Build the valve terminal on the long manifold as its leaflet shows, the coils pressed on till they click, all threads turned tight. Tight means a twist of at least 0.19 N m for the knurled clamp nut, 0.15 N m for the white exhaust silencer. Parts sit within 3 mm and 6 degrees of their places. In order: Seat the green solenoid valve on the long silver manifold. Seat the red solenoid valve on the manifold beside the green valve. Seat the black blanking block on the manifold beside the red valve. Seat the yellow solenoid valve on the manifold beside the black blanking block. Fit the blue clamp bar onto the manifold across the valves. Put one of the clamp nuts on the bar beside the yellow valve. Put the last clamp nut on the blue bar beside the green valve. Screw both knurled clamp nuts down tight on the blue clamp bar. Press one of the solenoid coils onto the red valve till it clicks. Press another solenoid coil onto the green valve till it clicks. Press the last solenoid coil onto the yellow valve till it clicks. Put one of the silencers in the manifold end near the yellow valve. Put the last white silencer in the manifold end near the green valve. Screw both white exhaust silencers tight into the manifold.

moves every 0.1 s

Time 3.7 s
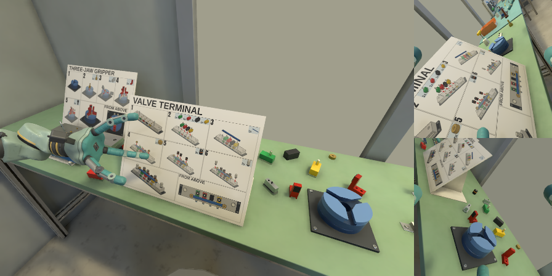C534 R602565276440507579579490561142t500418647i571541647m429541647e627513178 L457568338600507494493518402142t500582647i571459647m429459647e368537283 E520534

R500499499t500501500i499499500m501499500 L500499499
Rt500507500i492496501m508496501
Ri476486506m524486506
Rt500508499i472484505m528484505
Rt500507500i472484503m528484503
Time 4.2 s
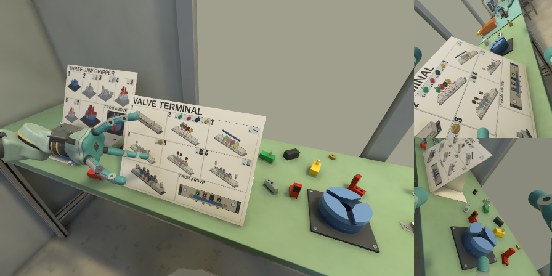C534 R602565276440507579579490561114t500426647i552530651m448530651e627513178 L457568338600507494493518402142t500582647i571459647m429459647e368537284 E520534

Ri472484499m528484499
Ri474485495m526485495
Ri480489495m520489495
hold
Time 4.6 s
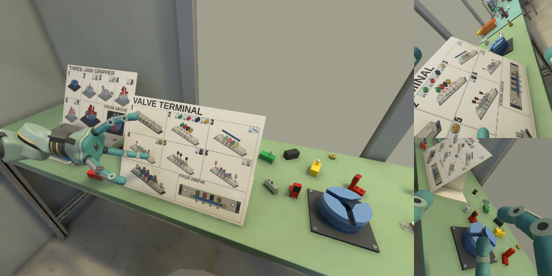C534 R602565276440507579579490561062t500431647i521512648m479512648e627513178 L457568338600507494493518402142t500582647i571459647m429459647e368537284 E520534

hold
hold
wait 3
R499498498
hold
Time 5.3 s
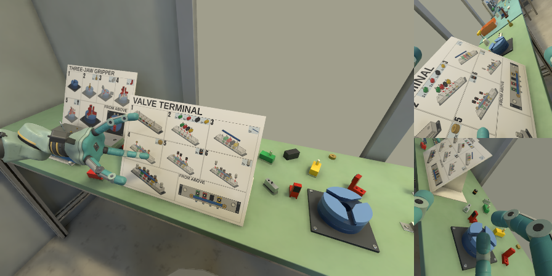C534 R602565276440507579579490561056t500431647i517510647m483510647e627513178 L457568338600507494493518402142t500582647i571459647m429459647e368537284 E520534

R500498498
hold
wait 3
R499496499e500497500 L499495499e500497500
R499491499e500492500 L499490499e500492500
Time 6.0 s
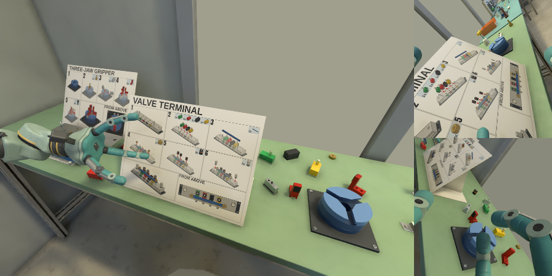C534 R602565275440507579579491561056t500431647i517510647m483510647e626513178 L457568338600507494493518402142t500582647i571459647m429459647e368537283 E520534

R500484499e501486500 L500484499e500486500
R500479498e501480500 L500479498e500481501
R500474498e500475500 L500474498e500476500
R500469499e498472500 L500469499e500473500
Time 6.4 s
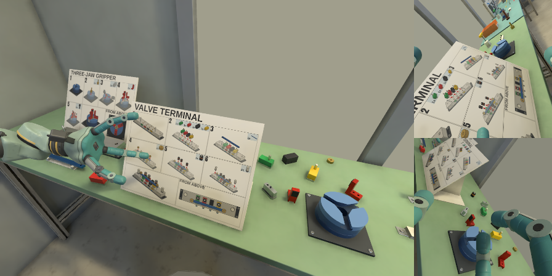C534 R602565275440507579579490561056t500431647i517510647m483510647e626513178 L457567338600507494493518402142t500582647i571459647m429459647e368537283 E520534

R500470499e499473500 L500470499e500474500
R500471499e500473500 L500471499e500474500
R500472499e500473501 L500472499e500474500
R500473499e501475501 L500473499e500475500
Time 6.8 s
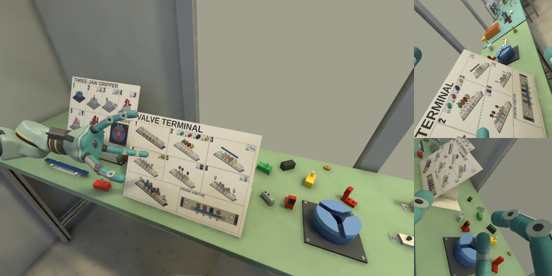C534 R602563275440507579579490561056t500431647i517510647m483510647e626512178 L457566338600507494493518402142t500582647i571459647m429459647e368536283 E520534

R500474499e501475501 L499474499e500476501
R500474499e501475500 L499474498e500476500
R500475499e501476501 L500474498e500476501
R499474499e501476500 L500474498e500476501
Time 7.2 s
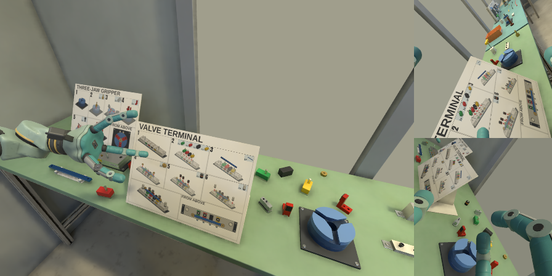C534 R602563275440507579579490561056t500431647i517510647m483510647e626512178 L457566338600507494493518402142t500582647i571459647m429459647e368536283 E520534

R499474498e501475501 L500473499e500475501
R500473498e501474501 L500473499e500475501
R500472498e500474501 L500472499e500474501
R500473499e501475501 L500473499e500475501
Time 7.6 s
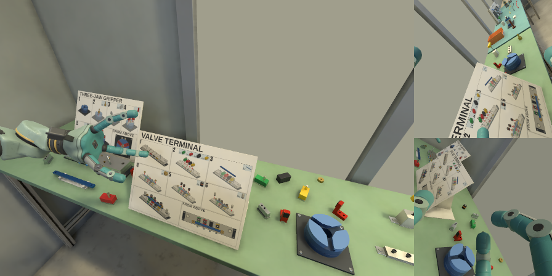C534 R602563275440507579579491561056t500431647i517510647m483510647e626512178 L457566338600507494493518402142t500582647i571459647m429459647e368536283 E520534

R500473499e501475501 L499473499e500475501
R500473499e501475501 L499473498e500475501
R500474499e501475501 L500474498e500476501
R500474499e501476501 L500474498e500476501
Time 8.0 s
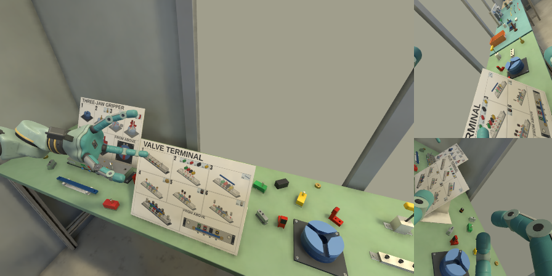C534 R602563275440507579579490561056t500431647i517510647m483510647e626512178 L457566338600507494493518402142t500582647i571459647m429459647e368536283 E520534

R500477499e502478501 L500477499e500478501
R500481499e504481501 L500481499e500481502
R499488498e504487501 L500488499e500487502
hold
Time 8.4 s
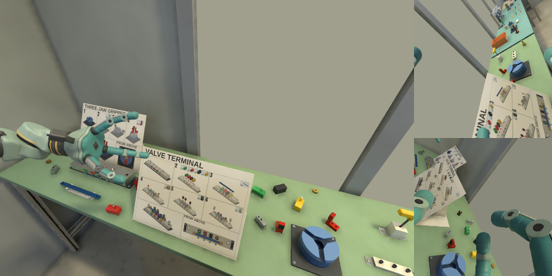C534 R602565275440507579579490561056t500431647i517510647m483510647e626513178 L457567338600507494493518402142t500582647i571459647m429459647e368537283 E520534

hold
hold
R500497499
R500497499
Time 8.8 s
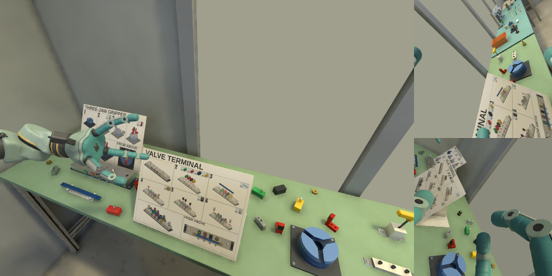C534 R602565275440507579579491561056t500431647i517510647m483510647e627513178 L457568338600507494493518402142t500582647i571459647m429459647e368538283 E520534

L499497498
B501501501
B505505510
B511512526
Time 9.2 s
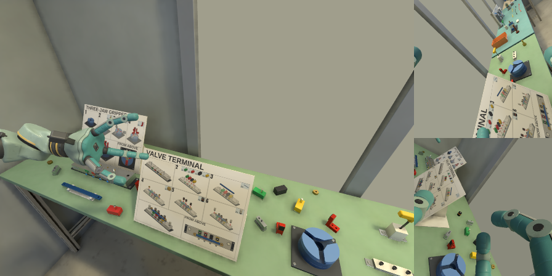C534 R602565276440507579579490561056t500431647i517510647m483510647e626513179 L457567338600507494493519402142t500582647i571459647m429459647e367537284 E520534

B518520543
B524526556
B528531564
B530532567
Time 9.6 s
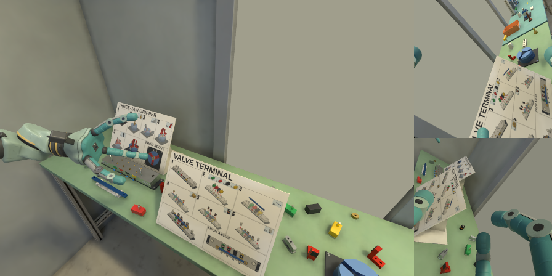C534 R601565276440507579579490561056t500431647i517510647m483510647e626513179 L456568339600507495493518402142t500582647i571459647m429459647e367538284 E520534

B528531565
B525528558
B520522546
B513514531
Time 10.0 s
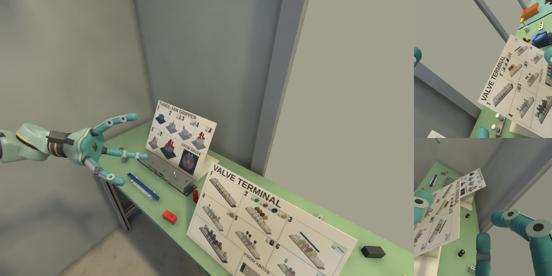C535 R602565274440507579579491561056t500431647i517510647m483510647e627513176 L457568337600507494493518402142t500582647i571459647m429459647e369536281 E520534

B505506514
hold
hold
hold
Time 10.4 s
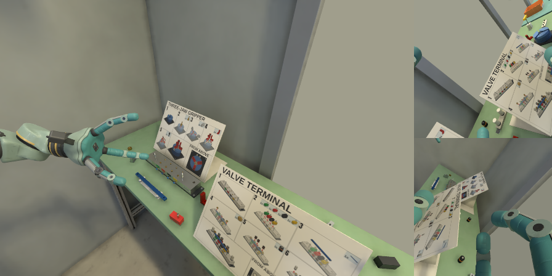C534 R602565275440507579579490561056t500431647i517510647m483510647e626513178 L457567338600507494493519402142t500582647i571459647m429459647e368536283 E520534

hold
hold
hold
hold
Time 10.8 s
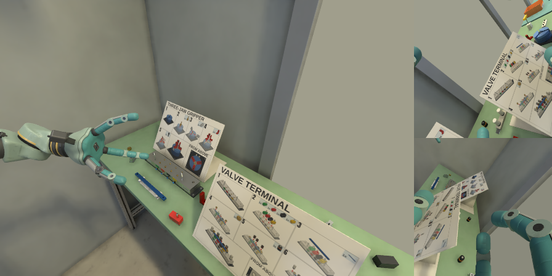C534 R602565276440507579579491561056t500431647i517510647m483510647e627513178 L457568338600507494493518402142t500582647i571459647m429459647e368537283 E520534

hold
hold
hold
hold
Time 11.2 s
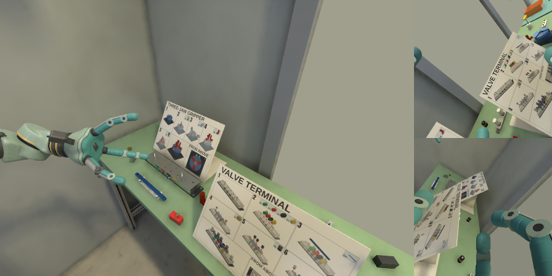C534 R602565275440507579579490561056t500431647i517510647m483510647e626513178 L457568338600507494493518402142t500582647i571459647m429459647e368537283 E520534

E499501
E485508
E461521
E440532
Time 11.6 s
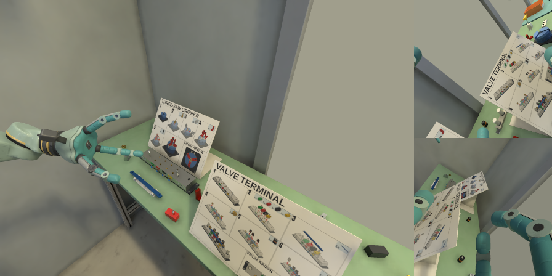C536 R599564281435507576575491565056t500431647i517510647m483510647e629512185 L451567336600507500499518402142t500582647i571459647m429459647e365537276 E517536

E437533
E455524
hold
hold
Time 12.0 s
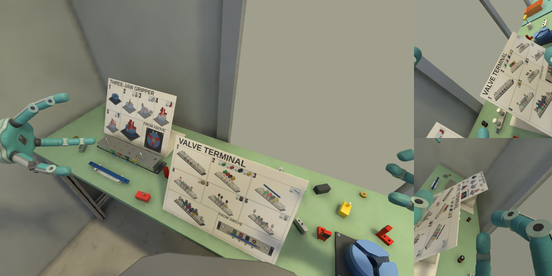C543 R586562302420507560560490580056t500431647i517510647m483510647e635510215 L429565324597507521520518404142t500582647i571459647m429459647e358534247 E504543

hold
hold
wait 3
L501500498
L502502496502502501500
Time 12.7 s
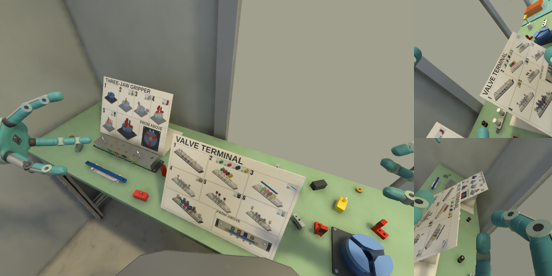C543 R585562303420507559559490580056t500431647i517510647m483510647e636510217 L428565323597507522521518404142t500582647i571459647m429459647e358534246 E504543

L503505492503503502500
L505508489505505503500e499509502
L507513485507507505500e498513501
L510516482510510506500e497518501
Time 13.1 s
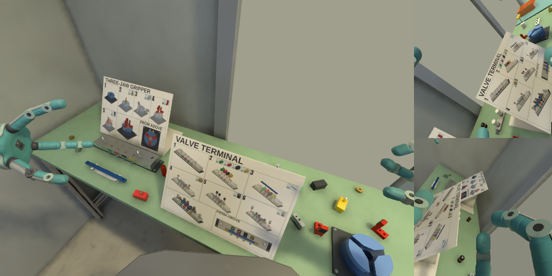C543 R585562303420507559559491580056t500431647i517510647m483510647e636510217 L430568320598509517515524404142t500582647i571459647m429459647e358536246 E504543

L512520479512512507500
L513524477514514507500
L514528475516517508500e498523507
L515531474518519509500e498527508
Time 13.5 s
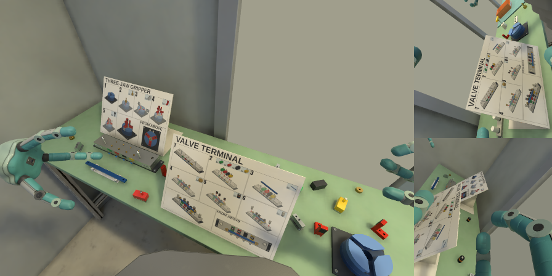C543 R585562303420507559559490580056t500431647i517510647m483510647e636510217 L434577312599516503496540409142t500582647i571459647m429459647e357542247 E504543

L515533473520521510500e499528510
L515535473521522510500e499526512
L514538473523524511500
L513540475525526511500
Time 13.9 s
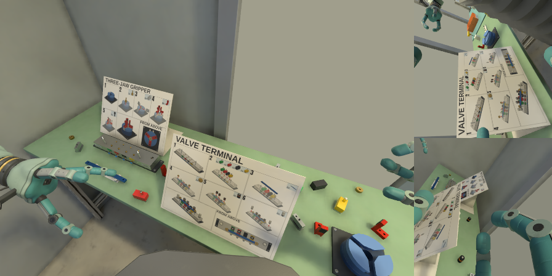C543 R585562303420507559559490580056t500431647i517510647m483510647e636510217 L440590302594530483467560427142t500582647i571459647m429459647e357552251 E504543

L511541479527528511500e504529521
L510542483528530511500e506527525
L508542488530531512500e508525527
L506541494531532513500e509522529
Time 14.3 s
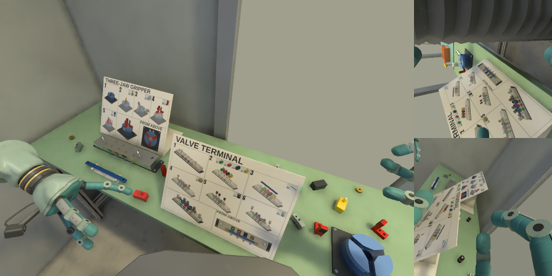C543 R585562303420507559559490580056t500431647i517510647m483510647e636510217 L443606295579551465439572468142t500582647i571459647m429459647e359561258 E504543

L504539501531532513500e510519530
L502536508531533513500e512514534
L501532515532533513500
L500527521532533513500
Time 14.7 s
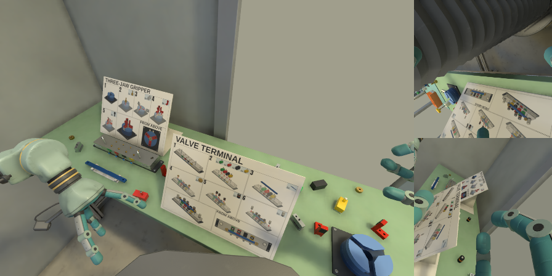C543 R585562303420507559559491580056t500431647i517510647m483510647e636510216 L443621297554576463427564524142t500582647i571459647m429459647e363567269 E504543

L500522527532532513500
L501516532531531513500e517504534
L502511536530529513500e518500534
L503504538529527513500e517496532
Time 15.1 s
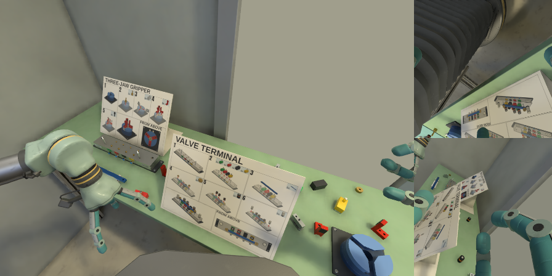C543 R585562303420507559559491580056t500431647i517510647m483510647e635510216 L443628309528594480438534571142t500582647i571459647m429459647e368569281 E504543

L504499539528526513500e518494531
L506494538527524513500
L507490537525522512500
L507487534523519511500
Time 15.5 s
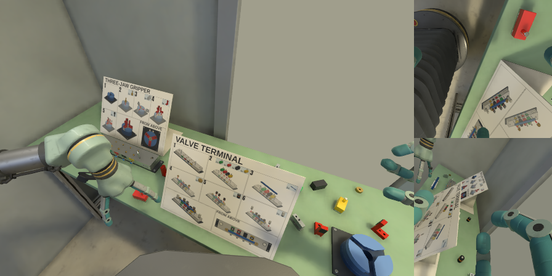C543 R585562303420507559559491580056t500431647i517510647m483510647e635510216 L444628322512599503458502591142t500582647i571459647m429459647e374567291 E504543

L507485531520517510500
L507485527518515509500
L507486523515512508500
L506487518513510506500
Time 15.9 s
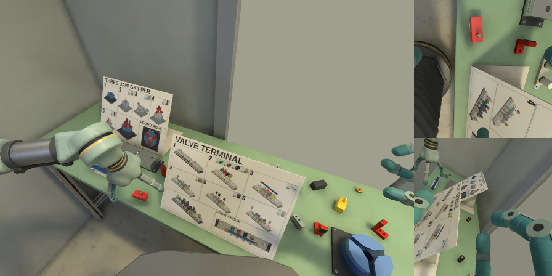C543 R585562303420507559559491580056t500431647i517510647m483510647e635510216 L447623335502596528481473594142t500582647i571459647m429459647e378564297 E504543

L505489514510507504500
L503492509507505503500
L502494504504503502500
hold
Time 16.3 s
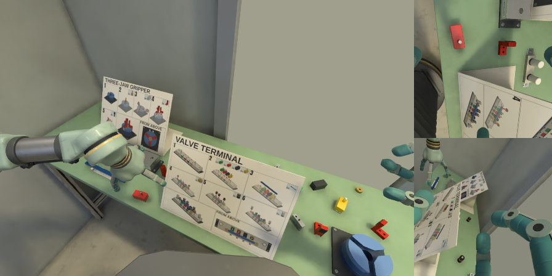C543 R585562303420507559559491580056t500431647i517510647m483510647e635510216 L448619340500593537490463592142t500582647i571459647m429459647e380562300 E504543

hold
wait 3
L498499498
hold
hold
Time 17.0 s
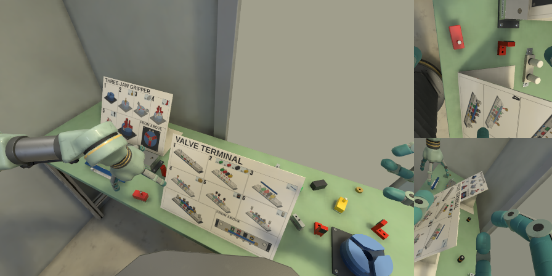C543 R585562303420507559559491580056t500431647i517510647m483510647e635510216 L448619339500593537490463592142t500582647i571459647m429459647e380562300 E504543

hold
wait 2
R498498497501499500500
R497497496502498500500
R495495494504497501500e503507498
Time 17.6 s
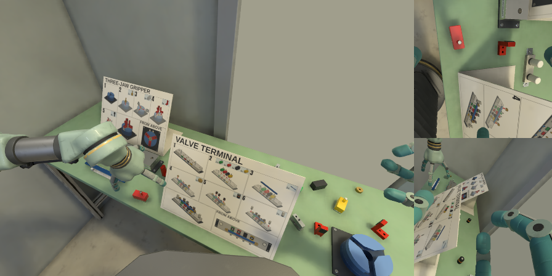C543 R584562302419506558558489581056t500431647i517510647m483510647e635510216 L448619339500593537490463592142t500582647i571459647m429459647e380562300 E504543

R493494492505496501500e505512494
R492493489507494501500e506515492
R490492487508493501500e506517492
R488492486510491501500e507519493
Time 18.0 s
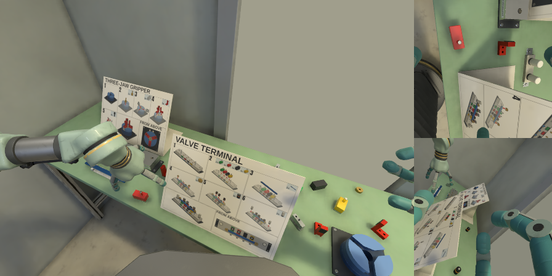C543 R582559299415500553552483584056t500431647i517510647m483510647e637514213 L448619339500593537490463592142t500582647i571459647m429459647e380562300 E504543

R486492484511490501500e508522494
R485492482512488500500e508524495
R484493480513487500500e509527495
R483494478514486500500e509530497
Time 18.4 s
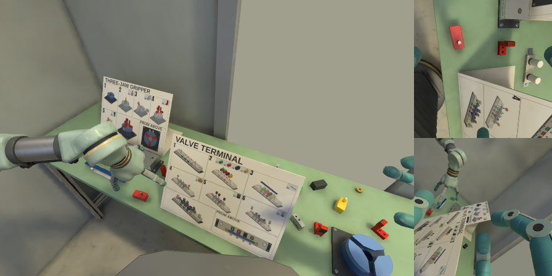C543 R576557292408493539539470587056t500431647i517510647m483510647e639522210 L448619339500593537490463592142t500582647i571459647m429459647e380562300 E504543

R481495477515484499500e510532498
R481496476517483498500e509532503
R480498475518482497500e509534505
R480501475518481497500e509534510
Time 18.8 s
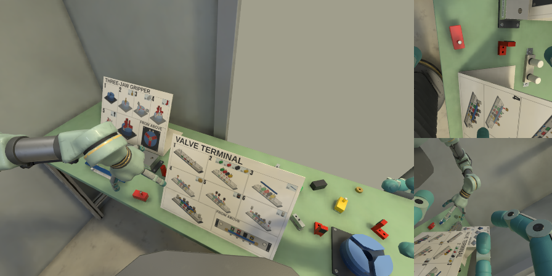C543 R569556283402489517520451585056t500431647i516510647m484510647e642533210 L448619339500593537490463592142t500582647i571459647m429459647e380562300 E504543

R480503475518479495500e509533514
R482506476519479493500e508531518
R483509477520478492500e508529521
R485512478521478491500e507527526
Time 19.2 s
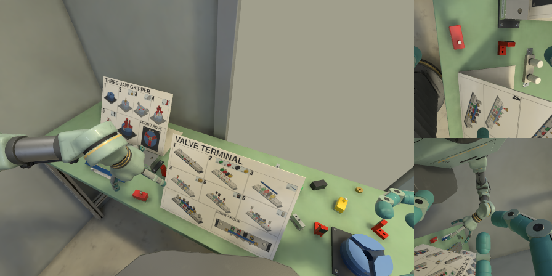C543 R563559274401496489495432573056t500431647i516510647m484510647e645544215 L448619339500593537490463592142t500582647i571459647m429459647e380562300 E504543

R486514480521478489500e506522530
R489516484521478487500e505517532
R492517488521479485500e503512535
R495519492522479483500
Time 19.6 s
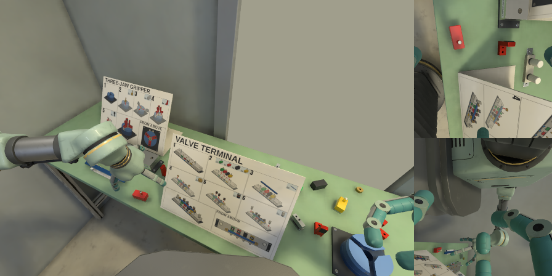C543 R560566268408518464466419547056t500431647i516510647m484510647e647551225 L448619339500593537490463592142t500582647i571459647m429459647e380562300 E504543

R498519496522480482500
R501518500522482481500e499498537 Le502500501
R504517505521484480500e498491535
R507516510522484478500e497485535
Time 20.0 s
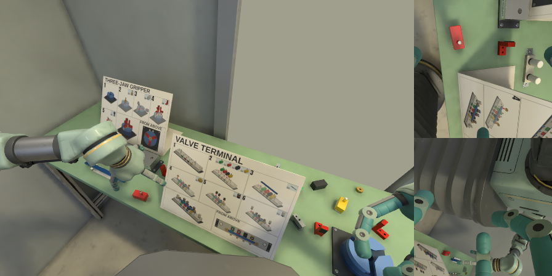C543 R561573268424547455441421517056t500431647i516510647m484510647e647552236 L448619339500593537490463592142t500582647i571459647m429459647e380562300 E504543

R510514514524485476500e495481535
R511510517522487477500e494477531
R513505519520490477500e494475526 L499499499
R514501521519491478500e493473524
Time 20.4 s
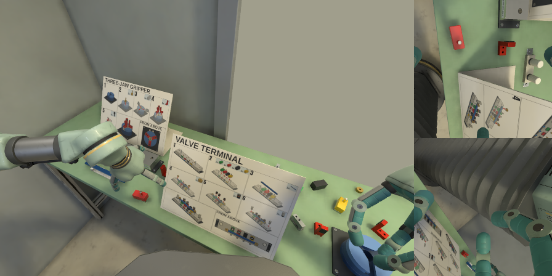C543 R565578274446574460422438489056t500431647i516510647m484510647e645544247 L448619339500593537490463592142t500582647i571459647m429459647e380562299 E504543

R515497522519493479500e492475521
R515494522518494480500e492474517
R515491522517496481500e491472514
R514489521516497482500e492473511
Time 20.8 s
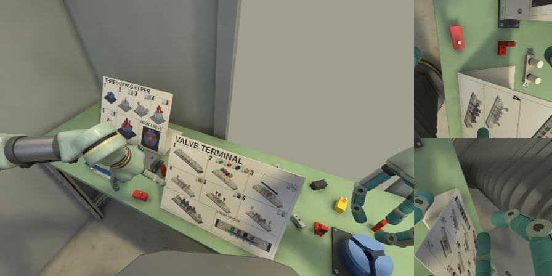C543 R572577283470592475411464472056t500431647i516510647m484510647e643535253 L448619339500593537490463592142t500582647i571459647m429459647e380562299 E504543

R513487520515498483500e492474509
R512487517514498485500e492476506
R511486515512499487500
R510486513511499489500
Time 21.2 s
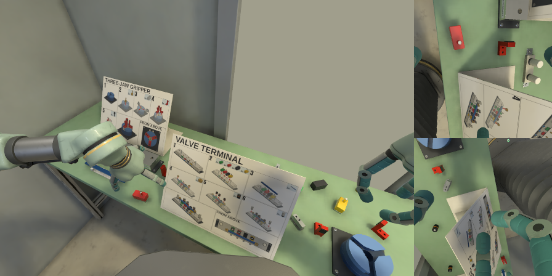C543 R578573291491599493407489465056t500431647i516510647m484510647e640526255 L448619339500593537490463592142t500582647i571459647m429459647e380562299 E504543

R509488510509500490500
R507490508507500492500
R505491506505500494500e496488501
R503494504504500497500
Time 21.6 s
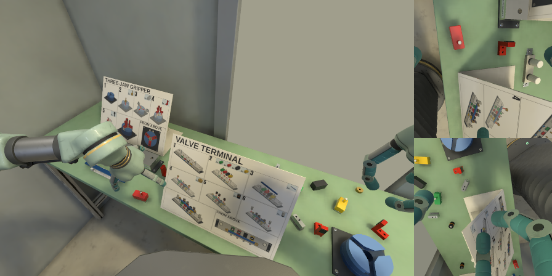C543 R581569295500600502407501464056t500431647i516510647m484510647e638522256 L448619339500593537490463592142t500582647i571459647m429459647e380562299 E504543

R501496501
R500498499501500499500
hold
hold
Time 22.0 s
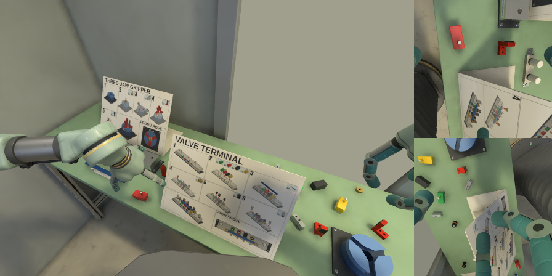C543 R581569295501600503407502465056t500431647i516510647m484510647e638521255 L448619339500593537490463592142t500582647i571459647m429459647e380562299 E504543

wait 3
R499499498
hold
hold
R499499499
hold
hold
R500499507502506500500
R501499518504512500500
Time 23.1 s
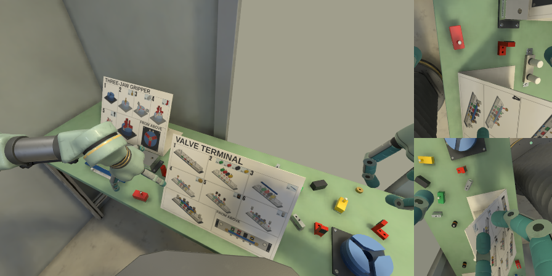C543 R581569296501600504406503466056t500431647i516510647m484510647e638521256 L448619339500593537490463592142t500582647i571459647m429459647e380562299 E504543

R502501532511523499500
R503503543518531499500
R504507552522534500500
R504510557523533502500e494505520
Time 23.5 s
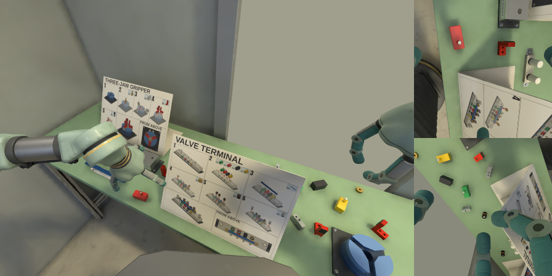C543 R582571311506598520400507500056t500431647i516510647m484510647e637521260 L448619339500593537490463592142t500582647i571459647m429459647e380562299 E504543

R505514561521531505500e494508522
R505516562519529507500
R505519562513527509500
R505521560506525510500
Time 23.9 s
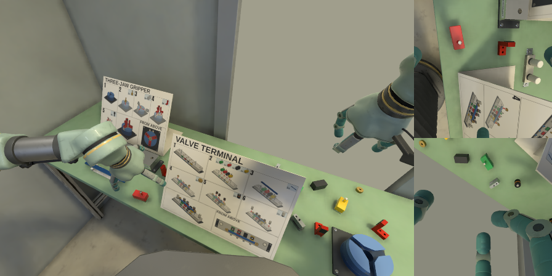C543 R584576334511592538407496536056t500431647i516510647m484510647e634524269 L448619339500593537490463592142t500582647i571459647m429459647e380562299 E504543

R505525556497523511500
R505530551490521512500
R503540542487519511500e479516539
R502549532488516509500
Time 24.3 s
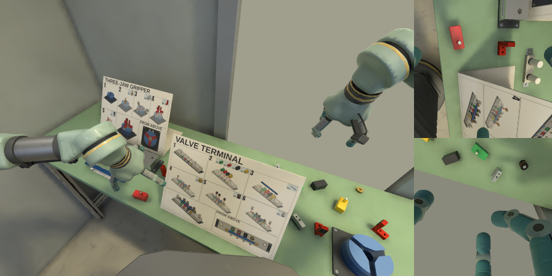C543 R586587352507596527422488561056t500431647i516510647m484510647e628530283 L448619339500593537490463592142t500582647i571459647m429459647e380562299 E504543

R502558520491511505500
R502563511495506503500
R501566505
R500567502500501501500
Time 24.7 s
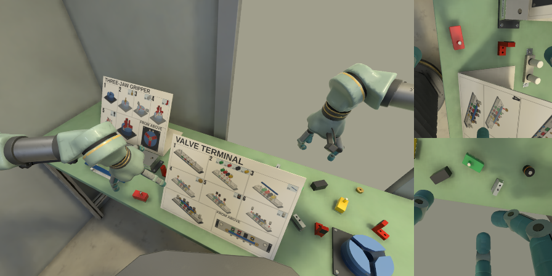C543 R586607358504598518429490570056t500431647i516510647m484510647e624541290 L448619339500593537490463592142t500582647i571459647m429459647e380562299 E504543

R500567500
R500566499
R499561499e492532509
R499553499e492529507
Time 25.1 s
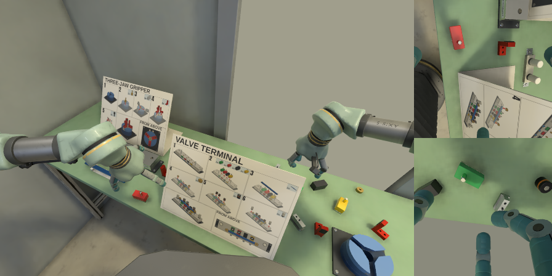C543 R586634359504598518429490570056t500431647i516510647m484510647e623554293 L448619339500593537490463592142t500582647i571459647m429459647e380562299 E504543

R499538498e492522507
R500524498
R500512498
hold
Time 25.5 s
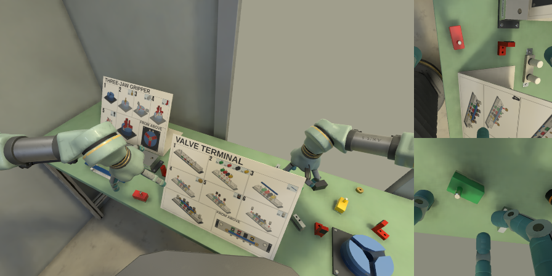C543 R586645358504598518429490570056t500431647i516510647m484510647e621560294 L448619339500593537490463592142t500582647i571459647m429459647e380562299 E504543

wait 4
R500498499
hold
hold
R501504501496500501500
R502510502491500502500
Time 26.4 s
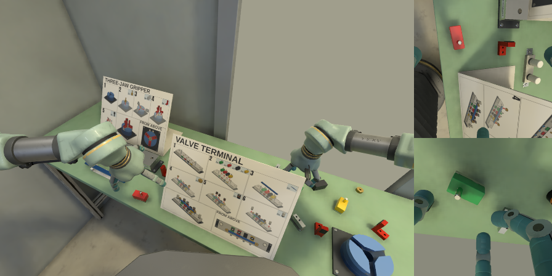C543 R586646359504598517429490570056t500431647i516510647m484510647e621561294 L448619339500593537490463592142t500582647i571459647m429459647e380562299 E504543

R502520502486500503500
R501526502486500503500
R501530501490500502500
R500530499
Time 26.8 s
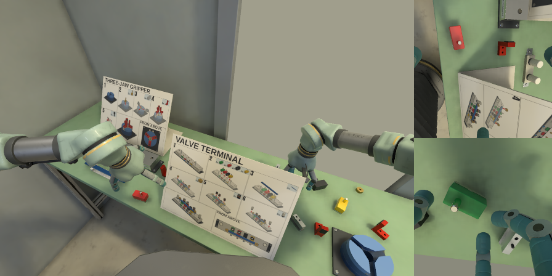C543 R587655359500600501429499571056t500431647i516510647m484510647e614566300 L448619339500593537490463592142t500582647i571459647m429459647e380562299 E504543

R500524498
R500516498
hold
R500502499
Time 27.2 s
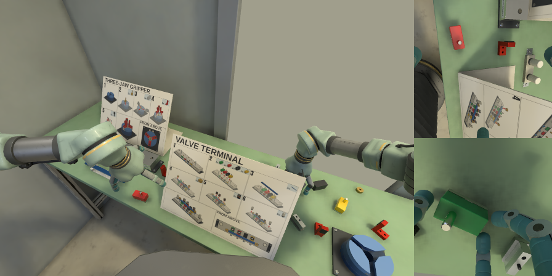C543 R587662359500600500429500571056t500431647i516510647m484510647e611571301 L448619339500593537490463592142t500582647i571459647m429459647e380562299 E504543

hold
hold
hold
Rt500510500i496497500m504497500
Rt500513500i495497500m505497500
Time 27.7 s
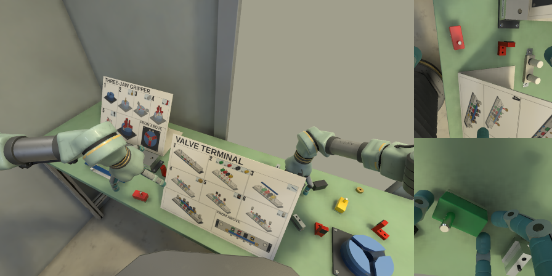C543 R587663359500600500429500571053t500433647i516510647m484510647e611571301 L448619339500593537490463592142t500582647i571459647m429459647e380562299 E504543

Rt500512500i495497500m505497500
Rt500503499i495497499m505497499
Rt500506500i495496497m505496497
Rt500513499i488492492m512492492
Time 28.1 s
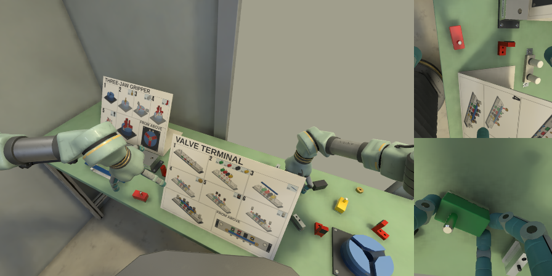C543 R587663359500600500429500571041t500441646i511507647m489508647e611571301 L448619339500593537490463592142t500582647i571459647m429459647e380562299 E504543

Rt500521499i483489488m517488488
Rt500522498i484489489m517487488
Rt500522498i489489491m513487490
Rt500521499i490489492m511487491
Ri490488492
hold
Ri491488492m510486491
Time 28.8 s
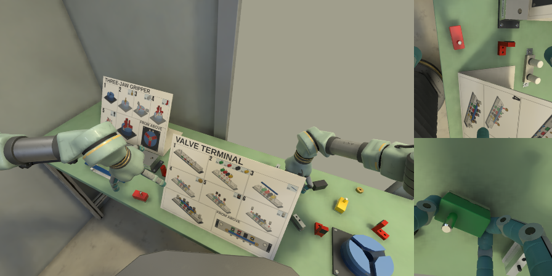C543 R587663359500600500429500571035t500442646i506506644m494507644e611571301 L448619339500593537490463592142t500582647i571459647m429459647e380562299 E504543

hold
R500496499
R500489499i491487492m509485491
R500478499
R500460499i492487493
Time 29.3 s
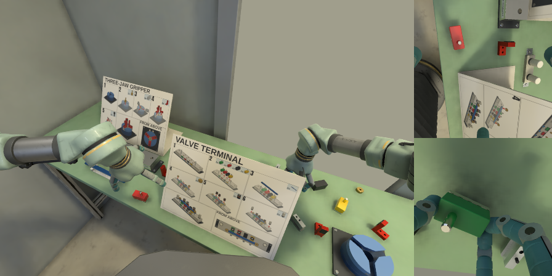C543 R587658359500600500429500571034t500442646i506506644m493506644e612569301 L448619339500593537490463592142t500582647i571459647m429459647e380562299 E504543

R500445499
R500436498
R500433498t500521498i493487493m508485491
R500433498
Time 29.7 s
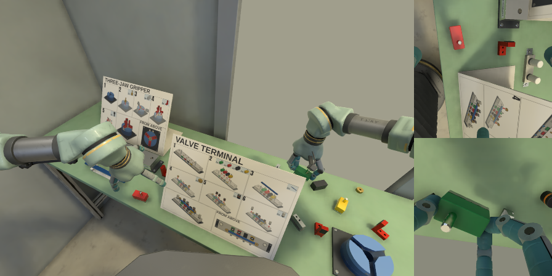C543 R587636359500600501429500571034t500441646i506505644m493506644e617557299 L448619339500593537490463592142t500582647i571459647m429459647e380562299 E504543

R501433497500499500500i494487494m508484492
R504435493502496499500e508461490
R508437488505493497500
R515443478508488496500i495488494m507485492
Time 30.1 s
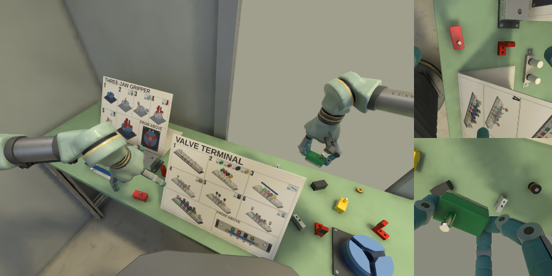C543 R589613357502600505425498567034t500441646i506505644m493505645e621543294 L448619339500593537490463592142t500582647i571459647m429459647e380562299 E504543

R521451471510484494500
R524461468511481493500
R523470470510481492500i496488494m506485492
R517481477508485494500
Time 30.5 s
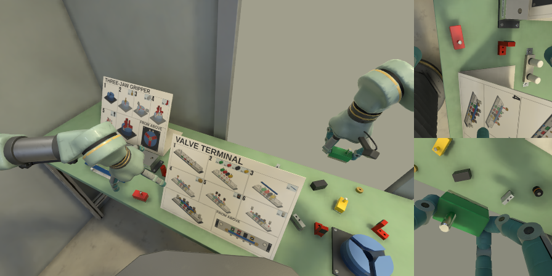C543 R597600347508598519412497548034t500440646i506504644m493505644e631535280 L448619339500593537490463592142t500582647i571459647m429459647e380562299 E504543

R511490485505489495500
R504496492
Ri497488495m505485493
hold
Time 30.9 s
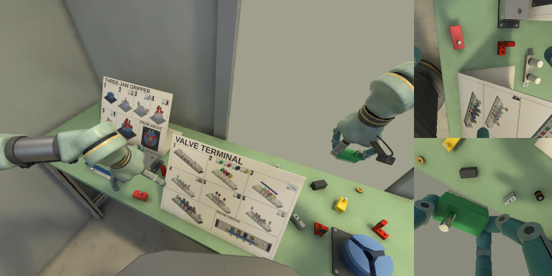C543 R599599345509597523409499542034t500440646i507504644m493505644e634535274 L448619339500593537490463592142t500582647i571459647m429459647e380562299 E504543

R500498499
hold
hold
B501504500
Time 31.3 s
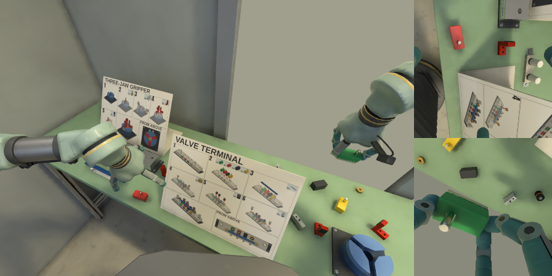C543 R599599345509597523409499542034t500440646i507504644m493505644e634535274 L448619339500593537490463592142t500582647i571459647m429459647e380562299 E504543

B504512500
B507521499
R493497501500499499500 B510529499
R493497501 B512536499
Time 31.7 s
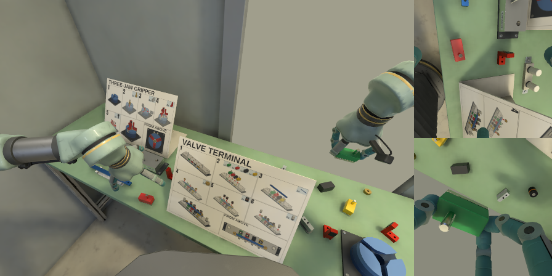C543 R598599345509597523409498541034t500440646i507504644m493505644e634535274 L447619339500593537490463592142t500582647i571459647m429459647e380562299 E504543

B514543499
B516550498
B518555498
B519559498
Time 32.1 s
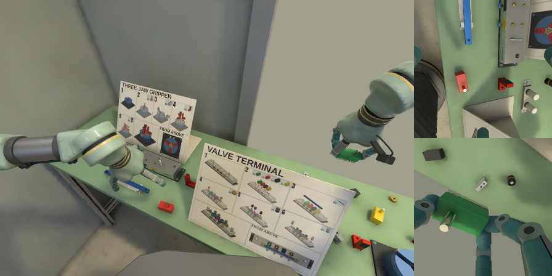C543 R599599345509597523409499541034t500440646i507504644m493505644e634535274 L448619339500593537490463592142t500582647i571459647m429459647e379562299 E504543

B520562498
B521565497
B522566497
B522566498
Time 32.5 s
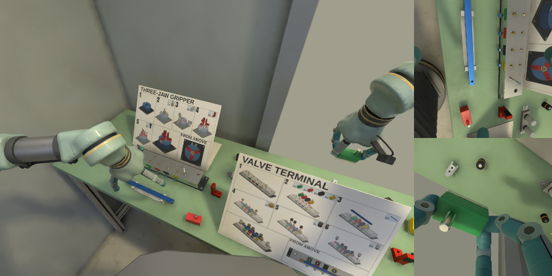C543 R599599345509597523409499541034t500440646i507504644m493505644e634535274 L448619339500593537490463592142t500582647i571459647m429459647e380562299 E504543

B521565498
B520563498
B520560498
B518556498
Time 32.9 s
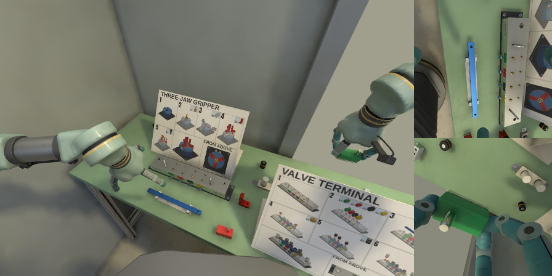C543 R599598345509597523409499541034t500440646i507504644m493505644e638535272 L448619339501593537490463592142t500582647i571459647m429459647e384562298 E504543

B516551498
B515545498
B513538499
B510531499
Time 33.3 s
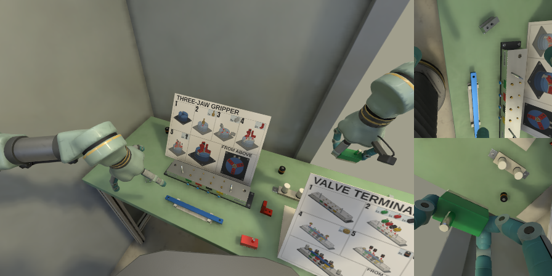C543 R600598344509597523409499541034t500440646i507504644m493505644e638535272 L449619338501593537490463592142t500582647i571459647m429459647e383562298 E504543

B507523499
B505514499
B502506500
hold
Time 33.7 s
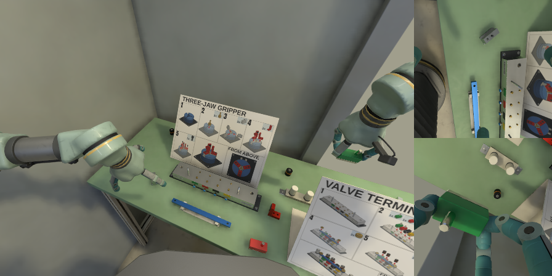C543 R600599344509597523409499541034t500440646i507504644m493505644e636535273 L449619338501593537490463592142t500582647i571459647m429459647e381562299 E504543

hold
hold
hold
hold
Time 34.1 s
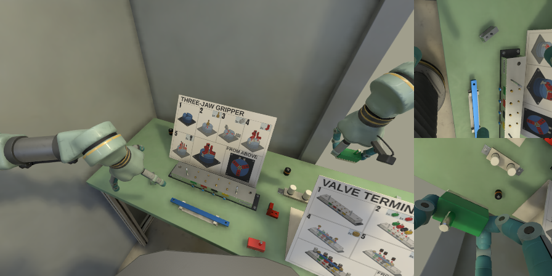C543 R599599345509597523409499541034t500440646i507504644m493505644e634535274 L448619339500593537490463592142t500582647i571459647m429459647e379562299 E504543

hold
hold
hold
hold
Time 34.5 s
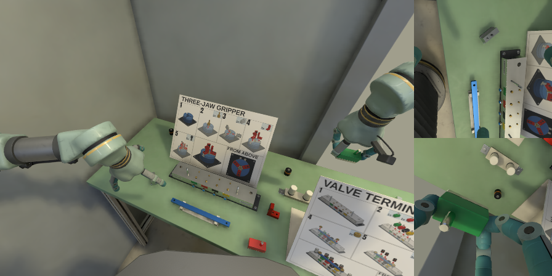C543 R599599345509597523409499541034t500440646i507504644m493505644e635535274 L448619339500593537490463592142t500582647i571459647m429459647e380562299 E504543

R491499500500496499500
R479498501501491497500
R461498503503481494500
R448497505506472492500
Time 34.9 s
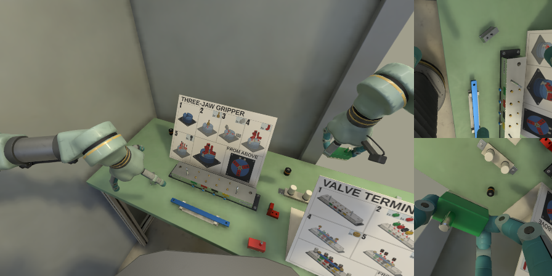C543 R590599346510596526404502527034t500440646i507504644m493505644e632534277 L448619339500593537490463592142t500582647i571459647m429459647e380562299 E504543

R439498506505467492500
R435498506503467494500e471489535
R433498506500469495500
R433498507499471496500
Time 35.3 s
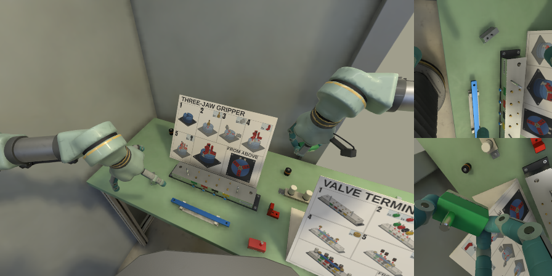C543 R567598349505594533401510487034t500440646i507504644m493505644e623530289 L448619339500593537490463592142t500582647i571459647m429459647e380562299 E504543

R432500507498473497500
R432501507498475497500
R432502507499476497500
R432503507499476498500e450499534
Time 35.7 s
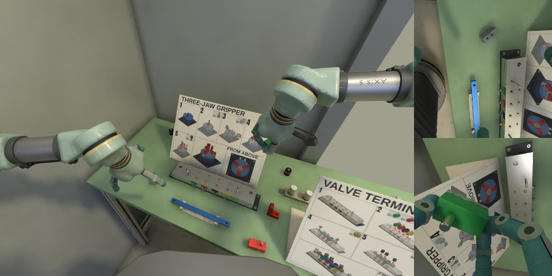C543 R543599352499595531411513457034t500440646i507504644m493505644e608529302 L448619339500593537490463592142t500582647i571459647m429459647e380562299 E504543

R433505507499476498500
R434506507499477498500
R434507507497478497500
R436508508494478496500
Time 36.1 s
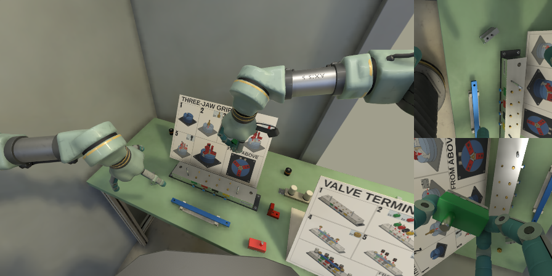C543 R518602355494596527427514433034t500440646i507504644m493505644e589529313 L448619339500593537490463592142t500582647i571459647m429459647e380562299 E504543

R438511508490478495500
R441516508487479494500
R446523507485479494500
R453532506485480494500
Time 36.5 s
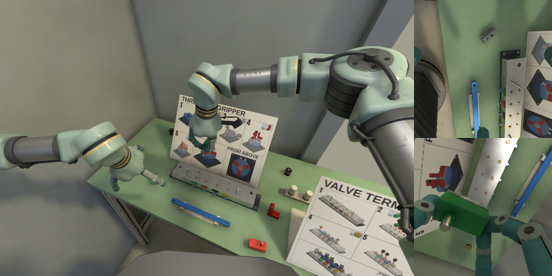C543 R498609358497600509448506415034t500440646i507504644m493505644e564534320 L448619339500593537490463592142t500582647i571459647m429459647e381562299 E504543

R465544504489484496500
R477554502493490498500
R489562500497495499500
R496564499
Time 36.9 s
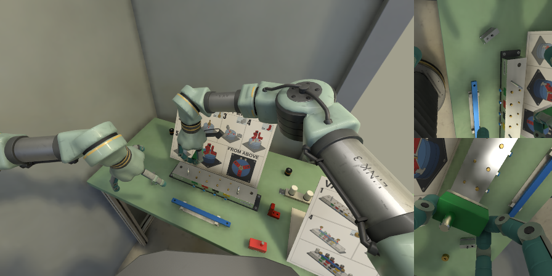C543 R489629359500600499460499409034t500440646i507504644m493505644e547548321 L449619338500593537490463592142t500582647i571459647m429459647e381562299 E504543

R500560499
R500552499
R500538499
R500524498
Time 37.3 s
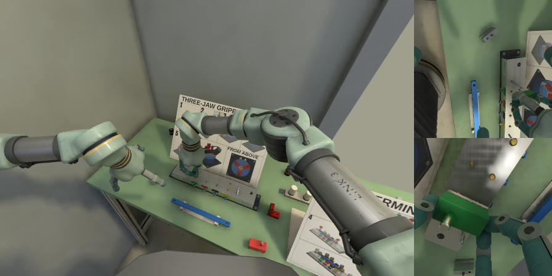C543 R489646359500600499460499408034t500440646i507504644m493505644e543562320 L449619338500593537490463592142t500582647i571459647m429459647e381562299 E504543

R501511498
hold
hold
hold
hold
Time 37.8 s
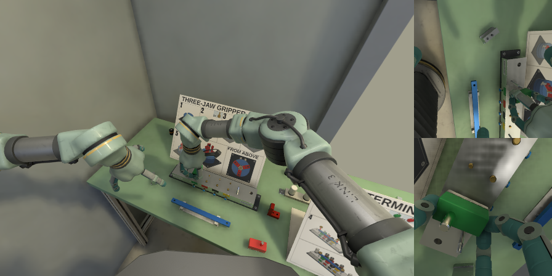C543 R489650359500600500460499409034t500440646i507504644m493505644e543564320 L449619339500593537490463592142t500582647i571459647m429459647e381562299 E504543

hold
hold
R502498498
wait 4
R500499499502504498500
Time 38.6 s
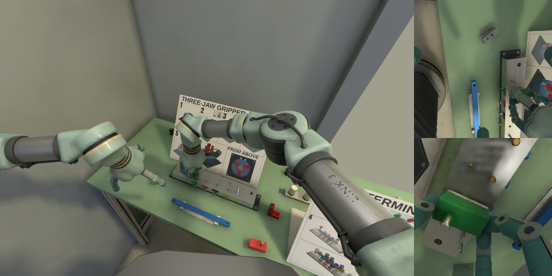C543 R489650359500600500460499409034t500440646i507504644m493505644e543564320 L449619339500593537490463592142t500582647i571459647m429459647e381562299 E504543

R498501499503507497500
R498502499502506497500
R499503499
R501503498
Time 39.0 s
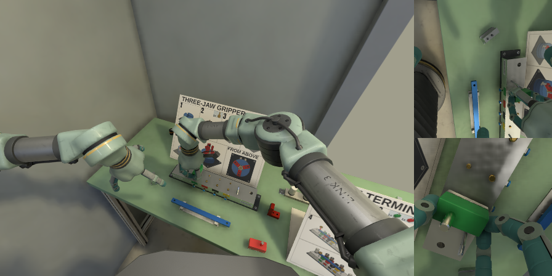C543 R488651359503600502454503411034t500440646i507504644m493505644e540565320 L449619339500593537490463592142t500582647i571459647m429459647e381562299 E504543

R502504498
R502504498
R501504499
R501504498
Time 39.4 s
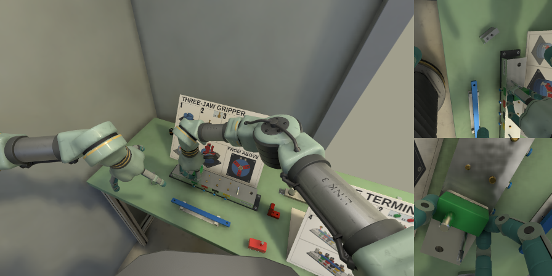C543 R488653359503600501454503411035t500440646i507504644m493505644e540566319 L449619339500593537490463592142t500582647i571459647m429459647e381562299 E504543

R501503498
hold
hold
hold
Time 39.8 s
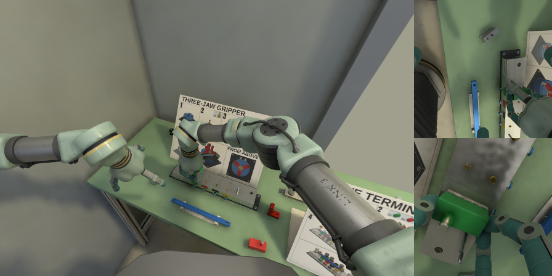C543 R488653359503600502454503411035t500440646i507504644m493505644e539567320 L449619339500593537490463592142t500582647i571459647m429459647e381562299 E504543

R502502498500500500500t500496500i504503500m496502500
Rt500489498
Rt500486497i504502500
Rt500487497i505502499m495502499
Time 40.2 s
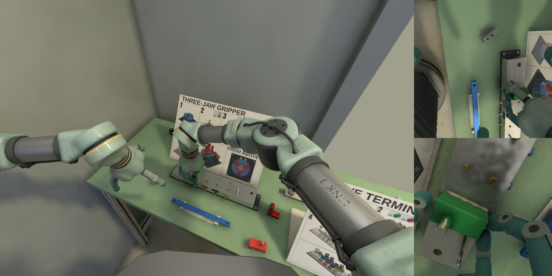C543 R488654359503600502454503411048t500428644i510506644m490506644e539567319 L449619339500593537490463592142t500582647i571459647m429459647e381562299 E504543

Rt500496500i505502499m496502499
R501498498t500501502i506503500m495503500
Rt500503503i504503503m495503503
Ri502501502m497502502
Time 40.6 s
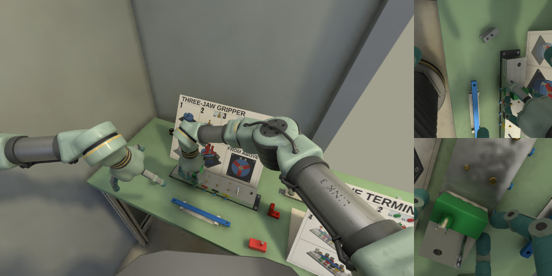C543 R488654359503600502454503411057t500427646i516509644m484509645e539567319 L449619339500593537490463592142t500582647i571459647m429459647e381562299 E504543

Ri500500502m499501502
Ri500500502
Rm500500501
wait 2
Lt500495500i495503500m505503500
Lt500493500i488507503m512507503
Lt500493500i472516506m528516506
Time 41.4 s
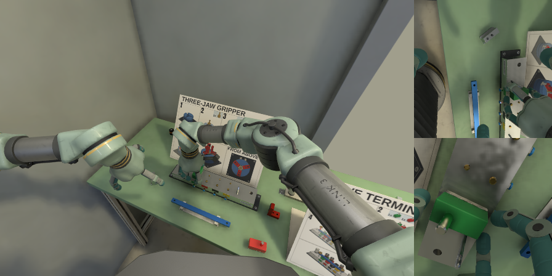C543 R488654359503600502454503411057t500427646i516509647m484510646e539567319 L449619339500593537490463592133t500576647i563463648m437463648e381562299 E504543

Lt500492500i472516504m528516504
Lt500494500i472516501m528516501
Li473516497m527516497
Li476514495m524514495
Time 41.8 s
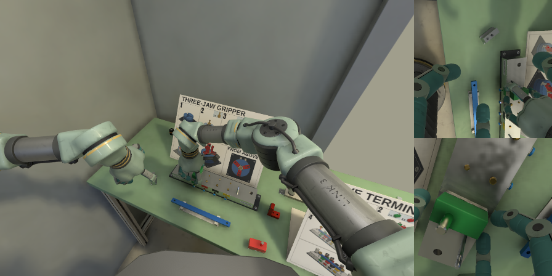C543 R488654359503600502454503411057t500427646i516509647m484510646e539567319 L449619339500593537490463592075t500569647i529483650m471483650e381562299 E504543

hold
hold
hold
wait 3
L502498499
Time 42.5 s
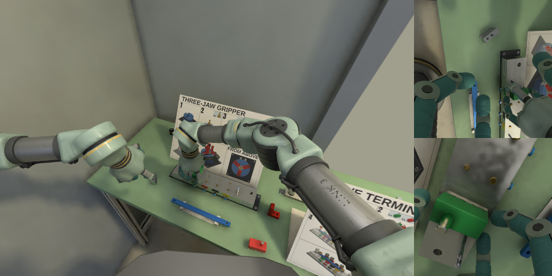C543 R488654359503600502454503411057t500427646i516509647m484510646e539567319 L449619339500593537490463592056t500569647i517490647m483490647e381562299 E504543

L503498499
hold
hold
hold
R501488498 L509498495499505502500
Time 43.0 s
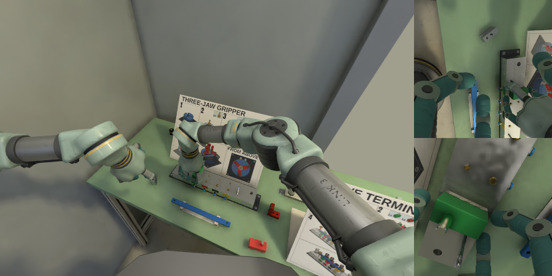C543 R488654359503600502454503411057t500427646i516509647m484510646e539567319 L449619339500593537490463592056t500569647i517490647m483490647e381562299 E504543

R501476498 L518498491498512503500
R502457499 L530497486496524506500
R503444498 L538496483494534509500
R504434498 L546495480493540510500
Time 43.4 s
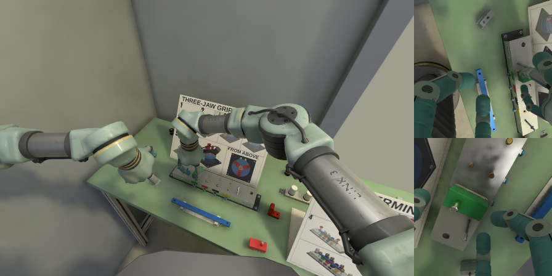C543 R489642359503600502454503411057t500428646i516509647m484510646e543558321 L458619335503594533516467593056t500569647i517490647m483490647e387560305 E504543

R507432498501500500500 L551494478493541509500
R513433497504501501500 L554494476494539507500
R521437495507502502500 L556494475495537506500
R533445493512503503500 L557496475498535505500
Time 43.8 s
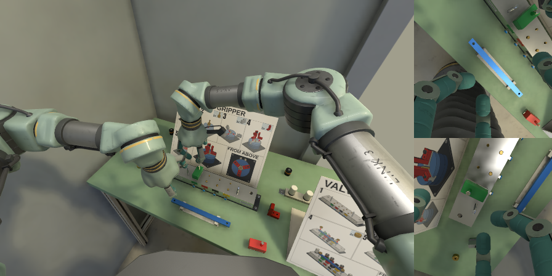C543 R491621359502600505453506412057t500428646i516509647m484510646e551541321 L474617328507597524557477579056t500569647i517490647m483490647e403556317 E504543

R543453491515504504500 L558497474500534504500
R552462490517504505500 L559499474503534502500
R557469490516504505500 L559500473504533501500
R561476490513505503500 L558502473506532500500
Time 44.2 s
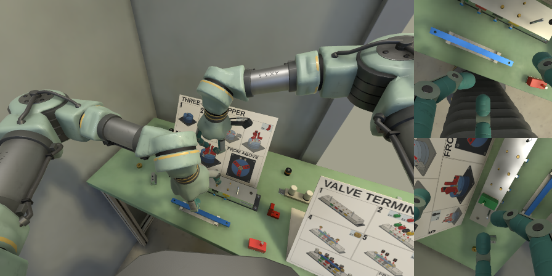C543 R509604357497596526448521417057t500427646i516509647m484510646e574528317 L497617318512597521588480543056t500569647i517490647m483490647e424554326 E504543

R564481490509505500500 L557503473507531500500
R566485490506505498500 L557506474506532500500
R568488491504505498500 L556508474505532502500
R568490491502505497500e551493470 L554514476501532505500
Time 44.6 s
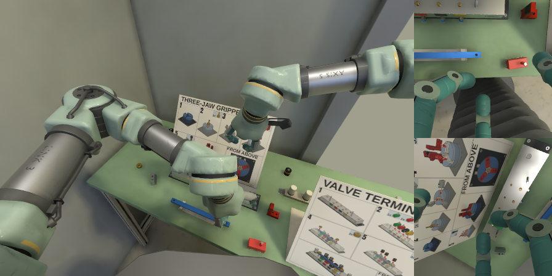C543 R532598354499593536443529423057t500428646i516509647m484510646e595523308 L518619309520596521598479504056t500569647i517490647m483490647e446554329 E504543

R569492490502505496500e546493468 L550520478498531508500
R569494490502505495500 L539534483496524508500
R569496490501505494500 L526545488497517506500
R568497491501505494500 L512551493498509503500
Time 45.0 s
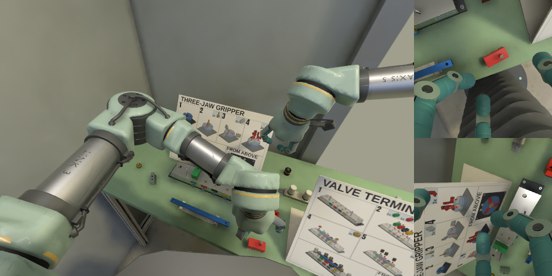C543 R557596351506592538440534428057t500427646i516509647m484510646e612521295 L532630303515598512596488473056t500569647i517490647m483490647e463559328 E504543

R567497491501505494500 L503548497499504501500
R567498491502506494500e534504464 L499537498
R567499491502506494500e532506463 L498524498
R568500491502505495500e533516462 L499511499
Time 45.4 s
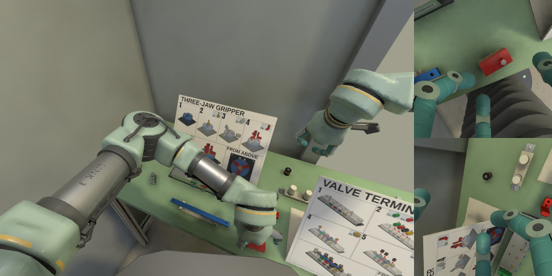C543 R582596348515591539438539432057t500427646i516509647m484510646e625523281 L534645302515598511595489470056t500569647i517490647m483490647e465569326 E504543

R568502490502505496500e532523461
R569503490501506496500
R568504491501506496500e525525463 L499499499
R568505492501506495500
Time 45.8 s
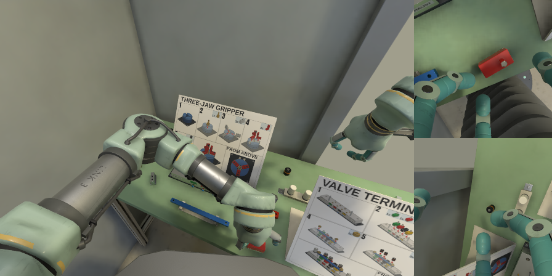C543 R608597346521590539435543437057t500427646i516509647m484510646e636531267 L534646302515598511595489470056t500569647i517490647m483490647e464570326 E504543

R567509491502507495500
R564515491504507495500
R559523491505507496500
R542533493
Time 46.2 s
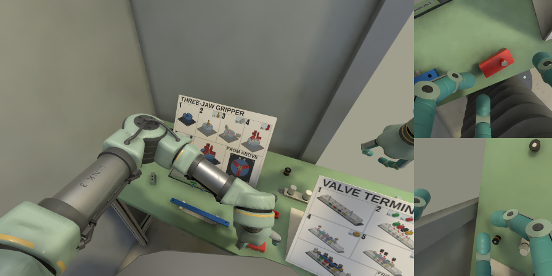C543 R631603343529587540432548444057t500427646i516509647m484510646e642540255 L534646302515598511595489470056t500569647i517490647m483490647e464570326 E504543

R525539495502502498500
R509534498
R502524499
R498511499
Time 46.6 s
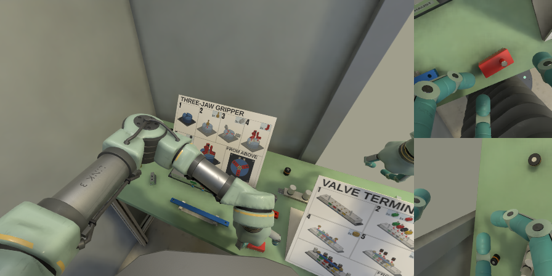C543 R638615342531586541432550446057t500427646i516509647m484510646e643545254 L533646302515598511595489470056t500569647i517490647m483490647e464570326 E504543

hold
R498499498
hold
hold
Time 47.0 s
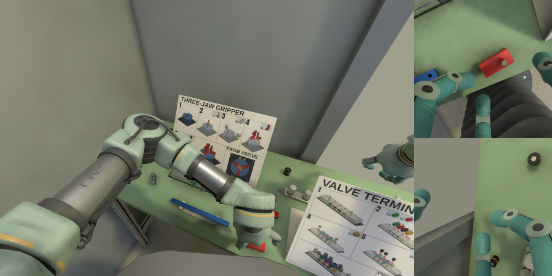C543 R638617342531586541432550446057t500427646i516509647m484510646e643546254 L533646302515598511595489470056t500569647i517490647m483490647e464570326 E504543

hold
hold
R497498499 L498499500
R496498500 L497499500
hold
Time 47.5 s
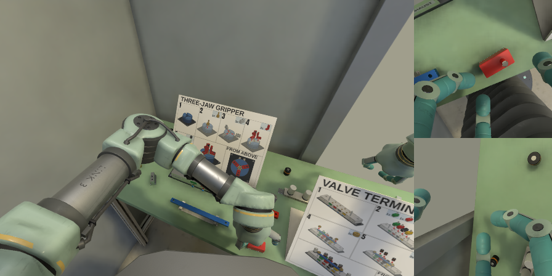C543 R638617342531586541432550446057t500427646i516509647m484510646e643546254 L533646302515598511595489470056t500569647i517490647m483490647e464570326 E504543

hold
hold
L500504500497499504500
L501510500494499508500
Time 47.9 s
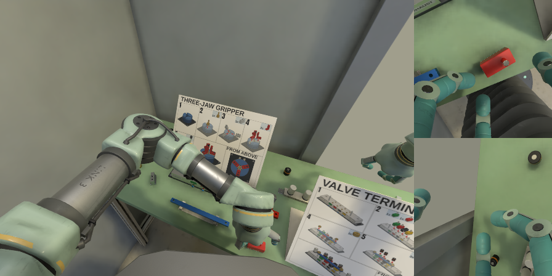C543 R638617342531586541432550446057t500427646i516509647m484510646e643545255 L533647302515598511595489470056t500569647i517490647m483490647e464570326 E504543

L502519501492498511500
L502525501492499511500
L501530501494499508500
L500530499
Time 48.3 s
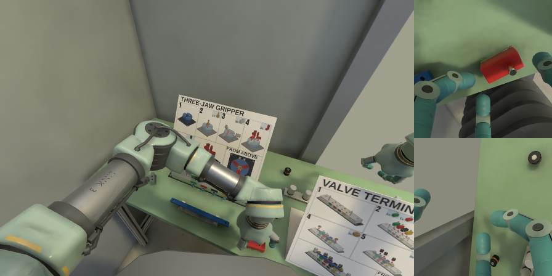C543 R638617342531586541432550446057t500427646i516509647m484510646e643545255 L534656303501600501596500472056t500569647i517490647m483490647e470574324 E504543

L498524499
L498516499
hold
L499502499
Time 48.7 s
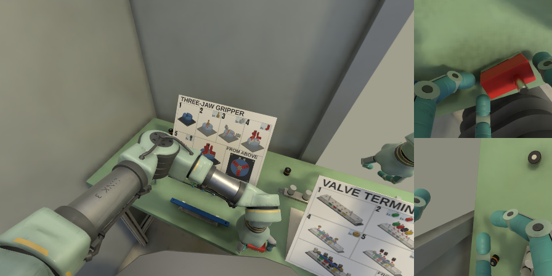C543 R637617342531586541432550446057t500427646i516509647m484510646e643545255 L534663303500600500596500473056t500569647i517490647m483490647e471579322 E504543

hold
hold
hold
Lt500489500i496502500m504502500
Lt500487500
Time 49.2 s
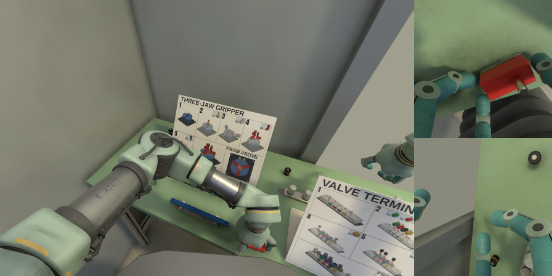C543 R638617342531586541432550446057t500427646i516509647m484510646e643545255 L533663303500600500596500473050t500564647i515491647m485491647e470579322 E504543

Lt500488500i495503500m505503500
Lt500497500i495503500m505503500
Lt500494500i495503497m505503497
Lt500486500i489508493m511507493
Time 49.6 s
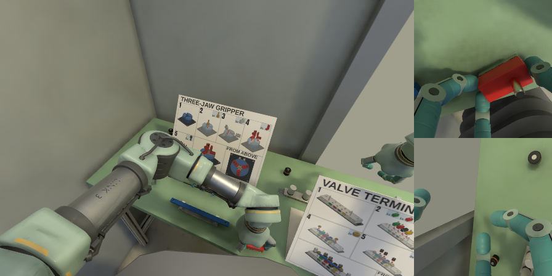C543 R637617342531586541432550446057t500427646i516509647m484510646e643545255 L533663303500600500596500473041t500559647i511492647m489493646e471579322 E504543

Lt500479498i484511488m517511488
Lt500478498i484513488m515511489
Li488513490m511511491
Lt500480498m509512492
Li490514491
hold
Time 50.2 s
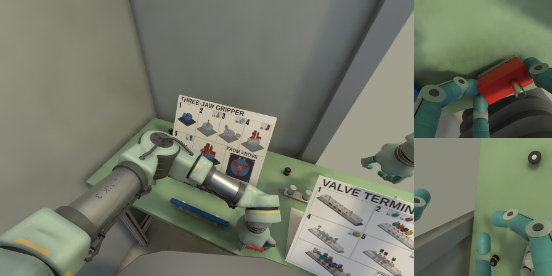C543 R637617342531586541432550446057t500427646i516509647m484510646e643545255 L533663303500600500596500473035t500557646i507493644m494493644e471579322 E504543

Lm508513492
hold
L499497499i491515491m507513493
L499489499
L499478499
L497462502501499499500i492515492
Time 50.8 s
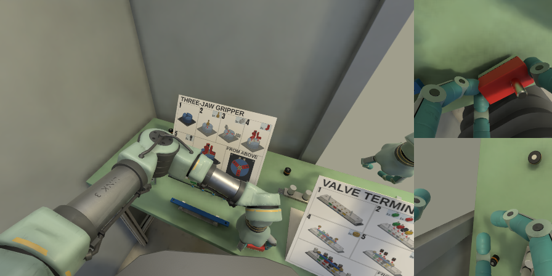C543 R637617342531586541432550446057t500427646i516509647m484510646e643545255 L533660303500600500596500473035t500558646i507493644m494494644e470577323 E504543

L494450505502495498500m506513493
L486452515505486493500
L479461525508475487500i493515492m506513494
L471474535509468486500
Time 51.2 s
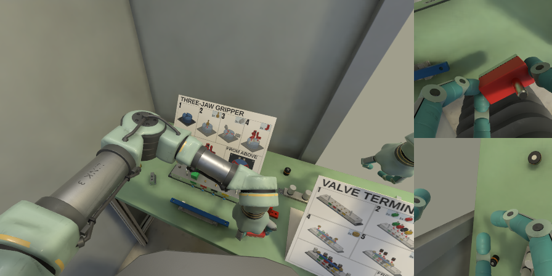C543 R637617342531586541432550446057t500427646i516509647m484510646e642545255 L530644308507600506599494487035t500558646i507494644m493494644e461567327 E504543

L468482541507465487500i494515493m505512495
L466488545503464491500
L466491547500463494500
L466494548498463495500
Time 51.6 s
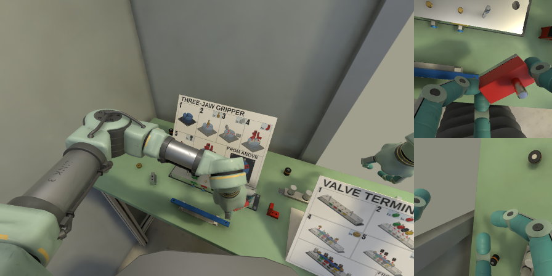C543 R638617342531586541432550446057t500427646i516509647m484510646e643545255 L519639324514598517593481530035t500558646i507494644m494494644e443568328 E504543

L466496548498464496500i495515493m504513495
L466498548496464497500
L467500546493465499500
L469503543488466502500m503513495
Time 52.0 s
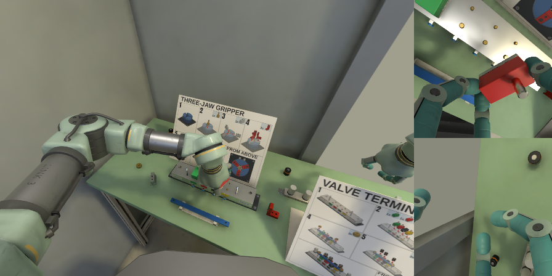C543 R638617342531586541432550446057t500427646i516509647m484510646e643546254 L507639342510598517570481569035t500559646i507494644m494495644e432570327 E504543

L473507538484468505500
L480515529486475505500
L487523520490482504500
L493524510495491502500
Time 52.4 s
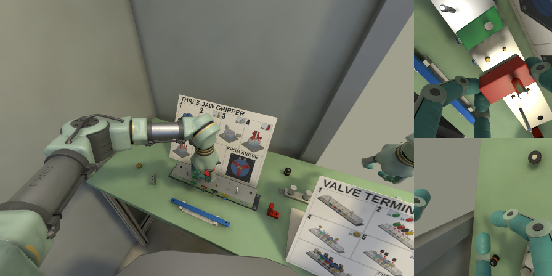C543 R638617342531586541432550446057t500427646i516509647m484510646e643546254 L499644353501600502543498590035t500559646i507494644m493495644e434572326 E504543

L496519503498496501500
L498510499
hold
hold
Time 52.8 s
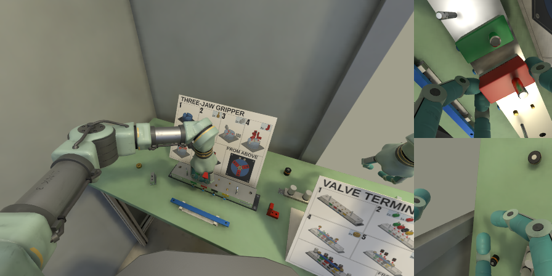C543 R638617342531586541432550446057t500427646i516509647m484510646e643546254 L498650354500600500540500592035t500559646i507494644m493495644e435575326 E504543

hold
R499498499
L497499500501503498500
L495500500502505497500
L495502500502505497500
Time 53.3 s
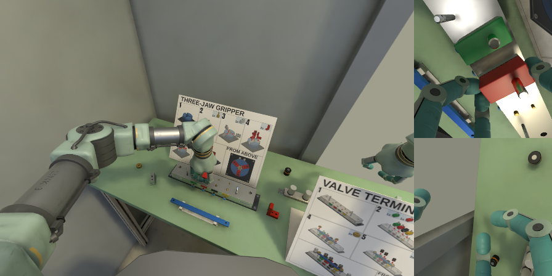C543 R638617342531586541432550446057t500427646i516509647m484510646e643545254 L498650354502600501543499590035t500559646i507494644m493495644e433576325 E504543

L497504499t500479498i496514494m502513495
L499505499
L499505499
L499504499
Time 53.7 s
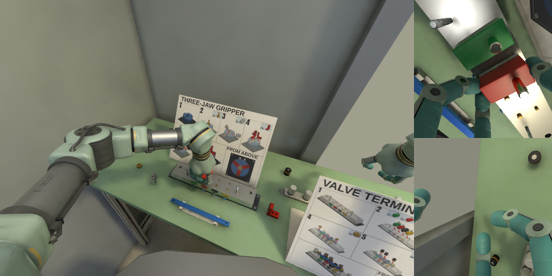C543 R638617342531586541432550446057t500427646i516509647m484510646e643545254 L498652354503600502545497589035t500559646i507495644m493495644e433577325 E504543

L499504499
L499505499
L499506499
hold
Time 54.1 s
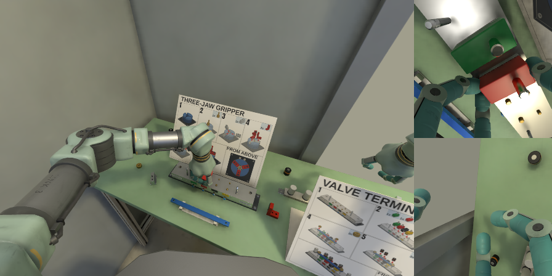C543 R638617342531586541432550446057t500427646i516509647m484510646e643546254 L498654355503600501545497589035t500559646i507495644m493495644e433578325 E504543

hold
L499498499
hold
hold
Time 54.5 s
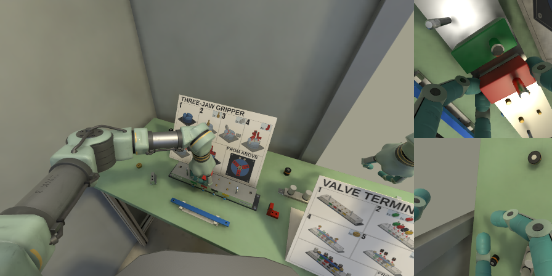C543 R638617342531586541432550446057t500427646i516509647m484510646e643546255 L498654355503600502545497589035t500560646i507495644m493496644e433578325 E504543

hold
hold
hold
Lt500510499i504497500m496497500
Lt500515497
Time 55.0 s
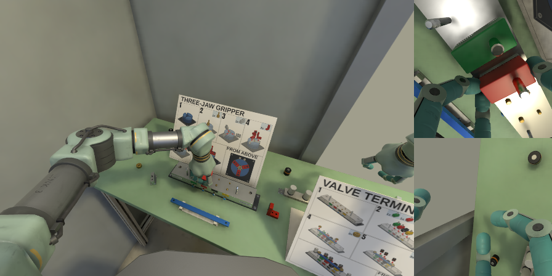C543 R638617342531586541432550446057t500427646i516509647m484510646e643546254 L498654354503600501545497589039t500563646i508494644m492495643e433578325 E504543

Lt500515497i504498500m496498500
L499499500t500510498i505498500m495498500
Lt500502501i505498500m495498500
Lm495498500
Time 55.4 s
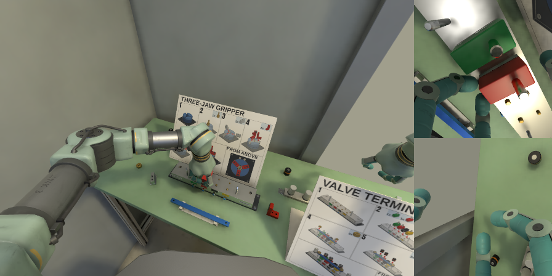C543 R638617342531586541432550446057t500427646i516509647m484510646e643545254 L498654355503600502545497589055t500575644i514491644m487492644e433578325 E504543

Lt500500502i504498500m496498500
Lt500500502i502499502m497499502
Lt500499502
Lt500498501m500500502
Lt500498500i500501501m500500501
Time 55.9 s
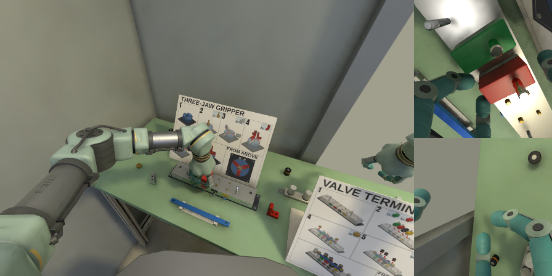C543 R638617342531586541432550446057t500427646i516509647m484510646e643546254 L498654355503600502545497589059t500573646i516490646m483491646e433578325 E504543

Lt500498500m500500501
hold
L499497499
L499488499
L498476499
L498457499
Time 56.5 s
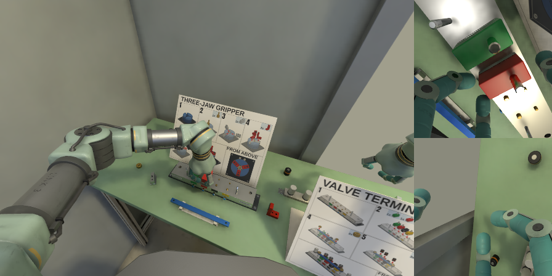C543 R638617342531586541432550446057t500427646i516509647m484510646e643546254 L498650355503600502545497589058t500572646i517491646m483490646e432576325 E504543

L497442498
L493433498504500499500
L485434497509501499500
L468447496515501498500
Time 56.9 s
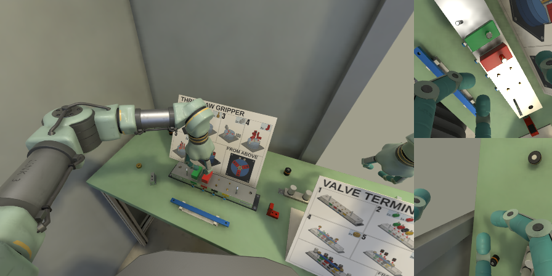C543 R638617342531586541432550446057t500427646i516509647m484510646e643546254 L495629355504600507545492589058t500572646i517491646m483490646e426562327 E504543

L453461495520502498500
L439476495520503499500
L434484495519503500500
L437491495517503502500
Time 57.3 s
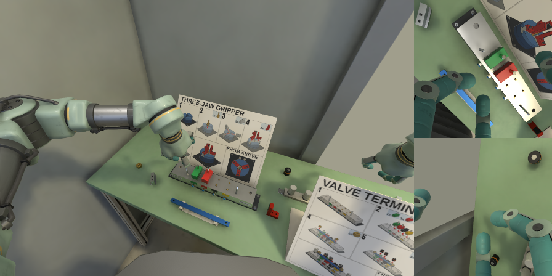C543 R638617342531586541432550446057t500427646i516509647m484510646e643546254 L477618354506595530547471583058t500572646i517491646m483490646e405555319 E504543

L445495496516503503500
L460498497512503503500
L474499498508502502500
L487500499504501501500
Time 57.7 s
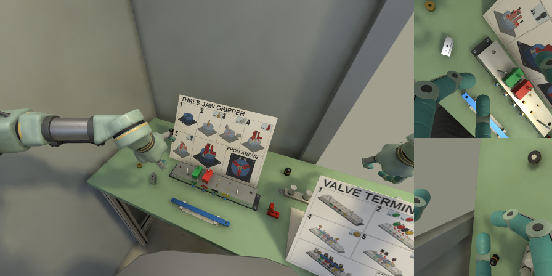C543 R638617342531586541432550446057t500427646i516509647m484510646e644546255 L461617354505589545551459576058t500572646i517491646m483490646e391555310 E504543

L494500499502500500500
hold
hold
hold
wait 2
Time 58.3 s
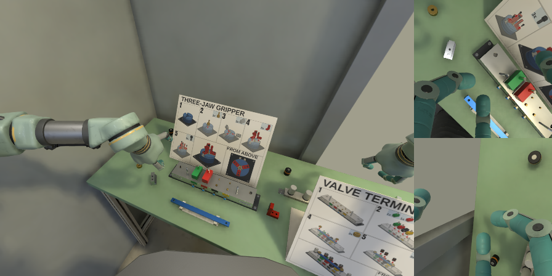C543 R638617342531586541432550446057t500427646i516509647m484510646e644546254 L459617354505588547551458575058t500572646i517491646m483490646e389555309 E504543

L500498498
hold
hold
hold
hold
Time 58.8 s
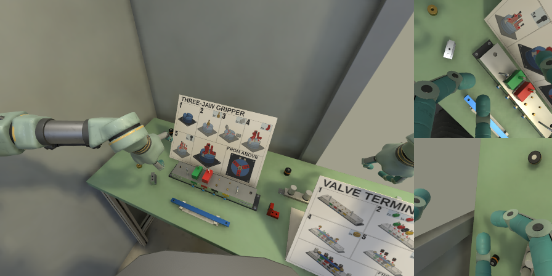C543 R638617342531586541432550446057t500427646i516509647m484510646e644546254 L460617354505588547551458575058t500572646i517491646m483490646e389555309 E504543

B498495500
B496487500
B493477500
B490468500
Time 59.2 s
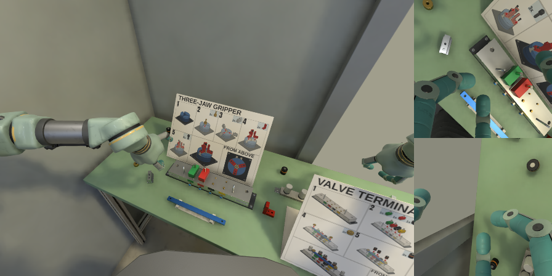C543 R639616342532586541433551446057t500427646i516509647m484510646e644545254 L461617353505588546551458575058t500572646i517491646m483490646e390555309 E504543

L506497497 B487459500
B485452499
B483447499
B482444500
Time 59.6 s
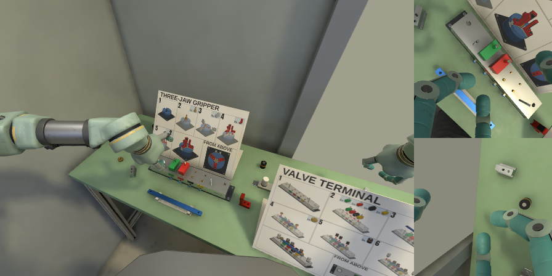C543 R638617342531586541432550446057t500427646i516509647m484510646e641546255 L460617353505588547551458575058t500572646i517491646m483490646e386555310 E504543

B482441500
B481440500
B481441500
B482443500
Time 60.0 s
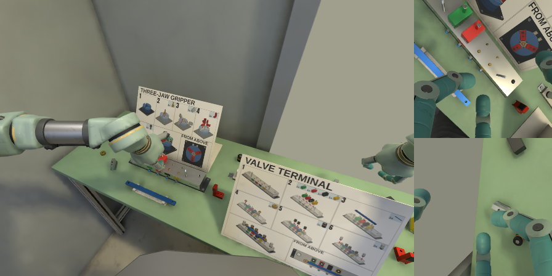C543 R638617342531586541432550446057t500427646i516509647m484510646e640546256 L460617354505588547551458575058t500572646i517491646m483490646e386555310 E504543

B484446499
B485452499
B487459500
B489466500
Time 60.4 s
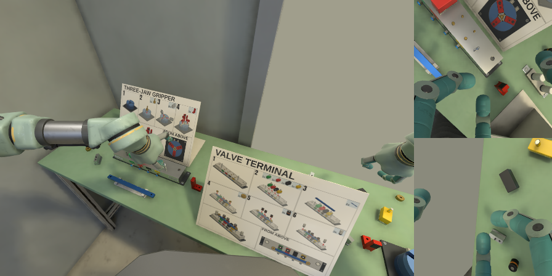C543 R637617343531586541432550446057t500427646i516509647m484510646e640545256 L459617354505588547551458575058t500572646i517491646m483490646e385555310 E504543

B492475500
B495485500
B498494500
hold
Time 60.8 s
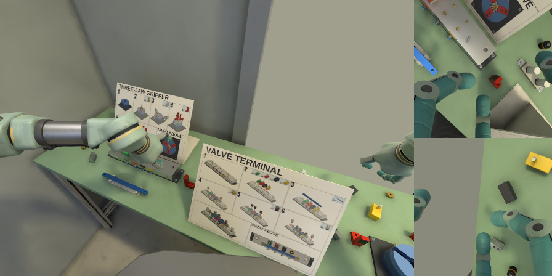C543 R637617343531586541432550446057t500427646i516509647m484510646e642545256 L458617354505588547551458575058t500572646i517491646m483490646e387556309 E504543

hold
hold
hold
hold
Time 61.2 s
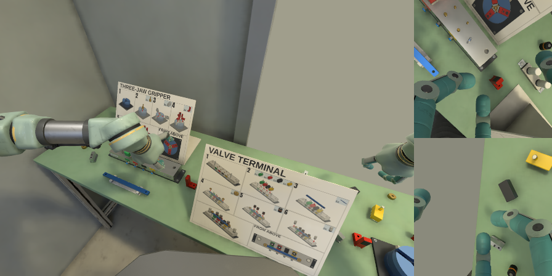C543 R638617342531586541432550446057t500427646i516509647m484510646e644546254 L460617353505588547551458575058t500572646i517491646m483490646e390555309 E504543

R500499498 L500498498 E494500
E478502
E464504
E464504
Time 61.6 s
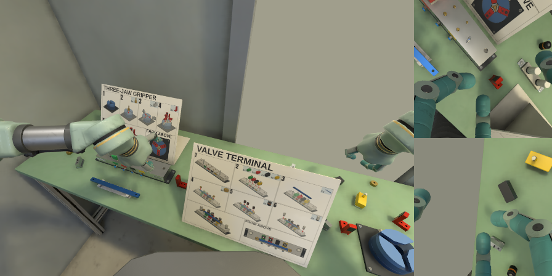C544 R627616355527586544438550440057t500427646i516509647m484510646e641545268 L448617349500588547544458579058t500572646i517491646m483490646e382555298 E499544

hold
R500498499
hold
hold
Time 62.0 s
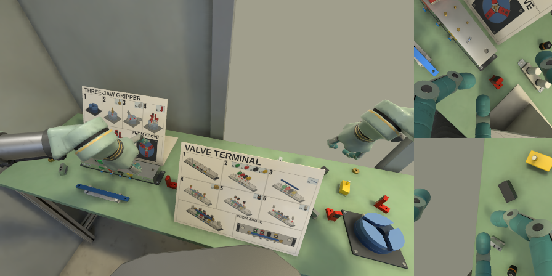C544 R619616362525586545441550437057t500427646i516509647m484510646e638545276 L441617346498588547539458582058t500572646i517491646m483490646e378555291 E495544

hold
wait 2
R498499500500505505500 Lt500481500i509495500m492495500
R498501502499511512500 Lt500477500
R497510507497521522500 Lt500480500
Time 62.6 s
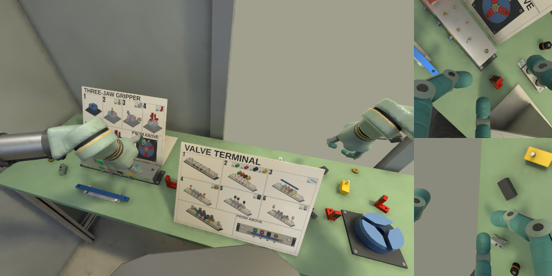C544 R619617363522587544435546440057t500427646i516509647m484510646e638545277 L441617346498588547539458582056t500557647i522488646m478487646e378555291 E495544

R495520510495528528500 Lt500487500
R495537510495526525500 Lt500488500
R496551507496519518500 Lt500488500
R498556503498510510500 Lt500488500
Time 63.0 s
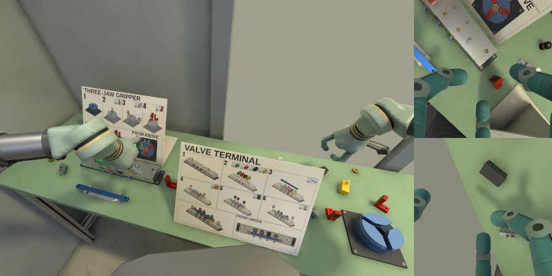C544 R617629366507594534410520462057t500428646i516509647m484510646e635549283 L441617346498588547539458582050t500541647i525486646m475486646e378555291 E495544

R499552500e490519518 Lt500488500
R499538498500501501500 Lt500497499i495503499m505503498
R499525497 Lt500498500i500500501m499500500
R498511498 Lt500497499i496502499m504502499
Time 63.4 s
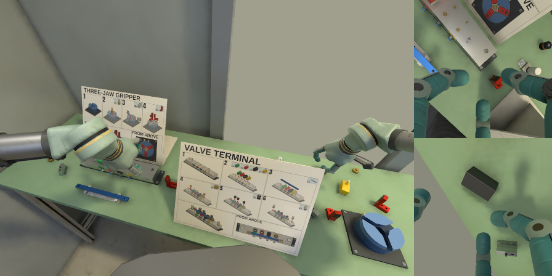C544 R617645366504594533408516465057t500428646i516509647m484510646e633555287 L441616346498588547539458582041t500533646i523487646m477487646e378555291 E495544

R499503499 Lt500489497i490505496m510506496
Lt500499500i500499500m500500501
Lt500501501i504497501m495497501
Lm492496503
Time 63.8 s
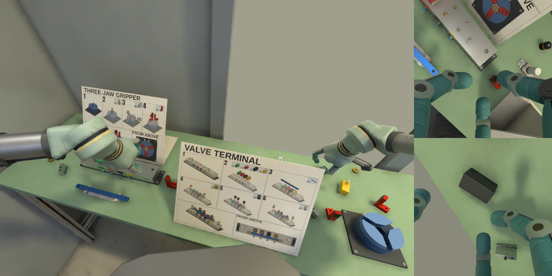C544 R617646366504594533408516465057t500428646i516509647m484510646e633555287 L441616346498588547539458582035t500528646i521487645m479488646e378555291 E495544

R499499499 Li504498501
R501504499497500503500
R502510500494499507500
R504519502492499510500
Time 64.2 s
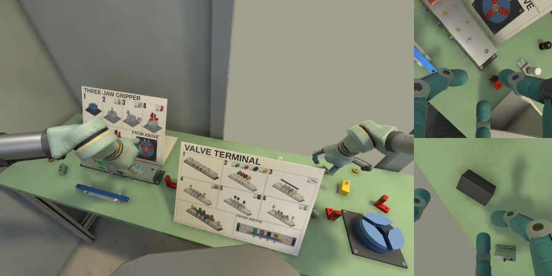C544 R618648366501596530407512464057t500428646i516509647m484510646e632556289 L441616346498588547539458582042t500529646i525486646m475486647e378555291 E495544

R503525503493498510500
R502529502495499507500
R500529500
R499522498
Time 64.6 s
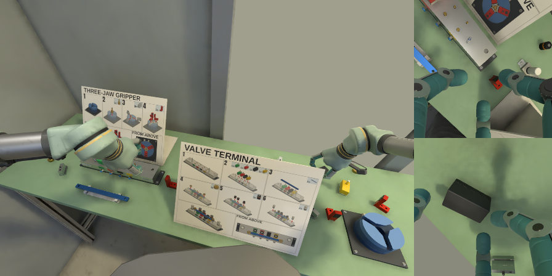C544 R618658367491597522407500462057t500428646i516509647m484510646e627563293 L441616346498588547539458582042t500529646i525486646m475486647e378555291 E495544

R499514498
R499506498
hold
hold
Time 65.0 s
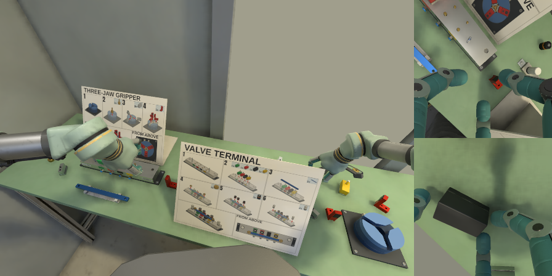C544 R619662367491597523407500462057t500428646i516509647m484510646e626566294 L441616346498588547539458582042t500529646i525486646m475486647e378555291 E495544

hold
Rt500513501i496498500m503498501
Rt500516501i495497500
R499498499t500514500m504497500
Rt500509500i495497500m505497500
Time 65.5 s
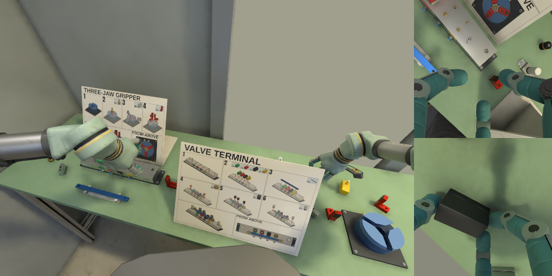C544 R619663367491597523407501463044t500441647i513508647m486508647e626566294 L441616346498588547539458582042t500529646i525486646m475486647e378555291 E495544

Rt500503500i498499499m501499499
Rt500509500i491494495m508494495
Rt500516499i485489489m515490490
R499497498t500522498i481486486m519488487
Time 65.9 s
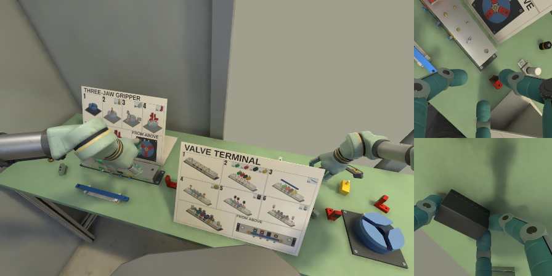C544 R619663367491597523407500463040t500442647i510508646m489507646e626566294 L441616346498588547539458582042t500529646i525486646m475486647e378555291 E495544

R499488498t500522498i485487489m515489490
R499477499i489487491m511488491
R499459499t500520498m511488492
R499444499i489486491m510488492
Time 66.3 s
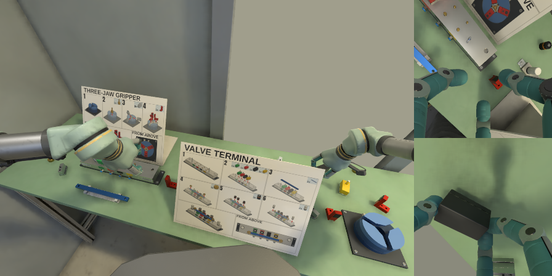C544 R618656367491597523407500463035t500443646i506507644m493507644e628562293 L441616346498588547539458582042t500529646i525486646m475486647e378555291 E495544

R500434499
R499432498e509468489 Le501502501
R498432498i491485491m510487492
R498431498
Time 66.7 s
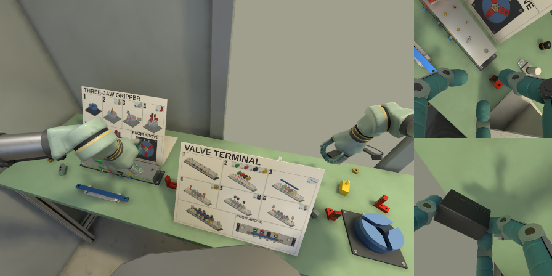C544 R618633367491597523407501463034t500442646i506507644m493507644e633551287 L441617346498588547539458582042t500529646i525486646m475486647e378555291 E495544

R496432498
R494432498501499499500m508487492
R488434497502497496500
R482436495504496494500i492485492m508487493
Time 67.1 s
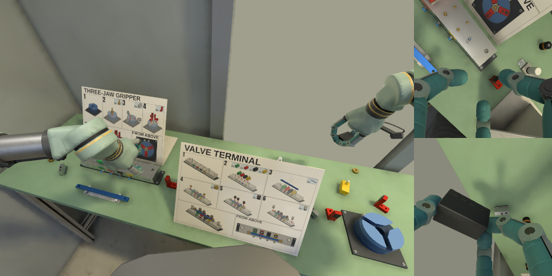C544 R617609367493597524408502462034t500442646i506506644m493506644e634543283 L441617346498588547539458582042t500529646i525486646m475486647e378556291 E495544

R471443493506494491500e498476497
R461452491507493490500e496477500
R450461489506490490500m507487493e492478506
R444468488504489492500e489479511
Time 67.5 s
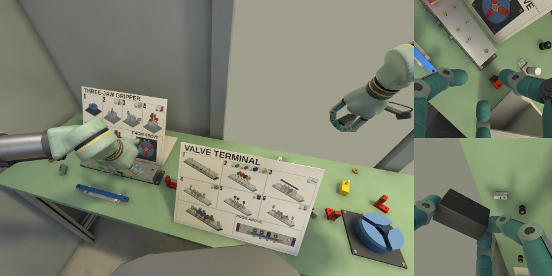C544 R605591364501595531412516454034t500441646i507506644m493506644e634535282 L441617346498588547539458582042t500529646i525486646m475486647e378556291 E495544

R439473488502487494500
R437476488501487496500i493485492m506487493
R436478487500486496500 L500499499
R437481487499484496500
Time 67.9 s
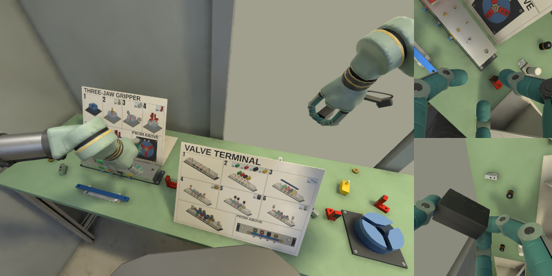C544 R583583360503594533422523442034t500441646i507505644m493505644e628527288 L441617346498588547539458582042t500529646i525486646m475486647e378555291 E495544

R442486488495483496500i494485493m505487494
R449490490492484497500
R462494492492487498500e473484523
R475496495494492498500
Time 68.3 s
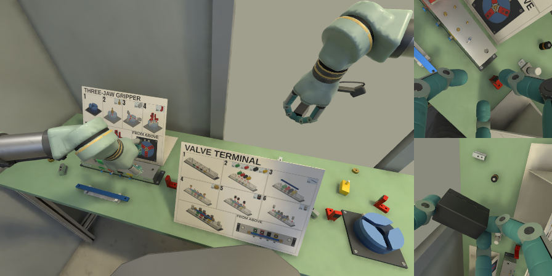C544 R564579357501596527436521426034t500441646i507505645m493505644e619520297 L442617346498588547539458582042t500529646i525486646m475486647e379555291 E495544

R488498497497496499500i495485493m504487494
hold
hold
hold
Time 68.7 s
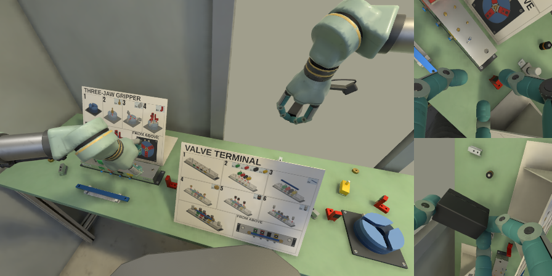C544 R561579356501597524439520423035t500441646i507505645m493505644e616519298 L442617346498588547539458582042t500529646i525486646m475486647e379556291 E495544

hold
hold
R500499498
R501499498
hold
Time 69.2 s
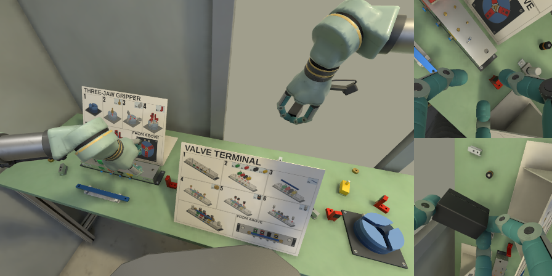C544 R561579356501597524439519423035t500441646i507505645m493505644e617519298 L442617346498588547539458582042t500529646i525486646m475486647e379556291 E495544

hold
hold
hold
B500501500
B500505499
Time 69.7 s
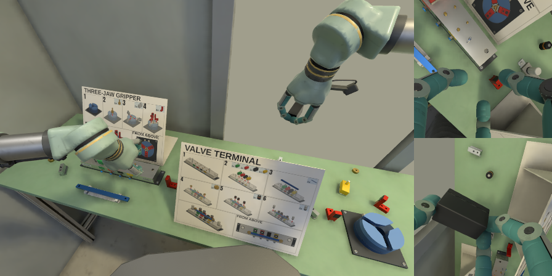C544 R561579356501597524439519423035t500441646i507505645m493505644e616519298 L441617346498588547539458582042t500529646i525486646m475486647e379556291 E495544

B501512496
B502521493
B502530491
Rm503487495 B502539489
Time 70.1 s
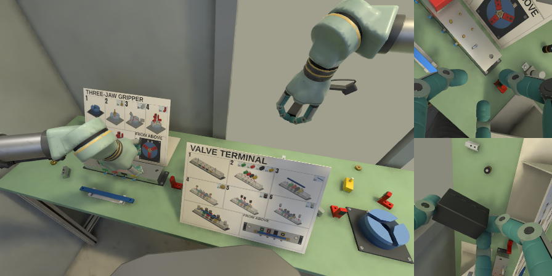C544 R560579356500597524439519423035t500441646i507505645m493505644e616519299 L440617346497588547539458582042t500529646i525486646m475486647e378556290 E495544

B503546486
B504551484
B504556482
B504560481
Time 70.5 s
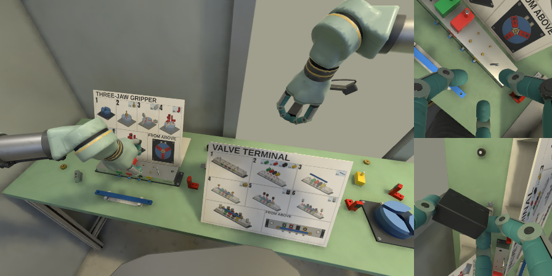C544 R561579356501597524439520423035t500441646i507505644m493505644e619519300 L441617346498588547539458582042t500529646i525486646m475486647e381556290 E495544

B505563480
B505565480
B505565480
B504564481
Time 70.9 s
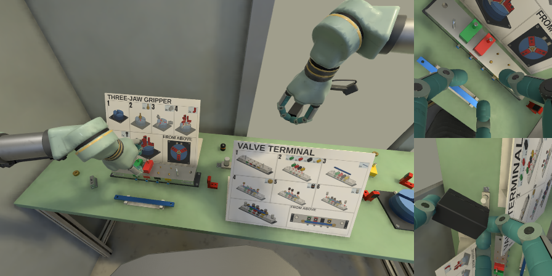C544 R562579356501597524439520423035t500441646i507505644m493505644e620519299 L442617346498588547539458582042t500529646i525486646m475486647e382556290 E495544

B504562481
B504558482
B504554483
B503548485
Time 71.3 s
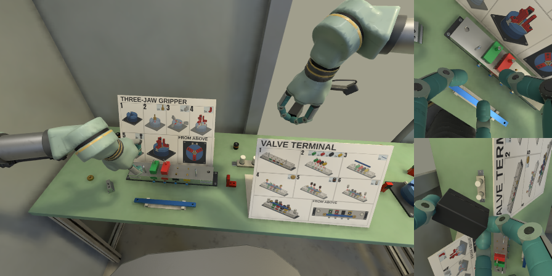C544 R562579356501597524439520423035t500441646i507505644m493505644e620519299 L442617346498588547539458582042t500529646i525486646m475486647e382556290 E495544

B503541487
B503534490
B502526492
B501517494
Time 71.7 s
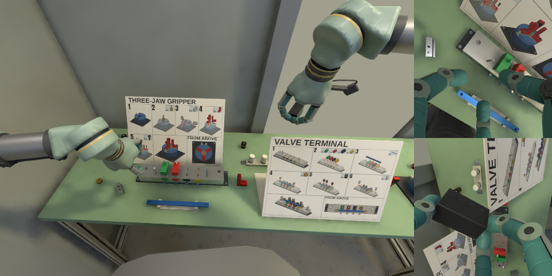C544 R562579356501597524439520423035t500441646i507505644m493505644e619519298 L442617346498588547539458582042t500529646i525486646m475486647e381555291 E495544

B500508497
hold
hold
hold
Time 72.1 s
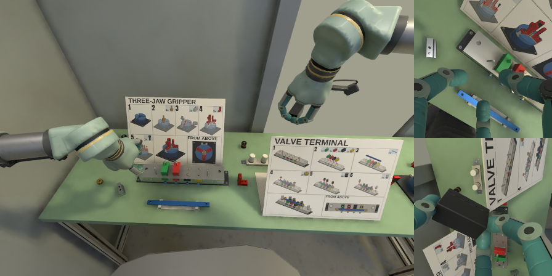C544 R562579356501597524439519423035t500441646i507505644m493505644e617519298 L442617346498588547539458582042t500529646i525486646m475486647e379555291 E495544

hold
hold
hold
hold
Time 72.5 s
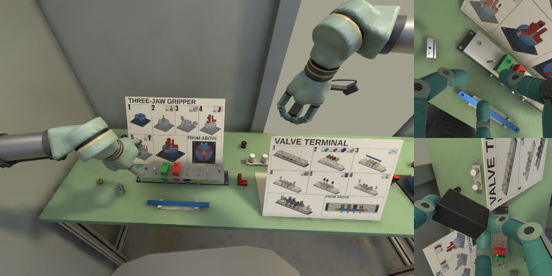C544 R562579356501597524439520423035t500441646i507505644m493505644e617519298 L442617346498588547539458582042t500529646i525486646m475486647e379556291 E495544

hold
hold
R491499499502497500500
R477499499504494501500
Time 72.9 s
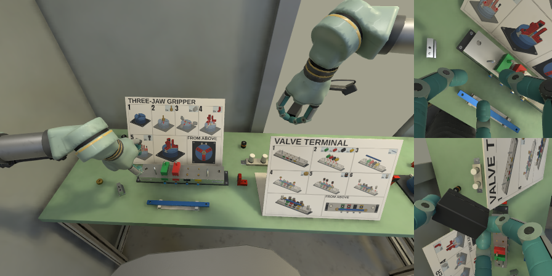C544 R560579356500597525440520422035t500441646i507505644m493505644e616519299 L441617346498588547539458582042t500529646i525486646m475486647e378556291 E495544

R457500499507488501500
R442500499509484501500
R432502499507481501500
R429504500504482502500
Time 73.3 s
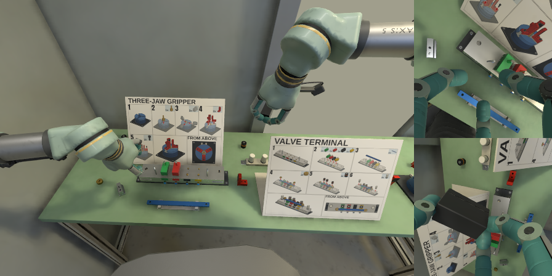C544 R539580357494594533456527414035t500441646i507505644m493505644e608518306 L441617346498588547539458582042t500529646i525486646m475486647e379556291 E495544

R428507501501484503500e453501532
R429509501499485503500
R429512500499486503500
R430514500498486503500
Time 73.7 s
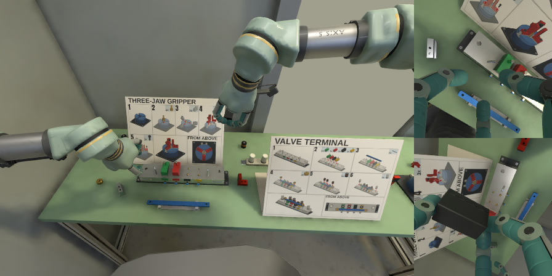C544 R513584357485594530472525407035t500441646i507505644m493505644e591519316 L442617346498588547539458582042t500529646i525486646m475486647e379555291 E495544

R432518501494486503500
R435522501490486503500
R442531501486487503500
R451541502485488503500
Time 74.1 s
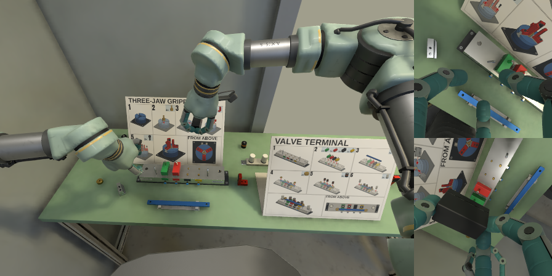C544 R493592358479596517486514402035t500441646i507505644m493505644e572526326 L442617346498588547539458582042t500529646i525486646m475486647e379555291 E495544

R466553502488490502500
R478561500492493502500
R489566499496496501500
R495568498
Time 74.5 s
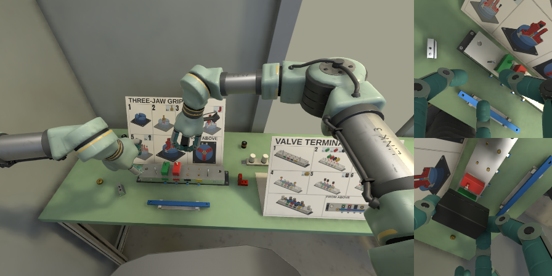C544 R482616358476597502496501400035t500441646i507505644m493505644e561542330 L442617346498588547539458582042t500529646i525486646m475486647e379555290 E495544

R499568498
R500567498
R501563499
R501555499
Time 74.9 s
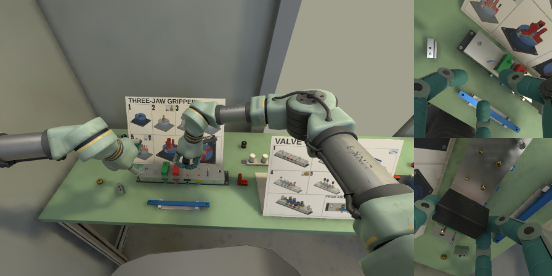C544 R481640358476597502496501400035t500441646i507505644m493505644e557559330 L442617346498588547539458582042t500529646i525486646m475486647e379555290 E495544

R501540499
R502525499
R502511499
R502504498
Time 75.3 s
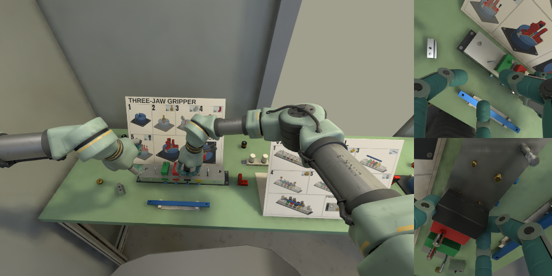C544 R482650358476597502496501400035t500441646i507505644m493505644e556567329 L442617346498588547539458582042t500529646i525486646m475486647e379555290 E495544

hold
hold
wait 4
R502497498
hold
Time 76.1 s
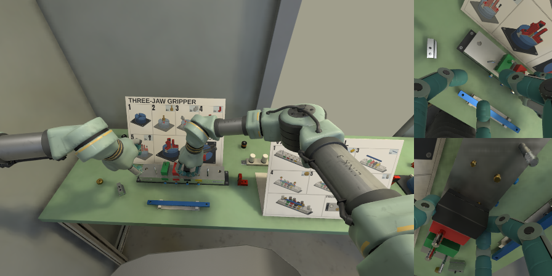C544 R482650358476597502496501400035t500441646i507505644m493505644e556567329 L442617346498588547539458582042t500529646i525486646m475486647e379555290 E495544

R502498499
hold
hold
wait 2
R502500499501500500500
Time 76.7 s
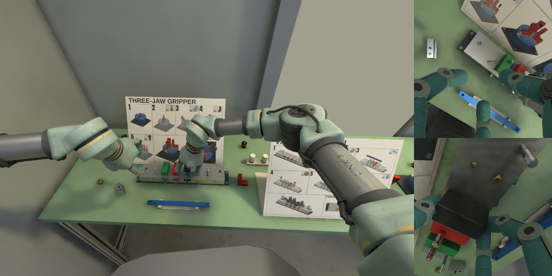C544 R482650358476597502496501400035t500441646i507505644m493505644e556567329 L442617346498588547539458582042t500529646i525486646m475486647e379555290 E495544

R502502499
R502504499
R502505498
R501505498
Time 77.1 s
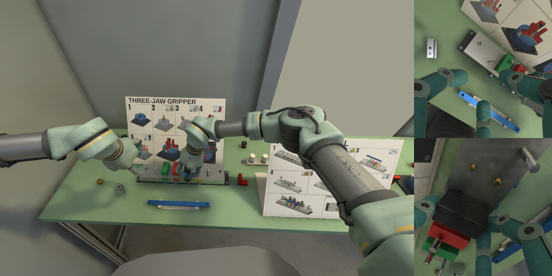C544 R482651358476597503496502400035t500441646i507505644m493505644e556568329 L442617346498588547539458582042t500529646i525486646m475486647e379555290 E495544

R501505498
R501505499
R502505499
R502504499
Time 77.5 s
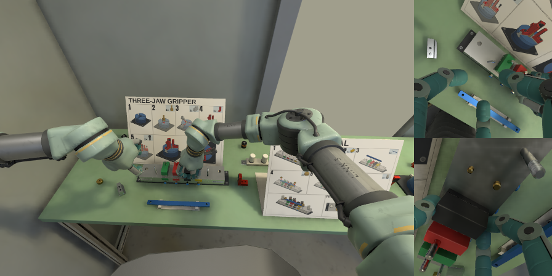C544 R482653358476597503496502400035t500441646i507505644m493505645e556570329 L442617346498588547539458582042t500529646i525486646m475486647e379555291 E495544

R502503499
hold
R501499499500500500500
hold
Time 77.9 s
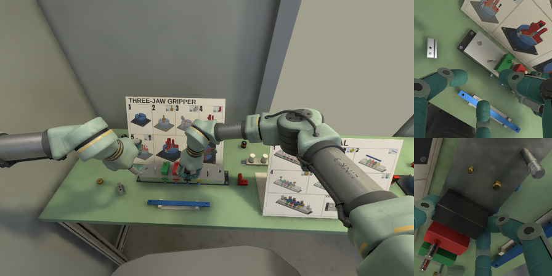C544 R482654359476597503496503400035t500440646i506505644m493505645e556570329 L442617346498588547539458582042t500529646i525486646m475486647e379555291 E495544

hold
hold
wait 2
R502499499t500506500i501497498m498498498
Rt500488498i504503500m496502500
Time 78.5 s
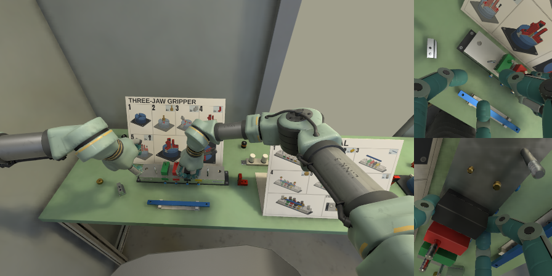C544 R482654358476597503496502400036t500440646i507505644m492505644e556570329 L442617346498588547539458582042t500529646i525486646m475486647e379555291 E495544

Rt500485497m496502500
Rt500485497i505502500m495502500
R501498499t500493499i505501499m495502499
Rt500499501i505502499m495502499
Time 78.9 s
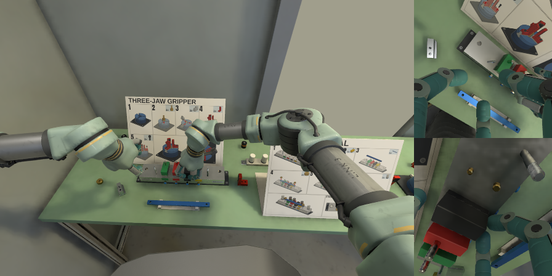C544 R482654358476597503496502400054t500424643i512508643m487508643e556570329 L442617346498588547539458582042t500529646i525486646m475486647e379555291 E495544

Rt500501502i505503500m495503500
Ri504502501m497502501
Rt500500501i502501502m498501502
Rt500501502m501500502
Rt500502502i500499502
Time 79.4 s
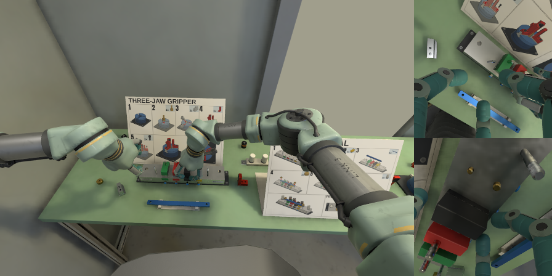C544 R482654358476597503496502400059t500425645i516510645m483510645e556570329 L442617346498588547539458582042t500529646i525486646m475486647e379555291 E495544

Rm500500501
Rt500502500i500500501m500500501
R501497499t500501500
R501488499
R501476498
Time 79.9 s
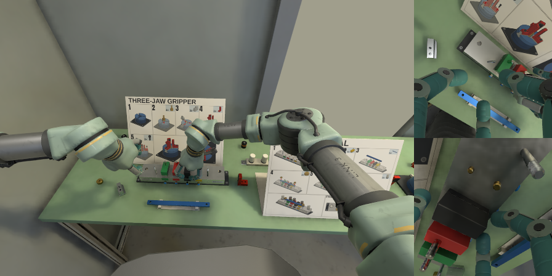C544 R482653358476597503496502400057t500428647i516510646m484510646e556569329 L442617346498588547539458582042t500529646i525486646m475486647e379555290 E495544

R502457497
R502444492502498500500
R502444480510491500500
R503455465518483499500
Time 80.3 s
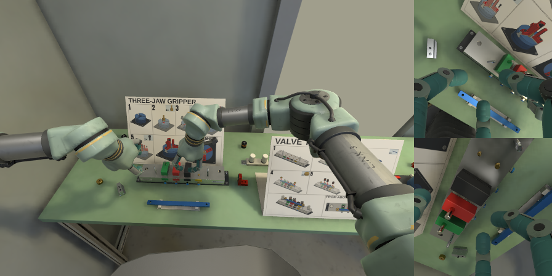C544 R482636356476597506500506400057t500428647i516510646m484510646e560557330 L442617346498588547539458582042t500529646i525486646m475486647e379555290 E495544

R504471451521476498500
R504482442520472497500
R504490435515469496500
R504495432512467494500
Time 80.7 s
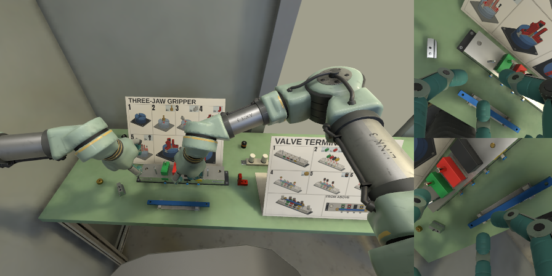C544 R483628338474594522532530410057t500428647i516510646m484510646e563546330 L442617346498588547539458582042t500529646i525486646m475486647e379555291 E495544

R504499432510465492500e480480500
R504502434510463491500e470481499
R504503442509463490500e464481497
R504503452508465489500
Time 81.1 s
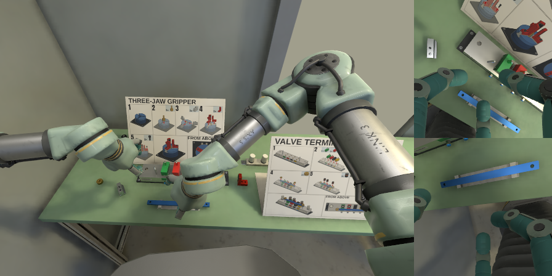C544 R484628315474594523570535437057t500428647i516510646m484510646e554539330 L442617346498588547539458582042t500529646i525486646m475486647e379556291 E495544

R504501465506474491500
R503500476504483495500
R502500487502492498500
hold
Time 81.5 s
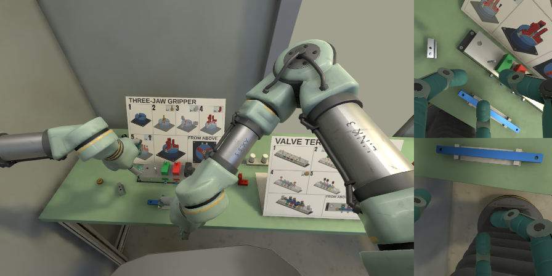C544 R485629305476595522586531460057t500428647i516510646m484510646e545535329 L442617346498588547539458582042t500529646i525486646m475486647e380555291 E495544

hold
R501499499500500500500
hold
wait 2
B500498500
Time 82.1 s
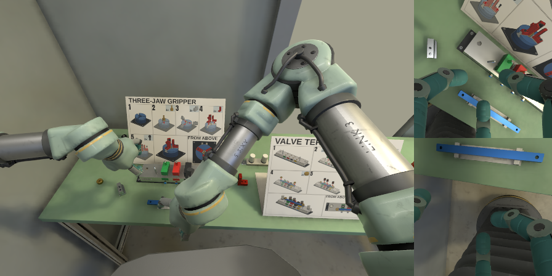C544 R485629305476595522586531460057t500428647i516510646m484510646e545535329 L442617346498588547539458582042t500529646i525486646m475486647e379555291 E495544

B500491502
B501481504
B501471505
B501461506
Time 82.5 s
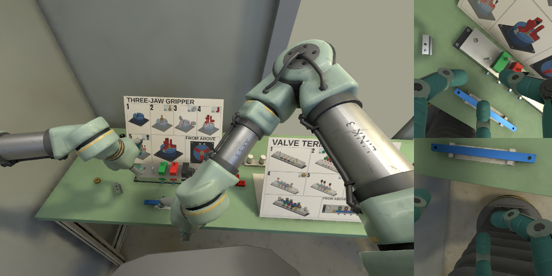C544 R487629305477595522586531460057t500428647i516510646m484510646e548535329 L443617346498588547539457582042t500529646i525485646m475486647e383555292 E495544

B501453508
B502446509
B502441510
B503436511
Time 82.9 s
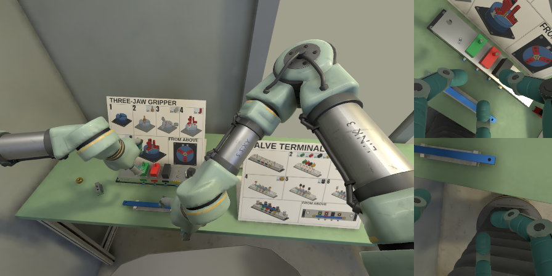C544 R486629305476595522586531460057t500428647i516510646m484510646e546535329 L442617346498588547539458582042t500529646i525486646m475486647e380555292 E495544

R500499499 B503434512
B503433512
B502433512
B502435511
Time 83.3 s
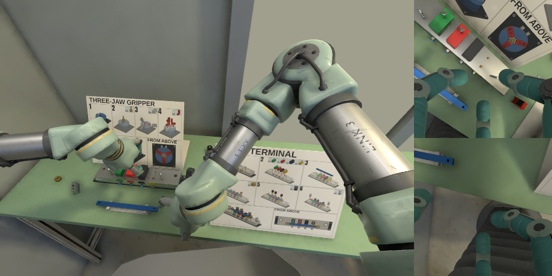C544 R485629305476595522586531460057t500428647i516510646m484510646e545535329 L442617346498588547539458582042t500529646i525486646m475486647e379555291 E495544

B502439511
B502444510
B502450509
B502457507
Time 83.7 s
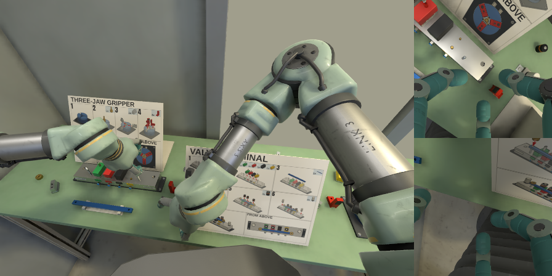C544 R484629305476594522586531460057t500428647i516510646m484510646e543535329 L441617346498588547539458582042t500529646i525486646m475486647e378555291 E495544

B501466506
B500476504
B500486502
hold
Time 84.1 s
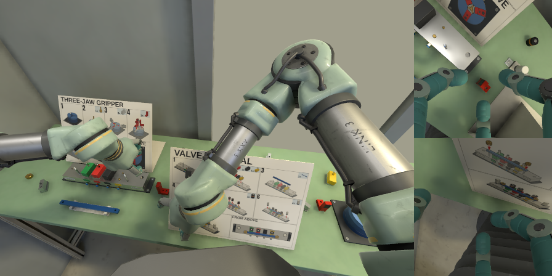C544 R484629305476594522586532460057t500428647i516510646m484510646e543535328 L441617346497588547539458582042t500529646i525486646m475486647e378555290 E495544

hold
hold
hold
hold
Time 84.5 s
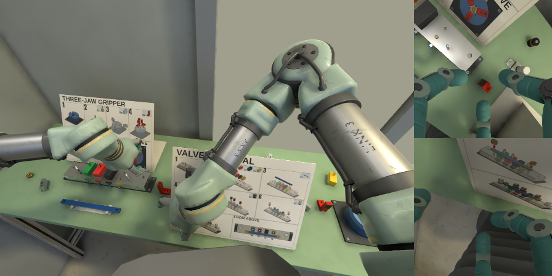C544 R485629305476595522586531460057t500428647i516510646m484510646e546535329 L442617346498588547539458582042t500529646i525485646m475486647e380555291 E495544

hold
hold
hold
hold
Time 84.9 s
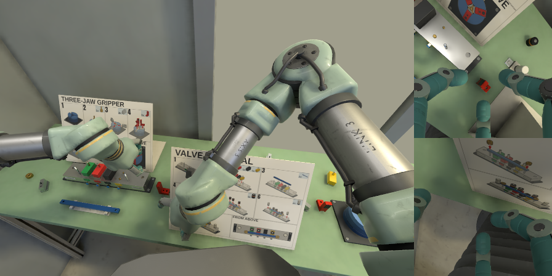C544 R485629305476595522586531460057t500428647i516510646m484510646e544535329 L442617346498588547539458582042t500529646i525486646m475486647e379555291 E495544

R500489499
R501476499
R502457499 L502498499
R503442499e518451487
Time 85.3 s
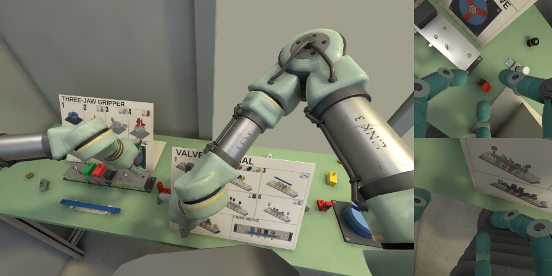C544 R485622305476595522586531460057t500428647i516510646m484510646e547530327 L442617346498588547539458582042t500529646i525485646m475486647e380555291 E495544

R504433499e523443482
R506430500
R512430502499503500500
R519432505498508500500
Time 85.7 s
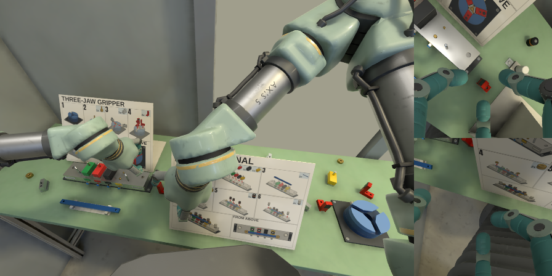C544 R487597306476595522586531459057t500428647i516510646m484510646e556509320 L442616346498588547539458582042t500529646i525486646m475486647e379555291 E495544

R532439510496514499500
R543447513495518499500
R553457517495521499500
R560466518496522499500e563490472
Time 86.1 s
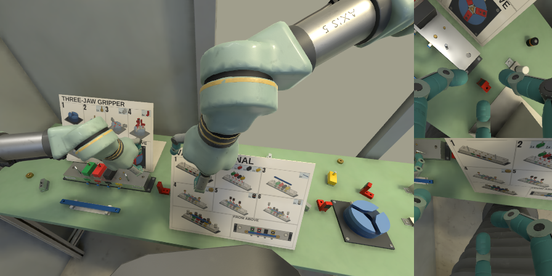C544 R500578310481596522576528441057t500428647i516510646m484510646e577499311 L442617346498588547539458582042t500529646i525485646m475486647e379555291 E495544

R564474520496521498500
R566479521497521498500
R567484521498520498500
R568488521499519499500
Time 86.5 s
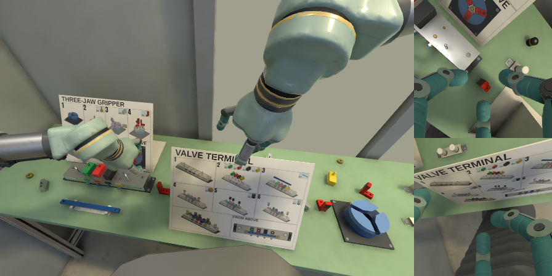C544 R524570318488597522558524423057t500428647i516510646m484510646e599500300 L442617346498588547539458582042t500529646i525486646m475486647e379555291 E495544

R568491521501518499500
R568493522502518499500e546515466
R569495522503518498500
R569497522504518498500
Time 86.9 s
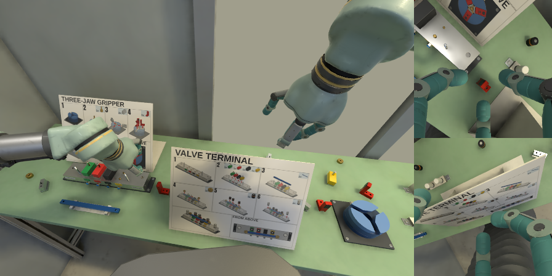C544 R548567326494597525540525412057t500428647i516510646m484510646e618506287 L442617346498588547539458582042t500529646i525485646m475486647e379555291 E495544

R569500522504518497500
R568502523504518497500
R568505523503518497500e527529480
R568507523503518498500e524534484
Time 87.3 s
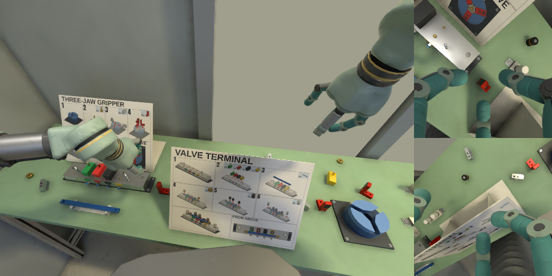C544 R573568335501596529520528406057t500428647i516510646m484510646e630515277 L442617346498588547539458582042t500529646i525486646m475486647e379555291 E495544

R568511522502519499500e521535486
R567514522502519500500
R565519522500520500500
R562524521499520501500e509526497
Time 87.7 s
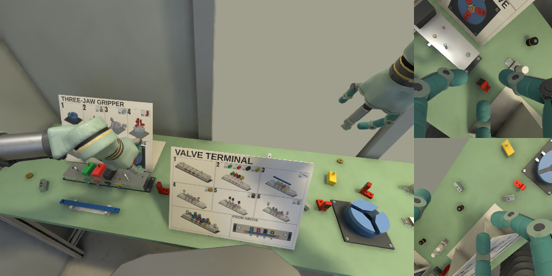C544 R597573343507595529497529404057t500428647i516510646m484510646e637527272 L441616346498588547539458582042t500529646i525485646m475486647e378555291 E495544

R558530520497520502500
R554536518496520503500
R548543516495519503500
R541550514495518503500
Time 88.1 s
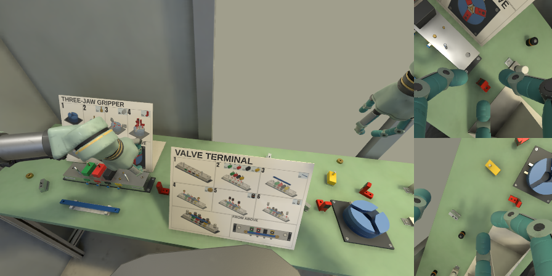C544 R615584349510597523476524406057t500428647i516510646m484510646e638535272 L441617346498588547539458582042t500529646i525485646m475486647e378555291 E495544

R531557510496514502500
R522563507498511501500
R513566503
R507568501
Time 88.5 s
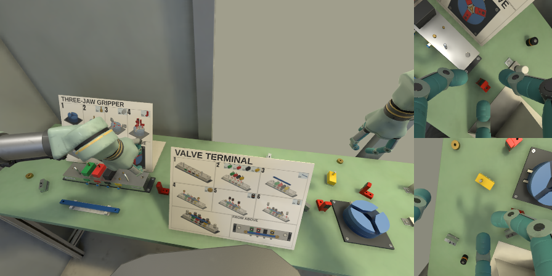C544 R627609353510598516459518411057t500428647i516510646m484510646e638542276 L441617346498588547539458582042t500529646i525485646m475486647e378555291 E495544

R503568500
R501567499
R500562499
R499554498
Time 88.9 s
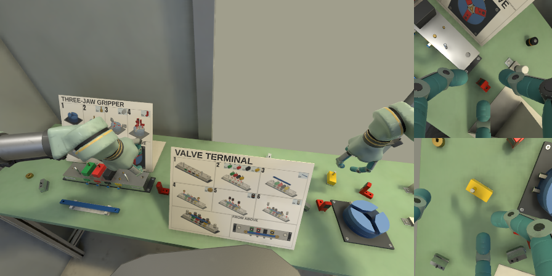C544 R628634354511598516459519411057t500428647i516510646m484510646e637550280 L441617346498588547539458582042t500529646i525486646m475486647e378555291 E495544

R499540498
R498525498
R499511499
hold
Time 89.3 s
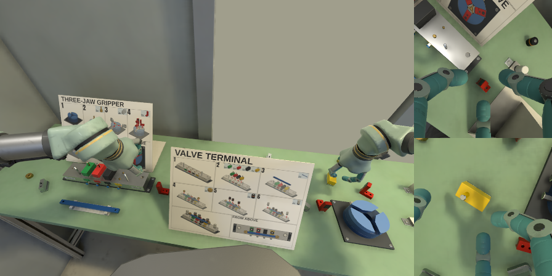C544 R628646353511598516459519411057t500428647i516510646m484510646e635554283 L441617346498588547539458582042t500529646i525486646m475486647e378555291 E495544

R499499499
hold
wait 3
R498498499
hold
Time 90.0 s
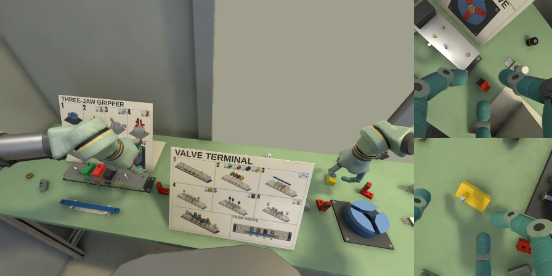C544 R628646354511598516459519411057t500428647i516510646m484510646e635554283 L441617346498588547539458582042t500529646i525486646m475486647e378555291 E495544

hold
hold
R500503500496500503500
R501509501491501506500
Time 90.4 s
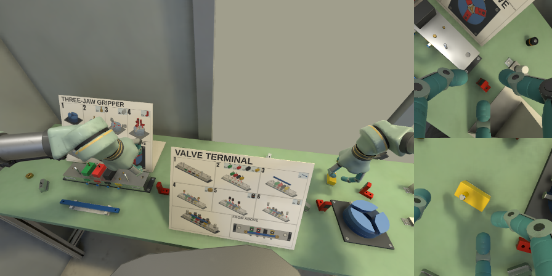C544 R628647354509599514458516411057t500428647i516510646m484510646e635554284 L441617346498588547539458582042t500529646i525485646m475486647e379555291 E495544

R503518502488501508500
R503524503487501508500
R502529502491500506500
R500530501
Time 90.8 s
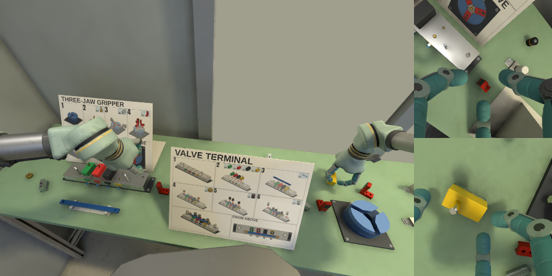C544 R629656355500600500457499410057t500428647i516510646m484510646e628560293 L442617346498588547539458582042t500529646i525486646m475486647e378555291 E495544

R499524498
R499515498
R499506498
hold
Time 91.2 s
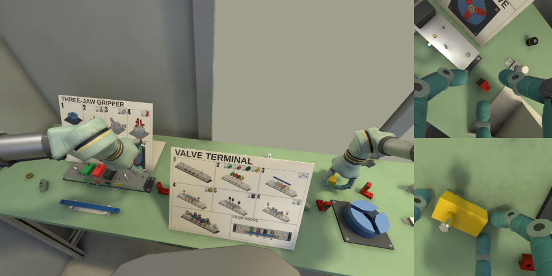C544 R629662355499600500457499410057t500428647i516510646m484510646e626565295 L441616346498588547539458582042t500529646i525486646m475486647e378555291 E495544

hold
hold
Rt500513500i498498500m503498500
Rt500515500i497498500m504498500
R499498498t500513499m504498500
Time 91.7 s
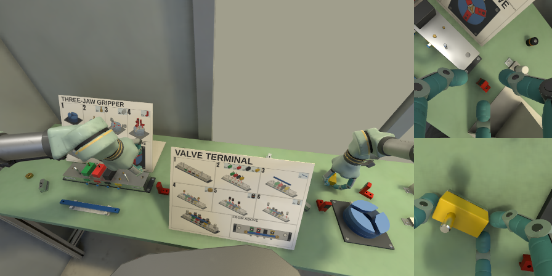C544 R629663355500600500457499410046t500440647i514508646m486508646e626565295 L441617346498588547539458582042t500529646i525485646m475486647e378555291 E495544

Rt500504499i497498500m504497500
Rt500504500i500499500m501499500
Rt500510501i493495496m508495496
Rt500518500i486491491m514491491
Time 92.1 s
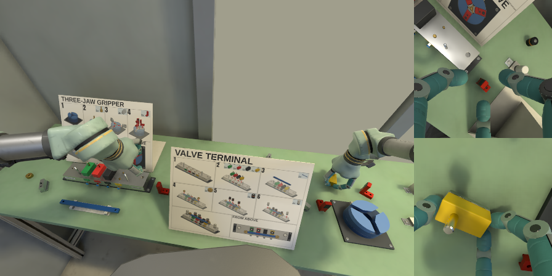C544 R629663355500600500457499410043t500442646i513508646m488508647e626565295 L442617346498588547539458582042t500529646i525486646m475486647e378555291 E495544

R499497499t500521499i481488488m518487487
R499488499t500521498i485489490
R499475499i490490493m511487491
R499456499t500520498i492489493m510487491
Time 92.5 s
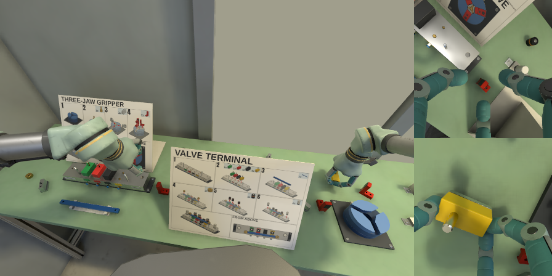C544 R629658354500600500457499410035t500443647i507507643m493508644e627563294 L441617346498588547539458582042t500529646i525486646m475486647e378555291 E495544

R498440499m510486491
R498430499e510464489 Le501502501
R498427498e508464488
R498427498i492488493m509485491
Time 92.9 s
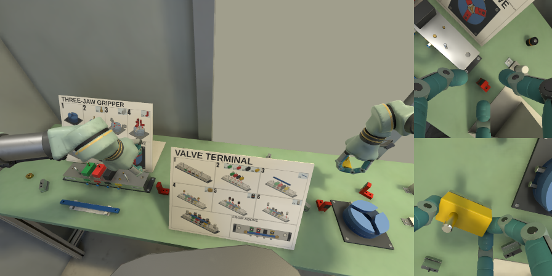C544 R629637355500600500457500410035t500443647i507507643m493508644e631551289 L441617346498588547539458582042t500529646i525486646m475486647e378556291 E495544

R497427498
R494427499501499499500i493488494m508485491
R490428499503498498500
R481432498508495496500
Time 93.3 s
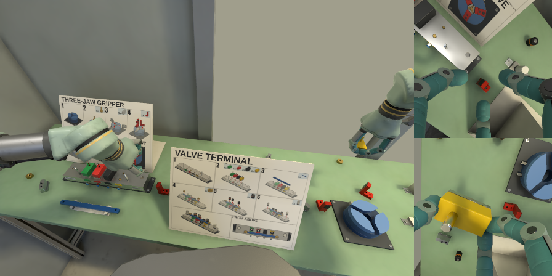C544 R627609355501600503458503409035t500442646i507506643m493507644e634541284 L441617346498588547539458582042t500529646i525486646m475486647e378556291 E495544

R472438498512492493500i494489494m508485492
R460448497515490491500
R450457498516488491500e500485493
R440466499513486494500i495489495m507485492e494483504
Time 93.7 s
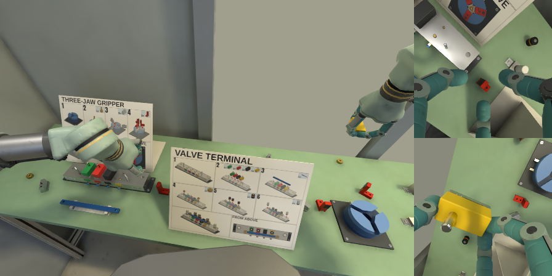C544 R612591355510597522472523407035t500442646i507506643m493507644e636535278 L441617346498588547539458582042t500529646i525486646m475486647e378556291 E495544

R434472500508484496500
R431476501504483498500
R430479501503483498500i496489495m506484492
R429482500502482499500
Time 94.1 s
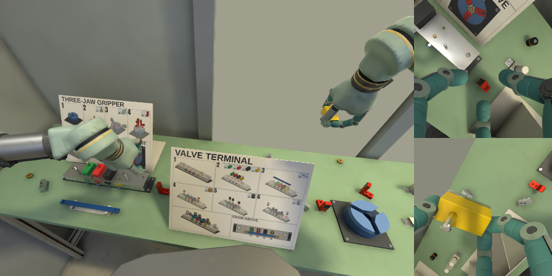C544 R588583356508595529492530405035t500442646i507506643m493506644e631528284 L442617346498588547539458582042t500529646i525486646m475486647e379556291 E495544

R430485500502480499500
R435489500497479499500i497489496m506484493e468480533
R444492500494480499500
R459495500493485499500
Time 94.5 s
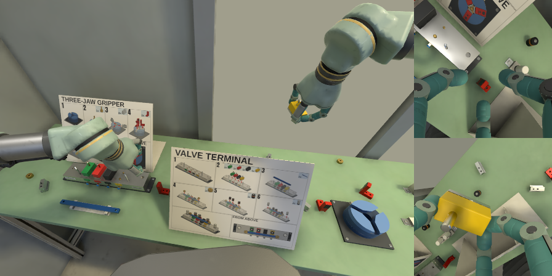C544 R566579357502596527516526405035t500442646i508506644m493506644e621521295 L442617346498588547539458582042t500529646i525486646m475486647e379556291 E495544

R473497500496490499500
R486498499
Ri498489496m505485493
hold
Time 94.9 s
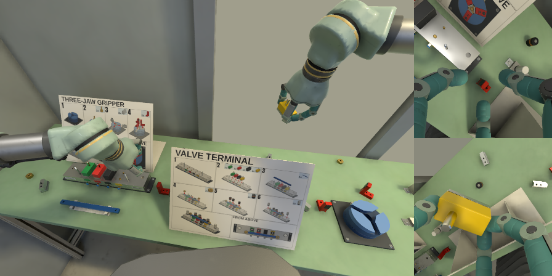C544 R561579356502597524523523405035t500442646i508505644m493506644e616519299 L442617346498588547539458582042t500529646i525486646m475486647e379556291 E495544

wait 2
R500499499
hold
R501499499
R501499499
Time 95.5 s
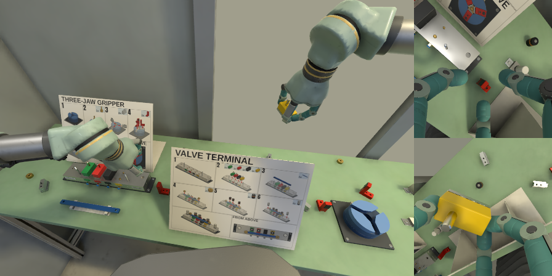C544 R561579356501597525522524405035t500442646i508505644m493506644e616519299 L442617346498588547539458582042t500529646i525486646m475486647e379556291 E495544

hold
hold
hold
B500505499
B500513497
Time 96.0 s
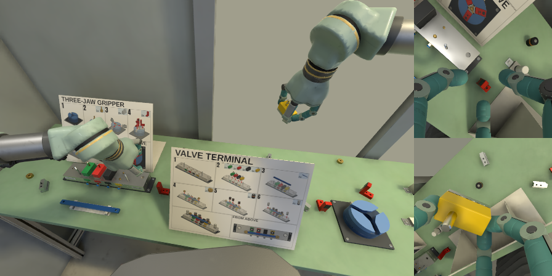C544 R561580357501597525522524405035t500442646i508505644m493506644e615519299 L441617346498588547539458582042t500529646i525485646m475486647e378556291 E495544

B499523496
B499531494
B499540493
B499547491
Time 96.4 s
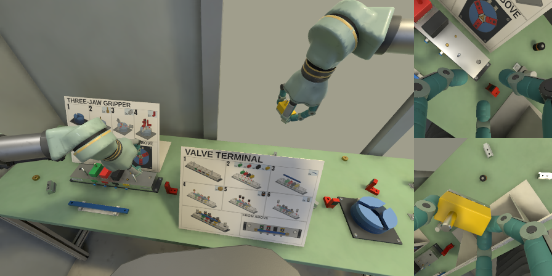C544 R560580356501597525522524405035t500442646i508505644m493506644e614519299 L440617346497588547539458582042t500529646i525486646m475486647e376556290 E495544

B499553490
B499558489
B499562489
R500499499 B499563489
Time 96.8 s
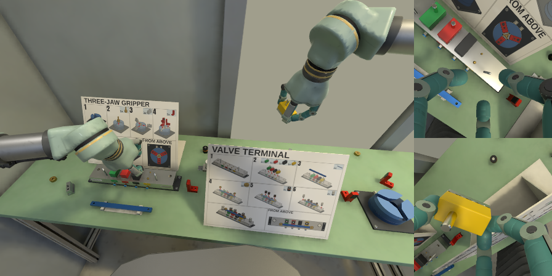C544 R561580357501597525522524405035t500442646i508505644m493506644e615519299 L441617346498588547539458582042t500529646i525486646m475486647e378556291 E495544

B500564488
B500564488
B499562489
B499558490
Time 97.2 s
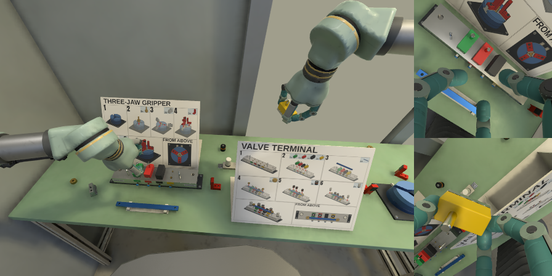C544 R561580357501597525522524405035t500442646i508505644m493506644e613519298 L442617346498588547539458582042t500529646i525486646m475486647e376556291 E495544

B499553490
B499547491
B499540493
B499532494
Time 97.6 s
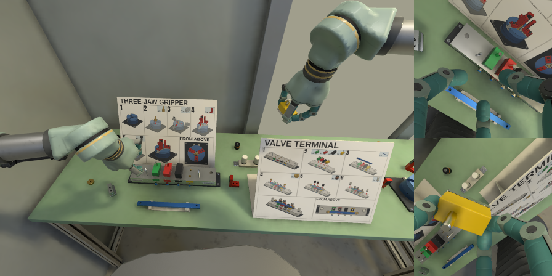C544 R562579357502597525522524405035t500442646i508505644m493506644e618519299 L442617346498588547539458582042t500529646i525486646m475486647e380556291 E495544

B499524495
B500515497
hold
hold
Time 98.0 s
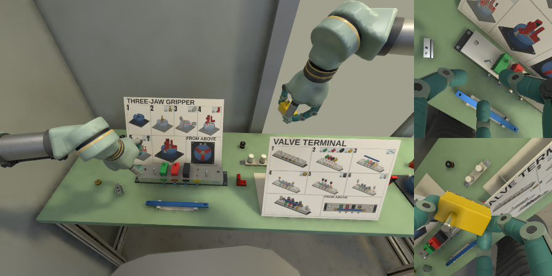C544 R562579357502597525522524405035t500442646i508505644m493506644e618519299 L443617346498588547539458582042t500529646i525485646m475486647e381556291 E495544

hold
hold
hold
hold
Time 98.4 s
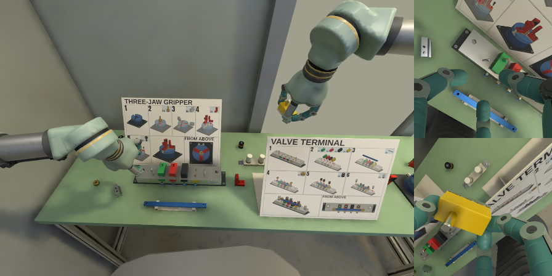C544 R561580357501597525522524405035t500442646i508505644m493506644e615519299 L441617346498588547539458582042t500529646i525486646m475486647e378556291 E495544

hold
hold
hold
hold
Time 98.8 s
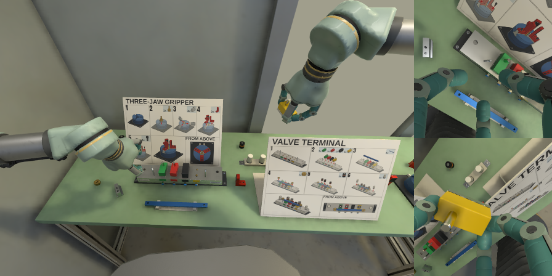C544 R561580357502597525522524405035t500442646i508505644m493506644e616519299 L442617346498588547539458582042t500529646i525486646m475486647e379556291 E495544

R491499498502501501500
R479499498504502501500
R460499498507504503500
R445500498508506506500
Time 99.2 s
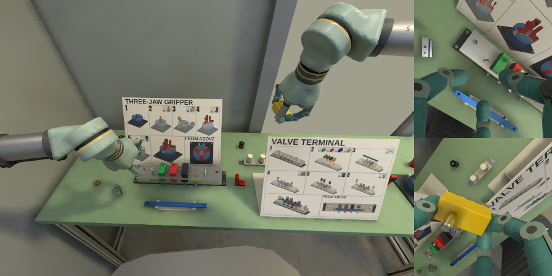C544 R554580357501596529520528406035t500442646i508505644m493506644e613519302 L441617346498588547539458582042t500529646i525486646m475486647e378556291 E495544

R435503498505507507500
R433506499501507507500
R433509499498506507500
R433511499497505507500
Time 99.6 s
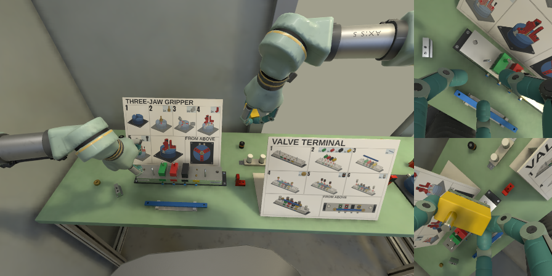C544 R531582357496595532509532406035t500442646i508505644m493506644e599519313 L442617346498588547539458582042t500529646i525486646m475486647e379556291 E495544

R434514499496505507500
R436516499494505505500e444511527
R440520500489505502500
R444524500484504498500
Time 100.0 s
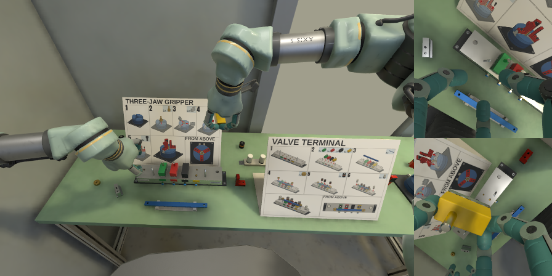C544 R508588357492597525501525403035t500442646i508505644m493506644e580523322 L442617346498588547539458582042t500529646i525486646m475486647e379556291 E495544

R452533501482504496500
R461542501482503495500
R474552500487503496500
R485559499492502497500
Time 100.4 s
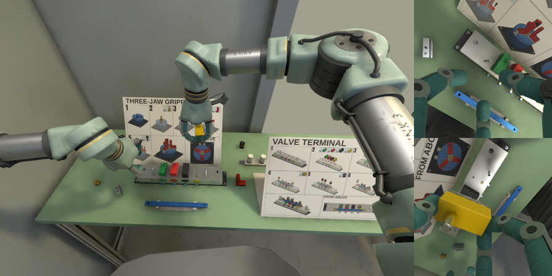C544 R493603357498600503498503400035t500442646i508505644m493506644e559532328 L442617346498588547539458582042t500529646i525485646m475486647e380556290 E495544

R494563498496501499500
R498564498
R499565498
R500564499
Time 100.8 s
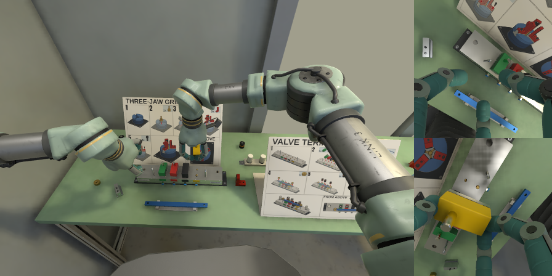C544 R490626357500600499497499400035t500442646i508505644m493506644e553548330 L442617346498588547539458582042t500529646i525486646m475486647e379556291 E495544

R500559499
R501551499
R501538498
R501524499
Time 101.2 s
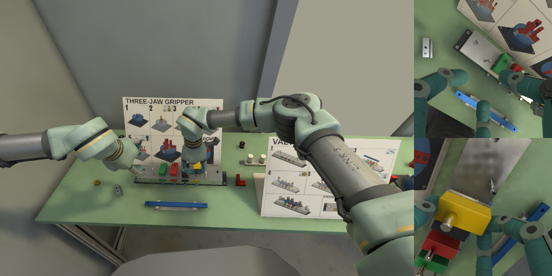C544 R490646357500600499497499400035t500442646i508505644m493506644e551562330 L442617346498588547539458582042t500529646i525486646m475486647e379556290 E495544

R502511499
hold
hold
hold
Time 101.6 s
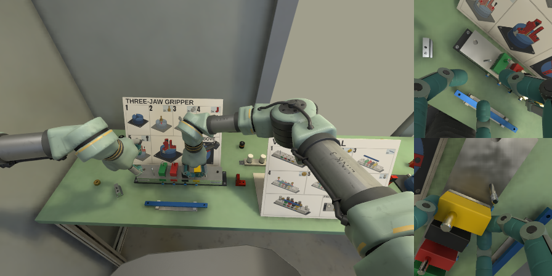C544 R490649357499600499497499400035t500442646i508505644m493506644e551564330 L442617346498588547539458582042t500529646i525486646m475486647e379556290 E495544

hold
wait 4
R500498499501503499500
R498499499502507499500
R496500500503511499500
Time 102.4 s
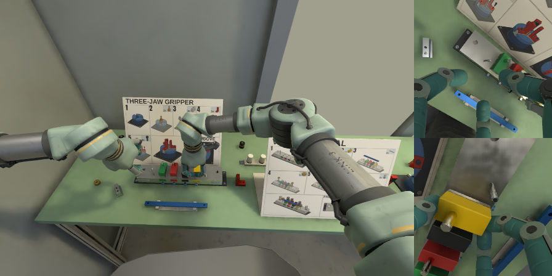C544 R490649357500600501492501400035t500442646i508505644m493506644e550564330 L442617346498588547539458582042t500529646i525486646m475486647e379556291 E495544

R497502499503509499500
R499503499
R501504499
R502505499
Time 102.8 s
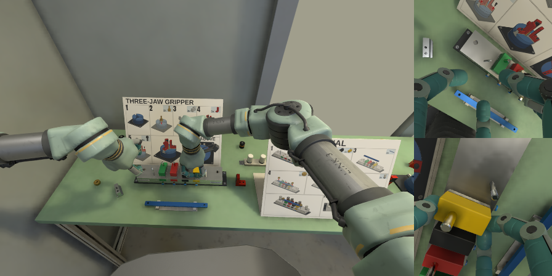C544 R489651358501600503486503401035t500442646i508505644m493506644e549565329 L442617346498588547539458582042t500529646i525486646m475486647e379556291 E495544

R501505498
R501505498
R501504499
R501504499
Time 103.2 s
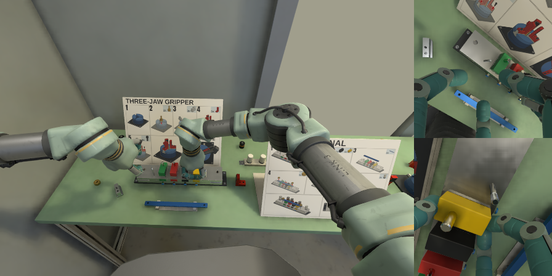C544 R489653358501600503486503401035t500442646i508505644m493506644e548567329 L442617346498588547539458582042t500529646i525486646m475486647e379556291 E495544

R501502499
hold
hold
Rt500496500i504503500m496503500
Rt500487498
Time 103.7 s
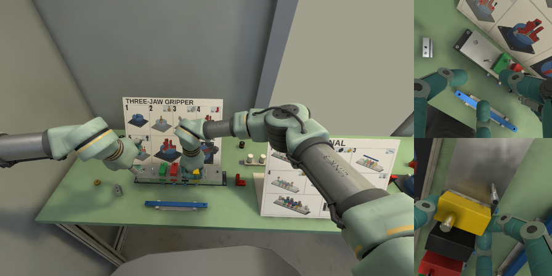C544 R489653358501600503486503401036t500441646i508506643m493506644e548567329 L442617346498588547539458582042t500529646i525485646m475486647e379556291 E495544

Rt500485497
Rt500486497i505502499m495502499
Rt500495500i505502499m495502499
Rt500500502i506503501m494503501
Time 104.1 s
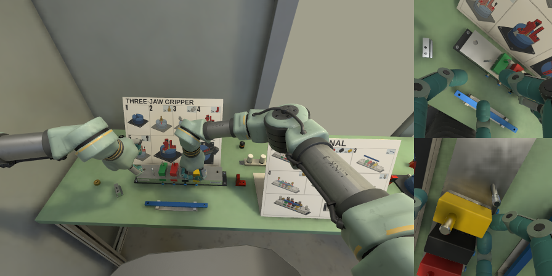C544 R489654357501600503486503401055t500425644i514509643m487509643e548567329 L442617346498588547539458582042t500529646i525486646m475486647e379556290 E495544

Ri504502502m496501502
Rt500501502i500500502m498500502
Rt500501502m500499502
Rt500501501i499499502m500499502
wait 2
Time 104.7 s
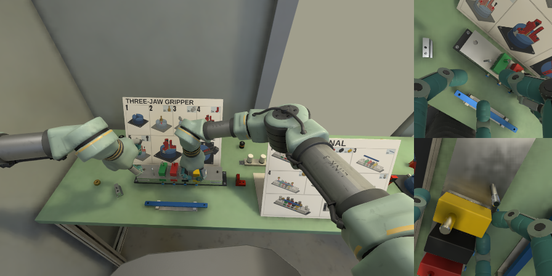C544 R489654358501600503486503401058t500428647i516510646m483510647e548567329 L442617346498588547539458582042t500529646i525485646m475486647e379556291 E495544

hold
R502489498 L510498494498497498500
R502477499 L520498488495493495500
R502457499 L538500480491488491500
R502443499 L551502473489484489500
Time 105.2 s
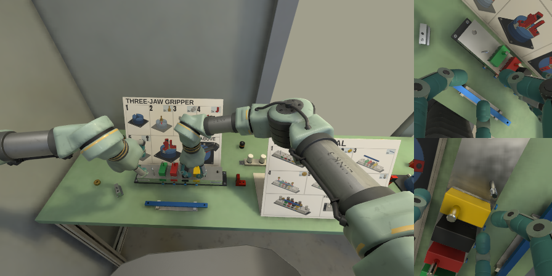C544 R489647358501600503486503401057t500428647i516510646m483510647e550562330 L448617342500591542531460586042t500529646i525486646m475486647e383556294 E495544

R502433499 L560508468486483489500
R502430499 L559515468484484491500
R503429498 L548531474484487494500
R504430498500500500500 L533546482486490496500
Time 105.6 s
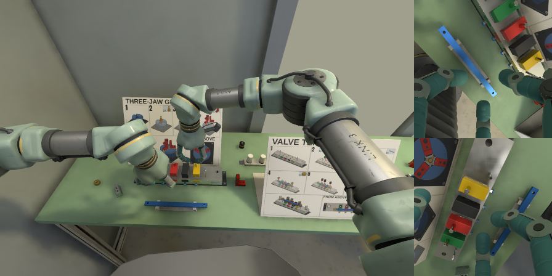C544 R489623358501600503486503401057t500428647i516510646m483510647e552546330 L468623332504597525508475596042t500529646i525486646m475486647e396564305 E495544

R508431498503500502500 L517554490491495498500
R514433498507501503500 L507552495496498499500
R525440496513502506500 L502539497
R535448496518503507500 L501526498
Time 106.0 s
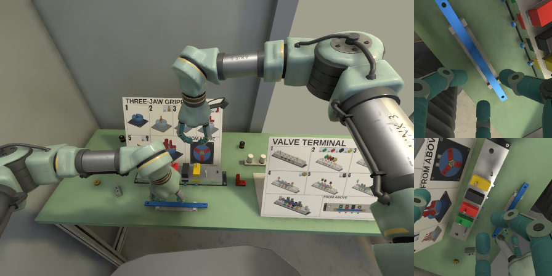C544 R494599357497599511484511402057t500428647i516510646m483510647e562530327 L472641329504598517503483598042t500529646i525486646m475486647e402577305 E495544

R547459496519504508500 L501512499
R556468496518505507500
R563475496513505504500
R566479497509506500500
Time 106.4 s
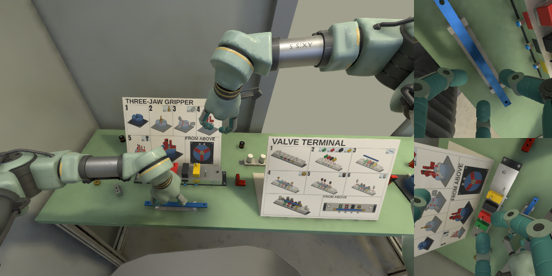C544 R512587357490594533477530407057t500428647i516510646m483510647e585523321 L472645329504598517503482598042t500529646i525486646m475486647e401579304 E495544

R568482498506506498500
R568485498504507497500
R569487497504507497500
R569490497504508497500
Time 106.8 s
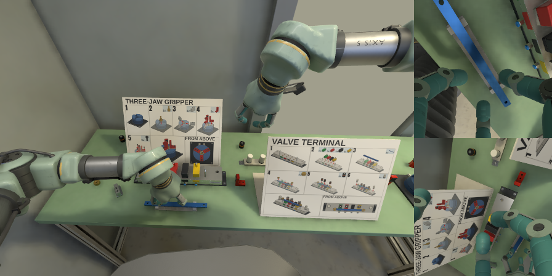C544 R537581357495592540471537412057t500428647i516510646m483510647e605521309 L472645329504598517503482598042t500529646i525486646m475486647e401579304 E495544

R564493497505508497500
R556496497505508498500e535505470
R541497497504506499500
R526498498503503499500
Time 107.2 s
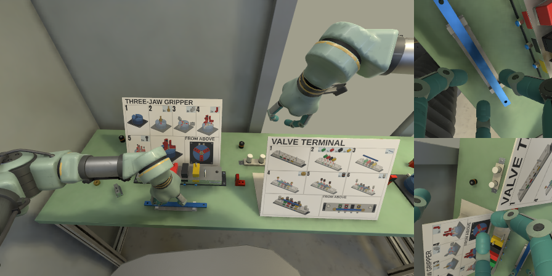C544 R557580357501589545464543417057t500428647i516510646m483510647e619523298 L472645329504598518503482598042t500529646i525486646m475486647e401579304 E495544

R512499498
hold
R499499499501501500500
hold
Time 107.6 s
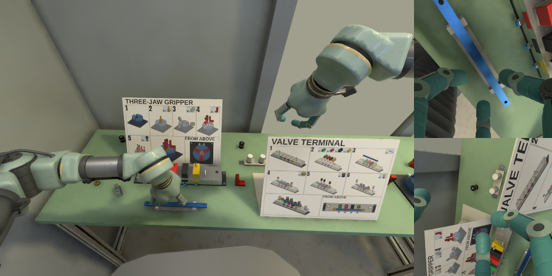C544 R561580357502588547463544418057t500428647i516510646m483510647e622524295 L472645329504598517503482598042t500529646i525486646m475486647e401579304 E495544

hold
R499498498500500500500
L500500499
L500505501496500501500
L499512502491500502500
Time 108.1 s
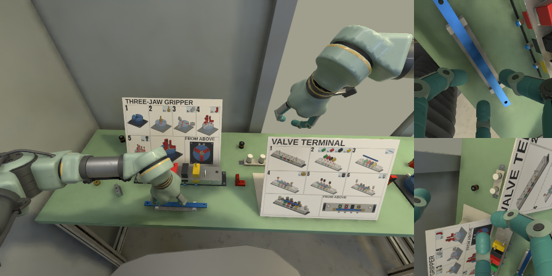C544 R561580357502588547463544419057t500428647i516510646m483510647e622524296 L472645329504599516503483599042t500529646i525486646m475486647e401579304 E495544

L499522503487500503500
L499529503487500503500
L500533502491500503500
L499533501
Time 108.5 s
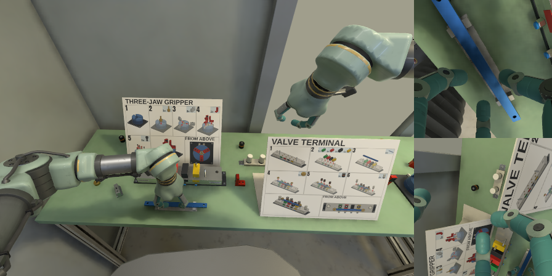C544 R561580357502588547463544419057t500428647i516510646m483510647e621524295 L472655330500600502504498600042t500529646i525486646m475486647e406583306 E495544

L499526499
L499517499500500500500
L500508498
hold
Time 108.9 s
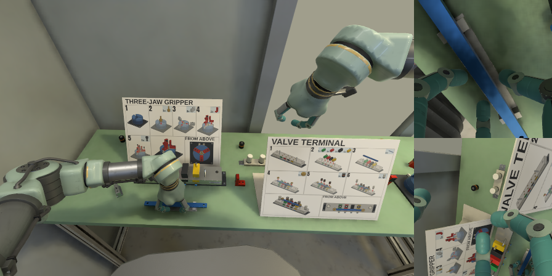C544 R561580357502588547463544419057t500428647i516510646m483510647e622524295 L472663330499600500504500600042t500529646i525486646m475486647e408588305 E495544

hold
hold
Lt500496500i497502500m505502499
hold
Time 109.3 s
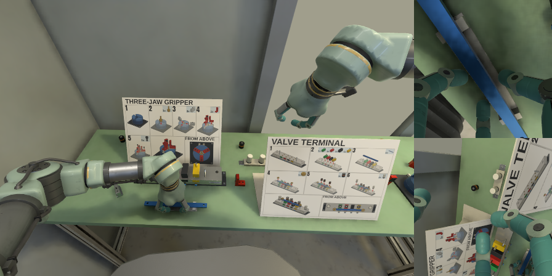C544 R561580357502588547463544419057t500428647i516510646m483510647e621524295 L472663330499600500504500600039t500527646i524486646m477487647e408588305 E495544

Lt500496500i496502500m505502500
Lt500496500i496502500m504502500
Lt500496500i496502500m504502500
Lt500496500i496502500m504503500
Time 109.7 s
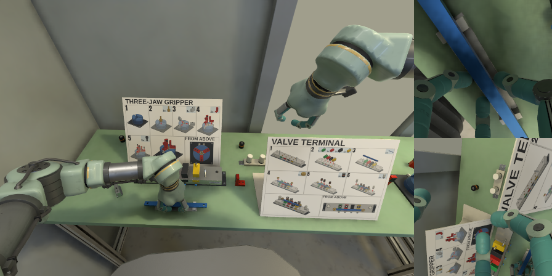C544 R561580357502588547463544419057t500428647i516510646m483510647e621524295 L472663330499600500504500600028t500522646i519489646m482489646e408588305 E495544

Lt500496500i496502500m504503500
Lt500496500i496502500m504502500
Lt500498500i496503500m504503500
Lt500501500i496503500m499500500
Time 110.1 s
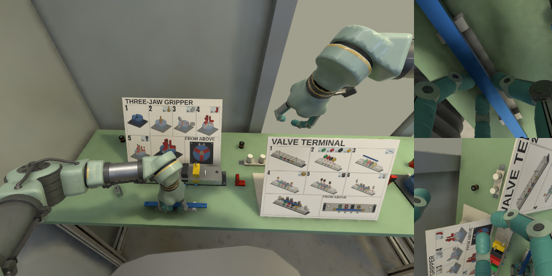C544 R561580357502588547463544419057t500428647i516510646m483510647e621524295 L472663330499600500504500600022t500520647i515490647m485491647e408588305 E495544

Li496503500m499500500
L499499499i496503500
Li495503500
Li495504500
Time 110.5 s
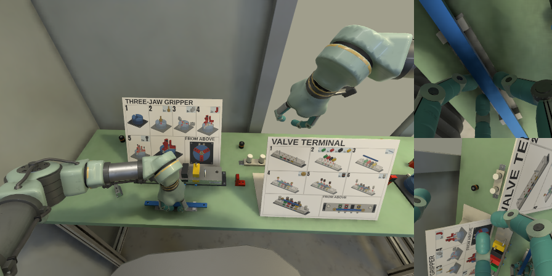C544 R561580357502588547463544419057t500428647i516510646m483510647e621524295 L472663330499600500504500600021t500522647i512492648m484490647e408588305 E495544

Lt500495498i496504497m505503497
Lt500489495i489508492m513508493
Lt500483492i484511487m519511489
Lt500482492i484511489
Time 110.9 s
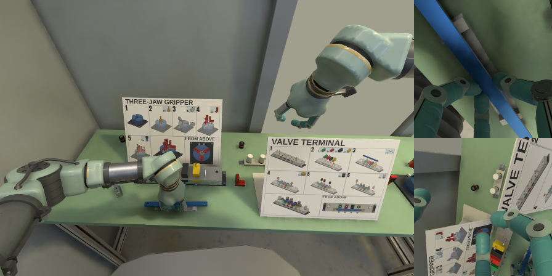C544 R561580357502588547463544419057t500428647i516510646m483510647e621524295 L472663330499600500504500600010t500520646i505493644m493494643e408588305 E495544

Li489512491m509508494
Lm507508495
Li490513492m507509495
Lt500483492i491514492
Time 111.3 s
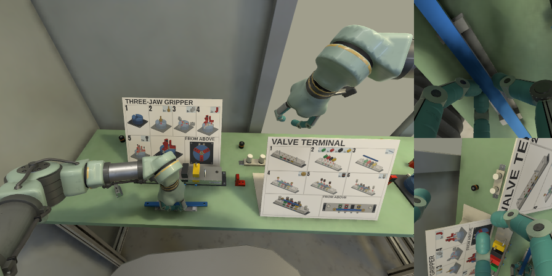C544 R561580357502588547463544419057t500428647i516510646m483510647e621524295 L472663330499600500504500600009t500520646i505493644m493494643e408588305 E495544

hold
Lm507510495
Rt500513500i507504500m493504500 L499497499t500483492i492515492m506510495
Rt500522500 L499489499
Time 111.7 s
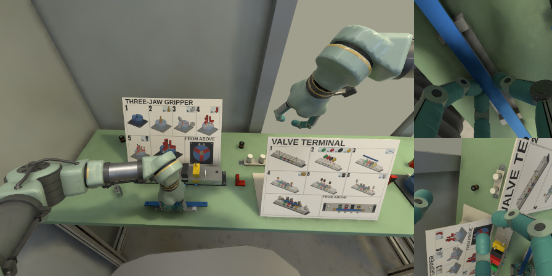C544 R561580357502588547463544419057t500434647i519511646m481511647e621524295 L472663330499600500504500600009t500521647i506494644m493494643e408588305 E495544

Rt500521500 L499478499
Rt500515500 L499461500
Rt500512500 L499448503501500499500i493515492m505510495
Rt500512500 L500445517505500499500
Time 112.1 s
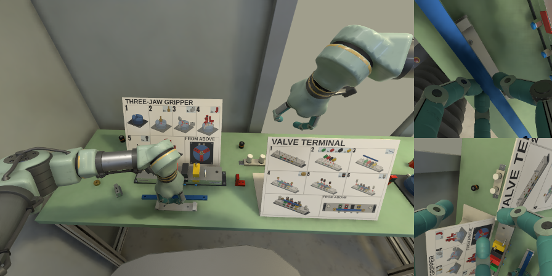C544 R561580357502588547463544419049t500456647i523514646m477513647e621524295 L472649331500600501504499600009t500521647i506495644m493495643e406581307 E495544

Rt500512500 L500451532509500498500
Rt500513500 L501465548510500499500t500482490i494516492m504510495
Rt500504500i499499500m501499500 L502479556508500499500
Rt500504498i494496498m507496497 L502495553m503510496
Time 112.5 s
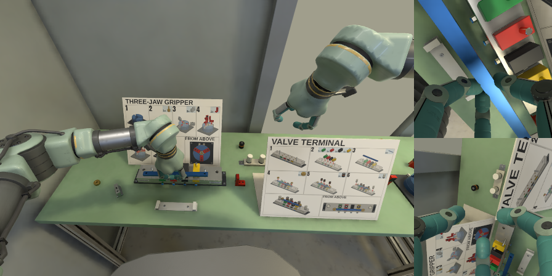C544 R561580357502588547463544419041t500467647i523513646m477513647e622524295 L472638349501599512504488599009t500522646i506495644m493495643e408572310 E495544

Rt500504500i500500501m500500499 L501506543501500501500
Rt500507498i496497498m505497498 L500512526t500481491i495515493m502509497
Rt500511497i490494495m510494496 L500513510
Rt500502500i503502500m497502501 L499509501
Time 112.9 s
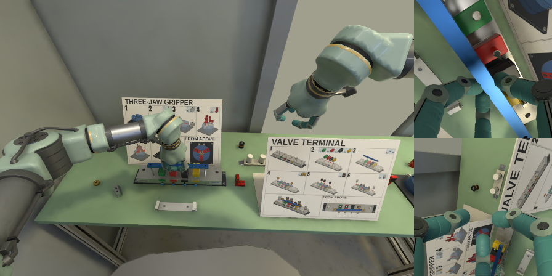C544 R561580356502588547463544418023t500476644i515509643m485509644e621524295 L473642358500599511504489599009t500522646i506496644m493496643e414573312 E495544

hold
Lm501510497
hold
hold
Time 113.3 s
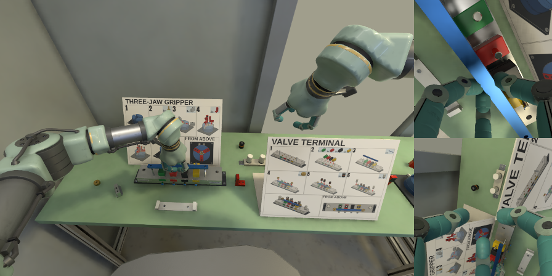C544 R561580357502588547463544419037t500474646i523513646m477513646e622524295 L473643358500599512504488599009t500522646i506496644m492496643e414574313 E495544

hold
hold
Lt500480490i496514494m501510497
R497498498
hold
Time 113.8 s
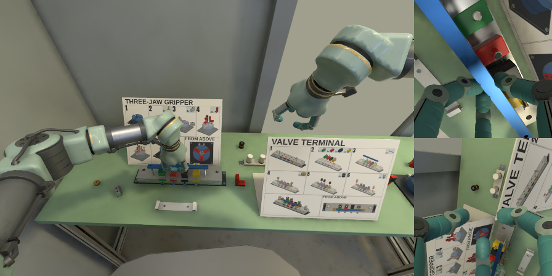C544 R561580356502588547463544419037t500474646i523514646m477513646e621524295 L473643358500599512504488599010t500522646i506495644m492496643e414574312 E495544

hold
R499499499
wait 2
L499498498500501499500
L498498497499503498500
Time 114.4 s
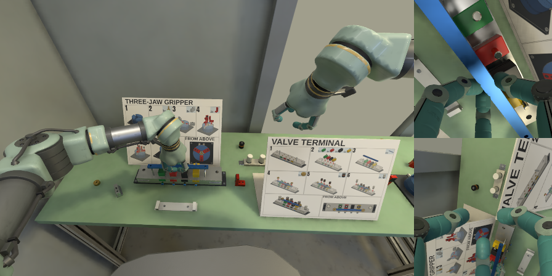C544 R561580357502588547463544419037t500474646i523514646m477513646e621524295 L472643358501599512504488599010t500522646i506495644m492496643e414574312 E495544

hold
L498498498500502499500
hold
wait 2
L499499499500500499500
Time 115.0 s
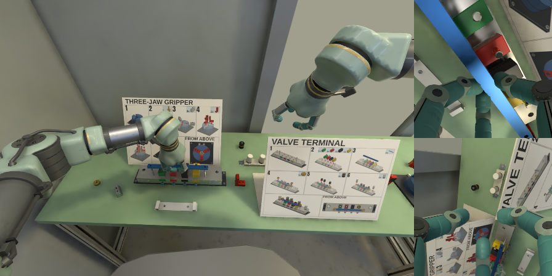C544 R561580357502588547463544419037t500474646i523514646m477513646e621524295 L472643358502599511507489599010t500522646i506495644m492496643e413574312 E495544

L499500499
L499502499
L499504498500501500500
L499505498
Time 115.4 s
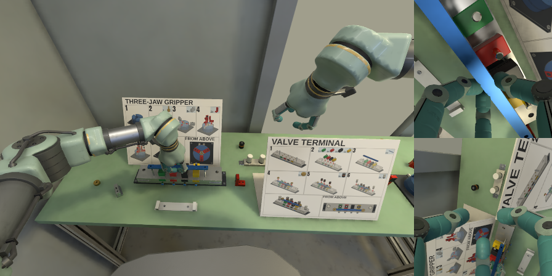C544 R561580357502588547463544419037t500474646i523514646m477513646e621524295 L472644358503599511506489599010t500522646i506495644m492496643e413575312 E495544

L499505498
L499504499
L499504499
L499504499
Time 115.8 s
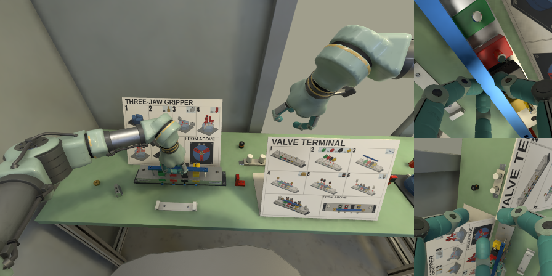C544 R561580357502588547463544419037t500474646i523514646m477513646e621524295 L472646358503599511507489599010t500522646i506495644m492496643e413576311 E495544

L500505498
L500505498
L499504499
L499504499
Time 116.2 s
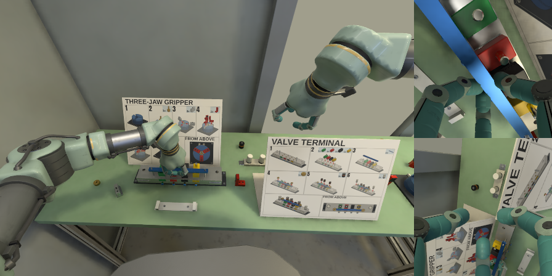C544 R561580357502588547463544419037t500474646i523514646m477513646e621524295 L472648358503599511507489599010t500522646i506495644m492496643e413577311 E495544

L499505499
L499506498
L499498499
hold
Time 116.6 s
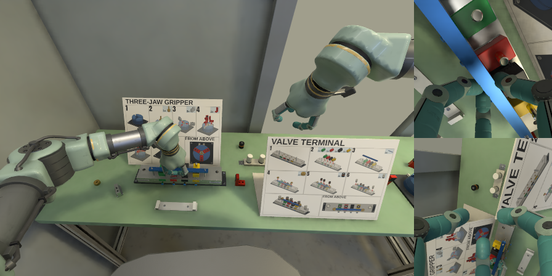C544 R561580357502588547463544419037t500474646i523514646m477513646e621524296 L472649358503599511507488599009t500522646i506496644m492496643e414578312 E495544

hold
hold
L499499498
hold
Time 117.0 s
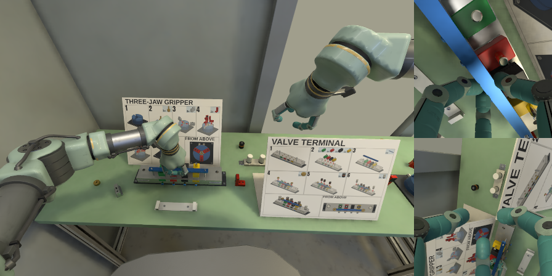C544 R560580357502588547463544418037t500474646i523514646m477513646e621524296 L472648358503599511507489599009t500522646i506496644m492496643e414577311 E495544

L498499497
L496500496
L494501495
L495502494
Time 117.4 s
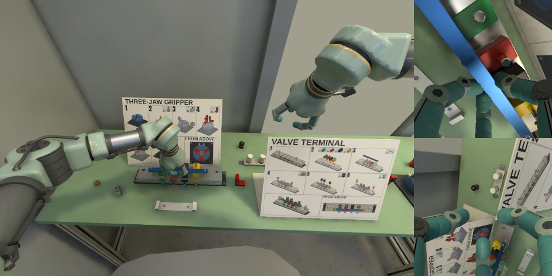C544 R560580357502588547463544418037t500474646i523514646m477513646e621524295 L472649357503599511508489599009t500522646i505496644m492496643e413577311 E495544

L495503494
L495504495
L496503496t500478489i498512495
L498502498
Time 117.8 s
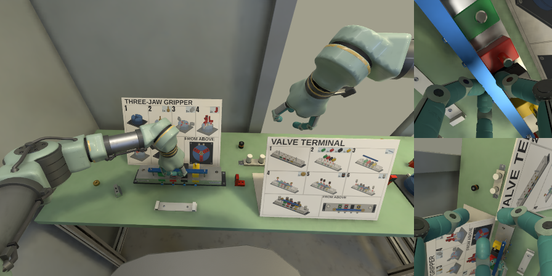C544 R560580356502588547463544419037t500474646i523514646m477513646e621524295 L471649357503599512508488599009t500523647i505497643m491497643e411578310 E495544

L501502500
L502502502
L504502503
L503502503
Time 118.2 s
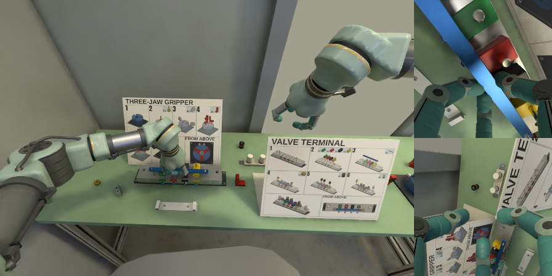C544 R560580357502588547463544419037t500474646i523514646m477513646e621524296 L472649358503599511508489599009t500523646i505497643m492497643e414578311 E495544

hold
L499502499
L497501497
hold
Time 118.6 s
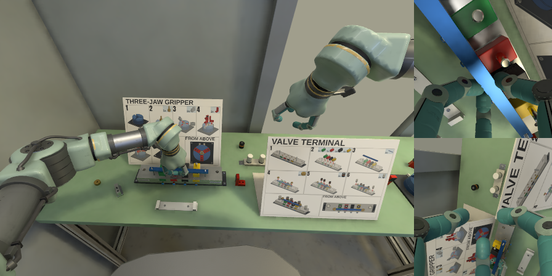C544 R561580357502588547462544419037t500474646i523514646m477513646e621524296 L472649359503599511507489599009t500522646i505496643m492496643e414578312 E495544

L497502497
hold
hold
L497501497
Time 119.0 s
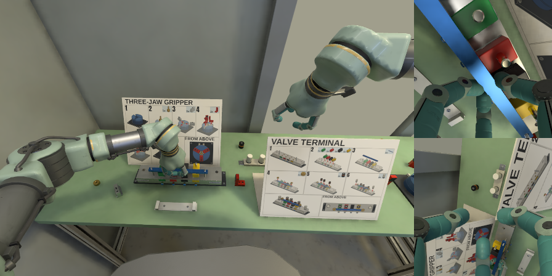C544 R560580357502588547463544419037t500474646i523514646m477513646e621524296 L472649358503599511507489599009t500522646i505496643m492497643e413578311 E495544

L496502495i499512497m501510497
L495502494
L494502494
L494503494
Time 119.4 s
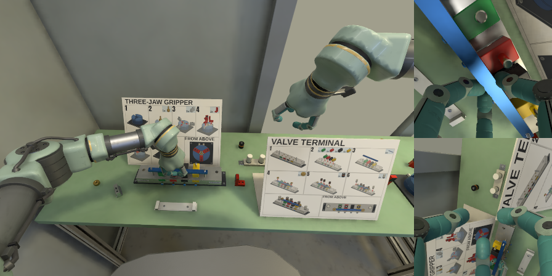C544 R560580357502588547462544418037t500474646i523514646m477513646e621524295 L471649357503599512508488599009t500523646i504497643m491498643e412578310 E495544

hold
L496503495
L498503497i501510498m503509496
L500503499
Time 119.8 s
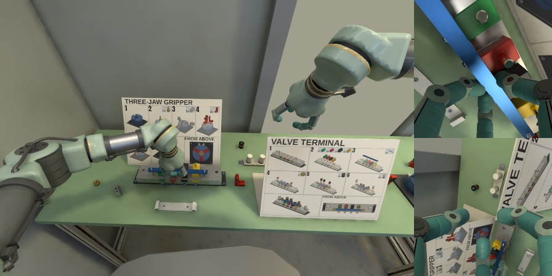C544 R560580356502588547463544419037t500474646i523514646m477513646e621524296 L471650357503599512508488599009t500524646i504498643m491498643e412578310 E495544

L502503501
L503503502
L503503502
L501502501
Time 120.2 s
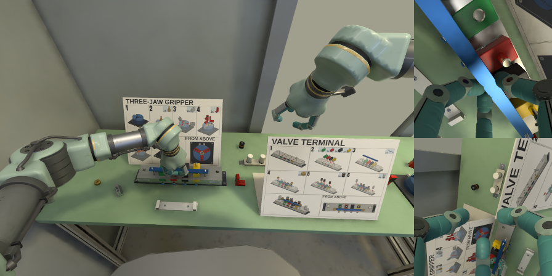C544 R561580357502588547463544419037t500474646i523514646m477513646e621524296 L472650358503599511507489599009t500523646i505497643m492497643e414578312 E495544

L498502499
L497502497
L496502496
hold
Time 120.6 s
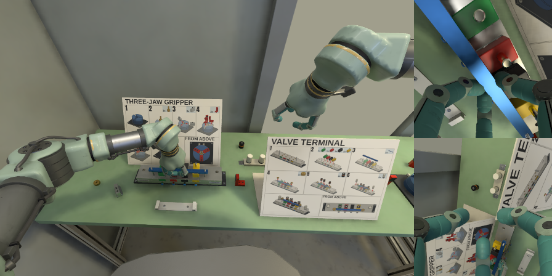C544 R560580357502588547463544418037t500474646i523514646m477513646e621524296 L472650358503599511507489599009t500523646i504497643m492497643e413578311 E495544

hold
hold
hold
L499501499
L501502500
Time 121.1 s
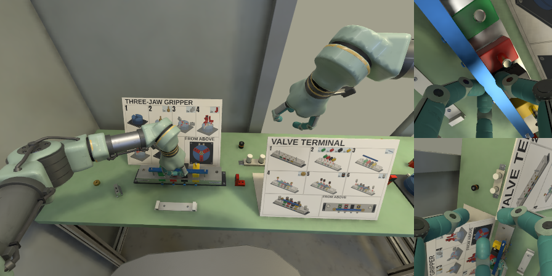C544 R560580357502588547463544419037t500474646i523514646m477513646e621524296 L472649358503599511508489599009t500523646i504497643m492497643e413578311 E495544

L502502501
L503502501
L502502501
hold
L500502499
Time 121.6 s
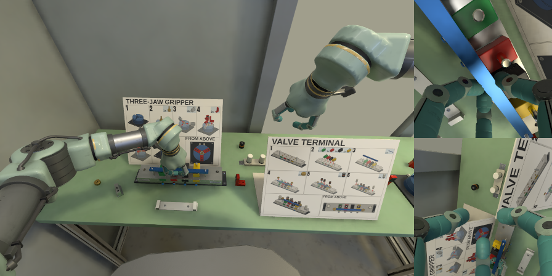C544 R561580357502588547463544419037t500474646i523514646m477513646e621524296 L473649358503599511507489599009t500523646i505496643m492497643e415578312 E495544

L498501497
L496501495
L494501494
L494502493
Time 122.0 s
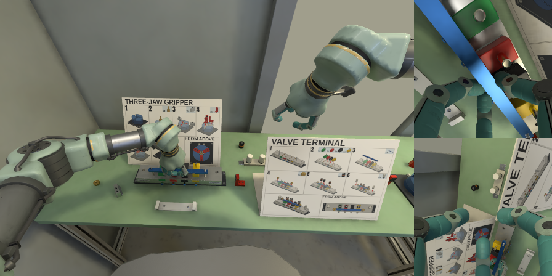C544 R560580357502588547463544418037t500474646i523514646m477513646e621524296 L472649357503599511508489599009t500523646i504497643m492497643e413578311 E495544

L494502494
L497502496
L499502498
L500503499
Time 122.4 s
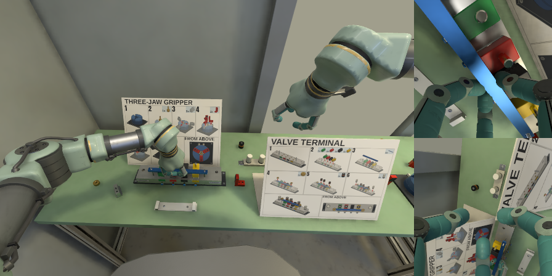C544 R560580356502588547463544419037t500474646i523514646m477513646e621524295 L471649357503599512508488599009t500523646i504497643m491498643e412578310 E495544

L500503499
L500503499
hold
hold
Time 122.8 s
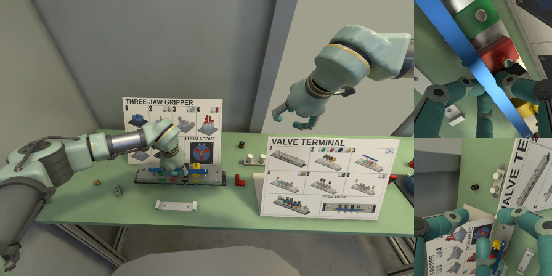C544 R560580357502588547463544419037t500474646i523514646m477513646e621524296 L472650358503599511508489599009t500523646i504497643m491498643e413578311 E495544

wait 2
L499502498
L500502496
L501502494
L502502493
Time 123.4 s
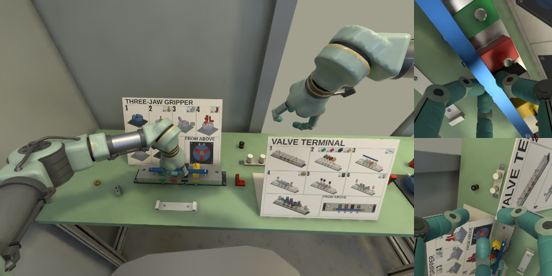C544 R560580357502588547463544419037t500474646i523514646m477513646e621524296 L472649357503599511507488599009t500523646i505498643m492498643e413578311 E495544

hold
hold
hold
L500503496
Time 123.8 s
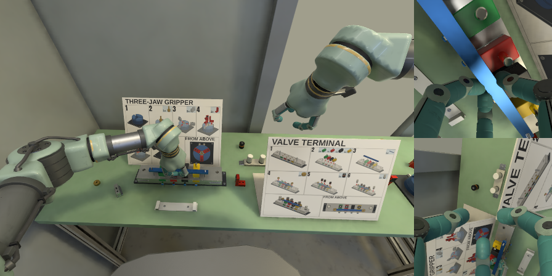C544 R561580356502588547463544418037t500474646i523514646m477513646e621524295 L472649357503599512507488599009t500524647i505498643m492498643e413578311 E495544

L498502499
L496502501
L494503502
L494502502
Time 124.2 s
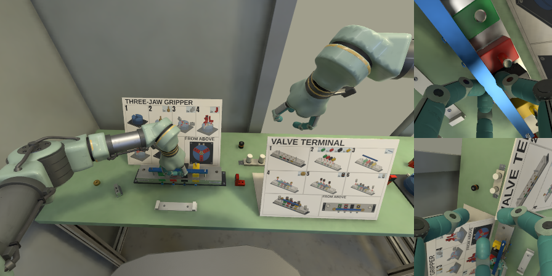C544 R560580357502588547462544419037t500474646i523514646m477513646e621524296 L471650358503599511508489599009t500523646i504497643m491498643e413578311 E495544

L495502501
L498502499
L500503497
L500503496
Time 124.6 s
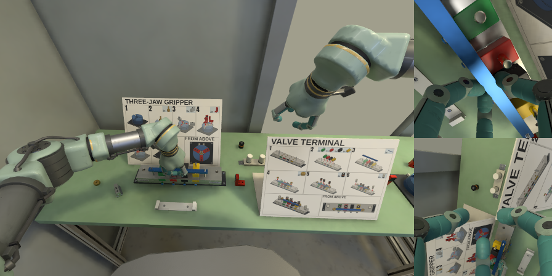C544 R560580357502588547463544419037t500474646i523514646m477513646e621524296 L472650358503599511508489599009t500523646i504497643m491498643e413578311 E495544

L500502496
hold
hold
L500503497
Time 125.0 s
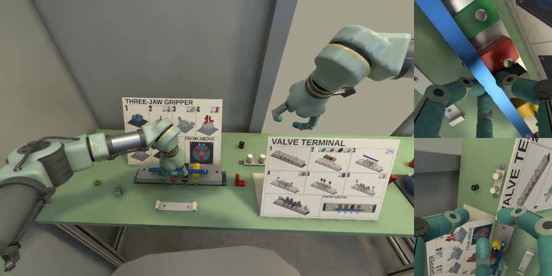C544 R560580357502588547463544419037t500474646i523514646m477513646e621524296 L472650357503599511508489599009t500523646i504497643m491498643e413578311 E495544

L499503499
L499503500
L499503501
hold
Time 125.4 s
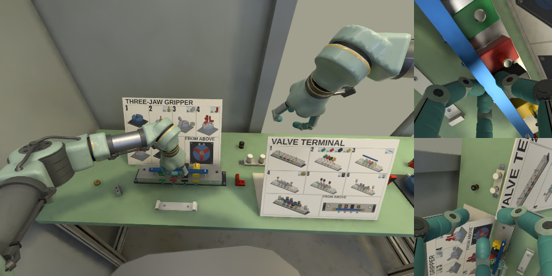C544 R561580357502588547463544419037t500474646i523514646m477513646e621524296 L472650358503599511507489599009t500523646i504497643m491498643e413578312 E495544

L500503499
L499503497
L499503495
L500503495
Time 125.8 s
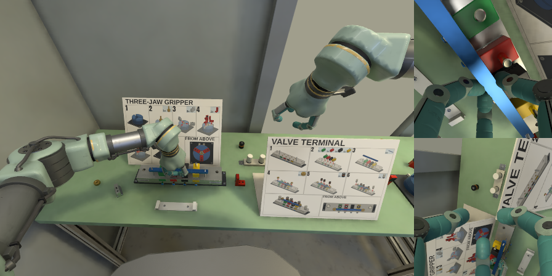C544 R560580357502588547463544418037t500474646i523514646m477513646e621524296 L472650358503599511507488599009t500523646i504497643m492498643e413578311 E495544

L500503496
L500503498
L500503500
hold
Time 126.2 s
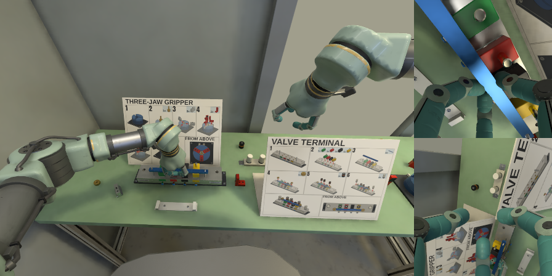C544 R561580357502588547463544419037t500474646i523514646m477513646e621524296 L472650358503599511507489599009t500523646i505497643m492498643e414578311 E495544

hold
L500503498
hold
L499503497
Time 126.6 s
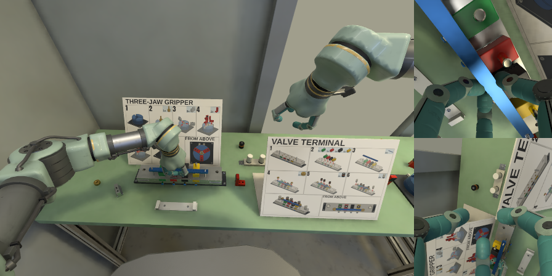C544 R561580357502588547463544419037t500474646i523514646m477513646e621524296 L472650358503599511507489599009t500523646i505497643m492498643e414578311 E495544

hold
hold
L499498499500500500500
hold
hold
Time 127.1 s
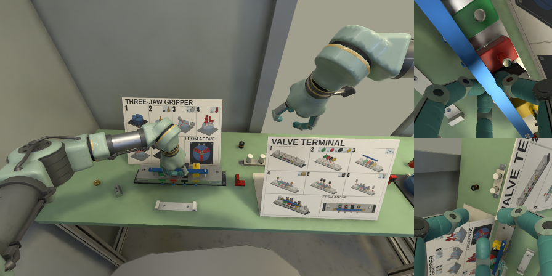C544 R560580357502588547463544419037t500474646i523514646m477513646e621524296 L472649358503599511507489599009t500523646i505497643m492497643e413578311 E495544

hold
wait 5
L499501498t500487495i499504498m502505498
L499504497t500499500i500501500m500501500
Lt500501500i501499500m499499500
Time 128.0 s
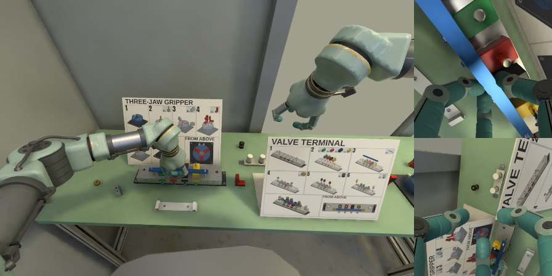C544 R561580357502588547463544419037t500474646i523514646m477513646e621524296 L472650358503599511507488599010t500524647i505497643m492497643e413578311 E495544

Lt500502500i503499501m497499500
L500501498t500503499i505498501m496498500
L500496499t500506499i511494501m490494501
Lt500506499i519490503m487491503
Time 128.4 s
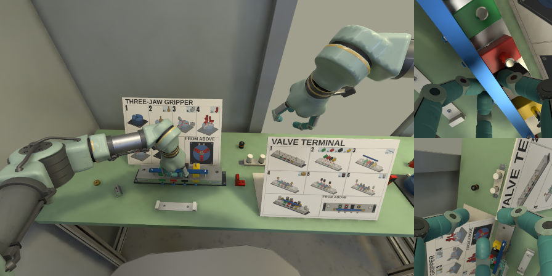C544 R561580357502588547463544419037t500474646i523514646m477513646e621524296 L472650357503599511507489599016t500527647i507495643m489496643e413578311 E495544

Lt500502500i517491503m489492503
Lt500497500i510495502
Lt500495500i503499501
Lm499499501
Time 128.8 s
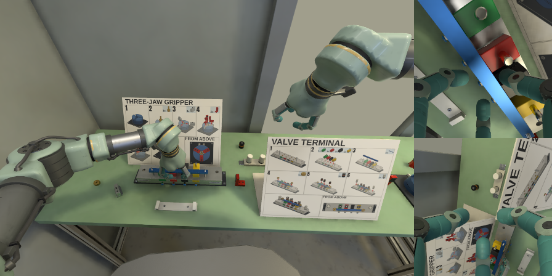C544 R561580357502588547463544419037t500474646i523514646m477513646e621524296 L472649357503599511507489599039t500529646i524486646m477487646e413578311 E495544

L499497499
L499489499
L499478499
L499461499
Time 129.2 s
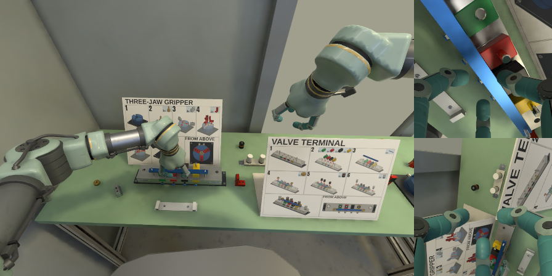C544 R561580357502588547463544419037t500474646i523514646m477513646e621524295 L472646357503599511507489599038t500527646i524487646m477487647e413576311 E495544

L499447499
L499437499
L498435498
L496434497500498500500
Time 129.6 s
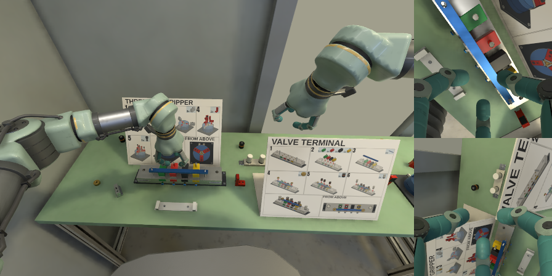C544 R561580357502588547463544419037t500474646i523514646m477513646e621524295 L472626357503599512507488599038t500527646i524487646m477487647e410563313 E495544

L493436495502496499500
L486440491507490498500
L477447486511484497500
L466457480513477496500
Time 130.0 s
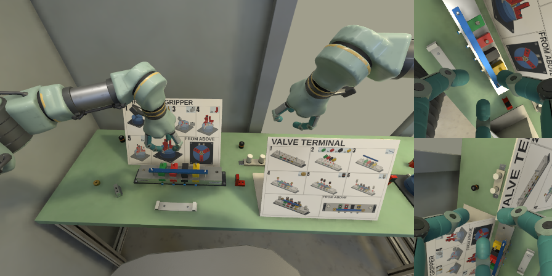C544 R560580357502588547462544418037t500474646i523514646m477513646e621524295 L468605355503598519496481598038t500527646i524487646m477487647e403550310 E495544

L458466476513472494500
L454474474512469493500
L453480474511467492500
L459485477510468491500
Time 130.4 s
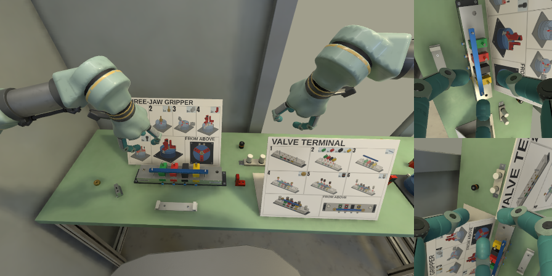C544 R561580357502588547463544419037t500474646i523514646m477513646e622524296 L453594347501594535460468586038t500527646i524487646m477487647e388548300 E495544

L466490480510470490500
L476495485508477492500
L484497490506485494500
L492499495
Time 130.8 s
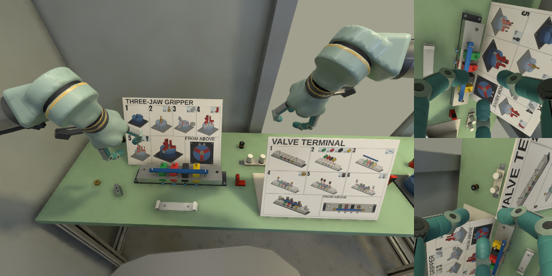C544 R561580357502588547463544419037t500474646i523514646m477513646e622524296 L443592342498589545433466566038t500527646i524487646m477487647e379550291 E495544

L497499498501497499500
hold
hold
hold
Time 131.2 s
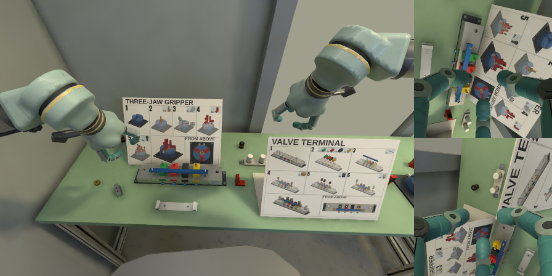C544 R561580357502588547463544418037t500474646i523514646m477513646e621524296 L442592342498589546431466564038t500527646i524487646m477487647e378551290 E495544

hold
hold
B500499500
B499494502
B498488504
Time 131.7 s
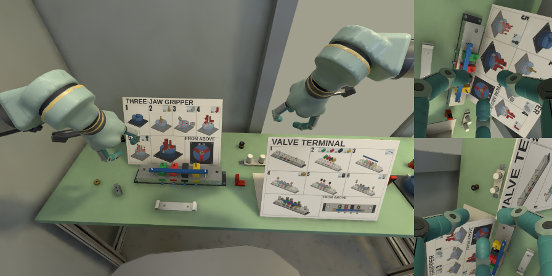C544 R561580357502588547463544419037t500474646i523514646m477513646e622524295 L442592342498589545431466564038t500527646i524487646m477487647e379551291 E495544

B498481506
B497475508
B496468510
B496463511
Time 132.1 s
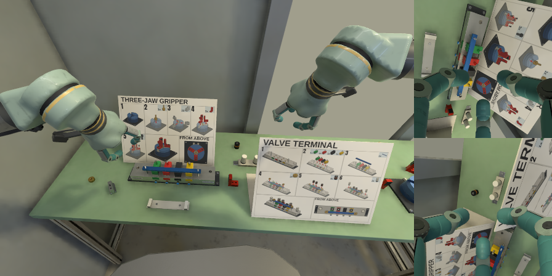C544 R561580357502588547463544419037t500474646i523514646m477513646e621524295 L442592342498589546431466564038t500527646i524487646m477487647e378550291 E495544

B495458513
B495453515
B494449516
B494445517
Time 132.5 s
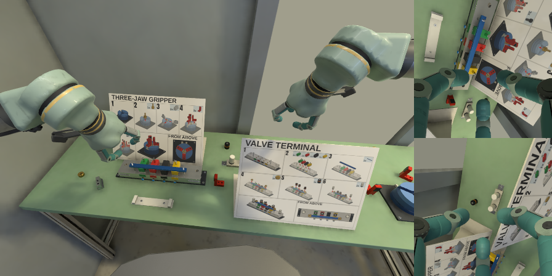C544 R561580357502588547463544419037t500474646i523514646m477513646e620524295 L442592342498589545431466564038t500527646i524487646m477487647e376551291 E495544

B493442519
B493438520
B493436520
B493434520
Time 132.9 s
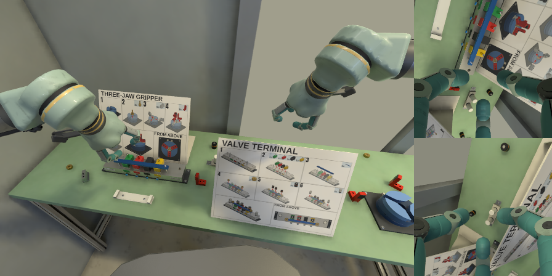C544 R561580357502588547463544419037t500474646i523514646m477513646e619524295 L442592342498589546431466564038t500527646i524487646m477487647e375551292 E495544

B493434521
L500499499 B493433521
B493434521
B493435521
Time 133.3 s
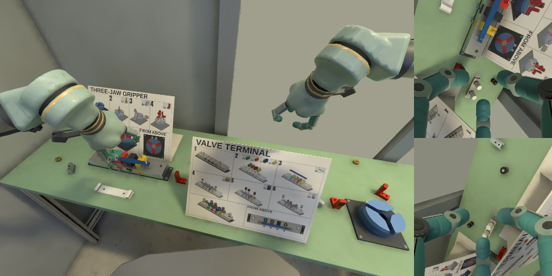C544 R560580357502588547463544419037t500474646i523514646m477513646e618524295 L442592342498589545431466564038t500527646i524487646m477487647e375551291 E495544

B493436520
B493438520
B493441519
B494445518
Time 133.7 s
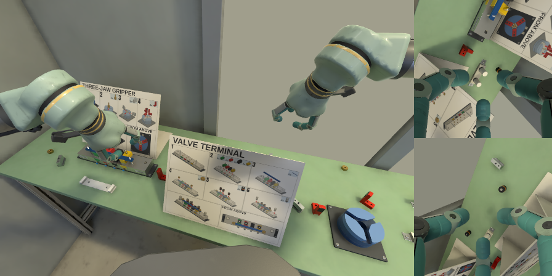C544 R560580357502588547462544419037t500474646i523514646m477513646e618524295 L441592342498589546431466564038t500527646i524487646m477487647e375551291 E495544

B494448516
B495453515
B495458513
B496463512
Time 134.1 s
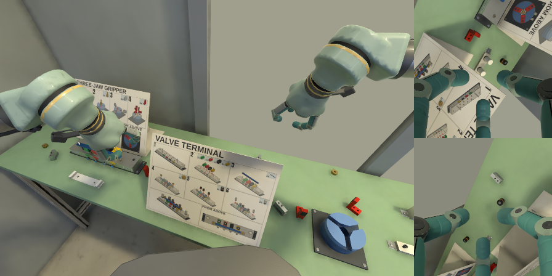C544 R560580357502588547462544418037t500474646i523514646m477513646e618524296 L441592342498589545431466564038t500527646i524487646m477487647e375551291 E495544

B496468510
B497474508
B498481506
B498487504
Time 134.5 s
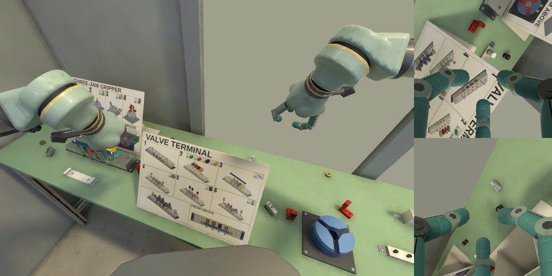C544 R560580357502588547462544419037t500474646i523514646m477513646e619524296 L441592342498589546431466564038t500527646i524487646m477487647e376551290 E495544

B499493502
hold
hold
hold
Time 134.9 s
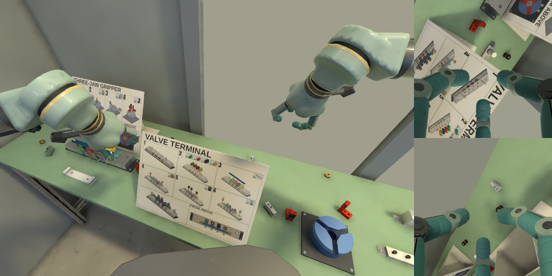C544 R560580357502588547463544418037t500474646i523514646m477513646e621524296 L441592342498589545431466564038t500527646i524487646m477487647e378551290 E495544

hold
hold
R503499499500501501500
R508499499500506503500
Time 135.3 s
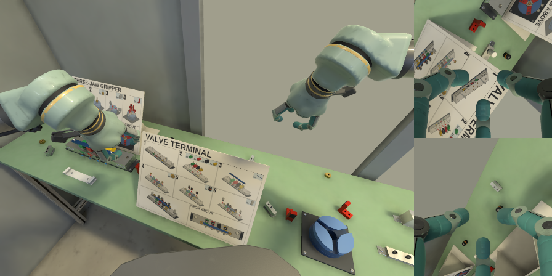C544 R561580357502588547462544419037t500474646i523514646m477513646e621524296 L442592342498589546431466564038t500527646i524487646m477487647e378551290 E495544

R513499501500513506500
R521499502500526511500
R528499502501536515500
R535500503503543518500
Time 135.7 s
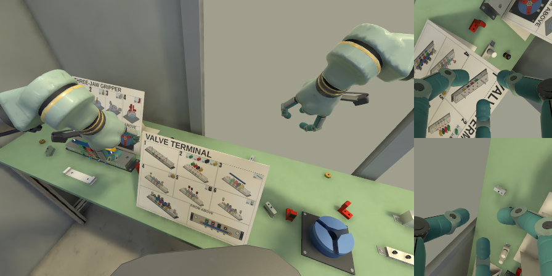C544 R569580358505589546432537437037t500474646i523514646m477513646e625527293 L442592342498589546431466564038t500527646i524487646m477487647e378551290 E495544

R540501504505545518500
R544503504505545517500
R547504504505544517500e514514484
R549506505506543517500e514513482
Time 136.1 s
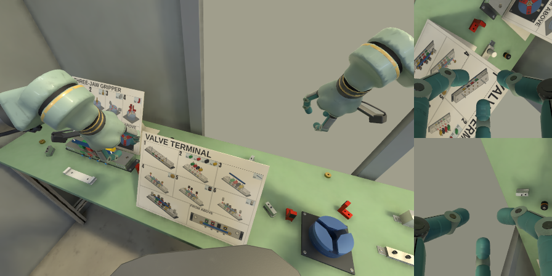C544 R585582360512588547403520486037t500473646i523514646m477513646e631533287 L442592342498589546431466564038t500527646i524487646m477487647e378551290 E495544

R551508505506542516500e514515482
R552511505507541515500
R553512506507540515500
R553514506507539516500
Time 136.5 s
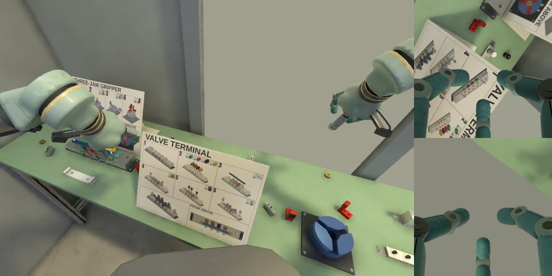C544 R604586363518587546407500537038t500473646i523514646m477513646e636539280 L442592342498589546431466564038t500527646i524487646m477487647e378551290 E495544

R552515506505539517500
R550519505501538517500
R546523505497537517500
R540532505494534517500
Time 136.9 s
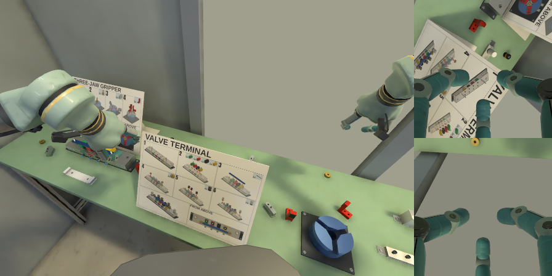C544 R622594365519591537436483575038t500473646i523514646m477513646e638544277 L441592342498589546431466564038t500527646i524487646m477487647e378551290 E495544

R533542505493530515500
R524552503494523511500e493511515
R515558502496515507500
R508561500498508503500
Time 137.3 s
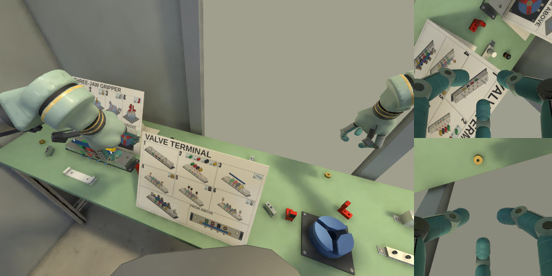C544 R631614366515595526462482591038t500473646i523514646m477514646e636548281 L442592342498589545431466564038t500527646i524487646m477487647e378551290 E495544

R503563499
R500564498
R500563498
R499558498
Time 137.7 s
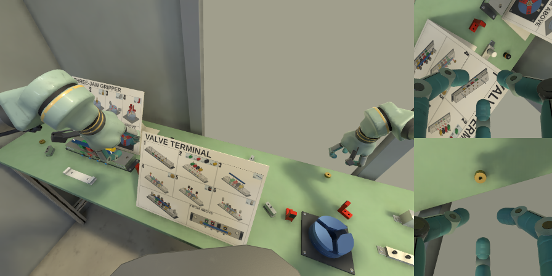C544 R632637366516596525463482591038t500473646i523514646m477514646e634557284 L442592342498589546431466564038t500527646i524487646m477487647e378551290 E495544

R499550499
R499536499
R498523499
R499511498
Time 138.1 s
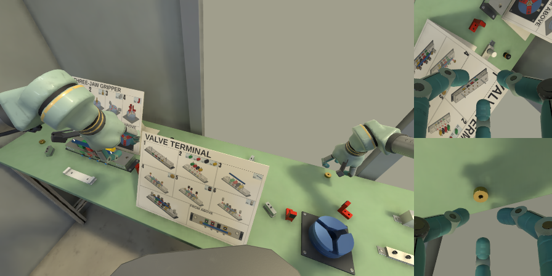C544 R631650366516596525463482591038t500473646i523514646m477514646e632564287 L441592342498589545431466564038t500527646i524487646m477487647e378551290 E495544

hold
hold
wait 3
R498497499
hold
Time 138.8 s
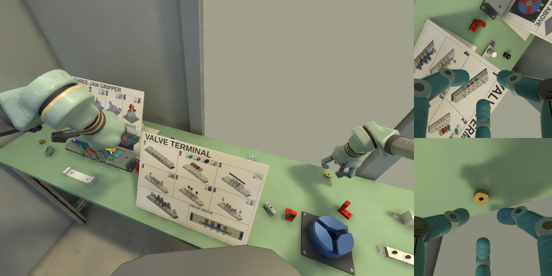C544 R632651366516596525463482591038t500473646i523514646m477514646e632564287 L442592342498589545431466564038t500527646i524487646m477487647e378551290 E495544

R499497499
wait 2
R499498499
hold
R500501500498500502500
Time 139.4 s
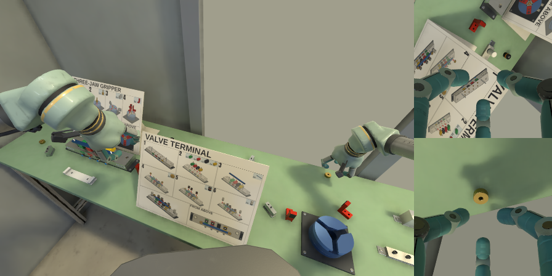C544 R632651366515596525463482591038t500473646i523514646m477514646e632564287 L442592342498589545431466564038t500527646i524487646m477487647e378551290 E495544

R501505501495500504500
R502511502491500506500
R504518503488500507500
R502523503490500506500
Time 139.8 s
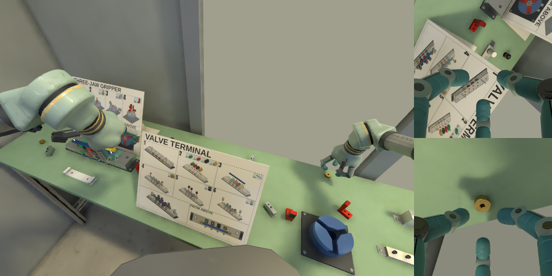C544 R633656367508599514464490593038t500473646i523514646m477514646e627567293 L442592342498589546431466564038t500527646i524487646m477487647e378551290 E495544

R501527501494500504500
R499524499
R499517498
R499509498
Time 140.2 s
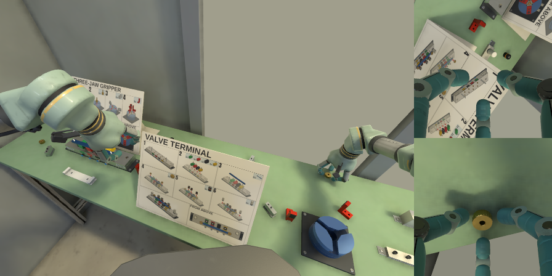C544 R633664367506599510464492593038t500473646i523514646m477514646e622573298 L442592341498589545431466564038t500527646i524487646m477487647e378551290 E495544

hold
hold
Rt500499501
hold
hold
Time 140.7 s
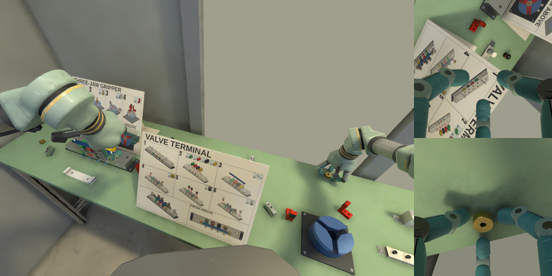C544 R633665367506599510464492593037t500474646i523514646m477514646e621574298 L442592342498589546431466564038t500527646i524487646m477487647e378551290 E495544

R499500499t500504500i497498500m503498500
hold
Rt500504500m504498500
Rt500504500i497498500m504498500
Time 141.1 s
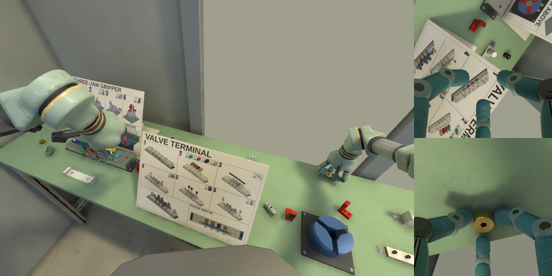C544 R633665367506599510464493593030t500477646i521512646m480512646e621574299 L442592342498589546431466564038t500527646i524487646m477487647e378551290 E495544

Rt500504500i497498500
Rt500504500m504498500
Rt500504500i497498500m504498500
Rt500504500i497498500m504498500
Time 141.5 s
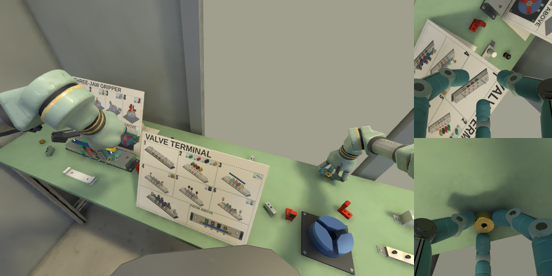C544 R633665367506599510464493593022t500482646i518510646m484509646e621574298 L442592342498589546431466564038t500527646i524487646m477487647e378551290 E495544

Rt500499500i501500500m504498500
Ri501501500m504498500
Rt500503499i495497498m504497498
Rt500508497i489494495m508495495
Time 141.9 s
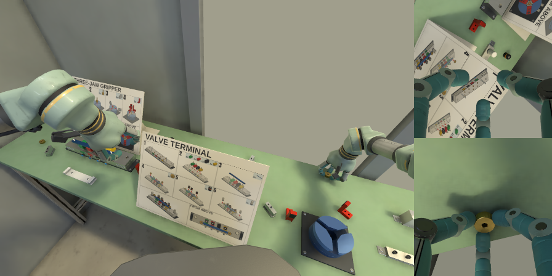C544 R633665367506599510464492593020t500482646i518510646m486508646e621574298 L442592342498589545431466564038t500527646i524487646m477487647e378551290 E495544

Rt500512495i485492493m512493492
Rt500510496
hold
Rm511495494
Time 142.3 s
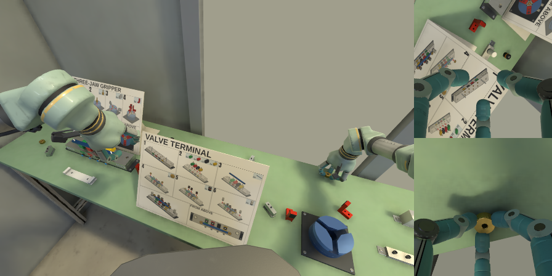C544 R633665367506599510464492593017t500484645i516510646m487507645e621574298 L442592342498589546431466564038t500527646i524487646m477487647e378551290 E495544

hold
hold
R499489499
R498477498
R495459497e512472495
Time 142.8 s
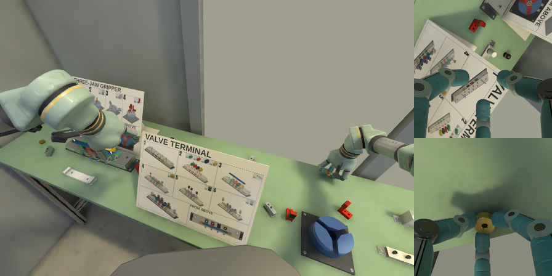C544 R633662367506599511464492593017t500484646i516510646m487507645e622572297 L442592342498589545431466564038t500527646i524487646m477487647e378551290 E495544

R492445495i488491493m512496494e516466490
R490436494e516464488
R490433493e514466487
R492432494
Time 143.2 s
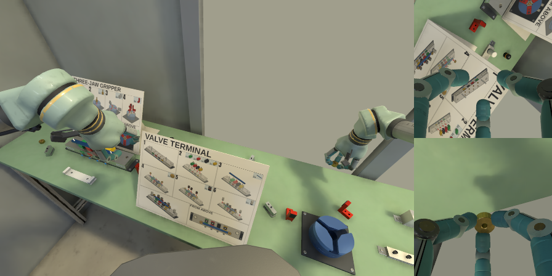C544 R630641366506599511464492593017t500484646i517509646m487507645e629559292 L441591341498589545431466564038t500527646i524487646m477487647e378550290 E495544

R494431495
R497432496
R498432496500499500500
R497433494501497499500i487492493m511496495
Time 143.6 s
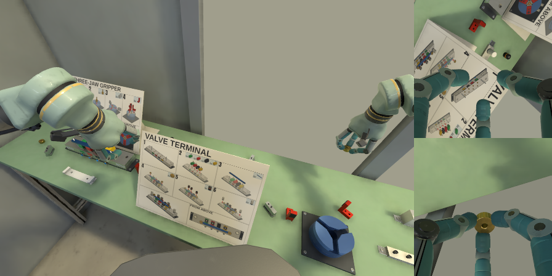C544 R629617365506599511464492593017t500484646i517509646m487507645e632548288 L442591342498589545431466564038t500527646i524487646m477487647e378550290 E495544

R494433490502496498500
R487436484503494497500
R479440478503492497500
R472446473504490497500
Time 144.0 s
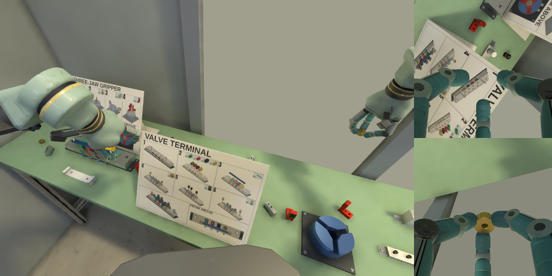C544 R625595360508599515457490590017t500484646i517510646m487507645e635541282 L442591342498589545431466564038t500527646i524487646m477487647e378550290 E495544

R466452470504490497500
R460458468504489496500e505487486
R454464468503488497500e502485491
R448470470502487497500
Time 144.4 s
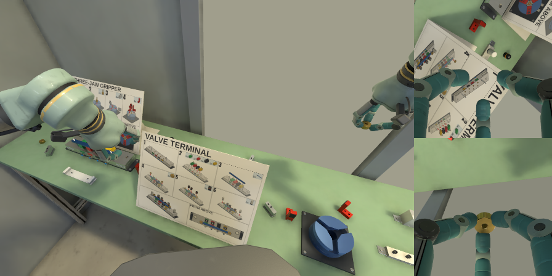C544 R612580350509597522445487582017t500484646i517510646m487507645e637537276 L441592342498589546431466564038t500527646i524487646m477487647e378550290 E495544

R444476473501486498500
R439483479501485498500
R436488485501483499500m511497495
R434496494500480498500
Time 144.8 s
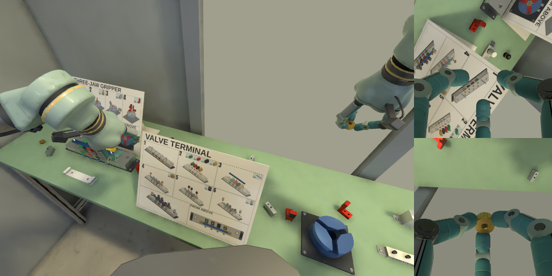C544 R591573342508596525430488571017t500484646i517510646m487507645e635532279 L442592342498589545431466564038t500527646i524487646m477487647e378551290 E495544

R436502505500477498500
R446510522501474496500
R457514535501472496500e471496539
R466515537499470495500e472497535
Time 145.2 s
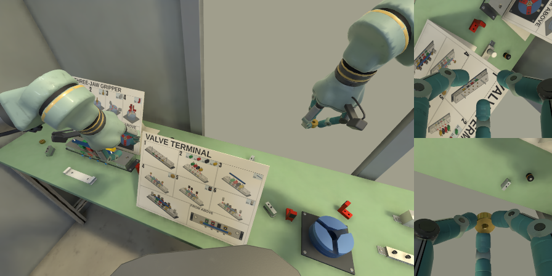C544 R571576349505596527412491546017t500484646i517510646m487508645e626529293 L442592342498589545431466564038t500527646i524487646m477487647e378551290 E495544

R472511529497471496500e473496530
R477506516497478497500
R482502505498487498500
R489499499
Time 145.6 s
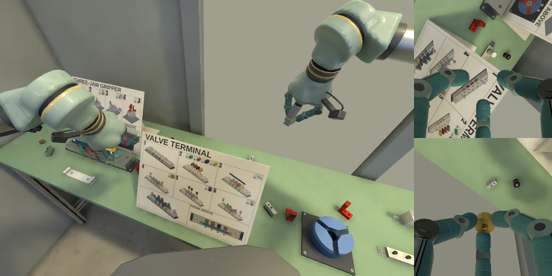C544 R562580356501597524402497519017t500484646i517510646m487508645e618527300 L442592341498589545431466564038t500527646i524487646m477487647e378551290 E495544

R495498497500498500500
hold
hold
Rt500509496i486492493m511497496
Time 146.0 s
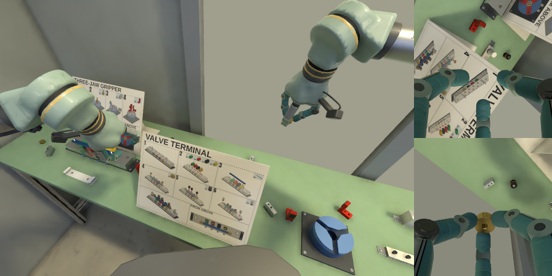C544 R561580356501597524402497517017t500484646i517510646m487508645e618527301 L442592342498589546431466564038t500527646i524487646m477487647e378551290 E495544

hold
hold
R500499498
R501499498
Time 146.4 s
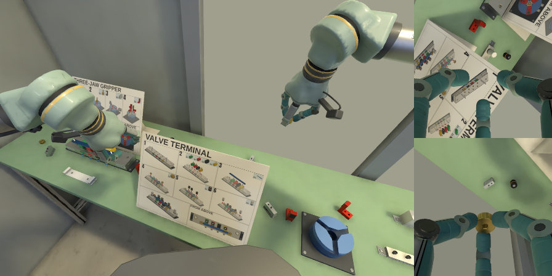C544 R561580356501597524402497517017t500485645i516510646m487508646e618527301 L442592342498589545431466564038t500527646i524487646m477487647e378551290 E495544

hold
hold
hold
hold
B500503499
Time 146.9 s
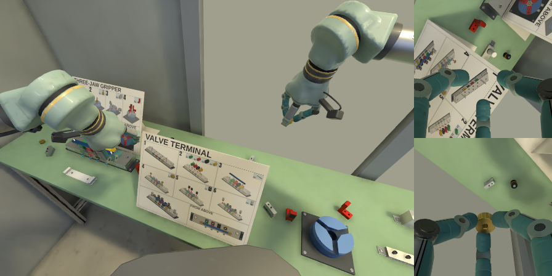C544 R561580356501597524402497517017t500485645i516510646m487508646e618527301 L442592342498589545431466564038t500527646i524487646m477487647e378551290 E495544

Rm512497494 B501509497
B502516494
B502522492
B502528490
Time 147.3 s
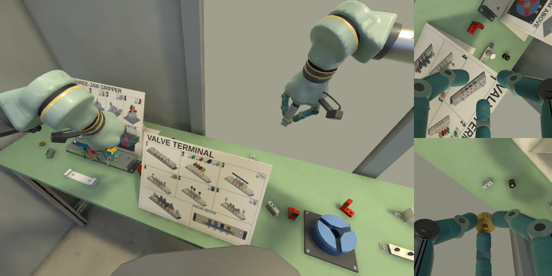C544 R560580356501597524402496517017t500485645i517510646m487508646e616527301 L441592342498589545431466564038t500527646i524487646m477487647e376551290 E495544

B503534488
B504539485
B504544483
B505549482
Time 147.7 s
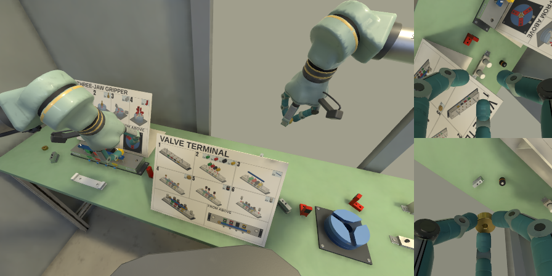C544 R561580356501597524402497517017t500485645i517510646m487508646e617527301 L441592342498589545431466564038t500527646i524487646m477487647e377551290 E495544

B506553480
B506557479
B506560478
B506563477
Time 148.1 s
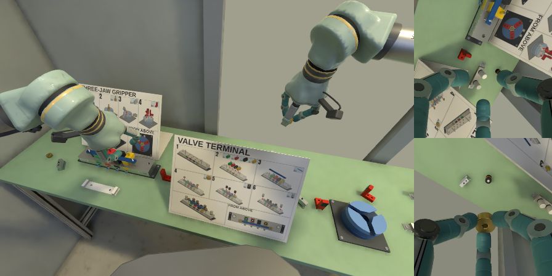C544 R561580356501597524402497517017t500485645i517510646m487508646e617527301 L441592342498589545431466564038t500527646i524487646m477487647e377551290 E495544

B507565475
B507567475
B507568475
B508568475
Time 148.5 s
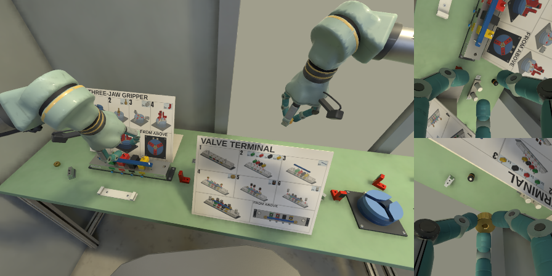C544 R561580356501597524402497517017t500485645i517510646m487508646e618527301 L442592342498589546431466564038t500527646i524487646m477487647e378551290 E495544

B508568474
B507568475
B507566475
B507564476
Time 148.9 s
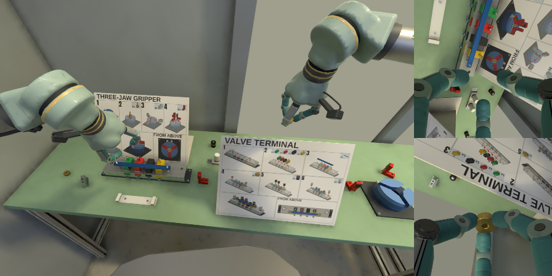C544 R561580356501597524402497517017t500485645i517510646m487508646e618527301 L442592342498589545431466564038t500527646i524487646m477487647e378551290 E495544

B506561477
B506558479
B506555480
B505551481
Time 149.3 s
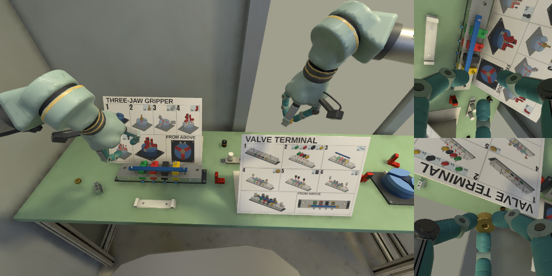C544 R561580356501597524402497517017t500485645i517510646m487508646e616527301 L442592342498589546431466564038t500527646i524487646m477487647e376551291 E495544

B504546483
Rt499509496i485492493m511498495 B504541485
B504536487
B503530488
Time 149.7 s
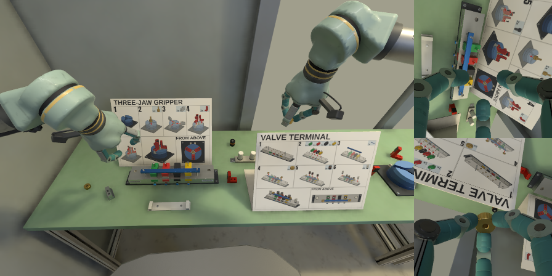C544 R561580356501597524402497517017t500485645i517511646m487509646e619527301 L442592342498589546431466564038t500527646i524487646m477487647e379551290 E495544

B502524491
B501518493
B501511496
B501505498
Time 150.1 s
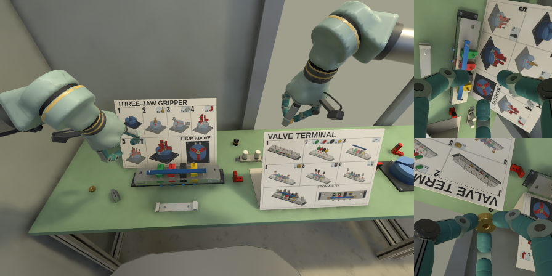C544 R561580356501597524402497517017t500485645i517511646m487509646e619527301 L442592342498589545431466564038t500527646i524487646m477487647e379551290 E495544

hold
hold
hold
Rt499508496i485491491
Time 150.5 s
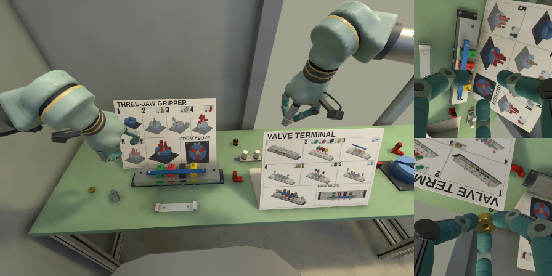C544 R561580356501597524402497517017t500485645i517511646m487509646e617527301 L441592342498589545431466564038t500527646i524487646m477487647e378551290 E495544

hold
hold
hold
hold
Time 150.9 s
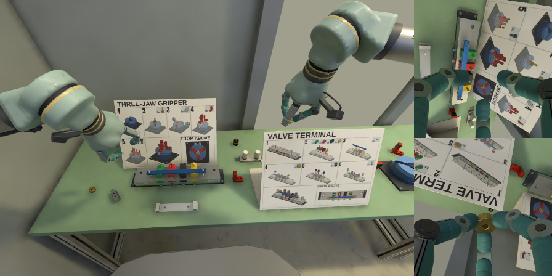C544 R561580356501597524402497517017t500485645i516511646m487509646e618527301 L442592342498589546431466564038t500527646i524487646m477487647e378551290 E495544

hold
E506502
E525507
E551513
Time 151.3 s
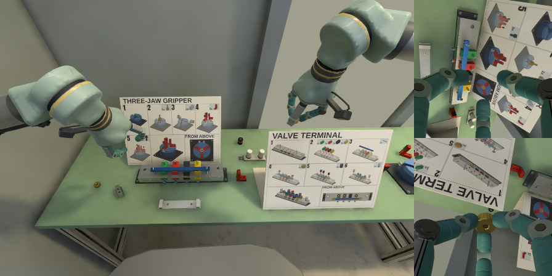C545 R568580353502597524403497523017t500485645i516511646m487509646e621527295 L448592345500589546434466567038t500527646i524487646m477487647e381550297 E498545

E569518
E566517
hold
hold
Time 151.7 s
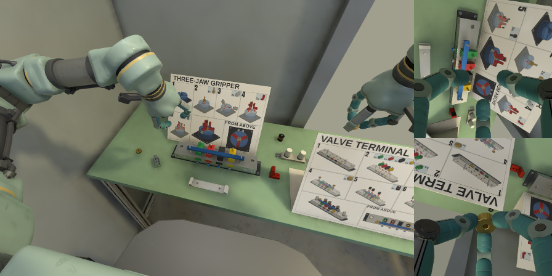C549 R596578334508597523411497546017t500485645i516511646m487509646e633526264 L477591355512589544453466581038t500527646i524487646m477487647e401549325 E513549

hold
hold
hold
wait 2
R496498500500493498500t499507496i485492492m512496494
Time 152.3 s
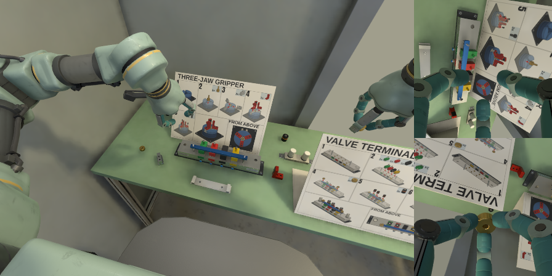C549 R597578332509597523412497547017t500485645i516511646m487509646e634526262 L479591356512589544454466582038t500527646i524487646m477487647e403549327 E513549

R492499501499484495500
R488499503499470491500
R486499504499459488500
R485498505499452486500
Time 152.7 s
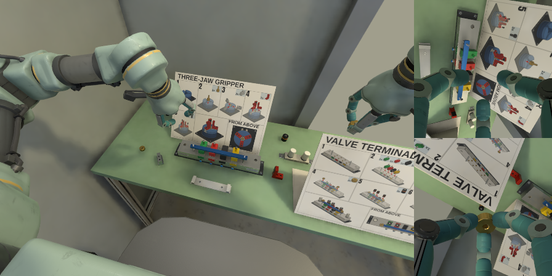C549 R594578334510596525402506518017t500485645i516511646m487509646e632524264 L479591356512589544454466582038t500527646i524487646m477487647e403549327 E513549

R485499504499449485500
R485499504499448484500
R485499504499449484500
R483499505498449484500e490489509
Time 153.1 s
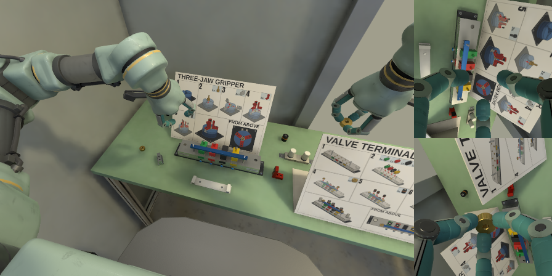C549 R589578336511595530413524456017t500485645i516511646m487509646e630521266 L479591356512589544454466582038t500527646i524487646m477487647e403549327 E513549

R482499506497449484500e488488511
R481500507496449484500e487488513
R480500507495449484500
R479500507495449484500
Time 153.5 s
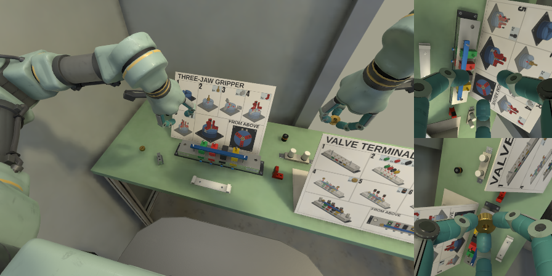C549 R582579339510594532462533414017t500485645i516511646m487509646e626517270 L479591356512589544454466582038t500527646i524487646m477487647e403549327 E513549

R478501507495449484500
R477502508495449484500t499507497i485491492
R477502508495449484500
R477503508495449484500
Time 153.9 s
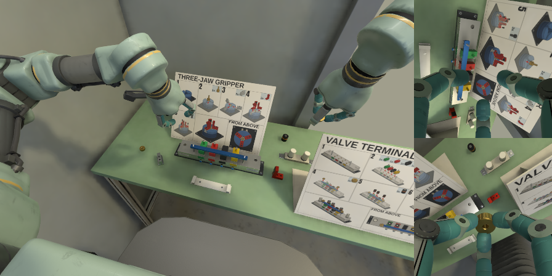C549 R574580342509595531527528408017t500485645i516511646m487509646e620514276 L479591356512589544454466582038t500527646i524487646m477487647e403549327 E513549

R476503509496448484500
R475504509496448485500
R475505509496448485500
R475505509496449485500
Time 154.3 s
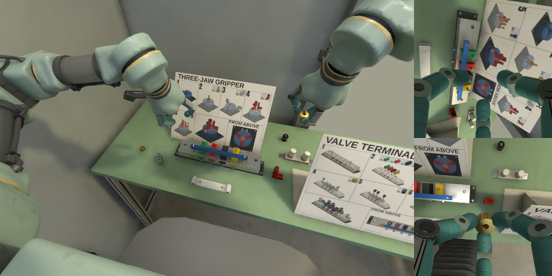C549 R565582346507595531581513443017t500485645i516511646m487509646e613511282 L479591356512589544454466582038t500527646i524487646m477487647e403549327 E513549

R475506509497449485500
R475506509497449485500
R475507509496449485500
R475507509494449485500
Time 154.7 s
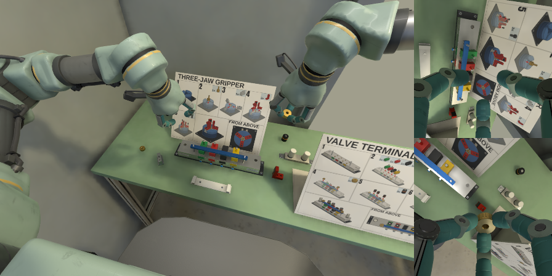C549 R556585350505595530600494503017t500485645i516511646m487509646e606510288 L479591356512589544454466582038t500527646i524487646m477487647e403549327 E513549

R475508509492449485500
R475509510490449486500
R476511510489449487500
R478516509488450488500
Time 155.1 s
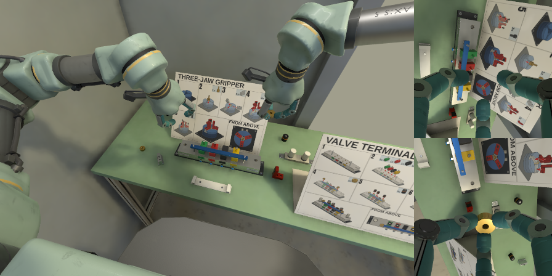C549 R548588353506597523581482555017t500485645i516511646m487509646e595511295 L479591356512589544454466582038t500527646i524487646m477487647e403549327 E513549

R479521508487450488500
R482530507487451490500
R484539506488455492500t499507497m513497494
R489551503492468495500
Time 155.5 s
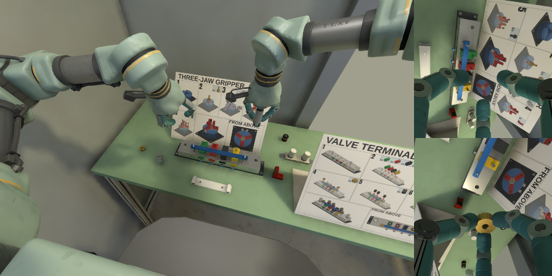C549 R540599356509599510525488596017t500485645i516511646m487509646e583517303 L479591356512589544454466582038t500527646i524487646m477487647e403549327 E513549

R493560502496482497500
R497566500
R499567499
R500561498t499507497
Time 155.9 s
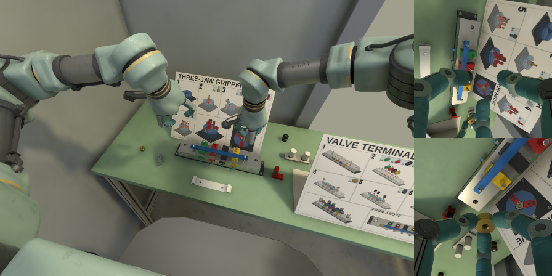C549 R538622357510599507510492599017t500485645i516511646m487509646e579532309 L479591356512589544454466582038t500527646i524487646m477487647e403549326 E513549

R501553498t499507497
R500539498t499507497
R500525498t499507497
R501512498500500500500t499507497
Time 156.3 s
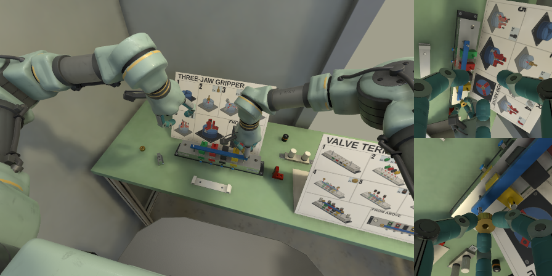C549 R538638357510599507510492599017t500485645i516511646m487509646e577543311 L479591355512589544454466582038t500527646i524487646m477487647e403549326 E513549

Rt499507497
Rt499507497
Rt499507497
Rt499507497
Rt499507497
Rt499507497
Rt499507497
R502498498t499507497
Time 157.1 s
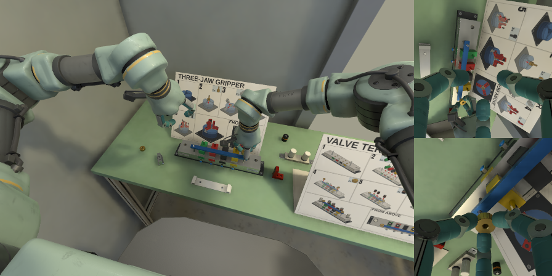C549 R538639357510599507510492599017t500485645i516511646m487509646e577544311 L479591356512589544454466582038t500527646i524487646m477487647e403549326 E513549

Rt499507497
Rt499507496
Rt499507496
Rt499507497
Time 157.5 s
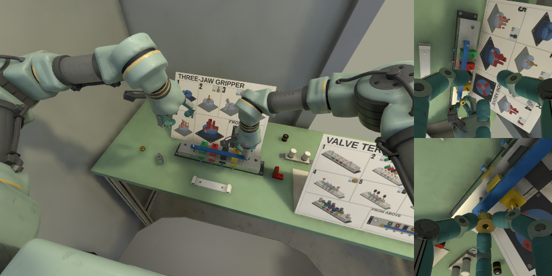C549 R539639357510599507510492599017t500485645i516511646m487509646e577544311 L479591356512589544454466582038t500527646i524487646m477487647e403549326 E513549

Rt499507497
R501499498t499507497
R502499496t499507497
R503501495t499507497
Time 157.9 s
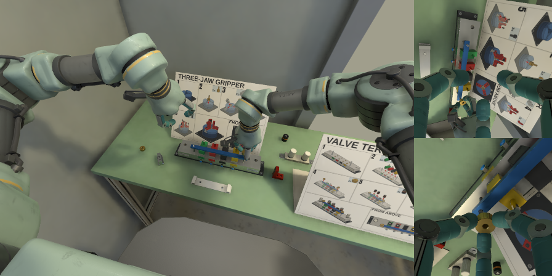C549 R539640357510599507510492599017t500485645i516511646m487509646e578544311 L479591356512589544454466582038t500527646i524487646m477487647e403549326 E513549

R503502495t499507497
R502504497t499507497
R501504498t499507497
R500505499t499507497
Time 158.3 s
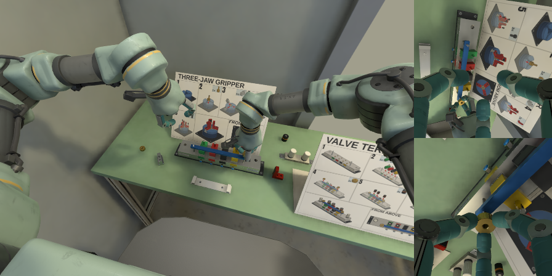C549 R539641356510599507510492599017t500485645i516511646m487509646e578545311 L479591356512589544454466582038t500527646i524487646m477487647e403549327 E513549

R500505499t499507496
R500505498t499507496
R501504498t499507497
R501503498t499507497
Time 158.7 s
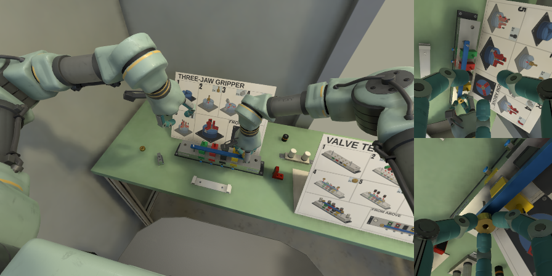C549 R539643356510599507510492599017t500485645i516511646m487509646e578547312 L479591356512589544454466582038t500527646i524487646m477487647e403549326 E513549

Rt499507497
R500500498t499507497
Rt499507497
Rt499507497m512497495
Rt499507497
Rt499507497m512497494 L498499501499497499500
Rt499507497m513496494 L492499505497492497500
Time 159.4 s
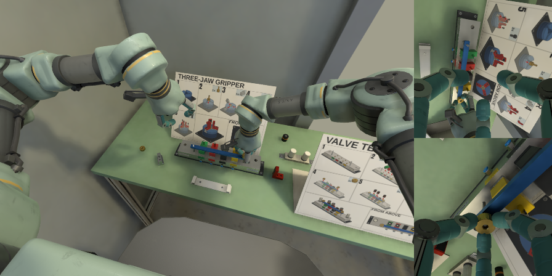C549 R539644356510599507510492599017t500485645i516511646m487509646e577547312 L479591356512589544453466582038t500527646i524487646m477487647e403549327 E513549

Rt499507497 L485499515494484494500
Rt499507497 L479499531493475491500
Rt499507497 L476500547492470490500
Rt499507497m513497494 L474501557493470491500
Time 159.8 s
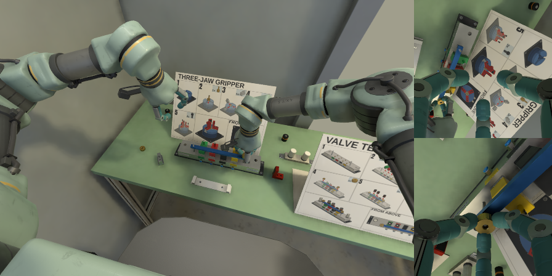C549 R539644356510599507510492599017t500485645i516511646m487509646e578547312 L472591366510592539431478569038t500527646i524487646m477487647e400552325 E513549

Rt499507497m512497494 L474501560494472492500
Rt499507497i485491492 L472502560495473493500
Rt499507497m513497494 L469504557495472492500
Rt499507497m513496494 L463507552495470492500
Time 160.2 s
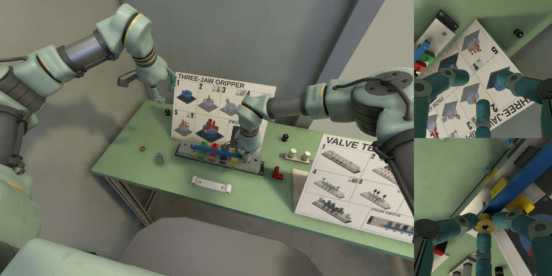C549 R539644356510599507510492599017t500485645i516511646m487509646e578547312 L462592387506594534410491542038t500527646i524487646m477487647e403554326 E513549

Rt499507497 L456510540494466492500
Rt499507497 L450513523492463493500
Rt499507497 L447517502489462494500
Rt499507497m513497494 L450520480485464495500
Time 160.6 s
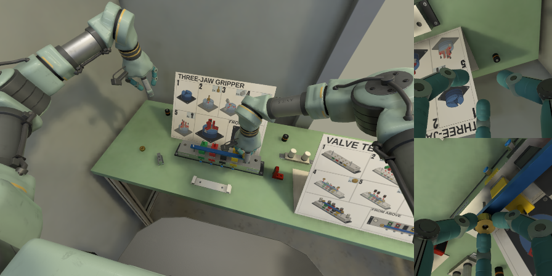C549 R539644356510599507510492599017t500485645i516511646m487509646e578547311 L444598398502597526400502499038t500527646i524487646m477487647e403556326 E513549

Rt499507497 L456527466482467496500
Rt499507497 L465537461482471497500
Rt499507497 L475548465484478499500
Rt499507497 L485558475490486500500
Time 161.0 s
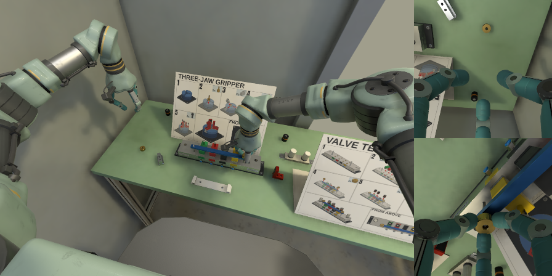C549 R539644356510599507510492599017t500485645i516511646m487509646e578547312 L431611385500600505407502462038t500527646i524487646m477487647e396561321 E513549

Rt499507497 L492565485494493500500
Rt499507497 L497568492
Rt499507497 L500566495
Rt499507497 L501560497
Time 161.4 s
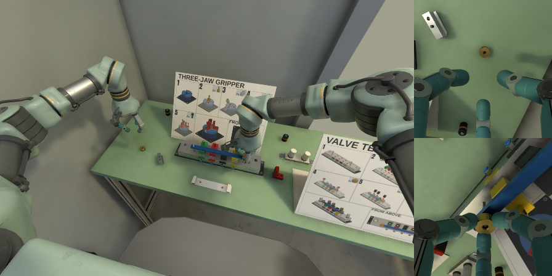C549 R539644356510599507510492599017t500485645i516511646m487509646e578547311 L428635381500600499410500456038t500527646i524487646m477487647e396573318 E513549

Rt499507497 L501549498
Rt499507497 L501534498
Rt499507497 L500520498
Rt499507497
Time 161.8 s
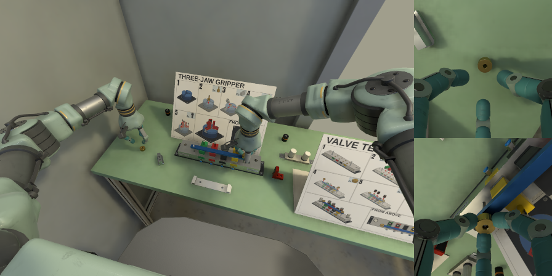C549 R539644356510599507510492599017t500485645i516511646m487509646e578547311 L428650381500600499410500457038t500527646i524487646m477487647e399580317 E513549

Rt499507497
Rt499507497
Rt499507497
Rt499507497
Rt499507497
Rt499507497
Rt499507497 L502498499
Rt499507497
Rt499507497
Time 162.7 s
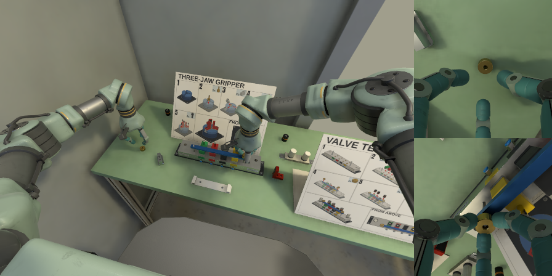C549 R539644356510599507510492599017t500485645i516511646m487509646e578547312 L429650381500600500410500457038t500527646i524487646m477487647e399581317 E513549

Rt499507497
Rt499507497
Rt499507497
Rt499507497
Rt499507497 L499506498
Rt499507497 L497516498
Rt499507497 L497527498501500500500
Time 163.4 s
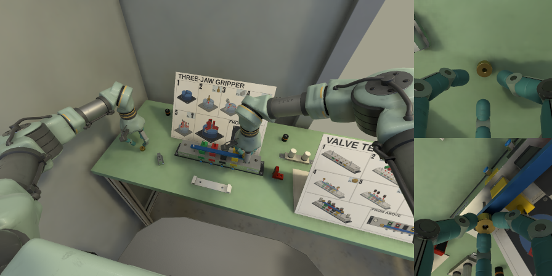C549 R539644356510599507510492599017t500485645i516511646m487509646e578547312 L428654381500600500410500457038t500527646i524487646m477487647e399582317 E513549

Rt499507497 L498531498
Rt499507497 L499526498
Rt499507497 L500518498
Rt499507497 L500509499
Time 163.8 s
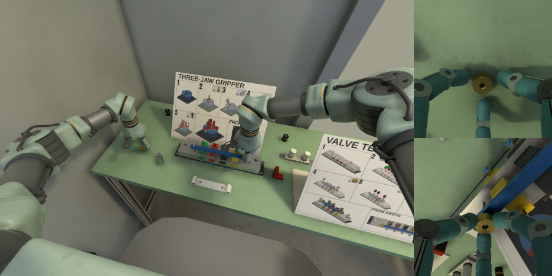C549 R539644356510599507510492599017t500485645i516511646m487509646e578547311 L427663381500600500410500457038t500527646i524487646m477487647e402587316 E513549

Rt499507497 L501503499
Rt499507497
Rt499507497
Rt499507497
Rt499507497 Lt500498500i497501500m503502500
Rt499507497 Lt500496500i496502500m505502500
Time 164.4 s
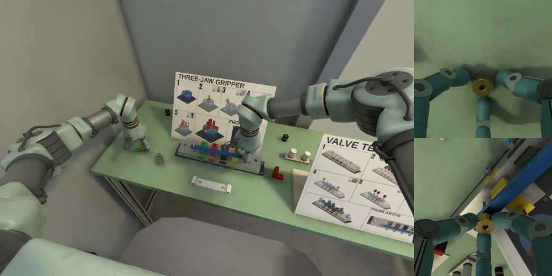C549 R539644356510599507510492599017t500485645i516511646m487509646e578547312 L427664381500600500410500457036t500526646i522487646m478487647e402588316 E513549

Rt499507497 Li496502500m505502500
Rt499507497 Lt500496500i496502500m505502500
Rt499507497 Lt500496500i496502500m504503500
Rt499507497 Lt500496500i496502500m504503500
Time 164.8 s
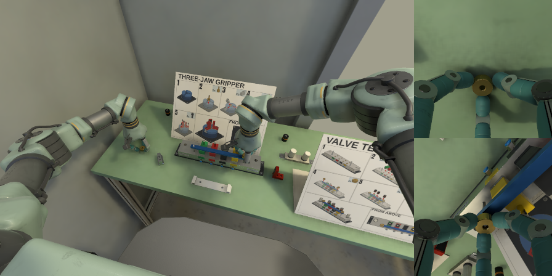C549 R539644356510599507510492599017t500485645i516511646m487509646e578547312 L427664381500600500410500457025t500521646i518490646m483490647e402588316 E513549

Rt499507497 Lt500496500i496502500m505503500
Rt499507497 Lt500496500i496502500m505503500
Rt499507497 Lt500496501i500501500m501500500
Rt499507497 Lt500497499i495503498m505503497
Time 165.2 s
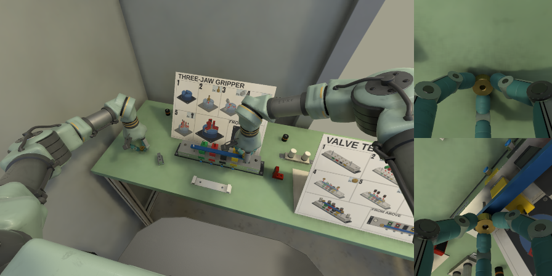C549 R539644356510599507510492599017t500485645i516511646m487509646e578547312 L427664381500600501410500457020t500518647i517490647m485491648e402588316 E513549

Rt499507497 Lt500494497i490506495m510506494
Rt499507497 Lt500491494i485509491m515509491
Rt499507497 Li486508492m514508492
Rt499507497 Lm513507493
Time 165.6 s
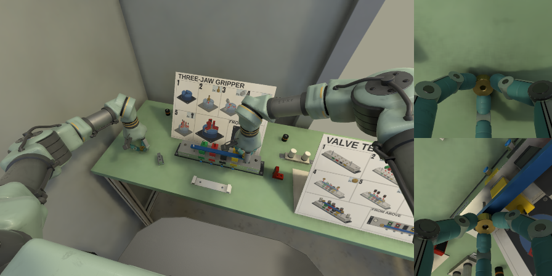C549 R539644356510599507510492599017t500485645i516511646m487509646e578547312 L427664381500600500410500457018t500518646i515492646m487493646e402588316 E513549

Rt499507497 Li487507493m513506493
Rt499507497
Rt499507497
Rt499507497
Rt499507497 L500497498
Rt499507497 L500489498
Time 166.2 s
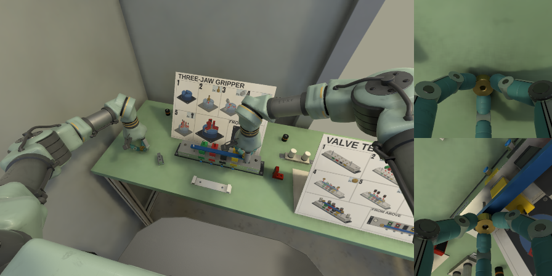C549 R539644356510599507510492599017t500485645i516511646m487509646e578547311 L427664381500600500410500457018t500517646i515492646m487493646e402588316 E513549

Rt499507497 L501478499
Rt499507497 L502460499
Rt499507497 L504445498
Rt499507497 L514439496503500501500
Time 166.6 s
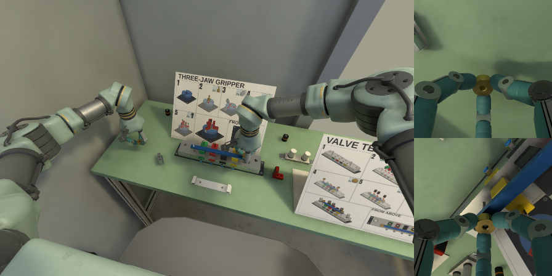C549 R539644356510599507510492599017t500485645i516511646m487509646e578547311 L428650381500600501410500457018t500517646i515492646m487493646e399582317 E513549

Rt499507497 L526443493506500501500
Rt499507497 L542456491508500501500
Rt499507497 L554468489508500500500
Rt499507497 L563479488506501499500
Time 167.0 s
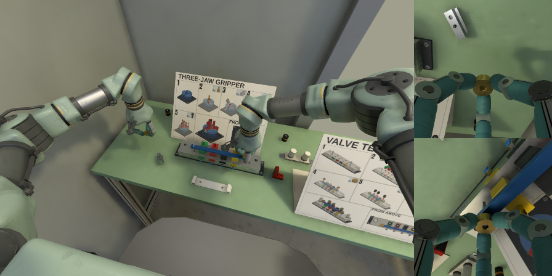C549 R539644356510599507510492599017t500485645i516511646m487509646e578547312 L443635379499599511410504457018t500517646i515492646m487493646e397576318 E513549

Rt499507497 L567485488m513505493
Rt499507497 L568490488501501498500
Rt499507497 L568493488
Rt499507497m514497494 L568496488496501499500
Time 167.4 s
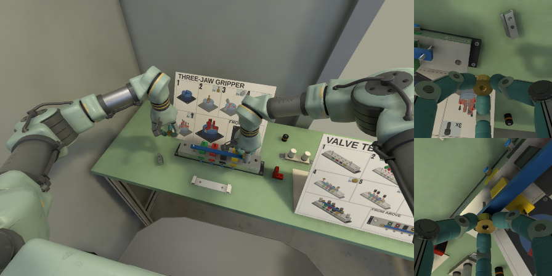C549 R539644356510599507510492599017t500485645i516511646m487509646e578547312 L467632375501599512409506458018t500517645i515492646m487493646e408578325 E513549

Rt499507497 L566499488493501500500e553498524
Rt499507497m513497494 L557508490491501501500e552499520
Rt499507497 L544516492492500501500e546503514
Rt499507497m514497494 L526520495494500501500
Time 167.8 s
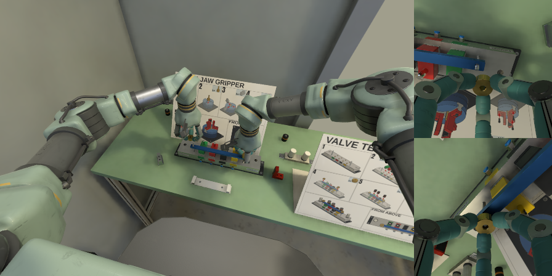C549 R539644356510599507510492599017t500485645i516511646m487509646e577547311 L486636371500600502409501458018t500517645i515492646m487493646e425578332 E513549

Rt499507497 L512518497
Rt499507497 L503512498
Rt499507497
Rt499507497m513497494
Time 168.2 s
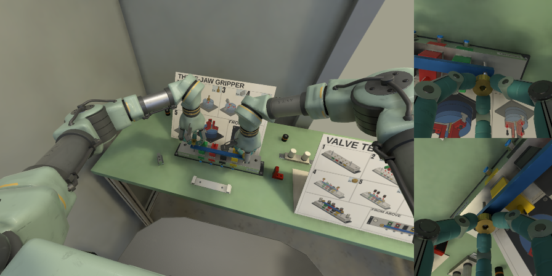C549 R539644356510599507510492599017t500485645i516511646m487509646e577547311 L488640371500600500409500458018t500517645i515492646m487493646e429580332 E513549

Rt499507497
Rt499507497
Rt499507497m514497494
Rt499507497 L499499498
Rt499507497 L497500498
Rt499507497 L497501498
Rt499507497 L499503498
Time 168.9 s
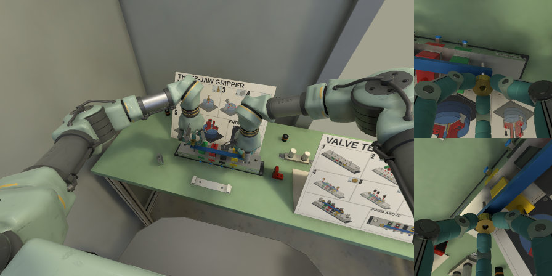C549 R539644356510599507510492599017t500485645i516511646m487509646e577547312 L487641371500600500409500458018t500517645i515492646m487493646e428581331 E513549

Rt499507497 L500504499
Rt499507497 L501504499
Rt499507497 L501504499
Rt499507497 L501504499i486507492m513505494
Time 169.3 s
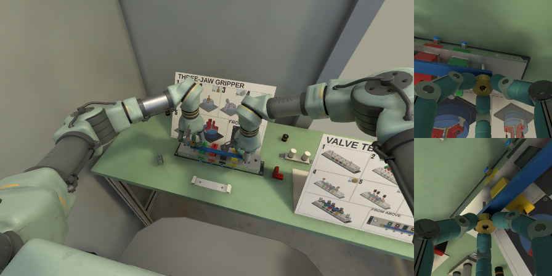C549 R539644356510599507510492599017t500485645i516511646m487509646e577547312 L487643371500600500409500459018t500517645i515492646m487493646e429582331 E513549

Rt499507497 L500504499
Rt499507497 L500504499
Rt499507497
Rt499507497 Lt500492497i487506494m511504495
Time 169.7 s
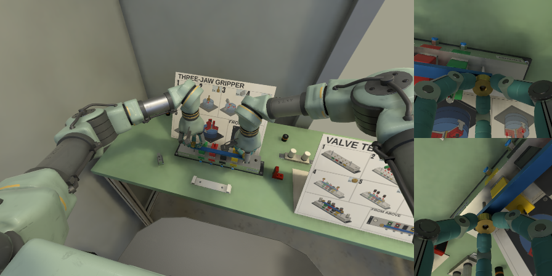C549 R539644356510599507510492599017t500485645i516511646m487509646e577547312 L487644371500600500409500458018t500518646i516492646m487493646e429583331 E513549

Rt499506497 Lt500491496i486507493m512504494
Rt499506497
Rt499506497
Rt499506497 L500499499
Rt499506497
Rt499506497
Rt499507497
Rt499507497 L500498499
Rt499506497
Rt499506497
Rt499506497m514496493
Rt499506497
Rt499503499i492495497m507498497 L500499499t500495498i493504497m506502498
Rt500501500i499500500m500500501 L500501499t500500499i499500500m501500500
R499499499t500499500i501501500m499501500 L501500499t500502500i501499500m499499500
R498498501t500497500i502501500m498502500 L501498498t500503500i502499500m498499500
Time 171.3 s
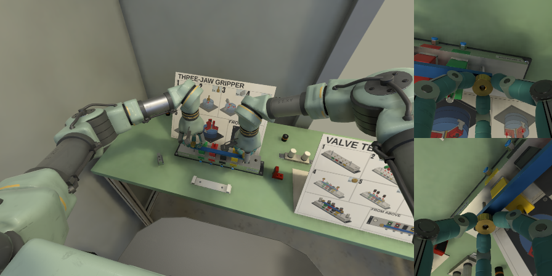C549 R539644356510599507510492599020t500484645i517512646m486509647e577547312 L487644371500600500409500458020t500519645i517491646m486492646e429583331 E513549

R498498502497492503500t500496500i503501500m498502500 L501497498500488500500t500503500i502499499m497498499
R500498502492478507500i502501500m499501500 L501498498500467500500i502499500
R501498501490465509500i500500499m500501499 L500499498500460500500m496498500
R501499499492461506500t500500499i499499500e497502501 L501499498500472500500t500501501i501499501m496498501e505507498
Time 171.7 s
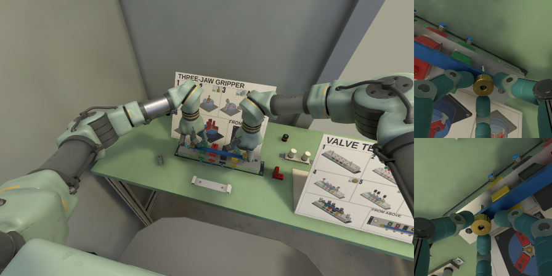C549 R538644357502600500482501598025t500480646i519512646m484511646e579549311 L487644371500600500429500430027t500522646i519490646m483490646e429585330 E513549

R501499498497472503500 Lm497498501
Rm499500500 Lt500501501
R501499498500496500500t500499500m497501500 Li501499500
Rt500499501
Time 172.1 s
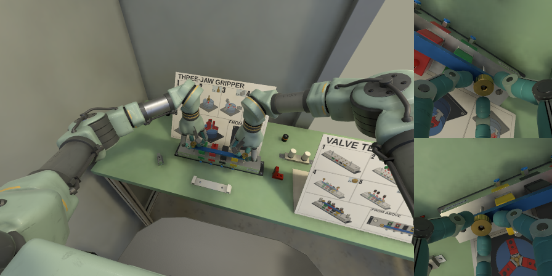C549 R538644356501600498464502593025t500480645i518512646m483511646e578548311 L487644371500600500432500426029t500523647i520489647m481489647e430585330 E513549

Rt500498501i501500500
Rt500498501i502500500
Rm499499501
Rt500502501i498498501m502498501 Lt500496500i496502500m504502500
R501498498t500503501m503497501 L500498498t500495500
R502498499t500504500i497498500m504497500 L499498498t500495500i495502500m504502500
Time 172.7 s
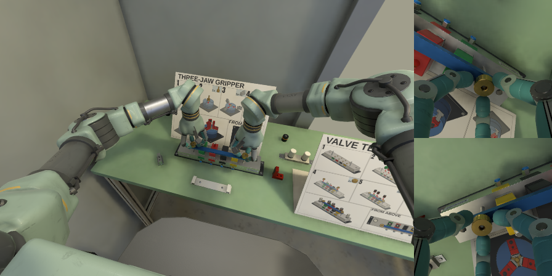C549 R538644356501600498464502593026t500479647i518511647m482511647e578548311 L487644371500600500432500427025t500520647i518490647m483490647e430585330 E513549

R502498499500501500500t500505500i495497500m505497500 L499499498500501500500t500500499i495502500m504503500
R501498499500505500500t500505500i495497500m505497500 L500499499500505500500t500501500i498501500m504503500
R501499499501524500500t500500499m505497500e497501501 L500499499500524500500i500501500m504503500
R501499499501544499500t500503498i496497497m504497497 L500499499500544500500t500497499i496503498m503502498
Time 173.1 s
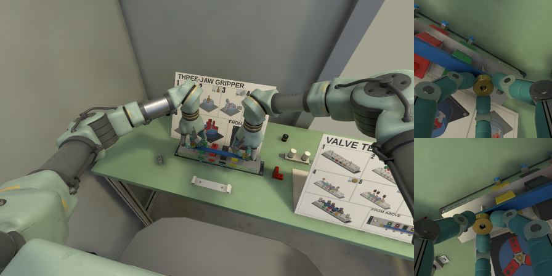C549 R539644357501600498468502595020t500482647i516509648m485509648e578548311 L487644371500600500429500430021t500520647i516490647m485492647e429585330 E513549

R501500498500558499500t500508496i491495494m509494494 L500499498500559500500t500492497i491506495m508504495
R500499498500563499500t500512495i488494492m510492493 L500499498500564500500
R500499498500565499500t500509496i491496495m508494495 L500498498500566500500i490507495m509503496
R500498498501565499500 L500498498500566500500t500494497i489508494m511503495
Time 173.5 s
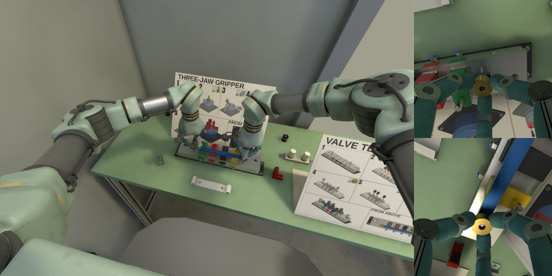C549 R539644357501600498536502593017t500482646i514508646m487509646e577548311 L487645371500600500400500492018t500517646i515489647m486494646e428580331 E513549

R500498498501565499500t500510496i490494495m509492495 L500498498500566500500
R500498499501565499500t500508497i492495496m508493496 L500498499501565500500t500493497i489510494m513504494
R500498499501565499500t500509497i491494496m508492495e496501501 L500498499501565500500t500492497i488511493m514504493
R500498499501565499500t500508497i492494496 L499498499500565500500i487511492m515505492
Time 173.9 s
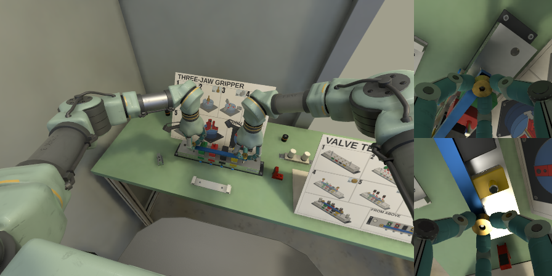C549 R539644356501600498596500529018t500482646i514509646m486509647e577548311 L487644371500600500433500574018t500517646i515489647m486494646e428574333 E513549

R500499499501565499500t500509496i491493495m510492494 L499498499500566501500
R500498499500566499500t500510495i490492494m511491493 L499498499500566501500m515504492
R500499499500566499500t500511495i488492493m512490492 L499498500500566500500t500492496m515503493
R500499500500565499500 L499498500500565500500
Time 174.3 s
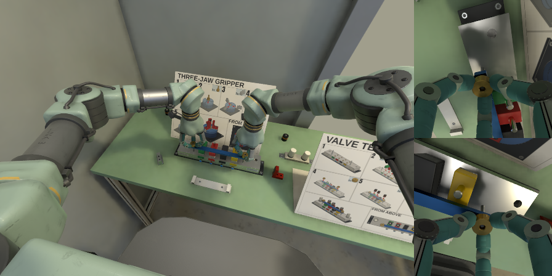C549 R538643356500600498587499451017t500483646i514509646m486509646e577547312 L487644370500600500509500600017t500517646i514489646m486494646e428568335 E513549

R500499500501565498500i489491493 L499498500501565500500
R500498500501565498500 L499498500501566500500
R500498500501565498500 L499498500501566500500
R501499500501565499500 L499498501500566500500
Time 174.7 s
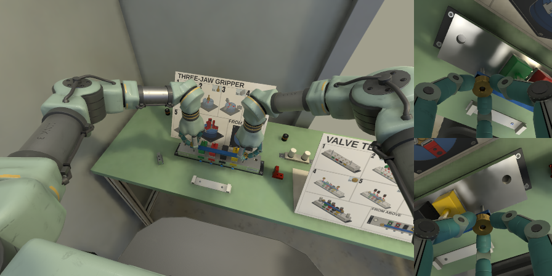C549 R538643357501600498525498403017t500483646i514509646m486509646e577547312 L487644370500600500578500562017t500517646i514490646m486494646e429564336 E513549

R501499500500565499500 L499498501500566500500
R501499500500565499500 L499498501500566500500
R501499500500565499500e497500500 L500498501501565500500
R501498500501565499500m511488493e499504501 L500498501501565500500i488511493m516502493
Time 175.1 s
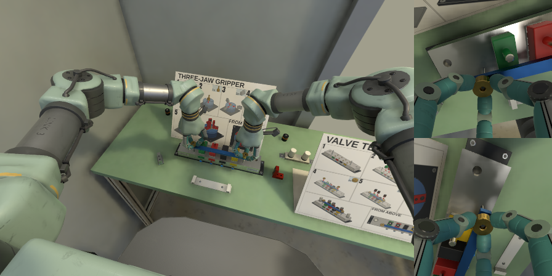C549 R538644357500600498448499415017t500483646i514509646m487509646e577547312 L487644370500600500599500486017t500517646i514490646m486494646e430560337 E513549

R501498499501565499500 L500498501501566500500
R502499499500566499500 L501498501500566500500
R502498499500566499500 L501498501500566500500
R502499499500565499500 L502498501500566500500
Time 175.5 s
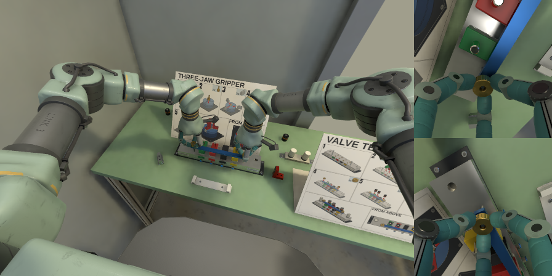C549 R539643357500600499402500479017t500483646i515509646m487509646e578547312 L487644371500600499558500418017t500517646i515491646m486494646e431557337 E513549

R501499499500565499500 L502498500501566500500
R501499499500561499500 L502498500501562500500
R501499498500543499500 L502498499501543500500
R501499498500522500500t500509496i490493495m507490495 L502498499500522500500
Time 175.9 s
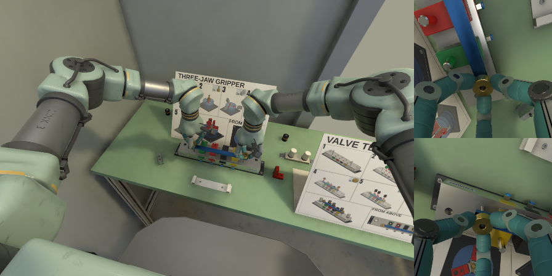C549 R539644357501600498413502549017t500482646i515508646m487508646e577547312 L487644371500600500489500401017t500518646i515491647m487494646e432554337 E513549

Rt500508497i492494496m505491496
hold
Rt500509496
Rt500507497i494496497m504494497 Lt500493497i489507494m510502495
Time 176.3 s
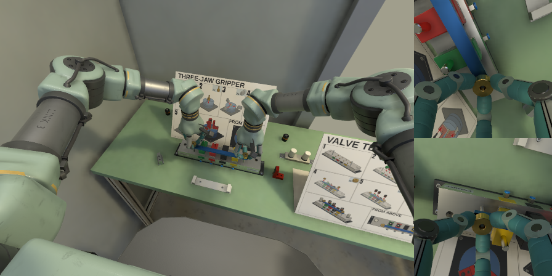C549 R539643357501600498416501554018t500482647i515508646m486508646e578547311 L487644371500600500482500402017t500518646i515491647m487494646e433554337 E513549

Rt500502499i498499499m502498499 Lt500498499i496502498m504500498
Rt500499500i501500500m499500500 Lt500501500i501500500m499500500
R501497498t500498500i502501500m498501500 L502497499t500502500i502499500m499499500
R501497498500496500500t500497500i503501500m497501500 L502496499500496500500t500503500i503499500m498498500
R501497498501478501500t500496500i504502500m496502500 L501496499500478500500t500504500i504498500m497497500
R501497498502457501500t500494500i506503500m493503500 L501497498501456500500t500507500i505497500m493494500
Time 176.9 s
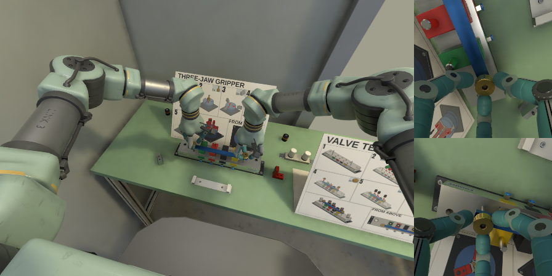C549 R539643357500600499409501541026t500478647i518511647m482510647e578547311 L487643371500600500497500400027t500523646i519489647m483492646e432554337 E513549

R501498498502442502500 L500499498501441500500t500507500m493494500
R500498498501437501500m496502500 L500499498500436500500t500502500m495496500
R500499499501437500500 L500499498500435500500
R500499499501437500500 L500499498500435500500i501500500
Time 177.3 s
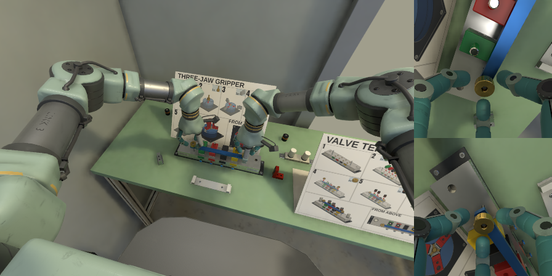C549 R539643357500600500406500466036t500474647i522513647m478513647e579547311 L487643371500600500569500427036t500526646i522487647m477487646e431556337 E513549

R500499499501436500500 L500499498500435500500
R501498498500436500500 L500498499500435499500e498514498
R501498498500436500500 L500498498500434500500
R501498498501436500500 L500498499500434500500
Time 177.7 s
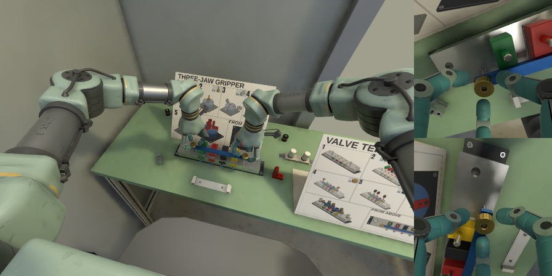C549 R539643357500600500458499409036t500474647i522513647m478513647e579547311 L487644371500600500600500500036t500526646i522487647m477487646e430561336 E513549

R500499498501436500500 L500499498500435500500
R500499498501436500500 L500499498501435500500
R500499498500436500500 L501499498501435500500
R501499498500436500500 L501499499500435500500
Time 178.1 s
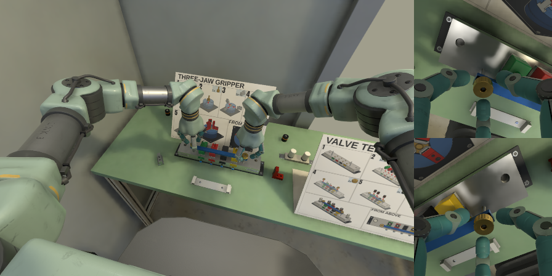C549 R539644357500600500535500406036t500474647i523513647m478513647e579547311 L487644371500600500569500572036t500526646i522487647m477487646e429564336 E513549

R501499498501436500500 L501499498500435500500
R501498498501436500500 L501498499500435500500
R501498498501436500500 L501498498500435500500
R501498499500436500500 L500498498500434500500
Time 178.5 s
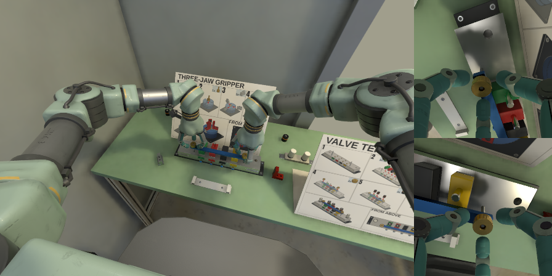C549 R539644356500600500591500459036t500474647i523513647m478513647e579547311 L487644371500600500496500600036t500526646i522487647m477487646e428568335 E513549

R500499499500437500500 L500499498500434500500
R500499499500437500500 L500499499500435500500
R500499498501436500500 L500499499500435500500
R501498498501436500500 L501498499500435500500
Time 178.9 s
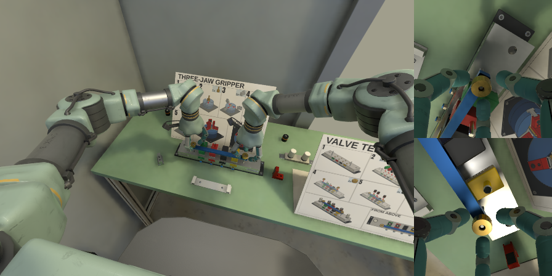C549 R539644357500600500593500536036t500474647i523513647m478513647e579548311 L487644371500600500425500566036t500526646i522487647m477487646e428573333 E513549

R501499498500436500500 L501499498500435500500e505519496
R501499498500436500500 L501499498500435500500
R500500498500436500500 L500500498500435500500
R500499498500436500500 L500499499501435500500
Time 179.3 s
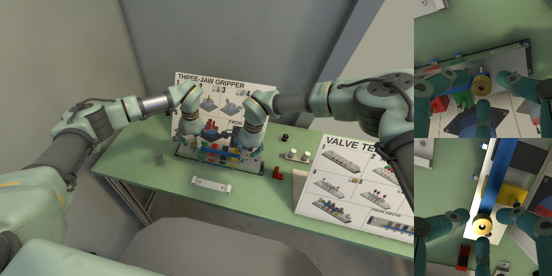C549 R539644357500600500540500592036t500474647i523513647m478513647e579547311 L487644371500600500400500491036t500526646i522487647m477487646e428579332 E513549

R501499499500436500500 L501499498500435500500
R501499499500440500500 L501499498500438500500
R501500498500458501500 L501499498500457500500
L500500499
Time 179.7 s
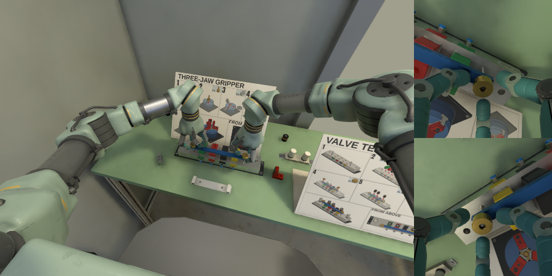C549 R539644357500600500477500597036t500474647i523513647m478513647e579548311 L487644371500600500427500432036t500526646i522487647m477487646e429584330 E513549

R500502498 L500502499501494500500
R500504498501499500500 L500505499
R500504498 L500504498500500500500
hold
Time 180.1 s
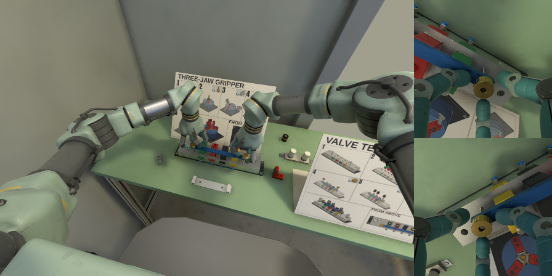C549 R538645357499600501474499597035t500474647i522513646m478513647e579549311 L487645371500600500429501430036t500526646i522487646m477487646e429585330 E513549

hold
hold
R501498499t500505500i498498501m504498500 L500498499t500497501i498501501m503501501
R501495498i497498501 L499495499t500496501i497502501
R501494498499501499500t500505500m504498500 L499494499500501501500t500496500m504502500
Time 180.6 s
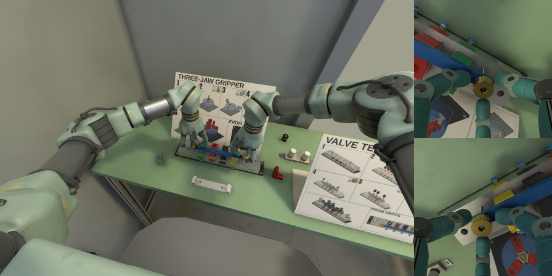C549 R539645357499600500474500597030t500477647i521512647m480511647e579548311 L487645371500600500429500430033t500524647i521488647m479488647e429585330 E513549

R501495498500505500500t500505500i495497500m505498500 L500495498500505500500t500494500i496503500m505503500
R500497498500523500500t500505500i495497500m504498500 L501497498500524500500t500494500i495503500m505503500
R501498498500544500500t500505500i495497500m504497500 L500498498501545500500t500495500i495503500m505503500
R500498499500558500500t500500499i495497500m504497500 L500498499501559500500t500499500i495503500m505503500
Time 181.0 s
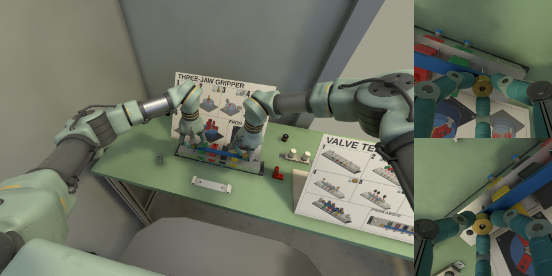C549 R539644357500600500499500600021t500482647i516509647m484510647e579548311 L487644371500600500413500450021t500518647i516491647m484491647e428583331 E513549

R500499499500562500500t500502499i499499499m501499499e497503501 L500499499500564500500i499500499m505503499
R500499499500563500500t500507498i494497497m506497497 L501499499500565501500t500496498i496504497m504502498
R500499498499564500500t500512496i489495494m510494494 L500499499500565501500t500491496i491508494m509504495
R500499499500564500500t500514494i485493492m514491492 L500499499500565500500t500488495i488511493m512506493
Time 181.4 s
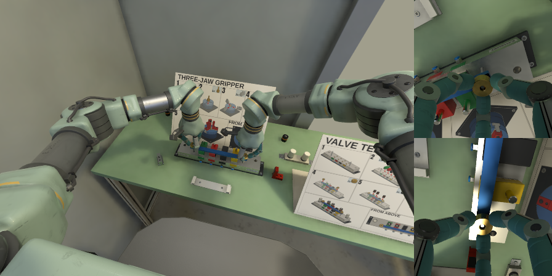C549 R538644356500600500569500572019t500482647i515508647m485509647e579548311 L487645371500600500404500527019t500517647i515489647m486492647e428577332 E513549

R501499499500564500500 L499498499500565500500t500491496i490509495m509504495
R501499499500564500500e496501501 L499498499500565500500t500491496i489510494m510506495
R501499499500564500500i487492493 L499498499501565500500t500490495i488511493m512507493
R501499499500564500500 L500498499501565500500t500489495i487513492m513508493
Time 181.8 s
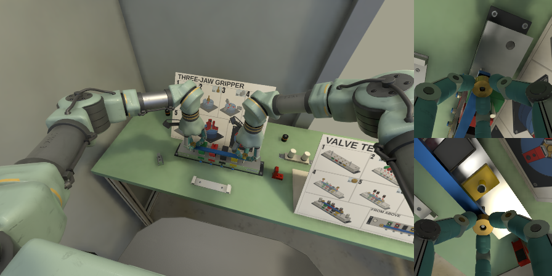C549 R538644357499600500600501502018t500483647i514508646m485509646e578548311 L487644371500600500453500588018t500516646i514489647m486492646e428572334 E513549

R501498499500564500500 L499498499501565500500i488513492
R501499499500564500500 L499498499500565501500
R501499499500563500500 L499498500500565501500
R501499499499563500500 L500498500500565500500m514507493
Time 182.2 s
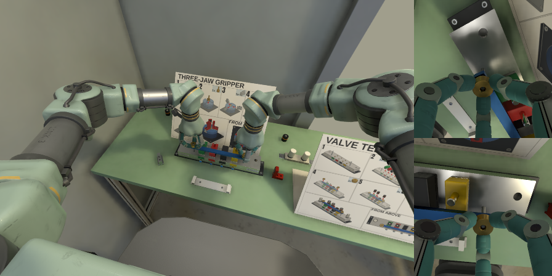C549 R539644357499600500572501430018t500483647i514508646m485509646e579548311 L487644370500600500531500595018t500517646i514490646m485492646e428567335 E513549

R500499499499564500500 L500498500501565500500
R500499499499564500500 L500498500501565500500
R500499499500564500500 L500498500501565500500i490514493
R500499499500564500500 L500498500500565500500
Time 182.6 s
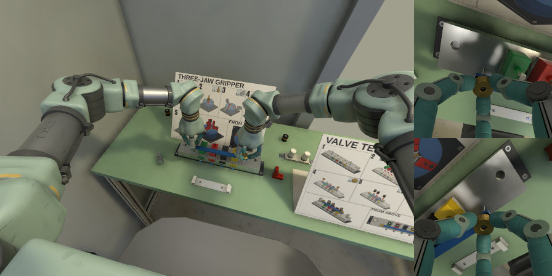C549 R539644357499600500501500400018t500484647i514508647m485510646e579548311 L487644370500600500590500544018t500517647i514490646m486492646e429563336 E513549

R500499499500564500500 L500498500500565500500
R500499499499564500500 L500498501501566500500
R500499499499564500500 L500498501501566500500
R500499499500564500500 L501498500501565500500
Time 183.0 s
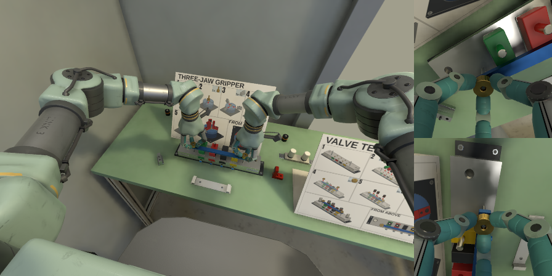C549 R539644357500600500429499429017t500484647i515508647m486509646e579549311 L487644371500600500594500465018t500517647i514491646m486492646e430559337 E513549

R500499499500564500500 L501498500501565500500
R500499499500563500500e497501501 L501498500501565500500e504496501
R500499499500563500500t500511495i485493492m512490493 L501498500500566501500
R500499499500564500500 L502498500500566501500
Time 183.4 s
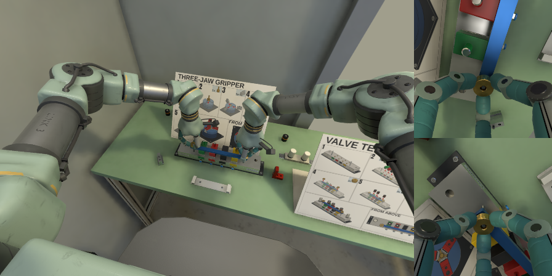C549 R539644357500600500400500490017t500484647i515508647m486509646e579548311 L487644371500600500549500413018t500518647i515492647m487492646e431557337 E513549

R500499499500560500500 L502498499500562500500
R500499499500542501500 L502498499500543500500
R500499499500521501500
Li489511493m510506494
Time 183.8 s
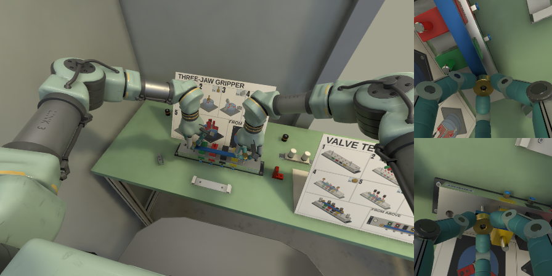C549 R539644357500600500415500553017t500483647i515508646m486508646e579549311 L487644371500600500483500401018t500518647i515492647m487492646e432555338 E513549

R500499499500501500500 Lt500487494i488512492m511506493
hold
hold
Rt500509496i489495494m509494495 L501498498501500500500t500490496i491509495m509505496
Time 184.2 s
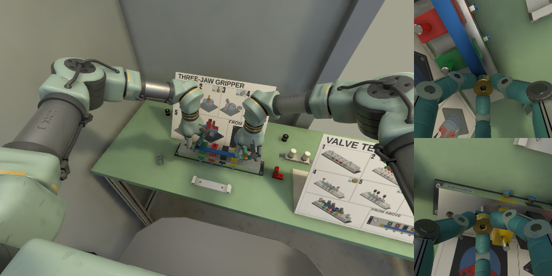C549 R539644357500600500416500554017t500483647i515508646m486508646e579549311 L487644371500600500482500402018t500517647i515492647m487492646e432555338 E513549

Rt500503499i496498499m503498499 Lt500497499i497503499m503502499
R500497499t500499500i501500500m499500500 L501497499t500501500i501500500m499500500
R501497499501496500500t500498500i502501500m498501500 L501496499500496500500t500502500i502499500m498499500
R501497498501478500500t500497500i503502500m497502500 L501497499500479500500t500503499i503499499m498498499
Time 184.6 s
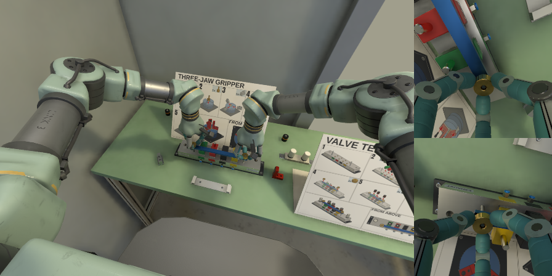C549 R539644357500600500416500554021t500481647i516508647m485509647e579548311 L487644371500600501482501402021t500519647i516491647m485492647e432554337 E513549

R501498498501458500500t500497500i503502500m497502500 L501497498500458500500t500504499i504498499m497498499
R501498498501444500500t500496500i503502500m497502500 L500498498500444500500t500504499m496498500
R500498498501439500500t500498499m497502500 L500498498500439499500t500502500i502498500
R500498498500438500500 L500499498500438499500
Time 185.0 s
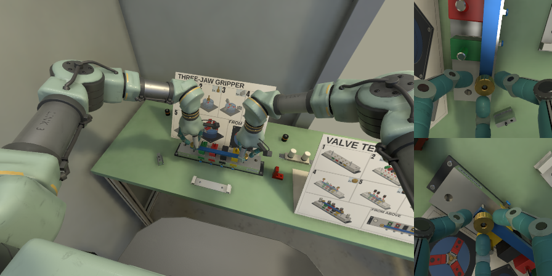C549 R539644357500600501400500497029t500477647i520511647m481511646e580548311 L487644371500600500541500409030t500524646i520489646m481489646e431556337 E513549

R500499498500438499500 L500499498500438499500
R501499498501438499500i500501500 L500499498500438500500m499499500
R501499498501438500500 L500499498500438500500
R501498499501438500500 L500499499500438500500
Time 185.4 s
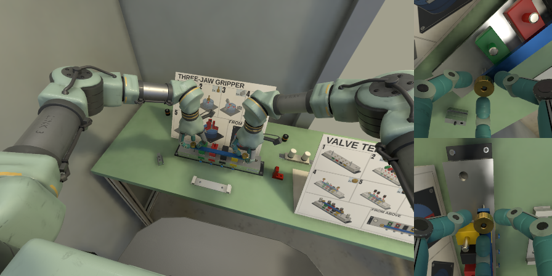C549 R539644357500600501431500428030t500477646i520511647m480512647e580548311 L487644371500600500593500463031t500524647i520489646m480489646e430559336 E513549

R501498498500438500500 L500498499500438500500
R501499498500438499500 L500498498500438500500
R500499498501438499500 L501498498500438500500
R500499499501438500500 L501499498500438500500
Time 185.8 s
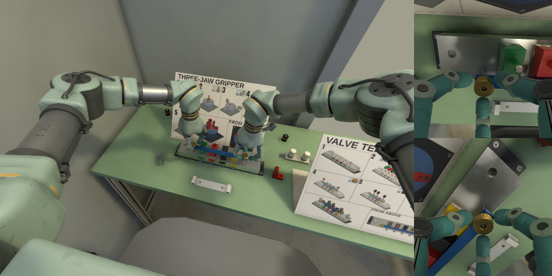C549 R539644356500600500490500400030t500477646i520512647m480512647e579548311 L487644371500600500596500529031t500524647i520489646m480488646e429562336 E513549

R500498499501438500500 L501499499500438500500
R501498498500438500500 L500499499500438500500
R501498498500438499500 L500499498500438500500
R501499498500438499500 L500498498500438500500
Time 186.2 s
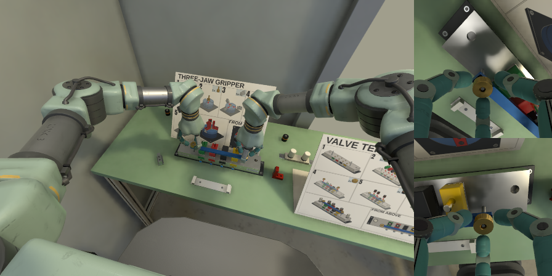C549 R539644357500600500570500428030t500477646i520512647m480512647e579548311 L487644371500600500540500592031t500524647i520489646m480488646e428566335 E513549

R500499499501438500500 L501498498500438499500
R500499498501438500500 L501499498500438500500
R501499498501438500500 L501500499500438500500
R501499498500438500500 L500499499500438500500
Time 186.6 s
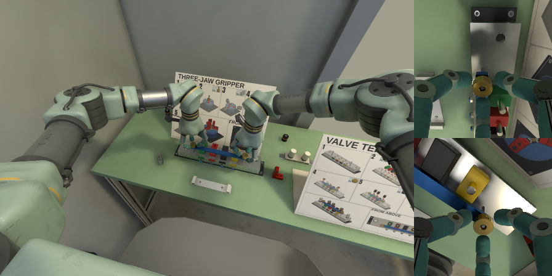C549 R539644357500600501600500497030t500477646i520512647m480512647e579547311 L487644371500600500465500594031t500524647i520489646m480488646e428570334 E513549

R501500499500438500500 L500499498500438500500e503518496
R500500498500438500500 L500499498500439500500
R500500498501441500500 L501500498500442500500
R501499498501459500500 L501500499500460500500
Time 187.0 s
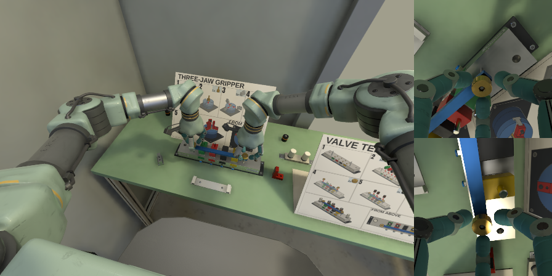C549 R539644357499600500575500566030t500477646i520512647m480512647e579548311 L487644370500600500410500544031t500524647i520489646m480488646e428576333 E513549

R501499498500479500500 L501499499500480500500
hold
L500498499501499500500
hold
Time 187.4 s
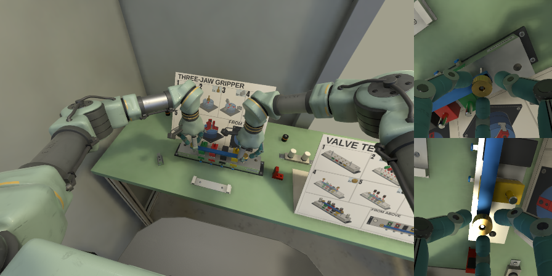C549 R539644357499600500561500579030t500477646i520512647m480512647e579548311 L487644371500600500404500527031t500524647i520489646m480488646e428577332 E513549

hold
Rt500504500i496497500m503498500 L501498498t500496500i497502500m503502500
R501498499i495497500m504498500 Lt500495500i496502500
R501498499501501500500t500504500i495497500m504498500 L501497498500501500500t500495500m504502500
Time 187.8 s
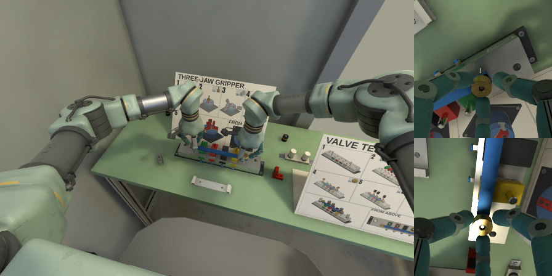C549 R539644357499600500561500579025t500480646i518510647m482511647e579548311 L487644371500600501404500527026t500521647i518490646m482489646e428578332 E513549

R501498499501505500500t500504500i495497499m504497500 L500498499500505500500t500495500i496502500m504502500
R501498498500523500500t500499500i495497500m504497500 L500498499500523500500t500495500i501500500m504502500
R501499499500542500500t500499500i499500500m502499500 L500499499500542501500t500497500m504502500
R501499499500556500500t500505498i494497497m505497497e496502501 L501499499500556501500t500498499i496503498m502501499e504492503
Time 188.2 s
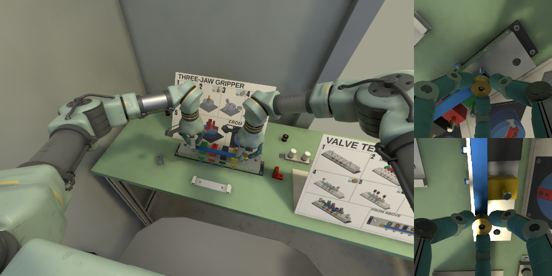C549 R539644357500600501578500562021t500480647i515507648m484509647e579548311 L487644371500600501413500550021t500517647i518490647m484491647e428576333 E513549

R500500498500561500500t500509496i489495493m510494494 L501499498500560500500t500495497i491505496m507503496e504488505
R500499497500562501500t500512495i486492492m513491492 L501499497500561500500t500492496i487507495m511505494
R499498498500562501500t500508497i491495495m508493495 L500498498500562500500i490506495m510503495
R499498498500562501500 L500498498500562500500t500493497i491506496
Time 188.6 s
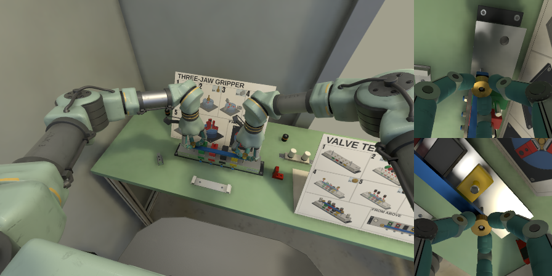C549 R539644357500600501600500491017t500482646i513507646m487510646e579547311 L487644370500600500471500596018t500516646i515490646m485493646e428571334 E513549

R499498498500562500500t500509497i489494495m509491495 L500498498501562500500
R499498498500562500500t500509496i488493494m510490494 L500498498501561500500
R499498499500562501500t500510495i487492493m511489493e497502501 L499498499501562500500i491507496
R499498499500562501500 L499498499500562501500
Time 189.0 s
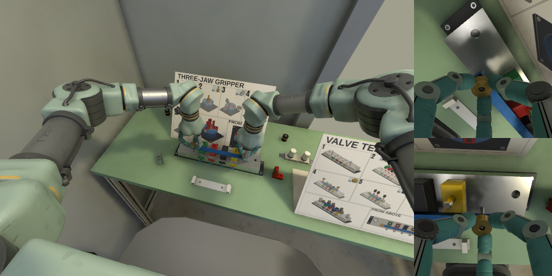C549 R539644356500600501566500424017t500483646i513508646m486511646e579548311 L487644370500600500545499589018t500515646i516490646m485493646e428566335 E513549

R499498499500562501500 L499498499500562501500i490508495m512502495
R499498499500562500500 L499498499500561500500t500491496i489508494m514503494
R499498500500562500500 L499498500500561500500t500490495i488509493m515504493
R499498500500562500500 L499498500501562500500
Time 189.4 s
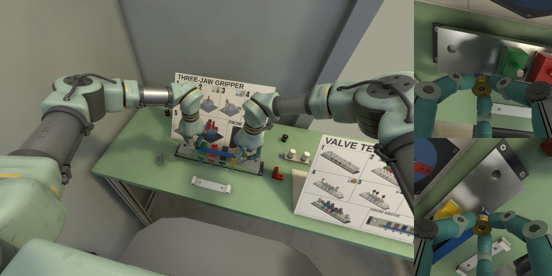C549 R539645356500600500495500400017t500483646i513508646m487511646e579548311 L487645370500600500594500533018t500516646i516491646m485493646e429563336 E513549

R499498500500562501500 L499498500501562500500
R500498500500562501500 L499498500501562500500m515503493
R500498501500562500500 L499498501500562500500
R500498501500562500500 L499498501500562500500
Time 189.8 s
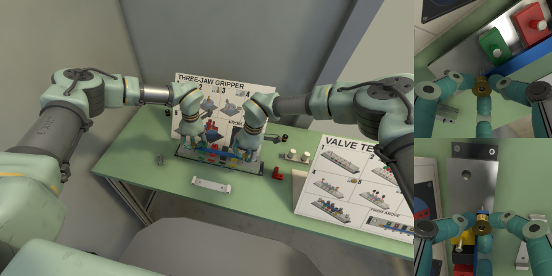C549 R539645356500600500427500432017t500483646i513508646m487510646e579549311 L487645370500600500591500458017t500515646i516491646m485493646e430559337 E513549

R500498501500562500500e496501501 L499498501501562500500e505497502
R501498501500562500500 L500498501501561500500
R501498501500562500500 L500498501501561500500
R501498501500562500500 L500498501501562501500
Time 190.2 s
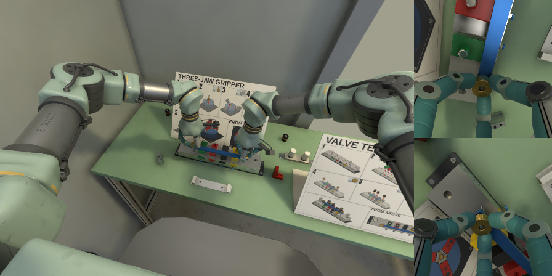C549 R538644357500600500400500501017t500482646i513507646m487510646e579548312 L487645370500600500537500407017t500516646i516492646m486493646e431557337 E513549

R502498500500559500500m509489494 L501498501501559501500
R502498500501541500500 L501498501501541500500
R502498500501521500500 L501498500500520500500
L501498500500506500500
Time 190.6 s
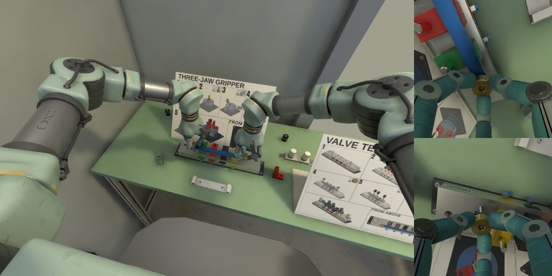C549 R538644357500600500415500553017t500482646i513507646m487510646e579549311 L487645370500600500484500401017t500516646i516492646m486493646e432555338 E513549

hold
Li486508493m513503494
Rt500508497i490495495m507492496 L502498500t500492497i489506495m510502496
Rt500503499i497498499m502497499 Lt500497499i496502499m503501499
Rt500499500i501500500m499500500 Lt500501500i501500500m499500500
Rt500498500i502501500m498501500 L502497500t500502500i502499500m498499500
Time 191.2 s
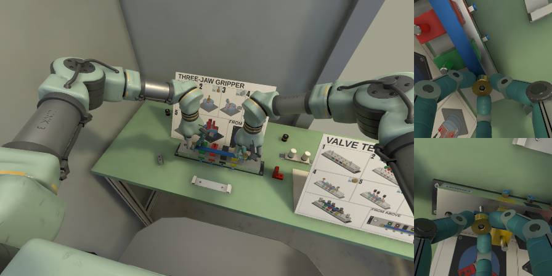C549 R538644357500600501416500554020t500480647i515508647m486510646e579549311 L487644371500600500482500402020t500518647i518492647m485493646e432555338 E513549

R502497499500496500500t500497500i502502500m497501500 L502496500501496500500t500503500i503498500m498498500
R502497499500479500500t500497500i502502500m497502500 L502496499501479500500t500503500i503498500m497497500
R501497498500459500500t500498500i501501499 L501497498500459500500t500502499
R501498498500445500500t500500499 L500498498500445500500t500501499
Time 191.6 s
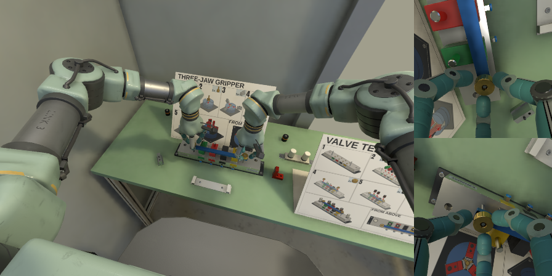C549 R539644357500600500403500526026t500477646i518510647m483512646e579548311 L487644371500600500513500401027t500521647i521490647m482490646e432555337 E513549

R501498498500440499500 L500499498500440500500
R501499498500439499500t500501500 L500499498500439500500t500501500i500499500m499499500
R500499498500438500500 L500499498500438500500t500501500
R500499498500438500500 L500498499500438500500m499499500
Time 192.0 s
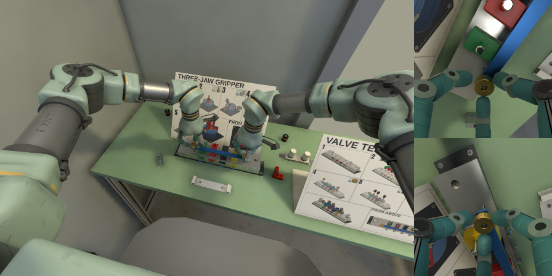C549 R539644357500600500412500452026t500478646i518510646m483512646e579548311 L487644371500600500578500437029t500522646i521489647m481489646e431557337 E513549

R500499498501438500500 L501499499500439499500
R501498498501439500500i502501500m499500500 L500499498500439499500
R501498498500439500500t500499500m498500500 L500498498500439500500
R501498498500439500500i502502500 L500498498500439500500
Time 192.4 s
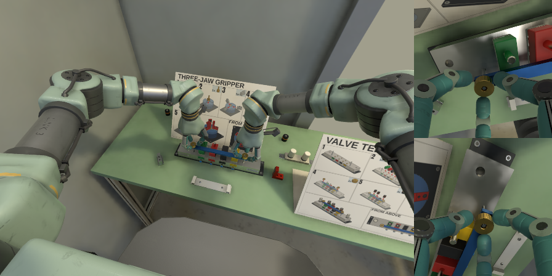C549 R539644357500600500469500405028t500478646i519511646m482512646e579548311 L487644371500600500600500508030t500523646i521489647m480489646e429560336 E513549

R500499499500438500500 L501498498500439500500
R500499499501438500500t500499500m499499500 L501499499501439500500
R500499498501439500500 L501499498500439500500
R501499498500439500500 L500499498500439500500
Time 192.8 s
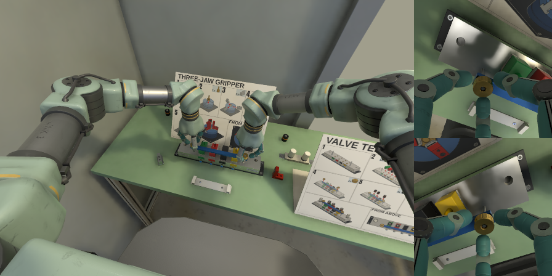C549 R539644357500600500543500410030t500477646i520512646m481511646e579548311 L487644371500600500567500574030t500523646i521489647m480489646e429564336 E513549

R501498498500439500500m499500500 L500498499500438500500
R501498498500439500500 L500498498500438500500
R500499498501439500500 L501498499500439500500
R501499499501439500500 L501499498500439500500
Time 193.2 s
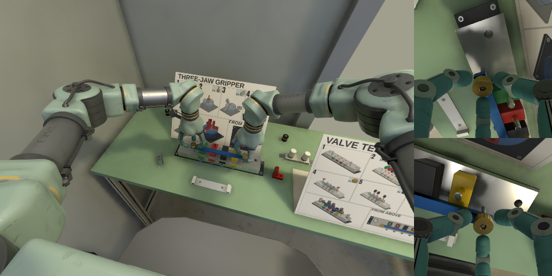C549 R539644357500600500593500464030t500477646i520512646m480512646e579548311 L487644371500600500497500600030t500523646i521489647m480489646e428568335 E513549

R501499499500438500500 L501499499500439500500
R501499498500438500500 L500500498500439500500e502518496
R500500498500439500500 L500500499501439500500
R500500498501439500500 L500500498501439500500
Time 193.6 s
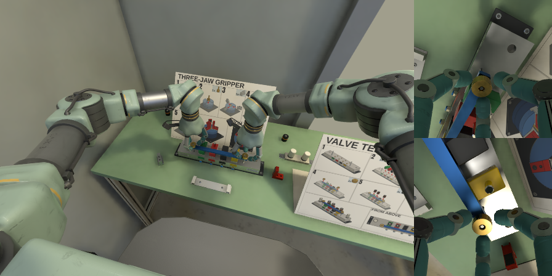C549 R539644357500600500592500538030t500477646i520512646m480512646e579548311 L487644371500600500429499571030t500523646i521489647m480489646e428573333 E513549

R500500498501442500500 L501499498500442500500
R501499498500459500500 L501499498500460499500
L501499499500480500500
hold
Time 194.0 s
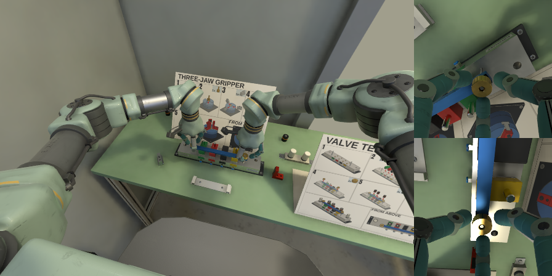C549 R539644357500600500566500575030t500477646i520512646m480512646e579548311 L487644371500600500405500533030t500523646i521489647m480489646e428577332 E513549

hold
hold
Rt500503500i497498500m503498500 L500498498t500497501i495502500m503501501
R500498498t500504500i496498500m504498500 Lt500496501m503502501
R500498498501501500500t500504500m504498500 L500498498500501500500t500495500i495502500m504502500
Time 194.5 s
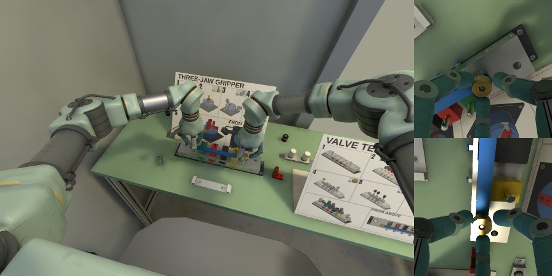C549 R539644357500600500566500575026t500479646i518511646m482510647e579548311 L487644371500600500405500533025t500521647i518490647m482490647e428577332 E513549

R500498498501505500500t500504500i496498500m504498500 L501498499500505500500t500494500i495503500m505503500
R501499498500522500500t500504500i496498500m504498500 L501498499500522500500t500494500i499500500m505503500
R501499499500541500500t500499500i496498500m500500499 L501498499500541500500t500497500i500500499m501500500
R501499499500555500500t500501499i499499499m502498499e496502501 L500499499500555500500t500496497i492505496m506503497e503492503
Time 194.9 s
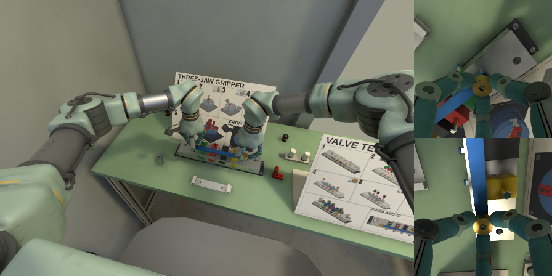C549 R539644357500600500577500564020t500482647i515509647m484510647e579548311 L487644371500600500412500547020t500517648i517490648m484491648e428575333 E513549

R501499499500560500500t500506498i494497497m507496497 L500499499500560500500t500493496i488508494m511505494
R501499498500561500500t500510496i489494494m512492494 L500499498501561500500t500492496i487509494
R500499498500561500500i488494494 L500498499501561500500i489508494m511505494
R500499498500561500500t500507497i491496496m508493496 L500498499501561500500t500492496i489508494m512505494
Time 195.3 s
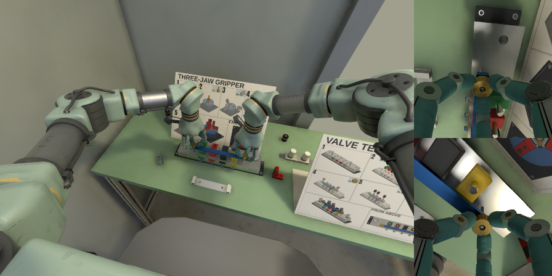C549 R539644357500600500599500487018t500483646i515507646m486510646e578548311 L487644370500600501475500597019t500516647i515490647m484492647e428571334 E513549

R500498498500561500500 L500498499500561501500t500493497i490508495m511505495
R500498498500561500500 L500498499500561501500
R500499499500561500500m508493495 L500498499500561501500
R500499499500562500500 L500498499500561500500t500492496i489509494m513505494
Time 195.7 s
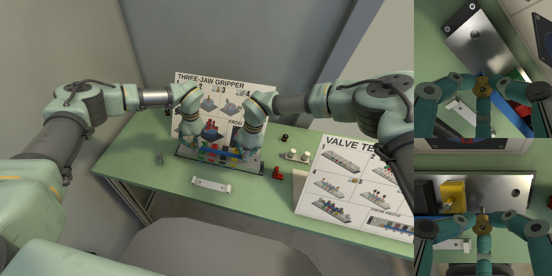C549 R539644356500600500563500422018t500483646i515508646m486510646e579548311 L487644370500600500548500588019t500516647i515490647m484492647e428567335 E513549

R500499499501562500500e497502501 L500498499500561500500t500490495i488510493m515506492e504494502
R500499499501561500500t500508497i490494495m510491495 L500499499500561500500t500489495i487511492m516506492e506490503
R500498499500561500500t500509496i489494494m511491494 L500499499501561500500t500490495i488510493m514506492
R500498499500561500500t500510496i487493493m512490493 L500498499501561500500t500489495i487510492m515506492
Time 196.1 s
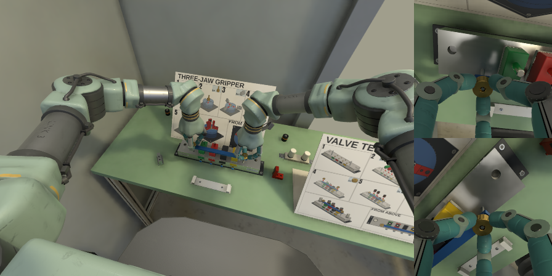C549 R539644357500600500502500400018t500483646i515508646m486510646e579548311 L487644371500600500592500540018t500516646i515491647m485492647e429563336 E513549

R500499500500561500500t500510495 L500498500500561500500
R500499500500561500500 L500498500500561501500
R500499500500561500500m511489493 L500498500500561501500i487510493
R500498500501561500500 L500498500501561500500
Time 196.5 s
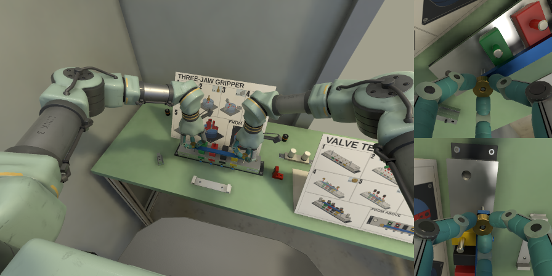C549 R539644357500600500433500426017t500483646i515508646m487510646e579548311 L487644371500600500594500466018t500516647i515491647m485492646e431559337 E513549

R500498500501561500500 L500498500500561500500
R501499500501561500500 L500498500500562500500
R501499500500561500500 L500498500500562501500
R501499500500562500500 L500498500501561500500
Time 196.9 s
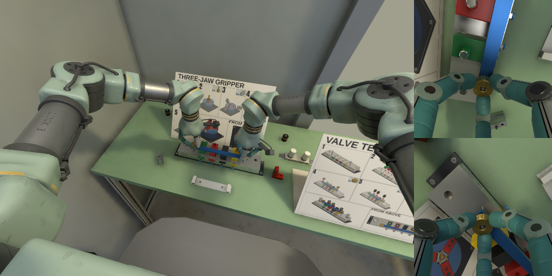C549 R539644357500600500400500502017t500483646i515508646m487510646e579549311 L487644371500600500536500407018t500516647i515491647m485492646e432556338 E513549

R501499500500558500500e498502501 L500499500501557500500
R501498499501540500500 L500498500500540500500
R501498499501520500500
hold
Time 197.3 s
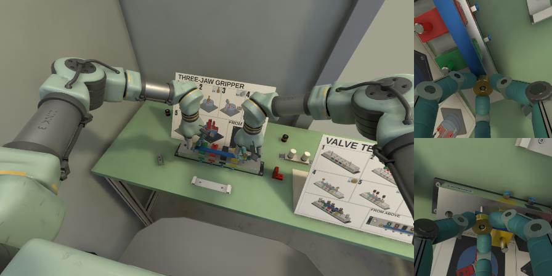C549 R538645357500600500415500553017t500483646i515507646m487509646e579549311 L487645371500600500483500401018t500517647i516492647m486491646e433555338 E513549

L501498499501501500500t500488494m512507493
hold
hold
Rt500508496i490495495m508492495 Lt500491496i490507495m509505496
Rt500503499i497498499m503497499 Lt500497499i496502499m503502499
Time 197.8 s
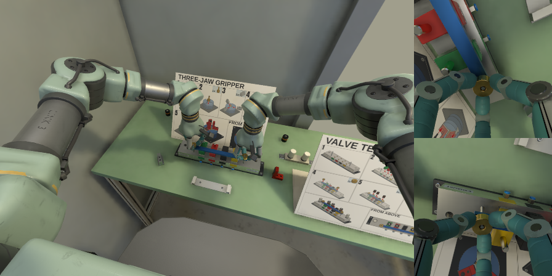C549 R539645357500600500416500554018t500482646i515507646m487510646e579549311 L487645371500600501482501402018t500517647i516492647m486491646e432555338 E513549

Rt500499500i501500500m499500500 L501497499t500501500i501500500m499500500
R501497499500497500500t500498500i502501500m498501500 L501496499500496501500t500502500i502499500m498499500
R501497499499478500500t500497500i502502500m497502500 L501497499500477500500t500503499i503498499m497498499
R501497499499456500500t500497500i502502500m497502500 L501498499499456500500t500503499i503498499m497498499
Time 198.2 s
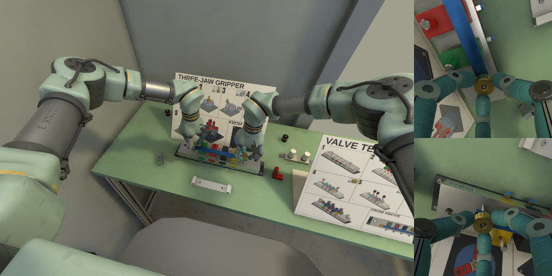C549 R539645357500600500409500541024t500480646i518509647m484511646e579549311 L487645371500600501498501400024t500521647i518491647m483490646e432554337 E513549

R501498498500441501500i501501499 L500499498500441500500t500504500i503497500m496498500
R500498497500436501500 L500498498500436500500t500503500i502498500
R500499497500435500500i501501500m498500500 L500498497500435500500
R500499498500434500500t500499500 L500498498500435500500t500500499
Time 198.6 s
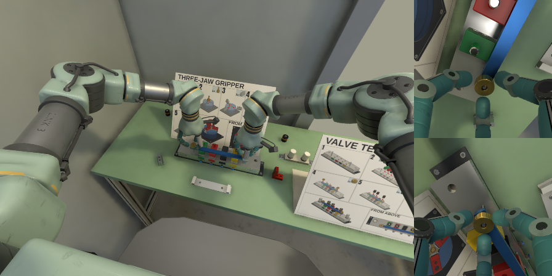C549 R539644357500600500403500474027t500478646i519510646m482512646e579549311 L487644371500600500561500421031t500524647i520489647m480489646e431557337 E513549

R500499498500434500500m498500500 L500499498500434500500t500499500
R500499498500434500500i501501500 L500499499500434500500
R500499498501434500500m499500500 L500499498500434500500
R501498499501434501500 L500498499500435500500
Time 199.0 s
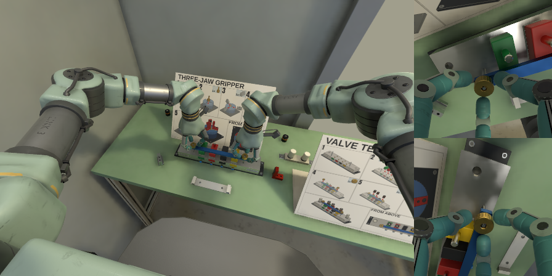C549 R538645356500600500462500407030t500477647i520511646m481512647e579549311 L487645371500600500600500501030t500523647i520489647m480489646e430560336 E513549

R501498499500435501500 L500499498500435500500e499515498
R501498498500435500500 L501498498501435500500
R501499498501435500500 L501499498501434500500
R500499498501434500500 L501498499500434500500
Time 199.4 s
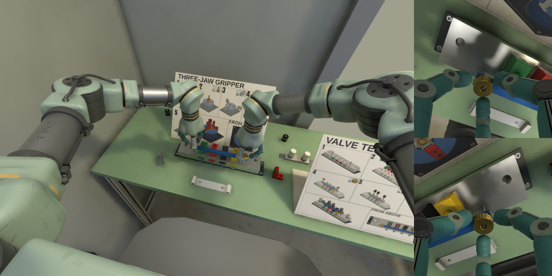C549 R539644357500600500541500409030t500477647i520511646m480512647e579548311 L487644371500600500568500573030t500523647i520489647m480489646e429564336 E513549

R501499498500434500500 L500499499500434500500
R501499498500434500500 L500499498500435500500
R501499498500435500500 L500499498500435500500
R500499499500435501500 L501499498500435500500
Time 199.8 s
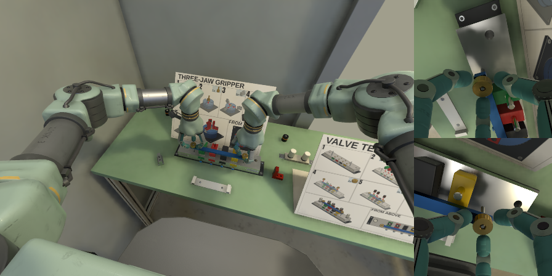C549 R539644356500600500594500467030t500477647i520511646m480512647e579548311 L487644371500600500494500600030t500523647i520489647m480489646e428568335 E513549

R500499499500434501500 L501499499500434500500
R500499498500434501500 L501500498500434500500
R501500498501434500500 L501500498500434500500
R501500498501438500500 L500499498500438500500
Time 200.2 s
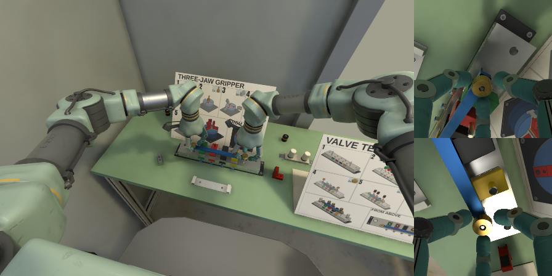C549 R539645357500600500589500546030t500477647i520511646m480512647e579548311 L487645370500600500423500564030t500523647i520489647m480489646e428573334 E513549

R501499498501457500500 L500499499500457500500
R501499498500479500500
hold
hold
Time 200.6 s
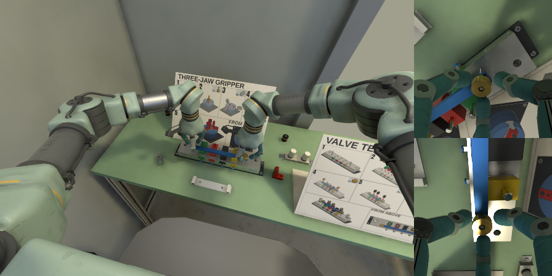C549 R539645357500600500573500569030t500477647i520511646m480512647e579548311 L487645371500600500409500541030t500523647i520489647m480489646e428575333 E513549

hold
R500498498t500504500i497498500m503498500 L501498498t500496500i496502500m503502500
Rt500505500i496498500m504497500 Lt500495500i495502500
R500498498500501500500t500505500i496498500 Lt500495500i495502500m504502500
R501498499500505500500t500505500i496498500m504497500 L500498498500505500500t500495500i495503500m504502500
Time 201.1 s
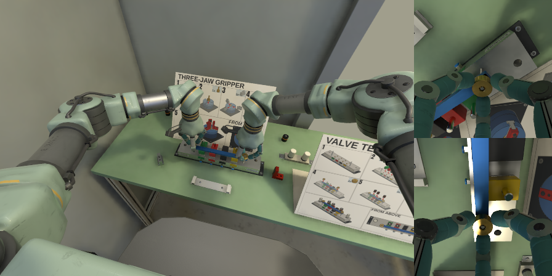C549 R539645356500600500573500568022t500481647i517509646m483510647e579548311 L487645371500600500409500541022t500518647i517490647m483491646e428575333 E513549

R501498499500523500500t500499500i496498500m502499500 L500498499500524500500t500495500i500500499
R501499499500544500500t500499500i496498500m500500499 L501498499501545500500t500500499i500500499m504502500
R501499499500559500500t500504499i498499499m503498499e497501501 L501499499501559500500t500497498i495503497m504502498e503492503
R501499498500564500500t500509497i493497496m508495496 L501499498500564501500t500493496i489507495m509504495
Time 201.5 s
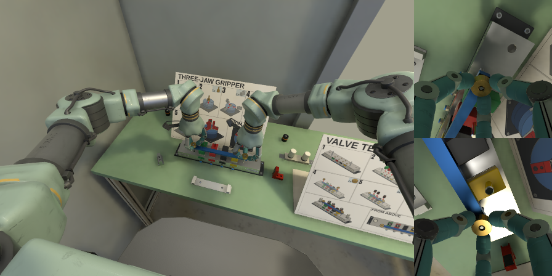C549 R539645357500600499598500521020t500482647i515508647m484510647e579548311 L487645371500600500443500582020t500517646i516490646m485493647e428573333 E513549

R500499497500565500500t500512495i488494493m513491493 L500499498500565501500t500491496i487508494m510504494
R500498498500566500500t500512494i486493492m514490492 L500498498500565500500t500493497i489507495m510503495
R500498498500566500500t500510496i489494494m511491494 L500498498500565500500
R500498498500566500500t500511495i487493493m512490493 L500498498500565500500t500493497
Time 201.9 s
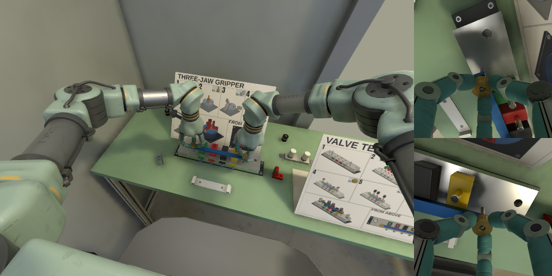C549 R539645356500600499583500444017t500483647i514508646m486510646e578548311 L487645370500600500520500598018t500516646i515490646m484493646e428568335 E513549

R500498498500565499500t500509496i489494494m510491494 L500498499500565500500i490508495
R500498498500565499500t500508496i490495495m509491495 L500498499500565500500
R500498499500565500500t500508497i491495496 L499498499500565500500t500492497i488509494m512503495
R500498499500566500500t500509496i490495495m510491495 L499498499501566500500t500491496i487509493m514504494
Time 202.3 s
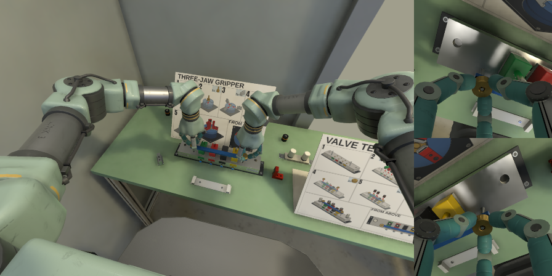C549 R539645356500600500517500401018t500483647i515508646m486511646e579548311 L487645370500600500585500553018t500516646i515491646m484493646e429564336 E513549

R500498499500566500500t500510496i488494494m511490494 L499498499501566500500t500490495
R500499499500566500500t500511495i486493493m513489493 L499498499500565500500
R500499499500565500500 L499498500500565500500
R500498499500565500500m512489492e496501501 L499498500500565500500e506495502
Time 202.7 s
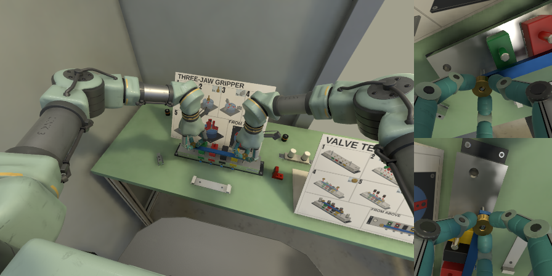C549 R539645356500600500440499420017t500483647i514508646m487511646e579549311 L487645370500600500597500475018t500516646i515491646m484494646e430560337 E513549

R500498500500565499500 L500498500500565500500
R500498500500566499500 L500498500500565500500
R500499500500566500500 L500498500500566500500i487510493
R500499500500566500500 L500498501501566500500
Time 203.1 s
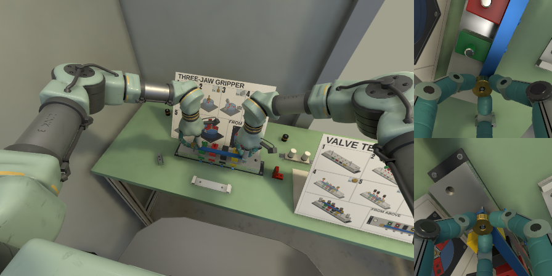C549 R539645357500600500401500488017t500483647i515507646m487510646e579549311 L487645370500600500549500413017t500516646i515491646m485494646e431557337 E513549

R501498500500565500500 L500498500501566500500
R501498499500561500500m510488493 L501498500501562500500
R501499499500543500500 L501498500500543500500
R501499499500522500500 L501498500
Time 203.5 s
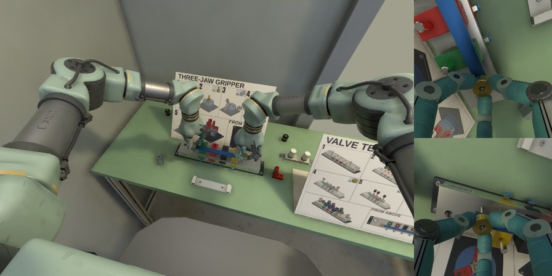C549 R539645357500600500414500552017t500483647i515507646m487510646e579549311 L487645370500600500485500401017t500516646i515491647m485494646e432555338 E513549

hold
Li485509492m513502494
hold
Rt500509496i489495495m508492495 L501498500501500500500t500492497i489507495m510502496
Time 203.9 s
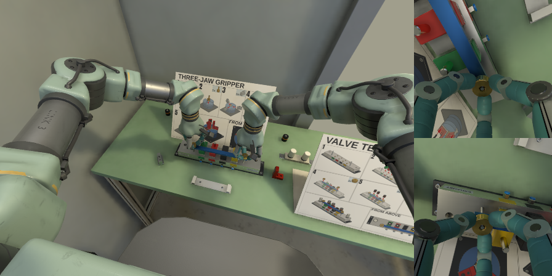C549 R539645357500600499416500554017t500483647i515507646m487510646e579549311 L487645370500600500482500402017t500516646i515491647m485494646e433555338 E513549

Rt500503499i496498499m503497499 Lt500497499i496502498m503501499
R501498499t500499500i501500500m499500500 Lt500501500i501500500m499500500
R501497499t500498500i502501500m498501500 L501497500t500502500i502499500m498499500
R501497499500496500500t500497500i502502500m497501500 L501497500500496500500t500503500i503498500m497498500
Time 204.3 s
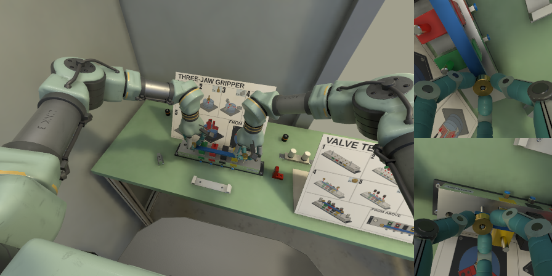C549 R539644357500600500416500554022t500481647i517508647m485511646e579549311 L487644371500600500482500402022t500519647i517491647m483493646e432554338 E513549

R501497499501478500500t500496500i503502500m496502500 L501497499500478500500t500503500i503498500m497497500
R501497498501458500500i503503499m496501500 L501497498500457500500t500502499
R501498498501443500500 L501498497500443500500t500501499
R500498498501438500500m498500500 L501498498500438500500t500501499m499500500
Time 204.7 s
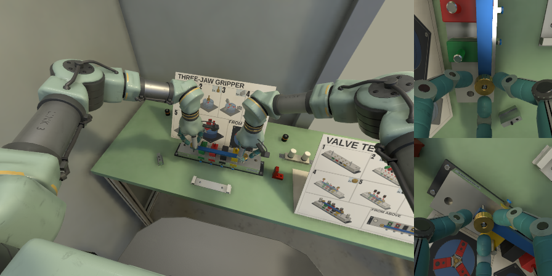C549 R539644357500600500400500505029t500477647i520511646m481512646e579548311 L487644371500600500533500406028t500522646i520489647m481491646e432555337 E513549

R500499498500437500500 L500499498500437500500m499500500
R500499498500437500500 L500499499500437500500t500501500m500499500
R501499498500437500500m499499500 L500499498500437500500t500501501m500498500
R501499498501437500500 L500498498500437500500
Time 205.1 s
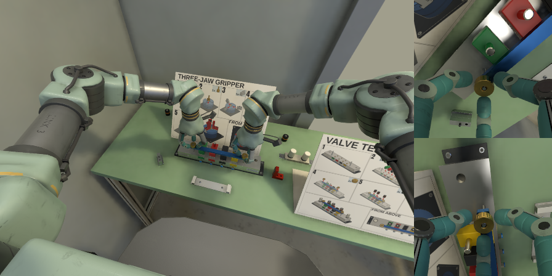C549 R539644357500600500425500433030t500477647i520511646m480512646e579548311 L487644370500600500590500456029t500523646i520489647m480490646e431558337 E513549

R501499498501437500500 L500498498501437500500
R500498498501437500500 L501498499501437500500m499499500
R500498498500437499500 L501499498500437500500
R500498498500437499500 L500499498500437500500
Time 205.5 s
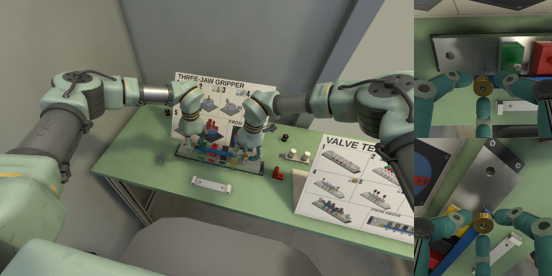C549 R539644356500600500494500400030t500477647i521511646m480511646e579548311 L487644371500600500595500532030t500523647i520489647m480489646e430561336 E513549

R501499499500437500500 L500498499500437500500
R501499499501437500500 L500499499500437500500
R501499498501437500500 L501498498500437500500
R501499498501437500500 L501499498501437500500
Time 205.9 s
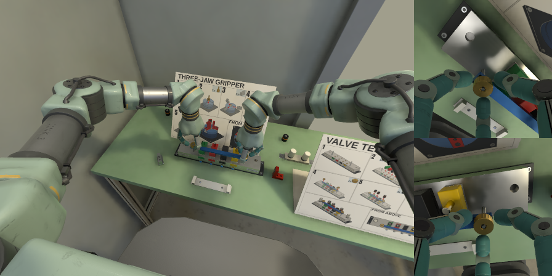C549 R539644356500600500566500425030t500477647i521511646m480511646e579548311 L487644370500600500544500590031t500523647i520489647m479489646e429565335 E513549

R501499498500437500500 L501499498501438500500
R501499498500437500500 L500499498500437500500
R500499498500437500500 L500499499500437499500
R500500499501437500500 L500499499500437500500
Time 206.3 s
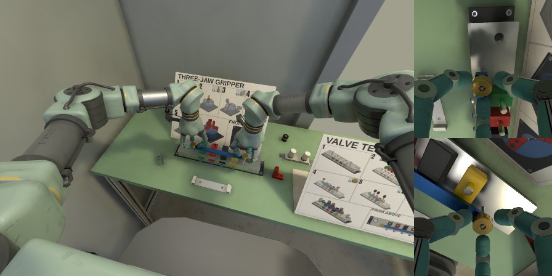C549 R539644357500600500600500493030t500477647i521511646m480511646e579548311 L487644371500600500468500595031t500523647i520489647m479489646e428569335 E513549

R500500499501437500500 L500500498500437500500
R501500498501441500500 L501500498500441500500
R501499498500459500500 L501499498500459500500
R501499498500479500500 L501499499500479500500
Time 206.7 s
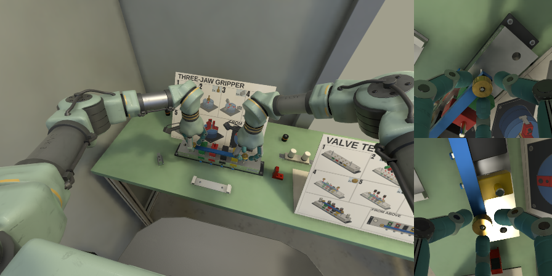C549 R539645357500600500585500553030t500477647i521511646m480511646e579548311 L487645370500600500418500558031t500523647i520489647m479489646e428574333 E513549

hold
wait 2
R500498498 L500498498
R500497498 L500497498
hold
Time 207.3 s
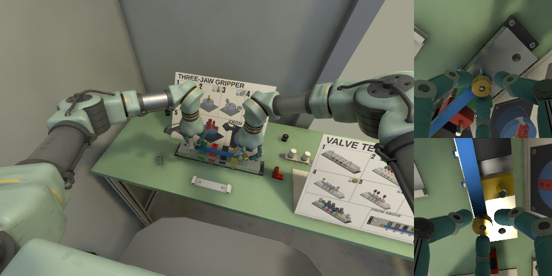C549 R539644356500600500583500556030t500477647i521511646m480511646e579548311 L487644371500600500417500556031t500523647i520489647m479489646e428574333 E513549

R501498499
hold
hold
hold
Rt500506499i497499500m503498500 Lt500495500i496502500m503501500
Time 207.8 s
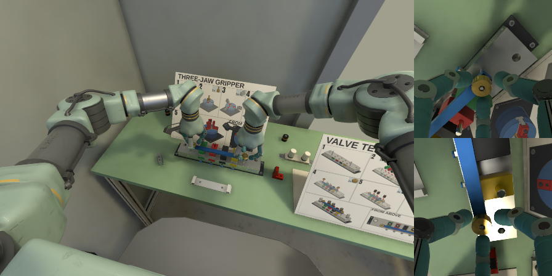C549 R539644357500600500583500556030t500477647i520511646m480511646e579548311 L487644371500600500417500556030t500523647i520489647m480489646e428574333 E513549

Ri496498500m504498500 L501499498501501500500i495503500m504502500
R501498498500501500500t500506499m504498500 Lt500495500i495503500
Rt500499500i496498500m504498500 L500499498500502500500t500495500i499500499m504502500
R501498498500502500500t500499500i496498500m504498500 L500498499t500495500m504502500
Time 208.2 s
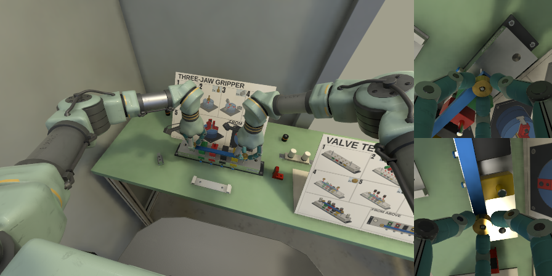C549 R539644357500600500584500555022t500481647i516509646m484509647e579548311 L487644371500600500418500557021t500517647i517490647m484491647e428574333 E513549

R501499498500505500500m501500500 L501498499500504500500t500500499m504502500
R501499498500518500500i496498501 L501499499500517500500t500495497i493504497m505503497
R500499498500532500500t500507497i493496496m509495495 L501499498500531500500t500487493i482510491m514509491
R500499498500543500500t500513495i486492492m516490492e496501501 L501498499500541500500t500483492i479512489m518510489e504495502
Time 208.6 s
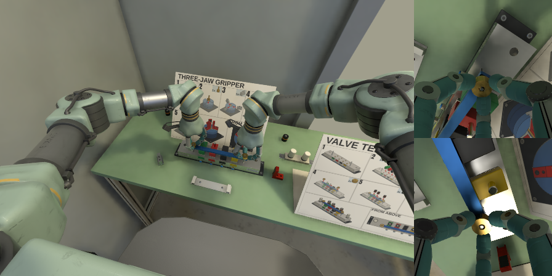C549 R539644357500600500595500532019t500482646i515507647m485510646e579548311 L487645370500600500434500575018t500516646i515491646m485493646e428573334 E513549

R500500498500546500500t500511495i487493492 L501498498501545500500
R500499498500547500500t500512495i484493491m516489491 L501498498501546500500i482513489m519508489
R500499498500547500500t500513493i481492489m518487488 L501498498500546501500i482514488m520507489
R500499498500548500500t500515492i479491487m520486486 L501498499500545501500i483515489
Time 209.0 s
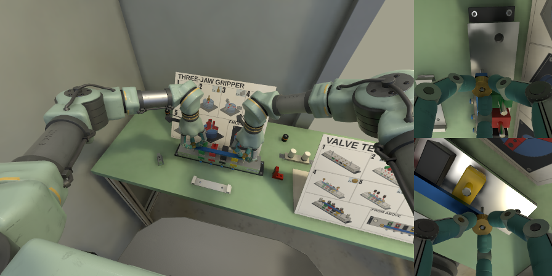C549 R539645356500600500597500474017t500483646i515507646m487510646e579548311 L487645371500600500485500599017t500515646i514490646m484494646e428570334 E513549

R500498498500548500500t500513493i481492489m518487488 L501498498500545500500t500486493i484514490m520506490
R500498498500548500500t500513494 L500498498500546500500
R500498498500547500500i481493489 L500498498500546500500
R500498498500547500500 L500498498500546500500
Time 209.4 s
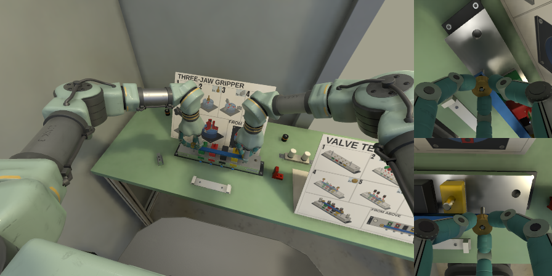C549 R539645356500600500566500425017t500483646i515507646m487510646e578548311 L487645370500600500540500592017t500515646i514490646m485493646e428567335 E513549

R500498499501547500500t500515492i479492487m520485486 L500498499500545500500t500484492i481516487m522507488
R500498499501548500500t500517491i476490485m522484484 L500498499500545500500t500486493i484515489m520505490
R500498499500546500500t500515492i479492487m520485486 L499498499501544500500
R500498499500537500500t500516491i476491485m522483484 L499498499501535500500t500485492i482515488m521506489
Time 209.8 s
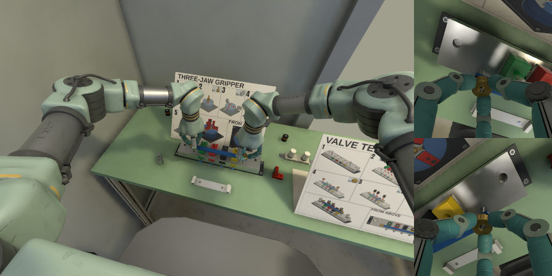C549 R539645356500600500514500401016t500484645i515507646m487510646e579548311 L487645370500600500582500557017t500515646i515491646m485493646e429564336 E513549

R500498499500527500500t500518490i474490483m524481482 L499498499500525500500t500483491i480516486m523508486
R500498499500519500500 L499498499500518500500t500481489i478518483m525509484
R500499498500499500500m522480482 L500499499500499500500t500480489i477519482m527509483
Ri473490483
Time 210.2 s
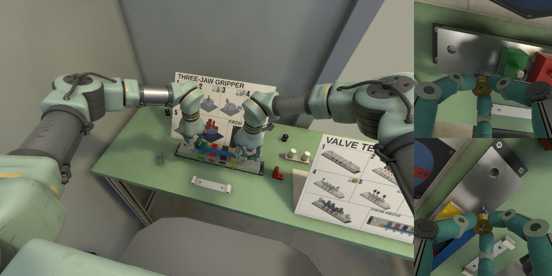C549 R539645356500600500500500400016t500483645i514507646m489511646e579549311 L487645370500600500589500545016t500515646i515491646m486493645e429563336 E513549

Li477519483
hold
hold
R500498499500516500500 L499498499500516500500
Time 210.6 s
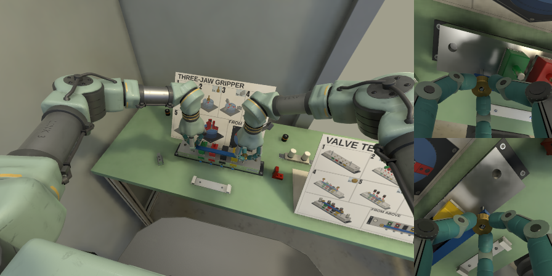C549 R539645356500600500502500400016t500483645i514508646m489511646e579549311 L487645370500600500588500547016t500515646i515492646m486493645e429563336 E513549

R500498499500532500500m521480482 L499498499500533500500
R500499499500543500500 L500498499501544500500
R501498499500543500500t501519490m519478483 L500498499501545500500
R501498499500535500500 L500498499500536500500
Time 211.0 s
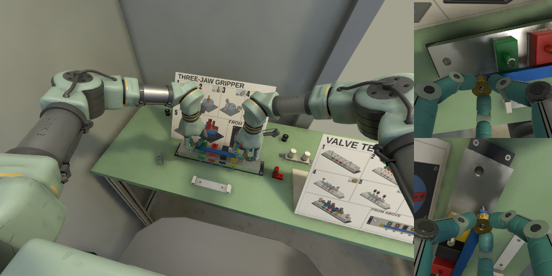C549 R539645356500600500455500411016t500483646i514508646m489511646e579549311 L487645370500600501600500499016t500515646i515491646m486493645e430561337 E513549

R501498499500525500500 L500498500500527500500m526508484
R501498499500519500500 L500498500500519500500
R501498499500516500500 L500498500501517500500
R501498499500515500500 L500498500501516500500
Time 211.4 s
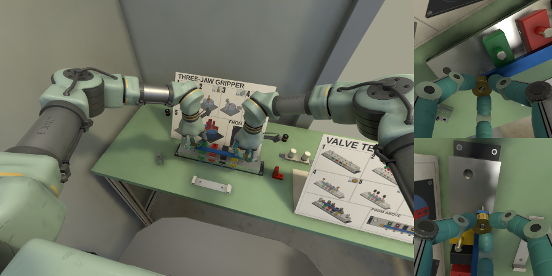C549 R539645356500600500435500424016t500483646i514508646m489511646e579549311 L487645370500600500597500474016t500515646i515491646m486493645e430560337 E513549

R501498499500517500500t501519490m519478483 L500498500500518501500
R501498499500526500500 L500498500500527501500
R501498499500536500500 L500498500500537500500i477519483m527507484
R501498499500542500500 L500498500501544500500
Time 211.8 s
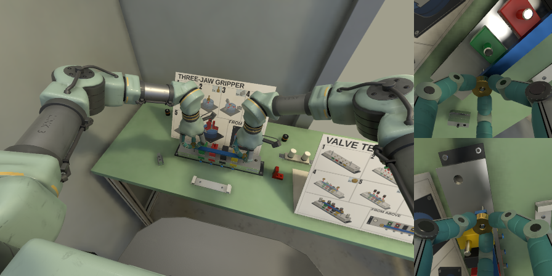C549 R538645356500600500413500450016t500483646i514507646m489511646e579550311 L487645370500600500582500443016t500515646i514491646m485494645e431558337 E513549

R501498499500545500500t501519490m518477483 L500498500501547500500
R501498498500546500500 L500498500501548500500i478521483m528505484
R501498498500546500500 L501498500500548500500
R501498498500546500500t501520489i473491483m517475483 L501498500500548501500i480523482m529502484
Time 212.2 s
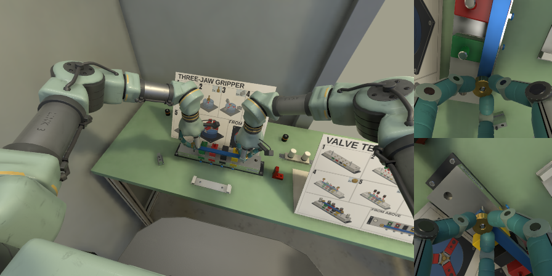C549 R539645357500600500400500503016t500483646i515505646m491512645e580550311 L487645370500600500538500407016t500515646i512489646m484497645e431556337 E513549

R501498498500545500500 L501498500501546501500
R501498498500495500500t501520489i472493483m514472483 L501498498500495500500i482525483m530499484
Rt501520489i475497486m514470483
R502498501t501520489m514469482 Li483527482m530497484
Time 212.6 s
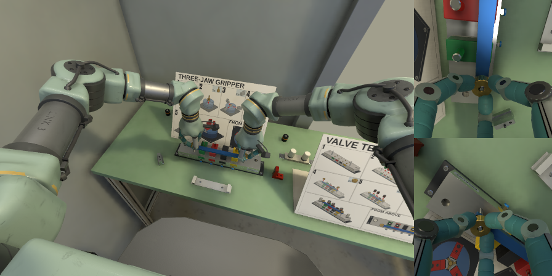C549 R538645356500600499400501508015t500483646i511504645m488512646e580551311 L487645370500600500534500406016t500515646i514490646m486495645e432556338 E513549

Rt501520489i477497487
Rt501520489i479496488
R502498502501501500500t501521489m518471481 L502498499500502500500
R502498502501514500500t501521489i479496488m518470481 L502498499500512500500
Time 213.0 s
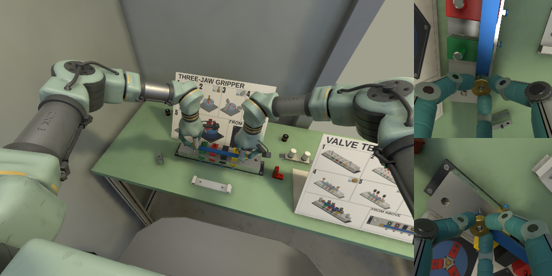C549 R538645356500600499400500508015t500482646i511505645m488511646e580551311 L487645370500600500535500406016t500515646i515490646m486494645e432556338 E513549

R502498502501530500500t501521488m517470480 L502498499500523500500
R503498502501542500500t501521488i479497488 L502498499500532500500
R501499499500496500500t501521488i478499488 L501499499500497500500i480527481m528498485
Rt501521488
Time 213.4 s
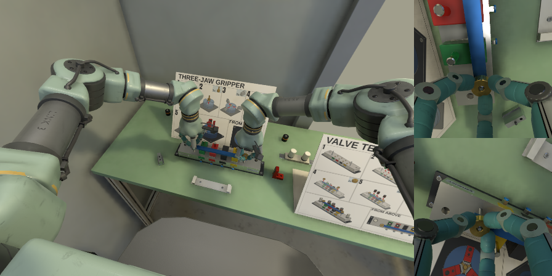C549 R538645356500600499404500527014t500482646i511503644m490512645e581551311 L487645370501600500522500403016t500515646i515490646m486494645e432555338 E513549

Rt502521489i478502489m514468482
Rt501521488i480500489m516469481
Rt501521488
R501499499500500500500t501521488i481499490
Rt501521488
Rt501522488
Rt501522488i482500491
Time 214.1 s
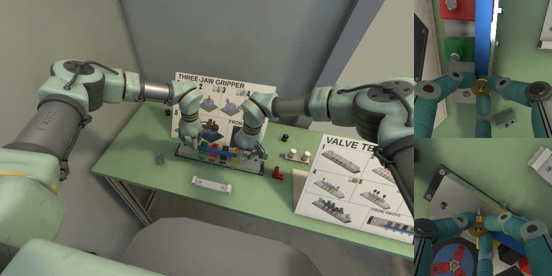C549 R538645356500600499402500518014t500482646i509505644m488511646e580551311 L487645370501600500529500404016t500515646i517492646m487493645e432556338 E513549

R501499499t501522488 Lm526499486
Rt501522488
Rt501522487
Rt501522487
Rt501522488i483500492
Rt501512494i492499496m513486491 Li477524481
R502499500t500500501i499500500m501500500
R503498501t500498500i501501500m499500500
R505496504t500497500i502502500m497500500
R505496504501488500500t500497499i502502499m496500499
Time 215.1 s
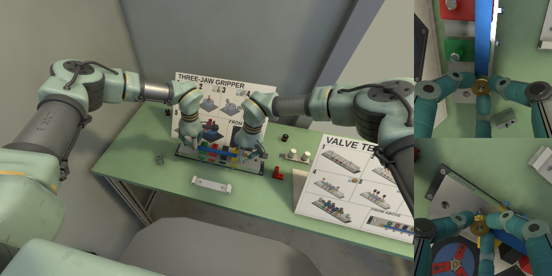C549 R538644356500600499402500519020t500480646i513506645m487514646e580551311 L487645370501600500529500404016t500515646i517492646m487493645e432556338 E513549

R504496503501469501500m497500500 Li477524480m525499487
R502498501501452501500t500499500i497500498m498500500
R502499499501444500500t500501500
R502500499501441500500t500501500i496497497
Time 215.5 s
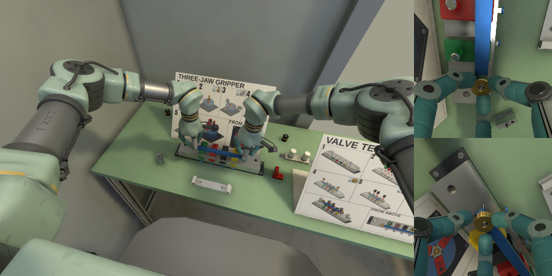C549 R539644357500600500402499479025t500478646i516511646m484513646e581550311 L487645370501600500529500404016t500515646i517492646m487493645e432556337 E513549

R502500499501441500500i496495497
R502500499501441500500i496494497
R501500500501441500500i496494498
R500500499500452500500i496494498
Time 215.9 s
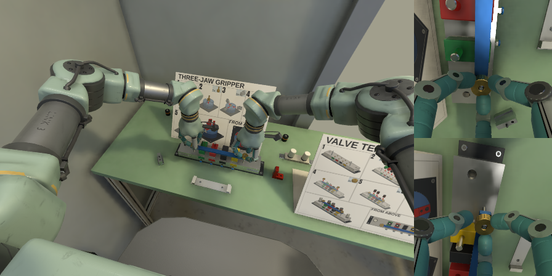C549 R539644357500600500448500414024t500478646i514511644m483513646e581550311 L487645370500600500529500404016t500515646i517492646m487493645e432556338 E513549

R500499500500471500500i496493498
Ri497492498
Ri497491498
Lt500481490i476523480m524498488
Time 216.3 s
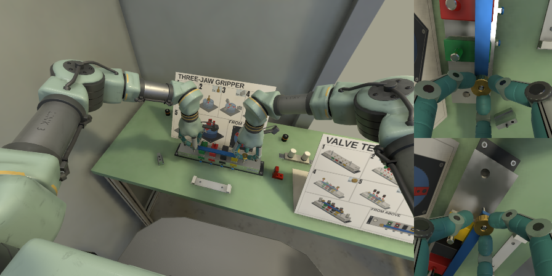C549 R539644357500600500472500404023t500478646i515507644m483513646e580550311 L487645370500600500529500404016t500515646i517492646m487493645e432556338 E513549

hold
Rt500503501i502503502m498498501
Ri503504502
Rt500504501i503504502
R500499498500502500500t500505500m499499500
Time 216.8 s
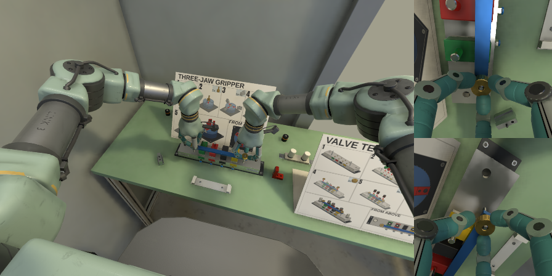C549 R539644357500600500472500404024t500481647i517509646m481512647e580550311 L487645370500600500529499404016t500515646i517492646m487493645e432556337 E513549

Rt500506500
R501499498500502500500t500506500i500501500
R501499498500510500500t500501499i498500499m502499499
R500499498500524500500t500508495i489494494m512493494
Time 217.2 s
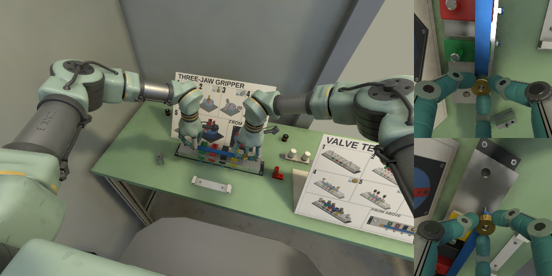C549 R539644357500600500467500406021t500486647i517510646m481511647e580550311 L487645370500600500529499404016t500515646i517492646m487493645e432556337 E513549

R500500498500537500500t500515491i480489489m521488489
R500499498500543500500m518489490
R501499498500545500500i481493491m516489491 Lt501481490m523498489
R501499498500545500500t500515492i477495489m516488490
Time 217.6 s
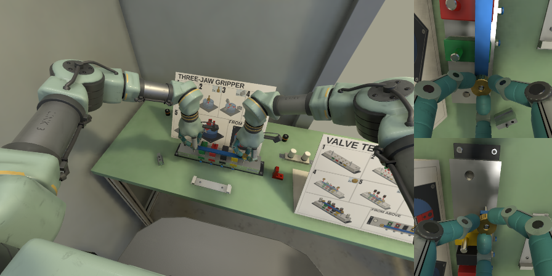C549 R539645357500600500427500432016t500488646i519503645m487510645e580551311 L487645370500600500529499404016t500515646i517492646m487493645e431556337 E513549

R501499497500545500500t500517490i472496486m517486488
R500499496500545501500t500518489i468496483m517483486
R499498496500546501500i468498483m516481486
R499498498500546501500i470500485m516478486e496502502
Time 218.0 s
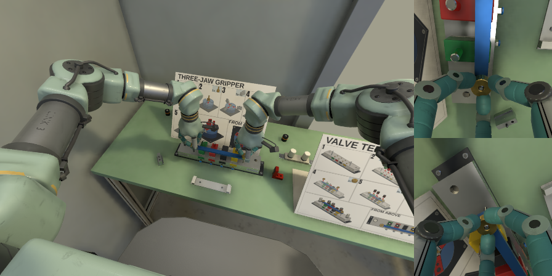C549 R540645357500600500402500481015t500488645i517499644m489515645e581551311 L487645370500600500529500404016t500515646i516492646m487493645e431556337 E513549

R498498499500545500500t501518490i471503486m516475485
R498498499500545500500t501518490i472506487m514472485
R497498499500537500500t501517490i472509487m512469484 Lt501482490i475523479
R496498498500523501500t501516490i470511487
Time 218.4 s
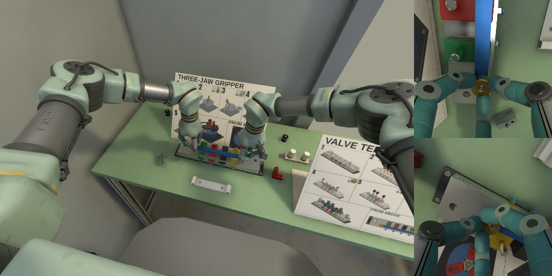C549 R541645357501600500406501534006t500492644i515497643m490498640e581552311 L486646370500600500529500404016t500515646i516492646m487493645e431556337 E513549

Rt500516491i475497487m518498491
R494496505t500514492i480496489m516502493
hold
Rt500515491m517501492
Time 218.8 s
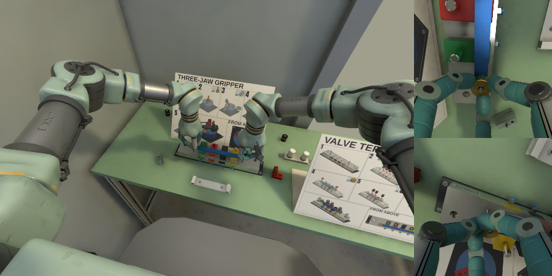C549 R540645356500600499409501542001t500493643i508495640m492494639e581552311 L486645371500600500529500404016t500514646i516491646m487493645e431556338 E513549

Rt500513493i487497493m512498494
Rt500502498i497502499m502503500
R493498505t500489501i509509504m490510505
R491497506t500485502i513513506m485513507
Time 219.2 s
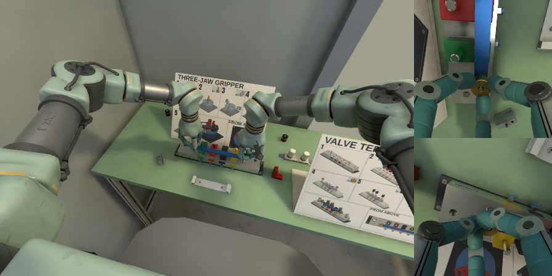C549 R540645357500600500409500542007t500489645i511493640m491495640e581552311 L486645371500600500529500404016t500514646i516491646m487493645e431556338 E513549

R492497504500488501500t500487502i512515507m484515507
R493498502501470501500i511519507m490516505
R496499501501455501500t500498500i508520506m498508501 Lt501482490i475523479m522499489
R500500499501447500500i501512502m502503500 Lt501482490
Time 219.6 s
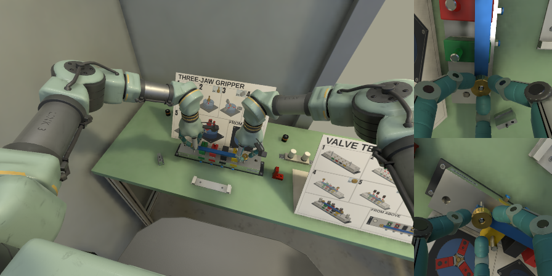C549 R538644358499600500401499514034t500476647i524510647m477513647e580551311 L487645370501600499529499404016t500514646i516491646m487493645e432556337 E513549

R501499498501445500500t500501500i497503500 Lt501482490m522498490
R501499498501445500500i496498499 Lt501482490
R501500499501445499500m501500500 Lt501482490
R501500499501445499500i498498499 Lt501482490
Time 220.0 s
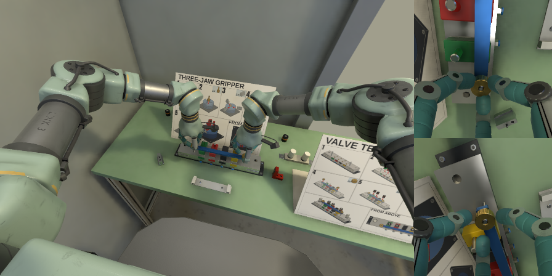C549 R538645358499600500414500449031t500477646i521513647m480512647e580551311 L487645370500600500529499404016t500514646i516491646m487493645e432556337 E513549

R501500499501445500500 Lt501482490
R501499499500445500500 Lt501482490
R501499499500455500500i499499500 Lt501482490
R500499499500473500500 Lt502482490
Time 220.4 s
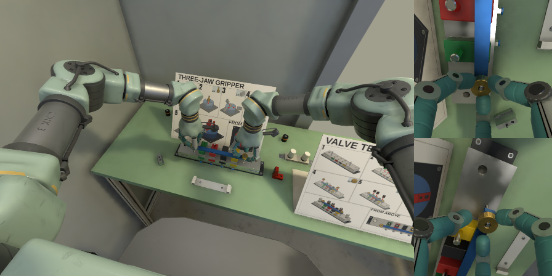C549 R538645358499600500463500407031t500477647i521513647m480511646e579551311 L487645370500600500529500404016t500514646i516491646m487493645e432556337 E513549

Ri499498500 Lt502482490
R500499498 Lt502482490
Ri498498499 Lt502482490
Lt502482490
R501499498 Lt502482490
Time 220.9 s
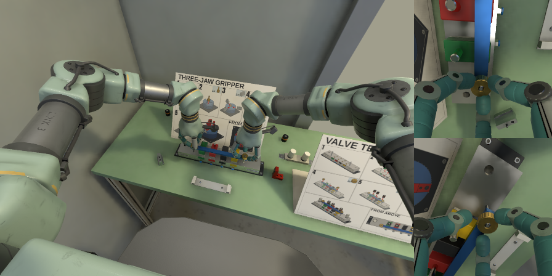C549 R538645358499600500472500404030t500477647i521511647m480511646e579551311 L487645370500600500529500404016t500514646i516491646m487493645e432556337 E513549

R502499497 Lt502483490m521498490
Lt502483490
Lt502483490
R501498498i499501500 Lt502482491
Ri500501500 Lt502482491
Lt502482491
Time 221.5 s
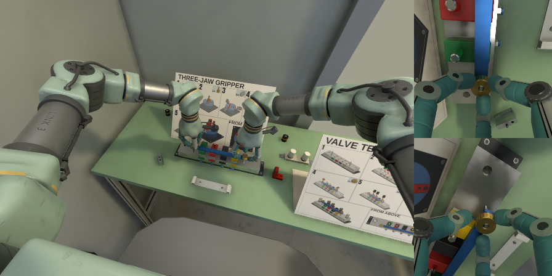C549 R538645357499600500472500404030t500477647i520511646m480511646e580551311 L487645370500600500529499404016t500514646i516491646m487493645e432556337 E513549

Lt502482490
Rt500505500i496498500m504498500 Lt502482490
Lt502482490
Rt500505500m504498500 Lt502482490m521498491
R501499499501501500500t500505500i501500500m504498500 Lt502482490
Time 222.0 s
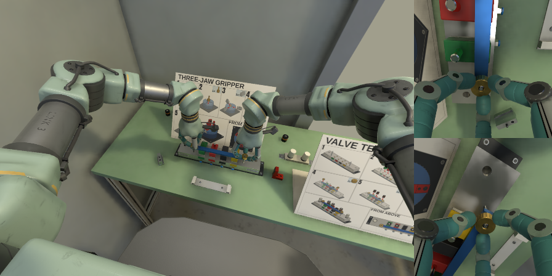C549 R538645357499600500472500404022t500482647i518511647m484509647e580551311 L487645370500600500529499404016t500514646i516491646m486493645e432556337 E513549

Rt500505500m504498500 Lt502482490
R501499499500502500500t500505500m502499500 Lt502482490
R501499498500510500500t500503498i493496497m505496497 Lt502482490
R501500498500524500500t500510494i483491492m515491491 Lt502482490
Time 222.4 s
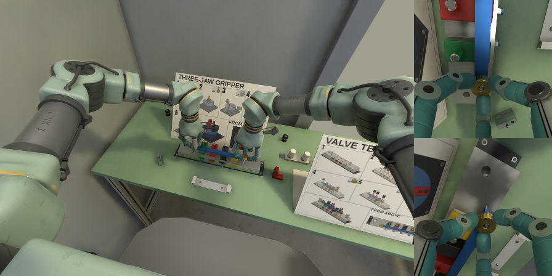C549 R539645357499600501465500406019t500485647i519510646m486509647e580550311 L487645370501600500529499404016t500515646i516491646m486493645e432556337 E513549

R501500498500537500500t500514492i479489489m519487488 Lt502482490
R501499499500543500500i480491490 Lt502482490
R501499499499545500500t500515492i476493488m519485487 Lt502482490
R501499498499545501500t500517491i472494486m520484485 Lt502482490
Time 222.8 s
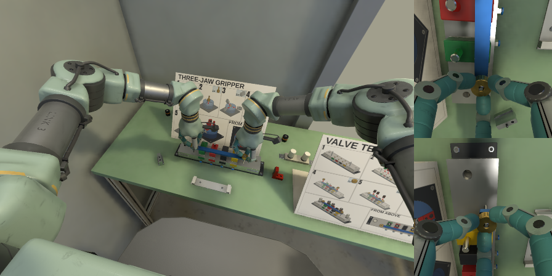C549 R539645358500600500423500436016t500487646i521504646m489509645e580551311 L487645370500600500529499404016t500515646i516491646m486493645e432556337 E513549

R500499497500545501500t500518489i469494483m521484483 Lt502482490
R500499497500546500500i467495483m519483484 Lt502482490
R500499496499546500500i466498483m517480485 Lt502482490
R499499495499546501500i465501483m515478485e497501501 Lt502482490
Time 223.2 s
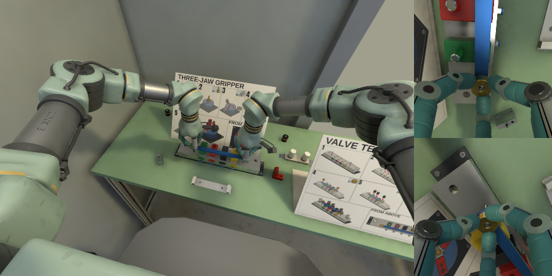C549 R539645357500600500402500480016t500487645i520500645m492513644e580552310 L487645370500600499529499404016t500515646i516491646m486493645e431556337 E513549

R498498497500540501500i466504484m514475485e498501500 Lt502482490
R497498498500530501500t501518490i469508486m514472484 Lt502482490
R497498499500521500500t501517490i469511487m512469484 Lt502483490
R500499499500500500500t501517490i469513487m511466483 L500499499500500500500t502483490
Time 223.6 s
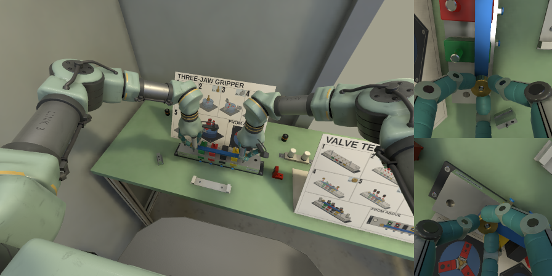C549 R540645357500600501402500522013t500489644i518496644m490511645e581551311 L486645370500600500529500404016t500514646i516491646m486493645e431555337 E513549

Lt502482490
Rt501514492i468511486m519482483 Lt502483490
Rt500513492i479494487m520501490 Lt502483490i475523478
Lt502483491
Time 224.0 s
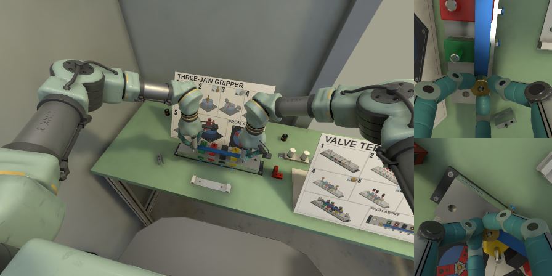C549 R540645356500600499401500516002t500494642i511501643m493493640e581551311 L486645371500600500529500404016t500514646i516491646m486492646e431556338 E513549

R499499500500500500500 Lt502483491m522499490
Rt500512494i480494488m518501491 Lt502483491
Lt502483491
R497499501 Lt502483491
Rt500512493i480493488m520500490 Lt502483491
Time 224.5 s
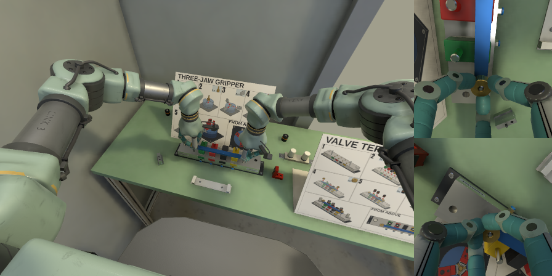C549 R541645356501600499401501516001t500495642i510501642m492494640e582551311 L487645370500600500529500404016t500514646i516491646m486492646e431556338 E513549

R499499499500500500500t500512493 Lt502483491
Rm519500489 Lt502483491
Ri480493487 Lt502483491
R499499500 Lt502483491
R500499499500500500500t500511492i481493487m518500489 Lt502483490
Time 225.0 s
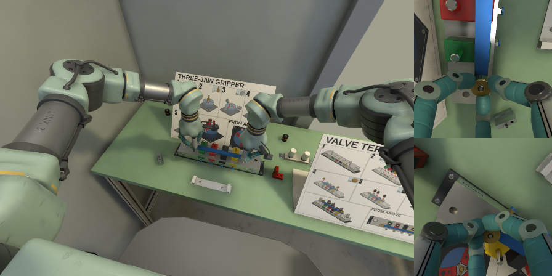C549 R541645355501600499402501517000t500496642i509502643m492494641e582551310 L487645370500600500529500404016t500514646i516491646m487492645e431555338 E513549

Lt502483491
Rt500510492i482493487m517501489 Lt502483491
Ri482493487m517501489 Lt502483491
Rt500509493i483494488m516501490 Lt502483491
Rt500498499i494500497m505505499 Lt502483491
R499498500t500489503i506506503m493512505 Lt502483491
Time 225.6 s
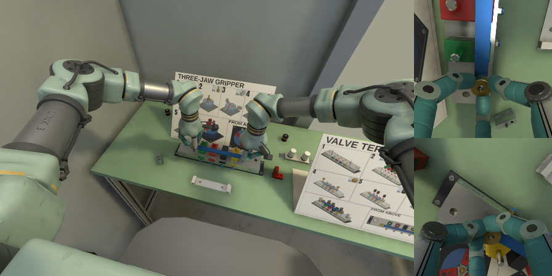C549 R542645355501600498402501518000t500496641i509503642m491495640e582551310 L487645370500600500529500404016t500514646i516491646m487493645e431555338 E513549

Rt500479504i514511504m482514506 Lt502483491
Rt500476505i517513505m480516506 Lt502483491
Ri514511503m484514505 Lt502483491
Rt500493501i506504501m495511502 Lt502483491
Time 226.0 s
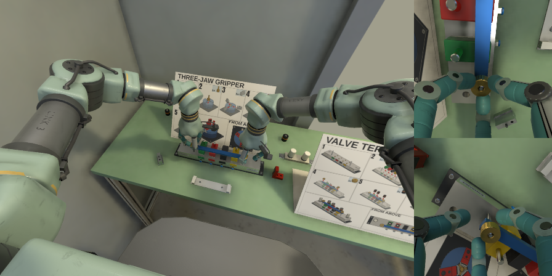C549 R541645355501600499402501518036t500475645i522513647m474508646e582551310 L487645370500600500529500404016t500514646i516491646m487493645e431555337 E513549

R498498500501499500500m501506501 Lt502483491
R495495504502498501500t500501501i499499500m504502500 Lt502483490
R494494507502497501500i499498500 Lt502483491
R496495505i499498500m503498500 Lt502483491
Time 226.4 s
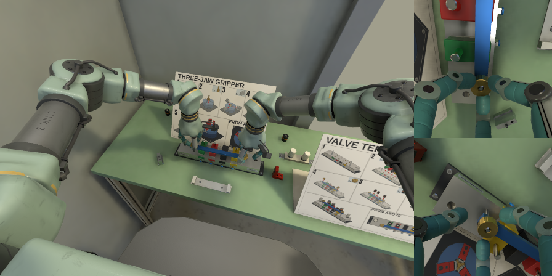C549 R540644357500600500401500516042t500472646i525515647m474516647e581551310 L487645370500600500529500404016t500514646i516491646m487493645e431555337 E513549

Rt500501500i499499500 Lt502483491
Lt502483491
Rm501499499 Lt502483491i474523478
Ri499499500 Lt502483491
R499499498500496500500t500501500i498499499m503498499 Lt502483491
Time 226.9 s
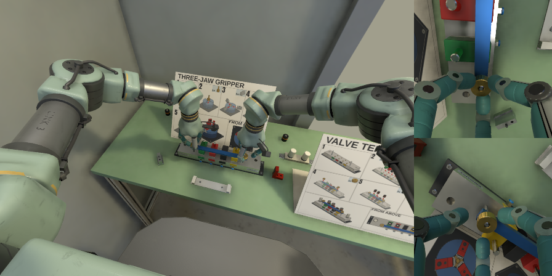C549 R540644357500600500401500514039t500473647i524514647m476514647e581551311 L487645370500600500529500404016t500515646i516491646m487493645e431555337 E513549

R497500497500488500500t500508498i489494496m511494496 Lt502483491
R496501496500484500500t500501499i498498499m502499499 Lt502483491
R497502497500488500500t500509497i489493496m510494496 Lt502483491
R499502498t500500501i502501502m498501502 Lt502483491
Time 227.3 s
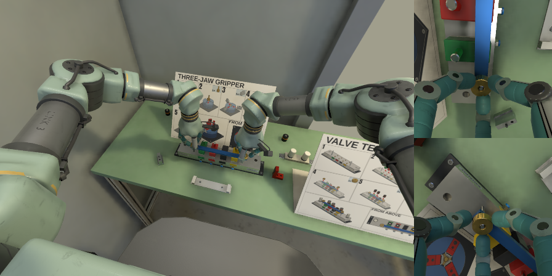C549 R538645357500600500400500499023t500479645i516509644m484509644e580551311 L487645370500600500529500404016t500515646i516491646m487493645e431555337 E513549

Rt500505499i494497498m506497498 Lt502483491
Rt500509496i488493494m512493494 Lt502483491
Rt500498501i504502501m496502501 Lt502483491
Rt500495502i506504502m494504503 Lt502483491
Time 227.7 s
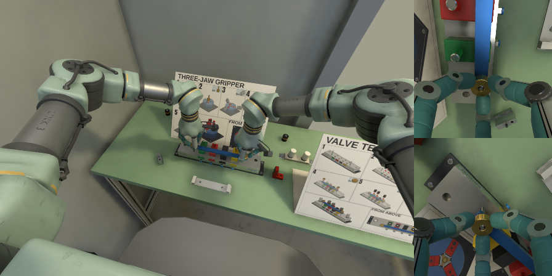C549 R538645357500600500400500499022t500480645i516509645m484509644e580551311 L487645370500600500529500404016t500515646i516491646m487493645e431555337 E513549

Rt500494503i507504503m492505504 Lt502483491
Rt500503499i495497499m504498499 Lt502483491
R501499498t500513495i483490492m517491492 Lt502483491
Rt500520490i475486485m525486485 Lt502483491
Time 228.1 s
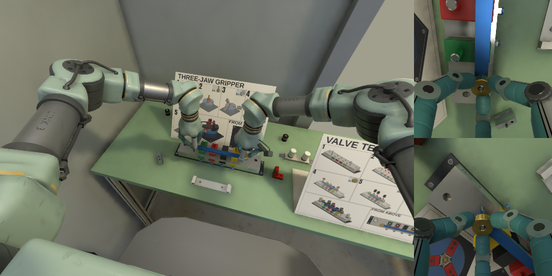C549 R538645357500600500400500499019t500482645i515508645m485507645e580551311 L487645370500600500529500404016t500515646i516491646m487493645e431555337 E513549

R501500498500501500500t500514493i482489489m519490489 Lt502483491
R500499498500502500500t500508496i487492493m514495493 Lt502483491
Lt502483491
R500499498500502500500t500508497 Lt502483491
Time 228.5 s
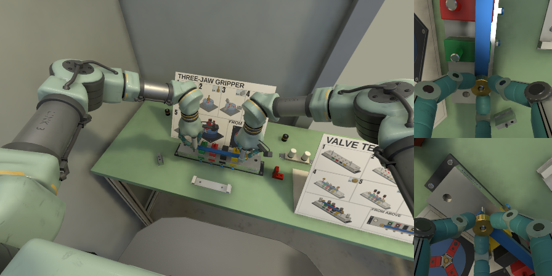C549 R538645357500600500400500501017t500482644i515508645m485506644e580551311 L487645370500600500529500404016t500515646i516491646m487493645e431555337 E513549

Rm514496494 Lt502483491
R500499498500503500500 Lt502483491
R500499498500507500500 Lt502483491
R500499498500511500500t500510495i484491491m516495492 Lt502483491
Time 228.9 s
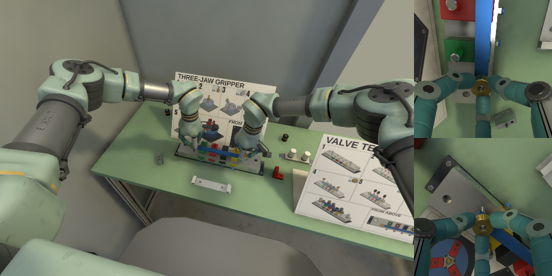C549 R538645357500600501400500507017t500482645i515508645m486507645e580551311 L487645370500600500529500404016t500515646i516491646m487493645e431555337 E513549

R500500498500512500500t500512494i481490489m518494490 Lt502483491
R500500498500512500500t500514493i479489487m520492488 Lt502483491
R500499498500511500500 Lt502483491
R500499498500509500500i478490487m518491488 Lt502483491
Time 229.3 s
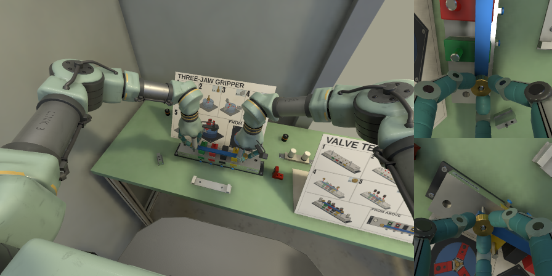C549 R538645357500600501402500521017t500483645i516506645m487509644e580552311 L487645370500600500529500404016t500515646i516491646m487493645e431555337 E513549

Ri478491487 Lt502483491
Lt502483491
R500499498500501500500 Lt502483491
Ri477493487m517489489 Lt502483491
Lt502483491
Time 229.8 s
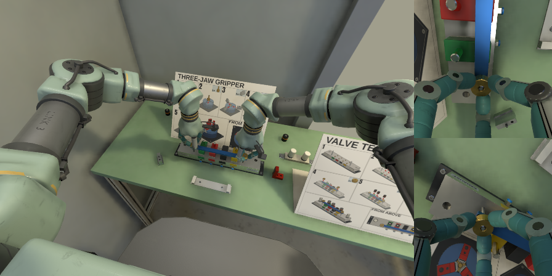C549 R538645357500600500403500524017t500483645i516506644m487509644e580552311 L487645370500600500529500404016t500515646i516491646m487493645e431555337 E513549

R500499498500507500500t500515492i475492486m519488487 Lt502483491
R500499498500520501500t500516492m519487487 Lt502483491
R500499498500533501500 Lt502483491
R501499499500540500500i475494486 Lt502483491
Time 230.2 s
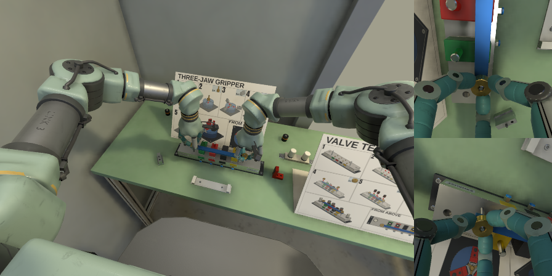C549 R538645356500600500412500548016t500484644i516503644m489511644e581552311 L487645370500600500529500404016t500515646i516491646m487493645e431555337 E513549

R500499499500535500500i474496486m518484486 Lt502483491i474522478
R500499499500522500500 Lt502483491
Ri473500486m515479486 Lt502483491
Rt501514492i472502486m514478487 Lt502483491
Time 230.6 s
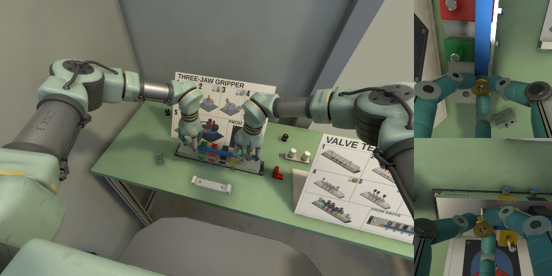C549 R538645356500600500427500569017t500483644i516502644m490513644e581553311 L487645370500600500529500404016t500514646i516491646m487493645e431555337 E513549

Rt501514492i471503486m513477487 Lt502483491
Rt501514492m513476486 Lt502483491
Rt500508496i484498492m508486493 Lt501490495i484513490m512500495
Rt500501500i498500500m501499500 Lt500499500i498501500m501500500
Rt500499500i501500500m499501500 L500499499500501500500t500501500i501500500m499499500
Rt500498500i502502500m498502500 Lt500502500i502499500m498498500
R500495499t500497500i502503500m497502500 L501495499t500503499i503499499m497497499
R500485499t500494500i506507501m492502501 L501487499t500508499i506497499m494495500
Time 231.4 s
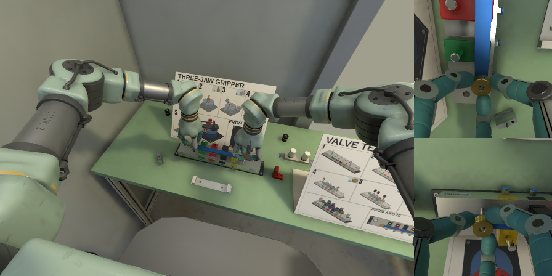C549 R538645357500600500427500569023t500480645i519502644m488515644e581553311 L487645370500600500528499404022t500518646i519490647m484492646e431555337 E513549

R501469498t500492501i506510502m490501502 L501472498t500512500i508495500m492495501
R501451498t500494501i505509502m490499502 L500455498t500509500i505497500m493496501
R501438497i502506501 L500442498t500505501
R501431498i501503501m496499501 L500436498
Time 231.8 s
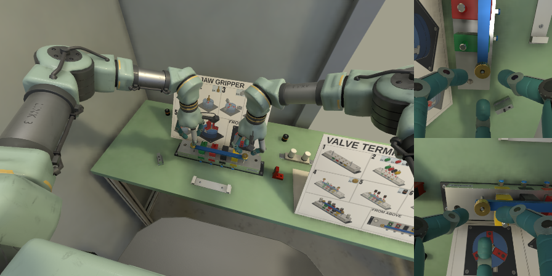C549 R538631356500600501428500569038t500473646i524512646m478515646e583542309 L487631370500600500528500404040t500528646i525486646m477487646e429547336 E513549

R502430498t500499501i500502501 L500436498m499499500
R503430498501498500500m498500500 L500436499500499500500
R506431497504494500500i500501500 L499436500502496500500
R512433496509486499500 L497436502505492499500
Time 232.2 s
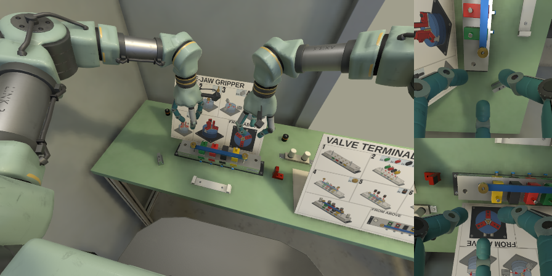C549 R539606356500600503426498567040t500472647i525514647m476515646e586526305 L487609370501600501530500405041t500529647i525486646m476486646e427533334 E513549

R520440495513478497500e522458475 L493440505510485497500
R531451494516469494500 L487448510515476495500
R539463493517462491500 L482457514519468492500
R543471493516458488500 L480464517521464488500
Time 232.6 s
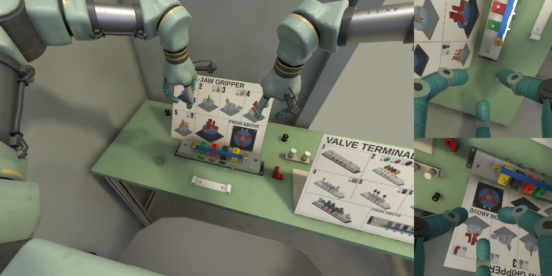C549 R549587356502598521407494537041t500472647i525514647m475515646e597512295 L482590375504598518554513417041t500529647i525486646m476486646e419523329 E513549

R544476494514456485500 L482471516521465485500
R543479495513455482500 L485479513520468484500
R538484495512457480500 L489487509516473486500
R531489495511460480500 L492493506512481489500
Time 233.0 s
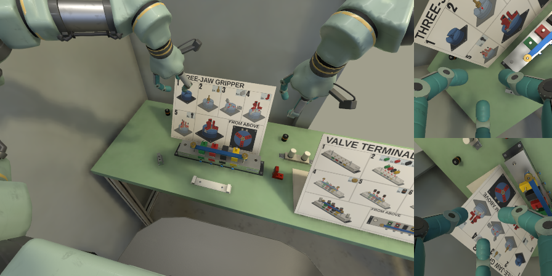C549 R564580355504592539402512483041t500472647i525514647m475515646e609507283 L477581381509590544584517449041t500529647i525486646m476486646e408523325 E513549

R523493495509468482500e513493482 L496497503507489493500
R516496497506477486500 L498499501504495496500
R510498498504487491500
R504499499502494496500
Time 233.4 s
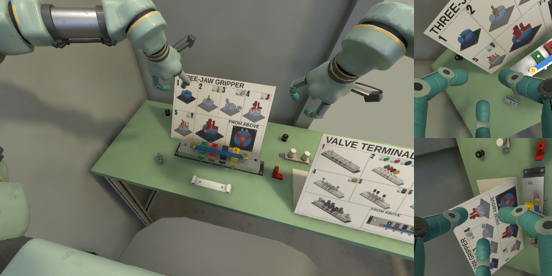C549 R571578354507587549417532455041t500472647i525514647m475515646e613505277 L475581382510586550590514459041t500529647i525486646m476486646e405525324 E513549

R502499498
hold
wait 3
R499499498 L499499498
hold
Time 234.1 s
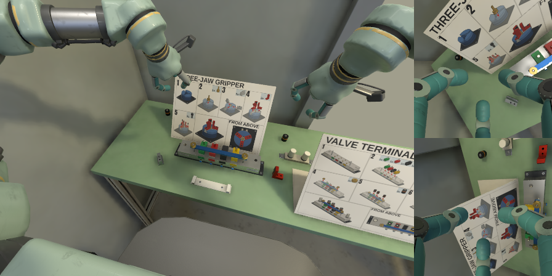C549 R571578354507587550418533454041t500472647i525514647m475515646e614505276 L475581382510586550590514459041t500529647i525486646m476486646e405525324 E513549

R499500499
hold
hold
hold
hold
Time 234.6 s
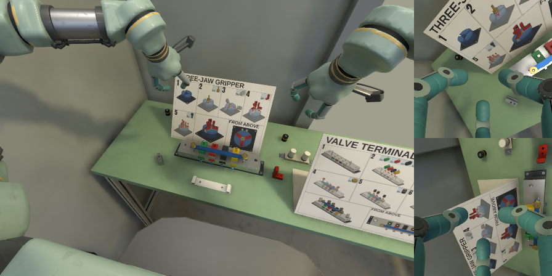C549 R571578354507587550418533454041t500472647i525514647m475515646e614505276 L475581382510586550590514459041t500529647i525486646m476486646e405525324 E513549

B500497502
B498492504
B497486508
B496480511
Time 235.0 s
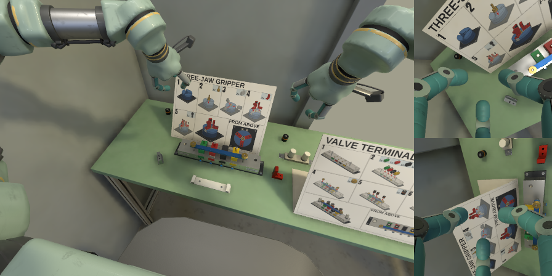C549 R571578354507587549418533454041t500472647i525514647m475515646e615505276 L476581382510586550590513459041t500529647i525486646m476486646e406525323 E513549

B495474514
B493468517
B493462520
B492457523
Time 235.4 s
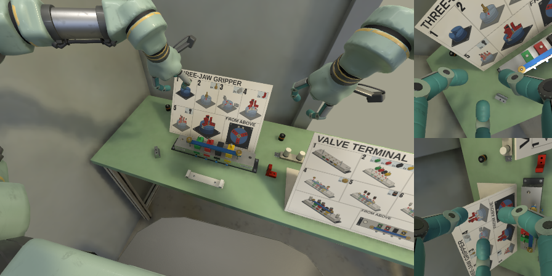C549 R572578354507587550418533454041t500472647i525514647m475515646e615505276 L476581382510586550590514459041t500529647i525486646m476486646e406525324 E513549

B491453526
B490449528
B490444530
B489440532
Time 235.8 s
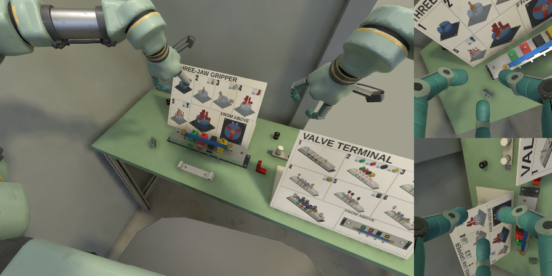C549 R571578354507587550418533454041t500472647i525514647m475515646e615505276 L476581382510586550590513459041t500529647i525486646m476486646e406525324 E513549

B489438534
B489436535
B488433536
B487432537
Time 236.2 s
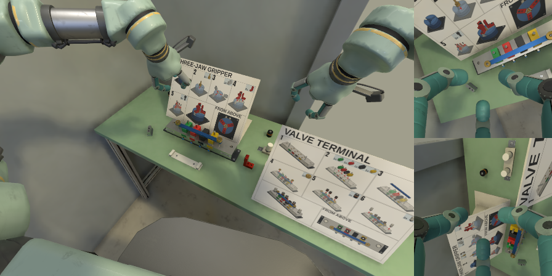C549 R571578354507587550418533454041t500472647i525514647m475515646e614505277 L475581382510586550590514459041t500529647i525486646m476486646e405525324 E513549

B488431537
B488431537
B488431537
R501499499 B488432537
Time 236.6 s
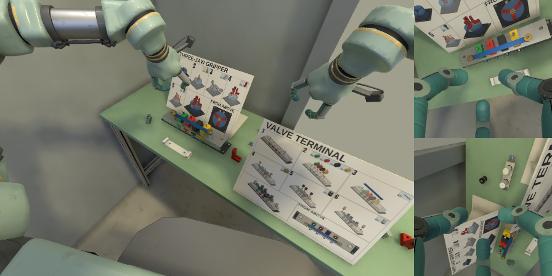C549 R571578354507587550418533454041t500472647i525514647m475515646e614505277 L475581382510586550590514459041t500529647i525486646m476486646e405525324 E513549

B488433537
B488435535
B489437534
B489440532
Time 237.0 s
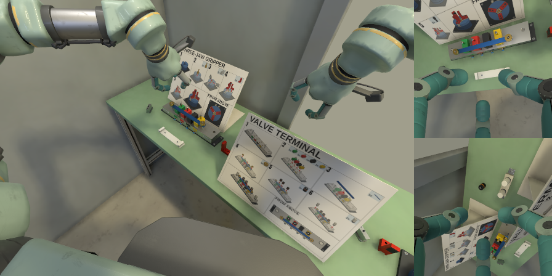C549 R571578354507587550418533454041t500472647i525514647m475515646e613505277 L475581382510586550590514459041t500529647i525486646m476486646e405525324 E513549

B490444530
B490448528
B491453526
B492457524
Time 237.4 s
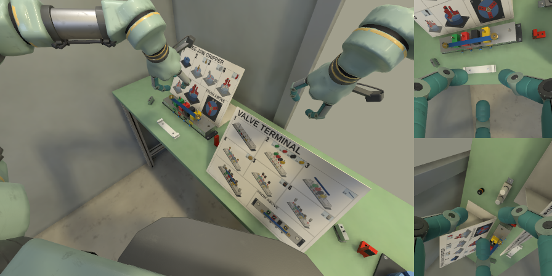C549 R571578354506587550417533454041t500472647i525514647m475515646e613505277 L475581382510586550590514459041t500529647i525486646m476486646e404525324 E513549

B493462521
B494468518
B495474514
B496479511
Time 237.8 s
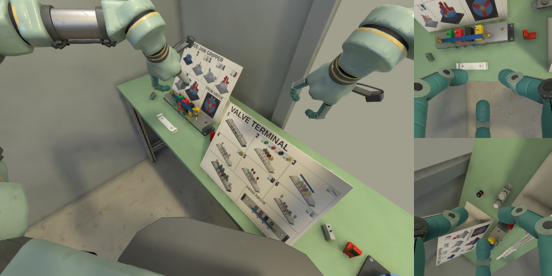C549 R571578354506587550417533454041t500472647i525514647m475515646e613505277 L475581382510586551590514459041t500529647i525486646m476486646e404525324 E513549

B497485508
B498491505
hold
hold
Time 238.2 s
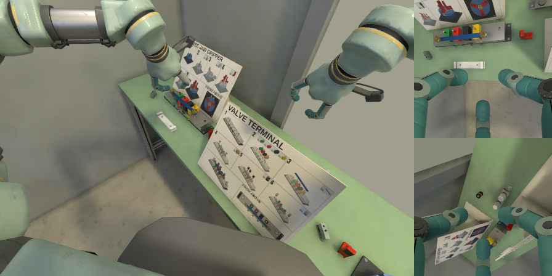C549 R571578354506587550417533454041t500472647i525514647m475515646e613505277 L475581382510586550590514459041t500529647i525486646m476486646e404525324 E513549

hold
hold
hold
hold
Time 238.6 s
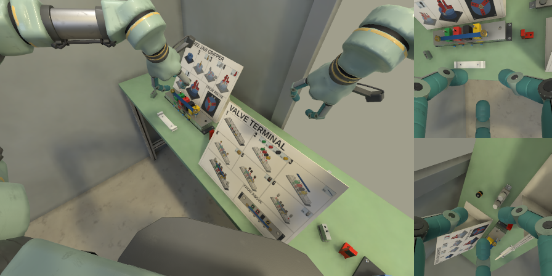C549 R571578354507587550418533454041t500472647i525514647m475515646e614505276 L475581382510586550590514459041t500529647i525486646m476486646e405525324 E513549

hold
hold
hold
hold
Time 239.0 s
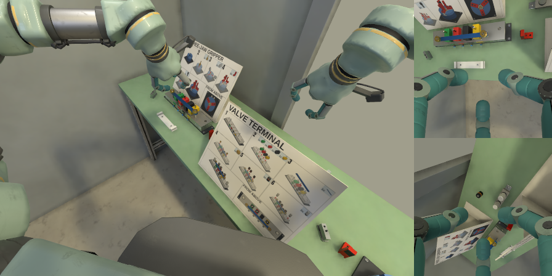C549 R571578354507587550418533454041t500472647i525514647m475515646e614505276 L475581382510586550590514459041t500529647i525486646m476486646e405525324 E513549

R506500498498502503500
R515504497495504506500
R529513495491506510500
R539524494489508512500
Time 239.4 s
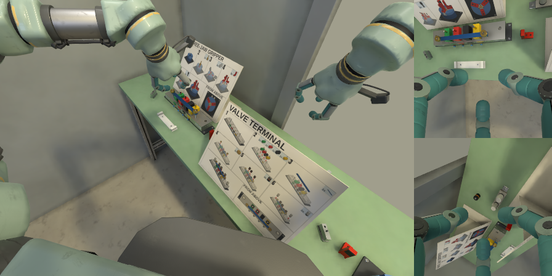C549 R576580354503589545414525456041t500472647i525514647m475515646e618508275 L475581382510586550590514459041t500529647i525486646m476486646e405525324 E513549

R545533493488508513500
R544539494488508512500
R536545495489506510500
R526551496490504509500
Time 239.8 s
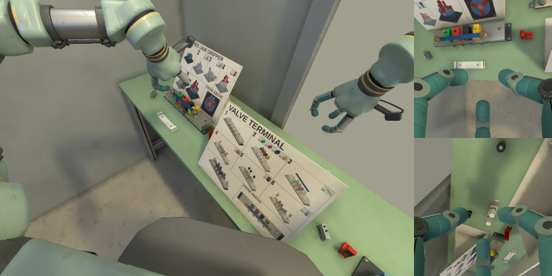C549 R590594351493595531408505462041t500472647i525514647m475515646e626520272 L475581382510586550590514459041t500529647i525486646m476486646e404525324 E513549

R515556497493503506500e505535511
R507559498496502504500e501535514
R503561498e499534514
R501562498
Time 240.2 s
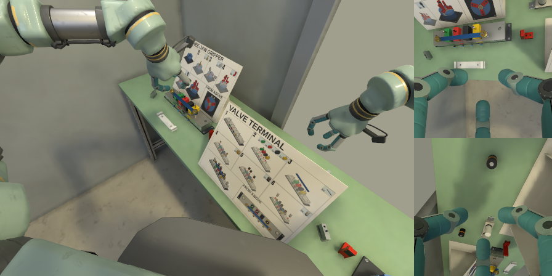C549 R594616351487596524407497464041t500472647i525514647m475515646e628532275 L475581382510586550590514459041t500529647i525486646m476486646e405525324 E513549

R500561498
R499560498
R499556499
R499549499
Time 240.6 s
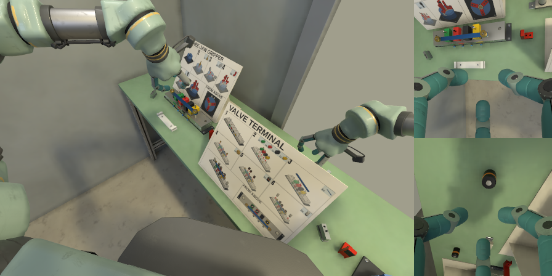C549 R595638351487596524407497464041t500472647i525514647m475515646e626546280 L475581382510586550590514459041t500529647i525486646m476486646e405525324 E513549

R500535499
R500522498
R499510498
hold
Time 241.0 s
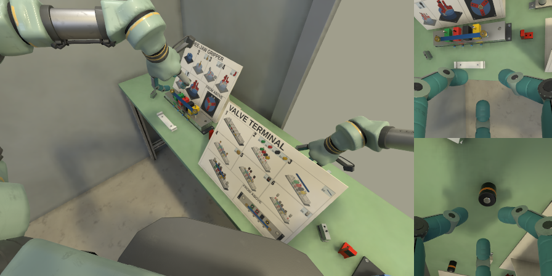C549 R595648351487596525407497464041t500472647i525514647m475515646e625552281 L475581382510586550590514459041t500529647i525486646m476486646e405525323 E513549

R499500499
hold
hold
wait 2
R501506497
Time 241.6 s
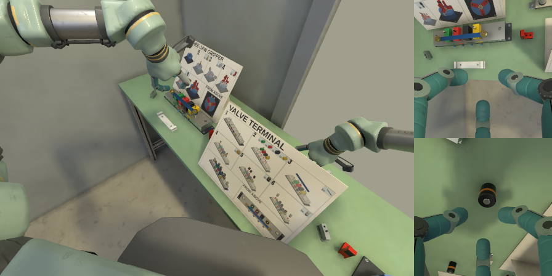C549 R595649351487596525407497464041t500472647i525514647m475515646e625553282 L475581382510586550590514459041t500529647i525486646m476486646e405525324 E513549

R502515496
R502525496
R501528497e491519509
R500523498e492515507
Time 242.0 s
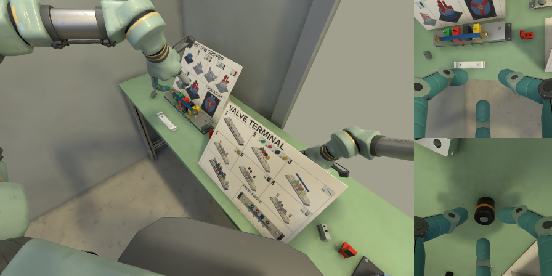C549 R595658350487596524407497464041t500472647i525514647m475515646e624558282 L475581382510586550590514459041t500529647i525486646m476486646e405525324 E513549

R500515499500500500500
R499507499
hold
R499499498
hold
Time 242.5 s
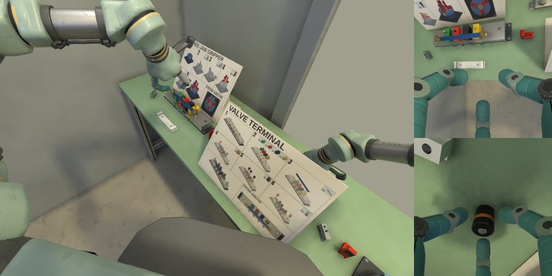C549 R595661350487596524407497464041t500472647i525514647m475515646e623560283 L475581382510586550590514459041t500529647i525486646m476486646e405525324 E513549

hold
Rt500505500i496498500m503498500
hold
Rt500506500i495498500m504498500
Rt500506500i495497500m504498500
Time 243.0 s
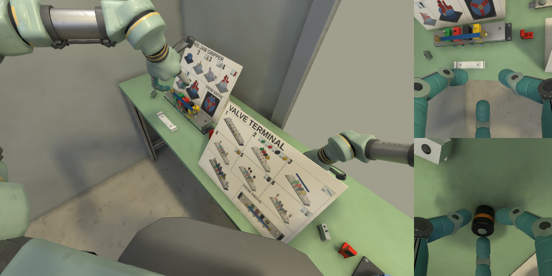C549 R595661350487596524407497464033t500477647i521512647m478513646e623560283 L475581382510586550590514459041t500529647i525486646m476486646e405525324 E513549

Rt500505500i496497500m504498500
Rt500505500i496497500m504498500
Rt500506500i495497500m504497500
Rt500500499i500500499m504497500
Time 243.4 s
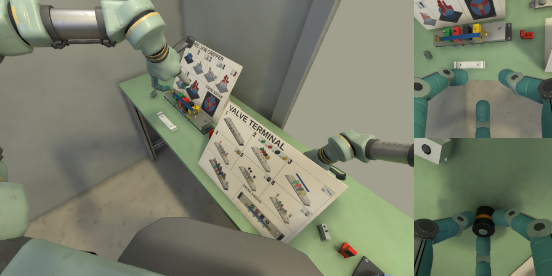C549 R595661350487596524407497464024t500481647i518510647m482511646e623560283 L475581382510586550590514459041t500529647i525486646m476486646e405525324 E513549

Rt500502499i498499499m500499500
Rt500510495i489492494m510494495
Rt500518492i479487488m518490489
Rm518490489
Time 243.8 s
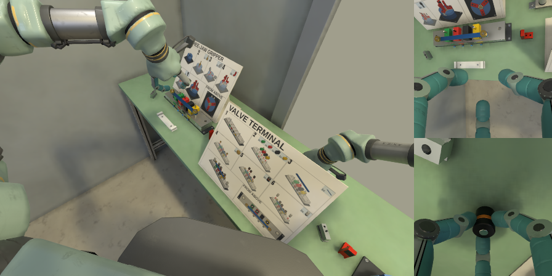C549 R595661350487596524407497464020t500483646i516510647m484509646e623560283 L475581382510586550590514459041t500529647i525486646m476486646e405525324 E513549

hold
Rm517491491
Ri481487488
hold
hold
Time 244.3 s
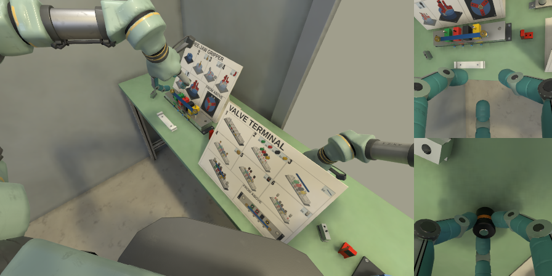C549 R595661350487596524407497464019t500484646i516510646m484509645e623560283 L475581382510586550590514459041t500529647i525486646m476486646e405525324 E513549

R500489499
R500476499
R500457499
R499442498
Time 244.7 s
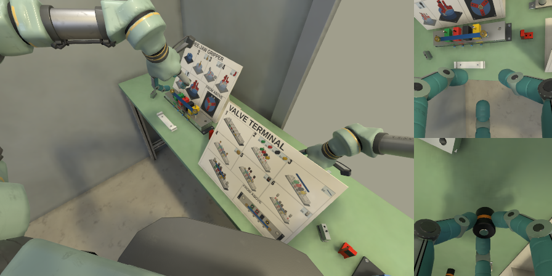C549 R595651350487596525407497464019t500484646i516510646m484509645e624556282 L475581382510586550590514459041t500529647i525486646m476486646e404525323 E513549

R499432498
R499429498t500516492i480485487m518491490
R498429499t500518490i478484485m521490488
R496429499500499500500t500520489i475483483m523489486e500460492
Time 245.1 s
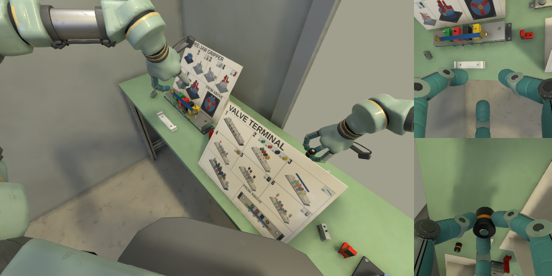C549 R595627350487596525407497464019t500484646i516510646m485509645e628541277 L475581382510586550590514459041t500529647i525486646m476486646e405525324 E513549

R493430499501498498500t500521488i474482481m524488485e496458494
R489431499502496496500
R479436499505493492500
R468443499508490489500
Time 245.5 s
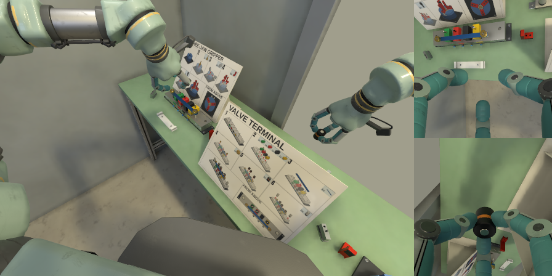C549 R590603350492596528409504459019t500484646i516510646m485510645e627525274 L475581382510586550590514459041t500529647i525486646m476486646e404525324 E513549

R455454499509486488500
R445463499509484489500t500518491i476484484m520489488
R438470500506481491500t500514493i481486488m516491492
R435474500504479492500e463475524
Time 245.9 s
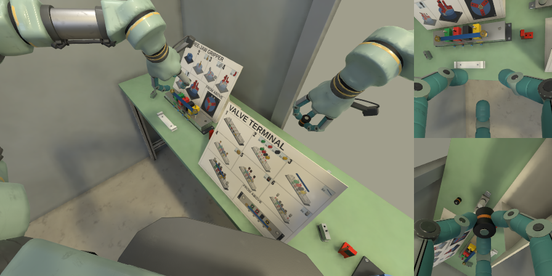C549 R571590351498593536421521442019t500484646i516510646m485510645e618514278 L475581382510586550590514459041t500529647i525486646m476486646e405525324 E513549

R433478500502477493500e459478526
R434481499501476493500
R440486499498475492500
R449490500495476492500
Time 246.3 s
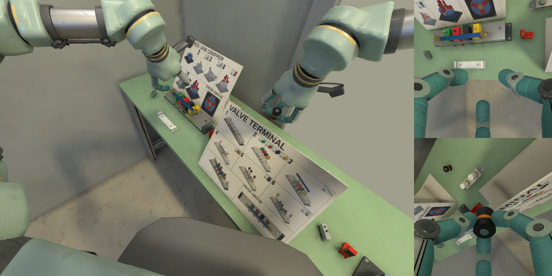C549 R551584351496593536440527424019t500484646i516510647m485510646e604506286 L475581382510586550590514459041t500529647i525486646m476486646e405525324 E513549

R463494500495481494500
R476497500496488496500
R489499499
hold
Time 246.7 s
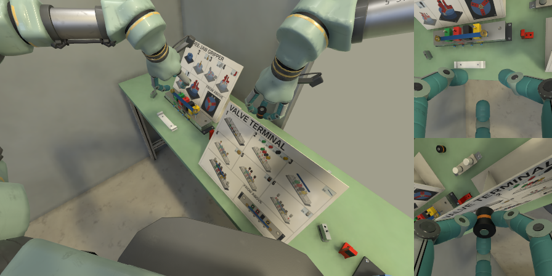C549 R540583351496595530457526413019t500484646i516510647m485510646e595504291 L475581382510586550590514459041t500529647i525486646m476486646e405525323 E513549

hold
R501498498
hold
hold
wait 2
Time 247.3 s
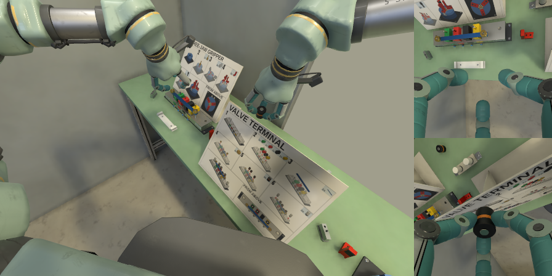C549 R540583351496595530457526413019t500484646i516510647m485510646e595504292 L475581382510586550590514459041t500529647i525486646m476486646e405525324 E513549

R502499499
hold
hold
hold
hold
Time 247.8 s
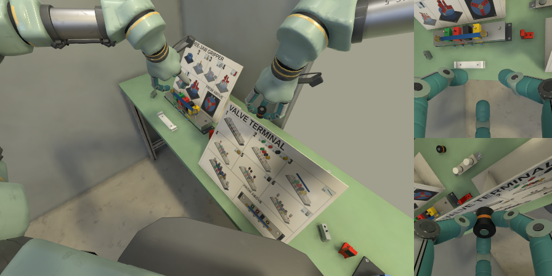C549 R540583352496595530457526413019t500484646i516510647m485510646e595504292 L475581382510586550590514459041t500529647i525486646m476486646e405525324 E513549

B500501499
B501504497
B502510494
B504515490
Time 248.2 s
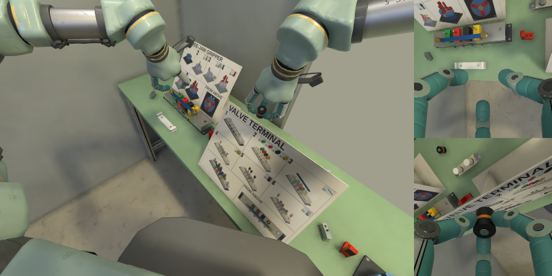C549 R540583352496595530457526414019t500484646i516510647m485510646e594504292 L475581382510586551590514459041t500529647i525486646m476486646e404525323 E513549

B505520486
B506525483
B507529480
B509533477
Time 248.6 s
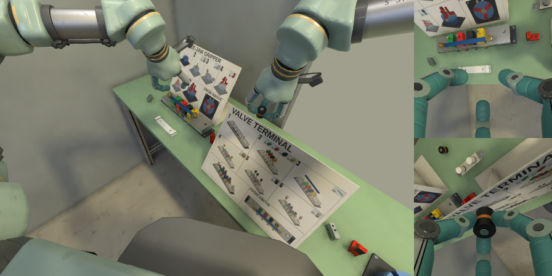C549 R540583352496595530457526413019t500484646i516510647m485510646e595505292 L475581382510586550590514459041t500529647i525486646m476486646e406525322 E513549

B510538475
B511542472
B512546469
B513549466
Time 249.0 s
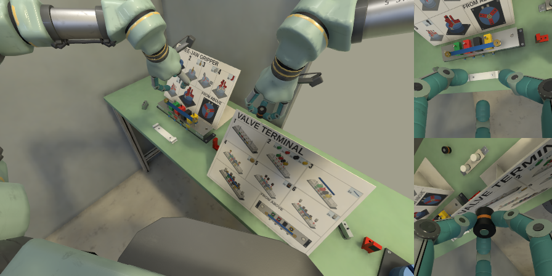C549 R540583352496595530457526413019t500484646i516510647m485510646e596505292 L475581382510586550590514459041t500529647i525486646m476486646e406525322 E513549

B514552464
B515555462
B515558461
B516560459
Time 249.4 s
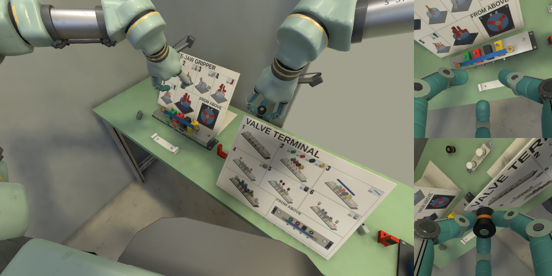C549 R540583352496595530457526413019t500484646i516510647m485510646e596505292 L475581382510586550590514459041t500529647i525486646m476486646e406525321 E513549

B517561458
B518563457
B518564456
Rt501514493i480486487 B518565455
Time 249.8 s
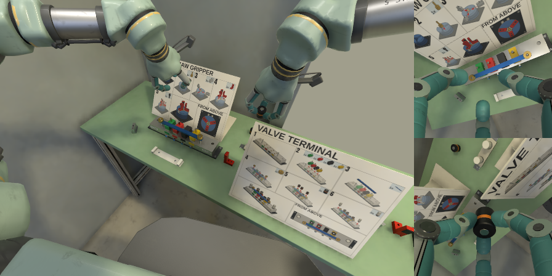C549 R540583352496595530457526413019t500484646i516510646m485510646e597505292 L475581382510586550590514459041t500529647i525486646m476486646e407525321 E513549

B518565455
B518565456
R501498498 B517564456
B517564457
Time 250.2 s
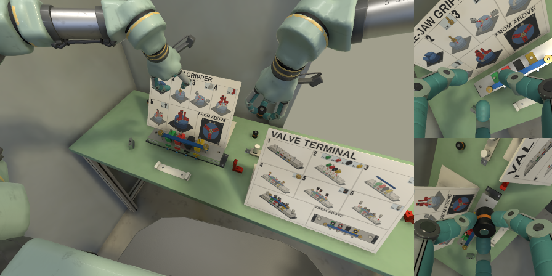C549 R540583352496595530457526413019t500484646i516510646m485510646e597504292 L475581382510586550590514459041t500529647i525486646m476486646e407525321 E513549

B517563457
B517561458
B516558460
Rt501514493m516491491 B515556462
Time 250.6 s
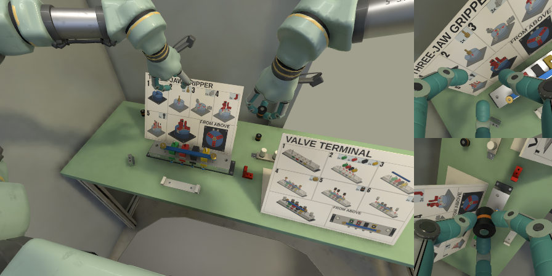C549 R540583352496595530457526413019t500484646i516510646m485510646e597504291 L476581382510586550590513459041t500529647i525486646m476486646e407525321 E513549

Rt501514493i479486487 B515554463
Rt501514493 B514551465
Rt501514493 B512547468
Rt501514493 B511543470
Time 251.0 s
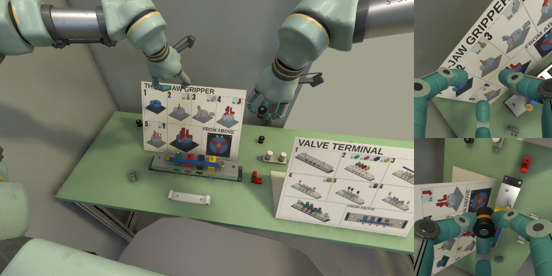C549 R540583351496595530457525413019t500484646i516510646m485509646e597504291 L476581382510586550590514459041t500529647i525486646m476486646e407525321 E513549

Rt501514493 B511540473
Rt501514493m516492491 B509536476
Rt501514493 B508531479
Rt501514493 B507526481
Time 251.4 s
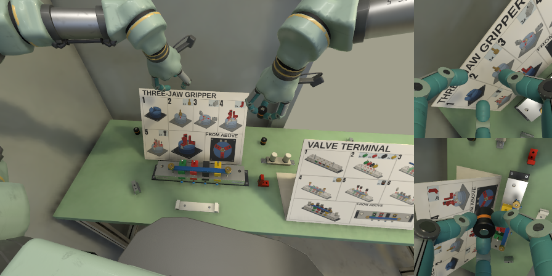C549 R541583351496595530457526413019t500484646i516510646m485509645e597504291 L476581382510586550590513459041t500529647i525486646m476486646e407525322 E513549

Rt501514493 B506522485
Rt501514493 B504517488
Rt501514493 B503512492
Rt501514493 B501507495
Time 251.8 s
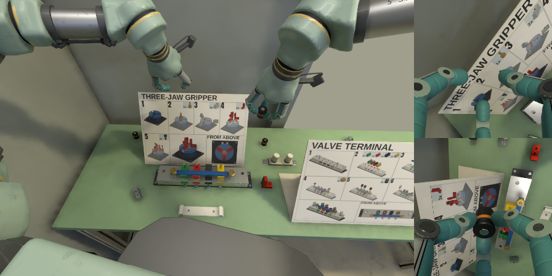C549 R541583351496595530457526413019t500484646i516510646m485509645e596504291 L476581382510586550590514459041t500529647i525486646m476486646e406525323 E513549

Rt501514493
Rt501514493
Rt501514493
Rt501514493
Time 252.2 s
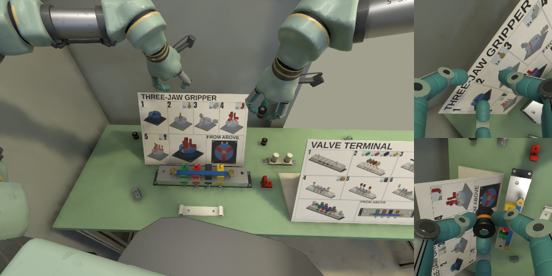C549 R540583351496595530457526414019t500484646i516510646m485509645e595504292 L475581382510586551590514459041t500529647i525486646m476486646e405525324 E513549

Rt501514493
Rt501514493i479486486
Rt501514493
Rt501514493
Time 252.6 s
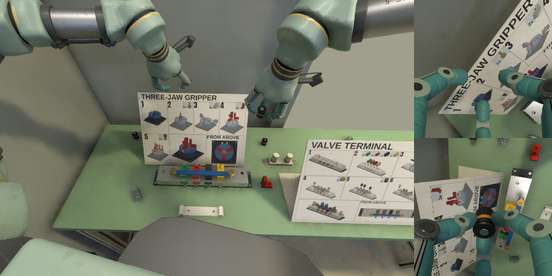C549 R540583351496595530457525413019t500484646i516510646m485509645e595504291 L475581382510586550590514459041t500529647i525486646m476486646e405525323 E513549

Rt501514493
Rt501514493
Rt501514493
Rt501514493
R498499498500499500500t501514493 L498499500500499499500
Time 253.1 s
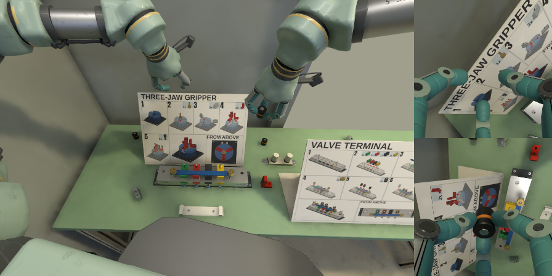C549 R540583352496595530457526413019t500484646i516510646m485509645e595504292 L475581382510586550590514459041t500529647i525486646m476486646e405525324 E513549

R489499497501495500500t502514493 L491498502498495497500
R476500495501489500500t502514494m515492492 L482496509497490495500
R458502494500482499500t502514494i479485486 L474490522495482491500
R444505493498478499500t502514493 L468486536495477489500
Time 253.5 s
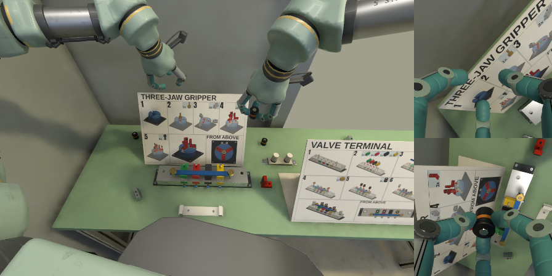C549 R535583351494595530464526410019t500484646i516509646m485509645e591505294 L471580384510587549593509466041t500529647i525486646m476486646e402526323 E513549

R436509493496477500500t502515493 L464483544495476489500
R434513492494478500500t502515493 L459484545496478490500
R436517492491479501500t502515493 L454486539496479491500
R440522492489481501500t502515493 L447491531496480492500
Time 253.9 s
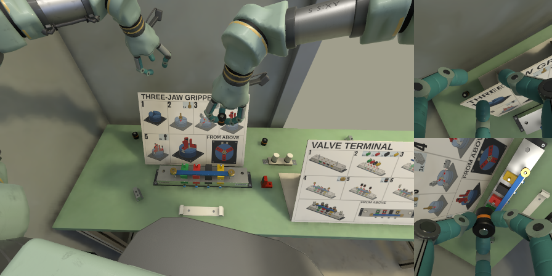C549 R509588348487597520494519402019t500483647i516509646m485509645e576510302 L456575402508589545600493497041t500529647i525486646m476486646e403527323 E513549

R449531494485483501500t502515493 L442497521496481493500
R459541495484485500500t502515493 L439504512496481493500
R474553496487490500500t502515493 L441514502494482492500
R486561497492494500500t502515493m515493492 L445524494491483491500
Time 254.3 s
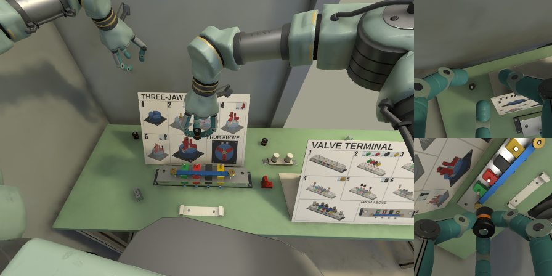C549 R493602346485599499513501401019t500483647i516509646m485509645e560524310 L434576408506591541596484521041t500529647i525486646m476486646e398530320 E513549

R495565498t502515493 L454535487488484490500
R499564498t502515493 L463544484487486490500
R501559498t502517492i477485485m517492491 L474553486488489491500
R501550498t502519490i474483482m519490488 L481559491491491493500
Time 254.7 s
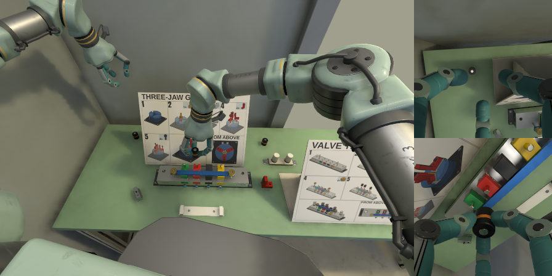C549 R492623346485599495515497401019t500483647i516509646m485509645e557541314 L421589404511595530589477539041t500529647i525486646m476486646e393538318 E513549

R501536498t502520489i473482480m521489487 L489562496494494495500
R501522498t502520489 L493563499
Rt502520490 L497564498499499499500
R501502498t502519490i473483481 L499564495
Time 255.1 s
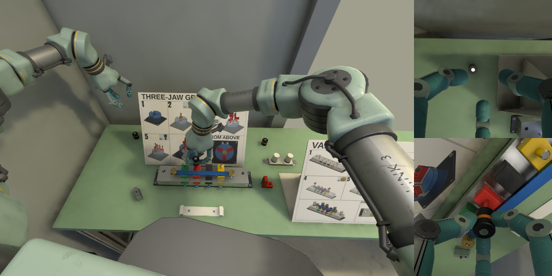C549 R492636346485599496515498401019t500484646i516509646m485509645e556548314 L416612403515596524585475547041t500529647i525486646m476486646e393550319 E513549

Rt502519490 L500563492500500500500
Rt502520490 L501561489
Rt502520490i473482481 L501556488
Rt502520490 L501547490
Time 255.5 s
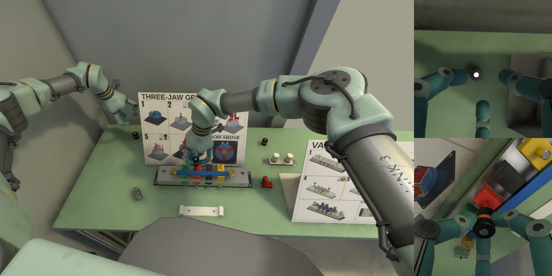C549 R492636346485599496515498401019t500484647i516509646m485509645e555548314 L416638400515596523585476547041t500529647i525486646m476486646e394561319 E513549

Rt502519489m520489488 L501533492
Rt502520489i474483481 L501520495
Rt502520489 L501509496
Rt502519489m520490488
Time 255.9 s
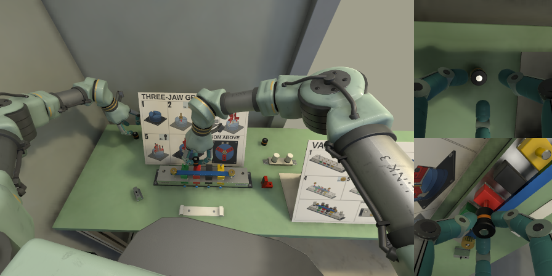C549 R492636346485599496515498401019t500484646i516509646m485509645e555548314 L416648398515596523585476547041t500529647i525486646m476486646e395566319 E513549

Rt502519489i474482481 L501498498
Rt502516492i477484485m516492491
Rt502516492i478484485
Rt502516492i476484484
Rt502516492i476483483
Rt502516492 L502497498
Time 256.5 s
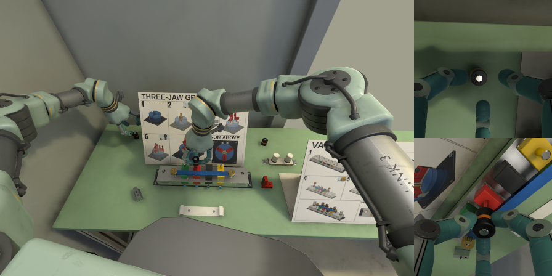C549 R492636346485599496515498401019t500484646i516509646m485509645e555548314 L416648398515596524585475547041t500529647i525486646m476486646e395566319 E513549

Rt502517492
Rt502517492
Rt502517491
Rt502517491
Rt502517491
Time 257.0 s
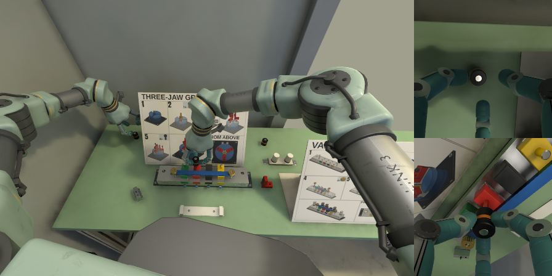C549 R492636346485599496515498401019t500484646i516509646m485509645e555548314 L416648398515596524585475547041t500529647i525486646m476486646e395566319 E513549

Rt502517491
R502499499t502517491
R502500499499500501500t502517491
R502501499t502517491
R502503499t502517491
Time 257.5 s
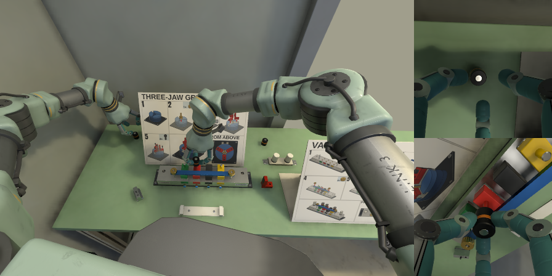C549 R492637346484599495515497401019t500484646i516509646m485509645e556549314 L416648398515596524585475547041t500529647i525486646m476486646e395566319 E513549

R501504499t502517491
R501505498t502517491
R500505498t502517491
R501505498t502517491
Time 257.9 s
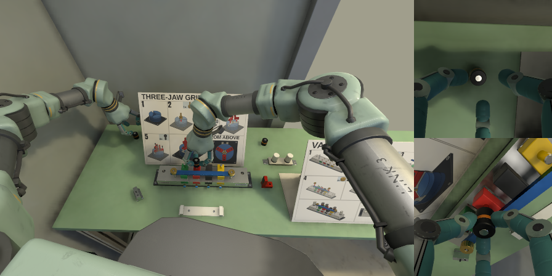C549 R492639346484599495515497401019t500484646i516509646m485509645e555550314 L416648398515596524585475547041t500529647i525486646m476486646e395566319 E513549

R500505498t502517491i475483482m517492491
R501505498t502518491
R501505498t502518491m518491490
R501505498t502519490
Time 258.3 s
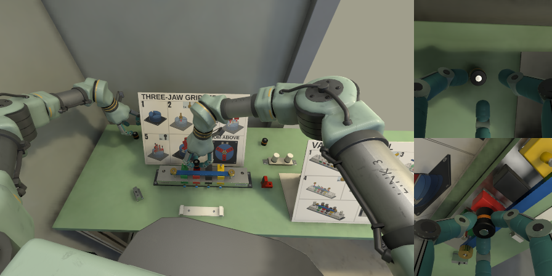C549 R492642346484599495515497401019t500484646i516509646m485509645e555552314 L416648398515596523585475547041t500529647i525486646m476486646e395566319 E513549

R500505499t502519490i474482481m519491489
R500505498t502519490m519490489
R500505498t502520490m520490489
R500505498t502521489m521489488
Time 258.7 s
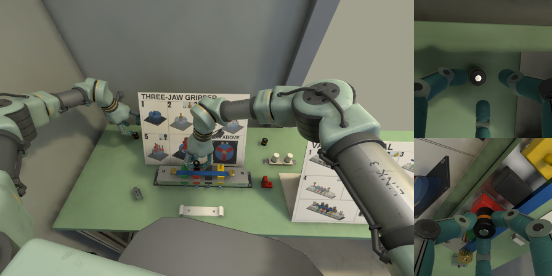C549 R492643346484599495515497401019t500484646i516509646m485509645e554554314 L416648398515596524585476547041t500529647i525486646m476486646e395566319 E513549

R501506498t502520489
R501508498t502520489
R500510498t502520489
R500512498t502520489
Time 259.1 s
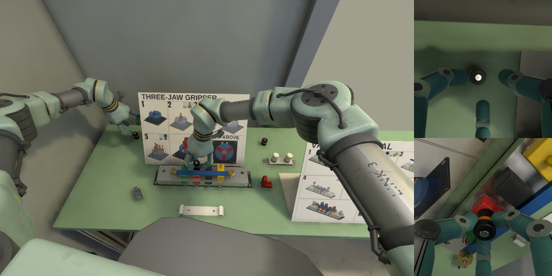C549 R492644347484599495515498401018t500485646i516510646m485510645e554555315 L416648399515596524585475547041t500529647i525486646m476486646e395566320 E513549

R500513497t500520489i474484483m523486485
R500515497
R500516496
R500518496
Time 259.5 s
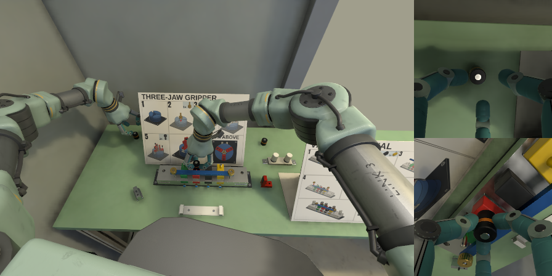C549 R492645348484599496515498401018t500486645i515512645m485509645e553555315 L416648399515596524585475547041t500529647i525486646m476486646e395567320 E513549

R500520496
R500521496
R500516496
R501499499500500500500
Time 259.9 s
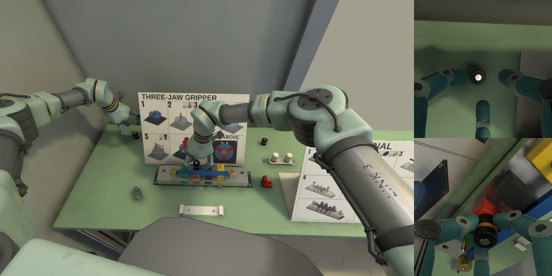C549 R492647348484599496515498401017t500486645i515512645m484507644e553557315 L416648399515596524585475547041t500529647i525486646m476486646e395567320 E513549

hold
hold
hold
hold
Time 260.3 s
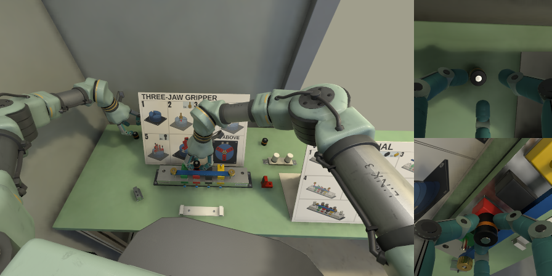C549 R492646347484599495515497401017t500487645i515513645m484507645e554556314 L416648399515596523585476547041t500529647i525486646m476486646e395566319 E513549

hold
L500500498
L500508498
L500517498
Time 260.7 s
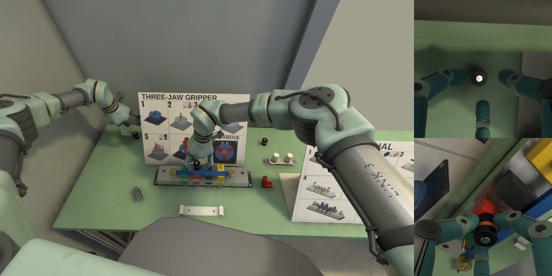C549 R492646347484599495515498401018t500487645i515513645m484507645e554556314 L416650399515596524585475547041t500529647i525486646m476486646e395567319 E513549

L500525498
L500528498
L500524498
L501516498
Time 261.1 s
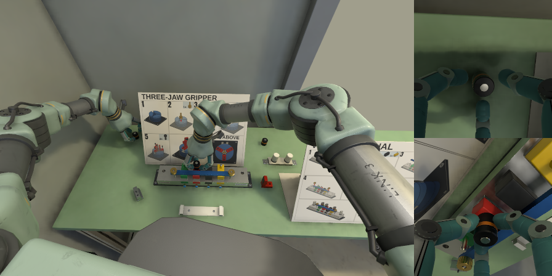C549 R492646347484599495515498401018t500487645i515513645m484507645e554556314 L415660398515596523585476547041t500529647i525486646m476486646e398573320 E513549

L501507498
hold
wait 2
Lt500495500i497501501m503502501
hold
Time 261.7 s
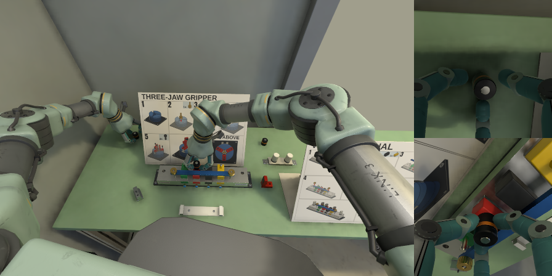C549 R492646347484599495515498401018t500487645i515513645m484507645e554556314 L415661398515596524585475547040t500528647i525486646m476486646e399574320 E513549

Lt500494500i496502500m504502500
Lt500494500i495503500m505503500
Lt500495500i495503500m505503500
Lt500494500i495503500m505503500
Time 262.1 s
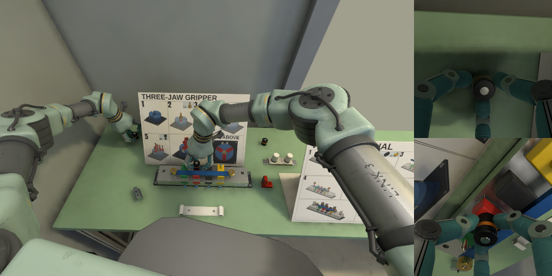C549 R492646347484599495515498401018t500487645i515513645m484507645e554556314 L415661398515596524585475547029t500521647i520488647m480489647e399574320 E513549

Lt500494500i495503500m505503500
Lt500499500i495503500m501501500
Lt500492496i490506494m511506494
Lt500484491i480511487m521512487
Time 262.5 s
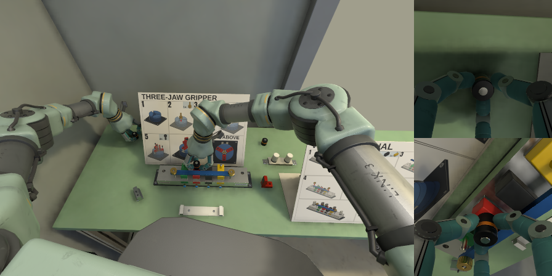C549 R492646347484599495515498401018t500487645i515513645m484507645e554556314 L415661398515596524585475547022t500518647i516490648m483490647e399574320 E513549

Lt500478487i474515481m528516481
Li475515483
Lt500480489
hold
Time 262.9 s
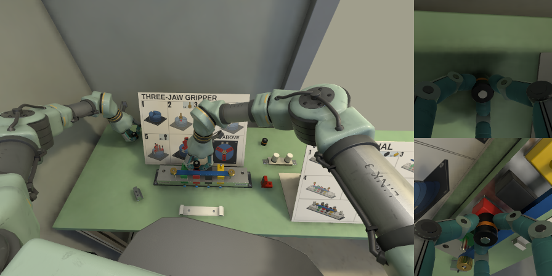C549 R492646347484599495515498401018t500487645i515513645m484507645e554556314 L415661398515596524585475547019t500516646i515491646m484491647e399574320 E513549

Lt500481490
hold
R501499499
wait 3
R501498498
hold
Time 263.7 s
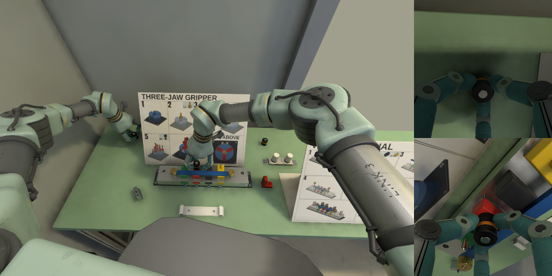C549 R492646347484599495515498401018t500487645i515513645m484507645e554556314 L415661398515596523585475547019t500516646i515491646m484491647e399574320 E513549

R501499498500500500500
Li476514485m528514481
Rt500517491i475482484m524490486
R501500499t500508496i487491494m512495494 L500492497499501500500
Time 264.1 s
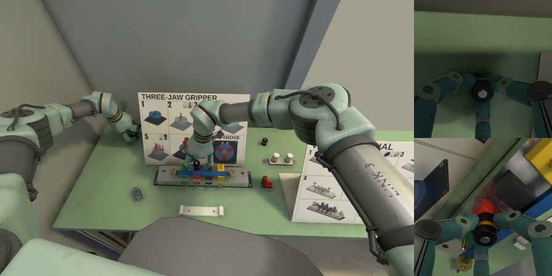C549 R492646347485599495515497401018t500486645i515512646m484507645e554556314 L415661398515596523585476547019t500516646i515491646m484491647e399574320 E513549

R500501499500501501500t500500499i500500501m500500501 L499483496498502501500
Rt500498500i501501500m499501500 L496467492496507502500
Rt500497500i502501500m498501500 L492453486492512504500
R501495499t500497500i502501499m498501499 L489443480488518506500
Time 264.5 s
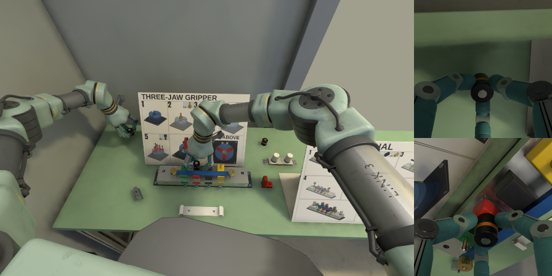C549 R492646347484599495514497401023t500483645i518514646m482508646e554556314 L413649395514598516590481539019t500516646i515491646m484491647e396568320 E513549

R501484499 L488438476486522506500
R501466499 L491437473484525505500
R502448498m501500500 L496437470483526505500
R502436498m501500500 L504438467483526504500
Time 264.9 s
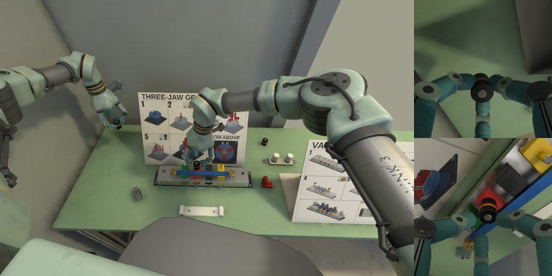C549 R492634347484599495514498401026t500482645i519515646m481508645e556549314 L410628385508599493599493513019t500516646i515491646m484491647e395554320 E513549

R502431497t500497501i500498501m500501501 L513440465484526503500
R503430497501499500500t500496501i500497501m499502501 L524446464486526501500
R505430497502499500500t500496501i501497501m499502501 L535454463488526499500
R510432496506495500500m499502500 L546467464491525498500
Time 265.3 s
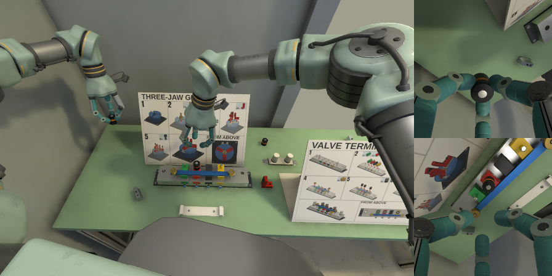C549 R493609347484599497515500401028t500478646i520512647m481510646e559532312 L418610373503597476598493482019t500516646i515491646m484491647e395542320 E513549

R516435495512490500500t500498500m499502500 L554480465495524497500
R526444493520483498500 L560493468498523495500
R536454491526479497500t500499500m499501501 L562503471501521494500
R546465488526474494500 L562513473504521493500
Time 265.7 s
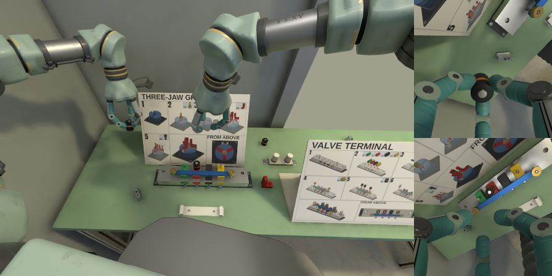C549 R503590346485597519536523409031t500477646i520512647m479512646e570514305 L439609362501597474589488456019t500516646i515491646m484491647e396539321 E513549

R553473488523471491500 L560519474506521491500
R558479488517469488500 L558525475507522490500
R560482488513468484500 L556529477508522490500
R561485488510466482500 L555532478508523490500
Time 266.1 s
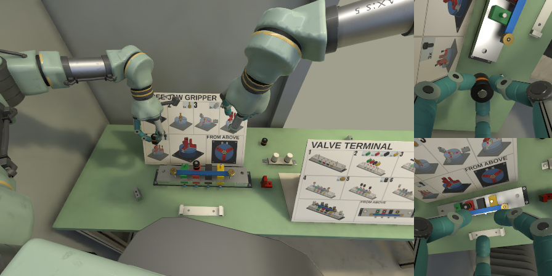C549 R523582342489593534571532437031t500477646i520512647m479512647e587503295 L459618354505598482572484432019t500516646i515491646m484491647e399545324 E513549

R562488488510465480500e537482467 L554534478509523490500
R561491488508464479500 L550534479508521491500
R558493488508462478500 L543534481507517492500
R551495489506463477500 L531529486505512494500
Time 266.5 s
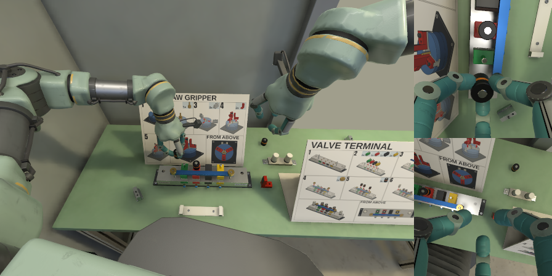C549 R544579339496591541597514479031t500477646i520512647m479512647e600497282 L476631348512599489551484415019t500516646i515491646m484491647e405554328 E513549

R543497491506465478500 L518522491503507496500
R532498493505472482500 L507513496
R523499495504481487500 L502506498501501499500t499482490m528516480
R513499497503489493500
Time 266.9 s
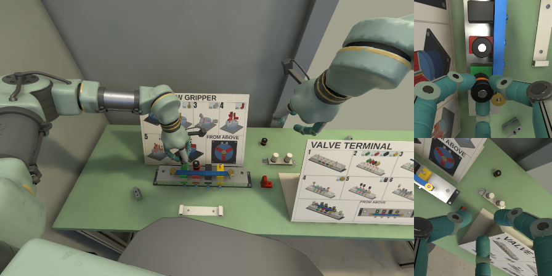C549 R556579337500589545599494511031t500477646i520512647m479512647e607495274 L480636347514599491547485413019t500516646i515491646m484491646e408558329 E513549

R506499498
hold
hold
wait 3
L499499499
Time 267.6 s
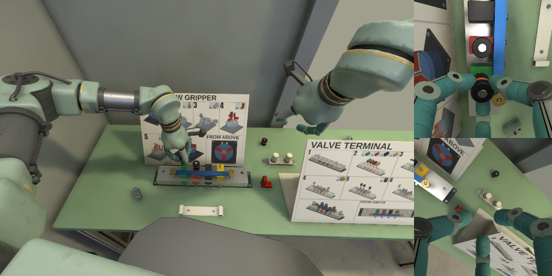C549 R557579337500589546599493514031t500477646i520512647m479512647e608495273 L480636347514599491547485413019t500516646i515491646m484491646e408558329 E513549

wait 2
L500499499
hold
L500499499
hold
L500499498499500501500
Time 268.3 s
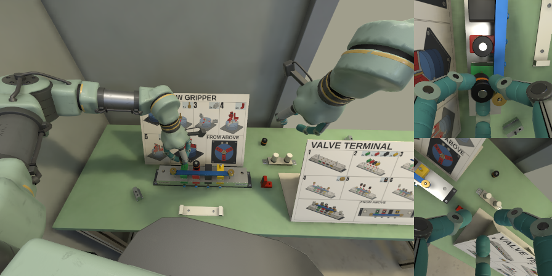C549 R557579337500589546599493513031t500477646i520512647m479512647e608495273 L479637347514599491547485413019t500516646i515491646m484491646e407558329 E513549

L501499497498500503500
L502501497
L502503497499500502500
L501505498
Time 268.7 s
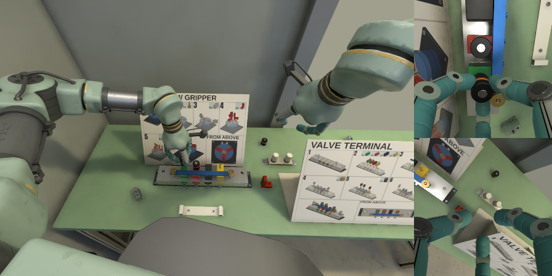C549 R557579337500589546599493513031t500477646i520512647m479512647e608495273 L480638346511599489547485413019t500516646i515491646m484491646e409558330 E513549

L500505498
L500505499
L500505499
L500505499
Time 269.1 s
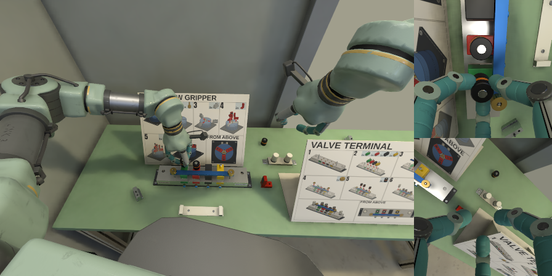C549 R557579337500589546599493513031t500477646i520512647m479512647e608495273 L480640346511599489547485413019t500516646i515491646m484491646e410560330 E513549

L500505499
L500505499
L500505498
L500505498t499482491i475513485m529515480
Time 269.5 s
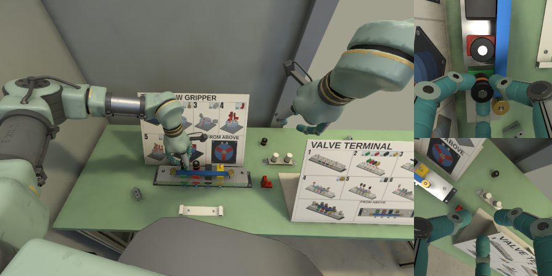C549 R557579337500589546599493513031t500477646i520512647m479512647e608495273 L480642346511599489547485413019t500516646i515491646m484491646e410561330 E513549

L500505498
L500505499
L500505499
L500505499
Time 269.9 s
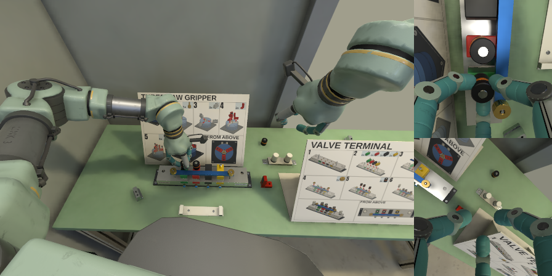C549 R557579337500589546599493513031t500477646i520512647m479512647e608495273 L480644346511599489547485413019t500516646i515491646m484491646e410562330 E513549

L500507499
L500509499
L500511499
L500513498t500480489i476514484m526514483
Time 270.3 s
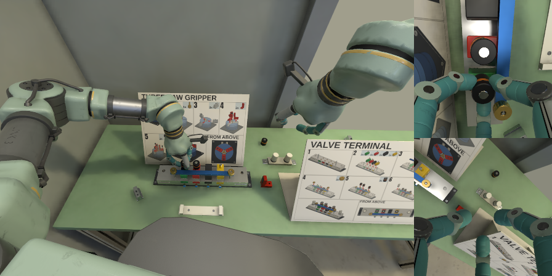C549 R557579338500589546599493513031t500477646i520512647m479512647e608495274 L480644347512599489547485413018t500516646i515492645m484492646e411563331 E513549

L500515498
L500516498
L499518497
R500499500 L499519497
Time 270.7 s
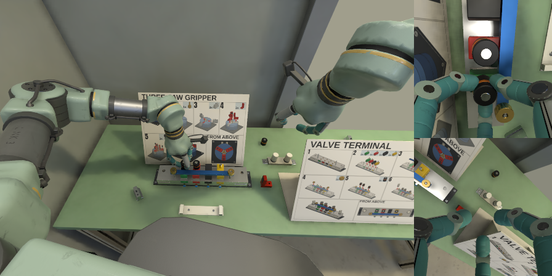C549 R557579338500589546599493513031t500477646i520512647m479512647e608495275 L480646348512599490547485413018t500517646i513494643m483493644e411563331 E513549

L499520497
hold
L500499500500500500500
Lt500480489i478510488
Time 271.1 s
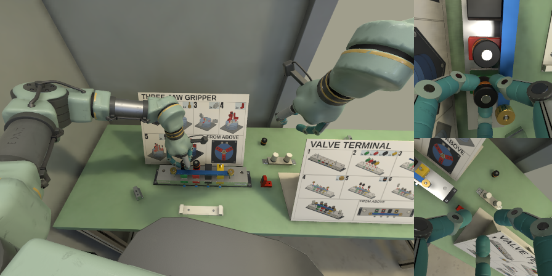C549 R557579338500589546599493513031t500477646i520512647m479512647e608495274 L480646348511599489547485413018t500517646i513495643m482493645e412564331 E513549

hold
R500499499
hold
hold
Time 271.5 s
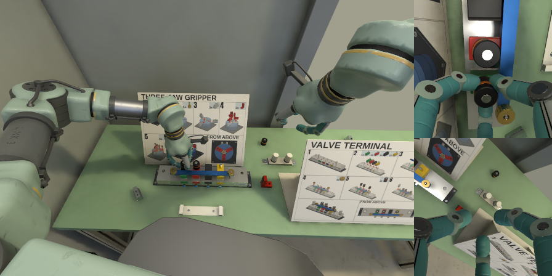C549 R557579337500589546599493513031t500477646i520512647m479512647e608495274 L480646347511599489547485413018t500517646i513495644m482493645e411563331 E513549

L500499499
hold
hold
L500499499
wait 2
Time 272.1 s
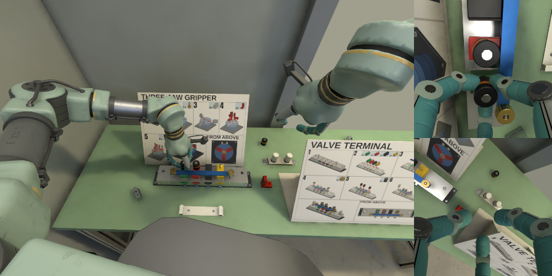C549 R557579337500589546599493513031t500477646i520512647m479512647e608495273 L480646347511599489547485413018t500517646i513495644m482493645e411563330 E513549

hold
hold
hold
Li478511485
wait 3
L500500499t500486494i485507492m519509491
L500501500t500497499i496502499m505502499
Lt500501500i501500500m499500500
L500500499t500502499i502499500m498498500
L500492498t500502499i503498500m498498500
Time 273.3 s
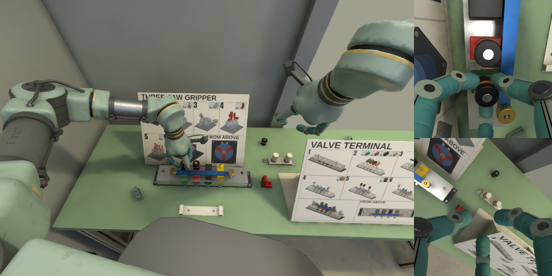C549 R557579337500589546599493513031t500477646i520512647m479512647e608495273 L480646347512599489547485413022t500519647i515495644m480493646e411563330 E513549

L500480498501501500500t500506500i505496501m496496500
L498463500504505500500t500509500i508493501m494494500
L494453500509511500500i507493501m497495500
L488460502517522501500t500504500i505495501
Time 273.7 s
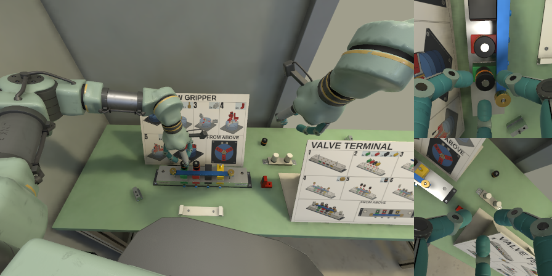C549 R557579337500589546599493513031t500477646i520512647m479512647e608495273 L480638347511599492544488411035t500526646i520490645m476488646e409557329 E513549

L482474504524531502500i503497501
L479488506529537505500
L479494506530538508500i501499501m500500501
L483497505528536510500
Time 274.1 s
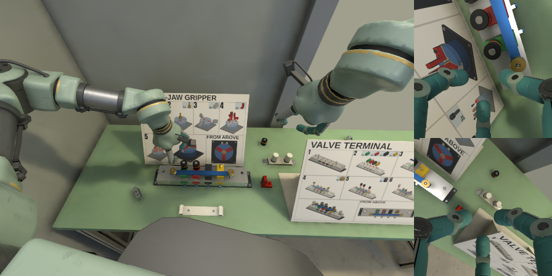C549 R557579337500589546599493513031t500477646i520512647m479512647e608495273 L472629351509597522502522402041t500529646i524486646m475486646e401549326 E513549

L488498503524531511500
L492499502518522510500
L495498501513514507500
L498499500507507504500
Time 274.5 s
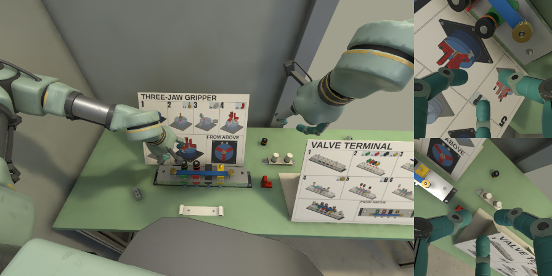C549 R557579337500589546599493513031t500477646i520512647m479512647e608495273 L468629353508590542469543415041t500529646i525486647m475486647e399548324 E513549

hold
L500499499
hold
hold
B501497499
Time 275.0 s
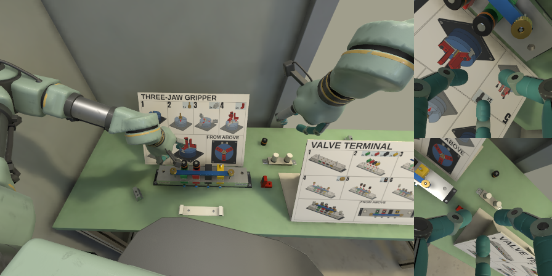C549 R557579337500589546599493513031t500477646i520512647m479512647e608495273 L468629353508589544466544417041t500529646i525486647m475486647e399548324 E513549

B503489498
B506477496
B508466493
B511455491
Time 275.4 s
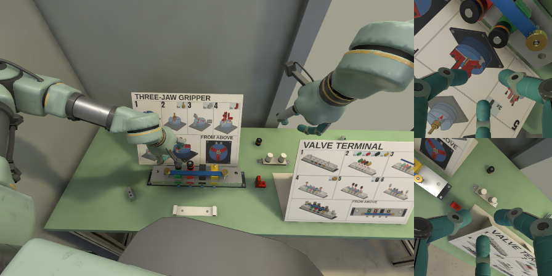C549 R558579337501589546599492513031t500477646i520512647m479512647e612495273 L470629353509589544466545417041t500529646i525486647m475486647e404547325 E513549

B513447489
B515442488
B515439487
B515439488
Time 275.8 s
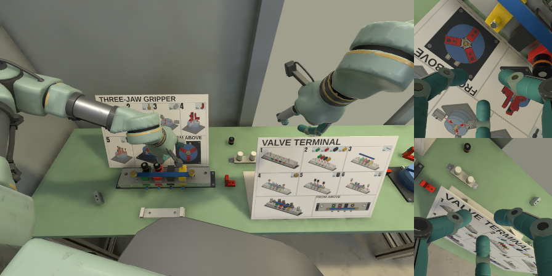C549 R557579337500589546599493513031t500477646i520512647m479512647e608495273 L468629353508589544466544417041t500529646i525486647m475486647e399547325 E513549

B514441488
B513446489
B512452490
B510461492
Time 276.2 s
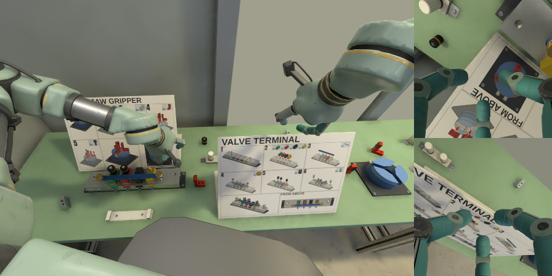C549 R556579337500589546599493513031t500477646i520512647m479512647e607495273 L468629353508589544466544417041t500529646i525486647m475486647e398548324 E513549

B507472494
B504484497
hold
hold
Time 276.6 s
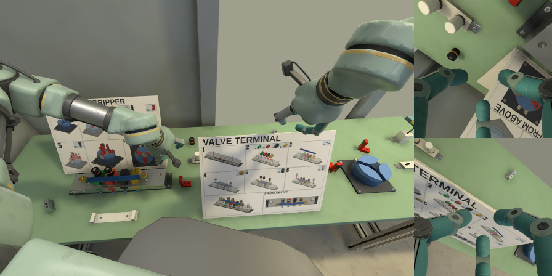C549 R555579337500589546599493513031t500477646i520512647m479512647e605495274 L466629353507589544466544417041t500529646i525486647m475486647e396548324 E513549

hold
hold
hold
hold
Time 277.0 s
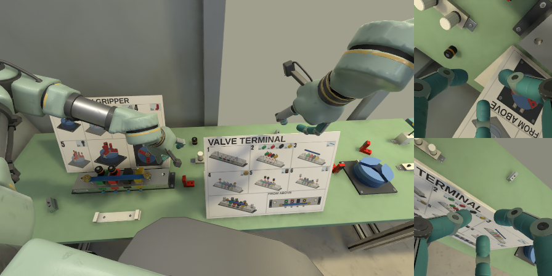C549 R557579337500589546599492513031t500477646i520512647m479512647e609495273 L469629353508589544466544417041t500529646i525486647m475486647e401548325 E513549

hold
hold
hold
E501500
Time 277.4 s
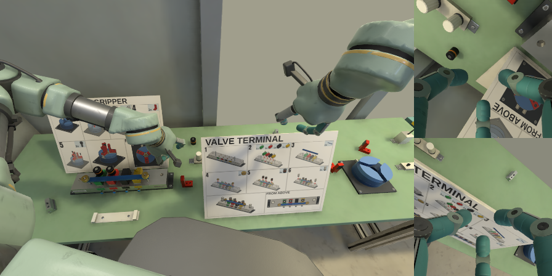C549 R557579337500589546599493513031t500477646i520512647m479512647e608495273 L468629353508589544466544417041t500529646i525486647m475486647e399548324 E513549

E515501
R501499499 E542503
E572506
E591508
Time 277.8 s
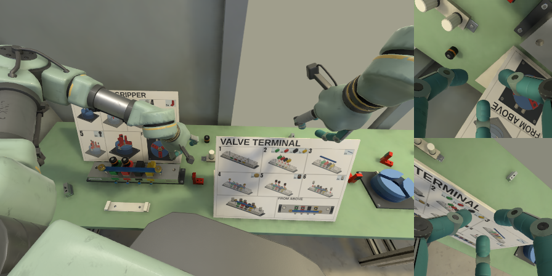C549 R571579329507589546600493499031t500477646i520512647m479512647e613495258 L485629357514589543455544423041t500529646i525486647m475486647e413547338 E521549

E588507
E564505
hold
hold
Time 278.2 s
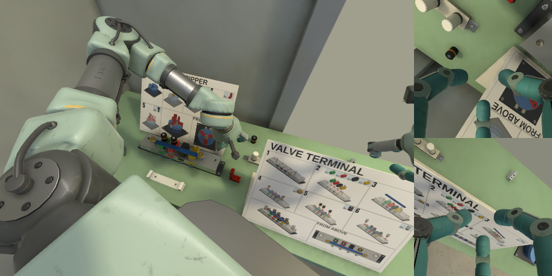C551 R596579304520589542595493470031t500477646i520512647m479512647e615495225 L523628356526589537434544439041t500529646i525486647m475486647e448547360 E538551

hold
hold
hold
hold
L500489499
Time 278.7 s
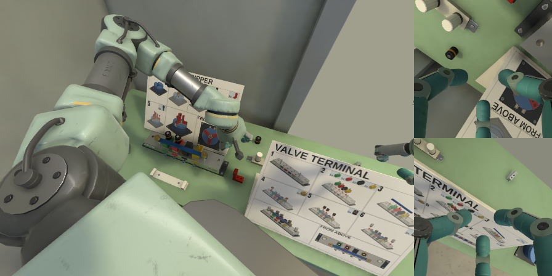C551 R598579301521589541594493467031t500477646i520512647m479512647e615494221 L526628355527589536432544441041t500529646i525486647m475486647e452547361 E540551

L500477499
L501458499
L502445500500499500500
L511439507499495499500
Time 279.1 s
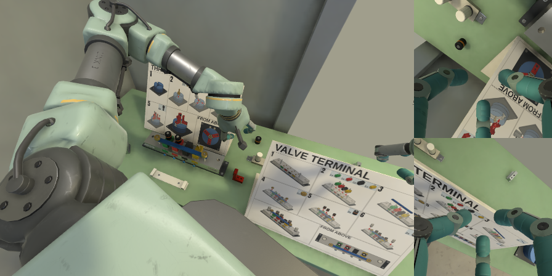C551 R598578301521589541594493467031t500477646i520512647m479512647e615494221 L527613356527589536433544441041t500529646i525486647m475486647e450539360 E540551

L521444515497490498500
L534459526496486496500
L544476534495484495500
L550493539496484494500
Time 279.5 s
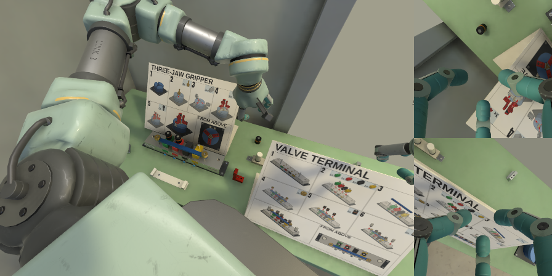C551 R598578301521589541594493467031t500477646i520512647m479512647e615495221 L539600366525590536446544428041t500529646i525486647m475486647e456531360 E540551

L551506539496484495500
L545522535496484499500
L537536528495485502500
L525550519495488504500
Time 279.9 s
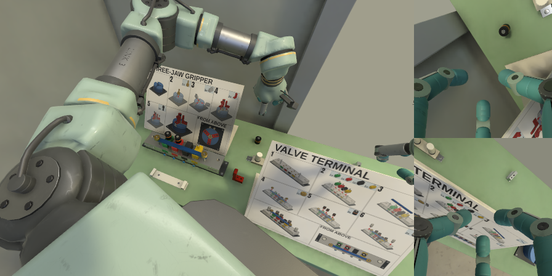C551 R598579301521589541594493467031t500477646i520512647m479512647e615494221 L555609378519592534462539416041t500529646i525486647m475486647e473537360 E540551

L515559511496491504500
L507565505498495503500
L502566502
L500561500
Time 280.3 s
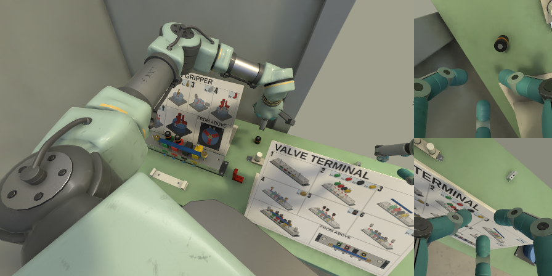C551 R598579301521589541594493467031t500477646i520512647m479512647e615494221 L558633381513594533466535413041t500529646i525486647m475486647e483550359 E540551

L499553499
L499538499
L499525499
L499511499
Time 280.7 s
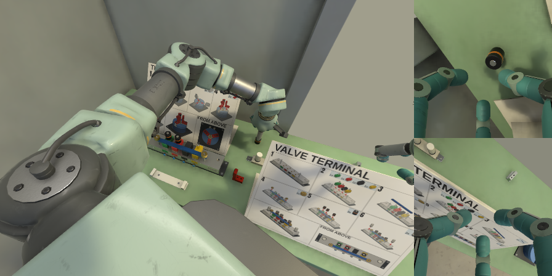C551 R598578301521589541594493467031t500477646i520512647m479512647e615494221 L558645381513594533466535413041t500529646i525486647m475486647e486560358 E540551

L499504498
hold
hold
L500502499499500504500
L502507500497499508500
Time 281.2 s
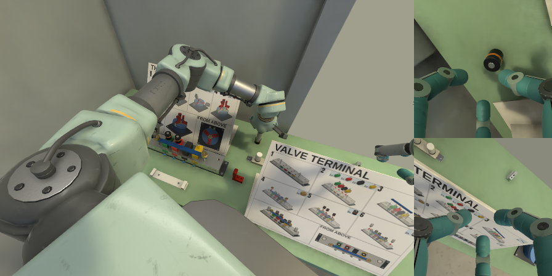C551 R598578301521589541594493467031t500477646i520512647m479512647e615494221 L558647381513594533465535413041t500529646i525486647m475486647e486561358 E540551

L503515500496498511500
L503520500496498512500
L501524499497499509500
L500524499
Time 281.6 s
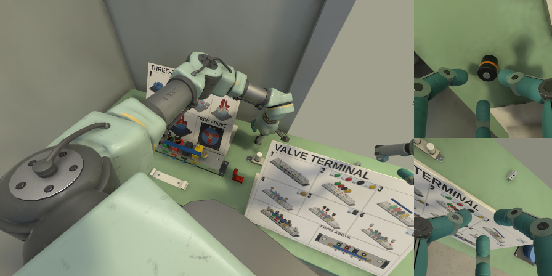C551 R598579301521589541594493467031t500477646i520512647m479512647e615494221 L558654381499596528463526411041t500529646i525486647m475486647e497565354 E540551

L498519499
L498512499
L499505499
hold
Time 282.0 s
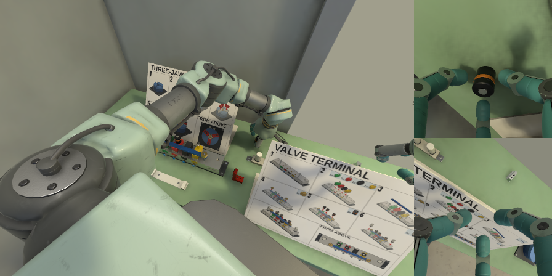C551 R598578301521589541594493467031t500477646i520512647m479512647e615494221 L558660381498596528463525411041t500529646i525486647m475486647e498569352 E540551

hold
hold
hold
hold
Lt500496500i496502500m505503500
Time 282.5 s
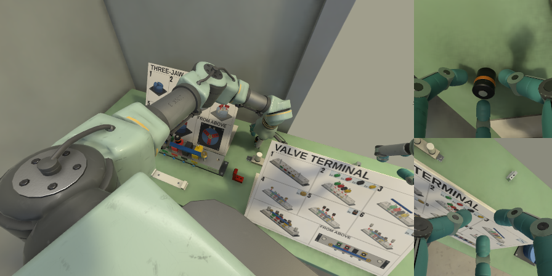C551 R598579301521589541594493467031t500477646i520512647m479512647e615494221 L558660381498596528463525411041t500529646i525486647m475486647e498569352 E540551

hold
Lt500495500i496502500m505503500
Lt500496500i496503500m505503499
Lt500496500i496503500m505503500
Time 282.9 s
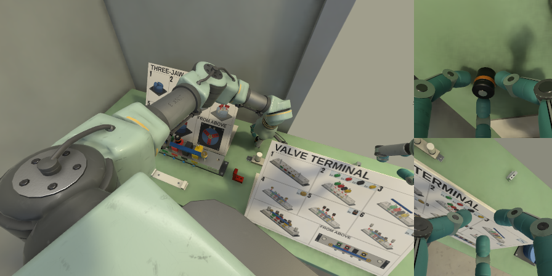C551 R598579301521589541594493467031t500477646i520512647m479512647e615494221 L558660381498596528463525411030t500523646i520488647m481489647e499569352 E540551

Lt500496500i496503500m505502500
Lt500495500i495502500m505502500
Lt500500501i495502500m501500500
Lt500496498i493503497m507504496
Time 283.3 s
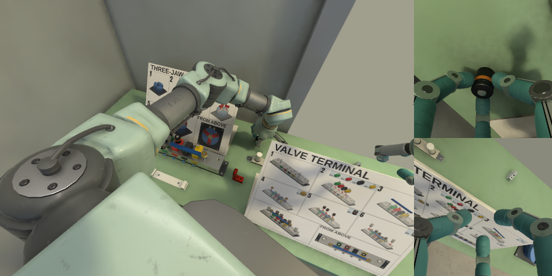C551 R598579301521589541594493467031t500477646i520512647m479512647e615494221 L558660381498596528463525411024t500520647i517490648m484490648e499569352 E540551

Lt500488494i484510490m517510490
Lt500480489i476514483m526515482
Lt500479489i476514483m526515482
Lm525514483
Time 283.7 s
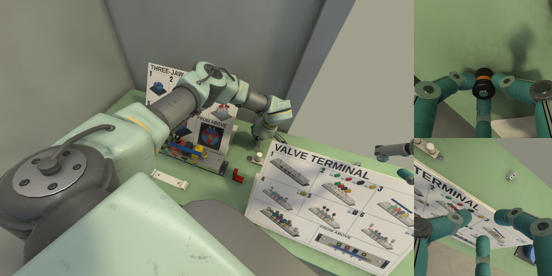C551 R598579301521589541594493467031t500477646i520512647m479512647e615494221 L558660381498596528463525411019t500519646i515492645m486493646e499569352 E540551

hold
Li477514485m525513484
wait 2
L498489497500499500500
L497479494500496499500
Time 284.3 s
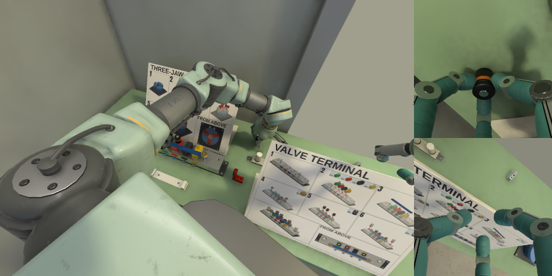C551 R598579301521589541594493467031t500477646i520512647m479512647e615494221 L558660381498596528463525411019t500519646i515492645m486493646e498569352 E540551

L493465485498490498500
L488456475497483497500
L481451467496476497500
L476453464495472497500
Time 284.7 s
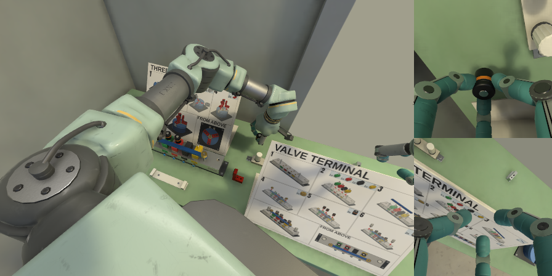C551 R598579301521589541594493467031t500477646i520512647m479512647e615494221 L555646374496597525480523405019t500519646i515492645m486493646e493559356 E540551

L468456465495470497500
L462460469495469497500e466483510
L454467474496468497500
L447474479496468497500
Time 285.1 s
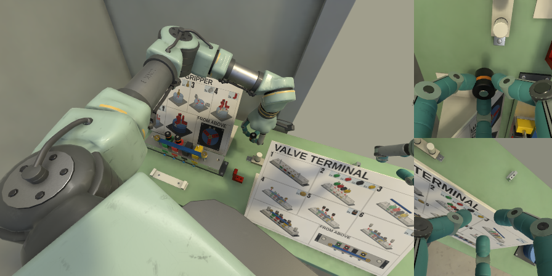C551 R598579301521589541594493467031t500477646i520512647m479512647e615495221 L542632362493598517518518403019t500519646i515492645m486493646e480552360 E540551

L442483485496469498500t500480489i478515485m525512484
L439489489497469499500
L439495494497468500500
L439501498498467501500
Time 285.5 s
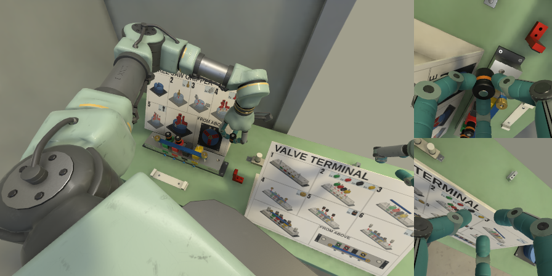C551 R598580301521589541594493467031t500477646i520512647m479512647e615495221 L521628358490599510554514417019t500519646i515492646m486493646e460551362 E540551

L439505502498466501500
L442508505498466502500
L448511506498468502500
L456515505499473502500
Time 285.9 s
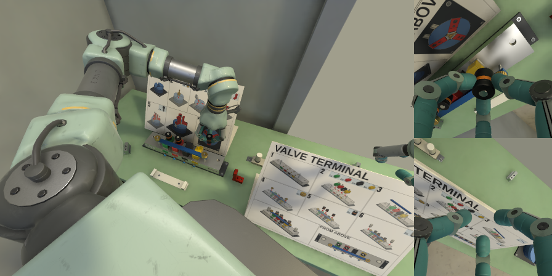C551 R598579301521589541594493467031t500477646i520512647m479512647e616495221 L501631359486599502583513446019t500519646i515492646m486492646e441554359 E540551

L471516503500482502500
L484514500500491502500
L495508499500497501500
hold
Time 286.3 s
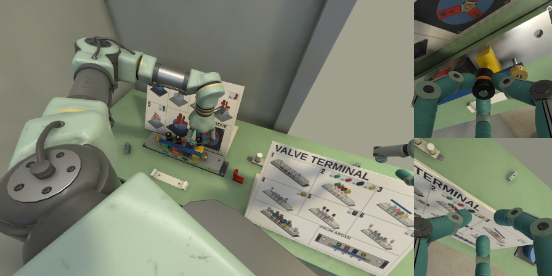C551 R598579301521589541594493467031t500477646i520512647m479512647e616495221 L493636360484599499591515460019t500519646i515492646m486492646e436557357 E540551

hold
hold
hold
hold
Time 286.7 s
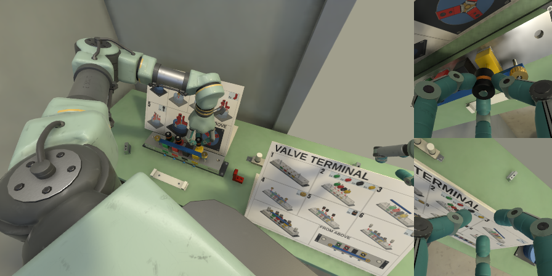C551 R598579301521589541594493467031t500477646i520512647m479512647e616495221 L493637360484599499591515460019t500519646i515492646m486492646e435557357 E540551

hold
hold
L502498498
hold
hold
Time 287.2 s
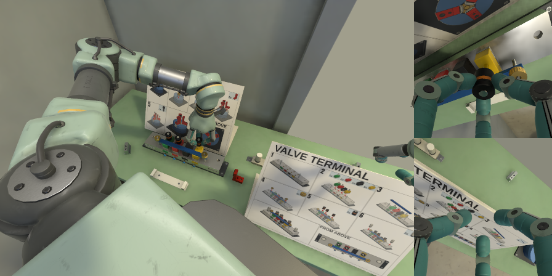C551 R598579301521589541594493467031t500477646i520512647m479512647e616495222 L493637360484599499591515460019t500519646i515492646m486492646e435557357 E540551

hold
L499499498496500501500
L498499498493500501500
L499499498493500501500
hold
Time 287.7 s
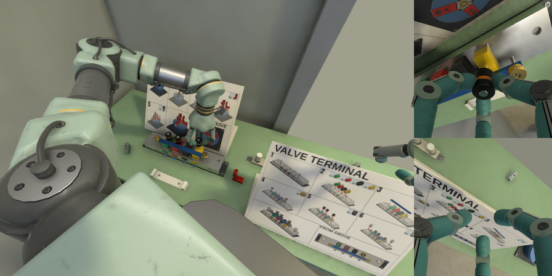C551 R598579301521589541594493467031t500477646i520512647m479512647e616495222 L492637360483598493590513459019t500519646i515492646m486492646e436557358 E540551

hold
L500498498
hold
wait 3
L499499498501500500500t500479489m524513485
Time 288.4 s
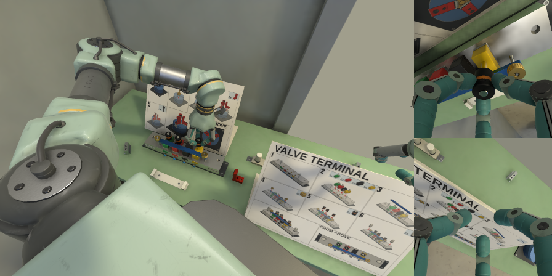C551 R598579301521589541594493467031t500477646i520512647m479512647e616495221 L493637360482598492590513459019t500519646i515492646m486492646e436557358 E540551

L499501498
L499503498
L499504499501500501500
L500505499
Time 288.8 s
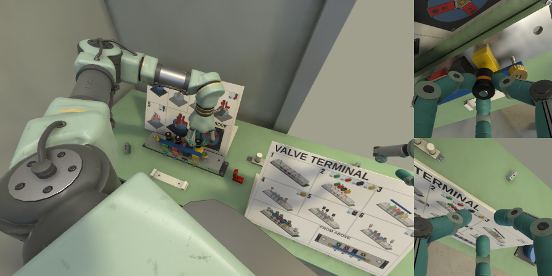C551 R598579301521589541594493467031t500477646i520512647m479512647e616495222 L492639360482598493590514459019t500519646i515492646m486493646e436557358 E540551

L500505499
L500505498
L500505498
L500505498
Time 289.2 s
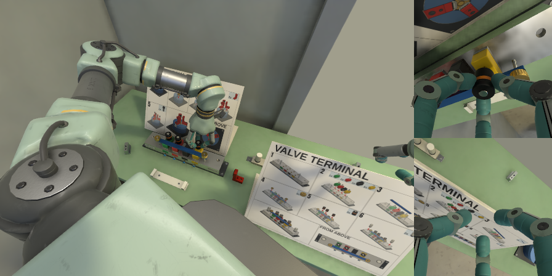C551 R598579301521589541594493467031t500477646i520512647m479512647e616495221 L492641360482598493590514459019t500519646i515492646m486493646e437559358 E540551

L500505498t500485492i484512490m517509490
L499504498i485511491m516509492
L499504498m516509491
L500505499
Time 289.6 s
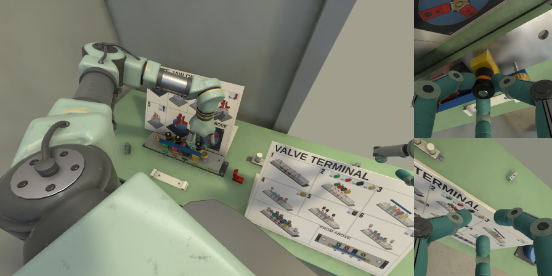C551 R598579301521589541594493467031t500477646i520512647m479512647e616495221 L492643360482598493590514459020t500519646i516492646m486492646e437560358 E540551

L500505499
L500505498
L499506498t500484492i483512489m517510490
L499507498t500483491i481514487m520512488
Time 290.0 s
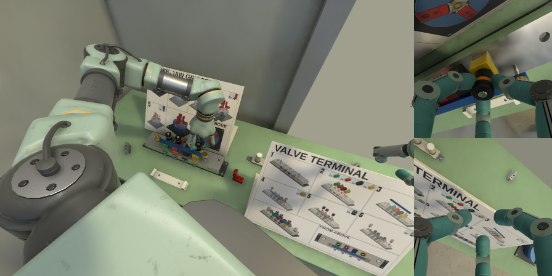C551 R598579301521589541594493467031t500477646i520512647m479512647e616495222 L492644360482598494590514460019t500518645i516491645m486492646e438561358 E540551

L499509499t500481490i478515486m522513486
L499511499t500480490i478516485m524513485
L498512498t500482491i476514485m525514483
L498513498
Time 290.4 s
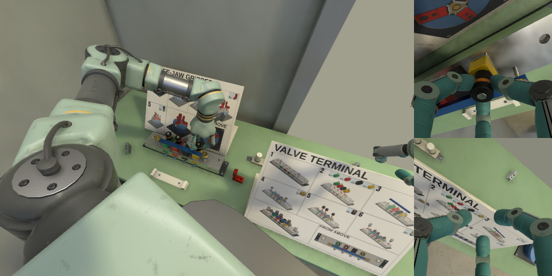C551 R598579302521589541594493467031t500477646i520512647m479512647e616495223 L493645361482598494590514460018t500517644i515490645m486492646e438561359 E540551

L498515499499500500500
L497517499
L497518499
L496519499
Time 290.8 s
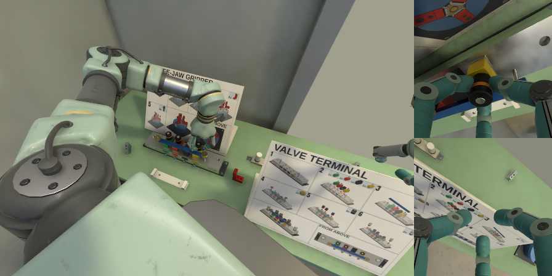C551 R599580302521589541594493467031t500477646i520512647m479512647e616495223 L493646361483598494591513460018t500515643i514488645m485493645e438562359 E540551

L499500501500500500500
L498499500
hold
hold
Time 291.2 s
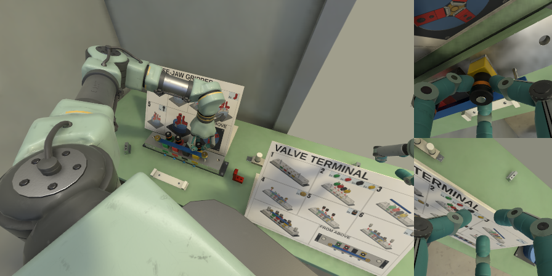C551 R599580302521589541594493467031t500477646i520512647m479512647e616495222 L493646360483598493590513459018t500516644i514489645m485494646e438561358 E540551

hold
hold
L500498499
hold
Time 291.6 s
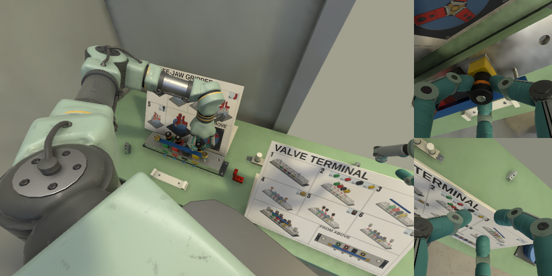C551 R598579302521589541594493467031t500477646i520512647m479512647e616495222 L493646360483598494591513460018t500516644i515489645m485494646e438561358 E540551

L500499499
hold
L500498498
hold
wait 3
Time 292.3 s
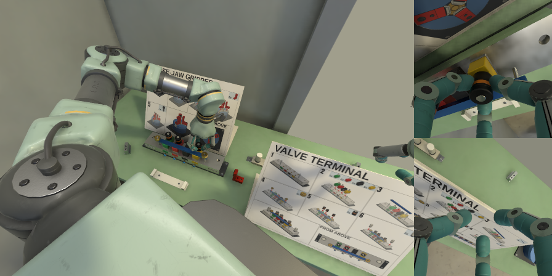C551 R598579301521589541594493467031t500477646i520512647m479512647e616495221 L493646360483598494591513460018t500516644i515489645m485494646e438561357 E540551

L499501499t500490496i486509493m515507492
L498502499t500499500i498501500m502501500
L498502499500500501500t500501500i501499500m499499500
L498501499t500502500i502499500m498499500
L498492499t500503499i503499499m497498499
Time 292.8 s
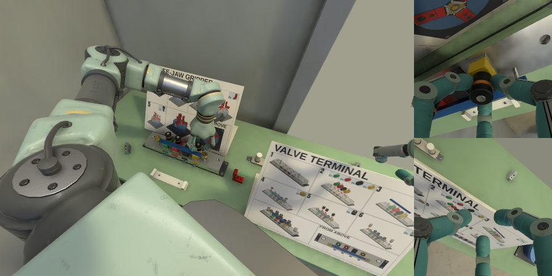C551 R598579301521589541594493467031t500477646i520512647m479512647e615495222 L493646360482598494590514460022t500518645i517488646m484493646e438562358 E540551

L501480499t500506500i505498500m493495500
L510462498500501499500t500508501i505498500m493494500
L522451495499502498500t500507502i504499501m495495501
L540456492499504497500t500503502
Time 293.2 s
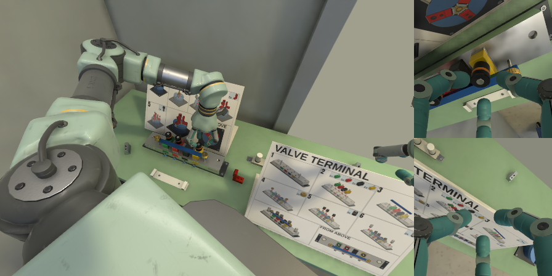C551 R598579301521589541594493467031t500477646i520512647m479512647e616495221 L496635359483598493590513459036t500527645i522486646m477488646e438557358 E540551

L556470489499506496500
L566484487499507495500i501500500
R501500499 L570492488499508495500
L570499490499507494500
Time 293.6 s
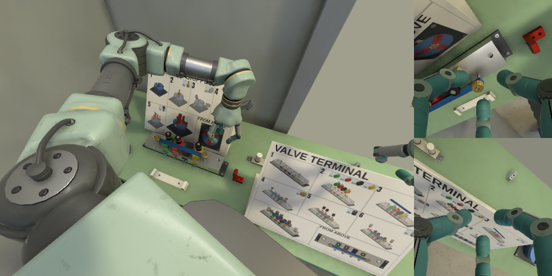C551 R598580301521589541594493467031t500477646i520512647m479512647e615495222 L517628356488599493587507451038t500527647i523486646m477487647e455555361 E540551

L570503493499507494500
L568509497498507494500
L568513500498507494500
L567518499498508494500
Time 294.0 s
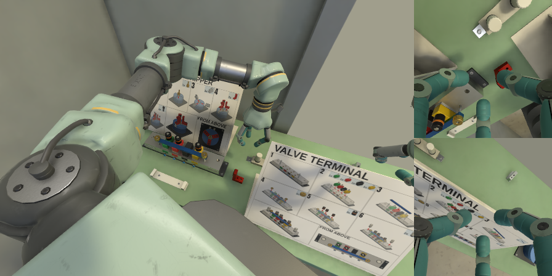C551 R598580301521589541594493467031t500477646i520512647m479512647e615495221 L542631355494599491583500444038t500527647i523486646m477487647e477558360 E540551

L564522495498508493500
L555525489499508494500
L542527485499507495500
L526524487500505497500
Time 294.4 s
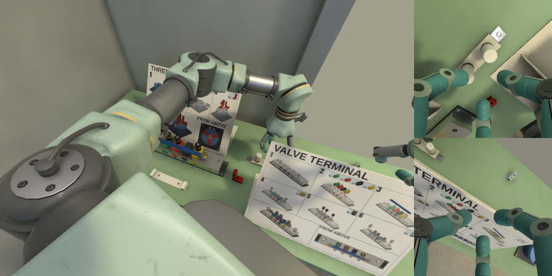C551 R598580301521589541594493467031t500477646i520512647m479512647e615495221 L563640352499599489577494436038t500527647i523486646m477487647e494565354 E540551

L511518493500503498500
L502510497
L499504499
hold
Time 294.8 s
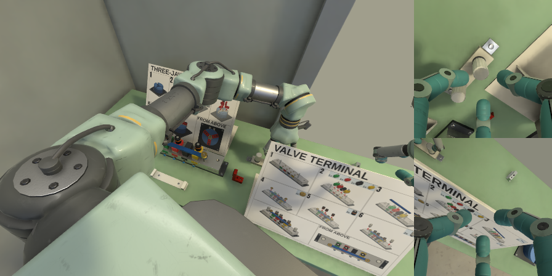C551 R598579301521589541594493467031t500477646i520512647m479512647e615495221 L567645350500599489575492434038t500527647i523486646m477487647e498569352 E540551

hold
hold
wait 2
L497498499
L497499500
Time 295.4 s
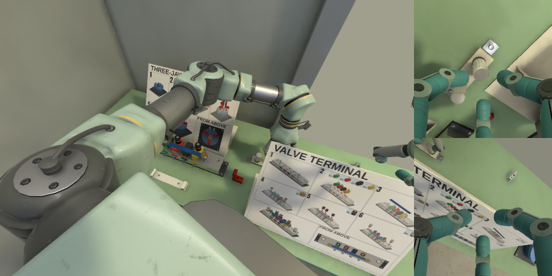C551 R598580301521589541594493467031t500477646i520512647m479512647e615495221 L567645350501599489575492434038t500527647i523486646m477487647e497569352 E540551

hold
hold
hold
Re499505500 L499505498
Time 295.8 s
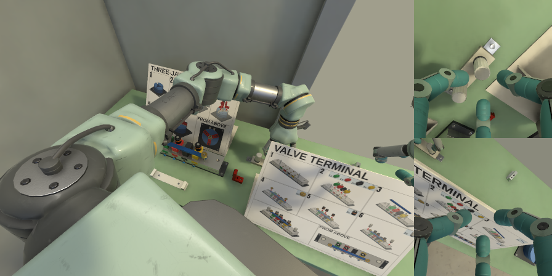C551 R598580301521589541594493467031t500477646i520512647m479512647e615495221 L566645351501599489575492434038t500527647i523486646m477487647e497569353 E540551

L498512497501500499500
L498520497
L498521499
L499518500
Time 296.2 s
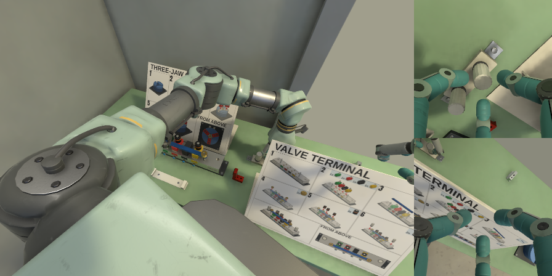C551 R598578301521589541594493467031t500477646i520512647m479512647e615494221 L566651350501599490575492434038t500527647i523486646m477487647e497572352 E540551

L499513499
L499506499
hold
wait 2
Lt500495500i497502500m505502500
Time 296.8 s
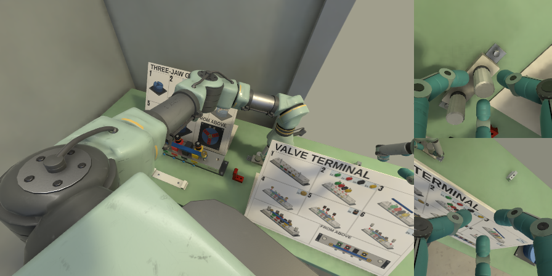C551 R598578301521589541594493467031t500477646i520512647m479512647e615494221 L566654350501599490575492434038t500527647i523486646m477487647e498574351 E540551

hold
Lt500495500i497502500m505502500
Lt500495500i497502500m505503500
Lt500495500i497502500m505503500
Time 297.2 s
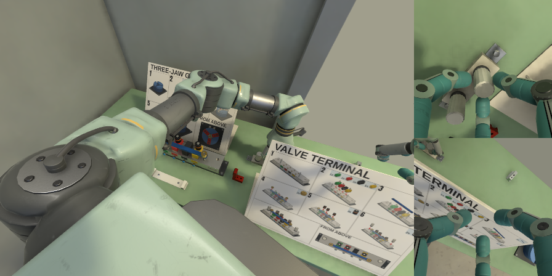C551 R598578301521589541594493467031t500477646i520512647m479512647e615494221 L566654350501599490575492434028t500521647i520488646m482489647e498574351 E540551

Lt500495500i497502500m505503500
Lt500495500i496502500m505503500
Lt500500499m501501500
Lt500498499i500501500m502502499
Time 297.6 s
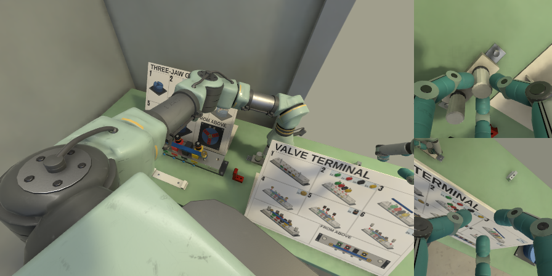C551 R598578301521589541594493467031t500477646i520512647m479512647e615494221 L566653350501599490575492434021t500517647i517490647m485491648e498574351 E540551

Lt500493497i494504497m509505495
Lt500488495i488507494m515509492
Lt500486493i484509491m518511489
Lt500489495i486508493m514509492
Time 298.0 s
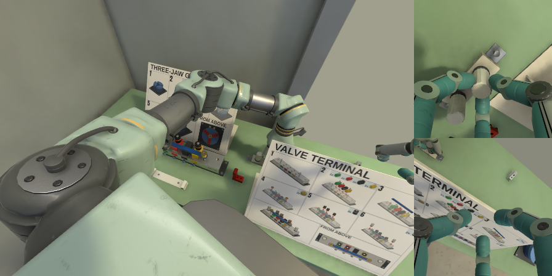C551 R598578301521589541594493467031t500477646i520512647m479512647e615494221 L566654350501599490575492434018t500516646i517491646m487491647e497574351 E540551

Lt500491496i489506494m511508493
hold
hold
L499493499
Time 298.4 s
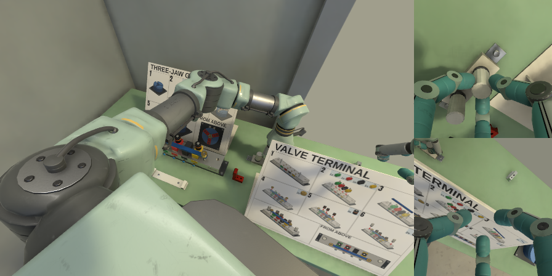C551 R598578301521589541594493467031t500477646i520512647m479512647e615494221 L566654350501599490575492434018t500516646i517491646m486492646e498574351 E540551

L499487500
L498474501500499500500
L495464502499498500500
L486456507499495500500
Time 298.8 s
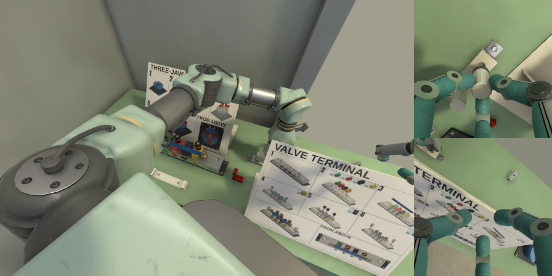C551 R598578301521589541594493467031t500477646i520512647m479512647e615494221 L566648351501599490575492434018t500516646i517491646m486492646e496569353 E540551

L476454511499491500500
L461463511499485500500
L449475506500480500500
L440486500500477500500
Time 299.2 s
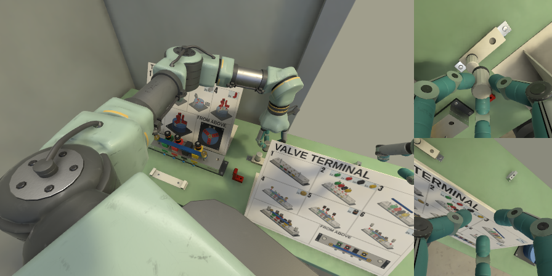C551 R598578301521589541594493467031t500477646i520512647m479512647e614494221 L554633354503599490585492448018t500516646i517491646m486492646e482562359 E540551

L438491495501476500500
L437497493501476500500
L438501493500476500500m511508494
L438504494499476501500
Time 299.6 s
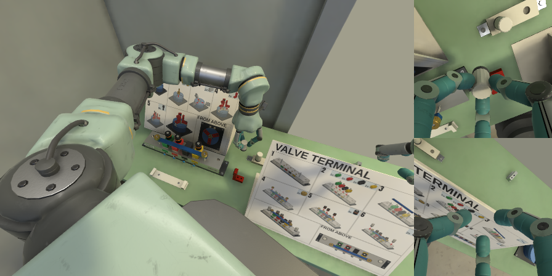C551 R598578301521589541594493467031t500477646i520512647m479512647e615494221 L532632353507599492596491475018t500516646i517491646m486492646e458562361 E540551

L441507494499476501500i489505495
L451517494499480501500
L464525496500485501500
L480525497500492501500
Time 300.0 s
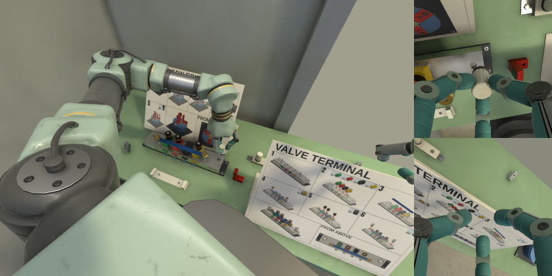C551 R598578301521589541594493467031t500477646i520512647m479512647e615494221 L514637351508599493600492501018t500516646i516490646m486492647e440565358 E540551

L491520498
hold
L500504498
L501500498500500500500
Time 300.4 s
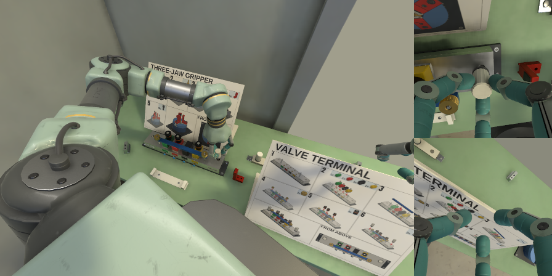C551 R598578301521589541594493467031t500477646i520512647m479512647e615494221 L512643351508599493600493504018t500516646i516490646m486492647e439567357 E540551

L500499498
hold
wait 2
L501498499
hold
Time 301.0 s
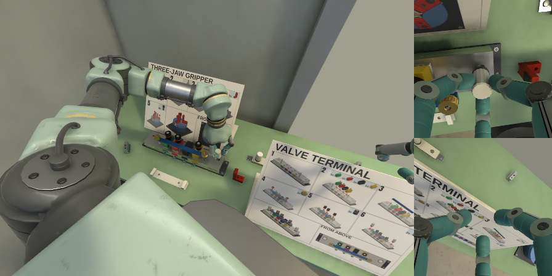C551 R598578301521589541594493467031t500477646i520512647m479512647e615494221 L512643351508599493600493504018t500516646i516490646m486492647e439567357 E540551

L501498499
hold
hold
L501499498501500501500
L503500497502500504500
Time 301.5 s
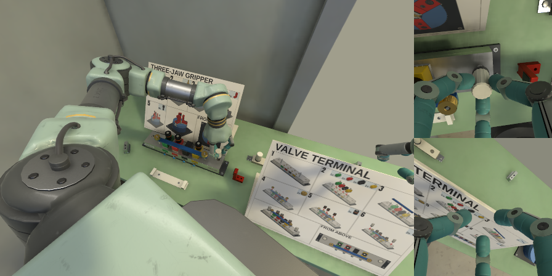C551 R598578301521589541594493467031t500477646i520512647m479512647e615494221 L512643351507600494600493504018t500516646i516490646m486492647e439567357 E540551

L503501497502500505500
L502502498
L501503499
L500503498
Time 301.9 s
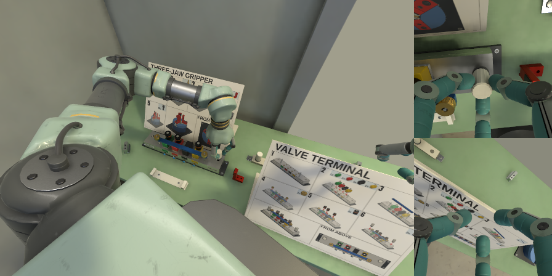C551 R598578301521589541594493467031t500477646i520512647m479512647e615494221 L513644351503600495600497504018t500516646i516490646m486492647e442568358 E540551

L500503498i489506494
L499503498
L500504499
L500504499
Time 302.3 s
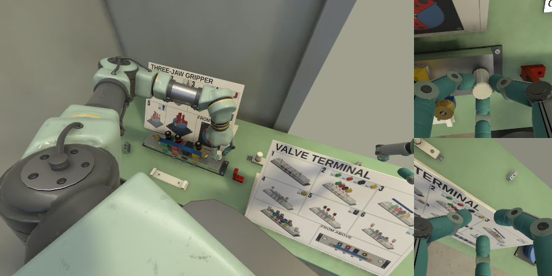C551 R598578301521589541594493467031t500477646i520512647m479512647e615494221 L513646351503600495600497504018t500516646i516490646m486492647e443569358 E540551

L500503499
Li489507494m513509493
Lt500490495i487508493m514510492
Lt500488495i485509492m516510491
Lt500488494m516511490
L500499499
Lm516511491
hold
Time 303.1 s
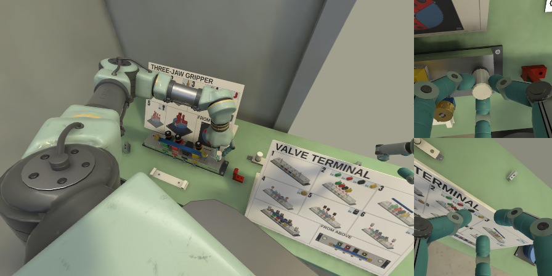C551 R598578301521589541594493467031t500477646i520512647m479512647e615494221 L513646351503600495600497504018t500516646i516490645m486492646e443569358 E540551

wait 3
L501499500t500490496i488508494m513509493
Lt500496499i495503498m505503498
Lt500501500i501500500m499500500
L501498499t500502500i502499500m498499500
L501490499501500500500t500503500i503499500m498499500
L502478499t500504500i503498500m497499500
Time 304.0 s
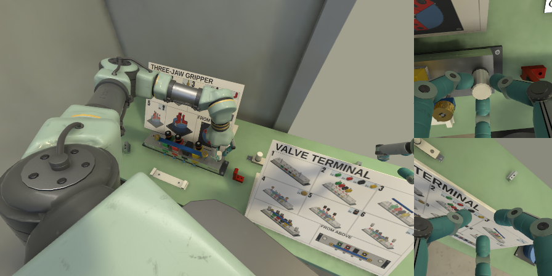C551 R598578301521589541594493467031t500477646i520512647m479512647e615494221 L513645351503600495600497504023t500518646i518489646m483490647e443569358 E540551

L509461499503497500500t500508500i507496500m492496499
L519450498504494499500t500507500i505497500
L535452498507489499500t500505500i503499501m495497500
L549463500509485499500
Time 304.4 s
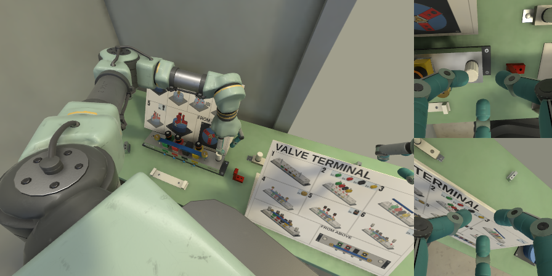C551 R598578301521589541594493467031t500477646i520512647m479512647e615494221 L519631351504600500599496510038t500526647i523486646m477487646e448562360 E540551

L559482508508482499500t500501500
L562498516505481499500t500501500
L559513519500479500500
L554523515496476501500
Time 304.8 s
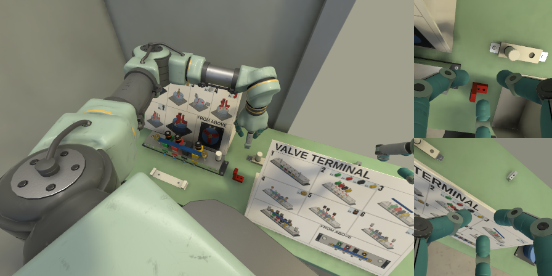C551 R598578301521589541594493467031t500477646i520512647m479512647e615494221 L540628356503600508594494533039t500527647i523486647m476486647e468562361 E540551

L543529505494474501500
L531531495494474501500
L517527492496481501500
L508520494498490500500
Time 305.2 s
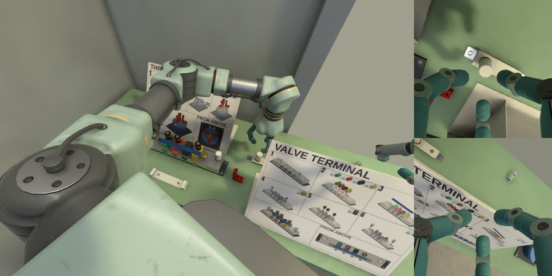C551 R598578301521589541594493467031t500477646i520512647m479512647e614494221 L553639356500600501580500560039t500527647i523486647m476486647e483571357 E540551

L502511497
hold
hold
hold
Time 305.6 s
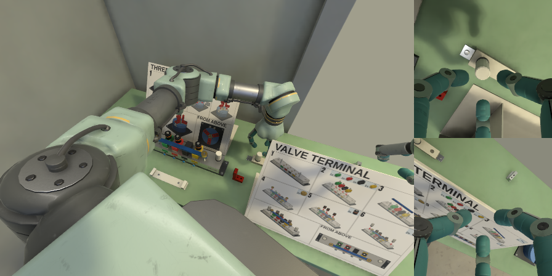C551 R598578301521589541594493467031t500477646i520512647m479512647e615494221 L554642356500600500579500562039t500527647i523486647m476486647e484573356 E540551

hold
hold
L498499499
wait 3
L499506498
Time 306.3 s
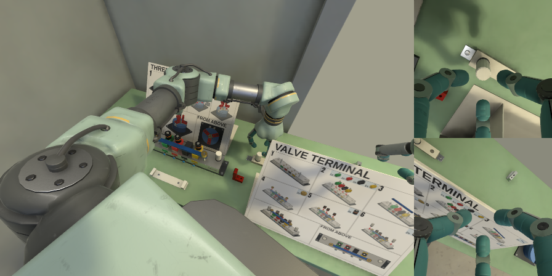C551 R598578301521589541594493467031t500477646i520512647m479512647e615494221 L554642356500600501579499562039t500527647i523486647m476486647e483573356 E540551

L499515497
L499523497
L499525498
L500521499
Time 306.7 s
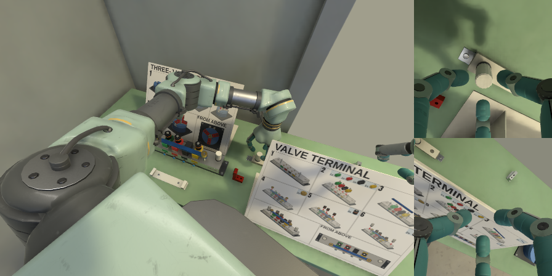C551 R598578301521589541594493467031t500477646i520512647m479512647e615494221 L553649356500600500579500562039t500527647i523486647m476486647e484577355 E540551

L500514499
L500507499500500500500
hold
hold
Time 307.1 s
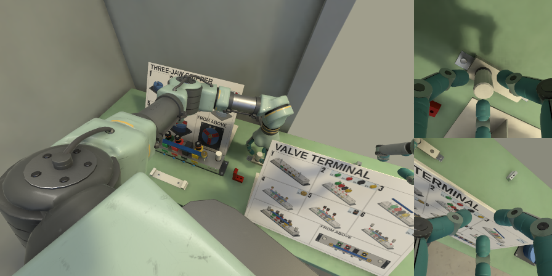C551 R598578301521589541594493467031t500477646i520512647m479512647e615494221 L554653356500600500579500562039t500527647i523486647m476486647e484580354 E540551

hold
L499498499t500496500i496502500m504502500
Lt500495500i495503500m505503500
Lt500495500m505503500
Lt500495500i495503500m505503500
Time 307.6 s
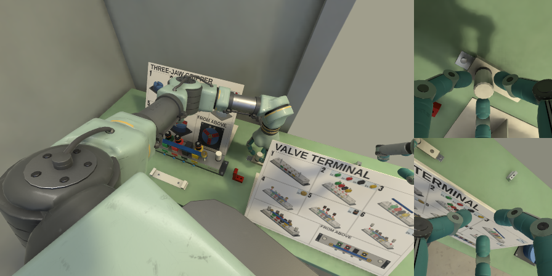C551 R598578301521589541594493467031t500477646i520512647m479512647e615494221 L554653355500600500579500562030t500522647i519489647m480488647e484580354 E540551

Lt500495500i495503500m505503500
Lt500495500i495503500m505503500
Lt500495500i495503500m505503500
Lt500498499i496502498m504503498
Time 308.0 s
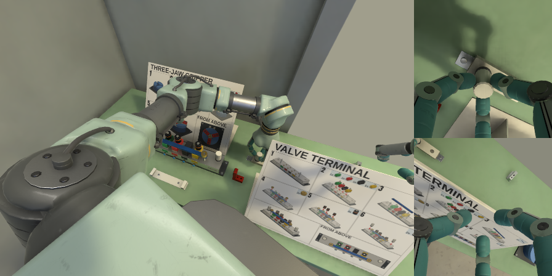C551 R598578301521589541594493467031t500477646i520512647m479512647e615494221 L554653356500600500579500562021t500518647i516491648m484490648e484580354 E540551

Lt500493496i490506494m510506494
Lt500488494i484509490m516510490
Lt500487493i484509490m517510489
Lt500487494m516509491
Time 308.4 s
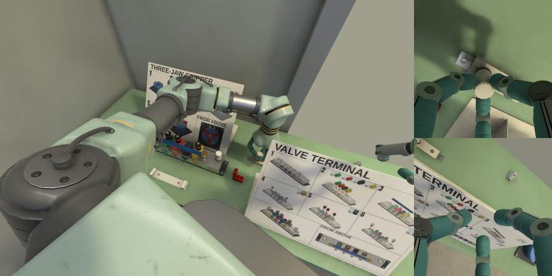C551 R598578301521589541594493467031t500477646i520512647m479512647e615494221 L553653356500600500579500562019t500518646i514492646m485491646e484580354 E540551

hold
hold
L499488499
L499475499
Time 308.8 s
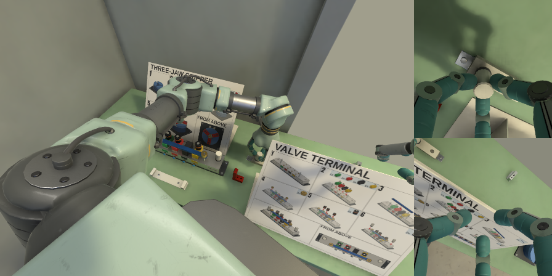C551 R598578301521589541594493467031t500477646i520512647m479512647e615494221 L553652355500600500579500562018t500517646i515492646m485491646e484579354 E540551

L499456499
L497441499500499499500
L491434499503496497500
L481436500506492495500
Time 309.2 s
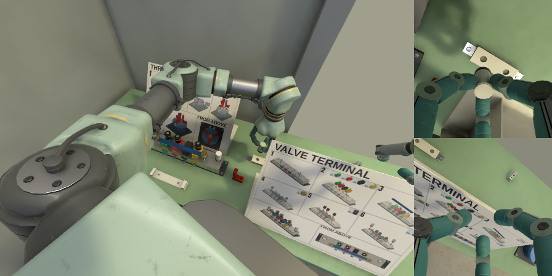C551 R598578301521589541594493467031t500477646i520512647m479512647e615494221 L553634356502600501578498563018t500517646i515492646m485491646e481568358 E540551

L465451500509486492500
L451467501510481489500m515511491
L446481501509477488500
L449490501507477489500
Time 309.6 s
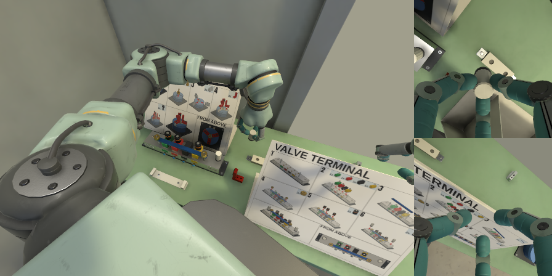C551 R598578301521589541594493467031t500477646i520512647m479512647e615494221 L541621356511599513565483574018t500517646i514492646m485491646e462563361 E540551

L463495501505482492500
L476498500503487495500
L489498499
L496499498500497499500
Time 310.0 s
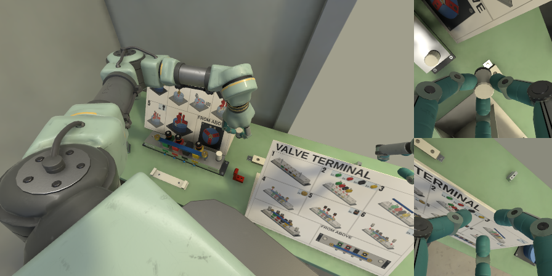C551 R598578301521589541594493467031t500477646i520512647m479512647e615494221 L528619357517596522545473585018t500518646i514492646m485492646e450564360 E540551

hold
hold
hold
B500501501
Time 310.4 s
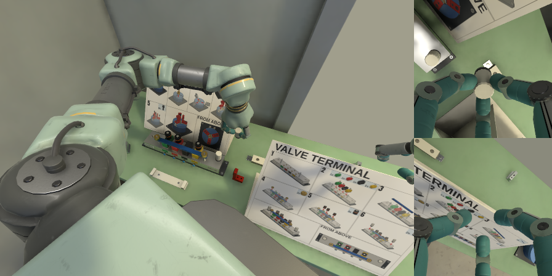C551 R598578301521589541594493467031t500477646i520512647m479512647e615494221 L528619357517596522544473586018t500518646i514492646m485492646e449564360 E540551

B496507507
B489517517
B482530529
B476540539
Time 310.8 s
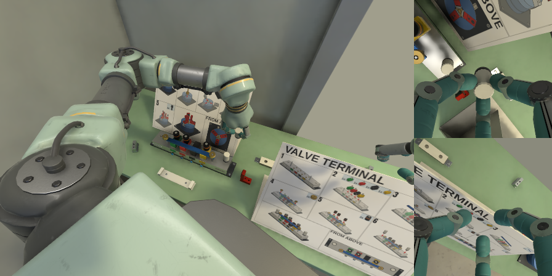C551 R597579301520589541594494467031t500477646i520512647m479512647e611494222 L526619357516596522544473586018t500518646i514492646m485492646e445564361 E540551

B471547546
B468551550
B468551550
B471547547
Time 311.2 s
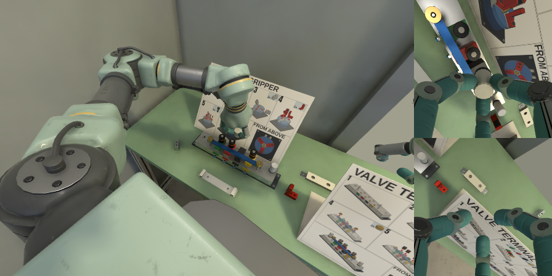C551 R598578301521589541594492468031t500477646i520512647m479512647e616494219 L528620357517596522544473586018t500518646i514492646m485492646e450564358 E540551

B475540540
Lt500487494i484507492 B481530531
B488519520
hold
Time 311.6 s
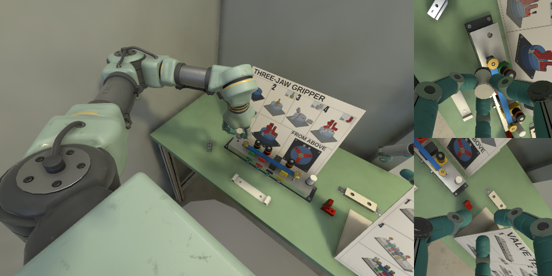C551 R600578301521589541594492467031t500477646i520512647m479512647e619495219 L530619357518596522544473586018t500517646i514492646m485492646e454564359 E540551

L504499499
hold
hold
hold
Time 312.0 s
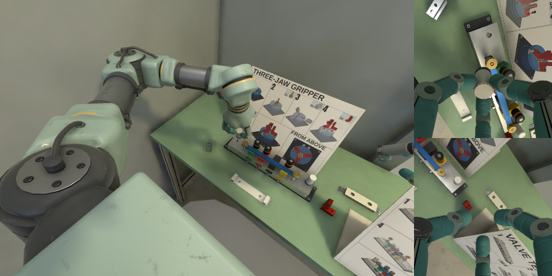C551 R598579301520589541594493467031t500477646i520512647m479512647e614494221 L528619357517596522544473586018t500517646i514492646m485492646e448564360 E540551

hold
hold
hold
hold
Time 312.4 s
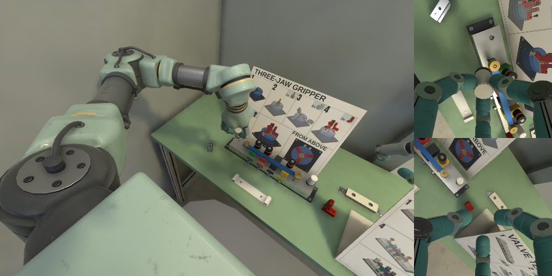C551 R598578301521589541594492467031t500477646i520512647m479512647e616494221 L528619357517596522544473586018t500517646i514492646m485492646e450564360 E540551

hold
hold
hold
E497500
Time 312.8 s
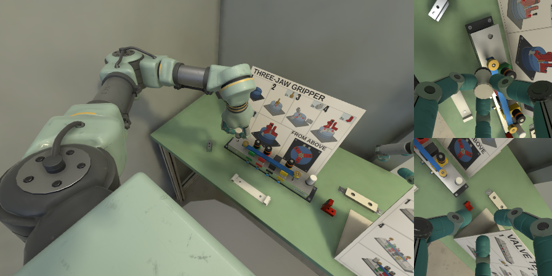C551 R598578301521589541594493467031t500477646i520512647m479512647e615494221 L528619357517596522544473586018t500517646i514492646m485492646e449564360 E540551

E479500
E449500
E420500
E405500
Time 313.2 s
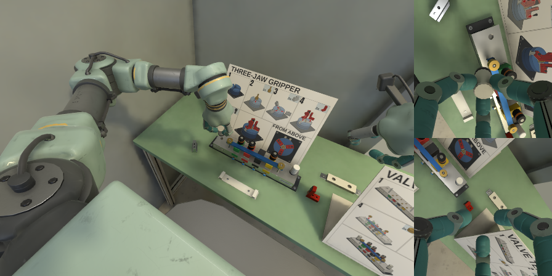C551 R585578317514589544598493484031t500477646i520512647m479512647e616494240 L507619360513596524529473592018t500517646i514492646m485492646e429564349 E530551

E412500
E438500
hold
hold
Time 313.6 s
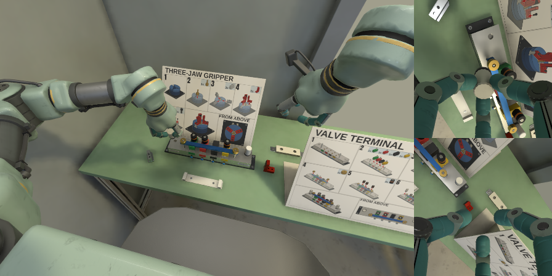C551 R556578338500589546599493514031t500477646i520512647m479512647e608494275 L468619356505596527500473596018t500517646i514492646m485492646e397564321 E513551

Li485508492m514511492
hold
hold
hold
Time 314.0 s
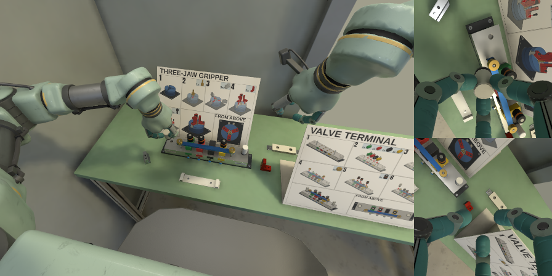C551 R554578339499589546598493516031t500477646i520512647m479512647e607494276 L466619355505596527498473596019t500517646i514492646m485492647e396564320 E512551

R498499502498494497500 L500499501499496499500
R495500505495485493500 L500499504497490498500
R491502511491472487500 L499499508495481496500
R488506516489462484500 L499499512493474495500
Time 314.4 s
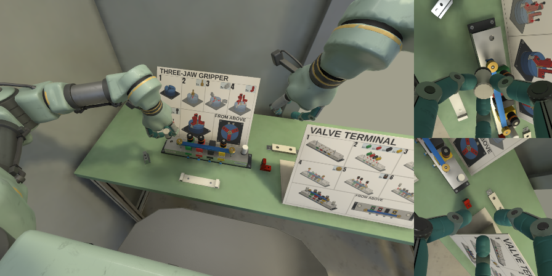C551 R553578341499591541594487532031t500477646i520512647m479512647e604494279 L466619357504597525487476596019t500517646i514492646m485492647e396565321 E512551

R484510521487455483500 L498500515492470494500
R481514524487452484500 L498501517492468495500
R480518526486451486500 L497502519492468496500
R479521527486451489500 L497503520492468497500
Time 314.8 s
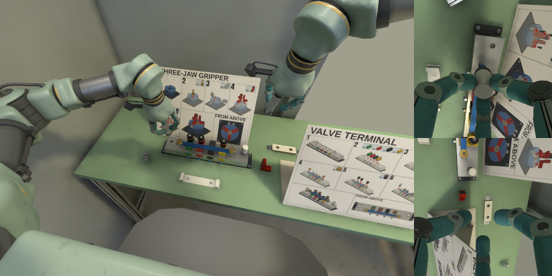C551 R547584349499597524558481579031t500477646i520512647m479512647e594498290 L465620362502599516450487586019t500517646i514492646m485492647e400567322 E512551

R480529525484454492500 L497504521492469497500
R483538521483459495500 L498506521492469498500
R488551514486469497500 L498511520492470499500
R493560508491480499500 L498518517492472500500
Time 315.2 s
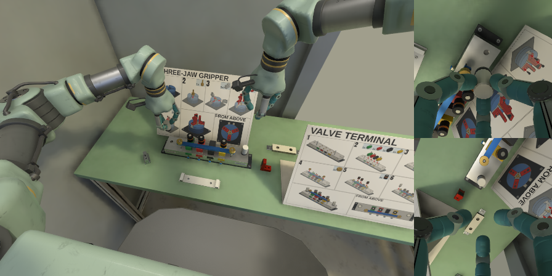C551 R540594356499600505514495599031t500477646i520512647m479512647e583512304 L464622369501600507424496565019t500517646i514492646m485492647e406569325 E512551

R498567503 L499528511494480501500
R501568500e496554519 L500535505497489501500
R501564498501499500500e498550514 L501537501499496500500
R500555498e496544511 L501533499
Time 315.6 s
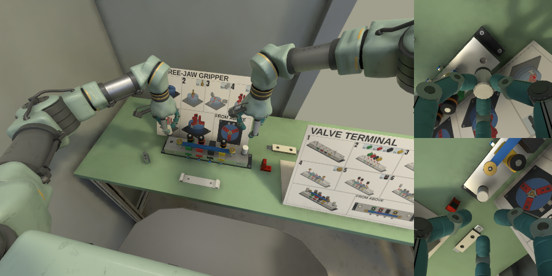C551 R539621358500600499502501600031t500477646i520512647m479512647e581530310 L463635373500600500411500545019t500517646i514492646m485492647e411576325 E512551

R500540498e497534507 L500524499
R500526498e497525505 L500515499
R501512499e497514503 L501507499
hold
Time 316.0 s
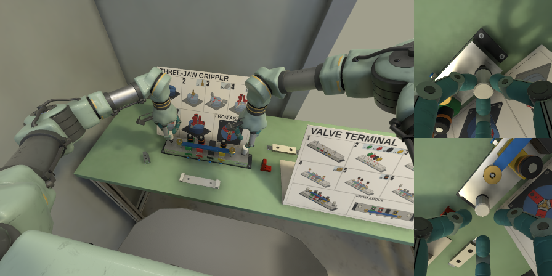C551 R539633358500600500501500600031t500477646i520512647m479512647e580539312 L463642373500600500411500545019t500517646i514492646m485492647e412580324 E512551

L501499498
R501498498
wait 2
L500499498
L500500498
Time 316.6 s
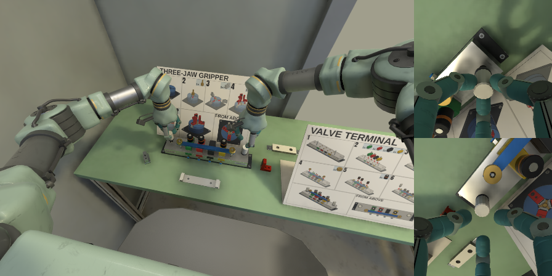C551 R539633358500600500502500600031t500477646i520512647m479512647e580538312 L463643373500600500411500545019t500517646i514492646m485492647e412580324 E512551

L500502498t500486493i486509492m515510491
L500503498
L500504498
L501505498
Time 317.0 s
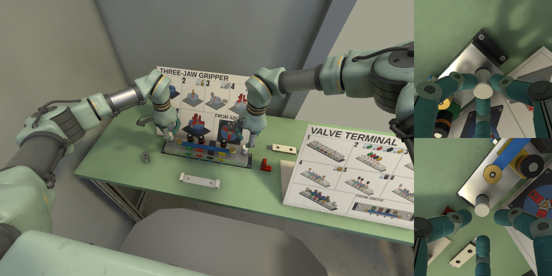C551 R539633358500600500502500600031t500477646i520512647m479512647e580538312 L463644373500600500411500545018t500517646i515492646m485492646e411581324 E512551

L501505498
L501504499
L500502499
L500501498
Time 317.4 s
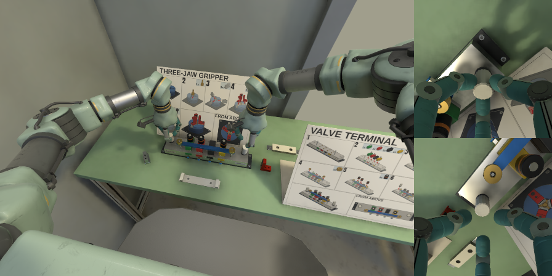C551 R539633358500600500502500600031t500477646i520512647m479512647e580538312 L463646373500600500411500545018t500517646i515492646m485491646e412582324 E512551

hold
hold
R501507499
R501514499
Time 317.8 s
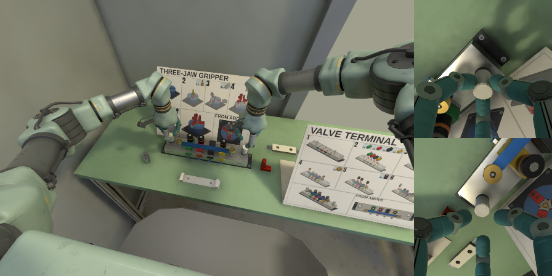C551 R539635358500600500502500600031t500477646i520512647m479512647e580539312 L463646373500600500411500545018t500517646i515492646m485491646e412582324 E512551

R501522499
R501525499
R501521499
R501515498
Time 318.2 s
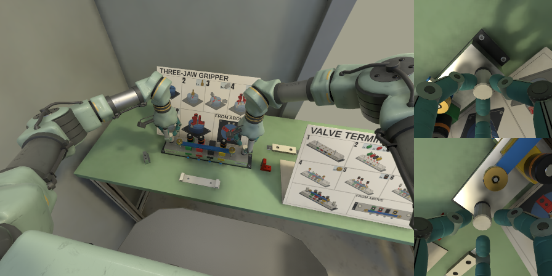C551 R539643358500600500501500600031t500477646i520512647m479512647e579545313 L463646373500600500411500545018t500517646i515492646m485491646e412582324 E512551

R500507498
hold
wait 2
R501499499t500504500i496497500m505497500 L499501499t500488494i486508493m514510492
L499500499500504501500
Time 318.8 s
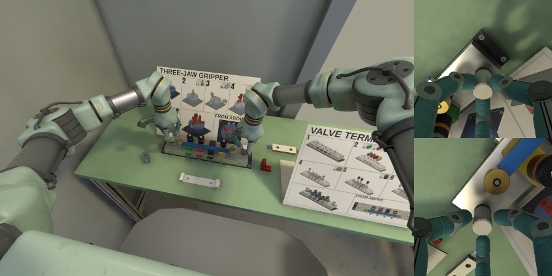C551 R539645358500600500501500600030t500477646i519511647m480512647e579547313 L463646373500600500411500545018t500517646i514492646m485491646e412582324 E512551

R502499499500501500500t500504500i495497500m505497500 L499500499500522501500i487507493m513510492
R501499499500505500500t500504501i495497500m505497500 L499500499500542500500t500489495m513510493
R501499499500523500500t500499500i499500500m505497500 L499500499500556500500
R501499499500542500500t500501499i498499499m502499499 L499500499500561500500i488508494
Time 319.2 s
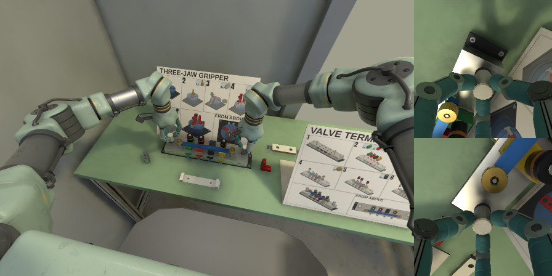C551 R539645358500600500511500599021t500480647i516509648m485509648e579547313 L463646374500600500436500577019t500517646i514491646m484491647e411579325 E512551

R501499499500556500500t500505497i493497496m506496496 L500500499500563500500
R500499498500561500500t500510496i489494494m509494494 L500500499500563500500
R500498498500563500500m509493495 L500500499500563500500
R500498498500563500500 L500500499500563500500
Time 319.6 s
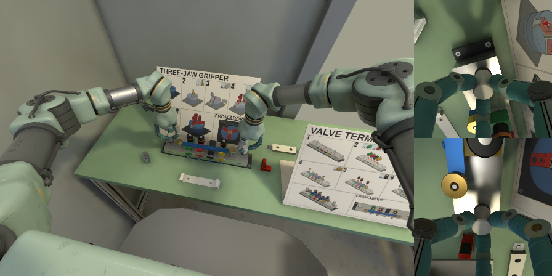C551 R540645358500600500573500568018t500481646i515508646m486509646e579547313 L463646374500600500508500600019t500517646i514491646m484491647e411574327 E512551

R500498499500562500500 L500500499500564500500
R500498499500562500500 L500500499501564500500
R500498499500562500500 L500500498501564500500
R500498499500563501500i489493495m510492494 L499500498501563500500
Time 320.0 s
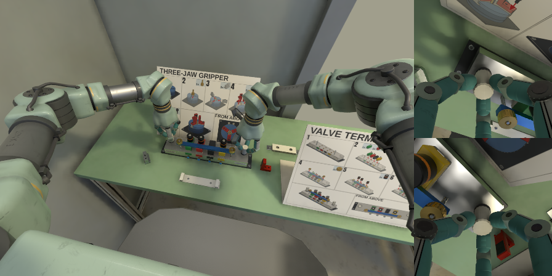C551 R539645358500600500600500498018t500482646i515509646m486509647e579548313 L463646374500600500576500565019t500517646i514491646m484491647e411570328 E512551

R500498500501563500500t500510496i488492494m511491493e498501500 L499500498500563500500
R500498500501563500500t500511495i487492493m513490492 L500500498500563501500
R500498500500562500500 L500500498500563501500m514508493
R501498500500562500500 L500500498500563500500
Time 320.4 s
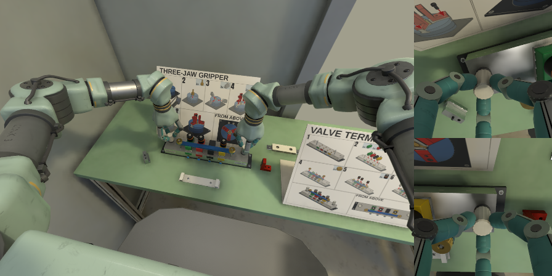C551 R539645358500600500570500428018t500482646i514509646m486509647e579547313 L463645374500600500600500494019t500517646i514492646m484492646e412565329 E512551

R501498500500563500500i488491493 L499501498500563500500
R501498500501563500500e497500501 L499501499500563500500
R501498500501563500500 L499500498500563500500
R501498500500562500500 L499500499500563501500
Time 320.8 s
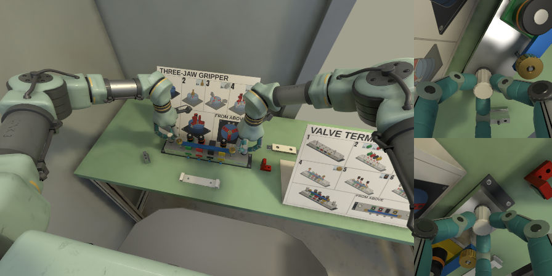C551 R539645358500600500499500400018t500482646i514508646m486509647e579547313 L463646374500600500567500425019t500517646i515492646m485491646e412562330 E512551

R501498500500562500500 L499501499500563501500
R501498500500562500500 L499501499500560501500e506498503
R502498500500563500500 L499500498500542500500
R502498500500563500500
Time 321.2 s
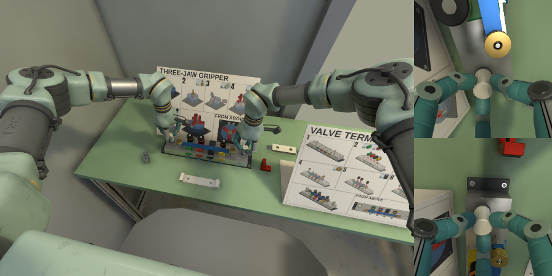C551 R539645358500600500437500422018t500482646i514508646m486509647e579548313 L463646374500600500508500400019t500517646i515492646m485491646e413560331 E512551

R502498500500563500500m512489492
R502498500500563499500
R502498500500563500500 Li487507493m512509493
R502498500500562500500
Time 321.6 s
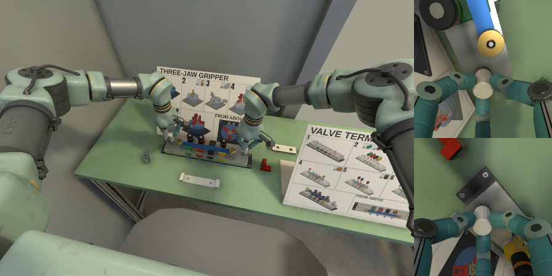C551 R539645358500600500400500498018t500482646i515508646m486509646e579548313 L463646374500600500497500400019t500517646i515492647m485491646e413560330 E512551

R502498499500562500500e497501501
R502498499500559500500 L499500499
R502498499500542500500
hold
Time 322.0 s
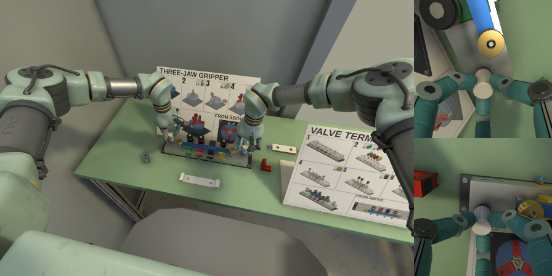C551 R539645358500600500419500559018t500482646i515508646m486508646e578547313 L463646374500600500497500400019t500517646i515492646m485491646e413560330 E512551

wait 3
L500498499500500500500
hold
hold
Rm511488492
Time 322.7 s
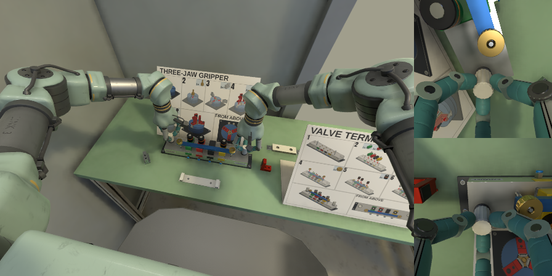C551 R539645358500600500426500567018t500482646i515508646m486508646e579547313 L463646373501600500497500400019t500517646i515492646m485491646e413560330 E512551

L501498498
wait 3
Rt500507497i491494495m508492495 L500499499t500492497i491504496m508507496
Rt500502499i497498499m502498499 L499500499t500498499i497501499m502502499
R502495498t500499500i501500500m499500500 L499496499500500501500t500501500i501500500m499500500
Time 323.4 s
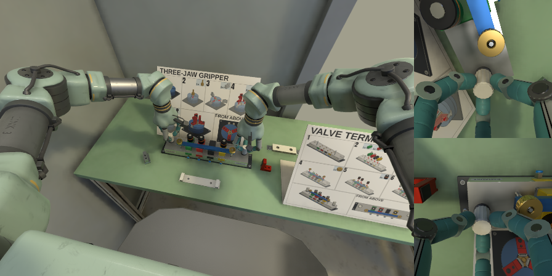C551 R539645358500600500426500567019t500481646i515509647m486509647e579547313 L463646374501600500497500400020t500518646i516491647m485491647e413560330 E512551

R502492498500496499500t500498500i502501500m498501500 L499491499500496501500t500502500i502499500m498499500
R501492499500478499500t500497500i503501500m497501500 L500491499500478501500t500503500i502498500m497498500
R501495498500457499500t500497500i502501499 L500493498500457500500t500503500i502498500m497498500
R500498498500442500500t500499500m498501500 L501497498500442500500i502499500
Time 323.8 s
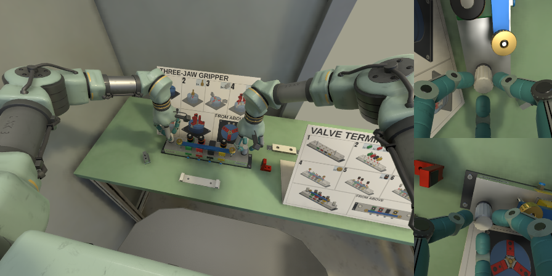C551 R539643358501600500408501539026t500478646i518510647m483510647e579546313 L463644373500600500529500404027t500522646i518490647m482489647e413559330 E512551

R501499498500437500500 L500498498500437500500t500501500i502499500m498499500
R501499498500435500500i501501500m498501500 L501498499500436500500
R501499498500435500500t500499500i501501500m498501500 L501499498500435501500
R500499498500435500500m498501500 L501499498501435501500t500501500
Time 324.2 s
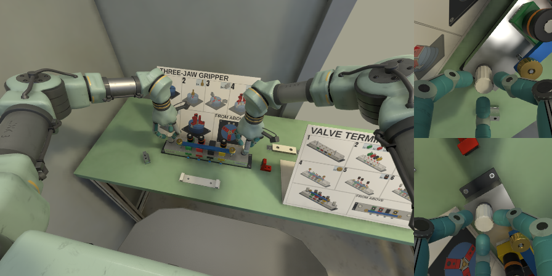C551 R540643358500600500408500462028t500478646i519511646m481511647e579546313 L463643374500600499589500454029t500522646i520489647m480489647e412562329 E512551

R500499498500435500500 L501499498501435500500
R500499498500435500500m499501500 L500498499501436500500
R501498498500436500500 L500498499500436500500
R501498499500436500500 L500498499500436500500
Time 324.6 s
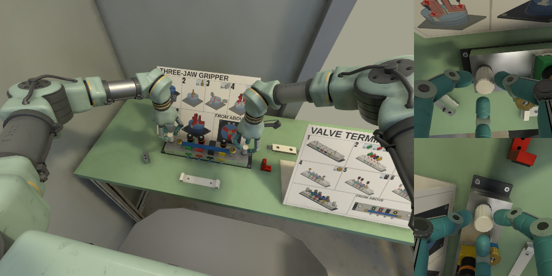C551 R539643358501600500463500407030t500477646i520511646m480512647e579546313 L463643374500600500595500532030t500523646i520489647m480489647e411566328 E512551

R501498499500436500500 L501499498500435500500
R501499499500435500500 L501499498500435500500
R500499498500435500500 L501498498500436500500e503515498
R501499498500435500500 L501498499500436500500
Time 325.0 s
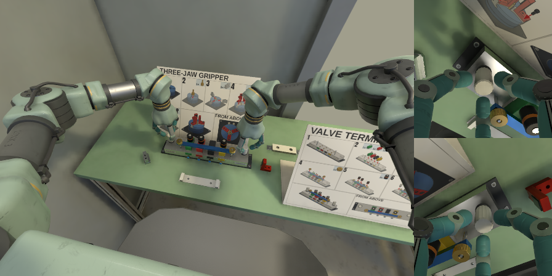C551 R539643358501600500541500409030t500477646i520511646m480512647e579546313 L463643373500600499543500590030t500523646i520489647m480489647e411570327 E512551

R501498498500435500500 L501498498500436501500
R501498498500435500500 L501498498500435501500
R501498498500436500500 L501499498500435501500
R501499498500436500500 L501499499501436500500
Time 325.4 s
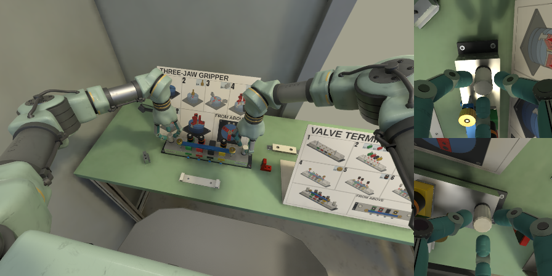C551 R540643358501600500594499466030t500477646i520511646m480512647e579546313 L463643373500600499465500594030t500523646i520489647m480489647e411574326 E512551

R501499498500435500500 L501499499501436500500
R500499498500435500500 L500498498500436500500
R500499498500435500500 L500498498500435500500
R500500499500436500500 L500500499500435500500
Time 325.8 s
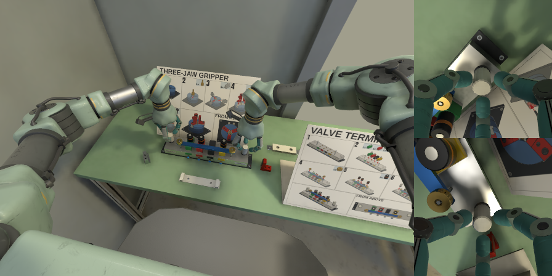C551 R539643358501600500594499535030t500477646i520511646m480512647e579546313 L462643373500600500413500549030t500523646i520489647m480489647e411579325 E512551

R501501499500436500500 L501501499500436501500e507510499
R501502499500435500500 L501502499500436501500e506504501
R501502498500435500500 L501501498500436500500e504500502
R501502498500435500500 L501501498501436500500
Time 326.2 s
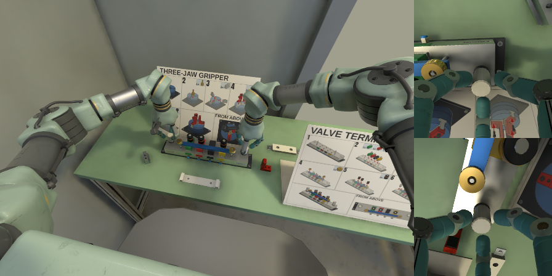C551 R539644358500600501531499595030t500477646i520511646m480512647e579547313 L462645373500600500407500463030t500523646i520489647m480489647e412581324 E512551

R501501498500439500500 L501501498501439500500
R501500498500458500500 L501501498500458500500
R501499498500479500500 L501500499500479500500
hold
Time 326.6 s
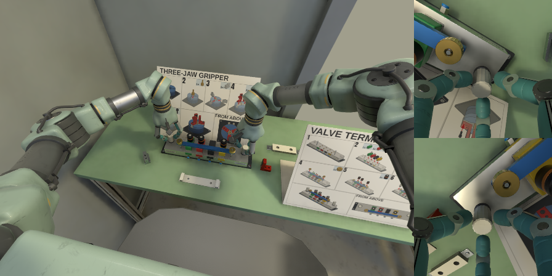C551 R539645358500600500484500599030t500477646i520511646m480512647e579547313 L463645374500600500434500425030t500523646i520489647m480489647e413584323 E512551

L501498499
hold
L500498498500500500500
hold
hold
L501498498
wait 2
Rt500504500i496498500m504497500 L501497499t500495500i495503500m505503500
hold
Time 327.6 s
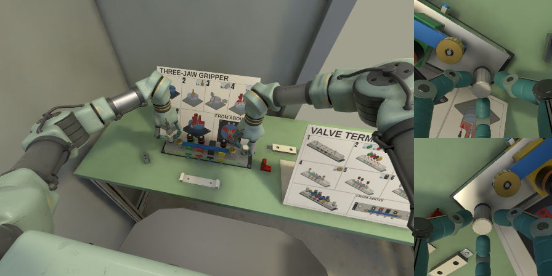C551 R539645358500600500484500599028t500478646i519511646m480511647e579547313 L463645373500600500434500425029t500522646i519489647m481489647e413584323 E512551

R501499499500501500500t500504500i496498500m504497500 L501497499500501500500t500495500i495503500
R501499499500505500500t500504500i496498500m505497500 L501498499500505500500t500495500i499500499m505503500
R501499499500523500500t500499500i500500499m505498500 L500498498500523500500t500495500m501500500
R500499498500544500500i501500500m505498500 L500498498500544500500t500498499i494503497m504502498
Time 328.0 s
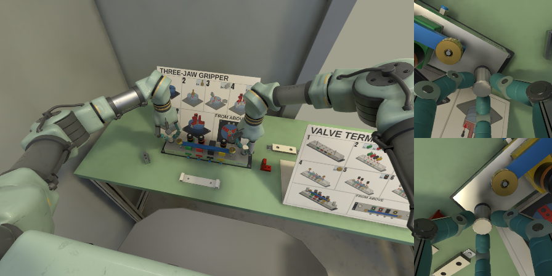C551 R540645358500600500493500600021t500480647i517509647m485509647e579547313 L463645374500600500428500431021t500517647i517490647m484491648e413583324 E512551

R500499498500558500500t500505498i494497497m504497497 L501499499500558500500t500495497i489507495m509504495
R500499498500563500500t500510497i490494496m507494495e496502501 L501499499500563500500t500494496i487509494m512506493
R500499498500564500500t500513495i485492493m513491491 L501498499500564500500i489508495m512504494
R500499498501565500500t500508497i491495496m509493495 L500498498500565500500
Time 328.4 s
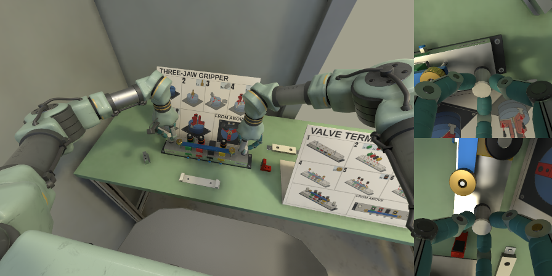C551 R539645358501600500554500584019t500481647i515509646m487509647e578548313 L463645373500600499401500488019t500517646i515491646m484493646e412579325 E512551

R500499498501565500500 L500498498500565500500
R500498498501564500500t500508496m510492494 L500498498500564500500m512503495
R500499499500564501500t500509496i490493495m512491493 L500498498500564500500t500493497m513503494
R500499499500564501500t500510495i489493494m513491492e497502501 L500498498500564500500t500492496i488508494m515504493e502492504
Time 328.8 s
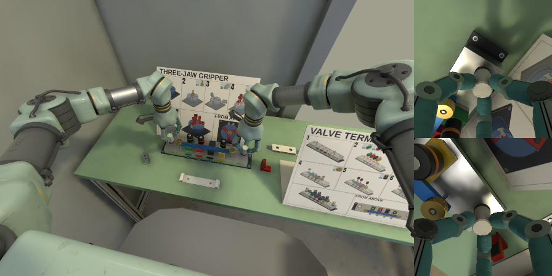C551 R539645358501600500599499510018t500482646i514509646m486509647e579548313 L463646373499600500429500570019t500517646i515491647m484493646e411574326 E512551

R500498499501565500500t500511495i488492493m513490492 L500498498500565500500t500491495i487509493m516504492
R500498499501565500500 L500498498500565500500t500490495m517505492
R500498500501565500500m512491493 L500498498500564500500m517504492
R501498500500565500500 L500498498500564500500
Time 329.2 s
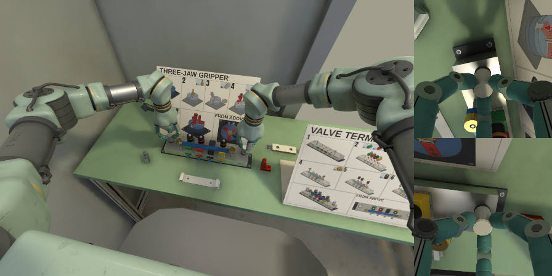C551 R539645358500600500576500435018t500482646i514509646m487510646e578547313 L463645373499600500501500600018t500517646i515492647m484493646e411570328 E512551

R501498500500564500500 L500498498500564500500
R501498500500564500500 L499498499500565500500
R501498500501565500500 L499498499500565500500
R501498500501565500500 L499498499500564500500
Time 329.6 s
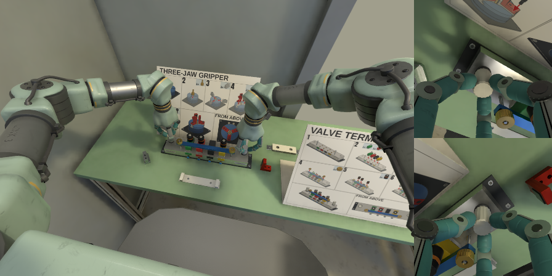C551 R539645358500600500507500400018t500482646i514509646m487510647e578547313 L463645373500600500573500569018t500517646i515492647m485493646e412566329 E512551

R501498500501565500500 L499498499500564500500
R501498500500564500500m513490492 L499498499500564500500
R502499500500565500500 L499498499500565500500
R502499500500565500500 L499498499500565500500
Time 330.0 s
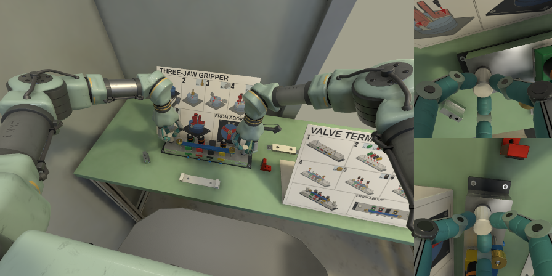C551 R539645358500600500434500425018t500482646i514509646m487510646e579548313 L463645373500600500600500496018t500517646i515492647m485493646e412562330 E512551

R502498500501565500500 L500498499500564500500
R502498500500565500500 L500498499500564500500
R502498500500565500500e497501500 L500498499500564500500
R502499499500565500500 L500498499500565500500
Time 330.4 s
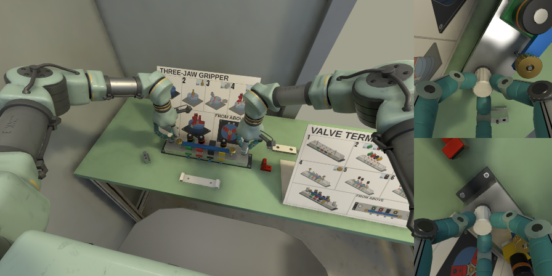C551 R539645358500600500400500496018t500482646i514509646m487510646e579548313 L463645373500600500567500426018t500517646i516492647m485493646e413559330 E512551

R502498499500564499500i487493493m512490493 L500498499500565500500
R502498499500561500500 L500498499500561501500
R502499499500542500500 L500498499500542501500
R502498499501521500500 L501498499500521500500
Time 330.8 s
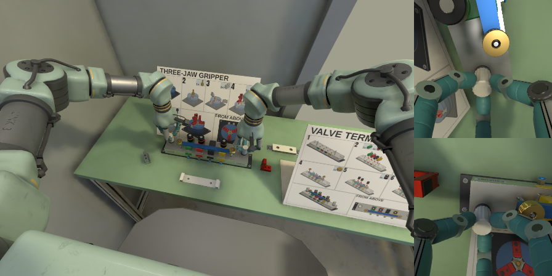C551 R539645358500600500422500563018t500482646i514509646m487510646e579548313 L463645373500600500502500400018t500517646i516493647m486492646e414556331 E512551

hold
hold
R502498499500500500500
hold
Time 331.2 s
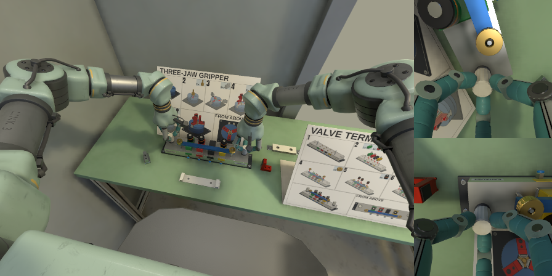C551 R539645358500600500425500567018t500482646i514509646m487510646e579548313 L463645373500600500496500400018t500517646i516493647m486492646e414556331 E512551

Li485507493m515504493
Rt499508497i489495495m509492495 Lt500492497i488505495m511503495
Rt500503499i496498499m503497499 Lt500497499i496502499m504501499
Rt500499500i501500500m499500500 L500497499500501501500t500501500i501500500m499500500
R501495498t500498500i502501500m498501500 L501495499t500502500i502499500m498499500
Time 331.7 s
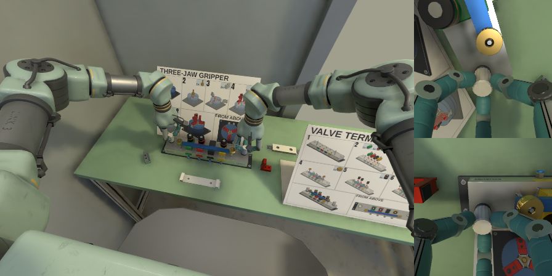C551 R540645358500600500426500567021t500481647i516510647m486510647e579548313 L463645374500600500496500400021t500519646i518492647m484492647e415556331 E512551

R501493498500497500500t500497499i502501499m497501499 L501492499500497500500t500503499i503498499m497498499
R501493498500478500500t500497499i502501499m497502499 L501493498501478500500t500503499
R501495498500457500500t500498500 L500495498501457500500
R500497498500442500500i501501500 L500498497501442501500t500501500i502499500m498498500
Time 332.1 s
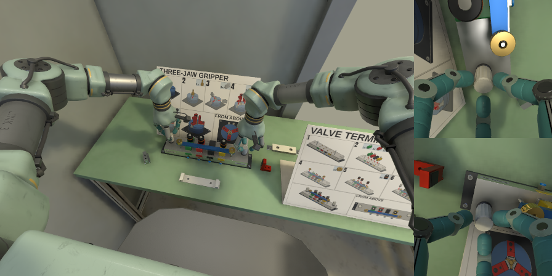C551 R540643358500600500408500540027t500478646i518511646m483512646e579547313 L463643373500600500528500404027t500522646i520490646m482490646e414556331 E512551

R500498498500438500500m497501500 L500498498501437500500t500501501i501498501
R500499499500437500500i501500500 L501498498500436500500i500498500m498499501
R500499499500437500500i501500501m497500501 L501499499500437500500m499499501
R500499498500436500500t500499501 L501498499500437500500
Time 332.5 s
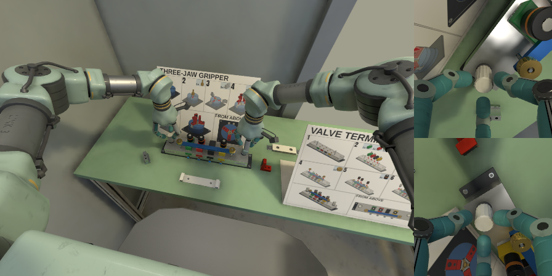C551 R539643358500600500407500464029t500478646i519511646m480512646e579547313 L463644373499600500588501452030t500523646i520489646m480489647e413558330 E512551

R501499498500436500500t500499500 L501499498501437500500
R501499498500436500500m500499500 L501498498501436500500
R501498498500437500500 L501498498501436500500
R501498498500437500500 L500498498501436500500
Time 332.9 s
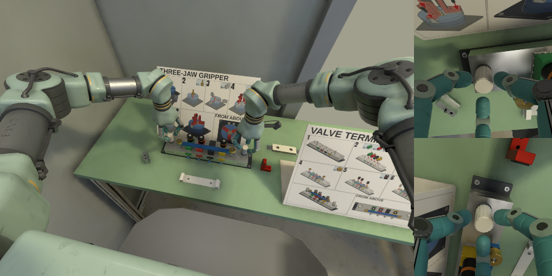C551 R539643358501600500460500408030t500477646i520511647m480512647e579547313 L463643373499600500596501528030t500523646i520488646m480488647e412562330 E512551

R501498498500436500500 L500499499501436500500t500501500
R501499499500436501500i501500500 L500499498501436500500
R501499499500436501500 L501498499500436499500
R501499498501436500500 L501498498500437499500
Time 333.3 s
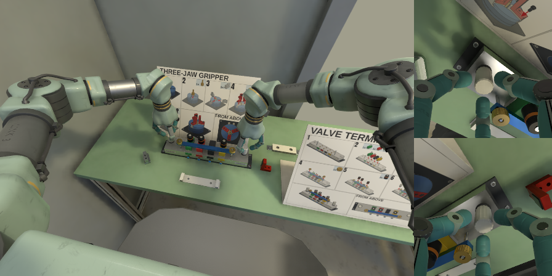C551 R540643358500600500537500407031t500477646i520511647m480512647e579547313 L463643373500600500547500588031t500524647i520488646m480488647e411565329 E512551

R500499498501436500500 L501498499500437500500
R500498498501436500500 L501499498501437500500
R501498499500437500500 L501498499501436500500
R501498498500437500500 L501499498500436500500
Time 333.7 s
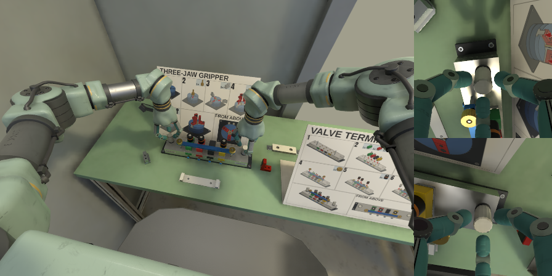C551 R539643358500600500592500461031t500477646i520511647m480512647e579547313 L463643373500600501471499596031t500524647i520488646m480488647e411569328 E512551

R501499498500437500500 L501498499500436500500
R501499498500436500500 L501499498500437500500
R501499499500436500500 L500499498501437500500
R501500499500436500500 L500500498501437500500
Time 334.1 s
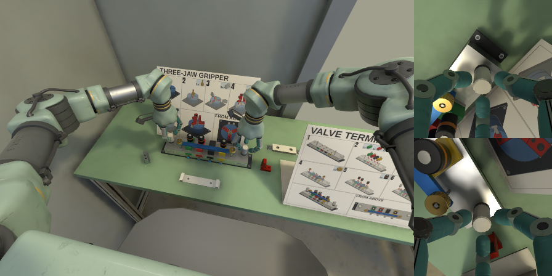C551 R540643358500600500592500538031t500477646i520511647m480512647e579547313 L463644373499600500412499547031t500524647i520488646m480488647e411573326 E512551

R500501498500436500500 L500501499501436500500
R500502498500436500500 L501501499500436500500
R501502498500437500500 L501502498500436500500
R501502498500437500500 L501501498500437500500
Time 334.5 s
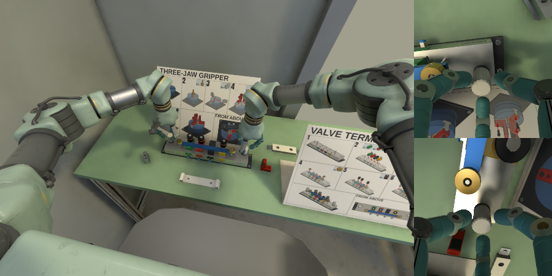C551 R539645358500600500538500592031t500477646i520511647m480512647e579548313 L463645373499600500405499470031t500524647i520488646m480488647e412579325 E512551

R501501498500440500500 L501501498501440500500
R501501498500458500500 L501500499501458500500
R501500498500479500500 L501500498
hold
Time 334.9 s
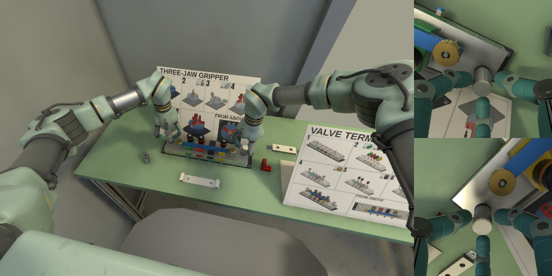C551 R540645358500600500493500600031t500477646i520511647m480512647e579548313 L463645373499600500428500430031t500524647i520489646m480488647e412583324 E512551

L501499498500499500500
hold
Rt500503501i496498500m504498500 Lt500496500i497502500m504503500
R500498499t500504501i495497500m505497500 L500498499t500495500i496502500m505503500
Rt500505500i495497500 L500498499500501500500t500495500
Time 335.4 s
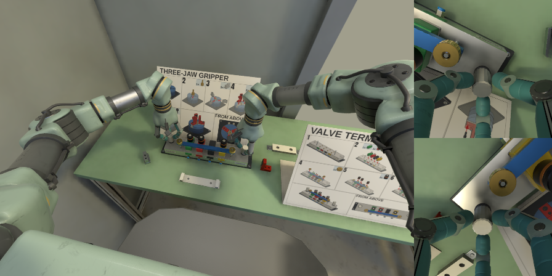C551 R539645358501600500492500600024t500479647i517510647m483510647e579548313 L463645373499600500428500430024t500520647i518490646m483491647e413583324 E512551

Rt500506500i495497500m505497500 Lt500495500i496502500m505503499
R501498498500505500500t500501500i494497500m505497500 L501498499500505500500t500495500i501500500m505503499
R501498498501523500500t500502499i497499499m502499499 L501498499500523500500t500499500i498501499m503502499
R501499498501544500500t500507497i493496496m506496496e498500500 L501498499500543500500t500495497i492505496m508504496
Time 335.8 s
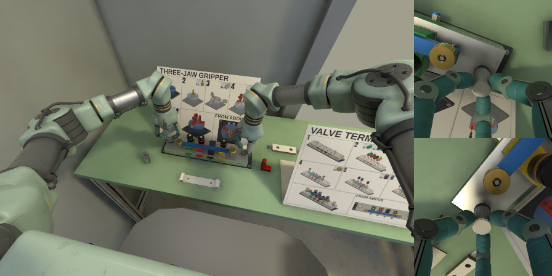C551 R539645358501600500501500600021t500480648i516508648m485509648e579548313 L463645374499600500422499437021t500518647i518490647m485492647e412582324 E512551

R501499498500557501500t500511495i488494493m511493493 L501498499500557500500t500493496i488507494m511505494
R501499498500562501500t500513494i485492491m514490491 L501498498500562500500i489507495
R501499498500563500500i485493492m513490492 L501498498500563500500i490507495m511503495
R501498498500564500500 L501498498500564500500
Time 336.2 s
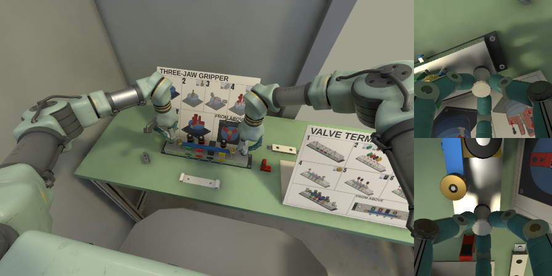C551 R539646358500600500575500567018t500482647i515507647m486509646e579548313 L463646374500600500401500515019t500517646i516490646m485493647e411578325 E512551

R500498498500564500500t500511495 L500498498500564501500m512502495
R501498499500564500500 L500498498500564501500i491508495
R500498499500564500500 L500498498500563501500
R500498499501564500500e496501501 L500498498499563501500t500493496i489509494m514503493e504493504
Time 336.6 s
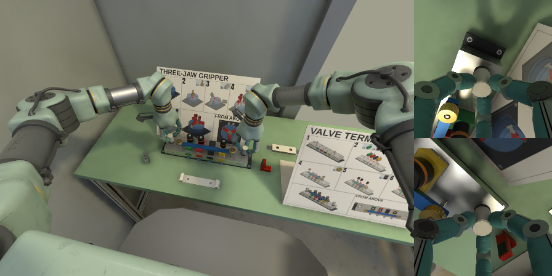C551 R539646358500600499600500494018t500482647i514508647m486509646e579549313 L463646374499600501441499581019t500517646i516490646m485493647e411573327 E512551

R500498499501563500500 L499498498499563501500t500491496i488509493m515503493
R500498499500563500500 L499498498500563500500i487509493m516504493
R500498499500563500500 L499497498500563500500t500491496m516503493
R500498499500564500500 L499498499500563500500
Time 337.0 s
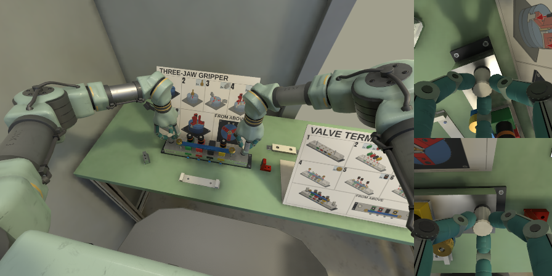C551 R539645358500600500566500425018t500482646i514508647m486509646e579548313 L463645373500600500515500599019t500517646i516490646m485493646e411570328 E512551

R500498499500564500500 L499498499500564501500i488509493
R501498499500564500500i486493492m512489492 L498498499500564501500
R501498500500564500500 L498498499500564501500
R500498500500564500500 L498498500500563500500
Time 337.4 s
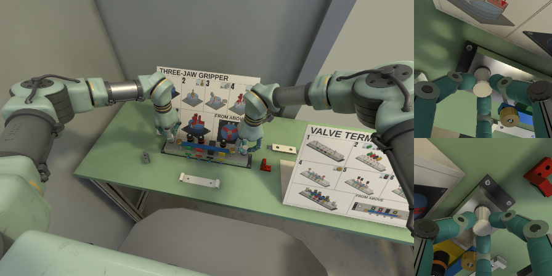C551 R539645358500600500503500400018t500482646i514508647m485509646e579548313 L463646373499600500575500566019t500517646i516491646m485493646e412565329 E512551

R500498500500563500500 L498498500500563500500
R500498500500563500500 L499498500500563500500
R501498500500563499500e497501501 L499498500500563501500m517502492
R501498500500564499500 L499498501500563501500
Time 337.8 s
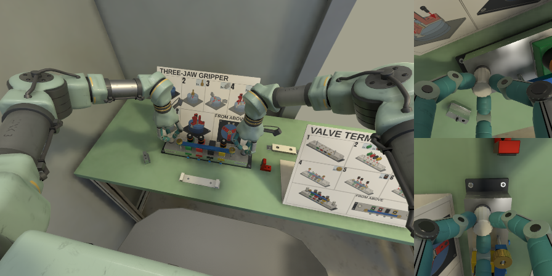C551 R539646358500600499425500434018t500483646i514508647m486509646e579549313 L463646373499600500599501485019t500517646i516491646m486493646e412562330 E512551

R501498500500564499500 L499498501500564500500
R501498500501564500500 L500498501500564500500
R501498500501564500500 L500498501501564500500
R501498500501564500500 L500498501501563500500
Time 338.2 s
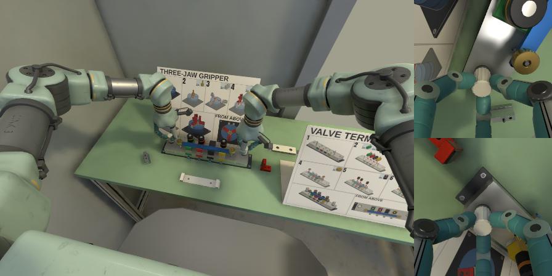C551 R539646358500600500400500507018t500482646i514508647m486509646e579549313 L463646373500600500559500419019t500517646i517491646m486493646e414559331 E512551

R501498500500563500500e498501501 L501498500501563500500
R502498499500560500500 L501498500500560501500i487508493m516502493
R502498499500542500500 L501497500500542501500
hold
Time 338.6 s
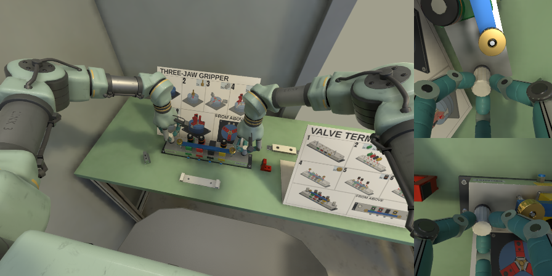C551 R539646358500600500422500563018t500482646i514508647m486509646e579549313 L463646373499600500502500400019t500517646i517491646m486492646e415556331 E512551

Ri485494492m512488492 L502497500500506500500
hold
hold
Rt500508497i489495495m509491495 L502498499501500500500t500493497i489506495m511503495
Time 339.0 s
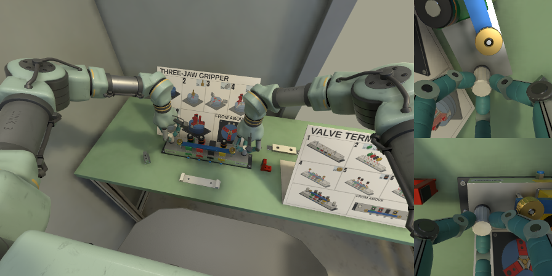C551 R539646358500600500426500567018t500482647i514508647m486509646e580549313 L463646373499600500496500400019t500517646i517492646m487492646e415556331 E512551

R502497499500500500500t500503499i496498498m503497498 L502497499t500498499i496502499m504501499
R502495499t500499500i501500500m499500500 L502494499t500501500i501500500m499500500
R502492499500496500500t500498500i502501500m498501500 L502492499500496500500t500502500i502499500m499499500
R501492499501478500500t500497500i502501500m497501500 L501492499500479500500t500503500i503498500m498498500
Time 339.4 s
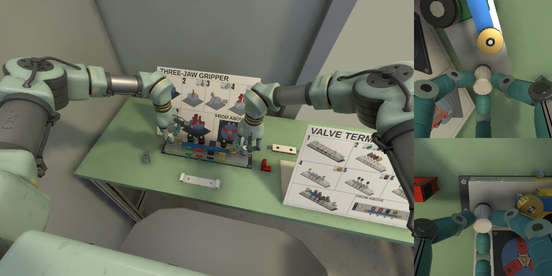C551 R540644358500600500424500565023t500480647i517510647m484509646e580548313 L463645373499600500499500400023t500520647i519491646m484491647e415556331 E512551

R501495498501458501500t500496499i502502499m497502500 L501494499501458499500t500503499m498498499
R501498498500444500500 L500497498501444499500i501499500
R501499498500440500500t500499500i502501499 L500499498501439499500t500501500m497498500
R500499498500439500500i502501500m499501500 L500499498500439499500t500501501
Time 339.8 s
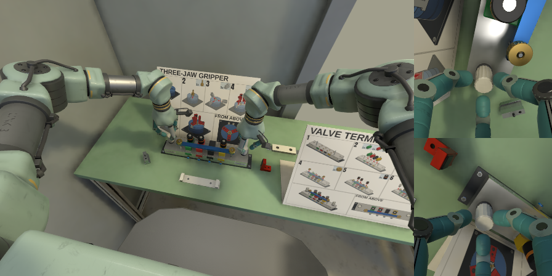C551 R539644358500600500400500504028t500477646i519511646m482511646e580548313 L463644374500600501561501421028t500522646i520490647m482490646e413557331 E512551

R500499498501438500500 L500499498500438499500i500499500
R500499498501438500500m499500500 L501498499500438500500t500501500m498499500
R501498498501438500500t500499500m499500500 L501499498500438500500
R501498498500438500500 L501498499500439500500
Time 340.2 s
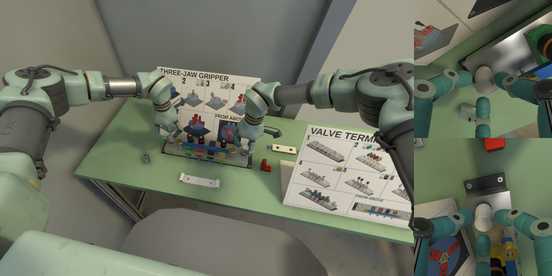C551 R539644358500600500425500434029t500477647i520512647m481511646e580548313 L463644374500600501599500485030t500523646i520489647m480488646e412560330 E512551

R501498498500438500500 L500498498500439499500
R500499499500438500500 L500498498500438499500
R500499498501438500500 L500498498500438499500
R501499498501438500500 L501499499500438500500
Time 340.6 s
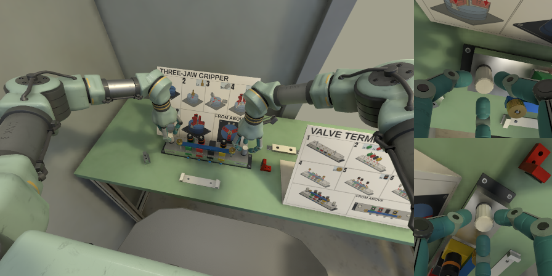C551 R539644358500600500483500401030t500476647i520512647m480511646e580548313 L463644373500600501587499550031t500523646i520489647m480488646e411563329 E512551

R501499498501438500500 L501499499500438500500
R501499499501438500500 L502499498500438500500
R501499499500438500500 L501498498500438500500
R501498498500438500500 L500498498500439500500
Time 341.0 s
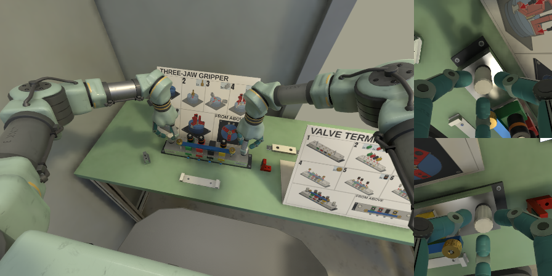C551 R539644358500600500564500423030t500476647i520512647m480511646e580548313 L463644373500600501518500598031t500523646i520489647m480488646e411567328 E512551

R501498498500439500500 L500498499500439499500
R500498498501439500500 L500499499500438499500
R501499498501438500500 L501499499500438500500
R501499498501438500500 L501499498500438500500
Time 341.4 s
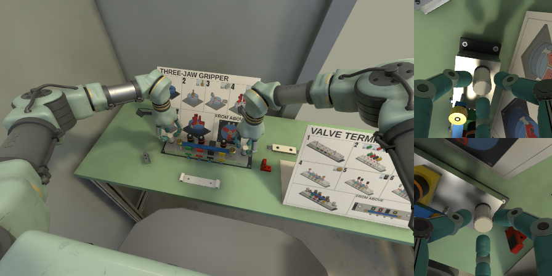C551 R539644358500600500599500489030t500476647i520512647m480511646e580547313 L463644374500600500445500584031t500523646i520489647m480488646e411571327 E512551

R501499499500438500500 L502498498500439500500
R501499499500438500500 L501499498500439500500
R500501498500438500500 L501500499500438500500
R500502498501438500500 L500502499500438500500
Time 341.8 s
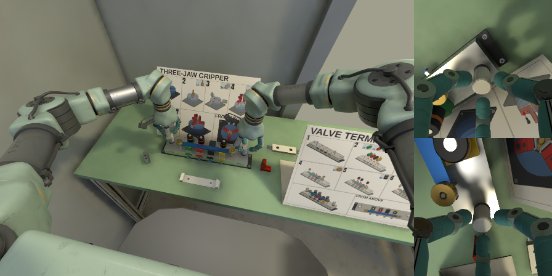C551 R539644358500600500585500553030t500476647i520512647m480511646e579548313 L463644374500600500405500532031t500523646i520489647m480488646e411575326 E512551

R500502498501438500500 L501502498500438499500
R501502498501438500500 L501502498501439499500
R501501498500442500500 L501501498501442500500
R501501498500460500500 L501500498500460500500
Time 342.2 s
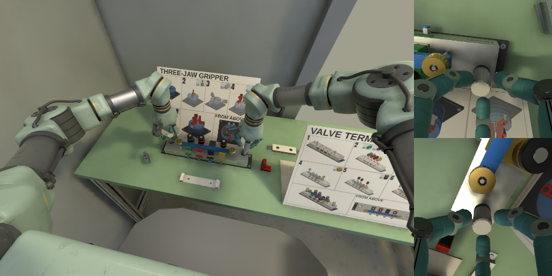C551 R539646358500600500518500598030t500476647i520512647m480511646e580548313 L463645374500600501413500451030t500523646i520490646m480488646e411581324 E512551

R501499499500480500500 L502499499500480500500i500498500
R501499499 L501499499500494500500
hold
hold
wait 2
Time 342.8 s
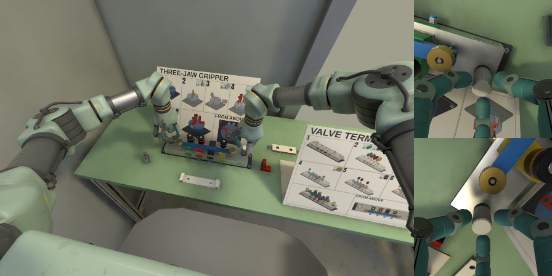C551 R539646358500600500508500600030t500476647i520512647m480511646e579549313 L463646374500600501418500443031t500523646i520488646m480488646e412582324 E512551

hold
R501499497
hold
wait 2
Rt500505500i497498500m503498500 Lt500497500i497502500m503502500
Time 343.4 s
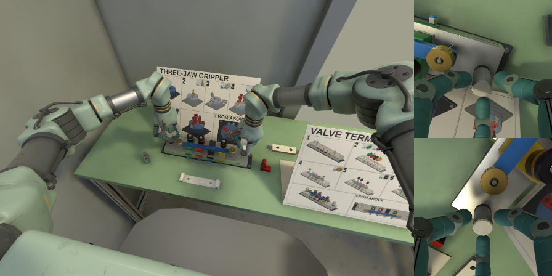C551 R539646358500600500508500600030t500476647i520512647m480511646e579549313 L463646374500600501418500443031t500523646i520488646m480488646e412582324 E512551

R500498499i496497500m504498500 Lt500496500m504502500
R500498499500501500500t500505500m504498500 L501499498500501500500t500496500i496503500m504502500
R500498498500505500500t500505500i496497500m504498500 L501499498500505500500t500496500i496503500m504502500
R501498498500522500500t500501500i496498500m504497500 L501499499500522500500t500496500i501500500m504502500
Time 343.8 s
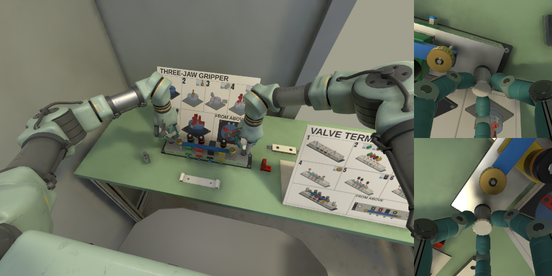C551 R539646358500600500509500600022t500481647i517509647m484510647e579549313 L463646374500600501418500443023t500519646i517490647m483490647e412582324 E512551

R501499498500541500500t500502499i498499499m501499499e497501501 L501498499500541500500t500501500m504503500e502496503
R501499499500555500500t500508496i490495495m509494495 L500498499500554501500t500495498i492505496m508504496
R501499499500559500500t500515493i483491490m516490490 L501499498500559501500t500490495i484509492m513507492
R501498498500561500500t500518491i479489487m521487487 L501498498501561501500t500487494i481511490m517508489
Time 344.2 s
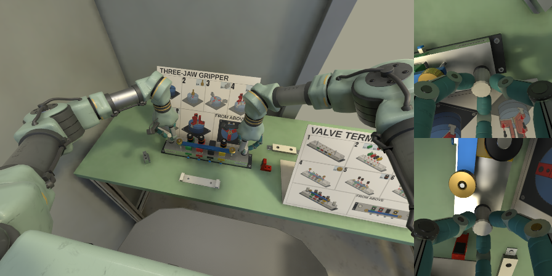C551 R539645358500600500563500578018t500483647i515508646m485509646e579548313 L463645374500600500400500499019t500517646i516490646m485493646e412579325 E512551

R501498498500561500500m520487487 L501498498501561500500t500490495i485510492m515506492
R501498498500561500500 L500498498500561500500
R501498499500561500500 L500497499500560501500
R501498499500561500500 L500498498500560501500t500489495i485510492m516506491
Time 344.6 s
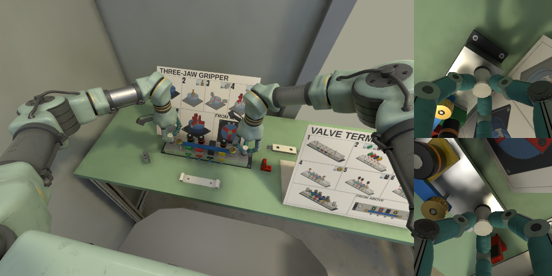C551 R539645358500600500599500514017t500483646i515507646m486509646e579548313 L463646373500600501426500568018t500516646i515490646m485494646e411574326 E512551

R501498498500561500500 L500498498500560501500
R501498498501561500500 L500498498500560501500t500490495i486510492m515505492
R501498499500561500500 L500498499500560501500t500489495i484511491m518506491
R501498499500561500500e497501501 L500498499500561500500t500487493i483512489m520507489
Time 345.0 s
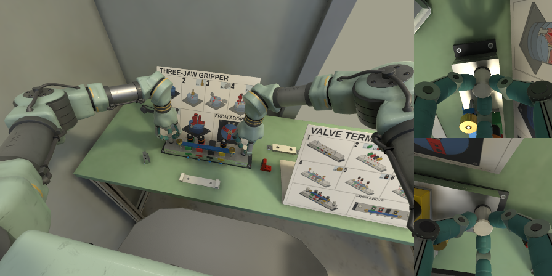C551 R539646358500600500582500442017t500483646i515507646m486509646e580549313 L463646373500600500492499600018t500516646i515490646m485494646e411570327 E512551

R501498499500557500500 L499498499500561500500t500485492i481513487m522508487
R500498499500540500500 L499497499501561500500i481513488
Ri480491487 L499498499501557501500
L499497499501539501500
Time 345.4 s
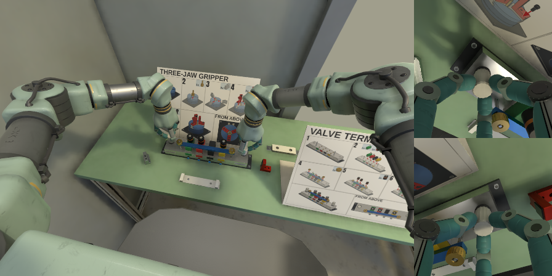C551 R539646358500600500541500409017t500483646i514508646m486509646e579549313 L463647373500600501562499579018t500516645i515491646m485494646e411567328 E512551

L499497499500520500500
L499497499500506500500
hold
hold
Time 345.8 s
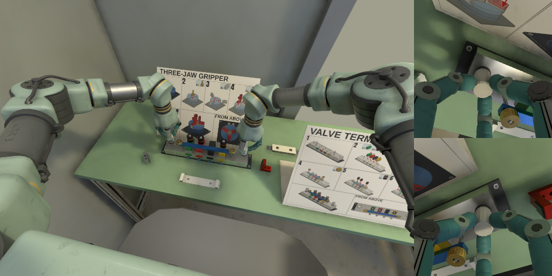C551 R539646358500600500540500408017t500484646i514508646m486509646e579549313 L463647373500600500575500566018t500516645i515491646m485494646e412566329 E512551

R501498498501512500500i480490488m519486487 L499497499501511500500
R501498498500525500500 L499497499501523500500
R501498498500533500500 L499497499501532501500
R501498499500535500500 L499497500500535501500
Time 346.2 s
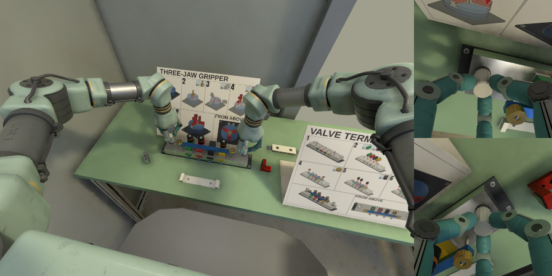C551 R539646358500600500518500402017t500484646i514508646m486509646e579549313 L463647373500600501588499548018t500516645i515491646m485494646e412565329 E512551

R501498499500535500500 L499497500500535501500
R501498499500536500500 L499497500500535500500
R501498499500536500500 L499497500501535500500
R501498498500536500500i478493488m517483487 L499497500501535500500t499485492i481513488m522507488
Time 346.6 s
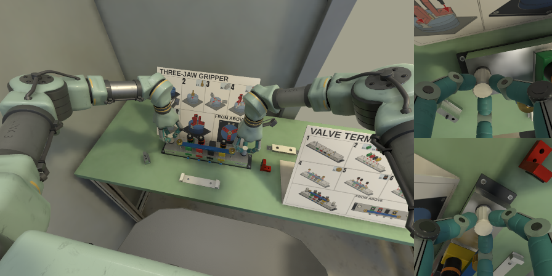C551 R539646358499600500474500403017t500484646i516506646m488511646e579550313 L463647373500600500600500506018t500516645i515491646m485494646e412563330 E512551

R501497498500536500500 L499497500501535501500
R501498498500535500500i476495488m514481488 L500497500500534501500
R501498498500528500500i475496487m514479487 L500497500500528501500
R501497498500520500500i475499488 L500497499501520500500t499485492i483515488m523504488
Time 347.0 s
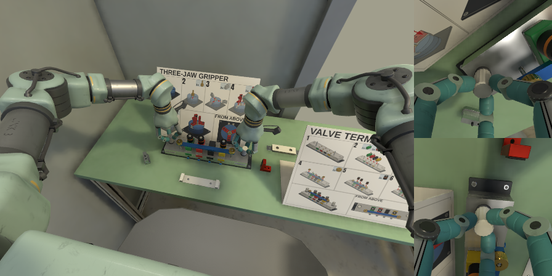C551 R539646358500600500438500422017t500484646i517503645m490514645e580550313 L463647373500600500594500466018t500517645i513489645m483496646e413561330 E512551

R500497498500515500500i474500488m512476487 L499497499501514500500
R500498498500500500500 L500498498500500500500t499485492i485518488m525502488
Ri474502488m511474487
Lt499485492i486519488m525500488
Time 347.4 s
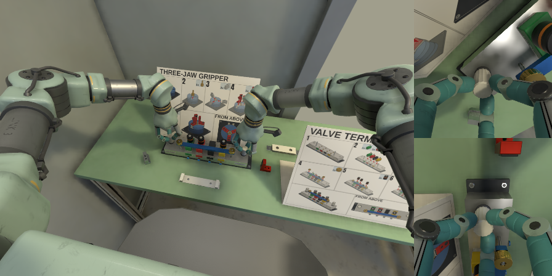C551 R539646358500600500434500425017t500484646i516504645m489513646e580550313 L463647373500600500592500460018t500516645i513489646m484496646e413561330 E512551

hold
R500498499500500500500t501516492i474503488m512473486
Lt499485492i485520487
Rt501516492i474504488 L500498499500509500500t499485492m525500488
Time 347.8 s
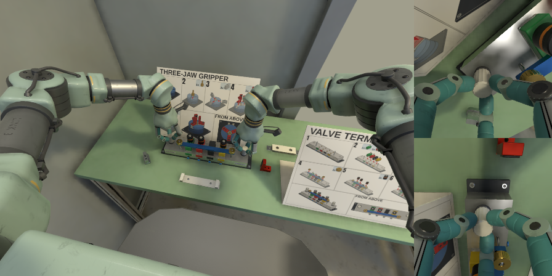C551 R539646358500600500435500424017t500484646i515504645m488513646e580550313 L463647373500600500592500461018t500516645i513489646m484496646e413561330 E512551

L500498499500523500500t499485492i485521487
L500498499500533500500t499485492m525499488
L501498499501538500500t498485492
L501498499501539500500t498485492i486522487m525498488
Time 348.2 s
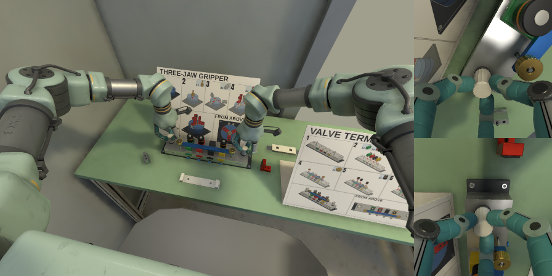C551 R539646358500600500435500424017t500484646i515504645m488513646e580550313 L463647373500600500570500429018t500516645i513488646m484497645e413560330 E512551

R500499498500500500500 L500498499500493500500t498485492m526497488
Lt498486493i487524487m526495489
L500498499t498486493
Lt498486493i484522487
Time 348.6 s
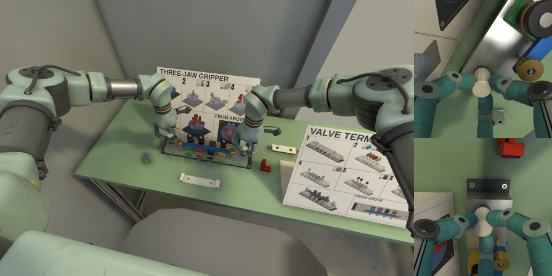C551 R540647358500600500435500424017t500484646i515504645m488512646e580550313 L463647373500600500579500438017t500516645i516491646m486495645e413560331 E512551

Lt498486493i483521486
L501498500500502500500t498486493i482520486
L501498500500508500500t498486493
L501498501500514500500t498486493
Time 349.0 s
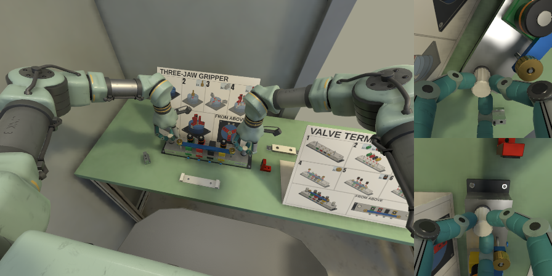C551 R539647358500600500435500424017t500484646i515504645m488512646e580550313 L463647373500600500576500434017t500516645i516491646m485495645e413560331 E512551

L501498501500518500500t498486493m524496489
Rt501516492i474504488m512474486 L501498501501520500500t498486493m525496489
Rt501516492 L501498501501521500500t498486493
Rt501516492 L501498500501519500500t498486493
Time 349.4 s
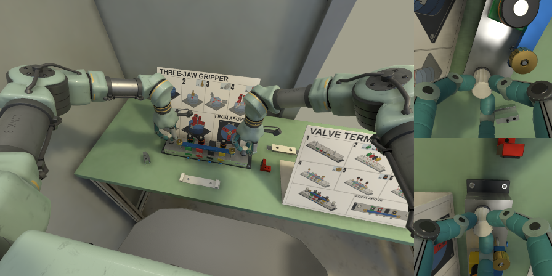C551 R539647358500600500436500424017t500484646i515504645m487512646e580550313 L463647373500600500559500419017t500515645i514490646m484498645e414559331 E512551

R500499499500500500500t501516492 L500499499500496500500t498486493i484522486
Rt501516492 L500499499500490500500t498486493i485523486m527494488
Rt501516492 Lt498486493i486524486
Rt501516492 Lt498486493
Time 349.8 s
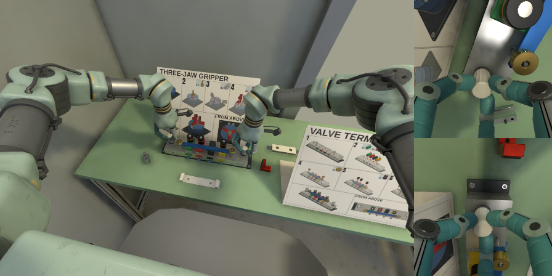C551 R539647358500600500436500423017t500484646i515505645m487512646e580550313 L463647373500600500564500423017t500515645i515490646m484497645e414559331 E512551

Rt501516492 Lt498486493
Rt501511495i482498492m513484491 Lt499490495i488516490m518501492
Rt500503498i494501498m503494498 Lt500497499i496505498m505499499
Rt500499500i501501500m499500500 Lt500501500i501500500m499499500
Rt500498500i501502500m497501500 Lt500502500i502499500m498498500
R501497498t500497500i502503500m496501500 L500497498t500503500i503499500m498497500
R501489498t500496500i503504500m495501500 L500489498t500504500i504498500m497496500
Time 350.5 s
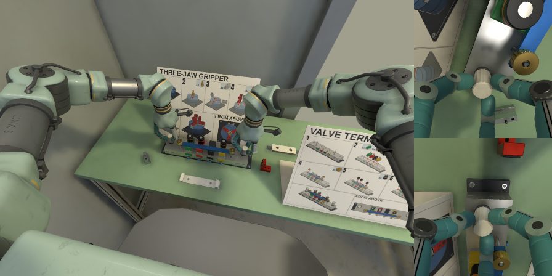C551 R539646358500600500436500423024t500480646i518506646m485514646e580550313 L463646373500600500564500423024t500519646i517489646m481496646e414559331 E512551

R501476498t500492500i507508500m492502500 L500477498t500508500i507497500m493492500
R501458498i506507500m493500500 L501459498t500507501m495492501
R501445497i504505501 L501445498t500505501
R501436498 L501436497m500496501
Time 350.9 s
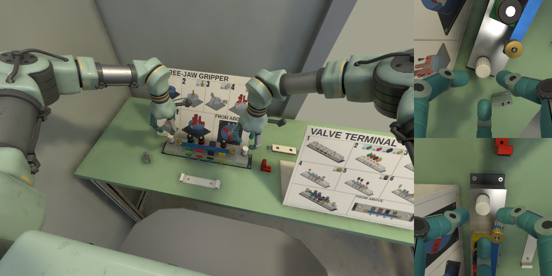C551 R539631358500600500435500424038t500473646i524513646m477514646e582541311 L463632373500600500564500423038t500526646i523486646m476488647e411552330 E512551

R500435496502500500500 L500435496501500500500t500501500m500498500
R498437493506500501500 L500437494505500500500t500501500
R495441488512500502500m499500501 L499441489511500499500
R491451481519500503500 L497450482519500498500
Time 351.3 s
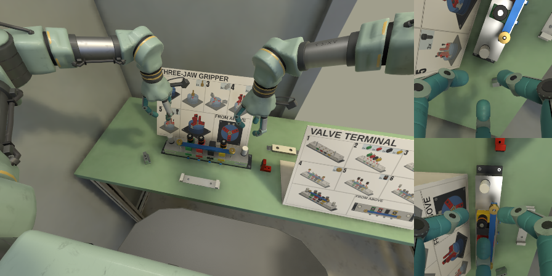C551 R538610356499599510435507424039t500473646i524513647m477514647e586525307 L462610371501600509564506423039t500527646i524486646m476487646e406539327 E512551

R488462476525500504500 L496460476524500498500
R488474474527500505500 L496472476526500498500
R489482477525500505500 L497480480525500497500
R492490484519500504500 L499489486519500498500
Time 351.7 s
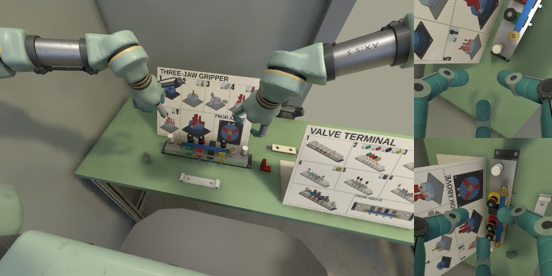C551 R534600349494591541435527429039t500473646i524513647m476514647e594514300 L461600365504592539564528428039t500527646i524486646m476487646e394535319 E512551

R495495491512500503500 L500495491513500498500
R498499496506500502500
hold
hold
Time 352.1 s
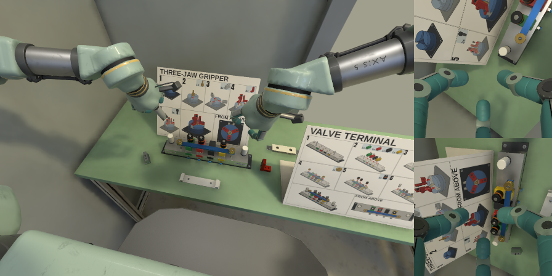C551 R533600348492587548434531432039t500473646i524513647m476514647e595513299 L461600364505588547565533431039t500527646i524486646m476487646e391535316 E512551

R501498498
hold
hold
hold
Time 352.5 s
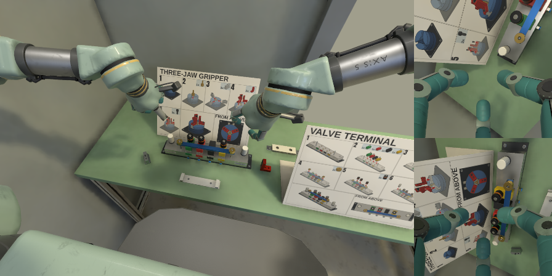C551 R533600348492587548434531432039t500473646i524513647m476514647e595513299 L461600364505588547565533431039t500527646i524486646m476487646e391535317 E512551

L502499499
hold
hold
hold
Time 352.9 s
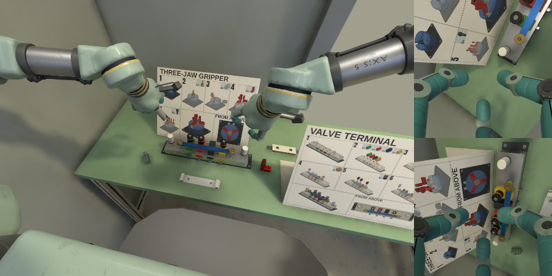C551 R533600348492587548434531432039t500473646i524513647m476514647e595513299 L461600364505588546565532431039t500527646i524486646m476487646e392535317 E512551

hold
hold
hold
hold
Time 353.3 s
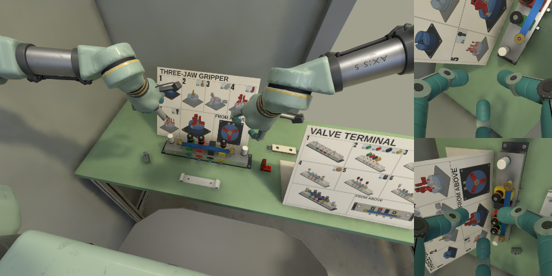C551 R533600348492587548434531432039t500473646i524513647m476514647e595513299 L461600364505588546564532431039t500527646i524486646m476487646e392535317 E512551

hold
hold
hold
hold
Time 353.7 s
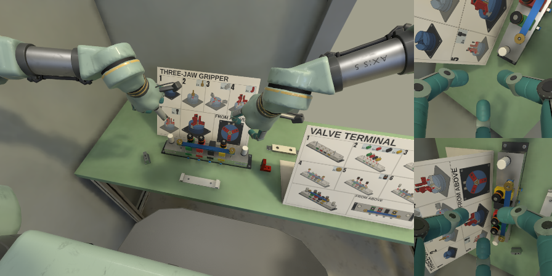C551 R533600348492587548434531432039t500473646i524513647m476514647e595513299 L461600364505588546565532431039t500527646i524486646m476487646e392535317 E512551

done
